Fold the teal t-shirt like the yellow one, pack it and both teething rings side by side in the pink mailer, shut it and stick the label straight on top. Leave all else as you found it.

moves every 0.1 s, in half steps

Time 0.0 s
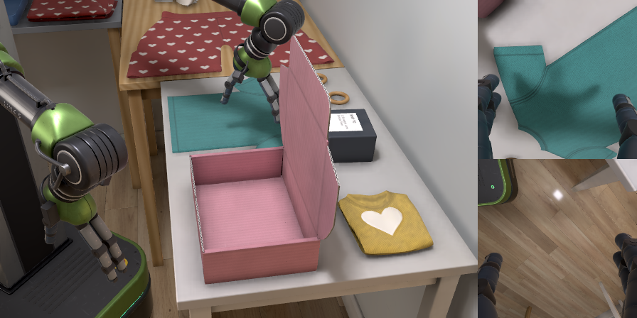C536 R431661406500600500586500450126t500425646i512574647m488574647e382574447 L502661523500600500414500550126t500575645i512426647m488426647e446572550

R499498502 L498498500
L499496504500502498500
L500494508500506498500
L502490516499512494500
L507486521496518493500
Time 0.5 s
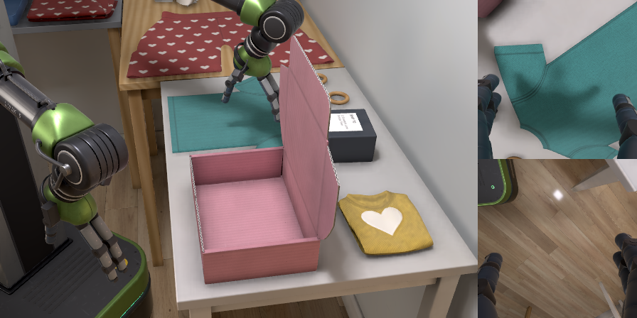C536 R431661406500600500586500450126t500425646i512574647m488574647e382574447 L503661524501600500415501553126t500575645i512426647m488426647e444573551

L511482528495524489500
L516478531495530487500
L518474533494534485500
L522472532494536485500
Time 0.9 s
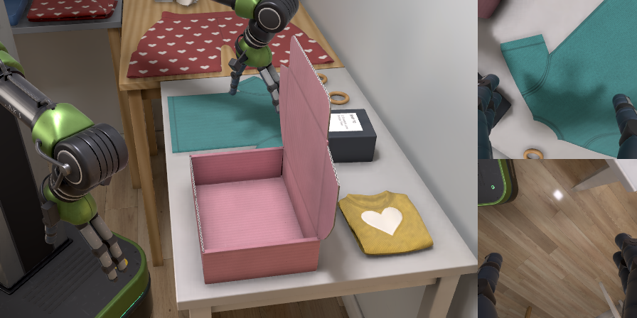C536 R431661406500600500586500450126t500425646i512574647m488574647e382574447 L506657529508600496426509566126t500575645i512426647m488426647e438578555

L525472527494536485500
L527472520494536485500
L530470514495536487500
L533468509498536490500
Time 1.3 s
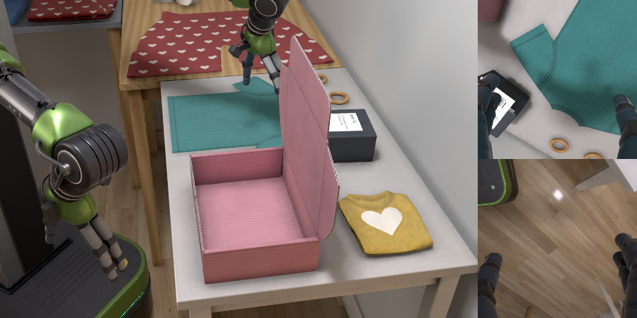C536 R431661406500600500586500450126t500425646i512574647m488574647e382574447 L511652533515598489443517580126t500575645i512426647m488426647e434581558

L536468506498538492500
L539466501501538494500
L543464498501540494500
L546462493501540494500
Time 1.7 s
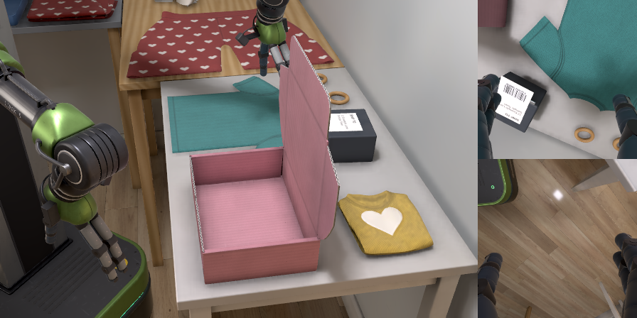C536 R431661406500600500586500450126t500425646i512574647m488574647e382574447 L518647533516598485464520591126t500575645i512426647m488426647e436580558

R496498501 L547460491501540494500
L547462489501538494500
L548462487501538494500
L546464487501538494500
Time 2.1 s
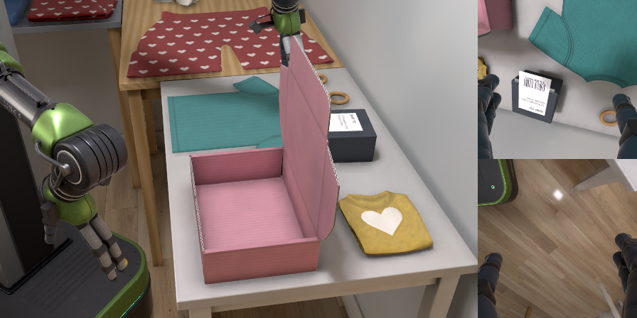C536 R431661406500600500586500450126t500425646i512574647m488574647e382574447 L527640531515597481488520597126t500575645i512426647m488426647e440577557

L548466485499538494500
L543472484499538494500
L543474482499540494500
L541478482501540494500
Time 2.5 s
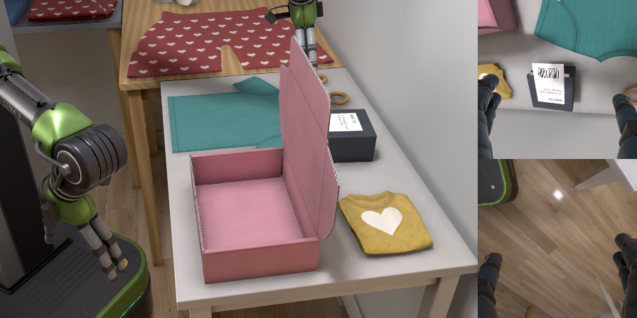C536 R431661406500600500586500450126t500425646i512574647m488574647e382574447 L535635528513597478512521597126t500575645i512426647m488426647e445574555

L540478478501538494500
L538480477500538492500
L538480470498538492500
L538482469498538492500
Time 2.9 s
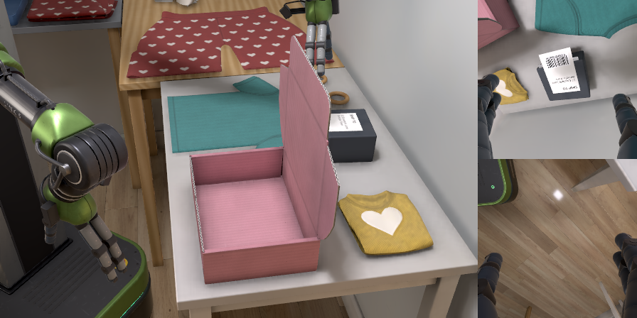C536 R431661406500600500586500450126t500425646i512574647m488574647e382574447 L542632523511596475535520591126t500575645i512426647m488426647e449570553

L539482464498538492500
L536484463498540492500
L536486459498540492500
L535488457498538492500
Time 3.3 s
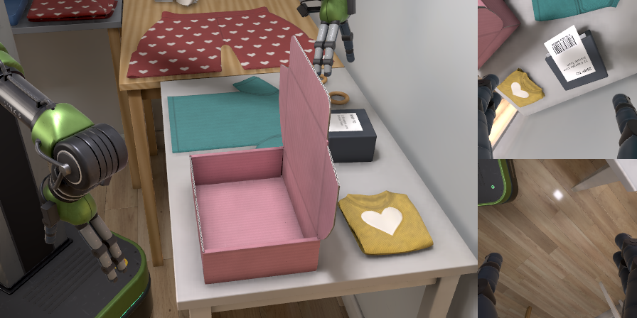C536 R431661406500600500586500450126t500425646i512574647m488574647e382574447 L549630517508596472557519580126t500575645i512426647m488426647e455565551

L531490458498536492500
L528490461499532494500
L522492470499524494500
L515494478499518496500
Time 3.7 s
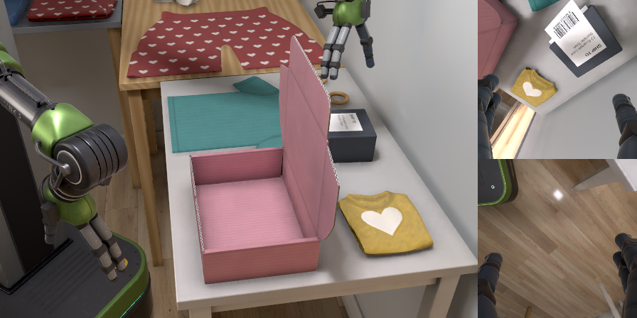C536 R431661406500600500586500450126t500425646i512574647m488574647e382574447 L555628509505595470572517567126t500575645i512426647m488426647e460559548

L507496488
L501496494500506498500
hold
hold
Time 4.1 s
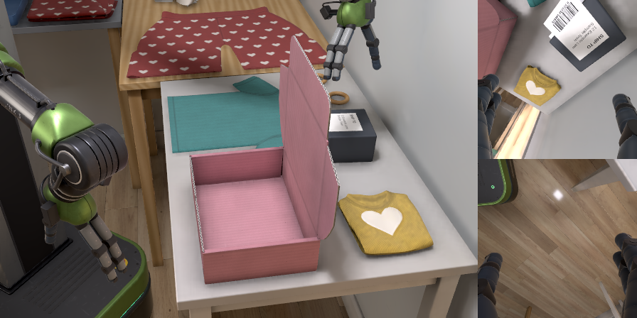C536 R431661406500600500586500450126t500425646i512574647m488574647e382574447 L556628507505595469576516563126t500575645i512426647m488426647e461557547

hold
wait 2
L497496503
L495494505
hold
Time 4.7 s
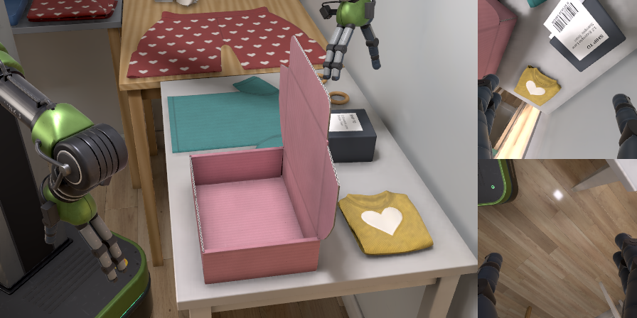C536 R431661406500600500586500450126t500425646i512574647m488574647e382574447 L556628508505595469576516563126t500575645i512426647m488426647e461557547

L495496503
hold
hold
R501498506498500499500 L497498503498496500500
R505496511t500501500 L497498505494492501500t500499500i500501500m500501500
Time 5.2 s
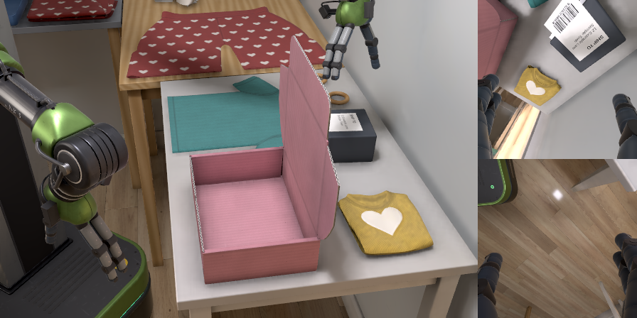C536 R431661406500600499586499450126t500425646i512574647m488574647e382574447 L556628508505595469575517564126t500575645i512426647m488426647e461558547

R511496522495502497500t500504501i500497501m500497501 L496500507490484500500t500495501i500504501m500504501
R517496531493504496500t500503500i500497500m500497500 L496500511486478501500t500497500i500503500m500503500
R522496540490506494500t500504501i500497501m500497501 L495502514482472502500t500496501i500503501m500503501
R525494547490506492500t500510503i500492502m500492502 L493502516478468503500t500499499i500501499m500501499
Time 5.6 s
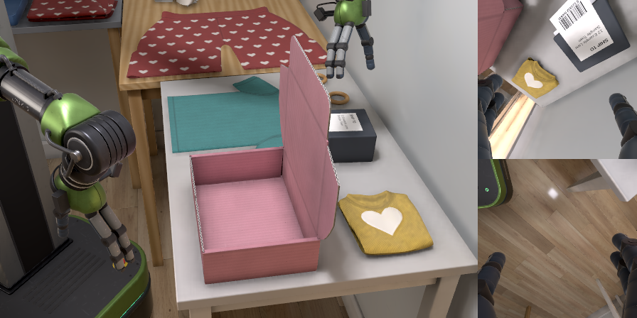C536 R435661412503600495585495448124t500429646i512571647m488571647e380577451 L556629509509592462565524572124t500571646i512430647m488430647e459560549

R527492553490506492500t500501500i500501500m500501500 L492502518476464502500t500497501i500502501m500502501
R529492555490506492500t500506501i500495501m500495501 L492502520476462504500t500499499i500502499m500502499
R527494555490508492500t500497497i500501498m500501498 L492502520476462504500t500497501i500502501m500502501
R527494555490508492500t500500498i500499498m500499498 L492502520476462504500t500493501i500505501m500505501
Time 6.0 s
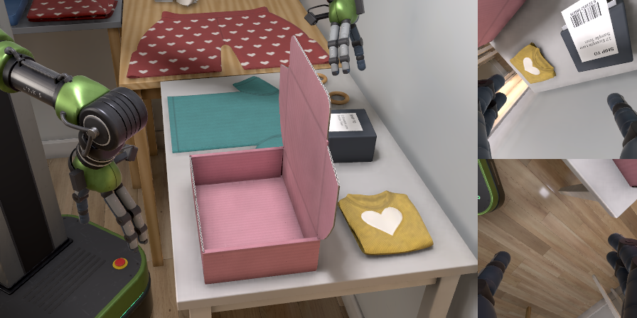C536 R440660421507599488582488445116t500434647i512567648m488567648e378580458 L555629512518586452547536581119t500568646i512432647m488432647e456565553

R525494556492508492500t500500498i500499498m500499498 L493502522478460503500t500499500i500501500m500501500
R528492557492508492500t500503499i500497499m500497499 L491502523478460503500t500495501i500504501m500504501
R524492558494508491500t500502500i500498500m500498500 L491502525478462503500t500502499i500500499m500500499
R524492558494508491500t500509502i500493502m500493502 L489504525478462503500t500498500i500501500m500501500
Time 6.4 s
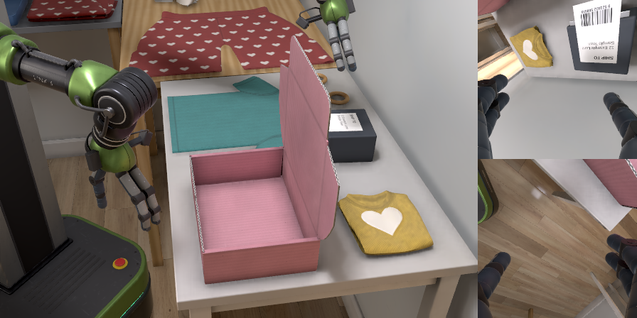C536 R445659431511598483579481442112t500435645i512564646m488564646e376583463 L554630516528579446526548584113t500565647i512435648m488435648e452570557

R522494559496508491500t500503501i500498501m500498501 L492502527479462505500t500490501i500507501m500507501
R522494560496508491500t500509501i500493501m500493501 L490502527479460505500t500498499i500502499m500502499
R522492559496508491500t500500499i500499499m500499499 L490502527479460505500t500501499i500499499m500499499
R520492561496510493500t500502499i500498499m500498499 L488504529481460505500t500497500i500503500m500503500
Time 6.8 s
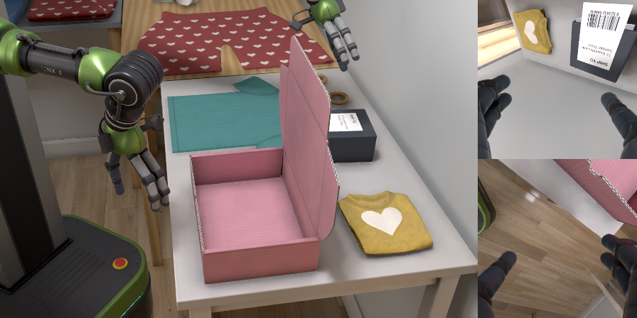C536 R450658441515597479575475438100t500442646i512559647m488559647e373584468 L553630521540573444505559581108t500562646i512437647m488437647e447574561

R518492561496510493500t500498499i500502499m500502499 L488504529481460505500t500501499i500501499m500501499
R518492561498510492500t500506500i500496500m500496500 L488504529481460505500t500496500i500503500m500503500
R517492562498508492500t500502500i500497500m500497500 L487504532481460505500t500501499i500500499m500500499
R517492562500510492500t500504500i500496500m500496500 L487502532481462505500t500496500i500502500m500502500
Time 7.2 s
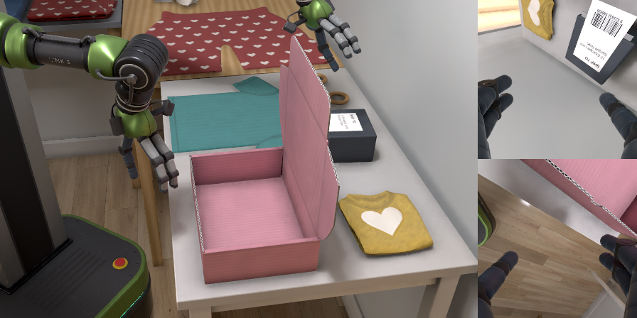C536 R454656452518596476570471434095t500445646i512557647m488557647e372585472 L552631526551568447484568572102t500559646i512440647m488440647e443577563

R515494562500510492500t500512500i500490501m500490501 L485504534481460505500t500491501i500507501m500507501
R515492562501510494500t500502500i500496500m500496500 L485504532481460507500t500500499i500501500m500501500
R513492563501510494500t500503500i500497500m500497500 L483506535481460507500t500496500i500504500m500504500
R513492565501510494500t500504500i500496500m500496500 L483504535481460507500t500502499i500501499m500501499
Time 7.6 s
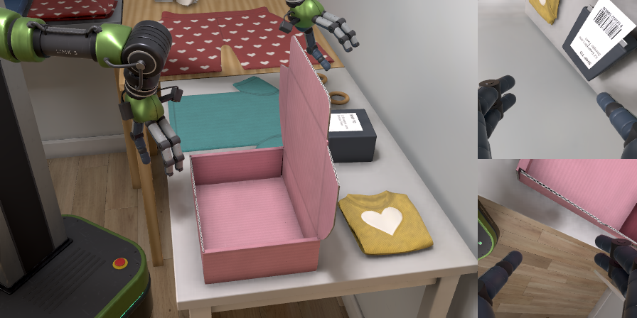C536 R456655463520595475564468430085t500450646i512551647m488551647e371586475 L550632533561564453465574557094t500555646i512444647m488444647e438580566

R511494565503510493500t500501500i500501500m500501500 L484506537481460507500t500497500i500501500m500501500
R509494566503510495500t500504500i500497500m500497500 L484504537481460507500t500493500i500504500m500504500
R507494564503510495500t500500499i500500499m500500499 L482506537481460508500t500499500i500501500m500501500
R507492564503510495500t500505500i500496500m500496500 L480504538481460508500t500496500i500504500m500504500
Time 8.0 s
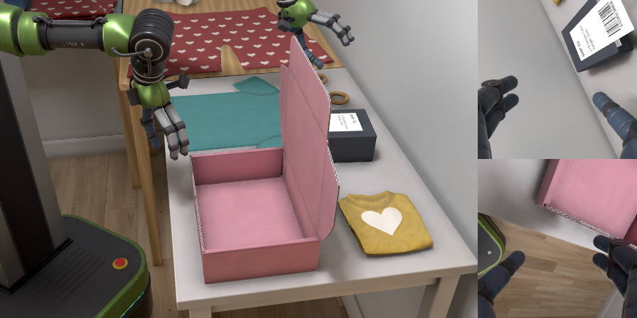C536 R459654475521594474559467426079t500453646i512549647m488549647e371586479 L548633539568562462450578537088t500551646i512447647m488447647e433583569

R507492564503510495500t500501500i500500499m500500499 L480506538483460508500t500501500i500500499m500500499
R507494564505510495500t500506500i500496500m500496500 L480506538483460508500i500503500m500503500
R505494565505510497500t500499500i500497500m500497500 L478506538483460508500t500497500
R505494565505510497500t500503499 L479506540483460508500t500499500i500503500m500503500
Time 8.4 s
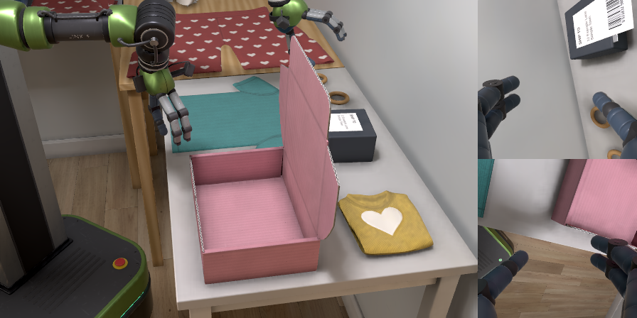C536 R460653486521595475553468422073t500456646i512546647m488546647e371586481 L545635546573562473439578515084t500550646i512449647m488449647e429585571

R503492565503510497500t500506499i500494500m500494500 L478506538482460510500t500496500i500503500m500503500
R503492565505510497500t500501500i500496500m500496500 L479506540482460510500t500499500
R501492566506510499500t500502500 L477506540484460510500t500497500i500502500m500502500
R501494564506510499500t500499501i500498500m500498500 L476508538484460512500t500492499i500506500m500506500
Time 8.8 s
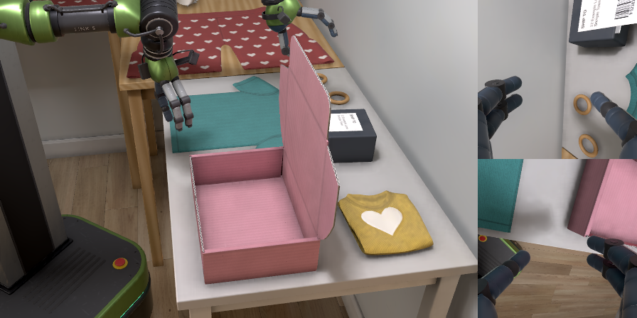C536 R461652498521595476548469418066t500459645i512542647m488542647e372586484 L541636554575565485434574492079t500548646i512451647m488451647e426586572

R499494564506510499500i500498500m500498500 L474508539484460512500t500498500i500502500m500502500
R499494564506510499500t500501500i500497500m500497500 L476506538482460512500t500493500i500506500m500506500
R497494564506510499500t500504500 L474506539484460512500t500502500i500502500m500502500
R497494564508510500500t500503500i500497500m500497500 L474508539484460512500t500499500i500503500m500503500
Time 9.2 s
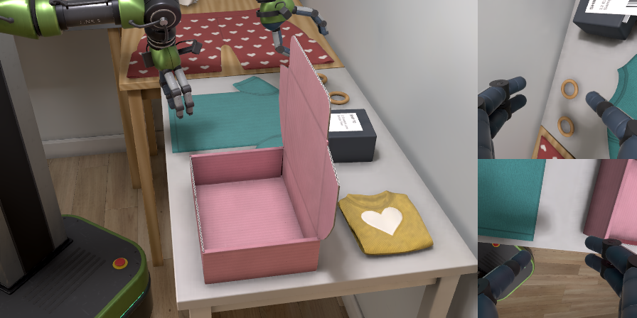C536 R461651509520595478542471414062t500461646i512540647m488540647e373585487 L537638561572570496433567468070t500543646i512456647m488456647e423587574

R497496564508508500500t500504500i500497500m500497500 L472508539485460514500t500501500
R497494564508508500500t500508498i500493499m500493499 L472508539483462514500t500499500i500503500m500503500
R494494563506508501500t500502500i500499500m500499500 L472506537483462514500t500496500
R494494563507510503500t500505500i500496500m500496500 L472508537485462514500t500497500i500503500m500503500
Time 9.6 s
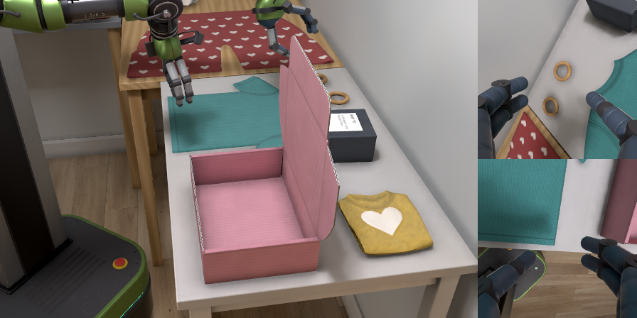C536 R461651521518596481538475411052t500466645i512536646m488536646e374584491 L533640568565576505438557446066t500542646i512459647m488459647e421588575

R492494563507510503500t500498501i500499501m500499501 L470508538485460514500t500496500i500503500m500503500
R492494563509510502500t500500501i500497500m500497500 L470508538485460516500t500492499i500507499m500507499
R490494564509508502500t500499500 L469506536483462516500t500498500i500501500m500501500
R492494561509508502500t500502500i500497500m500497500 L471506535483462516500t500494500i500505500m500505500
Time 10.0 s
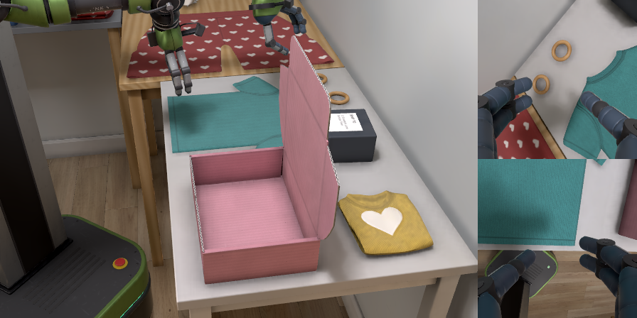C536 R460650532516598484533480408050t500466646i512533647m488533647e376583494 L528642575555582512448545427057t500536645i512463646m488463646e419588577

R490494562507508503500t500504499 L469506536483462516500t500501500i500501500m500501500
R490494562507510504500t500503500i500497500m500497500 L469506536484462518500t500499500i500503500m500503500
R488494562507508504500t500505499i500496499m500496499 L469506534484462518500
R490494562509508504500t500502500i500497500m500497500 L469506534484464520500t500498500i500503500m500503500
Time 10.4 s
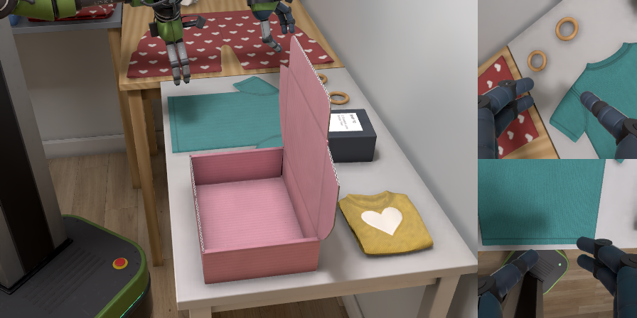C536 R459649544513598487528484405042t500470645i512530646m488530646e378581498 L522644582543589515463532413053t500535645i512465646m488465646e419588578

R487494560509508504500t500503500i500497500m500497500 L469506534484464520500t500496500
R487494560509508504500t500501500 L467506532484464520500t500497500i500503500m500503500
R486494561508508506500t500503500i500498500m500498500 L467506532484464520500t500496500i500503500m500503500
R486494561508508506500t500501500i500498500m500498500 L467506532484464520500t500492498i500507499m500507499
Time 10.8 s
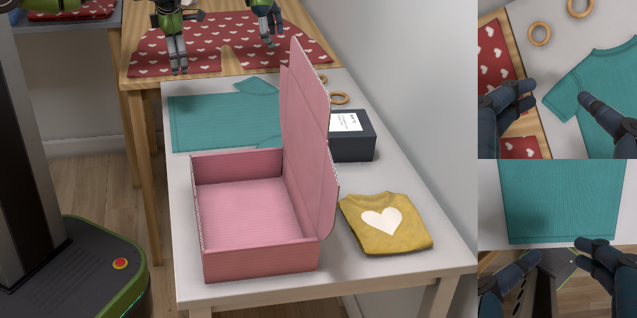C536 R457649555509599492524490403038t500473645i512527646m488527646e380580502 L517645587528595513480519404046t500532645i512468646m488468646e419588580

R485494559508508506500t500503500i500497500m500497500 L468504530482464521500t500499500i500501500m500501500
R485494559508508506500 L466504531483464523500t500494499i500505499m500505499
R483494559508508506500t500504499i500497499m500497499 L466504531483464523500t500501501i500501501m500501501
R483494557508508506500t500501500i500498500m500498500 L466504529485466522500t500497500i500503500m500503500
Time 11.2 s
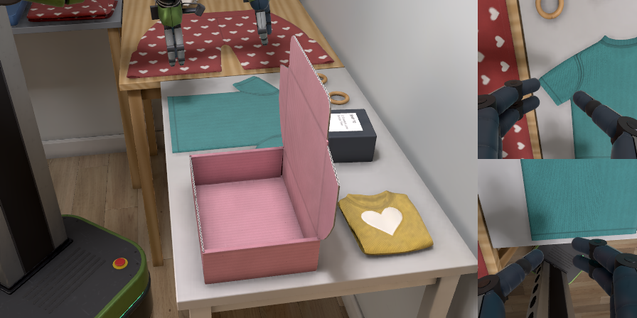C536 R454648565504600496519495402032t500476645i512524646m488524646e382577506 L511646593513599507500507400038t500527645i512472646m488472646e420588583

R485494551508506506500t500503500i500498500m500498500 L469504526484470520500t500501501
R486494544507504504500t500500501 L472502523488474517500t500497500i500502500m500502500
R489496533505504505500t500502500i500498500m500498500 L479500517491480514500t500501500i500499500m500499500
R491496523t500499500i500500501m500500501 L486500511494486510500t500497500i500502500m500502500
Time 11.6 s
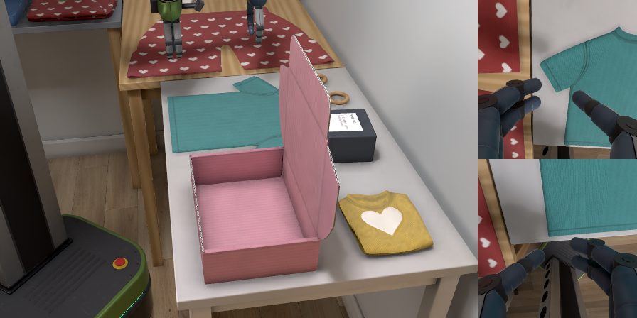C536 R452647573501600499517499401029t500477645i512523646m488523646e383575509 L506647597502600501515501401036t500526645i512473646m488473646e421587585

R494498512502502501500t500499500 L491498504t500501500i500501500m500501500
L494498501499498502500i500501500m500501500
hold
hold
Ri500500499m500500499
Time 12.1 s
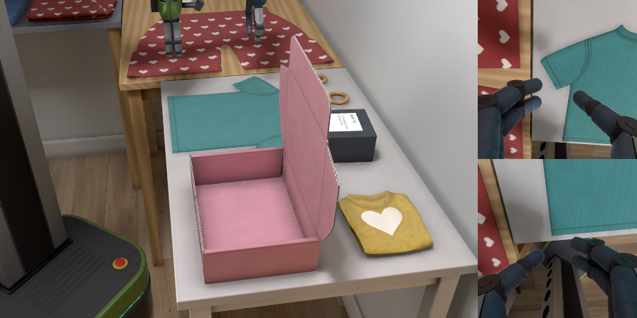C536 R452647574500600500516500401030t500476645i512523646m488523646e383575510 L506647597500600500516500401036t500527645i512474646m488474646e421587585

R496498499
hold
L498498499
L497498497
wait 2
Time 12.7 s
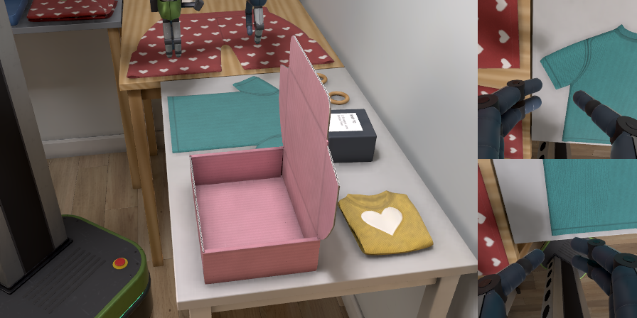C536 R452647574500600500516500401030t500476645i512523646m488523646e383575510 L506647597500600500516500401036t500527645i512474646m488474646e421587585

hold
R498500499 L498498499
R498508499e505506503 L498506499e502508501
R498522499e505520503 L498520499e502522501
R498538499e505536503 L498538499e502538501
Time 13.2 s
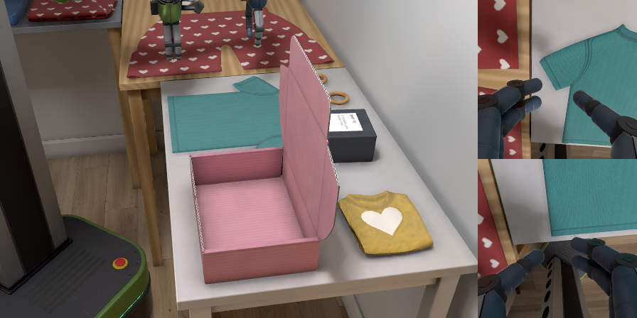C536 R452650574500600500516500401030t500476645i512523646m488523646e383576510 L506650597500600500516500401036t500527645i512474646m488474646e421589585

R498554500e505544503 L498554500e502546501
R498560500e505546505 L498560500e504550501
R498556500e505548503 L498556500e502550501
R498550499e502548501 L498552499e502550501
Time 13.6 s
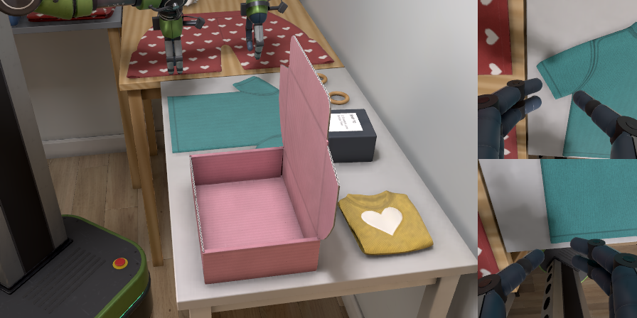C536 R452660574500600500516500401030t500476645i512523646m488523646e384584510 L506660597500600500516500401036t500527645i512474646m488474646e422597585

R498548499e502548501 L498548499e502550501
R496548499e502548501 L496546499e502550501
R498548499e502548501 L496546499e502550501
R498542499e502548501 L498544499e502550501
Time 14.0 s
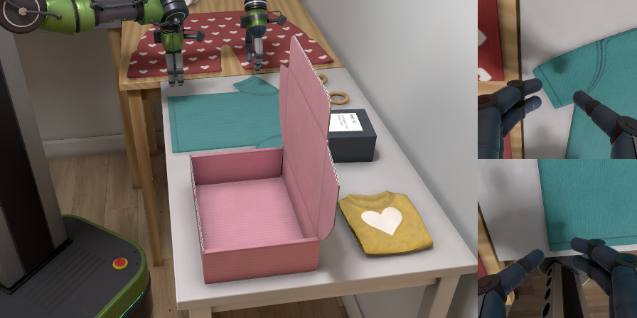C536 R452669574500600500516500401030t500476645i512523646m488523646e384593510 L506669597500600500516500401036t500527645i512474646m488474646e422606585

R498532499e500548500 L498534499e502548501
Re500532500 Le502532501
hold
hold
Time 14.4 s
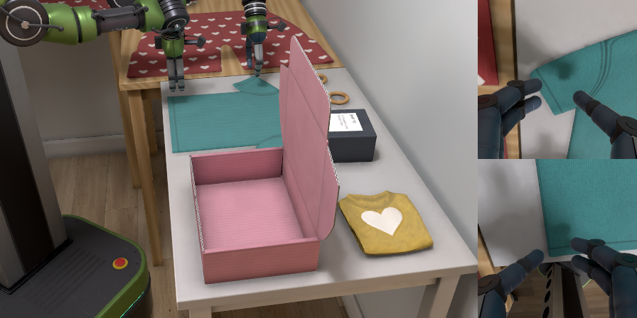C536 R452672574500600500516500401030t500476645i512523646m488523646e383600510 L506672597500600500516500401036t500527645i512474646m488474646e421612585

R496502499
hold
hold
R498502499t500499500 L498504500t500501500i500499500m500499500
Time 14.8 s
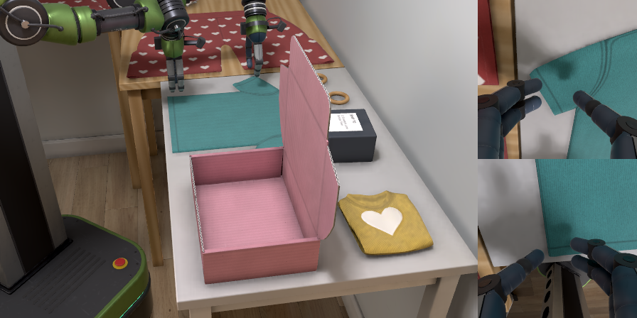C536 R452672574500600500516500401030t500476645i512523646m488523646e383600510 L506672597500600500516500401036t500527645i512474646m488474646e421612585

R497508497 L498510500
R496518493 L500518500
R493526489 L500524498
R493532487 L500530498
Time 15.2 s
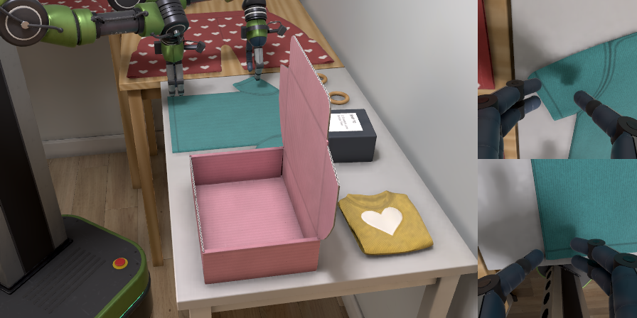C536 R452676573500600500516500401031t500475645i512523646m488523646e383600510 L506676597500600500516500401038t500528645i512473646m488473646e422612586

R493532487 L500530498
R495526489 L500526500
R496518493 L498518500
L498508500500500498500
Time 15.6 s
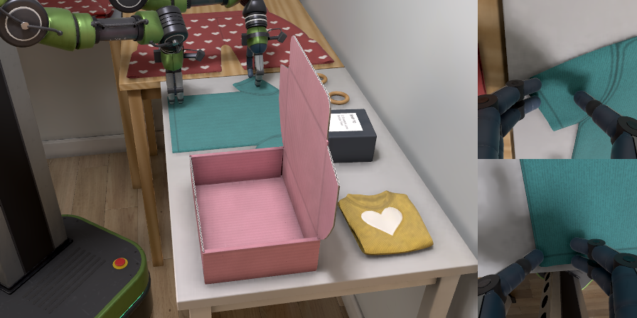C536 R451680571500600500516500401031t500475645i512523646m488523646e384600509 L507680597500600500516500401038t500528645i512473646m488473646e423612586

hold
R496500499
L498498499
hold
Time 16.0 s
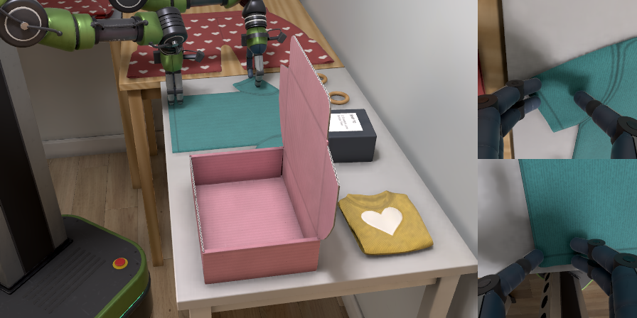C536 R451681571500600500516500401031t500475645i512523646m488523646e383600509 L507681597500600500516500401038t500528645i512473646m488473646e423612586

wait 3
R496496499
hold
hold
R496498499500500502500
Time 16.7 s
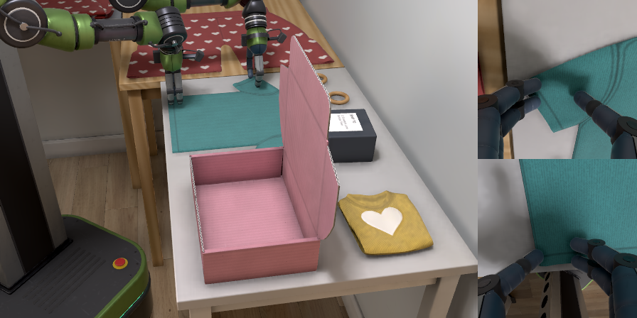C536 R451680571500600500516500401031t500475645i512523646m488523646e383600509 L507681597500600500516500401038t500528645i512473646m488473646e423612586

hold
hold
R498500499i500501500m500501500 Li500499500m500499500
R498504499 L498502499
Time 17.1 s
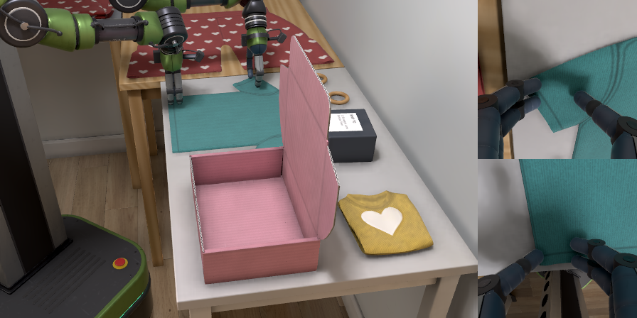C536 R451680571499600500516500401031t500475645i512523646m488523646e383600509 L507681597500600500516500401038t500528645i512473646m488473646e423612586

R498506499 L498504499
R498508500 L498506499
R498508500 L498506500
R498508500 L498506500
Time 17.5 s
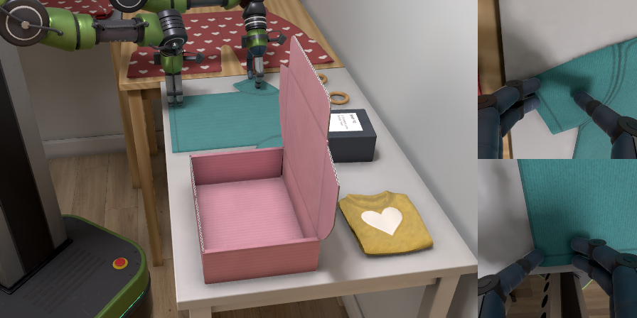C536 R451682571499600500516500401032t500475645i512524646m488524646e384600509 L507682597500600500516500401038t500528645i512473646m488473646e423612586

R498508499 L498506500t500501500
Ri500500501m500500501
R498506499 Lm500500501
R498504499 L498506499t500501501
Rt500502500i500499500m500499500 Lt500498500i500501500m500501500
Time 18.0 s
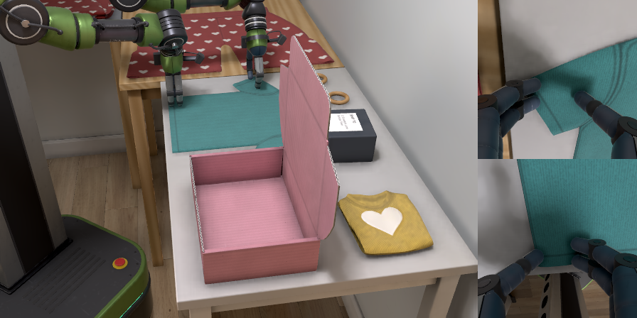C536 R451682571500600500516500401032t500475645i512524646m488524646e385599510 L507682597500600500516500401039t500528645i512473646m488473646e423611586

R497506497t500508498i500495499m500495499 L497506497t500491498i500507499m500506499
R499504494t500515495i500489497m500489497 L499506494t500483495i500513497m500513497
Rt500521492i500484495m500484495 L498504492t500476490i500519494m500519494
R497502495t500519492i500484495m500484495 L498502492t500479491i500517494m500517495
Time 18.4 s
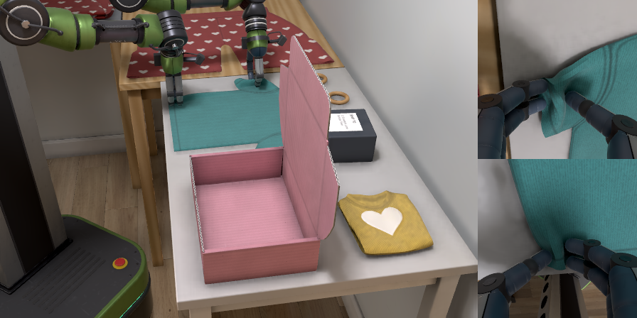C536 R451682570500600500516500401009t500488641i512515644m488515644e384600509 L507683596500600500516500401013t500513641i512484644m488483643e423612586

R497502495t500512495 L498500492t500487495i500512497m500512497
R497500495t500506499i500493499m500493499 L499500494t500495500m500507500
R497502495t500503500i500496500m500495500 L496502493t500498502i500504501m500504501
R499506494t500505499i500495499m500494499 L496504493t500497501i500505500m500505500
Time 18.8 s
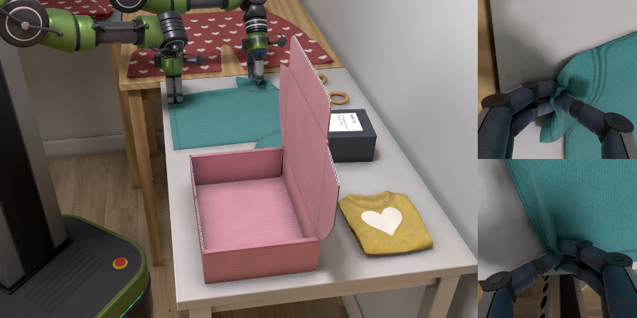C536 R451683570500600500516500401000t500495640i512509643m488509643e384600509 L507683595500600500516500401000t500505639i512491643m488492643e423612585

R498508492t500505499i500495499 L498506492
R498508492t500507498i500493498m500493498 L498508492t500495499i500507498m500506499
R498506492 L498506492
R498506492t500512494i500490496m500489496 L498506492t500490495i500511496m500510496
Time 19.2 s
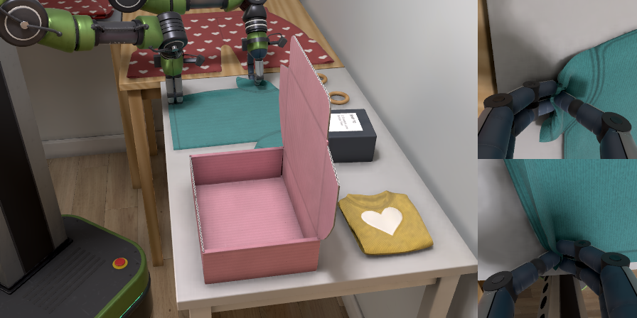C536 R451683570500600500516500401000t500494641i512507643m488508643e384600509 L507683594501600500516500401000t500505640i512491644m488492643e423612585

R498508490t500513494i500490496 L498506492t500489495i500512496m500511496
R498506490t500514493i500489495m500488495 L498506492t500488494i500513495m500512495
R498506490 L498506492t500487494
L498506492i500513494m500513495
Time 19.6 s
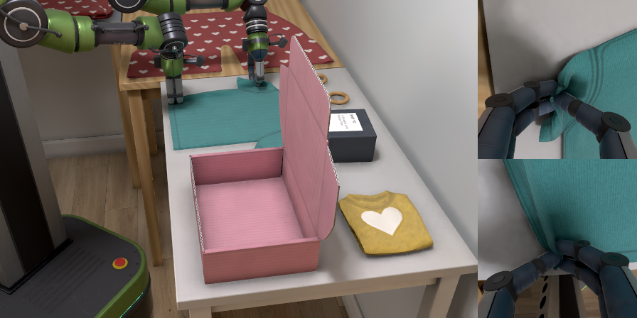C536 R451683569500600500516500401000t500495641i512507643m488507643e384600508 L507683593500600500516500401000t500504640i512492644m488492643e423612585

Rt500514493 L497504495
Lt500487493i500514494
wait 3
L497502497
R497504495502500500500 L497498495502500501500
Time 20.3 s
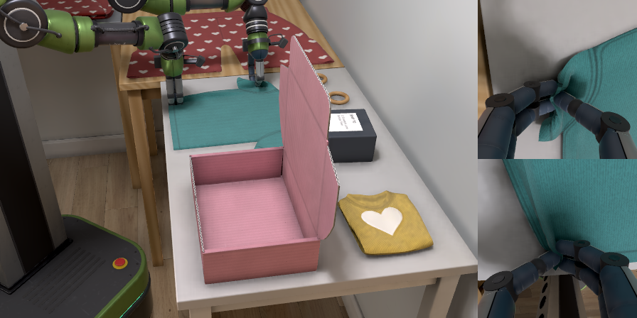C536 R451683568500600500516500401000t500495641i512507643m488507643e384600508 L507683593500600500516500401000t500504641i512492644m488492644e423612585

R497504495506500501500 L498490490504500501500
R497502495508500500500 L497482488506500501500t500486493m500513494
R497500495511500502500 L498472484509500502500i500514494
R497496495513500501500 L500468482511500502500
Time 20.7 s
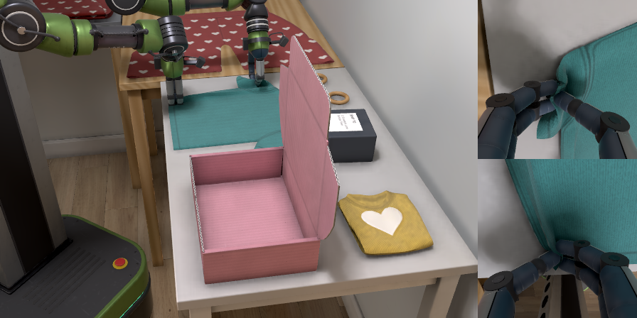C536 R451682568499600506516506401000t500495641i512507643m488507644e383601506 L507680590499600504516504401000t500504641i512492645m488492644e422612583

R497496495515500501500 L503468477511500502500i500515493m500514494
R497494495516500500500i500488495 L502470473511500502500
R497494495519500502500m500487494 L503472469513500503500
R497492495521500503500t500514492 L502474465515500503500t500485492
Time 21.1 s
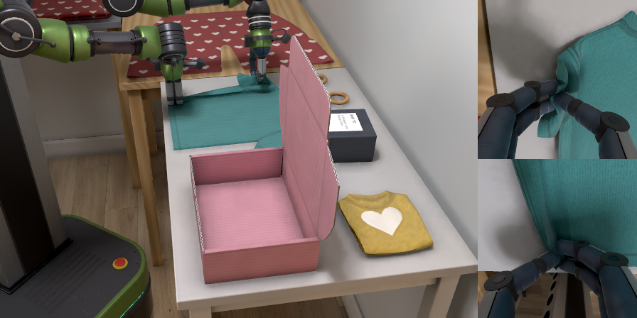C536 R451682567498599516516516403000t500495641i512506643m488507644e382603503 L508675586498599512516512402000t500505641i512492645m488493645e421613581

R500492492521500503500t500515492 L505476460517500502500
R500492490521500503500 L504478456517500502500
R500494490524500505500 L506482455517500502500
R497496488524500505500 L506486454517500502500
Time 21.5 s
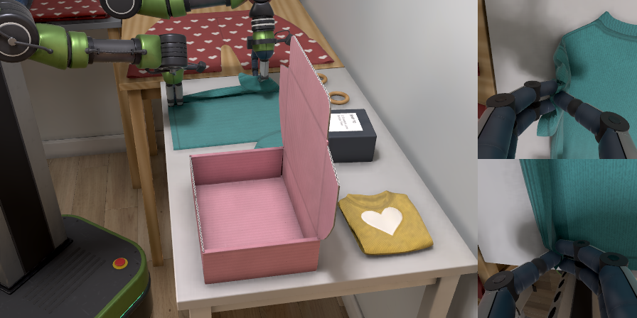C536 R451681566495596529515529406000t500495641i512506643m488507644e382604500 L509671579496597522516522404000t500504641i512492645m488493645e422613578

R499496488523500503500 L506494455517500502500
R499498488523500503500 L504500456517500502500
R499498488523500503500 L505508458515500503500
R499498488524500505500 L503512458515500503500
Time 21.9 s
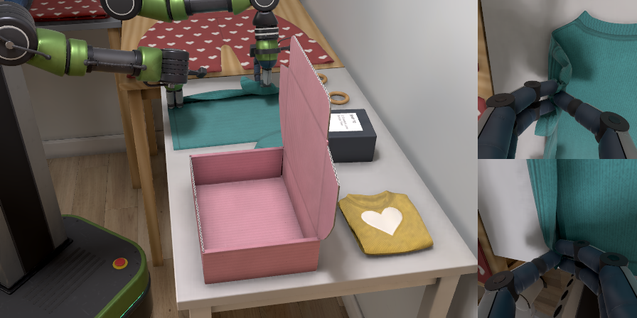C536 R452680565494590542515543411000t500495641i512506643m488507644e382604497 L511672571494595532515532407000t500504641i512492645m488493645e424612575

R499498488521500503500 L503514460517500502500
R499500488521498503500 L503514462517500502500
R499500488519498504500 L504514466515500501500
R499500488517500504500 L501516471513500501500
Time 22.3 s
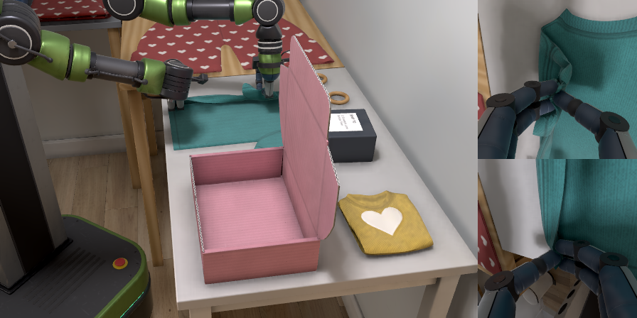C536 R452680563491584553514554417000t500495641i512506643m488507644e385603495 L512675565493591541515541410000t500504641i512492645m488493645e427611571

R500500490515500503500 L500516473511502502500
R500502490515500503500 L500516475511502502500
R498502490515500501500 L501514479510500500500
R498500492513500501500 L500514484508500500500
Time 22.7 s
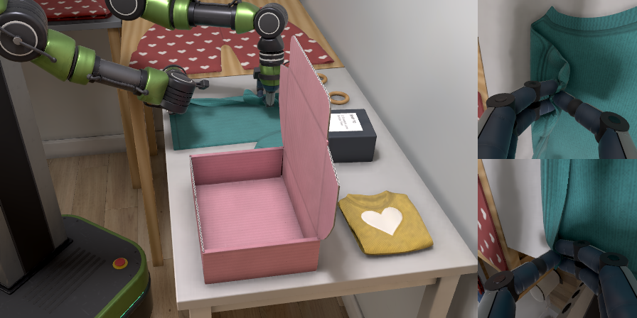C536 R452681561490579561513561422000t500495641i512506643m488507644e389601495 L512678561492588547514547413000t500504641i512492645m488493645e429610568

R497500495508500500500 L500510490506500501500
R497500497506500501500 L498506492
hold
R498498499 L498500499
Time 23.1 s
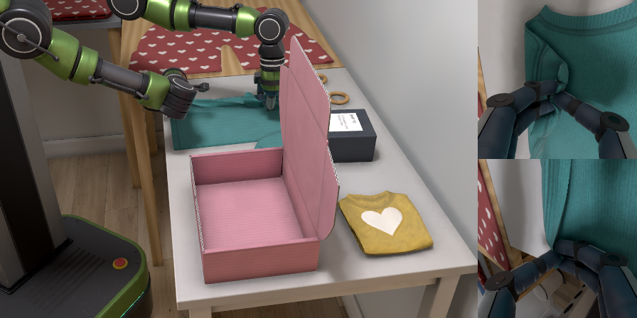C536 R452681561490577563513564424000t500495641i512506643m488507644e392599494 L512679560492587549514549414000t500504641i512492645m488493645e430609567

hold
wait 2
R496496501t500513494i500490496m500489496
R497494503t500503499i500498499m500497499 L498498499
R495494503t500490503i500508502m500507502
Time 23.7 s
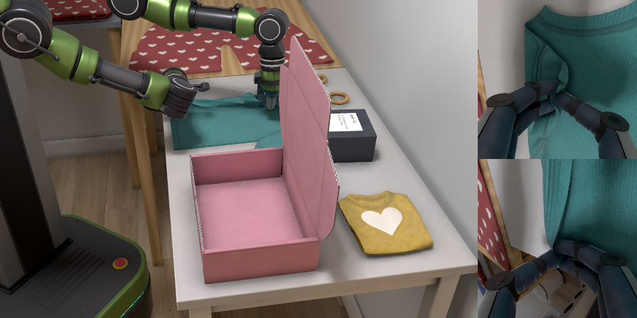C536 R452681561490577563513564424000t500495642i512507644m488508644e392599494 L512679560492587548514549414000t500504641i512492645m488493645e431609567

R495492503t500488504i500510503m500509502 L497498497
R495492505t500482504i500515503m500514502 L499498496502500500500
R497492505t500491502i500507501m500507501 L499498496
R497492505t500492501i500508501m500508501 L499498496
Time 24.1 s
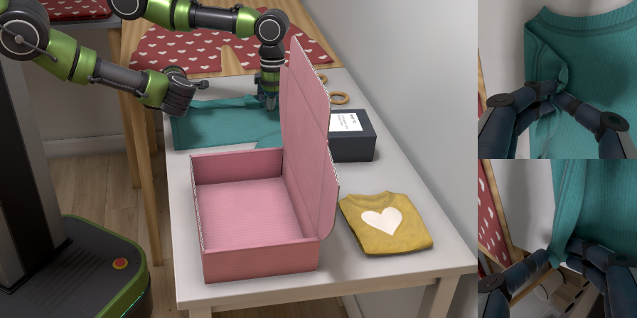C536 R452679562490577563513564424022t500480646i512518647m488518646e390600494 L512679560492587549514550414000t500504641i512492645m488493645e431609567

R497494503t500497500i500505500m500506500 L497498495
R497494503t500495500i500507500m500509500
R497492503t500497500i500505500 L497498495
R495492505t500495500i500508500m500510500 L499498494
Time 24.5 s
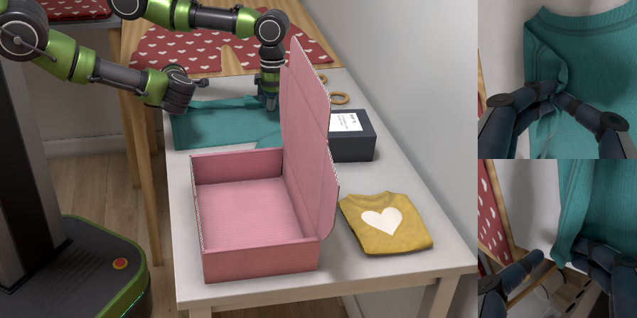C536 R452679563490577563513564424032t500475646i512524646m488524646e389600494 L512679559492587549514550414000t500504641i512492645m488493645e431609567

R495494505t500496500m500509501
R497494505t500494500i500506500m500511500
R497494503 L497498497
R497494503t500495500i500506500m500511500
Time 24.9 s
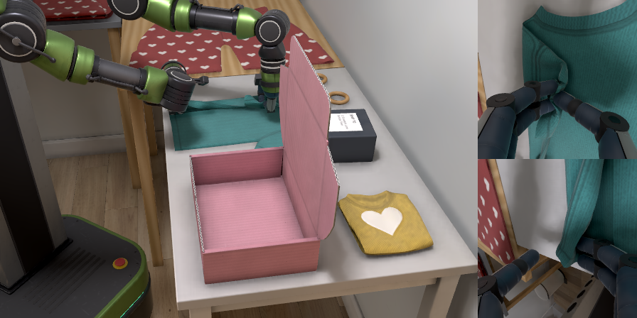C536 R452678564490577563513564424045t500469646i512530646m488532646e389601495 L513679559492587549514550414000t500504641i512492645m488493645e431609566

R497494503i500504500
R497494503i500502500m500508501
hold
R496498501500500500500m500505501
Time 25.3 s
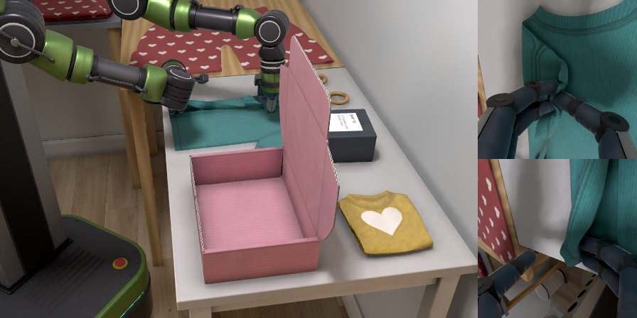C536 R452677564490577563513564424052t500466646i512533646m488537646e388602495 L512679558492587549514550414000t500504641i512492645m488493645e431609566

Rm500503501
hold
Rm500502501
Rm500501501
hold
R498500499498500500500t500498500i500501501
R498498499496500499500i500501500
R498496499489500498500t500497500i500503500m500504500
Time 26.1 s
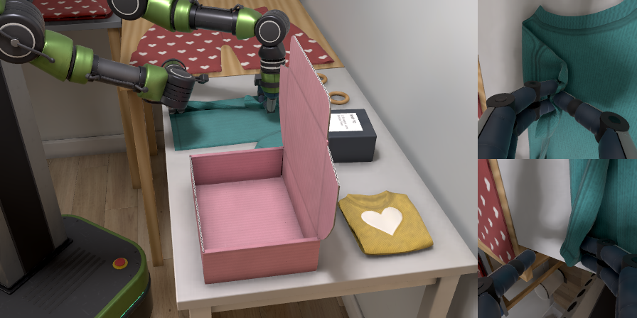C536 R452677564490578562513563423052t500465646i512534647m488535647e388602495 L513679558492587549514550414000t500504641i512492645m488493645e431609566

R500494498481500496500
R499494496472500494500t500495500i500505500m500507500
R501494496466500494500t500496500
R503494493461502493500t500495500i500505500
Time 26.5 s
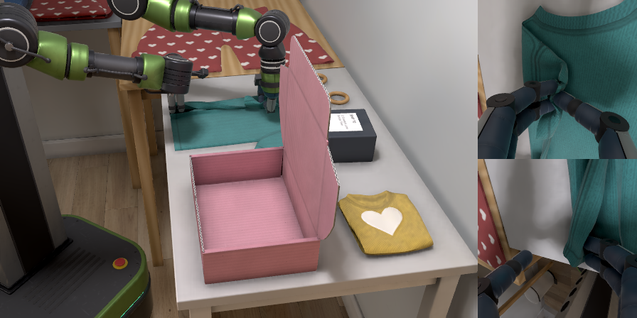C536 R452677563492586550514551415061t500461646i512538647m488541647e383604495 L512679558492587549514550414000t500504641i512492645m488493645e431609566

R504494493459502493500m500501500
R504496491461502493500t500494500i500506500m500503500
R504500491464500494500
R506506488468500495500t500493500i500507500m500506500
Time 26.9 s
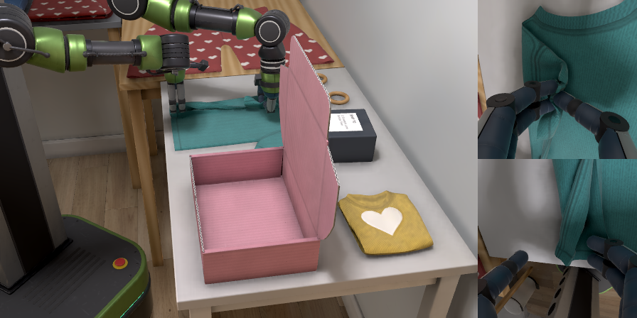C536 R453676562495596528515529405071t500456646i512543647m488543647e381605498 L512679558492587549514550414000t500504641i512492645m488493645e431609566

R506510488472500494500
R505514486474500496500t500494500i500506500m500506500
R504514489476500495500
R500514490481500496500t500498500
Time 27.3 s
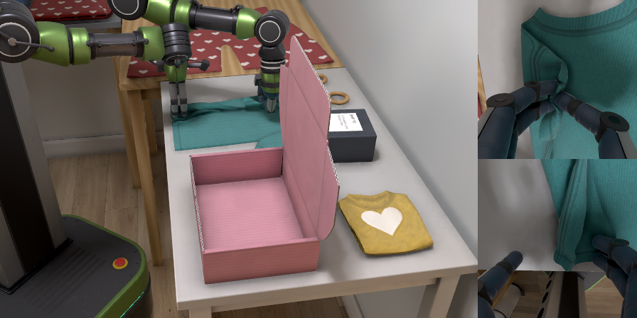C536 R455679559498599512516513402083t500449646i512549647m488549647e382604500 L513679558492587549514550414000t500504641i512492645m488493645e431609566

R498512492i500501500
R497508495494500499500
R497506497m500500499
Ri500499500
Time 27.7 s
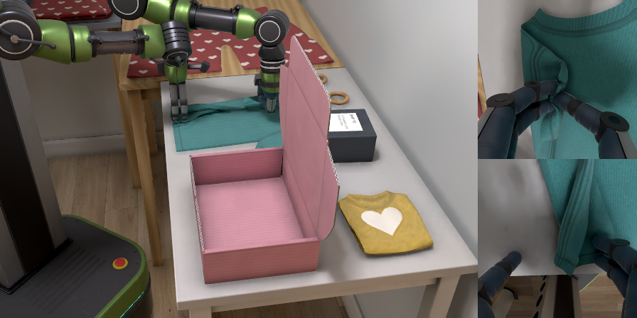C536 R455680558499600507516507401083t500449646i512549647m488550647e383603501 L512679558492587549514550414000t500504641i512492645m488493645e431609566

R499504494502500500500t500507500i500495500m500496500
R498502492504500501500t500504500i500497500m500496500
R498502492t500499500i500499500m500499500
R498502492506500501500t500506499i500493500m500493500
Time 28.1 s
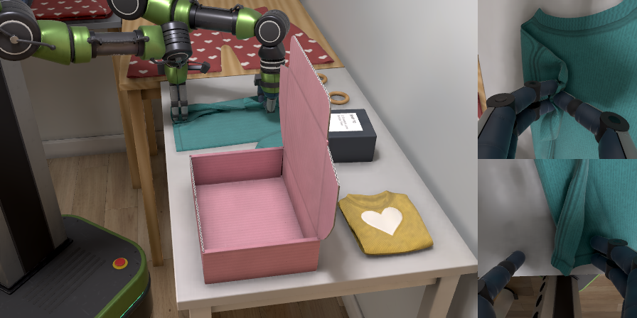C536 R455681557499600507516507401076t500453646i512546646m488546646e383603501 L512679558492587549514550414000t500504641i512492645m488493645e431609566

R498502492506500501500t500502499i500497500m500497500
R498502490506500501500t500504500i500496501m500495500
R498500492509500502500t500503500i500496500m500497500
R498500490511500502500t500509500i500492500m500493500
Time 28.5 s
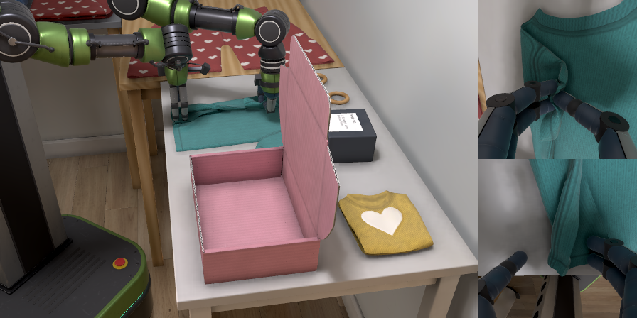C536 R455680556498599510515510402068t500456645i512541646m488542646e382604500 L512679558492587549514550414000t500504641i512492645m488493645e431609566

R498500492513498501500t500502500i500499500m500499500
R498500492513498501500t500508499i500493500m500493500
R498498492513500503500t500501500i500499501m500498500
R498498490513500503500t500505500i500497501m500496500
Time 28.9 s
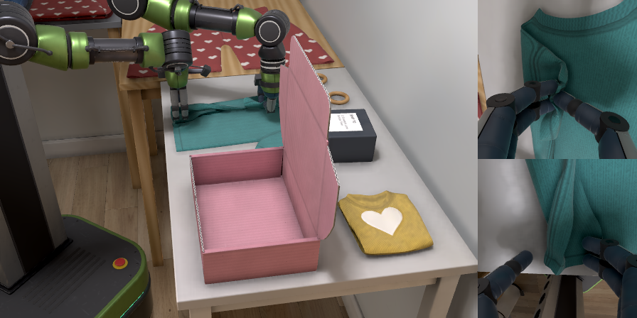C536 R456680555498599517516517403056t500463645i512536646m488536646e382604498 L512679558492587549514550414000t500504641i512492645m488493645e431609566

R498498492513500503500t500501501
R498500490513500501500t500505500i500497500m500496500
R498500490t500502500m500498500
R496502491506500501500t500505500i500496500m500495500
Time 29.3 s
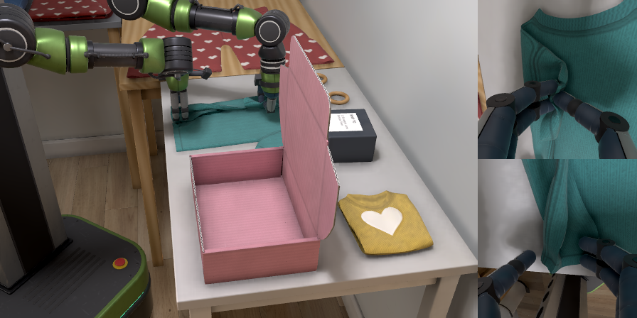C536 R456680553497597523515523404049t500466645i512532646m488533646e382605496 L513679558492587549514550414000t500504641i512492645m488493645e431609566

R496502493506500501500t500504499m500497500
R498502492507500503500t500511498i500493499m500493499
R498502492t500503500i500497501m500496500
R498502492504500501500t500505499i500497500m500496499
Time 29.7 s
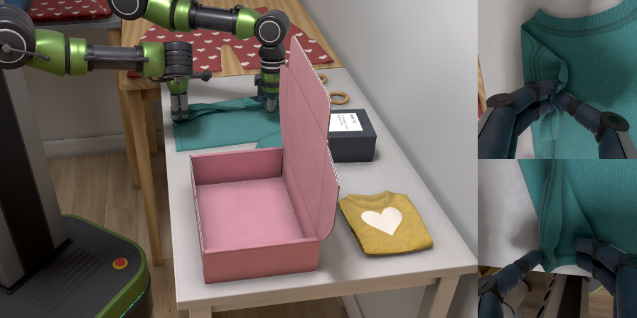C536 R456680552496597526515526405036t500474644i512527645m488527646e382605495 L512679558492587549514550414000t500504641i512492645m488493645e431609566

R498502492t500499501i500500501m500500501
R498502492t500503501i500497501m500497501
R498502492500500500500m500497501
R498502492498500500500t500504501i500497501m500496501
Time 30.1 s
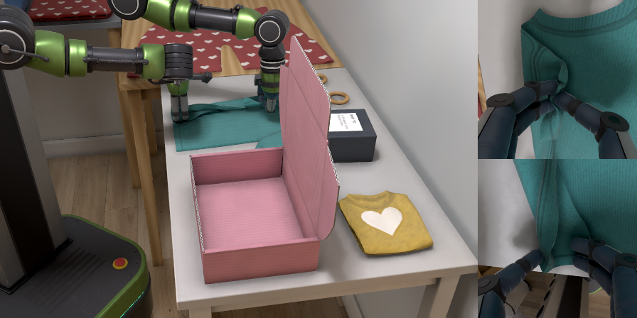C536 R456680551496596526515527405031t500475645i512523646m488524646e382605494 L512679558492587549514550414000t500504641i512492645m488493645e431609566

R496502493496500499500t500504500i500497500m500496500
R497502495t500509497i500495499m500494499
R497504495496500499500t500518493i500488496m500487496
Rt500523490i500484495m500483494
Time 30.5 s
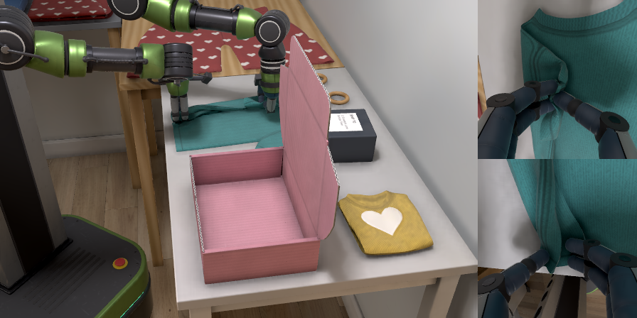C536 R456681550496597524515524404015t500485643i512516645m488517645e382605494 L513679558492587549514550414000t500504641i512492645m488493645e431609566

Rt500516493i500487496m500487495
Rt500506499i500494499m500494499
R498498499t500499502i500498501m500499501
Rt500496504i500501502m500501502
Rt500496503m500501501
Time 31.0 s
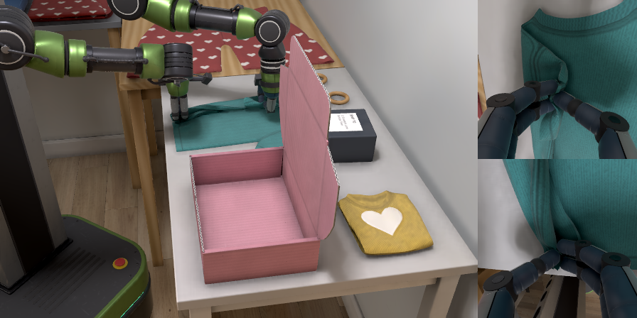C536 R456681550496597523515524404000t500493642i512509644m488509644e382605494 L513679558492587549514550414000t500504641i512492645m488493645e431609566

Rt500496503i500502502m500502502
hold
Rt500498501
Rt500498501
Rt500500501m500499500
Rt500507497i500494498m500494498
R498496499t500516492i500488495m500487495 L498496499498500500500
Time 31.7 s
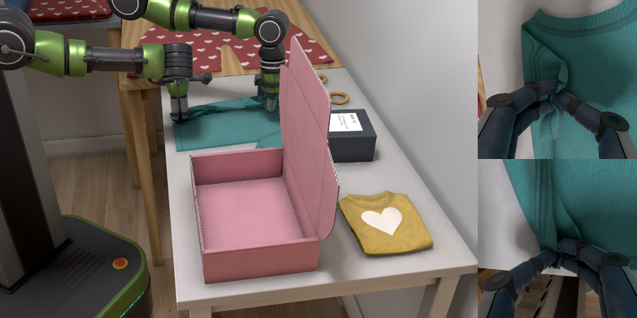C536 R456681550496597523515524404002t500491644i512509646m488510646e382605494 L512679558492587549514550414000t500504641i512492645m488493645e431609566

Rt500521488i500483492m500483492 L498496500
R498494500t500517490 L498496500496500499500
R497492503 L499496502496500499500
R497490505500498500500 L497494503496500499500
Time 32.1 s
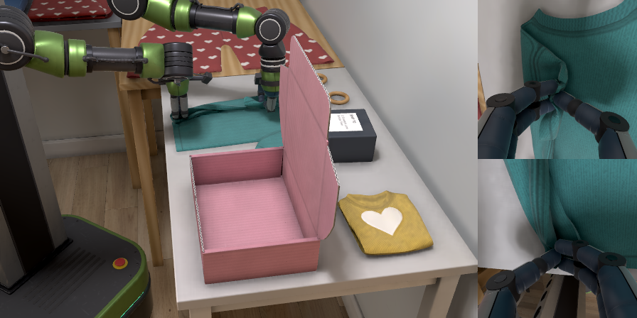C536 R456680550496597523515524404000t500495642i512506644m488507644e382605494 L513679558492588547514548413000t500504641i512492645m488493645e431609567

R495488505t500516491 L497494505496500499500
R496488507 L497492505494500499500
R496488507 L497492505494500499500
R494490510 L497490507494500499500
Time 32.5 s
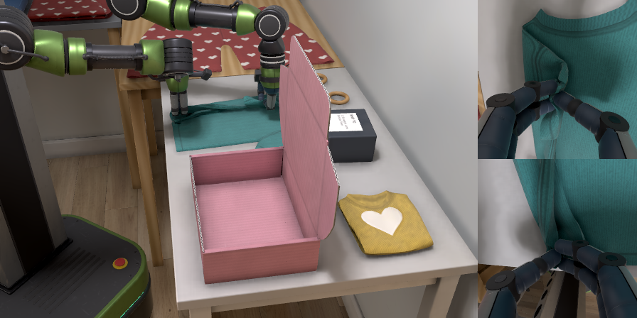C536 R456679551496597523516524404000t500495642i512506644m488507644e382605495 L512678559492589544514545412000t500504641i512492645m488493645e430609568

R495488515 L496488511493500497500
R493488522498500499500 L495486515491500498500
R492486529 L493482522489498498500
R490488535498500499500 L492482527489498498500
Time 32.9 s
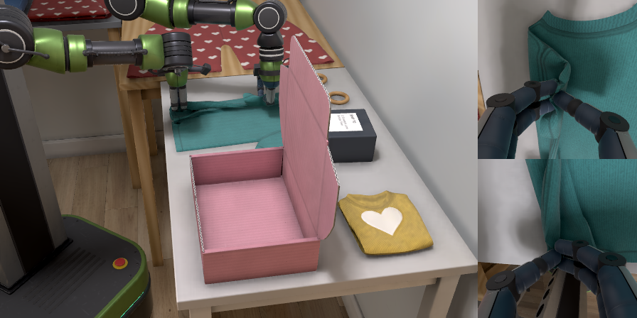C536 R455677555496597522516523404000t500496642i512506644m488507644e381605496 L512676562493592540514540410000t500504641i512492645m488493645e428610570

R490490537498500499500 L493480530489500498500
R491492539496500499500 L493480532489500498500
R491494539494500499500 L494480534489500498500
R490498537494500499500 L492482535487500497500
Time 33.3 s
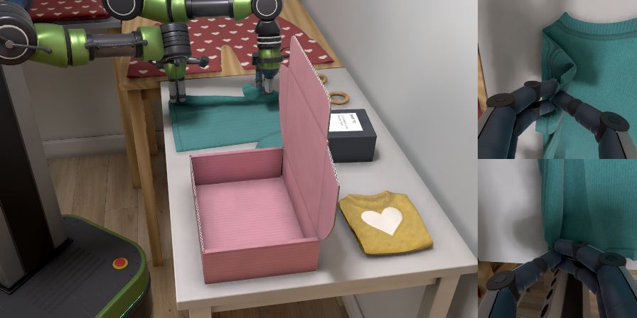C536 R454676561497598520516520403000t500496642i512506644m488507644e381604499 L511673567494594533515534407000t500504641i512492645m488493645e426611573

R490500537493500497500 L490482537487500497500
R490502537491500498500 L490484537487500497500
R488502536491500498500 L490488537489500498500
R489504533493500497500 L492492537489500498500
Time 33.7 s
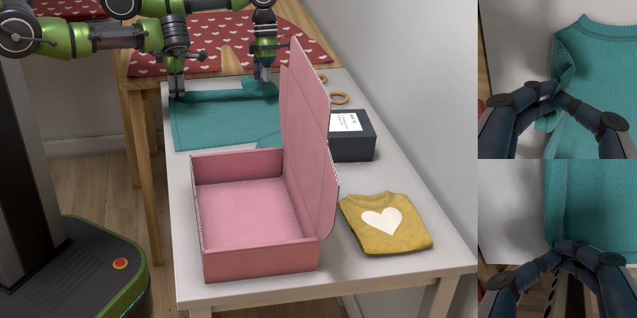C536 R453676568497599515516515403000t500496642i512506644m488507644e382603503 L510671573496597526516526405000t500504641i512492645m488493645e423612576

R491506531493500497500 L494496534489500498500
R492508529493500497500 L493500530489500498500
R493510524494500499500 L492502527
R492510518496500499500 L493504522494500499500
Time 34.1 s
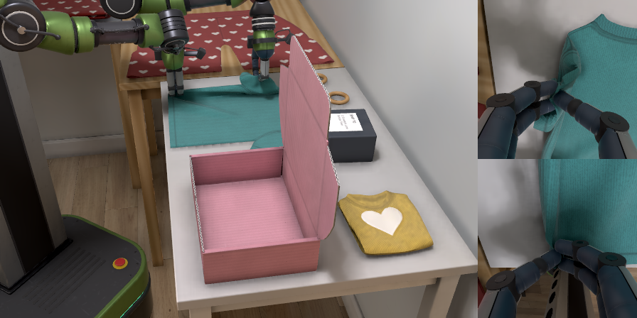C536 R451678573498599511516511402000t500496642i512506644m488507644e383601507 L509671579496598520516520403000t500504641i512492645m488493645e422613578

R495506514496500499500 L495504515496500499500
R494506508 L496504511496500499500
R497502505
L497500503
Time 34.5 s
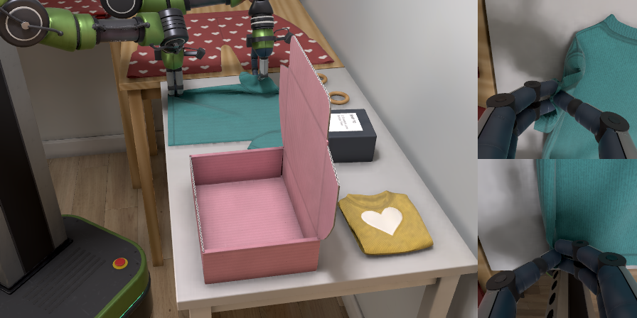C536 R451679575499600509517509402000t500496642i512506644m488507644e384600509 L509672581497598517516517403000t500504641i512492645m488493645e422613579

hold
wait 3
R497496497 L497496497
R497494497502500500500 L499494494502500500500
R499490494504500501500 L500494490504500501500
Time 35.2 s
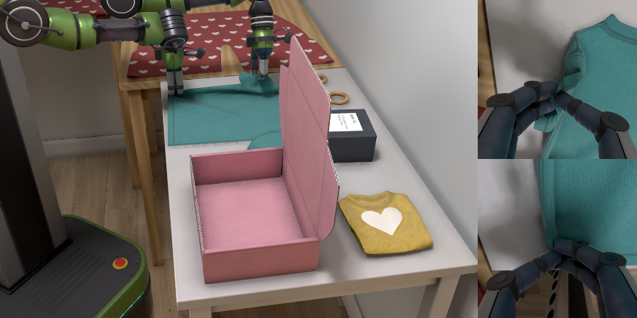C536 R451679575499600509517509402000t500496642i512506644m488507644e384600509 L509672581497598517516518403000t500504641i512492645m488493645e422613579

R500486492506500501500 L501492485506500501500
R501484485509500502500 L501492479508500500500
R500486482511500502500 L500492475510500500500
R500488482513500503500 L501494471513500501500
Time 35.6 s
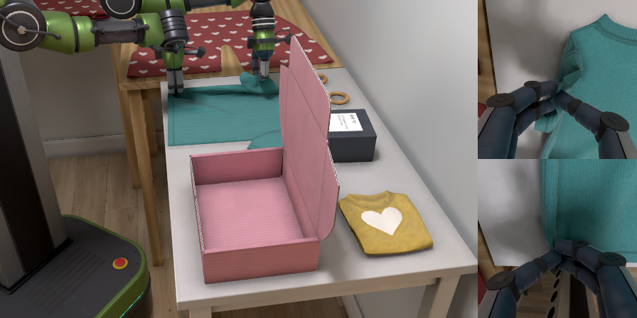C536 R451676573498599514516514402000t500496642i512506644m488507644e383601506 L509671578496598522516522404000t500504641i512492645m488493645e422613577

R499492480513502503500 L503496469515500501500
R500496475515502503500 L504500464517500502500
R500500473517500502500 L503504462519500504500
R502500473517500502500 L503506460521500503500
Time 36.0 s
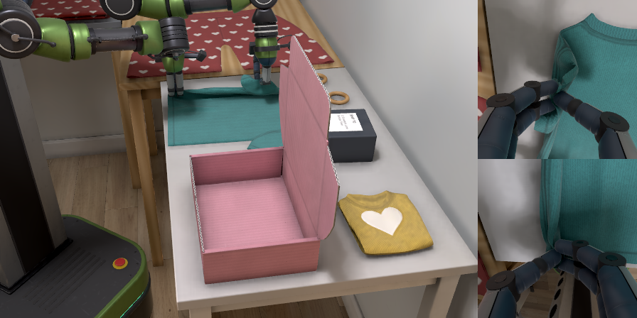C536 R452676569496597523515523404000t500496642i512506644m488507644e382603502 L510671573495595531515532406000t500504641i512492645m488493645e424612575

R500500473517500504500 L501508459521500503500
R500502473517500502500 L501510461519500502500
R500504473517500502500 L502512463517500502500
R500506475515500501500 L502514465515500501500
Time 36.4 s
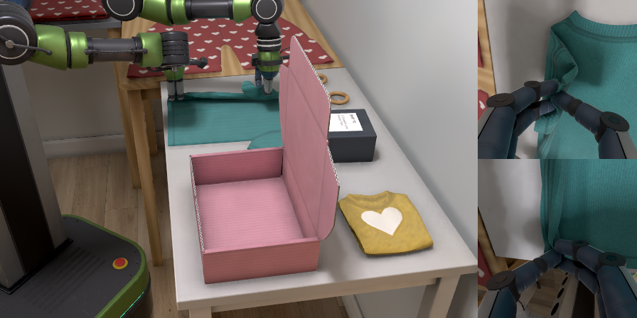C536 R452676565495594533515533407000t500496642i512506644m488507644e381605498 L511673566493590543515543411000t500504641i512492645m488493645e427611571

R501508477513500503500 L502516467515500501500
R499510480511500502500 L501516471515500501500
R500510482511500502500 L502516473513500501500
R500510484511500502500 L498514476511500502500
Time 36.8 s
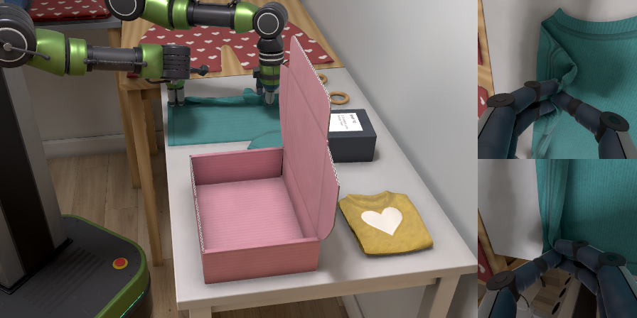C536 R453678562493592540514540410000t500496642i512506644m488507644e382605496 L512676561492586551514551415000t500504641i512492645m488493645e430609567

R498508484 L499512480509500502500
R499506488506500501500 L498510482509500502500
R500504490504500501500 L499508488506500501500
R499502494504500501500 L500506490504500499500
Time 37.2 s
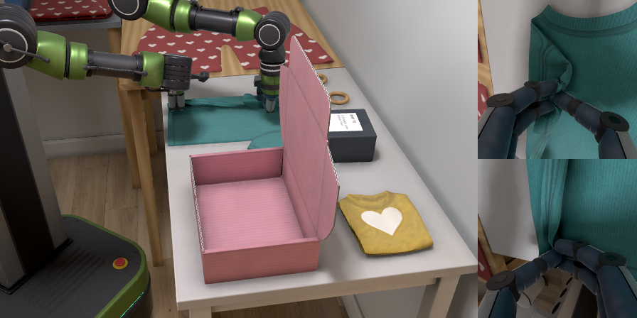C536 R453679559493590543514544411000t500496642i512506644m488507644e383604495 L512678558491583555513556418000t500504641i512492645m488492645e432608565

R499502494 L499502494504500499500
R497500497 L497500497
hold
hold
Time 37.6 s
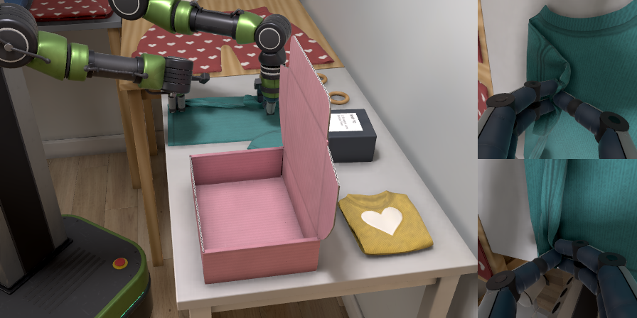C536 R453680559492589544514545412000t500496642i512506644m488507644e384604495 L512679557491582557514557419000t500504641i512492645m488492645e433608564

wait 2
Rt500512494i500489495m500489495 Lt500489495i500512495m500511495
Rt500501499i500498499m500498499 Lt500500501i500503499m500502499
Rt500492503i500506502m500505502 Lt500509503i500496501m500495501
R498496499t500490504i500508502m500507502 L498496499t500511504i500494501m500493502
Rt500486504i500511502m500510502 L498494499t500515504i500490502m500490502
R497494497t500493502i500506501m500506501 L498492499t500507502i500495501m500495501
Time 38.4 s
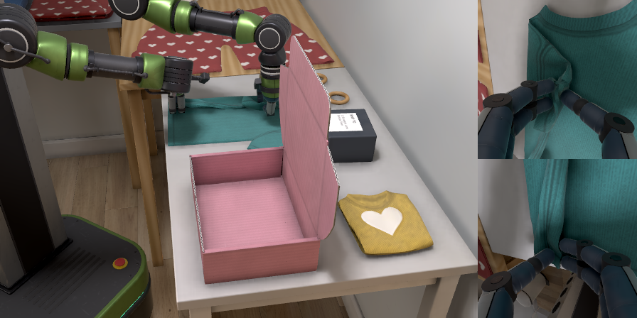C536 R453680559492589544514545412009t500486645i512513646m488512646e384604494 L512679557491582557514557419011t500514645i512487646m488486646e433608564

R499494496t500495500i500505500m500506500 L499492496498500500500t500506500i500494500m500494500
R499492496500500498500m500503500 L499490496t500502500i500498500m500498500
R499492494t500497500i500503500m500503500 L499490494496500501500t500504500i500495500m500495500
R498490490498500499500t500497500i500503500m500503500 L498488492496500499500i500497500m500497500
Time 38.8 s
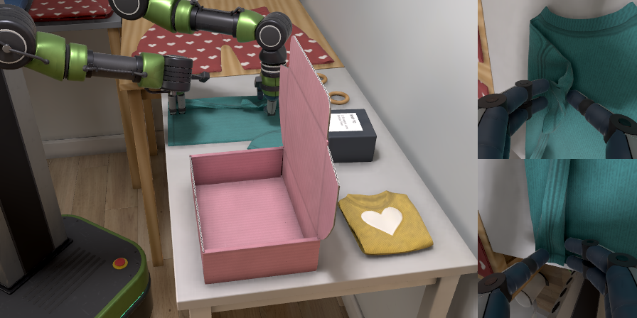C536 R453679558493589544514545412019t500481645i512517646m488518646e383604494 L512677557491583556513556418021t500520645i512482647m488482647e433608564

R499488488496500499500t500497500i500504500m500503500 L499488488494500499500t500504500i500495500m500495500
R499488486495500497500 L499486486494500499500m500497500
R498486484493500497500 L499482486489500498500
R500484482491500498500t500499500 L499478486485500497500
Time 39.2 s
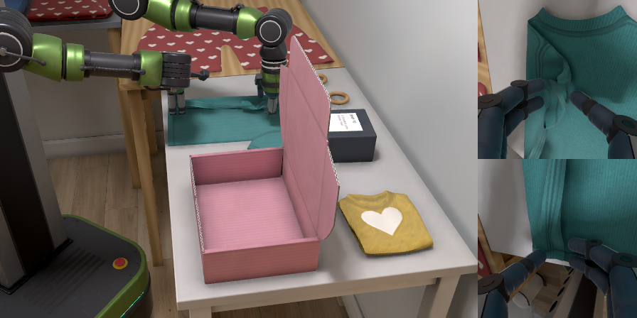C536 R454677556494591542515542410025t500478645i512521646m488520646e381606493 L513675554491585552513553416029t500524646i512477647m488477647e432608564

R502478481489500498500 L498474482481500496500
R501476477487500497500 L497470480481500496500
R498474476487500497500 L496468476481500496500
R499472471487500497500 L494468475481500496500
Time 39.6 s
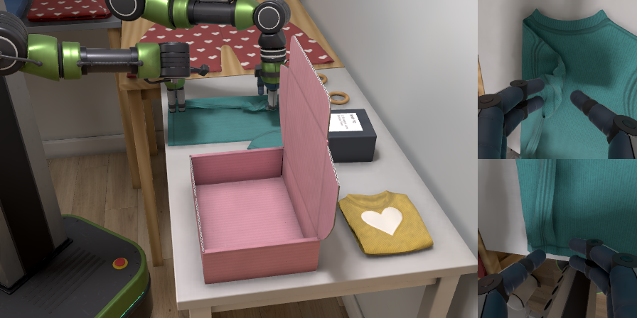C536 R454673552495594535515535408026t500478645i512521646m488521646e379607492 L513671551493591542514542411030t500524646i512477647m488477647e430609566

R501472469487500499500 L496468472481500496500
R500476467487500499500 L495470470479500497500
R502480465485500497500 L496474466479500497500
R502482463483500498500 L496478464477500497500i500501500
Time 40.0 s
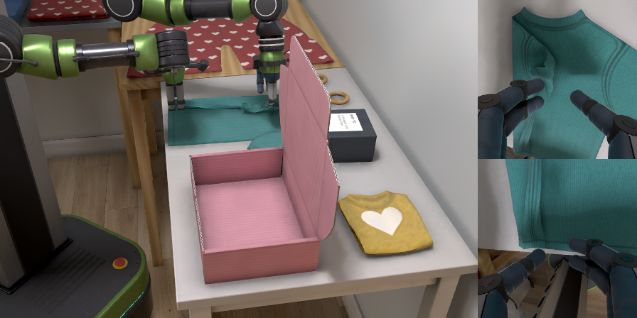C536 R455669546496596528516528405026t500478645i512521646m488521646e377608491 L512666545495595530515531406030t500524646i512477647m488477647e428610567

R503484460481500496500 L498480457477500497500
R502486456481500496500 L497482453477500497500
R503488458483500498500 L499484451477500497500
R503490460485500497500 L498488455479500497500
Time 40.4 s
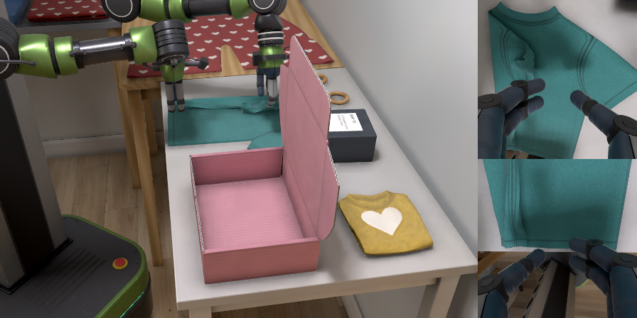C536 R456667539498599517516517403026t500478645i512521646m488521646e376609490 L512663537497599517515517403029t500524646i512478647m488477647e427610567

R501492469487500499500 L498490466485500497500t500499500m500501500
R501494477 L498494474489500496500
R499496486496500499500 L498494484
hold
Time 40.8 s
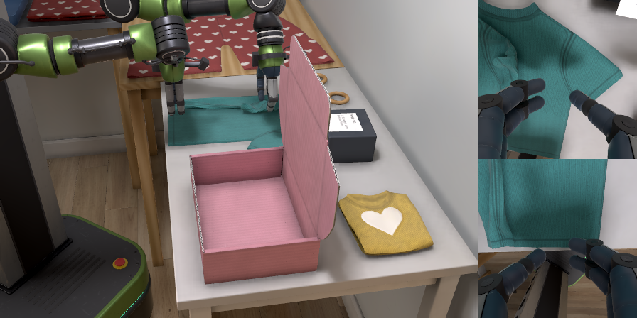C536 R456666534499599511516511402026t500478645i512521646m488521646e376609490 L512662532498600509516509402028t500523645i512478647m488478647e427610567

hold
hold
L497498507498500500500
L496500517494500499500
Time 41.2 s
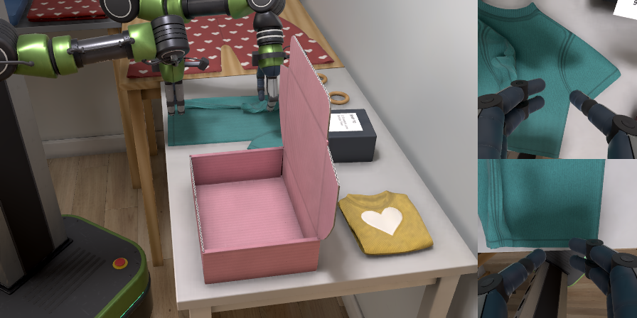C536 R456666534499599511516511402026t500478645i512521646m488521646e376609489 L512662532498600508516508402028t500523645i512478647m488478647e427610567

L494500534489500498500
L493502547487498497500
L491504560483498498500
L491508568479500497500
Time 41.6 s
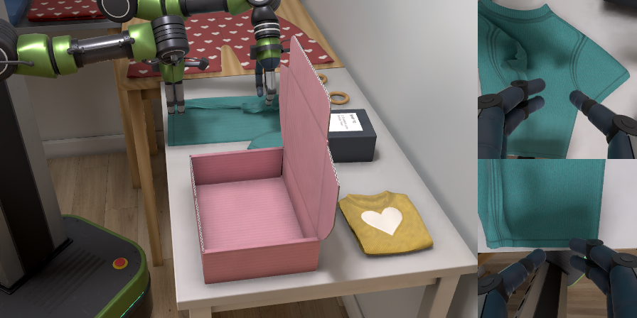C536 R456666534499599511516511402026t500478645i512521646m488521646e376609489 L512663541500600499516499401028t500523645i512478647m488478647e424612571

L490508572476500495500
L490512572476500495500
L491514568476500495500
L491518566474500496500
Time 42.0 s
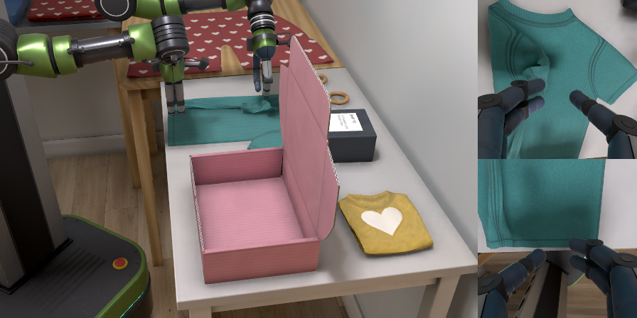C536 R456666534499599511516511402026t500478645i512521646m488521646e376609489 L510665553503599484516484403028t500523645i512478647m488478647e420613576

L492520563474500496500
L492522561474500496500
L492522553476500495500
L494522543479500497500
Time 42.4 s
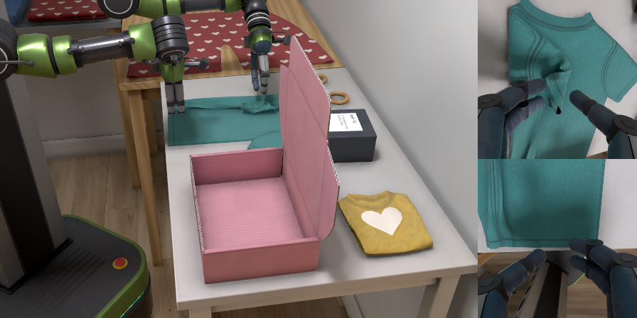C536 R456666534499599511516511402026t500478645i512521646m488521646e376609489 L509669563505595469515468406028t500523645i512478647m488478647e419613580

L495518530485500497500
L495512522489500498500
hold
hold
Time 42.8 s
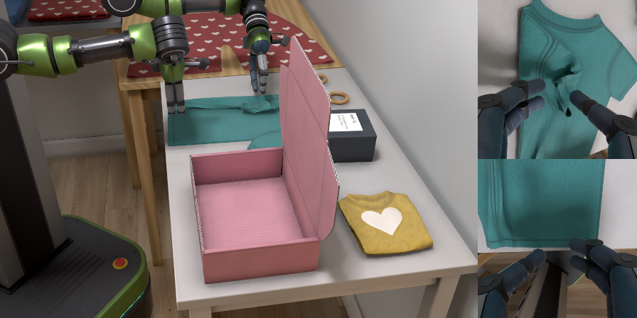C536 R456666534499599511516511402026t500478645i512521646m488521646e376609489 L509671566506593463515462409028t500523645i512478647m488478647e420613582

hold
L498502499498500500500
L496506499496500499500
L496512499493500497500
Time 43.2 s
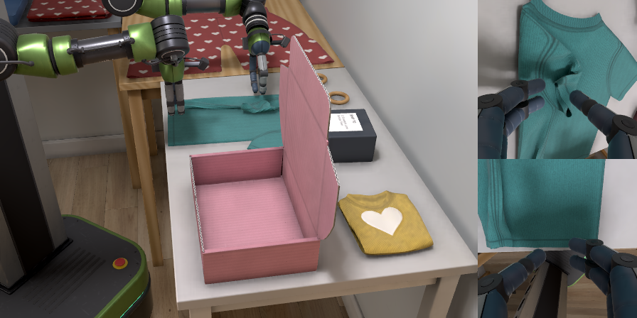C536 R456666534499599511516511402026t500478645i512521646m488521646e376609489 L509672566506592461515461409028t500523645i512478647m488478647e420613582

L495516497491498498500
L496520493487498497500
L498520490485500497500
L500516482485500497500
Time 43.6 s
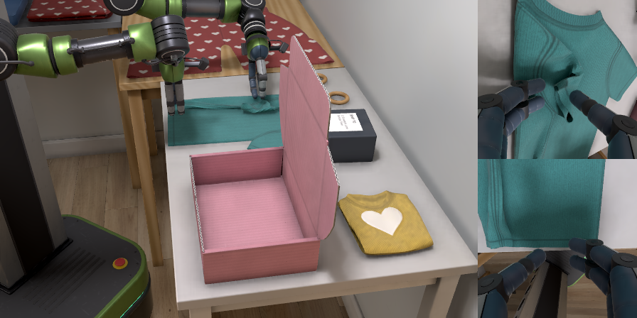C536 R456666534499599511516511402026t500478645i512521646m488521646e376609489 L509676565507589454515454413028t500523645i512478647m488478647e421613583

L500510475489500498500
L502504473493500497500
L502500475
L499498480
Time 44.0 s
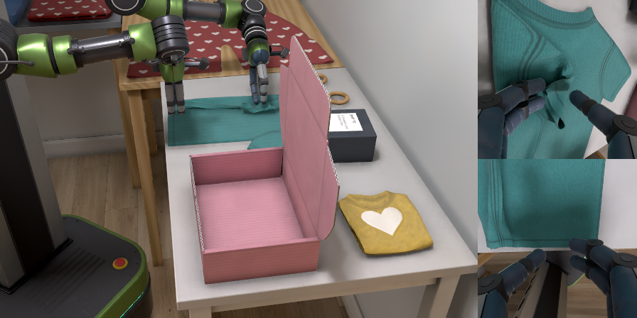C536 R456666534499599511516511402026t500478645i512521646m488521646e376609489 L510677560508587451514450415028t500523645i512478647m488478647e422612583

L499498486t500498500i500503500m500502500
L499498494t500496499i500503499m500503499
L498500500t500497500i500503500m500503500
L497500505t500496499i500503499m500503499
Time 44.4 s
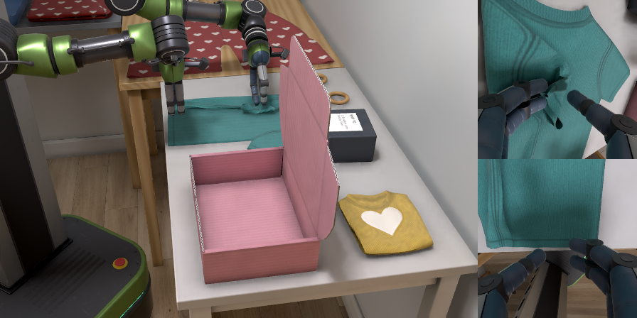C536 R456666534499599511516511402026t500478645i512521646m488521646e376609489 L510677559508587451514450415022t500520645i512481646m488481646e422612582

L497500505t500490497i500507498m500508498
L497500505t500496500i500504500m500504500
L497500505t500498501m500503501
L496500507t500500502i500502501m500502501
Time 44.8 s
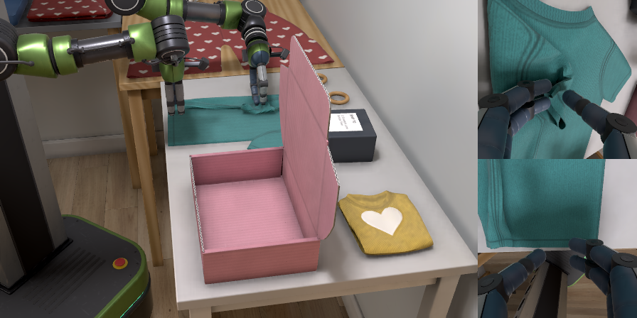C536 R456666534499599511516511402026t500478645i512521646m488521646e376609489 L510678560508587451514450415013t500515645i512485646m488485646e422612583

L496500507t500497501i500503501m500503501
L496502507t500496500i500504500m500504500
L496502507t500495500i500504500m500505500
L497500505t500495500i500505500m500505500
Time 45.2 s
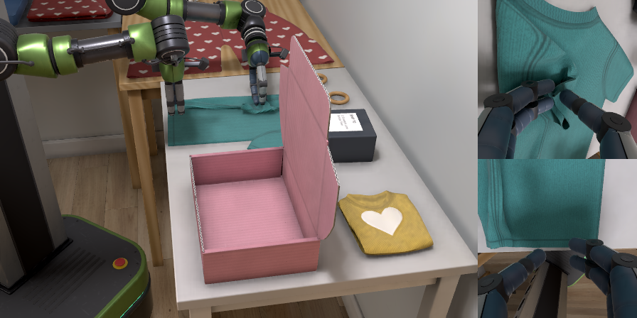C536 R456666534499599511516511402026t500478645i512521646m488521646e376609489 L509678562509586451514450415004t500510645i512489646m488490647e422612583

Lt500495500i500504500m500505500
Lt500495500i500504500m500505500
Lt500495500i500505500m500505500
Lt500495500m500505500
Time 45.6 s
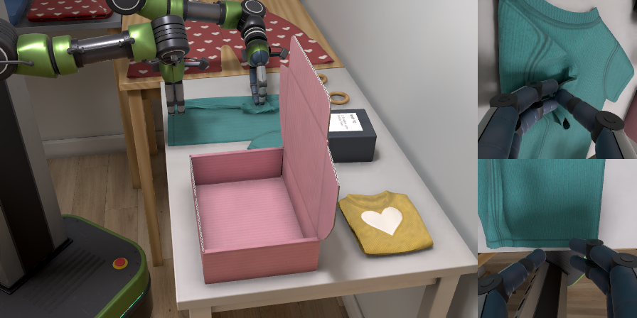C536 R456666534499599511516511402026t500478645i512521646m488521646e376609489 L509678562508587451514450415000t500506646i512492647m488495647e422612583

Lt500495500i500505500m500505500
L498496500i500506499m500505499
Li500507499
Lt500487493i500511495m500510495
Lt500478487i500518491m500517491
Lt500472482i500523487m500522488
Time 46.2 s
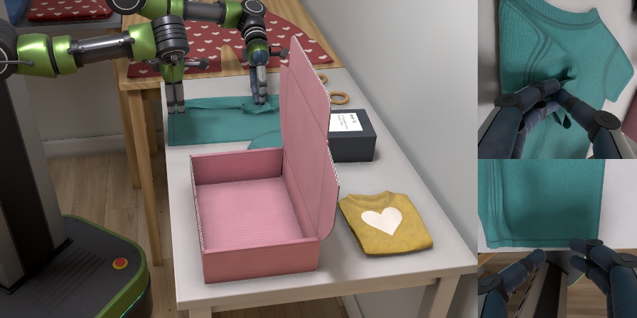C536 R456666534499599511516511402026t500478645i512521646m488521646e376609489 L509678562508587451514450415000t500504646i512494648m488498647e422612583

Lm500520489
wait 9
Lt500476485
hold
hold
hold
hold
hold
hold
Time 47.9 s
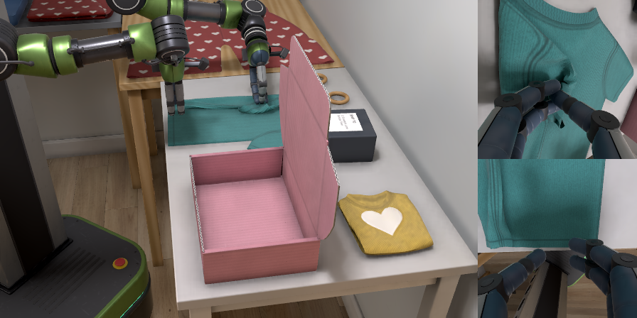C536 R456666534499599511516511402026t500478645i512521646m488521646e376609489 L509678562509586450514450415000t500501645i512495647m488500646e422612583

hold
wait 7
L498496499502500501500
L497494497506500501500
L498490492511500502500
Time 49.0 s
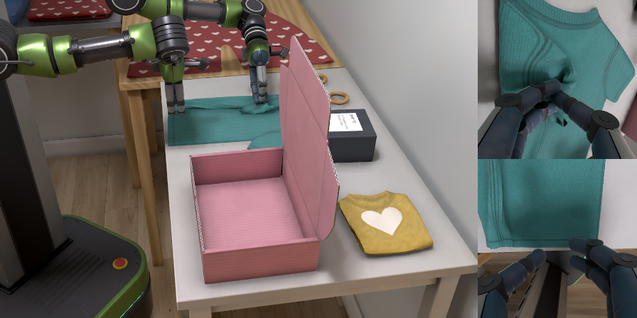C536 R456666534499599511516511402026t500478645i512521646m488521646e376609489 L509678562508588452515452414000t500500644i512496647m488500646e422612583

L498488490515500503500
L499484488521500503500
L500484484526500504500
L501484479530500503500
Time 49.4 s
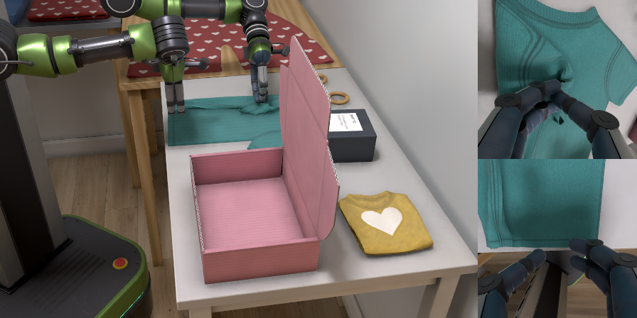C536 R456666534499599511516511402026t500478645i512521646m488521646e376609489 L510676560506593464515464408000t500500644i512496647m488500646e420613581

L501486477534500504500
L502488473538500505500
L501490469543500506500
L502492467545500508500
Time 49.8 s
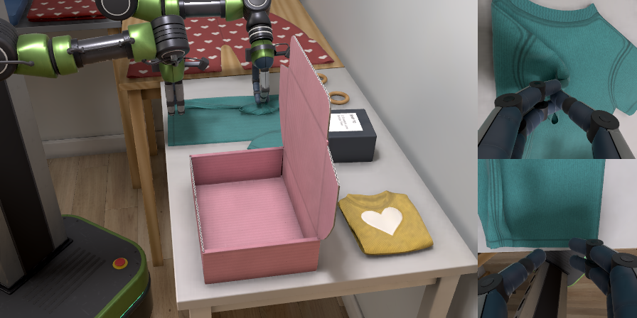C536 R456666534499599511516511402026t500478645i512521646m488521646e376609489 L510674556502599487516487402000t500500644i512496647m488500646e420613577

L502494467545500508500
L502498467543500506500
L500502467541502507500
L500506467540500505500
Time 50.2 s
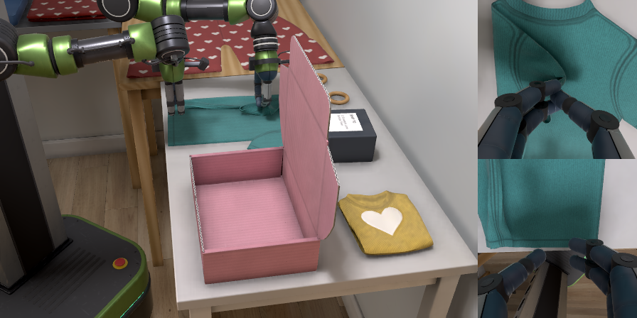C536 R456666534499599511516511402026t500478645i512521646m488521646e376609489 L511674551497599513516513402000t500500645i512496647m488500646e423612572

L499508469540500505500
L498512472538500505500
L500510475534500504500
L499512478530500503500
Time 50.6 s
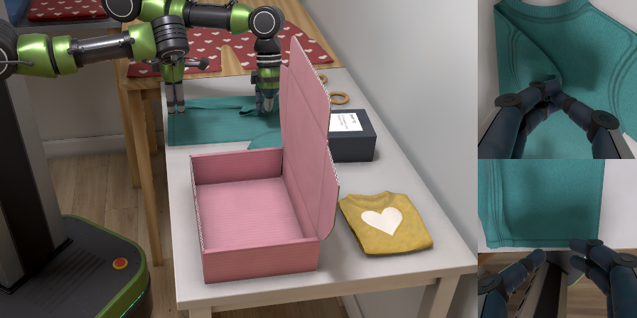C536 R456666534499599511516511402026t500478645i512521646m488521646e376609489 L511677547494593535515536408000t500500644i512495647m488500646e428610567

L500510482525500502500
L498510484521500503500
L499506488517502502500
L498506492513500503500
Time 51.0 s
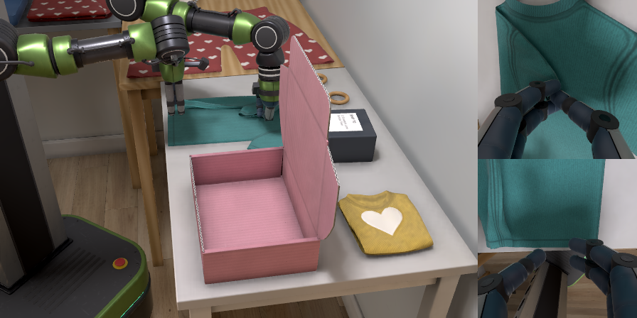C536 R456666534499599511516511402026t500478645i512521646m488521646e375609490 L511679544492588547514547413000t500500644i512495647m488500646e432608562

L499504494509500502500
hold
L498498499502500500500
hold
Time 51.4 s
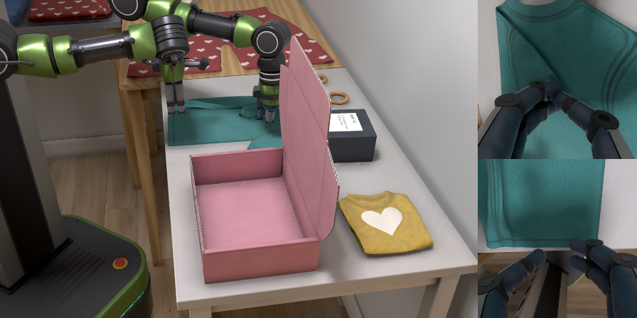C536 R456666534499599511516511402026t500478645i512521646m488521646e375609490 L511679544491586549514550415000t500500644i512495647m488500646e433607561

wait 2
R498500499
R498500499498500500500 Lt500478486i500520489m500518490
R499502496 Lt500485490i500515492m500512493
R499502494 Lt500497497i500506497m500502498
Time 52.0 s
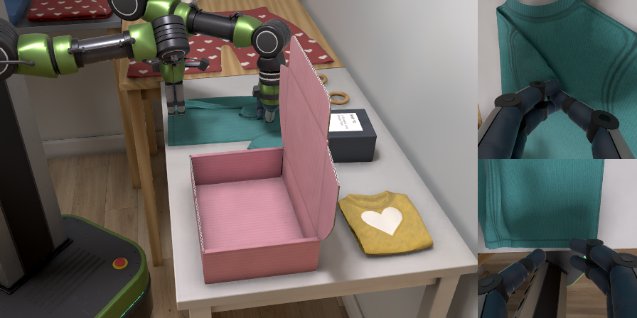C536 R456666533499599510516510402026t500478645i512521646m488521646e376609490 L511679544492586549514550415000t500500644i512495647m488499646e433607561

R498504490498500499500 L498496499t500513501i500493499m500488500
R498506490 L498494499t500507501i500498499m500495500
R497506488496500499500 L497492497t500514502i500489500m500488501
R500506490t500501500 L497490497498500499500t500506501i500495501m500495501
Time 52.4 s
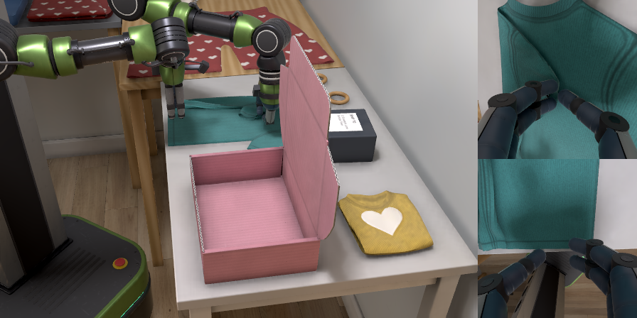C536 R456667532499600508516508402026t500478645i512521646m488521646e376609489 L511678544492587549514550415004t500512645i512490646m488491646e433607561

R499506488496500499500i500499500 L499488494496500499500t500510500i500490500m500490500
R500506490 L498484492491500498500t500503500i500496500m500496500
R497506488496500499500 L499482486489500498500t500506500i500494500m500493500
R497506488i500501500 L500480484485500497500
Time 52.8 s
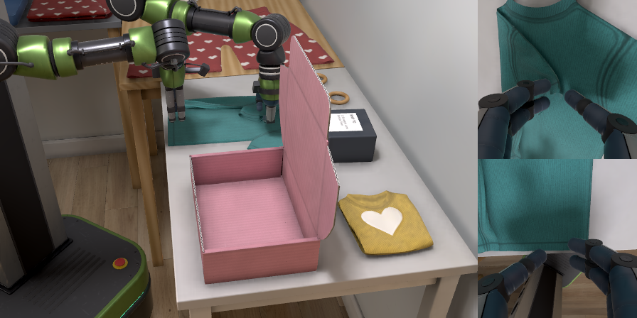C536 R457669530500600506516506401025t500479645i512521646m488521646e376609489 L511676542493589545514546412018t500518646i512483646m488484646e432608562

R497508488496500501500i500499500m500499500 L503476477481500496500
R500508490 L504472472476500495500
R500506490498500499500i500499500 L504470466474500496500
R500504490498500499500i500501500 L506470464474500496500
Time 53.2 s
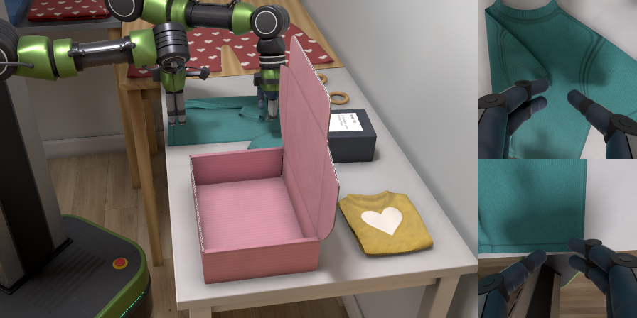C536 R457670528499600505516505401024t500479645i512520646m488520646e376609489 L513672537495595532515532407022t500520646i512481647m488481646e431608563

R498506490496500499500i500499500 L507472461474500496500
R498506490 L507478459474500496500
R500506490496498499500i500499500 L507486459472500496500
R499506488i500501500 L507494459472500496500
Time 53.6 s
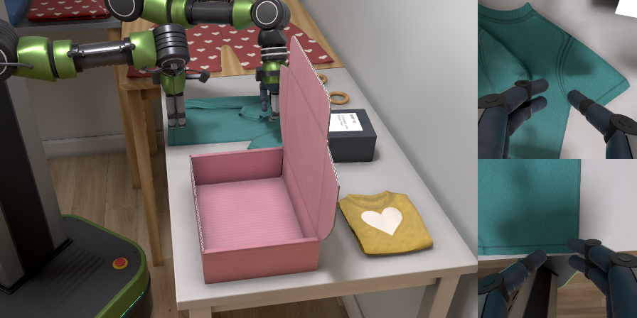C536 R457672526500600502517502401024t500479645i512519646m488520646e376609489 L514668529497599516516517403022t500520646i512481647m488481646e431609564

R499506488496500499500t500504499i500498500m500497500 L505498460472500494500
R498506490t500501500i500501500m500501500 L505502460472500494500
R498506490t500503499i500498499m500498499 L505506462474500496500
R498504492498500500500t500499500i500500501m500501500 L504508466477500497500
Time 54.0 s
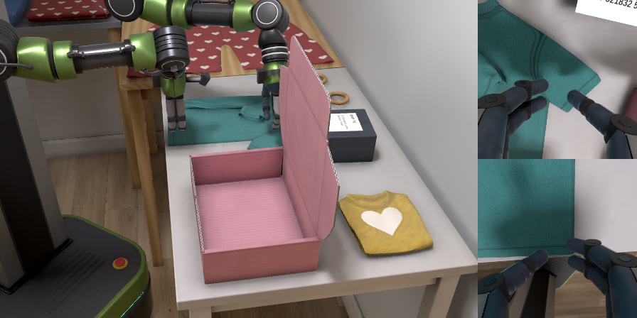C536 R457673524500600501516501401021t500481645i512519646m488519646e376609488 L516669522500600500516500401022t500520646i512481647m488481646e430609564

R498504492 L504506472483500496500
Ri500501501 L500504482487500497500
L500502490
hold
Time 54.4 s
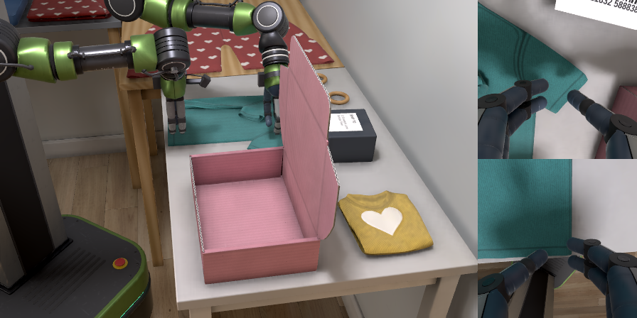C536 R457673524499600500516500401022t500480645i512519647m488519646e376609488 L516670519501600493516493402022t500520646i512481647m488481646e430609565

L498498499
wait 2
R498500499t500499501 L498498499500504500500
R498502499 L495498497502508500500
R498506499500500498500 L494500493504514499500
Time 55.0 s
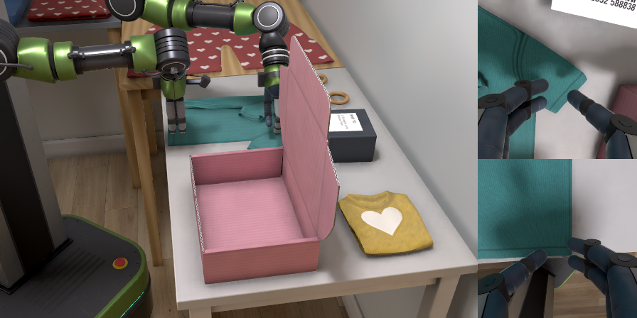C536 R457674524500600500516500401023t500479646i512520647m488519646e376609488 L516670518501600493513493401022t500520646i512481647m488481646e431609565

R498510499 L492502492504520499500
R498516499 L489506488506528501500
R497518497 L487510487506532501500
R497518497 L484516485508536500500
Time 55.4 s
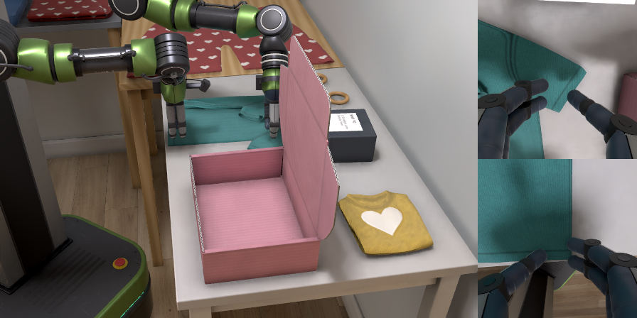C536 R457677523500600500516500401024t500479646i512520647m488519646e376609488 L515672516500600497496497400022t500520646i512481647m488481646e433607563

R497518497 L484522485506536501500
R498516499 L486528485504532499500
R498514499 L486532485502528500500
R498510499 L487530489502520500500
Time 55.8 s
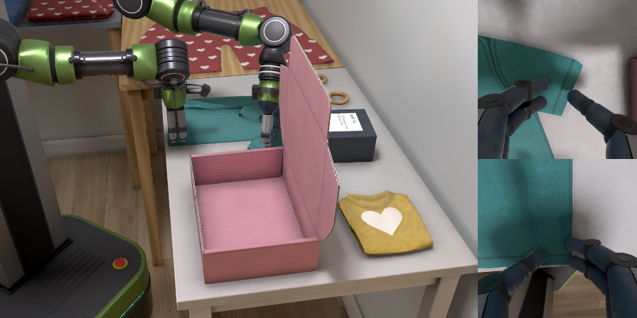C536 R457680523500600500516500401024t500479646i512520647m488519646e377608488 L513678514500600500477500403022t500520646i512481647m488481646e436606561

R498508499 L492524492502514500500
L495514497500508500500
L496506499
hold
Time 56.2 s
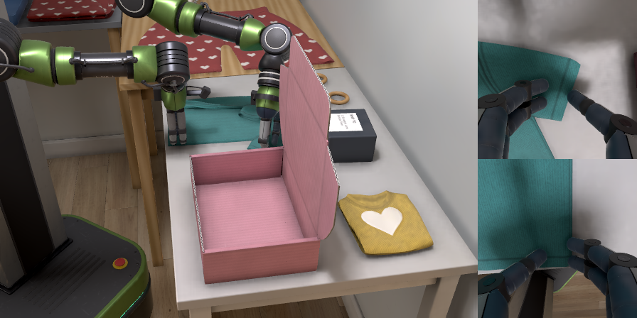C536 R457681523500600500516500401024t500479646i512520647m488519646e377608488 L512680513500600500473500404022t500520646i512481647m488481646e438605560

hold
Rt500501500
R498500499 L498502499
R498504499 L498504499
R498506499 L498506499
R498506500 L498506500
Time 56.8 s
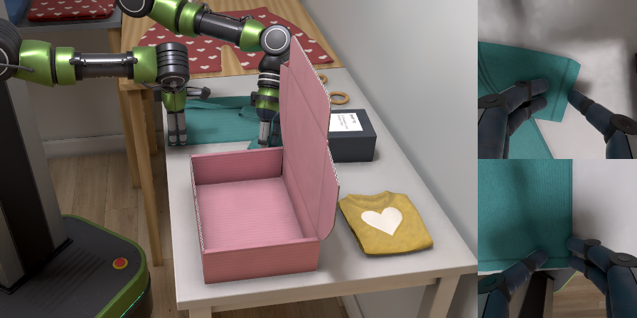C536 R457681523500600500516500401023t500480646i512520647m488519646e377608488 L512681513500600500473500404022t500520646i512481647m488481646e438604559

R498506500 L498506500
R498506499 L498504500
R498508499 L498506500
Rt500499500 L498508499
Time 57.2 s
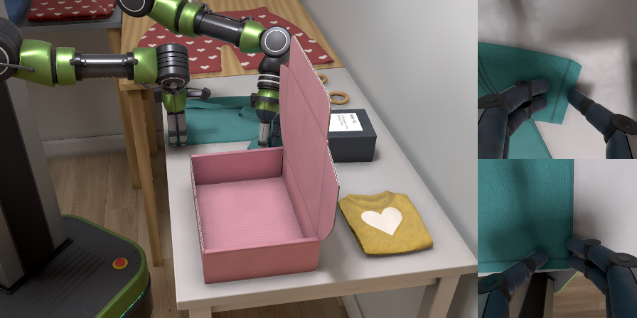C536 R458682523500600500516500401022t500481645i512520647m488519646e377608488 L512682513500600500473500404022t500520646i512482646m488481646e438604559

R498506499 L498506499
R498504499t500501500i500497499m500498500 Lt500498500i500501501m500502501
R496504501t500504499i500496499 L499504502t500495498i500503499m500503499
R497504503t500510497i500492497m500493498 L497504505t500489496i500507498m500507498
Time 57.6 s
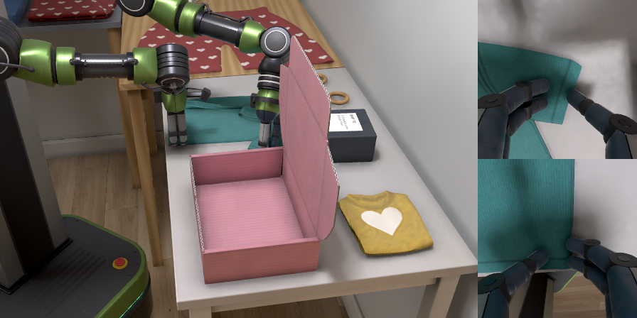C536 R458682523500600500516500401019t500482645i512518646m488518646e378608488 L512682513500600500473500404019t500519645i512483646m488483646e438604559

R495504505t500517493i500487495m500488495 L497506507t500482492i500513495m500513495
R495504505t500521490i500483493m500483493 L497504505t500480491i500515495m500515495
R495502505t500517492i500485495m500485495 L497502505t500484492i500514495m500513495
R496502507 L497500505i500511496m500511496
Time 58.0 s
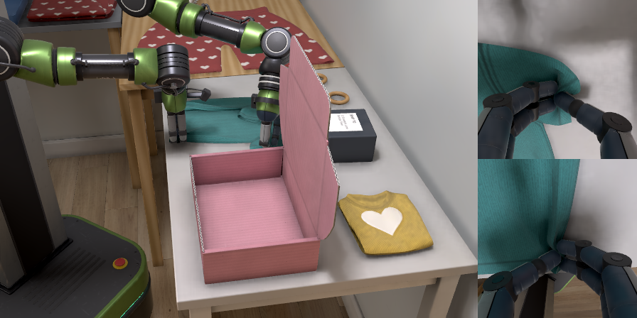C536 R457683524500600500516500401000t500495640i512508643m488508643e377608489 L512683514500600500473500404000t500505640i512492643m488492643e438604560

R496504507i500489496 L497500507t500488494i500511496
R496506507t500513494i500488496m500489496 L499502506
R496506507i500488495 L499504506i500511496
R496506507 L499504506t500487494m500511496
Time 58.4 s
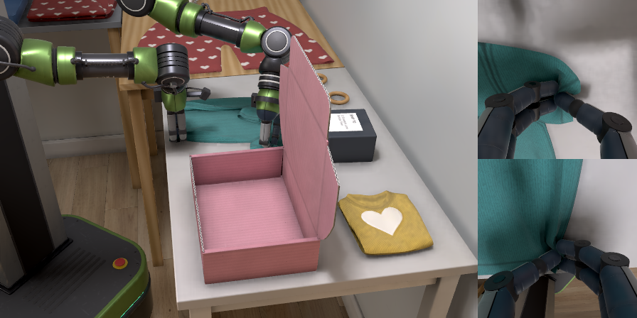C536 R457683525501600500516500401000t500495641i512507644m488507643e378608489 L512683515500600500473500404000t500505640i512493643m488493643e438604560

R495506505t500514493i500487495m500488495
L499504504
Lt500486493i500512495m500511495
Ri500486494
R496504501
Rt500514492
hold
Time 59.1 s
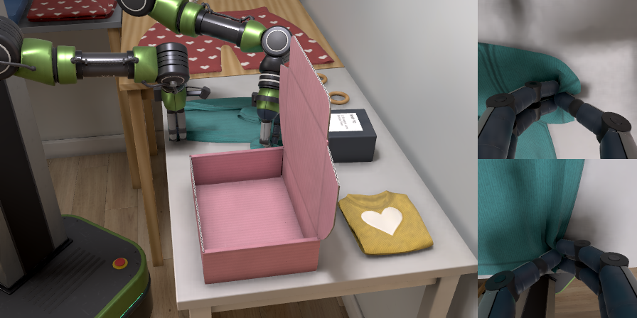C536 R457683526501600500516500401000t500496641i512507644m488507644e378608490 L513683516500600499473500404000t500505641i512493643m488494643e439604560

hold
hold
R496506499
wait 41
R496504499 L499502502
R496502501498500500500 L497500503500498500500
R496498501 L495492505498496500500
R494494501496500501500 L494484510496494499500
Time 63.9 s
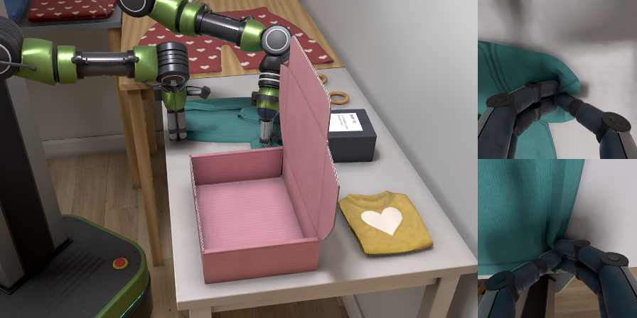C536 R457683526501600499516499401000t500495641i512507644m488507644e377608490 L513682516500600499474499403000t500505641i512493644m488494643e438605561

R495490503496500501500m500487494 L493474516494492499500t500485493m500511495
R496484507494500501500 L493466522492490500500
R496482509492500500500 L492456529489486498500t500485492i500513494
R495480514489500498500t500515492 L492450537487480499500i500514494m500513495
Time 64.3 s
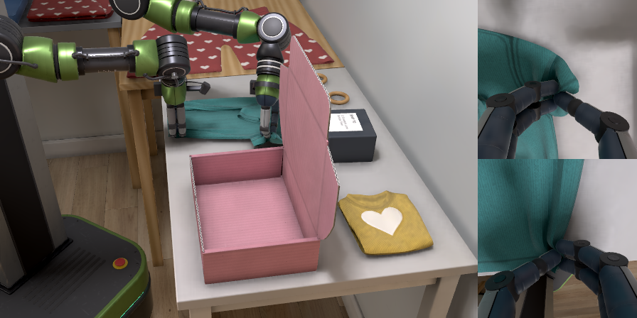C536 R457680527500600495516495401000t500495641i512507644m488507644e377608491 L512676520501600493481494402000t500505641i512493644m488494644e433608564

R493482516487500497500 L490448545484476500500m500513494
R494482518487500497500 L490448554484474500500t500485492
R494484520485500497500 L489454560482472502500
R495486522485500497500 L490462562482472502500
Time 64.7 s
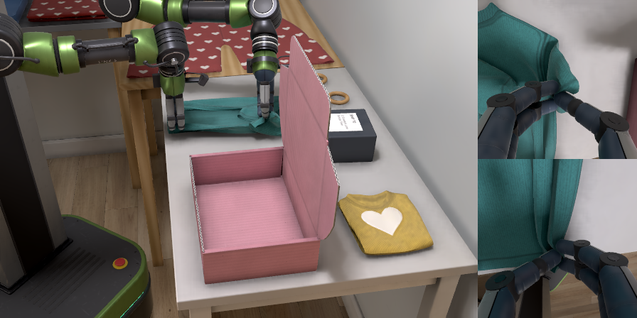C536 R456677530502599486516486402000t500496641i512507644m488507644e377608493 L511668530502599483497483401000t500505641i512493644m488494644e425611570

R497490521485500497500 L491470560484474504500
R496494517487500497500 L492478553486476503500
R497496513489500498500 L493484541490482502500
R496496509493500497500 L492490529494488501500
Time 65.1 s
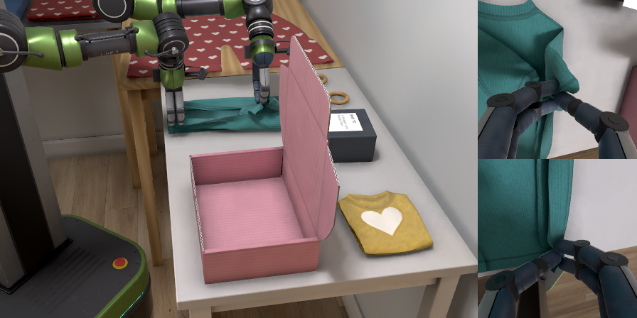C536 R456676533503598479516479404000t500496641i512507644m488507644e377607496 L510664538504597476510475404000t500505641i512493644m488494644e420613574

L495494515
hold
L498498500500498500500
hold
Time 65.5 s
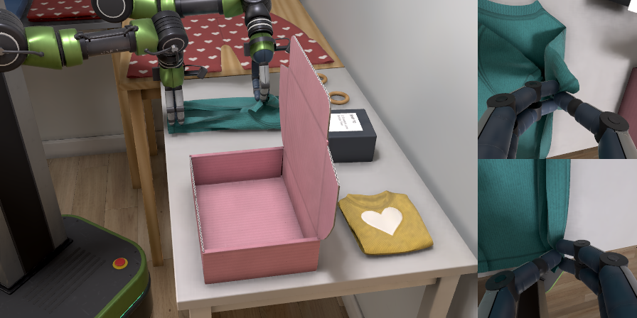C536 R456676534503597478516478404000t500496641i512507644m488507644e377607496 L509664540504597475512475404000t500504641i512493644m488494644e419614575

Lt500484491
hold
hold
hold
hold
Li500515493m500513494
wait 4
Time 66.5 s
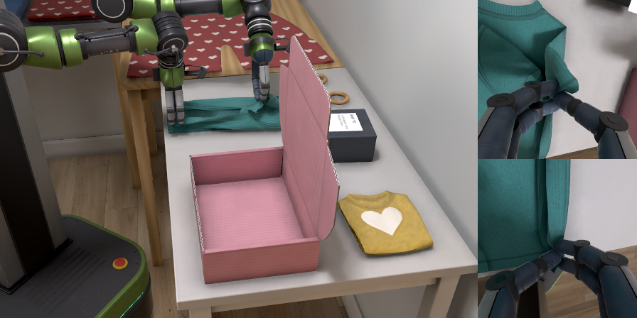C536 R456676534503597478516478404000t500496641i512507644m488507644e377607496 L509664540504597475513475404000t500503641i512493644m488498643e418614575

hold
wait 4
R498498500498500500500 L497498505498498500500
R499498502 L496500511
R497498507496500499500 L494502520494494501500
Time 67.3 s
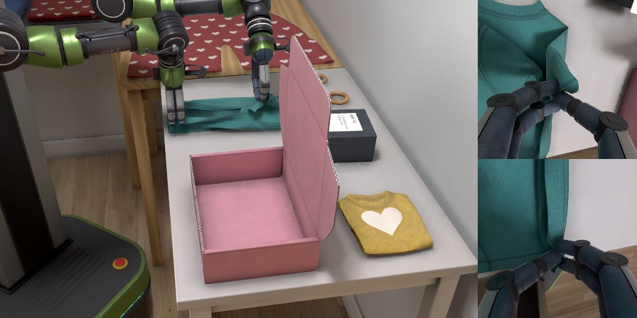C536 R456676534503597477516477404000t500496641i512507644m488507644e378607497 L509664541504597474513474404000t500503641i512493644m488498643e418614575

R496500509493500497500 L492504527492490500500
R494500512491500498500 L492506535488486501500
R495500514489500498500 L491510541486484501500
R495500514489500498500 L492512545486484503500
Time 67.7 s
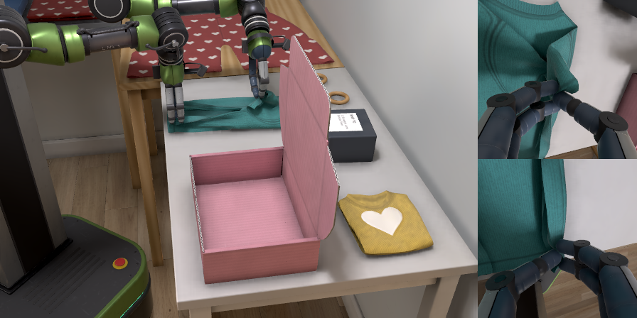C536 R456676536504596472516471405000t500496641i512507644m488507644e378606498 L508665547505594467522467408000t500503641i512493644m488498643e416614577

R497500515489500498500 L492516543486484503500
R497502515487500497500 L493520541486486503500
R497504515487500497500 L493526539486486503500
R495506514487500497500 L494528536486486503500
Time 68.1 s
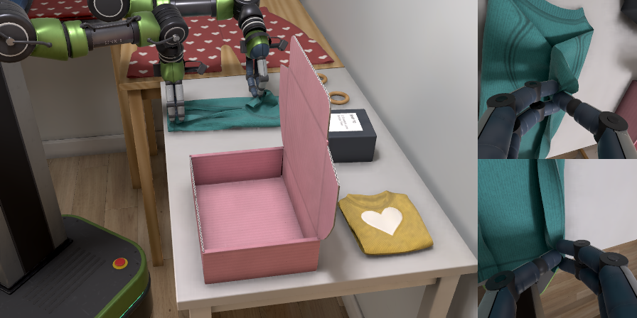C536 R455677539505593465515464408000t500496641i512507644m488507644e379605502 L508669554506591460530460413000t500503641i512493644m488498643e414615578

R495508514487500497500 L494530536486486503500
R497508513487500497500 L494528534487486505500
R497508513487500497500 L495526532489486505500
R496508511489500498500 L496524528491486504500
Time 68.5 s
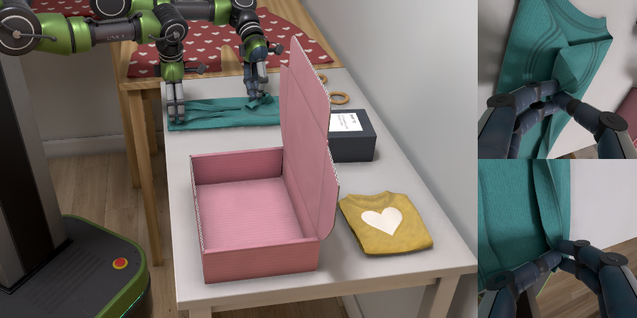C536 R455679541507590457514457411000t500496641i512507644m488507644e381603505 L507674560507588453539454420000t500503641i512493644m488498643e414615580

R496506511491500498500 L495520524493488504500
R496504507494500499500 L495516515495492503500
R495502503496500499500 L496510511
R496500501 L495504505498498500500
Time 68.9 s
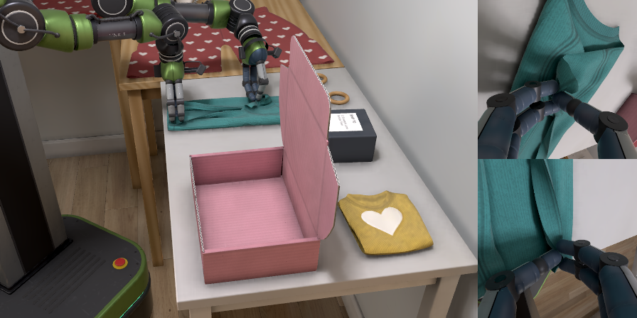C536 R455680542507588454514453413000t500496641i512507644m488507644e382601508 L507677563508587451543452423000t500503641i512493644m488498643e414615581

L497500503
hold
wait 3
R499498496
R499498494
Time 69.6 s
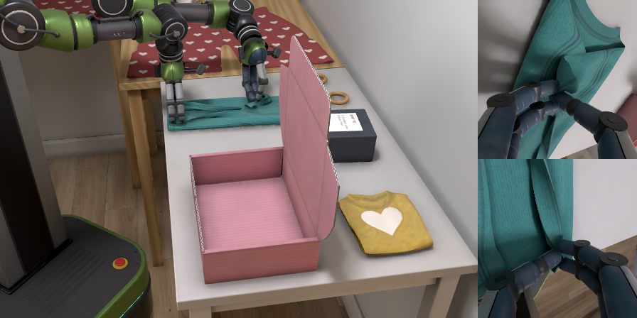C536 R455680542507588454514453413000t500496641i512507644m488507644e382601508 L507677563508586450543452424000t500503641i512493644m488498643e414615581

R498498492t500513494i500488495m500489496 L496498501t500485492
Rt500509496i500490496m500492497 L497498503t500490496i500511496m500505498
Rt500508497i500492497m500493498 L497496505t500503502i500501500m500495502
R498496499t500503498i500495498m500496498 L497494505t500512504i500493502m500488504
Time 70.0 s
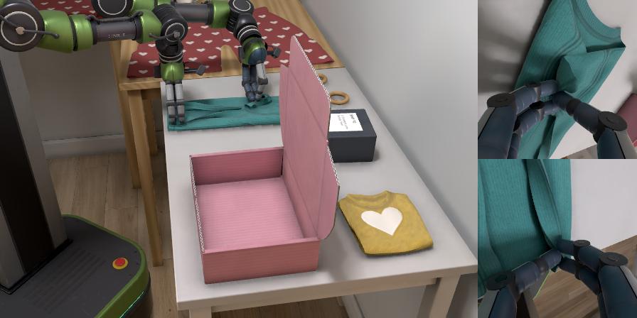C536 R455680541507588454514453413000t500495642i512508645m488508644e382602507 L507677564508586450543452424000t500503642i512492645m488497644e414615582

R498494499t500495502i500503501m500503501 L497492503t500513504m500489503
R498490500t500486504i500510502m500510502 L495492505t500517503i500489501m500488502
R497490503502500500500t500488504i500509502m500508502 L494492508502502500500t500506501i500495501m500495501
R496488507504500501500t500488502i500510501m500510501 L491492512506504499500t500505500i500495500m500494500
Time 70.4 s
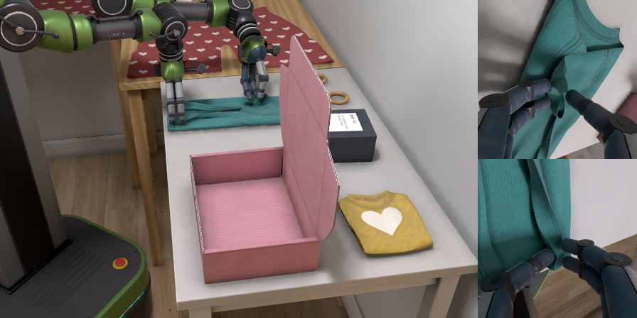C536 R455678541507588454514453413012t500485645i512514646m488514646e382602507 L506676565508587451543452423019t500519646i512483647m488484647e414615582

R494488512506500501500t500495500i500504500m500504500 L490492517508506498500t500502500i500497500m500496500
R495486514509500502500t500496500i500504500m500504500 L490490517510506500500
R495484514511500502500 L491486514512508499500m500498500
R496478511517500502500 L496482507520510499500
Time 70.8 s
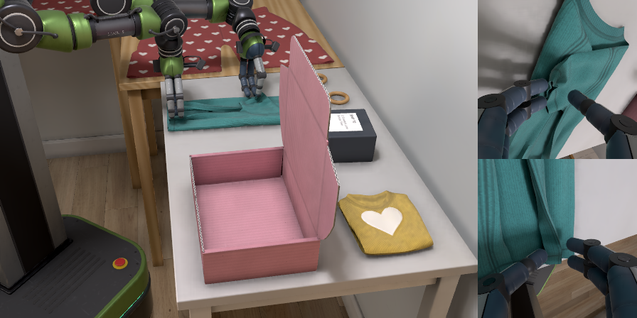C536 R455676544507591458515458411023t500479645i512519647m488519646e381602507 L505675568507589455540456419024t500521646i512481647m488481647e413615582

R497472507523500503500t500499500m500502500 L502476500527514500500t500501500i500499500m500499500
R499464506530500503500i500501500m500501500 L509466494533516499500
R499460504530500505500 L513460493535518500500
R501458504528500506500 L514460491531516501500
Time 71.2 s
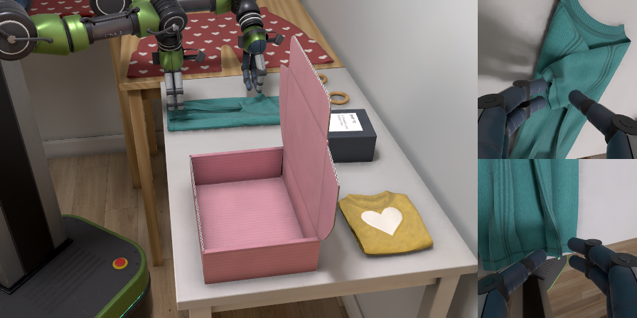C536 R455671546504596473515472405025t500478645i512520647m488520646e379605503 L506670568504596472532472410025t500522646i512480647m488480647e414615580

R501460504524500505500m500501500 L514462491527514500500i500499500m500499500
R500468502517500504500 L510470491520510499500
R499476502513500501500 L508476492514508499500
L503486495508504500500
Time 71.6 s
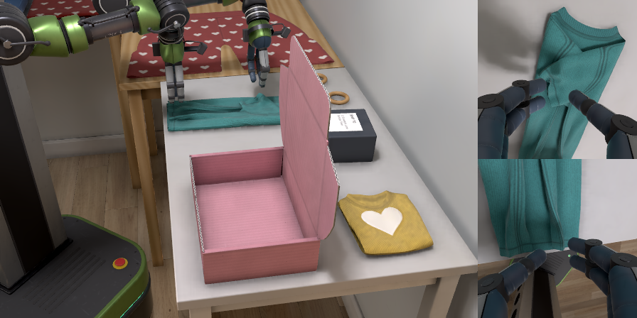C536 R455665547502599485516485402025t500478645i512521647m488521646e379605500 L508665567503599485525485404026t500522646i512479647m488479647e417614579

hold
L498496499
R498498499
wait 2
L497498497
R497498497 L499498494 B500500502
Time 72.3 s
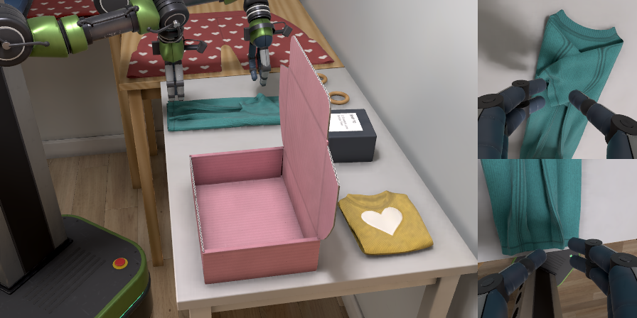C536 R455665546502599486516486402026t500478645i512521647m488521646e378606500 L509664566502599486525486404026t500522646i512479647m488479647e417614579

R497498495500502500500 L498498492500502500500 B500500504
R498498492 L500498490 B500499505
R498498492500504500500 L499498488500504500500 B501499506
R498498490 L500498484 B501499507
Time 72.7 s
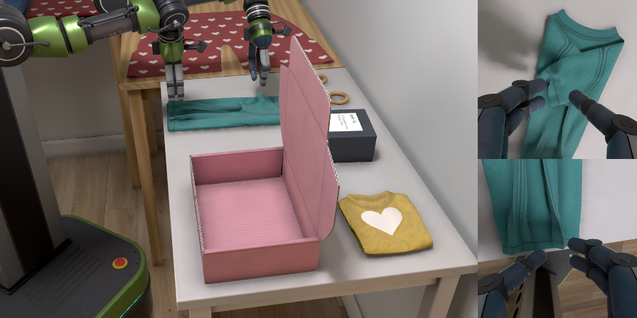C536 R455664547502599486516486402026t500478645i512521647m488521646e379606499 L509664567502599486525486404026t500522646i512479647m488479647e417614579

R499500488500504500500 L501498479500504500500 B501499508
R499500486500504500500 L503498477500504500500 B500499510
R498498484500506500500 L502498475500506500500 B501499511
R498498482500506500500 L504498472500506498500 B501498512
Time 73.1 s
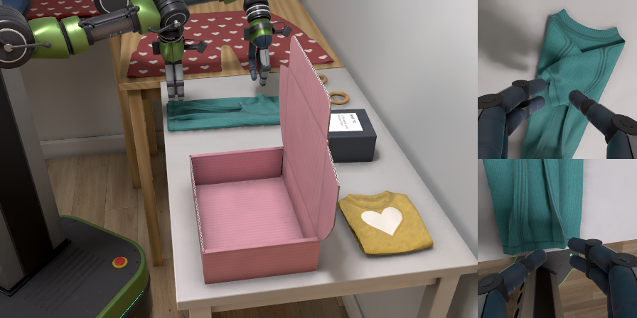C536 R455665547502599486516486402026t500478645i512521647m488521646e379606499 L509665567502599486525486404026t500522646i512479647m488479647e417613580

R499498480500506500500 L503498469500506498500 B501498513
R501500477500506500500 L504498464500506500500 B501498515
R499498478500508500500 L504498464500508500500 B501498516
R501498477500508500500 L505498462500508500500 B501498517
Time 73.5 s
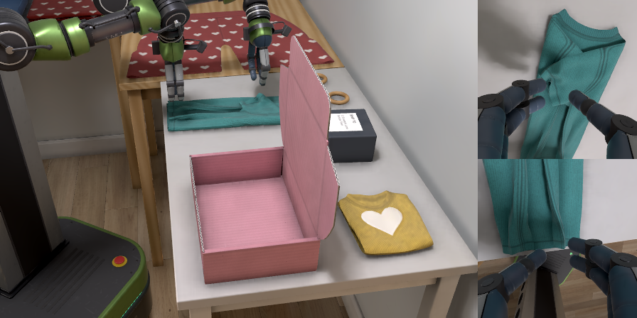C536 R455665547502599486517486402026t500478645i512521647m488521646e380607497 L509665567502599487525486404026t500522646i512479647m488479647e417613581

R500498475500508500500 L507498459500508500500 B501498517
R499500471500508500500 L506498455500508500500 B501498518
R499500469500510500500 L506498454500510500500 B502498520
R499498469500510498500 L505496452500510498500 B502498521
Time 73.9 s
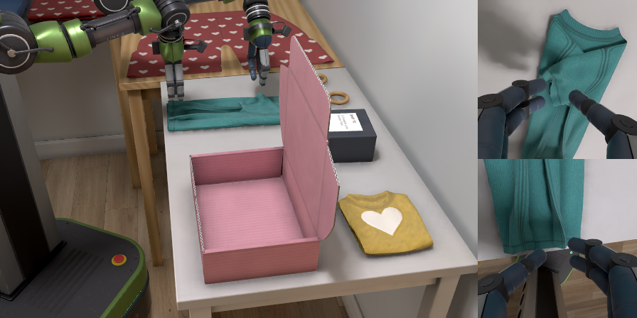C536 R455665547502599486517486402026t500478645i512521647m488521646e381608496 L508665568502599487526487404026t500522646i512479647m488479647e417612582

R501498469500510498500 L507496451500510498500 B502497521
R501498469500510500500 L509498449498510500500 B501497521
R500498467500510500500 L508498447500510500500 B501497522
R500498467500512500500 L508498445500512500500 B502498523
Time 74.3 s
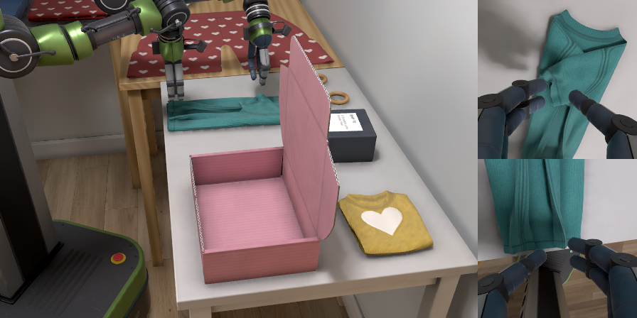C536 R455665547502599486517486402026t500478645i512521647m488521646e382610494 L508665568502599486526486404026t500522646i512479647m488479647e417612583

R500498465500512500500 L508498445500512498500 B502497524
R502500465500512500500 L509498442500512500500 B502497524
R500500463500512500500 L509498442500512500500 B502497525
R502498463500512500500 L509496440500512500500 B502497525
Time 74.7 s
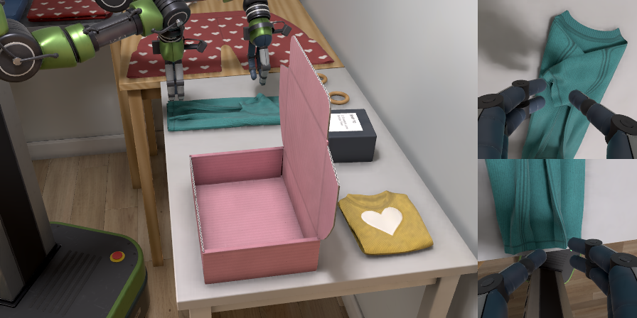C536 R455665548502599486517486402026t500478645i512521647m488521646e384611492 L509665568502599487526487404026t500522646i512479647m488479647e417610584

R500498465500512500500 L509498440498512499500 B501497525
R500498463500512500500 L509498440498512499500 B501497525
R500500463500512498500 L507498441500512500500 B502497525
R502498463500512498500 L509498440500512500500 B502497525
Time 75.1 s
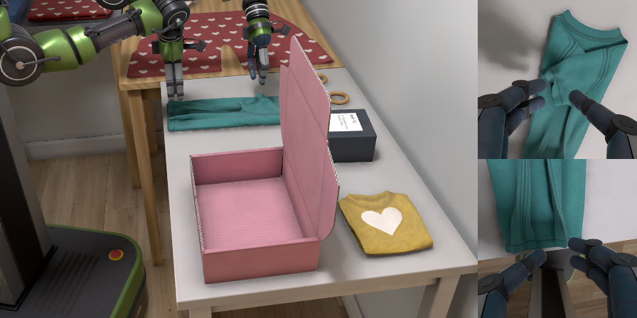C536 R455664548502599486517486402026t500478645i512521647m488521646e385612490 L508665569502599486526486404026t500522646i512479647m488479647e416609585

R503500462500512500500 L511498440500512500500 B502497525
R502500463500512500500 L509498440500512500500 B502497525
R500498463500512500500 L509496440500512500500 B502497525
R500498463500512500500 L509496440500512500500 B502497525
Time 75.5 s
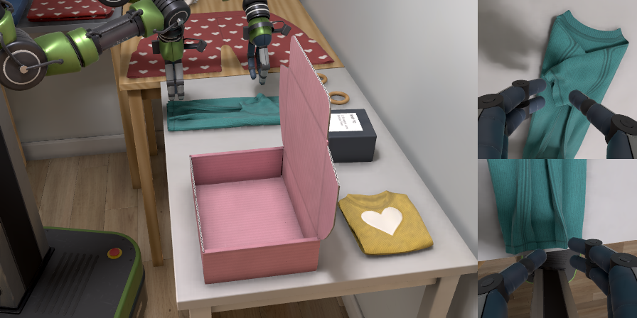C536 R455665548502599486517486402026t500478645i512521647m488521646e386613488 L508665569502599487526487404026t500522646i512479647m488479647e416608586

R502498463500512500500 L509498442500510498500 B502497524
R502500465500510500500 L507498443500510498500 B502497524
R502500465498510500500 L510498444500510500500 B501497523
R500498467498510500500 L510498444500512500500 B501497523
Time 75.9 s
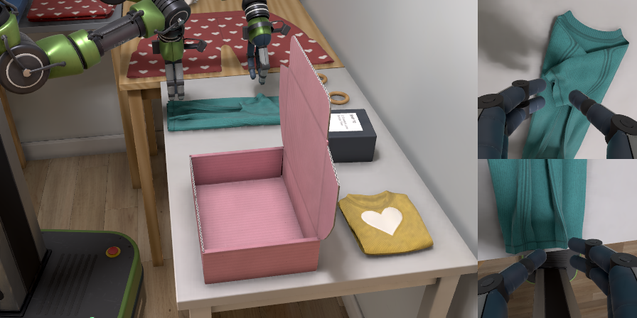C536 R455665548502599486518486403026t500478645i512521647m488521646e388614486 L508664569502599487527486405026t500522646i512479647m488479647e416606586

R500498467500512500500 L508498447500512500500 B502498522
R500498467500512498500 L507498449500510498500 B502498522
R501500469500510500500 L509498451500510500500 B502497521
R501500471500508500500 L507498453500510500500 B501497520
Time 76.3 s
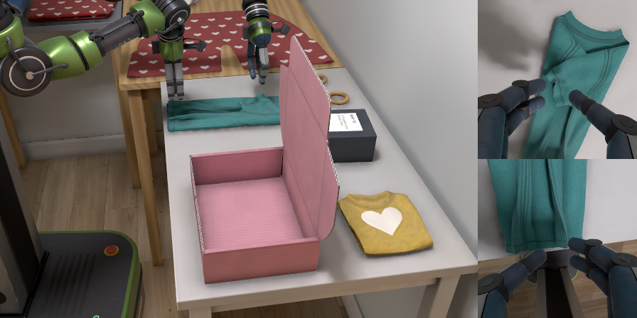C536 R455665548502599486517486403026t500478645i512521647m488521646e389615485 L508665569502599487526486405026t500522646i512479647m488479647e416605587

R501498471500508500500 L507498453500510500500 B501498519
R499500471500508500500 L506498455500508500500 B501498518
R500498475500508498500 L505498458498508499500 B502498517
R501498477500508500500 L505498460498508500500 B501498516
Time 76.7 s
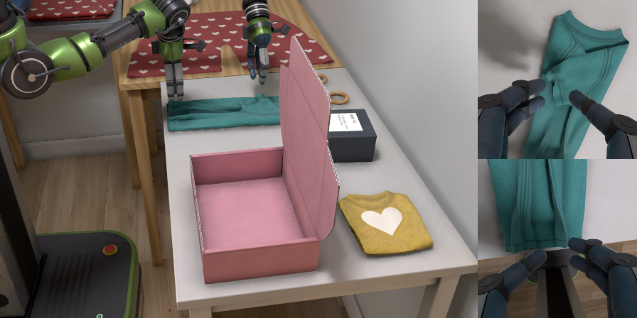C536 R455665548502599486518486403026t500478645i512521647m488521646e390615483 L508664569502599487526486404026t500522646i512479647m488479647e416603587

R501498477500508500500 L506498464500508500500 B501498515
R499500478500508500500 L506498466500506500500 B501498514
R499500480500506500500 L505498470500506500500 B501498513
R500500482500506500500 L503498470500506498500 B501499512
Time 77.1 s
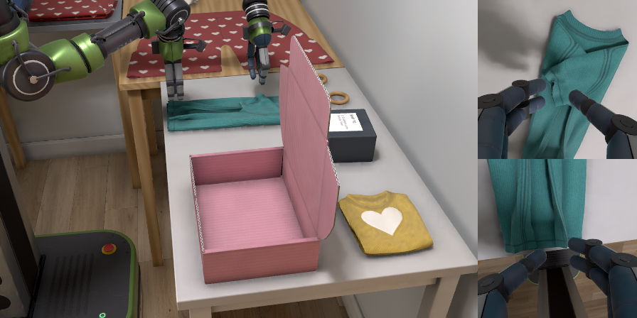C536 R455665548502599486517486403026t500478645i512521647m488521646e391616482 L508665569502599486526486405026t500522646i512479647m488479647e416602587

R501498485500506500500 L502498475 B501499510
R501498485 L501498477500504500500 B501499509
R499498488500504498500 L502498481500504500500 B500499508
R499500488 L502498483500504500500 B500499507
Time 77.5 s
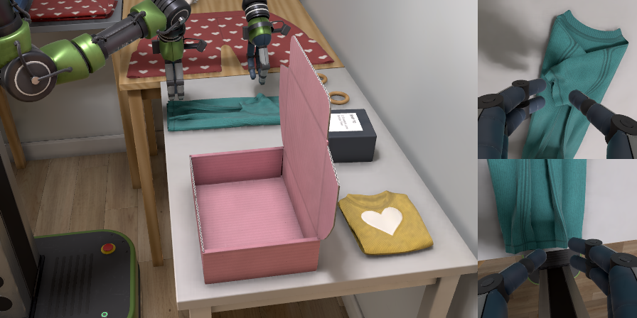C536 R455664548502599486517486403026t500478645i512521647m488521646e391616482 L508665569502599486526486405026t500522646i512479647m488479647e416601587

R498500492500502500500 L501498485 B500499505
R499498494500502500500 L500498490500502500500 B501500504
R499498496 L500498492
B500500501
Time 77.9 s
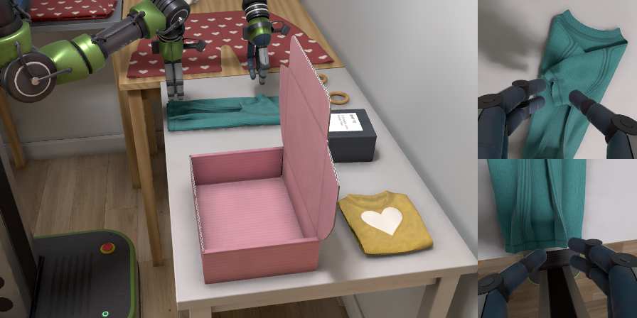C536 R455664548502599486517486403026t500478645i512521647m488521646e392616482 L508664568502599486526486404026t500522646i512479647m488479647e417600587

R500500498
hold
hold
hold
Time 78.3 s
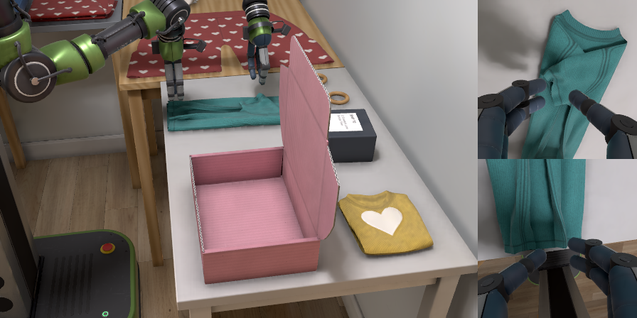C536 R455665548502599486517486403026t500478645i512521647m488521646e391616482 L508664568502599486526486404026t500522646i512479647m488479647e417600587

hold
hold
hold
R498498499e502510501 L498496499e502510500
R498496499e503518503 Le500518500
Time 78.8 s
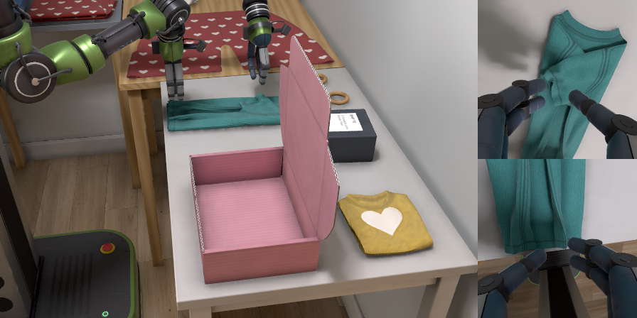C536 R455665548502599486517486402026t500478645i512521647m488521646e391616482 L508664568502599486526486404026t500522646i512479647m488479647e417601587

Re505526505 Le500528500
Re507532504 Le500532500
Re508536506 Le502538500
Re508542508 Le502542500
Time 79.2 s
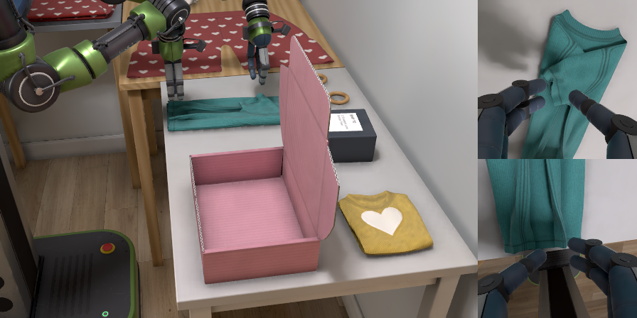C536 R455664548503599486517486402026t500478645i512521647m488521646e392622482 L508664568502599486526486404026t500522646i512479647m488479647e416607586

Re510544508 Le502544501
Re511546510 Le504546501
Re513548511 Le504546501
Re513548513 Le506546501
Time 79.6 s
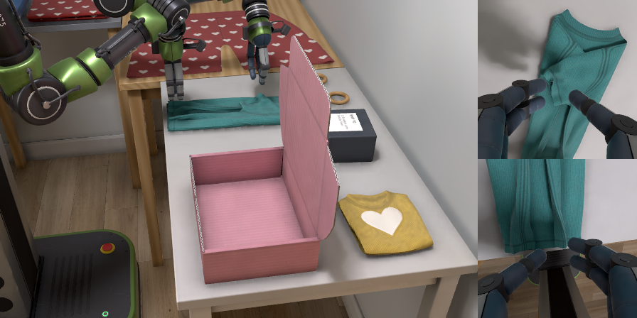C536 R455664547503599486517486402026t500478645i512521647m488521646e393630483 L508664568502599486526486404026t500522646i512479647m488479647e416615586

Re515548513 Le508546500
Re515548513 Le508546500
Re516548515 Le511544502
R498500500e516544515 Le511540502
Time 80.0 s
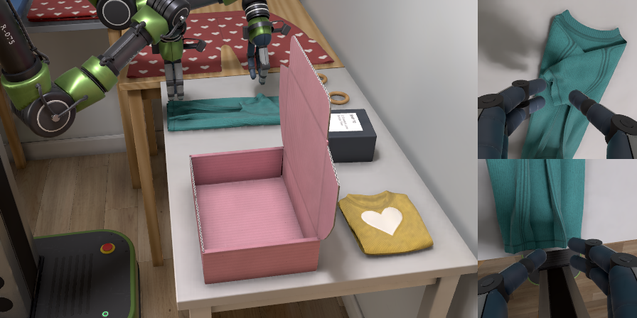C536 R455664547503599486517486402026t500478645i512521647m488521646e396638485 L508664568502599486526486404026t500522646i512479647m488479647e417623587

Re515538513 Le509534502
Re513530511 Le508528500
Re511524510 L498500500e508522500
Le506516501
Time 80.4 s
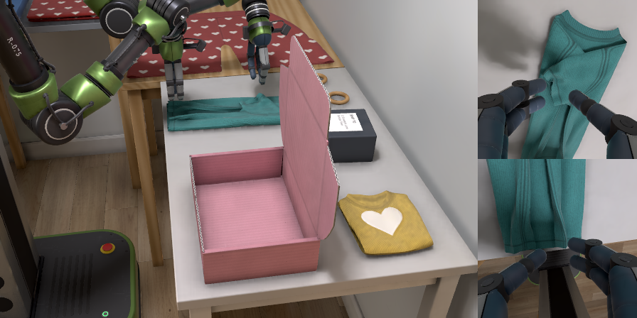C536 R455664548503599486517486402026t500478645i512521647m488521646e398644487 L508664568502599486526486404026t500522646i512479647m488479647e418629587

hold
hold
hold
hold
R507502496m500499500 L502500500i500501500m500501500
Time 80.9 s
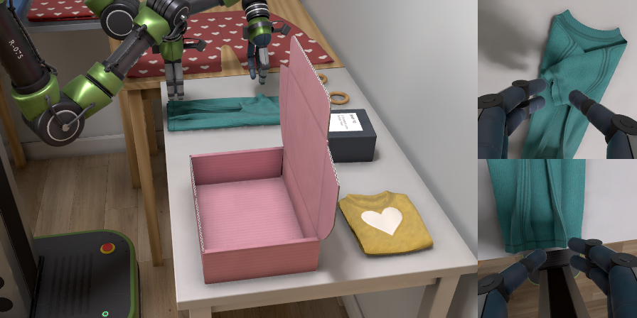C536 R455664548502599486517486403026t500478645i512521647m488521646e398646488 L508664568502599486526486404026t500522646i512479647m488479647e418630587

R517502492502500500500 L506500501500502500500
R532500486504502501500 L513500503502502500500
R545500483504502501500 L518500506502504500500
R563498479506504501500 L523500509504506499500
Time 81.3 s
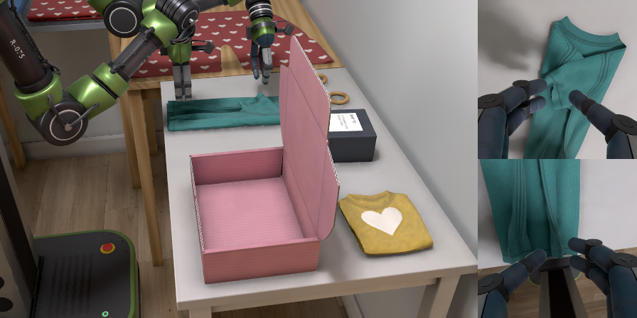C536 R461665546502599488516488402025t500478645i512521647m488520646e400645488 L511665569502599487524487404025t500522646i512480647m488480647e420629587

R573498477508504500500 L527500510504506499500
R581498477508504500500 L529500512504506499500
R581500479508504500500 L529502510504506499500
R582500481508504500500 L525502509504506499500
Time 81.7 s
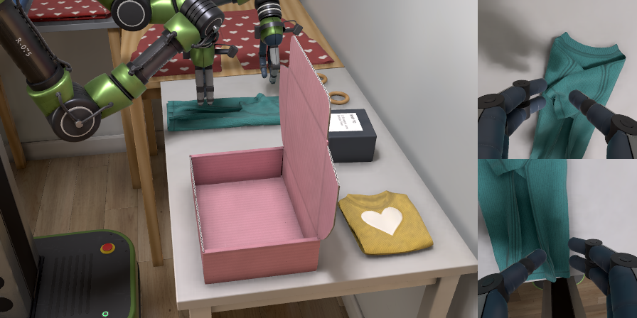C536 R475665542501600493514493401025t500478645i512521647m488520646e408643489 L516665571502599489521489403025t500522646i512480647m488480647e425625588

R583500485508504500500 L522502507504508499500
R583500487508502500500 L520502508504508499500
R582498491508502500500 L518502506504508499500
R581500493508502500500 L515504505
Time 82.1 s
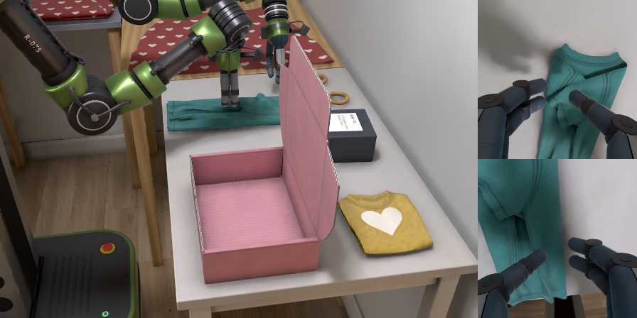C536 R490665540500600498512498401025t500478645i512521647m488520646e417640490 L520666572501600491516491402025t500522646i512480647m488480647e430620588

R582500497 L513504503502504500500
R581502502506502499500 L511506504
R582504501 L511506504502504500500
R581508504504502499500 L511508504
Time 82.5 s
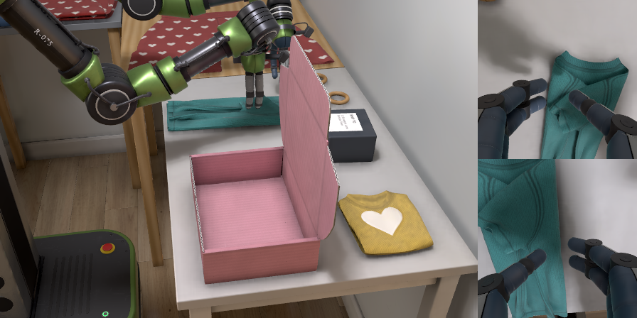C536 R505666540500600501511501401025t500478645i512521647m488520646e428635492 L523667573501600492514492401025t500522646i512480647m488480647e433617588

R581512504504500499500 L509508504
R581514506506500499500 L507510503500502500500
R579516506 L507508503500504500500
R573514505504500499500 L502510501
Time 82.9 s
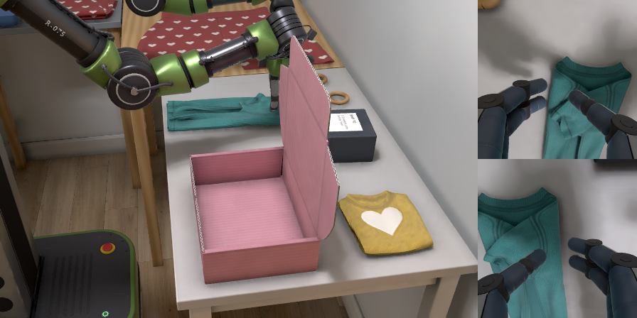C536 R519669541499600504511504401025t500478645i512521647m488520646e439627494 L524669574501600492512492401025t500522646i512480647m488480647e435615588

R561512506 L500508500502502500500
R546508506 L500504500502502500500
R530506505501500498500 L498502500
R515502503 L498500500
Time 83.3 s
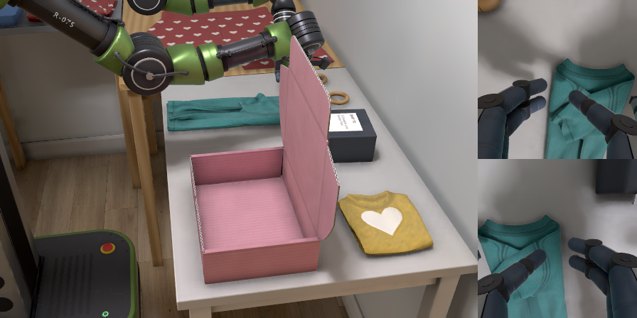C536 R528671542499600504511505401025t500478645i512521647m488520646e447619495 L525670574501600493511493401025t500522646i512480647m488480647e436614588

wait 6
R498498500
L496498501
hold
R498498500
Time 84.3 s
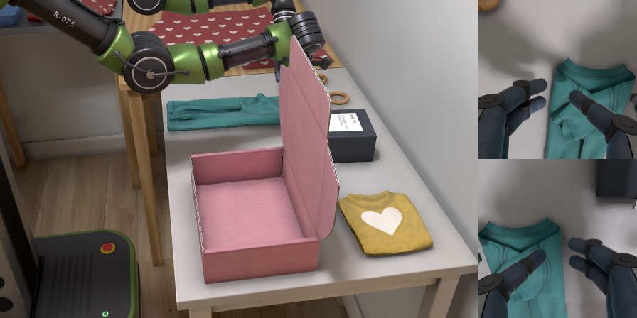C536 R528671543500600505511505401025t500478645i512521647m488520646e448619495 L525670574501600493511493401025t500522646i512480647m488480647e436614588

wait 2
R498500500 L498500499t500499500
R496504499t500501500i500499500 L498504499t500498500i500501500m500501500
R496512499m500499500 L495512497
R494518499m500501500 L495518497
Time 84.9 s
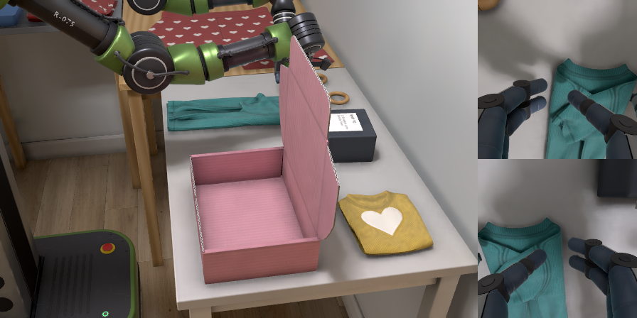C536 R528672543500600505511505401024t500479645i512520647m488520646e448619495 L525671574501600493511493401023t500520646i512480647m488480647e436614588

R494524501502502501500t500504499i500497499m500497499 L495524495i500501500m500501500
R492528502t500502500i500498500m500498500 L495528495t500499500
R494528499t500503499i500498499 L495528495i500501500m500501500
R494524499t500506498i500495499m500496499 L495524497i500501500m500501500
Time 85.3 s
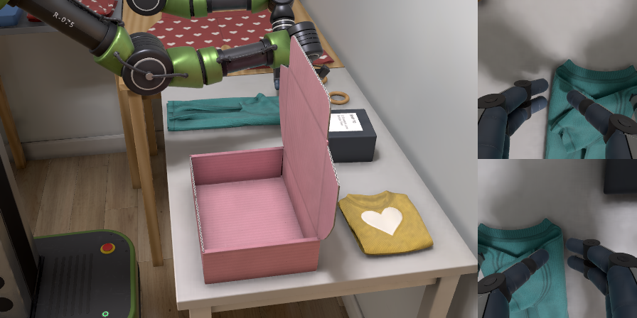C536 R527676543499600506511506401020t500482645i512518646m488518646e447619495 L524676573501600493511493401021t500520646i512481647m488481647e435614588

R494518499t500499500i500500501m500499500 L495516497
R496512501t500498501i500501501 L495510497
Rm500501501 L496506499
hold
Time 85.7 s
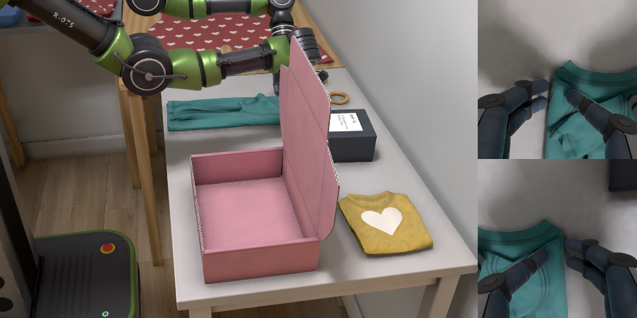C536 R527679543499600506510506401019t500482645i512518647m488517646e447620495 L524679573501600493511493401021t500519646i512482647m488482647e435614588

hold
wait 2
R496500499 L498500499
R496504499 L498502499
R498506499 L498504499
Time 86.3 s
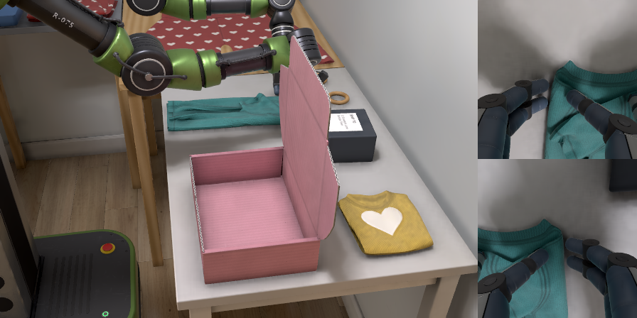C536 R527680543499600506511506401020t500481645i512518647m488518647e447620495 L524680573501600493511493401021t500519646i512482647m488482647e435614588

R498506499 L498504499
R498506500 L496504499
R498506500 L496504499
R498506500 L496506499
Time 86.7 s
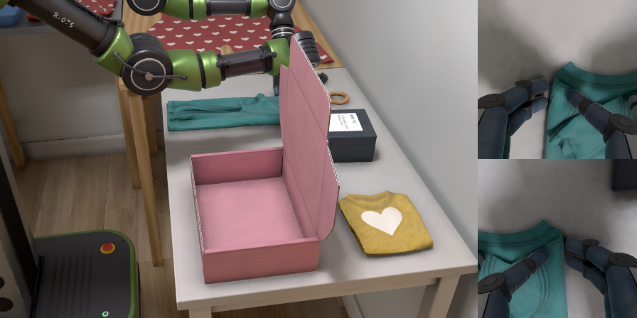C536 R527681543499600506511506401020t500481645i512518647m488518647e447619495 L524681573501600493511493401021t500519646i512482647m488482647e435614588

R498504500 L498506499
R498504499 L498506499
R498506499 L498504499
R498506499 L498506499
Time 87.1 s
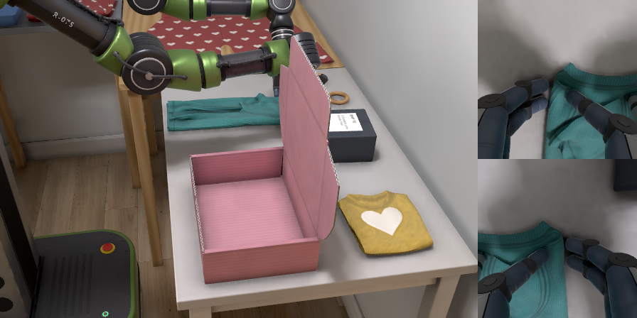C536 R527682543499600506511506401019t500481645i512518647m488518647e447619495 L524682573501600493511493401020t500519646i512482647m488482647e436614588

Rt500502500i500497500m500498500 Lt500498500i500503500m500503500
Rt500503499i500497499m500497499 L496504501t500496499i500503499m500503499
R497504497t500508497i500493498m500493498 L497504503t500492497i500506498m500507498
Rt500515494i500488496m500488496 L497504505t500485494i500511496m500512496
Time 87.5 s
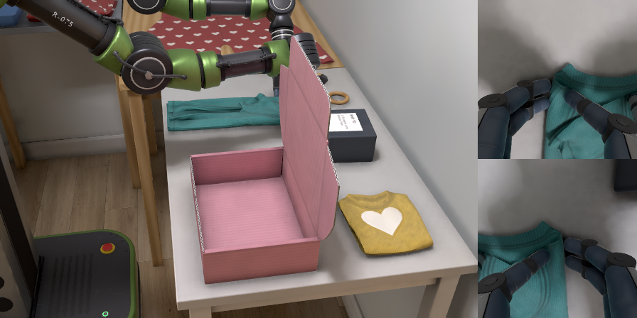C536 R527682543499600506511506401014t500484644i512515646m488515646e447619495 L524682573501600493511493401014t500516645i512485646m488485646e436614588

R499504494t500522490i500483493m500483493 L496504507t500479490i500516494m500516494
R498502492t500519491i500485494m500485494 Lt500480490i500515494m500515494
Rt500516492i500487494m500486494 L495500505i500513495m500512495
R497502495 L497502505m500512495
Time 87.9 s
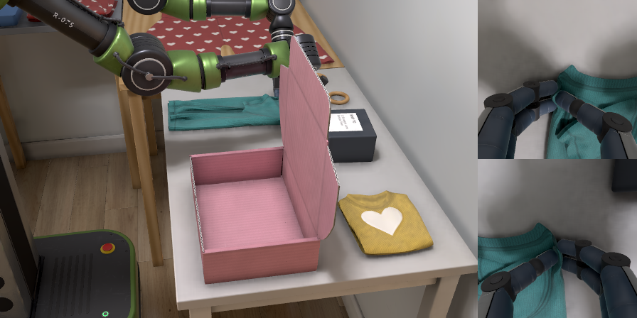C536 R527683542499600506511506401000t500492641i512509644m488509644e447619495 L524683573501600493511493401000t500506641i512492644m488493644e436614588

R497504495 L497502505t500485493
R497506497 L497502503
R497506497 L496504501
Li500513494m500513494
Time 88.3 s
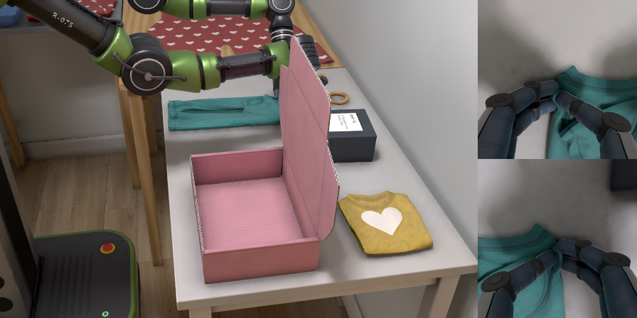C536 R527683542499600506511506401000t500492641i512509644m488509644e447619495 L524683574501600493511493401000t500506641i512492644m488493644e436614589

hold
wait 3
R497502497500500498500 L496502501
R497498497 L496498501501500498500
R496492499499500494500 L495492503501500494500t500484492
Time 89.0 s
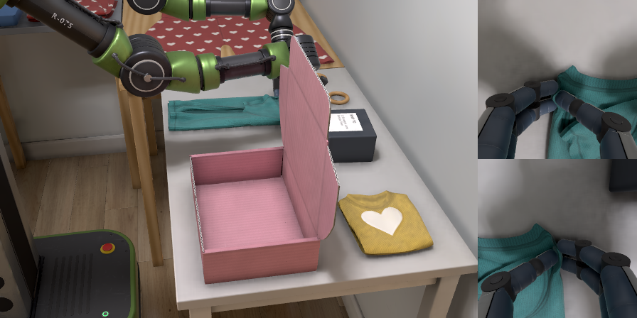C536 R527683542500600506511506401000t500492641i512509644m488509644e447620495 L524683574502600493511493401000t500506641i512492644m488493644e436614589

R494484499500500492500 L492484502502500491500
R489474498499498488500 L488472503501500487500
R487464499501498485500 L486464501503502485500
R485460497502498481500 L482460500502502483500i500514494
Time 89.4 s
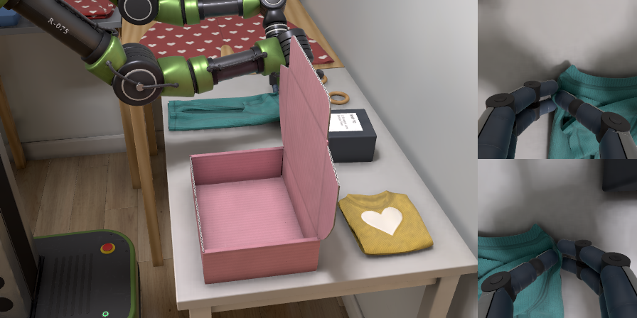C536 R526678542507600506512505401000t500492641i512509644m488509644e442624494 L522678574509599494510493401000t500506642i512492644m488493644e430621588

R483458498501500479500 L480458501503500479500
R476454495502500475500 L473456498502500475500m500514494
R468450495503500470500 L467452498503500470500
R457448494503500469500 L458448497503500469500t500484491
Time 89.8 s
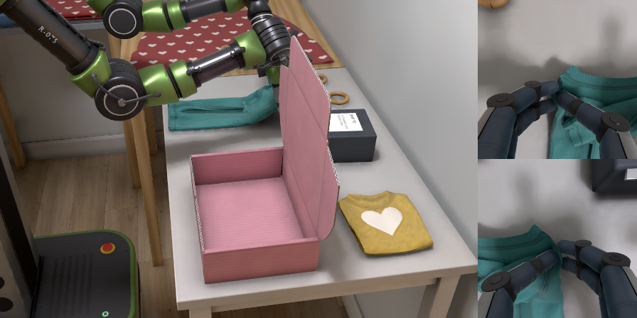C536 R522670541523597508513505401000t500492641i512509644m488509644e433632491 L518670574525597496509493401000t500506642i512493645m488493644e419630587

R451450493502500467500 L452448497505500468500
R447454492504500466500 L448454496504500466500t500483491
R446460490506498466500 L445460494504500466500
R442466491508496465500 L441466495504500466500
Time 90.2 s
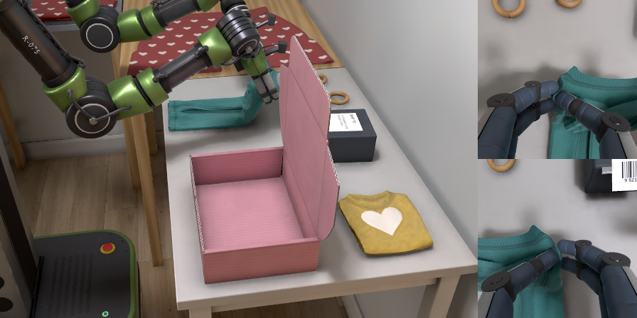C536 R514662540543590511514505401000t500492641i512509644m488509644e418640488 L510662574544590498508494400000t500506642i512493645m488493644e404639586

R438468490510494465500 L437468494504500464500i500514493
R434470489512494464500 L431472494504500464500m500514493
R429472488512494464500 L429474494503500462500
R427478488512494464500 L426478493506500464500
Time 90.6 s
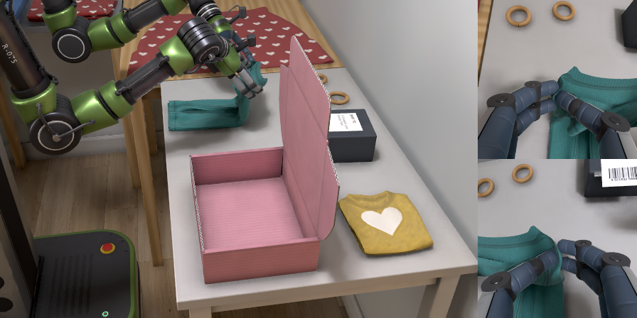C536 R503657538560578519519508402000t500492641i512509644m488509644e400646481 L499657573563578500507495400000t500506642i512493645m488493644e385645584

R428484490512494464500 L428482492506498464500
R430492492512492464500 L430490492506498464500
R432498491512490464500 L433498493504498464500
R432504491513490466500 L433506493504500464500
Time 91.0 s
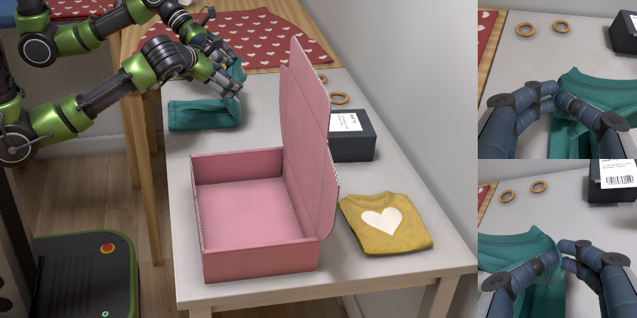C536 R491655537574561527526511404000t500492641i512509644m488509644e381648473 L487655571578562503507497400000t500506642i512493645m488493644e363648583

R434510491513488466500 L433510493504500464500
R434514491511488467500 L433514493504500464500
R436520490510488465500 L435518493506498464500
R438522490510488465500 L439522494506498464500
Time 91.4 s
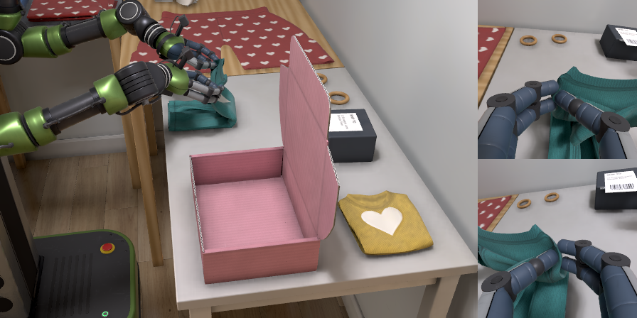C536 R480657536583543536535511407000t500492641i512509644m488509644e363645465 L476657570590544505506498400000t500506642i512493645m488493644e342645582

R442526489511488467500 L441524493504498464500
R444526490511488467500 L443528495504500466500
R449530491509488467500 L445532494503500469500
R451534491507488468500 L448536496505498468500
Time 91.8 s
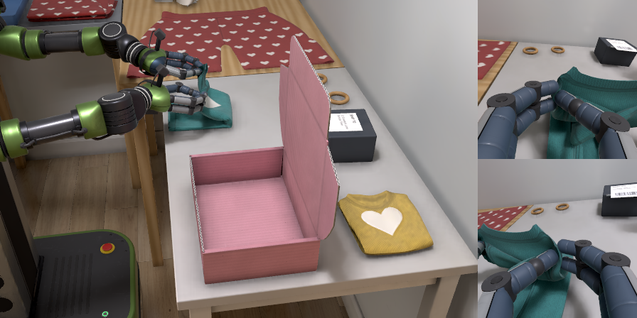C536 R470662535586524545544508411000t500492641i512509644m488509644e352642461 L466662569597525506506499400000t500506642i512493645m488493644e327640582

R453538493505490468500 L452540495503498469500
R457540494505490470500i500487494 L456542496505498470500
R462540495505490470500 L462540497503498470500
R468536495504492474500 L467538498504498474500
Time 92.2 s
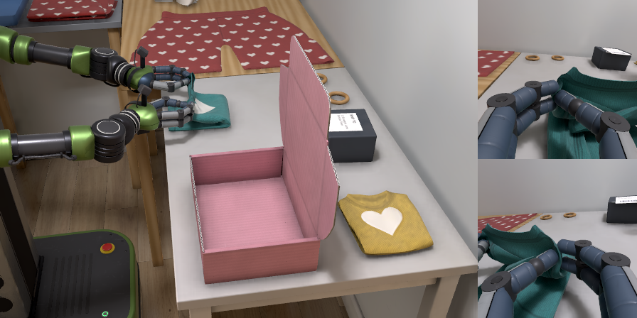C536 R463669534586507550550503414000t500492641i512508644m488509644e347640460 L459669568599507507507500400000t500506642i512493645m488493645e320638584

R472534496503496479500 L473534500503500479500
R479528497502498483500 L479528499502500483500
R485524497501498487500 L484522500501500487500
R489516498500498490500 L489516498502500489500
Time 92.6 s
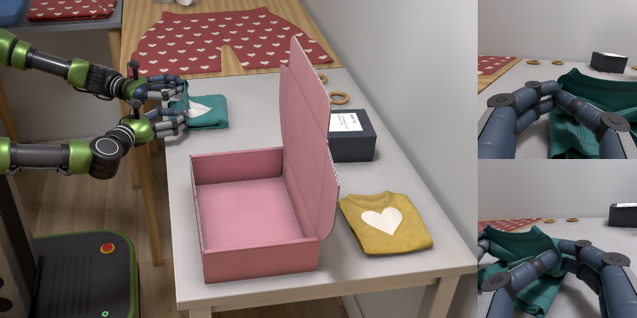C536 R459673533585498552552499414000t500492641i512508644m488509644e347640460 L455673568600497507507500400000t500506642i512493645m488493645e320638584

R494512499501498494500 L494512499
L498506500501500496500
hold
hold
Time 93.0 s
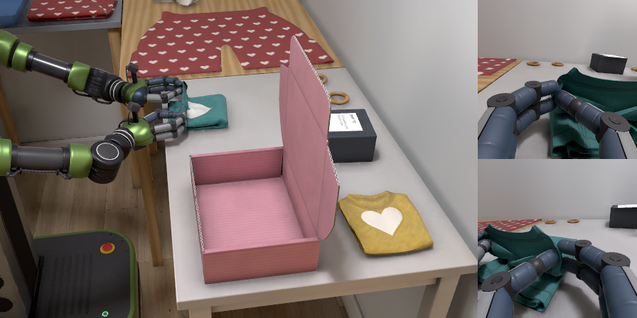C536 R459674533585496552552498415000t500492641i512508644m488509644e348640460 L455675568600495507507501400000t500506642i512493645m488493645e321638584

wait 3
L500500500
R500500498 L502502500
hold
hold
R500500500
hold
hold
R498502499502500489500 L498500500500500492500
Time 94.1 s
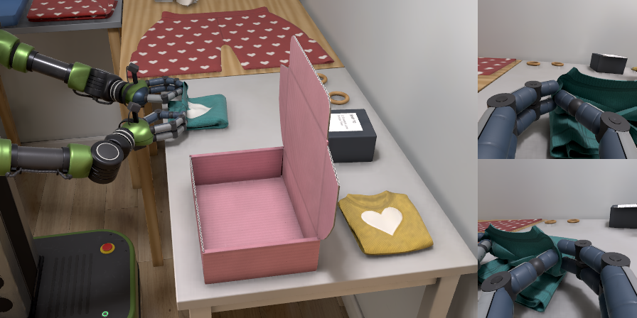C536 R459675533585496552552498415000t500492641i512508644m488509644e348640460 L455675568600495507507501400000t500506642i512493645m488493645e322638584

R498502499502500481500 L496502499502500481500
R496504499502500475500 L496502499502500475500
R496502499502502475500 L496502499502498473500
R496502499504500474500 L496502501502498475500
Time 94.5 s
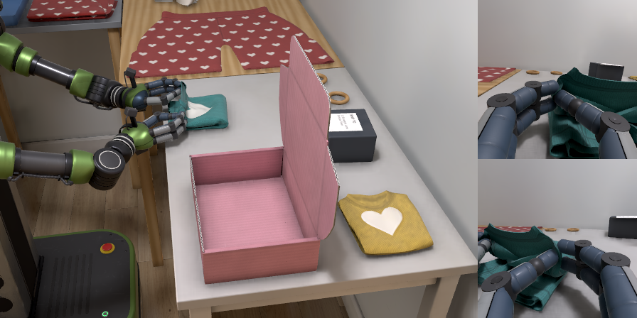C536 R458675533584484552552492415000t500492641i512508644m488509644e350641461 L454675568598482507507501400000t500505642i512493645m488493645e325640584

R496502499504500474500t500515493i500487495 L496502501502498475500t500486492i500512494m500513494
R498502499503500479500t500514493i500488495m500488495 L496500501502500481500t500490495i500508496m500509496
Rt500513494i500489495 L498500500501500487500t500492497i500507497m500507497
R500500498501500494500t500509497i500493497m500492497 L498500500t500496499i500504499m500504499
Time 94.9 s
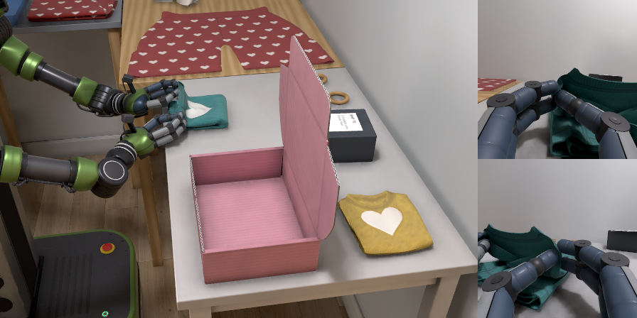C536 R458675533581473552550487414000t500492642i512508644m488509644e353642462 L453675568595471507508501400000t500506642i512493645m488493645e329641584

Rt500500501i500500501m500500501 Lt500504502i500498501m500498501
R498500499t500493503i500506502m500505502 Lt500509503i500494501m500494501
Rt500492504i500506502m500506502 Lt500510503i500493501m500493501
Rt500492503i500506501m500506501
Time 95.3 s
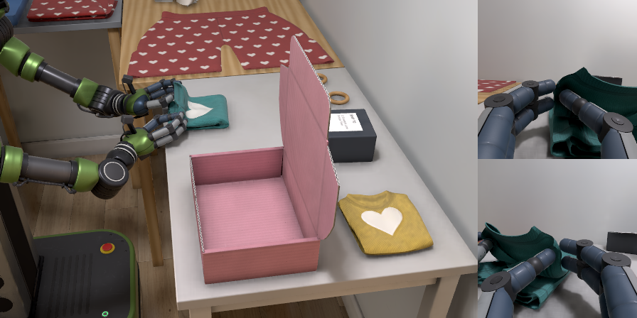C536 R457675533581472552550487414008t500487644i512512646m488512646e353642463 L453675568595469508508501400008t500513645i512488646m488488646e329641584

Rt500493502i500506501m500506501 L498500500t500506501i500495501m500495501
R500498498t500495500m500504500 L499500502t500504500i500496500m500496500
Ri500503500m500503500 Lt500504500i500496500m500496500
R497498497t500497500i500503500m500503500 L497500503t500503500i500496500m500496500
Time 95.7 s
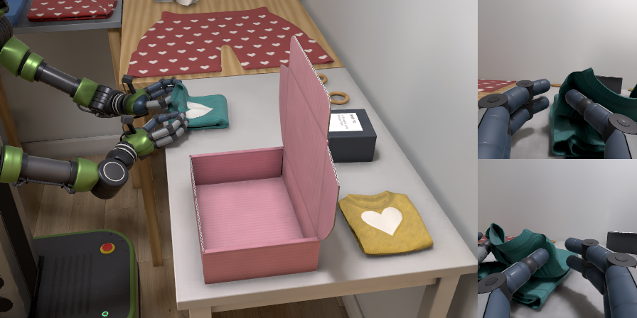C536 R457675533581472552550487414020t500481646i512518647m488518647e353642463 L453675568595470508508501400019t500519646i512483646m488483646e329641584

R495500497499500504500t500498500i500503500m500503500 L494500501500500502500t500503500
R491500496499500506500 L490500500499500506500i500498500m500498500
R486498495498500509500 L486498501500500508500
R482498494498500511500 L480498501498500511500m500499500
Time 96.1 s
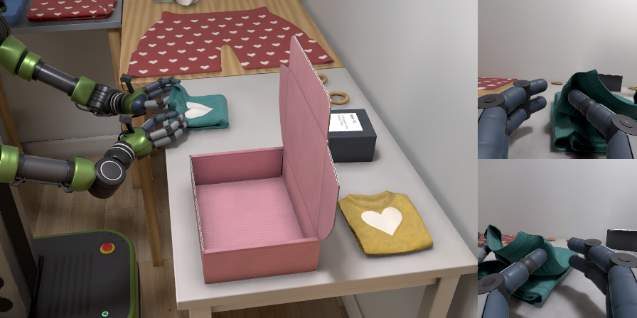C536 R456675532582475552550488414025t500479646i512520647m488520647e351641462 L452675568596472508508501400024t500522646i512480646m488480646e327640584

R477500491498500511500t500499500m500501500 L475498500498500511500i500499500m500499500
R475500491498500511500 L473498498498500511500
R473500492499500513500 L473498498499500513500
R471496492498500517500 L471498499498500517500
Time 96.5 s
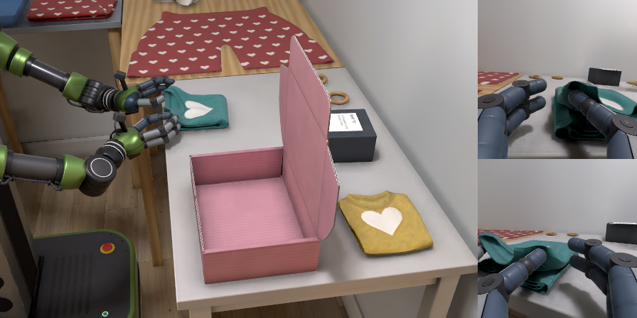C536 R452675530583481552551491415026t500478646i512520647m488521647e346639460 L448675568597479508508501400025t500522646i512479647m488479646e321638584

R468494493499500521500 L469496497497500521500
R465492492497500523500 L464492496497500523500
R461492493497500523500 L462490495497500523500
R459490491498500525500 L458490495497500523500
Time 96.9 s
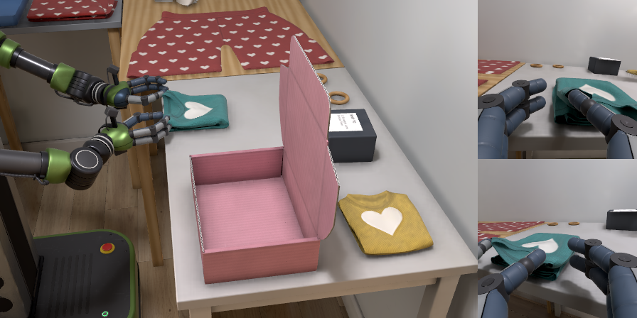C536 R446674529585493552552496415026t500478646i512520647m488521647e339635455 L442674568599493508508500400026t500522646i512479647m488479646e312633587

R459490491499500523500 L458490495497500523500
R470492495500500516500 L470492497498500517500
hold
hold
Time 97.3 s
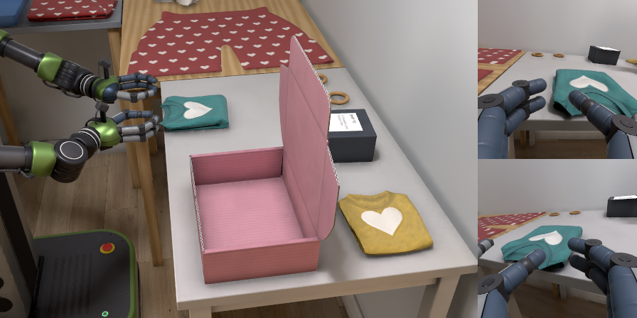C536 R440673528585503552552501415026t500478646i512520647m488521647e335631449 L436673567600504508508499400026t500522646i512479647m488479646e306628592

hold
hold
L500500500
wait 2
R502502501
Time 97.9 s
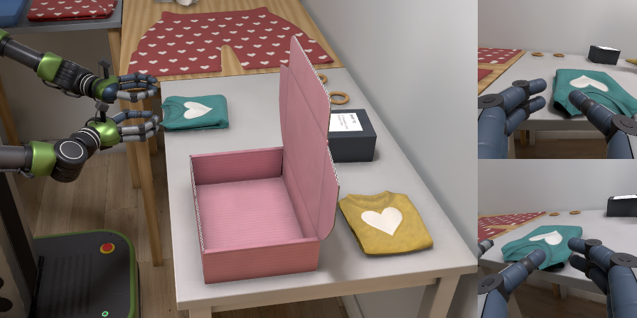C536 R440673528585503552552502415026t500478646i512520647m488521647e335631449 L436673567600504508508499400026t500522646i512479647m488479646e306628592

hold
hold
R500500500
hold
R500498500499500502500t500501500m500499500 L502498500500500502500
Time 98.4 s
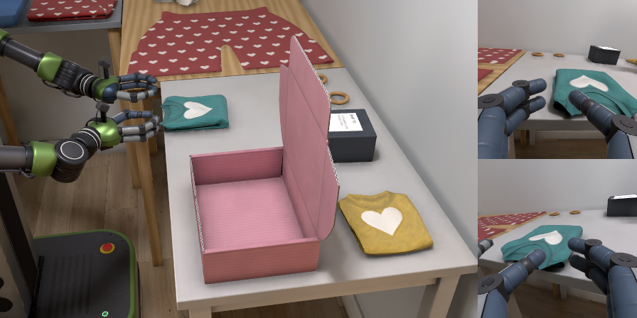C536 R441673528585503552552502415026t500478646i512520647m488521647e335631449 L436673567600504508508499400026t500522646i512479647m488479646e306628592

R502494501499502504500 L504494499499500504500
R506490501498502511500 L506490501498502511500
R511484502497504515500 L510484500498502517500
R515478503495504524500 L515480501497504523500
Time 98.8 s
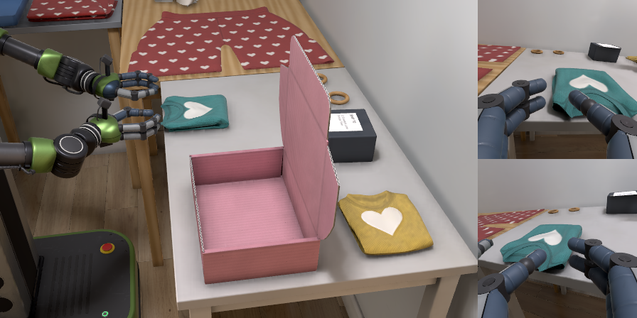C536 R442672528586508551551503414025t500479646i512520647m488520647e335630448 L437672567599509507507499400026t500522646i512479647m488479646e305627590

R518476506495506530500 L520474499497504530500
R522474507494506534500 L523472503496504534500
R524472507494506534500 L525472502496504536500
R524474507494508534500t500499500m500501500 L526478504496504536500
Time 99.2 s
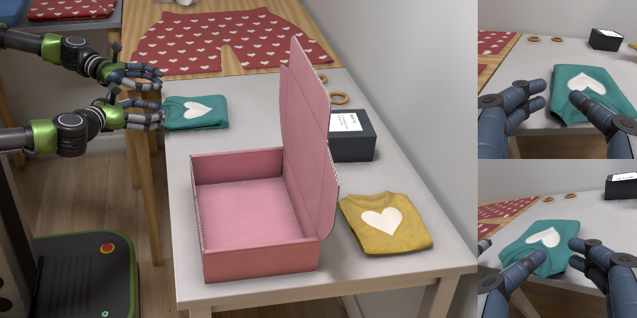C536 R445668530584526548547510412025t500479646i512520647m488520647e335630447 L440667567596527504505498400026t500522646i512479647m488479646e304627584

R526478506494508534500 L528480504496504536500
R527480508494508536500 L528484504495504538500
R529484508493506539500 L530486503495502538500
R531486509491506541500i500501500 L532488505493502541500t500501500m500499500
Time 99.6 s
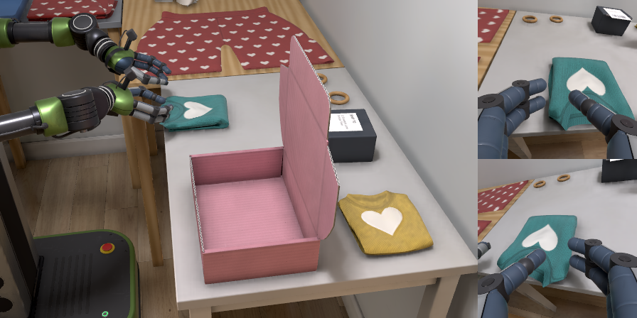C536 R449665531578545543541515410026t500478646i512520647m488521647e338633449 L445665567588547501503496400026t500522646i512479647m488479646e310631580

R533488509489508542500 L534490504494500543500
R535488508489508542500 L536490504494500543500
R535490508489508542500 L537490502494500543500
R535492508489508542500t500499500 L537490502494502543500i500499500
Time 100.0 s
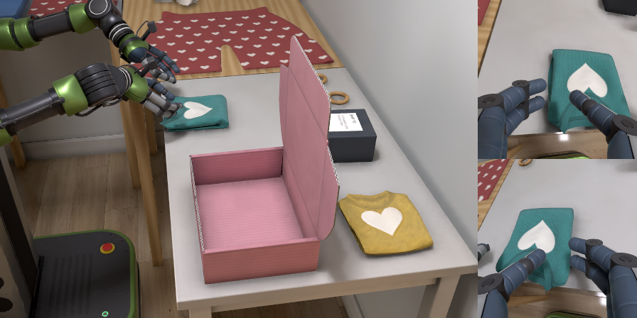C536 R455663532566566537533519407026t500478646i512521647m488521647e348639456 L451663568574568498504493400027t500523646i512479647m488478647e324639580

R535492508487508542500 L537490502494502543500
R535492508487506542500 L535492502494502543500
R532492507487506542500 L533494500494502543500
R530496507489506542500 L531496501494500543500
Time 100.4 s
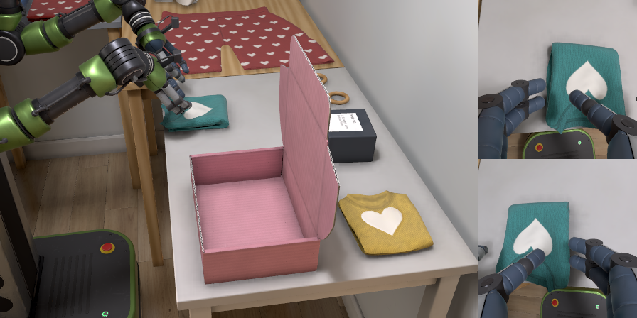C536 R461662534549582529524519405027t500477646i512521647m488521647e364646465 L457663568554584494505490401027t500523646i512478647m488478647e345646581

R527498508489506542500 L529498499494500543500
R524502507489504540500 L526502498495500540500
R524508507488502538500 L524508498495502538500
R522514505490502537500 L522514499495502538500
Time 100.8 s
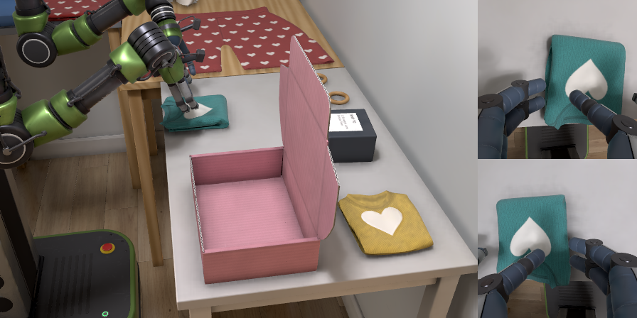C536 R465663535528594522517517403027t500477646i512521647m488521647e380648473 L461663568531595491507488401027t500523646i512478647m488478647e364648583

R520520506490502537500 L522518499494500536500
R517522504492500535500 L520522499494500536500
R515522505491500531500 L516522498495500532500
R511518504493500524500 L512518499496500526500
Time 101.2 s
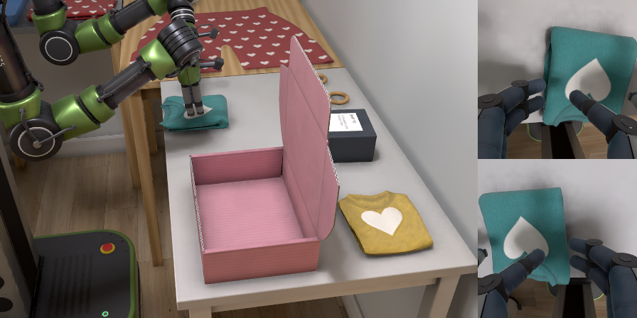C536 R468667535507598516513515402027t500477646i512521647m488521647e393647478 L465667567510599488510487401027t500523646i512478647m488478647e378647584

R507512503494500518500 L506512499498500517500
R502508501496500511500 L502508500498500511500
hold
hold
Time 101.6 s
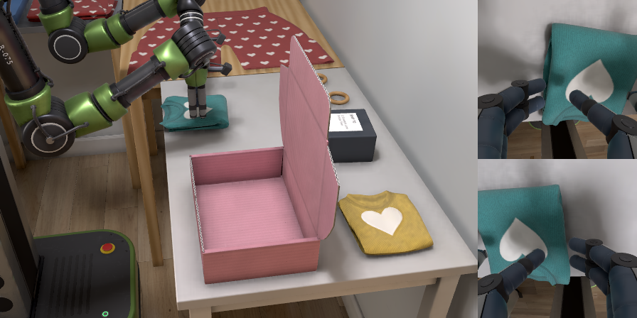C536 R469669536498599513511513402027t500477646i512521647m488521647e397647480 L466669567502599486511486402027t500523646i512478647m488478647e382646585

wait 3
R498498499
hold
hold
R496502499t500501500 L498502499
R496506501 L498508499t500501500i500499500m500499500
R497514503502502500500 L498514499
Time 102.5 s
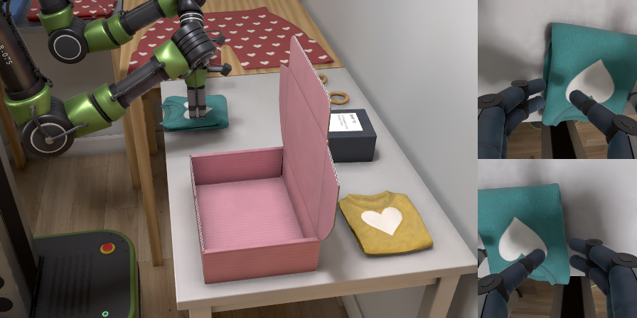C536 R469670536499599513511513402027t500477646i512521647m488521647e397647480 L466670567501599486511486402028t500523646i512478647m488478647e382646585

R499522502t500499500i500502500m500502500 L498520500
R497530503 L499528502498500500500t500501500i500499500m500499500
R497532503502500500500t500498500m500502500 L497532503t500501500i500499500m500499500
R497532505 L497532503498500499500t500501500m500499500
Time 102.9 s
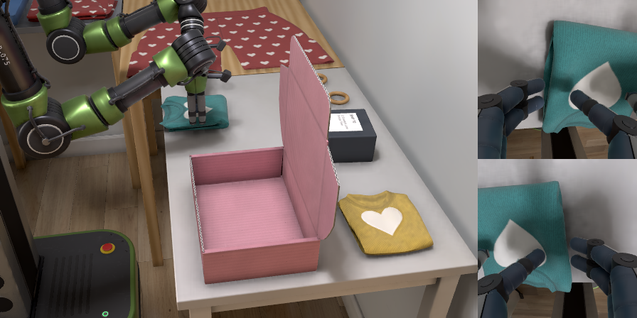C536 R469674536499599514511514402029t500477646i512523647m488523647e395647479 L466675568501599486511486402030t500524646i512477647m488477647e381646585

R499528504502500500500t500498500i500501500m500501500 L498528500
R499522502502500500500 L498520500
R498514500 L498514500
hold
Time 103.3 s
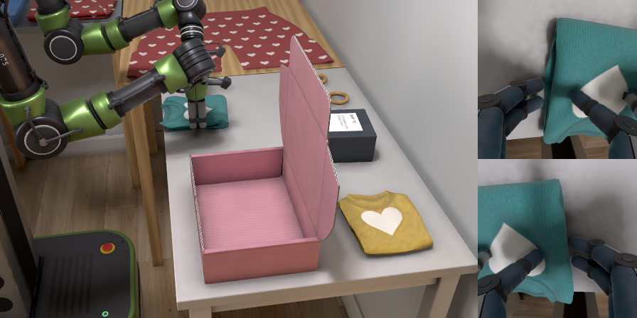C536 R469679537499599515511515402032t500475646i512524647m488524647e394647479 L465679568502599485511485402031t500525646i512477647m488477647e379647584

hold
L498500499498500500500
hold
hold
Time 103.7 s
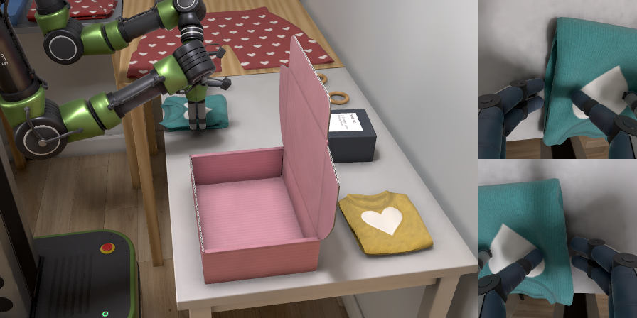C536 R469679537499599516511516402032t500475646i512524647m488524647e394647479 L465679568502599484511484402031t500525646i512477647m488477647e379647584

R498500500t500501500i500499500m500499500
R498502500 L498500500
R498504500 L498502500
R498506500 L498504499
R498506500 L500506498
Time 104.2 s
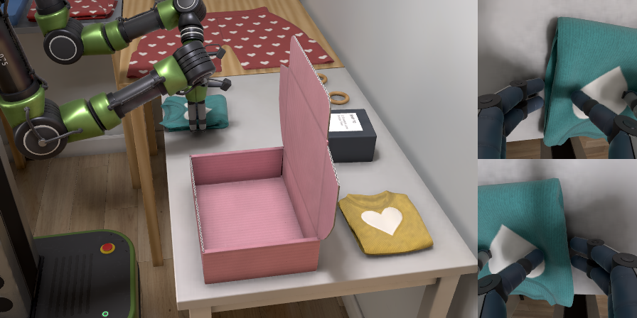C536 R469680537499599516511516402030t500476646i512523647m488523647e394647479 L465680568502599484511484402031t500525646i512477647m488477647e379647584

R498506500 L500506498
R498504500 L500506498
R498504500 L498504499
R498506500t500501499 L498504499t500499500
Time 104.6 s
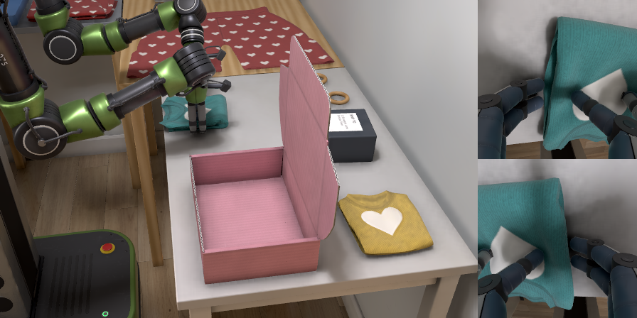C536 R469681537499599516511516402030t500476646i512523647m488523647e393647479 L466681568502599484511484402031t500524646i512477647m488477647e379647584

R498506500 L498504499
R498506500
hold
Rt500502501i500497500m500498500
R498504500t500502500i500496499m500496499 Lt500495499i500504499m500504499
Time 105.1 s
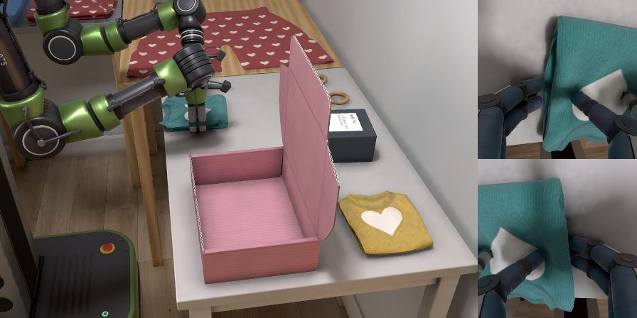C536 R469681538499599516511516402029t500476645i512523647m488523647e393647478 L465681567502599484511484402030t500524646i512477647m488477647e379647584

Rt500508498i500492498m500492498 L500504498t500489497i500509498m500508498
R499504502t500515495i500487496m500487496 L499504496t500481493i500515496m500515496
Rt500522491i500483494m500483494 L499502496t500477490i500518494m500518494
R499502502t500521491i500484494m500484494 Lt500480490i500516494m500516494
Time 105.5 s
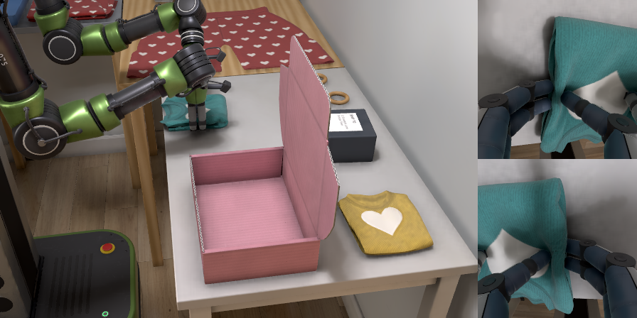C536 R469681538499599516511516402008t500486642i512511644m488511644e394647479 L466682567502599484511484402003t500510641i512489643m488489643e379647584

R498502500t500517492i500488495m500487495 L500500498t500486494i500511496m500512496
R498504500t500516493i500490496 L500502498t500486494i500510497
R498504500 L499502496
R496504501m500490496 Lt500485493i500511496m500510496
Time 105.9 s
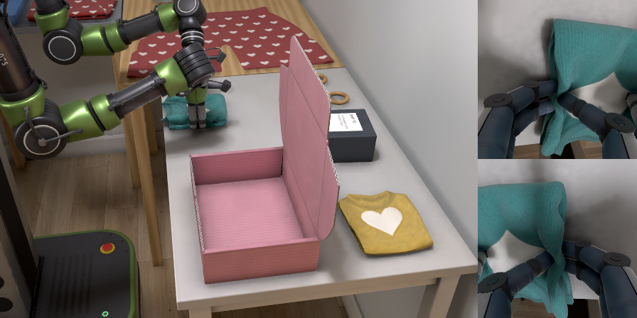C536 R469681539499599516511516402001t500490641i512507643m488508643e394647479 L466682566502599484511484402000t500508641i512492644m488492643e379647584

R496504501i500489496m500489496 L499504496t500485493m500511496
R499506502 Lt500485493i500512495
Rt500515493 L499502496t500485493
R498504500m500488495 L497502497t500485493m500512495
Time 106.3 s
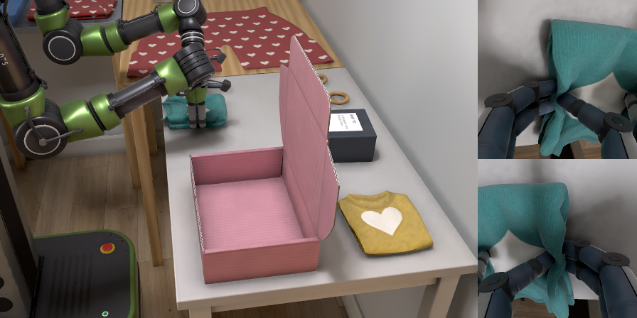C536 R469682539499599516511516402000t500490641i512507643m488508644e394647479 L466682566502599484511484402000t500507641i512491644m488492644e379647584

Rt500515493
L498504499t500484492i500513494
hold
R498506499i500488495
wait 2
R498500500t500516493 L498498500
R498488500e500484500 L498486500e500484500
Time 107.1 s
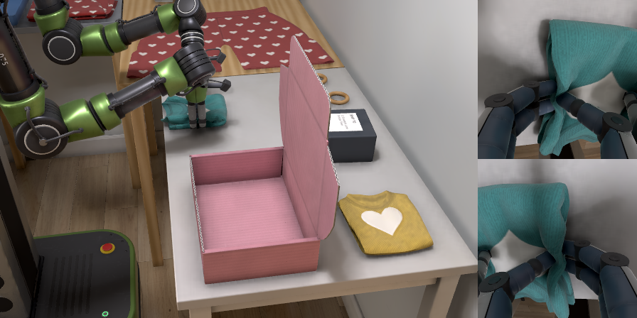C536 R469681539499599516511516402000t500491641i512507644m488508644e394647479 L466682566502599484511484402000t500507641i512491644m488492644e379647584

R498470500e500466500 L498468500e500466500
R498450499m500487494e500450500 L500448500e502450500
R496440499t500516492i500487494e502446501 L498438499i500514494e502446500
R498438499m500487494e502446501 L498438499m500513494e502446500
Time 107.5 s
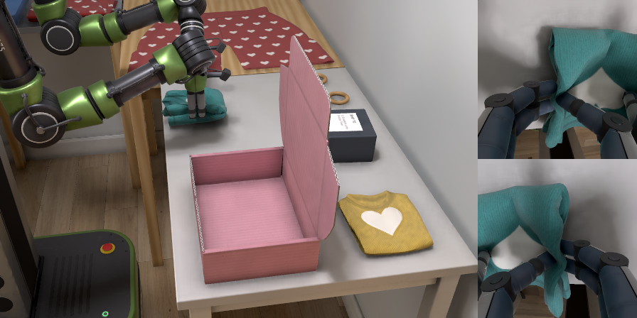C536 R468673540499599516511516402000t500492642i512507644m488507644e394640479 L466673566502599484511484402000t500507641i512491644m488492644e379640584

R498448499e502448501 L498448499e500448500
R500464498e500456500 L498466500e500456500
hold
Lt500484492
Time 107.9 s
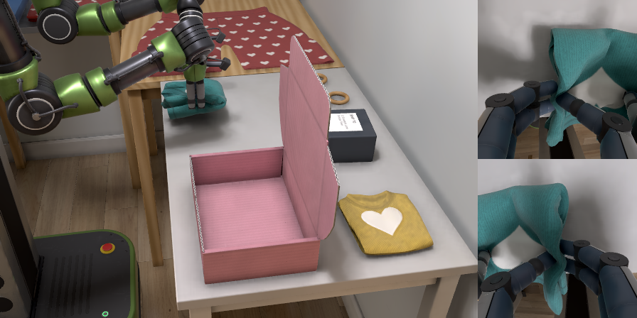C536 R468667539499599515511516402000t500492642i512507644m488507644e394632479 L466668565502599484511484402000t500507641i512492644m488493644e378632584

hold
hold
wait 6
R498490499e502490501 L500490500e502490500
R498476499e502476501 L500474500e502476500
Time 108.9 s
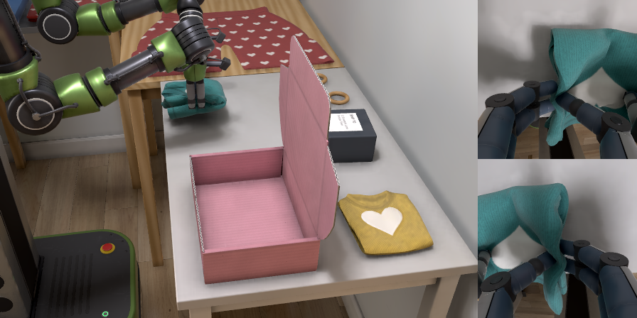C536 R468667539499599516511516402000t500491642i512507644m488507644e394632479 L466667566502599484511484402000t500506642i512492644m488492644e378632584

R498458500e502460501 L498456500e502460500
R498444500e504452501 L498442499e502452500
R498436499e504448501 L498438499e502448500
R498438499e504448501 L498438500e504448499
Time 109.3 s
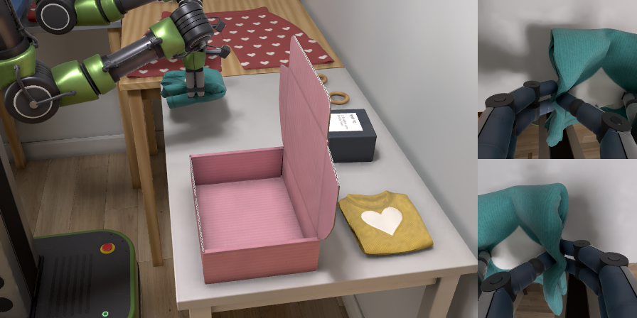C536 R468658540499599516511516402000t500492642i512507644m488507644e394625479 L466658565502599484511484402000t500506642i512492644m488492644e379624584

R498446499e502448501 L498446500e502448500
R498450499e502448501 L498448500e502448500
R498448499e502448501 L498450500e500448500
R498448499e502448501 L498448500e500448500
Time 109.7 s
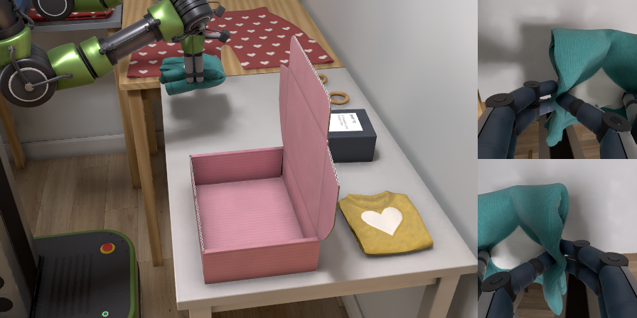C536 R468649539499599516511516402000t500492642i512507644m488507644e394616479 L466649566502599484511484402000t500506642i512492644m488492644e379615584

R498452499e502448500 L498454500e500448500
R498466499e500454500 L498464499e498454500
hold
hold
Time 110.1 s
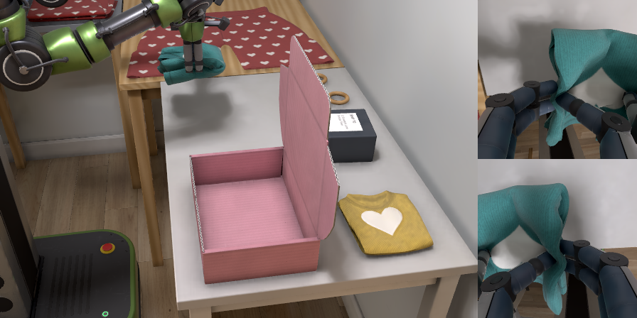C536 R468643539499599515511516402000t500492642i512507644m488507644e394608479 L466642565502599484511484402000t500506642i512492644m488492644e378607584

L498498500
R500496500
hold
hold
hold
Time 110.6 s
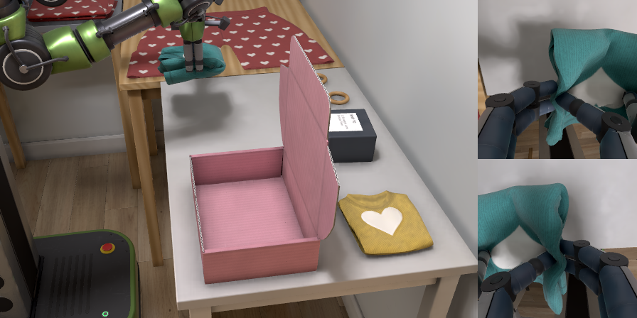C536 R468642540499599516511516402000t500492642i512507644m488507644e394608479 L466642566502599484511484402000t500506642i512492644m488492644e378607584

hold
R499498494 L499500494
R497500488498500499500 L497500488498498499500
R497500478496498499500 L497500480495498497500
R497500470493498497500 L496500472493498496500
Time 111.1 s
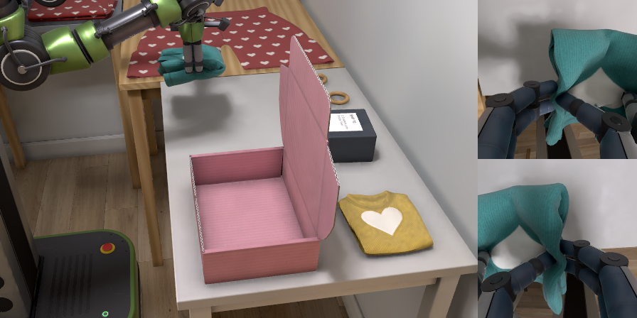C536 R468643537499599514511514402000t500492642i512507644m488507644e393608479 L466643563502598482511482402000t500506642i512492644m488492644e378607584

R499500461491498496500 L495500462493498496500
R500502455488498494500 L496502456490498494500
R499502451488498494500 L497502451488498494500
R498502449488498494500 L496504449488498494500
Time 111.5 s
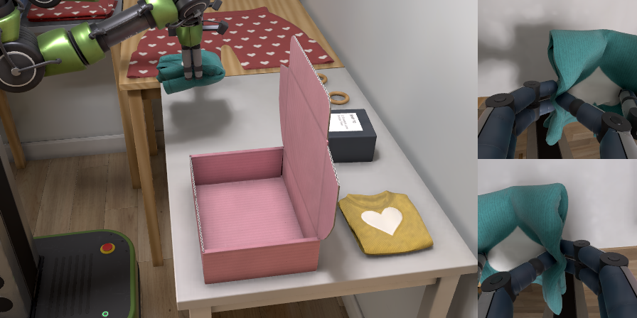C536 R469643529502600508513508401000t500492642i512507644m488507644e391608477 L465643555506597477512476404000t500506642i512492644m488492644e375608583

R498504449488498494500 L494504450488498494500
R498502449486496495500 L494504450488498494500
R498502449486496495500t500516492 L494502450488498493500
R499502451486498495500 L495502452488498493500
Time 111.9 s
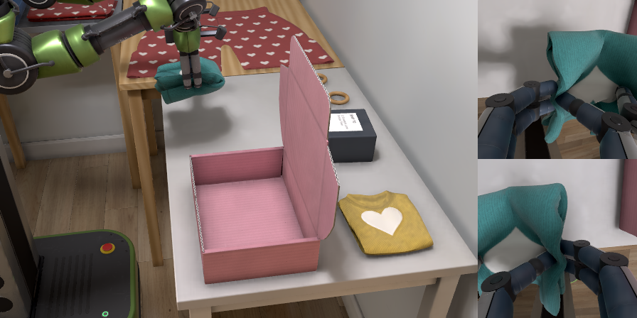C536 R469644520505600501515500401000t500492642i512507644m488507644e389608476 L465644546509595471512470406000t500506642i512492644m488492644e372608582

R498502455488498494500 L496502456488498494500
R499502461491498496500m500487494 L497502462489498496500
R499502471493498497500 L498502472493498496500
R499500480495498497500 L497502480495498497500
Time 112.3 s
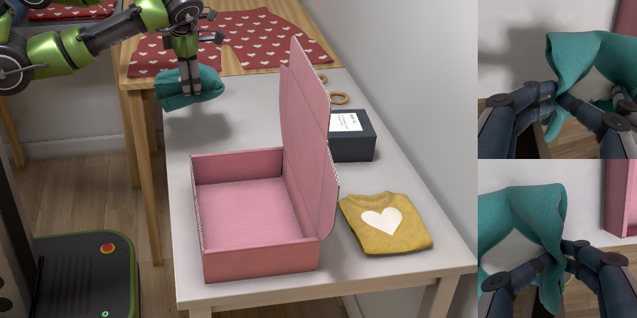C536 R469644514507600496516495401000t500492642i512507644m488507644e387608475 L465645540512593466512464407000t500506642i512492644m488492644e370608582

hold
R497498495498500499500
R498500499
hold
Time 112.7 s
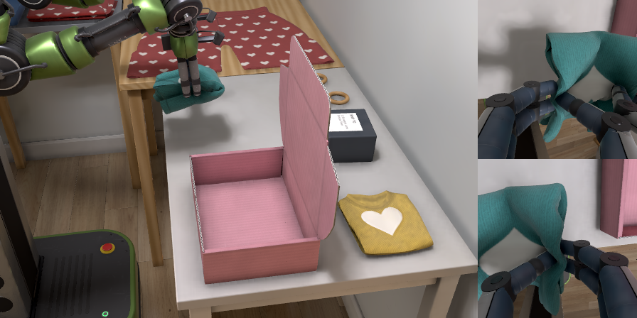C536 R469644513508600494516493402000t500492642i512507644m488507644e386608475 L465645539513593465513463408000t500506642i512492644m488492644e370608582

L498498500
hold
B500499500
B501493500
B503483500
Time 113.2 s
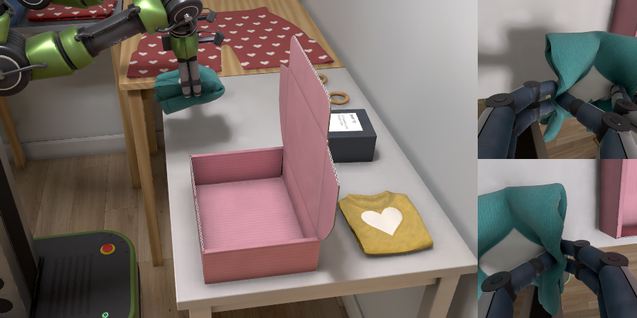C536 R469644512508599494516493402000t500492642i512507644m488507644e387608474 L465645538513593464513463408000t500506642i512492644m488492644e370608581

B505473501
B507463501
B508455501
L499500494500500500500 B509448501
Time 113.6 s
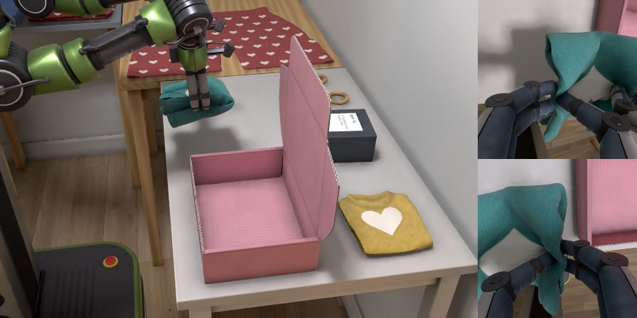C536 R476645496508600494516493402000t500492642i512507644m488507644e392608460 L471645522513593465513463408000t500506642i512492644m488492644e376608567

B510442501
L496498501 B511438501
R498498499 B511436501
B512434501
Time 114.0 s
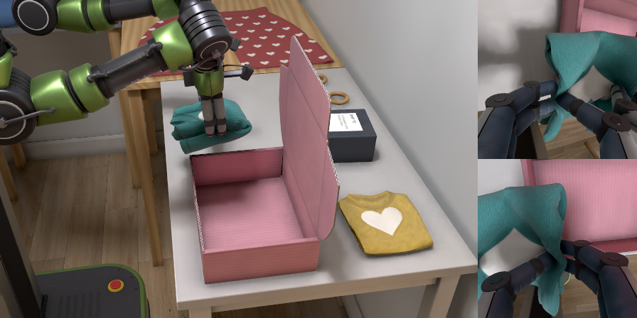C536 R485644471508600494516493402000t500492642i512507644m488507644e402608436 L481645496513593464513463408000t500506642i512492644m488492644e384608543

B512434501
B511436501
B510440501
B510445501
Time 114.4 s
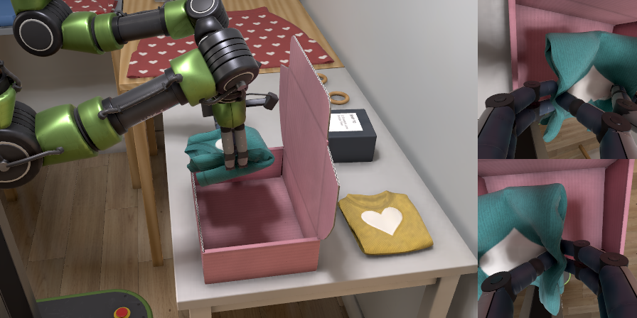C536 R495645445508600495517494402000t500492642i512507644m488507644e411608409 L490645471513593465514463408000t500506642i512492644m488492644e394608516

B509452501
B507459501
B506468501
B504477500
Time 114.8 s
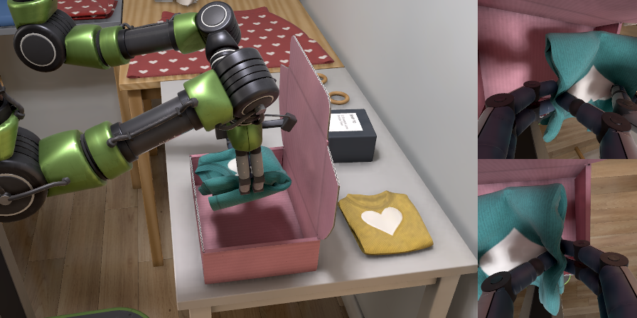C536 R501645429508600495517494402000t500492642i512507644m488507644e418608392 L496645455513593465514463408000t500506642i512492644m488492644e400608499

B502488500
hold
hold
hold
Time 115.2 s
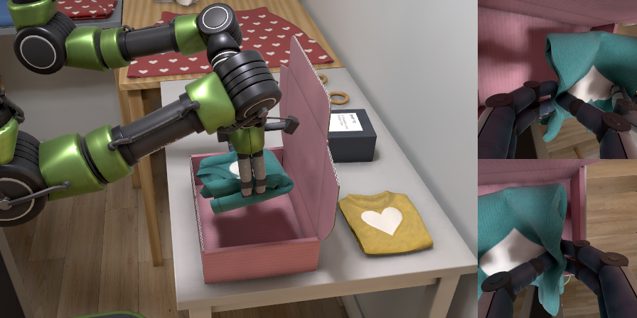C536 R501644429508600494517493402000t500492642i512507644m488507644e419608389 L496645454513593464514463408000t500506642i512492644m488492644e401608496

hold
hold
hold
hold
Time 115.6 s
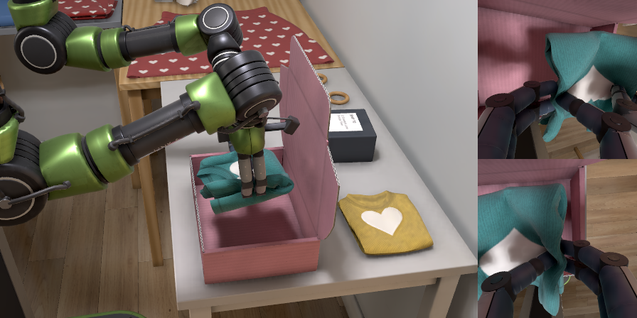C536 R501644428508600495517493402000t500492642i512507644m488507644e419608390 L497645454513593465514463408000t500506642i512492644m488492644e401608496

hold
hold
hold
hold
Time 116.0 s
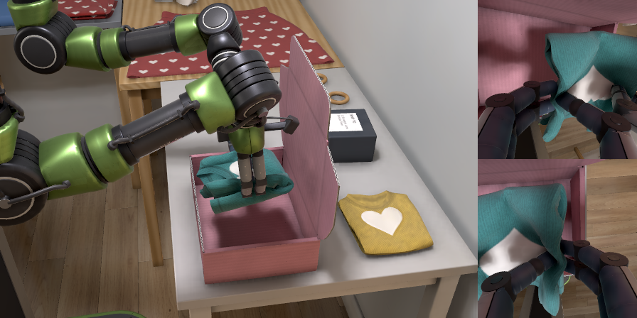C536 R501644428508600494517493402000t500492642i512507644m488507644e419608390 L497645454513593465514463408000t500506642i512492644m488492644e401608496

hold
hold
hold
R499500502 L499500502
R501504504 L501504504
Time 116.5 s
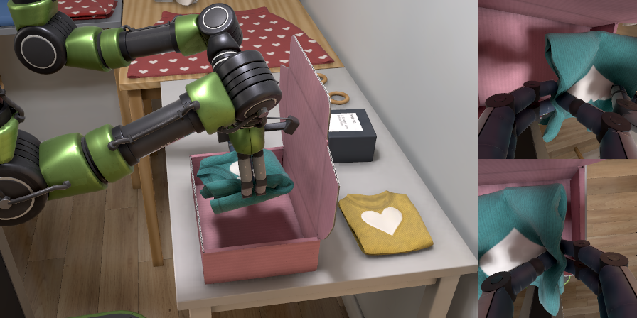C536 R501644428508600495517493402000t500492642i512507644m488507644e419608390 L497645454513593465514463408000t500506642i512492644m488492644e401608496

R503508505 L504508507
R506512507 L504510509
R506514509 L507512511
R507514511 L505512511
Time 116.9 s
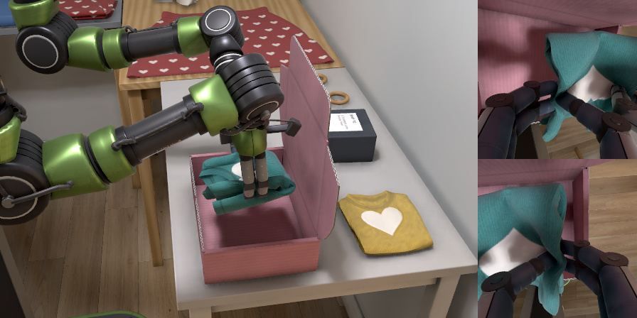C536 R502647430508600494517493402000t500492642i512507644m488507644e420608390 L498647456513593465514463408000t500506642i512492644m488492644e402608496

R504510509 L504510509
R504506507 L502506508
L501502504
R498500500
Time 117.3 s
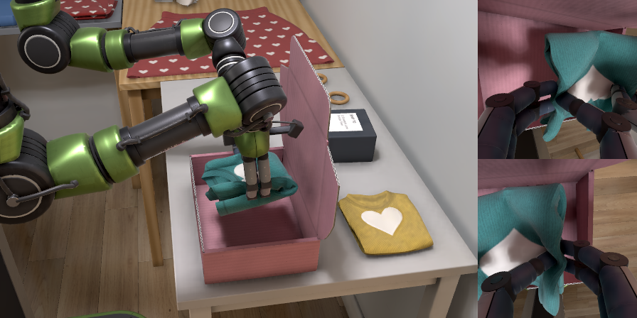C536 R503648431508600494517493402000t500492642i512507644m488507644e421608390 L499648457513593465514463408000t500506642i512492644m488492644e403608497

R498500499
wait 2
L498500500
R498504500 L498504500
R498516500e500518500 L498516500e502518500
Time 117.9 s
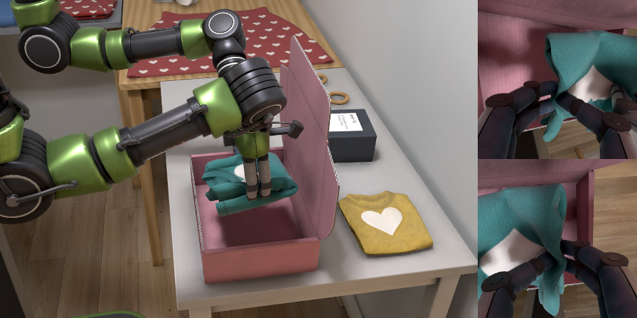C536 R503649431508600495517493402000t500492642i512507644m488507644e421608390 L499649457513593465514463408000t500506642i512492644m488492644e403608497

R498534499e500536500 L498532500e502536500
R498550499e500550500 L498550500e502550500
R498562499e500552500 L498562500e502552500
R498560500e500552500 L498560500e502552500
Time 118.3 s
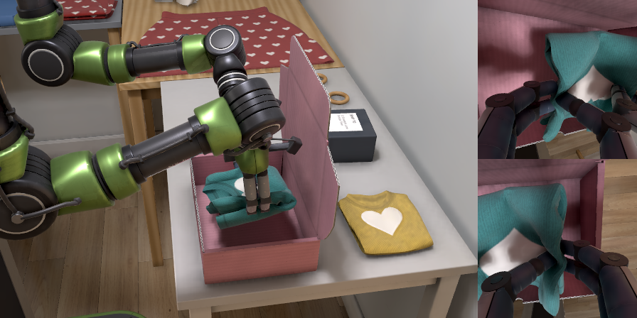C536 R503658431508600495517493402000t500492642i512507644m488507644e421615390 L499658457513593465514463408000t500506642i512492644m488492644e403615497

R498556500e500552500 L498556500e502552500
R498548499e502552500 L498548500e502552500
R498550499e502552500 L498550500e502552500
R498550499e502552500 L498548500e502552500
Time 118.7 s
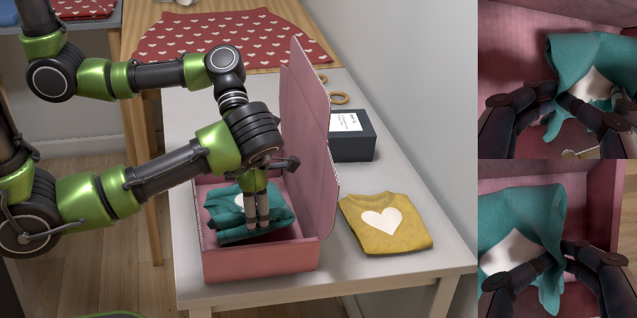C536 R503667431508600495517493402000t500492642i512507644m488507644e421624390 L499667457513593465514463408000t500506642i512492644m488492644e403624497

R500552500e502552501 L498550500e502552500
R500546500e502552501 L498546500e502552500
R500534500e504548501 L498534500e502548500
hold
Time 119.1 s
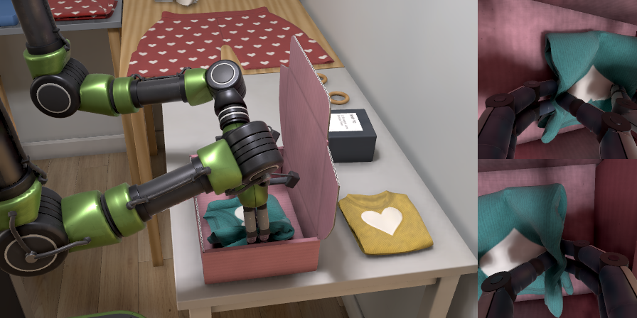C536 R503675431508600495517493402000t500492642i512507644m488507644e421633390 L499675457513593465514463408000t500506642i512492644m488492644e403633497

R498504499 L498504500
hold
hold
hold
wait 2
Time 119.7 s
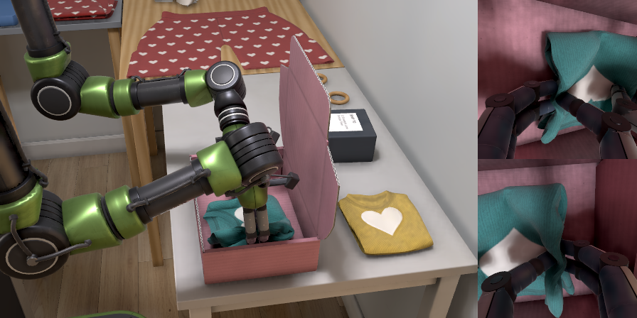C536 R503675431508600495517493402000t500492642i512507644m488507644e421635390 L499675457513593465514463408000t500506642i512492644m488492644e403635497

R498502500 L498502500
R498506500 L498506500
R498512499 L498510500
R500516498 L498514500498502500500
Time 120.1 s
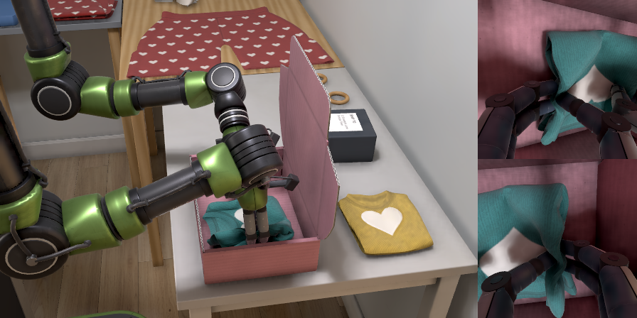C536 R503677431508600495517493402000t500492642i512507644m488507644e421635390 L499677457513593465514463408000t500506642i512492644m488492644e403635497

R500520498500502500500 L499518502
R500520498 L499518502
R498516499 L499516502
R498512499 L498510500
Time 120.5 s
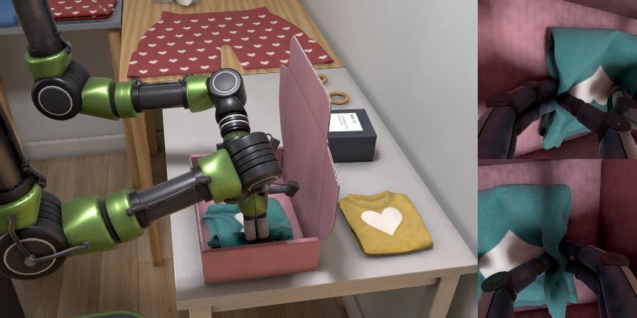C536 R503679431508600495516493402000t500492642i512507644m488507644e420635390 L499680457512592464513462408000t500506642i512492644m488493644e403635497

hold
L498502500
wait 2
R498506499496500501500 L499500502504500499500
R498508499494500499500t500513494i500489496m500489496 L499500502506498499500t500486493i500512495m500511496
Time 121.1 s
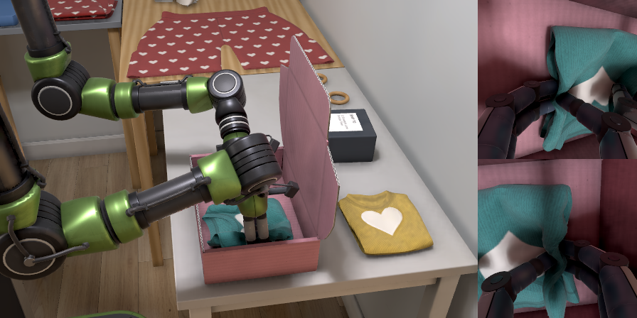C536 R503680431508599494516493402000t500492642i512507644m488507644e420635390 L499680457512592464513463408000t500506642i512492644m488493644e403635497

R498508500494500499500t500510496i500492497m500491497 L499498504508498500500t500491496i500508497m500507498
R498506499494500499500t500509496i500493497m500492497 L497498505t500503501i500498500m500497501
Rt500506498i500496498m500496498 L497498507506500501500t500511503i500491502m500490502
R498504499494500499500t500497502i500503501m500503501 L497498507506500501500t500511503
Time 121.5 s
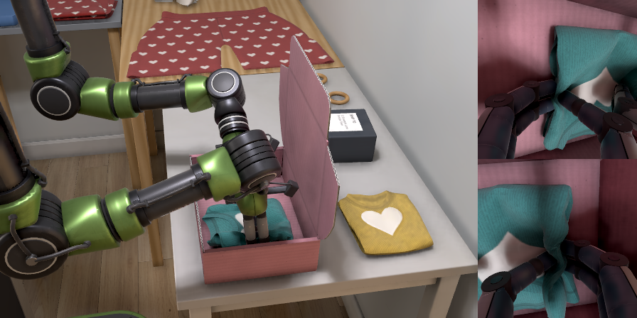C536 R503680431509599491516489402000t500492642i512508644m488507645e421635390 L498680458513594468514466407004t500511643i512490645m488490645e403635496

R498504499494500499500t500492503i500508502m500508502 L497496507506500501500t500515503i500488502m500487502
R498502499494500499500t500489504i500510502m500510502 L497496507507500503500t500509502i500494501m500494501
R497502497494500499500t500487504i500510502m500510502 L497496507507500503500t500508500i500492500m500492500
R498502499494500499500t500485504m500509501 L497494507506500501500t500502500i500496500m500496500
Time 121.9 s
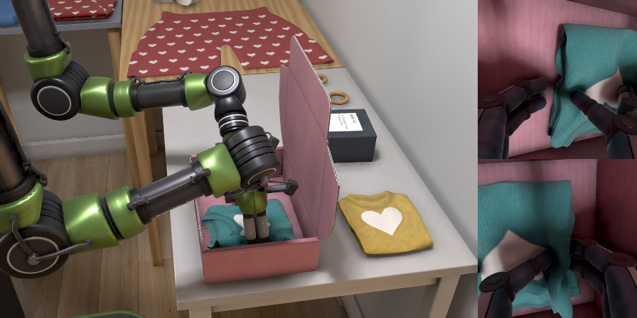C536 R503680430509599487516486402012t500488643i512517646m488517647e421635390 L498680460512595472514470406028t500524646i512479647m488479647e403635496

R498502499494500499500t500485504i500503500m500504500 L498494509506500501500t500503499i500495500m500495500
R498500499491500498500t500484504 L496494511506500501500
R498498499487500497500t500485504 L497492513
R498498499485500497500t500485503i500501500 L495490515504498501500
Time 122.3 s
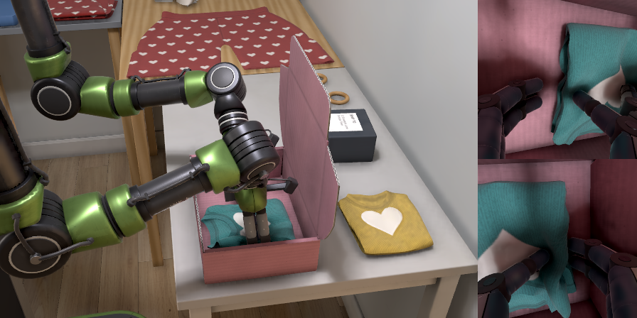C536 R504679430510598482516481403022t500481645i512520646m488520647e421635391 L498679461511596475514474405035t500527645i512475647m488475647e403635496

R498496499483502498500t500486503 L496486517m500499500
R497494497483502498500t500487502 L494484518504500501500
R497490497485502499500 L495482515
R497488497489500498500 L494480512504500499500
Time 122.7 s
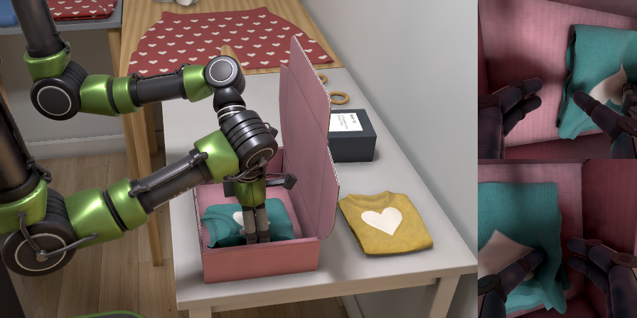C536 R504677429511596473514472405030t500473646i512520647m488520647e423635392 L497676464511597477515476404036t500527645i512475647m488474647e403635497

R497482497t500494501 L496474507
R497478497t500497501 L495470503504500501500
R497472497502500500500t500501500 L495466503
R497468495t500504500 L495462503
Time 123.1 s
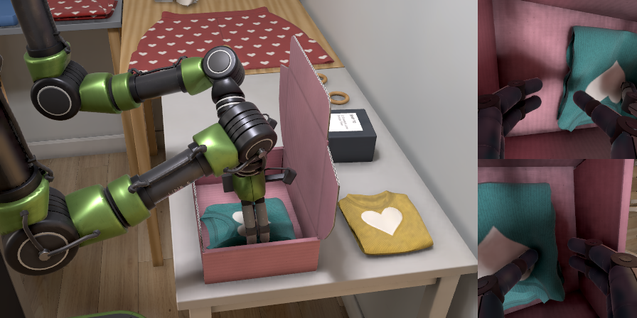C536 R503674428512595471514470406035t500468647i512520647m488520647e423635392 L497672466511597479515478404036t500527645i512475647m488474647e403635497

R497462495504500501500t500508499 L495460503502500500500
R497460495t500508499 L494458501504500499500
R495458495507500503500 L494458501504500501500
R494458493511500502500t500503499 L492458502
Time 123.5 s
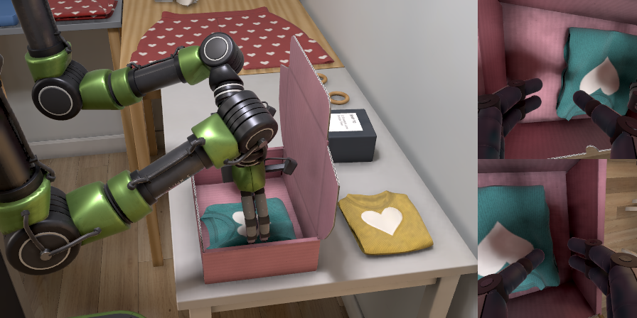C536 R503667427511596474515472405027t500476646i512520647m488520647e424635392 L496665466511598481515479403036t500527645i512475647m488474647e403635497

R494454491517498502500 L491458504504498501500
R491450490519498504500 L491458504
R489444490519498504500 L489456505504500501500
R489446490519498504500 L489458505504500501500
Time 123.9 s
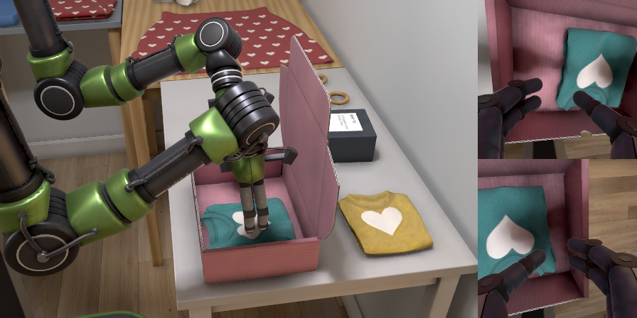C536 R502659426510598484516483403026t500478646i512520647m488520647e424635391 L495657467511598483516481403036t500527645i512475647m488474647e405635497

R490460494 L490470502
R495480495
hold
hold
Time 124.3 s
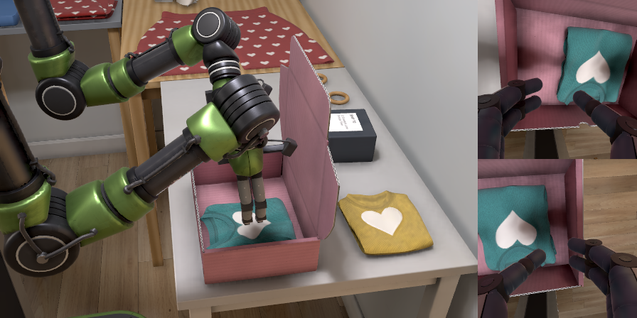C536 R501654425509599490517489402026t500478646i512520647m488520647e425635391 L494654467510598485516483403036t500527645i512475647m488474647e405635496

hold
R498496500502500500500 L497500507501502496500
R500492498501500498500 L495498514504504491500
R500486498503500493500 L491498525507508484500
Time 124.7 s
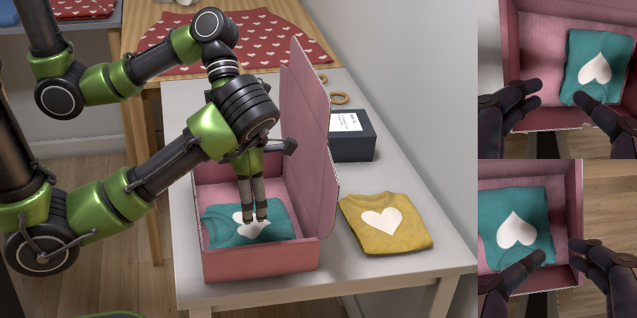C536 R501653425510599491517489402026t500478646i512520647m488520647e425635391 L493654469513598486514484402036t500527645i512475647m488474647e404635497

R499480496504500491500 L489498533511510479500
R501474494506500488500 L488498544516514472500
R503470493507500486500 L487498550519518467500t500499500m500501500
R503468493507500486500 L487498557520520462500
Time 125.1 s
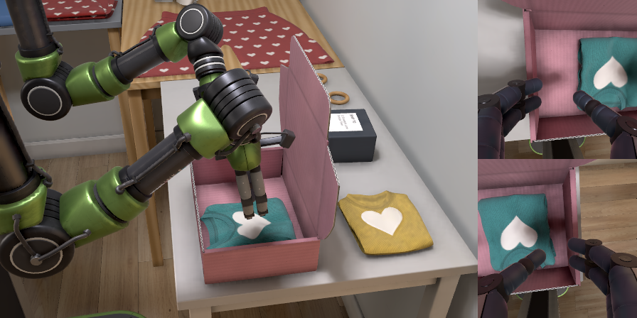C536 R502649424517598494516491402026t500478646i512520647m488520647e423635390 L492653477529595493503491400035t500527645i512474647m488474647e397635497

R503466493507500486500 L487500557522522462500
R503466493507500486500 L487498557524522463500
R503466493507500484500 L487498557525522465500
R503466493507500484500 L486498555525522467500
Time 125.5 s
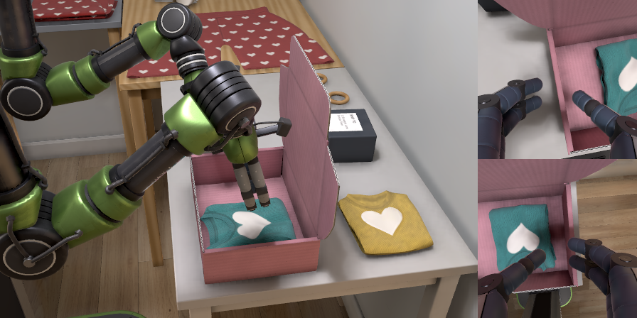C536 R503643423525597498515494401026t500478646i512520647m488520647e421635390 L491653487549587500489506401035t500526645i512474647m488475647e386635496

R502466491507500484500 L486498555527522467500
R502466491507500486500 L488498552527524467500
R502468491507500486500 L490498552530524468500i500501500m500501500
R503468493507500486500 L491498551530524468500
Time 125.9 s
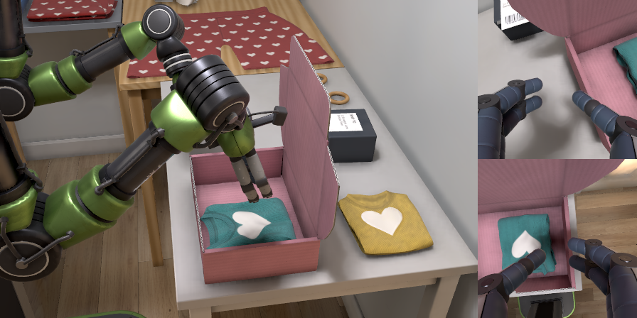C536 R504637422534594502515497401026t500478646i512520647m488520647e419635389 L489653496566575505478526406034t500526645i512475647m488475647e377633493

R503468493507500484500 L491496551530524470500
R503470493507500486500 L496496552530524472500
R501474494506500488500 L500496553530526472500i500501500
R501480496504500491500 L506496554531526474500t500499500
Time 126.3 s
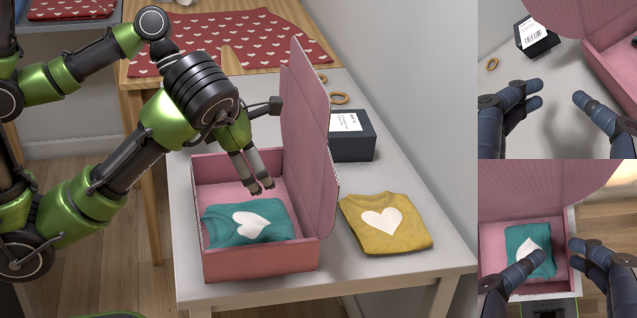C536 R504632421541591506515500401026t500478646i512520647m488520647e418635389 L489652506579562506470546417034t500526645i512476647m488476647e373632489

R501486498 L513494555531526476500
L519492555531526476500
L521492555534528478500m500501500
L525492554534528478500m500501500
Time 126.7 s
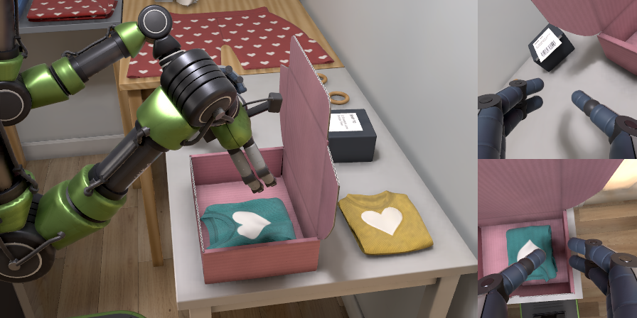C536 R505631421543590507515500401026t500478646i512520647m488520647e418635389 L493650515587549503465566433032t500525645i512476647m488476647e376633487

L527492553534528480500m500500499
L529492553532528480500m500499500
L530492550535528482500m500499500
L532490548535528484500
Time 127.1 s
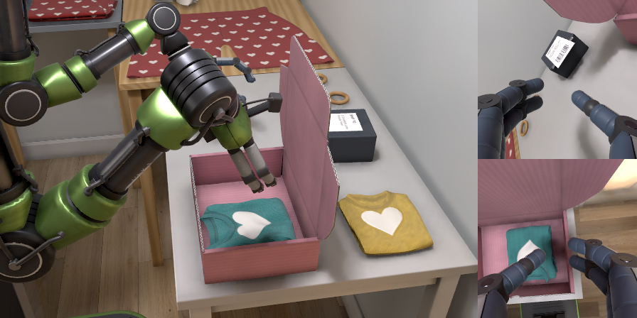C536 R505631421543590507515500401026t500478646i512520647m488520647e418635389 L499649525592538496464582454032t500525645i512476647m488476646e382634489

L531490546535528484500i500501500
L531492544534530486500m500501500
L530492540534530486500
L531492538536530487500
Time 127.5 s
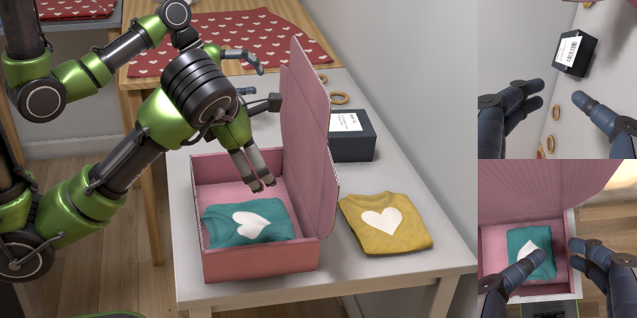C536 R505631421543590507515500401026t500478646i512520647m488520647e418635389 L505647532594531485466592479032t500525645i512477647m488476646e390635493

L533492537536530487500
L535492537537530489500
L535490537535530492500
R498498499 L537490535535530492500t500499500
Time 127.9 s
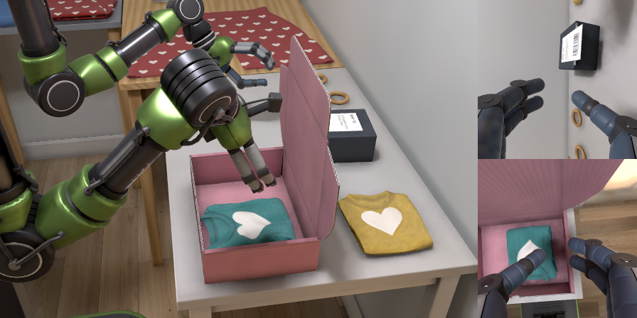C536 R505631421543590507515500401026t500478646i512520647m488520647e418635389 L511646538592530474471595506031t500525645i512477647m488477646e398635499

L539490534536530494500
L541490534536530494500
L543488533536530496500i500501500
L542490531536530496500i500501500
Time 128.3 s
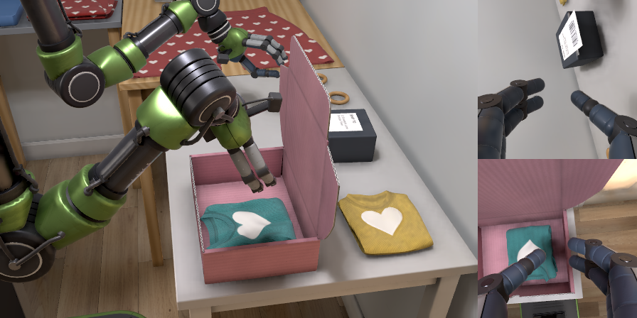C536 R505631421543590507515500401026t500478646i512520647m488520647e418635389 L518645544587533464478592531030t500524645i512477647m488477646e407634507

L542490529536532498500i500500499
L542490529536532498500i500499500
L544490529537532500500i500499500
L544490529537530500500
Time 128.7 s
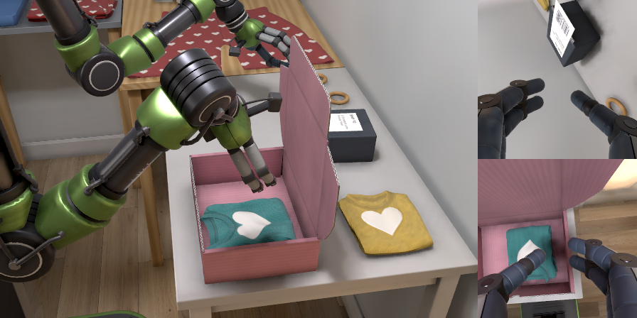C536 R505631421543590506515500401026t500478646i512520647m488520647e418635389 L526644549579541455487583554031t500524645i512477646m488477646e417631514

L541490527537530502500
L541492527535530502500t500497499i500503499m500503499
L539492526536532504500t500501500i500500501m500499500
L538494524536532504500t500497500i500502500m500502500
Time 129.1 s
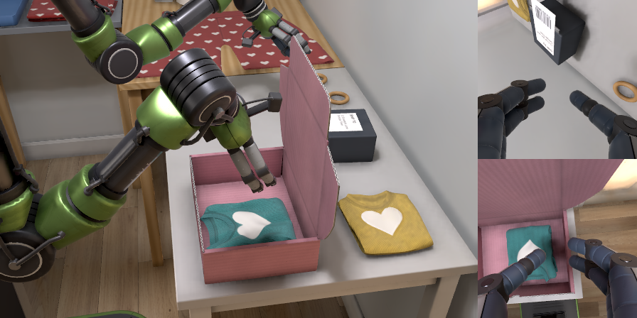C536 R505631421543590506515500401026t500478646i512520647m488520647e418635389 L533643554570552451499569572029t500523645i512478647m488478646e426627520

L538494524536532506500t500495499i500504499m500504499
L536494522534532506500t500494498i500505498m500505499
L536494522534530506500t500501500i500499500m500499500
L534496521535530508500t500504501
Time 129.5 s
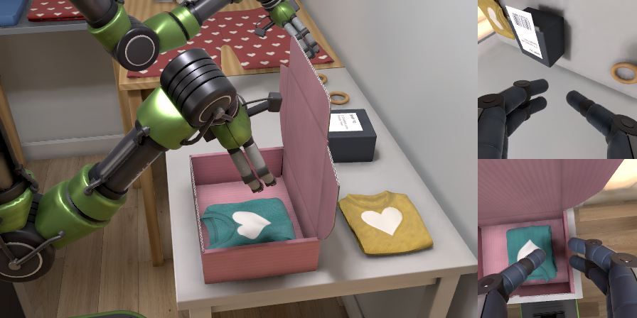C536 R505631421543590506515500401026t500478646i512520647m488520647e418635389 L540643558558565451512553584023t500520644i512480646m488480646e435621524

L534496521535532508500t500504502m500497501
L534496521535532510500
L533498519535532510500
L533498519536530512500
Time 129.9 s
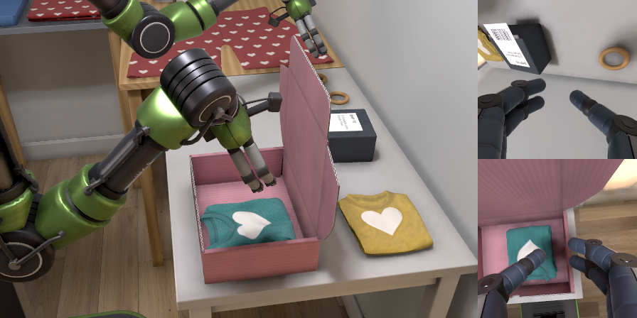C536 R505631421543590506515500401026t500478646i512520647m488520647e418635389 L546643562544578456527536590028t500523646i512478646m488478646e444615527

L531498519536530512500
L533498517534532513500
L531500517534532513500
L530500515534532515500
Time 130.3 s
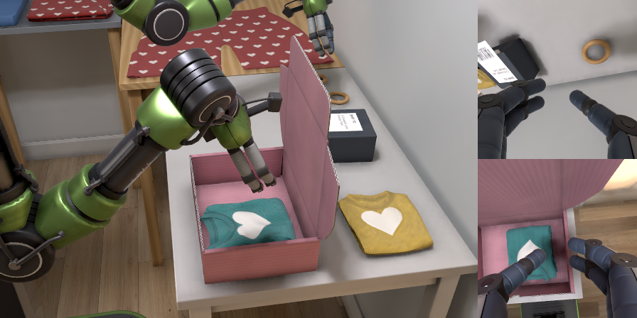C536 R505631421543590506515500401026t500478646i512520647m488520647e417635389 L551644566529589466542520589028t500523646i512478646m488478646e452608529

L530502515534530515500t500499500
L530500514533530517500i500501500m500501500
L530502514533530517500
L529502512533530517500
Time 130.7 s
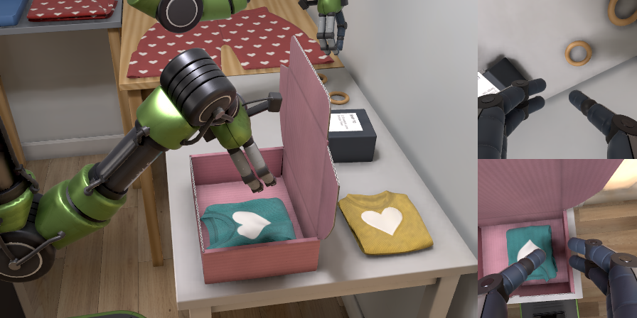C536 R505631421543590506515500401026t500478646i512520647m488520647e417635389 L557644569514597480557508582027t500522646i512479646m488478646e460601529

L527504512531530517500
L525504511528528516500
L521502510524524515500
L514502505519518512500
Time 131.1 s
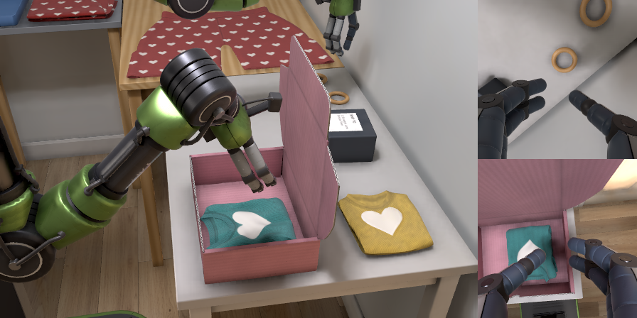C536 R505631421543590506515500401026t500478646i512520647m488520647e417635389 L561646572502600495569502572026t500522646i512479646m488479646e467593528

L509500502514512507500
hold
hold
hold
L498498499500500500500
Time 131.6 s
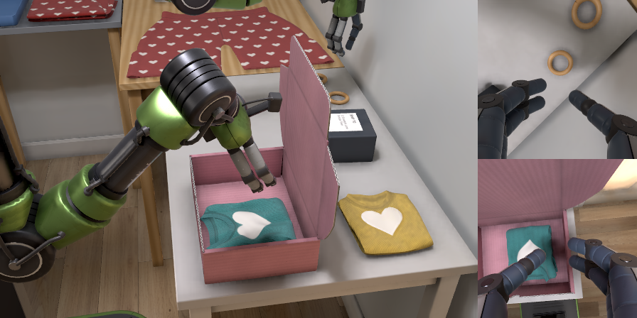C536 R505631421543590507515500401026t500478646i512520647m488520647e417635389 L562646572500600500572500570026t500522646i512479646m488479646e469590527

hold
R498504499 L498502499
R498514499e502516500 L498512499e502510501
R498532499e502534500 L498530499e502528501
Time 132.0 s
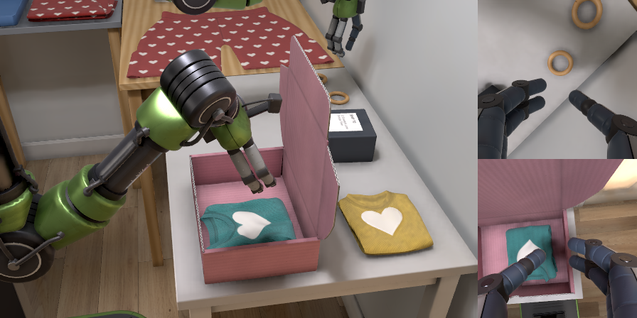C536 R505632421543590507515500401026t500478646i512520647m488520647e417636389 L562647572500600500572500570026t500522646i512479646m488479646e469591527

R498548499e500548500 L498548499e502542501
R500558500e496552499 L498558499e504546501
R500558500e496550499 L498556499e502546501
R498554499e498550500 L498550499e502544501
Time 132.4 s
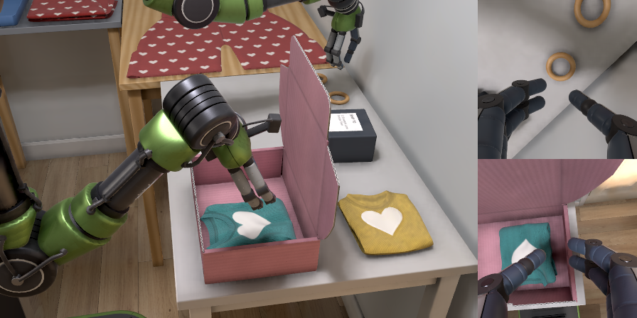C536 R505641421543590507515500401026t500478646i512520647m488520647e416644389 L562656572500600500572500570026t500522646i512479646m488479646e469599527

R498550499e500550500 L498548499e502544501
R498548499e502550500 L498546499e504544501
R498546499e504550501 L498546499e502544501
R498544499e504550501 L498542499e502546501
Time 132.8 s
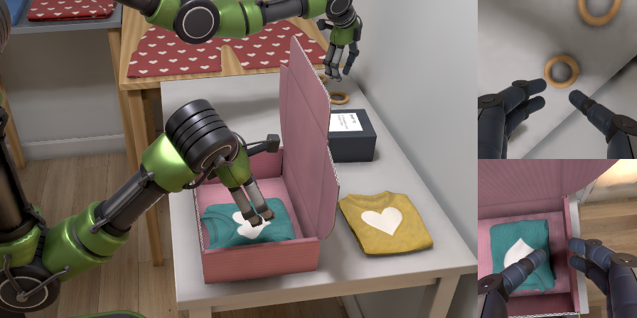C536 R505650421543590507515500401026t500478646i512520647m488520647e416653389 L562665572500600500572500570026t500522646i512479646m488479646e469608527

R498536499e511550502 L498534499e502546500
R498522499e511536502 L498520499e502532500
hold
hold
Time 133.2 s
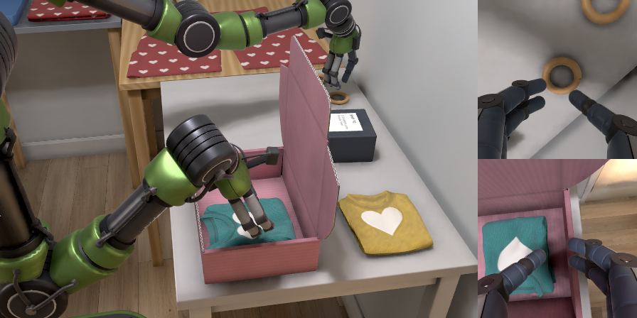C536 R505655421543590507515500401026t500478646i512520647m488520647e417659389 L562670572500600500572500570026t500522646i512479646m488479646e469614527

hold
hold
hold
L493502497
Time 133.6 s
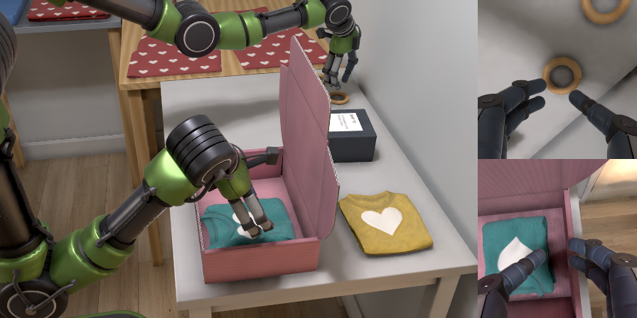C536 R505655421543590507515500401026t500478646i512520647m488520647e417659389 L562670572500600500572500570026t500522646i512479646m488479646e469614527

L490506494
L486514491
L481520488
L480526486
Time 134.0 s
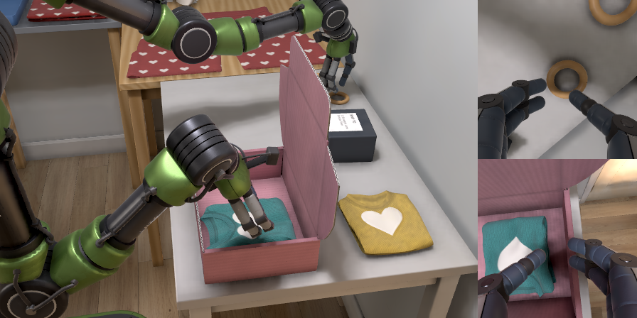C536 R505655421543590507515500401026t500478646i512520647m488520647e417659389 L560673571500600500572500570026t500522646i512479646m488479646e467618526

L480532486
L486534491
L490534494
L495528497
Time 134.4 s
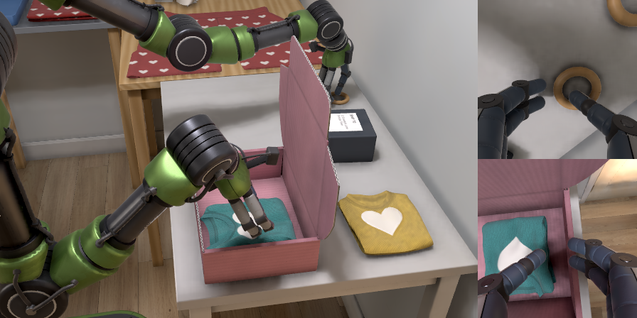C536 R505655421543590507515500401026t500478646i512520647m488520647e417659389 L558679570500600500572500570026t500522646i512479646m488479646e465622525

L498522499
L498516499
L498510499
hold
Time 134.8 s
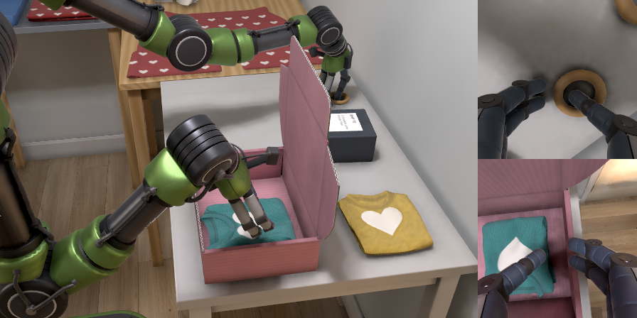C536 R505655421543590507515500401026t500478646i512520647m488520647e417659389 L558682569500600500572500570026t500522646i512479646m488479646e465621525

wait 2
Lt500498500
Lt500494498i500504499m500504499
Lt500490496i500507498m500507498
Lt500487495i500510497m500510497
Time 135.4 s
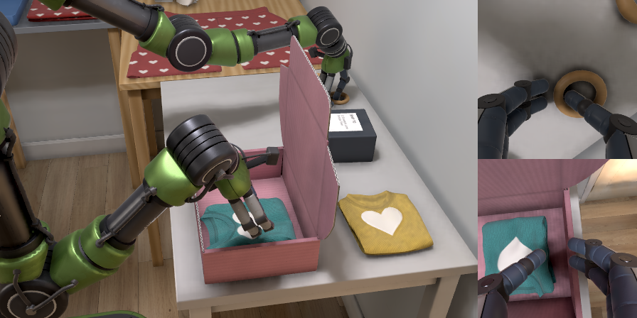C536 R505655421543590506515500401026t500478646i512520647m488520647e417659389 L558682569500600500572500570015t500515643i512483645m488483645e465622525

hold
Lt500505502i500497501m500498501
Lt500504503i500498502m500498502
Li500499501m500499501
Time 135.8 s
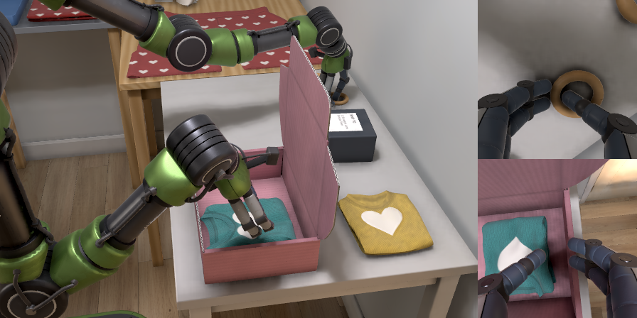C536 R505655421543590507515500401026t500478646i512520647m488520647e417659389 L558682569500600500572500570012t500514644i512485646m488485645e465622525

Lt500498500i500502500
Lt500501502i500501501m500501501
Lt500499501i500502501m500502501
Lt500499501i500502501
Lt500496501i500504501m500504501
Lt500496500i500504500m500504500
Lt500496500i500505500m500505500
Lt500497499i500503499m500502499
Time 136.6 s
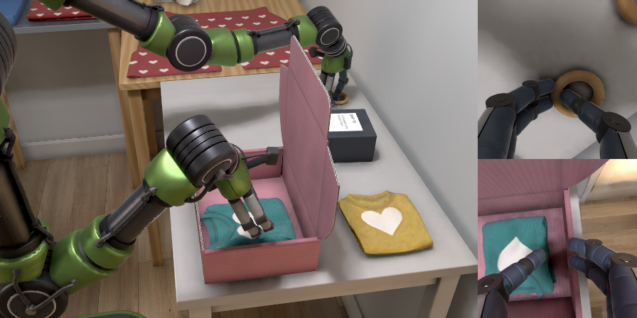C536 R505655421543590507515500401026t500478646i512520647m488520647e417659389 L558682569500600500572500570006t500512646i512489647m488489647e465622525

Lt500493497i500506498m500505498
Lt500488494i500509496m500509496
Lt500487494i500510496
Li500511495m500510496
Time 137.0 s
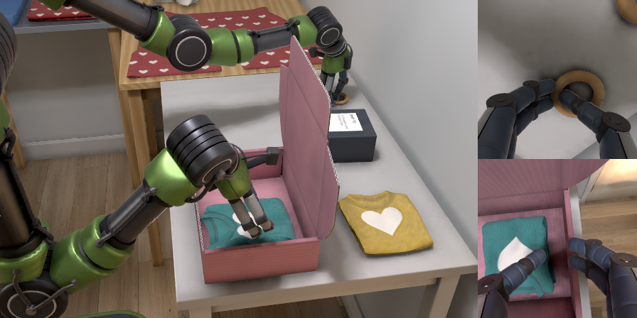C536 R505655421543590507515500401026t500478646i512520647m488520647e417659389 L558682569500600500572500570003t500510645i512489647m488489647e465622525

hold
hold
hold
L498488499
L495476497
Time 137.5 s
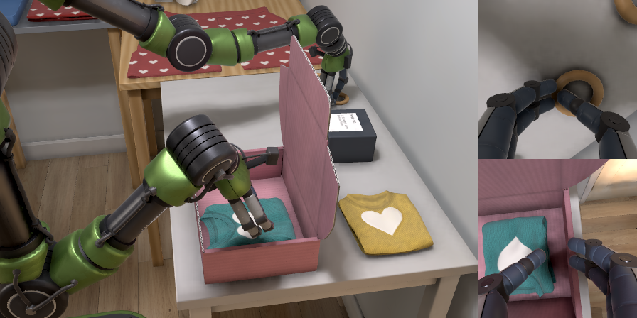C536 R505655421543590507515500401026t500478646i512520647m488520647e417659389 L558681569500600500572500570000t500506643i512492645m488492645e465622525

L493460496t500492497i500508497m500508497
L488448493502502500500t500497499i500503499m500503499
L474438486502506500500t500497499i500503499m500502499
L460438479500508500500t500503503i500499502m500499502
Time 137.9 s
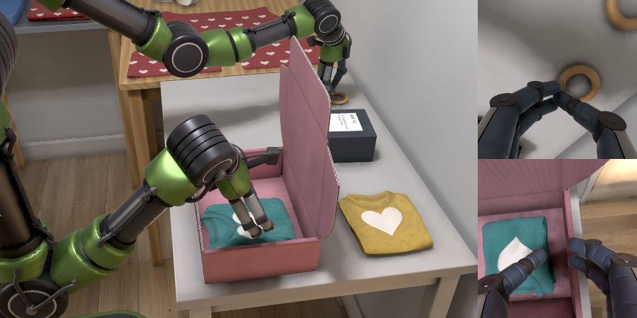C536 R505655421543590506515500401026t500478646i512520647m488520647e417659389 L555672568500600501573499568000t500504643i512495645m488495645e463625524

L465456482t500501503i500501502m500501502
L479478490500504502500
Lt500497499i500503499m500503499
L498498499t500493496i500506497m500506497
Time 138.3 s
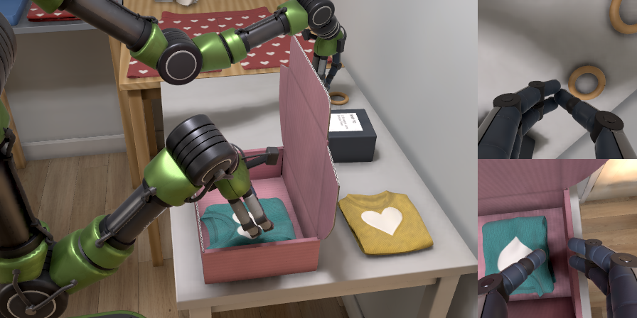C536 R505655421543590507515500401026t500478646i512520647m488520647e417659389 L552669566500600501575500566000t500504645i512495646m488495646e459629523

Lt500498499i500502499m500502499
Lt500498499i500502499m500502499
L498498499t500498500
L502502501
L507506503t500498499
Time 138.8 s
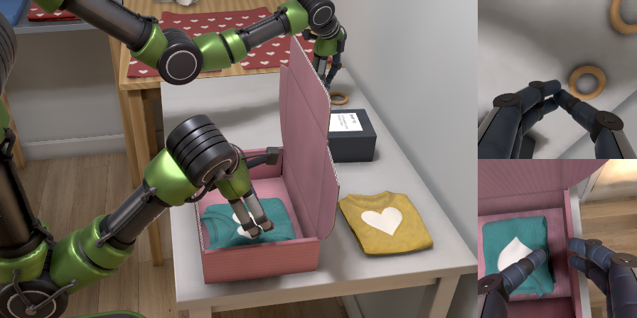C536 R505655421543590507515500401026t500478646i512520647m488520647e417659389 L552669566499600501575500566000t500504645i512495646m488495646e460628523

L512512506500498500500t500501500i500499500m500499500
L516518507t500505500i500496500m500496500
L521522510500496498500t500512500i500490500m500490500
L520526508500496498500t500507500i500494500m500495500
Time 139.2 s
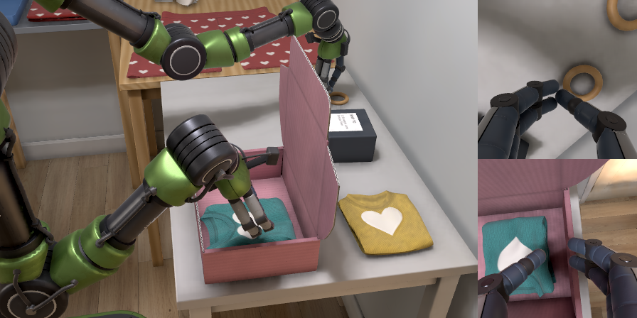C536 R505655421543590507515500401026t500478646i512520647m488520647e417659389 L555672567499600500574500567000t500508645i512492646m488492646e462626524

L516526508500496498500t500512501i500489501m500489501
L512528506500496498500t500505501i500495501m500495501
L505528503t500507500i500493500m500492500
L502526500t500504500
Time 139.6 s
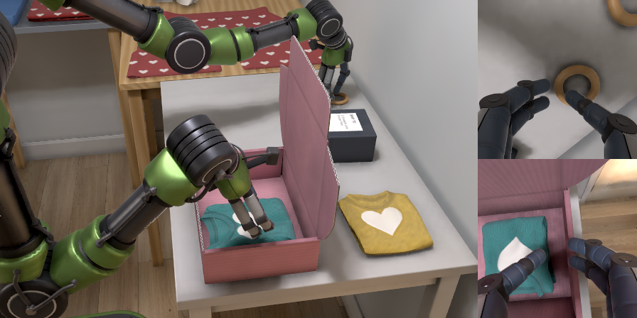C536 R505655421543590507515500401026t500478646i512520647m488520647e417659389 L557677569500600500572500569018t500518646i512483647m488483647e464623525

L500522498500498500500
L500518498
L498512499
L498508499
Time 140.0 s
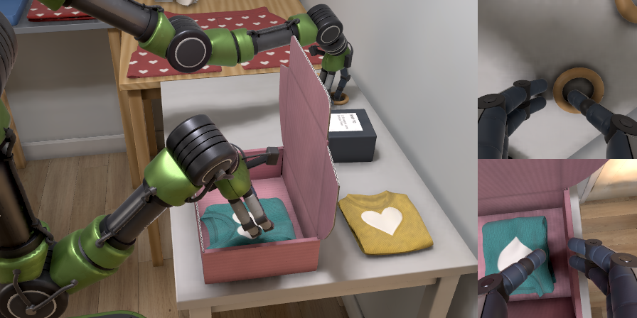C536 R505655421543590507515500401026t500478646i512520647m488520647e417659389 L558681569500600500572500570024t500521645i512480646m488480646e465622525

hold
hold
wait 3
L496496499
hold
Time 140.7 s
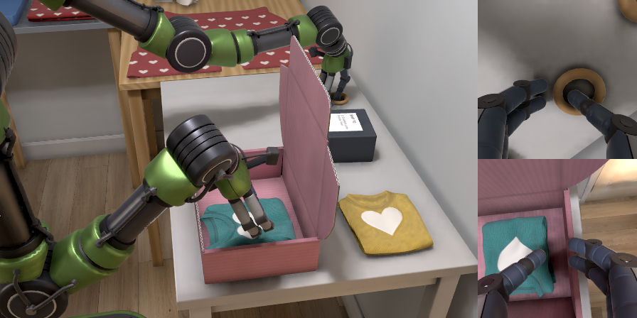C536 R505655421543590507515500401026t500478646i512520647m488520647e417659389 L558681569500600500572500570024t500521645i512480646m488480646e464622525

hold
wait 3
L498500499
L498502499
L498502499
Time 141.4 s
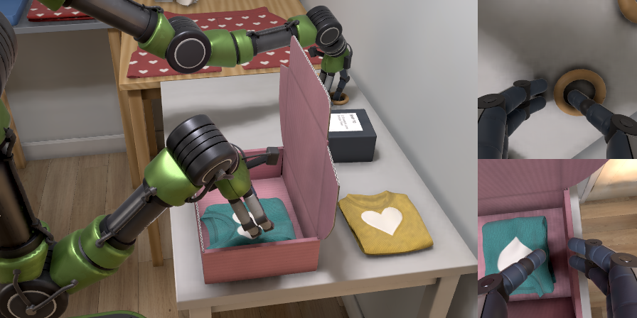C536 R505655421543590507515500401026t500478646i512520647m488520647e417659389 L557682569500600500572500570024t500521645i512480646m488480646e464622525

L498502499
hold
L498502499
hold
L498502499
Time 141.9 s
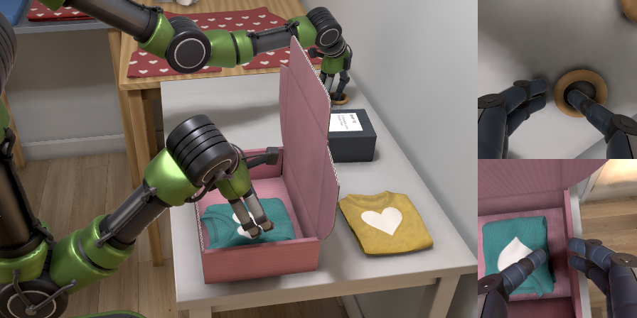C536 R505655421543590507515500401026t500478646i512520647m488520647e417659389 L557682569500600500572500570024t500521645i512480646m488480646e464622525

L498504499
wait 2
L498502499t500496500i500504500m500504500
hold
Lt500496500i500504500m500504500
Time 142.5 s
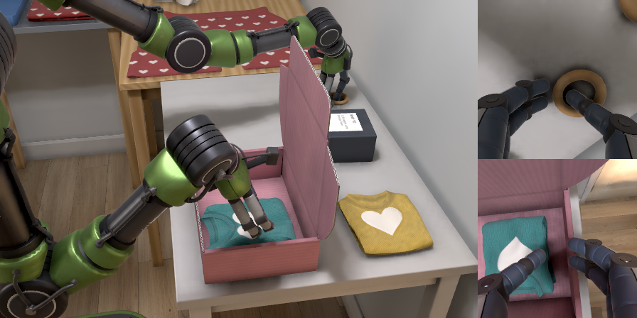C536 R505655421543590507515500401026t500478646i512520647m488520647e417659389 L558682569500600500572500570018t500518645i512483646m488483646e464622525

Lt500495500i500505500m500505500
hold
L495500497t500495500i500505500m500505500
Lt500495500i500505500m500505500
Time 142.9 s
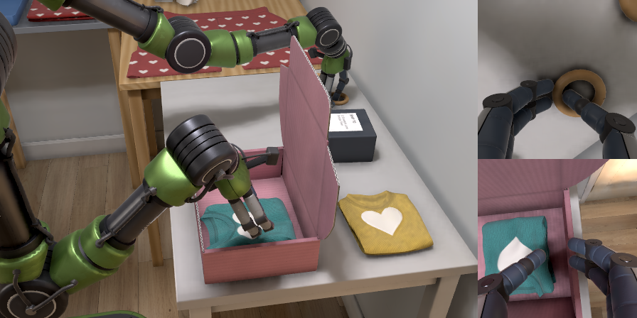C536 R505655421543590507515500401026t500478646i512520647m488520647e417659389 L558682569500600500572500570009t500514645i512488646m488487646e464622525

Lt500495500i500505500m500505500
Lt500498500i500505500m500505500
Lt500498499i500501499m500501499
Lt500495497i500503498m500503498
Lt500494497i500503498
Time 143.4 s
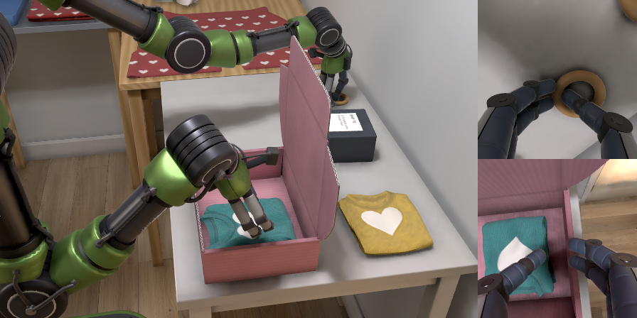C536 R505655421543590507515500401026t500478646i512520647m488520647e417659389 L557682569500600500572500570006t500513645i512490647m488490646e464622524

Lt500494498i500504499m500504499
Li500504499
Lm500504499
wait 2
L498496499
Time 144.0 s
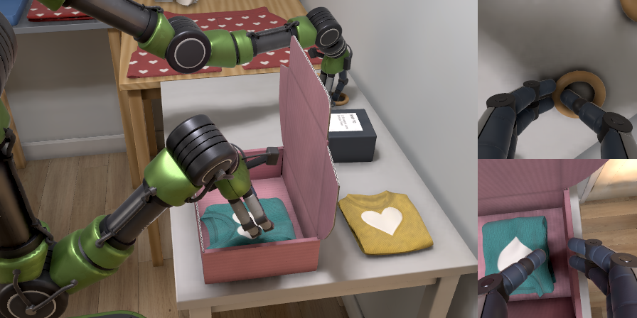C536 R505655421543590507515500401026t500478646i512520647m488520647e417659389 L557682569500600500572500570005t500512645i512490647m488490647e464622525

L498492499
L498488500
L498482500
L498480499i500504499m500504499
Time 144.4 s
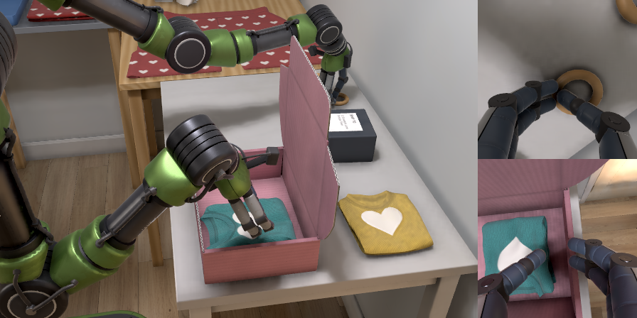C536 R505655421543590507515500401026t500478646i512520647m488520647e417659389 L557680569500600500572500570000t500508644i512493646m488493646e464623525

L498478499t500498499
L498476499t500498500
L498476499t500501502i500501501m500501501
L498482499t500500502i500502501m500502501
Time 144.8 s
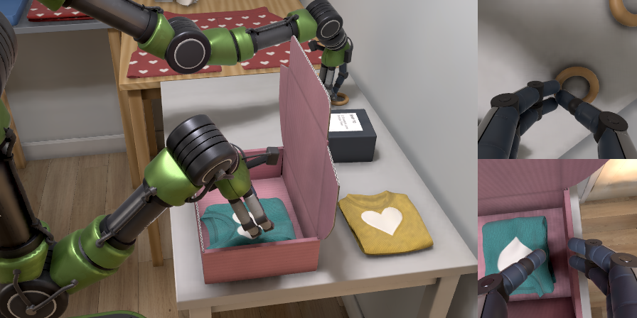C536 R505655421543590507515500401026t500478646i512520647m488520647e417659389 L557677569500600500572500570000t500507644i512494646m488494646e464623524

Li500499501m500499501
Lt500498499i500502499m500502499
Lt500495498i500504499m500504499
hold
Lt500499499i500500499m500500499
Lt500504500i500496500m500496500
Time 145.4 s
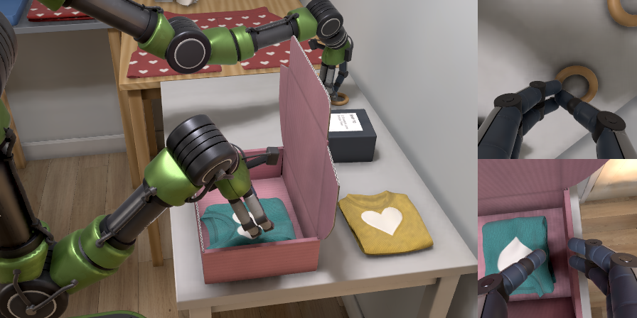C536 R505655421543590507515500401026t500478646i512520647m488520647e417659389 L557676569500600500572500570000t500506644i512496646m488496646e464623524

Lt500506501i500493500m500493500
Li500494501m500494501
hold
Lt500505500i500495500m500495500
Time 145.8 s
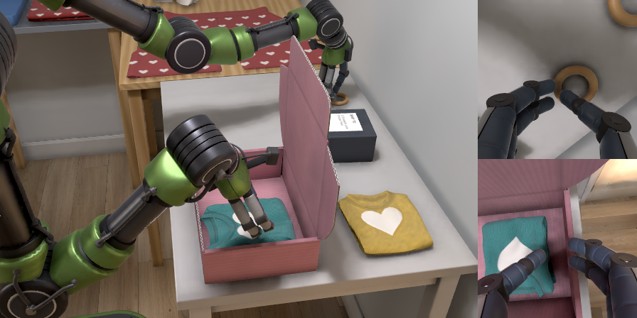C536 R505655421543590507515500401026t500478646i512520647m488520647e417659389 L557676569500600500572500570004t500511645i512490647m488490646e464623524

Lt500504500
Li500497500m500497500
hold
Lt500503500i500497500m500497500
L500498500
hold
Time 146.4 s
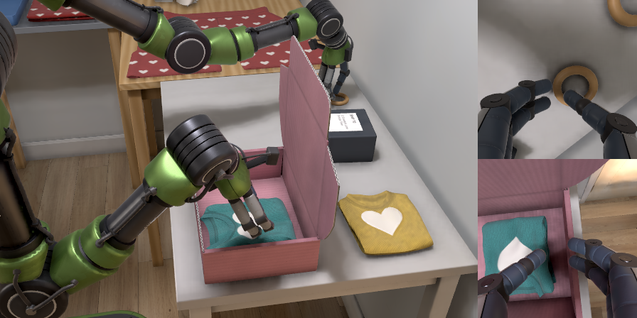C536 R505655421543590507515500401026t500478646i512520647m488520647e417659389 L557676569500600500572500570015t500516645i512485646m488485646e464623525

hold
Lt500503500i500497500m500497500
L498498500i500497500
L500498500t500505500i500494500m500495500
L500498502t500504500i500496500
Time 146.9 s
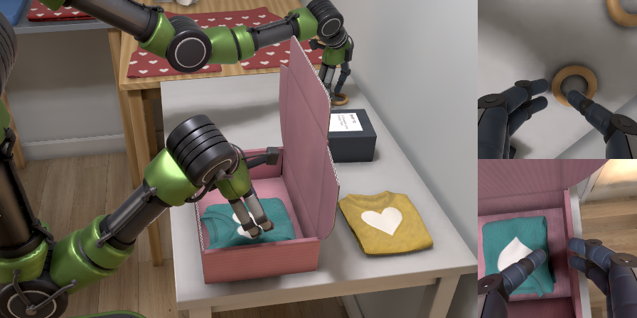C536 R505655421543590507515500401026t500478646i512520647m488520647e417659389 L558676569500600500572500570022t500520645i512481646m488481646e465622525

L502496501t500506500i500494500m500494500
hold
L500498502t500505500i500494500m500494500
L500498502t500504500
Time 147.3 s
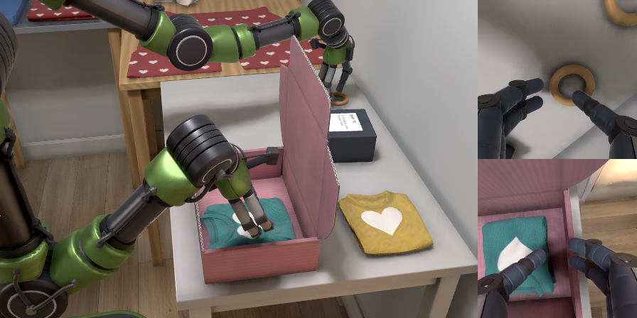C536 R505655421543590507515500401026t500478646i512520647m488520647e417659389 L558676569500600500572500570034t500526645i512475646m488475646e465621525

L502498501t500505500i500494500m500494500
L502496501t500504500i500496500
L502496501t500505500i500495500m500494500
L503498503t500504500i500496500
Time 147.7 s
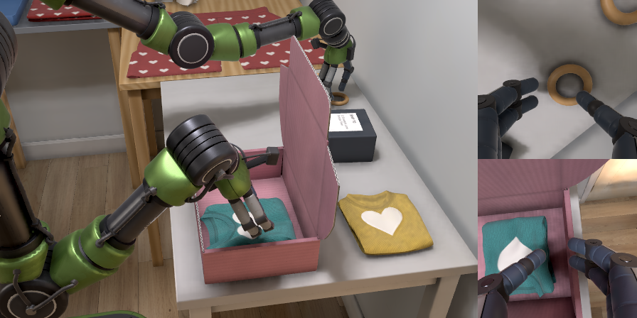C536 R505655421543590507515500401026t500478646i512520647m488520647e417659389 L559676570500600500572500570045t500531645i512470646m488470646e466620525

L503498503t500506500i500495500m500495500
L503498503i500496500m500496500
L503498503t500505500i500495500m500495500
L503498503t500504500i500495500m500495500
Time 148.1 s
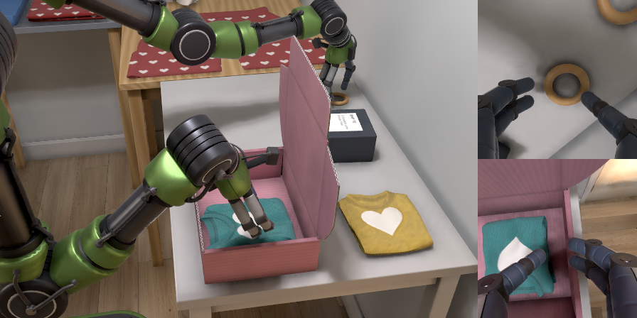C536 R505655421543590506515500401026t500478646i512520647m488520647e417659389 L560676571500600500572500570055t500537645i512465646m488465646e467618526

L505496503t500505500i500494500m500495500
L503498503t500505500i500495500m500495500
L503498503t500505500i500495500m500495500
L505500505t500505500i500495500m500495500
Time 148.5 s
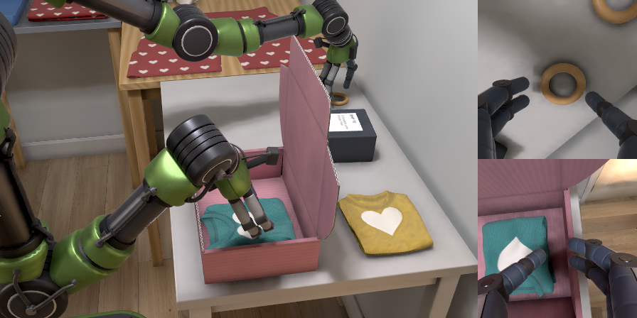C536 R505655421543590507515500401026t500478646i512520647m488520647e417659389 L561676572500600500572500570066t500542645i512459646m488459646e468616527

L506504507t500505500i500495500m500495500
L503512505
L501520504
L500524500
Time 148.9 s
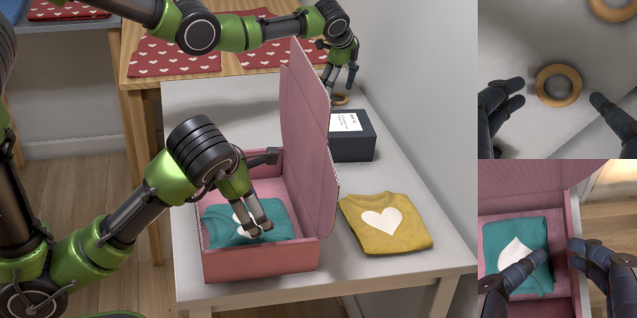C536 R505655421543590507515500401026t500478646i512520647m488520647e417659389 L562678573500600500572501570075t500547645i512455646m488455646e470613528

L500522500
L498514499
hold
hold
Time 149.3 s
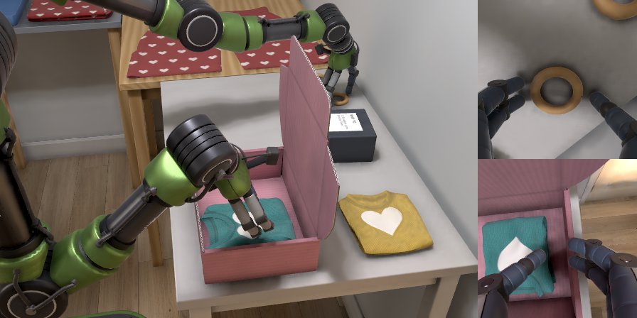C536 R505655421543590507515500401026t500478646i512520647m488520647e417659389 L562682573500600500572500570076t500547645i512454646m488454646e471611528

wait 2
L498500499
L498502499
hold
L496502499
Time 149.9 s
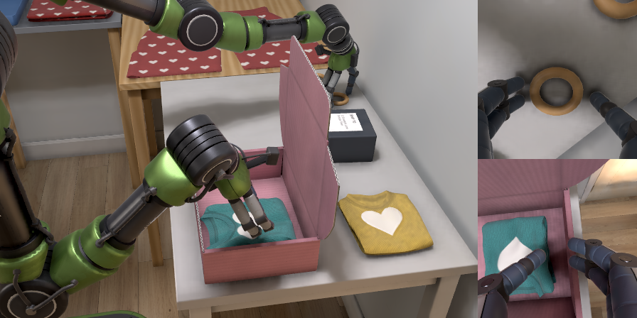C536 R505655421543590506515500401026t500478646i512520647m488520647e417659389 L562682573500600500572500570076t500547645i512454646m488454646e471611528

hold
L495502497
Lt500498500i500502500m500502500
Lt500495500i500505500m500505500
hold
Lt500495500i500505500m500505500
Lt500495500i500505500m500505500
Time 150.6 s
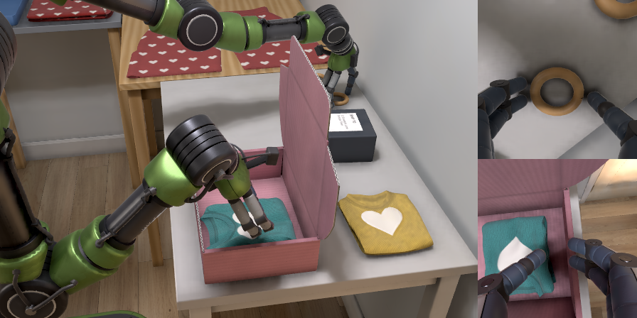C536 R505655421543590507515500401026t500478646i512520647m488520647e417659389 L562682573500600500572500570068t500543645i512458646m488458646e471611528

Lt500495500i500505500m500505500
Lt500495500i500505500m500505500
Lt500495500i500505500m500505500
L496500499t500495500i500505500m500505500
Lt500495500i500505500m500505500
Lt500500501i500500501m500500501
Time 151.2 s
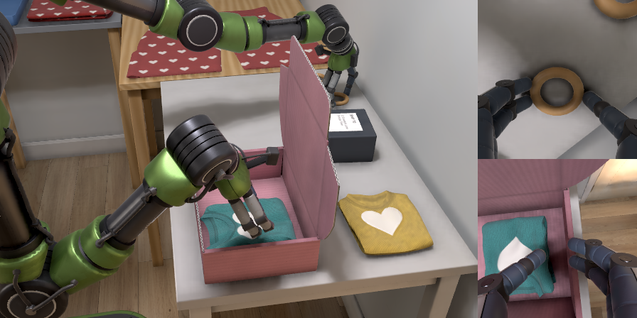C536 R505655421543590507515500401026t500478646i512520647m488520647e417659389 L562682573500600500572500570058t500538646i512463646m488464646e471611528

L496502499t500497500i500502500m500502500
Lt500493499i500505500m500504500
Lm500505499
Li500506499m500506499
L498500499t500493499
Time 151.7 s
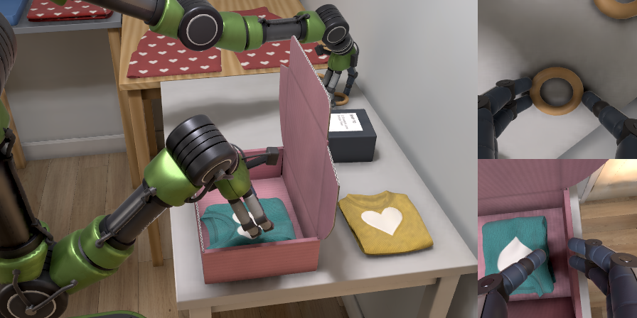C536 R505655421543590507515500401026t500478646i512520647m488520647e417659389 L562682573500600500572500570056t500537645i512463646m488464646e471611528

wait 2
L496496499
L496492499
L496488499
L498482499
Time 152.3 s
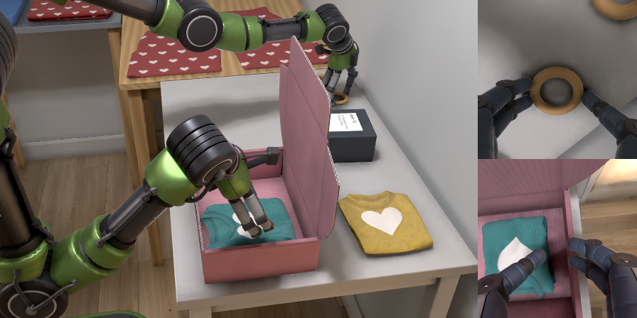C536 R505655421543590506515500401026t500478646i512520647m488520647e417659389 L562682573500600500572500570055t500536645i512464646m488465646e470612528

L497478497t500494499i500507499m500506499
L495478497i500506500m500505500
L498476499t500496500i500504500m500504500
L496476499t500495500i500504500m500504500
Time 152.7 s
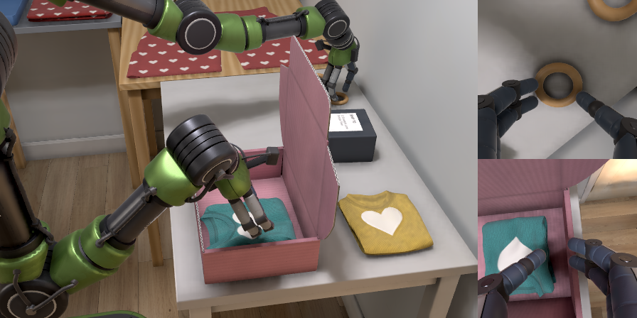C536 R505655421543590507515500401026t500478646i512520647m488520647e417659389 L562678573500600500572500570042t500530644i512470646m488471646e470613528

L498482499t500497501i500504501m500504501
Lt500497501
Lt500497501i500504501m500504501
L498498499t500496500i500505500m500505500
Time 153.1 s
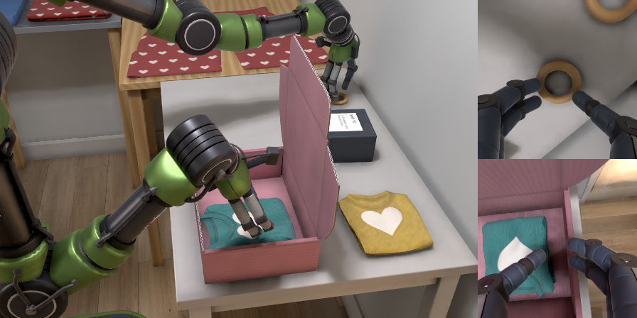C536 R505655421543590507515500401026t500478646i512520647m488520647e417659389 L562676573500600500572500570034t500526645i512474647m488475647e470613528

Lt500495500i500505500m500505500
Lt500495500i500505500m500505500
Lt500499501i500501501m500501501
Lt500514505i500487504m500487504
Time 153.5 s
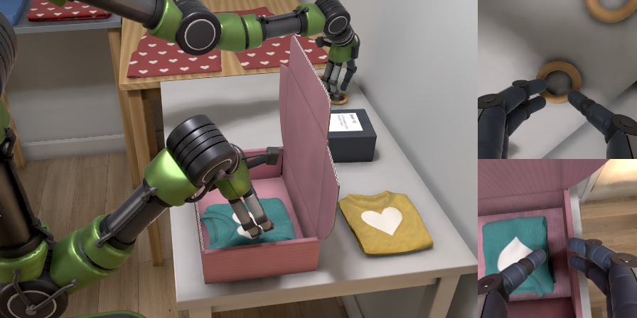C536 R505655421543590506515500401026t500478646i512520647m488520647e417659389 L562676573500600500572500570024t500521645i512479647m488480647e470613528

Lt500531505i500471504m500471504
Lt500543501i500456501m500456501
Lt500540496i500463498m500462498
Li500473495m500472495
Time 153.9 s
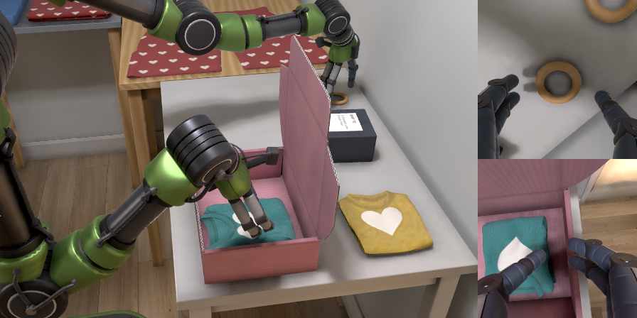C536 R505655421543590506515500401026t500478646i512520647m488520647e417659389 L562676573500600500572500570104t500561649i512440651m488440651e470613528

Lt500514496i500486496m500486496
hold
Lm500497499
Lt500492500i500508500m500507500
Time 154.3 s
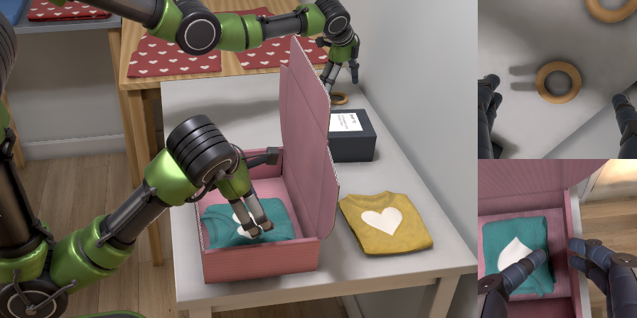C536 R505655421543590506515500401026t500478646i512520647m488520647e417659389 L562676573500600500572500570126t500574645i512427647m488427647e470613528

L495498497t500488500i500511500m500511500
L492498494t500488500i500511500m500511500
L490500492t500489499i500510499m500510499
L487502489t500489499i500510499m500510499
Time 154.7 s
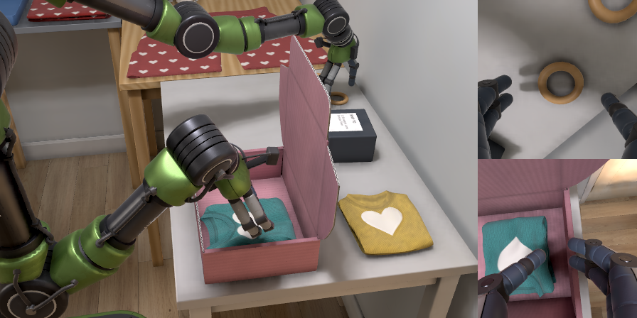C536 R505655421543590506515500401026t500478646i512520647m488520647e417659389 L561676572500600500572500570101t500559646i512441647m488441647e469615527

L485504487t500489500i500510500m500510500
L482504486t500488500i500511500m500512500
L482504486t500487495i500512497m500512497
L484502485t500488491i500511494m500511494
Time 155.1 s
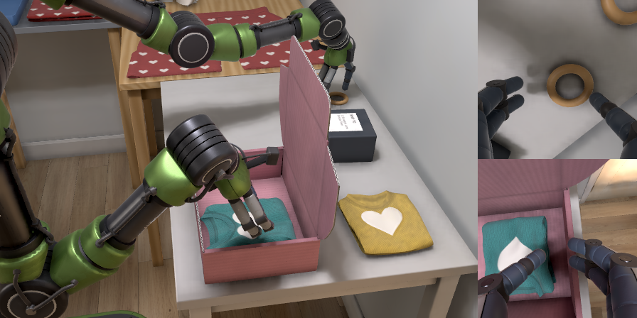C536 R505655421543590507515500401026t500478646i512520647m488520647e417659389 L559678570500600500572500570071t500544643i512455645m488456645e466620526

L485502487t500487485i500513488m500513487
L488502491t500488488i500512486m500512486
L490502492t500489493i500511490m500511490
Lt500489497i500510495m500510495
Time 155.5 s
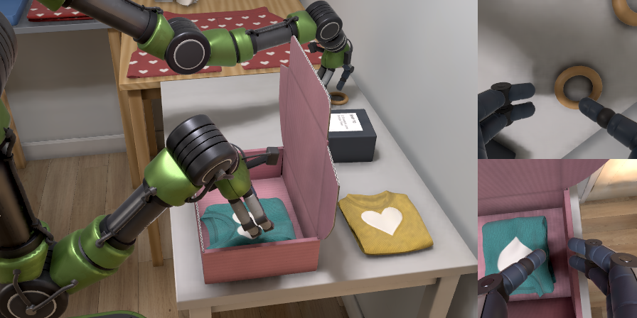C536 R505655421543590507515500401026t500478646i512520647m488520647e417659389 L557678568500600500572500570042t500530630i512470631m488470631e464623524

Lt500494499i500510499m500510499
Lt500494499i500506499m500505499
Lt500495500i500506500m500505500
Lt500499500i500501500m500501500
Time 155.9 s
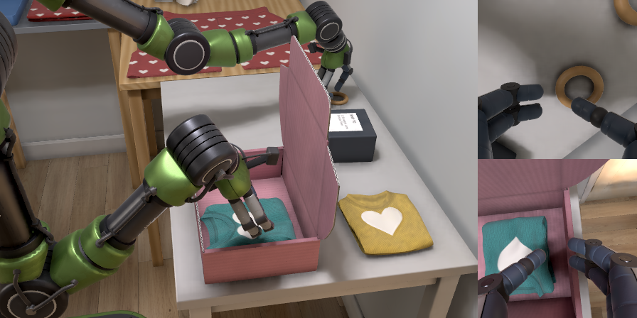C536 R505655421543590507515500401026t500478646i512520647m488520647e417659389 L557678568500600500572500570027t500522629i512478631m488478630e464623524

Lt500497499i500503499m500503499
Lt500499500i500501500m500501500
Lt500497499i500502499m500502499
Lt500499500i500502500m500502500
Lt500498500m500501500
L498500499t500499500
L498504499t500501500i500499500
L500508500t500501500i500500501
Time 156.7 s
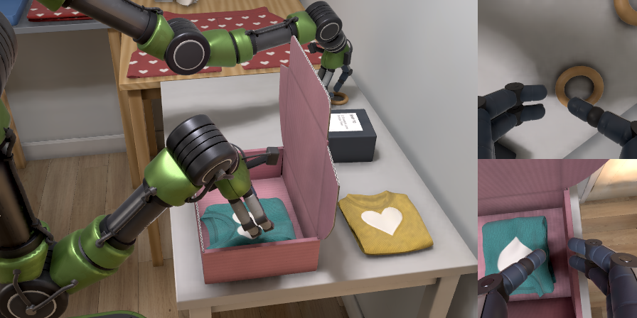C536 R505655421543590507515500401026t500478646i512520647m488520647e417659389 L557679568500600500572500570022t500519629i512481630m488480630e464623524

L500510500502500500500
L500512500
L498512499m500501501
L498512499
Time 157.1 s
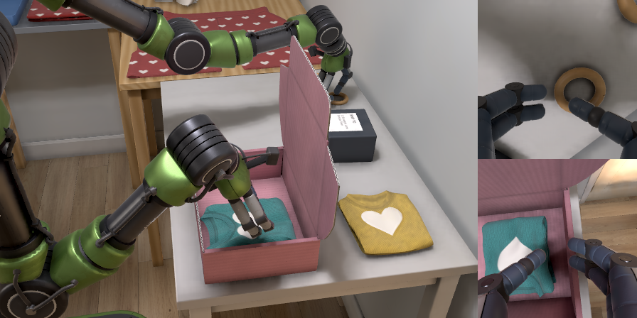C536 R505655421543590507515500401026t500478646i512520647m488520647e417659389 L557681568500600500572500570023t500520629i512481631m488480630e464623524

L498512499i500500499
L498512500
L500512500
L498510500
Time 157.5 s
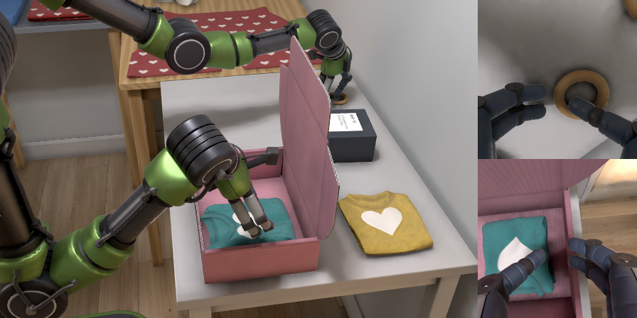C536 R505655421543590507515500401026t500478646i512520647m488520647e417659389 L557684569500600500572500570022t500520629i512481630m488481631e464623524

L498508499
hold
hold
hold
hold
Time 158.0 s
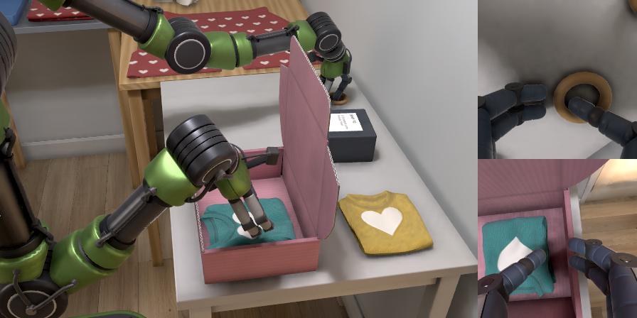C536 R505655421543590507515500401026t500478646i512520647m488520647e417659389 L557685568500600501572500570022t500520629i512481630m488481631e464623524

L498500499
hold
L498502499
hold
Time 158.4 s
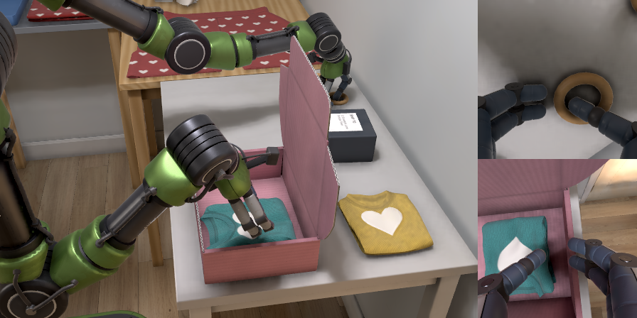C536 R505655421543590507515500401026t500478646i512520647m488520647e417659389 L557685568500600501572500570022t500520629i512481630m488481631e464623524

L498502499
hold
L498502499
L498502499
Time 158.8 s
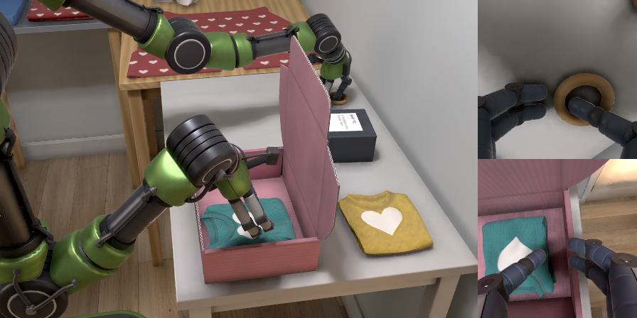C536 R505655421543590507515500401026t500478646i512520647m488520647e417659389 L557686568500600501572500570022t500520629i512481630m488481631e464623524

L498502500
L498502500
L498502499t500500501
L498502499
hold
L498504499
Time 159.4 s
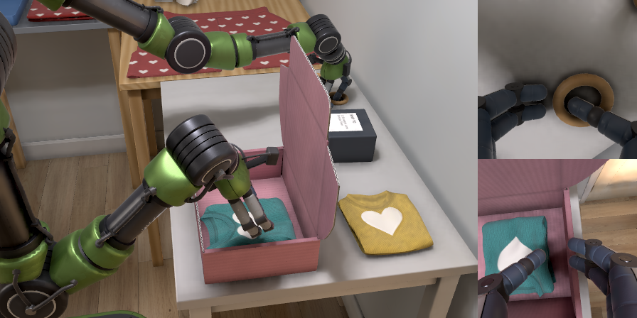C536 R505655421543590507515500401026t500478646i512520647m488520647e417659389 L557686569500600501572499570021t500519629i512481630m488481631e464622524

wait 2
Lt500498501i500503500m500504499
Lt500496501i500505501m500505500
L497502497m500505500
L495502497t500496500i500505500m500505500
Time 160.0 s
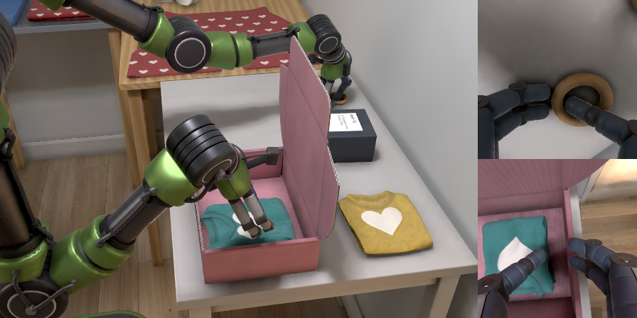C536 R505655421543590507515500401026t500478646i512520647m488520647e417659389 L558686569500600501572499570014t500516629i512485631m488485631e465622524

Lt500495501i500506500m500505500
Li500506500m500505500
Lt500496501i500505500m500505500
Lt500499499i500501499m500501499
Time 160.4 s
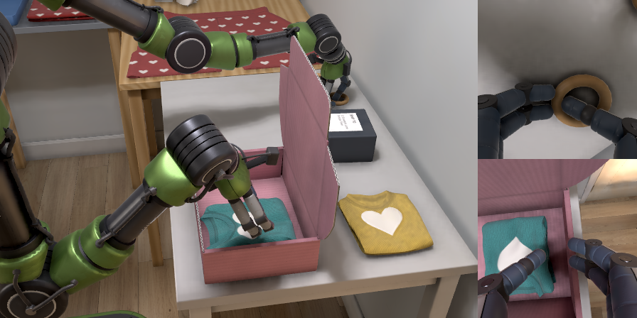C536 R505655421543590507515500401026t500478646i512520647m488520647e417659389 L558686569500600501572499570006t500513630i512489632m488490631e464622524

Lt500497498i500502498m500502498
Lt500497497
Lt500496498i500503498m500503498
hold
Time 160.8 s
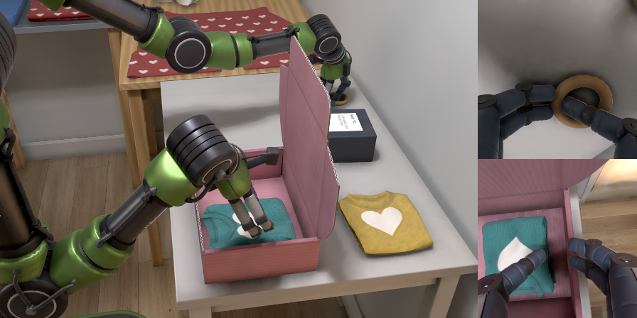C536 R505655421543590507515500401026t500478646i512520647m488520647e417659389 L557686569500600501572499570006t500512629i512490631m488490630e464622524

hold
hold
L498492499
L498484499
L498478499
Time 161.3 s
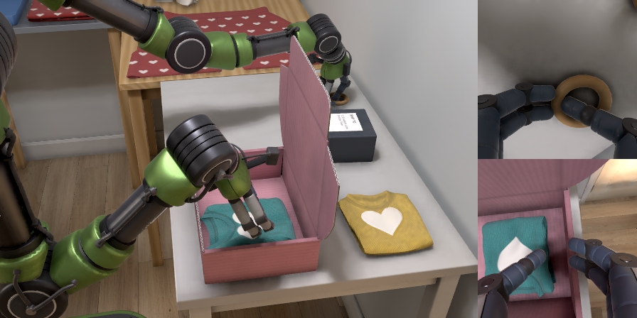C536 R505655421543590506515500401026t500478646i512520647m488520647e417659389 L557686569500600501572500570005t500512629i512490631m488490630e464623524

L498474499
L498474499
L498476499
L498482499
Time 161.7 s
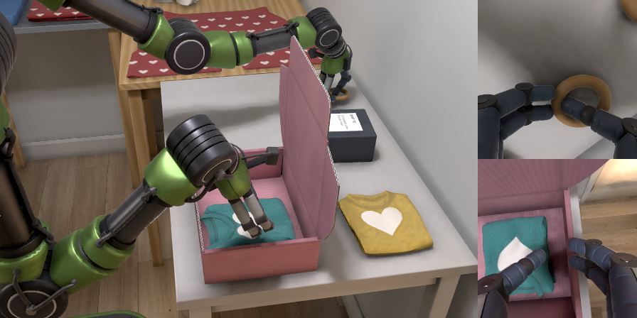C536 R505655421543590507515500401026t500478646i512520647m488520647e417659389 L557682568500600501572500570005t500512629i512490631m488490630e464623524

hold
hold
hold
L498488499
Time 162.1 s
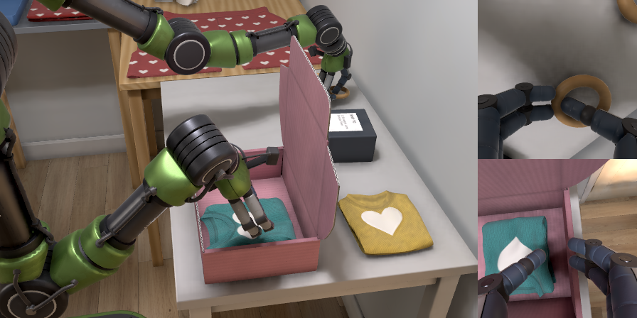C536 R505655421543590507515500401026t500478646i512520647m488520647e417659389 L557681568500600500572500570005t500512629i512490631m488490630e464623524

L495476497
L491458496
L486448493
L474442487500502500500
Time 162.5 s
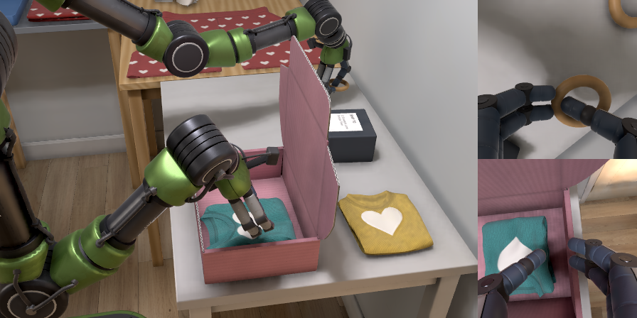C536 R505655421543590506515500401026t500478646i512520647m488520647e417659389 L556674568500600501572499570005t500512629i512490631m488490630e463624524

L461442480500504500500
L443446474
L427448468498504500500
L415454462498504500500
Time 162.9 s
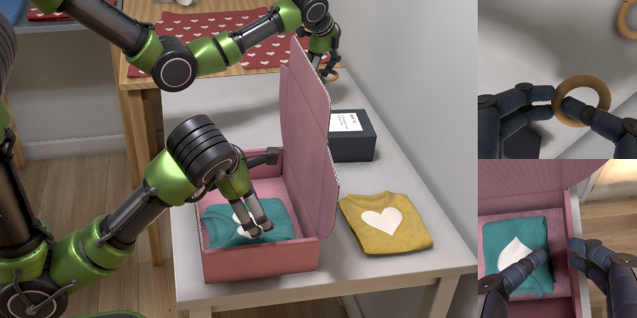C536 R505655421543590507515500401026t500478646i512520647m488520647e417659389 L546664563501600501573499568005t500512629i512490631m488490630e457632521

L408458458
L403466455500504502500
L404470451500504502500
L408476450499504502500
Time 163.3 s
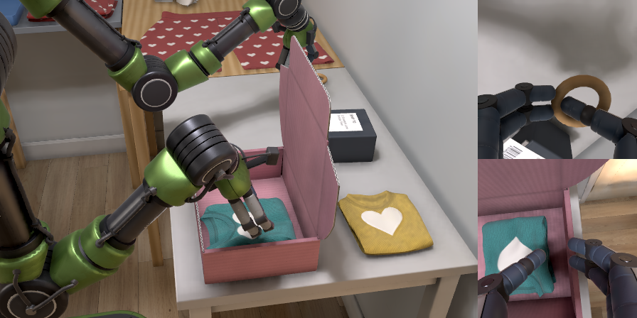C536 R505655421543590507515500401026t500478646i512520647m488520647e417659389 L530658555501600501575499566005t500512629i512490631m488490630e446642516

L416480448
L419486445
L420488441
L421488434
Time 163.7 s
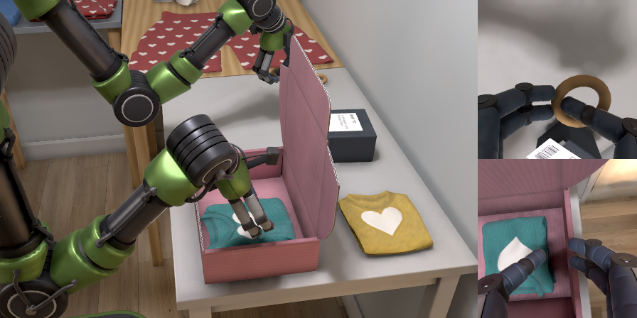C536 R505655421543590506515500401026t500478646i512520647m488520647e418659389 L516656546501600500575499566005t500512629i512490631m488490630e436649511

L420488428
L422490422
L426492419
L433494417
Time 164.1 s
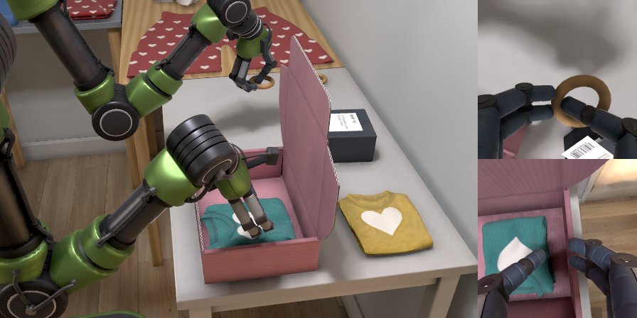C536 R505655421543590507515500401026t500478646i512520647m488520647e418659389 L502654532501600500575499566005t500512629i512490631m488490630e426654505

L441494415
L453496414
L463496414
L480498414
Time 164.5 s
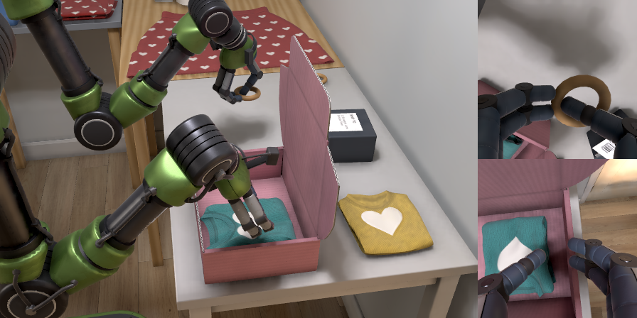C536 R505655421543590506515500401026t500478646i512520647m488520647e418659389 L495653517501600500575499566005t500512629i512490631m488490630e419656500

L492498414
L501500409500498500500
L506500404500496500500
L509502397
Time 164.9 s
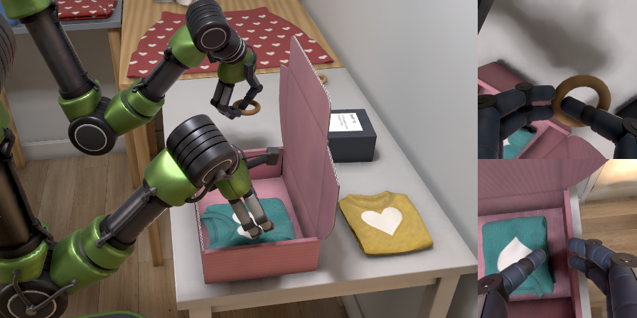C536 R505655421543590506515500401026t500478646i512520647m488520647e418659389 L495654501501600501574499567005t500512629i512490631m488490630e418656495

L512504394498496500500
L511504397498496500500
L512506401498496500500
L512508411
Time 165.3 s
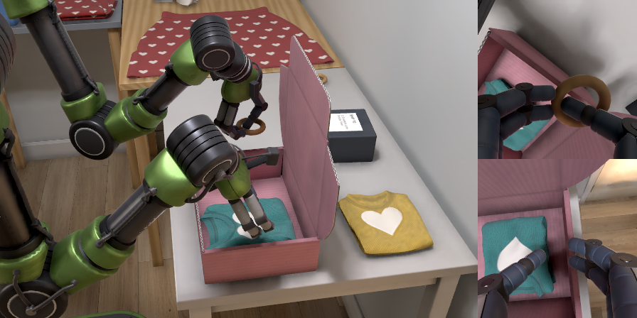C536 R505655421543590507515500401026t500478646i512520647m488520647e418659389 L497655483500600500573500569005t500512629i512490631m488490630e421655490

L512516421500498500500
L517538432500498500500
L521562442
L520582461
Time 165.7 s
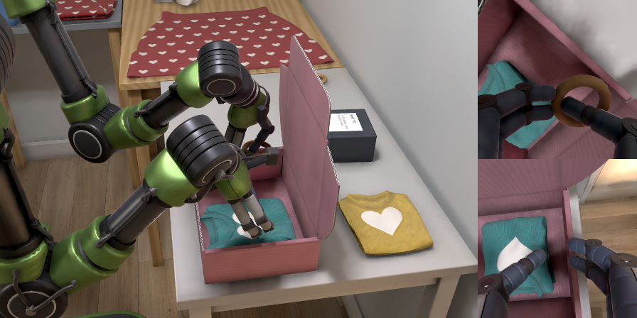C536 R505655421543590507515500401026t500478646i512520647m488520647e418659389 L501662471500600501572500569005t500512629i512490631m488490630e422655486

L513588478
L506582492
L503572497
L500554500
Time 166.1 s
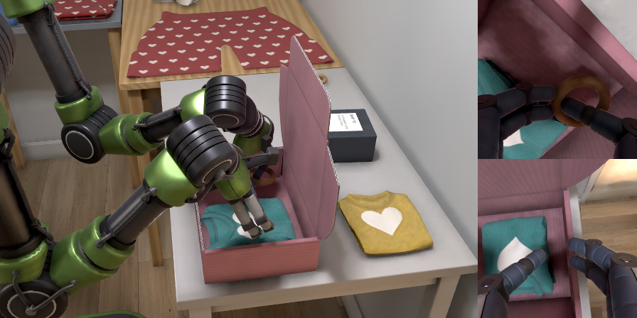C536 R505655421543590507515500401026t500478646i512520647m488520647e418659389 L502677469500600501572500569005t500512629i512490631m488490630e418656487

L500538500
L498522500
hold
L498500500500500498500
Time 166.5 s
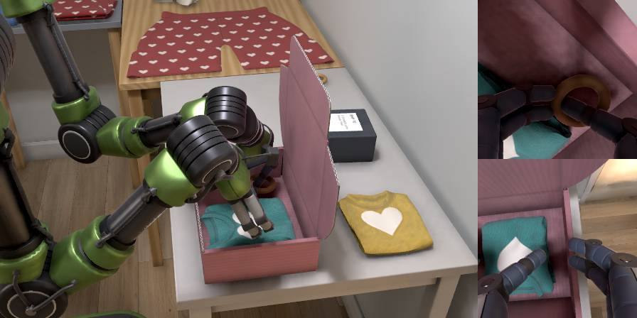C536 R505655421543590507515500401026t500478646i512520647m488520647e418659389 L503681469500600500572500569005t500512629i512490631m488490630e416656488

hold
hold
hold
L498504500
L499508502
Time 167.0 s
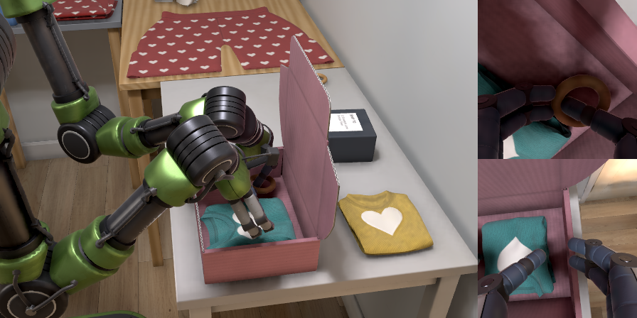C536 R505655421543590507515500401026t500478646i512520647m488520647e418659389 L503681469500600500572500569005t500512629i512490631m488490630e416657488

L499512502
L498514500
L498514500
L498514500
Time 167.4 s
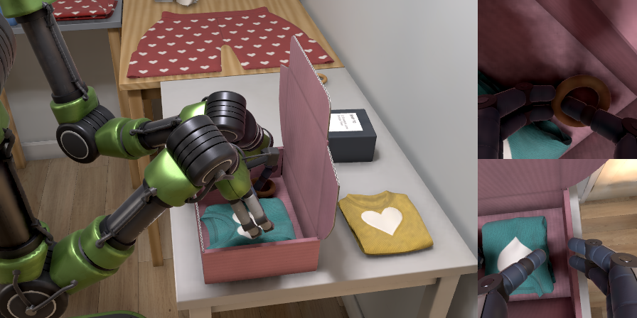C536 R505655421543590507515500401026t500478646i512520647m488520647e418659389 L503683469500600500572499569005t500512629i512490631m488490630e415657488

L498512500
L498512500
L498508500
hold
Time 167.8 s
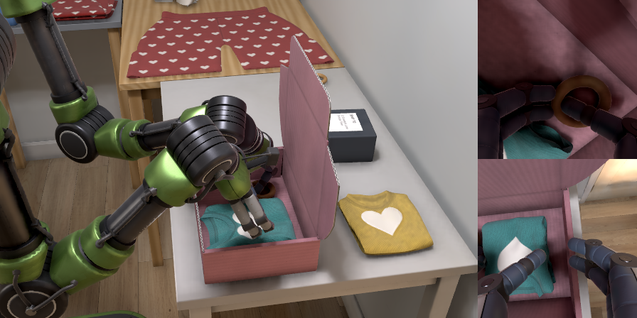C536 R505655421543590507515500401026t500478646i512520647m488520647e418659389 L503685470500600500572500569005t500512629i512490631m488490630e414657489

hold
hold
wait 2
L500500500
hold
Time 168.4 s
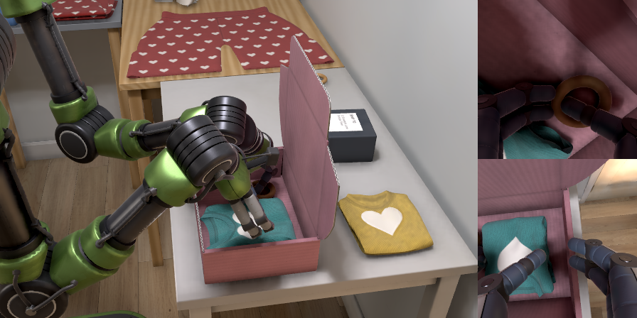C536 R505655421543590507515500401026t500478646i512520647m488520647e418659389 L503686470501600500572499569005t500512629i512490631m488490630e414657489

L499500502
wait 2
L498500500
hold
L502500501
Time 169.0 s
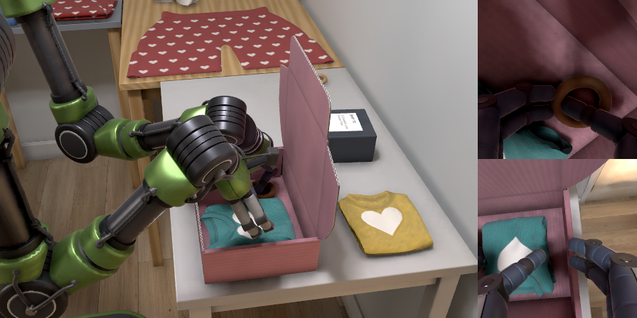C536 R505655421543590507515500401026t500478646i512520647m488520647e418659389 L503686470501600500572499569005t500512629i512490631m488490630e414657489

L506500501
L509500502
L509500502
Lt500500499i500500499m500500499
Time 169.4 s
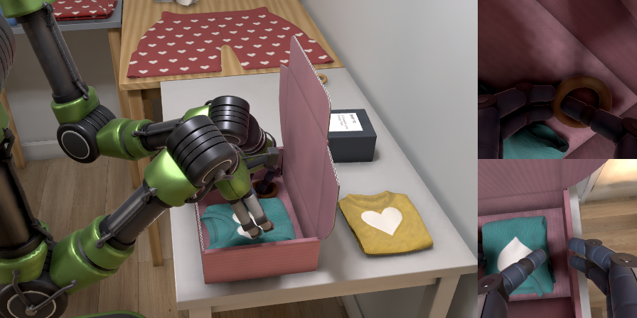C536 R505655421543590507515500401026t500478646i512520647m488520647e418659389 L504686470500600500572499569005t500512629i512490631m488490630e415657489

Lt500505500i500495500m500495500
L500500502t500508501i500492500m500492500
Lt500508501i500492500m500492501
Lt500507501
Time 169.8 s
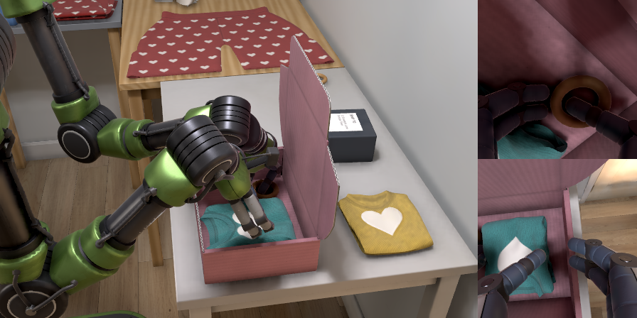C536 R505655421543590507515500401026t500478646i512520647m488520647e418659389 L505686470501600500572499569019t500518629i512482630m488483630e416657488

Lt500505501
Lt500504501i500499500m500499500
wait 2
L498488500t500502502
L498476500
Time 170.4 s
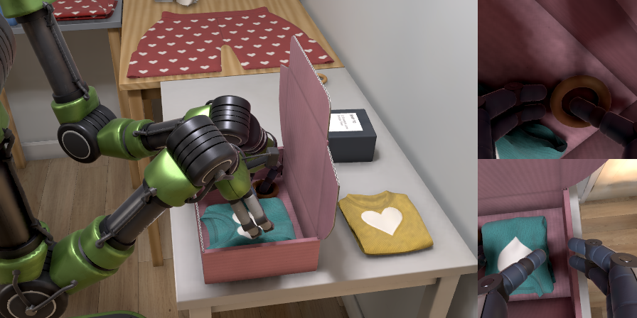C536 R505655421543590507515500401026t500478646i512520647m488520647e418659389 L505685470501600500572499569024t500522629i512481630m488481631e416657488

L498454500t500500501
L494434499t500498499
L485414499
L476400502t500498499
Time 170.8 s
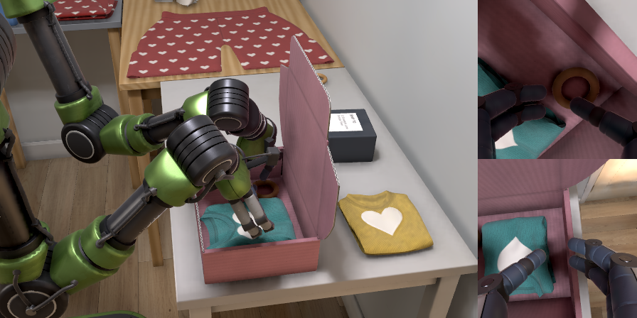C536 R505655421543590507515500401026t500478646i512520647m488520647e418659389 L504675470501600500572499569024t500521630i512481630m488481631e418656487

L472396519
L472400539
L474422566
L476446584500498502500
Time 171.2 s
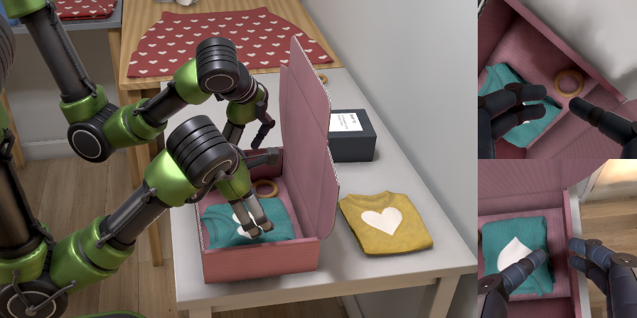C536 R505655421543590507515500401026t500478646i512520647m488520647e418659389 L499658476501600500572499569023t500520629i512481630m488481631e422655487

L480468599
L484482606500496502500
L486488614
L487492618500496500500
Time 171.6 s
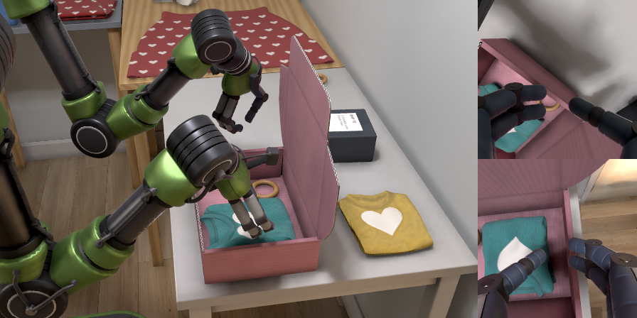C536 R505655421543590507515500401026t500478646i512520647m488520647e418659389 L497654494500600500571500570023t500520629i512481630m488481631e421656492

L489494618
L492494615500496500500
L495496610502496500500
L502498606502494500500
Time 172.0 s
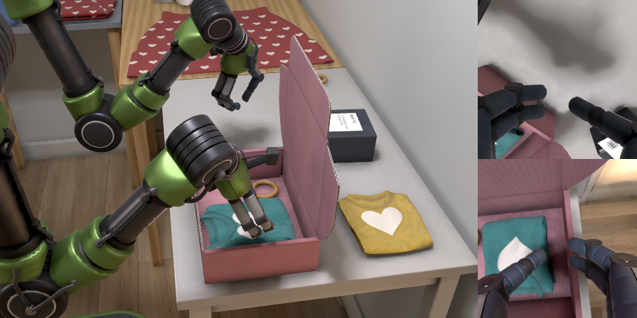C536 R505655421543590507515500401026t500478646i512520647m488520647e418659389 L495653514500600499569501572023t500520629i512481630m488481631e420656498

L512502604502494500500
L523502606500492500500
L533504605500492500500
L543504605502494500500
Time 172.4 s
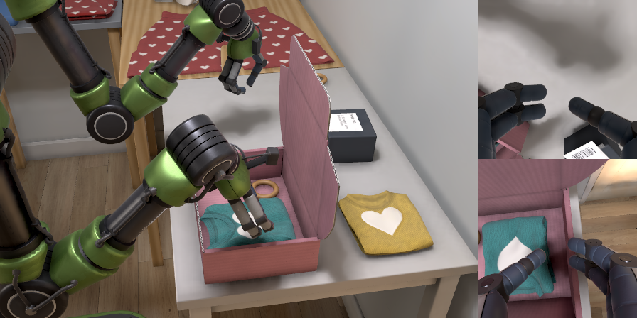C536 R505655421543590507515500401026t500478646i512520647m488520647e418659389 L499653533500600499566501575023t500520629i512481630m488481631e425654504

L551506603502494500500
L557506602502494500500
L563506600502492500500
L566506599501492498500
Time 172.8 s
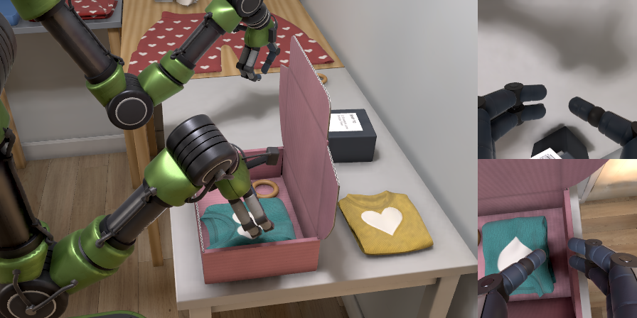C536 R505655421543590507515500401026t500478646i512520647m488520647e418659389 L509655551499600499563501577023t500520629i512481630m488481631e433650512

L568508597501492498500
L567510595501494498500
L567510591501494498500
L566512587501494498500
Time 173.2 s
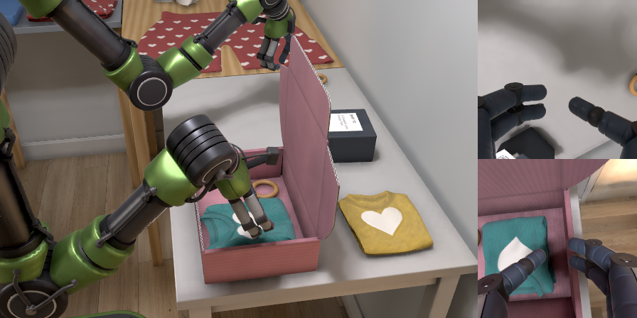C536 R505655421543590507515500401026t500478646i512520647m488520647e417659389 L521657568499600499560501580023t500520629i512481630m488481631e443642521

L565518583
L566524581
L568534579
L569538574
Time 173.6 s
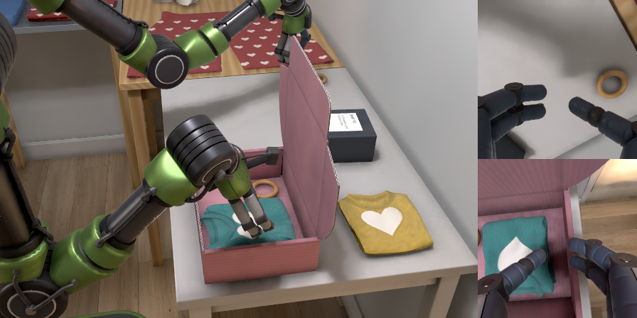C536 R505655421543590507515500401026t500478646i512520647m488520647e417659389 L533661583499600499559502581023t500520629i512481630m488481631e452633529

L562540564
L554536553
L542528537
L531518526
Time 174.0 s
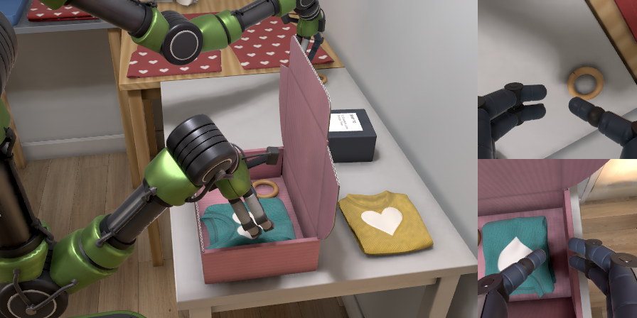C536 R505655421543590506515500401026t500478646i512520647m488520647e417659389 L543668594499600499559501581023t500520629i512481630m488481631e459622536

L517508510
L507502503
hold
hold
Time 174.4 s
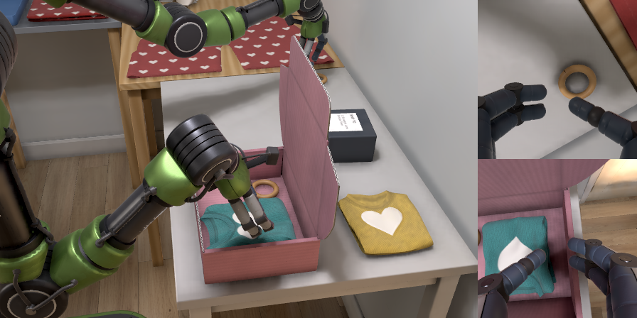C536 R505655421543590506515500401026t500478646i512520647m488520647e417659389 L545669596500600499559501581023t500520629i512481630m488481631e461619537

hold
hold
L499498496
L499496496
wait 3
L501506498
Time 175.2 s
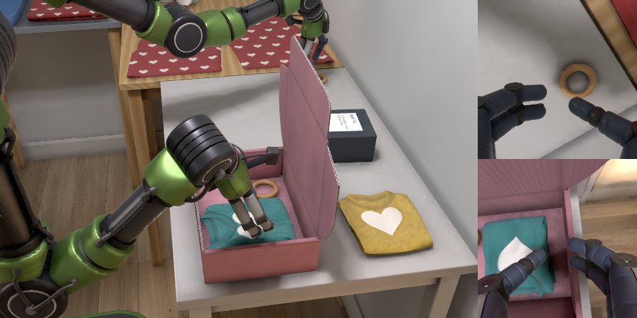C536 R505655421543590506515500401026t500478646i512520647m488520647e417659389 L545669596500600499559500581023t500520629i512481630m488481631e461619537

L504518499
L506536501
L508548500502500500500
L506556499
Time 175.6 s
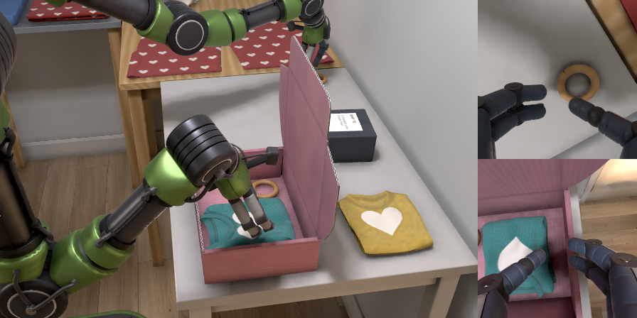C536 R505655421543590506515500401026t500478646i512520647m488520647e417659389 L546675596500600499559501581023t500520629i512481630m488481631e462618537

L501558498
L498550499
L498536499
L498518499
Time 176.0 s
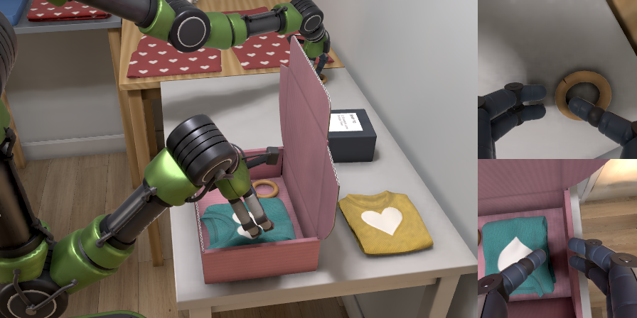C536 R505655421543590506515500401026t500478646i512520647m488520647e417659389 L547684596500600500559500581023t500520629i512481630m488481631e463616538

hold
L498498499
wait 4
L498496499
hold
hold
L498498499
hold
L498500499
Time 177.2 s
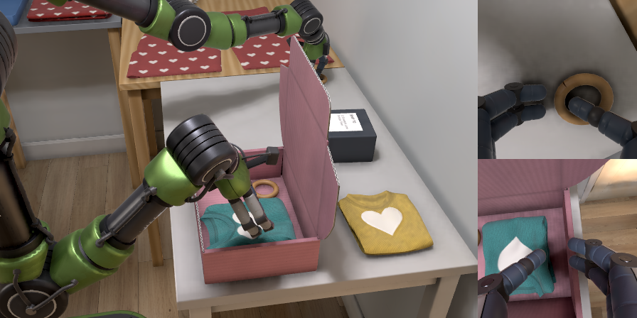C536 R505655421543590506515500401026t500478646i512520647m488520647e417659389 L547685596500600500559500581023t500520629i512481630m488481631e463616538

L498500499
L498502499
hold
L498500499
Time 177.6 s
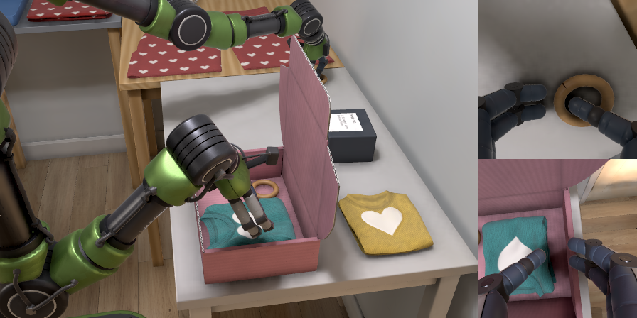C536 R505655421543590506515500401026t500478646i512520647m488520647e417659389 L547686596500600500559500581023t500520629i512481630m488481631e463615538

L498500499
hold
L497502497
Lt500495500i500505500m500505500
hold
Lm500505500
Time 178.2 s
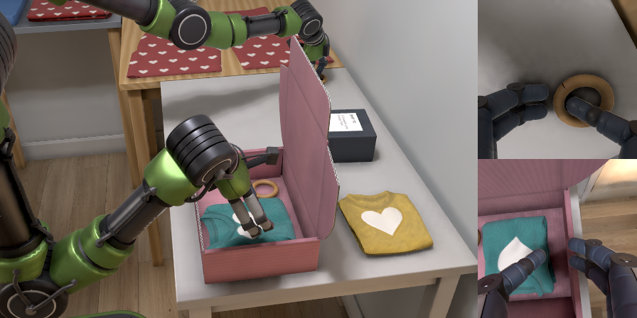C536 R505655421543590506515500401026t500478646i512520647m488520647e417659389 L547686596500600500559500581016t500517629i512484630m488484631e463615538

L495500497t500496501i500505500m500505500
Lt500496501i500505500m500505500
Lt500496500i500505500m500505500
Lt500498500i500505500m500505500
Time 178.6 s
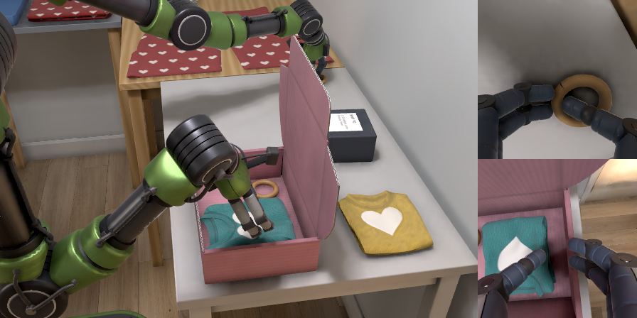C536 R505655421543590506515500401026t500478646i512520647m488520647e417659389 L547686596500600500559500581007t500513630i512489631m488489631e463615538

Lt500499499i500501499m500501499
Lt500497498i500501498m500502498
hold
Lt500496498i500502499
hold
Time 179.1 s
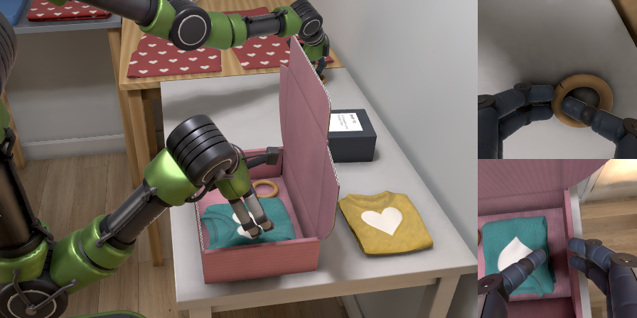C536 R505655421543590506515500401026t500478646i512520647m488520647e417659389 L547686596500600500559500581007t500513629i512489630m488489630e463615538

hold
hold
hold
L498500499
hold
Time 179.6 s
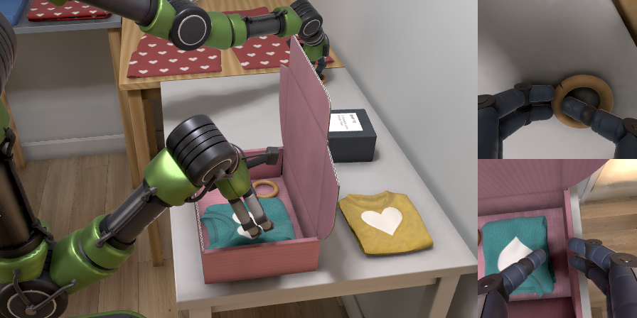C536 R505655421543590506515500401026t500478646i512520647m488520647e417659389 L547686596500600500559500581006t500512628i512489630m488489630e463615538

hold
hold
R500494498 L497496497
R498482499e502482501 L497482497e504474501
R498462499e502464500 L498464499e504454501
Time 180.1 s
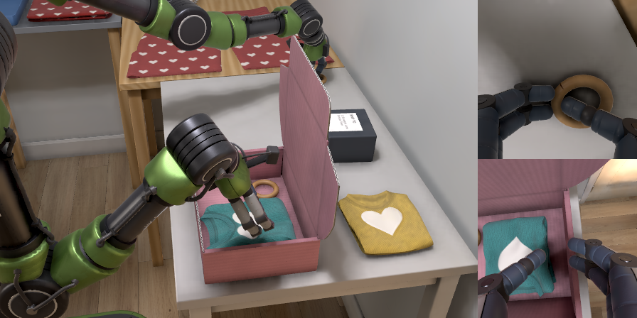C536 R505654421543590506515500401026t500478646i512520647m488520647e418659389 L547686596500600500559500581006t500512629i512489630m488489630e463615538

R498446499e502448501 L498444499e504440501
R498440499e504446501 L496438499t500498500i500503499m500503499e502440501
R498444499e504446501 L495440497t500499500i500502499e502442501
R500456498e500452500 L498452499t500499500e507442503
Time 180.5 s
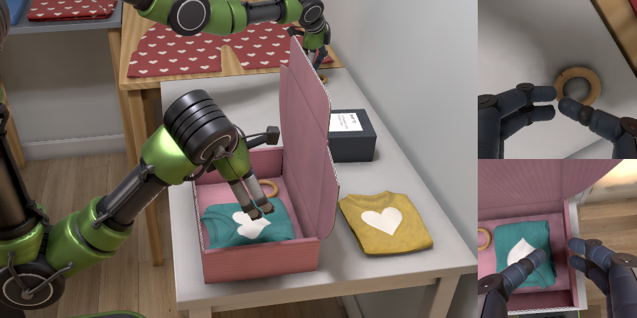C536 R505644421543590507515500401026t500478646i512520647m488520647e418649389 L547676596500600500559500581001t500510628i512491630m488492629e463606538

R500502498e491488498 L498500499t500499502i500502501m500502501e507476503
Re504520501 Lt500497501i500504501m500503501e502516501
Lt500497501m500504501
Lt500499500i500501500m500501500
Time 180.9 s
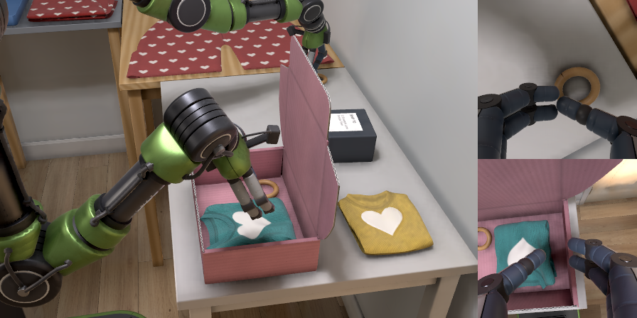C536 R505645421543590506515500401026t500478646i512520647m488520647e418650389 L547677596500600500559500581000t500507629i512494630m488494630e463606538

Lt500497499i500502499m500502499
Li500502499m500502499
L497496497500502500500t500499499i500500499m500500499
R498498499 Lt500507500i500493500m500493500
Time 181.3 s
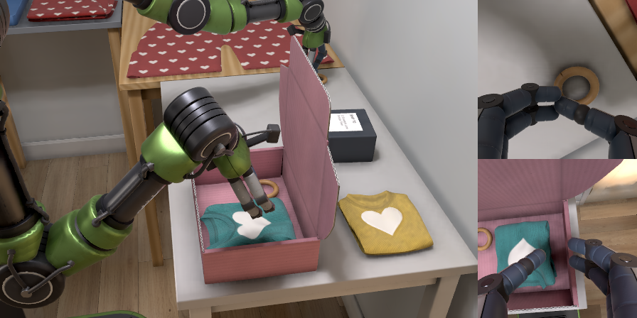C536 R505645421543590507515500401026t500478646i512520647m488520647e418650389 L547677596500600500559500581000t500506629i512495630m488495630e463606538

L499498496500504500500t500513501i500488501m500489501
L497498497500506500500t500513501i500487501m500487501
L497498497500506500500
L495498497500506500500
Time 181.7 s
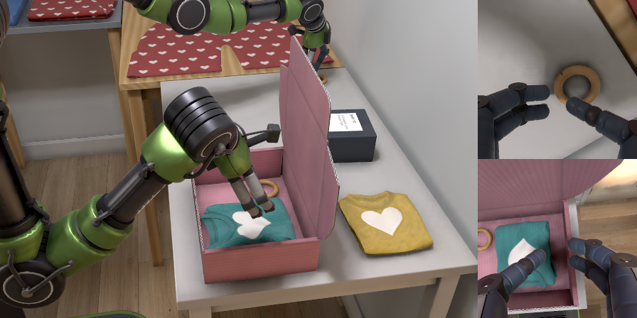C536 R505644421543590506515500401026t500478646i512520647m488520647e418650389 L547677596500600500561500579018t500518629i512483631m488483631e463606538

hold
hold
hold
R498502499 L498500499
R498512499e502512500 L498510499e502508501
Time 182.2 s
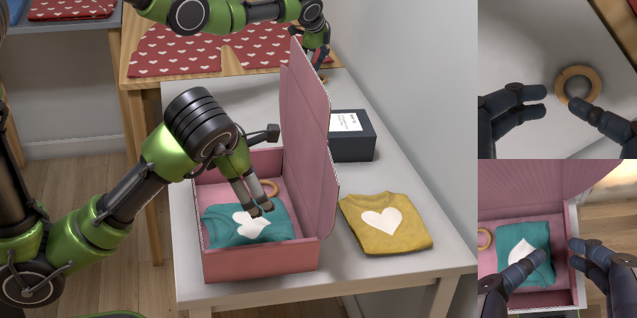C536 R505645421543590506515500401026t500478646i512520647m488520647e418650389 L547677596500600500563500578022t500520629i512481631m488481631e462607538

R498528499e502530500 L498526499e502526501
R500540498e504544501 L498538499e502540500
R500542498e504544501 L500540498e502542500
R500530498e504532501 L500528498e502528500
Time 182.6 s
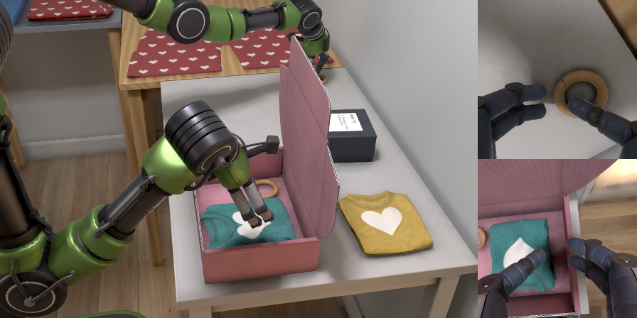C536 R505651421543590506515500401026t500478646i512520647m488520647e418656389 L547683596500600500562500578022t500520629i512481631m488481631e463613538

hold
R498502499
hold
hold
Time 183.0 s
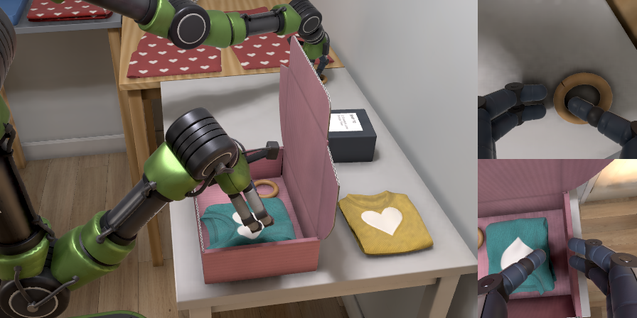C536 R505652421543590507515500401026t500478646i512520647m488520647e418658389 L547685596500600500562500578022t500520629i512481631m488481631e463615538

hold
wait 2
L498498499
L498500499
hold
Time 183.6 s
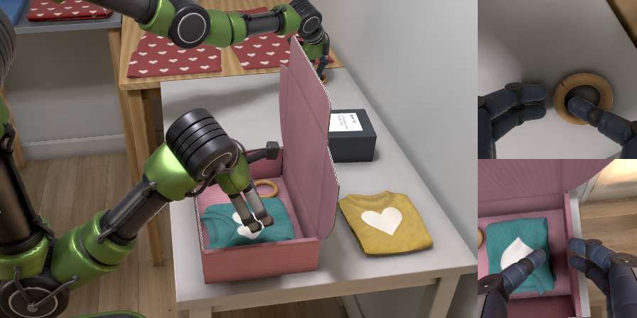C536 R505653421543590506515500401026t500478646i512520647m488520647e418658389 L547685596500600500562500578022t500520629i512481631m488481631e463614538

L497500497
L497500497
L497502497
hold
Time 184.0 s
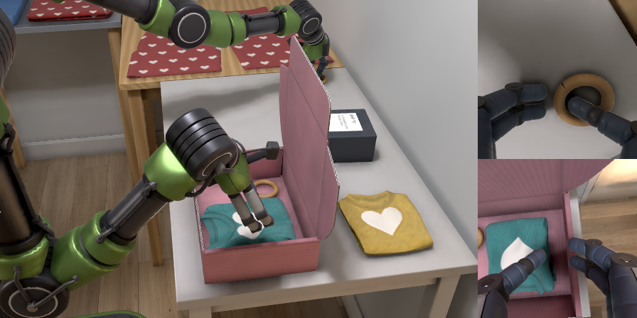C536 R505653421543590506515500401026t500478646i512520647m488520647e418658389 L547686596500600500562500578022t500520629i512481631m488481631e463614538

L498500499
L498502499
hold
L498504499
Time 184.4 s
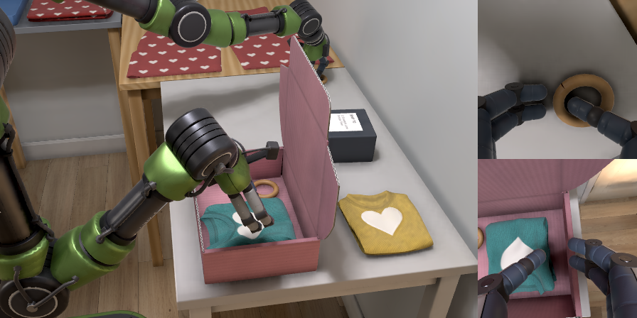C536 R505652421543590506515500401026t500478646i512520647m488520647e418658389 L547686596500600500562500578021t500519629i512481631m488481631e463614538

Lt500501501
L495502497t500502501
hold
hold
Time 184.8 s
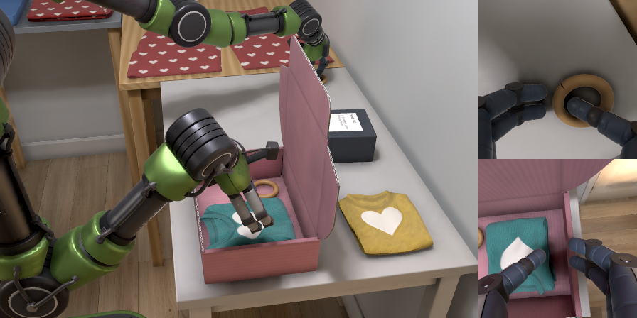C536 R505653421543590507515500401026t500478646i512520647m488520647e418658389 L547686596500600500562500578021t500519629i512481631m488481631e463614538

Lt500502502
hold
Lt500502502
Lt500503502
hold
Lt500497501i500504500m500504500
Lt500496501i500505500m500505500
Lt500495500i500505500m500505500
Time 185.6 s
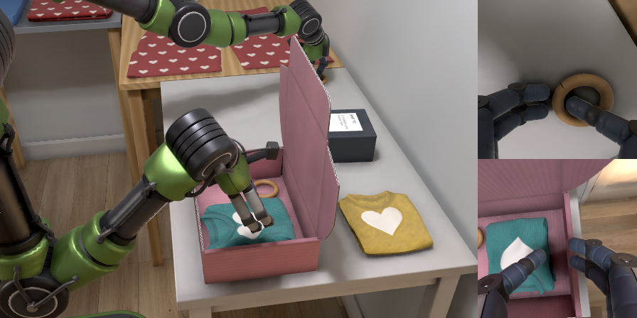C536 R505653421543590507515500401026t500478646i512520647m488520647e418658389 L547686596500600500562500578015t500517630i512484631m488485631e463614538

L495502497t500495500i500505500m500505500
Lt500495500i500505500m500505500
Lt500495500i500505500m500505500
Lt500500501i500505500m500505500
Lt500499499i500501499m500501499
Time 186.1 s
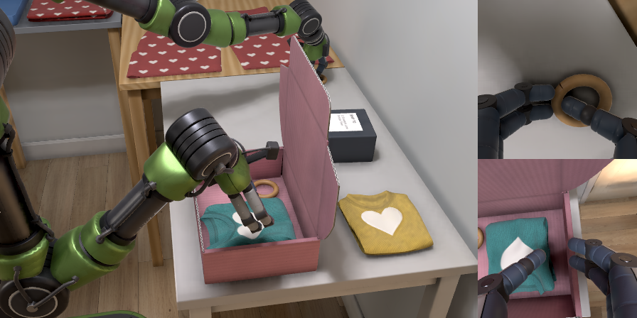C536 R505652421543590507515500401026t500478646i512520647m488520647e418658389 L547686596500600500562500578007t500513630i512489631m488490632e463614538

Lt500497498i500502498m500502498
hold
Lt500496498i500503498m500503498
Li500503499
hold
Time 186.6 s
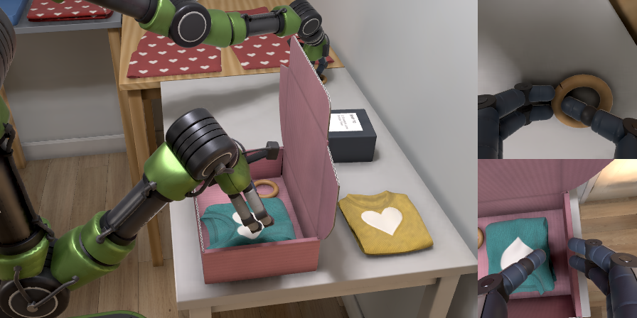C536 R505653421543590506515500401026t500478646i512520647m488520647e418658389 L547686596500600500562500578006t500512629i512489630m488489630e463614538

hold
hold
L497502497
hold
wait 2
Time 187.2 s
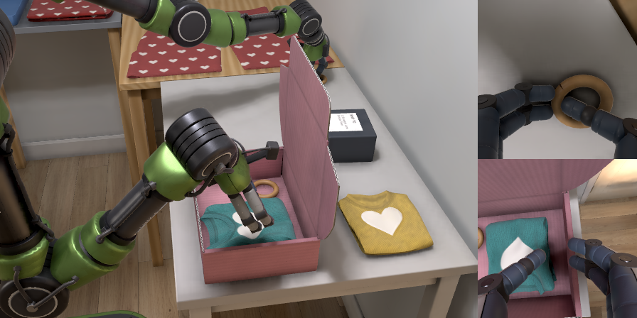C536 R505653421543590507515500401026t500478646i512520647m488520647e418658389 L547686596500600500562500578006t500512628i512489631m488489630e463613538

hold
L497496497
L497492497
L497488497
L498482499
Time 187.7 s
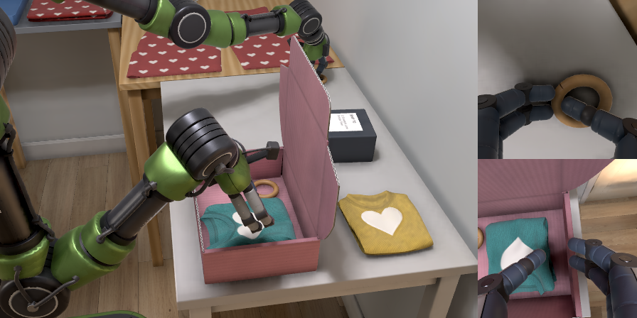C536 R505653421543590506515500401026t500478646i512520647m488520647e418658389 L547686596500600500563500578006t500512629i512489631m488489630e463614538

L498476499
L498474499
L498474499
L497476497
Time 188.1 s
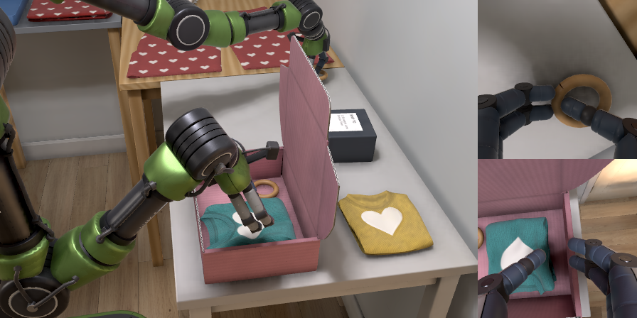C536 R505652421543590506515500401026t500478646i512520647m488520647e418658389 L547682596500600500562500578006t500512629i512489631m488489630e462615538

L498482499
hold
hold
hold
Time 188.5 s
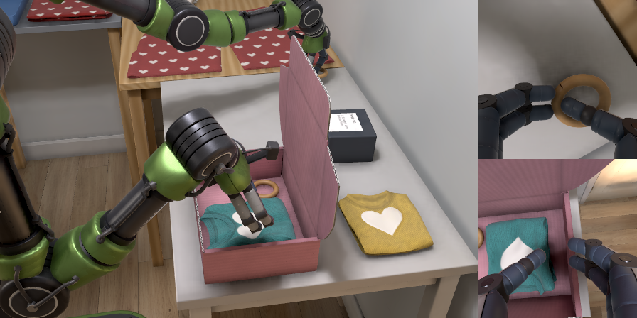C536 R505653421543590506515500401026t500478646i512520647m488520647e418658389 L547680596500600500563500578006t500512629i512489631m488489630e462616538

hold
L492496492
L486494485
L475494473t500499500m500501500
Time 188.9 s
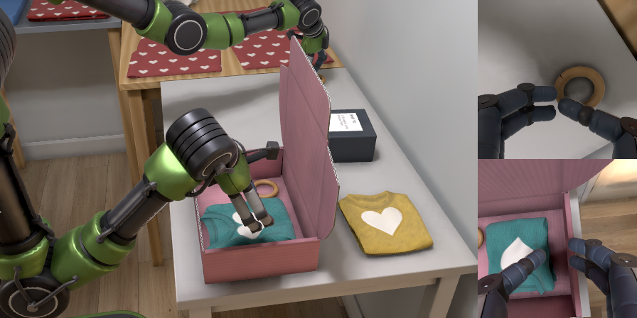C536 R505653421543590506515500401026t500478646i512520647m488520647e418658389 L545680595500600500562500578000t500509627i512492630m488492629e461618537

L472492470t500498502i500504501m500503501
hold
Lt500497502m500503501
Lt500500501i500501499m500500501
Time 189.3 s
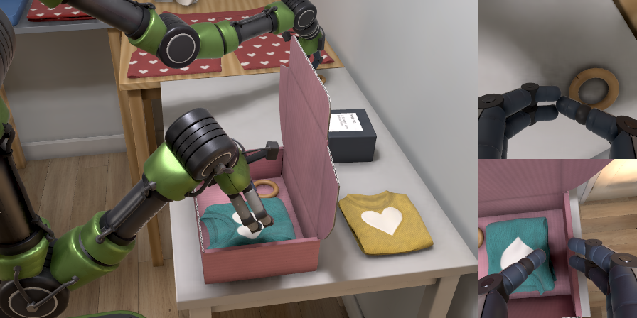C536 R505652421543590506515500401026t500478646i512520647m488520647e418658389 L543680591500600500562500578000t500507629i512495631m488495630e457624534

Lt500497498i500502498m500502499
hold
L500498502t500502499i500497500m500498499
L503498505500502500500t500509501i500490501m500490501
L507498511t500513502i500488501m500488501
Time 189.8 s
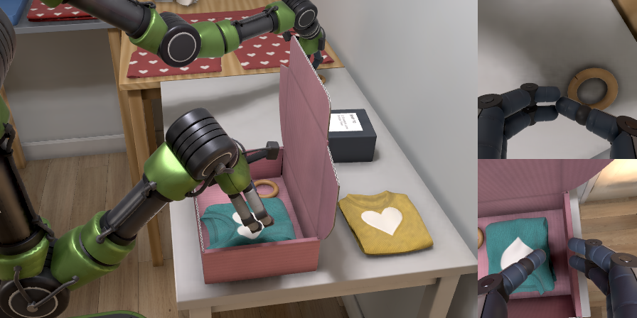C536 R505652421543590506515500401026t500478646i512520647m488520647e418658389 L543680592500600500563500578000t500509628i512493630m488493630e458623534

L508498515500504500500t500511501i500489501m500489501
L510498516500504500500
L510500516501506498500t500502500
L506506509
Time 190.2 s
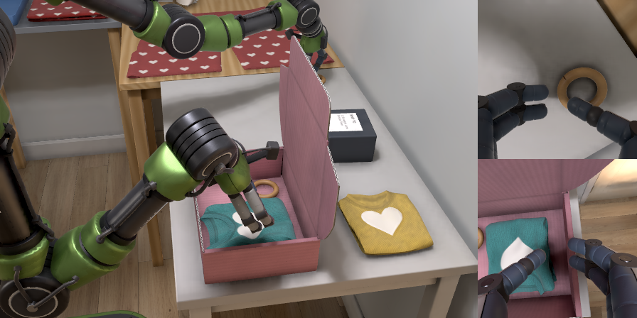C536 R505653421543590506515500401026t500478646i512520647m488520647e418658389 L545680595500600500565500576020t500519630i512482631m488482631e460619536

L501512504
L498520500
L498524499500500500500
L498522499
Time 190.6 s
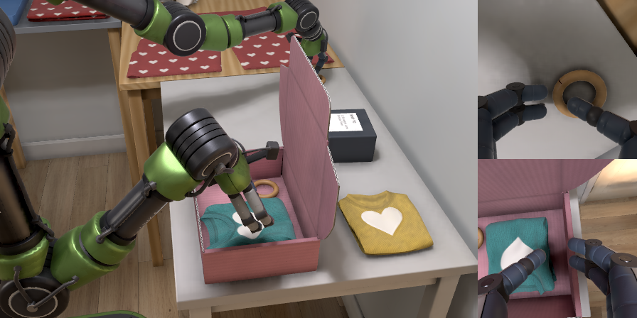C536 R505653421543590506515500401026t500478646i512520647m488520647e418658389 L545683596500600500565500576020t500519630i512482631m488482631e460618537

L500516498
hold
hold
hold
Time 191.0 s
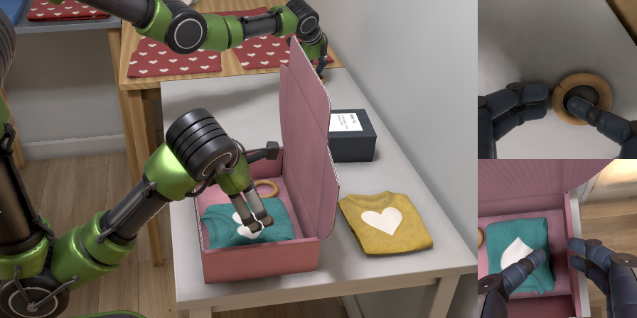C536 R505653421543590506515500401026t500478646i512520647m488520647e418658389 L546686596500600500565500576020t500519630i512482631m488482631e461617537

L492498492
L486498483500502500500
L475498471
L468496460
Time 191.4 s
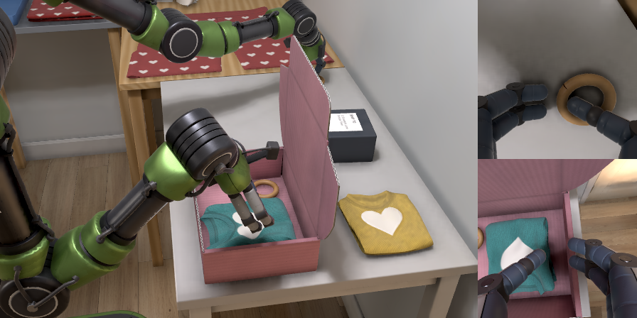C536 R505653421543590506515500401026t500478646i512520647m488520647e418658389 L543686593500600500566500575020t500519630i512482631m488482631e458622535

L457498448500504500500
L451498440
L446498437500504500500
L446498435500504500500
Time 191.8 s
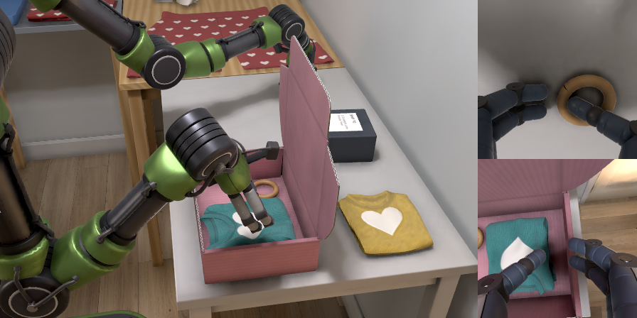C536 R505653421543590506515500401026t500478646i512520647m488520647e418658389 L535685583501600500568499574020t500519630i512482631m488482631e449634528

L444498435500504502500
L444500435499504502500
L444500437499504502500
L444500437498504500500
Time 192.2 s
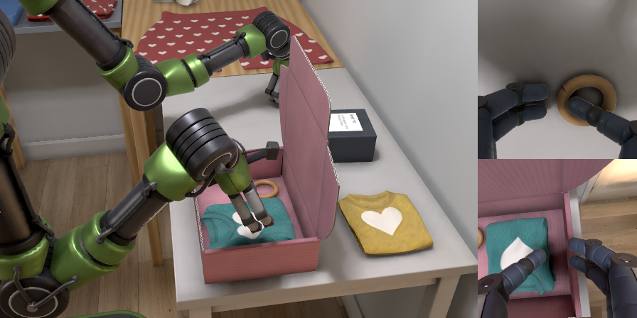C536 R505653421543590506515500401026t500478646i512520647m488520647e418658389 L525685572500600500569500572020t500519630i512482631m488482631e439644520

L442498438500504500500
L443498439500504500500
L443498439500504500500
L443500439499504502500
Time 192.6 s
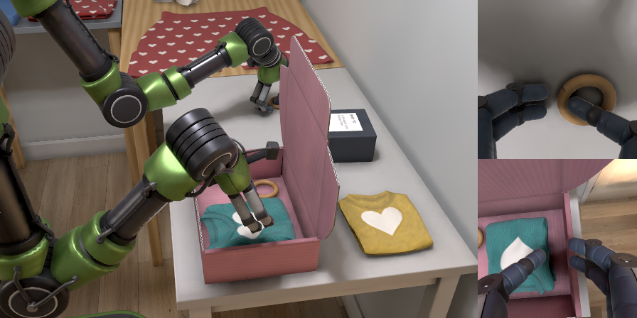C536 R505653421543590506515500401026t500478646i512520647m488520647e418658389 L515685561501600501571499570020t500519630i512482631m488482631e428650513

L441500440499504502500
L441500442499504502500
L439500442500504500500
L441500442500504500500
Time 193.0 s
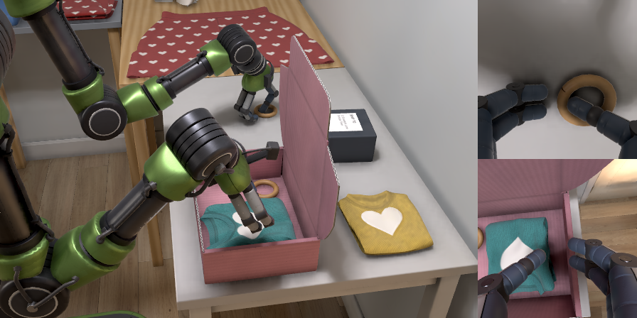C536 R505653421543590506515500401026t500478646i512520647m488520647e418658389 L505686551500600501573499568020t500519630i512482631m488482631e418654507

L439498442500504500500
L440498444498504500500
L439498442498504500500
L440500444498506500500
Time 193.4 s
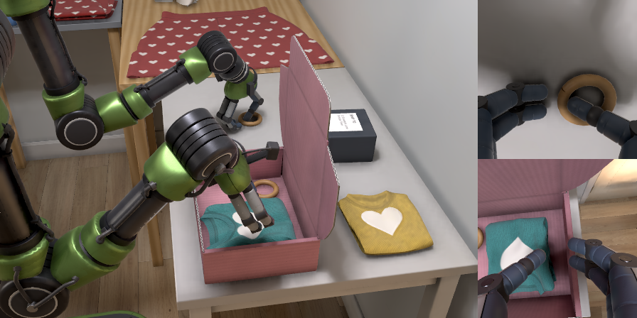C536 R505653421543590507515500401026t500478646i512520647m488520647e418658389 L495685541500600500575500567020t500519630i512482631m488482631e406657501

L440500444500506500500
L438500445500508500500
L436500445500508502500
L436500445500510502500
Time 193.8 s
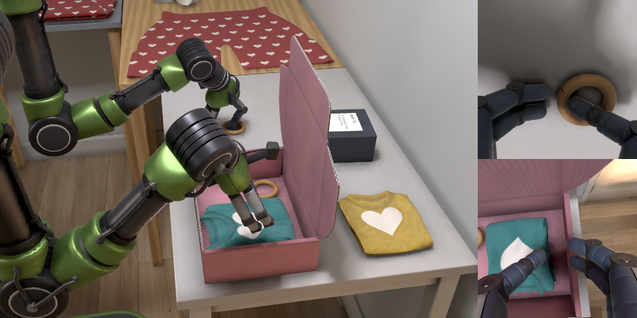C536 R505653421543590507515500401026t500478646i512520647m488520647e418658389 L484685531500600501578499563020t500519630i512482631m488482631e393658496

L436500447498510500500
L436498447498510500500
L437498449498510500500
L434500448500510500500
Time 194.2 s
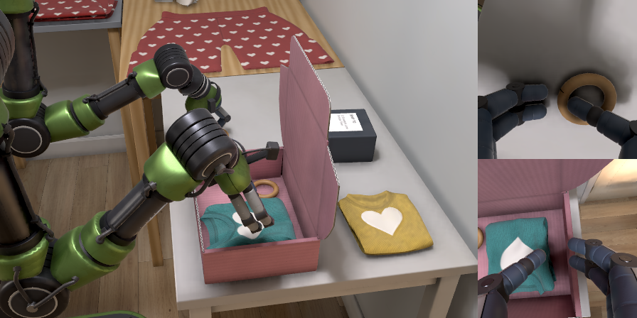C536 R505653421543590507515500401026t500478646i512520647m488520647e418658389 L473685522500600500581500558020t500519630i512482631m488482631e380657493

L435500450500510500500
L433500450500510500500
L433500450498510500500
L433500450498510500500
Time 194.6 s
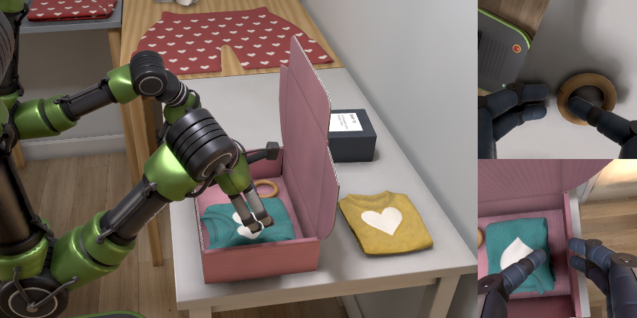C536 R505653421543590507515500401026t500478646i512520647m488520647e419658389 L462686513500600500585499553020t500519630i512482631m488482631e366653493

L439500457498510500500
L448498463500508500500
L461500472500506500500
L473500480
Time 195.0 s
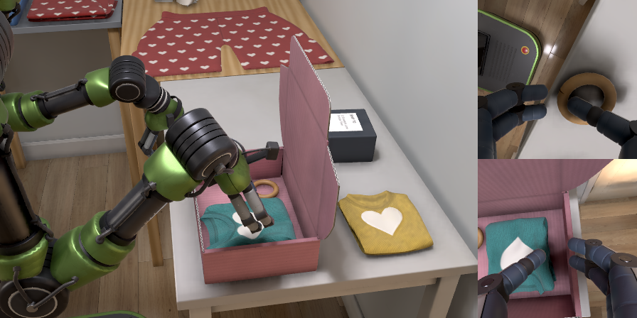C536 R505652421543590507515500401026t500478646i512520647m488520647e419658389 L453686507500600500587499549020t500519630i512482631m488482631e354648496

L483500490
hold
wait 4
L500500500
L500502500
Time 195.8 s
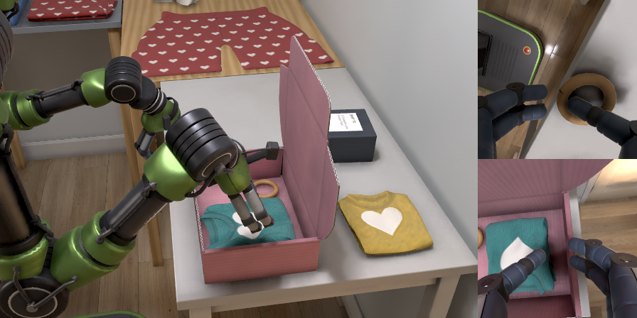C536 R505653421543590507515500401026t500478646i512520647m488520647e418658389 L452686506500600500587500549020t500519630i512482631m488482631e352647497

hold
hold
hold
L498500499504502493500
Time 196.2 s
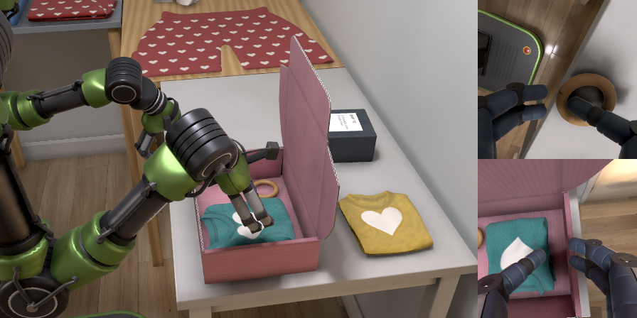C536 R505653421543590507515500401026t500478646i512520647m488520647e418658389 L452686506500600500587500549020t500519630i512482631m488482631e352647497

L498502499508504484500
L496502499511504477500
L494502499513504476500
L494502499513504476500
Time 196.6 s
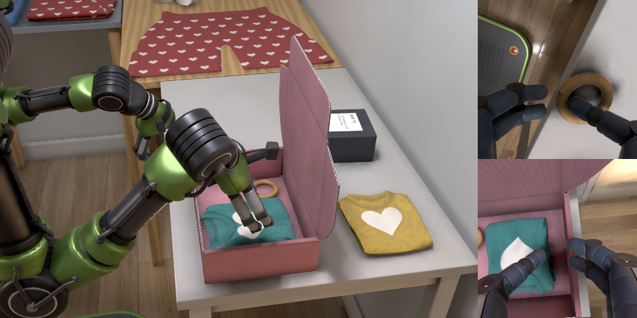C536 R505652421543590507515500401026t500478646i512520647m488520647e418658389 L452686506513599507587485546020t500519630i512482631m488482631e345643501

L494504499513502476500
L496506499513502474500
L496504499511502477500
L498502499508502484500
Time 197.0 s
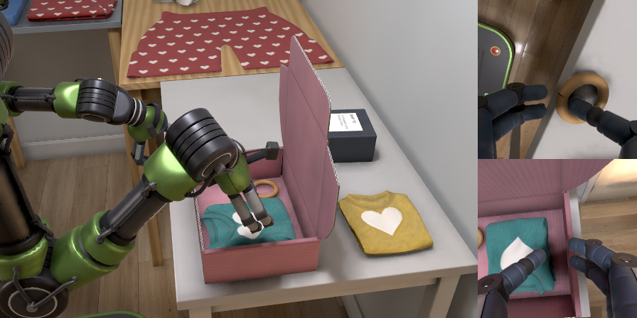C536 R505652421543590507515500401026t500478646i512520647m488520647e419658389 L451687506527595514585470543020t500519630i512482631m488482631e338638510

hold
hold
Lt500496500i500505500m500505500
Lt500495500
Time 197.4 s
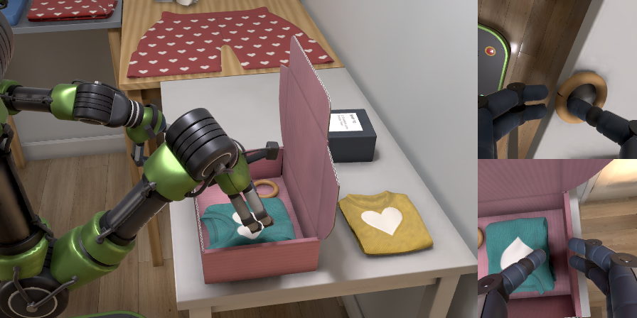C536 R505653421543590507515500401026t500478646i512520647m488520647e418658389 L451687506529595515584468543017t500517630i512484631m488484631e337637513

L498500500t500495500i500505500m500505500
Lt500495500i500505500m500505500
Lt500495500i500505500m500505500
Lt500497500i500506500m500505500
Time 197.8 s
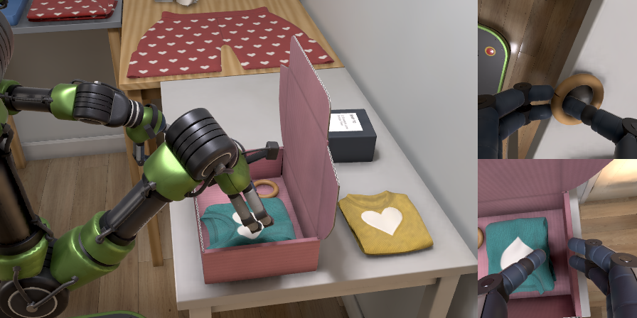C536 R505652421543590507515500401026t500478646i512520647m488520647e418658389 L451687506529595515584468543007t500513630i512488632m488489631e337637512

Lt500499499i500501499m500501499
Lt500497497i500502498m500502498
Lt500496497i500502497
Lt500495497i500503498
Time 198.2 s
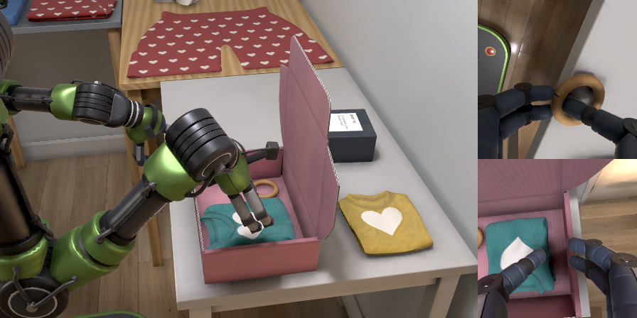C536 R505653421543590507515500401026t500478646i512520647m488520647e418658389 L451687506529595515584468543007t500513629i512489631m488489631e337636512

Lt500496498
hold
hold
L502492500
L504486499
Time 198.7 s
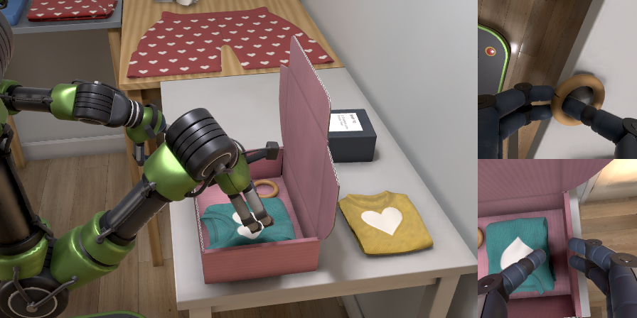C536 R505652421543590507515500401026t500478646i512520647m488520647e418658389 L451687506529595515584468543007t500513629i512489631m488489631e337637512

L508474500
L515464501
L525454500498494500500
L534446498499490502500
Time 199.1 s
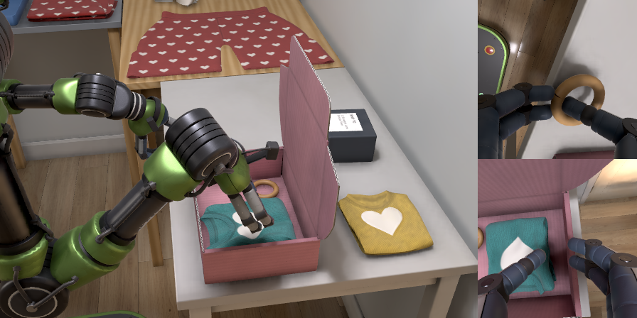C536 R505652421543590507515500401026t500478646i512520647m488520647e418658389 L454681506529595515584468544007t500513629i512489631m488489631e339639510

L542444494497486505500
L547446491497486505500
L550448486497484505500
L551452482497484505500
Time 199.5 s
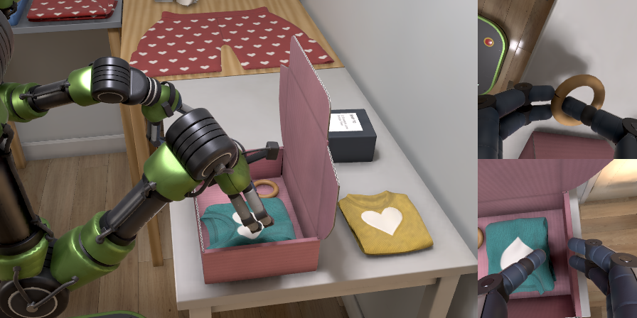C536 R505653421543590507515500401026t500478646i512520647m488520647e418658389 L462672505525596515581471551007t500512629i512489631m488489631e353647507

L551456480497484505500
L548460478497486505500
L549462474497486505500
L550464468495486505500
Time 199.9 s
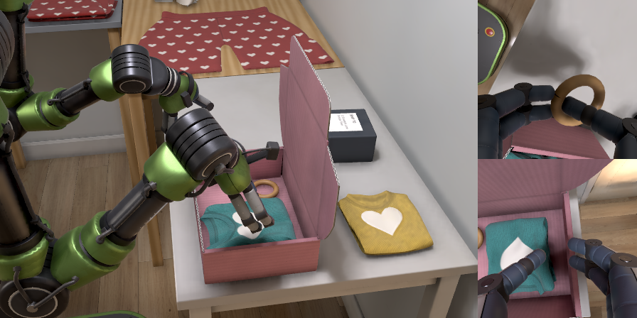C536 R505653421543590506515500401026t500478646i512520647m488520647e418658389 L471665501521597516576474559007t500512629i512489631m488489631e372655504

L550464460495486505500
L549468456495486505500
L546472450495486505500
L543478449495486505500
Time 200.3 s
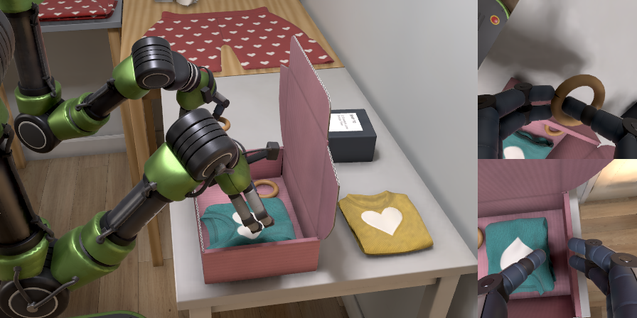C536 R505653421543590506515500401026t500478646i512520647m488520647e418658389 L480659494516598514572478566007t500512629i512489631m488489631e391658498

L538486444495486505500
L534492443497486505500
L531498437497486503500
L530502433495486503500
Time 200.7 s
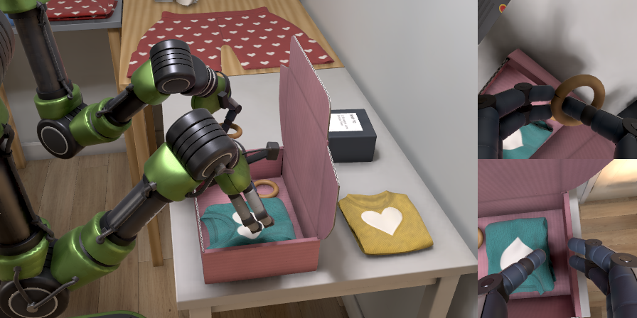C536 R505653421543590507515500401026t500478646i512520647m488520647e418658389 L486658484512598513566482573007t500512629i512489631m488489631e404657492

L528502434495486503500m500503498
L522504437495486503500
L515512441495486503500
L508524447493486506500
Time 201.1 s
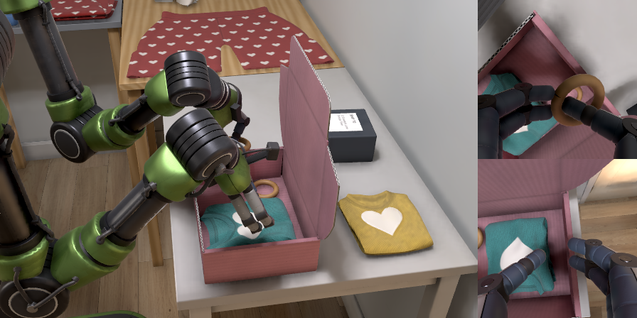C536 R505653421543590507515500401026t500478646i512520647m488520647e418658389 L490659472509599511560485579006t500512629i512489631m488489630e413655487

L500540455491484506500
L496554464491484506500
L493562477491484504500
L491564490491484504500
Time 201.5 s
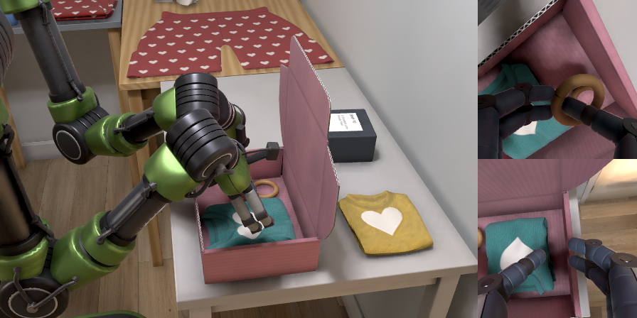C536 R505653421543590507515500401026t500478646i512520647m488520647e418658389 L490668465504600507553491585006t500512629i512489631m488489630e414655485

L489558498491486504500
L490552500493488504500
L492540500494490501500
L496528499496492501500
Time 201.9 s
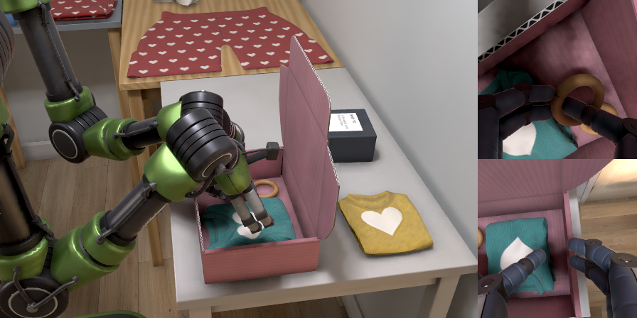C536 R505653421543590507515500401026t500478646i512520647m488520647e418658389 L489677465502600503546496589006t500512629i512489631m488489630e411656487

L496514501
L498506500
hold
hold
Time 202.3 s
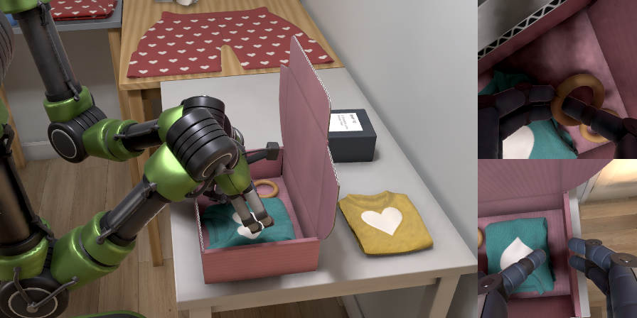C536 R505653421543590507515500401026t500478646i512520647m488520647e418658389 L489679465501600502544497590006t500512629i512489631m488489630e411656488

hold
L498500500
L498504500
L497510503498500500500
L497512503
L499512502
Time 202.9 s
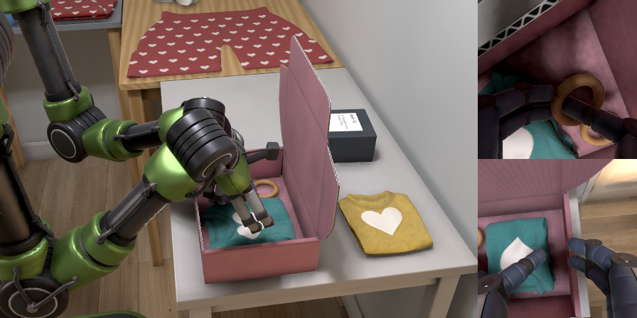C536 R505653421543590507515500401026t500478646i512520647m488520647e418658389 L489681465501600502544498590006t500512629i512489631m488489630e410656488

L499512502
L499512502498500500500
L499512502
L499510502
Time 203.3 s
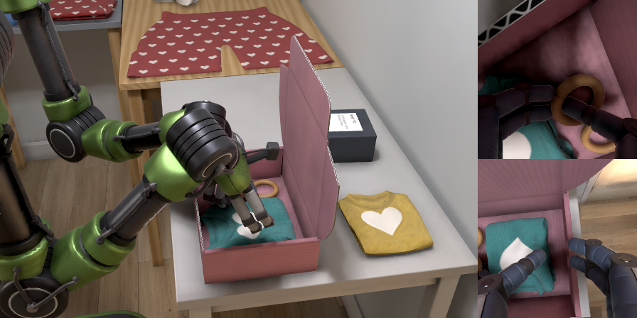C536 R505653421543590507515500401026t500478646i512520647m488520647e418658389 L489683465501600501544499590006t500512629i512489631m488489630e410656489

L499512502499500502500
hold
L498506500
hold
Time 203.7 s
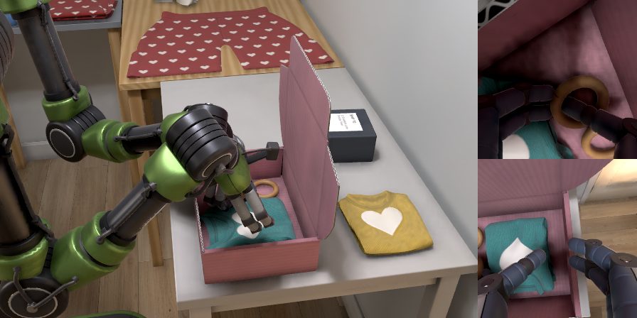C536 R505653421543590507515500401026t500478646i512520647m488520647e418658389 L489685465500600500544500590006t500512629i512489631m488489630e409656489

hold
hold
Lm500503499
Lt500499500i500501499m500500499
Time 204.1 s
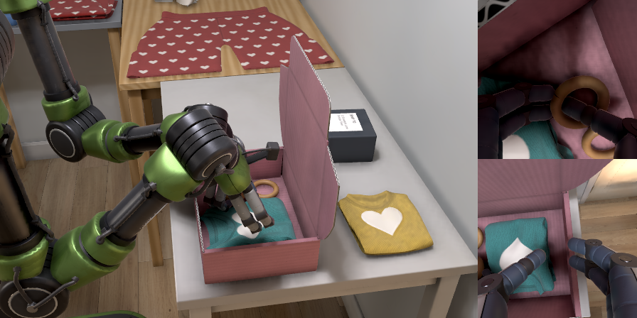C536 R505653421543590507515500401026t500478646i512520647m488520647e418658389 L489685465500600500544500590006t500512629i512489631m488489630e409656489

Lt500503500i500497499m500496500
Lt500506501i500494500m500494500
Lt500506501i500494500m500494501
Lm500495501
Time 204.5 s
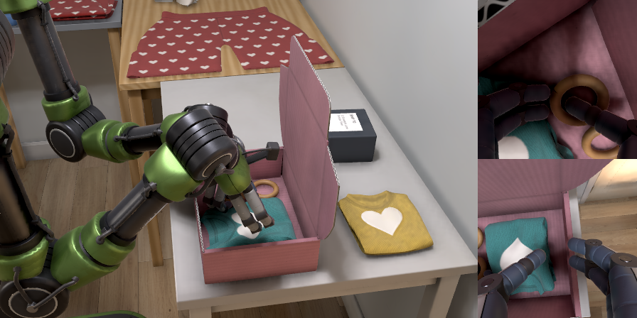C536 R505653421543590507515500401026t500478646i512520647m488520647e418658389 L489685465500600500544500590017t500518630i512483631m488484630e409656489

Lt500502500i500498500m500496501
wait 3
R498494500 L498494500m500499500
R498480500e500482500 L498482500e500482500
R498462500e500464500 L498462500e500464500
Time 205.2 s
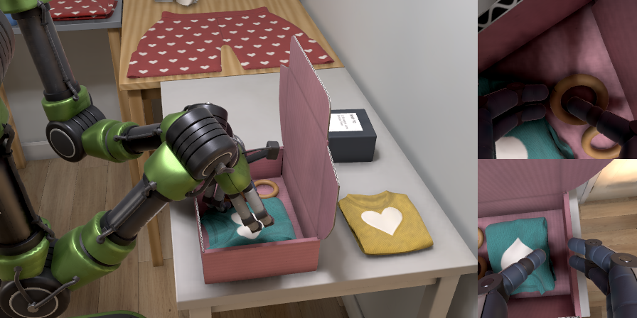C536 R505652421543590507515500401026t500478646i512520647m488520647e419657389 L489684465500600500544500590020t500519629i512482631m488481631e409656489

R498448500e502450500 L498448500m500501500e500450500
R496444501e502448501 L498444500e500448500
R498450500e500448500 L498450500e500448500
R498464500e496458499 L498464500m500501500e498458500
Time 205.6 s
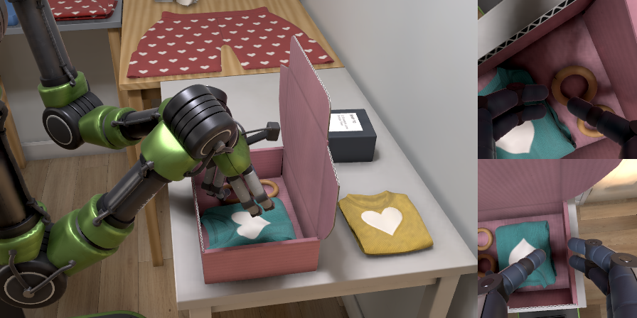C536 R505642421543590507515500401026t500478646i512520647m488520647e419648389 L489675465500600500544500590020t500519629i512482631m488482631e410647489

hold
L498494500
hold
hold
hold
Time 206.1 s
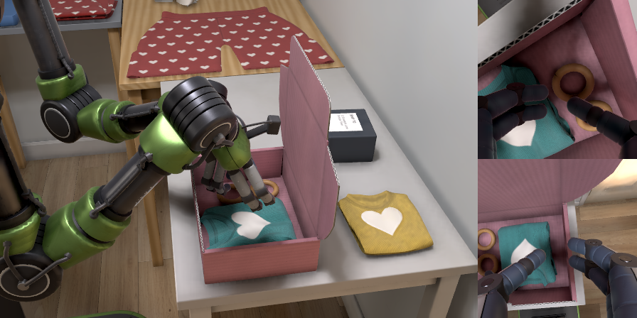C536 R505640421543590507515500401026t500478646i512520647m488520647e418645389 L489673465500600500544500590019t500519629i512482631m488482631e409644489

L500486502501502498500
L503474503503506497500
L506454507509510494500
L505438513511516493500
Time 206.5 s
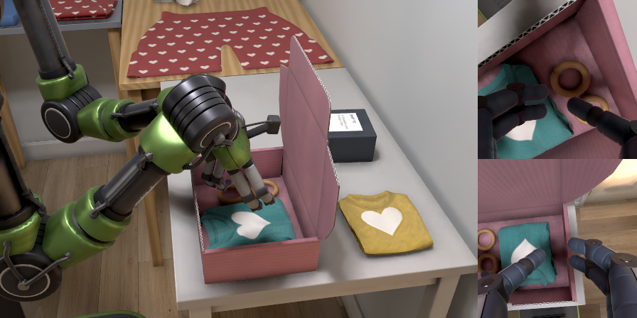C536 R505640421543590507515500401026t500478646i512520647m488520647e418645389 L489669466501600502547497588019t500519629i512482631m488482631e410644488

L504424524512526491500
L500418537514534491500
L496426546514536491500
L493438549512534491500
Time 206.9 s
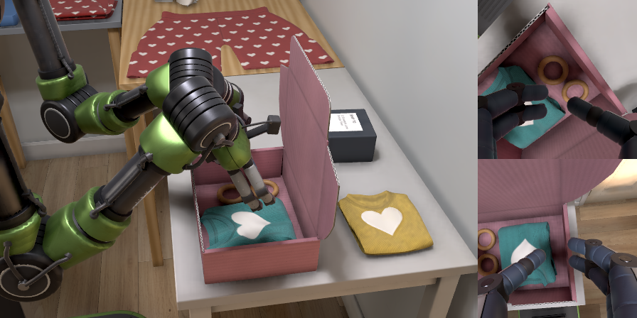C536 R505640421543590507515500401026t500478646i512520647m488520647e418645389 L490656471508599509561488578019t500519629i512482631m488482631e409644489

L492456543508526492500
L493472532507518494500
L496486517503510497500
L496494509
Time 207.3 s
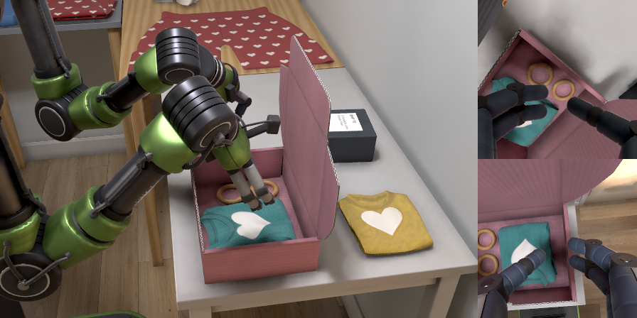C536 R505640421543590507515500401026t500478646i512520647m488520647e418645389 L489650478513598512570483569019t500519629i512482631m488482631e406645491

hold
L498498500
hold
B499500500
B492499499
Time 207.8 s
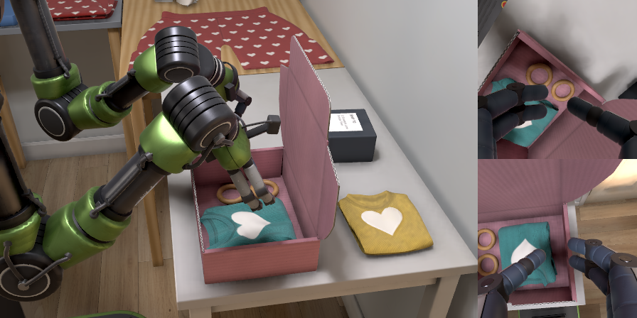C536 R505640421543590507515500401026t500478646i512520647m488520647e418645389 L489649478513598512571482569019t500519629i512482631m488482631e405645492

B478496498
B462494497
B451492496
B445491495
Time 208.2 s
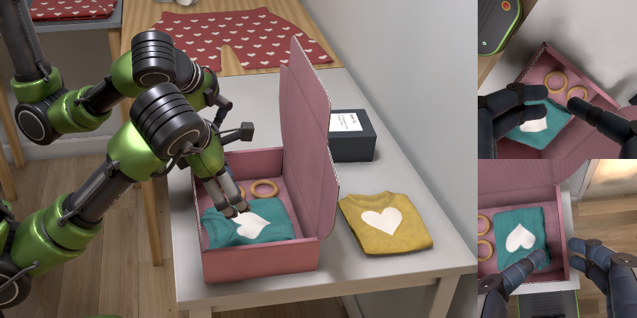C536 R491640415543590506514500401026t500478646i512520647m488520647e404645384 L477650472513598512571483568019t500519629i512482631m488482631e392645487

B445491495
B451492496
B463494497
B477496498
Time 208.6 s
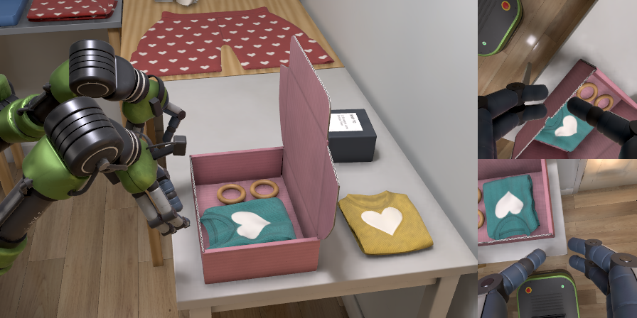C536 R470640406543590506513500401026t500478646i512520647m488520647e384645376 L456649463514598512572482567019t500519629i512482631m488482631e373645479

hold
hold
hold
hold
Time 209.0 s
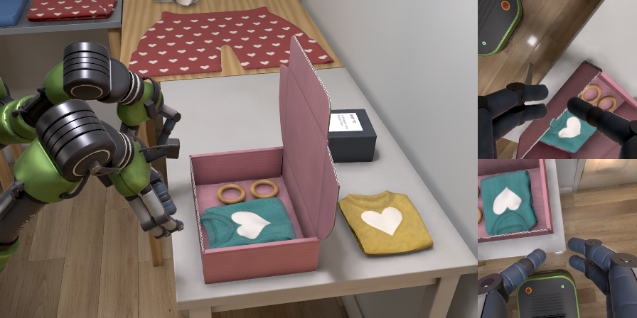C536 R469641405543590506513500401026t500478646i512520647m488520647e382645376 L455650463513598512572483567019t500519629i512482631m488482631e371645478

hold
hold
hold
hold
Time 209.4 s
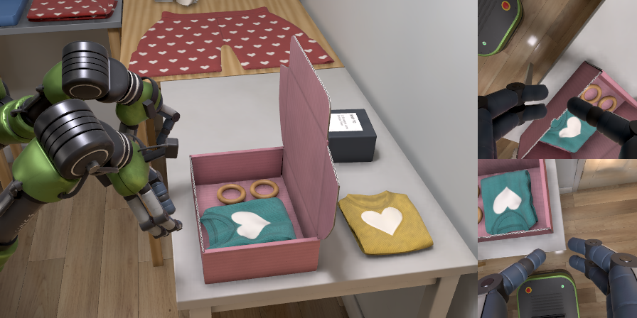C536 R468640405543590506513500401026t500478646i512520647m488520647e382645375 L455649463513598512572482567019t500519629i512482631m488482631e371645478

hold
hold
hold
hold
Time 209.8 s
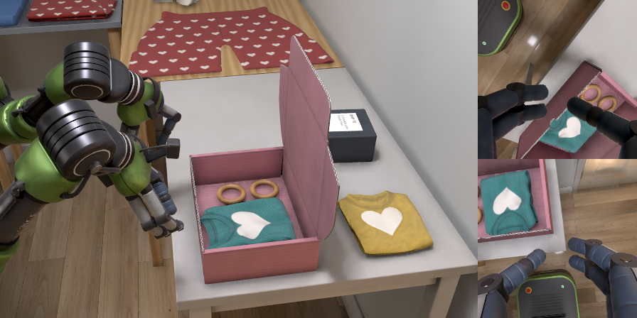C536 R469640405543590506513500401026t500478646i512520647m488520647e382645375 L455650463513598512572482567019t500519629i512482631m488482631e371645478

Lt500501501i500499501m500499501
Lt500509509i500491508m500492507
Lt500529517i500472516m500472516
Lt500542516i500457516m500457516
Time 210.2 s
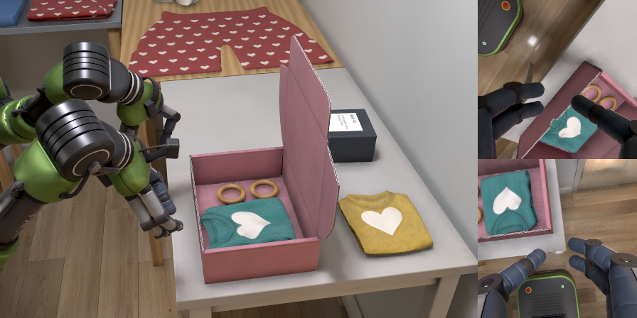C536 R469640405543590506513500401026t500478646i512520647m488520647e382645375 L455649463513598512572482567038t500528638i512473639m488474639e371645478

Lt500543508i500454508m500453508
hold
Lt500515499i500484498m500484498
Lt500508499
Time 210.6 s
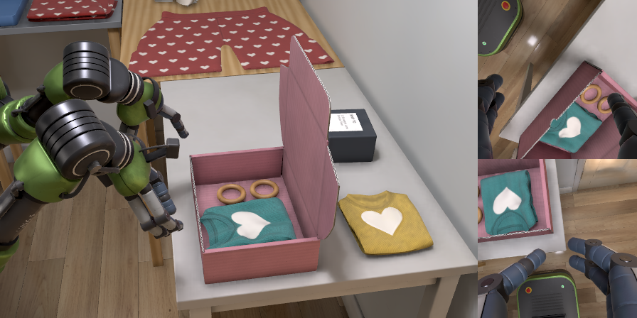C536 R469640405543590506513500401026t500478646i512520647m488520647e382645375 L455649463513598512572482567126t500571647i512428647m488428647e371645478

Lt500504499
R500498500500500498500t500494500i500506500m500506500 Lt500495499i500505500m500506500
R501494498499498494500t500493500i500508500m500508500 L497496503t500488499i500512500m500512500
R506492492498494490500m500507500 L497494505498500499500
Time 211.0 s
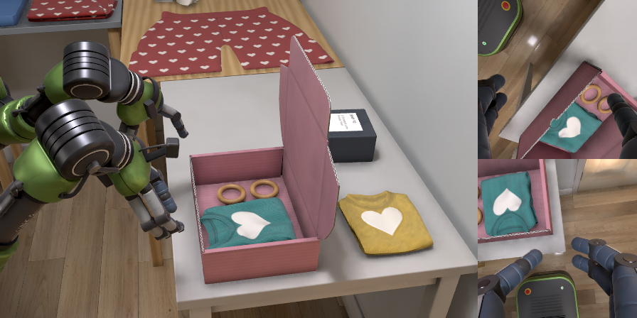C536 R469640405544589505513499401036t500473646i512526647m488526647e382645375 L455649463513598512572482567114t500566646i512435647m488435647e371645478

R518488488494490485500 L504492509t500490499i500510499m500510499
R531486483493488477500i500501500 L511492514496498499500t500489500i500510500m500511500
R544484479489484472500 L519490518494498499500t500488500i500511500m500511500
R552482476486482466500 L522490522492498500500t500488500i500511500m500512500
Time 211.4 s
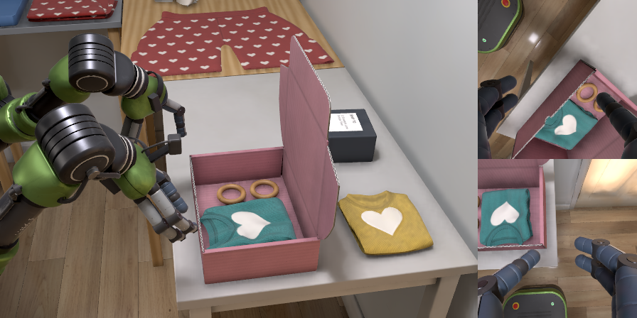C536 R476638402556583505521492402040t500471646i512528647m488528647e382645375 L457648465513599509572484568089t500553646i512447647m488447647e372645478

R556478475484480465500 L522488522494498499500t500488500i500511500m500511500
R554474475484480465500 L522488524494498499500t500488500i500511500m500512500
R552474476484478465500 L522488524494498499500t500488500i500511500m500512500
R548472478482478465500 L522488526493498497500t500488500i500512500m500512500
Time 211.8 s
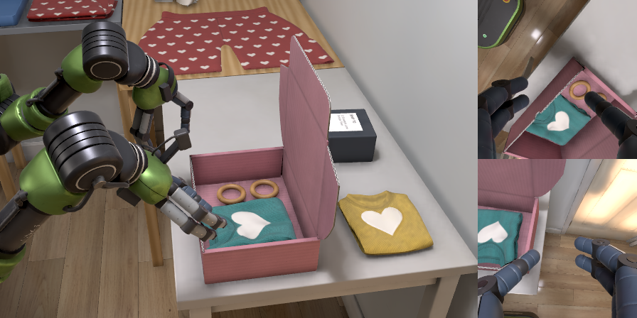C536 R486633397571570506530478407040t500471646i512528647m488528647e385645375 L462646469513599505571487570062t500539646i512460647m488461647e376644478

R546472479482478465500 L520488526493498497500t500488500i500512500m500512500
R545470481482480465500 L520488526493498497500t500495500i500511500m500505500
R543470482480480466500 L520488526t500495500i500505500m500505500
R541470484480478466500 L520488526495498497500
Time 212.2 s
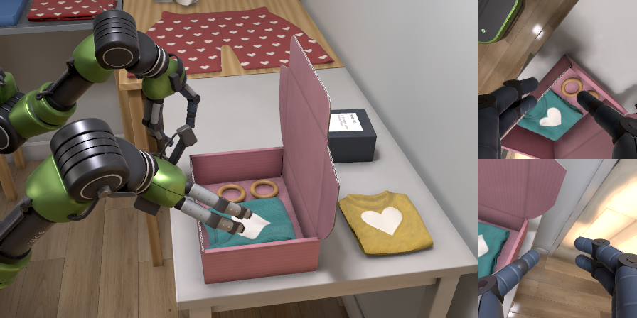C536 R494628394583555509535460415040t500471646i512528647m488528647e387645375 L466644474514599501570489571044t500531646i512470647m488469647e379644479

R538470485478478466500 L520488526495498497500t500493499i500503499m500505499
R536470487478478468500 L519488526493500497500t500499500i500502500m500502500
R534468488478478468500 L519488528493500497500
R533468490478478468500 L517488529
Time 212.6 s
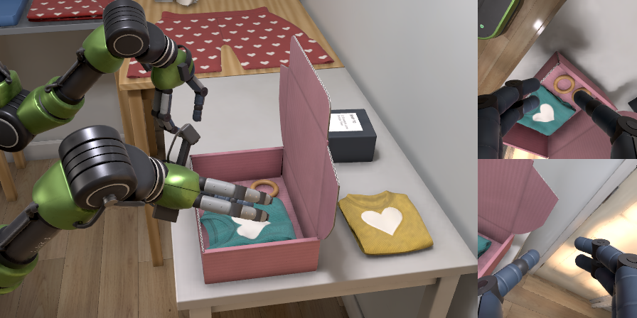C536 R501622392591539515537443427040t500471646i512528647m488528647e390645375 L469642478516599497569491571039t500528646i512472647m488472647e382643480

R531470491478478468500 L517488529495498497500
R527472494477478471500 L517488529495498497500
R525472494477478471500 L517488529495500497500
R524470496475478471500 L517486529495500497500
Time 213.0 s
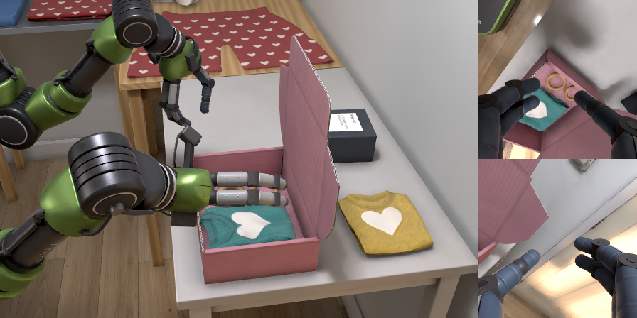C536 R507617391594524523534427441040t500471646i512528647m488528647e393644374 L473640483517598494569492572040t500529646i512472647m488472647e385642481

R522472499475478471500 L517486529495500497500
R520474499475478471500 L517486527495500497500
R518476500475478471500 L515488529497500497500
R517476502475478471500 L515488527497500497500
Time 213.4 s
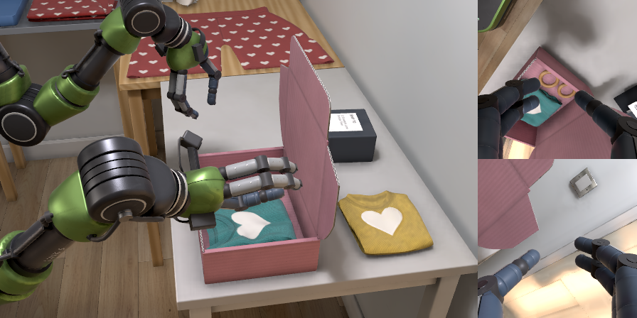C536 R511612391593512534527413458040t500471646i512528647m488528647e396644373 L476638488519598492569493572040t500529646i512472647m488472647e388641483

R515476505473478473500 L513486530497500497500
R514478505473476473500 L515486529495502495500
R512480507473476473500 L515486529
R510482508473476473500 L515486529497502497500
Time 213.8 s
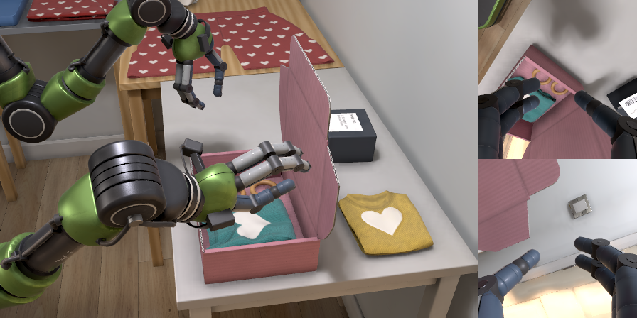C536 R514609392589504546516404476040t500471646i512528647m488528647e399643372 L479636493521597489569493572040t500529646i512472647m488472647e391641485

R508484508474476475500 L513486530497502497500
R506486509474476475500 L513486530497502495500
R507486511472476476500 L515484527497502495500
R505488511471478474500 L515484527497502495500
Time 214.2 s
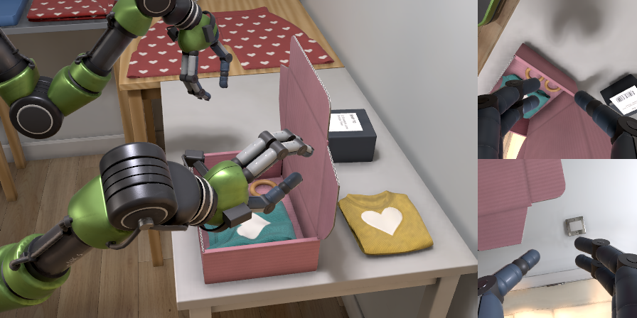C536 R515606394581499558504400494040t500471646i512528647m488528647e403642371 L482634498523596487570493571040t500529646i512472647m488472647e393640487

R505490513472478476500 L515484527497502497500
R503492514472476476500 L513484530497502497500
R503492514472476476500 L515482527497504495500
R501496512472476476500 L515482527497504495500
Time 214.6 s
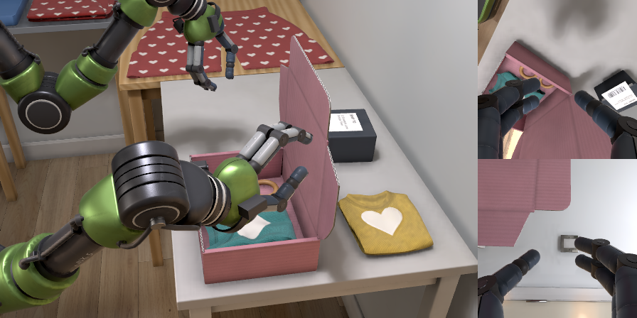C536 R516605397572499569488401511040t500471646i512528647m488528647e406641371 L485631503525596485571493570040t500529646i512472647m488472647e396638489

R501498512472476478500 L514482525497506495500
R501498512472476478500 L516480525497506495500
R501498512472476478500 L518480525497506495500
R501500512470476478500 L518480523496506493500
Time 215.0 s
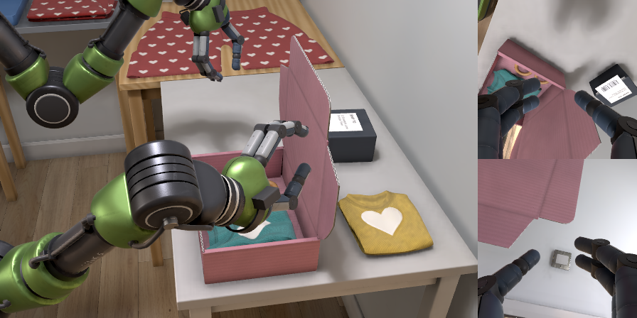C536 R516605399561503579473407524040t500471646i512528647m488528647e409640370 L488628507527595482573492567040t500529646i512472647m488472647e399637492

R503502512470476476500 L519478518496508493500
R502502510470476476500 L518478516496510493500
R502504510470474478500 L519478512499510494500
R502504508470476478500 L518478508499510494500
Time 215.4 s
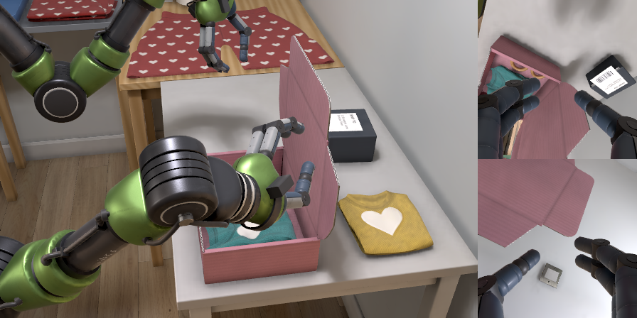C536 R517606401549510587456418535040t500471646i512528647m488528647e413639370 L492624510530593479577490563040t500529646i512472647m488472647e402635495

R504504507470476478500 L519480504499510494500
R503506505470476478500 L519480502498512492500
R503504505470476478500 L518480500498512492500
R503508505470476478500 L516482500497512495500
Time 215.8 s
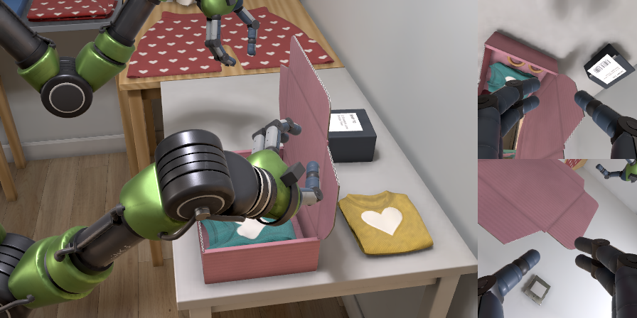C536 R517608402538521590440431541040t500471646i512528647m488528647e418637369 L496621510532592475581488558040t500529646i512472647m488472647e405633497

R505508503470476478500 L517484502497512495500
R507508503470476478500 L519482502497512495500
R508508500470476478500 L521482501499512494500
R508506500470476478500 L518484500499510494500
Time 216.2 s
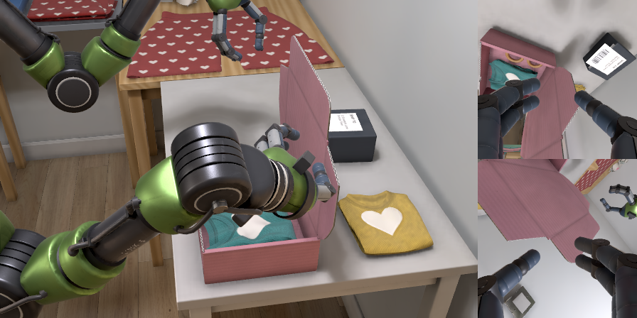C536 R519610403528533590425448542040t500471646i512528647m488528647e422635369 L500618510532590472584486552040t500529646i512472647m488472647e408631499

R510506500470476478500 L518486500499512496500
R510506500469476481500 L518486500497512495500
R512506497469476481500 L520486499497512497500
R512506497468476479500 L520486499497512495500
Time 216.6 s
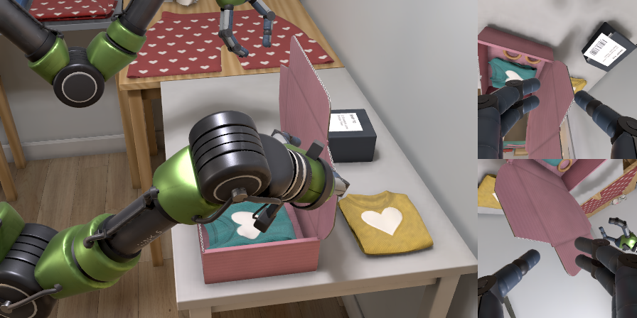C536 R521611402519547586414466538040t500471646i512528647m488528647e426632369 L504616510532589468587485546040t500529646i512472647m488472647e411629500

R514504497470476478500 L520486499497512497500
R514504497470476478500 L518490500497512497500
R516502496470476478500 L518490500497510497500
R516502496468476479500 L520490497497510495500
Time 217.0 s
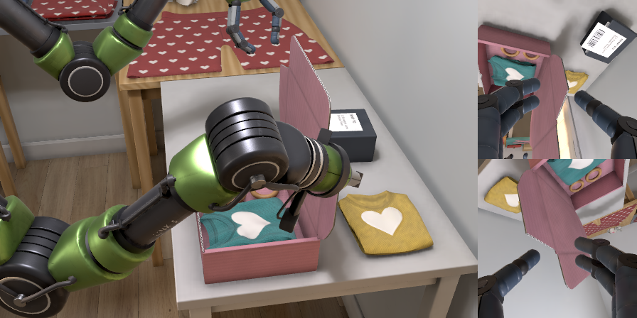C536 R524613402514560579406484529040t500471646i512528647m488528647e431630370 L507614510532588464590484540040t500529646i512472647m488472647e414627502

R518502496468476479500 L520492497497512497500
R519500495468476479500 L520492497497512497500
R522500497471476480500 L520494497497512497500
R522496497471476480500 L521494495495512497500
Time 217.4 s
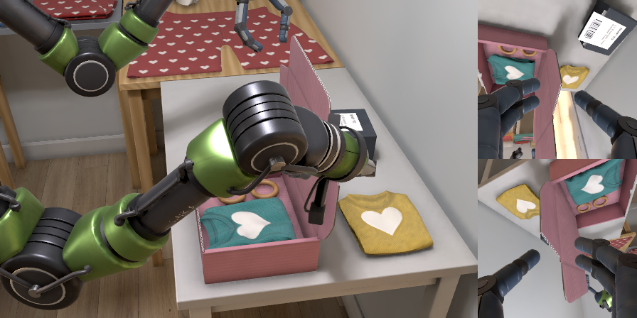C536 R528613401511572568401500516040t500471646i512528647m488528647e435627371 L511613509530587461593483534040t500529646i512472647m488472647e416625504

R522496497470476478500 L521496495495512497500
R522494497470478478500 L521494495495512497500
R520494499473480482500 L518496496497510497500
R518494500478482485500 L513498495497508497500
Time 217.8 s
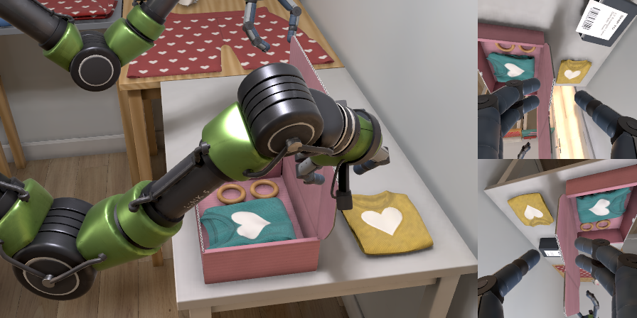C536 R532613400512582556401514501040t500471646i512528647m488528647e439624372 L515613508529585456594482528040t500529646i512472647m488472647e419622505

R514494499483486490500 L509498496498506499500
R508496498490492492500 L505498497
R504496499495496495500
hold
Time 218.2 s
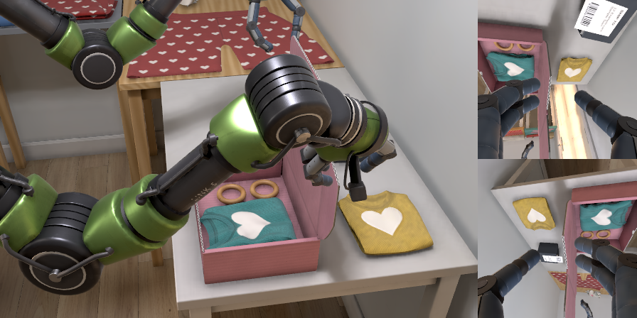C536 R534613400513585552402518495040t500471646i512528647m488528647e441622373 L517613508528585455595482526040t500529646i512472647m488472647e420621505

hold
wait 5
R495506503t500501500m500499500 L497506495t500499500i500501500m500501500
R494516510t500505499i500496499m500496499 L498514490t500495499i500504499m500504499
R494530518t500504500i500497500m500496500 L500530482t500496500i500504500m500504500
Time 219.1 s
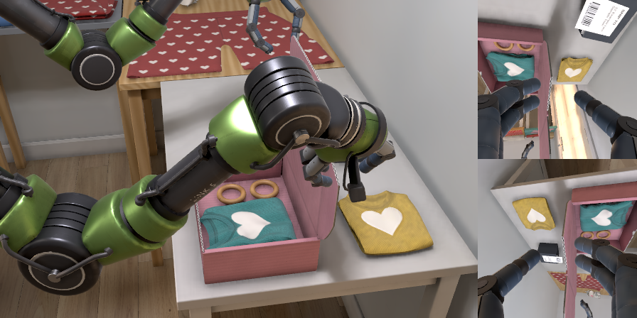C536 R533614401513585552402518495038t500472645i512527646m488527647e440623373 L517614507528585455595482526038t500528645i512473647m488473647e419622505

R493542524t500505500i500495500m500495500 L500542475t500495500i500506500m500505500
R490550529t500504500i500496500m500496500 L501550469500502498500t500496500i500505500m500504500
R490550529t500505500i500496500m500495500 L500550467t500495500i500505500m500505500
R491540525i500495500m500496500 L502540473t500498499i500502499m500502499
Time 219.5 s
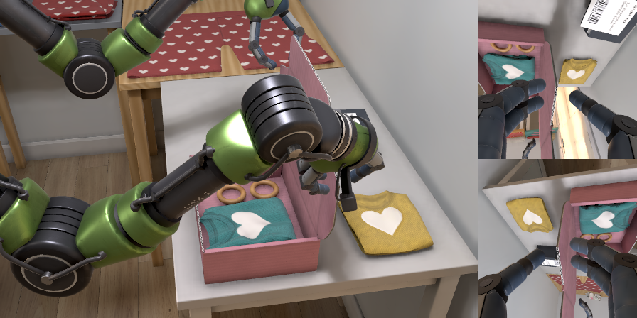C536 R533622405513585552402518495028t500478645i512522646m488522646e436626375 L517622502528585455595482525027t500522645i512479647m488478646e416626502

R494530518t500505498i500497499m500496499 L500530482t500492497i500506498m500506498
R496516509t500501500i500498500m500498500 L500516490t500499500i500502500m500501500
Rt500504499i500498499m500497499 Lt500495499i500505499m500504499
R498500500t500499501i500500501m500500501 Lt500492498i500507499m500506499
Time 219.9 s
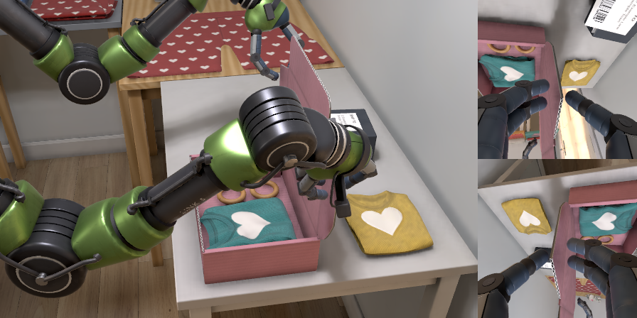C536 R532626408513585552402518495021t500481645i512519646m488519646e434628376 L517626500528584455595482525019t500518644i512483646m488481646e414627500

Rt500502500i500498500m500498500 Lt500501500i500500501m500500501
Rt500501501i500499501m500498501 Lt500496499i500503499m500503499
Rt500503500i500496500m500495500 Lt500501502i500502501m500502501
Rt500504500i500496500 Lt500500502m500503501
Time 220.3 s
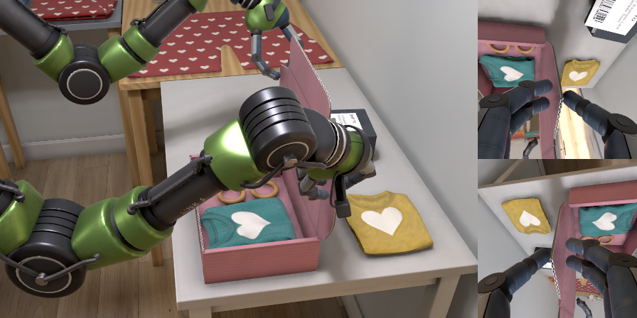C536 R532626408513585552402518495017t500483645i512518647m488516647e434628376 L517626500528584455595482525011t500514643i512487645m488485645e414627500

Rt500504500i500495500m500495500 Lt500500502i500502501
Rt500504500i500495500m500495500 Lt500498501i500504501m500503501
Rt500504500i500496500m500495500 Lt500496500i500504500m500505500
Rt500504500i500495500m500495500 Lt500495500i500505500m500505500
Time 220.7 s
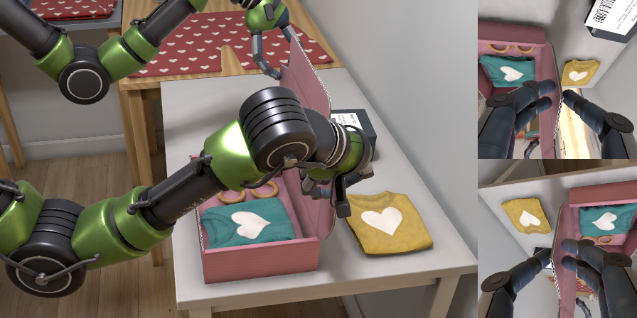C536 R532626408513585552402518495007t500488645i512512646m488511647e434628376 L517626500528584455595482525007t500513645i512490647m488488647e414627500

Rt500504500i500495500m500495500 Lt500495500i500506500m500505500
Rt500504500i500495500m500495500 Lt500496500m500505500
Rt500499500i500495500m500499500 Lt500501500i500500499m500505500
Rt500503499i500498499m500497499 Lt500493497i500506497m500505498
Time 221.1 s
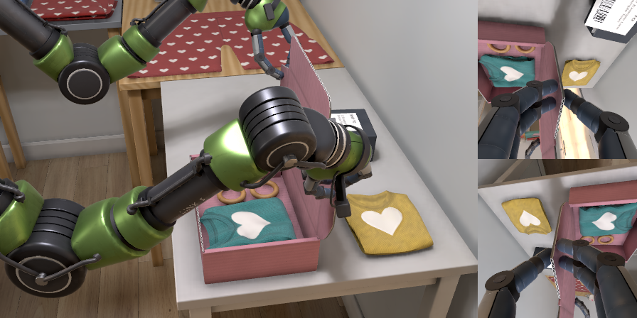C536 R532626408513585552402518495002t500489646i512508647m488508647e434628376 L517626500528584455595482525002t500511646i512492647m488493647e414627500

Rt500510495i500494497m500492496 Lt500485492i500511494m500509495
Rt500518491i500489494m500487493 Lt500480489i500515493m500513493
Rt500519490i500487494m500485493
Lt500482491
Rt500517491 Lt500483491
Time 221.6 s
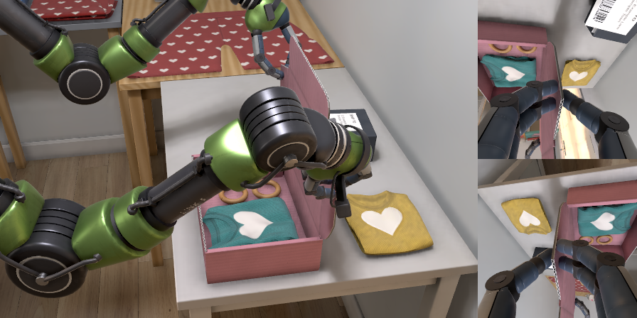C536 R532626408513585552402518495000t500492644i512507646m488507646e434628376 L517626500528584454595482525000t500508644i512493646m488493646e414627500

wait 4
R498496499
hold
hold
R496498499500504498500 L496498499501496498500
R493498497499506496500 L494498499501492496500
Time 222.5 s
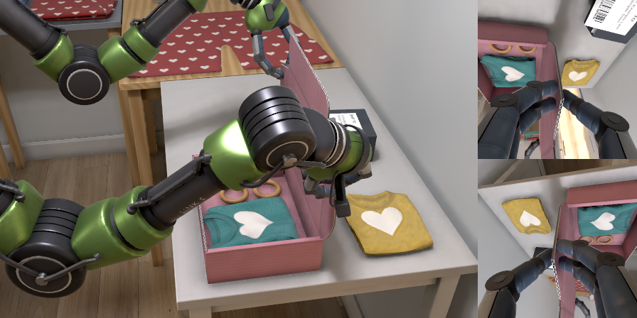C536 R532626408513585551402518496000t500492644i512507646m488507646e434628376 L517626500529584455595481526000t500508644i512493646m488493646e414627500

R491498498500510498500 L491498498501488498500
R489496498500514502500 L489498498500486502500
R487498499501518506500 L487498497499482506500
R485498499500522508500 L485500497496478509500
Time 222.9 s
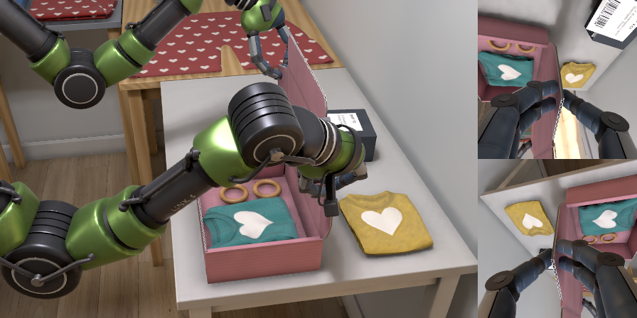C536 R530626407517585550402517504000t500492644i512506646m488507647e432629377 L516626499532585458592483535000t500508644i512494646m488493646e412629498

R482500500500526510500 L483500496496474507500
R480498501502528510500 L480500494496472507500m500514493
R480498501502530508500 L480500492496472507500
R480498503504530507500 L479500490494472508500
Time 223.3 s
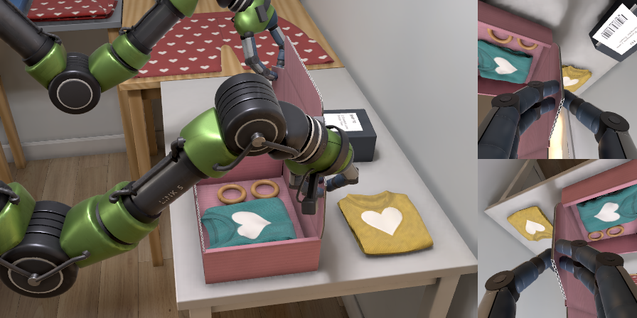C536 R528626407520585548403511521000t500491644i512505646m488507647e429631379 L513626499534585461586488550000t500508644i512495646m488492646e410631496

R478500503504530507500m500484492 L481500490493470506500
R479500505504532507500 L481500488493468506500
R477500507503534505500 L480500486495466503500
R476500510505536505500 L479500482495464503500i500511495m500516493
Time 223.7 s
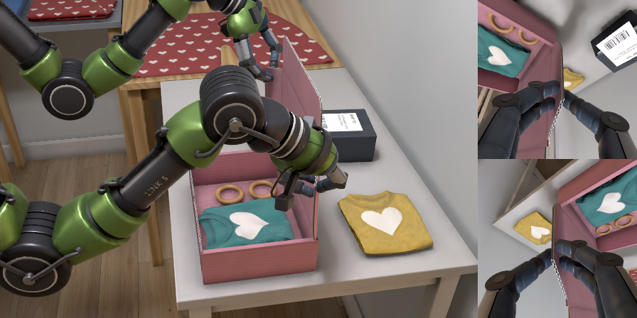C536 R524626408526585546408507540000t500491644i512505646m488507647e426633381 L510626497539585465575493566000t500508644i512495646m488492646e408632493

R474500512507538504500 L479502480492462502500
R472502513507540504500 L478502478492460500500
R473502515509540502500 L478504478492460500500
R473502517508540500500 L480504476491460498500
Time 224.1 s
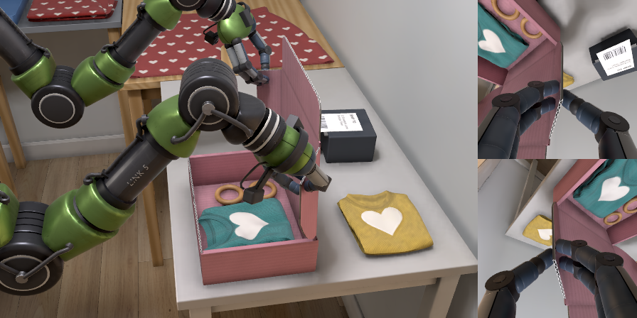C536 R520627409535583542420503561000t500492644i512505646m488507646e421635383 L507627495547583471557496582000t500508644i512495646m488493646e404635489

R475502518508540500500 L482504475491460498500
R475504518510538500500 L482506475491462498500
R477504518510536500500 L484506477489464496500
R477506516510534500500 L484508477489466496500
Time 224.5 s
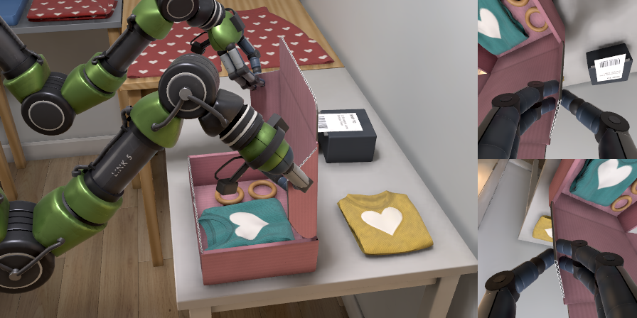C536 R516627412545581538437499577000t500492644i512506646m488507646e417637386 L504627491555581478536500593000t500508644i512495646m488493646e401637485

R479506515512532497500 L484508477488468494500
R479506517512530497500 L484510477490470494500
R479508515513528495500 L485510479490472492500
R479508515513528495500 L485512479489472490500
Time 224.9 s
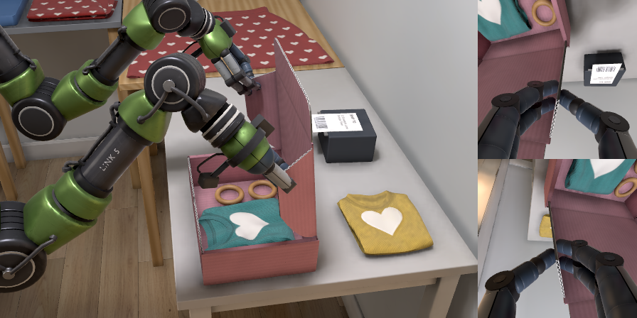C536 R513628414554577534452495587000t500492644i512506646m488507646e413638387 L501628488562577484519505598000t500508644i512494646m488493647e397638483

R479510515513526493500 L487512478489474490500
R479512515513526493500t500515493m500484492 L485514479489474488500
R479512515515524492500 L487516480489476488500
R479514515516522490500 L485516481489478486500
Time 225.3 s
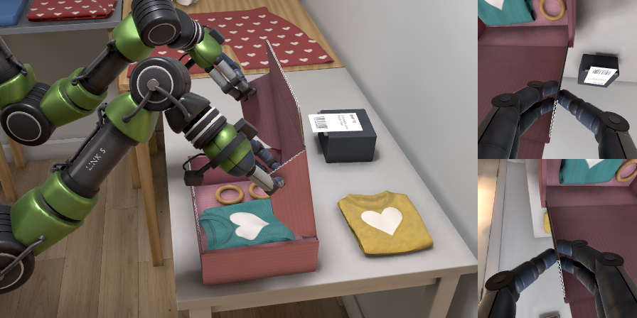C536 R510629416562572531466489593000t500492644i512506646m488507646e407640387 L499629485569571490503511599000t500507644i512494646m488493647e392640481

R480514513516522490500 L485518481489480486500t500485493m500516492
R480514513516520490500 L485518481489480486500
R482514512514516491500 L488518482491482486500
R484512510512514491500 L491516486491486488500
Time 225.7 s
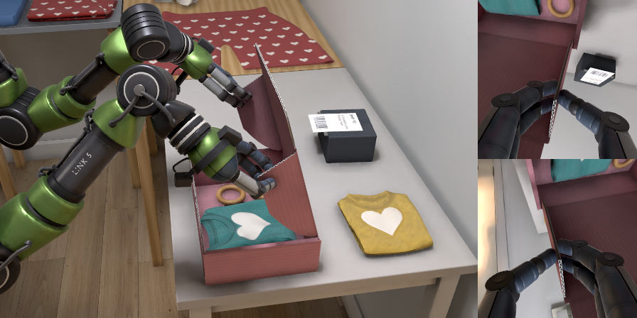C536 R507631417570565529476483596000t500492644i512506646m488507647e402642386 L496631483576565495493517598000t500507644i512494646m488493647e386642480

R487510507508510492500 L493514489493490489500
R491508506507506494500 L496512491494494493500
hold
L499506496
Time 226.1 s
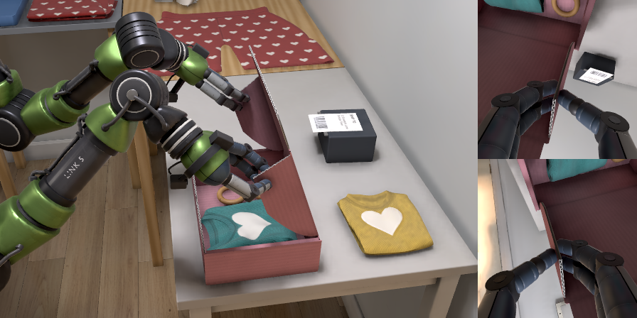C536 R505632418573562529480480596000t500492644i512506646m488507647e398643385 L495632482579561496489520597000t500507644i512494646m488493647e383643480

hold
R500500502500500500500
hold
R499502502 Li500513494m500517491
R496502501501500498500 L500506498500502498500
R494506501501498494500 L497508497501504496500
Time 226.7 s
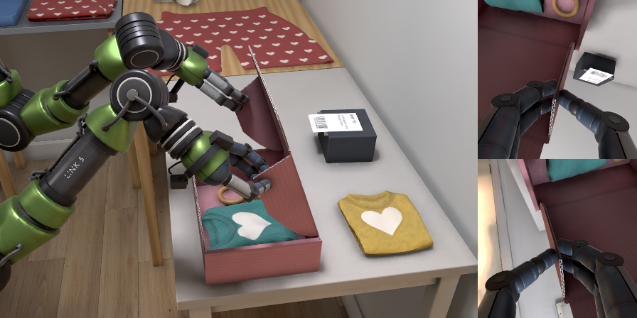C536 R505633418574561528480480596000t500492644i512506646m488507647e398643385 L495632482579561496490520597000t500507644i512494646m488493647e383643480

R492508500500498492500 L493512497501504494500
R490510500500498492500 L491514496500502492500
R490510500502500491500 L491514496502502491500
R490512500502500489500 L491516496502500491500
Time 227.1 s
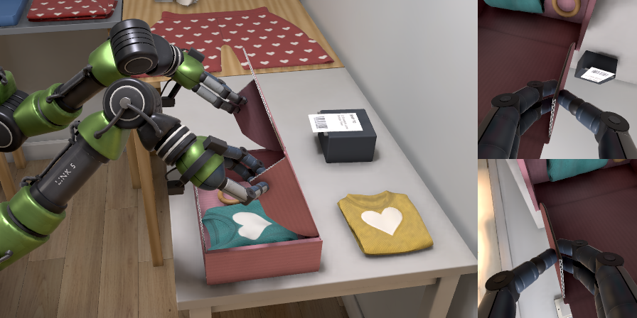C536 R504634418576558529478480596000t500492644i512506646m488507646e394644383 L494634481582557495492520598000t500507644i512494646m488493647e378644481

R490512500502500489500 L491516496502502491500
R490512500502500489500 L491516496502502489500
R488510501502498489500 L491514496502502489500
R487510499502498489500 L491516496502502489500
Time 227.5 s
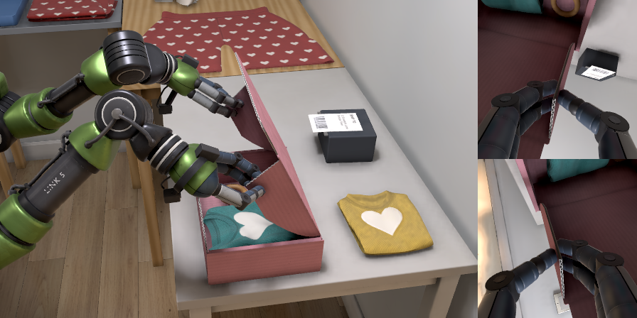C536 R502636418580553530477481595000t500492644i512506646m488507646e388645381 L492636481585552496493519598000t500507644i512494646m488493647e372645482

R489510498502500489500i500487493m500483491 L491516496500500492500
R489512498502500489500 L491516496502500491500
R490512500502500491500 L491516496502502491500t500486494m500517490
R490512500502498491500 L491516496502502491500
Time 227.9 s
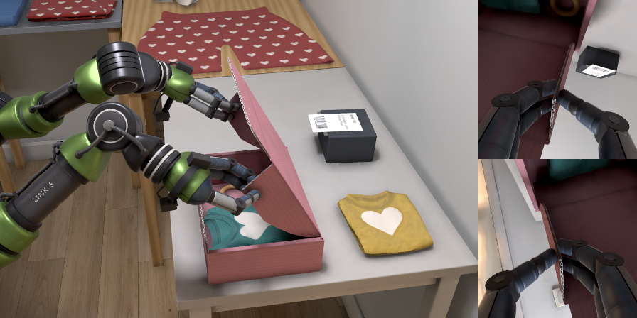C536 R501638417583548530476482595000t500492644i512506646m488507646e383645378 L491638481588548497494518598000t500507644i512494646m488493646e367645483

R490510500502498489500 L491516498502502489500
R489510498502500489500 L491516498500502490500
R489512498502500489500t500514494 L491518498502502491500
R490512500502500489500 L491516496502502491500
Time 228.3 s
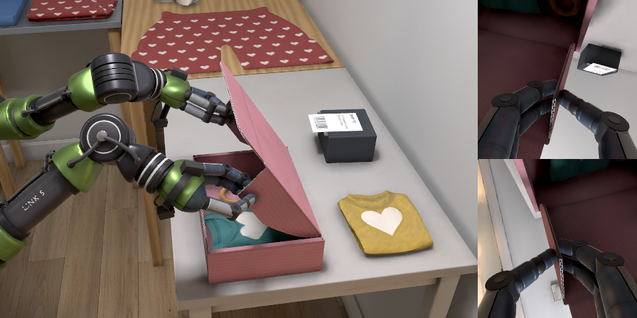C536 R499640417585542531474482595000t500492644i512506646m488507646e379645375 L489640481591542496496518598000t500508644i512494646m488493646e362645484

R490512500502500489500 L491518496502500491500
R490512500502500489500 L493516496502500489500
R489512498502498489500 L491516498502502489500
R489512498500498492500 L491516498502502489500
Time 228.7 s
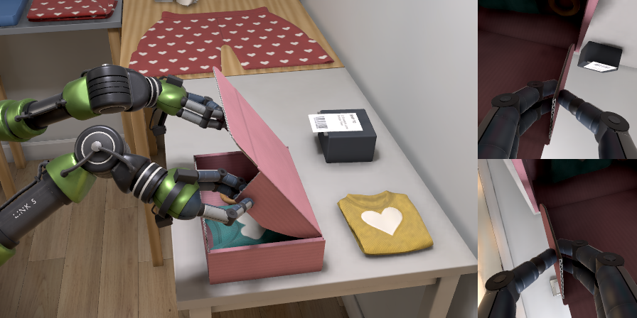C536 R498642417588537531473483595000t500492644i512506646m488506646e375645373 L488642480593537497497516599000t500508644i512494646m488493646e357645485

R489510498500498490500 L491516498502502491500
R491510498502500489500 L491516498502500491500
R491512498502500489500 L491516498502502491500
R490512500502500489500 L491518496502502489500
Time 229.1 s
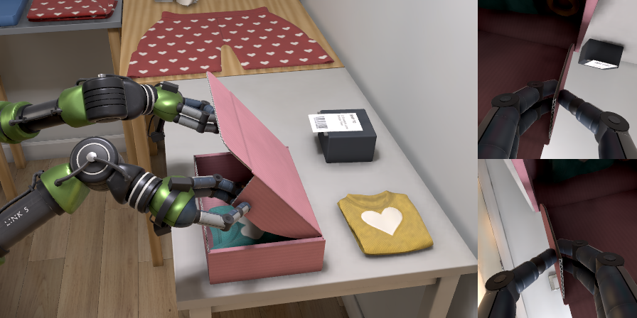C536 R497644417589531532472484595000t500492644i512506646m488507646e372645370 L487644480595532497498515599000t500508644i512494646m488493646e353645486

R490512500502500489500 L491518496502502489500
R492512500502500489500 L493518497502500489500
R491512498502500489500 L493516497502500491500
R491512498500498490500 L493516497502502491500
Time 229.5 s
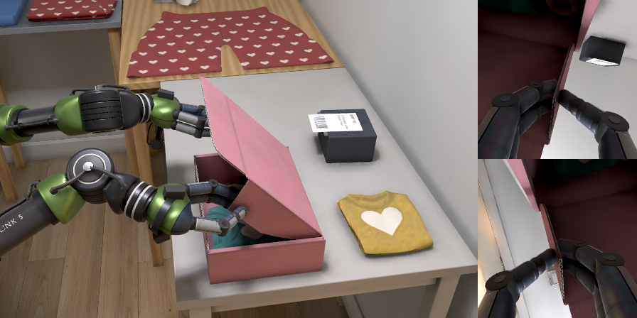C536 R495646417591526532471486595000t500492644i512506646m488507646e369645368 L485646480597526497499514599000t500508644i512494646m488493646e350645487

R491512498500498492500 L493518497502502491500
R492512500502500489500 L493516497502500489500
R492512500502500489500 L493518497502500489500
R492514500502500489500 L493518497502500491500
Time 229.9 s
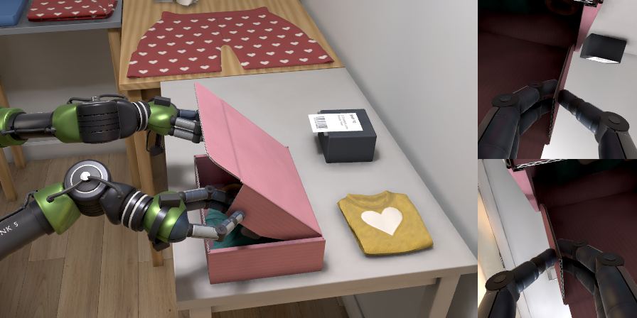C536 R494649416592520532470487594000t500492644i512506646m488507646e366644366 L484648480598520497500513599000t500508644i512494646m488493646e347644488

R492512500500500490500 L493518497502500491500
R494512499500500490500 L493518497502500491500
R494512499500500490500 L495518497502500491500
R494512499502500489500 L495518497502502491500
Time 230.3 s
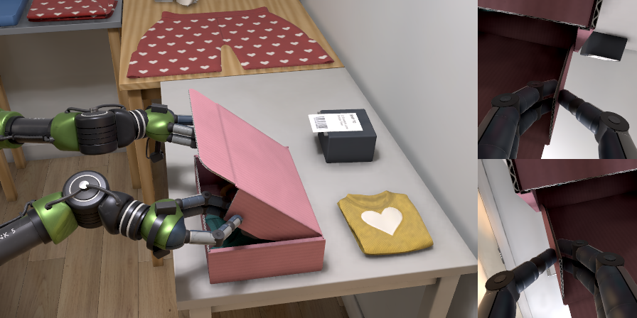C536 R493651416594514532469489594000t500492644i512506646m488506646e365644365 L483651480599514498500512599000t500508644i512494646m488493646e345644489

R494514499502500489500 L495518497502500491500
R493514497502500491500 L496518499502500491500
R493514497500502492500 L496518499504500491500
R494512499500500490500 L496518499504500491500
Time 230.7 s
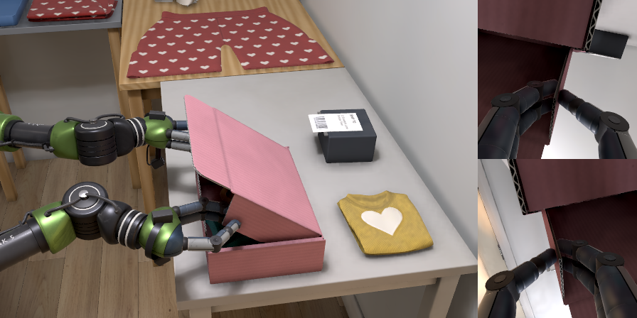C536 R492653416594509532469490594000t500492644i512506646m488507646e364644364 L482653480600509498501510599000t500508644i512494646m488493646e344644489

R494512499500500490500 L495518497502500491500
R496514499502500489500 L495518497502500489500
R496512499502500489500 L496518499502500491500
R496512501500500492500 L496516499502500491500
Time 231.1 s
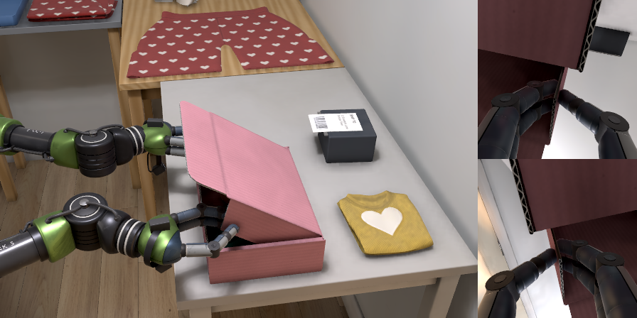C536 R492656416595503532468492595000t500492644i512506646m488507646e364644364 L482655480600503499501508600000t500508644i512494646m488493646e344644489

R496508501501500494500 L498514499
L498508499501500496500
hold
hold
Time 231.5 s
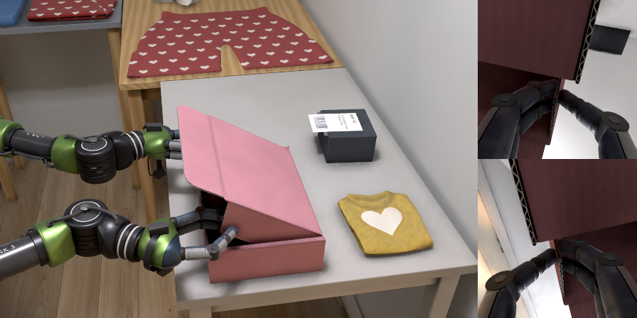C536 R491657416595500532468492595000t500492644i512506646m488507646e364644364 L481657480600500499501508600000t500508644i512494646m488493646e344644489

hold
R498500499t500513495i500486493m500483491
R499500496 L499502502t500487494i500514493m500518490
L499502504
R499498496
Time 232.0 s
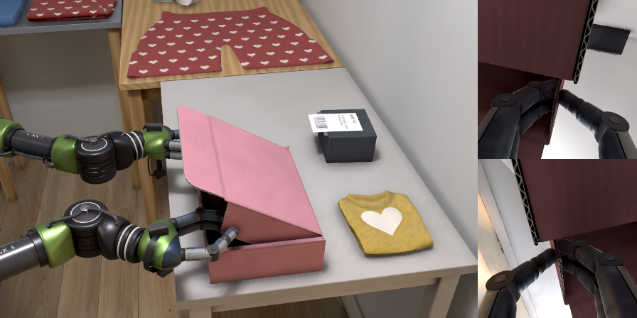C536 R491657415595500532468492594000t500492644i512506646m488507646e364644364 L481657480600500499501507600000t500508644i512494646m488493646e344644489

R499498496 L499502502
Rt500510496i500490495m500487494 L499502502
Rt500504499i500497499m500495498
Rt500499500i500501500m500501500
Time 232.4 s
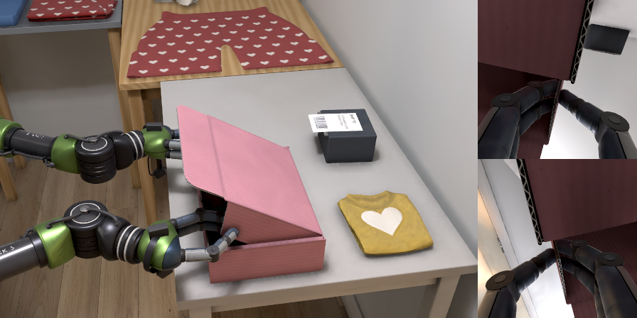C536 R491657415595500532468492595000t500492645i512506646m488507647e363644364 L481657481600500499501507600000t500508644i512494646m488493646e344644489

Rt500498500i500502500m500502500
Rt500497500i500503500m500503500
Rt500496500i500505500m500504500
Rt500492500i500509500m500508499
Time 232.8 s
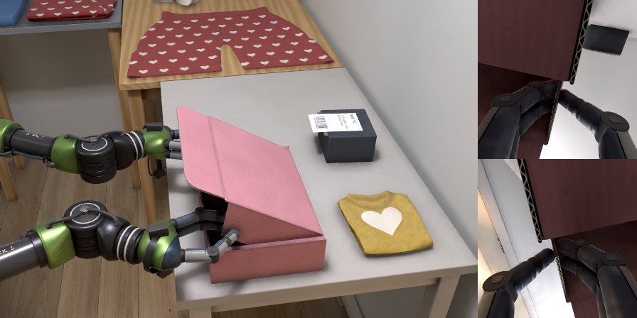C536 R491657415595500532468492594005t500488645i512509646m488511647e363643364 L481657481600500499501507600000t500508644i512494646m488493646e344644489

Rt500492500
Rt500496500
Rm500502500
hold
hold
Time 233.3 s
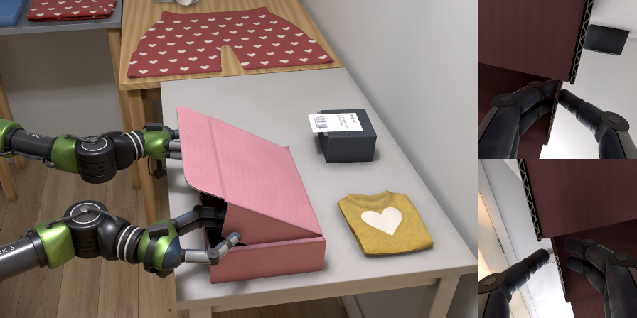C536 R492657415595500532468492594018t500482645i512516646m488517646e364644364 L481657481600500499501507600000t500508644i512495646m488493646e344644489

R489498498
R477498497t500499500i500502500m500501500
R459498493
R445496486t500496500i500504500m500504500
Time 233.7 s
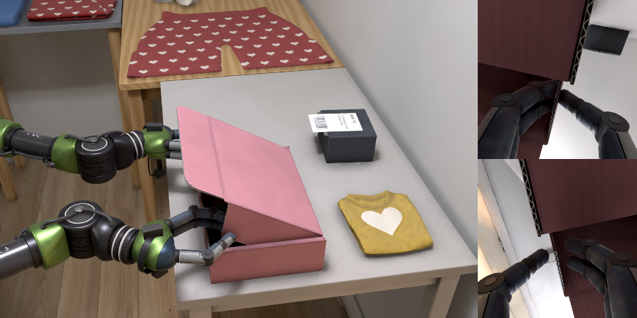C536 R488657414595500532468492595019t500481645i512518646m488517646e362643362 L481657481600500499501507600000t500508644i512494646m488493646e344644489

R437492476497500503500
R438488465493502506500t500495500i500505500m500505500
R455484457487506513500
R475480455482510521500t500496500i500505500m500505500
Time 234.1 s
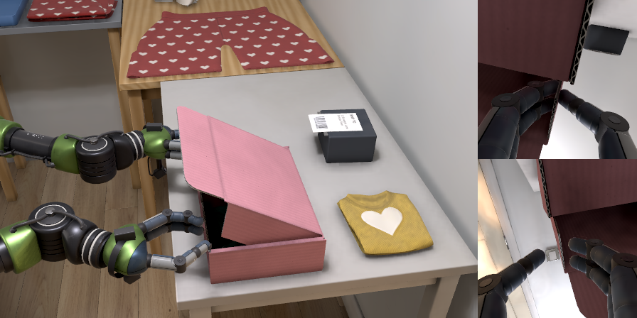C536 R478655409595505531470495595029t500477645i512522646m488522646e354640354 L481657481600500499501507600000t500508644i512495646m488493646e344644489

R491476455479514523500
R498474455479516525500t500496500i500505500m500505500
R499470461477516526500
R501468469477514526500t500496500i500504500m500504500
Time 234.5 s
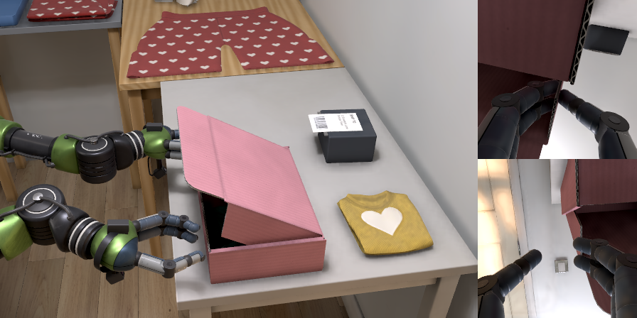C536 R477651401595523520478503598037t500473645i512527646m488527646e352639354 L481657481600500499501507600000t500508644i512495646m488493646e344644489

R501466479477506526500
R503466487477498526500t500496500i500503500m500503500
R506462492480490527500
R509460496480486527500t500496500i500504500m500504500
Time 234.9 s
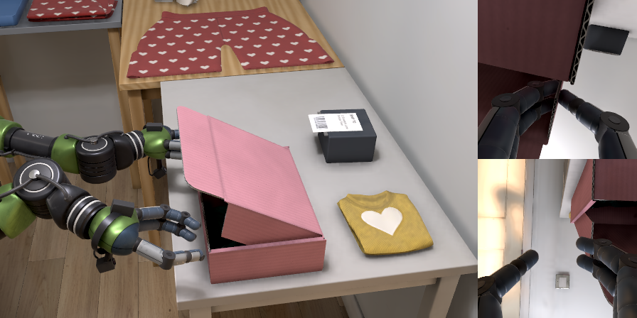C536 R478646398590541516477513597045t500469645i512530646m488530646e354640358 L481657481600500499501507600000t500508644i512495646m488493646e344644489

R513456495480484527500m500503500
R516454496480484527500t500496500i500504500m500504500
R516454498480484527500
R516456500478484528500t500497500i500503500m500504500
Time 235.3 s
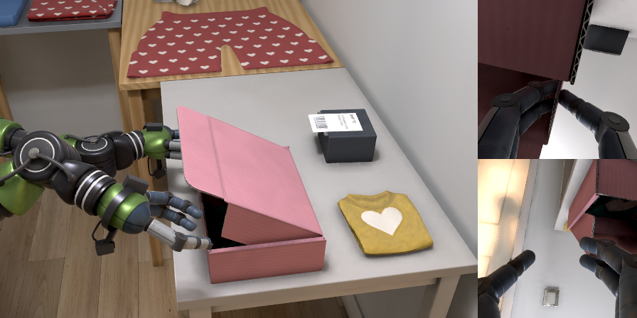C536 R480639397580557518466519592052t500465645i512534646m488534646e360643364 L481657481600500499501507600000t500508644i512495646m488493646e344644489

R516456500477484526500
R516458500479484525500t500497500i500503500m500503500
R515462503479482523500
R514464505480478521500t500497500i500503500m500503500
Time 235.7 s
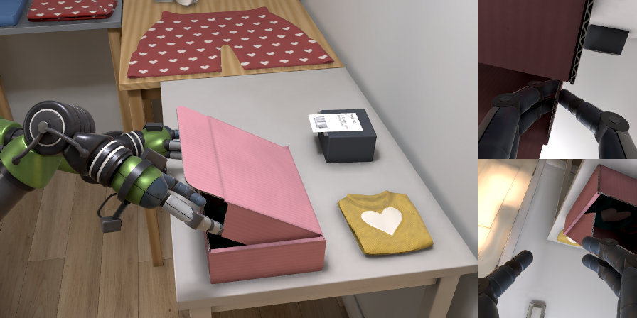C536 R483632397568571517453525585058t500462645i512536646m488537646e373645372 L481657481600500499501507600000t500508644i512495646m488493646e344644489

R512466509480474519500
R512468516481472517500t500497500i500503500m500503500 Lt500487495m500519489
R511468522481472515500
R511468530481470515500t500498500i500503500m500502500
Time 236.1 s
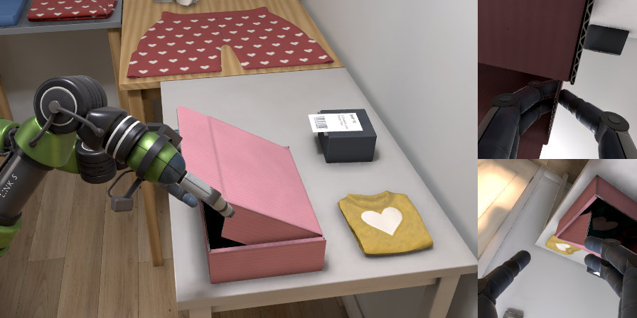C536 R485627400557580518437528573063t500459645i512539646m488539646e384645377 L481657481600500499501507600000t500508644i512495646m488493646e344644489

R511470537481470515500
R510472541481470515500t500498500i500503500m500502500
R507474546481470515500m500502500
R507476548483470514500t500497500i500503500m500503500
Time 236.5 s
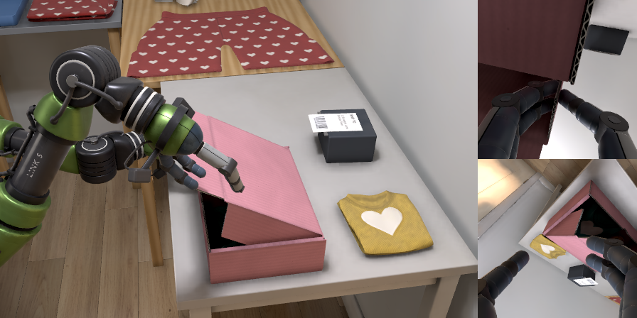C536 R487622407546587518423530557067t500458645i512542646m488541646e396644383 L481657481600500499501507600000t500508644i512495646m488493646e344644489

R506480552483470514500
R506482554483470514500t500498500m500503500
R505488556482470512500
R503492557482470510500t500498500i500502500
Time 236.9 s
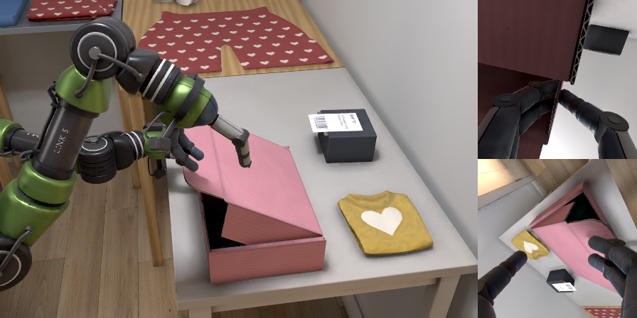C536 R488619416535592515412528538071t500455645i512543646m488544646e406640389 L481657481600500499501507600000t500508644i512495646m488493646e344644489

R502498563481470508500
R500500572483468508500t500498500m500502500
R498502581483468506500
R496504589483466506500t500498500i500502500
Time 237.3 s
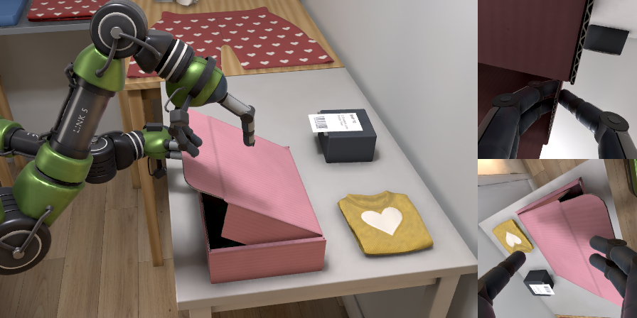C536 R489619428528595511405526518074t500454645i512545646m488545646e411638396 L481657481600500499501507600000t500508644i512495646m488493646e344644489

R496506597482466504500
R495508602484466504500m500501500
R494510596486470503500
R493510584488474503500
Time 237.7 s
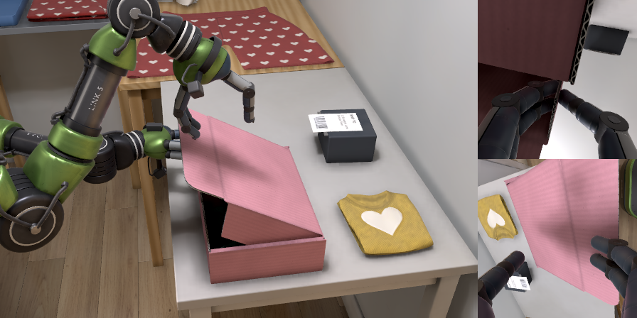C536 R488621445524597505403524496077t500452645i512546646m488546646e413634404 L481657481600500499501507600000t500508644i512495646m488493646e344644489

R495508565490482502500
R496506544494486501500
R497502523
R496500509
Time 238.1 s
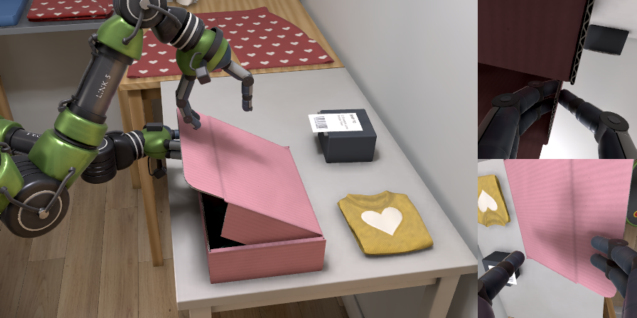C536 R488622455522597503404522485077t500452645i512546646m488546646e414632408 L481657481600500499501507600000t500508644i512495646m488493646e344644489

hold
R498500500
hold
R498500499
R493506496500500502500
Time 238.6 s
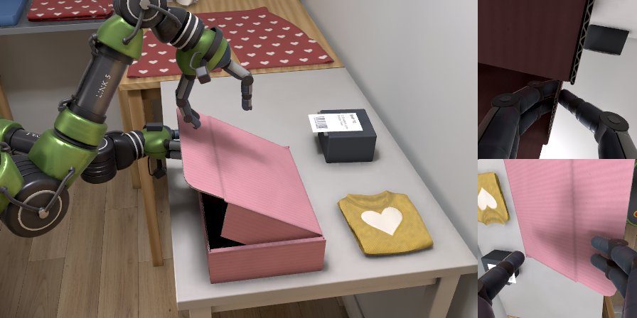C536 R487622455522597503404522485077t500452645i512546646m488546646e414632408 L481657481600500499501507600000t500508644i512495646m488493646e344644489

R488514494
R486522493
R485524495
R485524495500500502500
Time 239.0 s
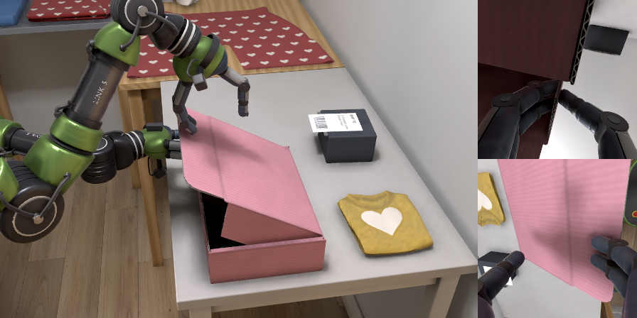C536 R486626454521598503403521485077t500452645i512546646m488546646e411634406 L481657481600500499501507600000t500508644i512495646m488493646e344644489

R485520497499500504500
R487518497499500506500
R489518498499500506500
R489520496499500506500
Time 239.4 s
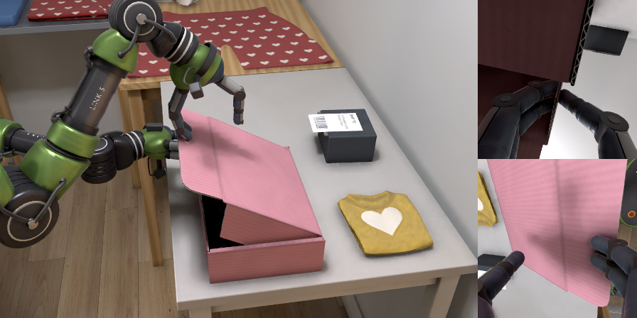C536 R483629454518598503403519485076t500452645i512546646m488546646e410635405 L481658481600500499501507600000t500508644i512495646m488493646e344644489

R491520496497500507500i500501501m500502501
R491522496497500507500i500502501
R493524497499500506500
R495526497499500506500
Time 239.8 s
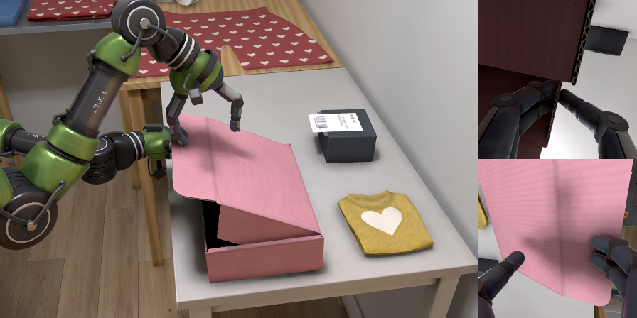C536 R482632454514599502402514485078t500452645i512547647m488547647e409635404 L481658481600500499501507600000t500508645i512495646m488493646e344644489

R497528497499500506500m500501500
R498528499497500507500
R500528498497500507500i500499500m500499500 Li500512494
R500526498
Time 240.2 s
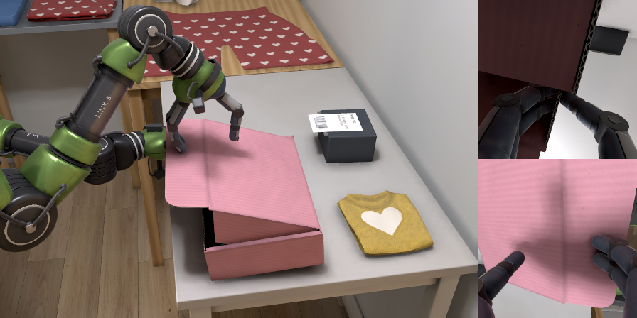C536 R482637454508600501402509485080t500452645i512548647m488550646e410636404 L481658481600500499501507600000t500509645i512496646m488493645e344644489

R502524500499500504500m500496501
R502524500499500504500m500495501 Lt500484493i500510495m500518490
R504522499499500504500m500494501
R504520499m500493501
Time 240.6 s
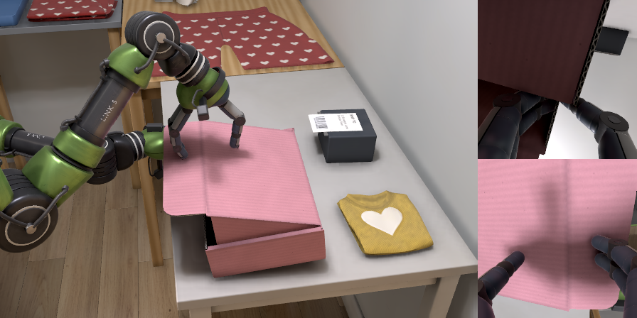C536 R482640454504600501401504484080t500452645i512547647m488552646e410636403 L481658481600500499501507600000t500510646i512496646m488494645e344644489

R504516499498500500500m500491501
R503514497m500490501
R501508498500500498500m500488501
Rm500487501
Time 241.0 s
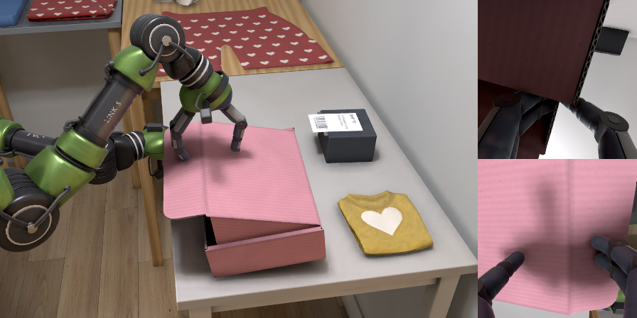C536 R482642454502600500401502484080t500452645i512547647m488552646e411635404 L481658481600500499501507600000t500510646i512496646m488494645e344644489

Rm500486501
Lt500484492m500517491
R501506498t500497501i500503500m500488501
R504506499
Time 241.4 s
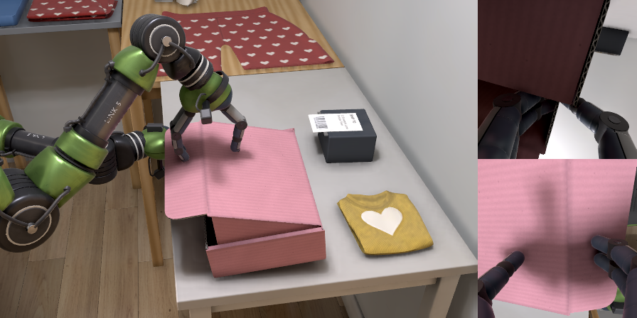C536 R482642454502600501401502484080t500452645i512547647m488551647e411635403 L481658481600500499501507600000t500510646i512496646m488494645e344644489

R506504499500502498500t500495500i500505500m500491501
R508502500498502499500
R508502500498500500500t500495500i500505500m500494501
R508502500t500496500i500504500m500495501 Lt500483492i500509496m500516492
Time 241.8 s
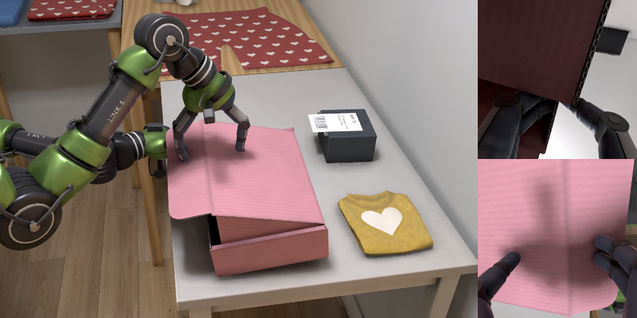C536 R483642454501600500401501484088t500447646i512552647m488551647e412635404 L482658481600500499501507600000t500510646i512496646m488494645e344644489

R508504500500500500500t500496500i500504500m500497501
R508504500500502500500t500496500i500505500m500499502
R508504500t500496500m500499502
R508504500500502500500t500495500i500505500m500500502
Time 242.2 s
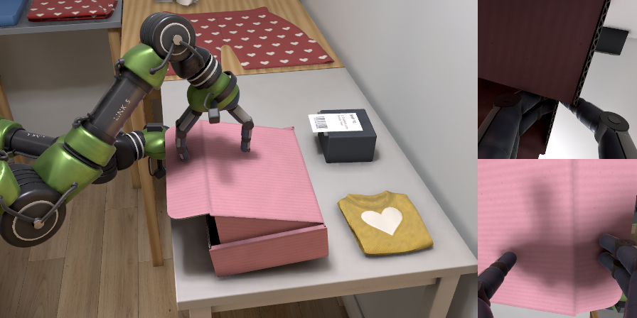C536 R485642454499600500401499484099t500442646i512557647m488558647e413634405 L481657481600500499501507600000t500510646i512496646m488494645e344644489

R508504498498500500500t500495500i500505500m500500501
R508504498498500500500t500495500i500505500m500500501
R508504498498500500500t500495500i500506500m500501501
R508504498t500496500m500501501
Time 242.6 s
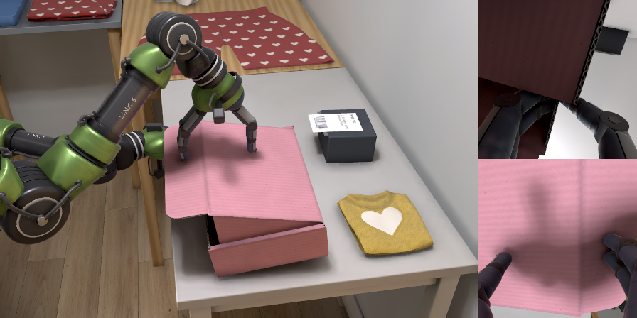C536 R486642455497600499401497484111t500436646i512563647m488564647e415633405 L481657481600500499501507600000t500510646i512496646m488494645e344644489

R508504498500500500500t500495500i500505500m500502501 Lt500482491
R508504498500500500500t500496500m500502501
R506504499500500500500t500495500i500505500m500503501
R506504501500500500500t500496500
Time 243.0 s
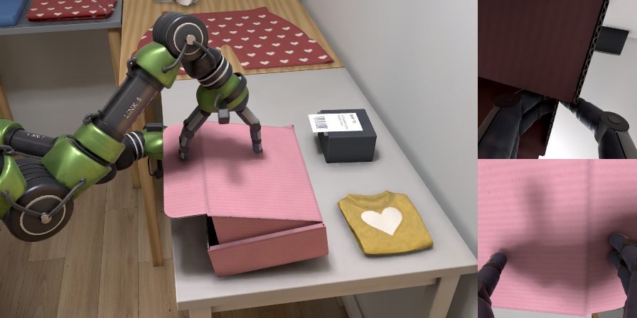C536 R488643455495600499401495485123t500430646i512569647m488571647e416632406 L481657481600500499501507600000t500509645i512496646m488494645e344644489

R506504501499500502500t500495500i500505500m500503500
R506504499i500504499m500502500
R506504499i500504499
R504504499500500502500
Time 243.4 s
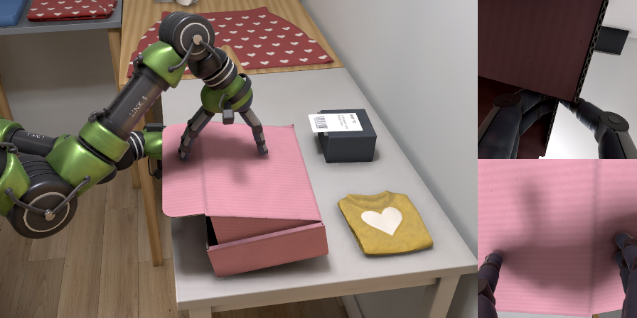C536 R489643455493600499401493485126t500425646i512575646m488576646e418631407 L481657481600500499501507600000t500509645i512496646m488494645e344644489

R501504498499500504500
R501506498499500506500m500497501
R500506498499500506500i500499501
R500506498499500506500i500498501m500496502
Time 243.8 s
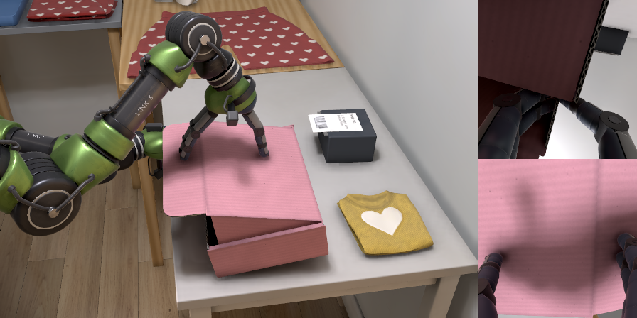C536 R489644455489599498402489485126t500425646i512576646m488577646e419630407 L481657481600500499501507600000t500509645i512496646m488494645e344644489

R498506499499500506500 Lm500515493
Rm500495502
Ri500498500
Rm500495501
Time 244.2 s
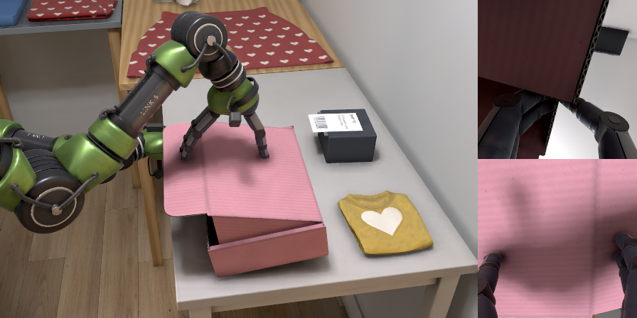C536 R489644455486599498402486485126t500424645i512574647m488575646e421629407 L481658481600500499501507600000t500509645i512496646m488493645e344644489

hold
hold
hold
R500502498498500500500
R500502498497498503500t500502501i500499501m500495502
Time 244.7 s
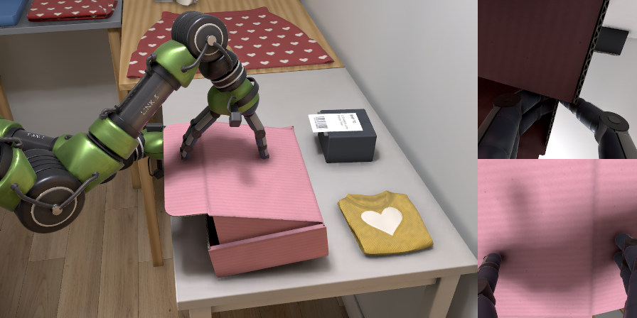C536 R489644455485599498402485485126t500424645i512574646m488575646e421629407 L481658481600500499501507600000t500509645i512496646m488493645e344644489

R500500498497498505500
R500500498497500507500
R500498498498500509500m500496502
R500498498498500511500t500502501i500501500
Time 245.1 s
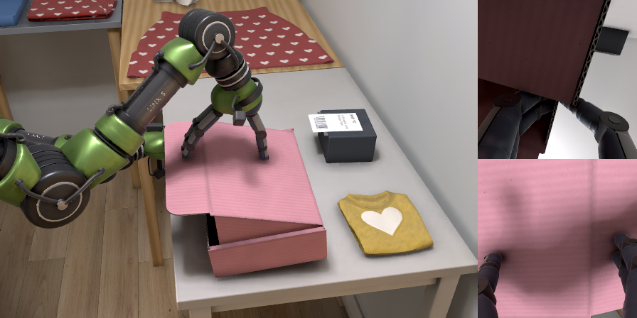C536 R489644455480598496403480484126t500424645i512573647m488573647e423628409 L481657481600500499501507600000t500509645i512496646m488493645e344644489

R500496498499500513500
R500496498499500513500 Lt500482491
R500494500499500513500t500502500
R500494500497500513500m500499501
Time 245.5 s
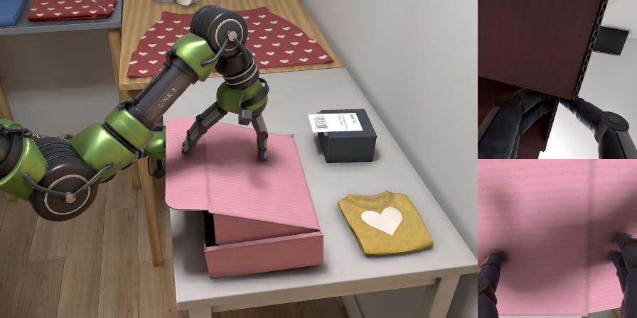C536 R490643455472596495405472485126t500426646i512574647m488571648e426625410 L481657481600500499501507600000t500509645i512496646m488493646e344644489

R500496500497500513500t500501500m500501500
R502496500499500513500
R501496498499500513500
R501494498499500513500m500502499
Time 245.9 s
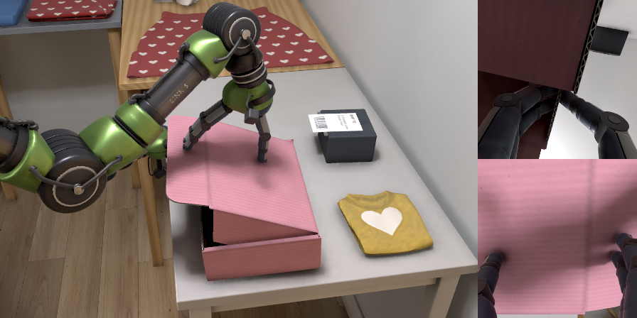C536 R490643455464593494408464485126t500425645i512574647m488572648e430622411 L481657481600500499501508600000t500509645i512496646m488493646e344644489

R501494498499500513500t500501500
R501494498497500513500m500502499
R502496500498500511500t500500501
R500496500498500509500t500499500
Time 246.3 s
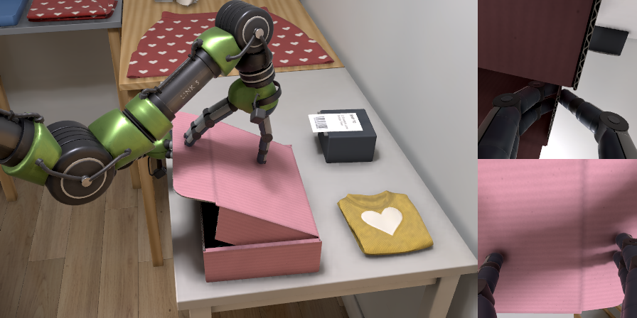C536 R491642455458590492411457486126t500426646i512574647m488574647e433619412 L481657481600500499501508600000t500508645i512495646m488493646e344644489

R500496500500500508500
R500496498499500506500
R500496498499500504500
hold
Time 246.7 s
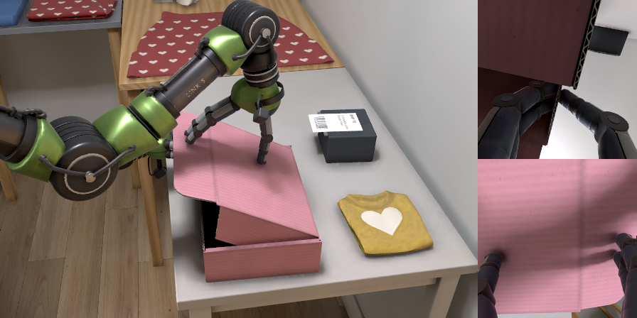C536 R491642455454589492413453486126t500425645i512574647m488574647e434618413 L481657481600500499501508600000t500508645i512495646m488493646e344644489

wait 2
R498500499
R498502499501502498500
R498504499503502497500
R496506499503502495500
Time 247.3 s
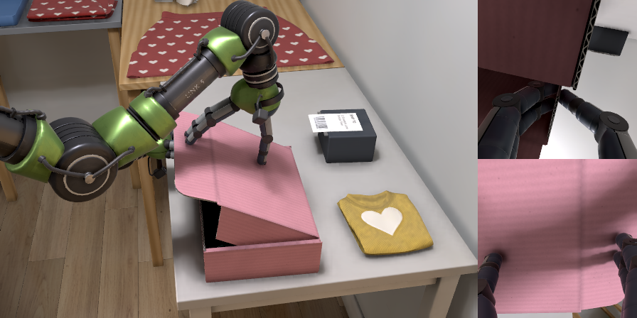C536 R491642455455589493412455486126t500425645i512574647m488574647e434618412 L481657481600500499501508600000t500508645i512495646m488493646e344644489

R495506497503500493500
R493506497502500489500
R493506497502500489500
R493508497501500487500i500499500
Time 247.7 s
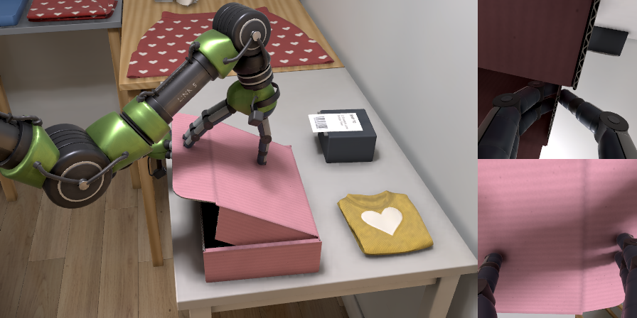C536 R490643455460591494410460486126t500425645i512575646m488575646e432620411 L481658481600500499501508600000t500508645i512495646m488493646e344644489

R493508497501500487500
R493508497501500487500i500497500m500498501
R493508497502500489500m500496501
R493508497501500487500i500496501
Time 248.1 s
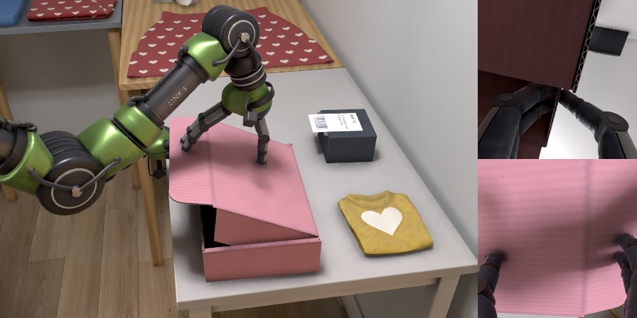C536 R490644455466594495407466486126t500425645i512576645m488577645e429623411 L481658481600500499501508600000t500508645i512495646m488492646e344644489

R493510497503500487500
R493510497503500487500i500496502m500494502
R493510497501500487500
R494510499501500487500i500495502m500493503
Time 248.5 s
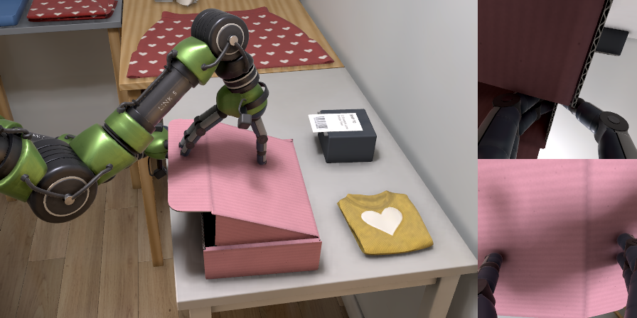C536 R489645455472596496405472485126t500425645i512575646m488577645e426626409 L481658481600500499501507600000t500508645i512495646m488492646e344644489

R494510499501500487500i500495502m500492503
R496510499501500487500m500491504
R496510499501500487500
R496510499502500489500i500494502m500490504
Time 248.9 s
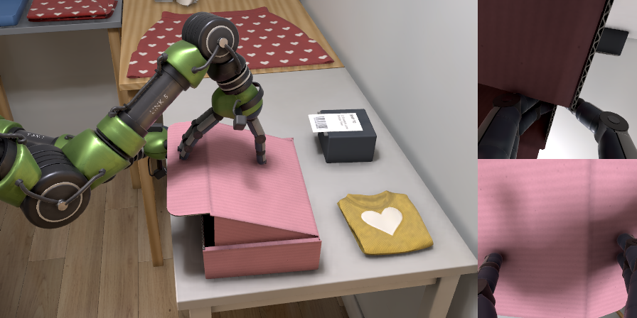C536 R489646455478597496404478485126t500425645i512576646m488577645e423628408 L481658481600500499501507600000t500508645i512495646m488492646e344644489

R496508499502500491500i500494503
R498508499m500489504
Ri500494503m500488505
Ri500493503
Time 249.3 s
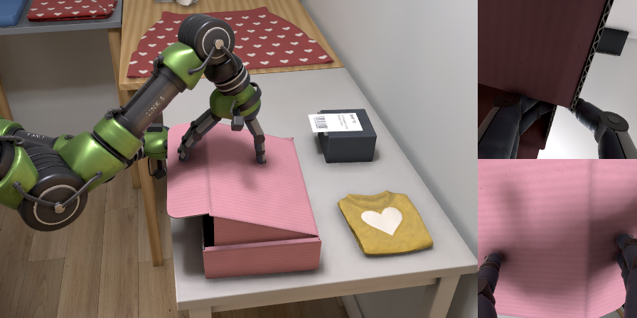C536 R488646455480598497403479485126t500425645i512575646m488576646e422628408 L481658481600500499501507600000t500508645i512495646m488492646e344644489

Rm500488505
Rm500488505
hold
Rt500500501m500488504
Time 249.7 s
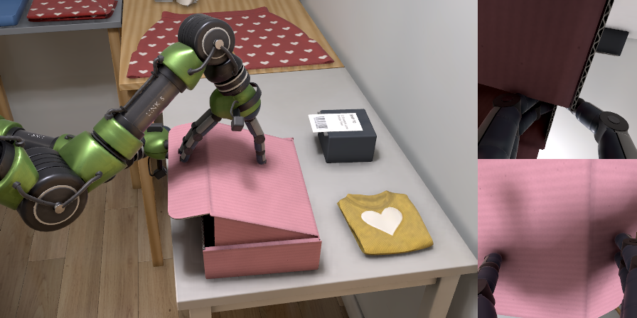C536 R488646455480598497403479485126t500424645i512574647m488575647e422629408 L481658481600500499501508600000t500508645i512495646m488492646e344644489

Rm500488504
hold
Rt500501500
Ri500496501m500489503
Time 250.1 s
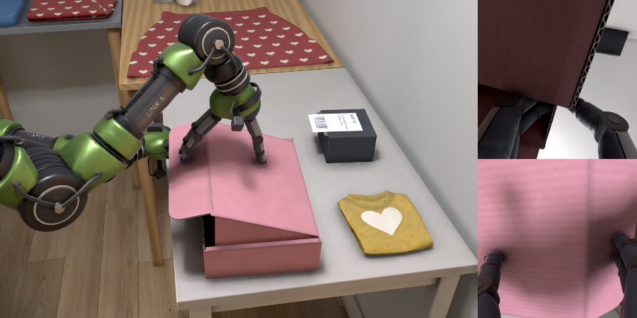C536 R488646455480598497403479484126t500424646i512573647m488574647e422629408 L481658481600500499501508600000t500508645i512495646m488492646e344644489

Rt500501500
R500504498500500498500
R500502498499500502500t500502500i500497501
R502498500497502507500 L498498499
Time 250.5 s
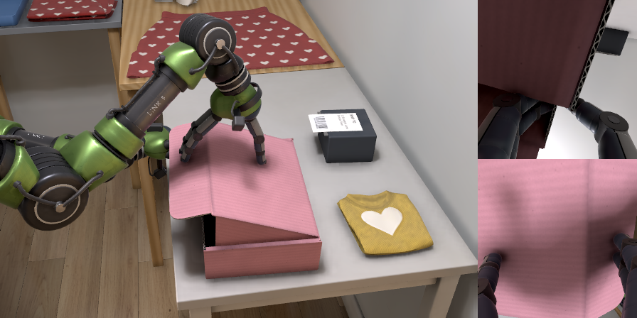C536 R488646455478597497404478484126t500424645i512572647m488573647e422628408 L481657481600500499501508600000t500508645i512495646m488492646e344644489

R504496499498502511500
R504494499497502513500i500498501 Lt500482490i500509496
R504494499497500513500
R504494499497500513500t500501501i500499500m500491503
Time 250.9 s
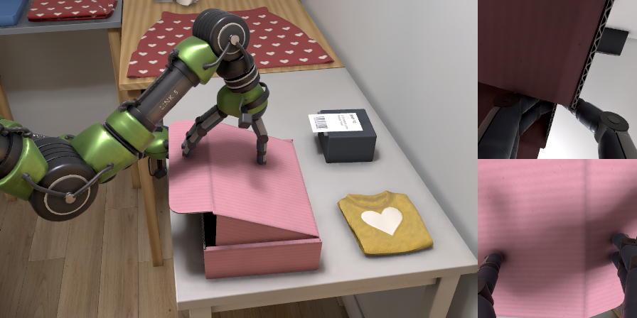C536 R489645455470595495406469485126t500425645i512571648m488571647e426625410 L481658481600500499501508600000t500508645i512495646m488492646e344644489

R504494499497500515500i500501500 L498500499
R506492499497500515500i500502499m500493502
R505492497497500515500i500503499m500495502
R503492497499500513500m500496501
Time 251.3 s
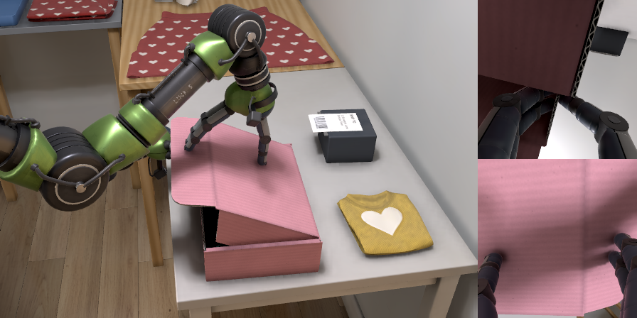C536 R490644455461592493409461486126t500425646i512573647m488569648e431621411 L481658481600500499501508600000t500508644i512495646m488492646e344644489

R501494498498502511500m500498501
R500494500498500509500m500499500
R500496500m500502500
Rm500503499 Lt500488494i500507497m500512494
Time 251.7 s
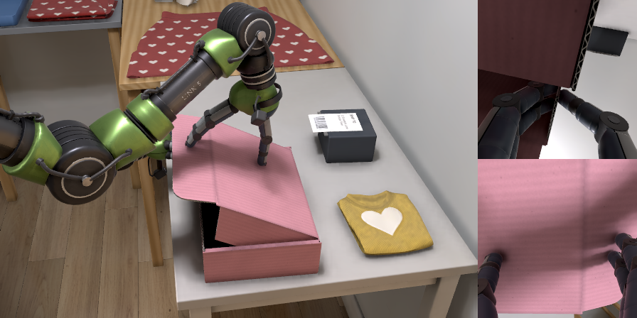C536 R491643455457590492411456486126t500425646i512574647m488569649e433619412 L481658481600500499501508600000t500508644i512494646m488492646e344644489

Rm500504499 Lt500497498i500502499m500504498
Rm500504499 Lt500501500i500499500m500499500
Rm500504499 Lt500502500i500498500m500498500
Rm500503499 Lt500503500i500497500m500497500
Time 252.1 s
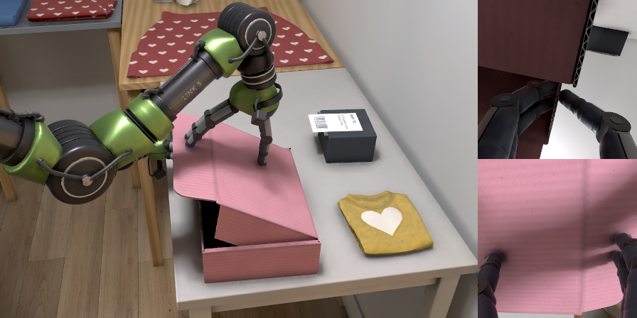C536 R491643455457590492411456486126t500425646i512574647m488574647e433619412 L481658481600500499501508600002t500510645i512493647m488490647e344644489

Lt500504500i500495500m500496500
Lt500510500i500490500m500492500
L498500499t500507501
hold
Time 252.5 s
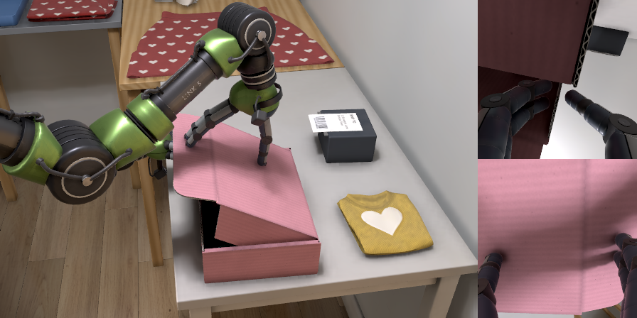C536 R491643455457590492411456486126t500425646i512574647m488574647e433619412 L481658481600500499501508600017t500518645i512484647m488483646e344644489

hold
hold
hold
L487498497t500501500i500499500
L472498496t500502500i500498500m500499500
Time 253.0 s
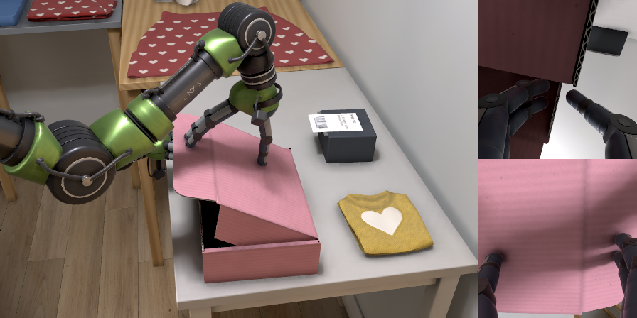C536 R491643455457590492411456486126t500425646i512574647m488574647e433619412 L480658481600500499501508600020t500519646i512482647m488482647e343644490

L455496494498500500500
L444496497494500501500t500502500i500498500m500497500
L435492505482498504500i500498500
L436490517471494507500t500503500i500497500m500496500
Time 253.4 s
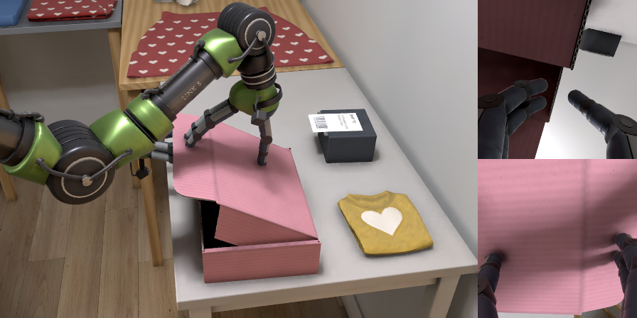C536 R491643455457590492411456486126t500425646i512574647m488574647e433619412 L471657481600502500500514599025t500521646i512480647m488480647e336642493

L453490527463492507500
Rt500500499 L474492537459492508500t500504500i500496500m500496500
Rt500500499 L494494543459494508500
L505496546459494510500t500504500i500496500m500497500
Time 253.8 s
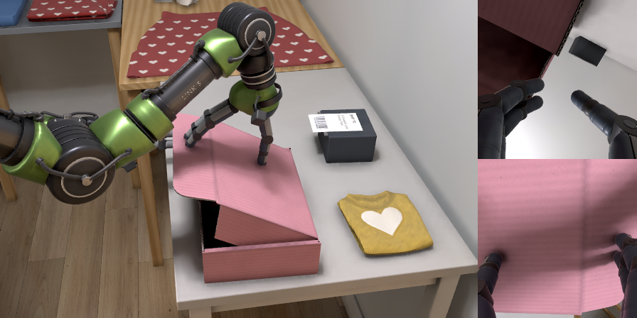C536 R491643455457590492411456486126t500425645i512574647m488575647e433619412 L467656488600507503495538592032t500525646i512476647m488476647e329639494

Rt500500501 L511496549459492510500t500503500i500497500m500497500
Rt500500501 L514496550459492510500t500504500i500496500m500496500
L517496547461492507500t500503500
L523494544461492507500t500503500i500496500m500496500
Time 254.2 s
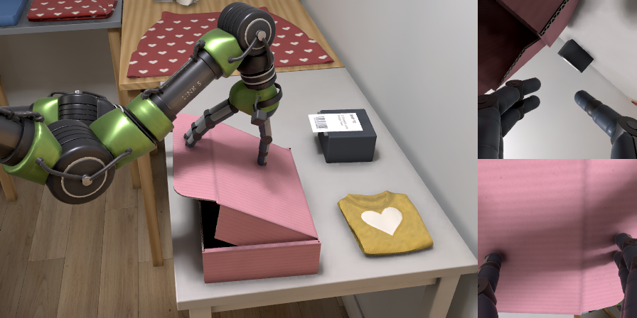C536 R491643455457590492411456486126t500425646i512574647m488575647e433619412 L469656497599513505488559580040t500529646i512472647m488472647e330640487

L525496535461492507500t500503500i500496500m500497500
L526496531459494510500t500503500m500496500
L528496524459494510500t500504500i500497500
L532496521459494510500i500497500m500497500
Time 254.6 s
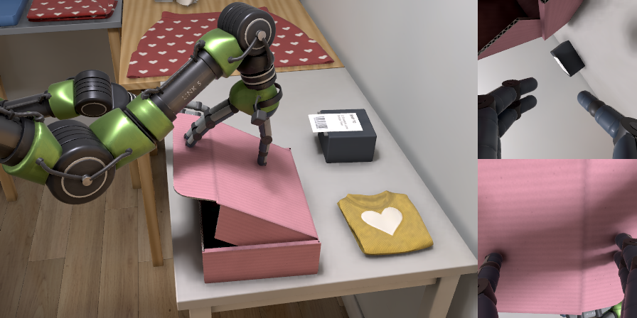C536 R491643455457590492411456486126t500425646i512574647m488575647e433619412 L474656502598519505482576562048t500533646i512468647m488468647e336642483

L537496518459492510500t500503500i500497500m500497500
L541496517459492510500t500503500i500496500m500496500
L545496516459492510500t500503500
L545496516461494509500t500504500i500496500m500496500
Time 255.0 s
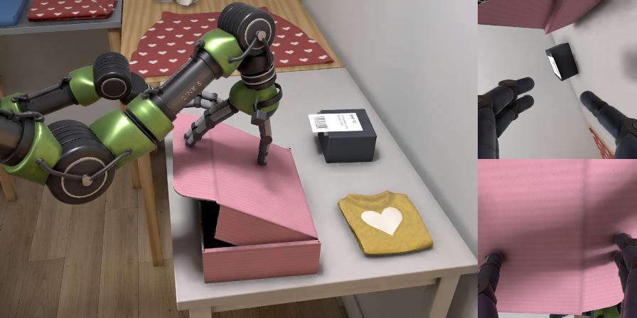C536 R491643455457590492411456486126t500425646i512574647m488575647e433619412 L482656506596526504475588541054t500536646i512465647m488465647e348645482

L547496516461494507500
Rt500500499 L547496516459494508500t500504500i500496500m500496500
L546494514459492510500
Rt500499499 L546494512459492510500t500504500i500496500m500496500
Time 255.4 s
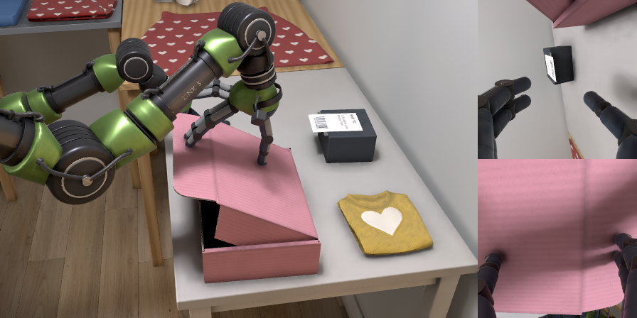C536 R491643455457590492411456486126t500425645i512574647m488575647e433619412 L490655508595531501469594517062t500540646i512461647m488461647e361645484

L543494508462492511500
Rt500500501 L541494507462490513500t500504500i500496500m500496500
Rm500499500 L540492503465488516500
L539492501466486520500t500503500i500497500m500497500
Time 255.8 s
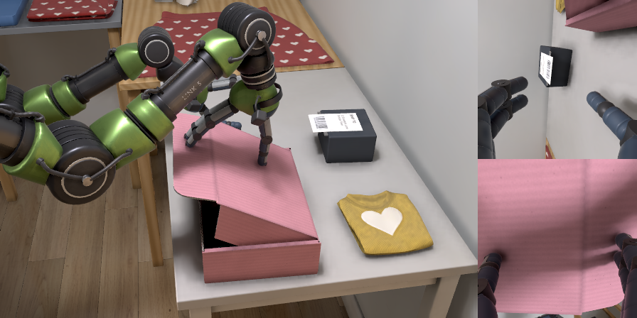C536 R491643455457590492411456486126t500424645i512574647m488574647e433619412 L498655510592539499461592493069t500544646i512458647m488457647e373645488

L540490497468484522500
L540488495468484522500t500503500i500497500m500497500
L541486490468484522500t500502500
L540486488468484522500t500503500i500497500m500497500
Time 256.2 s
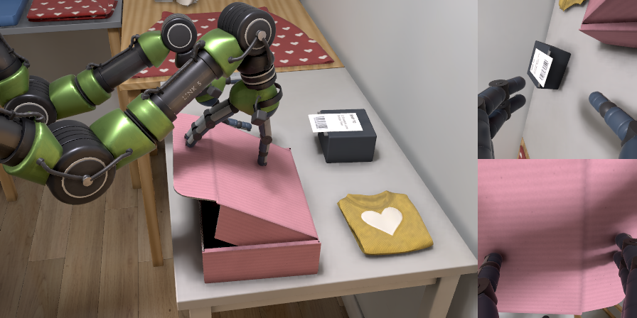C536 R491643455457590492411456486126t500425646i512574647m488574647e433619412 L505653509586551499451582471075t500546646i512455647m488455647e386642491

L540486487468484522500
Rt500501500 L540486485468484522500t500503500i500497500m500497500
L539486483468484522500
L537486483468484522500t500503500i500497500m500497500
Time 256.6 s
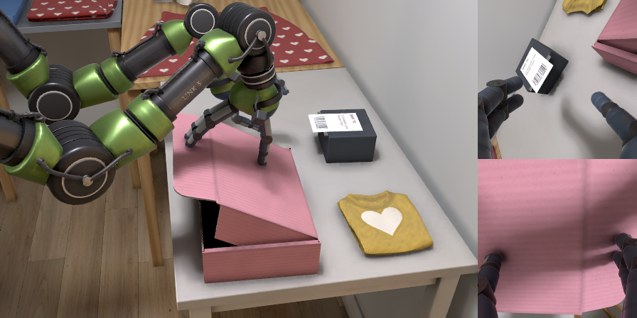C536 R491643455457590492411456486126t500425646i512574647m488574647e433619412 L512652506579562497445568451080t500549646i512452647m488452647e399637495

L537488481468486522500
L534488480468486522500t500503500i500497500m500497500
L532490478468484522500
L529490477468484522500t500503500i500497500m500497500
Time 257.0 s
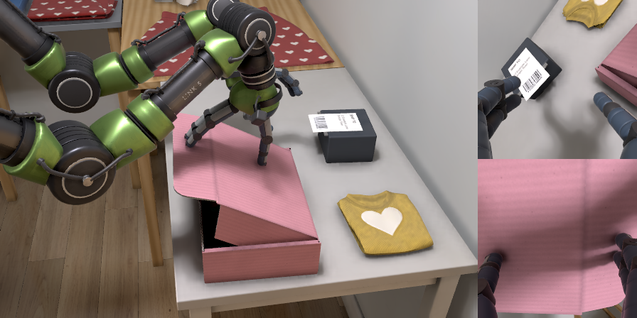C536 R491643455457590492411456486126t500425646i512574647m488574647e433619412 L518650503570571491443549434085t500552646i512450647m488450647e409631497

R495496497 L527492475471482523500
R493494497 L527494475472480523500t500502500i500497500m500497500
R489490496 L526496471477476524500
R485486495 L525496467481474525500t500502500i500497500m500497500
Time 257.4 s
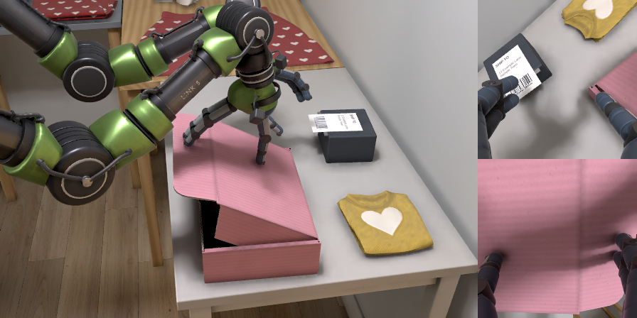C536 R490642455457590492411456486126t500425646i512574647m488574647e433619412 L523650498561578487447529420090t500554646i512447647m488447647e417625499

R478484495501502498500t500499500 L524496463486472526500
R474484494503504493500 L524496462486472528500t500503500i500497500m500497500
R470486493502504489500 L525496457486472528500m500498500
R468486493502504489500 L522496456486472526500t500503500i500498500m500498500
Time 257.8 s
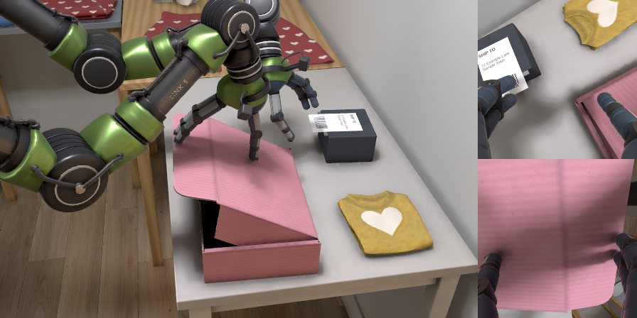C536 R485639454461592494409460487126t500424646i512574647m488574647e430622411 L528650492549587490458513410095t500557646i512444647m488444647e424619497

R470490493502504489500 L522496452486472526500
R472492494504504489500 L520496452486472526500t500502500i500498500m500498500
R478496495504502489500 L518498453486472526500
R483498498501502487500 L513500452486472528500
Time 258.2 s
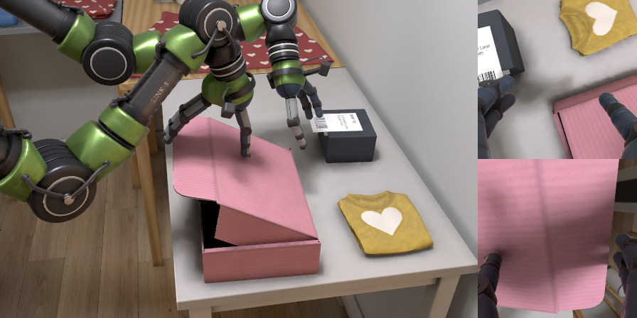C536 R481639454467594497406467489126t500424646i512574647m488574647e425626410 L531650484536593489473499404099t500559646i512443647m488443647e431613495

R488502501501502487500 L511510452488470527500
R491506504501500487500 L509520449492472529500
R493510506502500489500 L507528453494474526500
R493510506500500492500 L507528459495478522500
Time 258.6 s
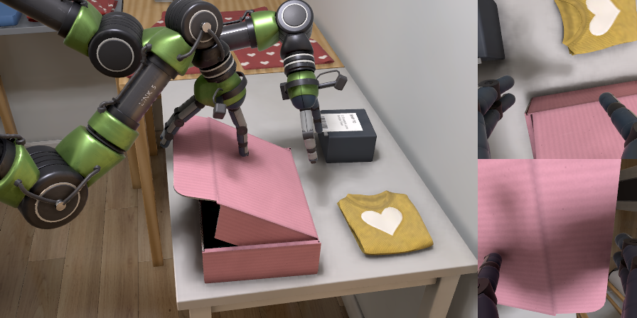C536 R480640455474597497404474489126t500424646i512574647m488574647e421628409 L533654475521597489490491401099t500559646i512442647m488443647e436607491

R495508505501500494500 L503526469497482515500
R495506503501500496500 L501518477498488511500
hold
L499502494
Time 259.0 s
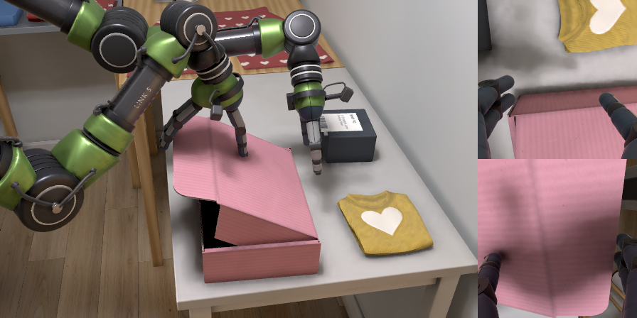C536 R480641455476597498403476489126t500424646i512574647m488574647e419629409 L534657472515598489498489401099t500559646i512442647m488443647e439604489

R498500499500500498500
hold
hold
hold
L498502499
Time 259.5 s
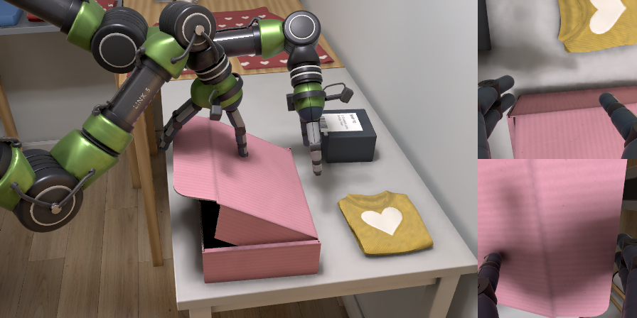C536 R480641455477597497403477489126t500424646i512574647m488574647e419630408 L534658472515598489498489401099t500559646i512442647m488443647e439604489

L497506497
L497510495
L496510493
L496512493
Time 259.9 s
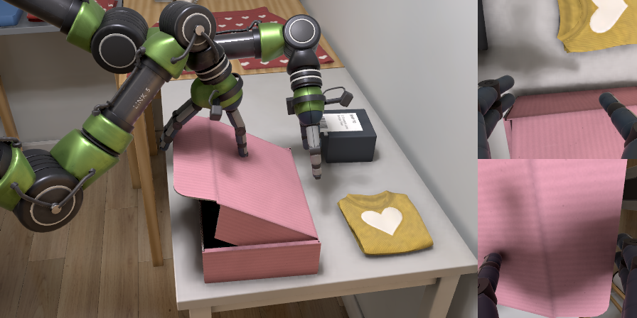C536 R480641455477597497403477489126t500424646i512574647m488574647e419630408 L534660471515598489498489401099t500559646i512442647m488443647e439604489

L497510495
L495512495
L495510495
L494512493
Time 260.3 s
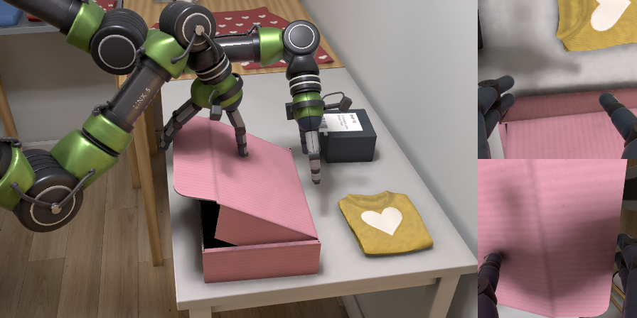C536 R480641455477597497403477489126t500424646i512574647m488574647e419630408 L533662470515598489498489401099t500559646i512442647m488443647e438604489

L495510495
L495510495
L495510495
L493510496498500499500
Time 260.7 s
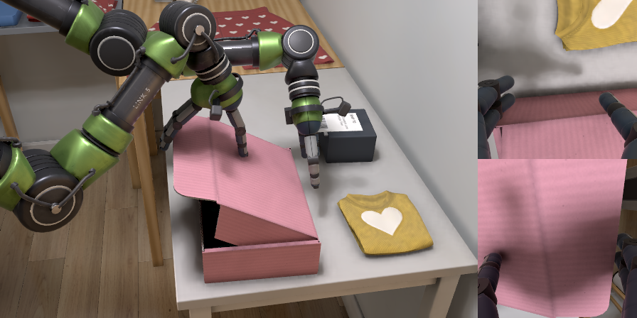C536 R480641455477597497403477489126t500424646i512574647m488574647e419630408 L533664470515598489498489401099t500559646i512442647m488443647e438605488

L493512496
L493512496
L493512496
L492510494
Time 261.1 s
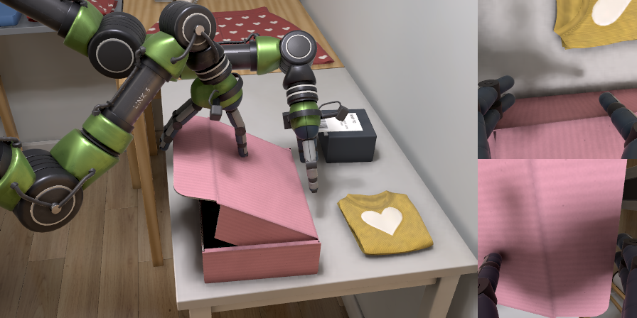C536 R480641455477597497403477489126t500424646i512574647m488574647e419630408 L532667469516598488498488401099t500559646i512442647m488443647e437606488

R500498498 L491510496
L491510496
L491510496
L493510496
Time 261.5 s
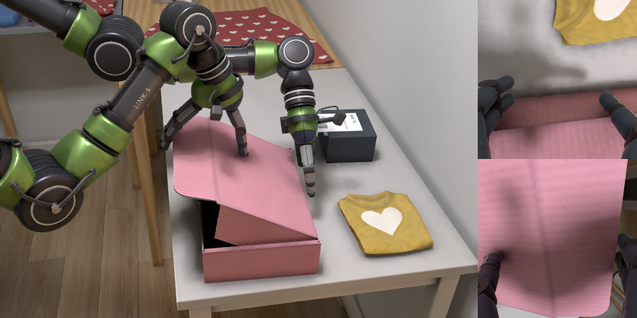C536 R480641455477597497403477489126t500424646i512574647m488574647e419630408 L531669468516598488498488401099t500559646i512442647m488443647e436607488

L493508496
L493506497
hold
hold
hold
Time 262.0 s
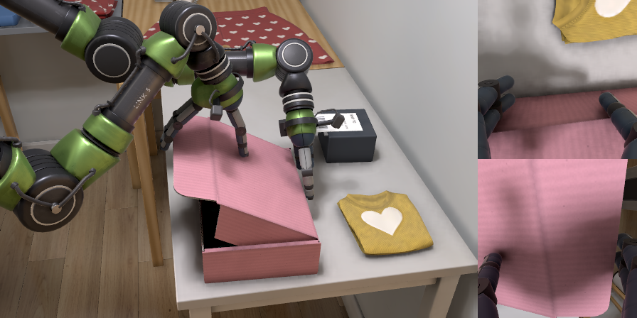C536 R480641455477597497403477489126t500424646i512574647m488574647e419630408 L530670468516598488498488401099t500559646i512442647m488443647e436608488

hold
R500500502500500502500
R502502501
R504502501500498500500
R504504499499498496500
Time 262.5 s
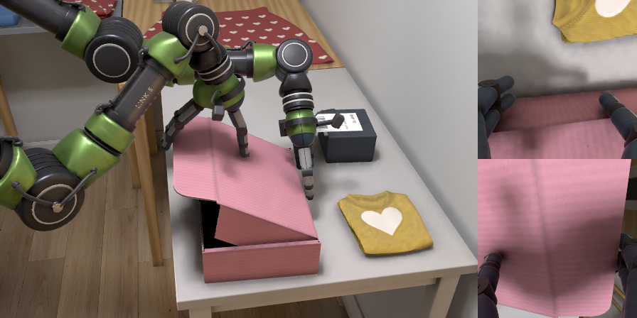C536 R481642456476597497404476489126t500424646i512574647m488574647e420629409 L530670468516598488498488401099t500559646i512442647m488443647e436608488

R502504500500500492500
R498506499501500487500
R498508499503500485500
R498512499503500485500
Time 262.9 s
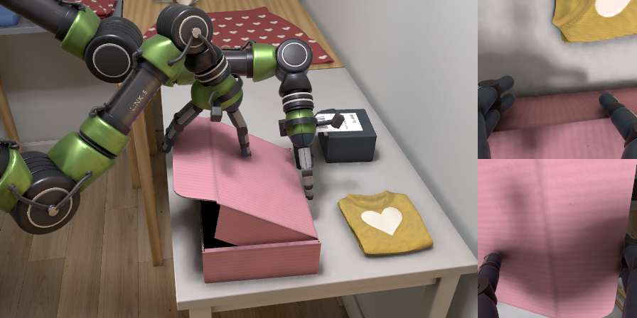C536 R481642456482598498402482488126t500424646i512575646m488575646e418631408 L530670468516598488498488401099t500559646i512442647m488443647e436608488

R498514499503500485500i500498501
R500512498502500483500
R500512498502500483500
R500512500502500483500i500497501m500498501
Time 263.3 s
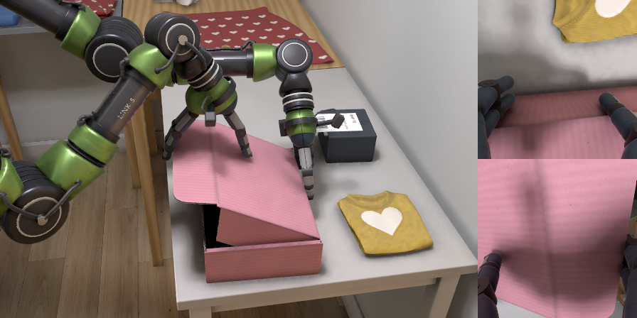C536 R481645456492600499401492488126t500424646i512576646m488576646e413634406 L530670468516598488498488401099t500559646i512442647m488443647e436608488

R502514500501500485500i500496501m500497501
R504512499501500485500 Lt500501499
R506512499501500487500i500495502m500496502
R506514499501500487500i500494502m500495502
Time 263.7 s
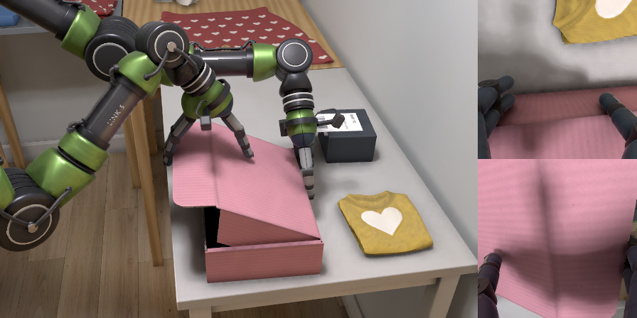C536 R482647456499600500401499488126t500424646i512577645m488577645e410636404 L531670468516598488498488401099t500559645i512442647m488443647e436608488

R508514500501500487500i500493503m500494503
R508512500501500487500m500492503
R508512500502500489500i500492504
R508510500502500489500i500491504m500490504 Lm500499499
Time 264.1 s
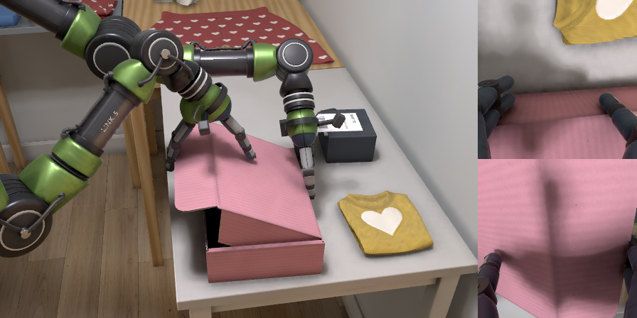C536 R483649456506600500401506488126t500424646i512578645m488578645e407637402 L531670468516598488499488401099t500559645i512442647m488442647e436608488

R510508500502500491500i500490504m500490504
R510506500i500489505m500489505
R508504498501500496500i500488505
Rm500490504 Lt500502500
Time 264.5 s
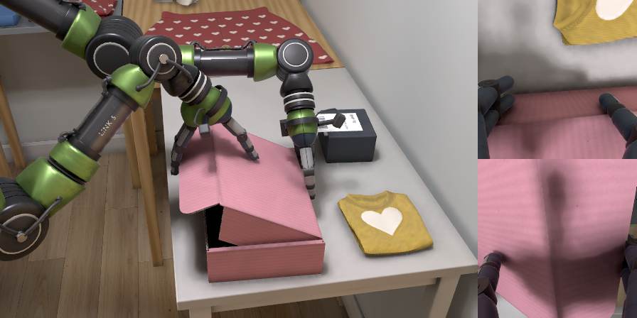C536 R484650456509600501401509488126t500424646i512575646m488575646e406638401 L531670468516598488499488401099t500558645i512442647m488442646e436608488

Rt500501500
hold
Lt500502500
Lm500499500
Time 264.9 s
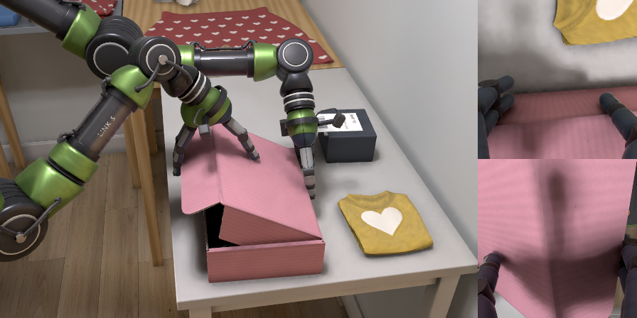C536 R484650456510599501401510488126t500424645i512573647m488572647e406638401 L531670468516598488499488401100t500559646i512442647m488442646e436608488

R502502500m500494502
R504504499501500496500i500493502
R506508499502500491500t500502501m500495502
R508510498502500489500i500494502 Lm500499501
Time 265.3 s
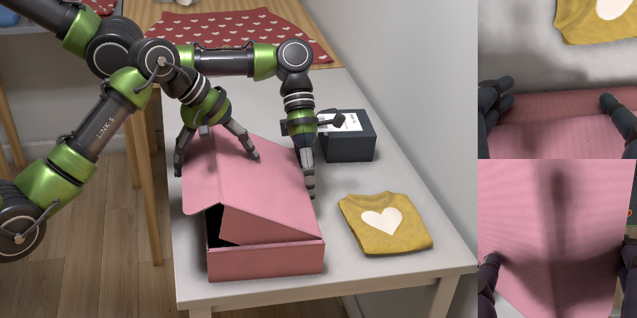C536 R484651456512599502401512488126t500424645i512572647m488572647e405638400 L531670468516598488499488401100t500559646i512442647m488442646e436608488

R510510498502500489500m500496502
R510510500500500492500i500496501m500496501
R510510500501500494500m500496501 Lt500501500m500499500
R512510499501500494500i500497501m500497501 Lt500496500i500502500m500503500
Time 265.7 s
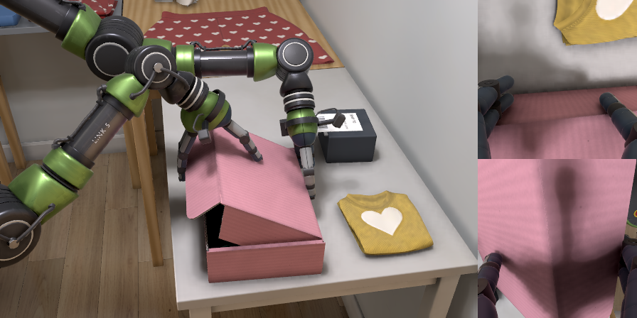C536 R486652456517598502402518488126t500425646i512572647m488572647e403639399 L531670468516598488499488401101t500559646i512442647m488441647e436608488

R512510499501500494500 Lt500492501i500505501m500506501
R512510499501500494500
R512510499i500497501m500497501 Lt500495500i500504500m500505500
R512508499501500496500 L494500499t500499500i500500499m500502500
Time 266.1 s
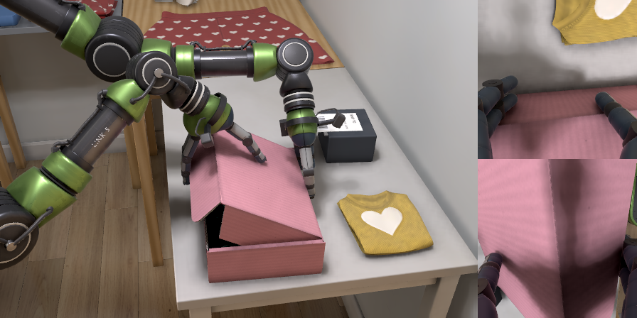C536 R488654456521598502403521488126t500425646i512573647m488573647e403639398 L531670468516598488499488401091t500554646i512447648m488445648e436608488

R512508499 Lt500501499i500498499m500499499
R512508499i500498502m500497501 Lt500502500
R512508499500500498500 Lt500503500i500497500m500497500
Lm500498500
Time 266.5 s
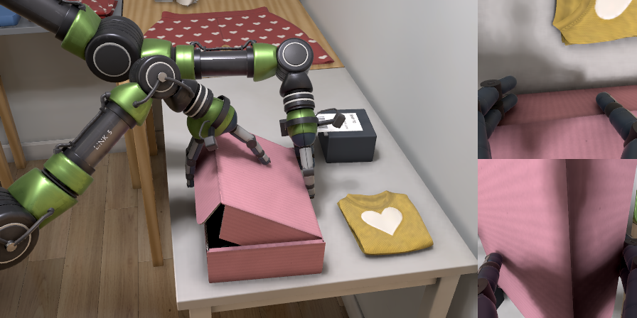C536 R490655456522597503403522488126t500425646i512575647m488573647e403639398 L531670468516598488499488401093t500555646i512445647m488445647e436608488

Li500498500
Rm500498501 Lt500502500
Lm500499500
hold
R498498499t500500499i500495501m500498501 Li500499500
R491494498501502504500m500499501
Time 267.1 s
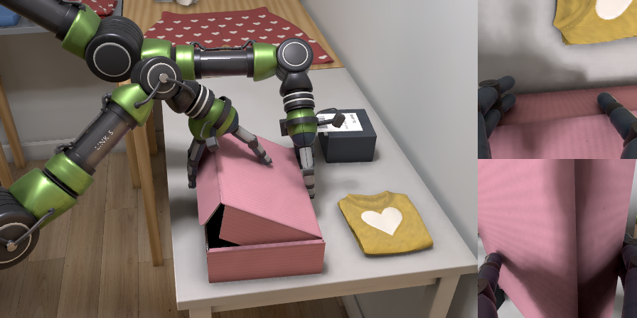C536 R491656457523597503403523488126t500425646i512574647m488573647e403639398 L531670468516598488499488401096t500557646i512443647m488443647e436608488

R485486497500502508500
R483480498499500515500t500500501
R487478499499500521500
R496478499498500525500i500498500
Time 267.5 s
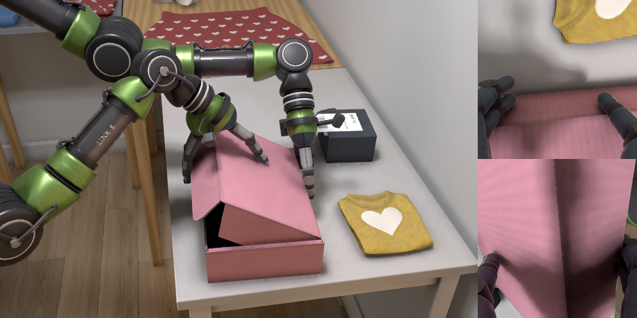C536 R488653456516599502402516489126t500423645i512572647m488574647e405638400 L531670468516598488498488401097t500557646i512443647m488443647e436608488

R500480498496500528500t500503501 Lt500500499i500501500
R501484498497500521500i500499501
R500492498t500506503i500499501 Lm500501500
Rt500507503m500497501 Lt500501500
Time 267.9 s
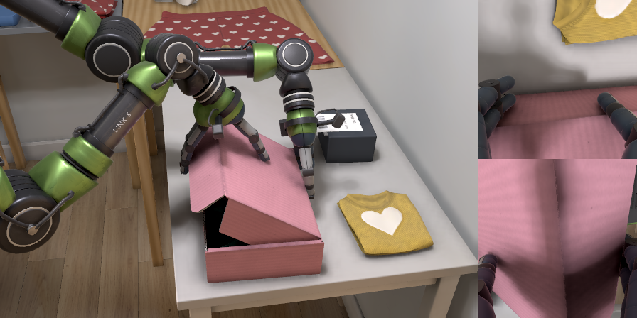C536 R488650456504600501401504489126t500420643i512575646m488575647e411635403 L531670468516598488498488401096t500557645i512444647m488443647e436608488

Rt500509504m500496501 Lm500500499
Li500499500
Rt500510504 Lt500502500i500498500m500498500
R494502499t500511504m500496501 Lt500503500m500498500
R487504499499500502500t500512504
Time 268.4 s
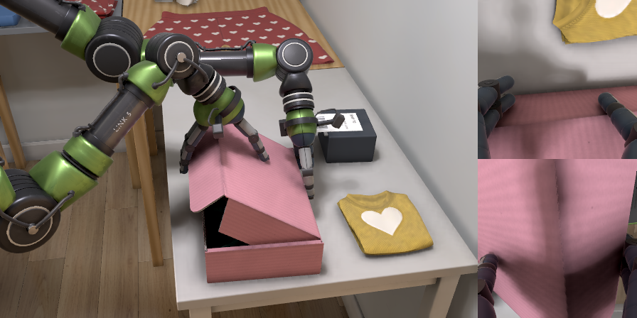C536 R488650456504600501401504489126t500421644i512575646m488575646e411635403 L531670468516598488498488401099t500558646i512442647m488442647e436608488

R483502498t500512505i500496502
R483500498t500512505
R487496499499498504500t500513505i500495502m500496502
R494494499498500511500t500512505i500495502m500495502 Lt500499500
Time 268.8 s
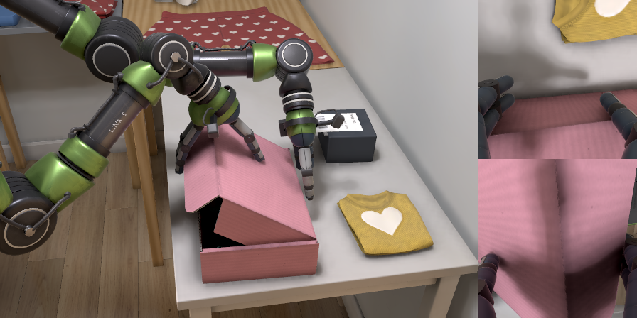C536 R486650456504600500401504489126t500422644i512576646m488575646e409636403 L530670468516598488498488401101t500560646i512442647m488442647e436608488

R500494500499500515500t500509504m500494502
R504494499500500516500t500510504i500494502m500493502
R508498500499500515500t500510504m500494502
R510502500
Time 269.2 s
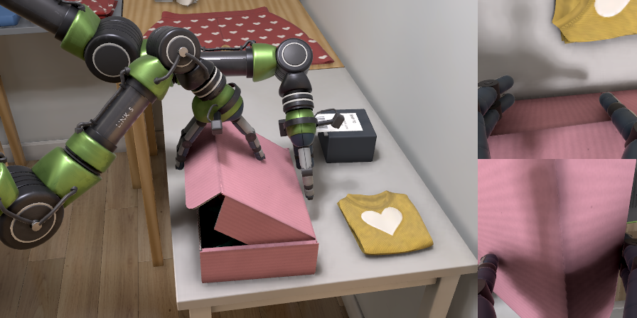C536 R486648456499600500401499489126t500421644i512574646m488573646e412634404 L530670468516598488498488401100t500559646i512442647m488442647e436608488

R513506501
R510510500i500496502
R510512500499500504500
R510510500499500502500
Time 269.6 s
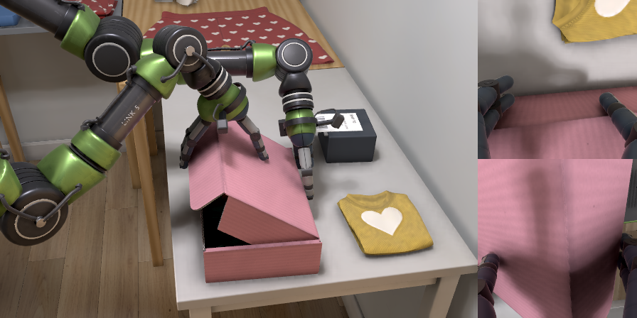C536 R488649457498600500401498489126t500423644i512575647m488574646e414633405 L530670468516598488498488401100t500559646i512442647m488442647e436608488

R508512500500500500500
R508514498500500500500t500507503i500494502m500494502
R508512498500500500500
R508510498500500500500
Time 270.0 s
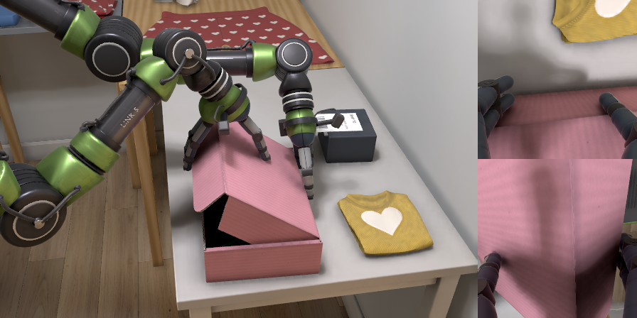C536 R490649457502600500401502489126t500425645i512574647m488573646e413634405 L530670468516598488498488401100t500559646i512442647m488442647e436608488

R508510498
R506508499500500500500 Lt500501500
R506506499
R506506499500500500500
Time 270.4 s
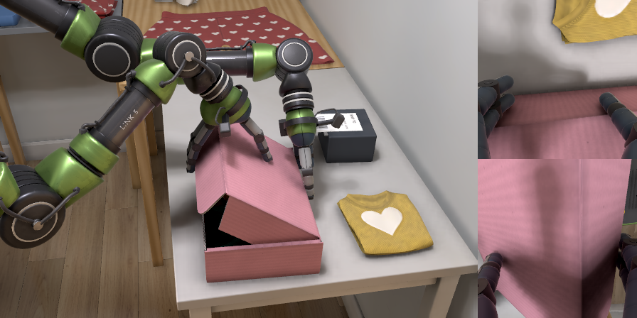C536 R491650457504600501401504489126t500426646i512573647m488573646e413634404 L530670468516598488498488401100t500559646i512442647m488442647e436608488

R506504499500500500500
R504504499500500498500
R501502498500500498500t500503501i500495502m500494502
R500502498500500498500 Lt500500499
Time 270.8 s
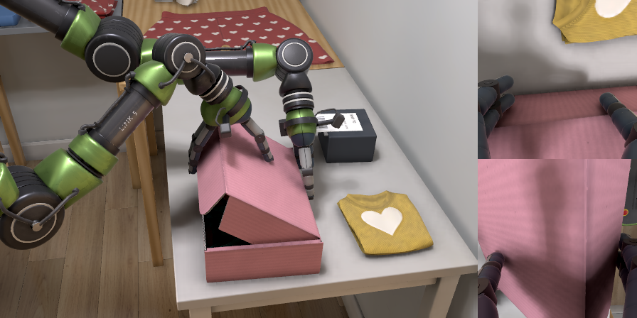C536 R492651457506600501401506488126t500427646i512573647m488572647e412635404 L530670468516598488498488401100t500559646i512442647m488442647e436608488

R500500498
R500500498500500500500
Rt500503501m500495502
Rt500504501i500494501m500494502
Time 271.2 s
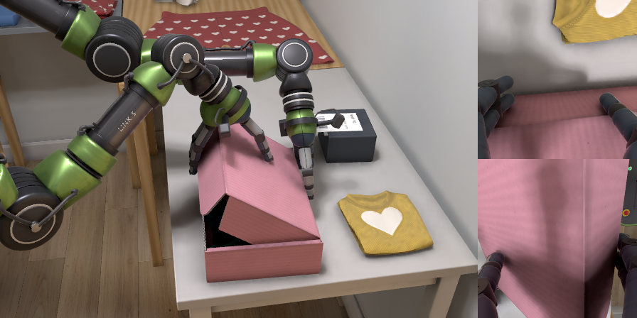C536 R492651457507600501401507488126t500427646i512572648m488571647e412635404 L530670468516598488498488401100t500559645i512442647m488442647e436608488

Rt500505502i500494502m500493503
Rt500506502i500493502m500492502
Rt500507502
Lt500501501
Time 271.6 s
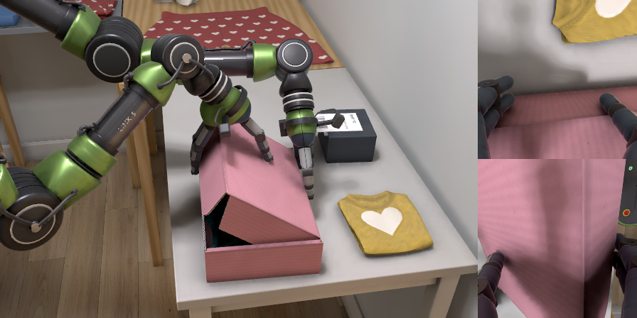C536 R492651457507600501401507488123t500428646i512569648m488568648e412635404 L530670468516598488498488401100t500559645i512442647m488442647e436608488

Rt500507502
hold
R498500499t500506502i500497501m500496501
R493500497500500500500t500502500i500499500m500499500
R489498496501500498500t500499500i500501500m500501500
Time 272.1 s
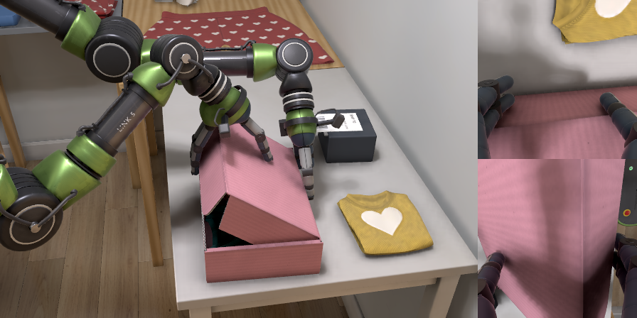C536 R491651457507600501401507489124t500428646i512569648m488568648e412635404 L530670468516598488498488401101t500560646i512442647m488442647e436608488

R481496496t500499500m500502500 Lt500499500
R474492496501500496500
R470488495
R466486496
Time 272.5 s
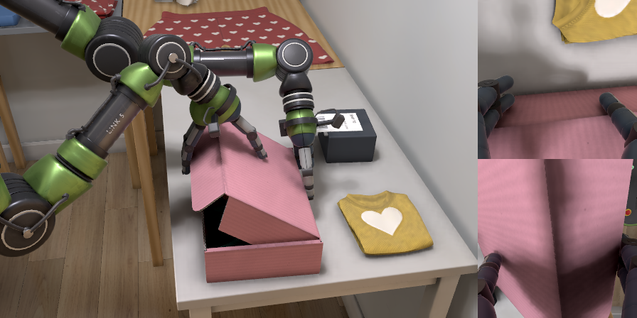C536 R487649456510600501401510489126t500425645i512571648m488571647e409636402 L530670468516598488498488401100t500559646i512442647m488442647e436608488

R466482494500500498500t500503502i500498501m500498501
R466478496t500502501i500502499m500501499
R468474495t500506502i500499500m500498500 Lt500500499
R472472496t500507502i500498500
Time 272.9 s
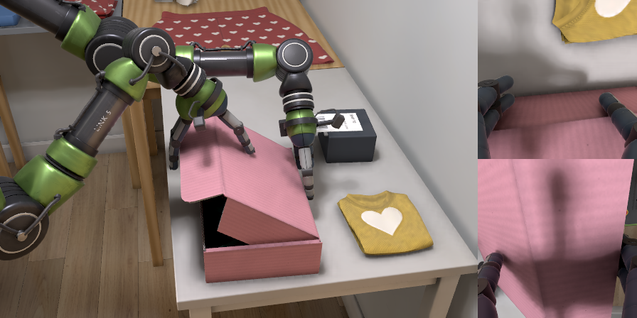C536 R482645455511599501401511488126t500427646i512571648m488569647e406638401 L530670468516598488498488401100t500559645i512442647m488442647e436608488

R479472497499500504500m500498501
R485474497498500511500t500505501i500498501m500498501
R494476499498500517500
R500478500499500521500i500499500 Lt500500501
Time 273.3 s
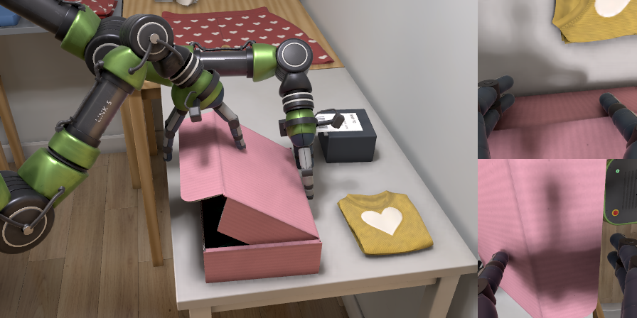C536 R480641455504600500401504488119t500433647i512569649m488568648e408636403 L530670468516598488498488401100t500559645i512442647m488442647e436608488

R504482499499500521500m500499500
R504484499498500519500t500502500i500498500m500498500
R504486499497500515500t500503500i500498500m500497500
R504488499499500513500t500498498i500501498m500502498
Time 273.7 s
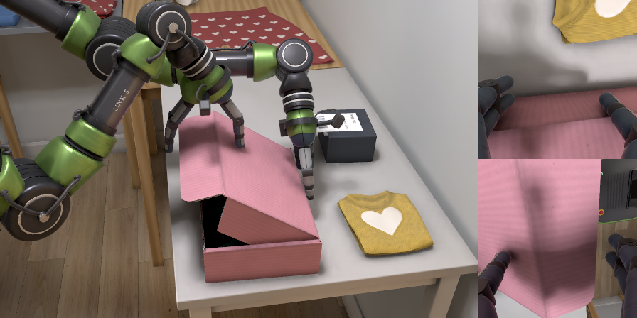C536 R480639455493600499401493488113t500435648i512566648m488565648e414633407 L530670468516598488498488401100t500559646i512442647m488442647e436608488

R506492499500500508500t500505498i500494498m500494498
Rt500507498i500492498m500492498
R504498501t500509499i500490499m500490499
R504498501t500504500i500497500m500497500
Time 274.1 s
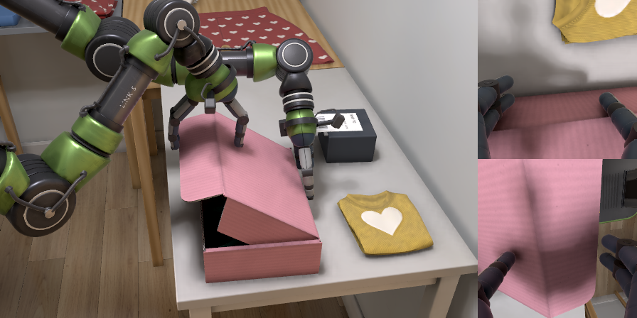C536 R481638455490600499401490488098t500442646i512557646m488557646e416631408 L530670468516598488498488401100t500559646i512442647m488442647e436608488

R504498499500500498500t500514501i500489501m500490501
R502498500499500496500t500505500i500495500m500495500
R501500498501500494500
R500500498502500491500t500502499i500496499m500496499
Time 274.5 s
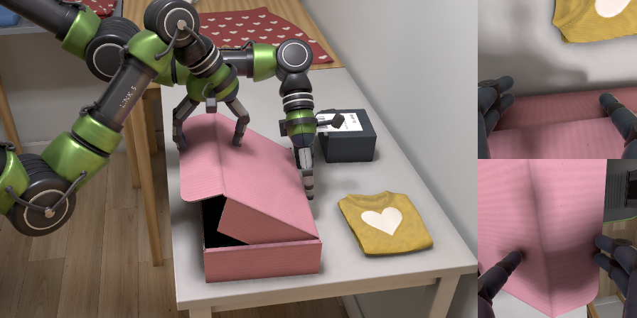C536 R482638455492600499401492488086t500448646i512552647m488551647e416631408 L530670468516598488498488401100t500559646i512442647m488442647e436608488

R496498499502500491500i500496500m500496500
R494498499502500489500t500506500i500495500m500495500
Rt500501500i500498500m500498500
hold
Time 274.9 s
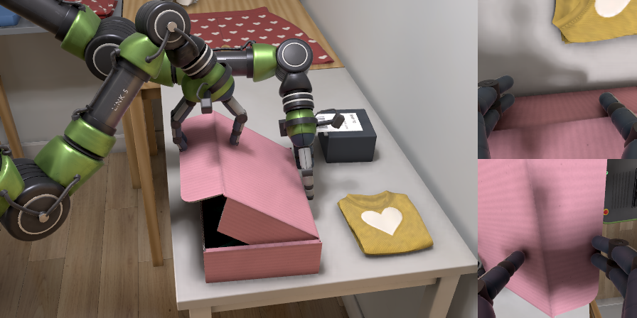C536 R482638455498600500401498488078t500453646i512547647m488547646e414633407 L530670468516598488498488401100t500559646i512442647m488442647e436608488

R498498499t500499500
hold
hold
R500500498499500504500
R500500500498498509500
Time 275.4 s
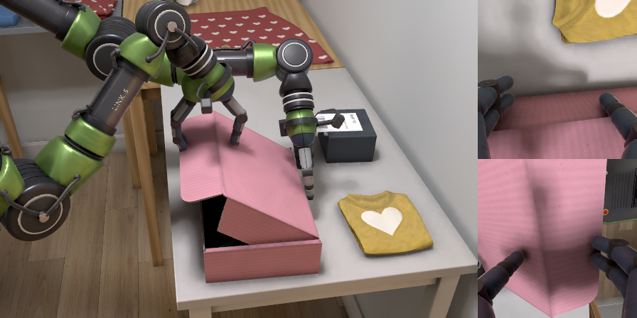C536 R482638455496600500401496488078t500452646i512547646m488547646e414633407 L530670468516598488498488401100t500559646i512442647m488442647e436608488

R502502500498498509500
R502504500500500502500
R502508500501500496500
R502510500502500489500
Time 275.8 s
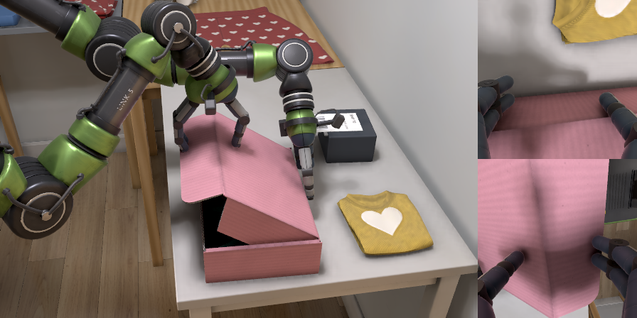C536 R483639456495600499401495488079t500452646i512548646m488547646e415632407 L530670468516598488498488401100t500559646i512442647m488442647e436608488

R502512500501500487500i500499500
R502512500501500487500
R504512499502500489500
R504514499502500491500
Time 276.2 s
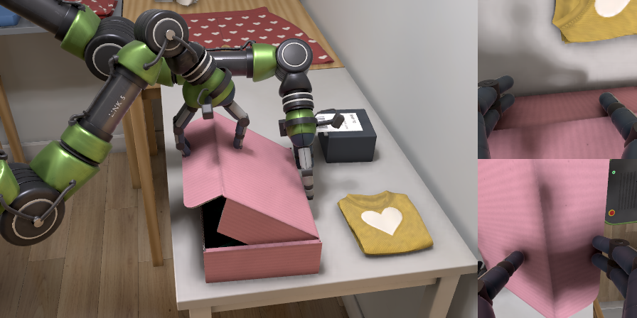C536 R483641456502600500401502488079t500452646i512548646m488548646e412634405 L530670468516598488498488401100t500559646i512442647m488442647e436608488

R506514499502500491500m500499501
R506512499502500491500m500498501
R506512501500500492500i500498501
R506512501500500492500i500497501
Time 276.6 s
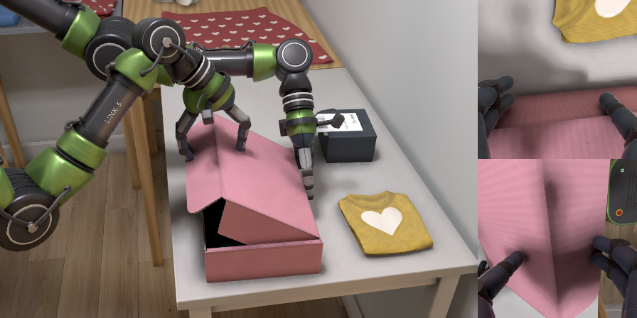C536 R485643456507600501401507488080t500452646i512548647m488549647e410635404 L530670468516598488498488401100t500559646i512442647m488442647e436608488

R506512501500500492500m500497500
R508512500t500501500i500498500m500499500
R508512500501500494500t500504500i500497500m500497500
R508512500501500494500t500506500i500495500m500496500 Lt500500499
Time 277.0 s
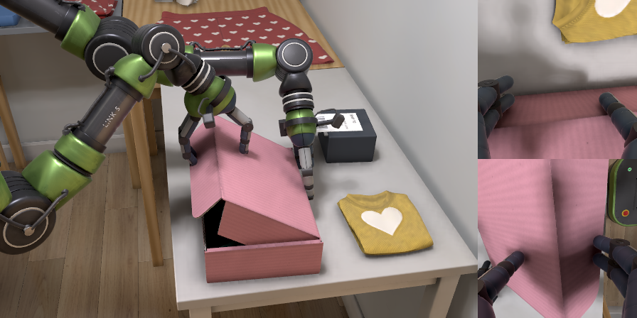C536 R486645456511599501401511488079t500453645i512549647m488549647e409636403 L530670468516598488498488401100t500559646i512442647m488442647e436608488

R506512501m500495500
R506512501501500496500i500494500m500494500 Lt500501499
R508512500501500496500m500495500
R508514500t500499500i500496500m500497500 L498498499500500500500
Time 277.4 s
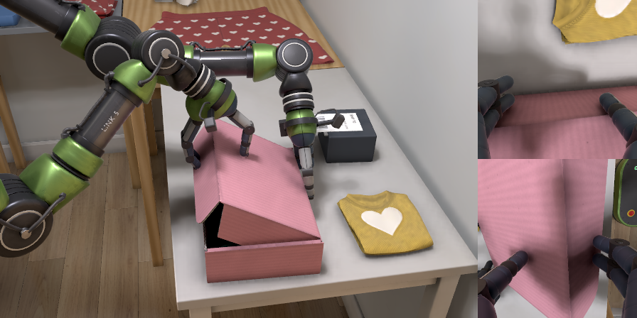C536 R487647456513599501402513488075t500457645i512549647m488548647e408637402 L531670468516598488498488401100t500559645i512442647m488442647e436608488

R508514500501500496500 Lt500501500
R510514500i500497500m500498500
R510512500t500499500 L496498499
R510510500t500499500i500497500
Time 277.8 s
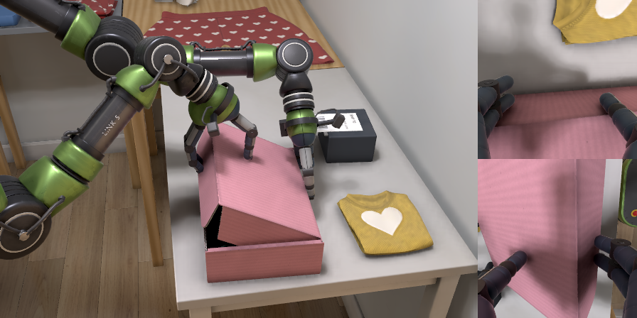C536 R489649456515599502402515488077t500455645i512550646m488550646e407637401 L531670468516598488499488401100t500559645i512442647m488442647e436608488

R508508500500500498500
Rt500499500m500497500
hold
Lt500500501
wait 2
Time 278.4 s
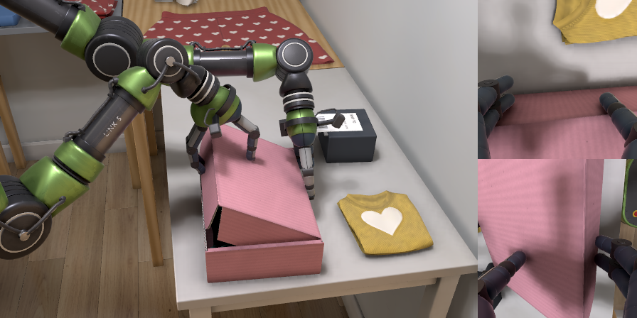C536 R490650457515599502402515488079t500454645i512550646m488550646e407637401 L531670468516598488499488401100t500559646i512442647m488442647e436608488

R501502498
R504504499501502498500
R506506499
R506508499
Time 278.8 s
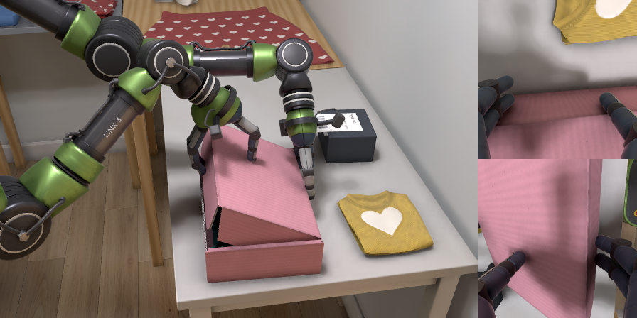C536 R490651457516599502402516488079t500454645i512550646m488550646e407637401 L531670468516598488499488401100t500559646i512442647m488442647e436608488

R506508499501500496500
R504510499 Lt500500499
R504510499501500494500
R502510500501500494500m500497500
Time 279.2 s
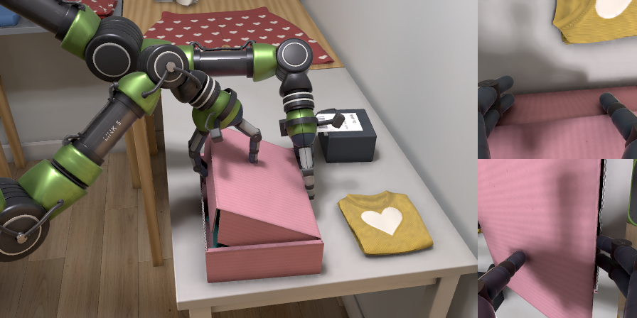C536 R491652457518598502402518488079t500454645i512551646m488551646e407638401 L531670468516598488499488401100t500559645i512442647m488442647e436608488

R502510500501500494500
R500508498501500494500
R500506498
hold
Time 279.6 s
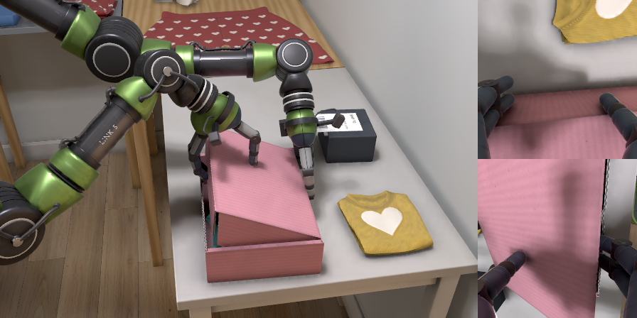C536 R491653457520598502403520489079t500454645i512551646m488551646e405638400 L531670468516598488499488401100t500559645i512442647m488442647e436608488

hold
R502502500501500498500
R500504500501500496500
R500506500501500494500
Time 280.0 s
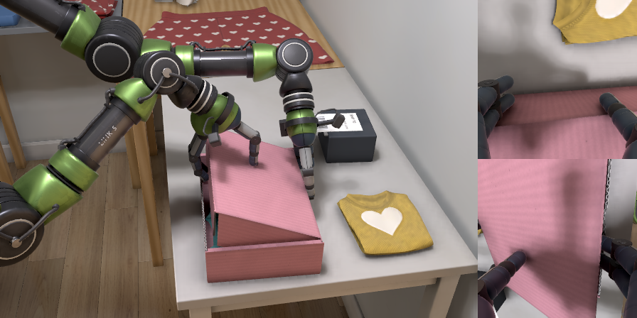C536 R491654457521598503403521489079t500454645i512551646m488551646e405639399 L531670468516598488499488401100t500559645i512442647m488442647e436608488

R496508499500500492500
R494510499502500489500
R491512498501500487500 Lt500501500
R491512498502500489500
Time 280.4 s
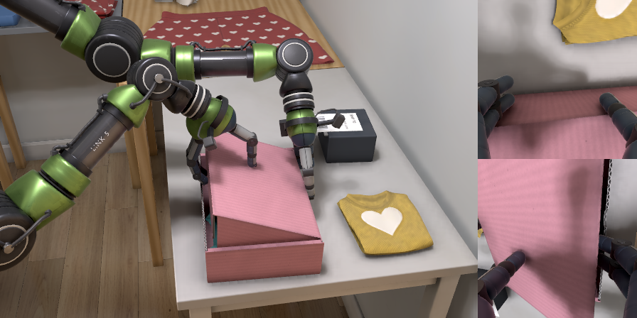C536 R490656457527596503404527489080t500454645i512550646m488550646e402640397 L531670468516598488499488401100t500559645i512442647m488442647e436608488

R491512498502500489500
R494510499502500491500i500497500
R491510498501500498500i500499500m500499500
R491506498499500506500t500499500i500501500m500501500
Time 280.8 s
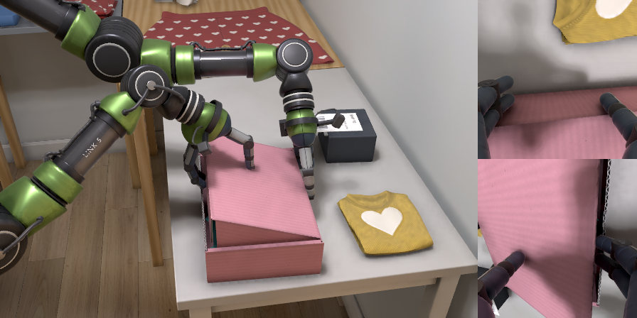C536 R489657456530595504405530489081t500452645i512551646m488551646e399641395 L531670468516598488499488401101t500559645i512442647m488442647e436608488

R489504498499500513500t500498500i500502500m500502500
R489504498498500517500t500501500
R489506498498500517500t500501500i500501500m500501500
R487508497496500519500t500496500i500504500m500504500
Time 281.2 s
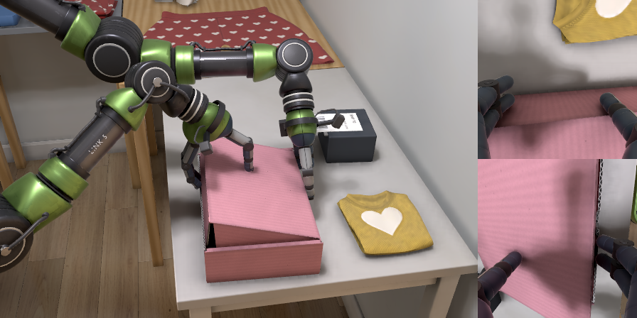C536 R488658456521598503403522489087t500449645i512553646m488553646e401640397 L530670468516598488498488401101t500560645i512442647m488442647e436608488

Rt500494500i500502500m500502500 Lt500500501
Rt500495501
Ri500499500
hold
Rm500499501
R498504499501500504500t500498501i500502501m500502501
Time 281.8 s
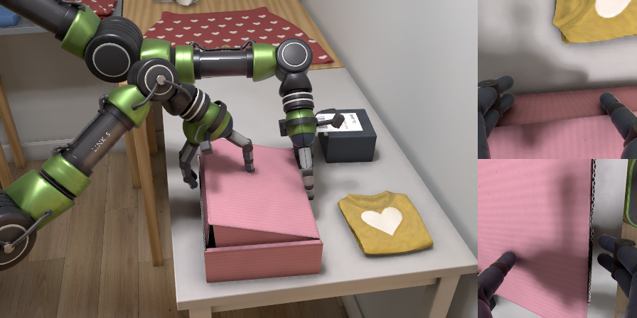C536 R487658456518598502402518489095t500443645i512554646m488555646e402640398 L530670468516598488498488401101t500560646i512442647m488442647e436608488

R496506499500500508500 Lt500499499
R493508497499500515500
R491510498496500519500
R491510498496500519500t500501500
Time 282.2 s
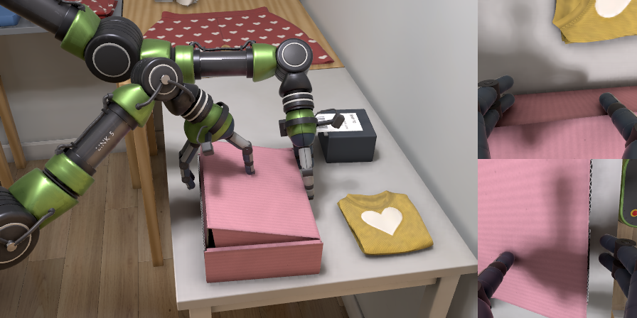C536 R486659456512599502401512489100t500440646i512557647m488557647e404639398 L530670468516598488498488401100t500559645i512442647m488442647e436608488

R494508499498500517500t500502500
R495508497497500515500t500503500
R495508497499500515500
R496508499499500515500t500505501
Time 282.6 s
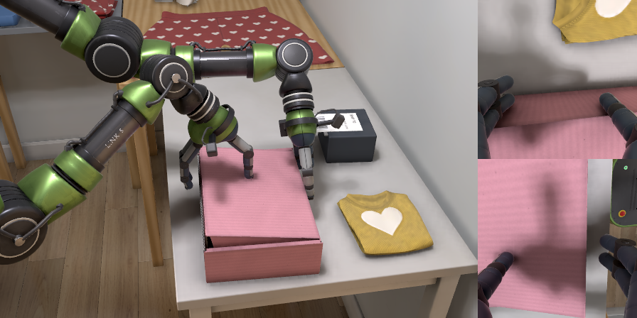C536 R485660456504600501401504489100t500439645i512557647m488557647e406638400 L530670468516598488498488401100t500559645i512442647m488442647e436608488

R496508499499500515500
R498506499497500513500t500505501
R498506499499500513500t500506501
R498506499498500511500
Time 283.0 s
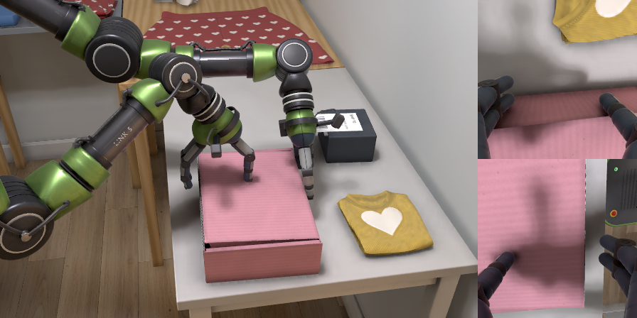C536 R485661456497600500401497489099t500440645i512557647m488557647e409637401 L530670468516598488498488401100t500559645i512442647m488442647e436608488

hold
R496504499499500506500t500506501
Rt500505500
hold
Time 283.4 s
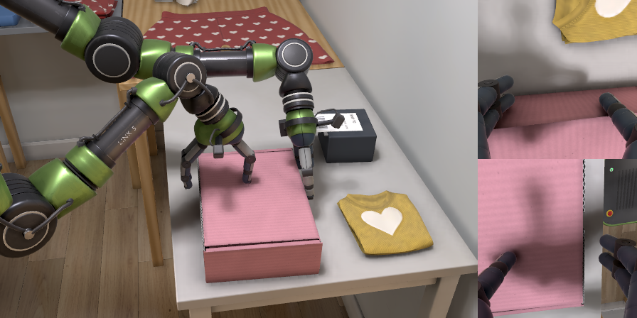C536 R485661456494600500401494489097t500442646i512557647m488557647e410636402 L530670468516598488498488401100t500559645i512442647m488442647e436608488

Rt500505500
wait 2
R496506499t500503501
R495510497
Rt500502501
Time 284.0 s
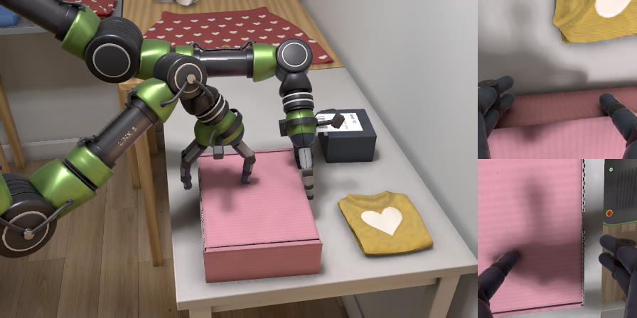C536 R485662456494600500401494489096t500444645i512557647m488557647e410636402 L530670468516598488498488401100t500559645i512442647m488442647e436608488

R496508499
R496508499
Rt500502501
R496510499
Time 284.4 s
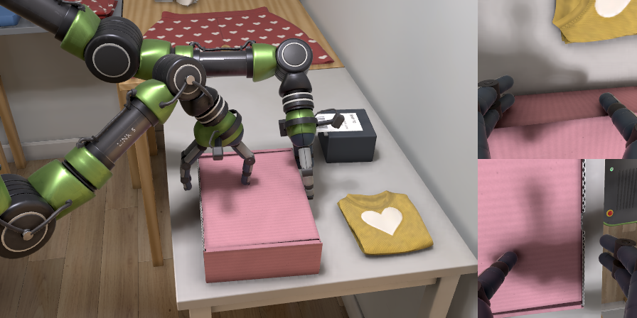C536 R485662456494600500401494489096t500443646i512557647m488557647e409636401 L530670468516598488498488401100t500559645i512442647m488442647e436608488

hold
Rt500501500
Lt500501501
R498512499
hold
Rt500500501
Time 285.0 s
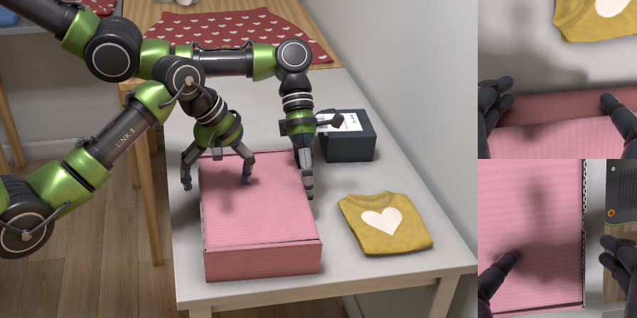C536 R485662456495600500401495489096t500444645i512557647m488557647e409637401 L530670468516598488498488401101t500560646i512442647m488442647e436608488

R495510497
Lt500500499
Rt500499500
hold
Rt500499500
hold
Rt500499500 L500494500t500498500m500501500
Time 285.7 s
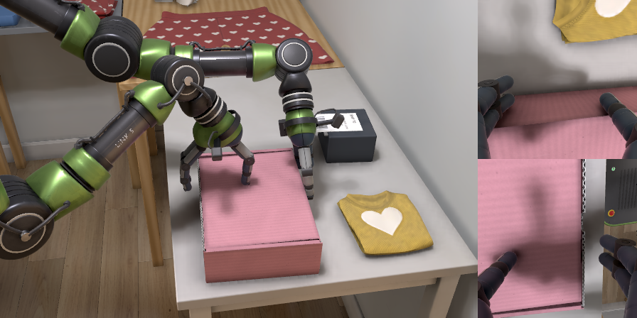C536 R485662456495600500401495489097t500443646i512557647m488557647e409637401 L530670468516598488498488401100t500559645i512442647m488442647e436608488

R498508499 L500486500t500494501i500503500m500504500
R498506499 L502470501t500489501i500507501m500508501
R498504499 L503454505502502500500t500483501i500513501m500513501
R498500499t500501500 L501438512505504497500t500500499i500500499m500501500
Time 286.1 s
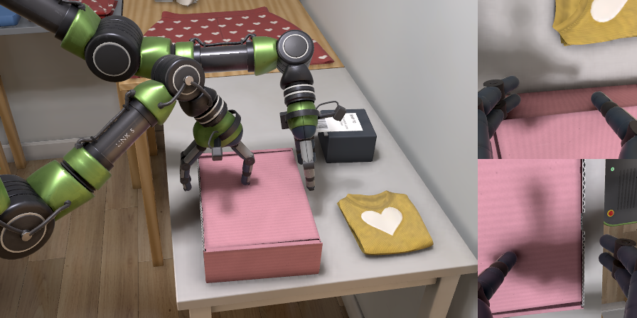C536 R485662456495600500401495489097t500443645i512557647m488557647e409637401 L531664469516598488498489401079t500546646i512450648m488451647e436608488

R498496499t500507500i500496500m500496500 L493426522512512491500t500502499i500502499m500501499
R498490499t500514501i500491501m500490501 L483426531519518485500t500498499i500501499m500502499
R498486499t500524500i500483501m500483501 L478444538523522482500t500499500i500500499m500500499
R500482498t500523499i500482500m500482500 L476464538525524482500t500497500i500505500m500504500
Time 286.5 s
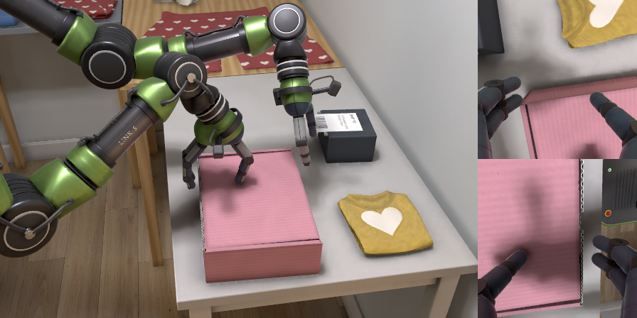C536 R485661456493600500401493489069t500460646i512546648m488545648e410636402 L529653475524597497487500401080t500548645i512450647m488451646e433612488

R501480496t500519497i500483498m500483498 L476480538525524482500t500498500i500502500m500502500
R503480493t500491500i500502499m500502499 L476486538525524482500t500492499i500506500m500506500
R504478491 L476488538525522482500t500497500i500505500
R506478488t500490501i500504500m500504500 L476490538525522482500t500496500i500505500m500505500
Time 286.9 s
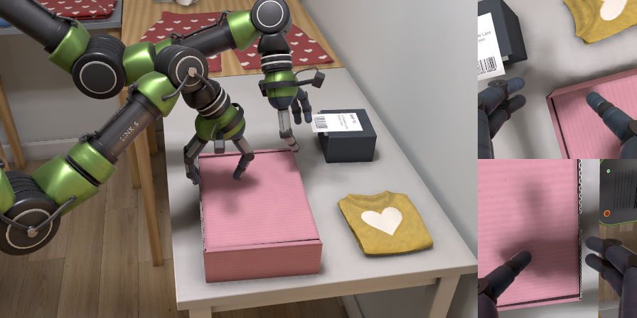C536 R485657455493600500401493489067t500458646i512542647m488542647e411636402 L525651482535593507474517405070t500543645i512455647m488456646e428618489

R509478486t500497500i500501500m500501500 L476492537525522482500i500505500m500504500
R508480484t500501500 L478494536525524482500t500493500m500504500
R510484483t500507500i500495500m500495500 L480496536525524484500t500498500i500502500m500502500
R510488483t500505500 L482498537525522484500t500496500i500505500m500505500
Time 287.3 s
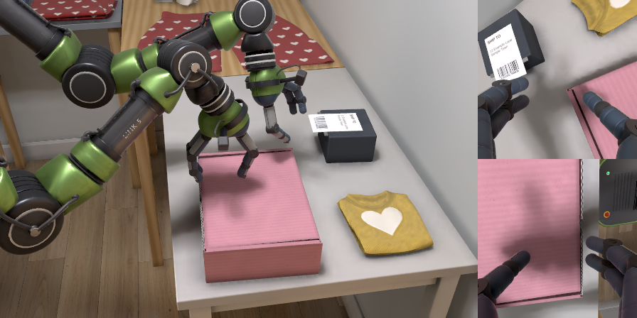C536 R487654452493600500401493489062t500461646i512540647m488539647e413635402 L522650489547587514463534413062t500539645i512459647m488460646e422623489

R512492483504500499500i500495500m500495500 L486500536525522482500i500505500m500505500
R512494483508500500500t500505499i500496499m500496499 L488502536523522482500t500496500i500505500m500505500
R514496480512500499500t500502500i500498500m500498500 L490506535525524482500t500499500i500501500m500501500
R516496480512498499500t500505500i500495500m500495500 L490508535525524482500t500493499i500505499m500505499
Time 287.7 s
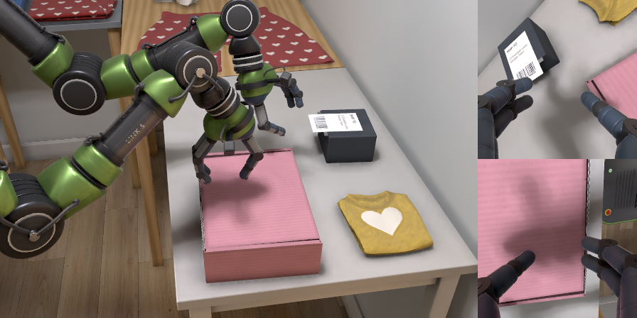C536 R490653449493600505401493488053t500465645i512535646m488535646e413635400 L521650495558579519456550425055t500536645i512463647m488464646e416627490

R518496479512498499500t500504500 L490514535525522482500t500498500i500502500m500502500
R520496479513498501500t500505500i500495500m500495500 L492516535525522482500t500495500i500505500m500505500
R520496479515500501500t500505500i500495500m500495500 L491518533525522482500i500504501m500504501
R524498478515500501500t500505500i500495500m500495500 L491520531525524482500t500495500i500503500m500503500
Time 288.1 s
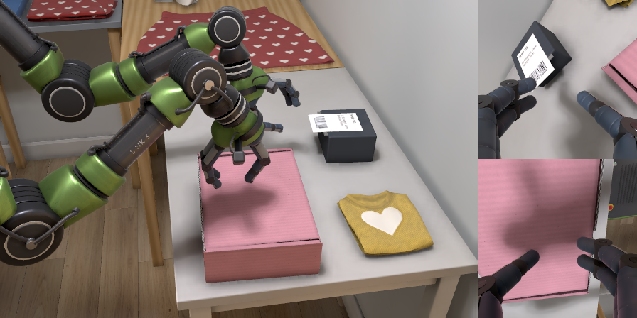C536 R494653446492599512401494487042t500471645i512530647m488530646e414636397 L520653502569569520453565440046t500531645i512468647m488469647e409632490

R523498476512500499500t500505500i500495500m500495500 L491522531524524480500t500499500m500501500
R525498476512500499500t500505500i500495500m500495500 L490522529524524480500t500497500i500505500m500505500
R527498475512500499500t500504500i500495500m500495500 L491522525525522482500t500497500i500503500m500503500
R529498475512498499500t500504500i500495500m500495500 L493522522525522482500t500499500i500501500m500501500
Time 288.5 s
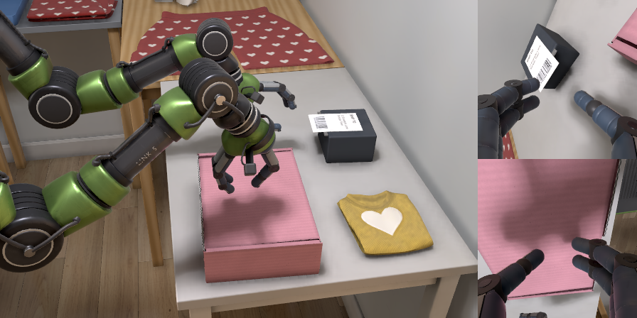C536 R498653442492598520401495486031t500476645i512524647m488524646e416636394 L519657507579558519454578457039t500528645i512472647m488472646e402636490

R531498474512498499500t500504500i500495500m500495500 L498522519523522482500t500498500i500502500m500502500
R533498474513500501500t500504500i500495500m500495500 L502522518522522480500t500493499i500506499m500506499
R533500474515500501500t500504500i500495500m500495500 L508522517524524480500t500497500i500504500m500504500
R535500473514500499500t500504500i500495500m500495500 L512524518525524482500t500496499i500504499m500504499
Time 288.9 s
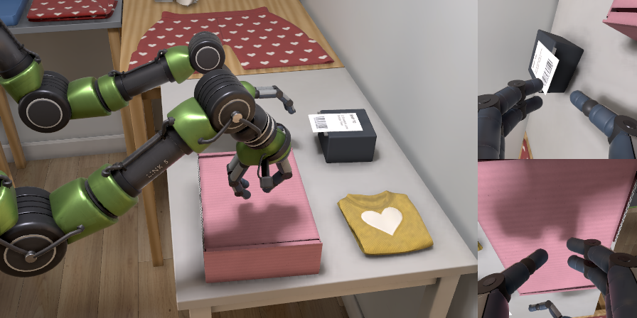C536 R505653438492596527401496485020t500481645i512518647m488518646e419635392 L520661510588546514458588475031t500524645i512476646m488476646e396638491

R536500471512500499500t500504500i500495500m500495500 L517526519525522482500t500501501i500500501m500500501
R536498471512498499500t500504500i500495500m500495500 L520524516523522482500t500499500i500501500m500501500
R533498474510500500500t500504500i500495500m500495500 L520522514521520483500t500495499i500504499m500504499
R528500477510500500500t500504500i500495500m500495500 L516516508517516486500t500499500i500501500m500501500
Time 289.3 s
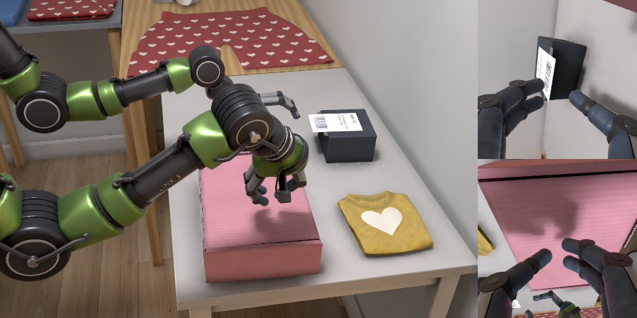C536 R511653434492594534401497484010t500486645i512513647m488513646e422634389 L524665513593535508466594493026t500521644i512478646m488478646e394639491

R519500483t500503499i500497499m500498499 L512512506512512489500t500496499i500503499m500503499
R512500489t500509496i500493497m500493497 L507508504509508494500t500503501i500500501m500499501
R505498495502500500500t500501500i500499500m500499500
Rt500504499i500496499m500496499 Lt500503501
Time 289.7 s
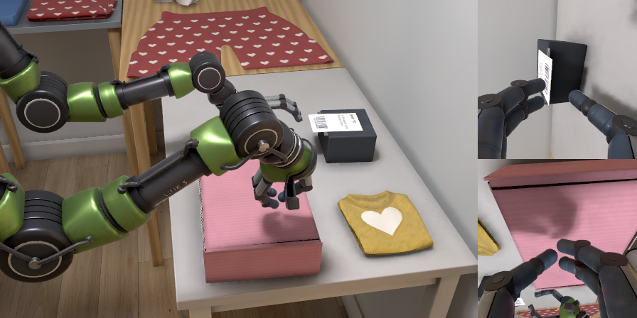C536 R513653432492593536401497484001t500491644i512509645m488509645e423633388 L525667513595531505469595499028t500523645i512478647m488478646e394639492

Rt500506497i500494498m500494498
Rt500498502i500501501m500501501
Rt500498501i500501501m500501501
Rt500495503i500505502m500505502 L500498498500500498500m500501500
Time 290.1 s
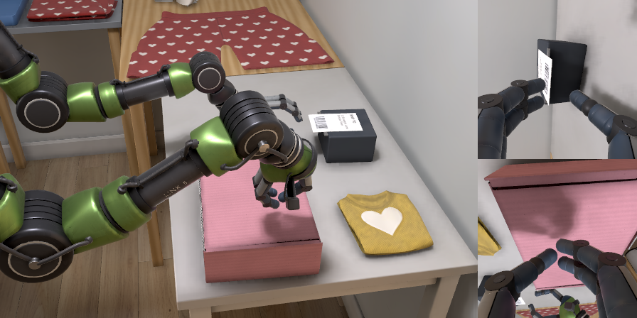C536 R513653432492593536401497484000t500491644i512507646m488508646e423633387 L525667513595531505469595499029t500523645i512478647m488477647e394639492

Ri500503501m500503501 L502498500499500496500
L504500499500500492500t500499500i500502500
L511500502499500488500t500495499i500504499m500504499
L519500502500500484500t500499500i500501500m500501500
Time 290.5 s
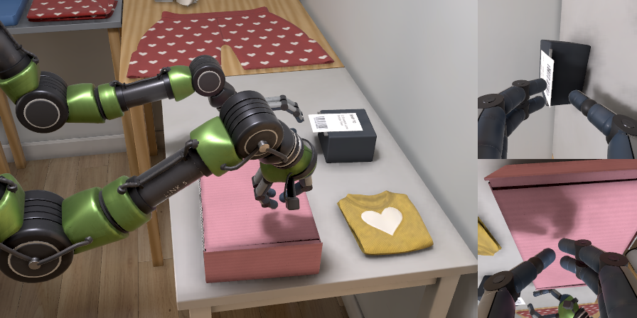C536 R513653432492593536401497484004t500489645i512510646m488510646e423633387 L527667514596526505474597498024t500521645i512480646m488479646e393639492

L528500504501498479500t500496499i500503499m500504499
L534500504501498477500t500501500i500500501m500499500
L537500502501500479500t500497499i500503499m500502499
L535498502500500482500t500501501i500499501m500499501
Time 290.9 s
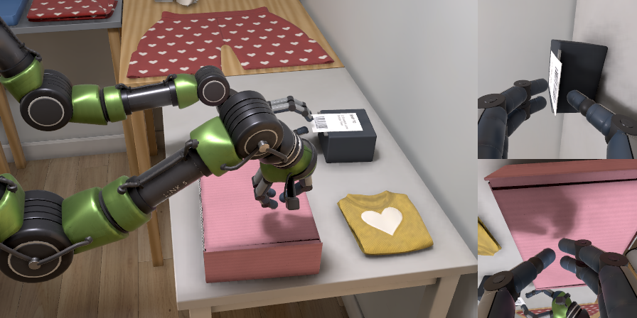C536 R513653432492593536401497484004t500489645i512510646m488510646e423633387 L533667514599514505486599499022t500520645i512481646m488481646e396638492

L529500501501500487500t500498500i500502499m500502500
L521498501502500491500t500495499i500504499m500505499
L510498500501500496500t500501500i500501500m500499500
Lt500497500i500503500m500502500
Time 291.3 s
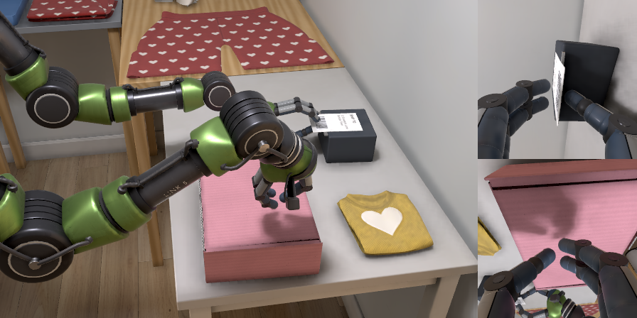C536 R513653432492593536401497484004t500489645i512510646m488510646e423633387 L537667514599509505491600500018t500518645i512483646m488482646e399637493

Lt500501501i500499501m500499501
Lt500499500i500501500m500501500
Lt500500501m500501500
Lt500496500i500504500m500504500
hold
Lt500495500i500504500m500504500
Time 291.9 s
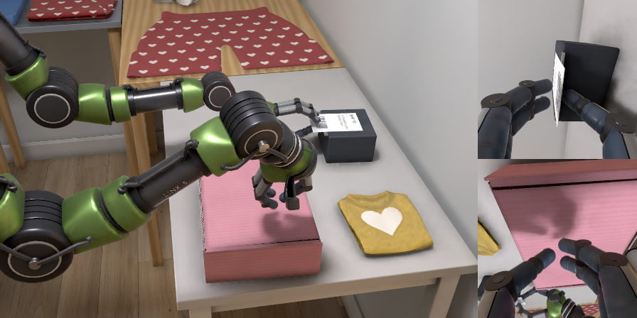C536 R513653432492593536401497484004t500489645i512510646m488510646e423633387 L537667514599509505491600499011t500514645i512487646m488485646e399637493

Lt500496500i500504500m500504500
Lt500496500i500504500m500504500
Lt500495500i500504500m500504500
Li500505500m500504500
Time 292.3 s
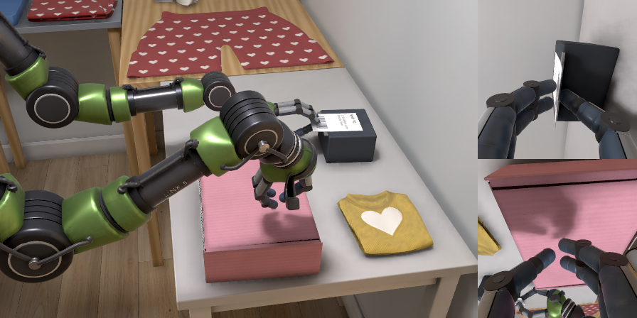C536 R513653432492593536401497484004t500489645i512510646m488510646e423633387 L537667514599509505491600499002t500509645i512491646m488490646e399637493

Lt500496500i500505500m500504500
Lt500497500i500505500m500504500
Lt500497500i500500499m500505500
Lt500496498i500503498m500502499
Lt500492496i500506497m500505497
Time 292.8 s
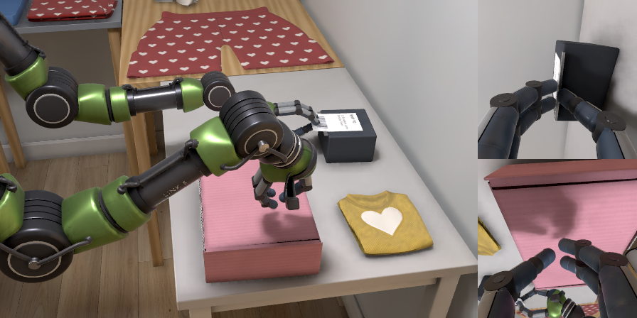C536 R513653432492593536401497484004t500489645i512510646m488510646e423633387 L537667514599509505491600499000t500508646i512492647m488492647e399637493

Lt500489494i500509496m500507496
Lt500490495
Li500509496
Li500509497m500508497
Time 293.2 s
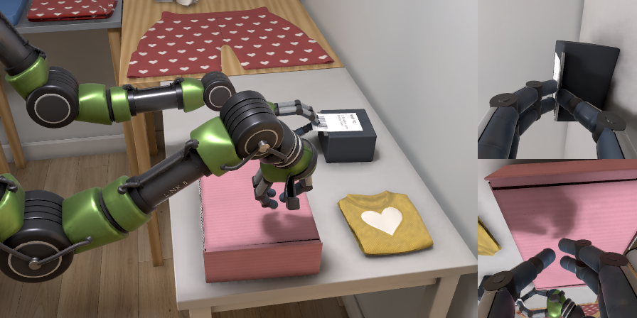C536 R513653432492593536401497484004t500489645i512510646m488510646e423633387 L537667514599509505491600499000t500506645i512493646m488493646e399637493

L496496499
L494494499m500507497
L491492498
L487492499
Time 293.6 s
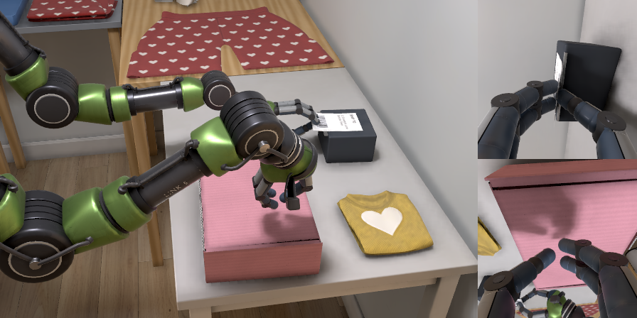C536 R513653432492593536401497484004t500489645i512510646m488510646e423633387 L537666514599509505491600499000t500506645i512493647m488493646e399637492

L485490499
L487488499
L491488498
L494490499
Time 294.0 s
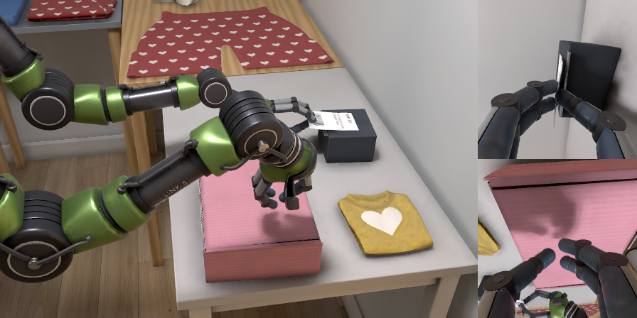C536 R513653432492593536401497484004t500489645i512510646m488510646e423633387 L535664514599509506491600499000t500506645i512493647m488493646e397638492

L494490499
L494490499
L491488498
L491486498
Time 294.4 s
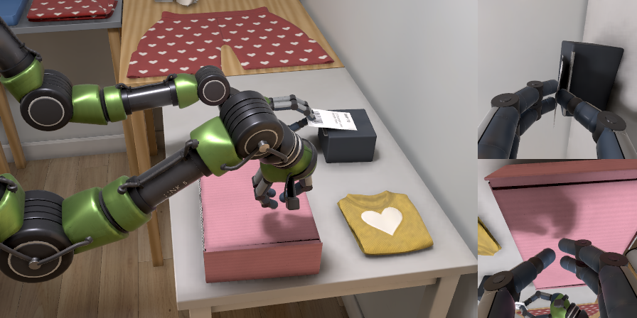C536 R513653432492593536401497484004t500489645i512510646m488510646e423633387 L534663514599509506491600499000t500506645i512493647m488493646e396638492

L492488500
L494488499
L494488499
L494488499
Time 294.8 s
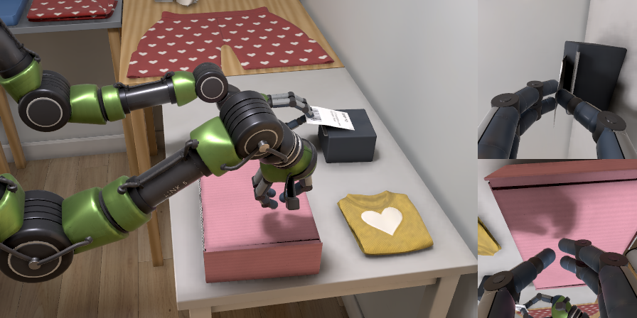C536 R513653432492593536401497484004t500489645i512510646m488510646e423633387 L533661514599509505491600499000t500506645i512493647m488493646e395639492

L494488499
L494488499
L493486497
L493488497
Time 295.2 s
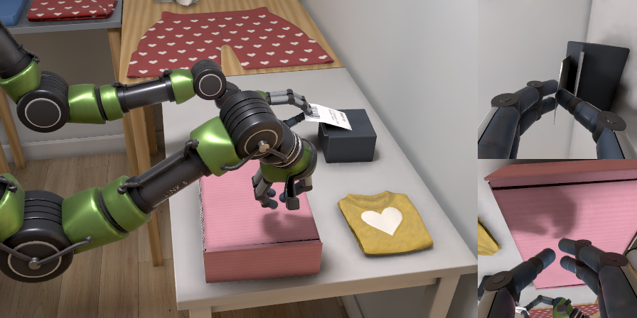C536 R513653432492593536401497484004t500489645i512510646m488510646e423633387 L532659514599509506491600499000t500506645i512493647m488493646e394639492

L494486499
L496486499
L496488499
hold
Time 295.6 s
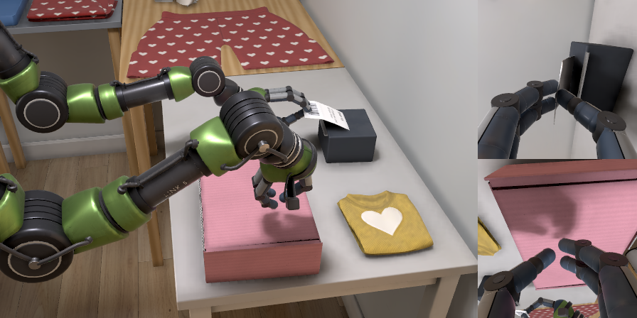C536 R513653432492593536401497484004t500489645i512510646m488510646e423633387 L532657514599509506491600499000t500506645i512493647m488493646e393639492

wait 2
L498496500
R498500499e500494500 L498492500e502492501
Re498488499 L498484500e502484501
Re495478497 L498474499e502474501
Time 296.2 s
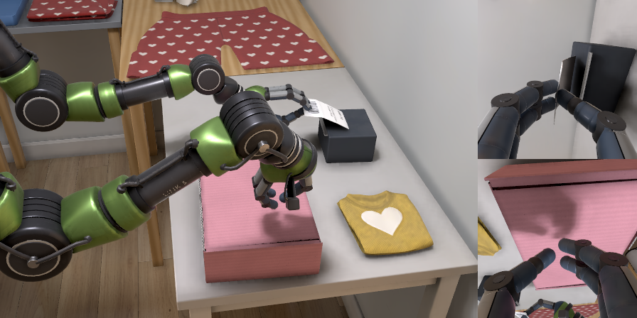C536 R513653432492593536401497484004t500489645i512510646m488510646e423633387 L532656514599509505491600499000t500506645i512494647m488493646e393638492

Re493472497 L498466499e502466501
Re491466498 L498458499e502460501
Re491460496 L498454499e502454501
Re489458496 L498452500e502450501
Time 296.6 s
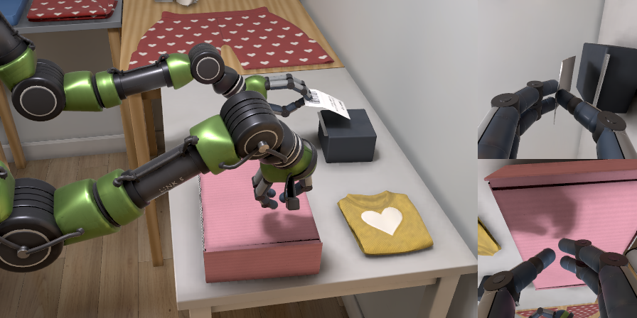C536 R513653432491593536401497484004t500489645i512510646m488510646e421627387 L532649514599509505491600499000t500506645i512494647m488493646e393632492

Re491456496 L498450500e502450501
Re491458498 L498452500e502452501
Re493460497 L498456499e504456501
Re496464499 L498462499e504460501
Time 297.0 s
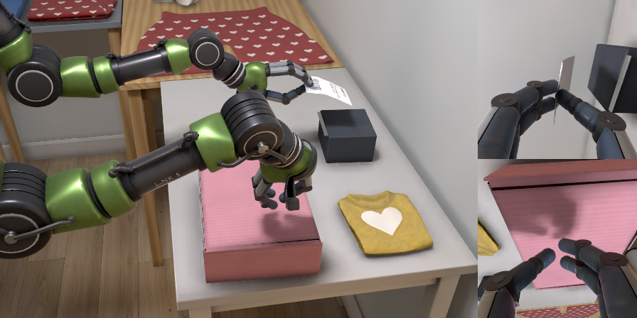C536 R513653432491593536401497484004t500489645i512510646m488510646e419620386 L532641514599509505491600499000t500506645i512494647m488493646e393624492

Re498470499 L498468499e502468501
R498496500 L498476499e504478501
hold
R498498500
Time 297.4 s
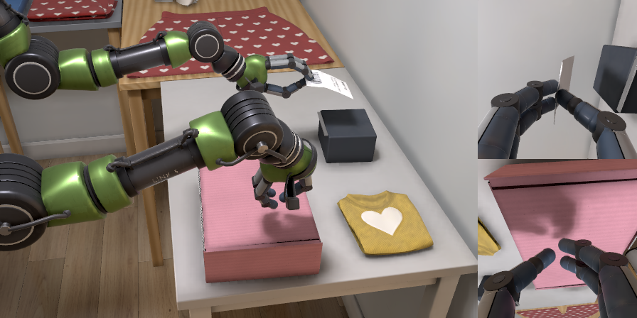C536 R513653432492593536401497484004t500489645i512510646m488510646e418616386 L531637514599509505491600499000t500506645i512494647m488493646e393619492

hold
hold
hold
L496498493
L492498485
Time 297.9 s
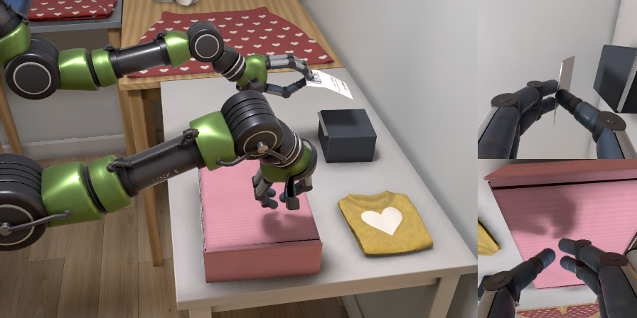C536 R513653432492593536401497484004t500489645i512510646m488510646e418616386 L531637514599509505491600499000t500506645i512494647m488493646e393620491

L485498471500500502500
L478498460499500504500
L473498445499498506500
L468498435500498508500
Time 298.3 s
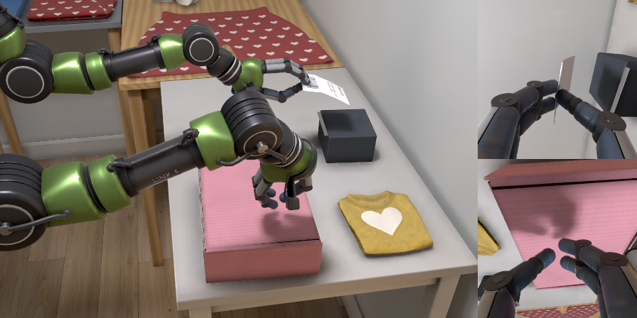C536 R513653432492593536401497484004t500489645i512510646m488510646e418616386 L529637508599511506489599499000t500506645i512494647m488493646e390621489

L465500430500498508500
L463500431500498508500
L463502431500498508500
L463500431500500508500
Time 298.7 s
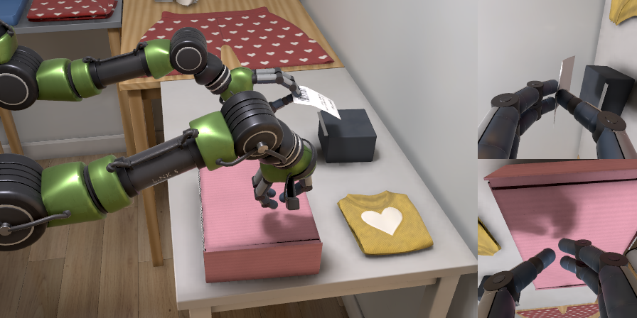C536 R513653432492593536401497484004t500489645i512510646m488510646e418616386 L522638496598516507484599499000t500506645i512494647m488493646e385622486

L463502431499500506500
L463502431499500506500
R498498499 L461504431500498508500
L461502431498498509500
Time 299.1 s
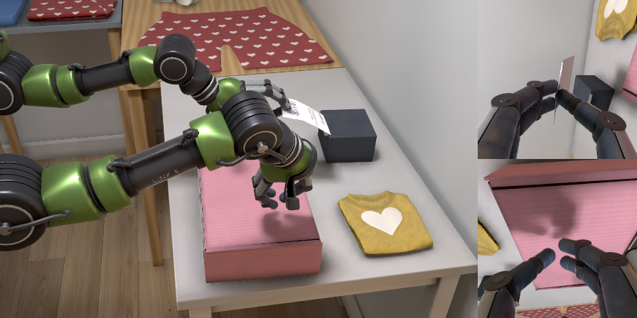C536 R513653432492593536401497484004t500489645i512510646m488510646e418616386 L516639483598521508479598499000t500506645i512494647m488493646e380624483

L462502433498498509500
L462504433498498509500
L462506433500498508500
L462508433500498508500
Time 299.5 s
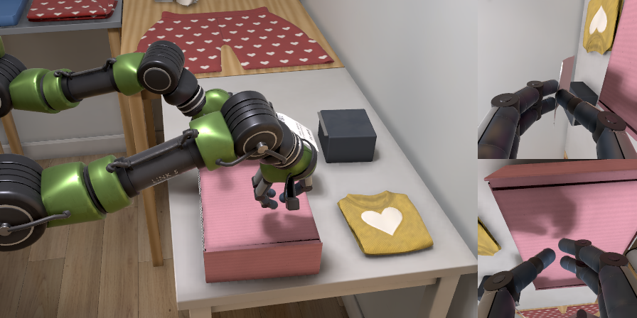C536 R513653432492593536401497484004t500489645i512510646m488510646e418616386 L510640472596526509474597497000t500506645i512494647m488493646e377624481

L462510433500500510500
L460512433498500511500
L460514433498500511500
L460514435498498509500
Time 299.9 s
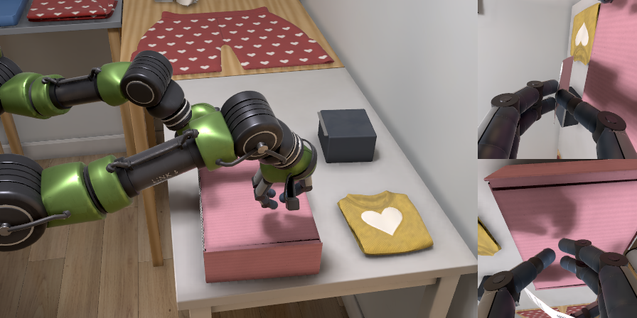C536 R513653432492593536401497484004t500489645i512510646m488510646e418616386 L503642460594532509468595497000t500506645i512494647m488493646e375624480

L464514443500498508500
L468512450499498506500
L475510463499500506500
L484506475
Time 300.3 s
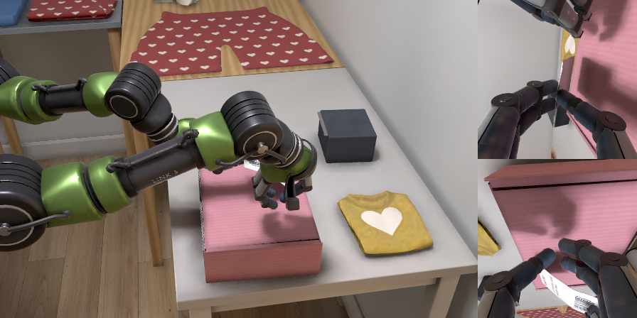C536 R513653432492593536401497484004t500489645i512510646m488510646e418616386 L497645451593536511464593496000t500506645i512494647m488493646e374625478

L491502486t500492496i500509496m500508496
hold
hold
hold
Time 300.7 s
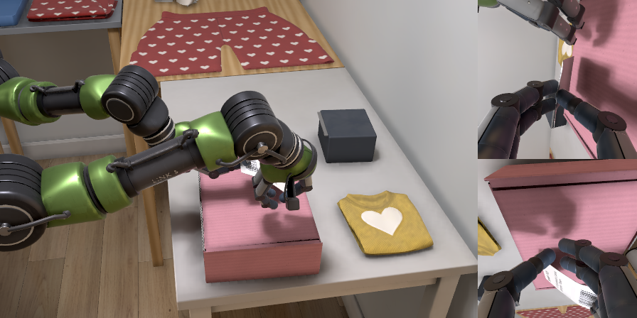C536 R513653432492593536401497484004t500489645i512510646m488510646e418616386 L496645449592537510463593496000t500506645i512494646m488494646e374625478

L498500500
L498502500
L498508500
L498510500499502502500
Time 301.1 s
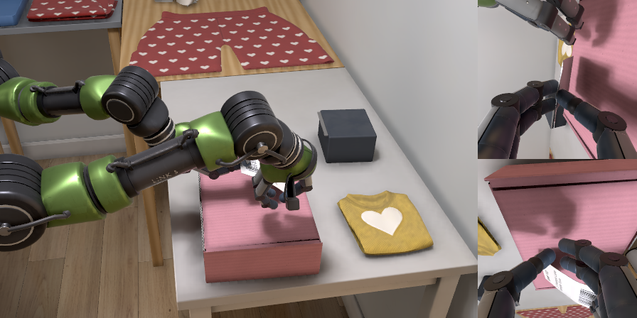C536 R513653432492593536401497484004t500489645i512510646m488510646e418616386 L496646449592537510463593496000t500506645i512494646m488494646e374625478

L500514500
L500514500499502502500
L500514500
L498512499499502502500
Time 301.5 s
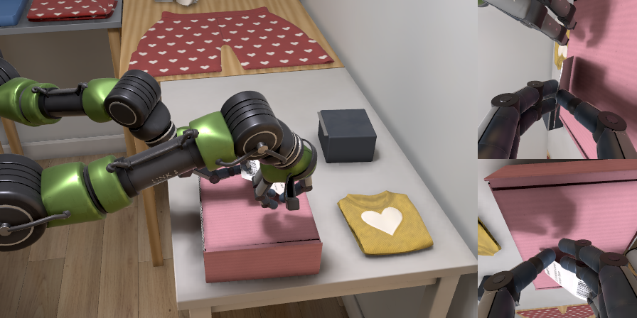C536 R513653432492593536401497484004t500489645i512510646m488510646e418616386 L497649449592538509462592496000t500506645i512494646m488494646e374625478

L496512499499502504500
R498498500 L496510499497502507500
R499498502 L494508499498502509500
R501498506 L492506500498500509500
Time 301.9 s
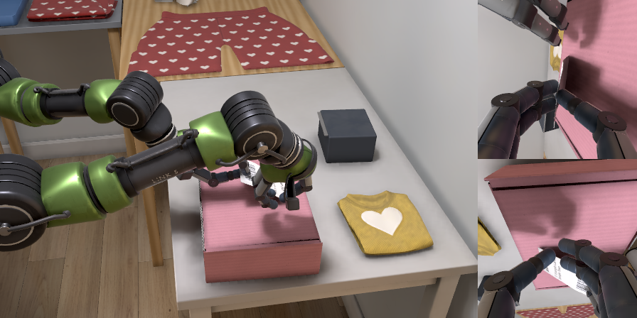C536 R513653432492593536401497484004t500489645i512510646m488510646e418616386 L496651448591542507459591495000t500506645i512494646m488494646e374624478

R503498514502500500500 L490506500500500510500
R505500519501502498500 L490506500498500511500
R505500523503502497500 L489506498498500511500
R506500527503504497500 L490508500498500511500
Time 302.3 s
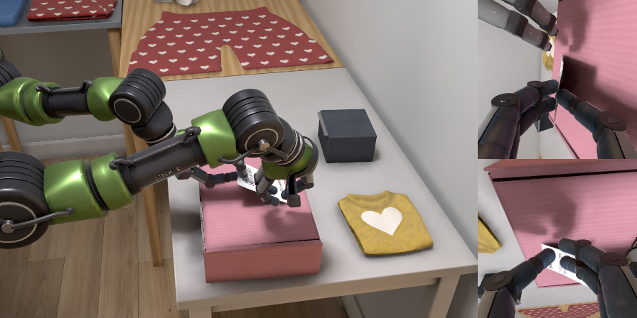C536 R514653435493592537401498485004t500489645i512510646m488510646e419616387 L495652448588547507453588494000t500506645i512494646m488494646e375624478

R505500530 L492508500499500513500
R503502532503504497500 L494508499499500515500
R501504531503504497500 L494508499499500515500
R499506529 L494508499499500515500
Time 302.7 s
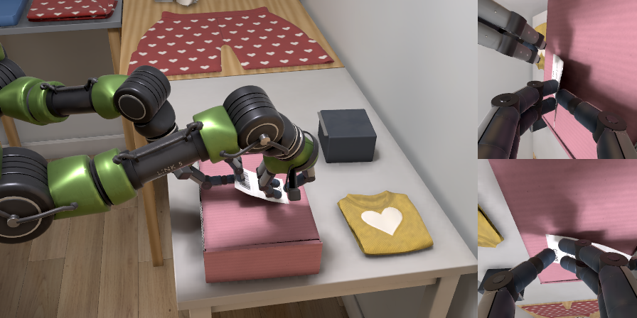C536 R516654440495592539401500487004t500489645i512510646m488510646e420615389 L494654448584554507446584494000t500506645i512494646m488494646e377624477

R499504529 L496510499497500513500
R497504530502502500500 L496510499497500513500
R495506530 L498510500499500513500
R495508530 L498508500499500513500
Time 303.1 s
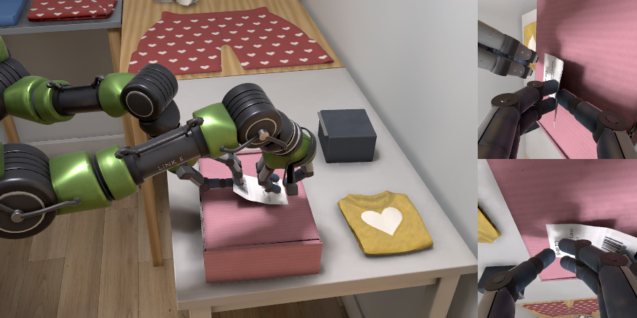C536 R515655445495591540401500488004t500489645i512510646m488510646e420615391 L493656448579561506439579493000t500506645i512494646m488494646e380623477

R495508530 L498508500499500513500
R494508528 L498510500499500513500
R494510526 L498510500498500511500
R495508522 L498508500498500509500
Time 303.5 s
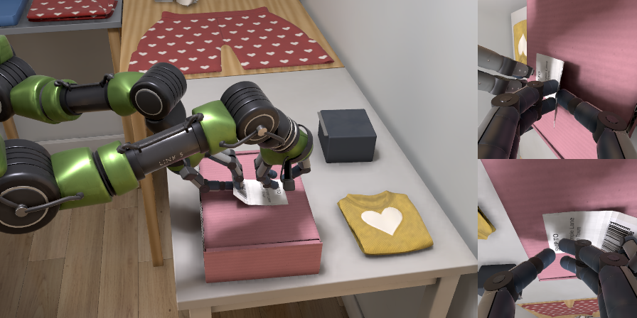C536 R515657450495591541401500489004t500489645i512510646m488510646e420614392 L493658448574567505434574492000t500507645i512494646m488494646e383623476

R497506515 L498504500499500506500
R496504511 L498502500499500506500
L498502500
hold
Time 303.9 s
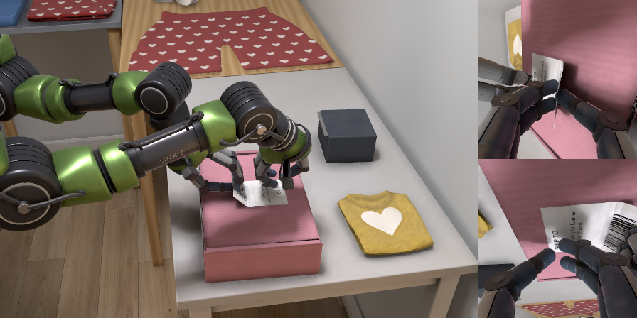C536 R515658453495591540401500489004t500489645i512510646m488510646e420614393 L493659448572570505431572492000t500507645i512494646m488494646e385622475

hold
R498498500
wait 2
R498502500
R498506500
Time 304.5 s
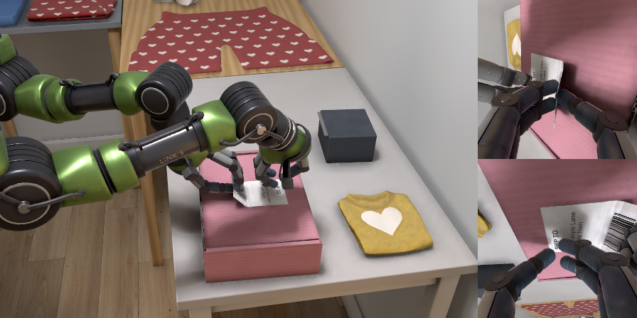C536 R515658453495591541401500489004t500489645i512510646m488510646e420614393 L493659448571570505431572492000t500507645i512494646m488494646e385622475

R498508500
R498510500 Lt500492497m500506497
R498508500
R498508500
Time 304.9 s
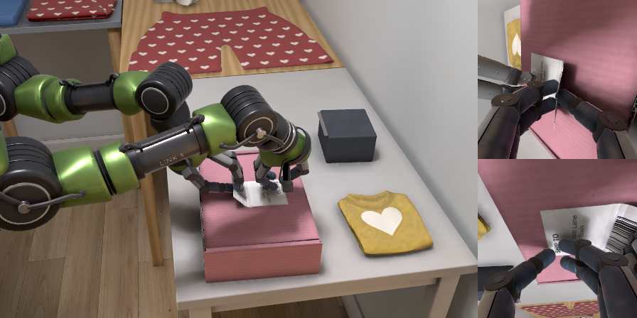C536 R515660453495591541401500489004t500489645i512510646m488510646e420614393 L493659448571570505431572492000t500507645i512494646m488494646e385622475

R498506500
R498506499
R498504499
R498504499
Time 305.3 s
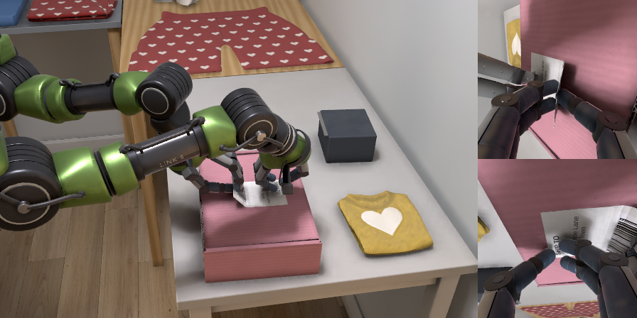C536 R515661453495591541401500489004t500489645i512510646m488510646e420614393 L493659448571570505431572492000t500507645i512494646m488493646e385622475

R498506500
R498508500
R498498500 L498498500
hold
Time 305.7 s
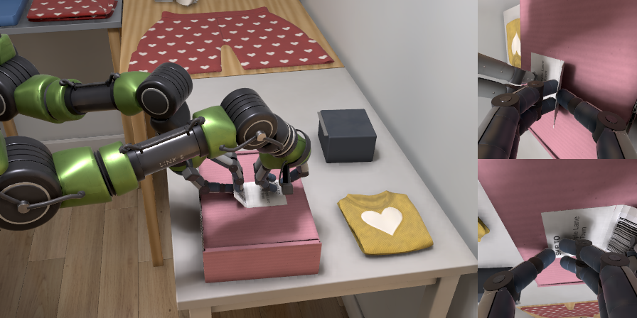C536 R515661453495591541401500489004t500489645i512510646m488510646e421614393 L493660448571570505431572492000t500507645i512494646m488493646e385622475

Ri500500501
hold
hold
hold
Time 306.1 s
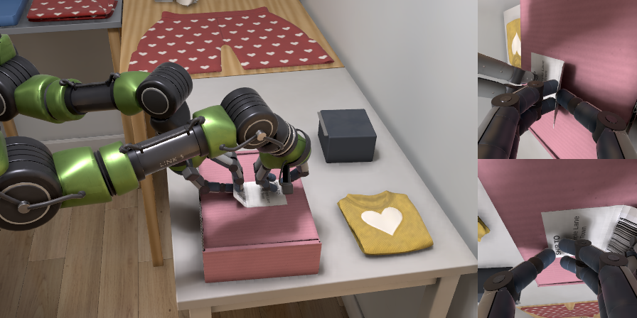C536 R515661453495591540401500489004t500489645i512510647m488510646e420614393 L493659448571570505431572492000t500507645i512494646m488493646e385622475

R498500499 Lt500496498i500504498m500503499
R498502499 Lt500499500i500501500m500500501
Lt500502500i500498500m500498500
Lt500503500i500497500m500497500
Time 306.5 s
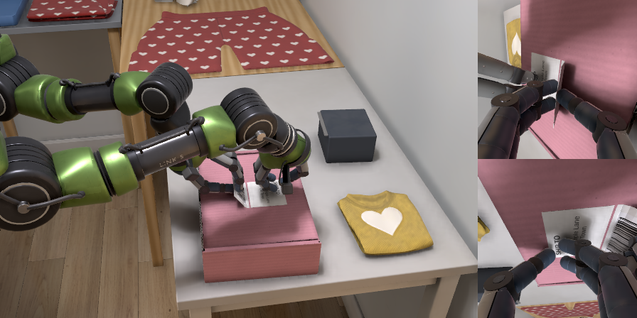C536 R515661453495591541401500489004t500489645i512510647m488510646e420614393 L493659448571570505431572492000t500508645i512493647m488493646e385622475

L496498499t500504500i500496500m500496500
Lt500506500i500494500m500495500
L491494498t500506500
L489492498t500505500m500498500
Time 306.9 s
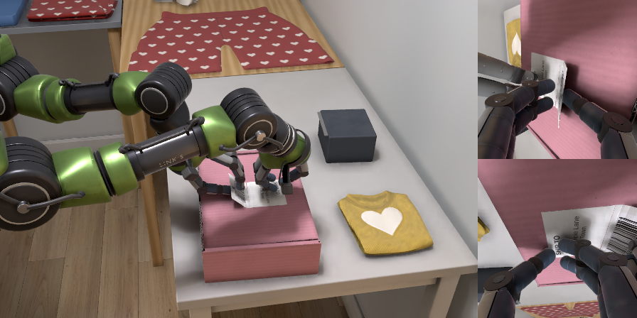C536 R515661453495591541401500489004t500489645i512510647m488510646e420614393 L493659448572570505431572492009t500514646i512488647m488488646e384622475

L485490497
L483488498t500501499m500499501
L483486498t500499499
L484484500
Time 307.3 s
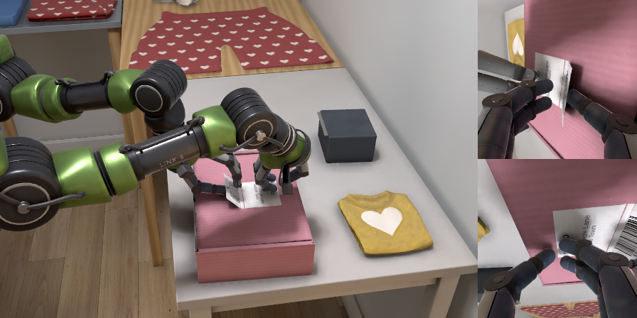C536 R515661453495591541401500489004t500489645i512511647m488510646e420614393 L491658448572570505431572492015t500519646i512487647m488487647e383623476

R498502500 L484482500t500497499
L484480500t500498499i500498500m500498500
L484480500500500498500t500497498
L482480502501500496500t500501499i500495500m500495500
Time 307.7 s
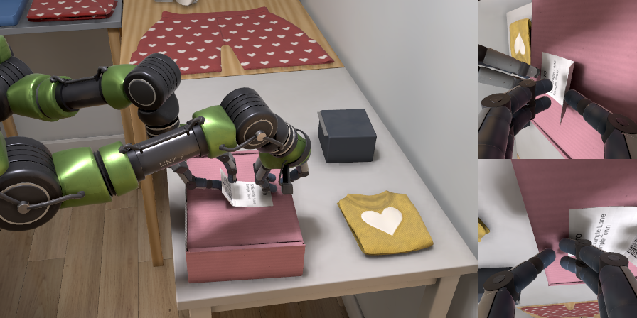C536 R514661453495591540401500489004t500489645i512510647m488510646e420614393 L488655448572569505431572492014t500517645i512485647m488485647e381623476

L482482512503498493500t500502499
L481482523504498491500t500504500i500495500m500496500
L480480536504496491500t500506500i500496500m500496500
L479478544504496489500t500507500i500496500m500496500
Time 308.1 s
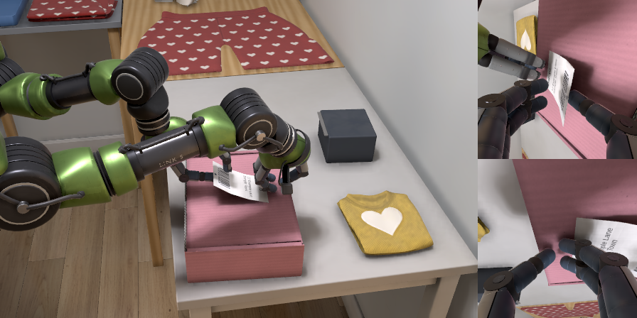C536 R514661453495591540401500489004t500489645i512510647m488510646e420614393 L485652451575566507434575492023t500520645i512480647m488481647e377624478

L481476550504498489500t500509500i500495500m500494500
L482478554504498489500t500507500i500495500
L485478557504498489500t500509500i500494500m500494500
L487480557503498487500t500508500i500494500m500494500
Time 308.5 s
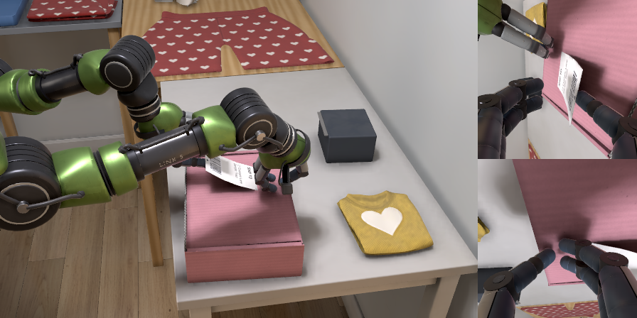C536 R514661453495591540401500489004t500489645i512510647m488510646e420614393 L482648461579561509440579493038t500530645i512475647m488475647e370625481

L489480558501498487500t500509500i500493500m500493500
L489480560501496487500t500508500i500494500m500494500
L488480564501498487500t500507500i500494500m500494500
L489482566503498487500t500507500i500494500m500494500
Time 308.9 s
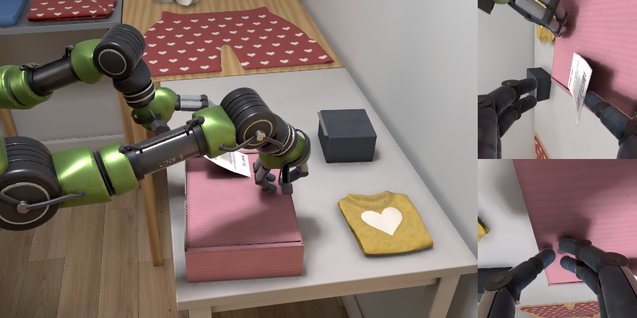C536 R514661453495591540401500489004t500489645i512510647m488510646e420614393 L480644471583555511446584493055t500540645i512468647m488468647e363626483

L488482571503498487500t500506500i500494500m500494500
Ri500499500 L489482575503496487500t500506500i500493500m500493500
L488480579503496487500t500506500i500494500
L488482581503498487500t500506500i500494500m500494499
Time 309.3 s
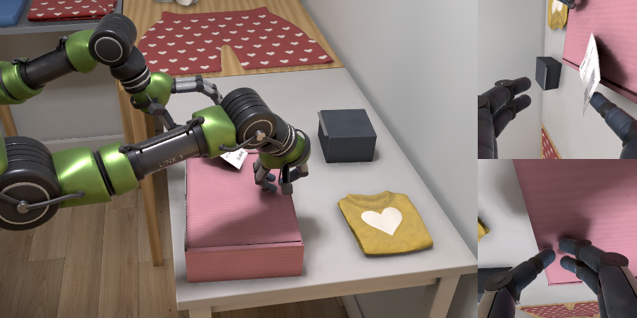C536 R514661453495591540401500489004t500489645i512510647m488510646e420614393 L479641484587548512452588493069t500547645i512461647m488461647e357626484

L489482585503498487500t500505500i500494500m500494499
L489484587501498487500t500505500i500494500m500493500
L490484580501498487500m500495500
L492484570502498489500t500503500i500496500m500496500
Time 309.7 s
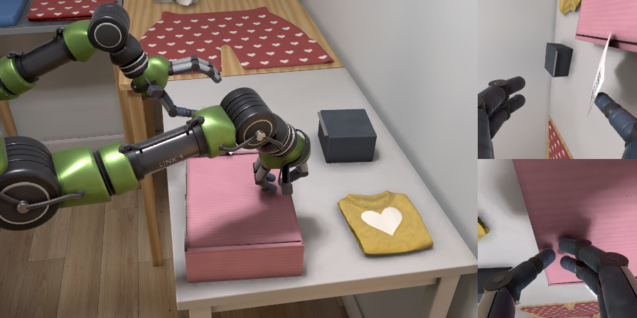C536 R514661453495591540401500489004t500489645i512510647m488510646e420614393 L477638499590541513459591494081t500553645i512454647m488454647e353625483

L494490553503498493500t500501501
L497492538501498496500t500500501
L497496521501498498500t500498501
Lt500497500
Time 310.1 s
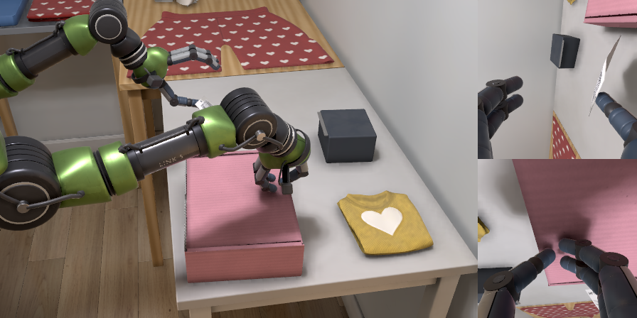C536 R514661453495591540401500489004t500489645i512510647m488510646e420614393 L477636507591538514462592494084t500553646i512452647m488452646e352625482

Lt500497500
Lt500497500
hold
Lt500498500
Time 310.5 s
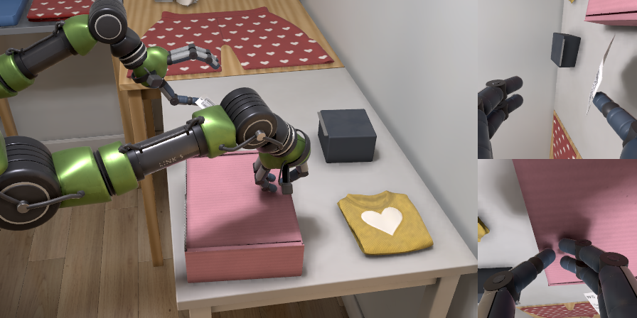C536 R514661453495591540401500489004t500489645i512510647m488510646e420614393 L476636507591538515463593494081t500550646i512452647m488452646e352625482

Lt500498500
L500498500
L502498500
Ri500499501
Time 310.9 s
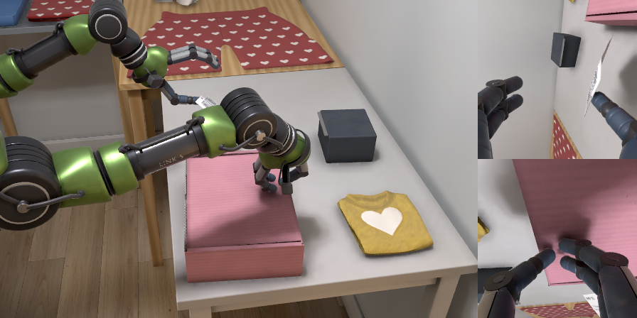C536 R514661453495591540401500489004t500489645i512510647m488510646e420614393 L477636507591538515463593494079t500548646i512452647m488452646e352625482

L500500498
hold
hold
Lt500500499
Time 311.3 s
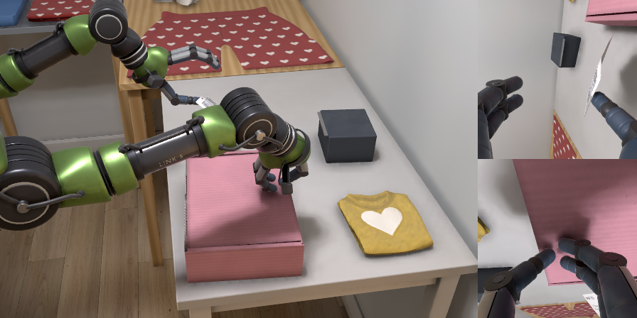C536 R514661453495591540401500489004t500489645i512510647m488510646e421614393 L477636507591538515463593494079t500548646i512452647m488452646e352625482

hold
R498500500i500499500
R498496500e500494500 Lt500501500e498494500
R498490500e500486500 L498500500e496486499
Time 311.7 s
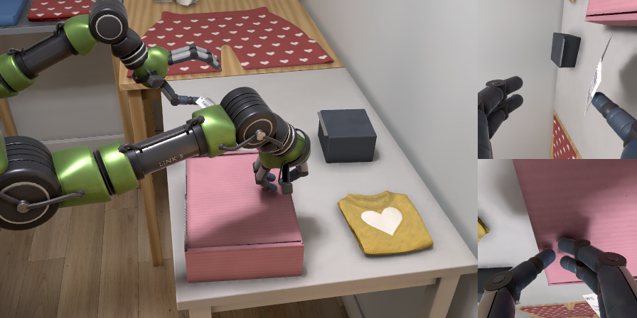C536 R514661453495591540401500489003t500489645i512509647m488510646e420614393 L477636507591538515463593494079t500549645i512452647m488452646e352625482

R498480500i500500499e500478502 Le493478497
R498472500e502472501 Le493472497
R498466499e502466501 L498500499e491466498
R498460499i500501500e502460501 Le491460498
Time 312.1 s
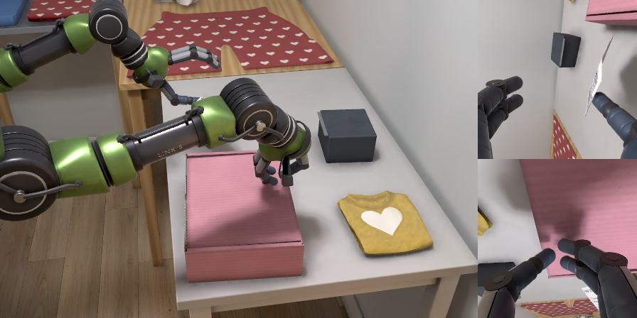C536 R514656453495591540401500489003t500489645i512509646m488510646e420610393 L477636507591538515463593494080t500549645i512452647m488452646e351621482

R500456498e502456501 Lt500500501e491456498
R500452500e502452501 Le491452498
R500450500e502450501 Le493450497
R498446499e502448501 Le494448499
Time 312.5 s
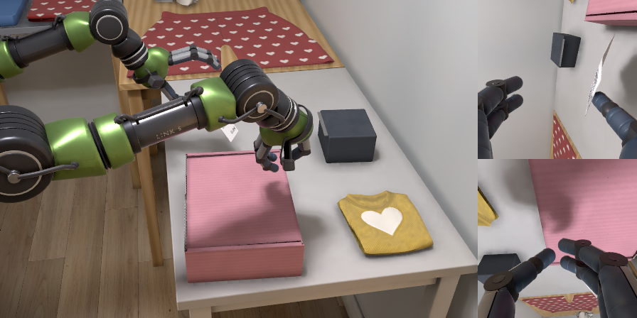C536 R515648453495591541401500489004t500489645i512510646m488510646e420602393 L477637507591538515463593494080t500549646i512452647m488452646e349612481

R498446499e502448500 Le496448499
R498446499e502448500 Le496448499
R498446499e502448501 Le498448500
R498448499e502448501 L498498499t500500499e500448500
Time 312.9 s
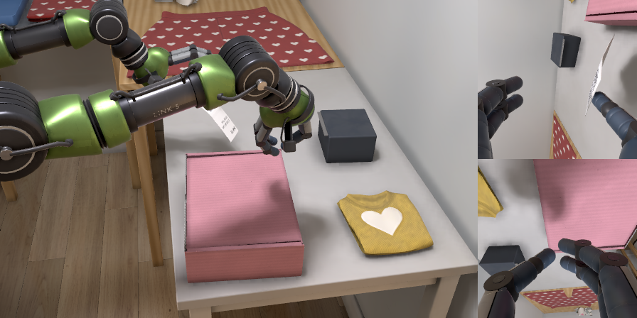C536 R515638453495591541401500489004t500489645i512510646m488510646e420593393 L477637507591538515463593494080t500549646i512452647m488452646e348603481

R498450499e502448501 Le500448500
R498454499e502450501 Le502452500
R498458500e502456501 Le502458501
R498464500e502462501 Le504464501
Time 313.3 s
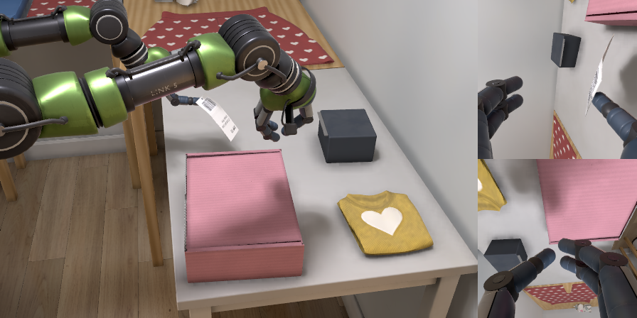C536 R514630453495591540401500489004t500489645i512510646m488510646e420584393 L477637507591538515463593494080t500549645i512452647m488452646e348595481

R498468500e502470501 Le504472501
R498474499e502476501 Le504478501
R498482499e502482500 L498496499
Lt500500501
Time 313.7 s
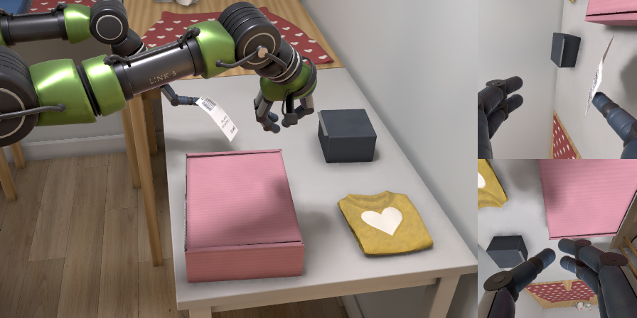C536 R514627453495591540401500489004t500489645i512510646m488510646e420580393 L477636507591538515463593494080t500549645i512452647m488452646e348590481

R498494499
hold
hold
hold
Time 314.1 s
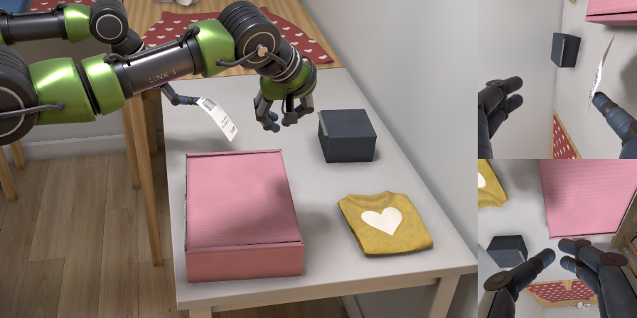C536 R514626453495591540401500489004t500489645i512510646m488510646e420579393 L477636507591538515463593494080t500549646i512452647m488452646e348590481

L498496499
L498492499501500498500t500501500i500498500m500498500
L499484496501498498500
L501478494503496495500t500503499i500497500m500497500
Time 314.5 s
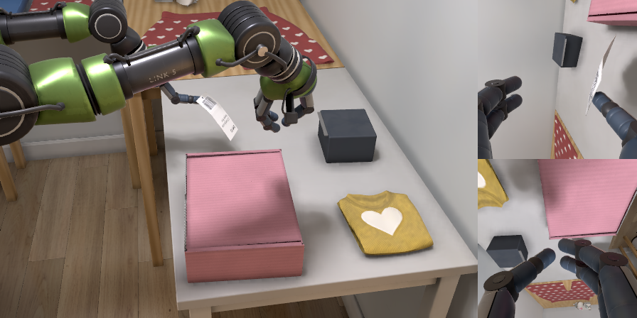C536 R514626453495591540401500489004t500489645i512510646m488510646e420579393 L477635507592537515464593494082t500550646i512451647m488451646e348590481

L502472489505496495500t500504499
L501470485505496495500t500505499i500497500m500497500
L502470481505496495500t500504500
L501470477504496493500t500505500i500496500m500496500
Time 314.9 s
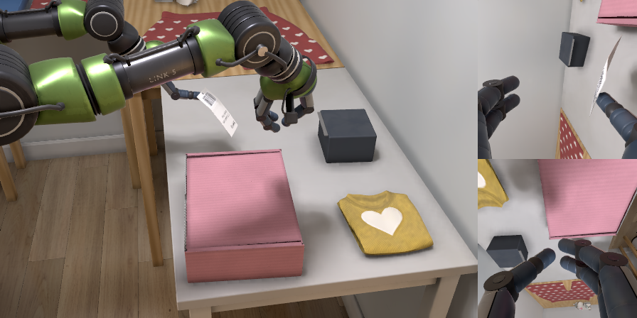C536 R514626453495591540401500489004t500489645i512510646m488510646e420579393 L478630505592534519467594496090t500555645i512448647m488448647e347589482

L502474475506496492500m500497500
L502478473504496493500t500504500i500496500m500496500
L504484472505494495500t500503500
L503488470505494495500t500505500i500496500m500496500
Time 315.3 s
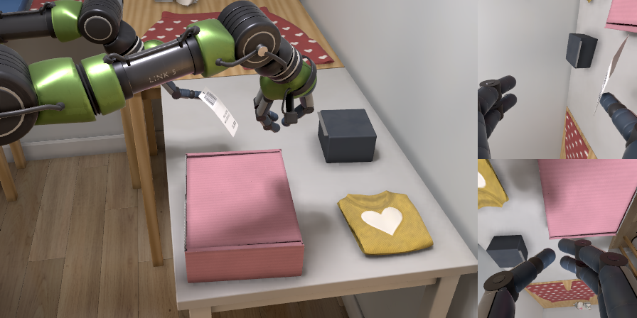C536 R514626453495591540401500489004t500489645i512510646m488510646e420579393 L478626500593529523470595498098t500559645i512444647m488444647e345589483

L504492466507494494500
L505494462508494492500t500505500i500496500m500496500
L506496457508494492500
L507496451506494490500t500504500i500496500m500496500
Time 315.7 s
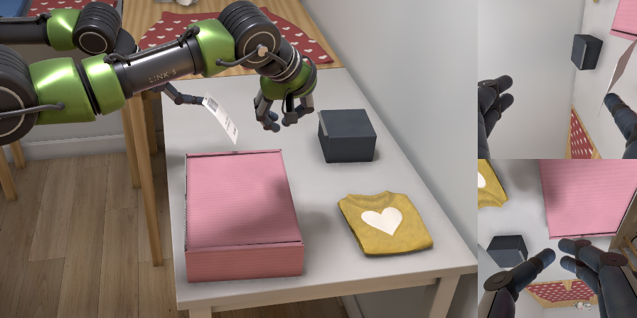C536 R514626453495591540401500489004t500489645i512510646m488510646e420579393 L480625494593524528474597502107t500565645i512440647m488440647e346589485

L508498445506494490500
L507498441506494492500t500503500i500496500m500496500
L508498439508494492500m500497500
L510498436508494492500t500503500i500496500m500496500
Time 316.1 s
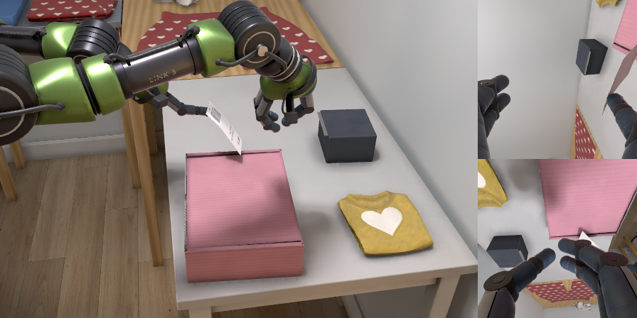C536 R514626453495591540401500489004t500489645i512510646m488510646e420579393 L481625484593518532479598505115t500568645i512436647m488436647e349590487

L510498436508494492500m500497500
L508500437506494492500t500504500i500496500m500496500
L509498440506494492500
L507500443506494492500t500503500i500497500m500497500
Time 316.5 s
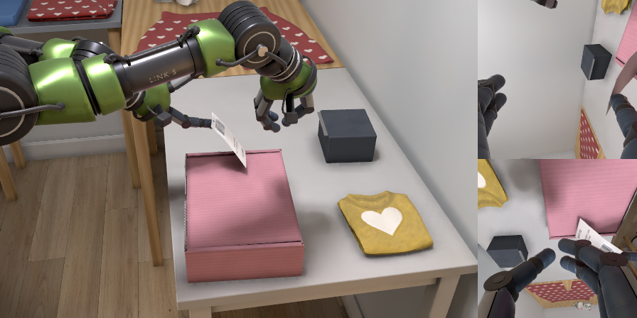C536 R514626453495591540401500489004t500489645i512510646m488510646e420579393 L483625473592512537484598509124t500572645i512432647m488432647e355590486

L508498445506496492500t500501500
L508500447507496494500t500501500i500498500m500498500
L509500449505496495500m500499500
L509502449505494495500i500499500m500499500
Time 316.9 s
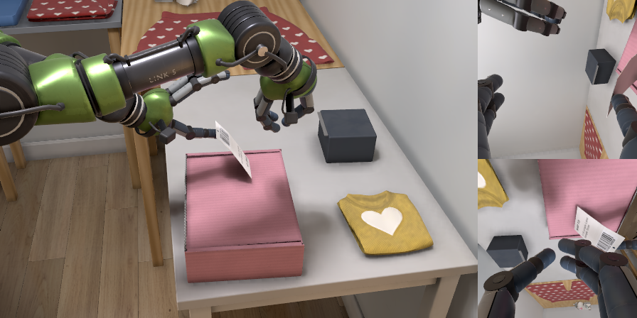C536 R514626453495591540401500489004t500489645i512510646m488510646e420579393 L485625464591507540487598512126t500574645i512430647m488430647e362591483

L507504451504494493500i500499500
L507504451506494492500t500501500i500498500m500498500
L507506451507496494500i500499500m500499500
L507506451507496494500i500498500m500498500
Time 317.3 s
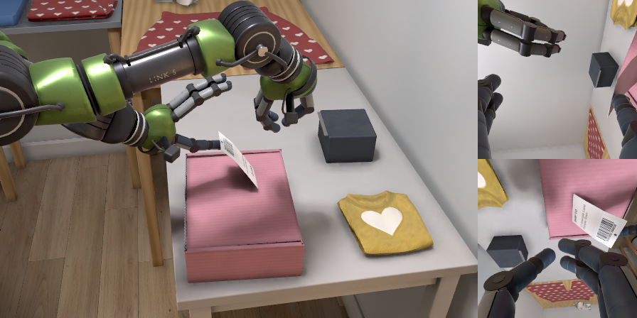C536 R514626453495591540401500489004t500489645i512510646m488510646e420579393 L487626455590502543491598515126t500575645i512428647m488428646e368590479

L507506451505496495500i500499500
L508506455504494493500t500501501i500499500
L507506459505496495500
L506506464505496495500
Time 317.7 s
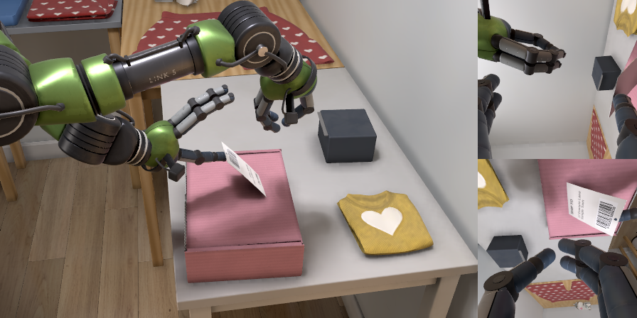C536 R514626453495591541401500489004t500489645i512510646m488510646e420579393 L488627448589497546494598518126t500576646i512426647m488427646e375589472

L504504472
L502502481501498498500t500499500
hold
hold
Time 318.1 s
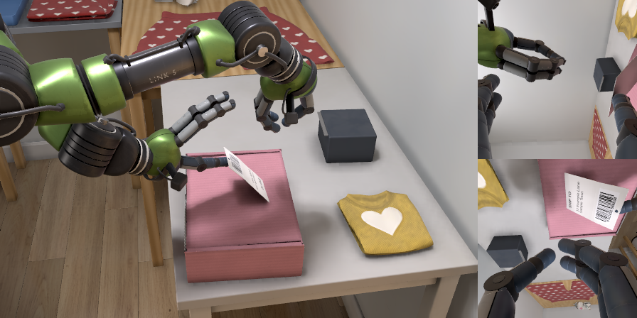C536 R514626453495591541401500489004t500489645i512510646m488510646e420579393 L489628444588495547495598519126t500575646i512426647m488427646e378588469

hold
hold
hold
hold
Lt500499499
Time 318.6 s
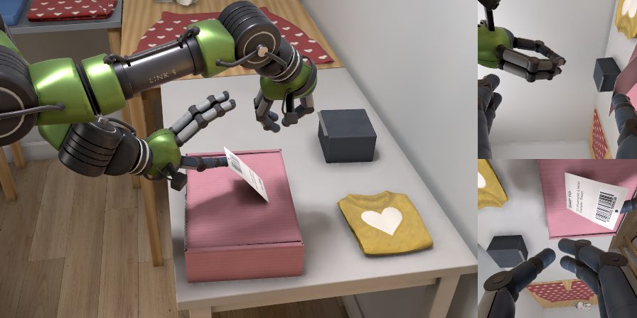C536 R514626453495591541401500489004t500489645i512510646m488510646e420579393 L489628444588495547495598519126t500575646i512426647m488427646e378588469

hold
hold
hold
Lt500501500
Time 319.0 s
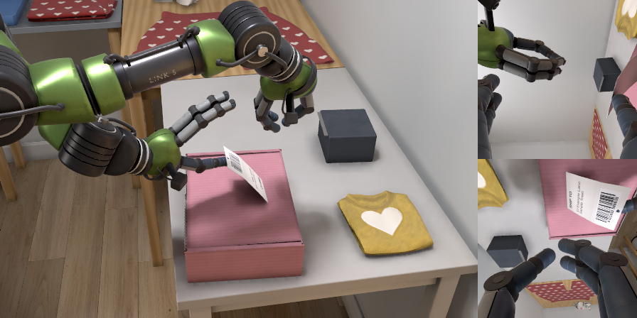C536 R514626453495591541401500489004t500489645i512510646m488510646e420579393 L489628444588495547495598519126t500574645i512426647m488427646e378588469

hold
hold
hold
L500498500502500500500
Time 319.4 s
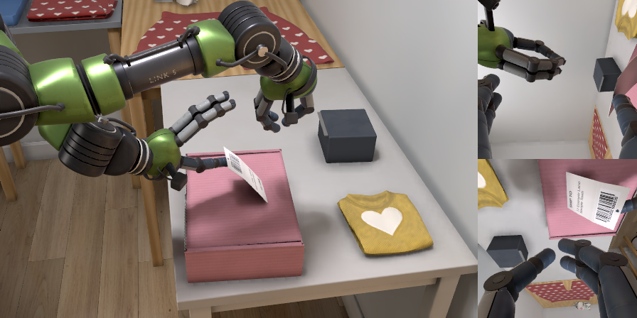C536 R514626453495591541401500489004t500489645i512510646m488510646e420579393 L489628444588495547495598519126t500575645i512426647m488427646e378588469

L502498500502502500500t500500501
L504498499504502501500
L504498499504504501500
L506498499504504501500
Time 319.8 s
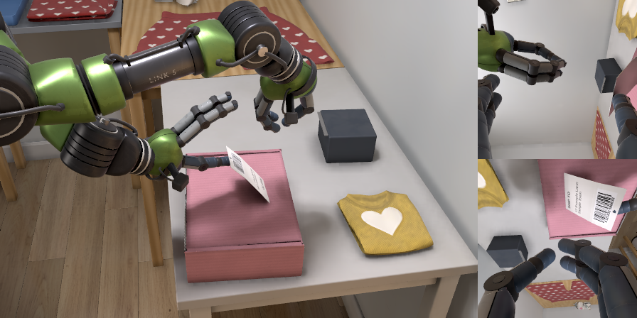C536 R514626453495591541401500489004t500489645i512510646m488510646e420579393 L490628444589495545495597522126t500575646i512426647m488427646e378588469

L503498497504504499500
R498500500 L503498497504504501500
R498502500 L501498498506504501500
R496506499499500502500 L500500500
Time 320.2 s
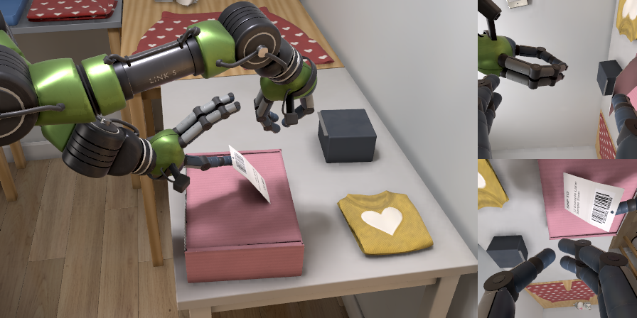C536 R514627453495591541401500489004t500489645i512510646m488510646e420579393 L491628444590494543495597525126t500575646i512426647m488427646e379588469

R496510499499500504500 L500502500504502499500
R493514497499500506500 L498504500t500500499
R493520497499502506500 L498506500
R491524496500502508500 L498508500500500498500t500500499
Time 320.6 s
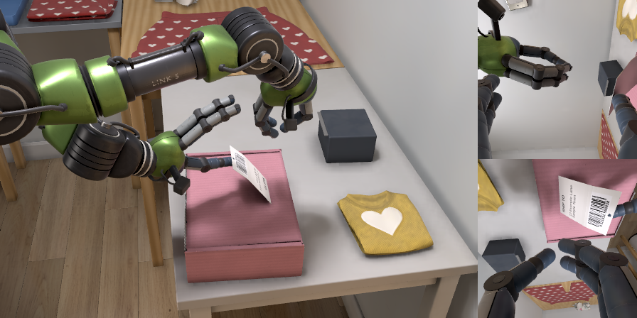C536 R514630452492591540401496489004t500489645i512510646m488510646e421579394 L491629444590493542496596526126t500575645i512426647m488427646e379587468

R491526498498502509500 L496510501
R491526498498500509500 L494510501
R491526498498500509500 L490510500
R491526498500502508500 L487510499
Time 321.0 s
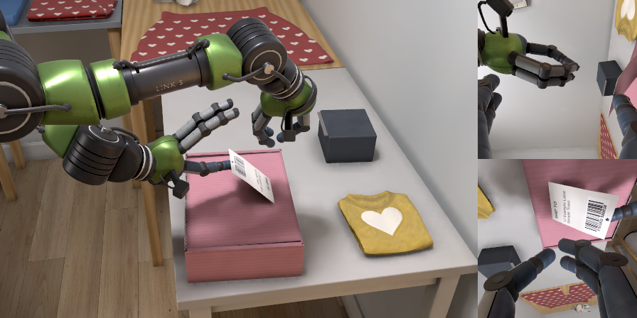C536 R512635452487591539401490490004t500489645i512510646m488510646e422578394 L490631444590492542496597526126t500575645i512426647m488427646e379587468

R491524498500502508500 L485510499t500500501
R489526498500502508500 L484510500500500498500
R489526498498502511500 L484510500
R489526498498502511500 L485510499
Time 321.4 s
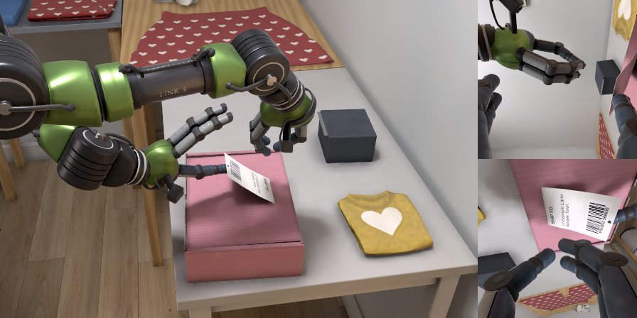C536 R511639452482590539402485491004t500489645i512510646m488510646e424577394 L488633444590492542497597526126t500575646i512426647m488427646e378588468

R491526498498502511500 L487510499
R491526498498500509500 L488512501
R491526498499500506500 L487512499
R491526498499500504500 L487512499
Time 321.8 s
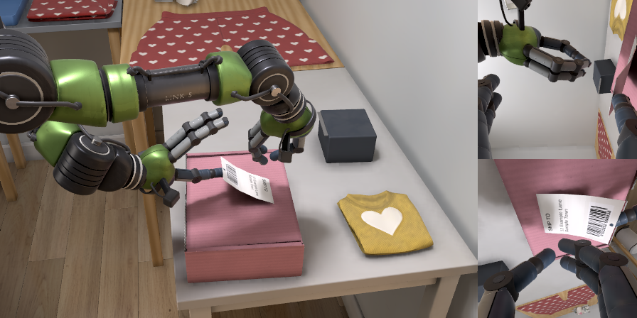C536 R510644451478589539403479491004t500489645i512510646m488510646e426575395 L486635443590492542497597525126t500575646i512426647m488427646e378588469

R489526498 L489512498
R489526498500500502500 L490512500
R489526498500500502500 L492512500t500499499
R491526498499500504500 L492514500
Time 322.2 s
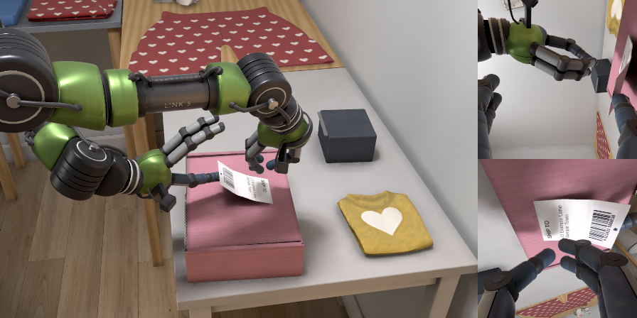C536 R508649451476589539403478491004t500489645i512510646m488510646e427575395 L485637443590492542497597526126t500574646i512426647m488427646e378588468

R492526500 L494514499t500500499
R492526500 L494514501
R490526500500500502500 L494512501t500501500
R490524500500500502500 L492512500
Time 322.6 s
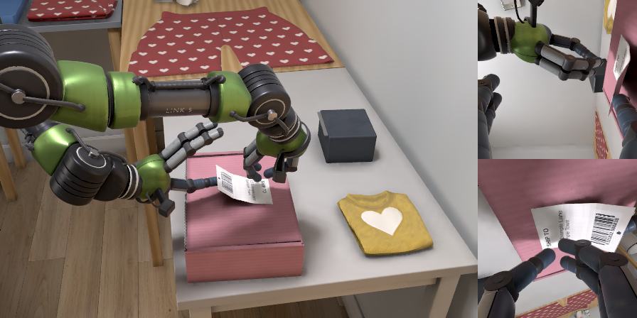C536 R507654451474589538403476491004t500489645i512510646m488510646e428574396 L484640443590491542497597526126t500575645i512426647m488427646e378587467

R490522500 L494512499
R492520500500500502500 L496510499
R494514499 L496508501
R496508499
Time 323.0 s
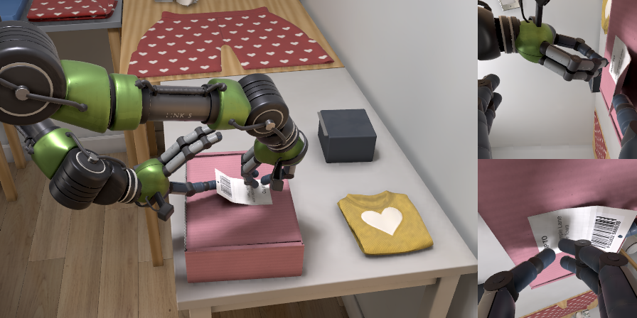C536 R506658451473588539404475491004t500489645i512510646m488510646e429573396 L483642443590491542497597526126t500575645i512426647m488427646e379587467

Lt500500501
R498500500 L498500500
hold
hold
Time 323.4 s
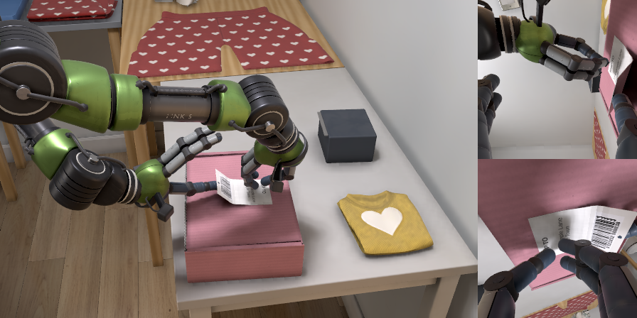C536 R506658451473588539404475491004t500489645i512510646m488510646e429573396 L483642443590492542497597525126t500575646i512426647m488427646e379587467

hold
hold
R498500500
R498510500
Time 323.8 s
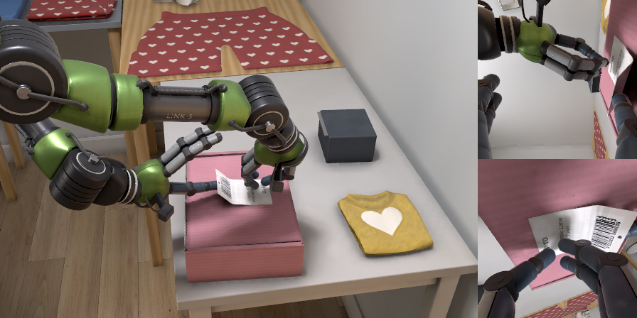C536 R506658451473588539404475491004t500489645i512510646m488510646e429573397 L484642443590492542497597525126t500575646i512426647m488427646e379587467

R496518499 Lt500500499
R496524499
R496526499
R498524500
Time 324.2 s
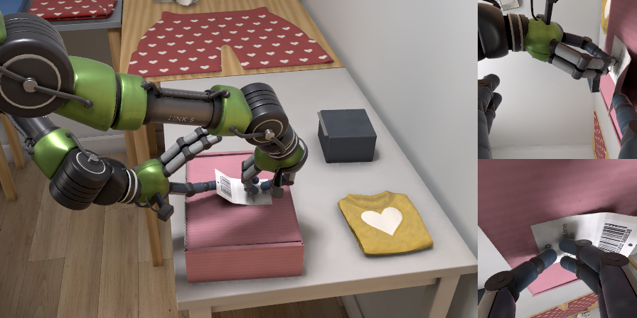C536 R506662451473588539404475491002t500491644i512511646m488510646e432571397 L483642443590492542497597525126t500575645i512426647m488427646e379587467

R496524499
R494518499t500496502
R491514498
R491512498498500500500t500497502i500499500m500499500
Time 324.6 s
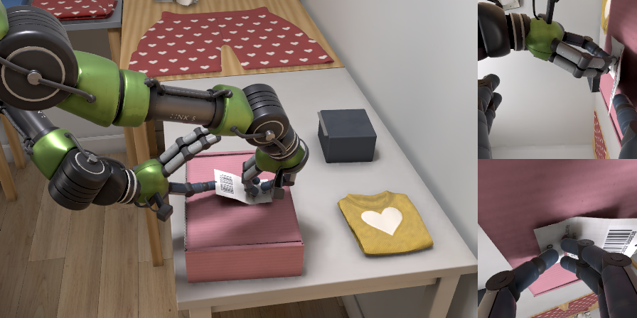C536 R507662451473588539404475491001t500493644i512512646m488510646e434569398 L483642443590491542497597526126t500575645i512426647m488427646e379587466

Rt500501500i500497499m500497499
Rt500502500i500496499m500496499
Rt500501500i500496499 Lt500500501
hold
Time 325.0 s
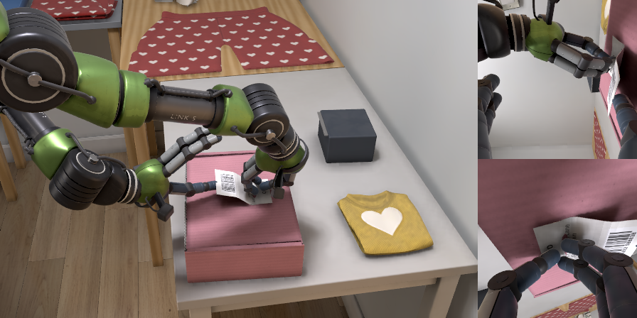C536 R507662451473588538404475492000t500495643i512512645m488507645e433570398 L483642443590492542497597525126t500575645i512426647m488427646e379587467

Rt500498500
Ri500498500m500501500
Rt500497501
R493512497t500499501i500497500
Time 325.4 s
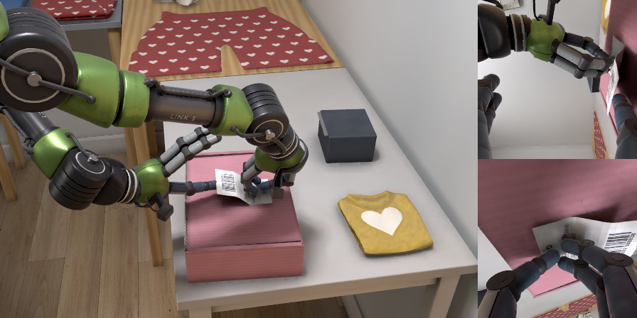C536 R507662451473588538404474492000t500494643i512512645m488507645e433570398 L483642443590492542497597525126t500575646i512426647m488427646e379587467

Rt500501500i500496500m500499499
Ri500495500m500497499
hold
Rm500499500
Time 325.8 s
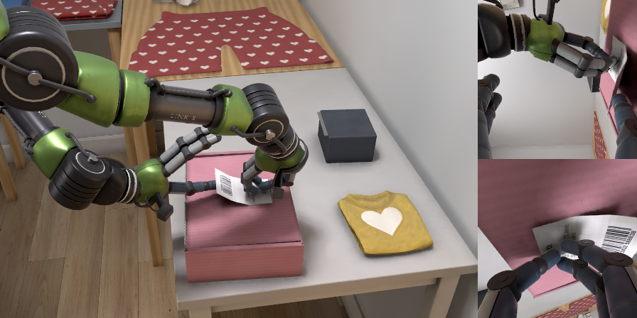C536 R507662451473588538404474492000t500495643i512512645m488506645e433570398 L483642443590492542497597526126t500575646i512426647m488427646e379587467

Ri500496500
Rt500499500
Ri500497500m500501500
L498500500
L494500499
Rt500501500i500496500m500499500 L492500500
Rt500502500i500495500m500498500 L492498500
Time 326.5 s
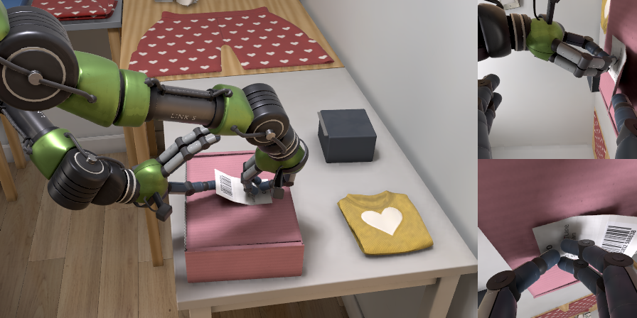C536 R507662451473588538404474492000t500495643i512512645m488506645e434570398 L483642443590492542497597525126t500575646i512426647m488427646e379587467

Rm500498499 L492498500
Rt500501500 L492498500
Rt500493503i500498502m500504502 L491500498
Rt500493502m500504502 L489500498
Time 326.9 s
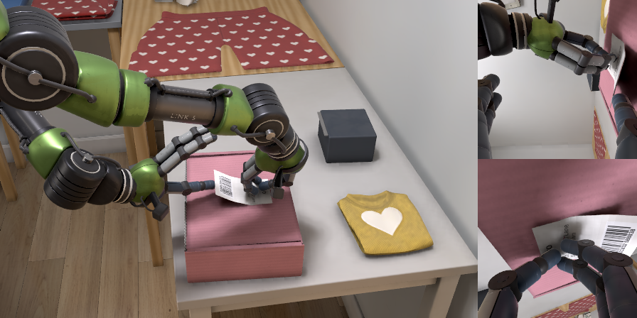C536 R507662451473588538404474492000t500495643i512512645m488506645e434570398 L481642443590492542497597526126t500575646i512426647m488427646e378588468

Ri500497502
Rt500493502
Rm500501500
R493512497t500493503i500497501
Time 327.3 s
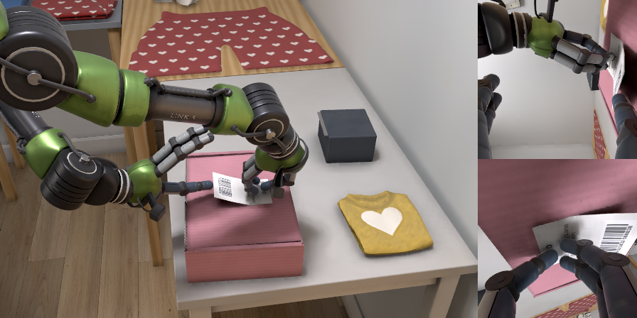C536 R507662451473588538404474492001t500492644i512511646m488509647e434570398 L480642443590492542497597526126t500575646i512426647m488427646e377588468

Ri500497501 L498500500
Rt500493503i500496501 L494498499
Rt500492503 L492498500
Rt500492503 L490496500
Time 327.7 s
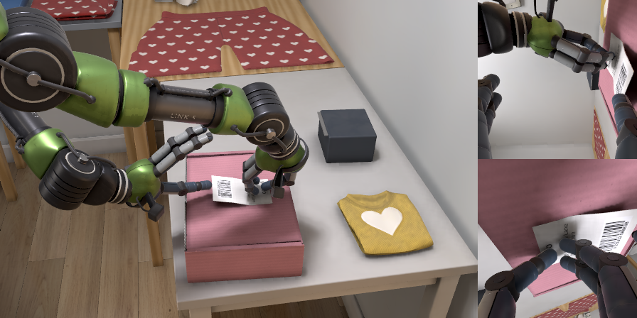C536 R507662451473588538404474492002t500491645i512511647m488510647e433570398 L479642443590492542497597525126t500575646i512426647m488427646e376588468

R492512500t500492503 L488496501
Rt500492503 L487496499
Rt500492503i500497499 L487498499
Rt500491503 L487498499
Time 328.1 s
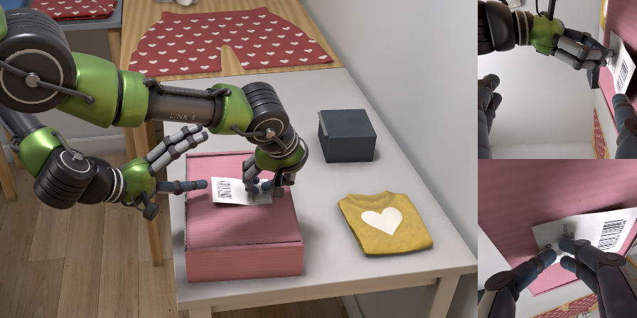C536 R507661451473588538404474492003t500490645i512510648m488510647e433570398 L477641443590492542497597526126t500575646i512426647m488427646e375588469

hold
R494512499
Ri500497499 L498498500
Rt500490504
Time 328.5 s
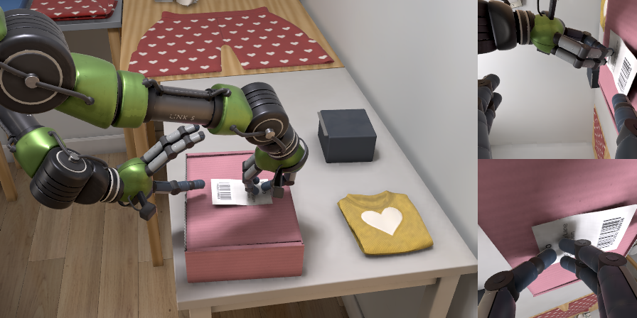C536 R507661451473588538404475492003t500490645i512510647m488510647e433570398 L476641443590492542497597526126t500575646i512426647m488427646e374589470

hold
Rt500489504i500497498
hold
Ri500497498
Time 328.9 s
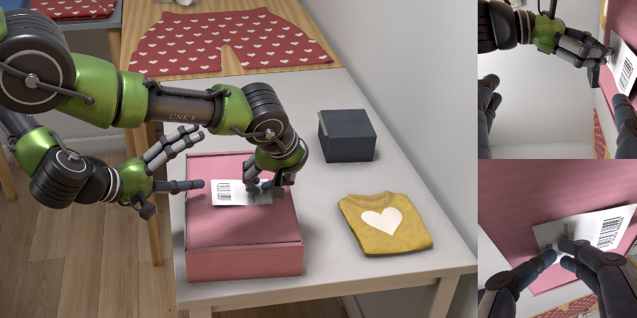C536 R507662451474589538404475492001t500491645i512508646m488510647e433570398 L476641443590492542497597526126t500575646i512426647m488427646e374589470

Rt500488504i500501500 L500502502
Rt500487504i500502501
hold
Rt500486504 L500500500
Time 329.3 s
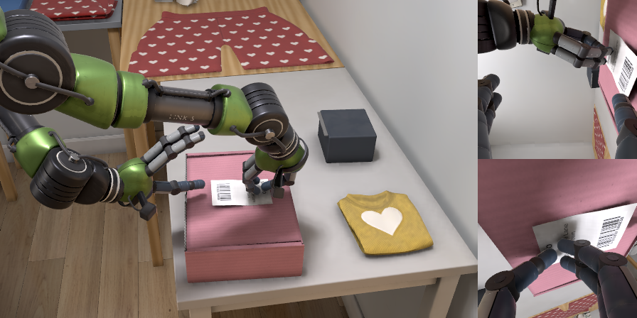C536 R507662451474589538404475492001t500491645i512509646m488510647e433570398 L476641443590491542497597526126t500575646i512426647m488427646e374589470

hold
Rt500485505
L499498502
R492508500t500485505i500501500 L497496505
R494506499 L496494511499502502500
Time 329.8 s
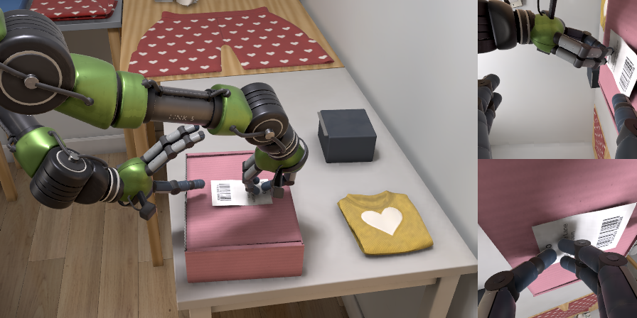C536 R507661451474589538404475492002t500490645i512509646m488510647e432571398 L476641443590491542497597525126t500575646i512426647m488427646e374589470

R494502499t500484505 L492490518497502503500
R494498501 L490486527495504503500
R494492501 L485482534495504503500
R496490501 L485480541493506504500
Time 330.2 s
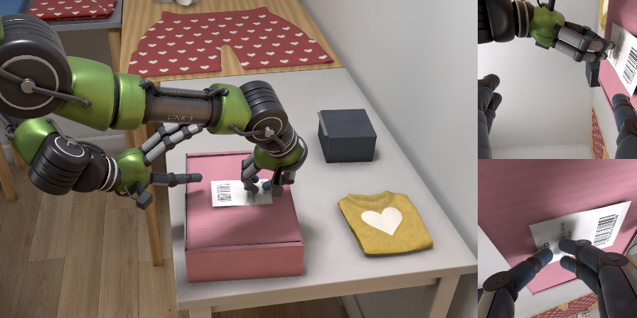C536 R506660451473588538404475492009t500484647i512510646m488510647e431572397 L475639447591495541495597523126t500575646i512426647m488427646e369590476

R498488500t500491502 L484480545493504504500
R496488499498500500500t500496501 L486480546493506506500
R494488499495500497500t500501499 L487482548493506506500
R492488500492500494500t500510497 L488482552493506506500
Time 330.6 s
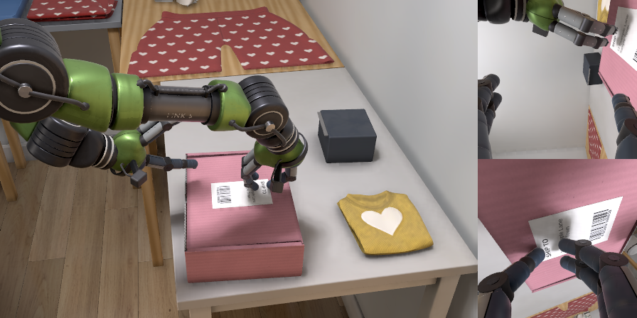C536 R506659451474589537404475492016t500477649i512510646m488510647e429573397 L473636455593500538492598519126t500575646i512426647m488427646e361591484

R488490501490498492500t500511496 L488482554493506506500
R484492502488498491500t500509497 L488482554491506506500
R482494500486498491500 L488482556491506506500
R484494500485498489500t500502500 L489482558491506506500
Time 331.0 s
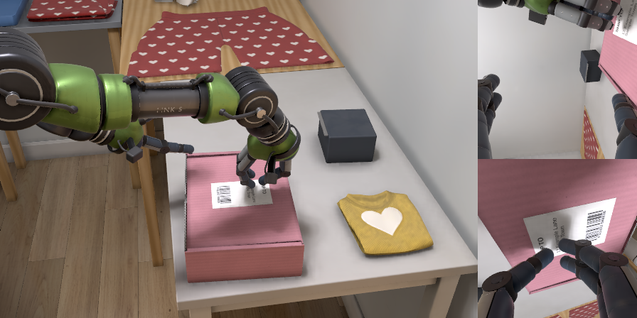C536 R504657451478593531402480493005t500488646i512510646m488510647e424576397 L471633464594506534489598514126t500575646i512426647m488427646e352590490

R484496500486498491500 L489482560491508506500
R485496499488498491500t500501500 L490482562491508506500
R483498498488498491500 L488484564491506506500
R483498498488498491500 L488484564491506504500
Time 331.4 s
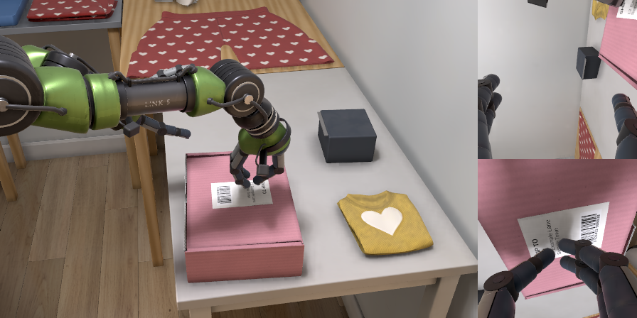C536 R502657451483596523401485493004t500489646i512510646m488510647e420578397 L470630475595512529485599509126t500575646i512426647m488427646e342588492

R483500498488498491500 L487484567491506504500
R484500500488498491500 L489482568491506506500
R485500499488498491500 L490484570491506506500
R485500497488498491500 L490484572491506506500
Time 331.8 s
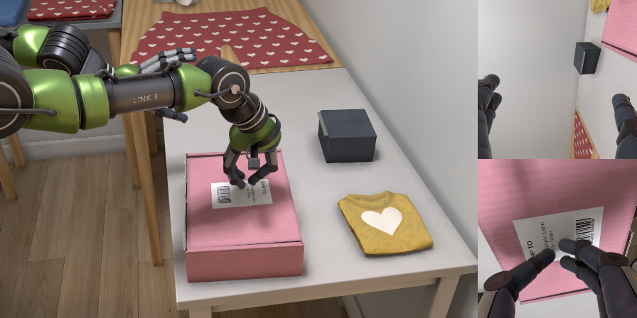C536 R499657450489598515401490493004t500489646i512510646m488510647e416580397 L468628487596517524482598504126t500575646i512426647m488427646e334587489

R485502497488498491500 L491486574491506506500
R485502497488498491500 L491484576493506506500
R485504497488498491500 L490486578493506506500
R485504497488498491500 L491486576493506506500
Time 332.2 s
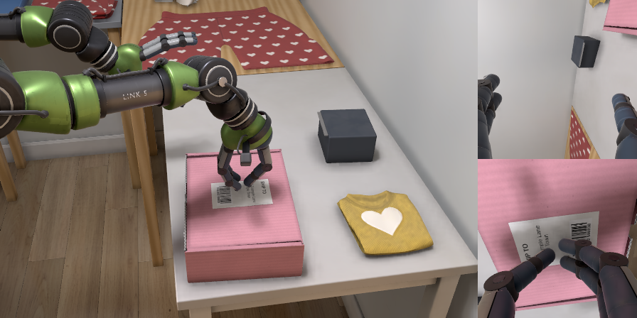C536 R497658450494600507400495492004t500489646i512510646m488510647e413581398 L467625501596522520478598500126t500575646i512426647m488427646e332586481

R487506497488498493500 L494488569493506506500
R487504499490500494500 L495490557493506506500
R491504498493500496500 L495494542
L496496528
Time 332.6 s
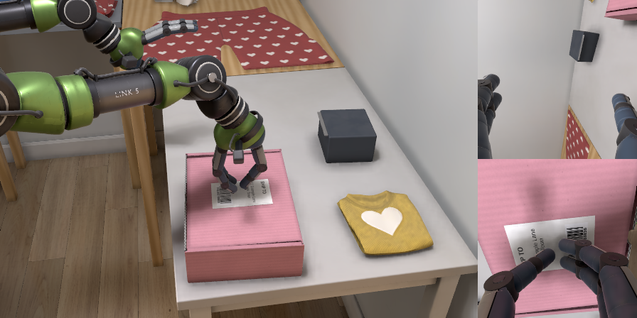C536 R495659450498600501400498492004t500489646i512510646m488510647e411582398 L466624512596525515475597496126t500575646i512426647m488427646e336587475

hold
R496500499500500498500
hold
R498498499
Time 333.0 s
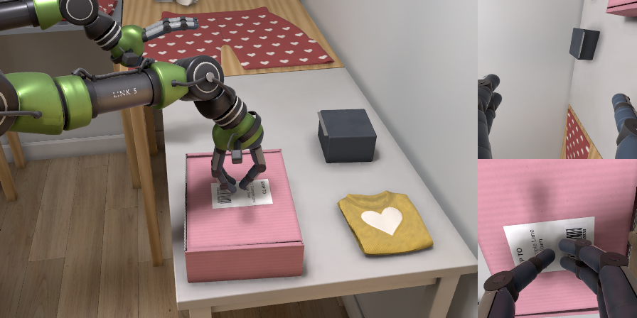C536 R495659450499600500400499492004t500489646i512510646m488510647e410582398 L466624513595526515475597496126t500575646i512426647m488427646e336587475

hold
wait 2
L497498497
hold
hold
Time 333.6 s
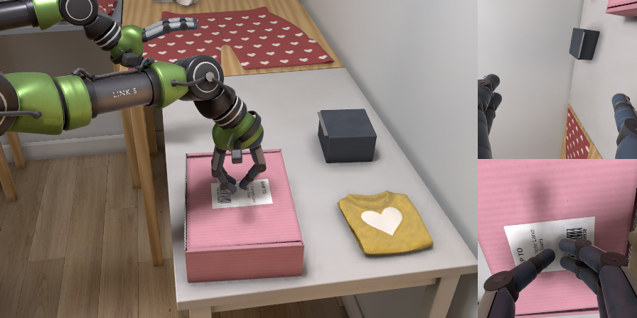C536 R495659449499600500400499492004t500489646i512510646m488510647e410582398 L466624513595526515475597496126t500575646i512426647m488427646e336587475

hold
R500500508
R500502518
R502502524
R501504520500498498500
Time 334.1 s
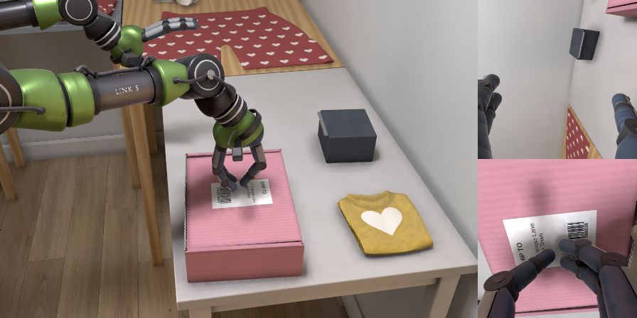C536 R495659452499600500400499492004t500489646i512510646m488510647e412581400 L466624513595526515475597496126t500575646i512426647m488427646e336587475

R499506515
R498506511
R499506506
R499506502
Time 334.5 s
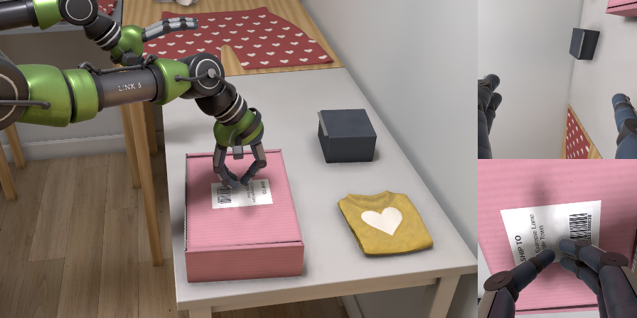C536 R496661455500600500400500491004t500489646i512510646m488510647e413580402 L466624513595526515475597496126t500575646i512426647m488427646e336587475

R498506500
hold
hold
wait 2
R498504499
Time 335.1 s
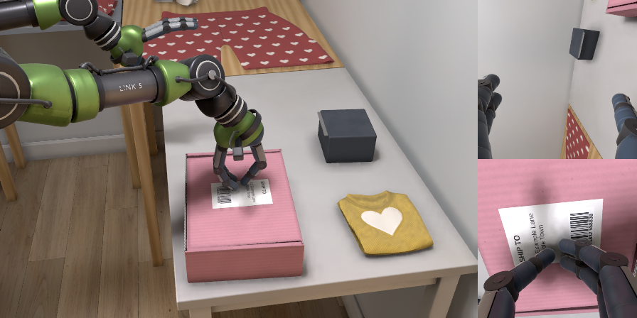C536 R496661455500600500400500491004t500489646i512510646m488510647e413580402 L466624513595526515475597496126t500575646i512426647m488427646e336587475

R498510499
R498514499
R498516499
R495518497
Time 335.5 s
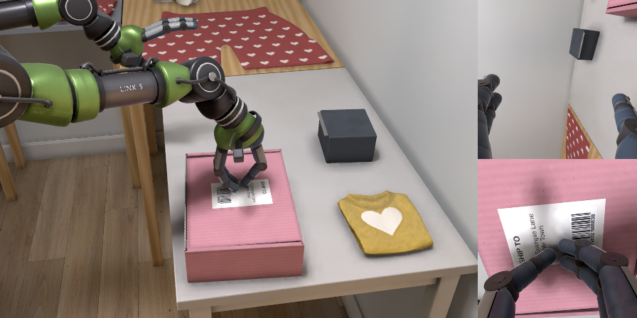C536 R496662455501600500400501491003t500490645i512510646m488510646e414579403 L466624513595526515475597496126t500575646i512426647m488427646e336587475

R495516497
R495514497t500498501
R495512497
Ri500500501
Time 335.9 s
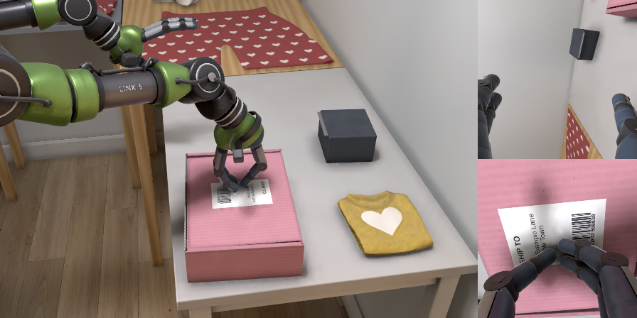C536 R496662455501600500400501491003t500490645i512510646m488510646e414579403 L465624513595526515475597496126t500575646i512426647m488427646e336587475

Rt500497502
hold
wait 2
R498498499t500496502
R495494497
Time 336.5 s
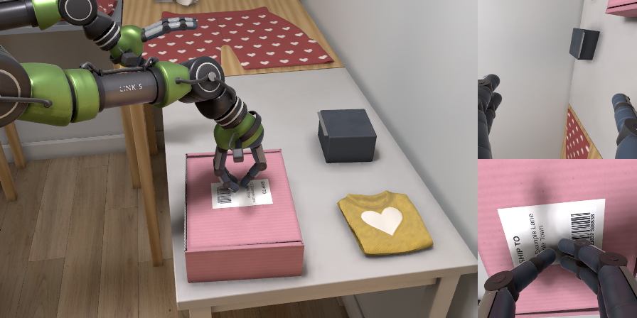C536 R496662455500600500400500491004t500489645i512510647m488510647e414580403 L466624513595526515475597496126t500575646i512426647m488427646e336587475

R493488497
R487482497
R474482496t500501500
R462488495t500502499
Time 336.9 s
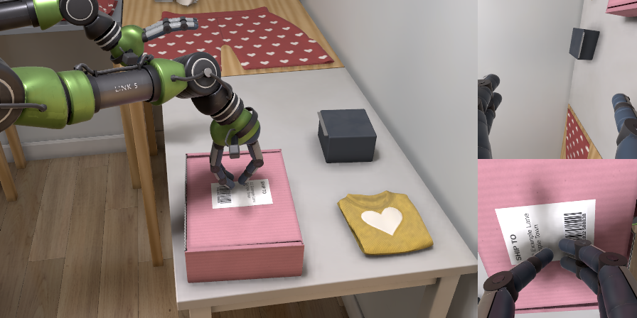C536 R493660455500600500400500491006t500487647i512510647m488510647e411581401 L466624513595526515475597496126t500575646i512426647m488427646e336587475

R456496496
R456504496
R466512496
R477516497
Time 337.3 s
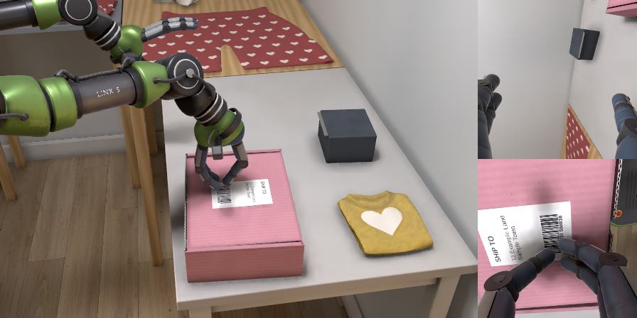C536 R486661454500600500400500491004t500489646i512510647m488510647e406584398 L466624513595526515475597496126t500575646i512426647m488427646e336587475

R487518497
R494516499
R498512499
R498512499i500500499
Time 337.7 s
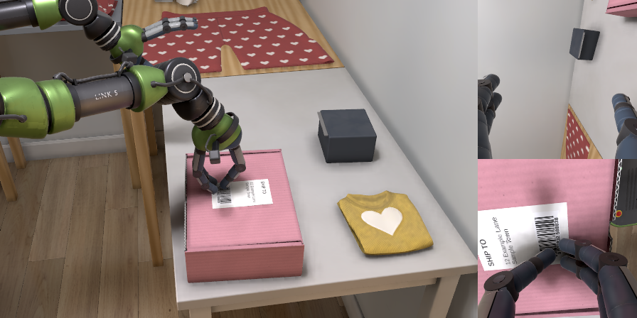C536 R486663454501600500400501491004t500489645i512510647m488510647e405584398 L466624513595526515475597496126t500575646i512426647m488427646e336587475

R498514499
hold
hold
R495512497t500498501
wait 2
R495504497t500497502
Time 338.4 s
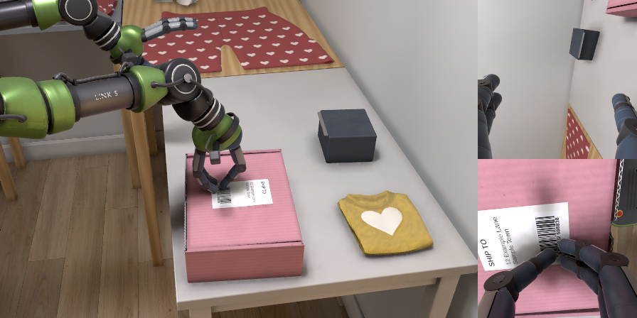C536 R486663454501600500400501491003t500490645i512510646m488510646e405584398 L466624513595526515475597496126t500575646i512426647m488427646e336587475

R495494497
R497486495
R498482490
R501482477
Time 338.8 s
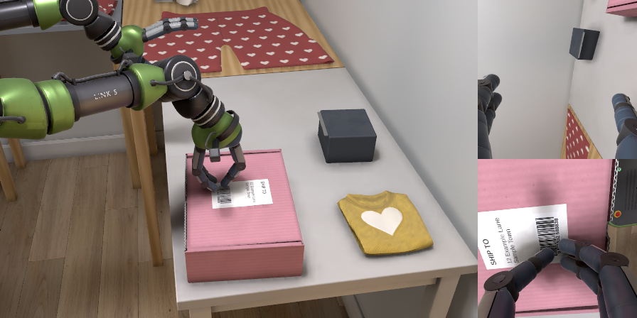C536 R486661453500600500400500491005t500488646i512510646m488510647e404584397 L466624513595526515475597496126t500575646i512426647m488427646e336587475

R500488465t500501499
R502496456
R501504459
R502510467
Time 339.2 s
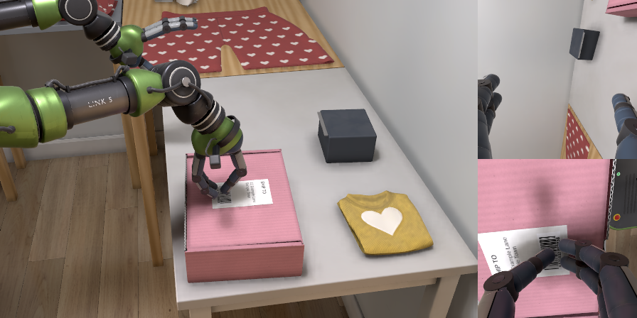C536 R486660446500600500400500491004t500489646i512510646m488510647e402586393 L466624513595526515475597496126t500575646i512426647m488427646e336587475

R499516478
R499516488
R499514496
R500512498
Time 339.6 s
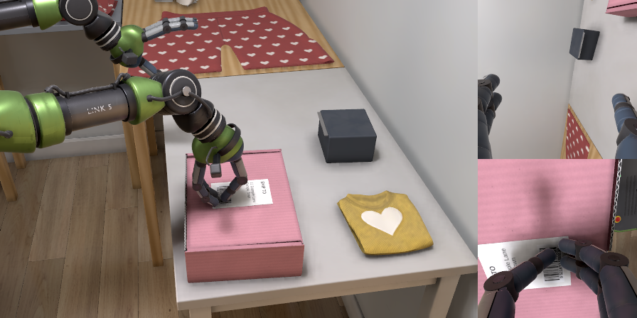C536 R487663445500600500400500491003t500490645i512510646m488510647e402586392 L466624513595526515475597496126t500575646i512426647m488427646e336587475

R498512499
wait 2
Rt500498501
R496512499
Rt500497502
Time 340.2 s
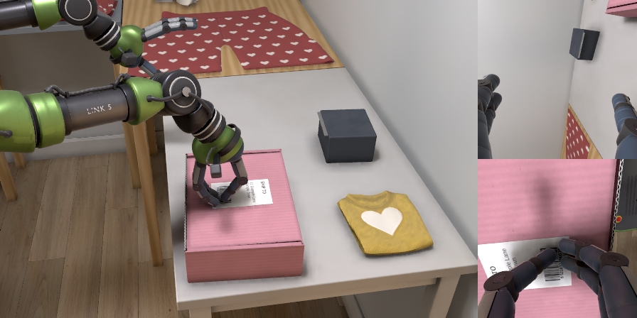C536 R487663445501600500400501491003t500490645i512510646m488510646e402586392 L466624513595526515475597496126t500575646i512426647m488427646e336587475

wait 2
R496504499
R496496499t500496502
R500488498t500496502
R508482498
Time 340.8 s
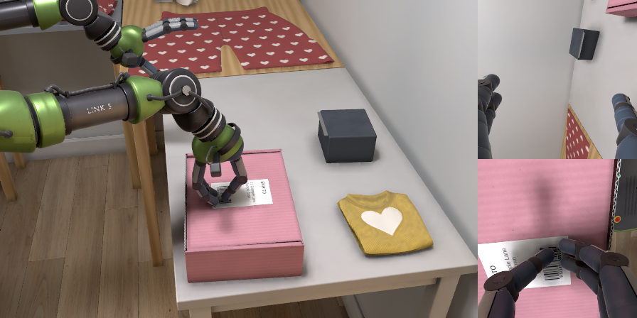C536 R487662444500600500400500491006t500487646i512510646m488510647e402586392 L466624513595526515475597496126t500575646i512426647m488427646e336587475

R521480501t500499500
R531484503t500501499
R540494503t500502499
R542502503
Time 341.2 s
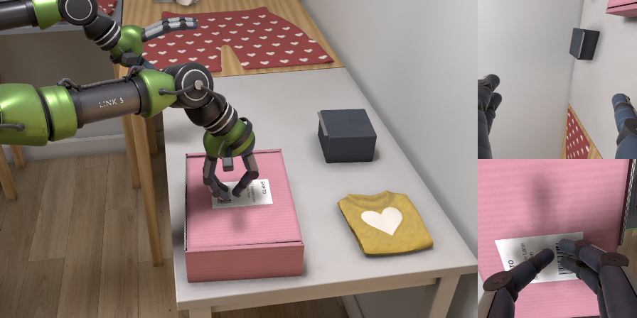C536 R493660445500600500400500491005t500488646i512510646m488510647e406585394 L466624513595526515475597496126t500575646i512426647m488427646e336587475

R533510500
R520514499
R508516500
R502514500
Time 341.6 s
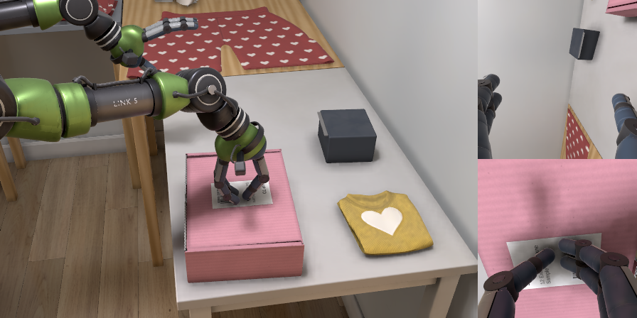C536 R497662445500600500400500491004t500489645i512510646m488510647e410583397 L466624513595526515475597496126t500575646i512426647m488427646e336587475

R498512499
R496512499
R495512497
hold
Rt500498501
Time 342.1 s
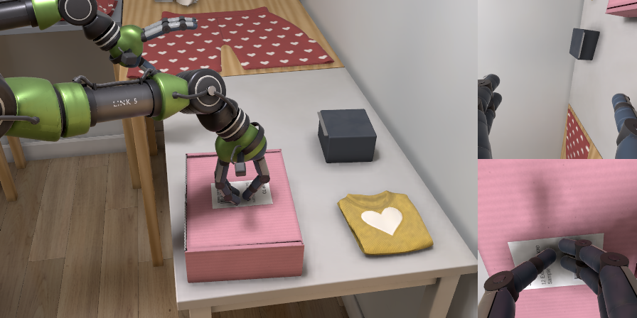C536 R497662445501600500400501491003t500490645i512510646m488510646e411582397 L466624513595526515475597496126t500575646i512426647m488427646e336587475

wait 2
R493504497
R495496497t500497502
R500488498t500497502
R506480499
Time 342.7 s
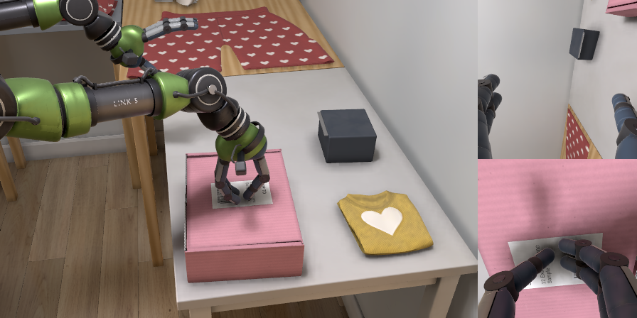C536 R497662445500600500400500491005t500488646i512510646m488510647e410583397 L466624513595526515475597496126t500575646i512426647m488427646e336587475

R519480502t500499500
R531486501t500501499
R540494503
R542502503
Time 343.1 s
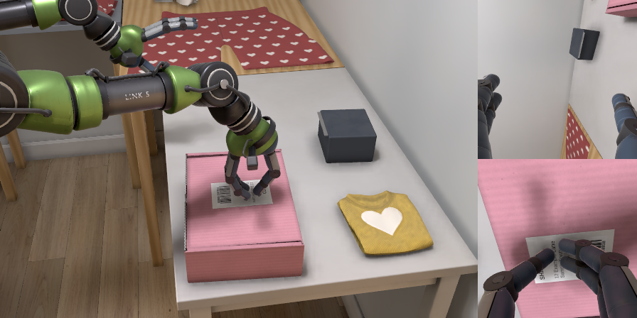C536 R503660446500600500400500491005t500488646i512510646m488510647e414581398 L466624513595526515475597496126t500575646i512426647m488427646e336587475

R533508502
R520514499
R508516498
R500514498
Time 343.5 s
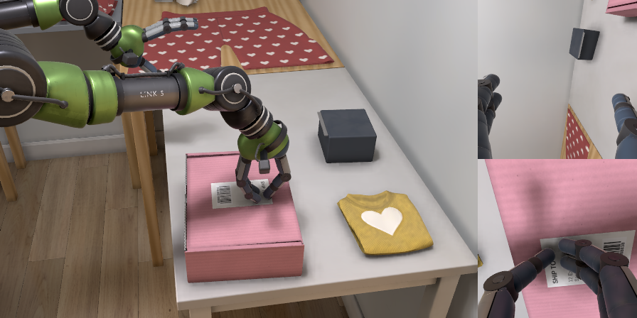C536 R507662446500600500400500491004t500489645i512510646m488510647e420577401 L466624513595526515475597496126t500575646i512426647m488427646e336587475

R498512499
R496514499
hold
hold
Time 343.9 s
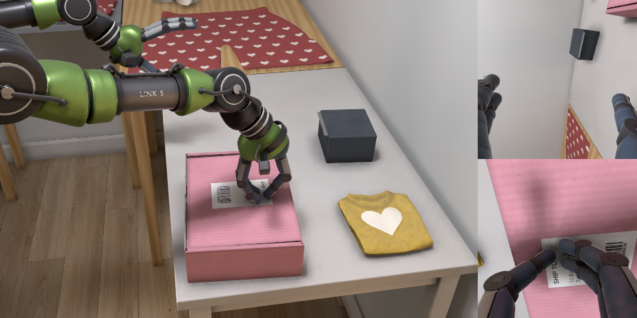C536 R507662446501600500400501491003t500490645i512510646m488510646e421577401 L465623513595526515475597496126t500575646i512426647m488427646e336587475

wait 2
Rt500498502
hold
Rt500497502i500500501
R493512497
R493504497t500496502
R494496499
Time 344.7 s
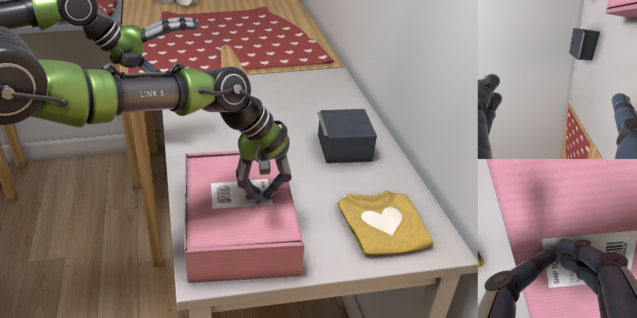C536 R507662446501600500400501491003t500490645i512509647m488510647e420577401 L466624513595526515475597496126t500575646i512426647m488427646e336587475

R494488501t500496502
R496482507t500496502
R494482520t500499500
R493486532t500502499
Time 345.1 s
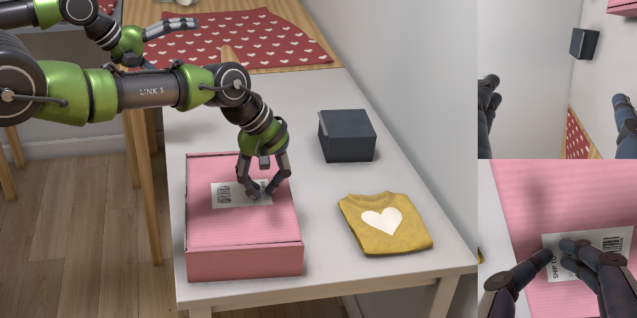C536 R507660448500600500400500491007t500486647i512510647m488510647e420577401 L466624513595526515475597496126t500575646i512426647m488427646e336587475

R493494539
R495502538
R497510531
R496514519
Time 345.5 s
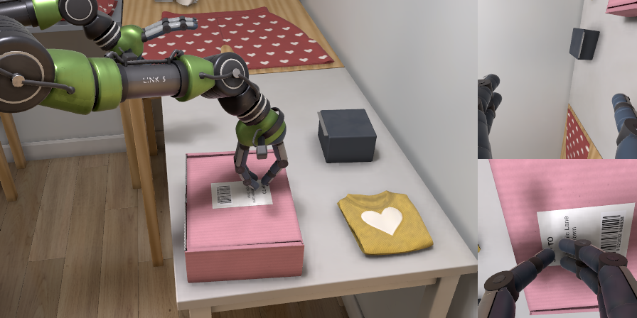C536 R506660454500600500400500491004t500489646i512510647m488510647e422574406 L466624513595526515475597496126t500575646i512426647m488427646e336587475

R498514509
R499514502
R498512499
R498514499t500499500
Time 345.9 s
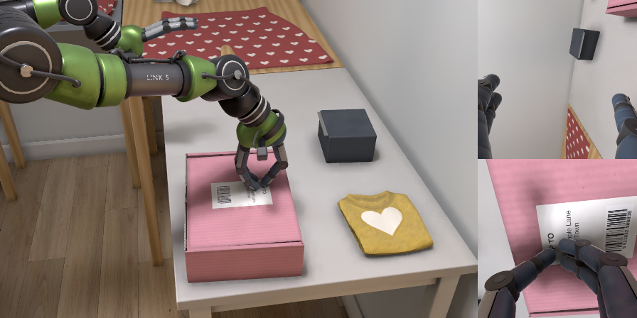C536 R506662456500600500400500491003t500490645i512510647m488510647e424573408 L466624513595526515475597496126t500575646i512426647m488427646e336587475

hold
hold
Rt500498501
R495512497i500499500
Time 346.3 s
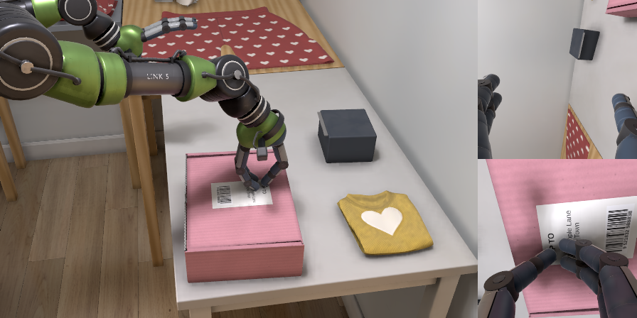C536 R506662456500600500400500491003t500490645i512510647m488510646e424572408 L465624513595526515475597496126t500575646i512426647m488427646e336587475

hold
Rt500497501
hold
Rt500497502
Rt500497502
R495510497t500496502i500501500m500501501
R495506497i500501500
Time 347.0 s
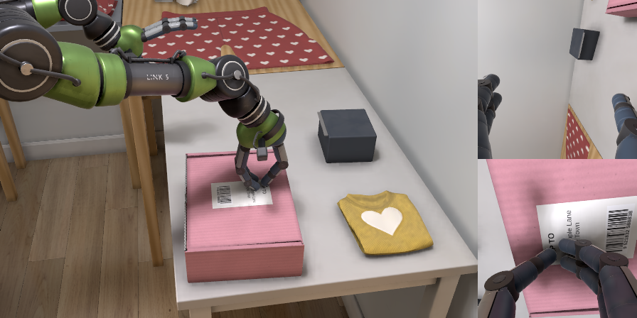C536 R506662456501600500400501491003t500490645i512510646m488510646e424572408 L466624513595526515475597496126t500575646i512426647m488427646e336587475

R495502497t500494502
R495496497m500502500
R496488499t500493502i500501500m500503500
R498480499
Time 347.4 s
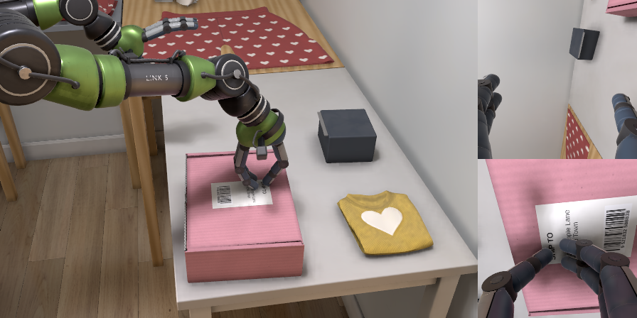C536 R506661456500600500400500491009t500485647i512511647m488512647e423573407 L466624513595526515475597496126t500575646i512426647m488427646e336587475

R498474499t500498500i500501500
R497472497t500502499i500501500
R497472497t500499499i500505500m500504500
R497470495501502498500t500498499i500505500m500505500
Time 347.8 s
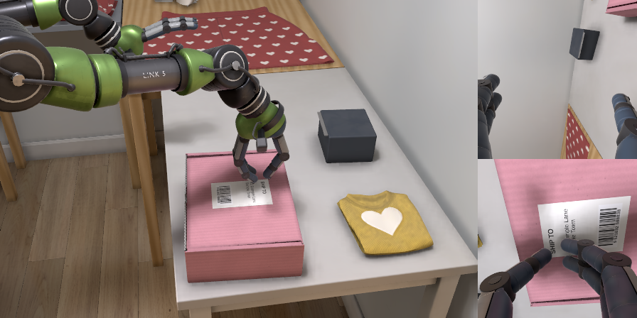C536 R506657456500600500400500491013t500484646i512514647m488514647e421575406 L466624513595526515475597496126t500575646i512426647m488427646e336587475

R496466493501502496500m500504500
R493462489501502496500t500493500i500507500m500507500
R490458484501502496500t500496500i500504500m500504500
R489456480501502494500t500491500i500510500m500509500
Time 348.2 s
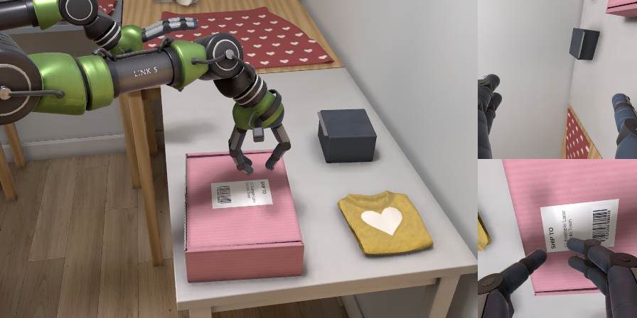C536 R505650454503600501400503492024t500479646i512520647m488520647e417578403 L466624513595526515475597496126t500575646i512426647m488427646e336587475

R488454474501504494500t500497500i500504500m500504500
R487454470501504494500t500490500i500511500m500511500
R487452470503502493500t500497500i500503500m500503500
R486456468503502493500t500489500i500510500m500511500
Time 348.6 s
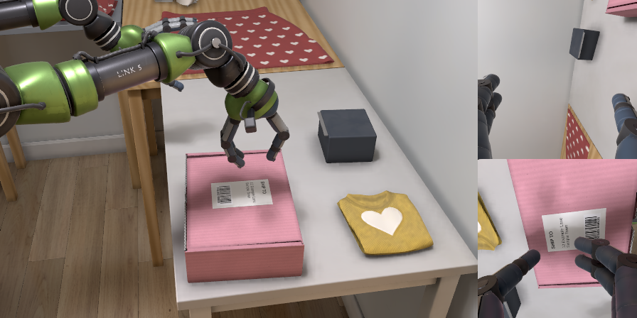C536 R503642449507600502400507494040t500471646i512528647m488528647e411582398 L466624513595526515475597496126t500575646i512426647m488427646e336587475

R486458466t500497500i500503500m500503500
R486462466501502496500t500489500i500511500m500511500
R484464469501502496500t500497500i500503500m500503500
R484468467501504494500t500490500i500511500m500510500
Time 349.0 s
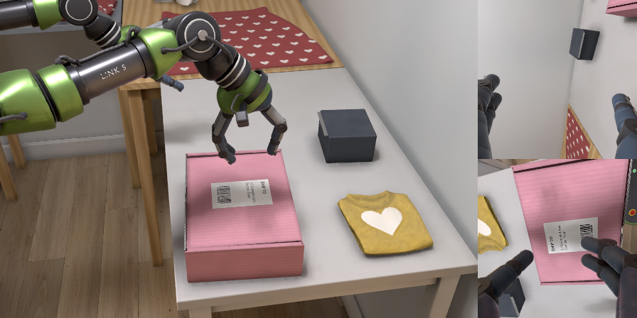C536 R501635444511599502401511495056t500463646i512535647m488536647e406585394 L466624513595526515475597496126t500575646i512426647m488427646e336587475

R485468464501504494500t500497500i500503500m500503500
R485468462501502494500t500489500i500511500m500511500
R485468460501502494500t500497500i500503500m500504500
R484470459501502496500t500489500i500511500m500511500
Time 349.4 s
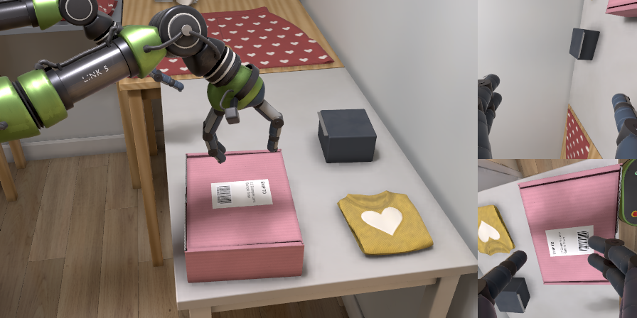C536 R498630437515599503401515497072t500455646i512543647m488544647e401587389 L466624513595526515475597496126t500575646i512426647m488427646e336587475

R484472457501502496500t500496500i500504500m500504500
R485472454501502494500t500489500i500512500m500511500
R484474450501504494500t500496500i500505500m500505500
R484474448501504494500t500489499i500512499m500512499
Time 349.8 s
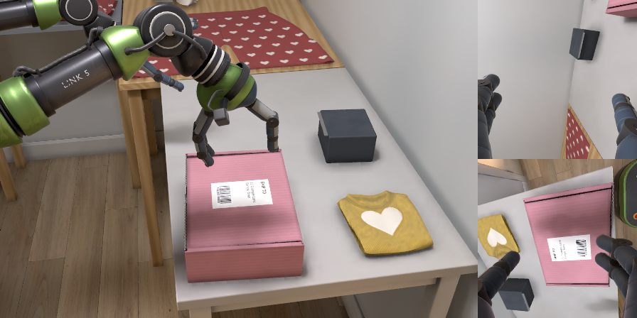C536 R496625429518598503402518499090t500446646i512553647m488553647e396589385 L466624513595526515475597496126t500575646i512426647m488427646e336587475

R482474449501502496500t500495499i500505499m500505499
R481476445501502496500t500488500i500512500m500512500
R481476445501502494500t500496500i500504500m500504500
R482480441501502494500t500490500i500510500m500510500
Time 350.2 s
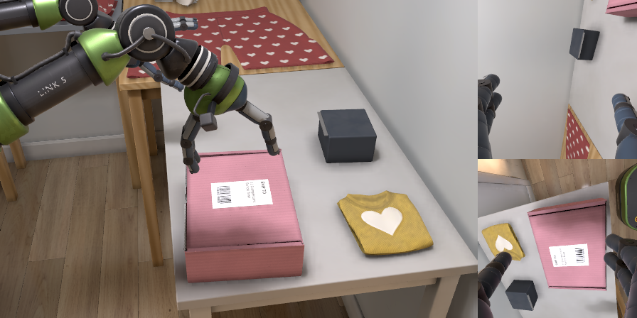C536 R493621420521598504402521501109t500436646i512563647m488563647e390590381 L466624513595526515475597496126t500575646i512426647m488427646e336587475

R482480442501502494500t500496500i500504500m500504500
R483482446501502496500t500490500i500509500m500510500
R485486452501502496500t500496500i500503500m500504500
R487490464t500494500i500506500m500506500
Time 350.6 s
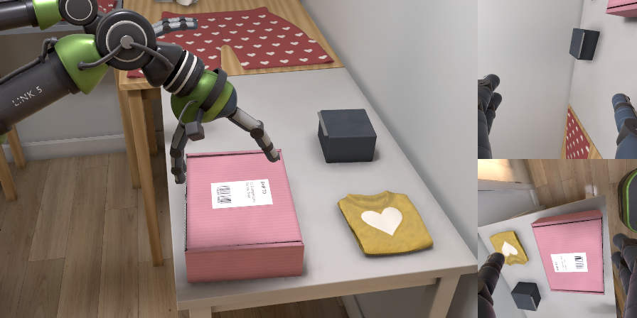C536 R491618410524597504403524502126t500428646i512571647m488572647e384590377 L466624513595526515475597496126t500575646i512426647m488427646e336587475

R492494475501502498500
R495496487m500502500
hold
hold
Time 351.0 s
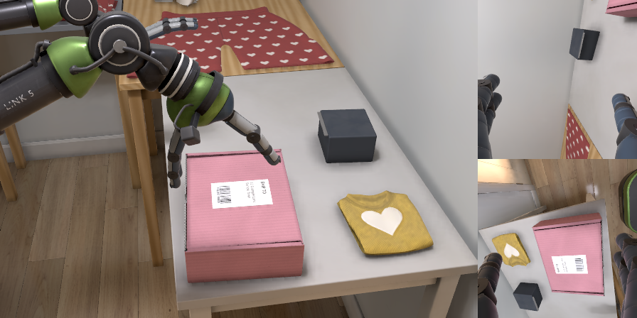C536 R490618408525597505403525503126t500425646i512574647m488574647e382591376 L466624513595526515475597496126t500575646i512426647m488427646e336587475

hold
hold
hold
hold
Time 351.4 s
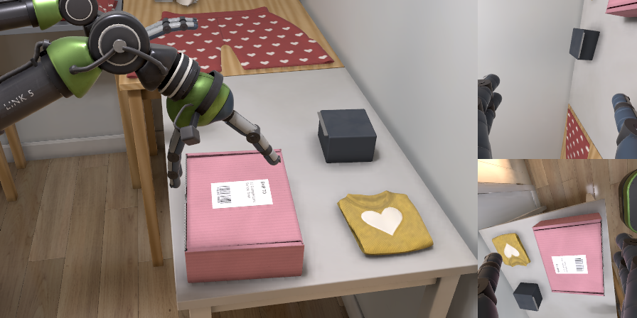C536 R490618408525597505403525503126t500425646i512574647m488574647e382591376 L466624513595526515475597496126t500575646i512426647m488427646e336587475

hold
hold
hold
hold
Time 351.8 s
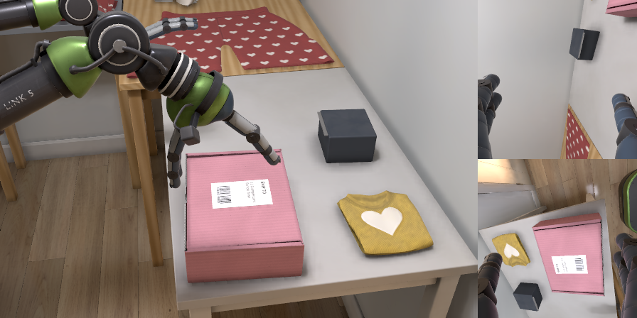C536 R490618408525597505403525503126t500425646i512574647m488574647e382591376 L466624513595526515475597496126t500575646i512426647m488427646e336587475

done
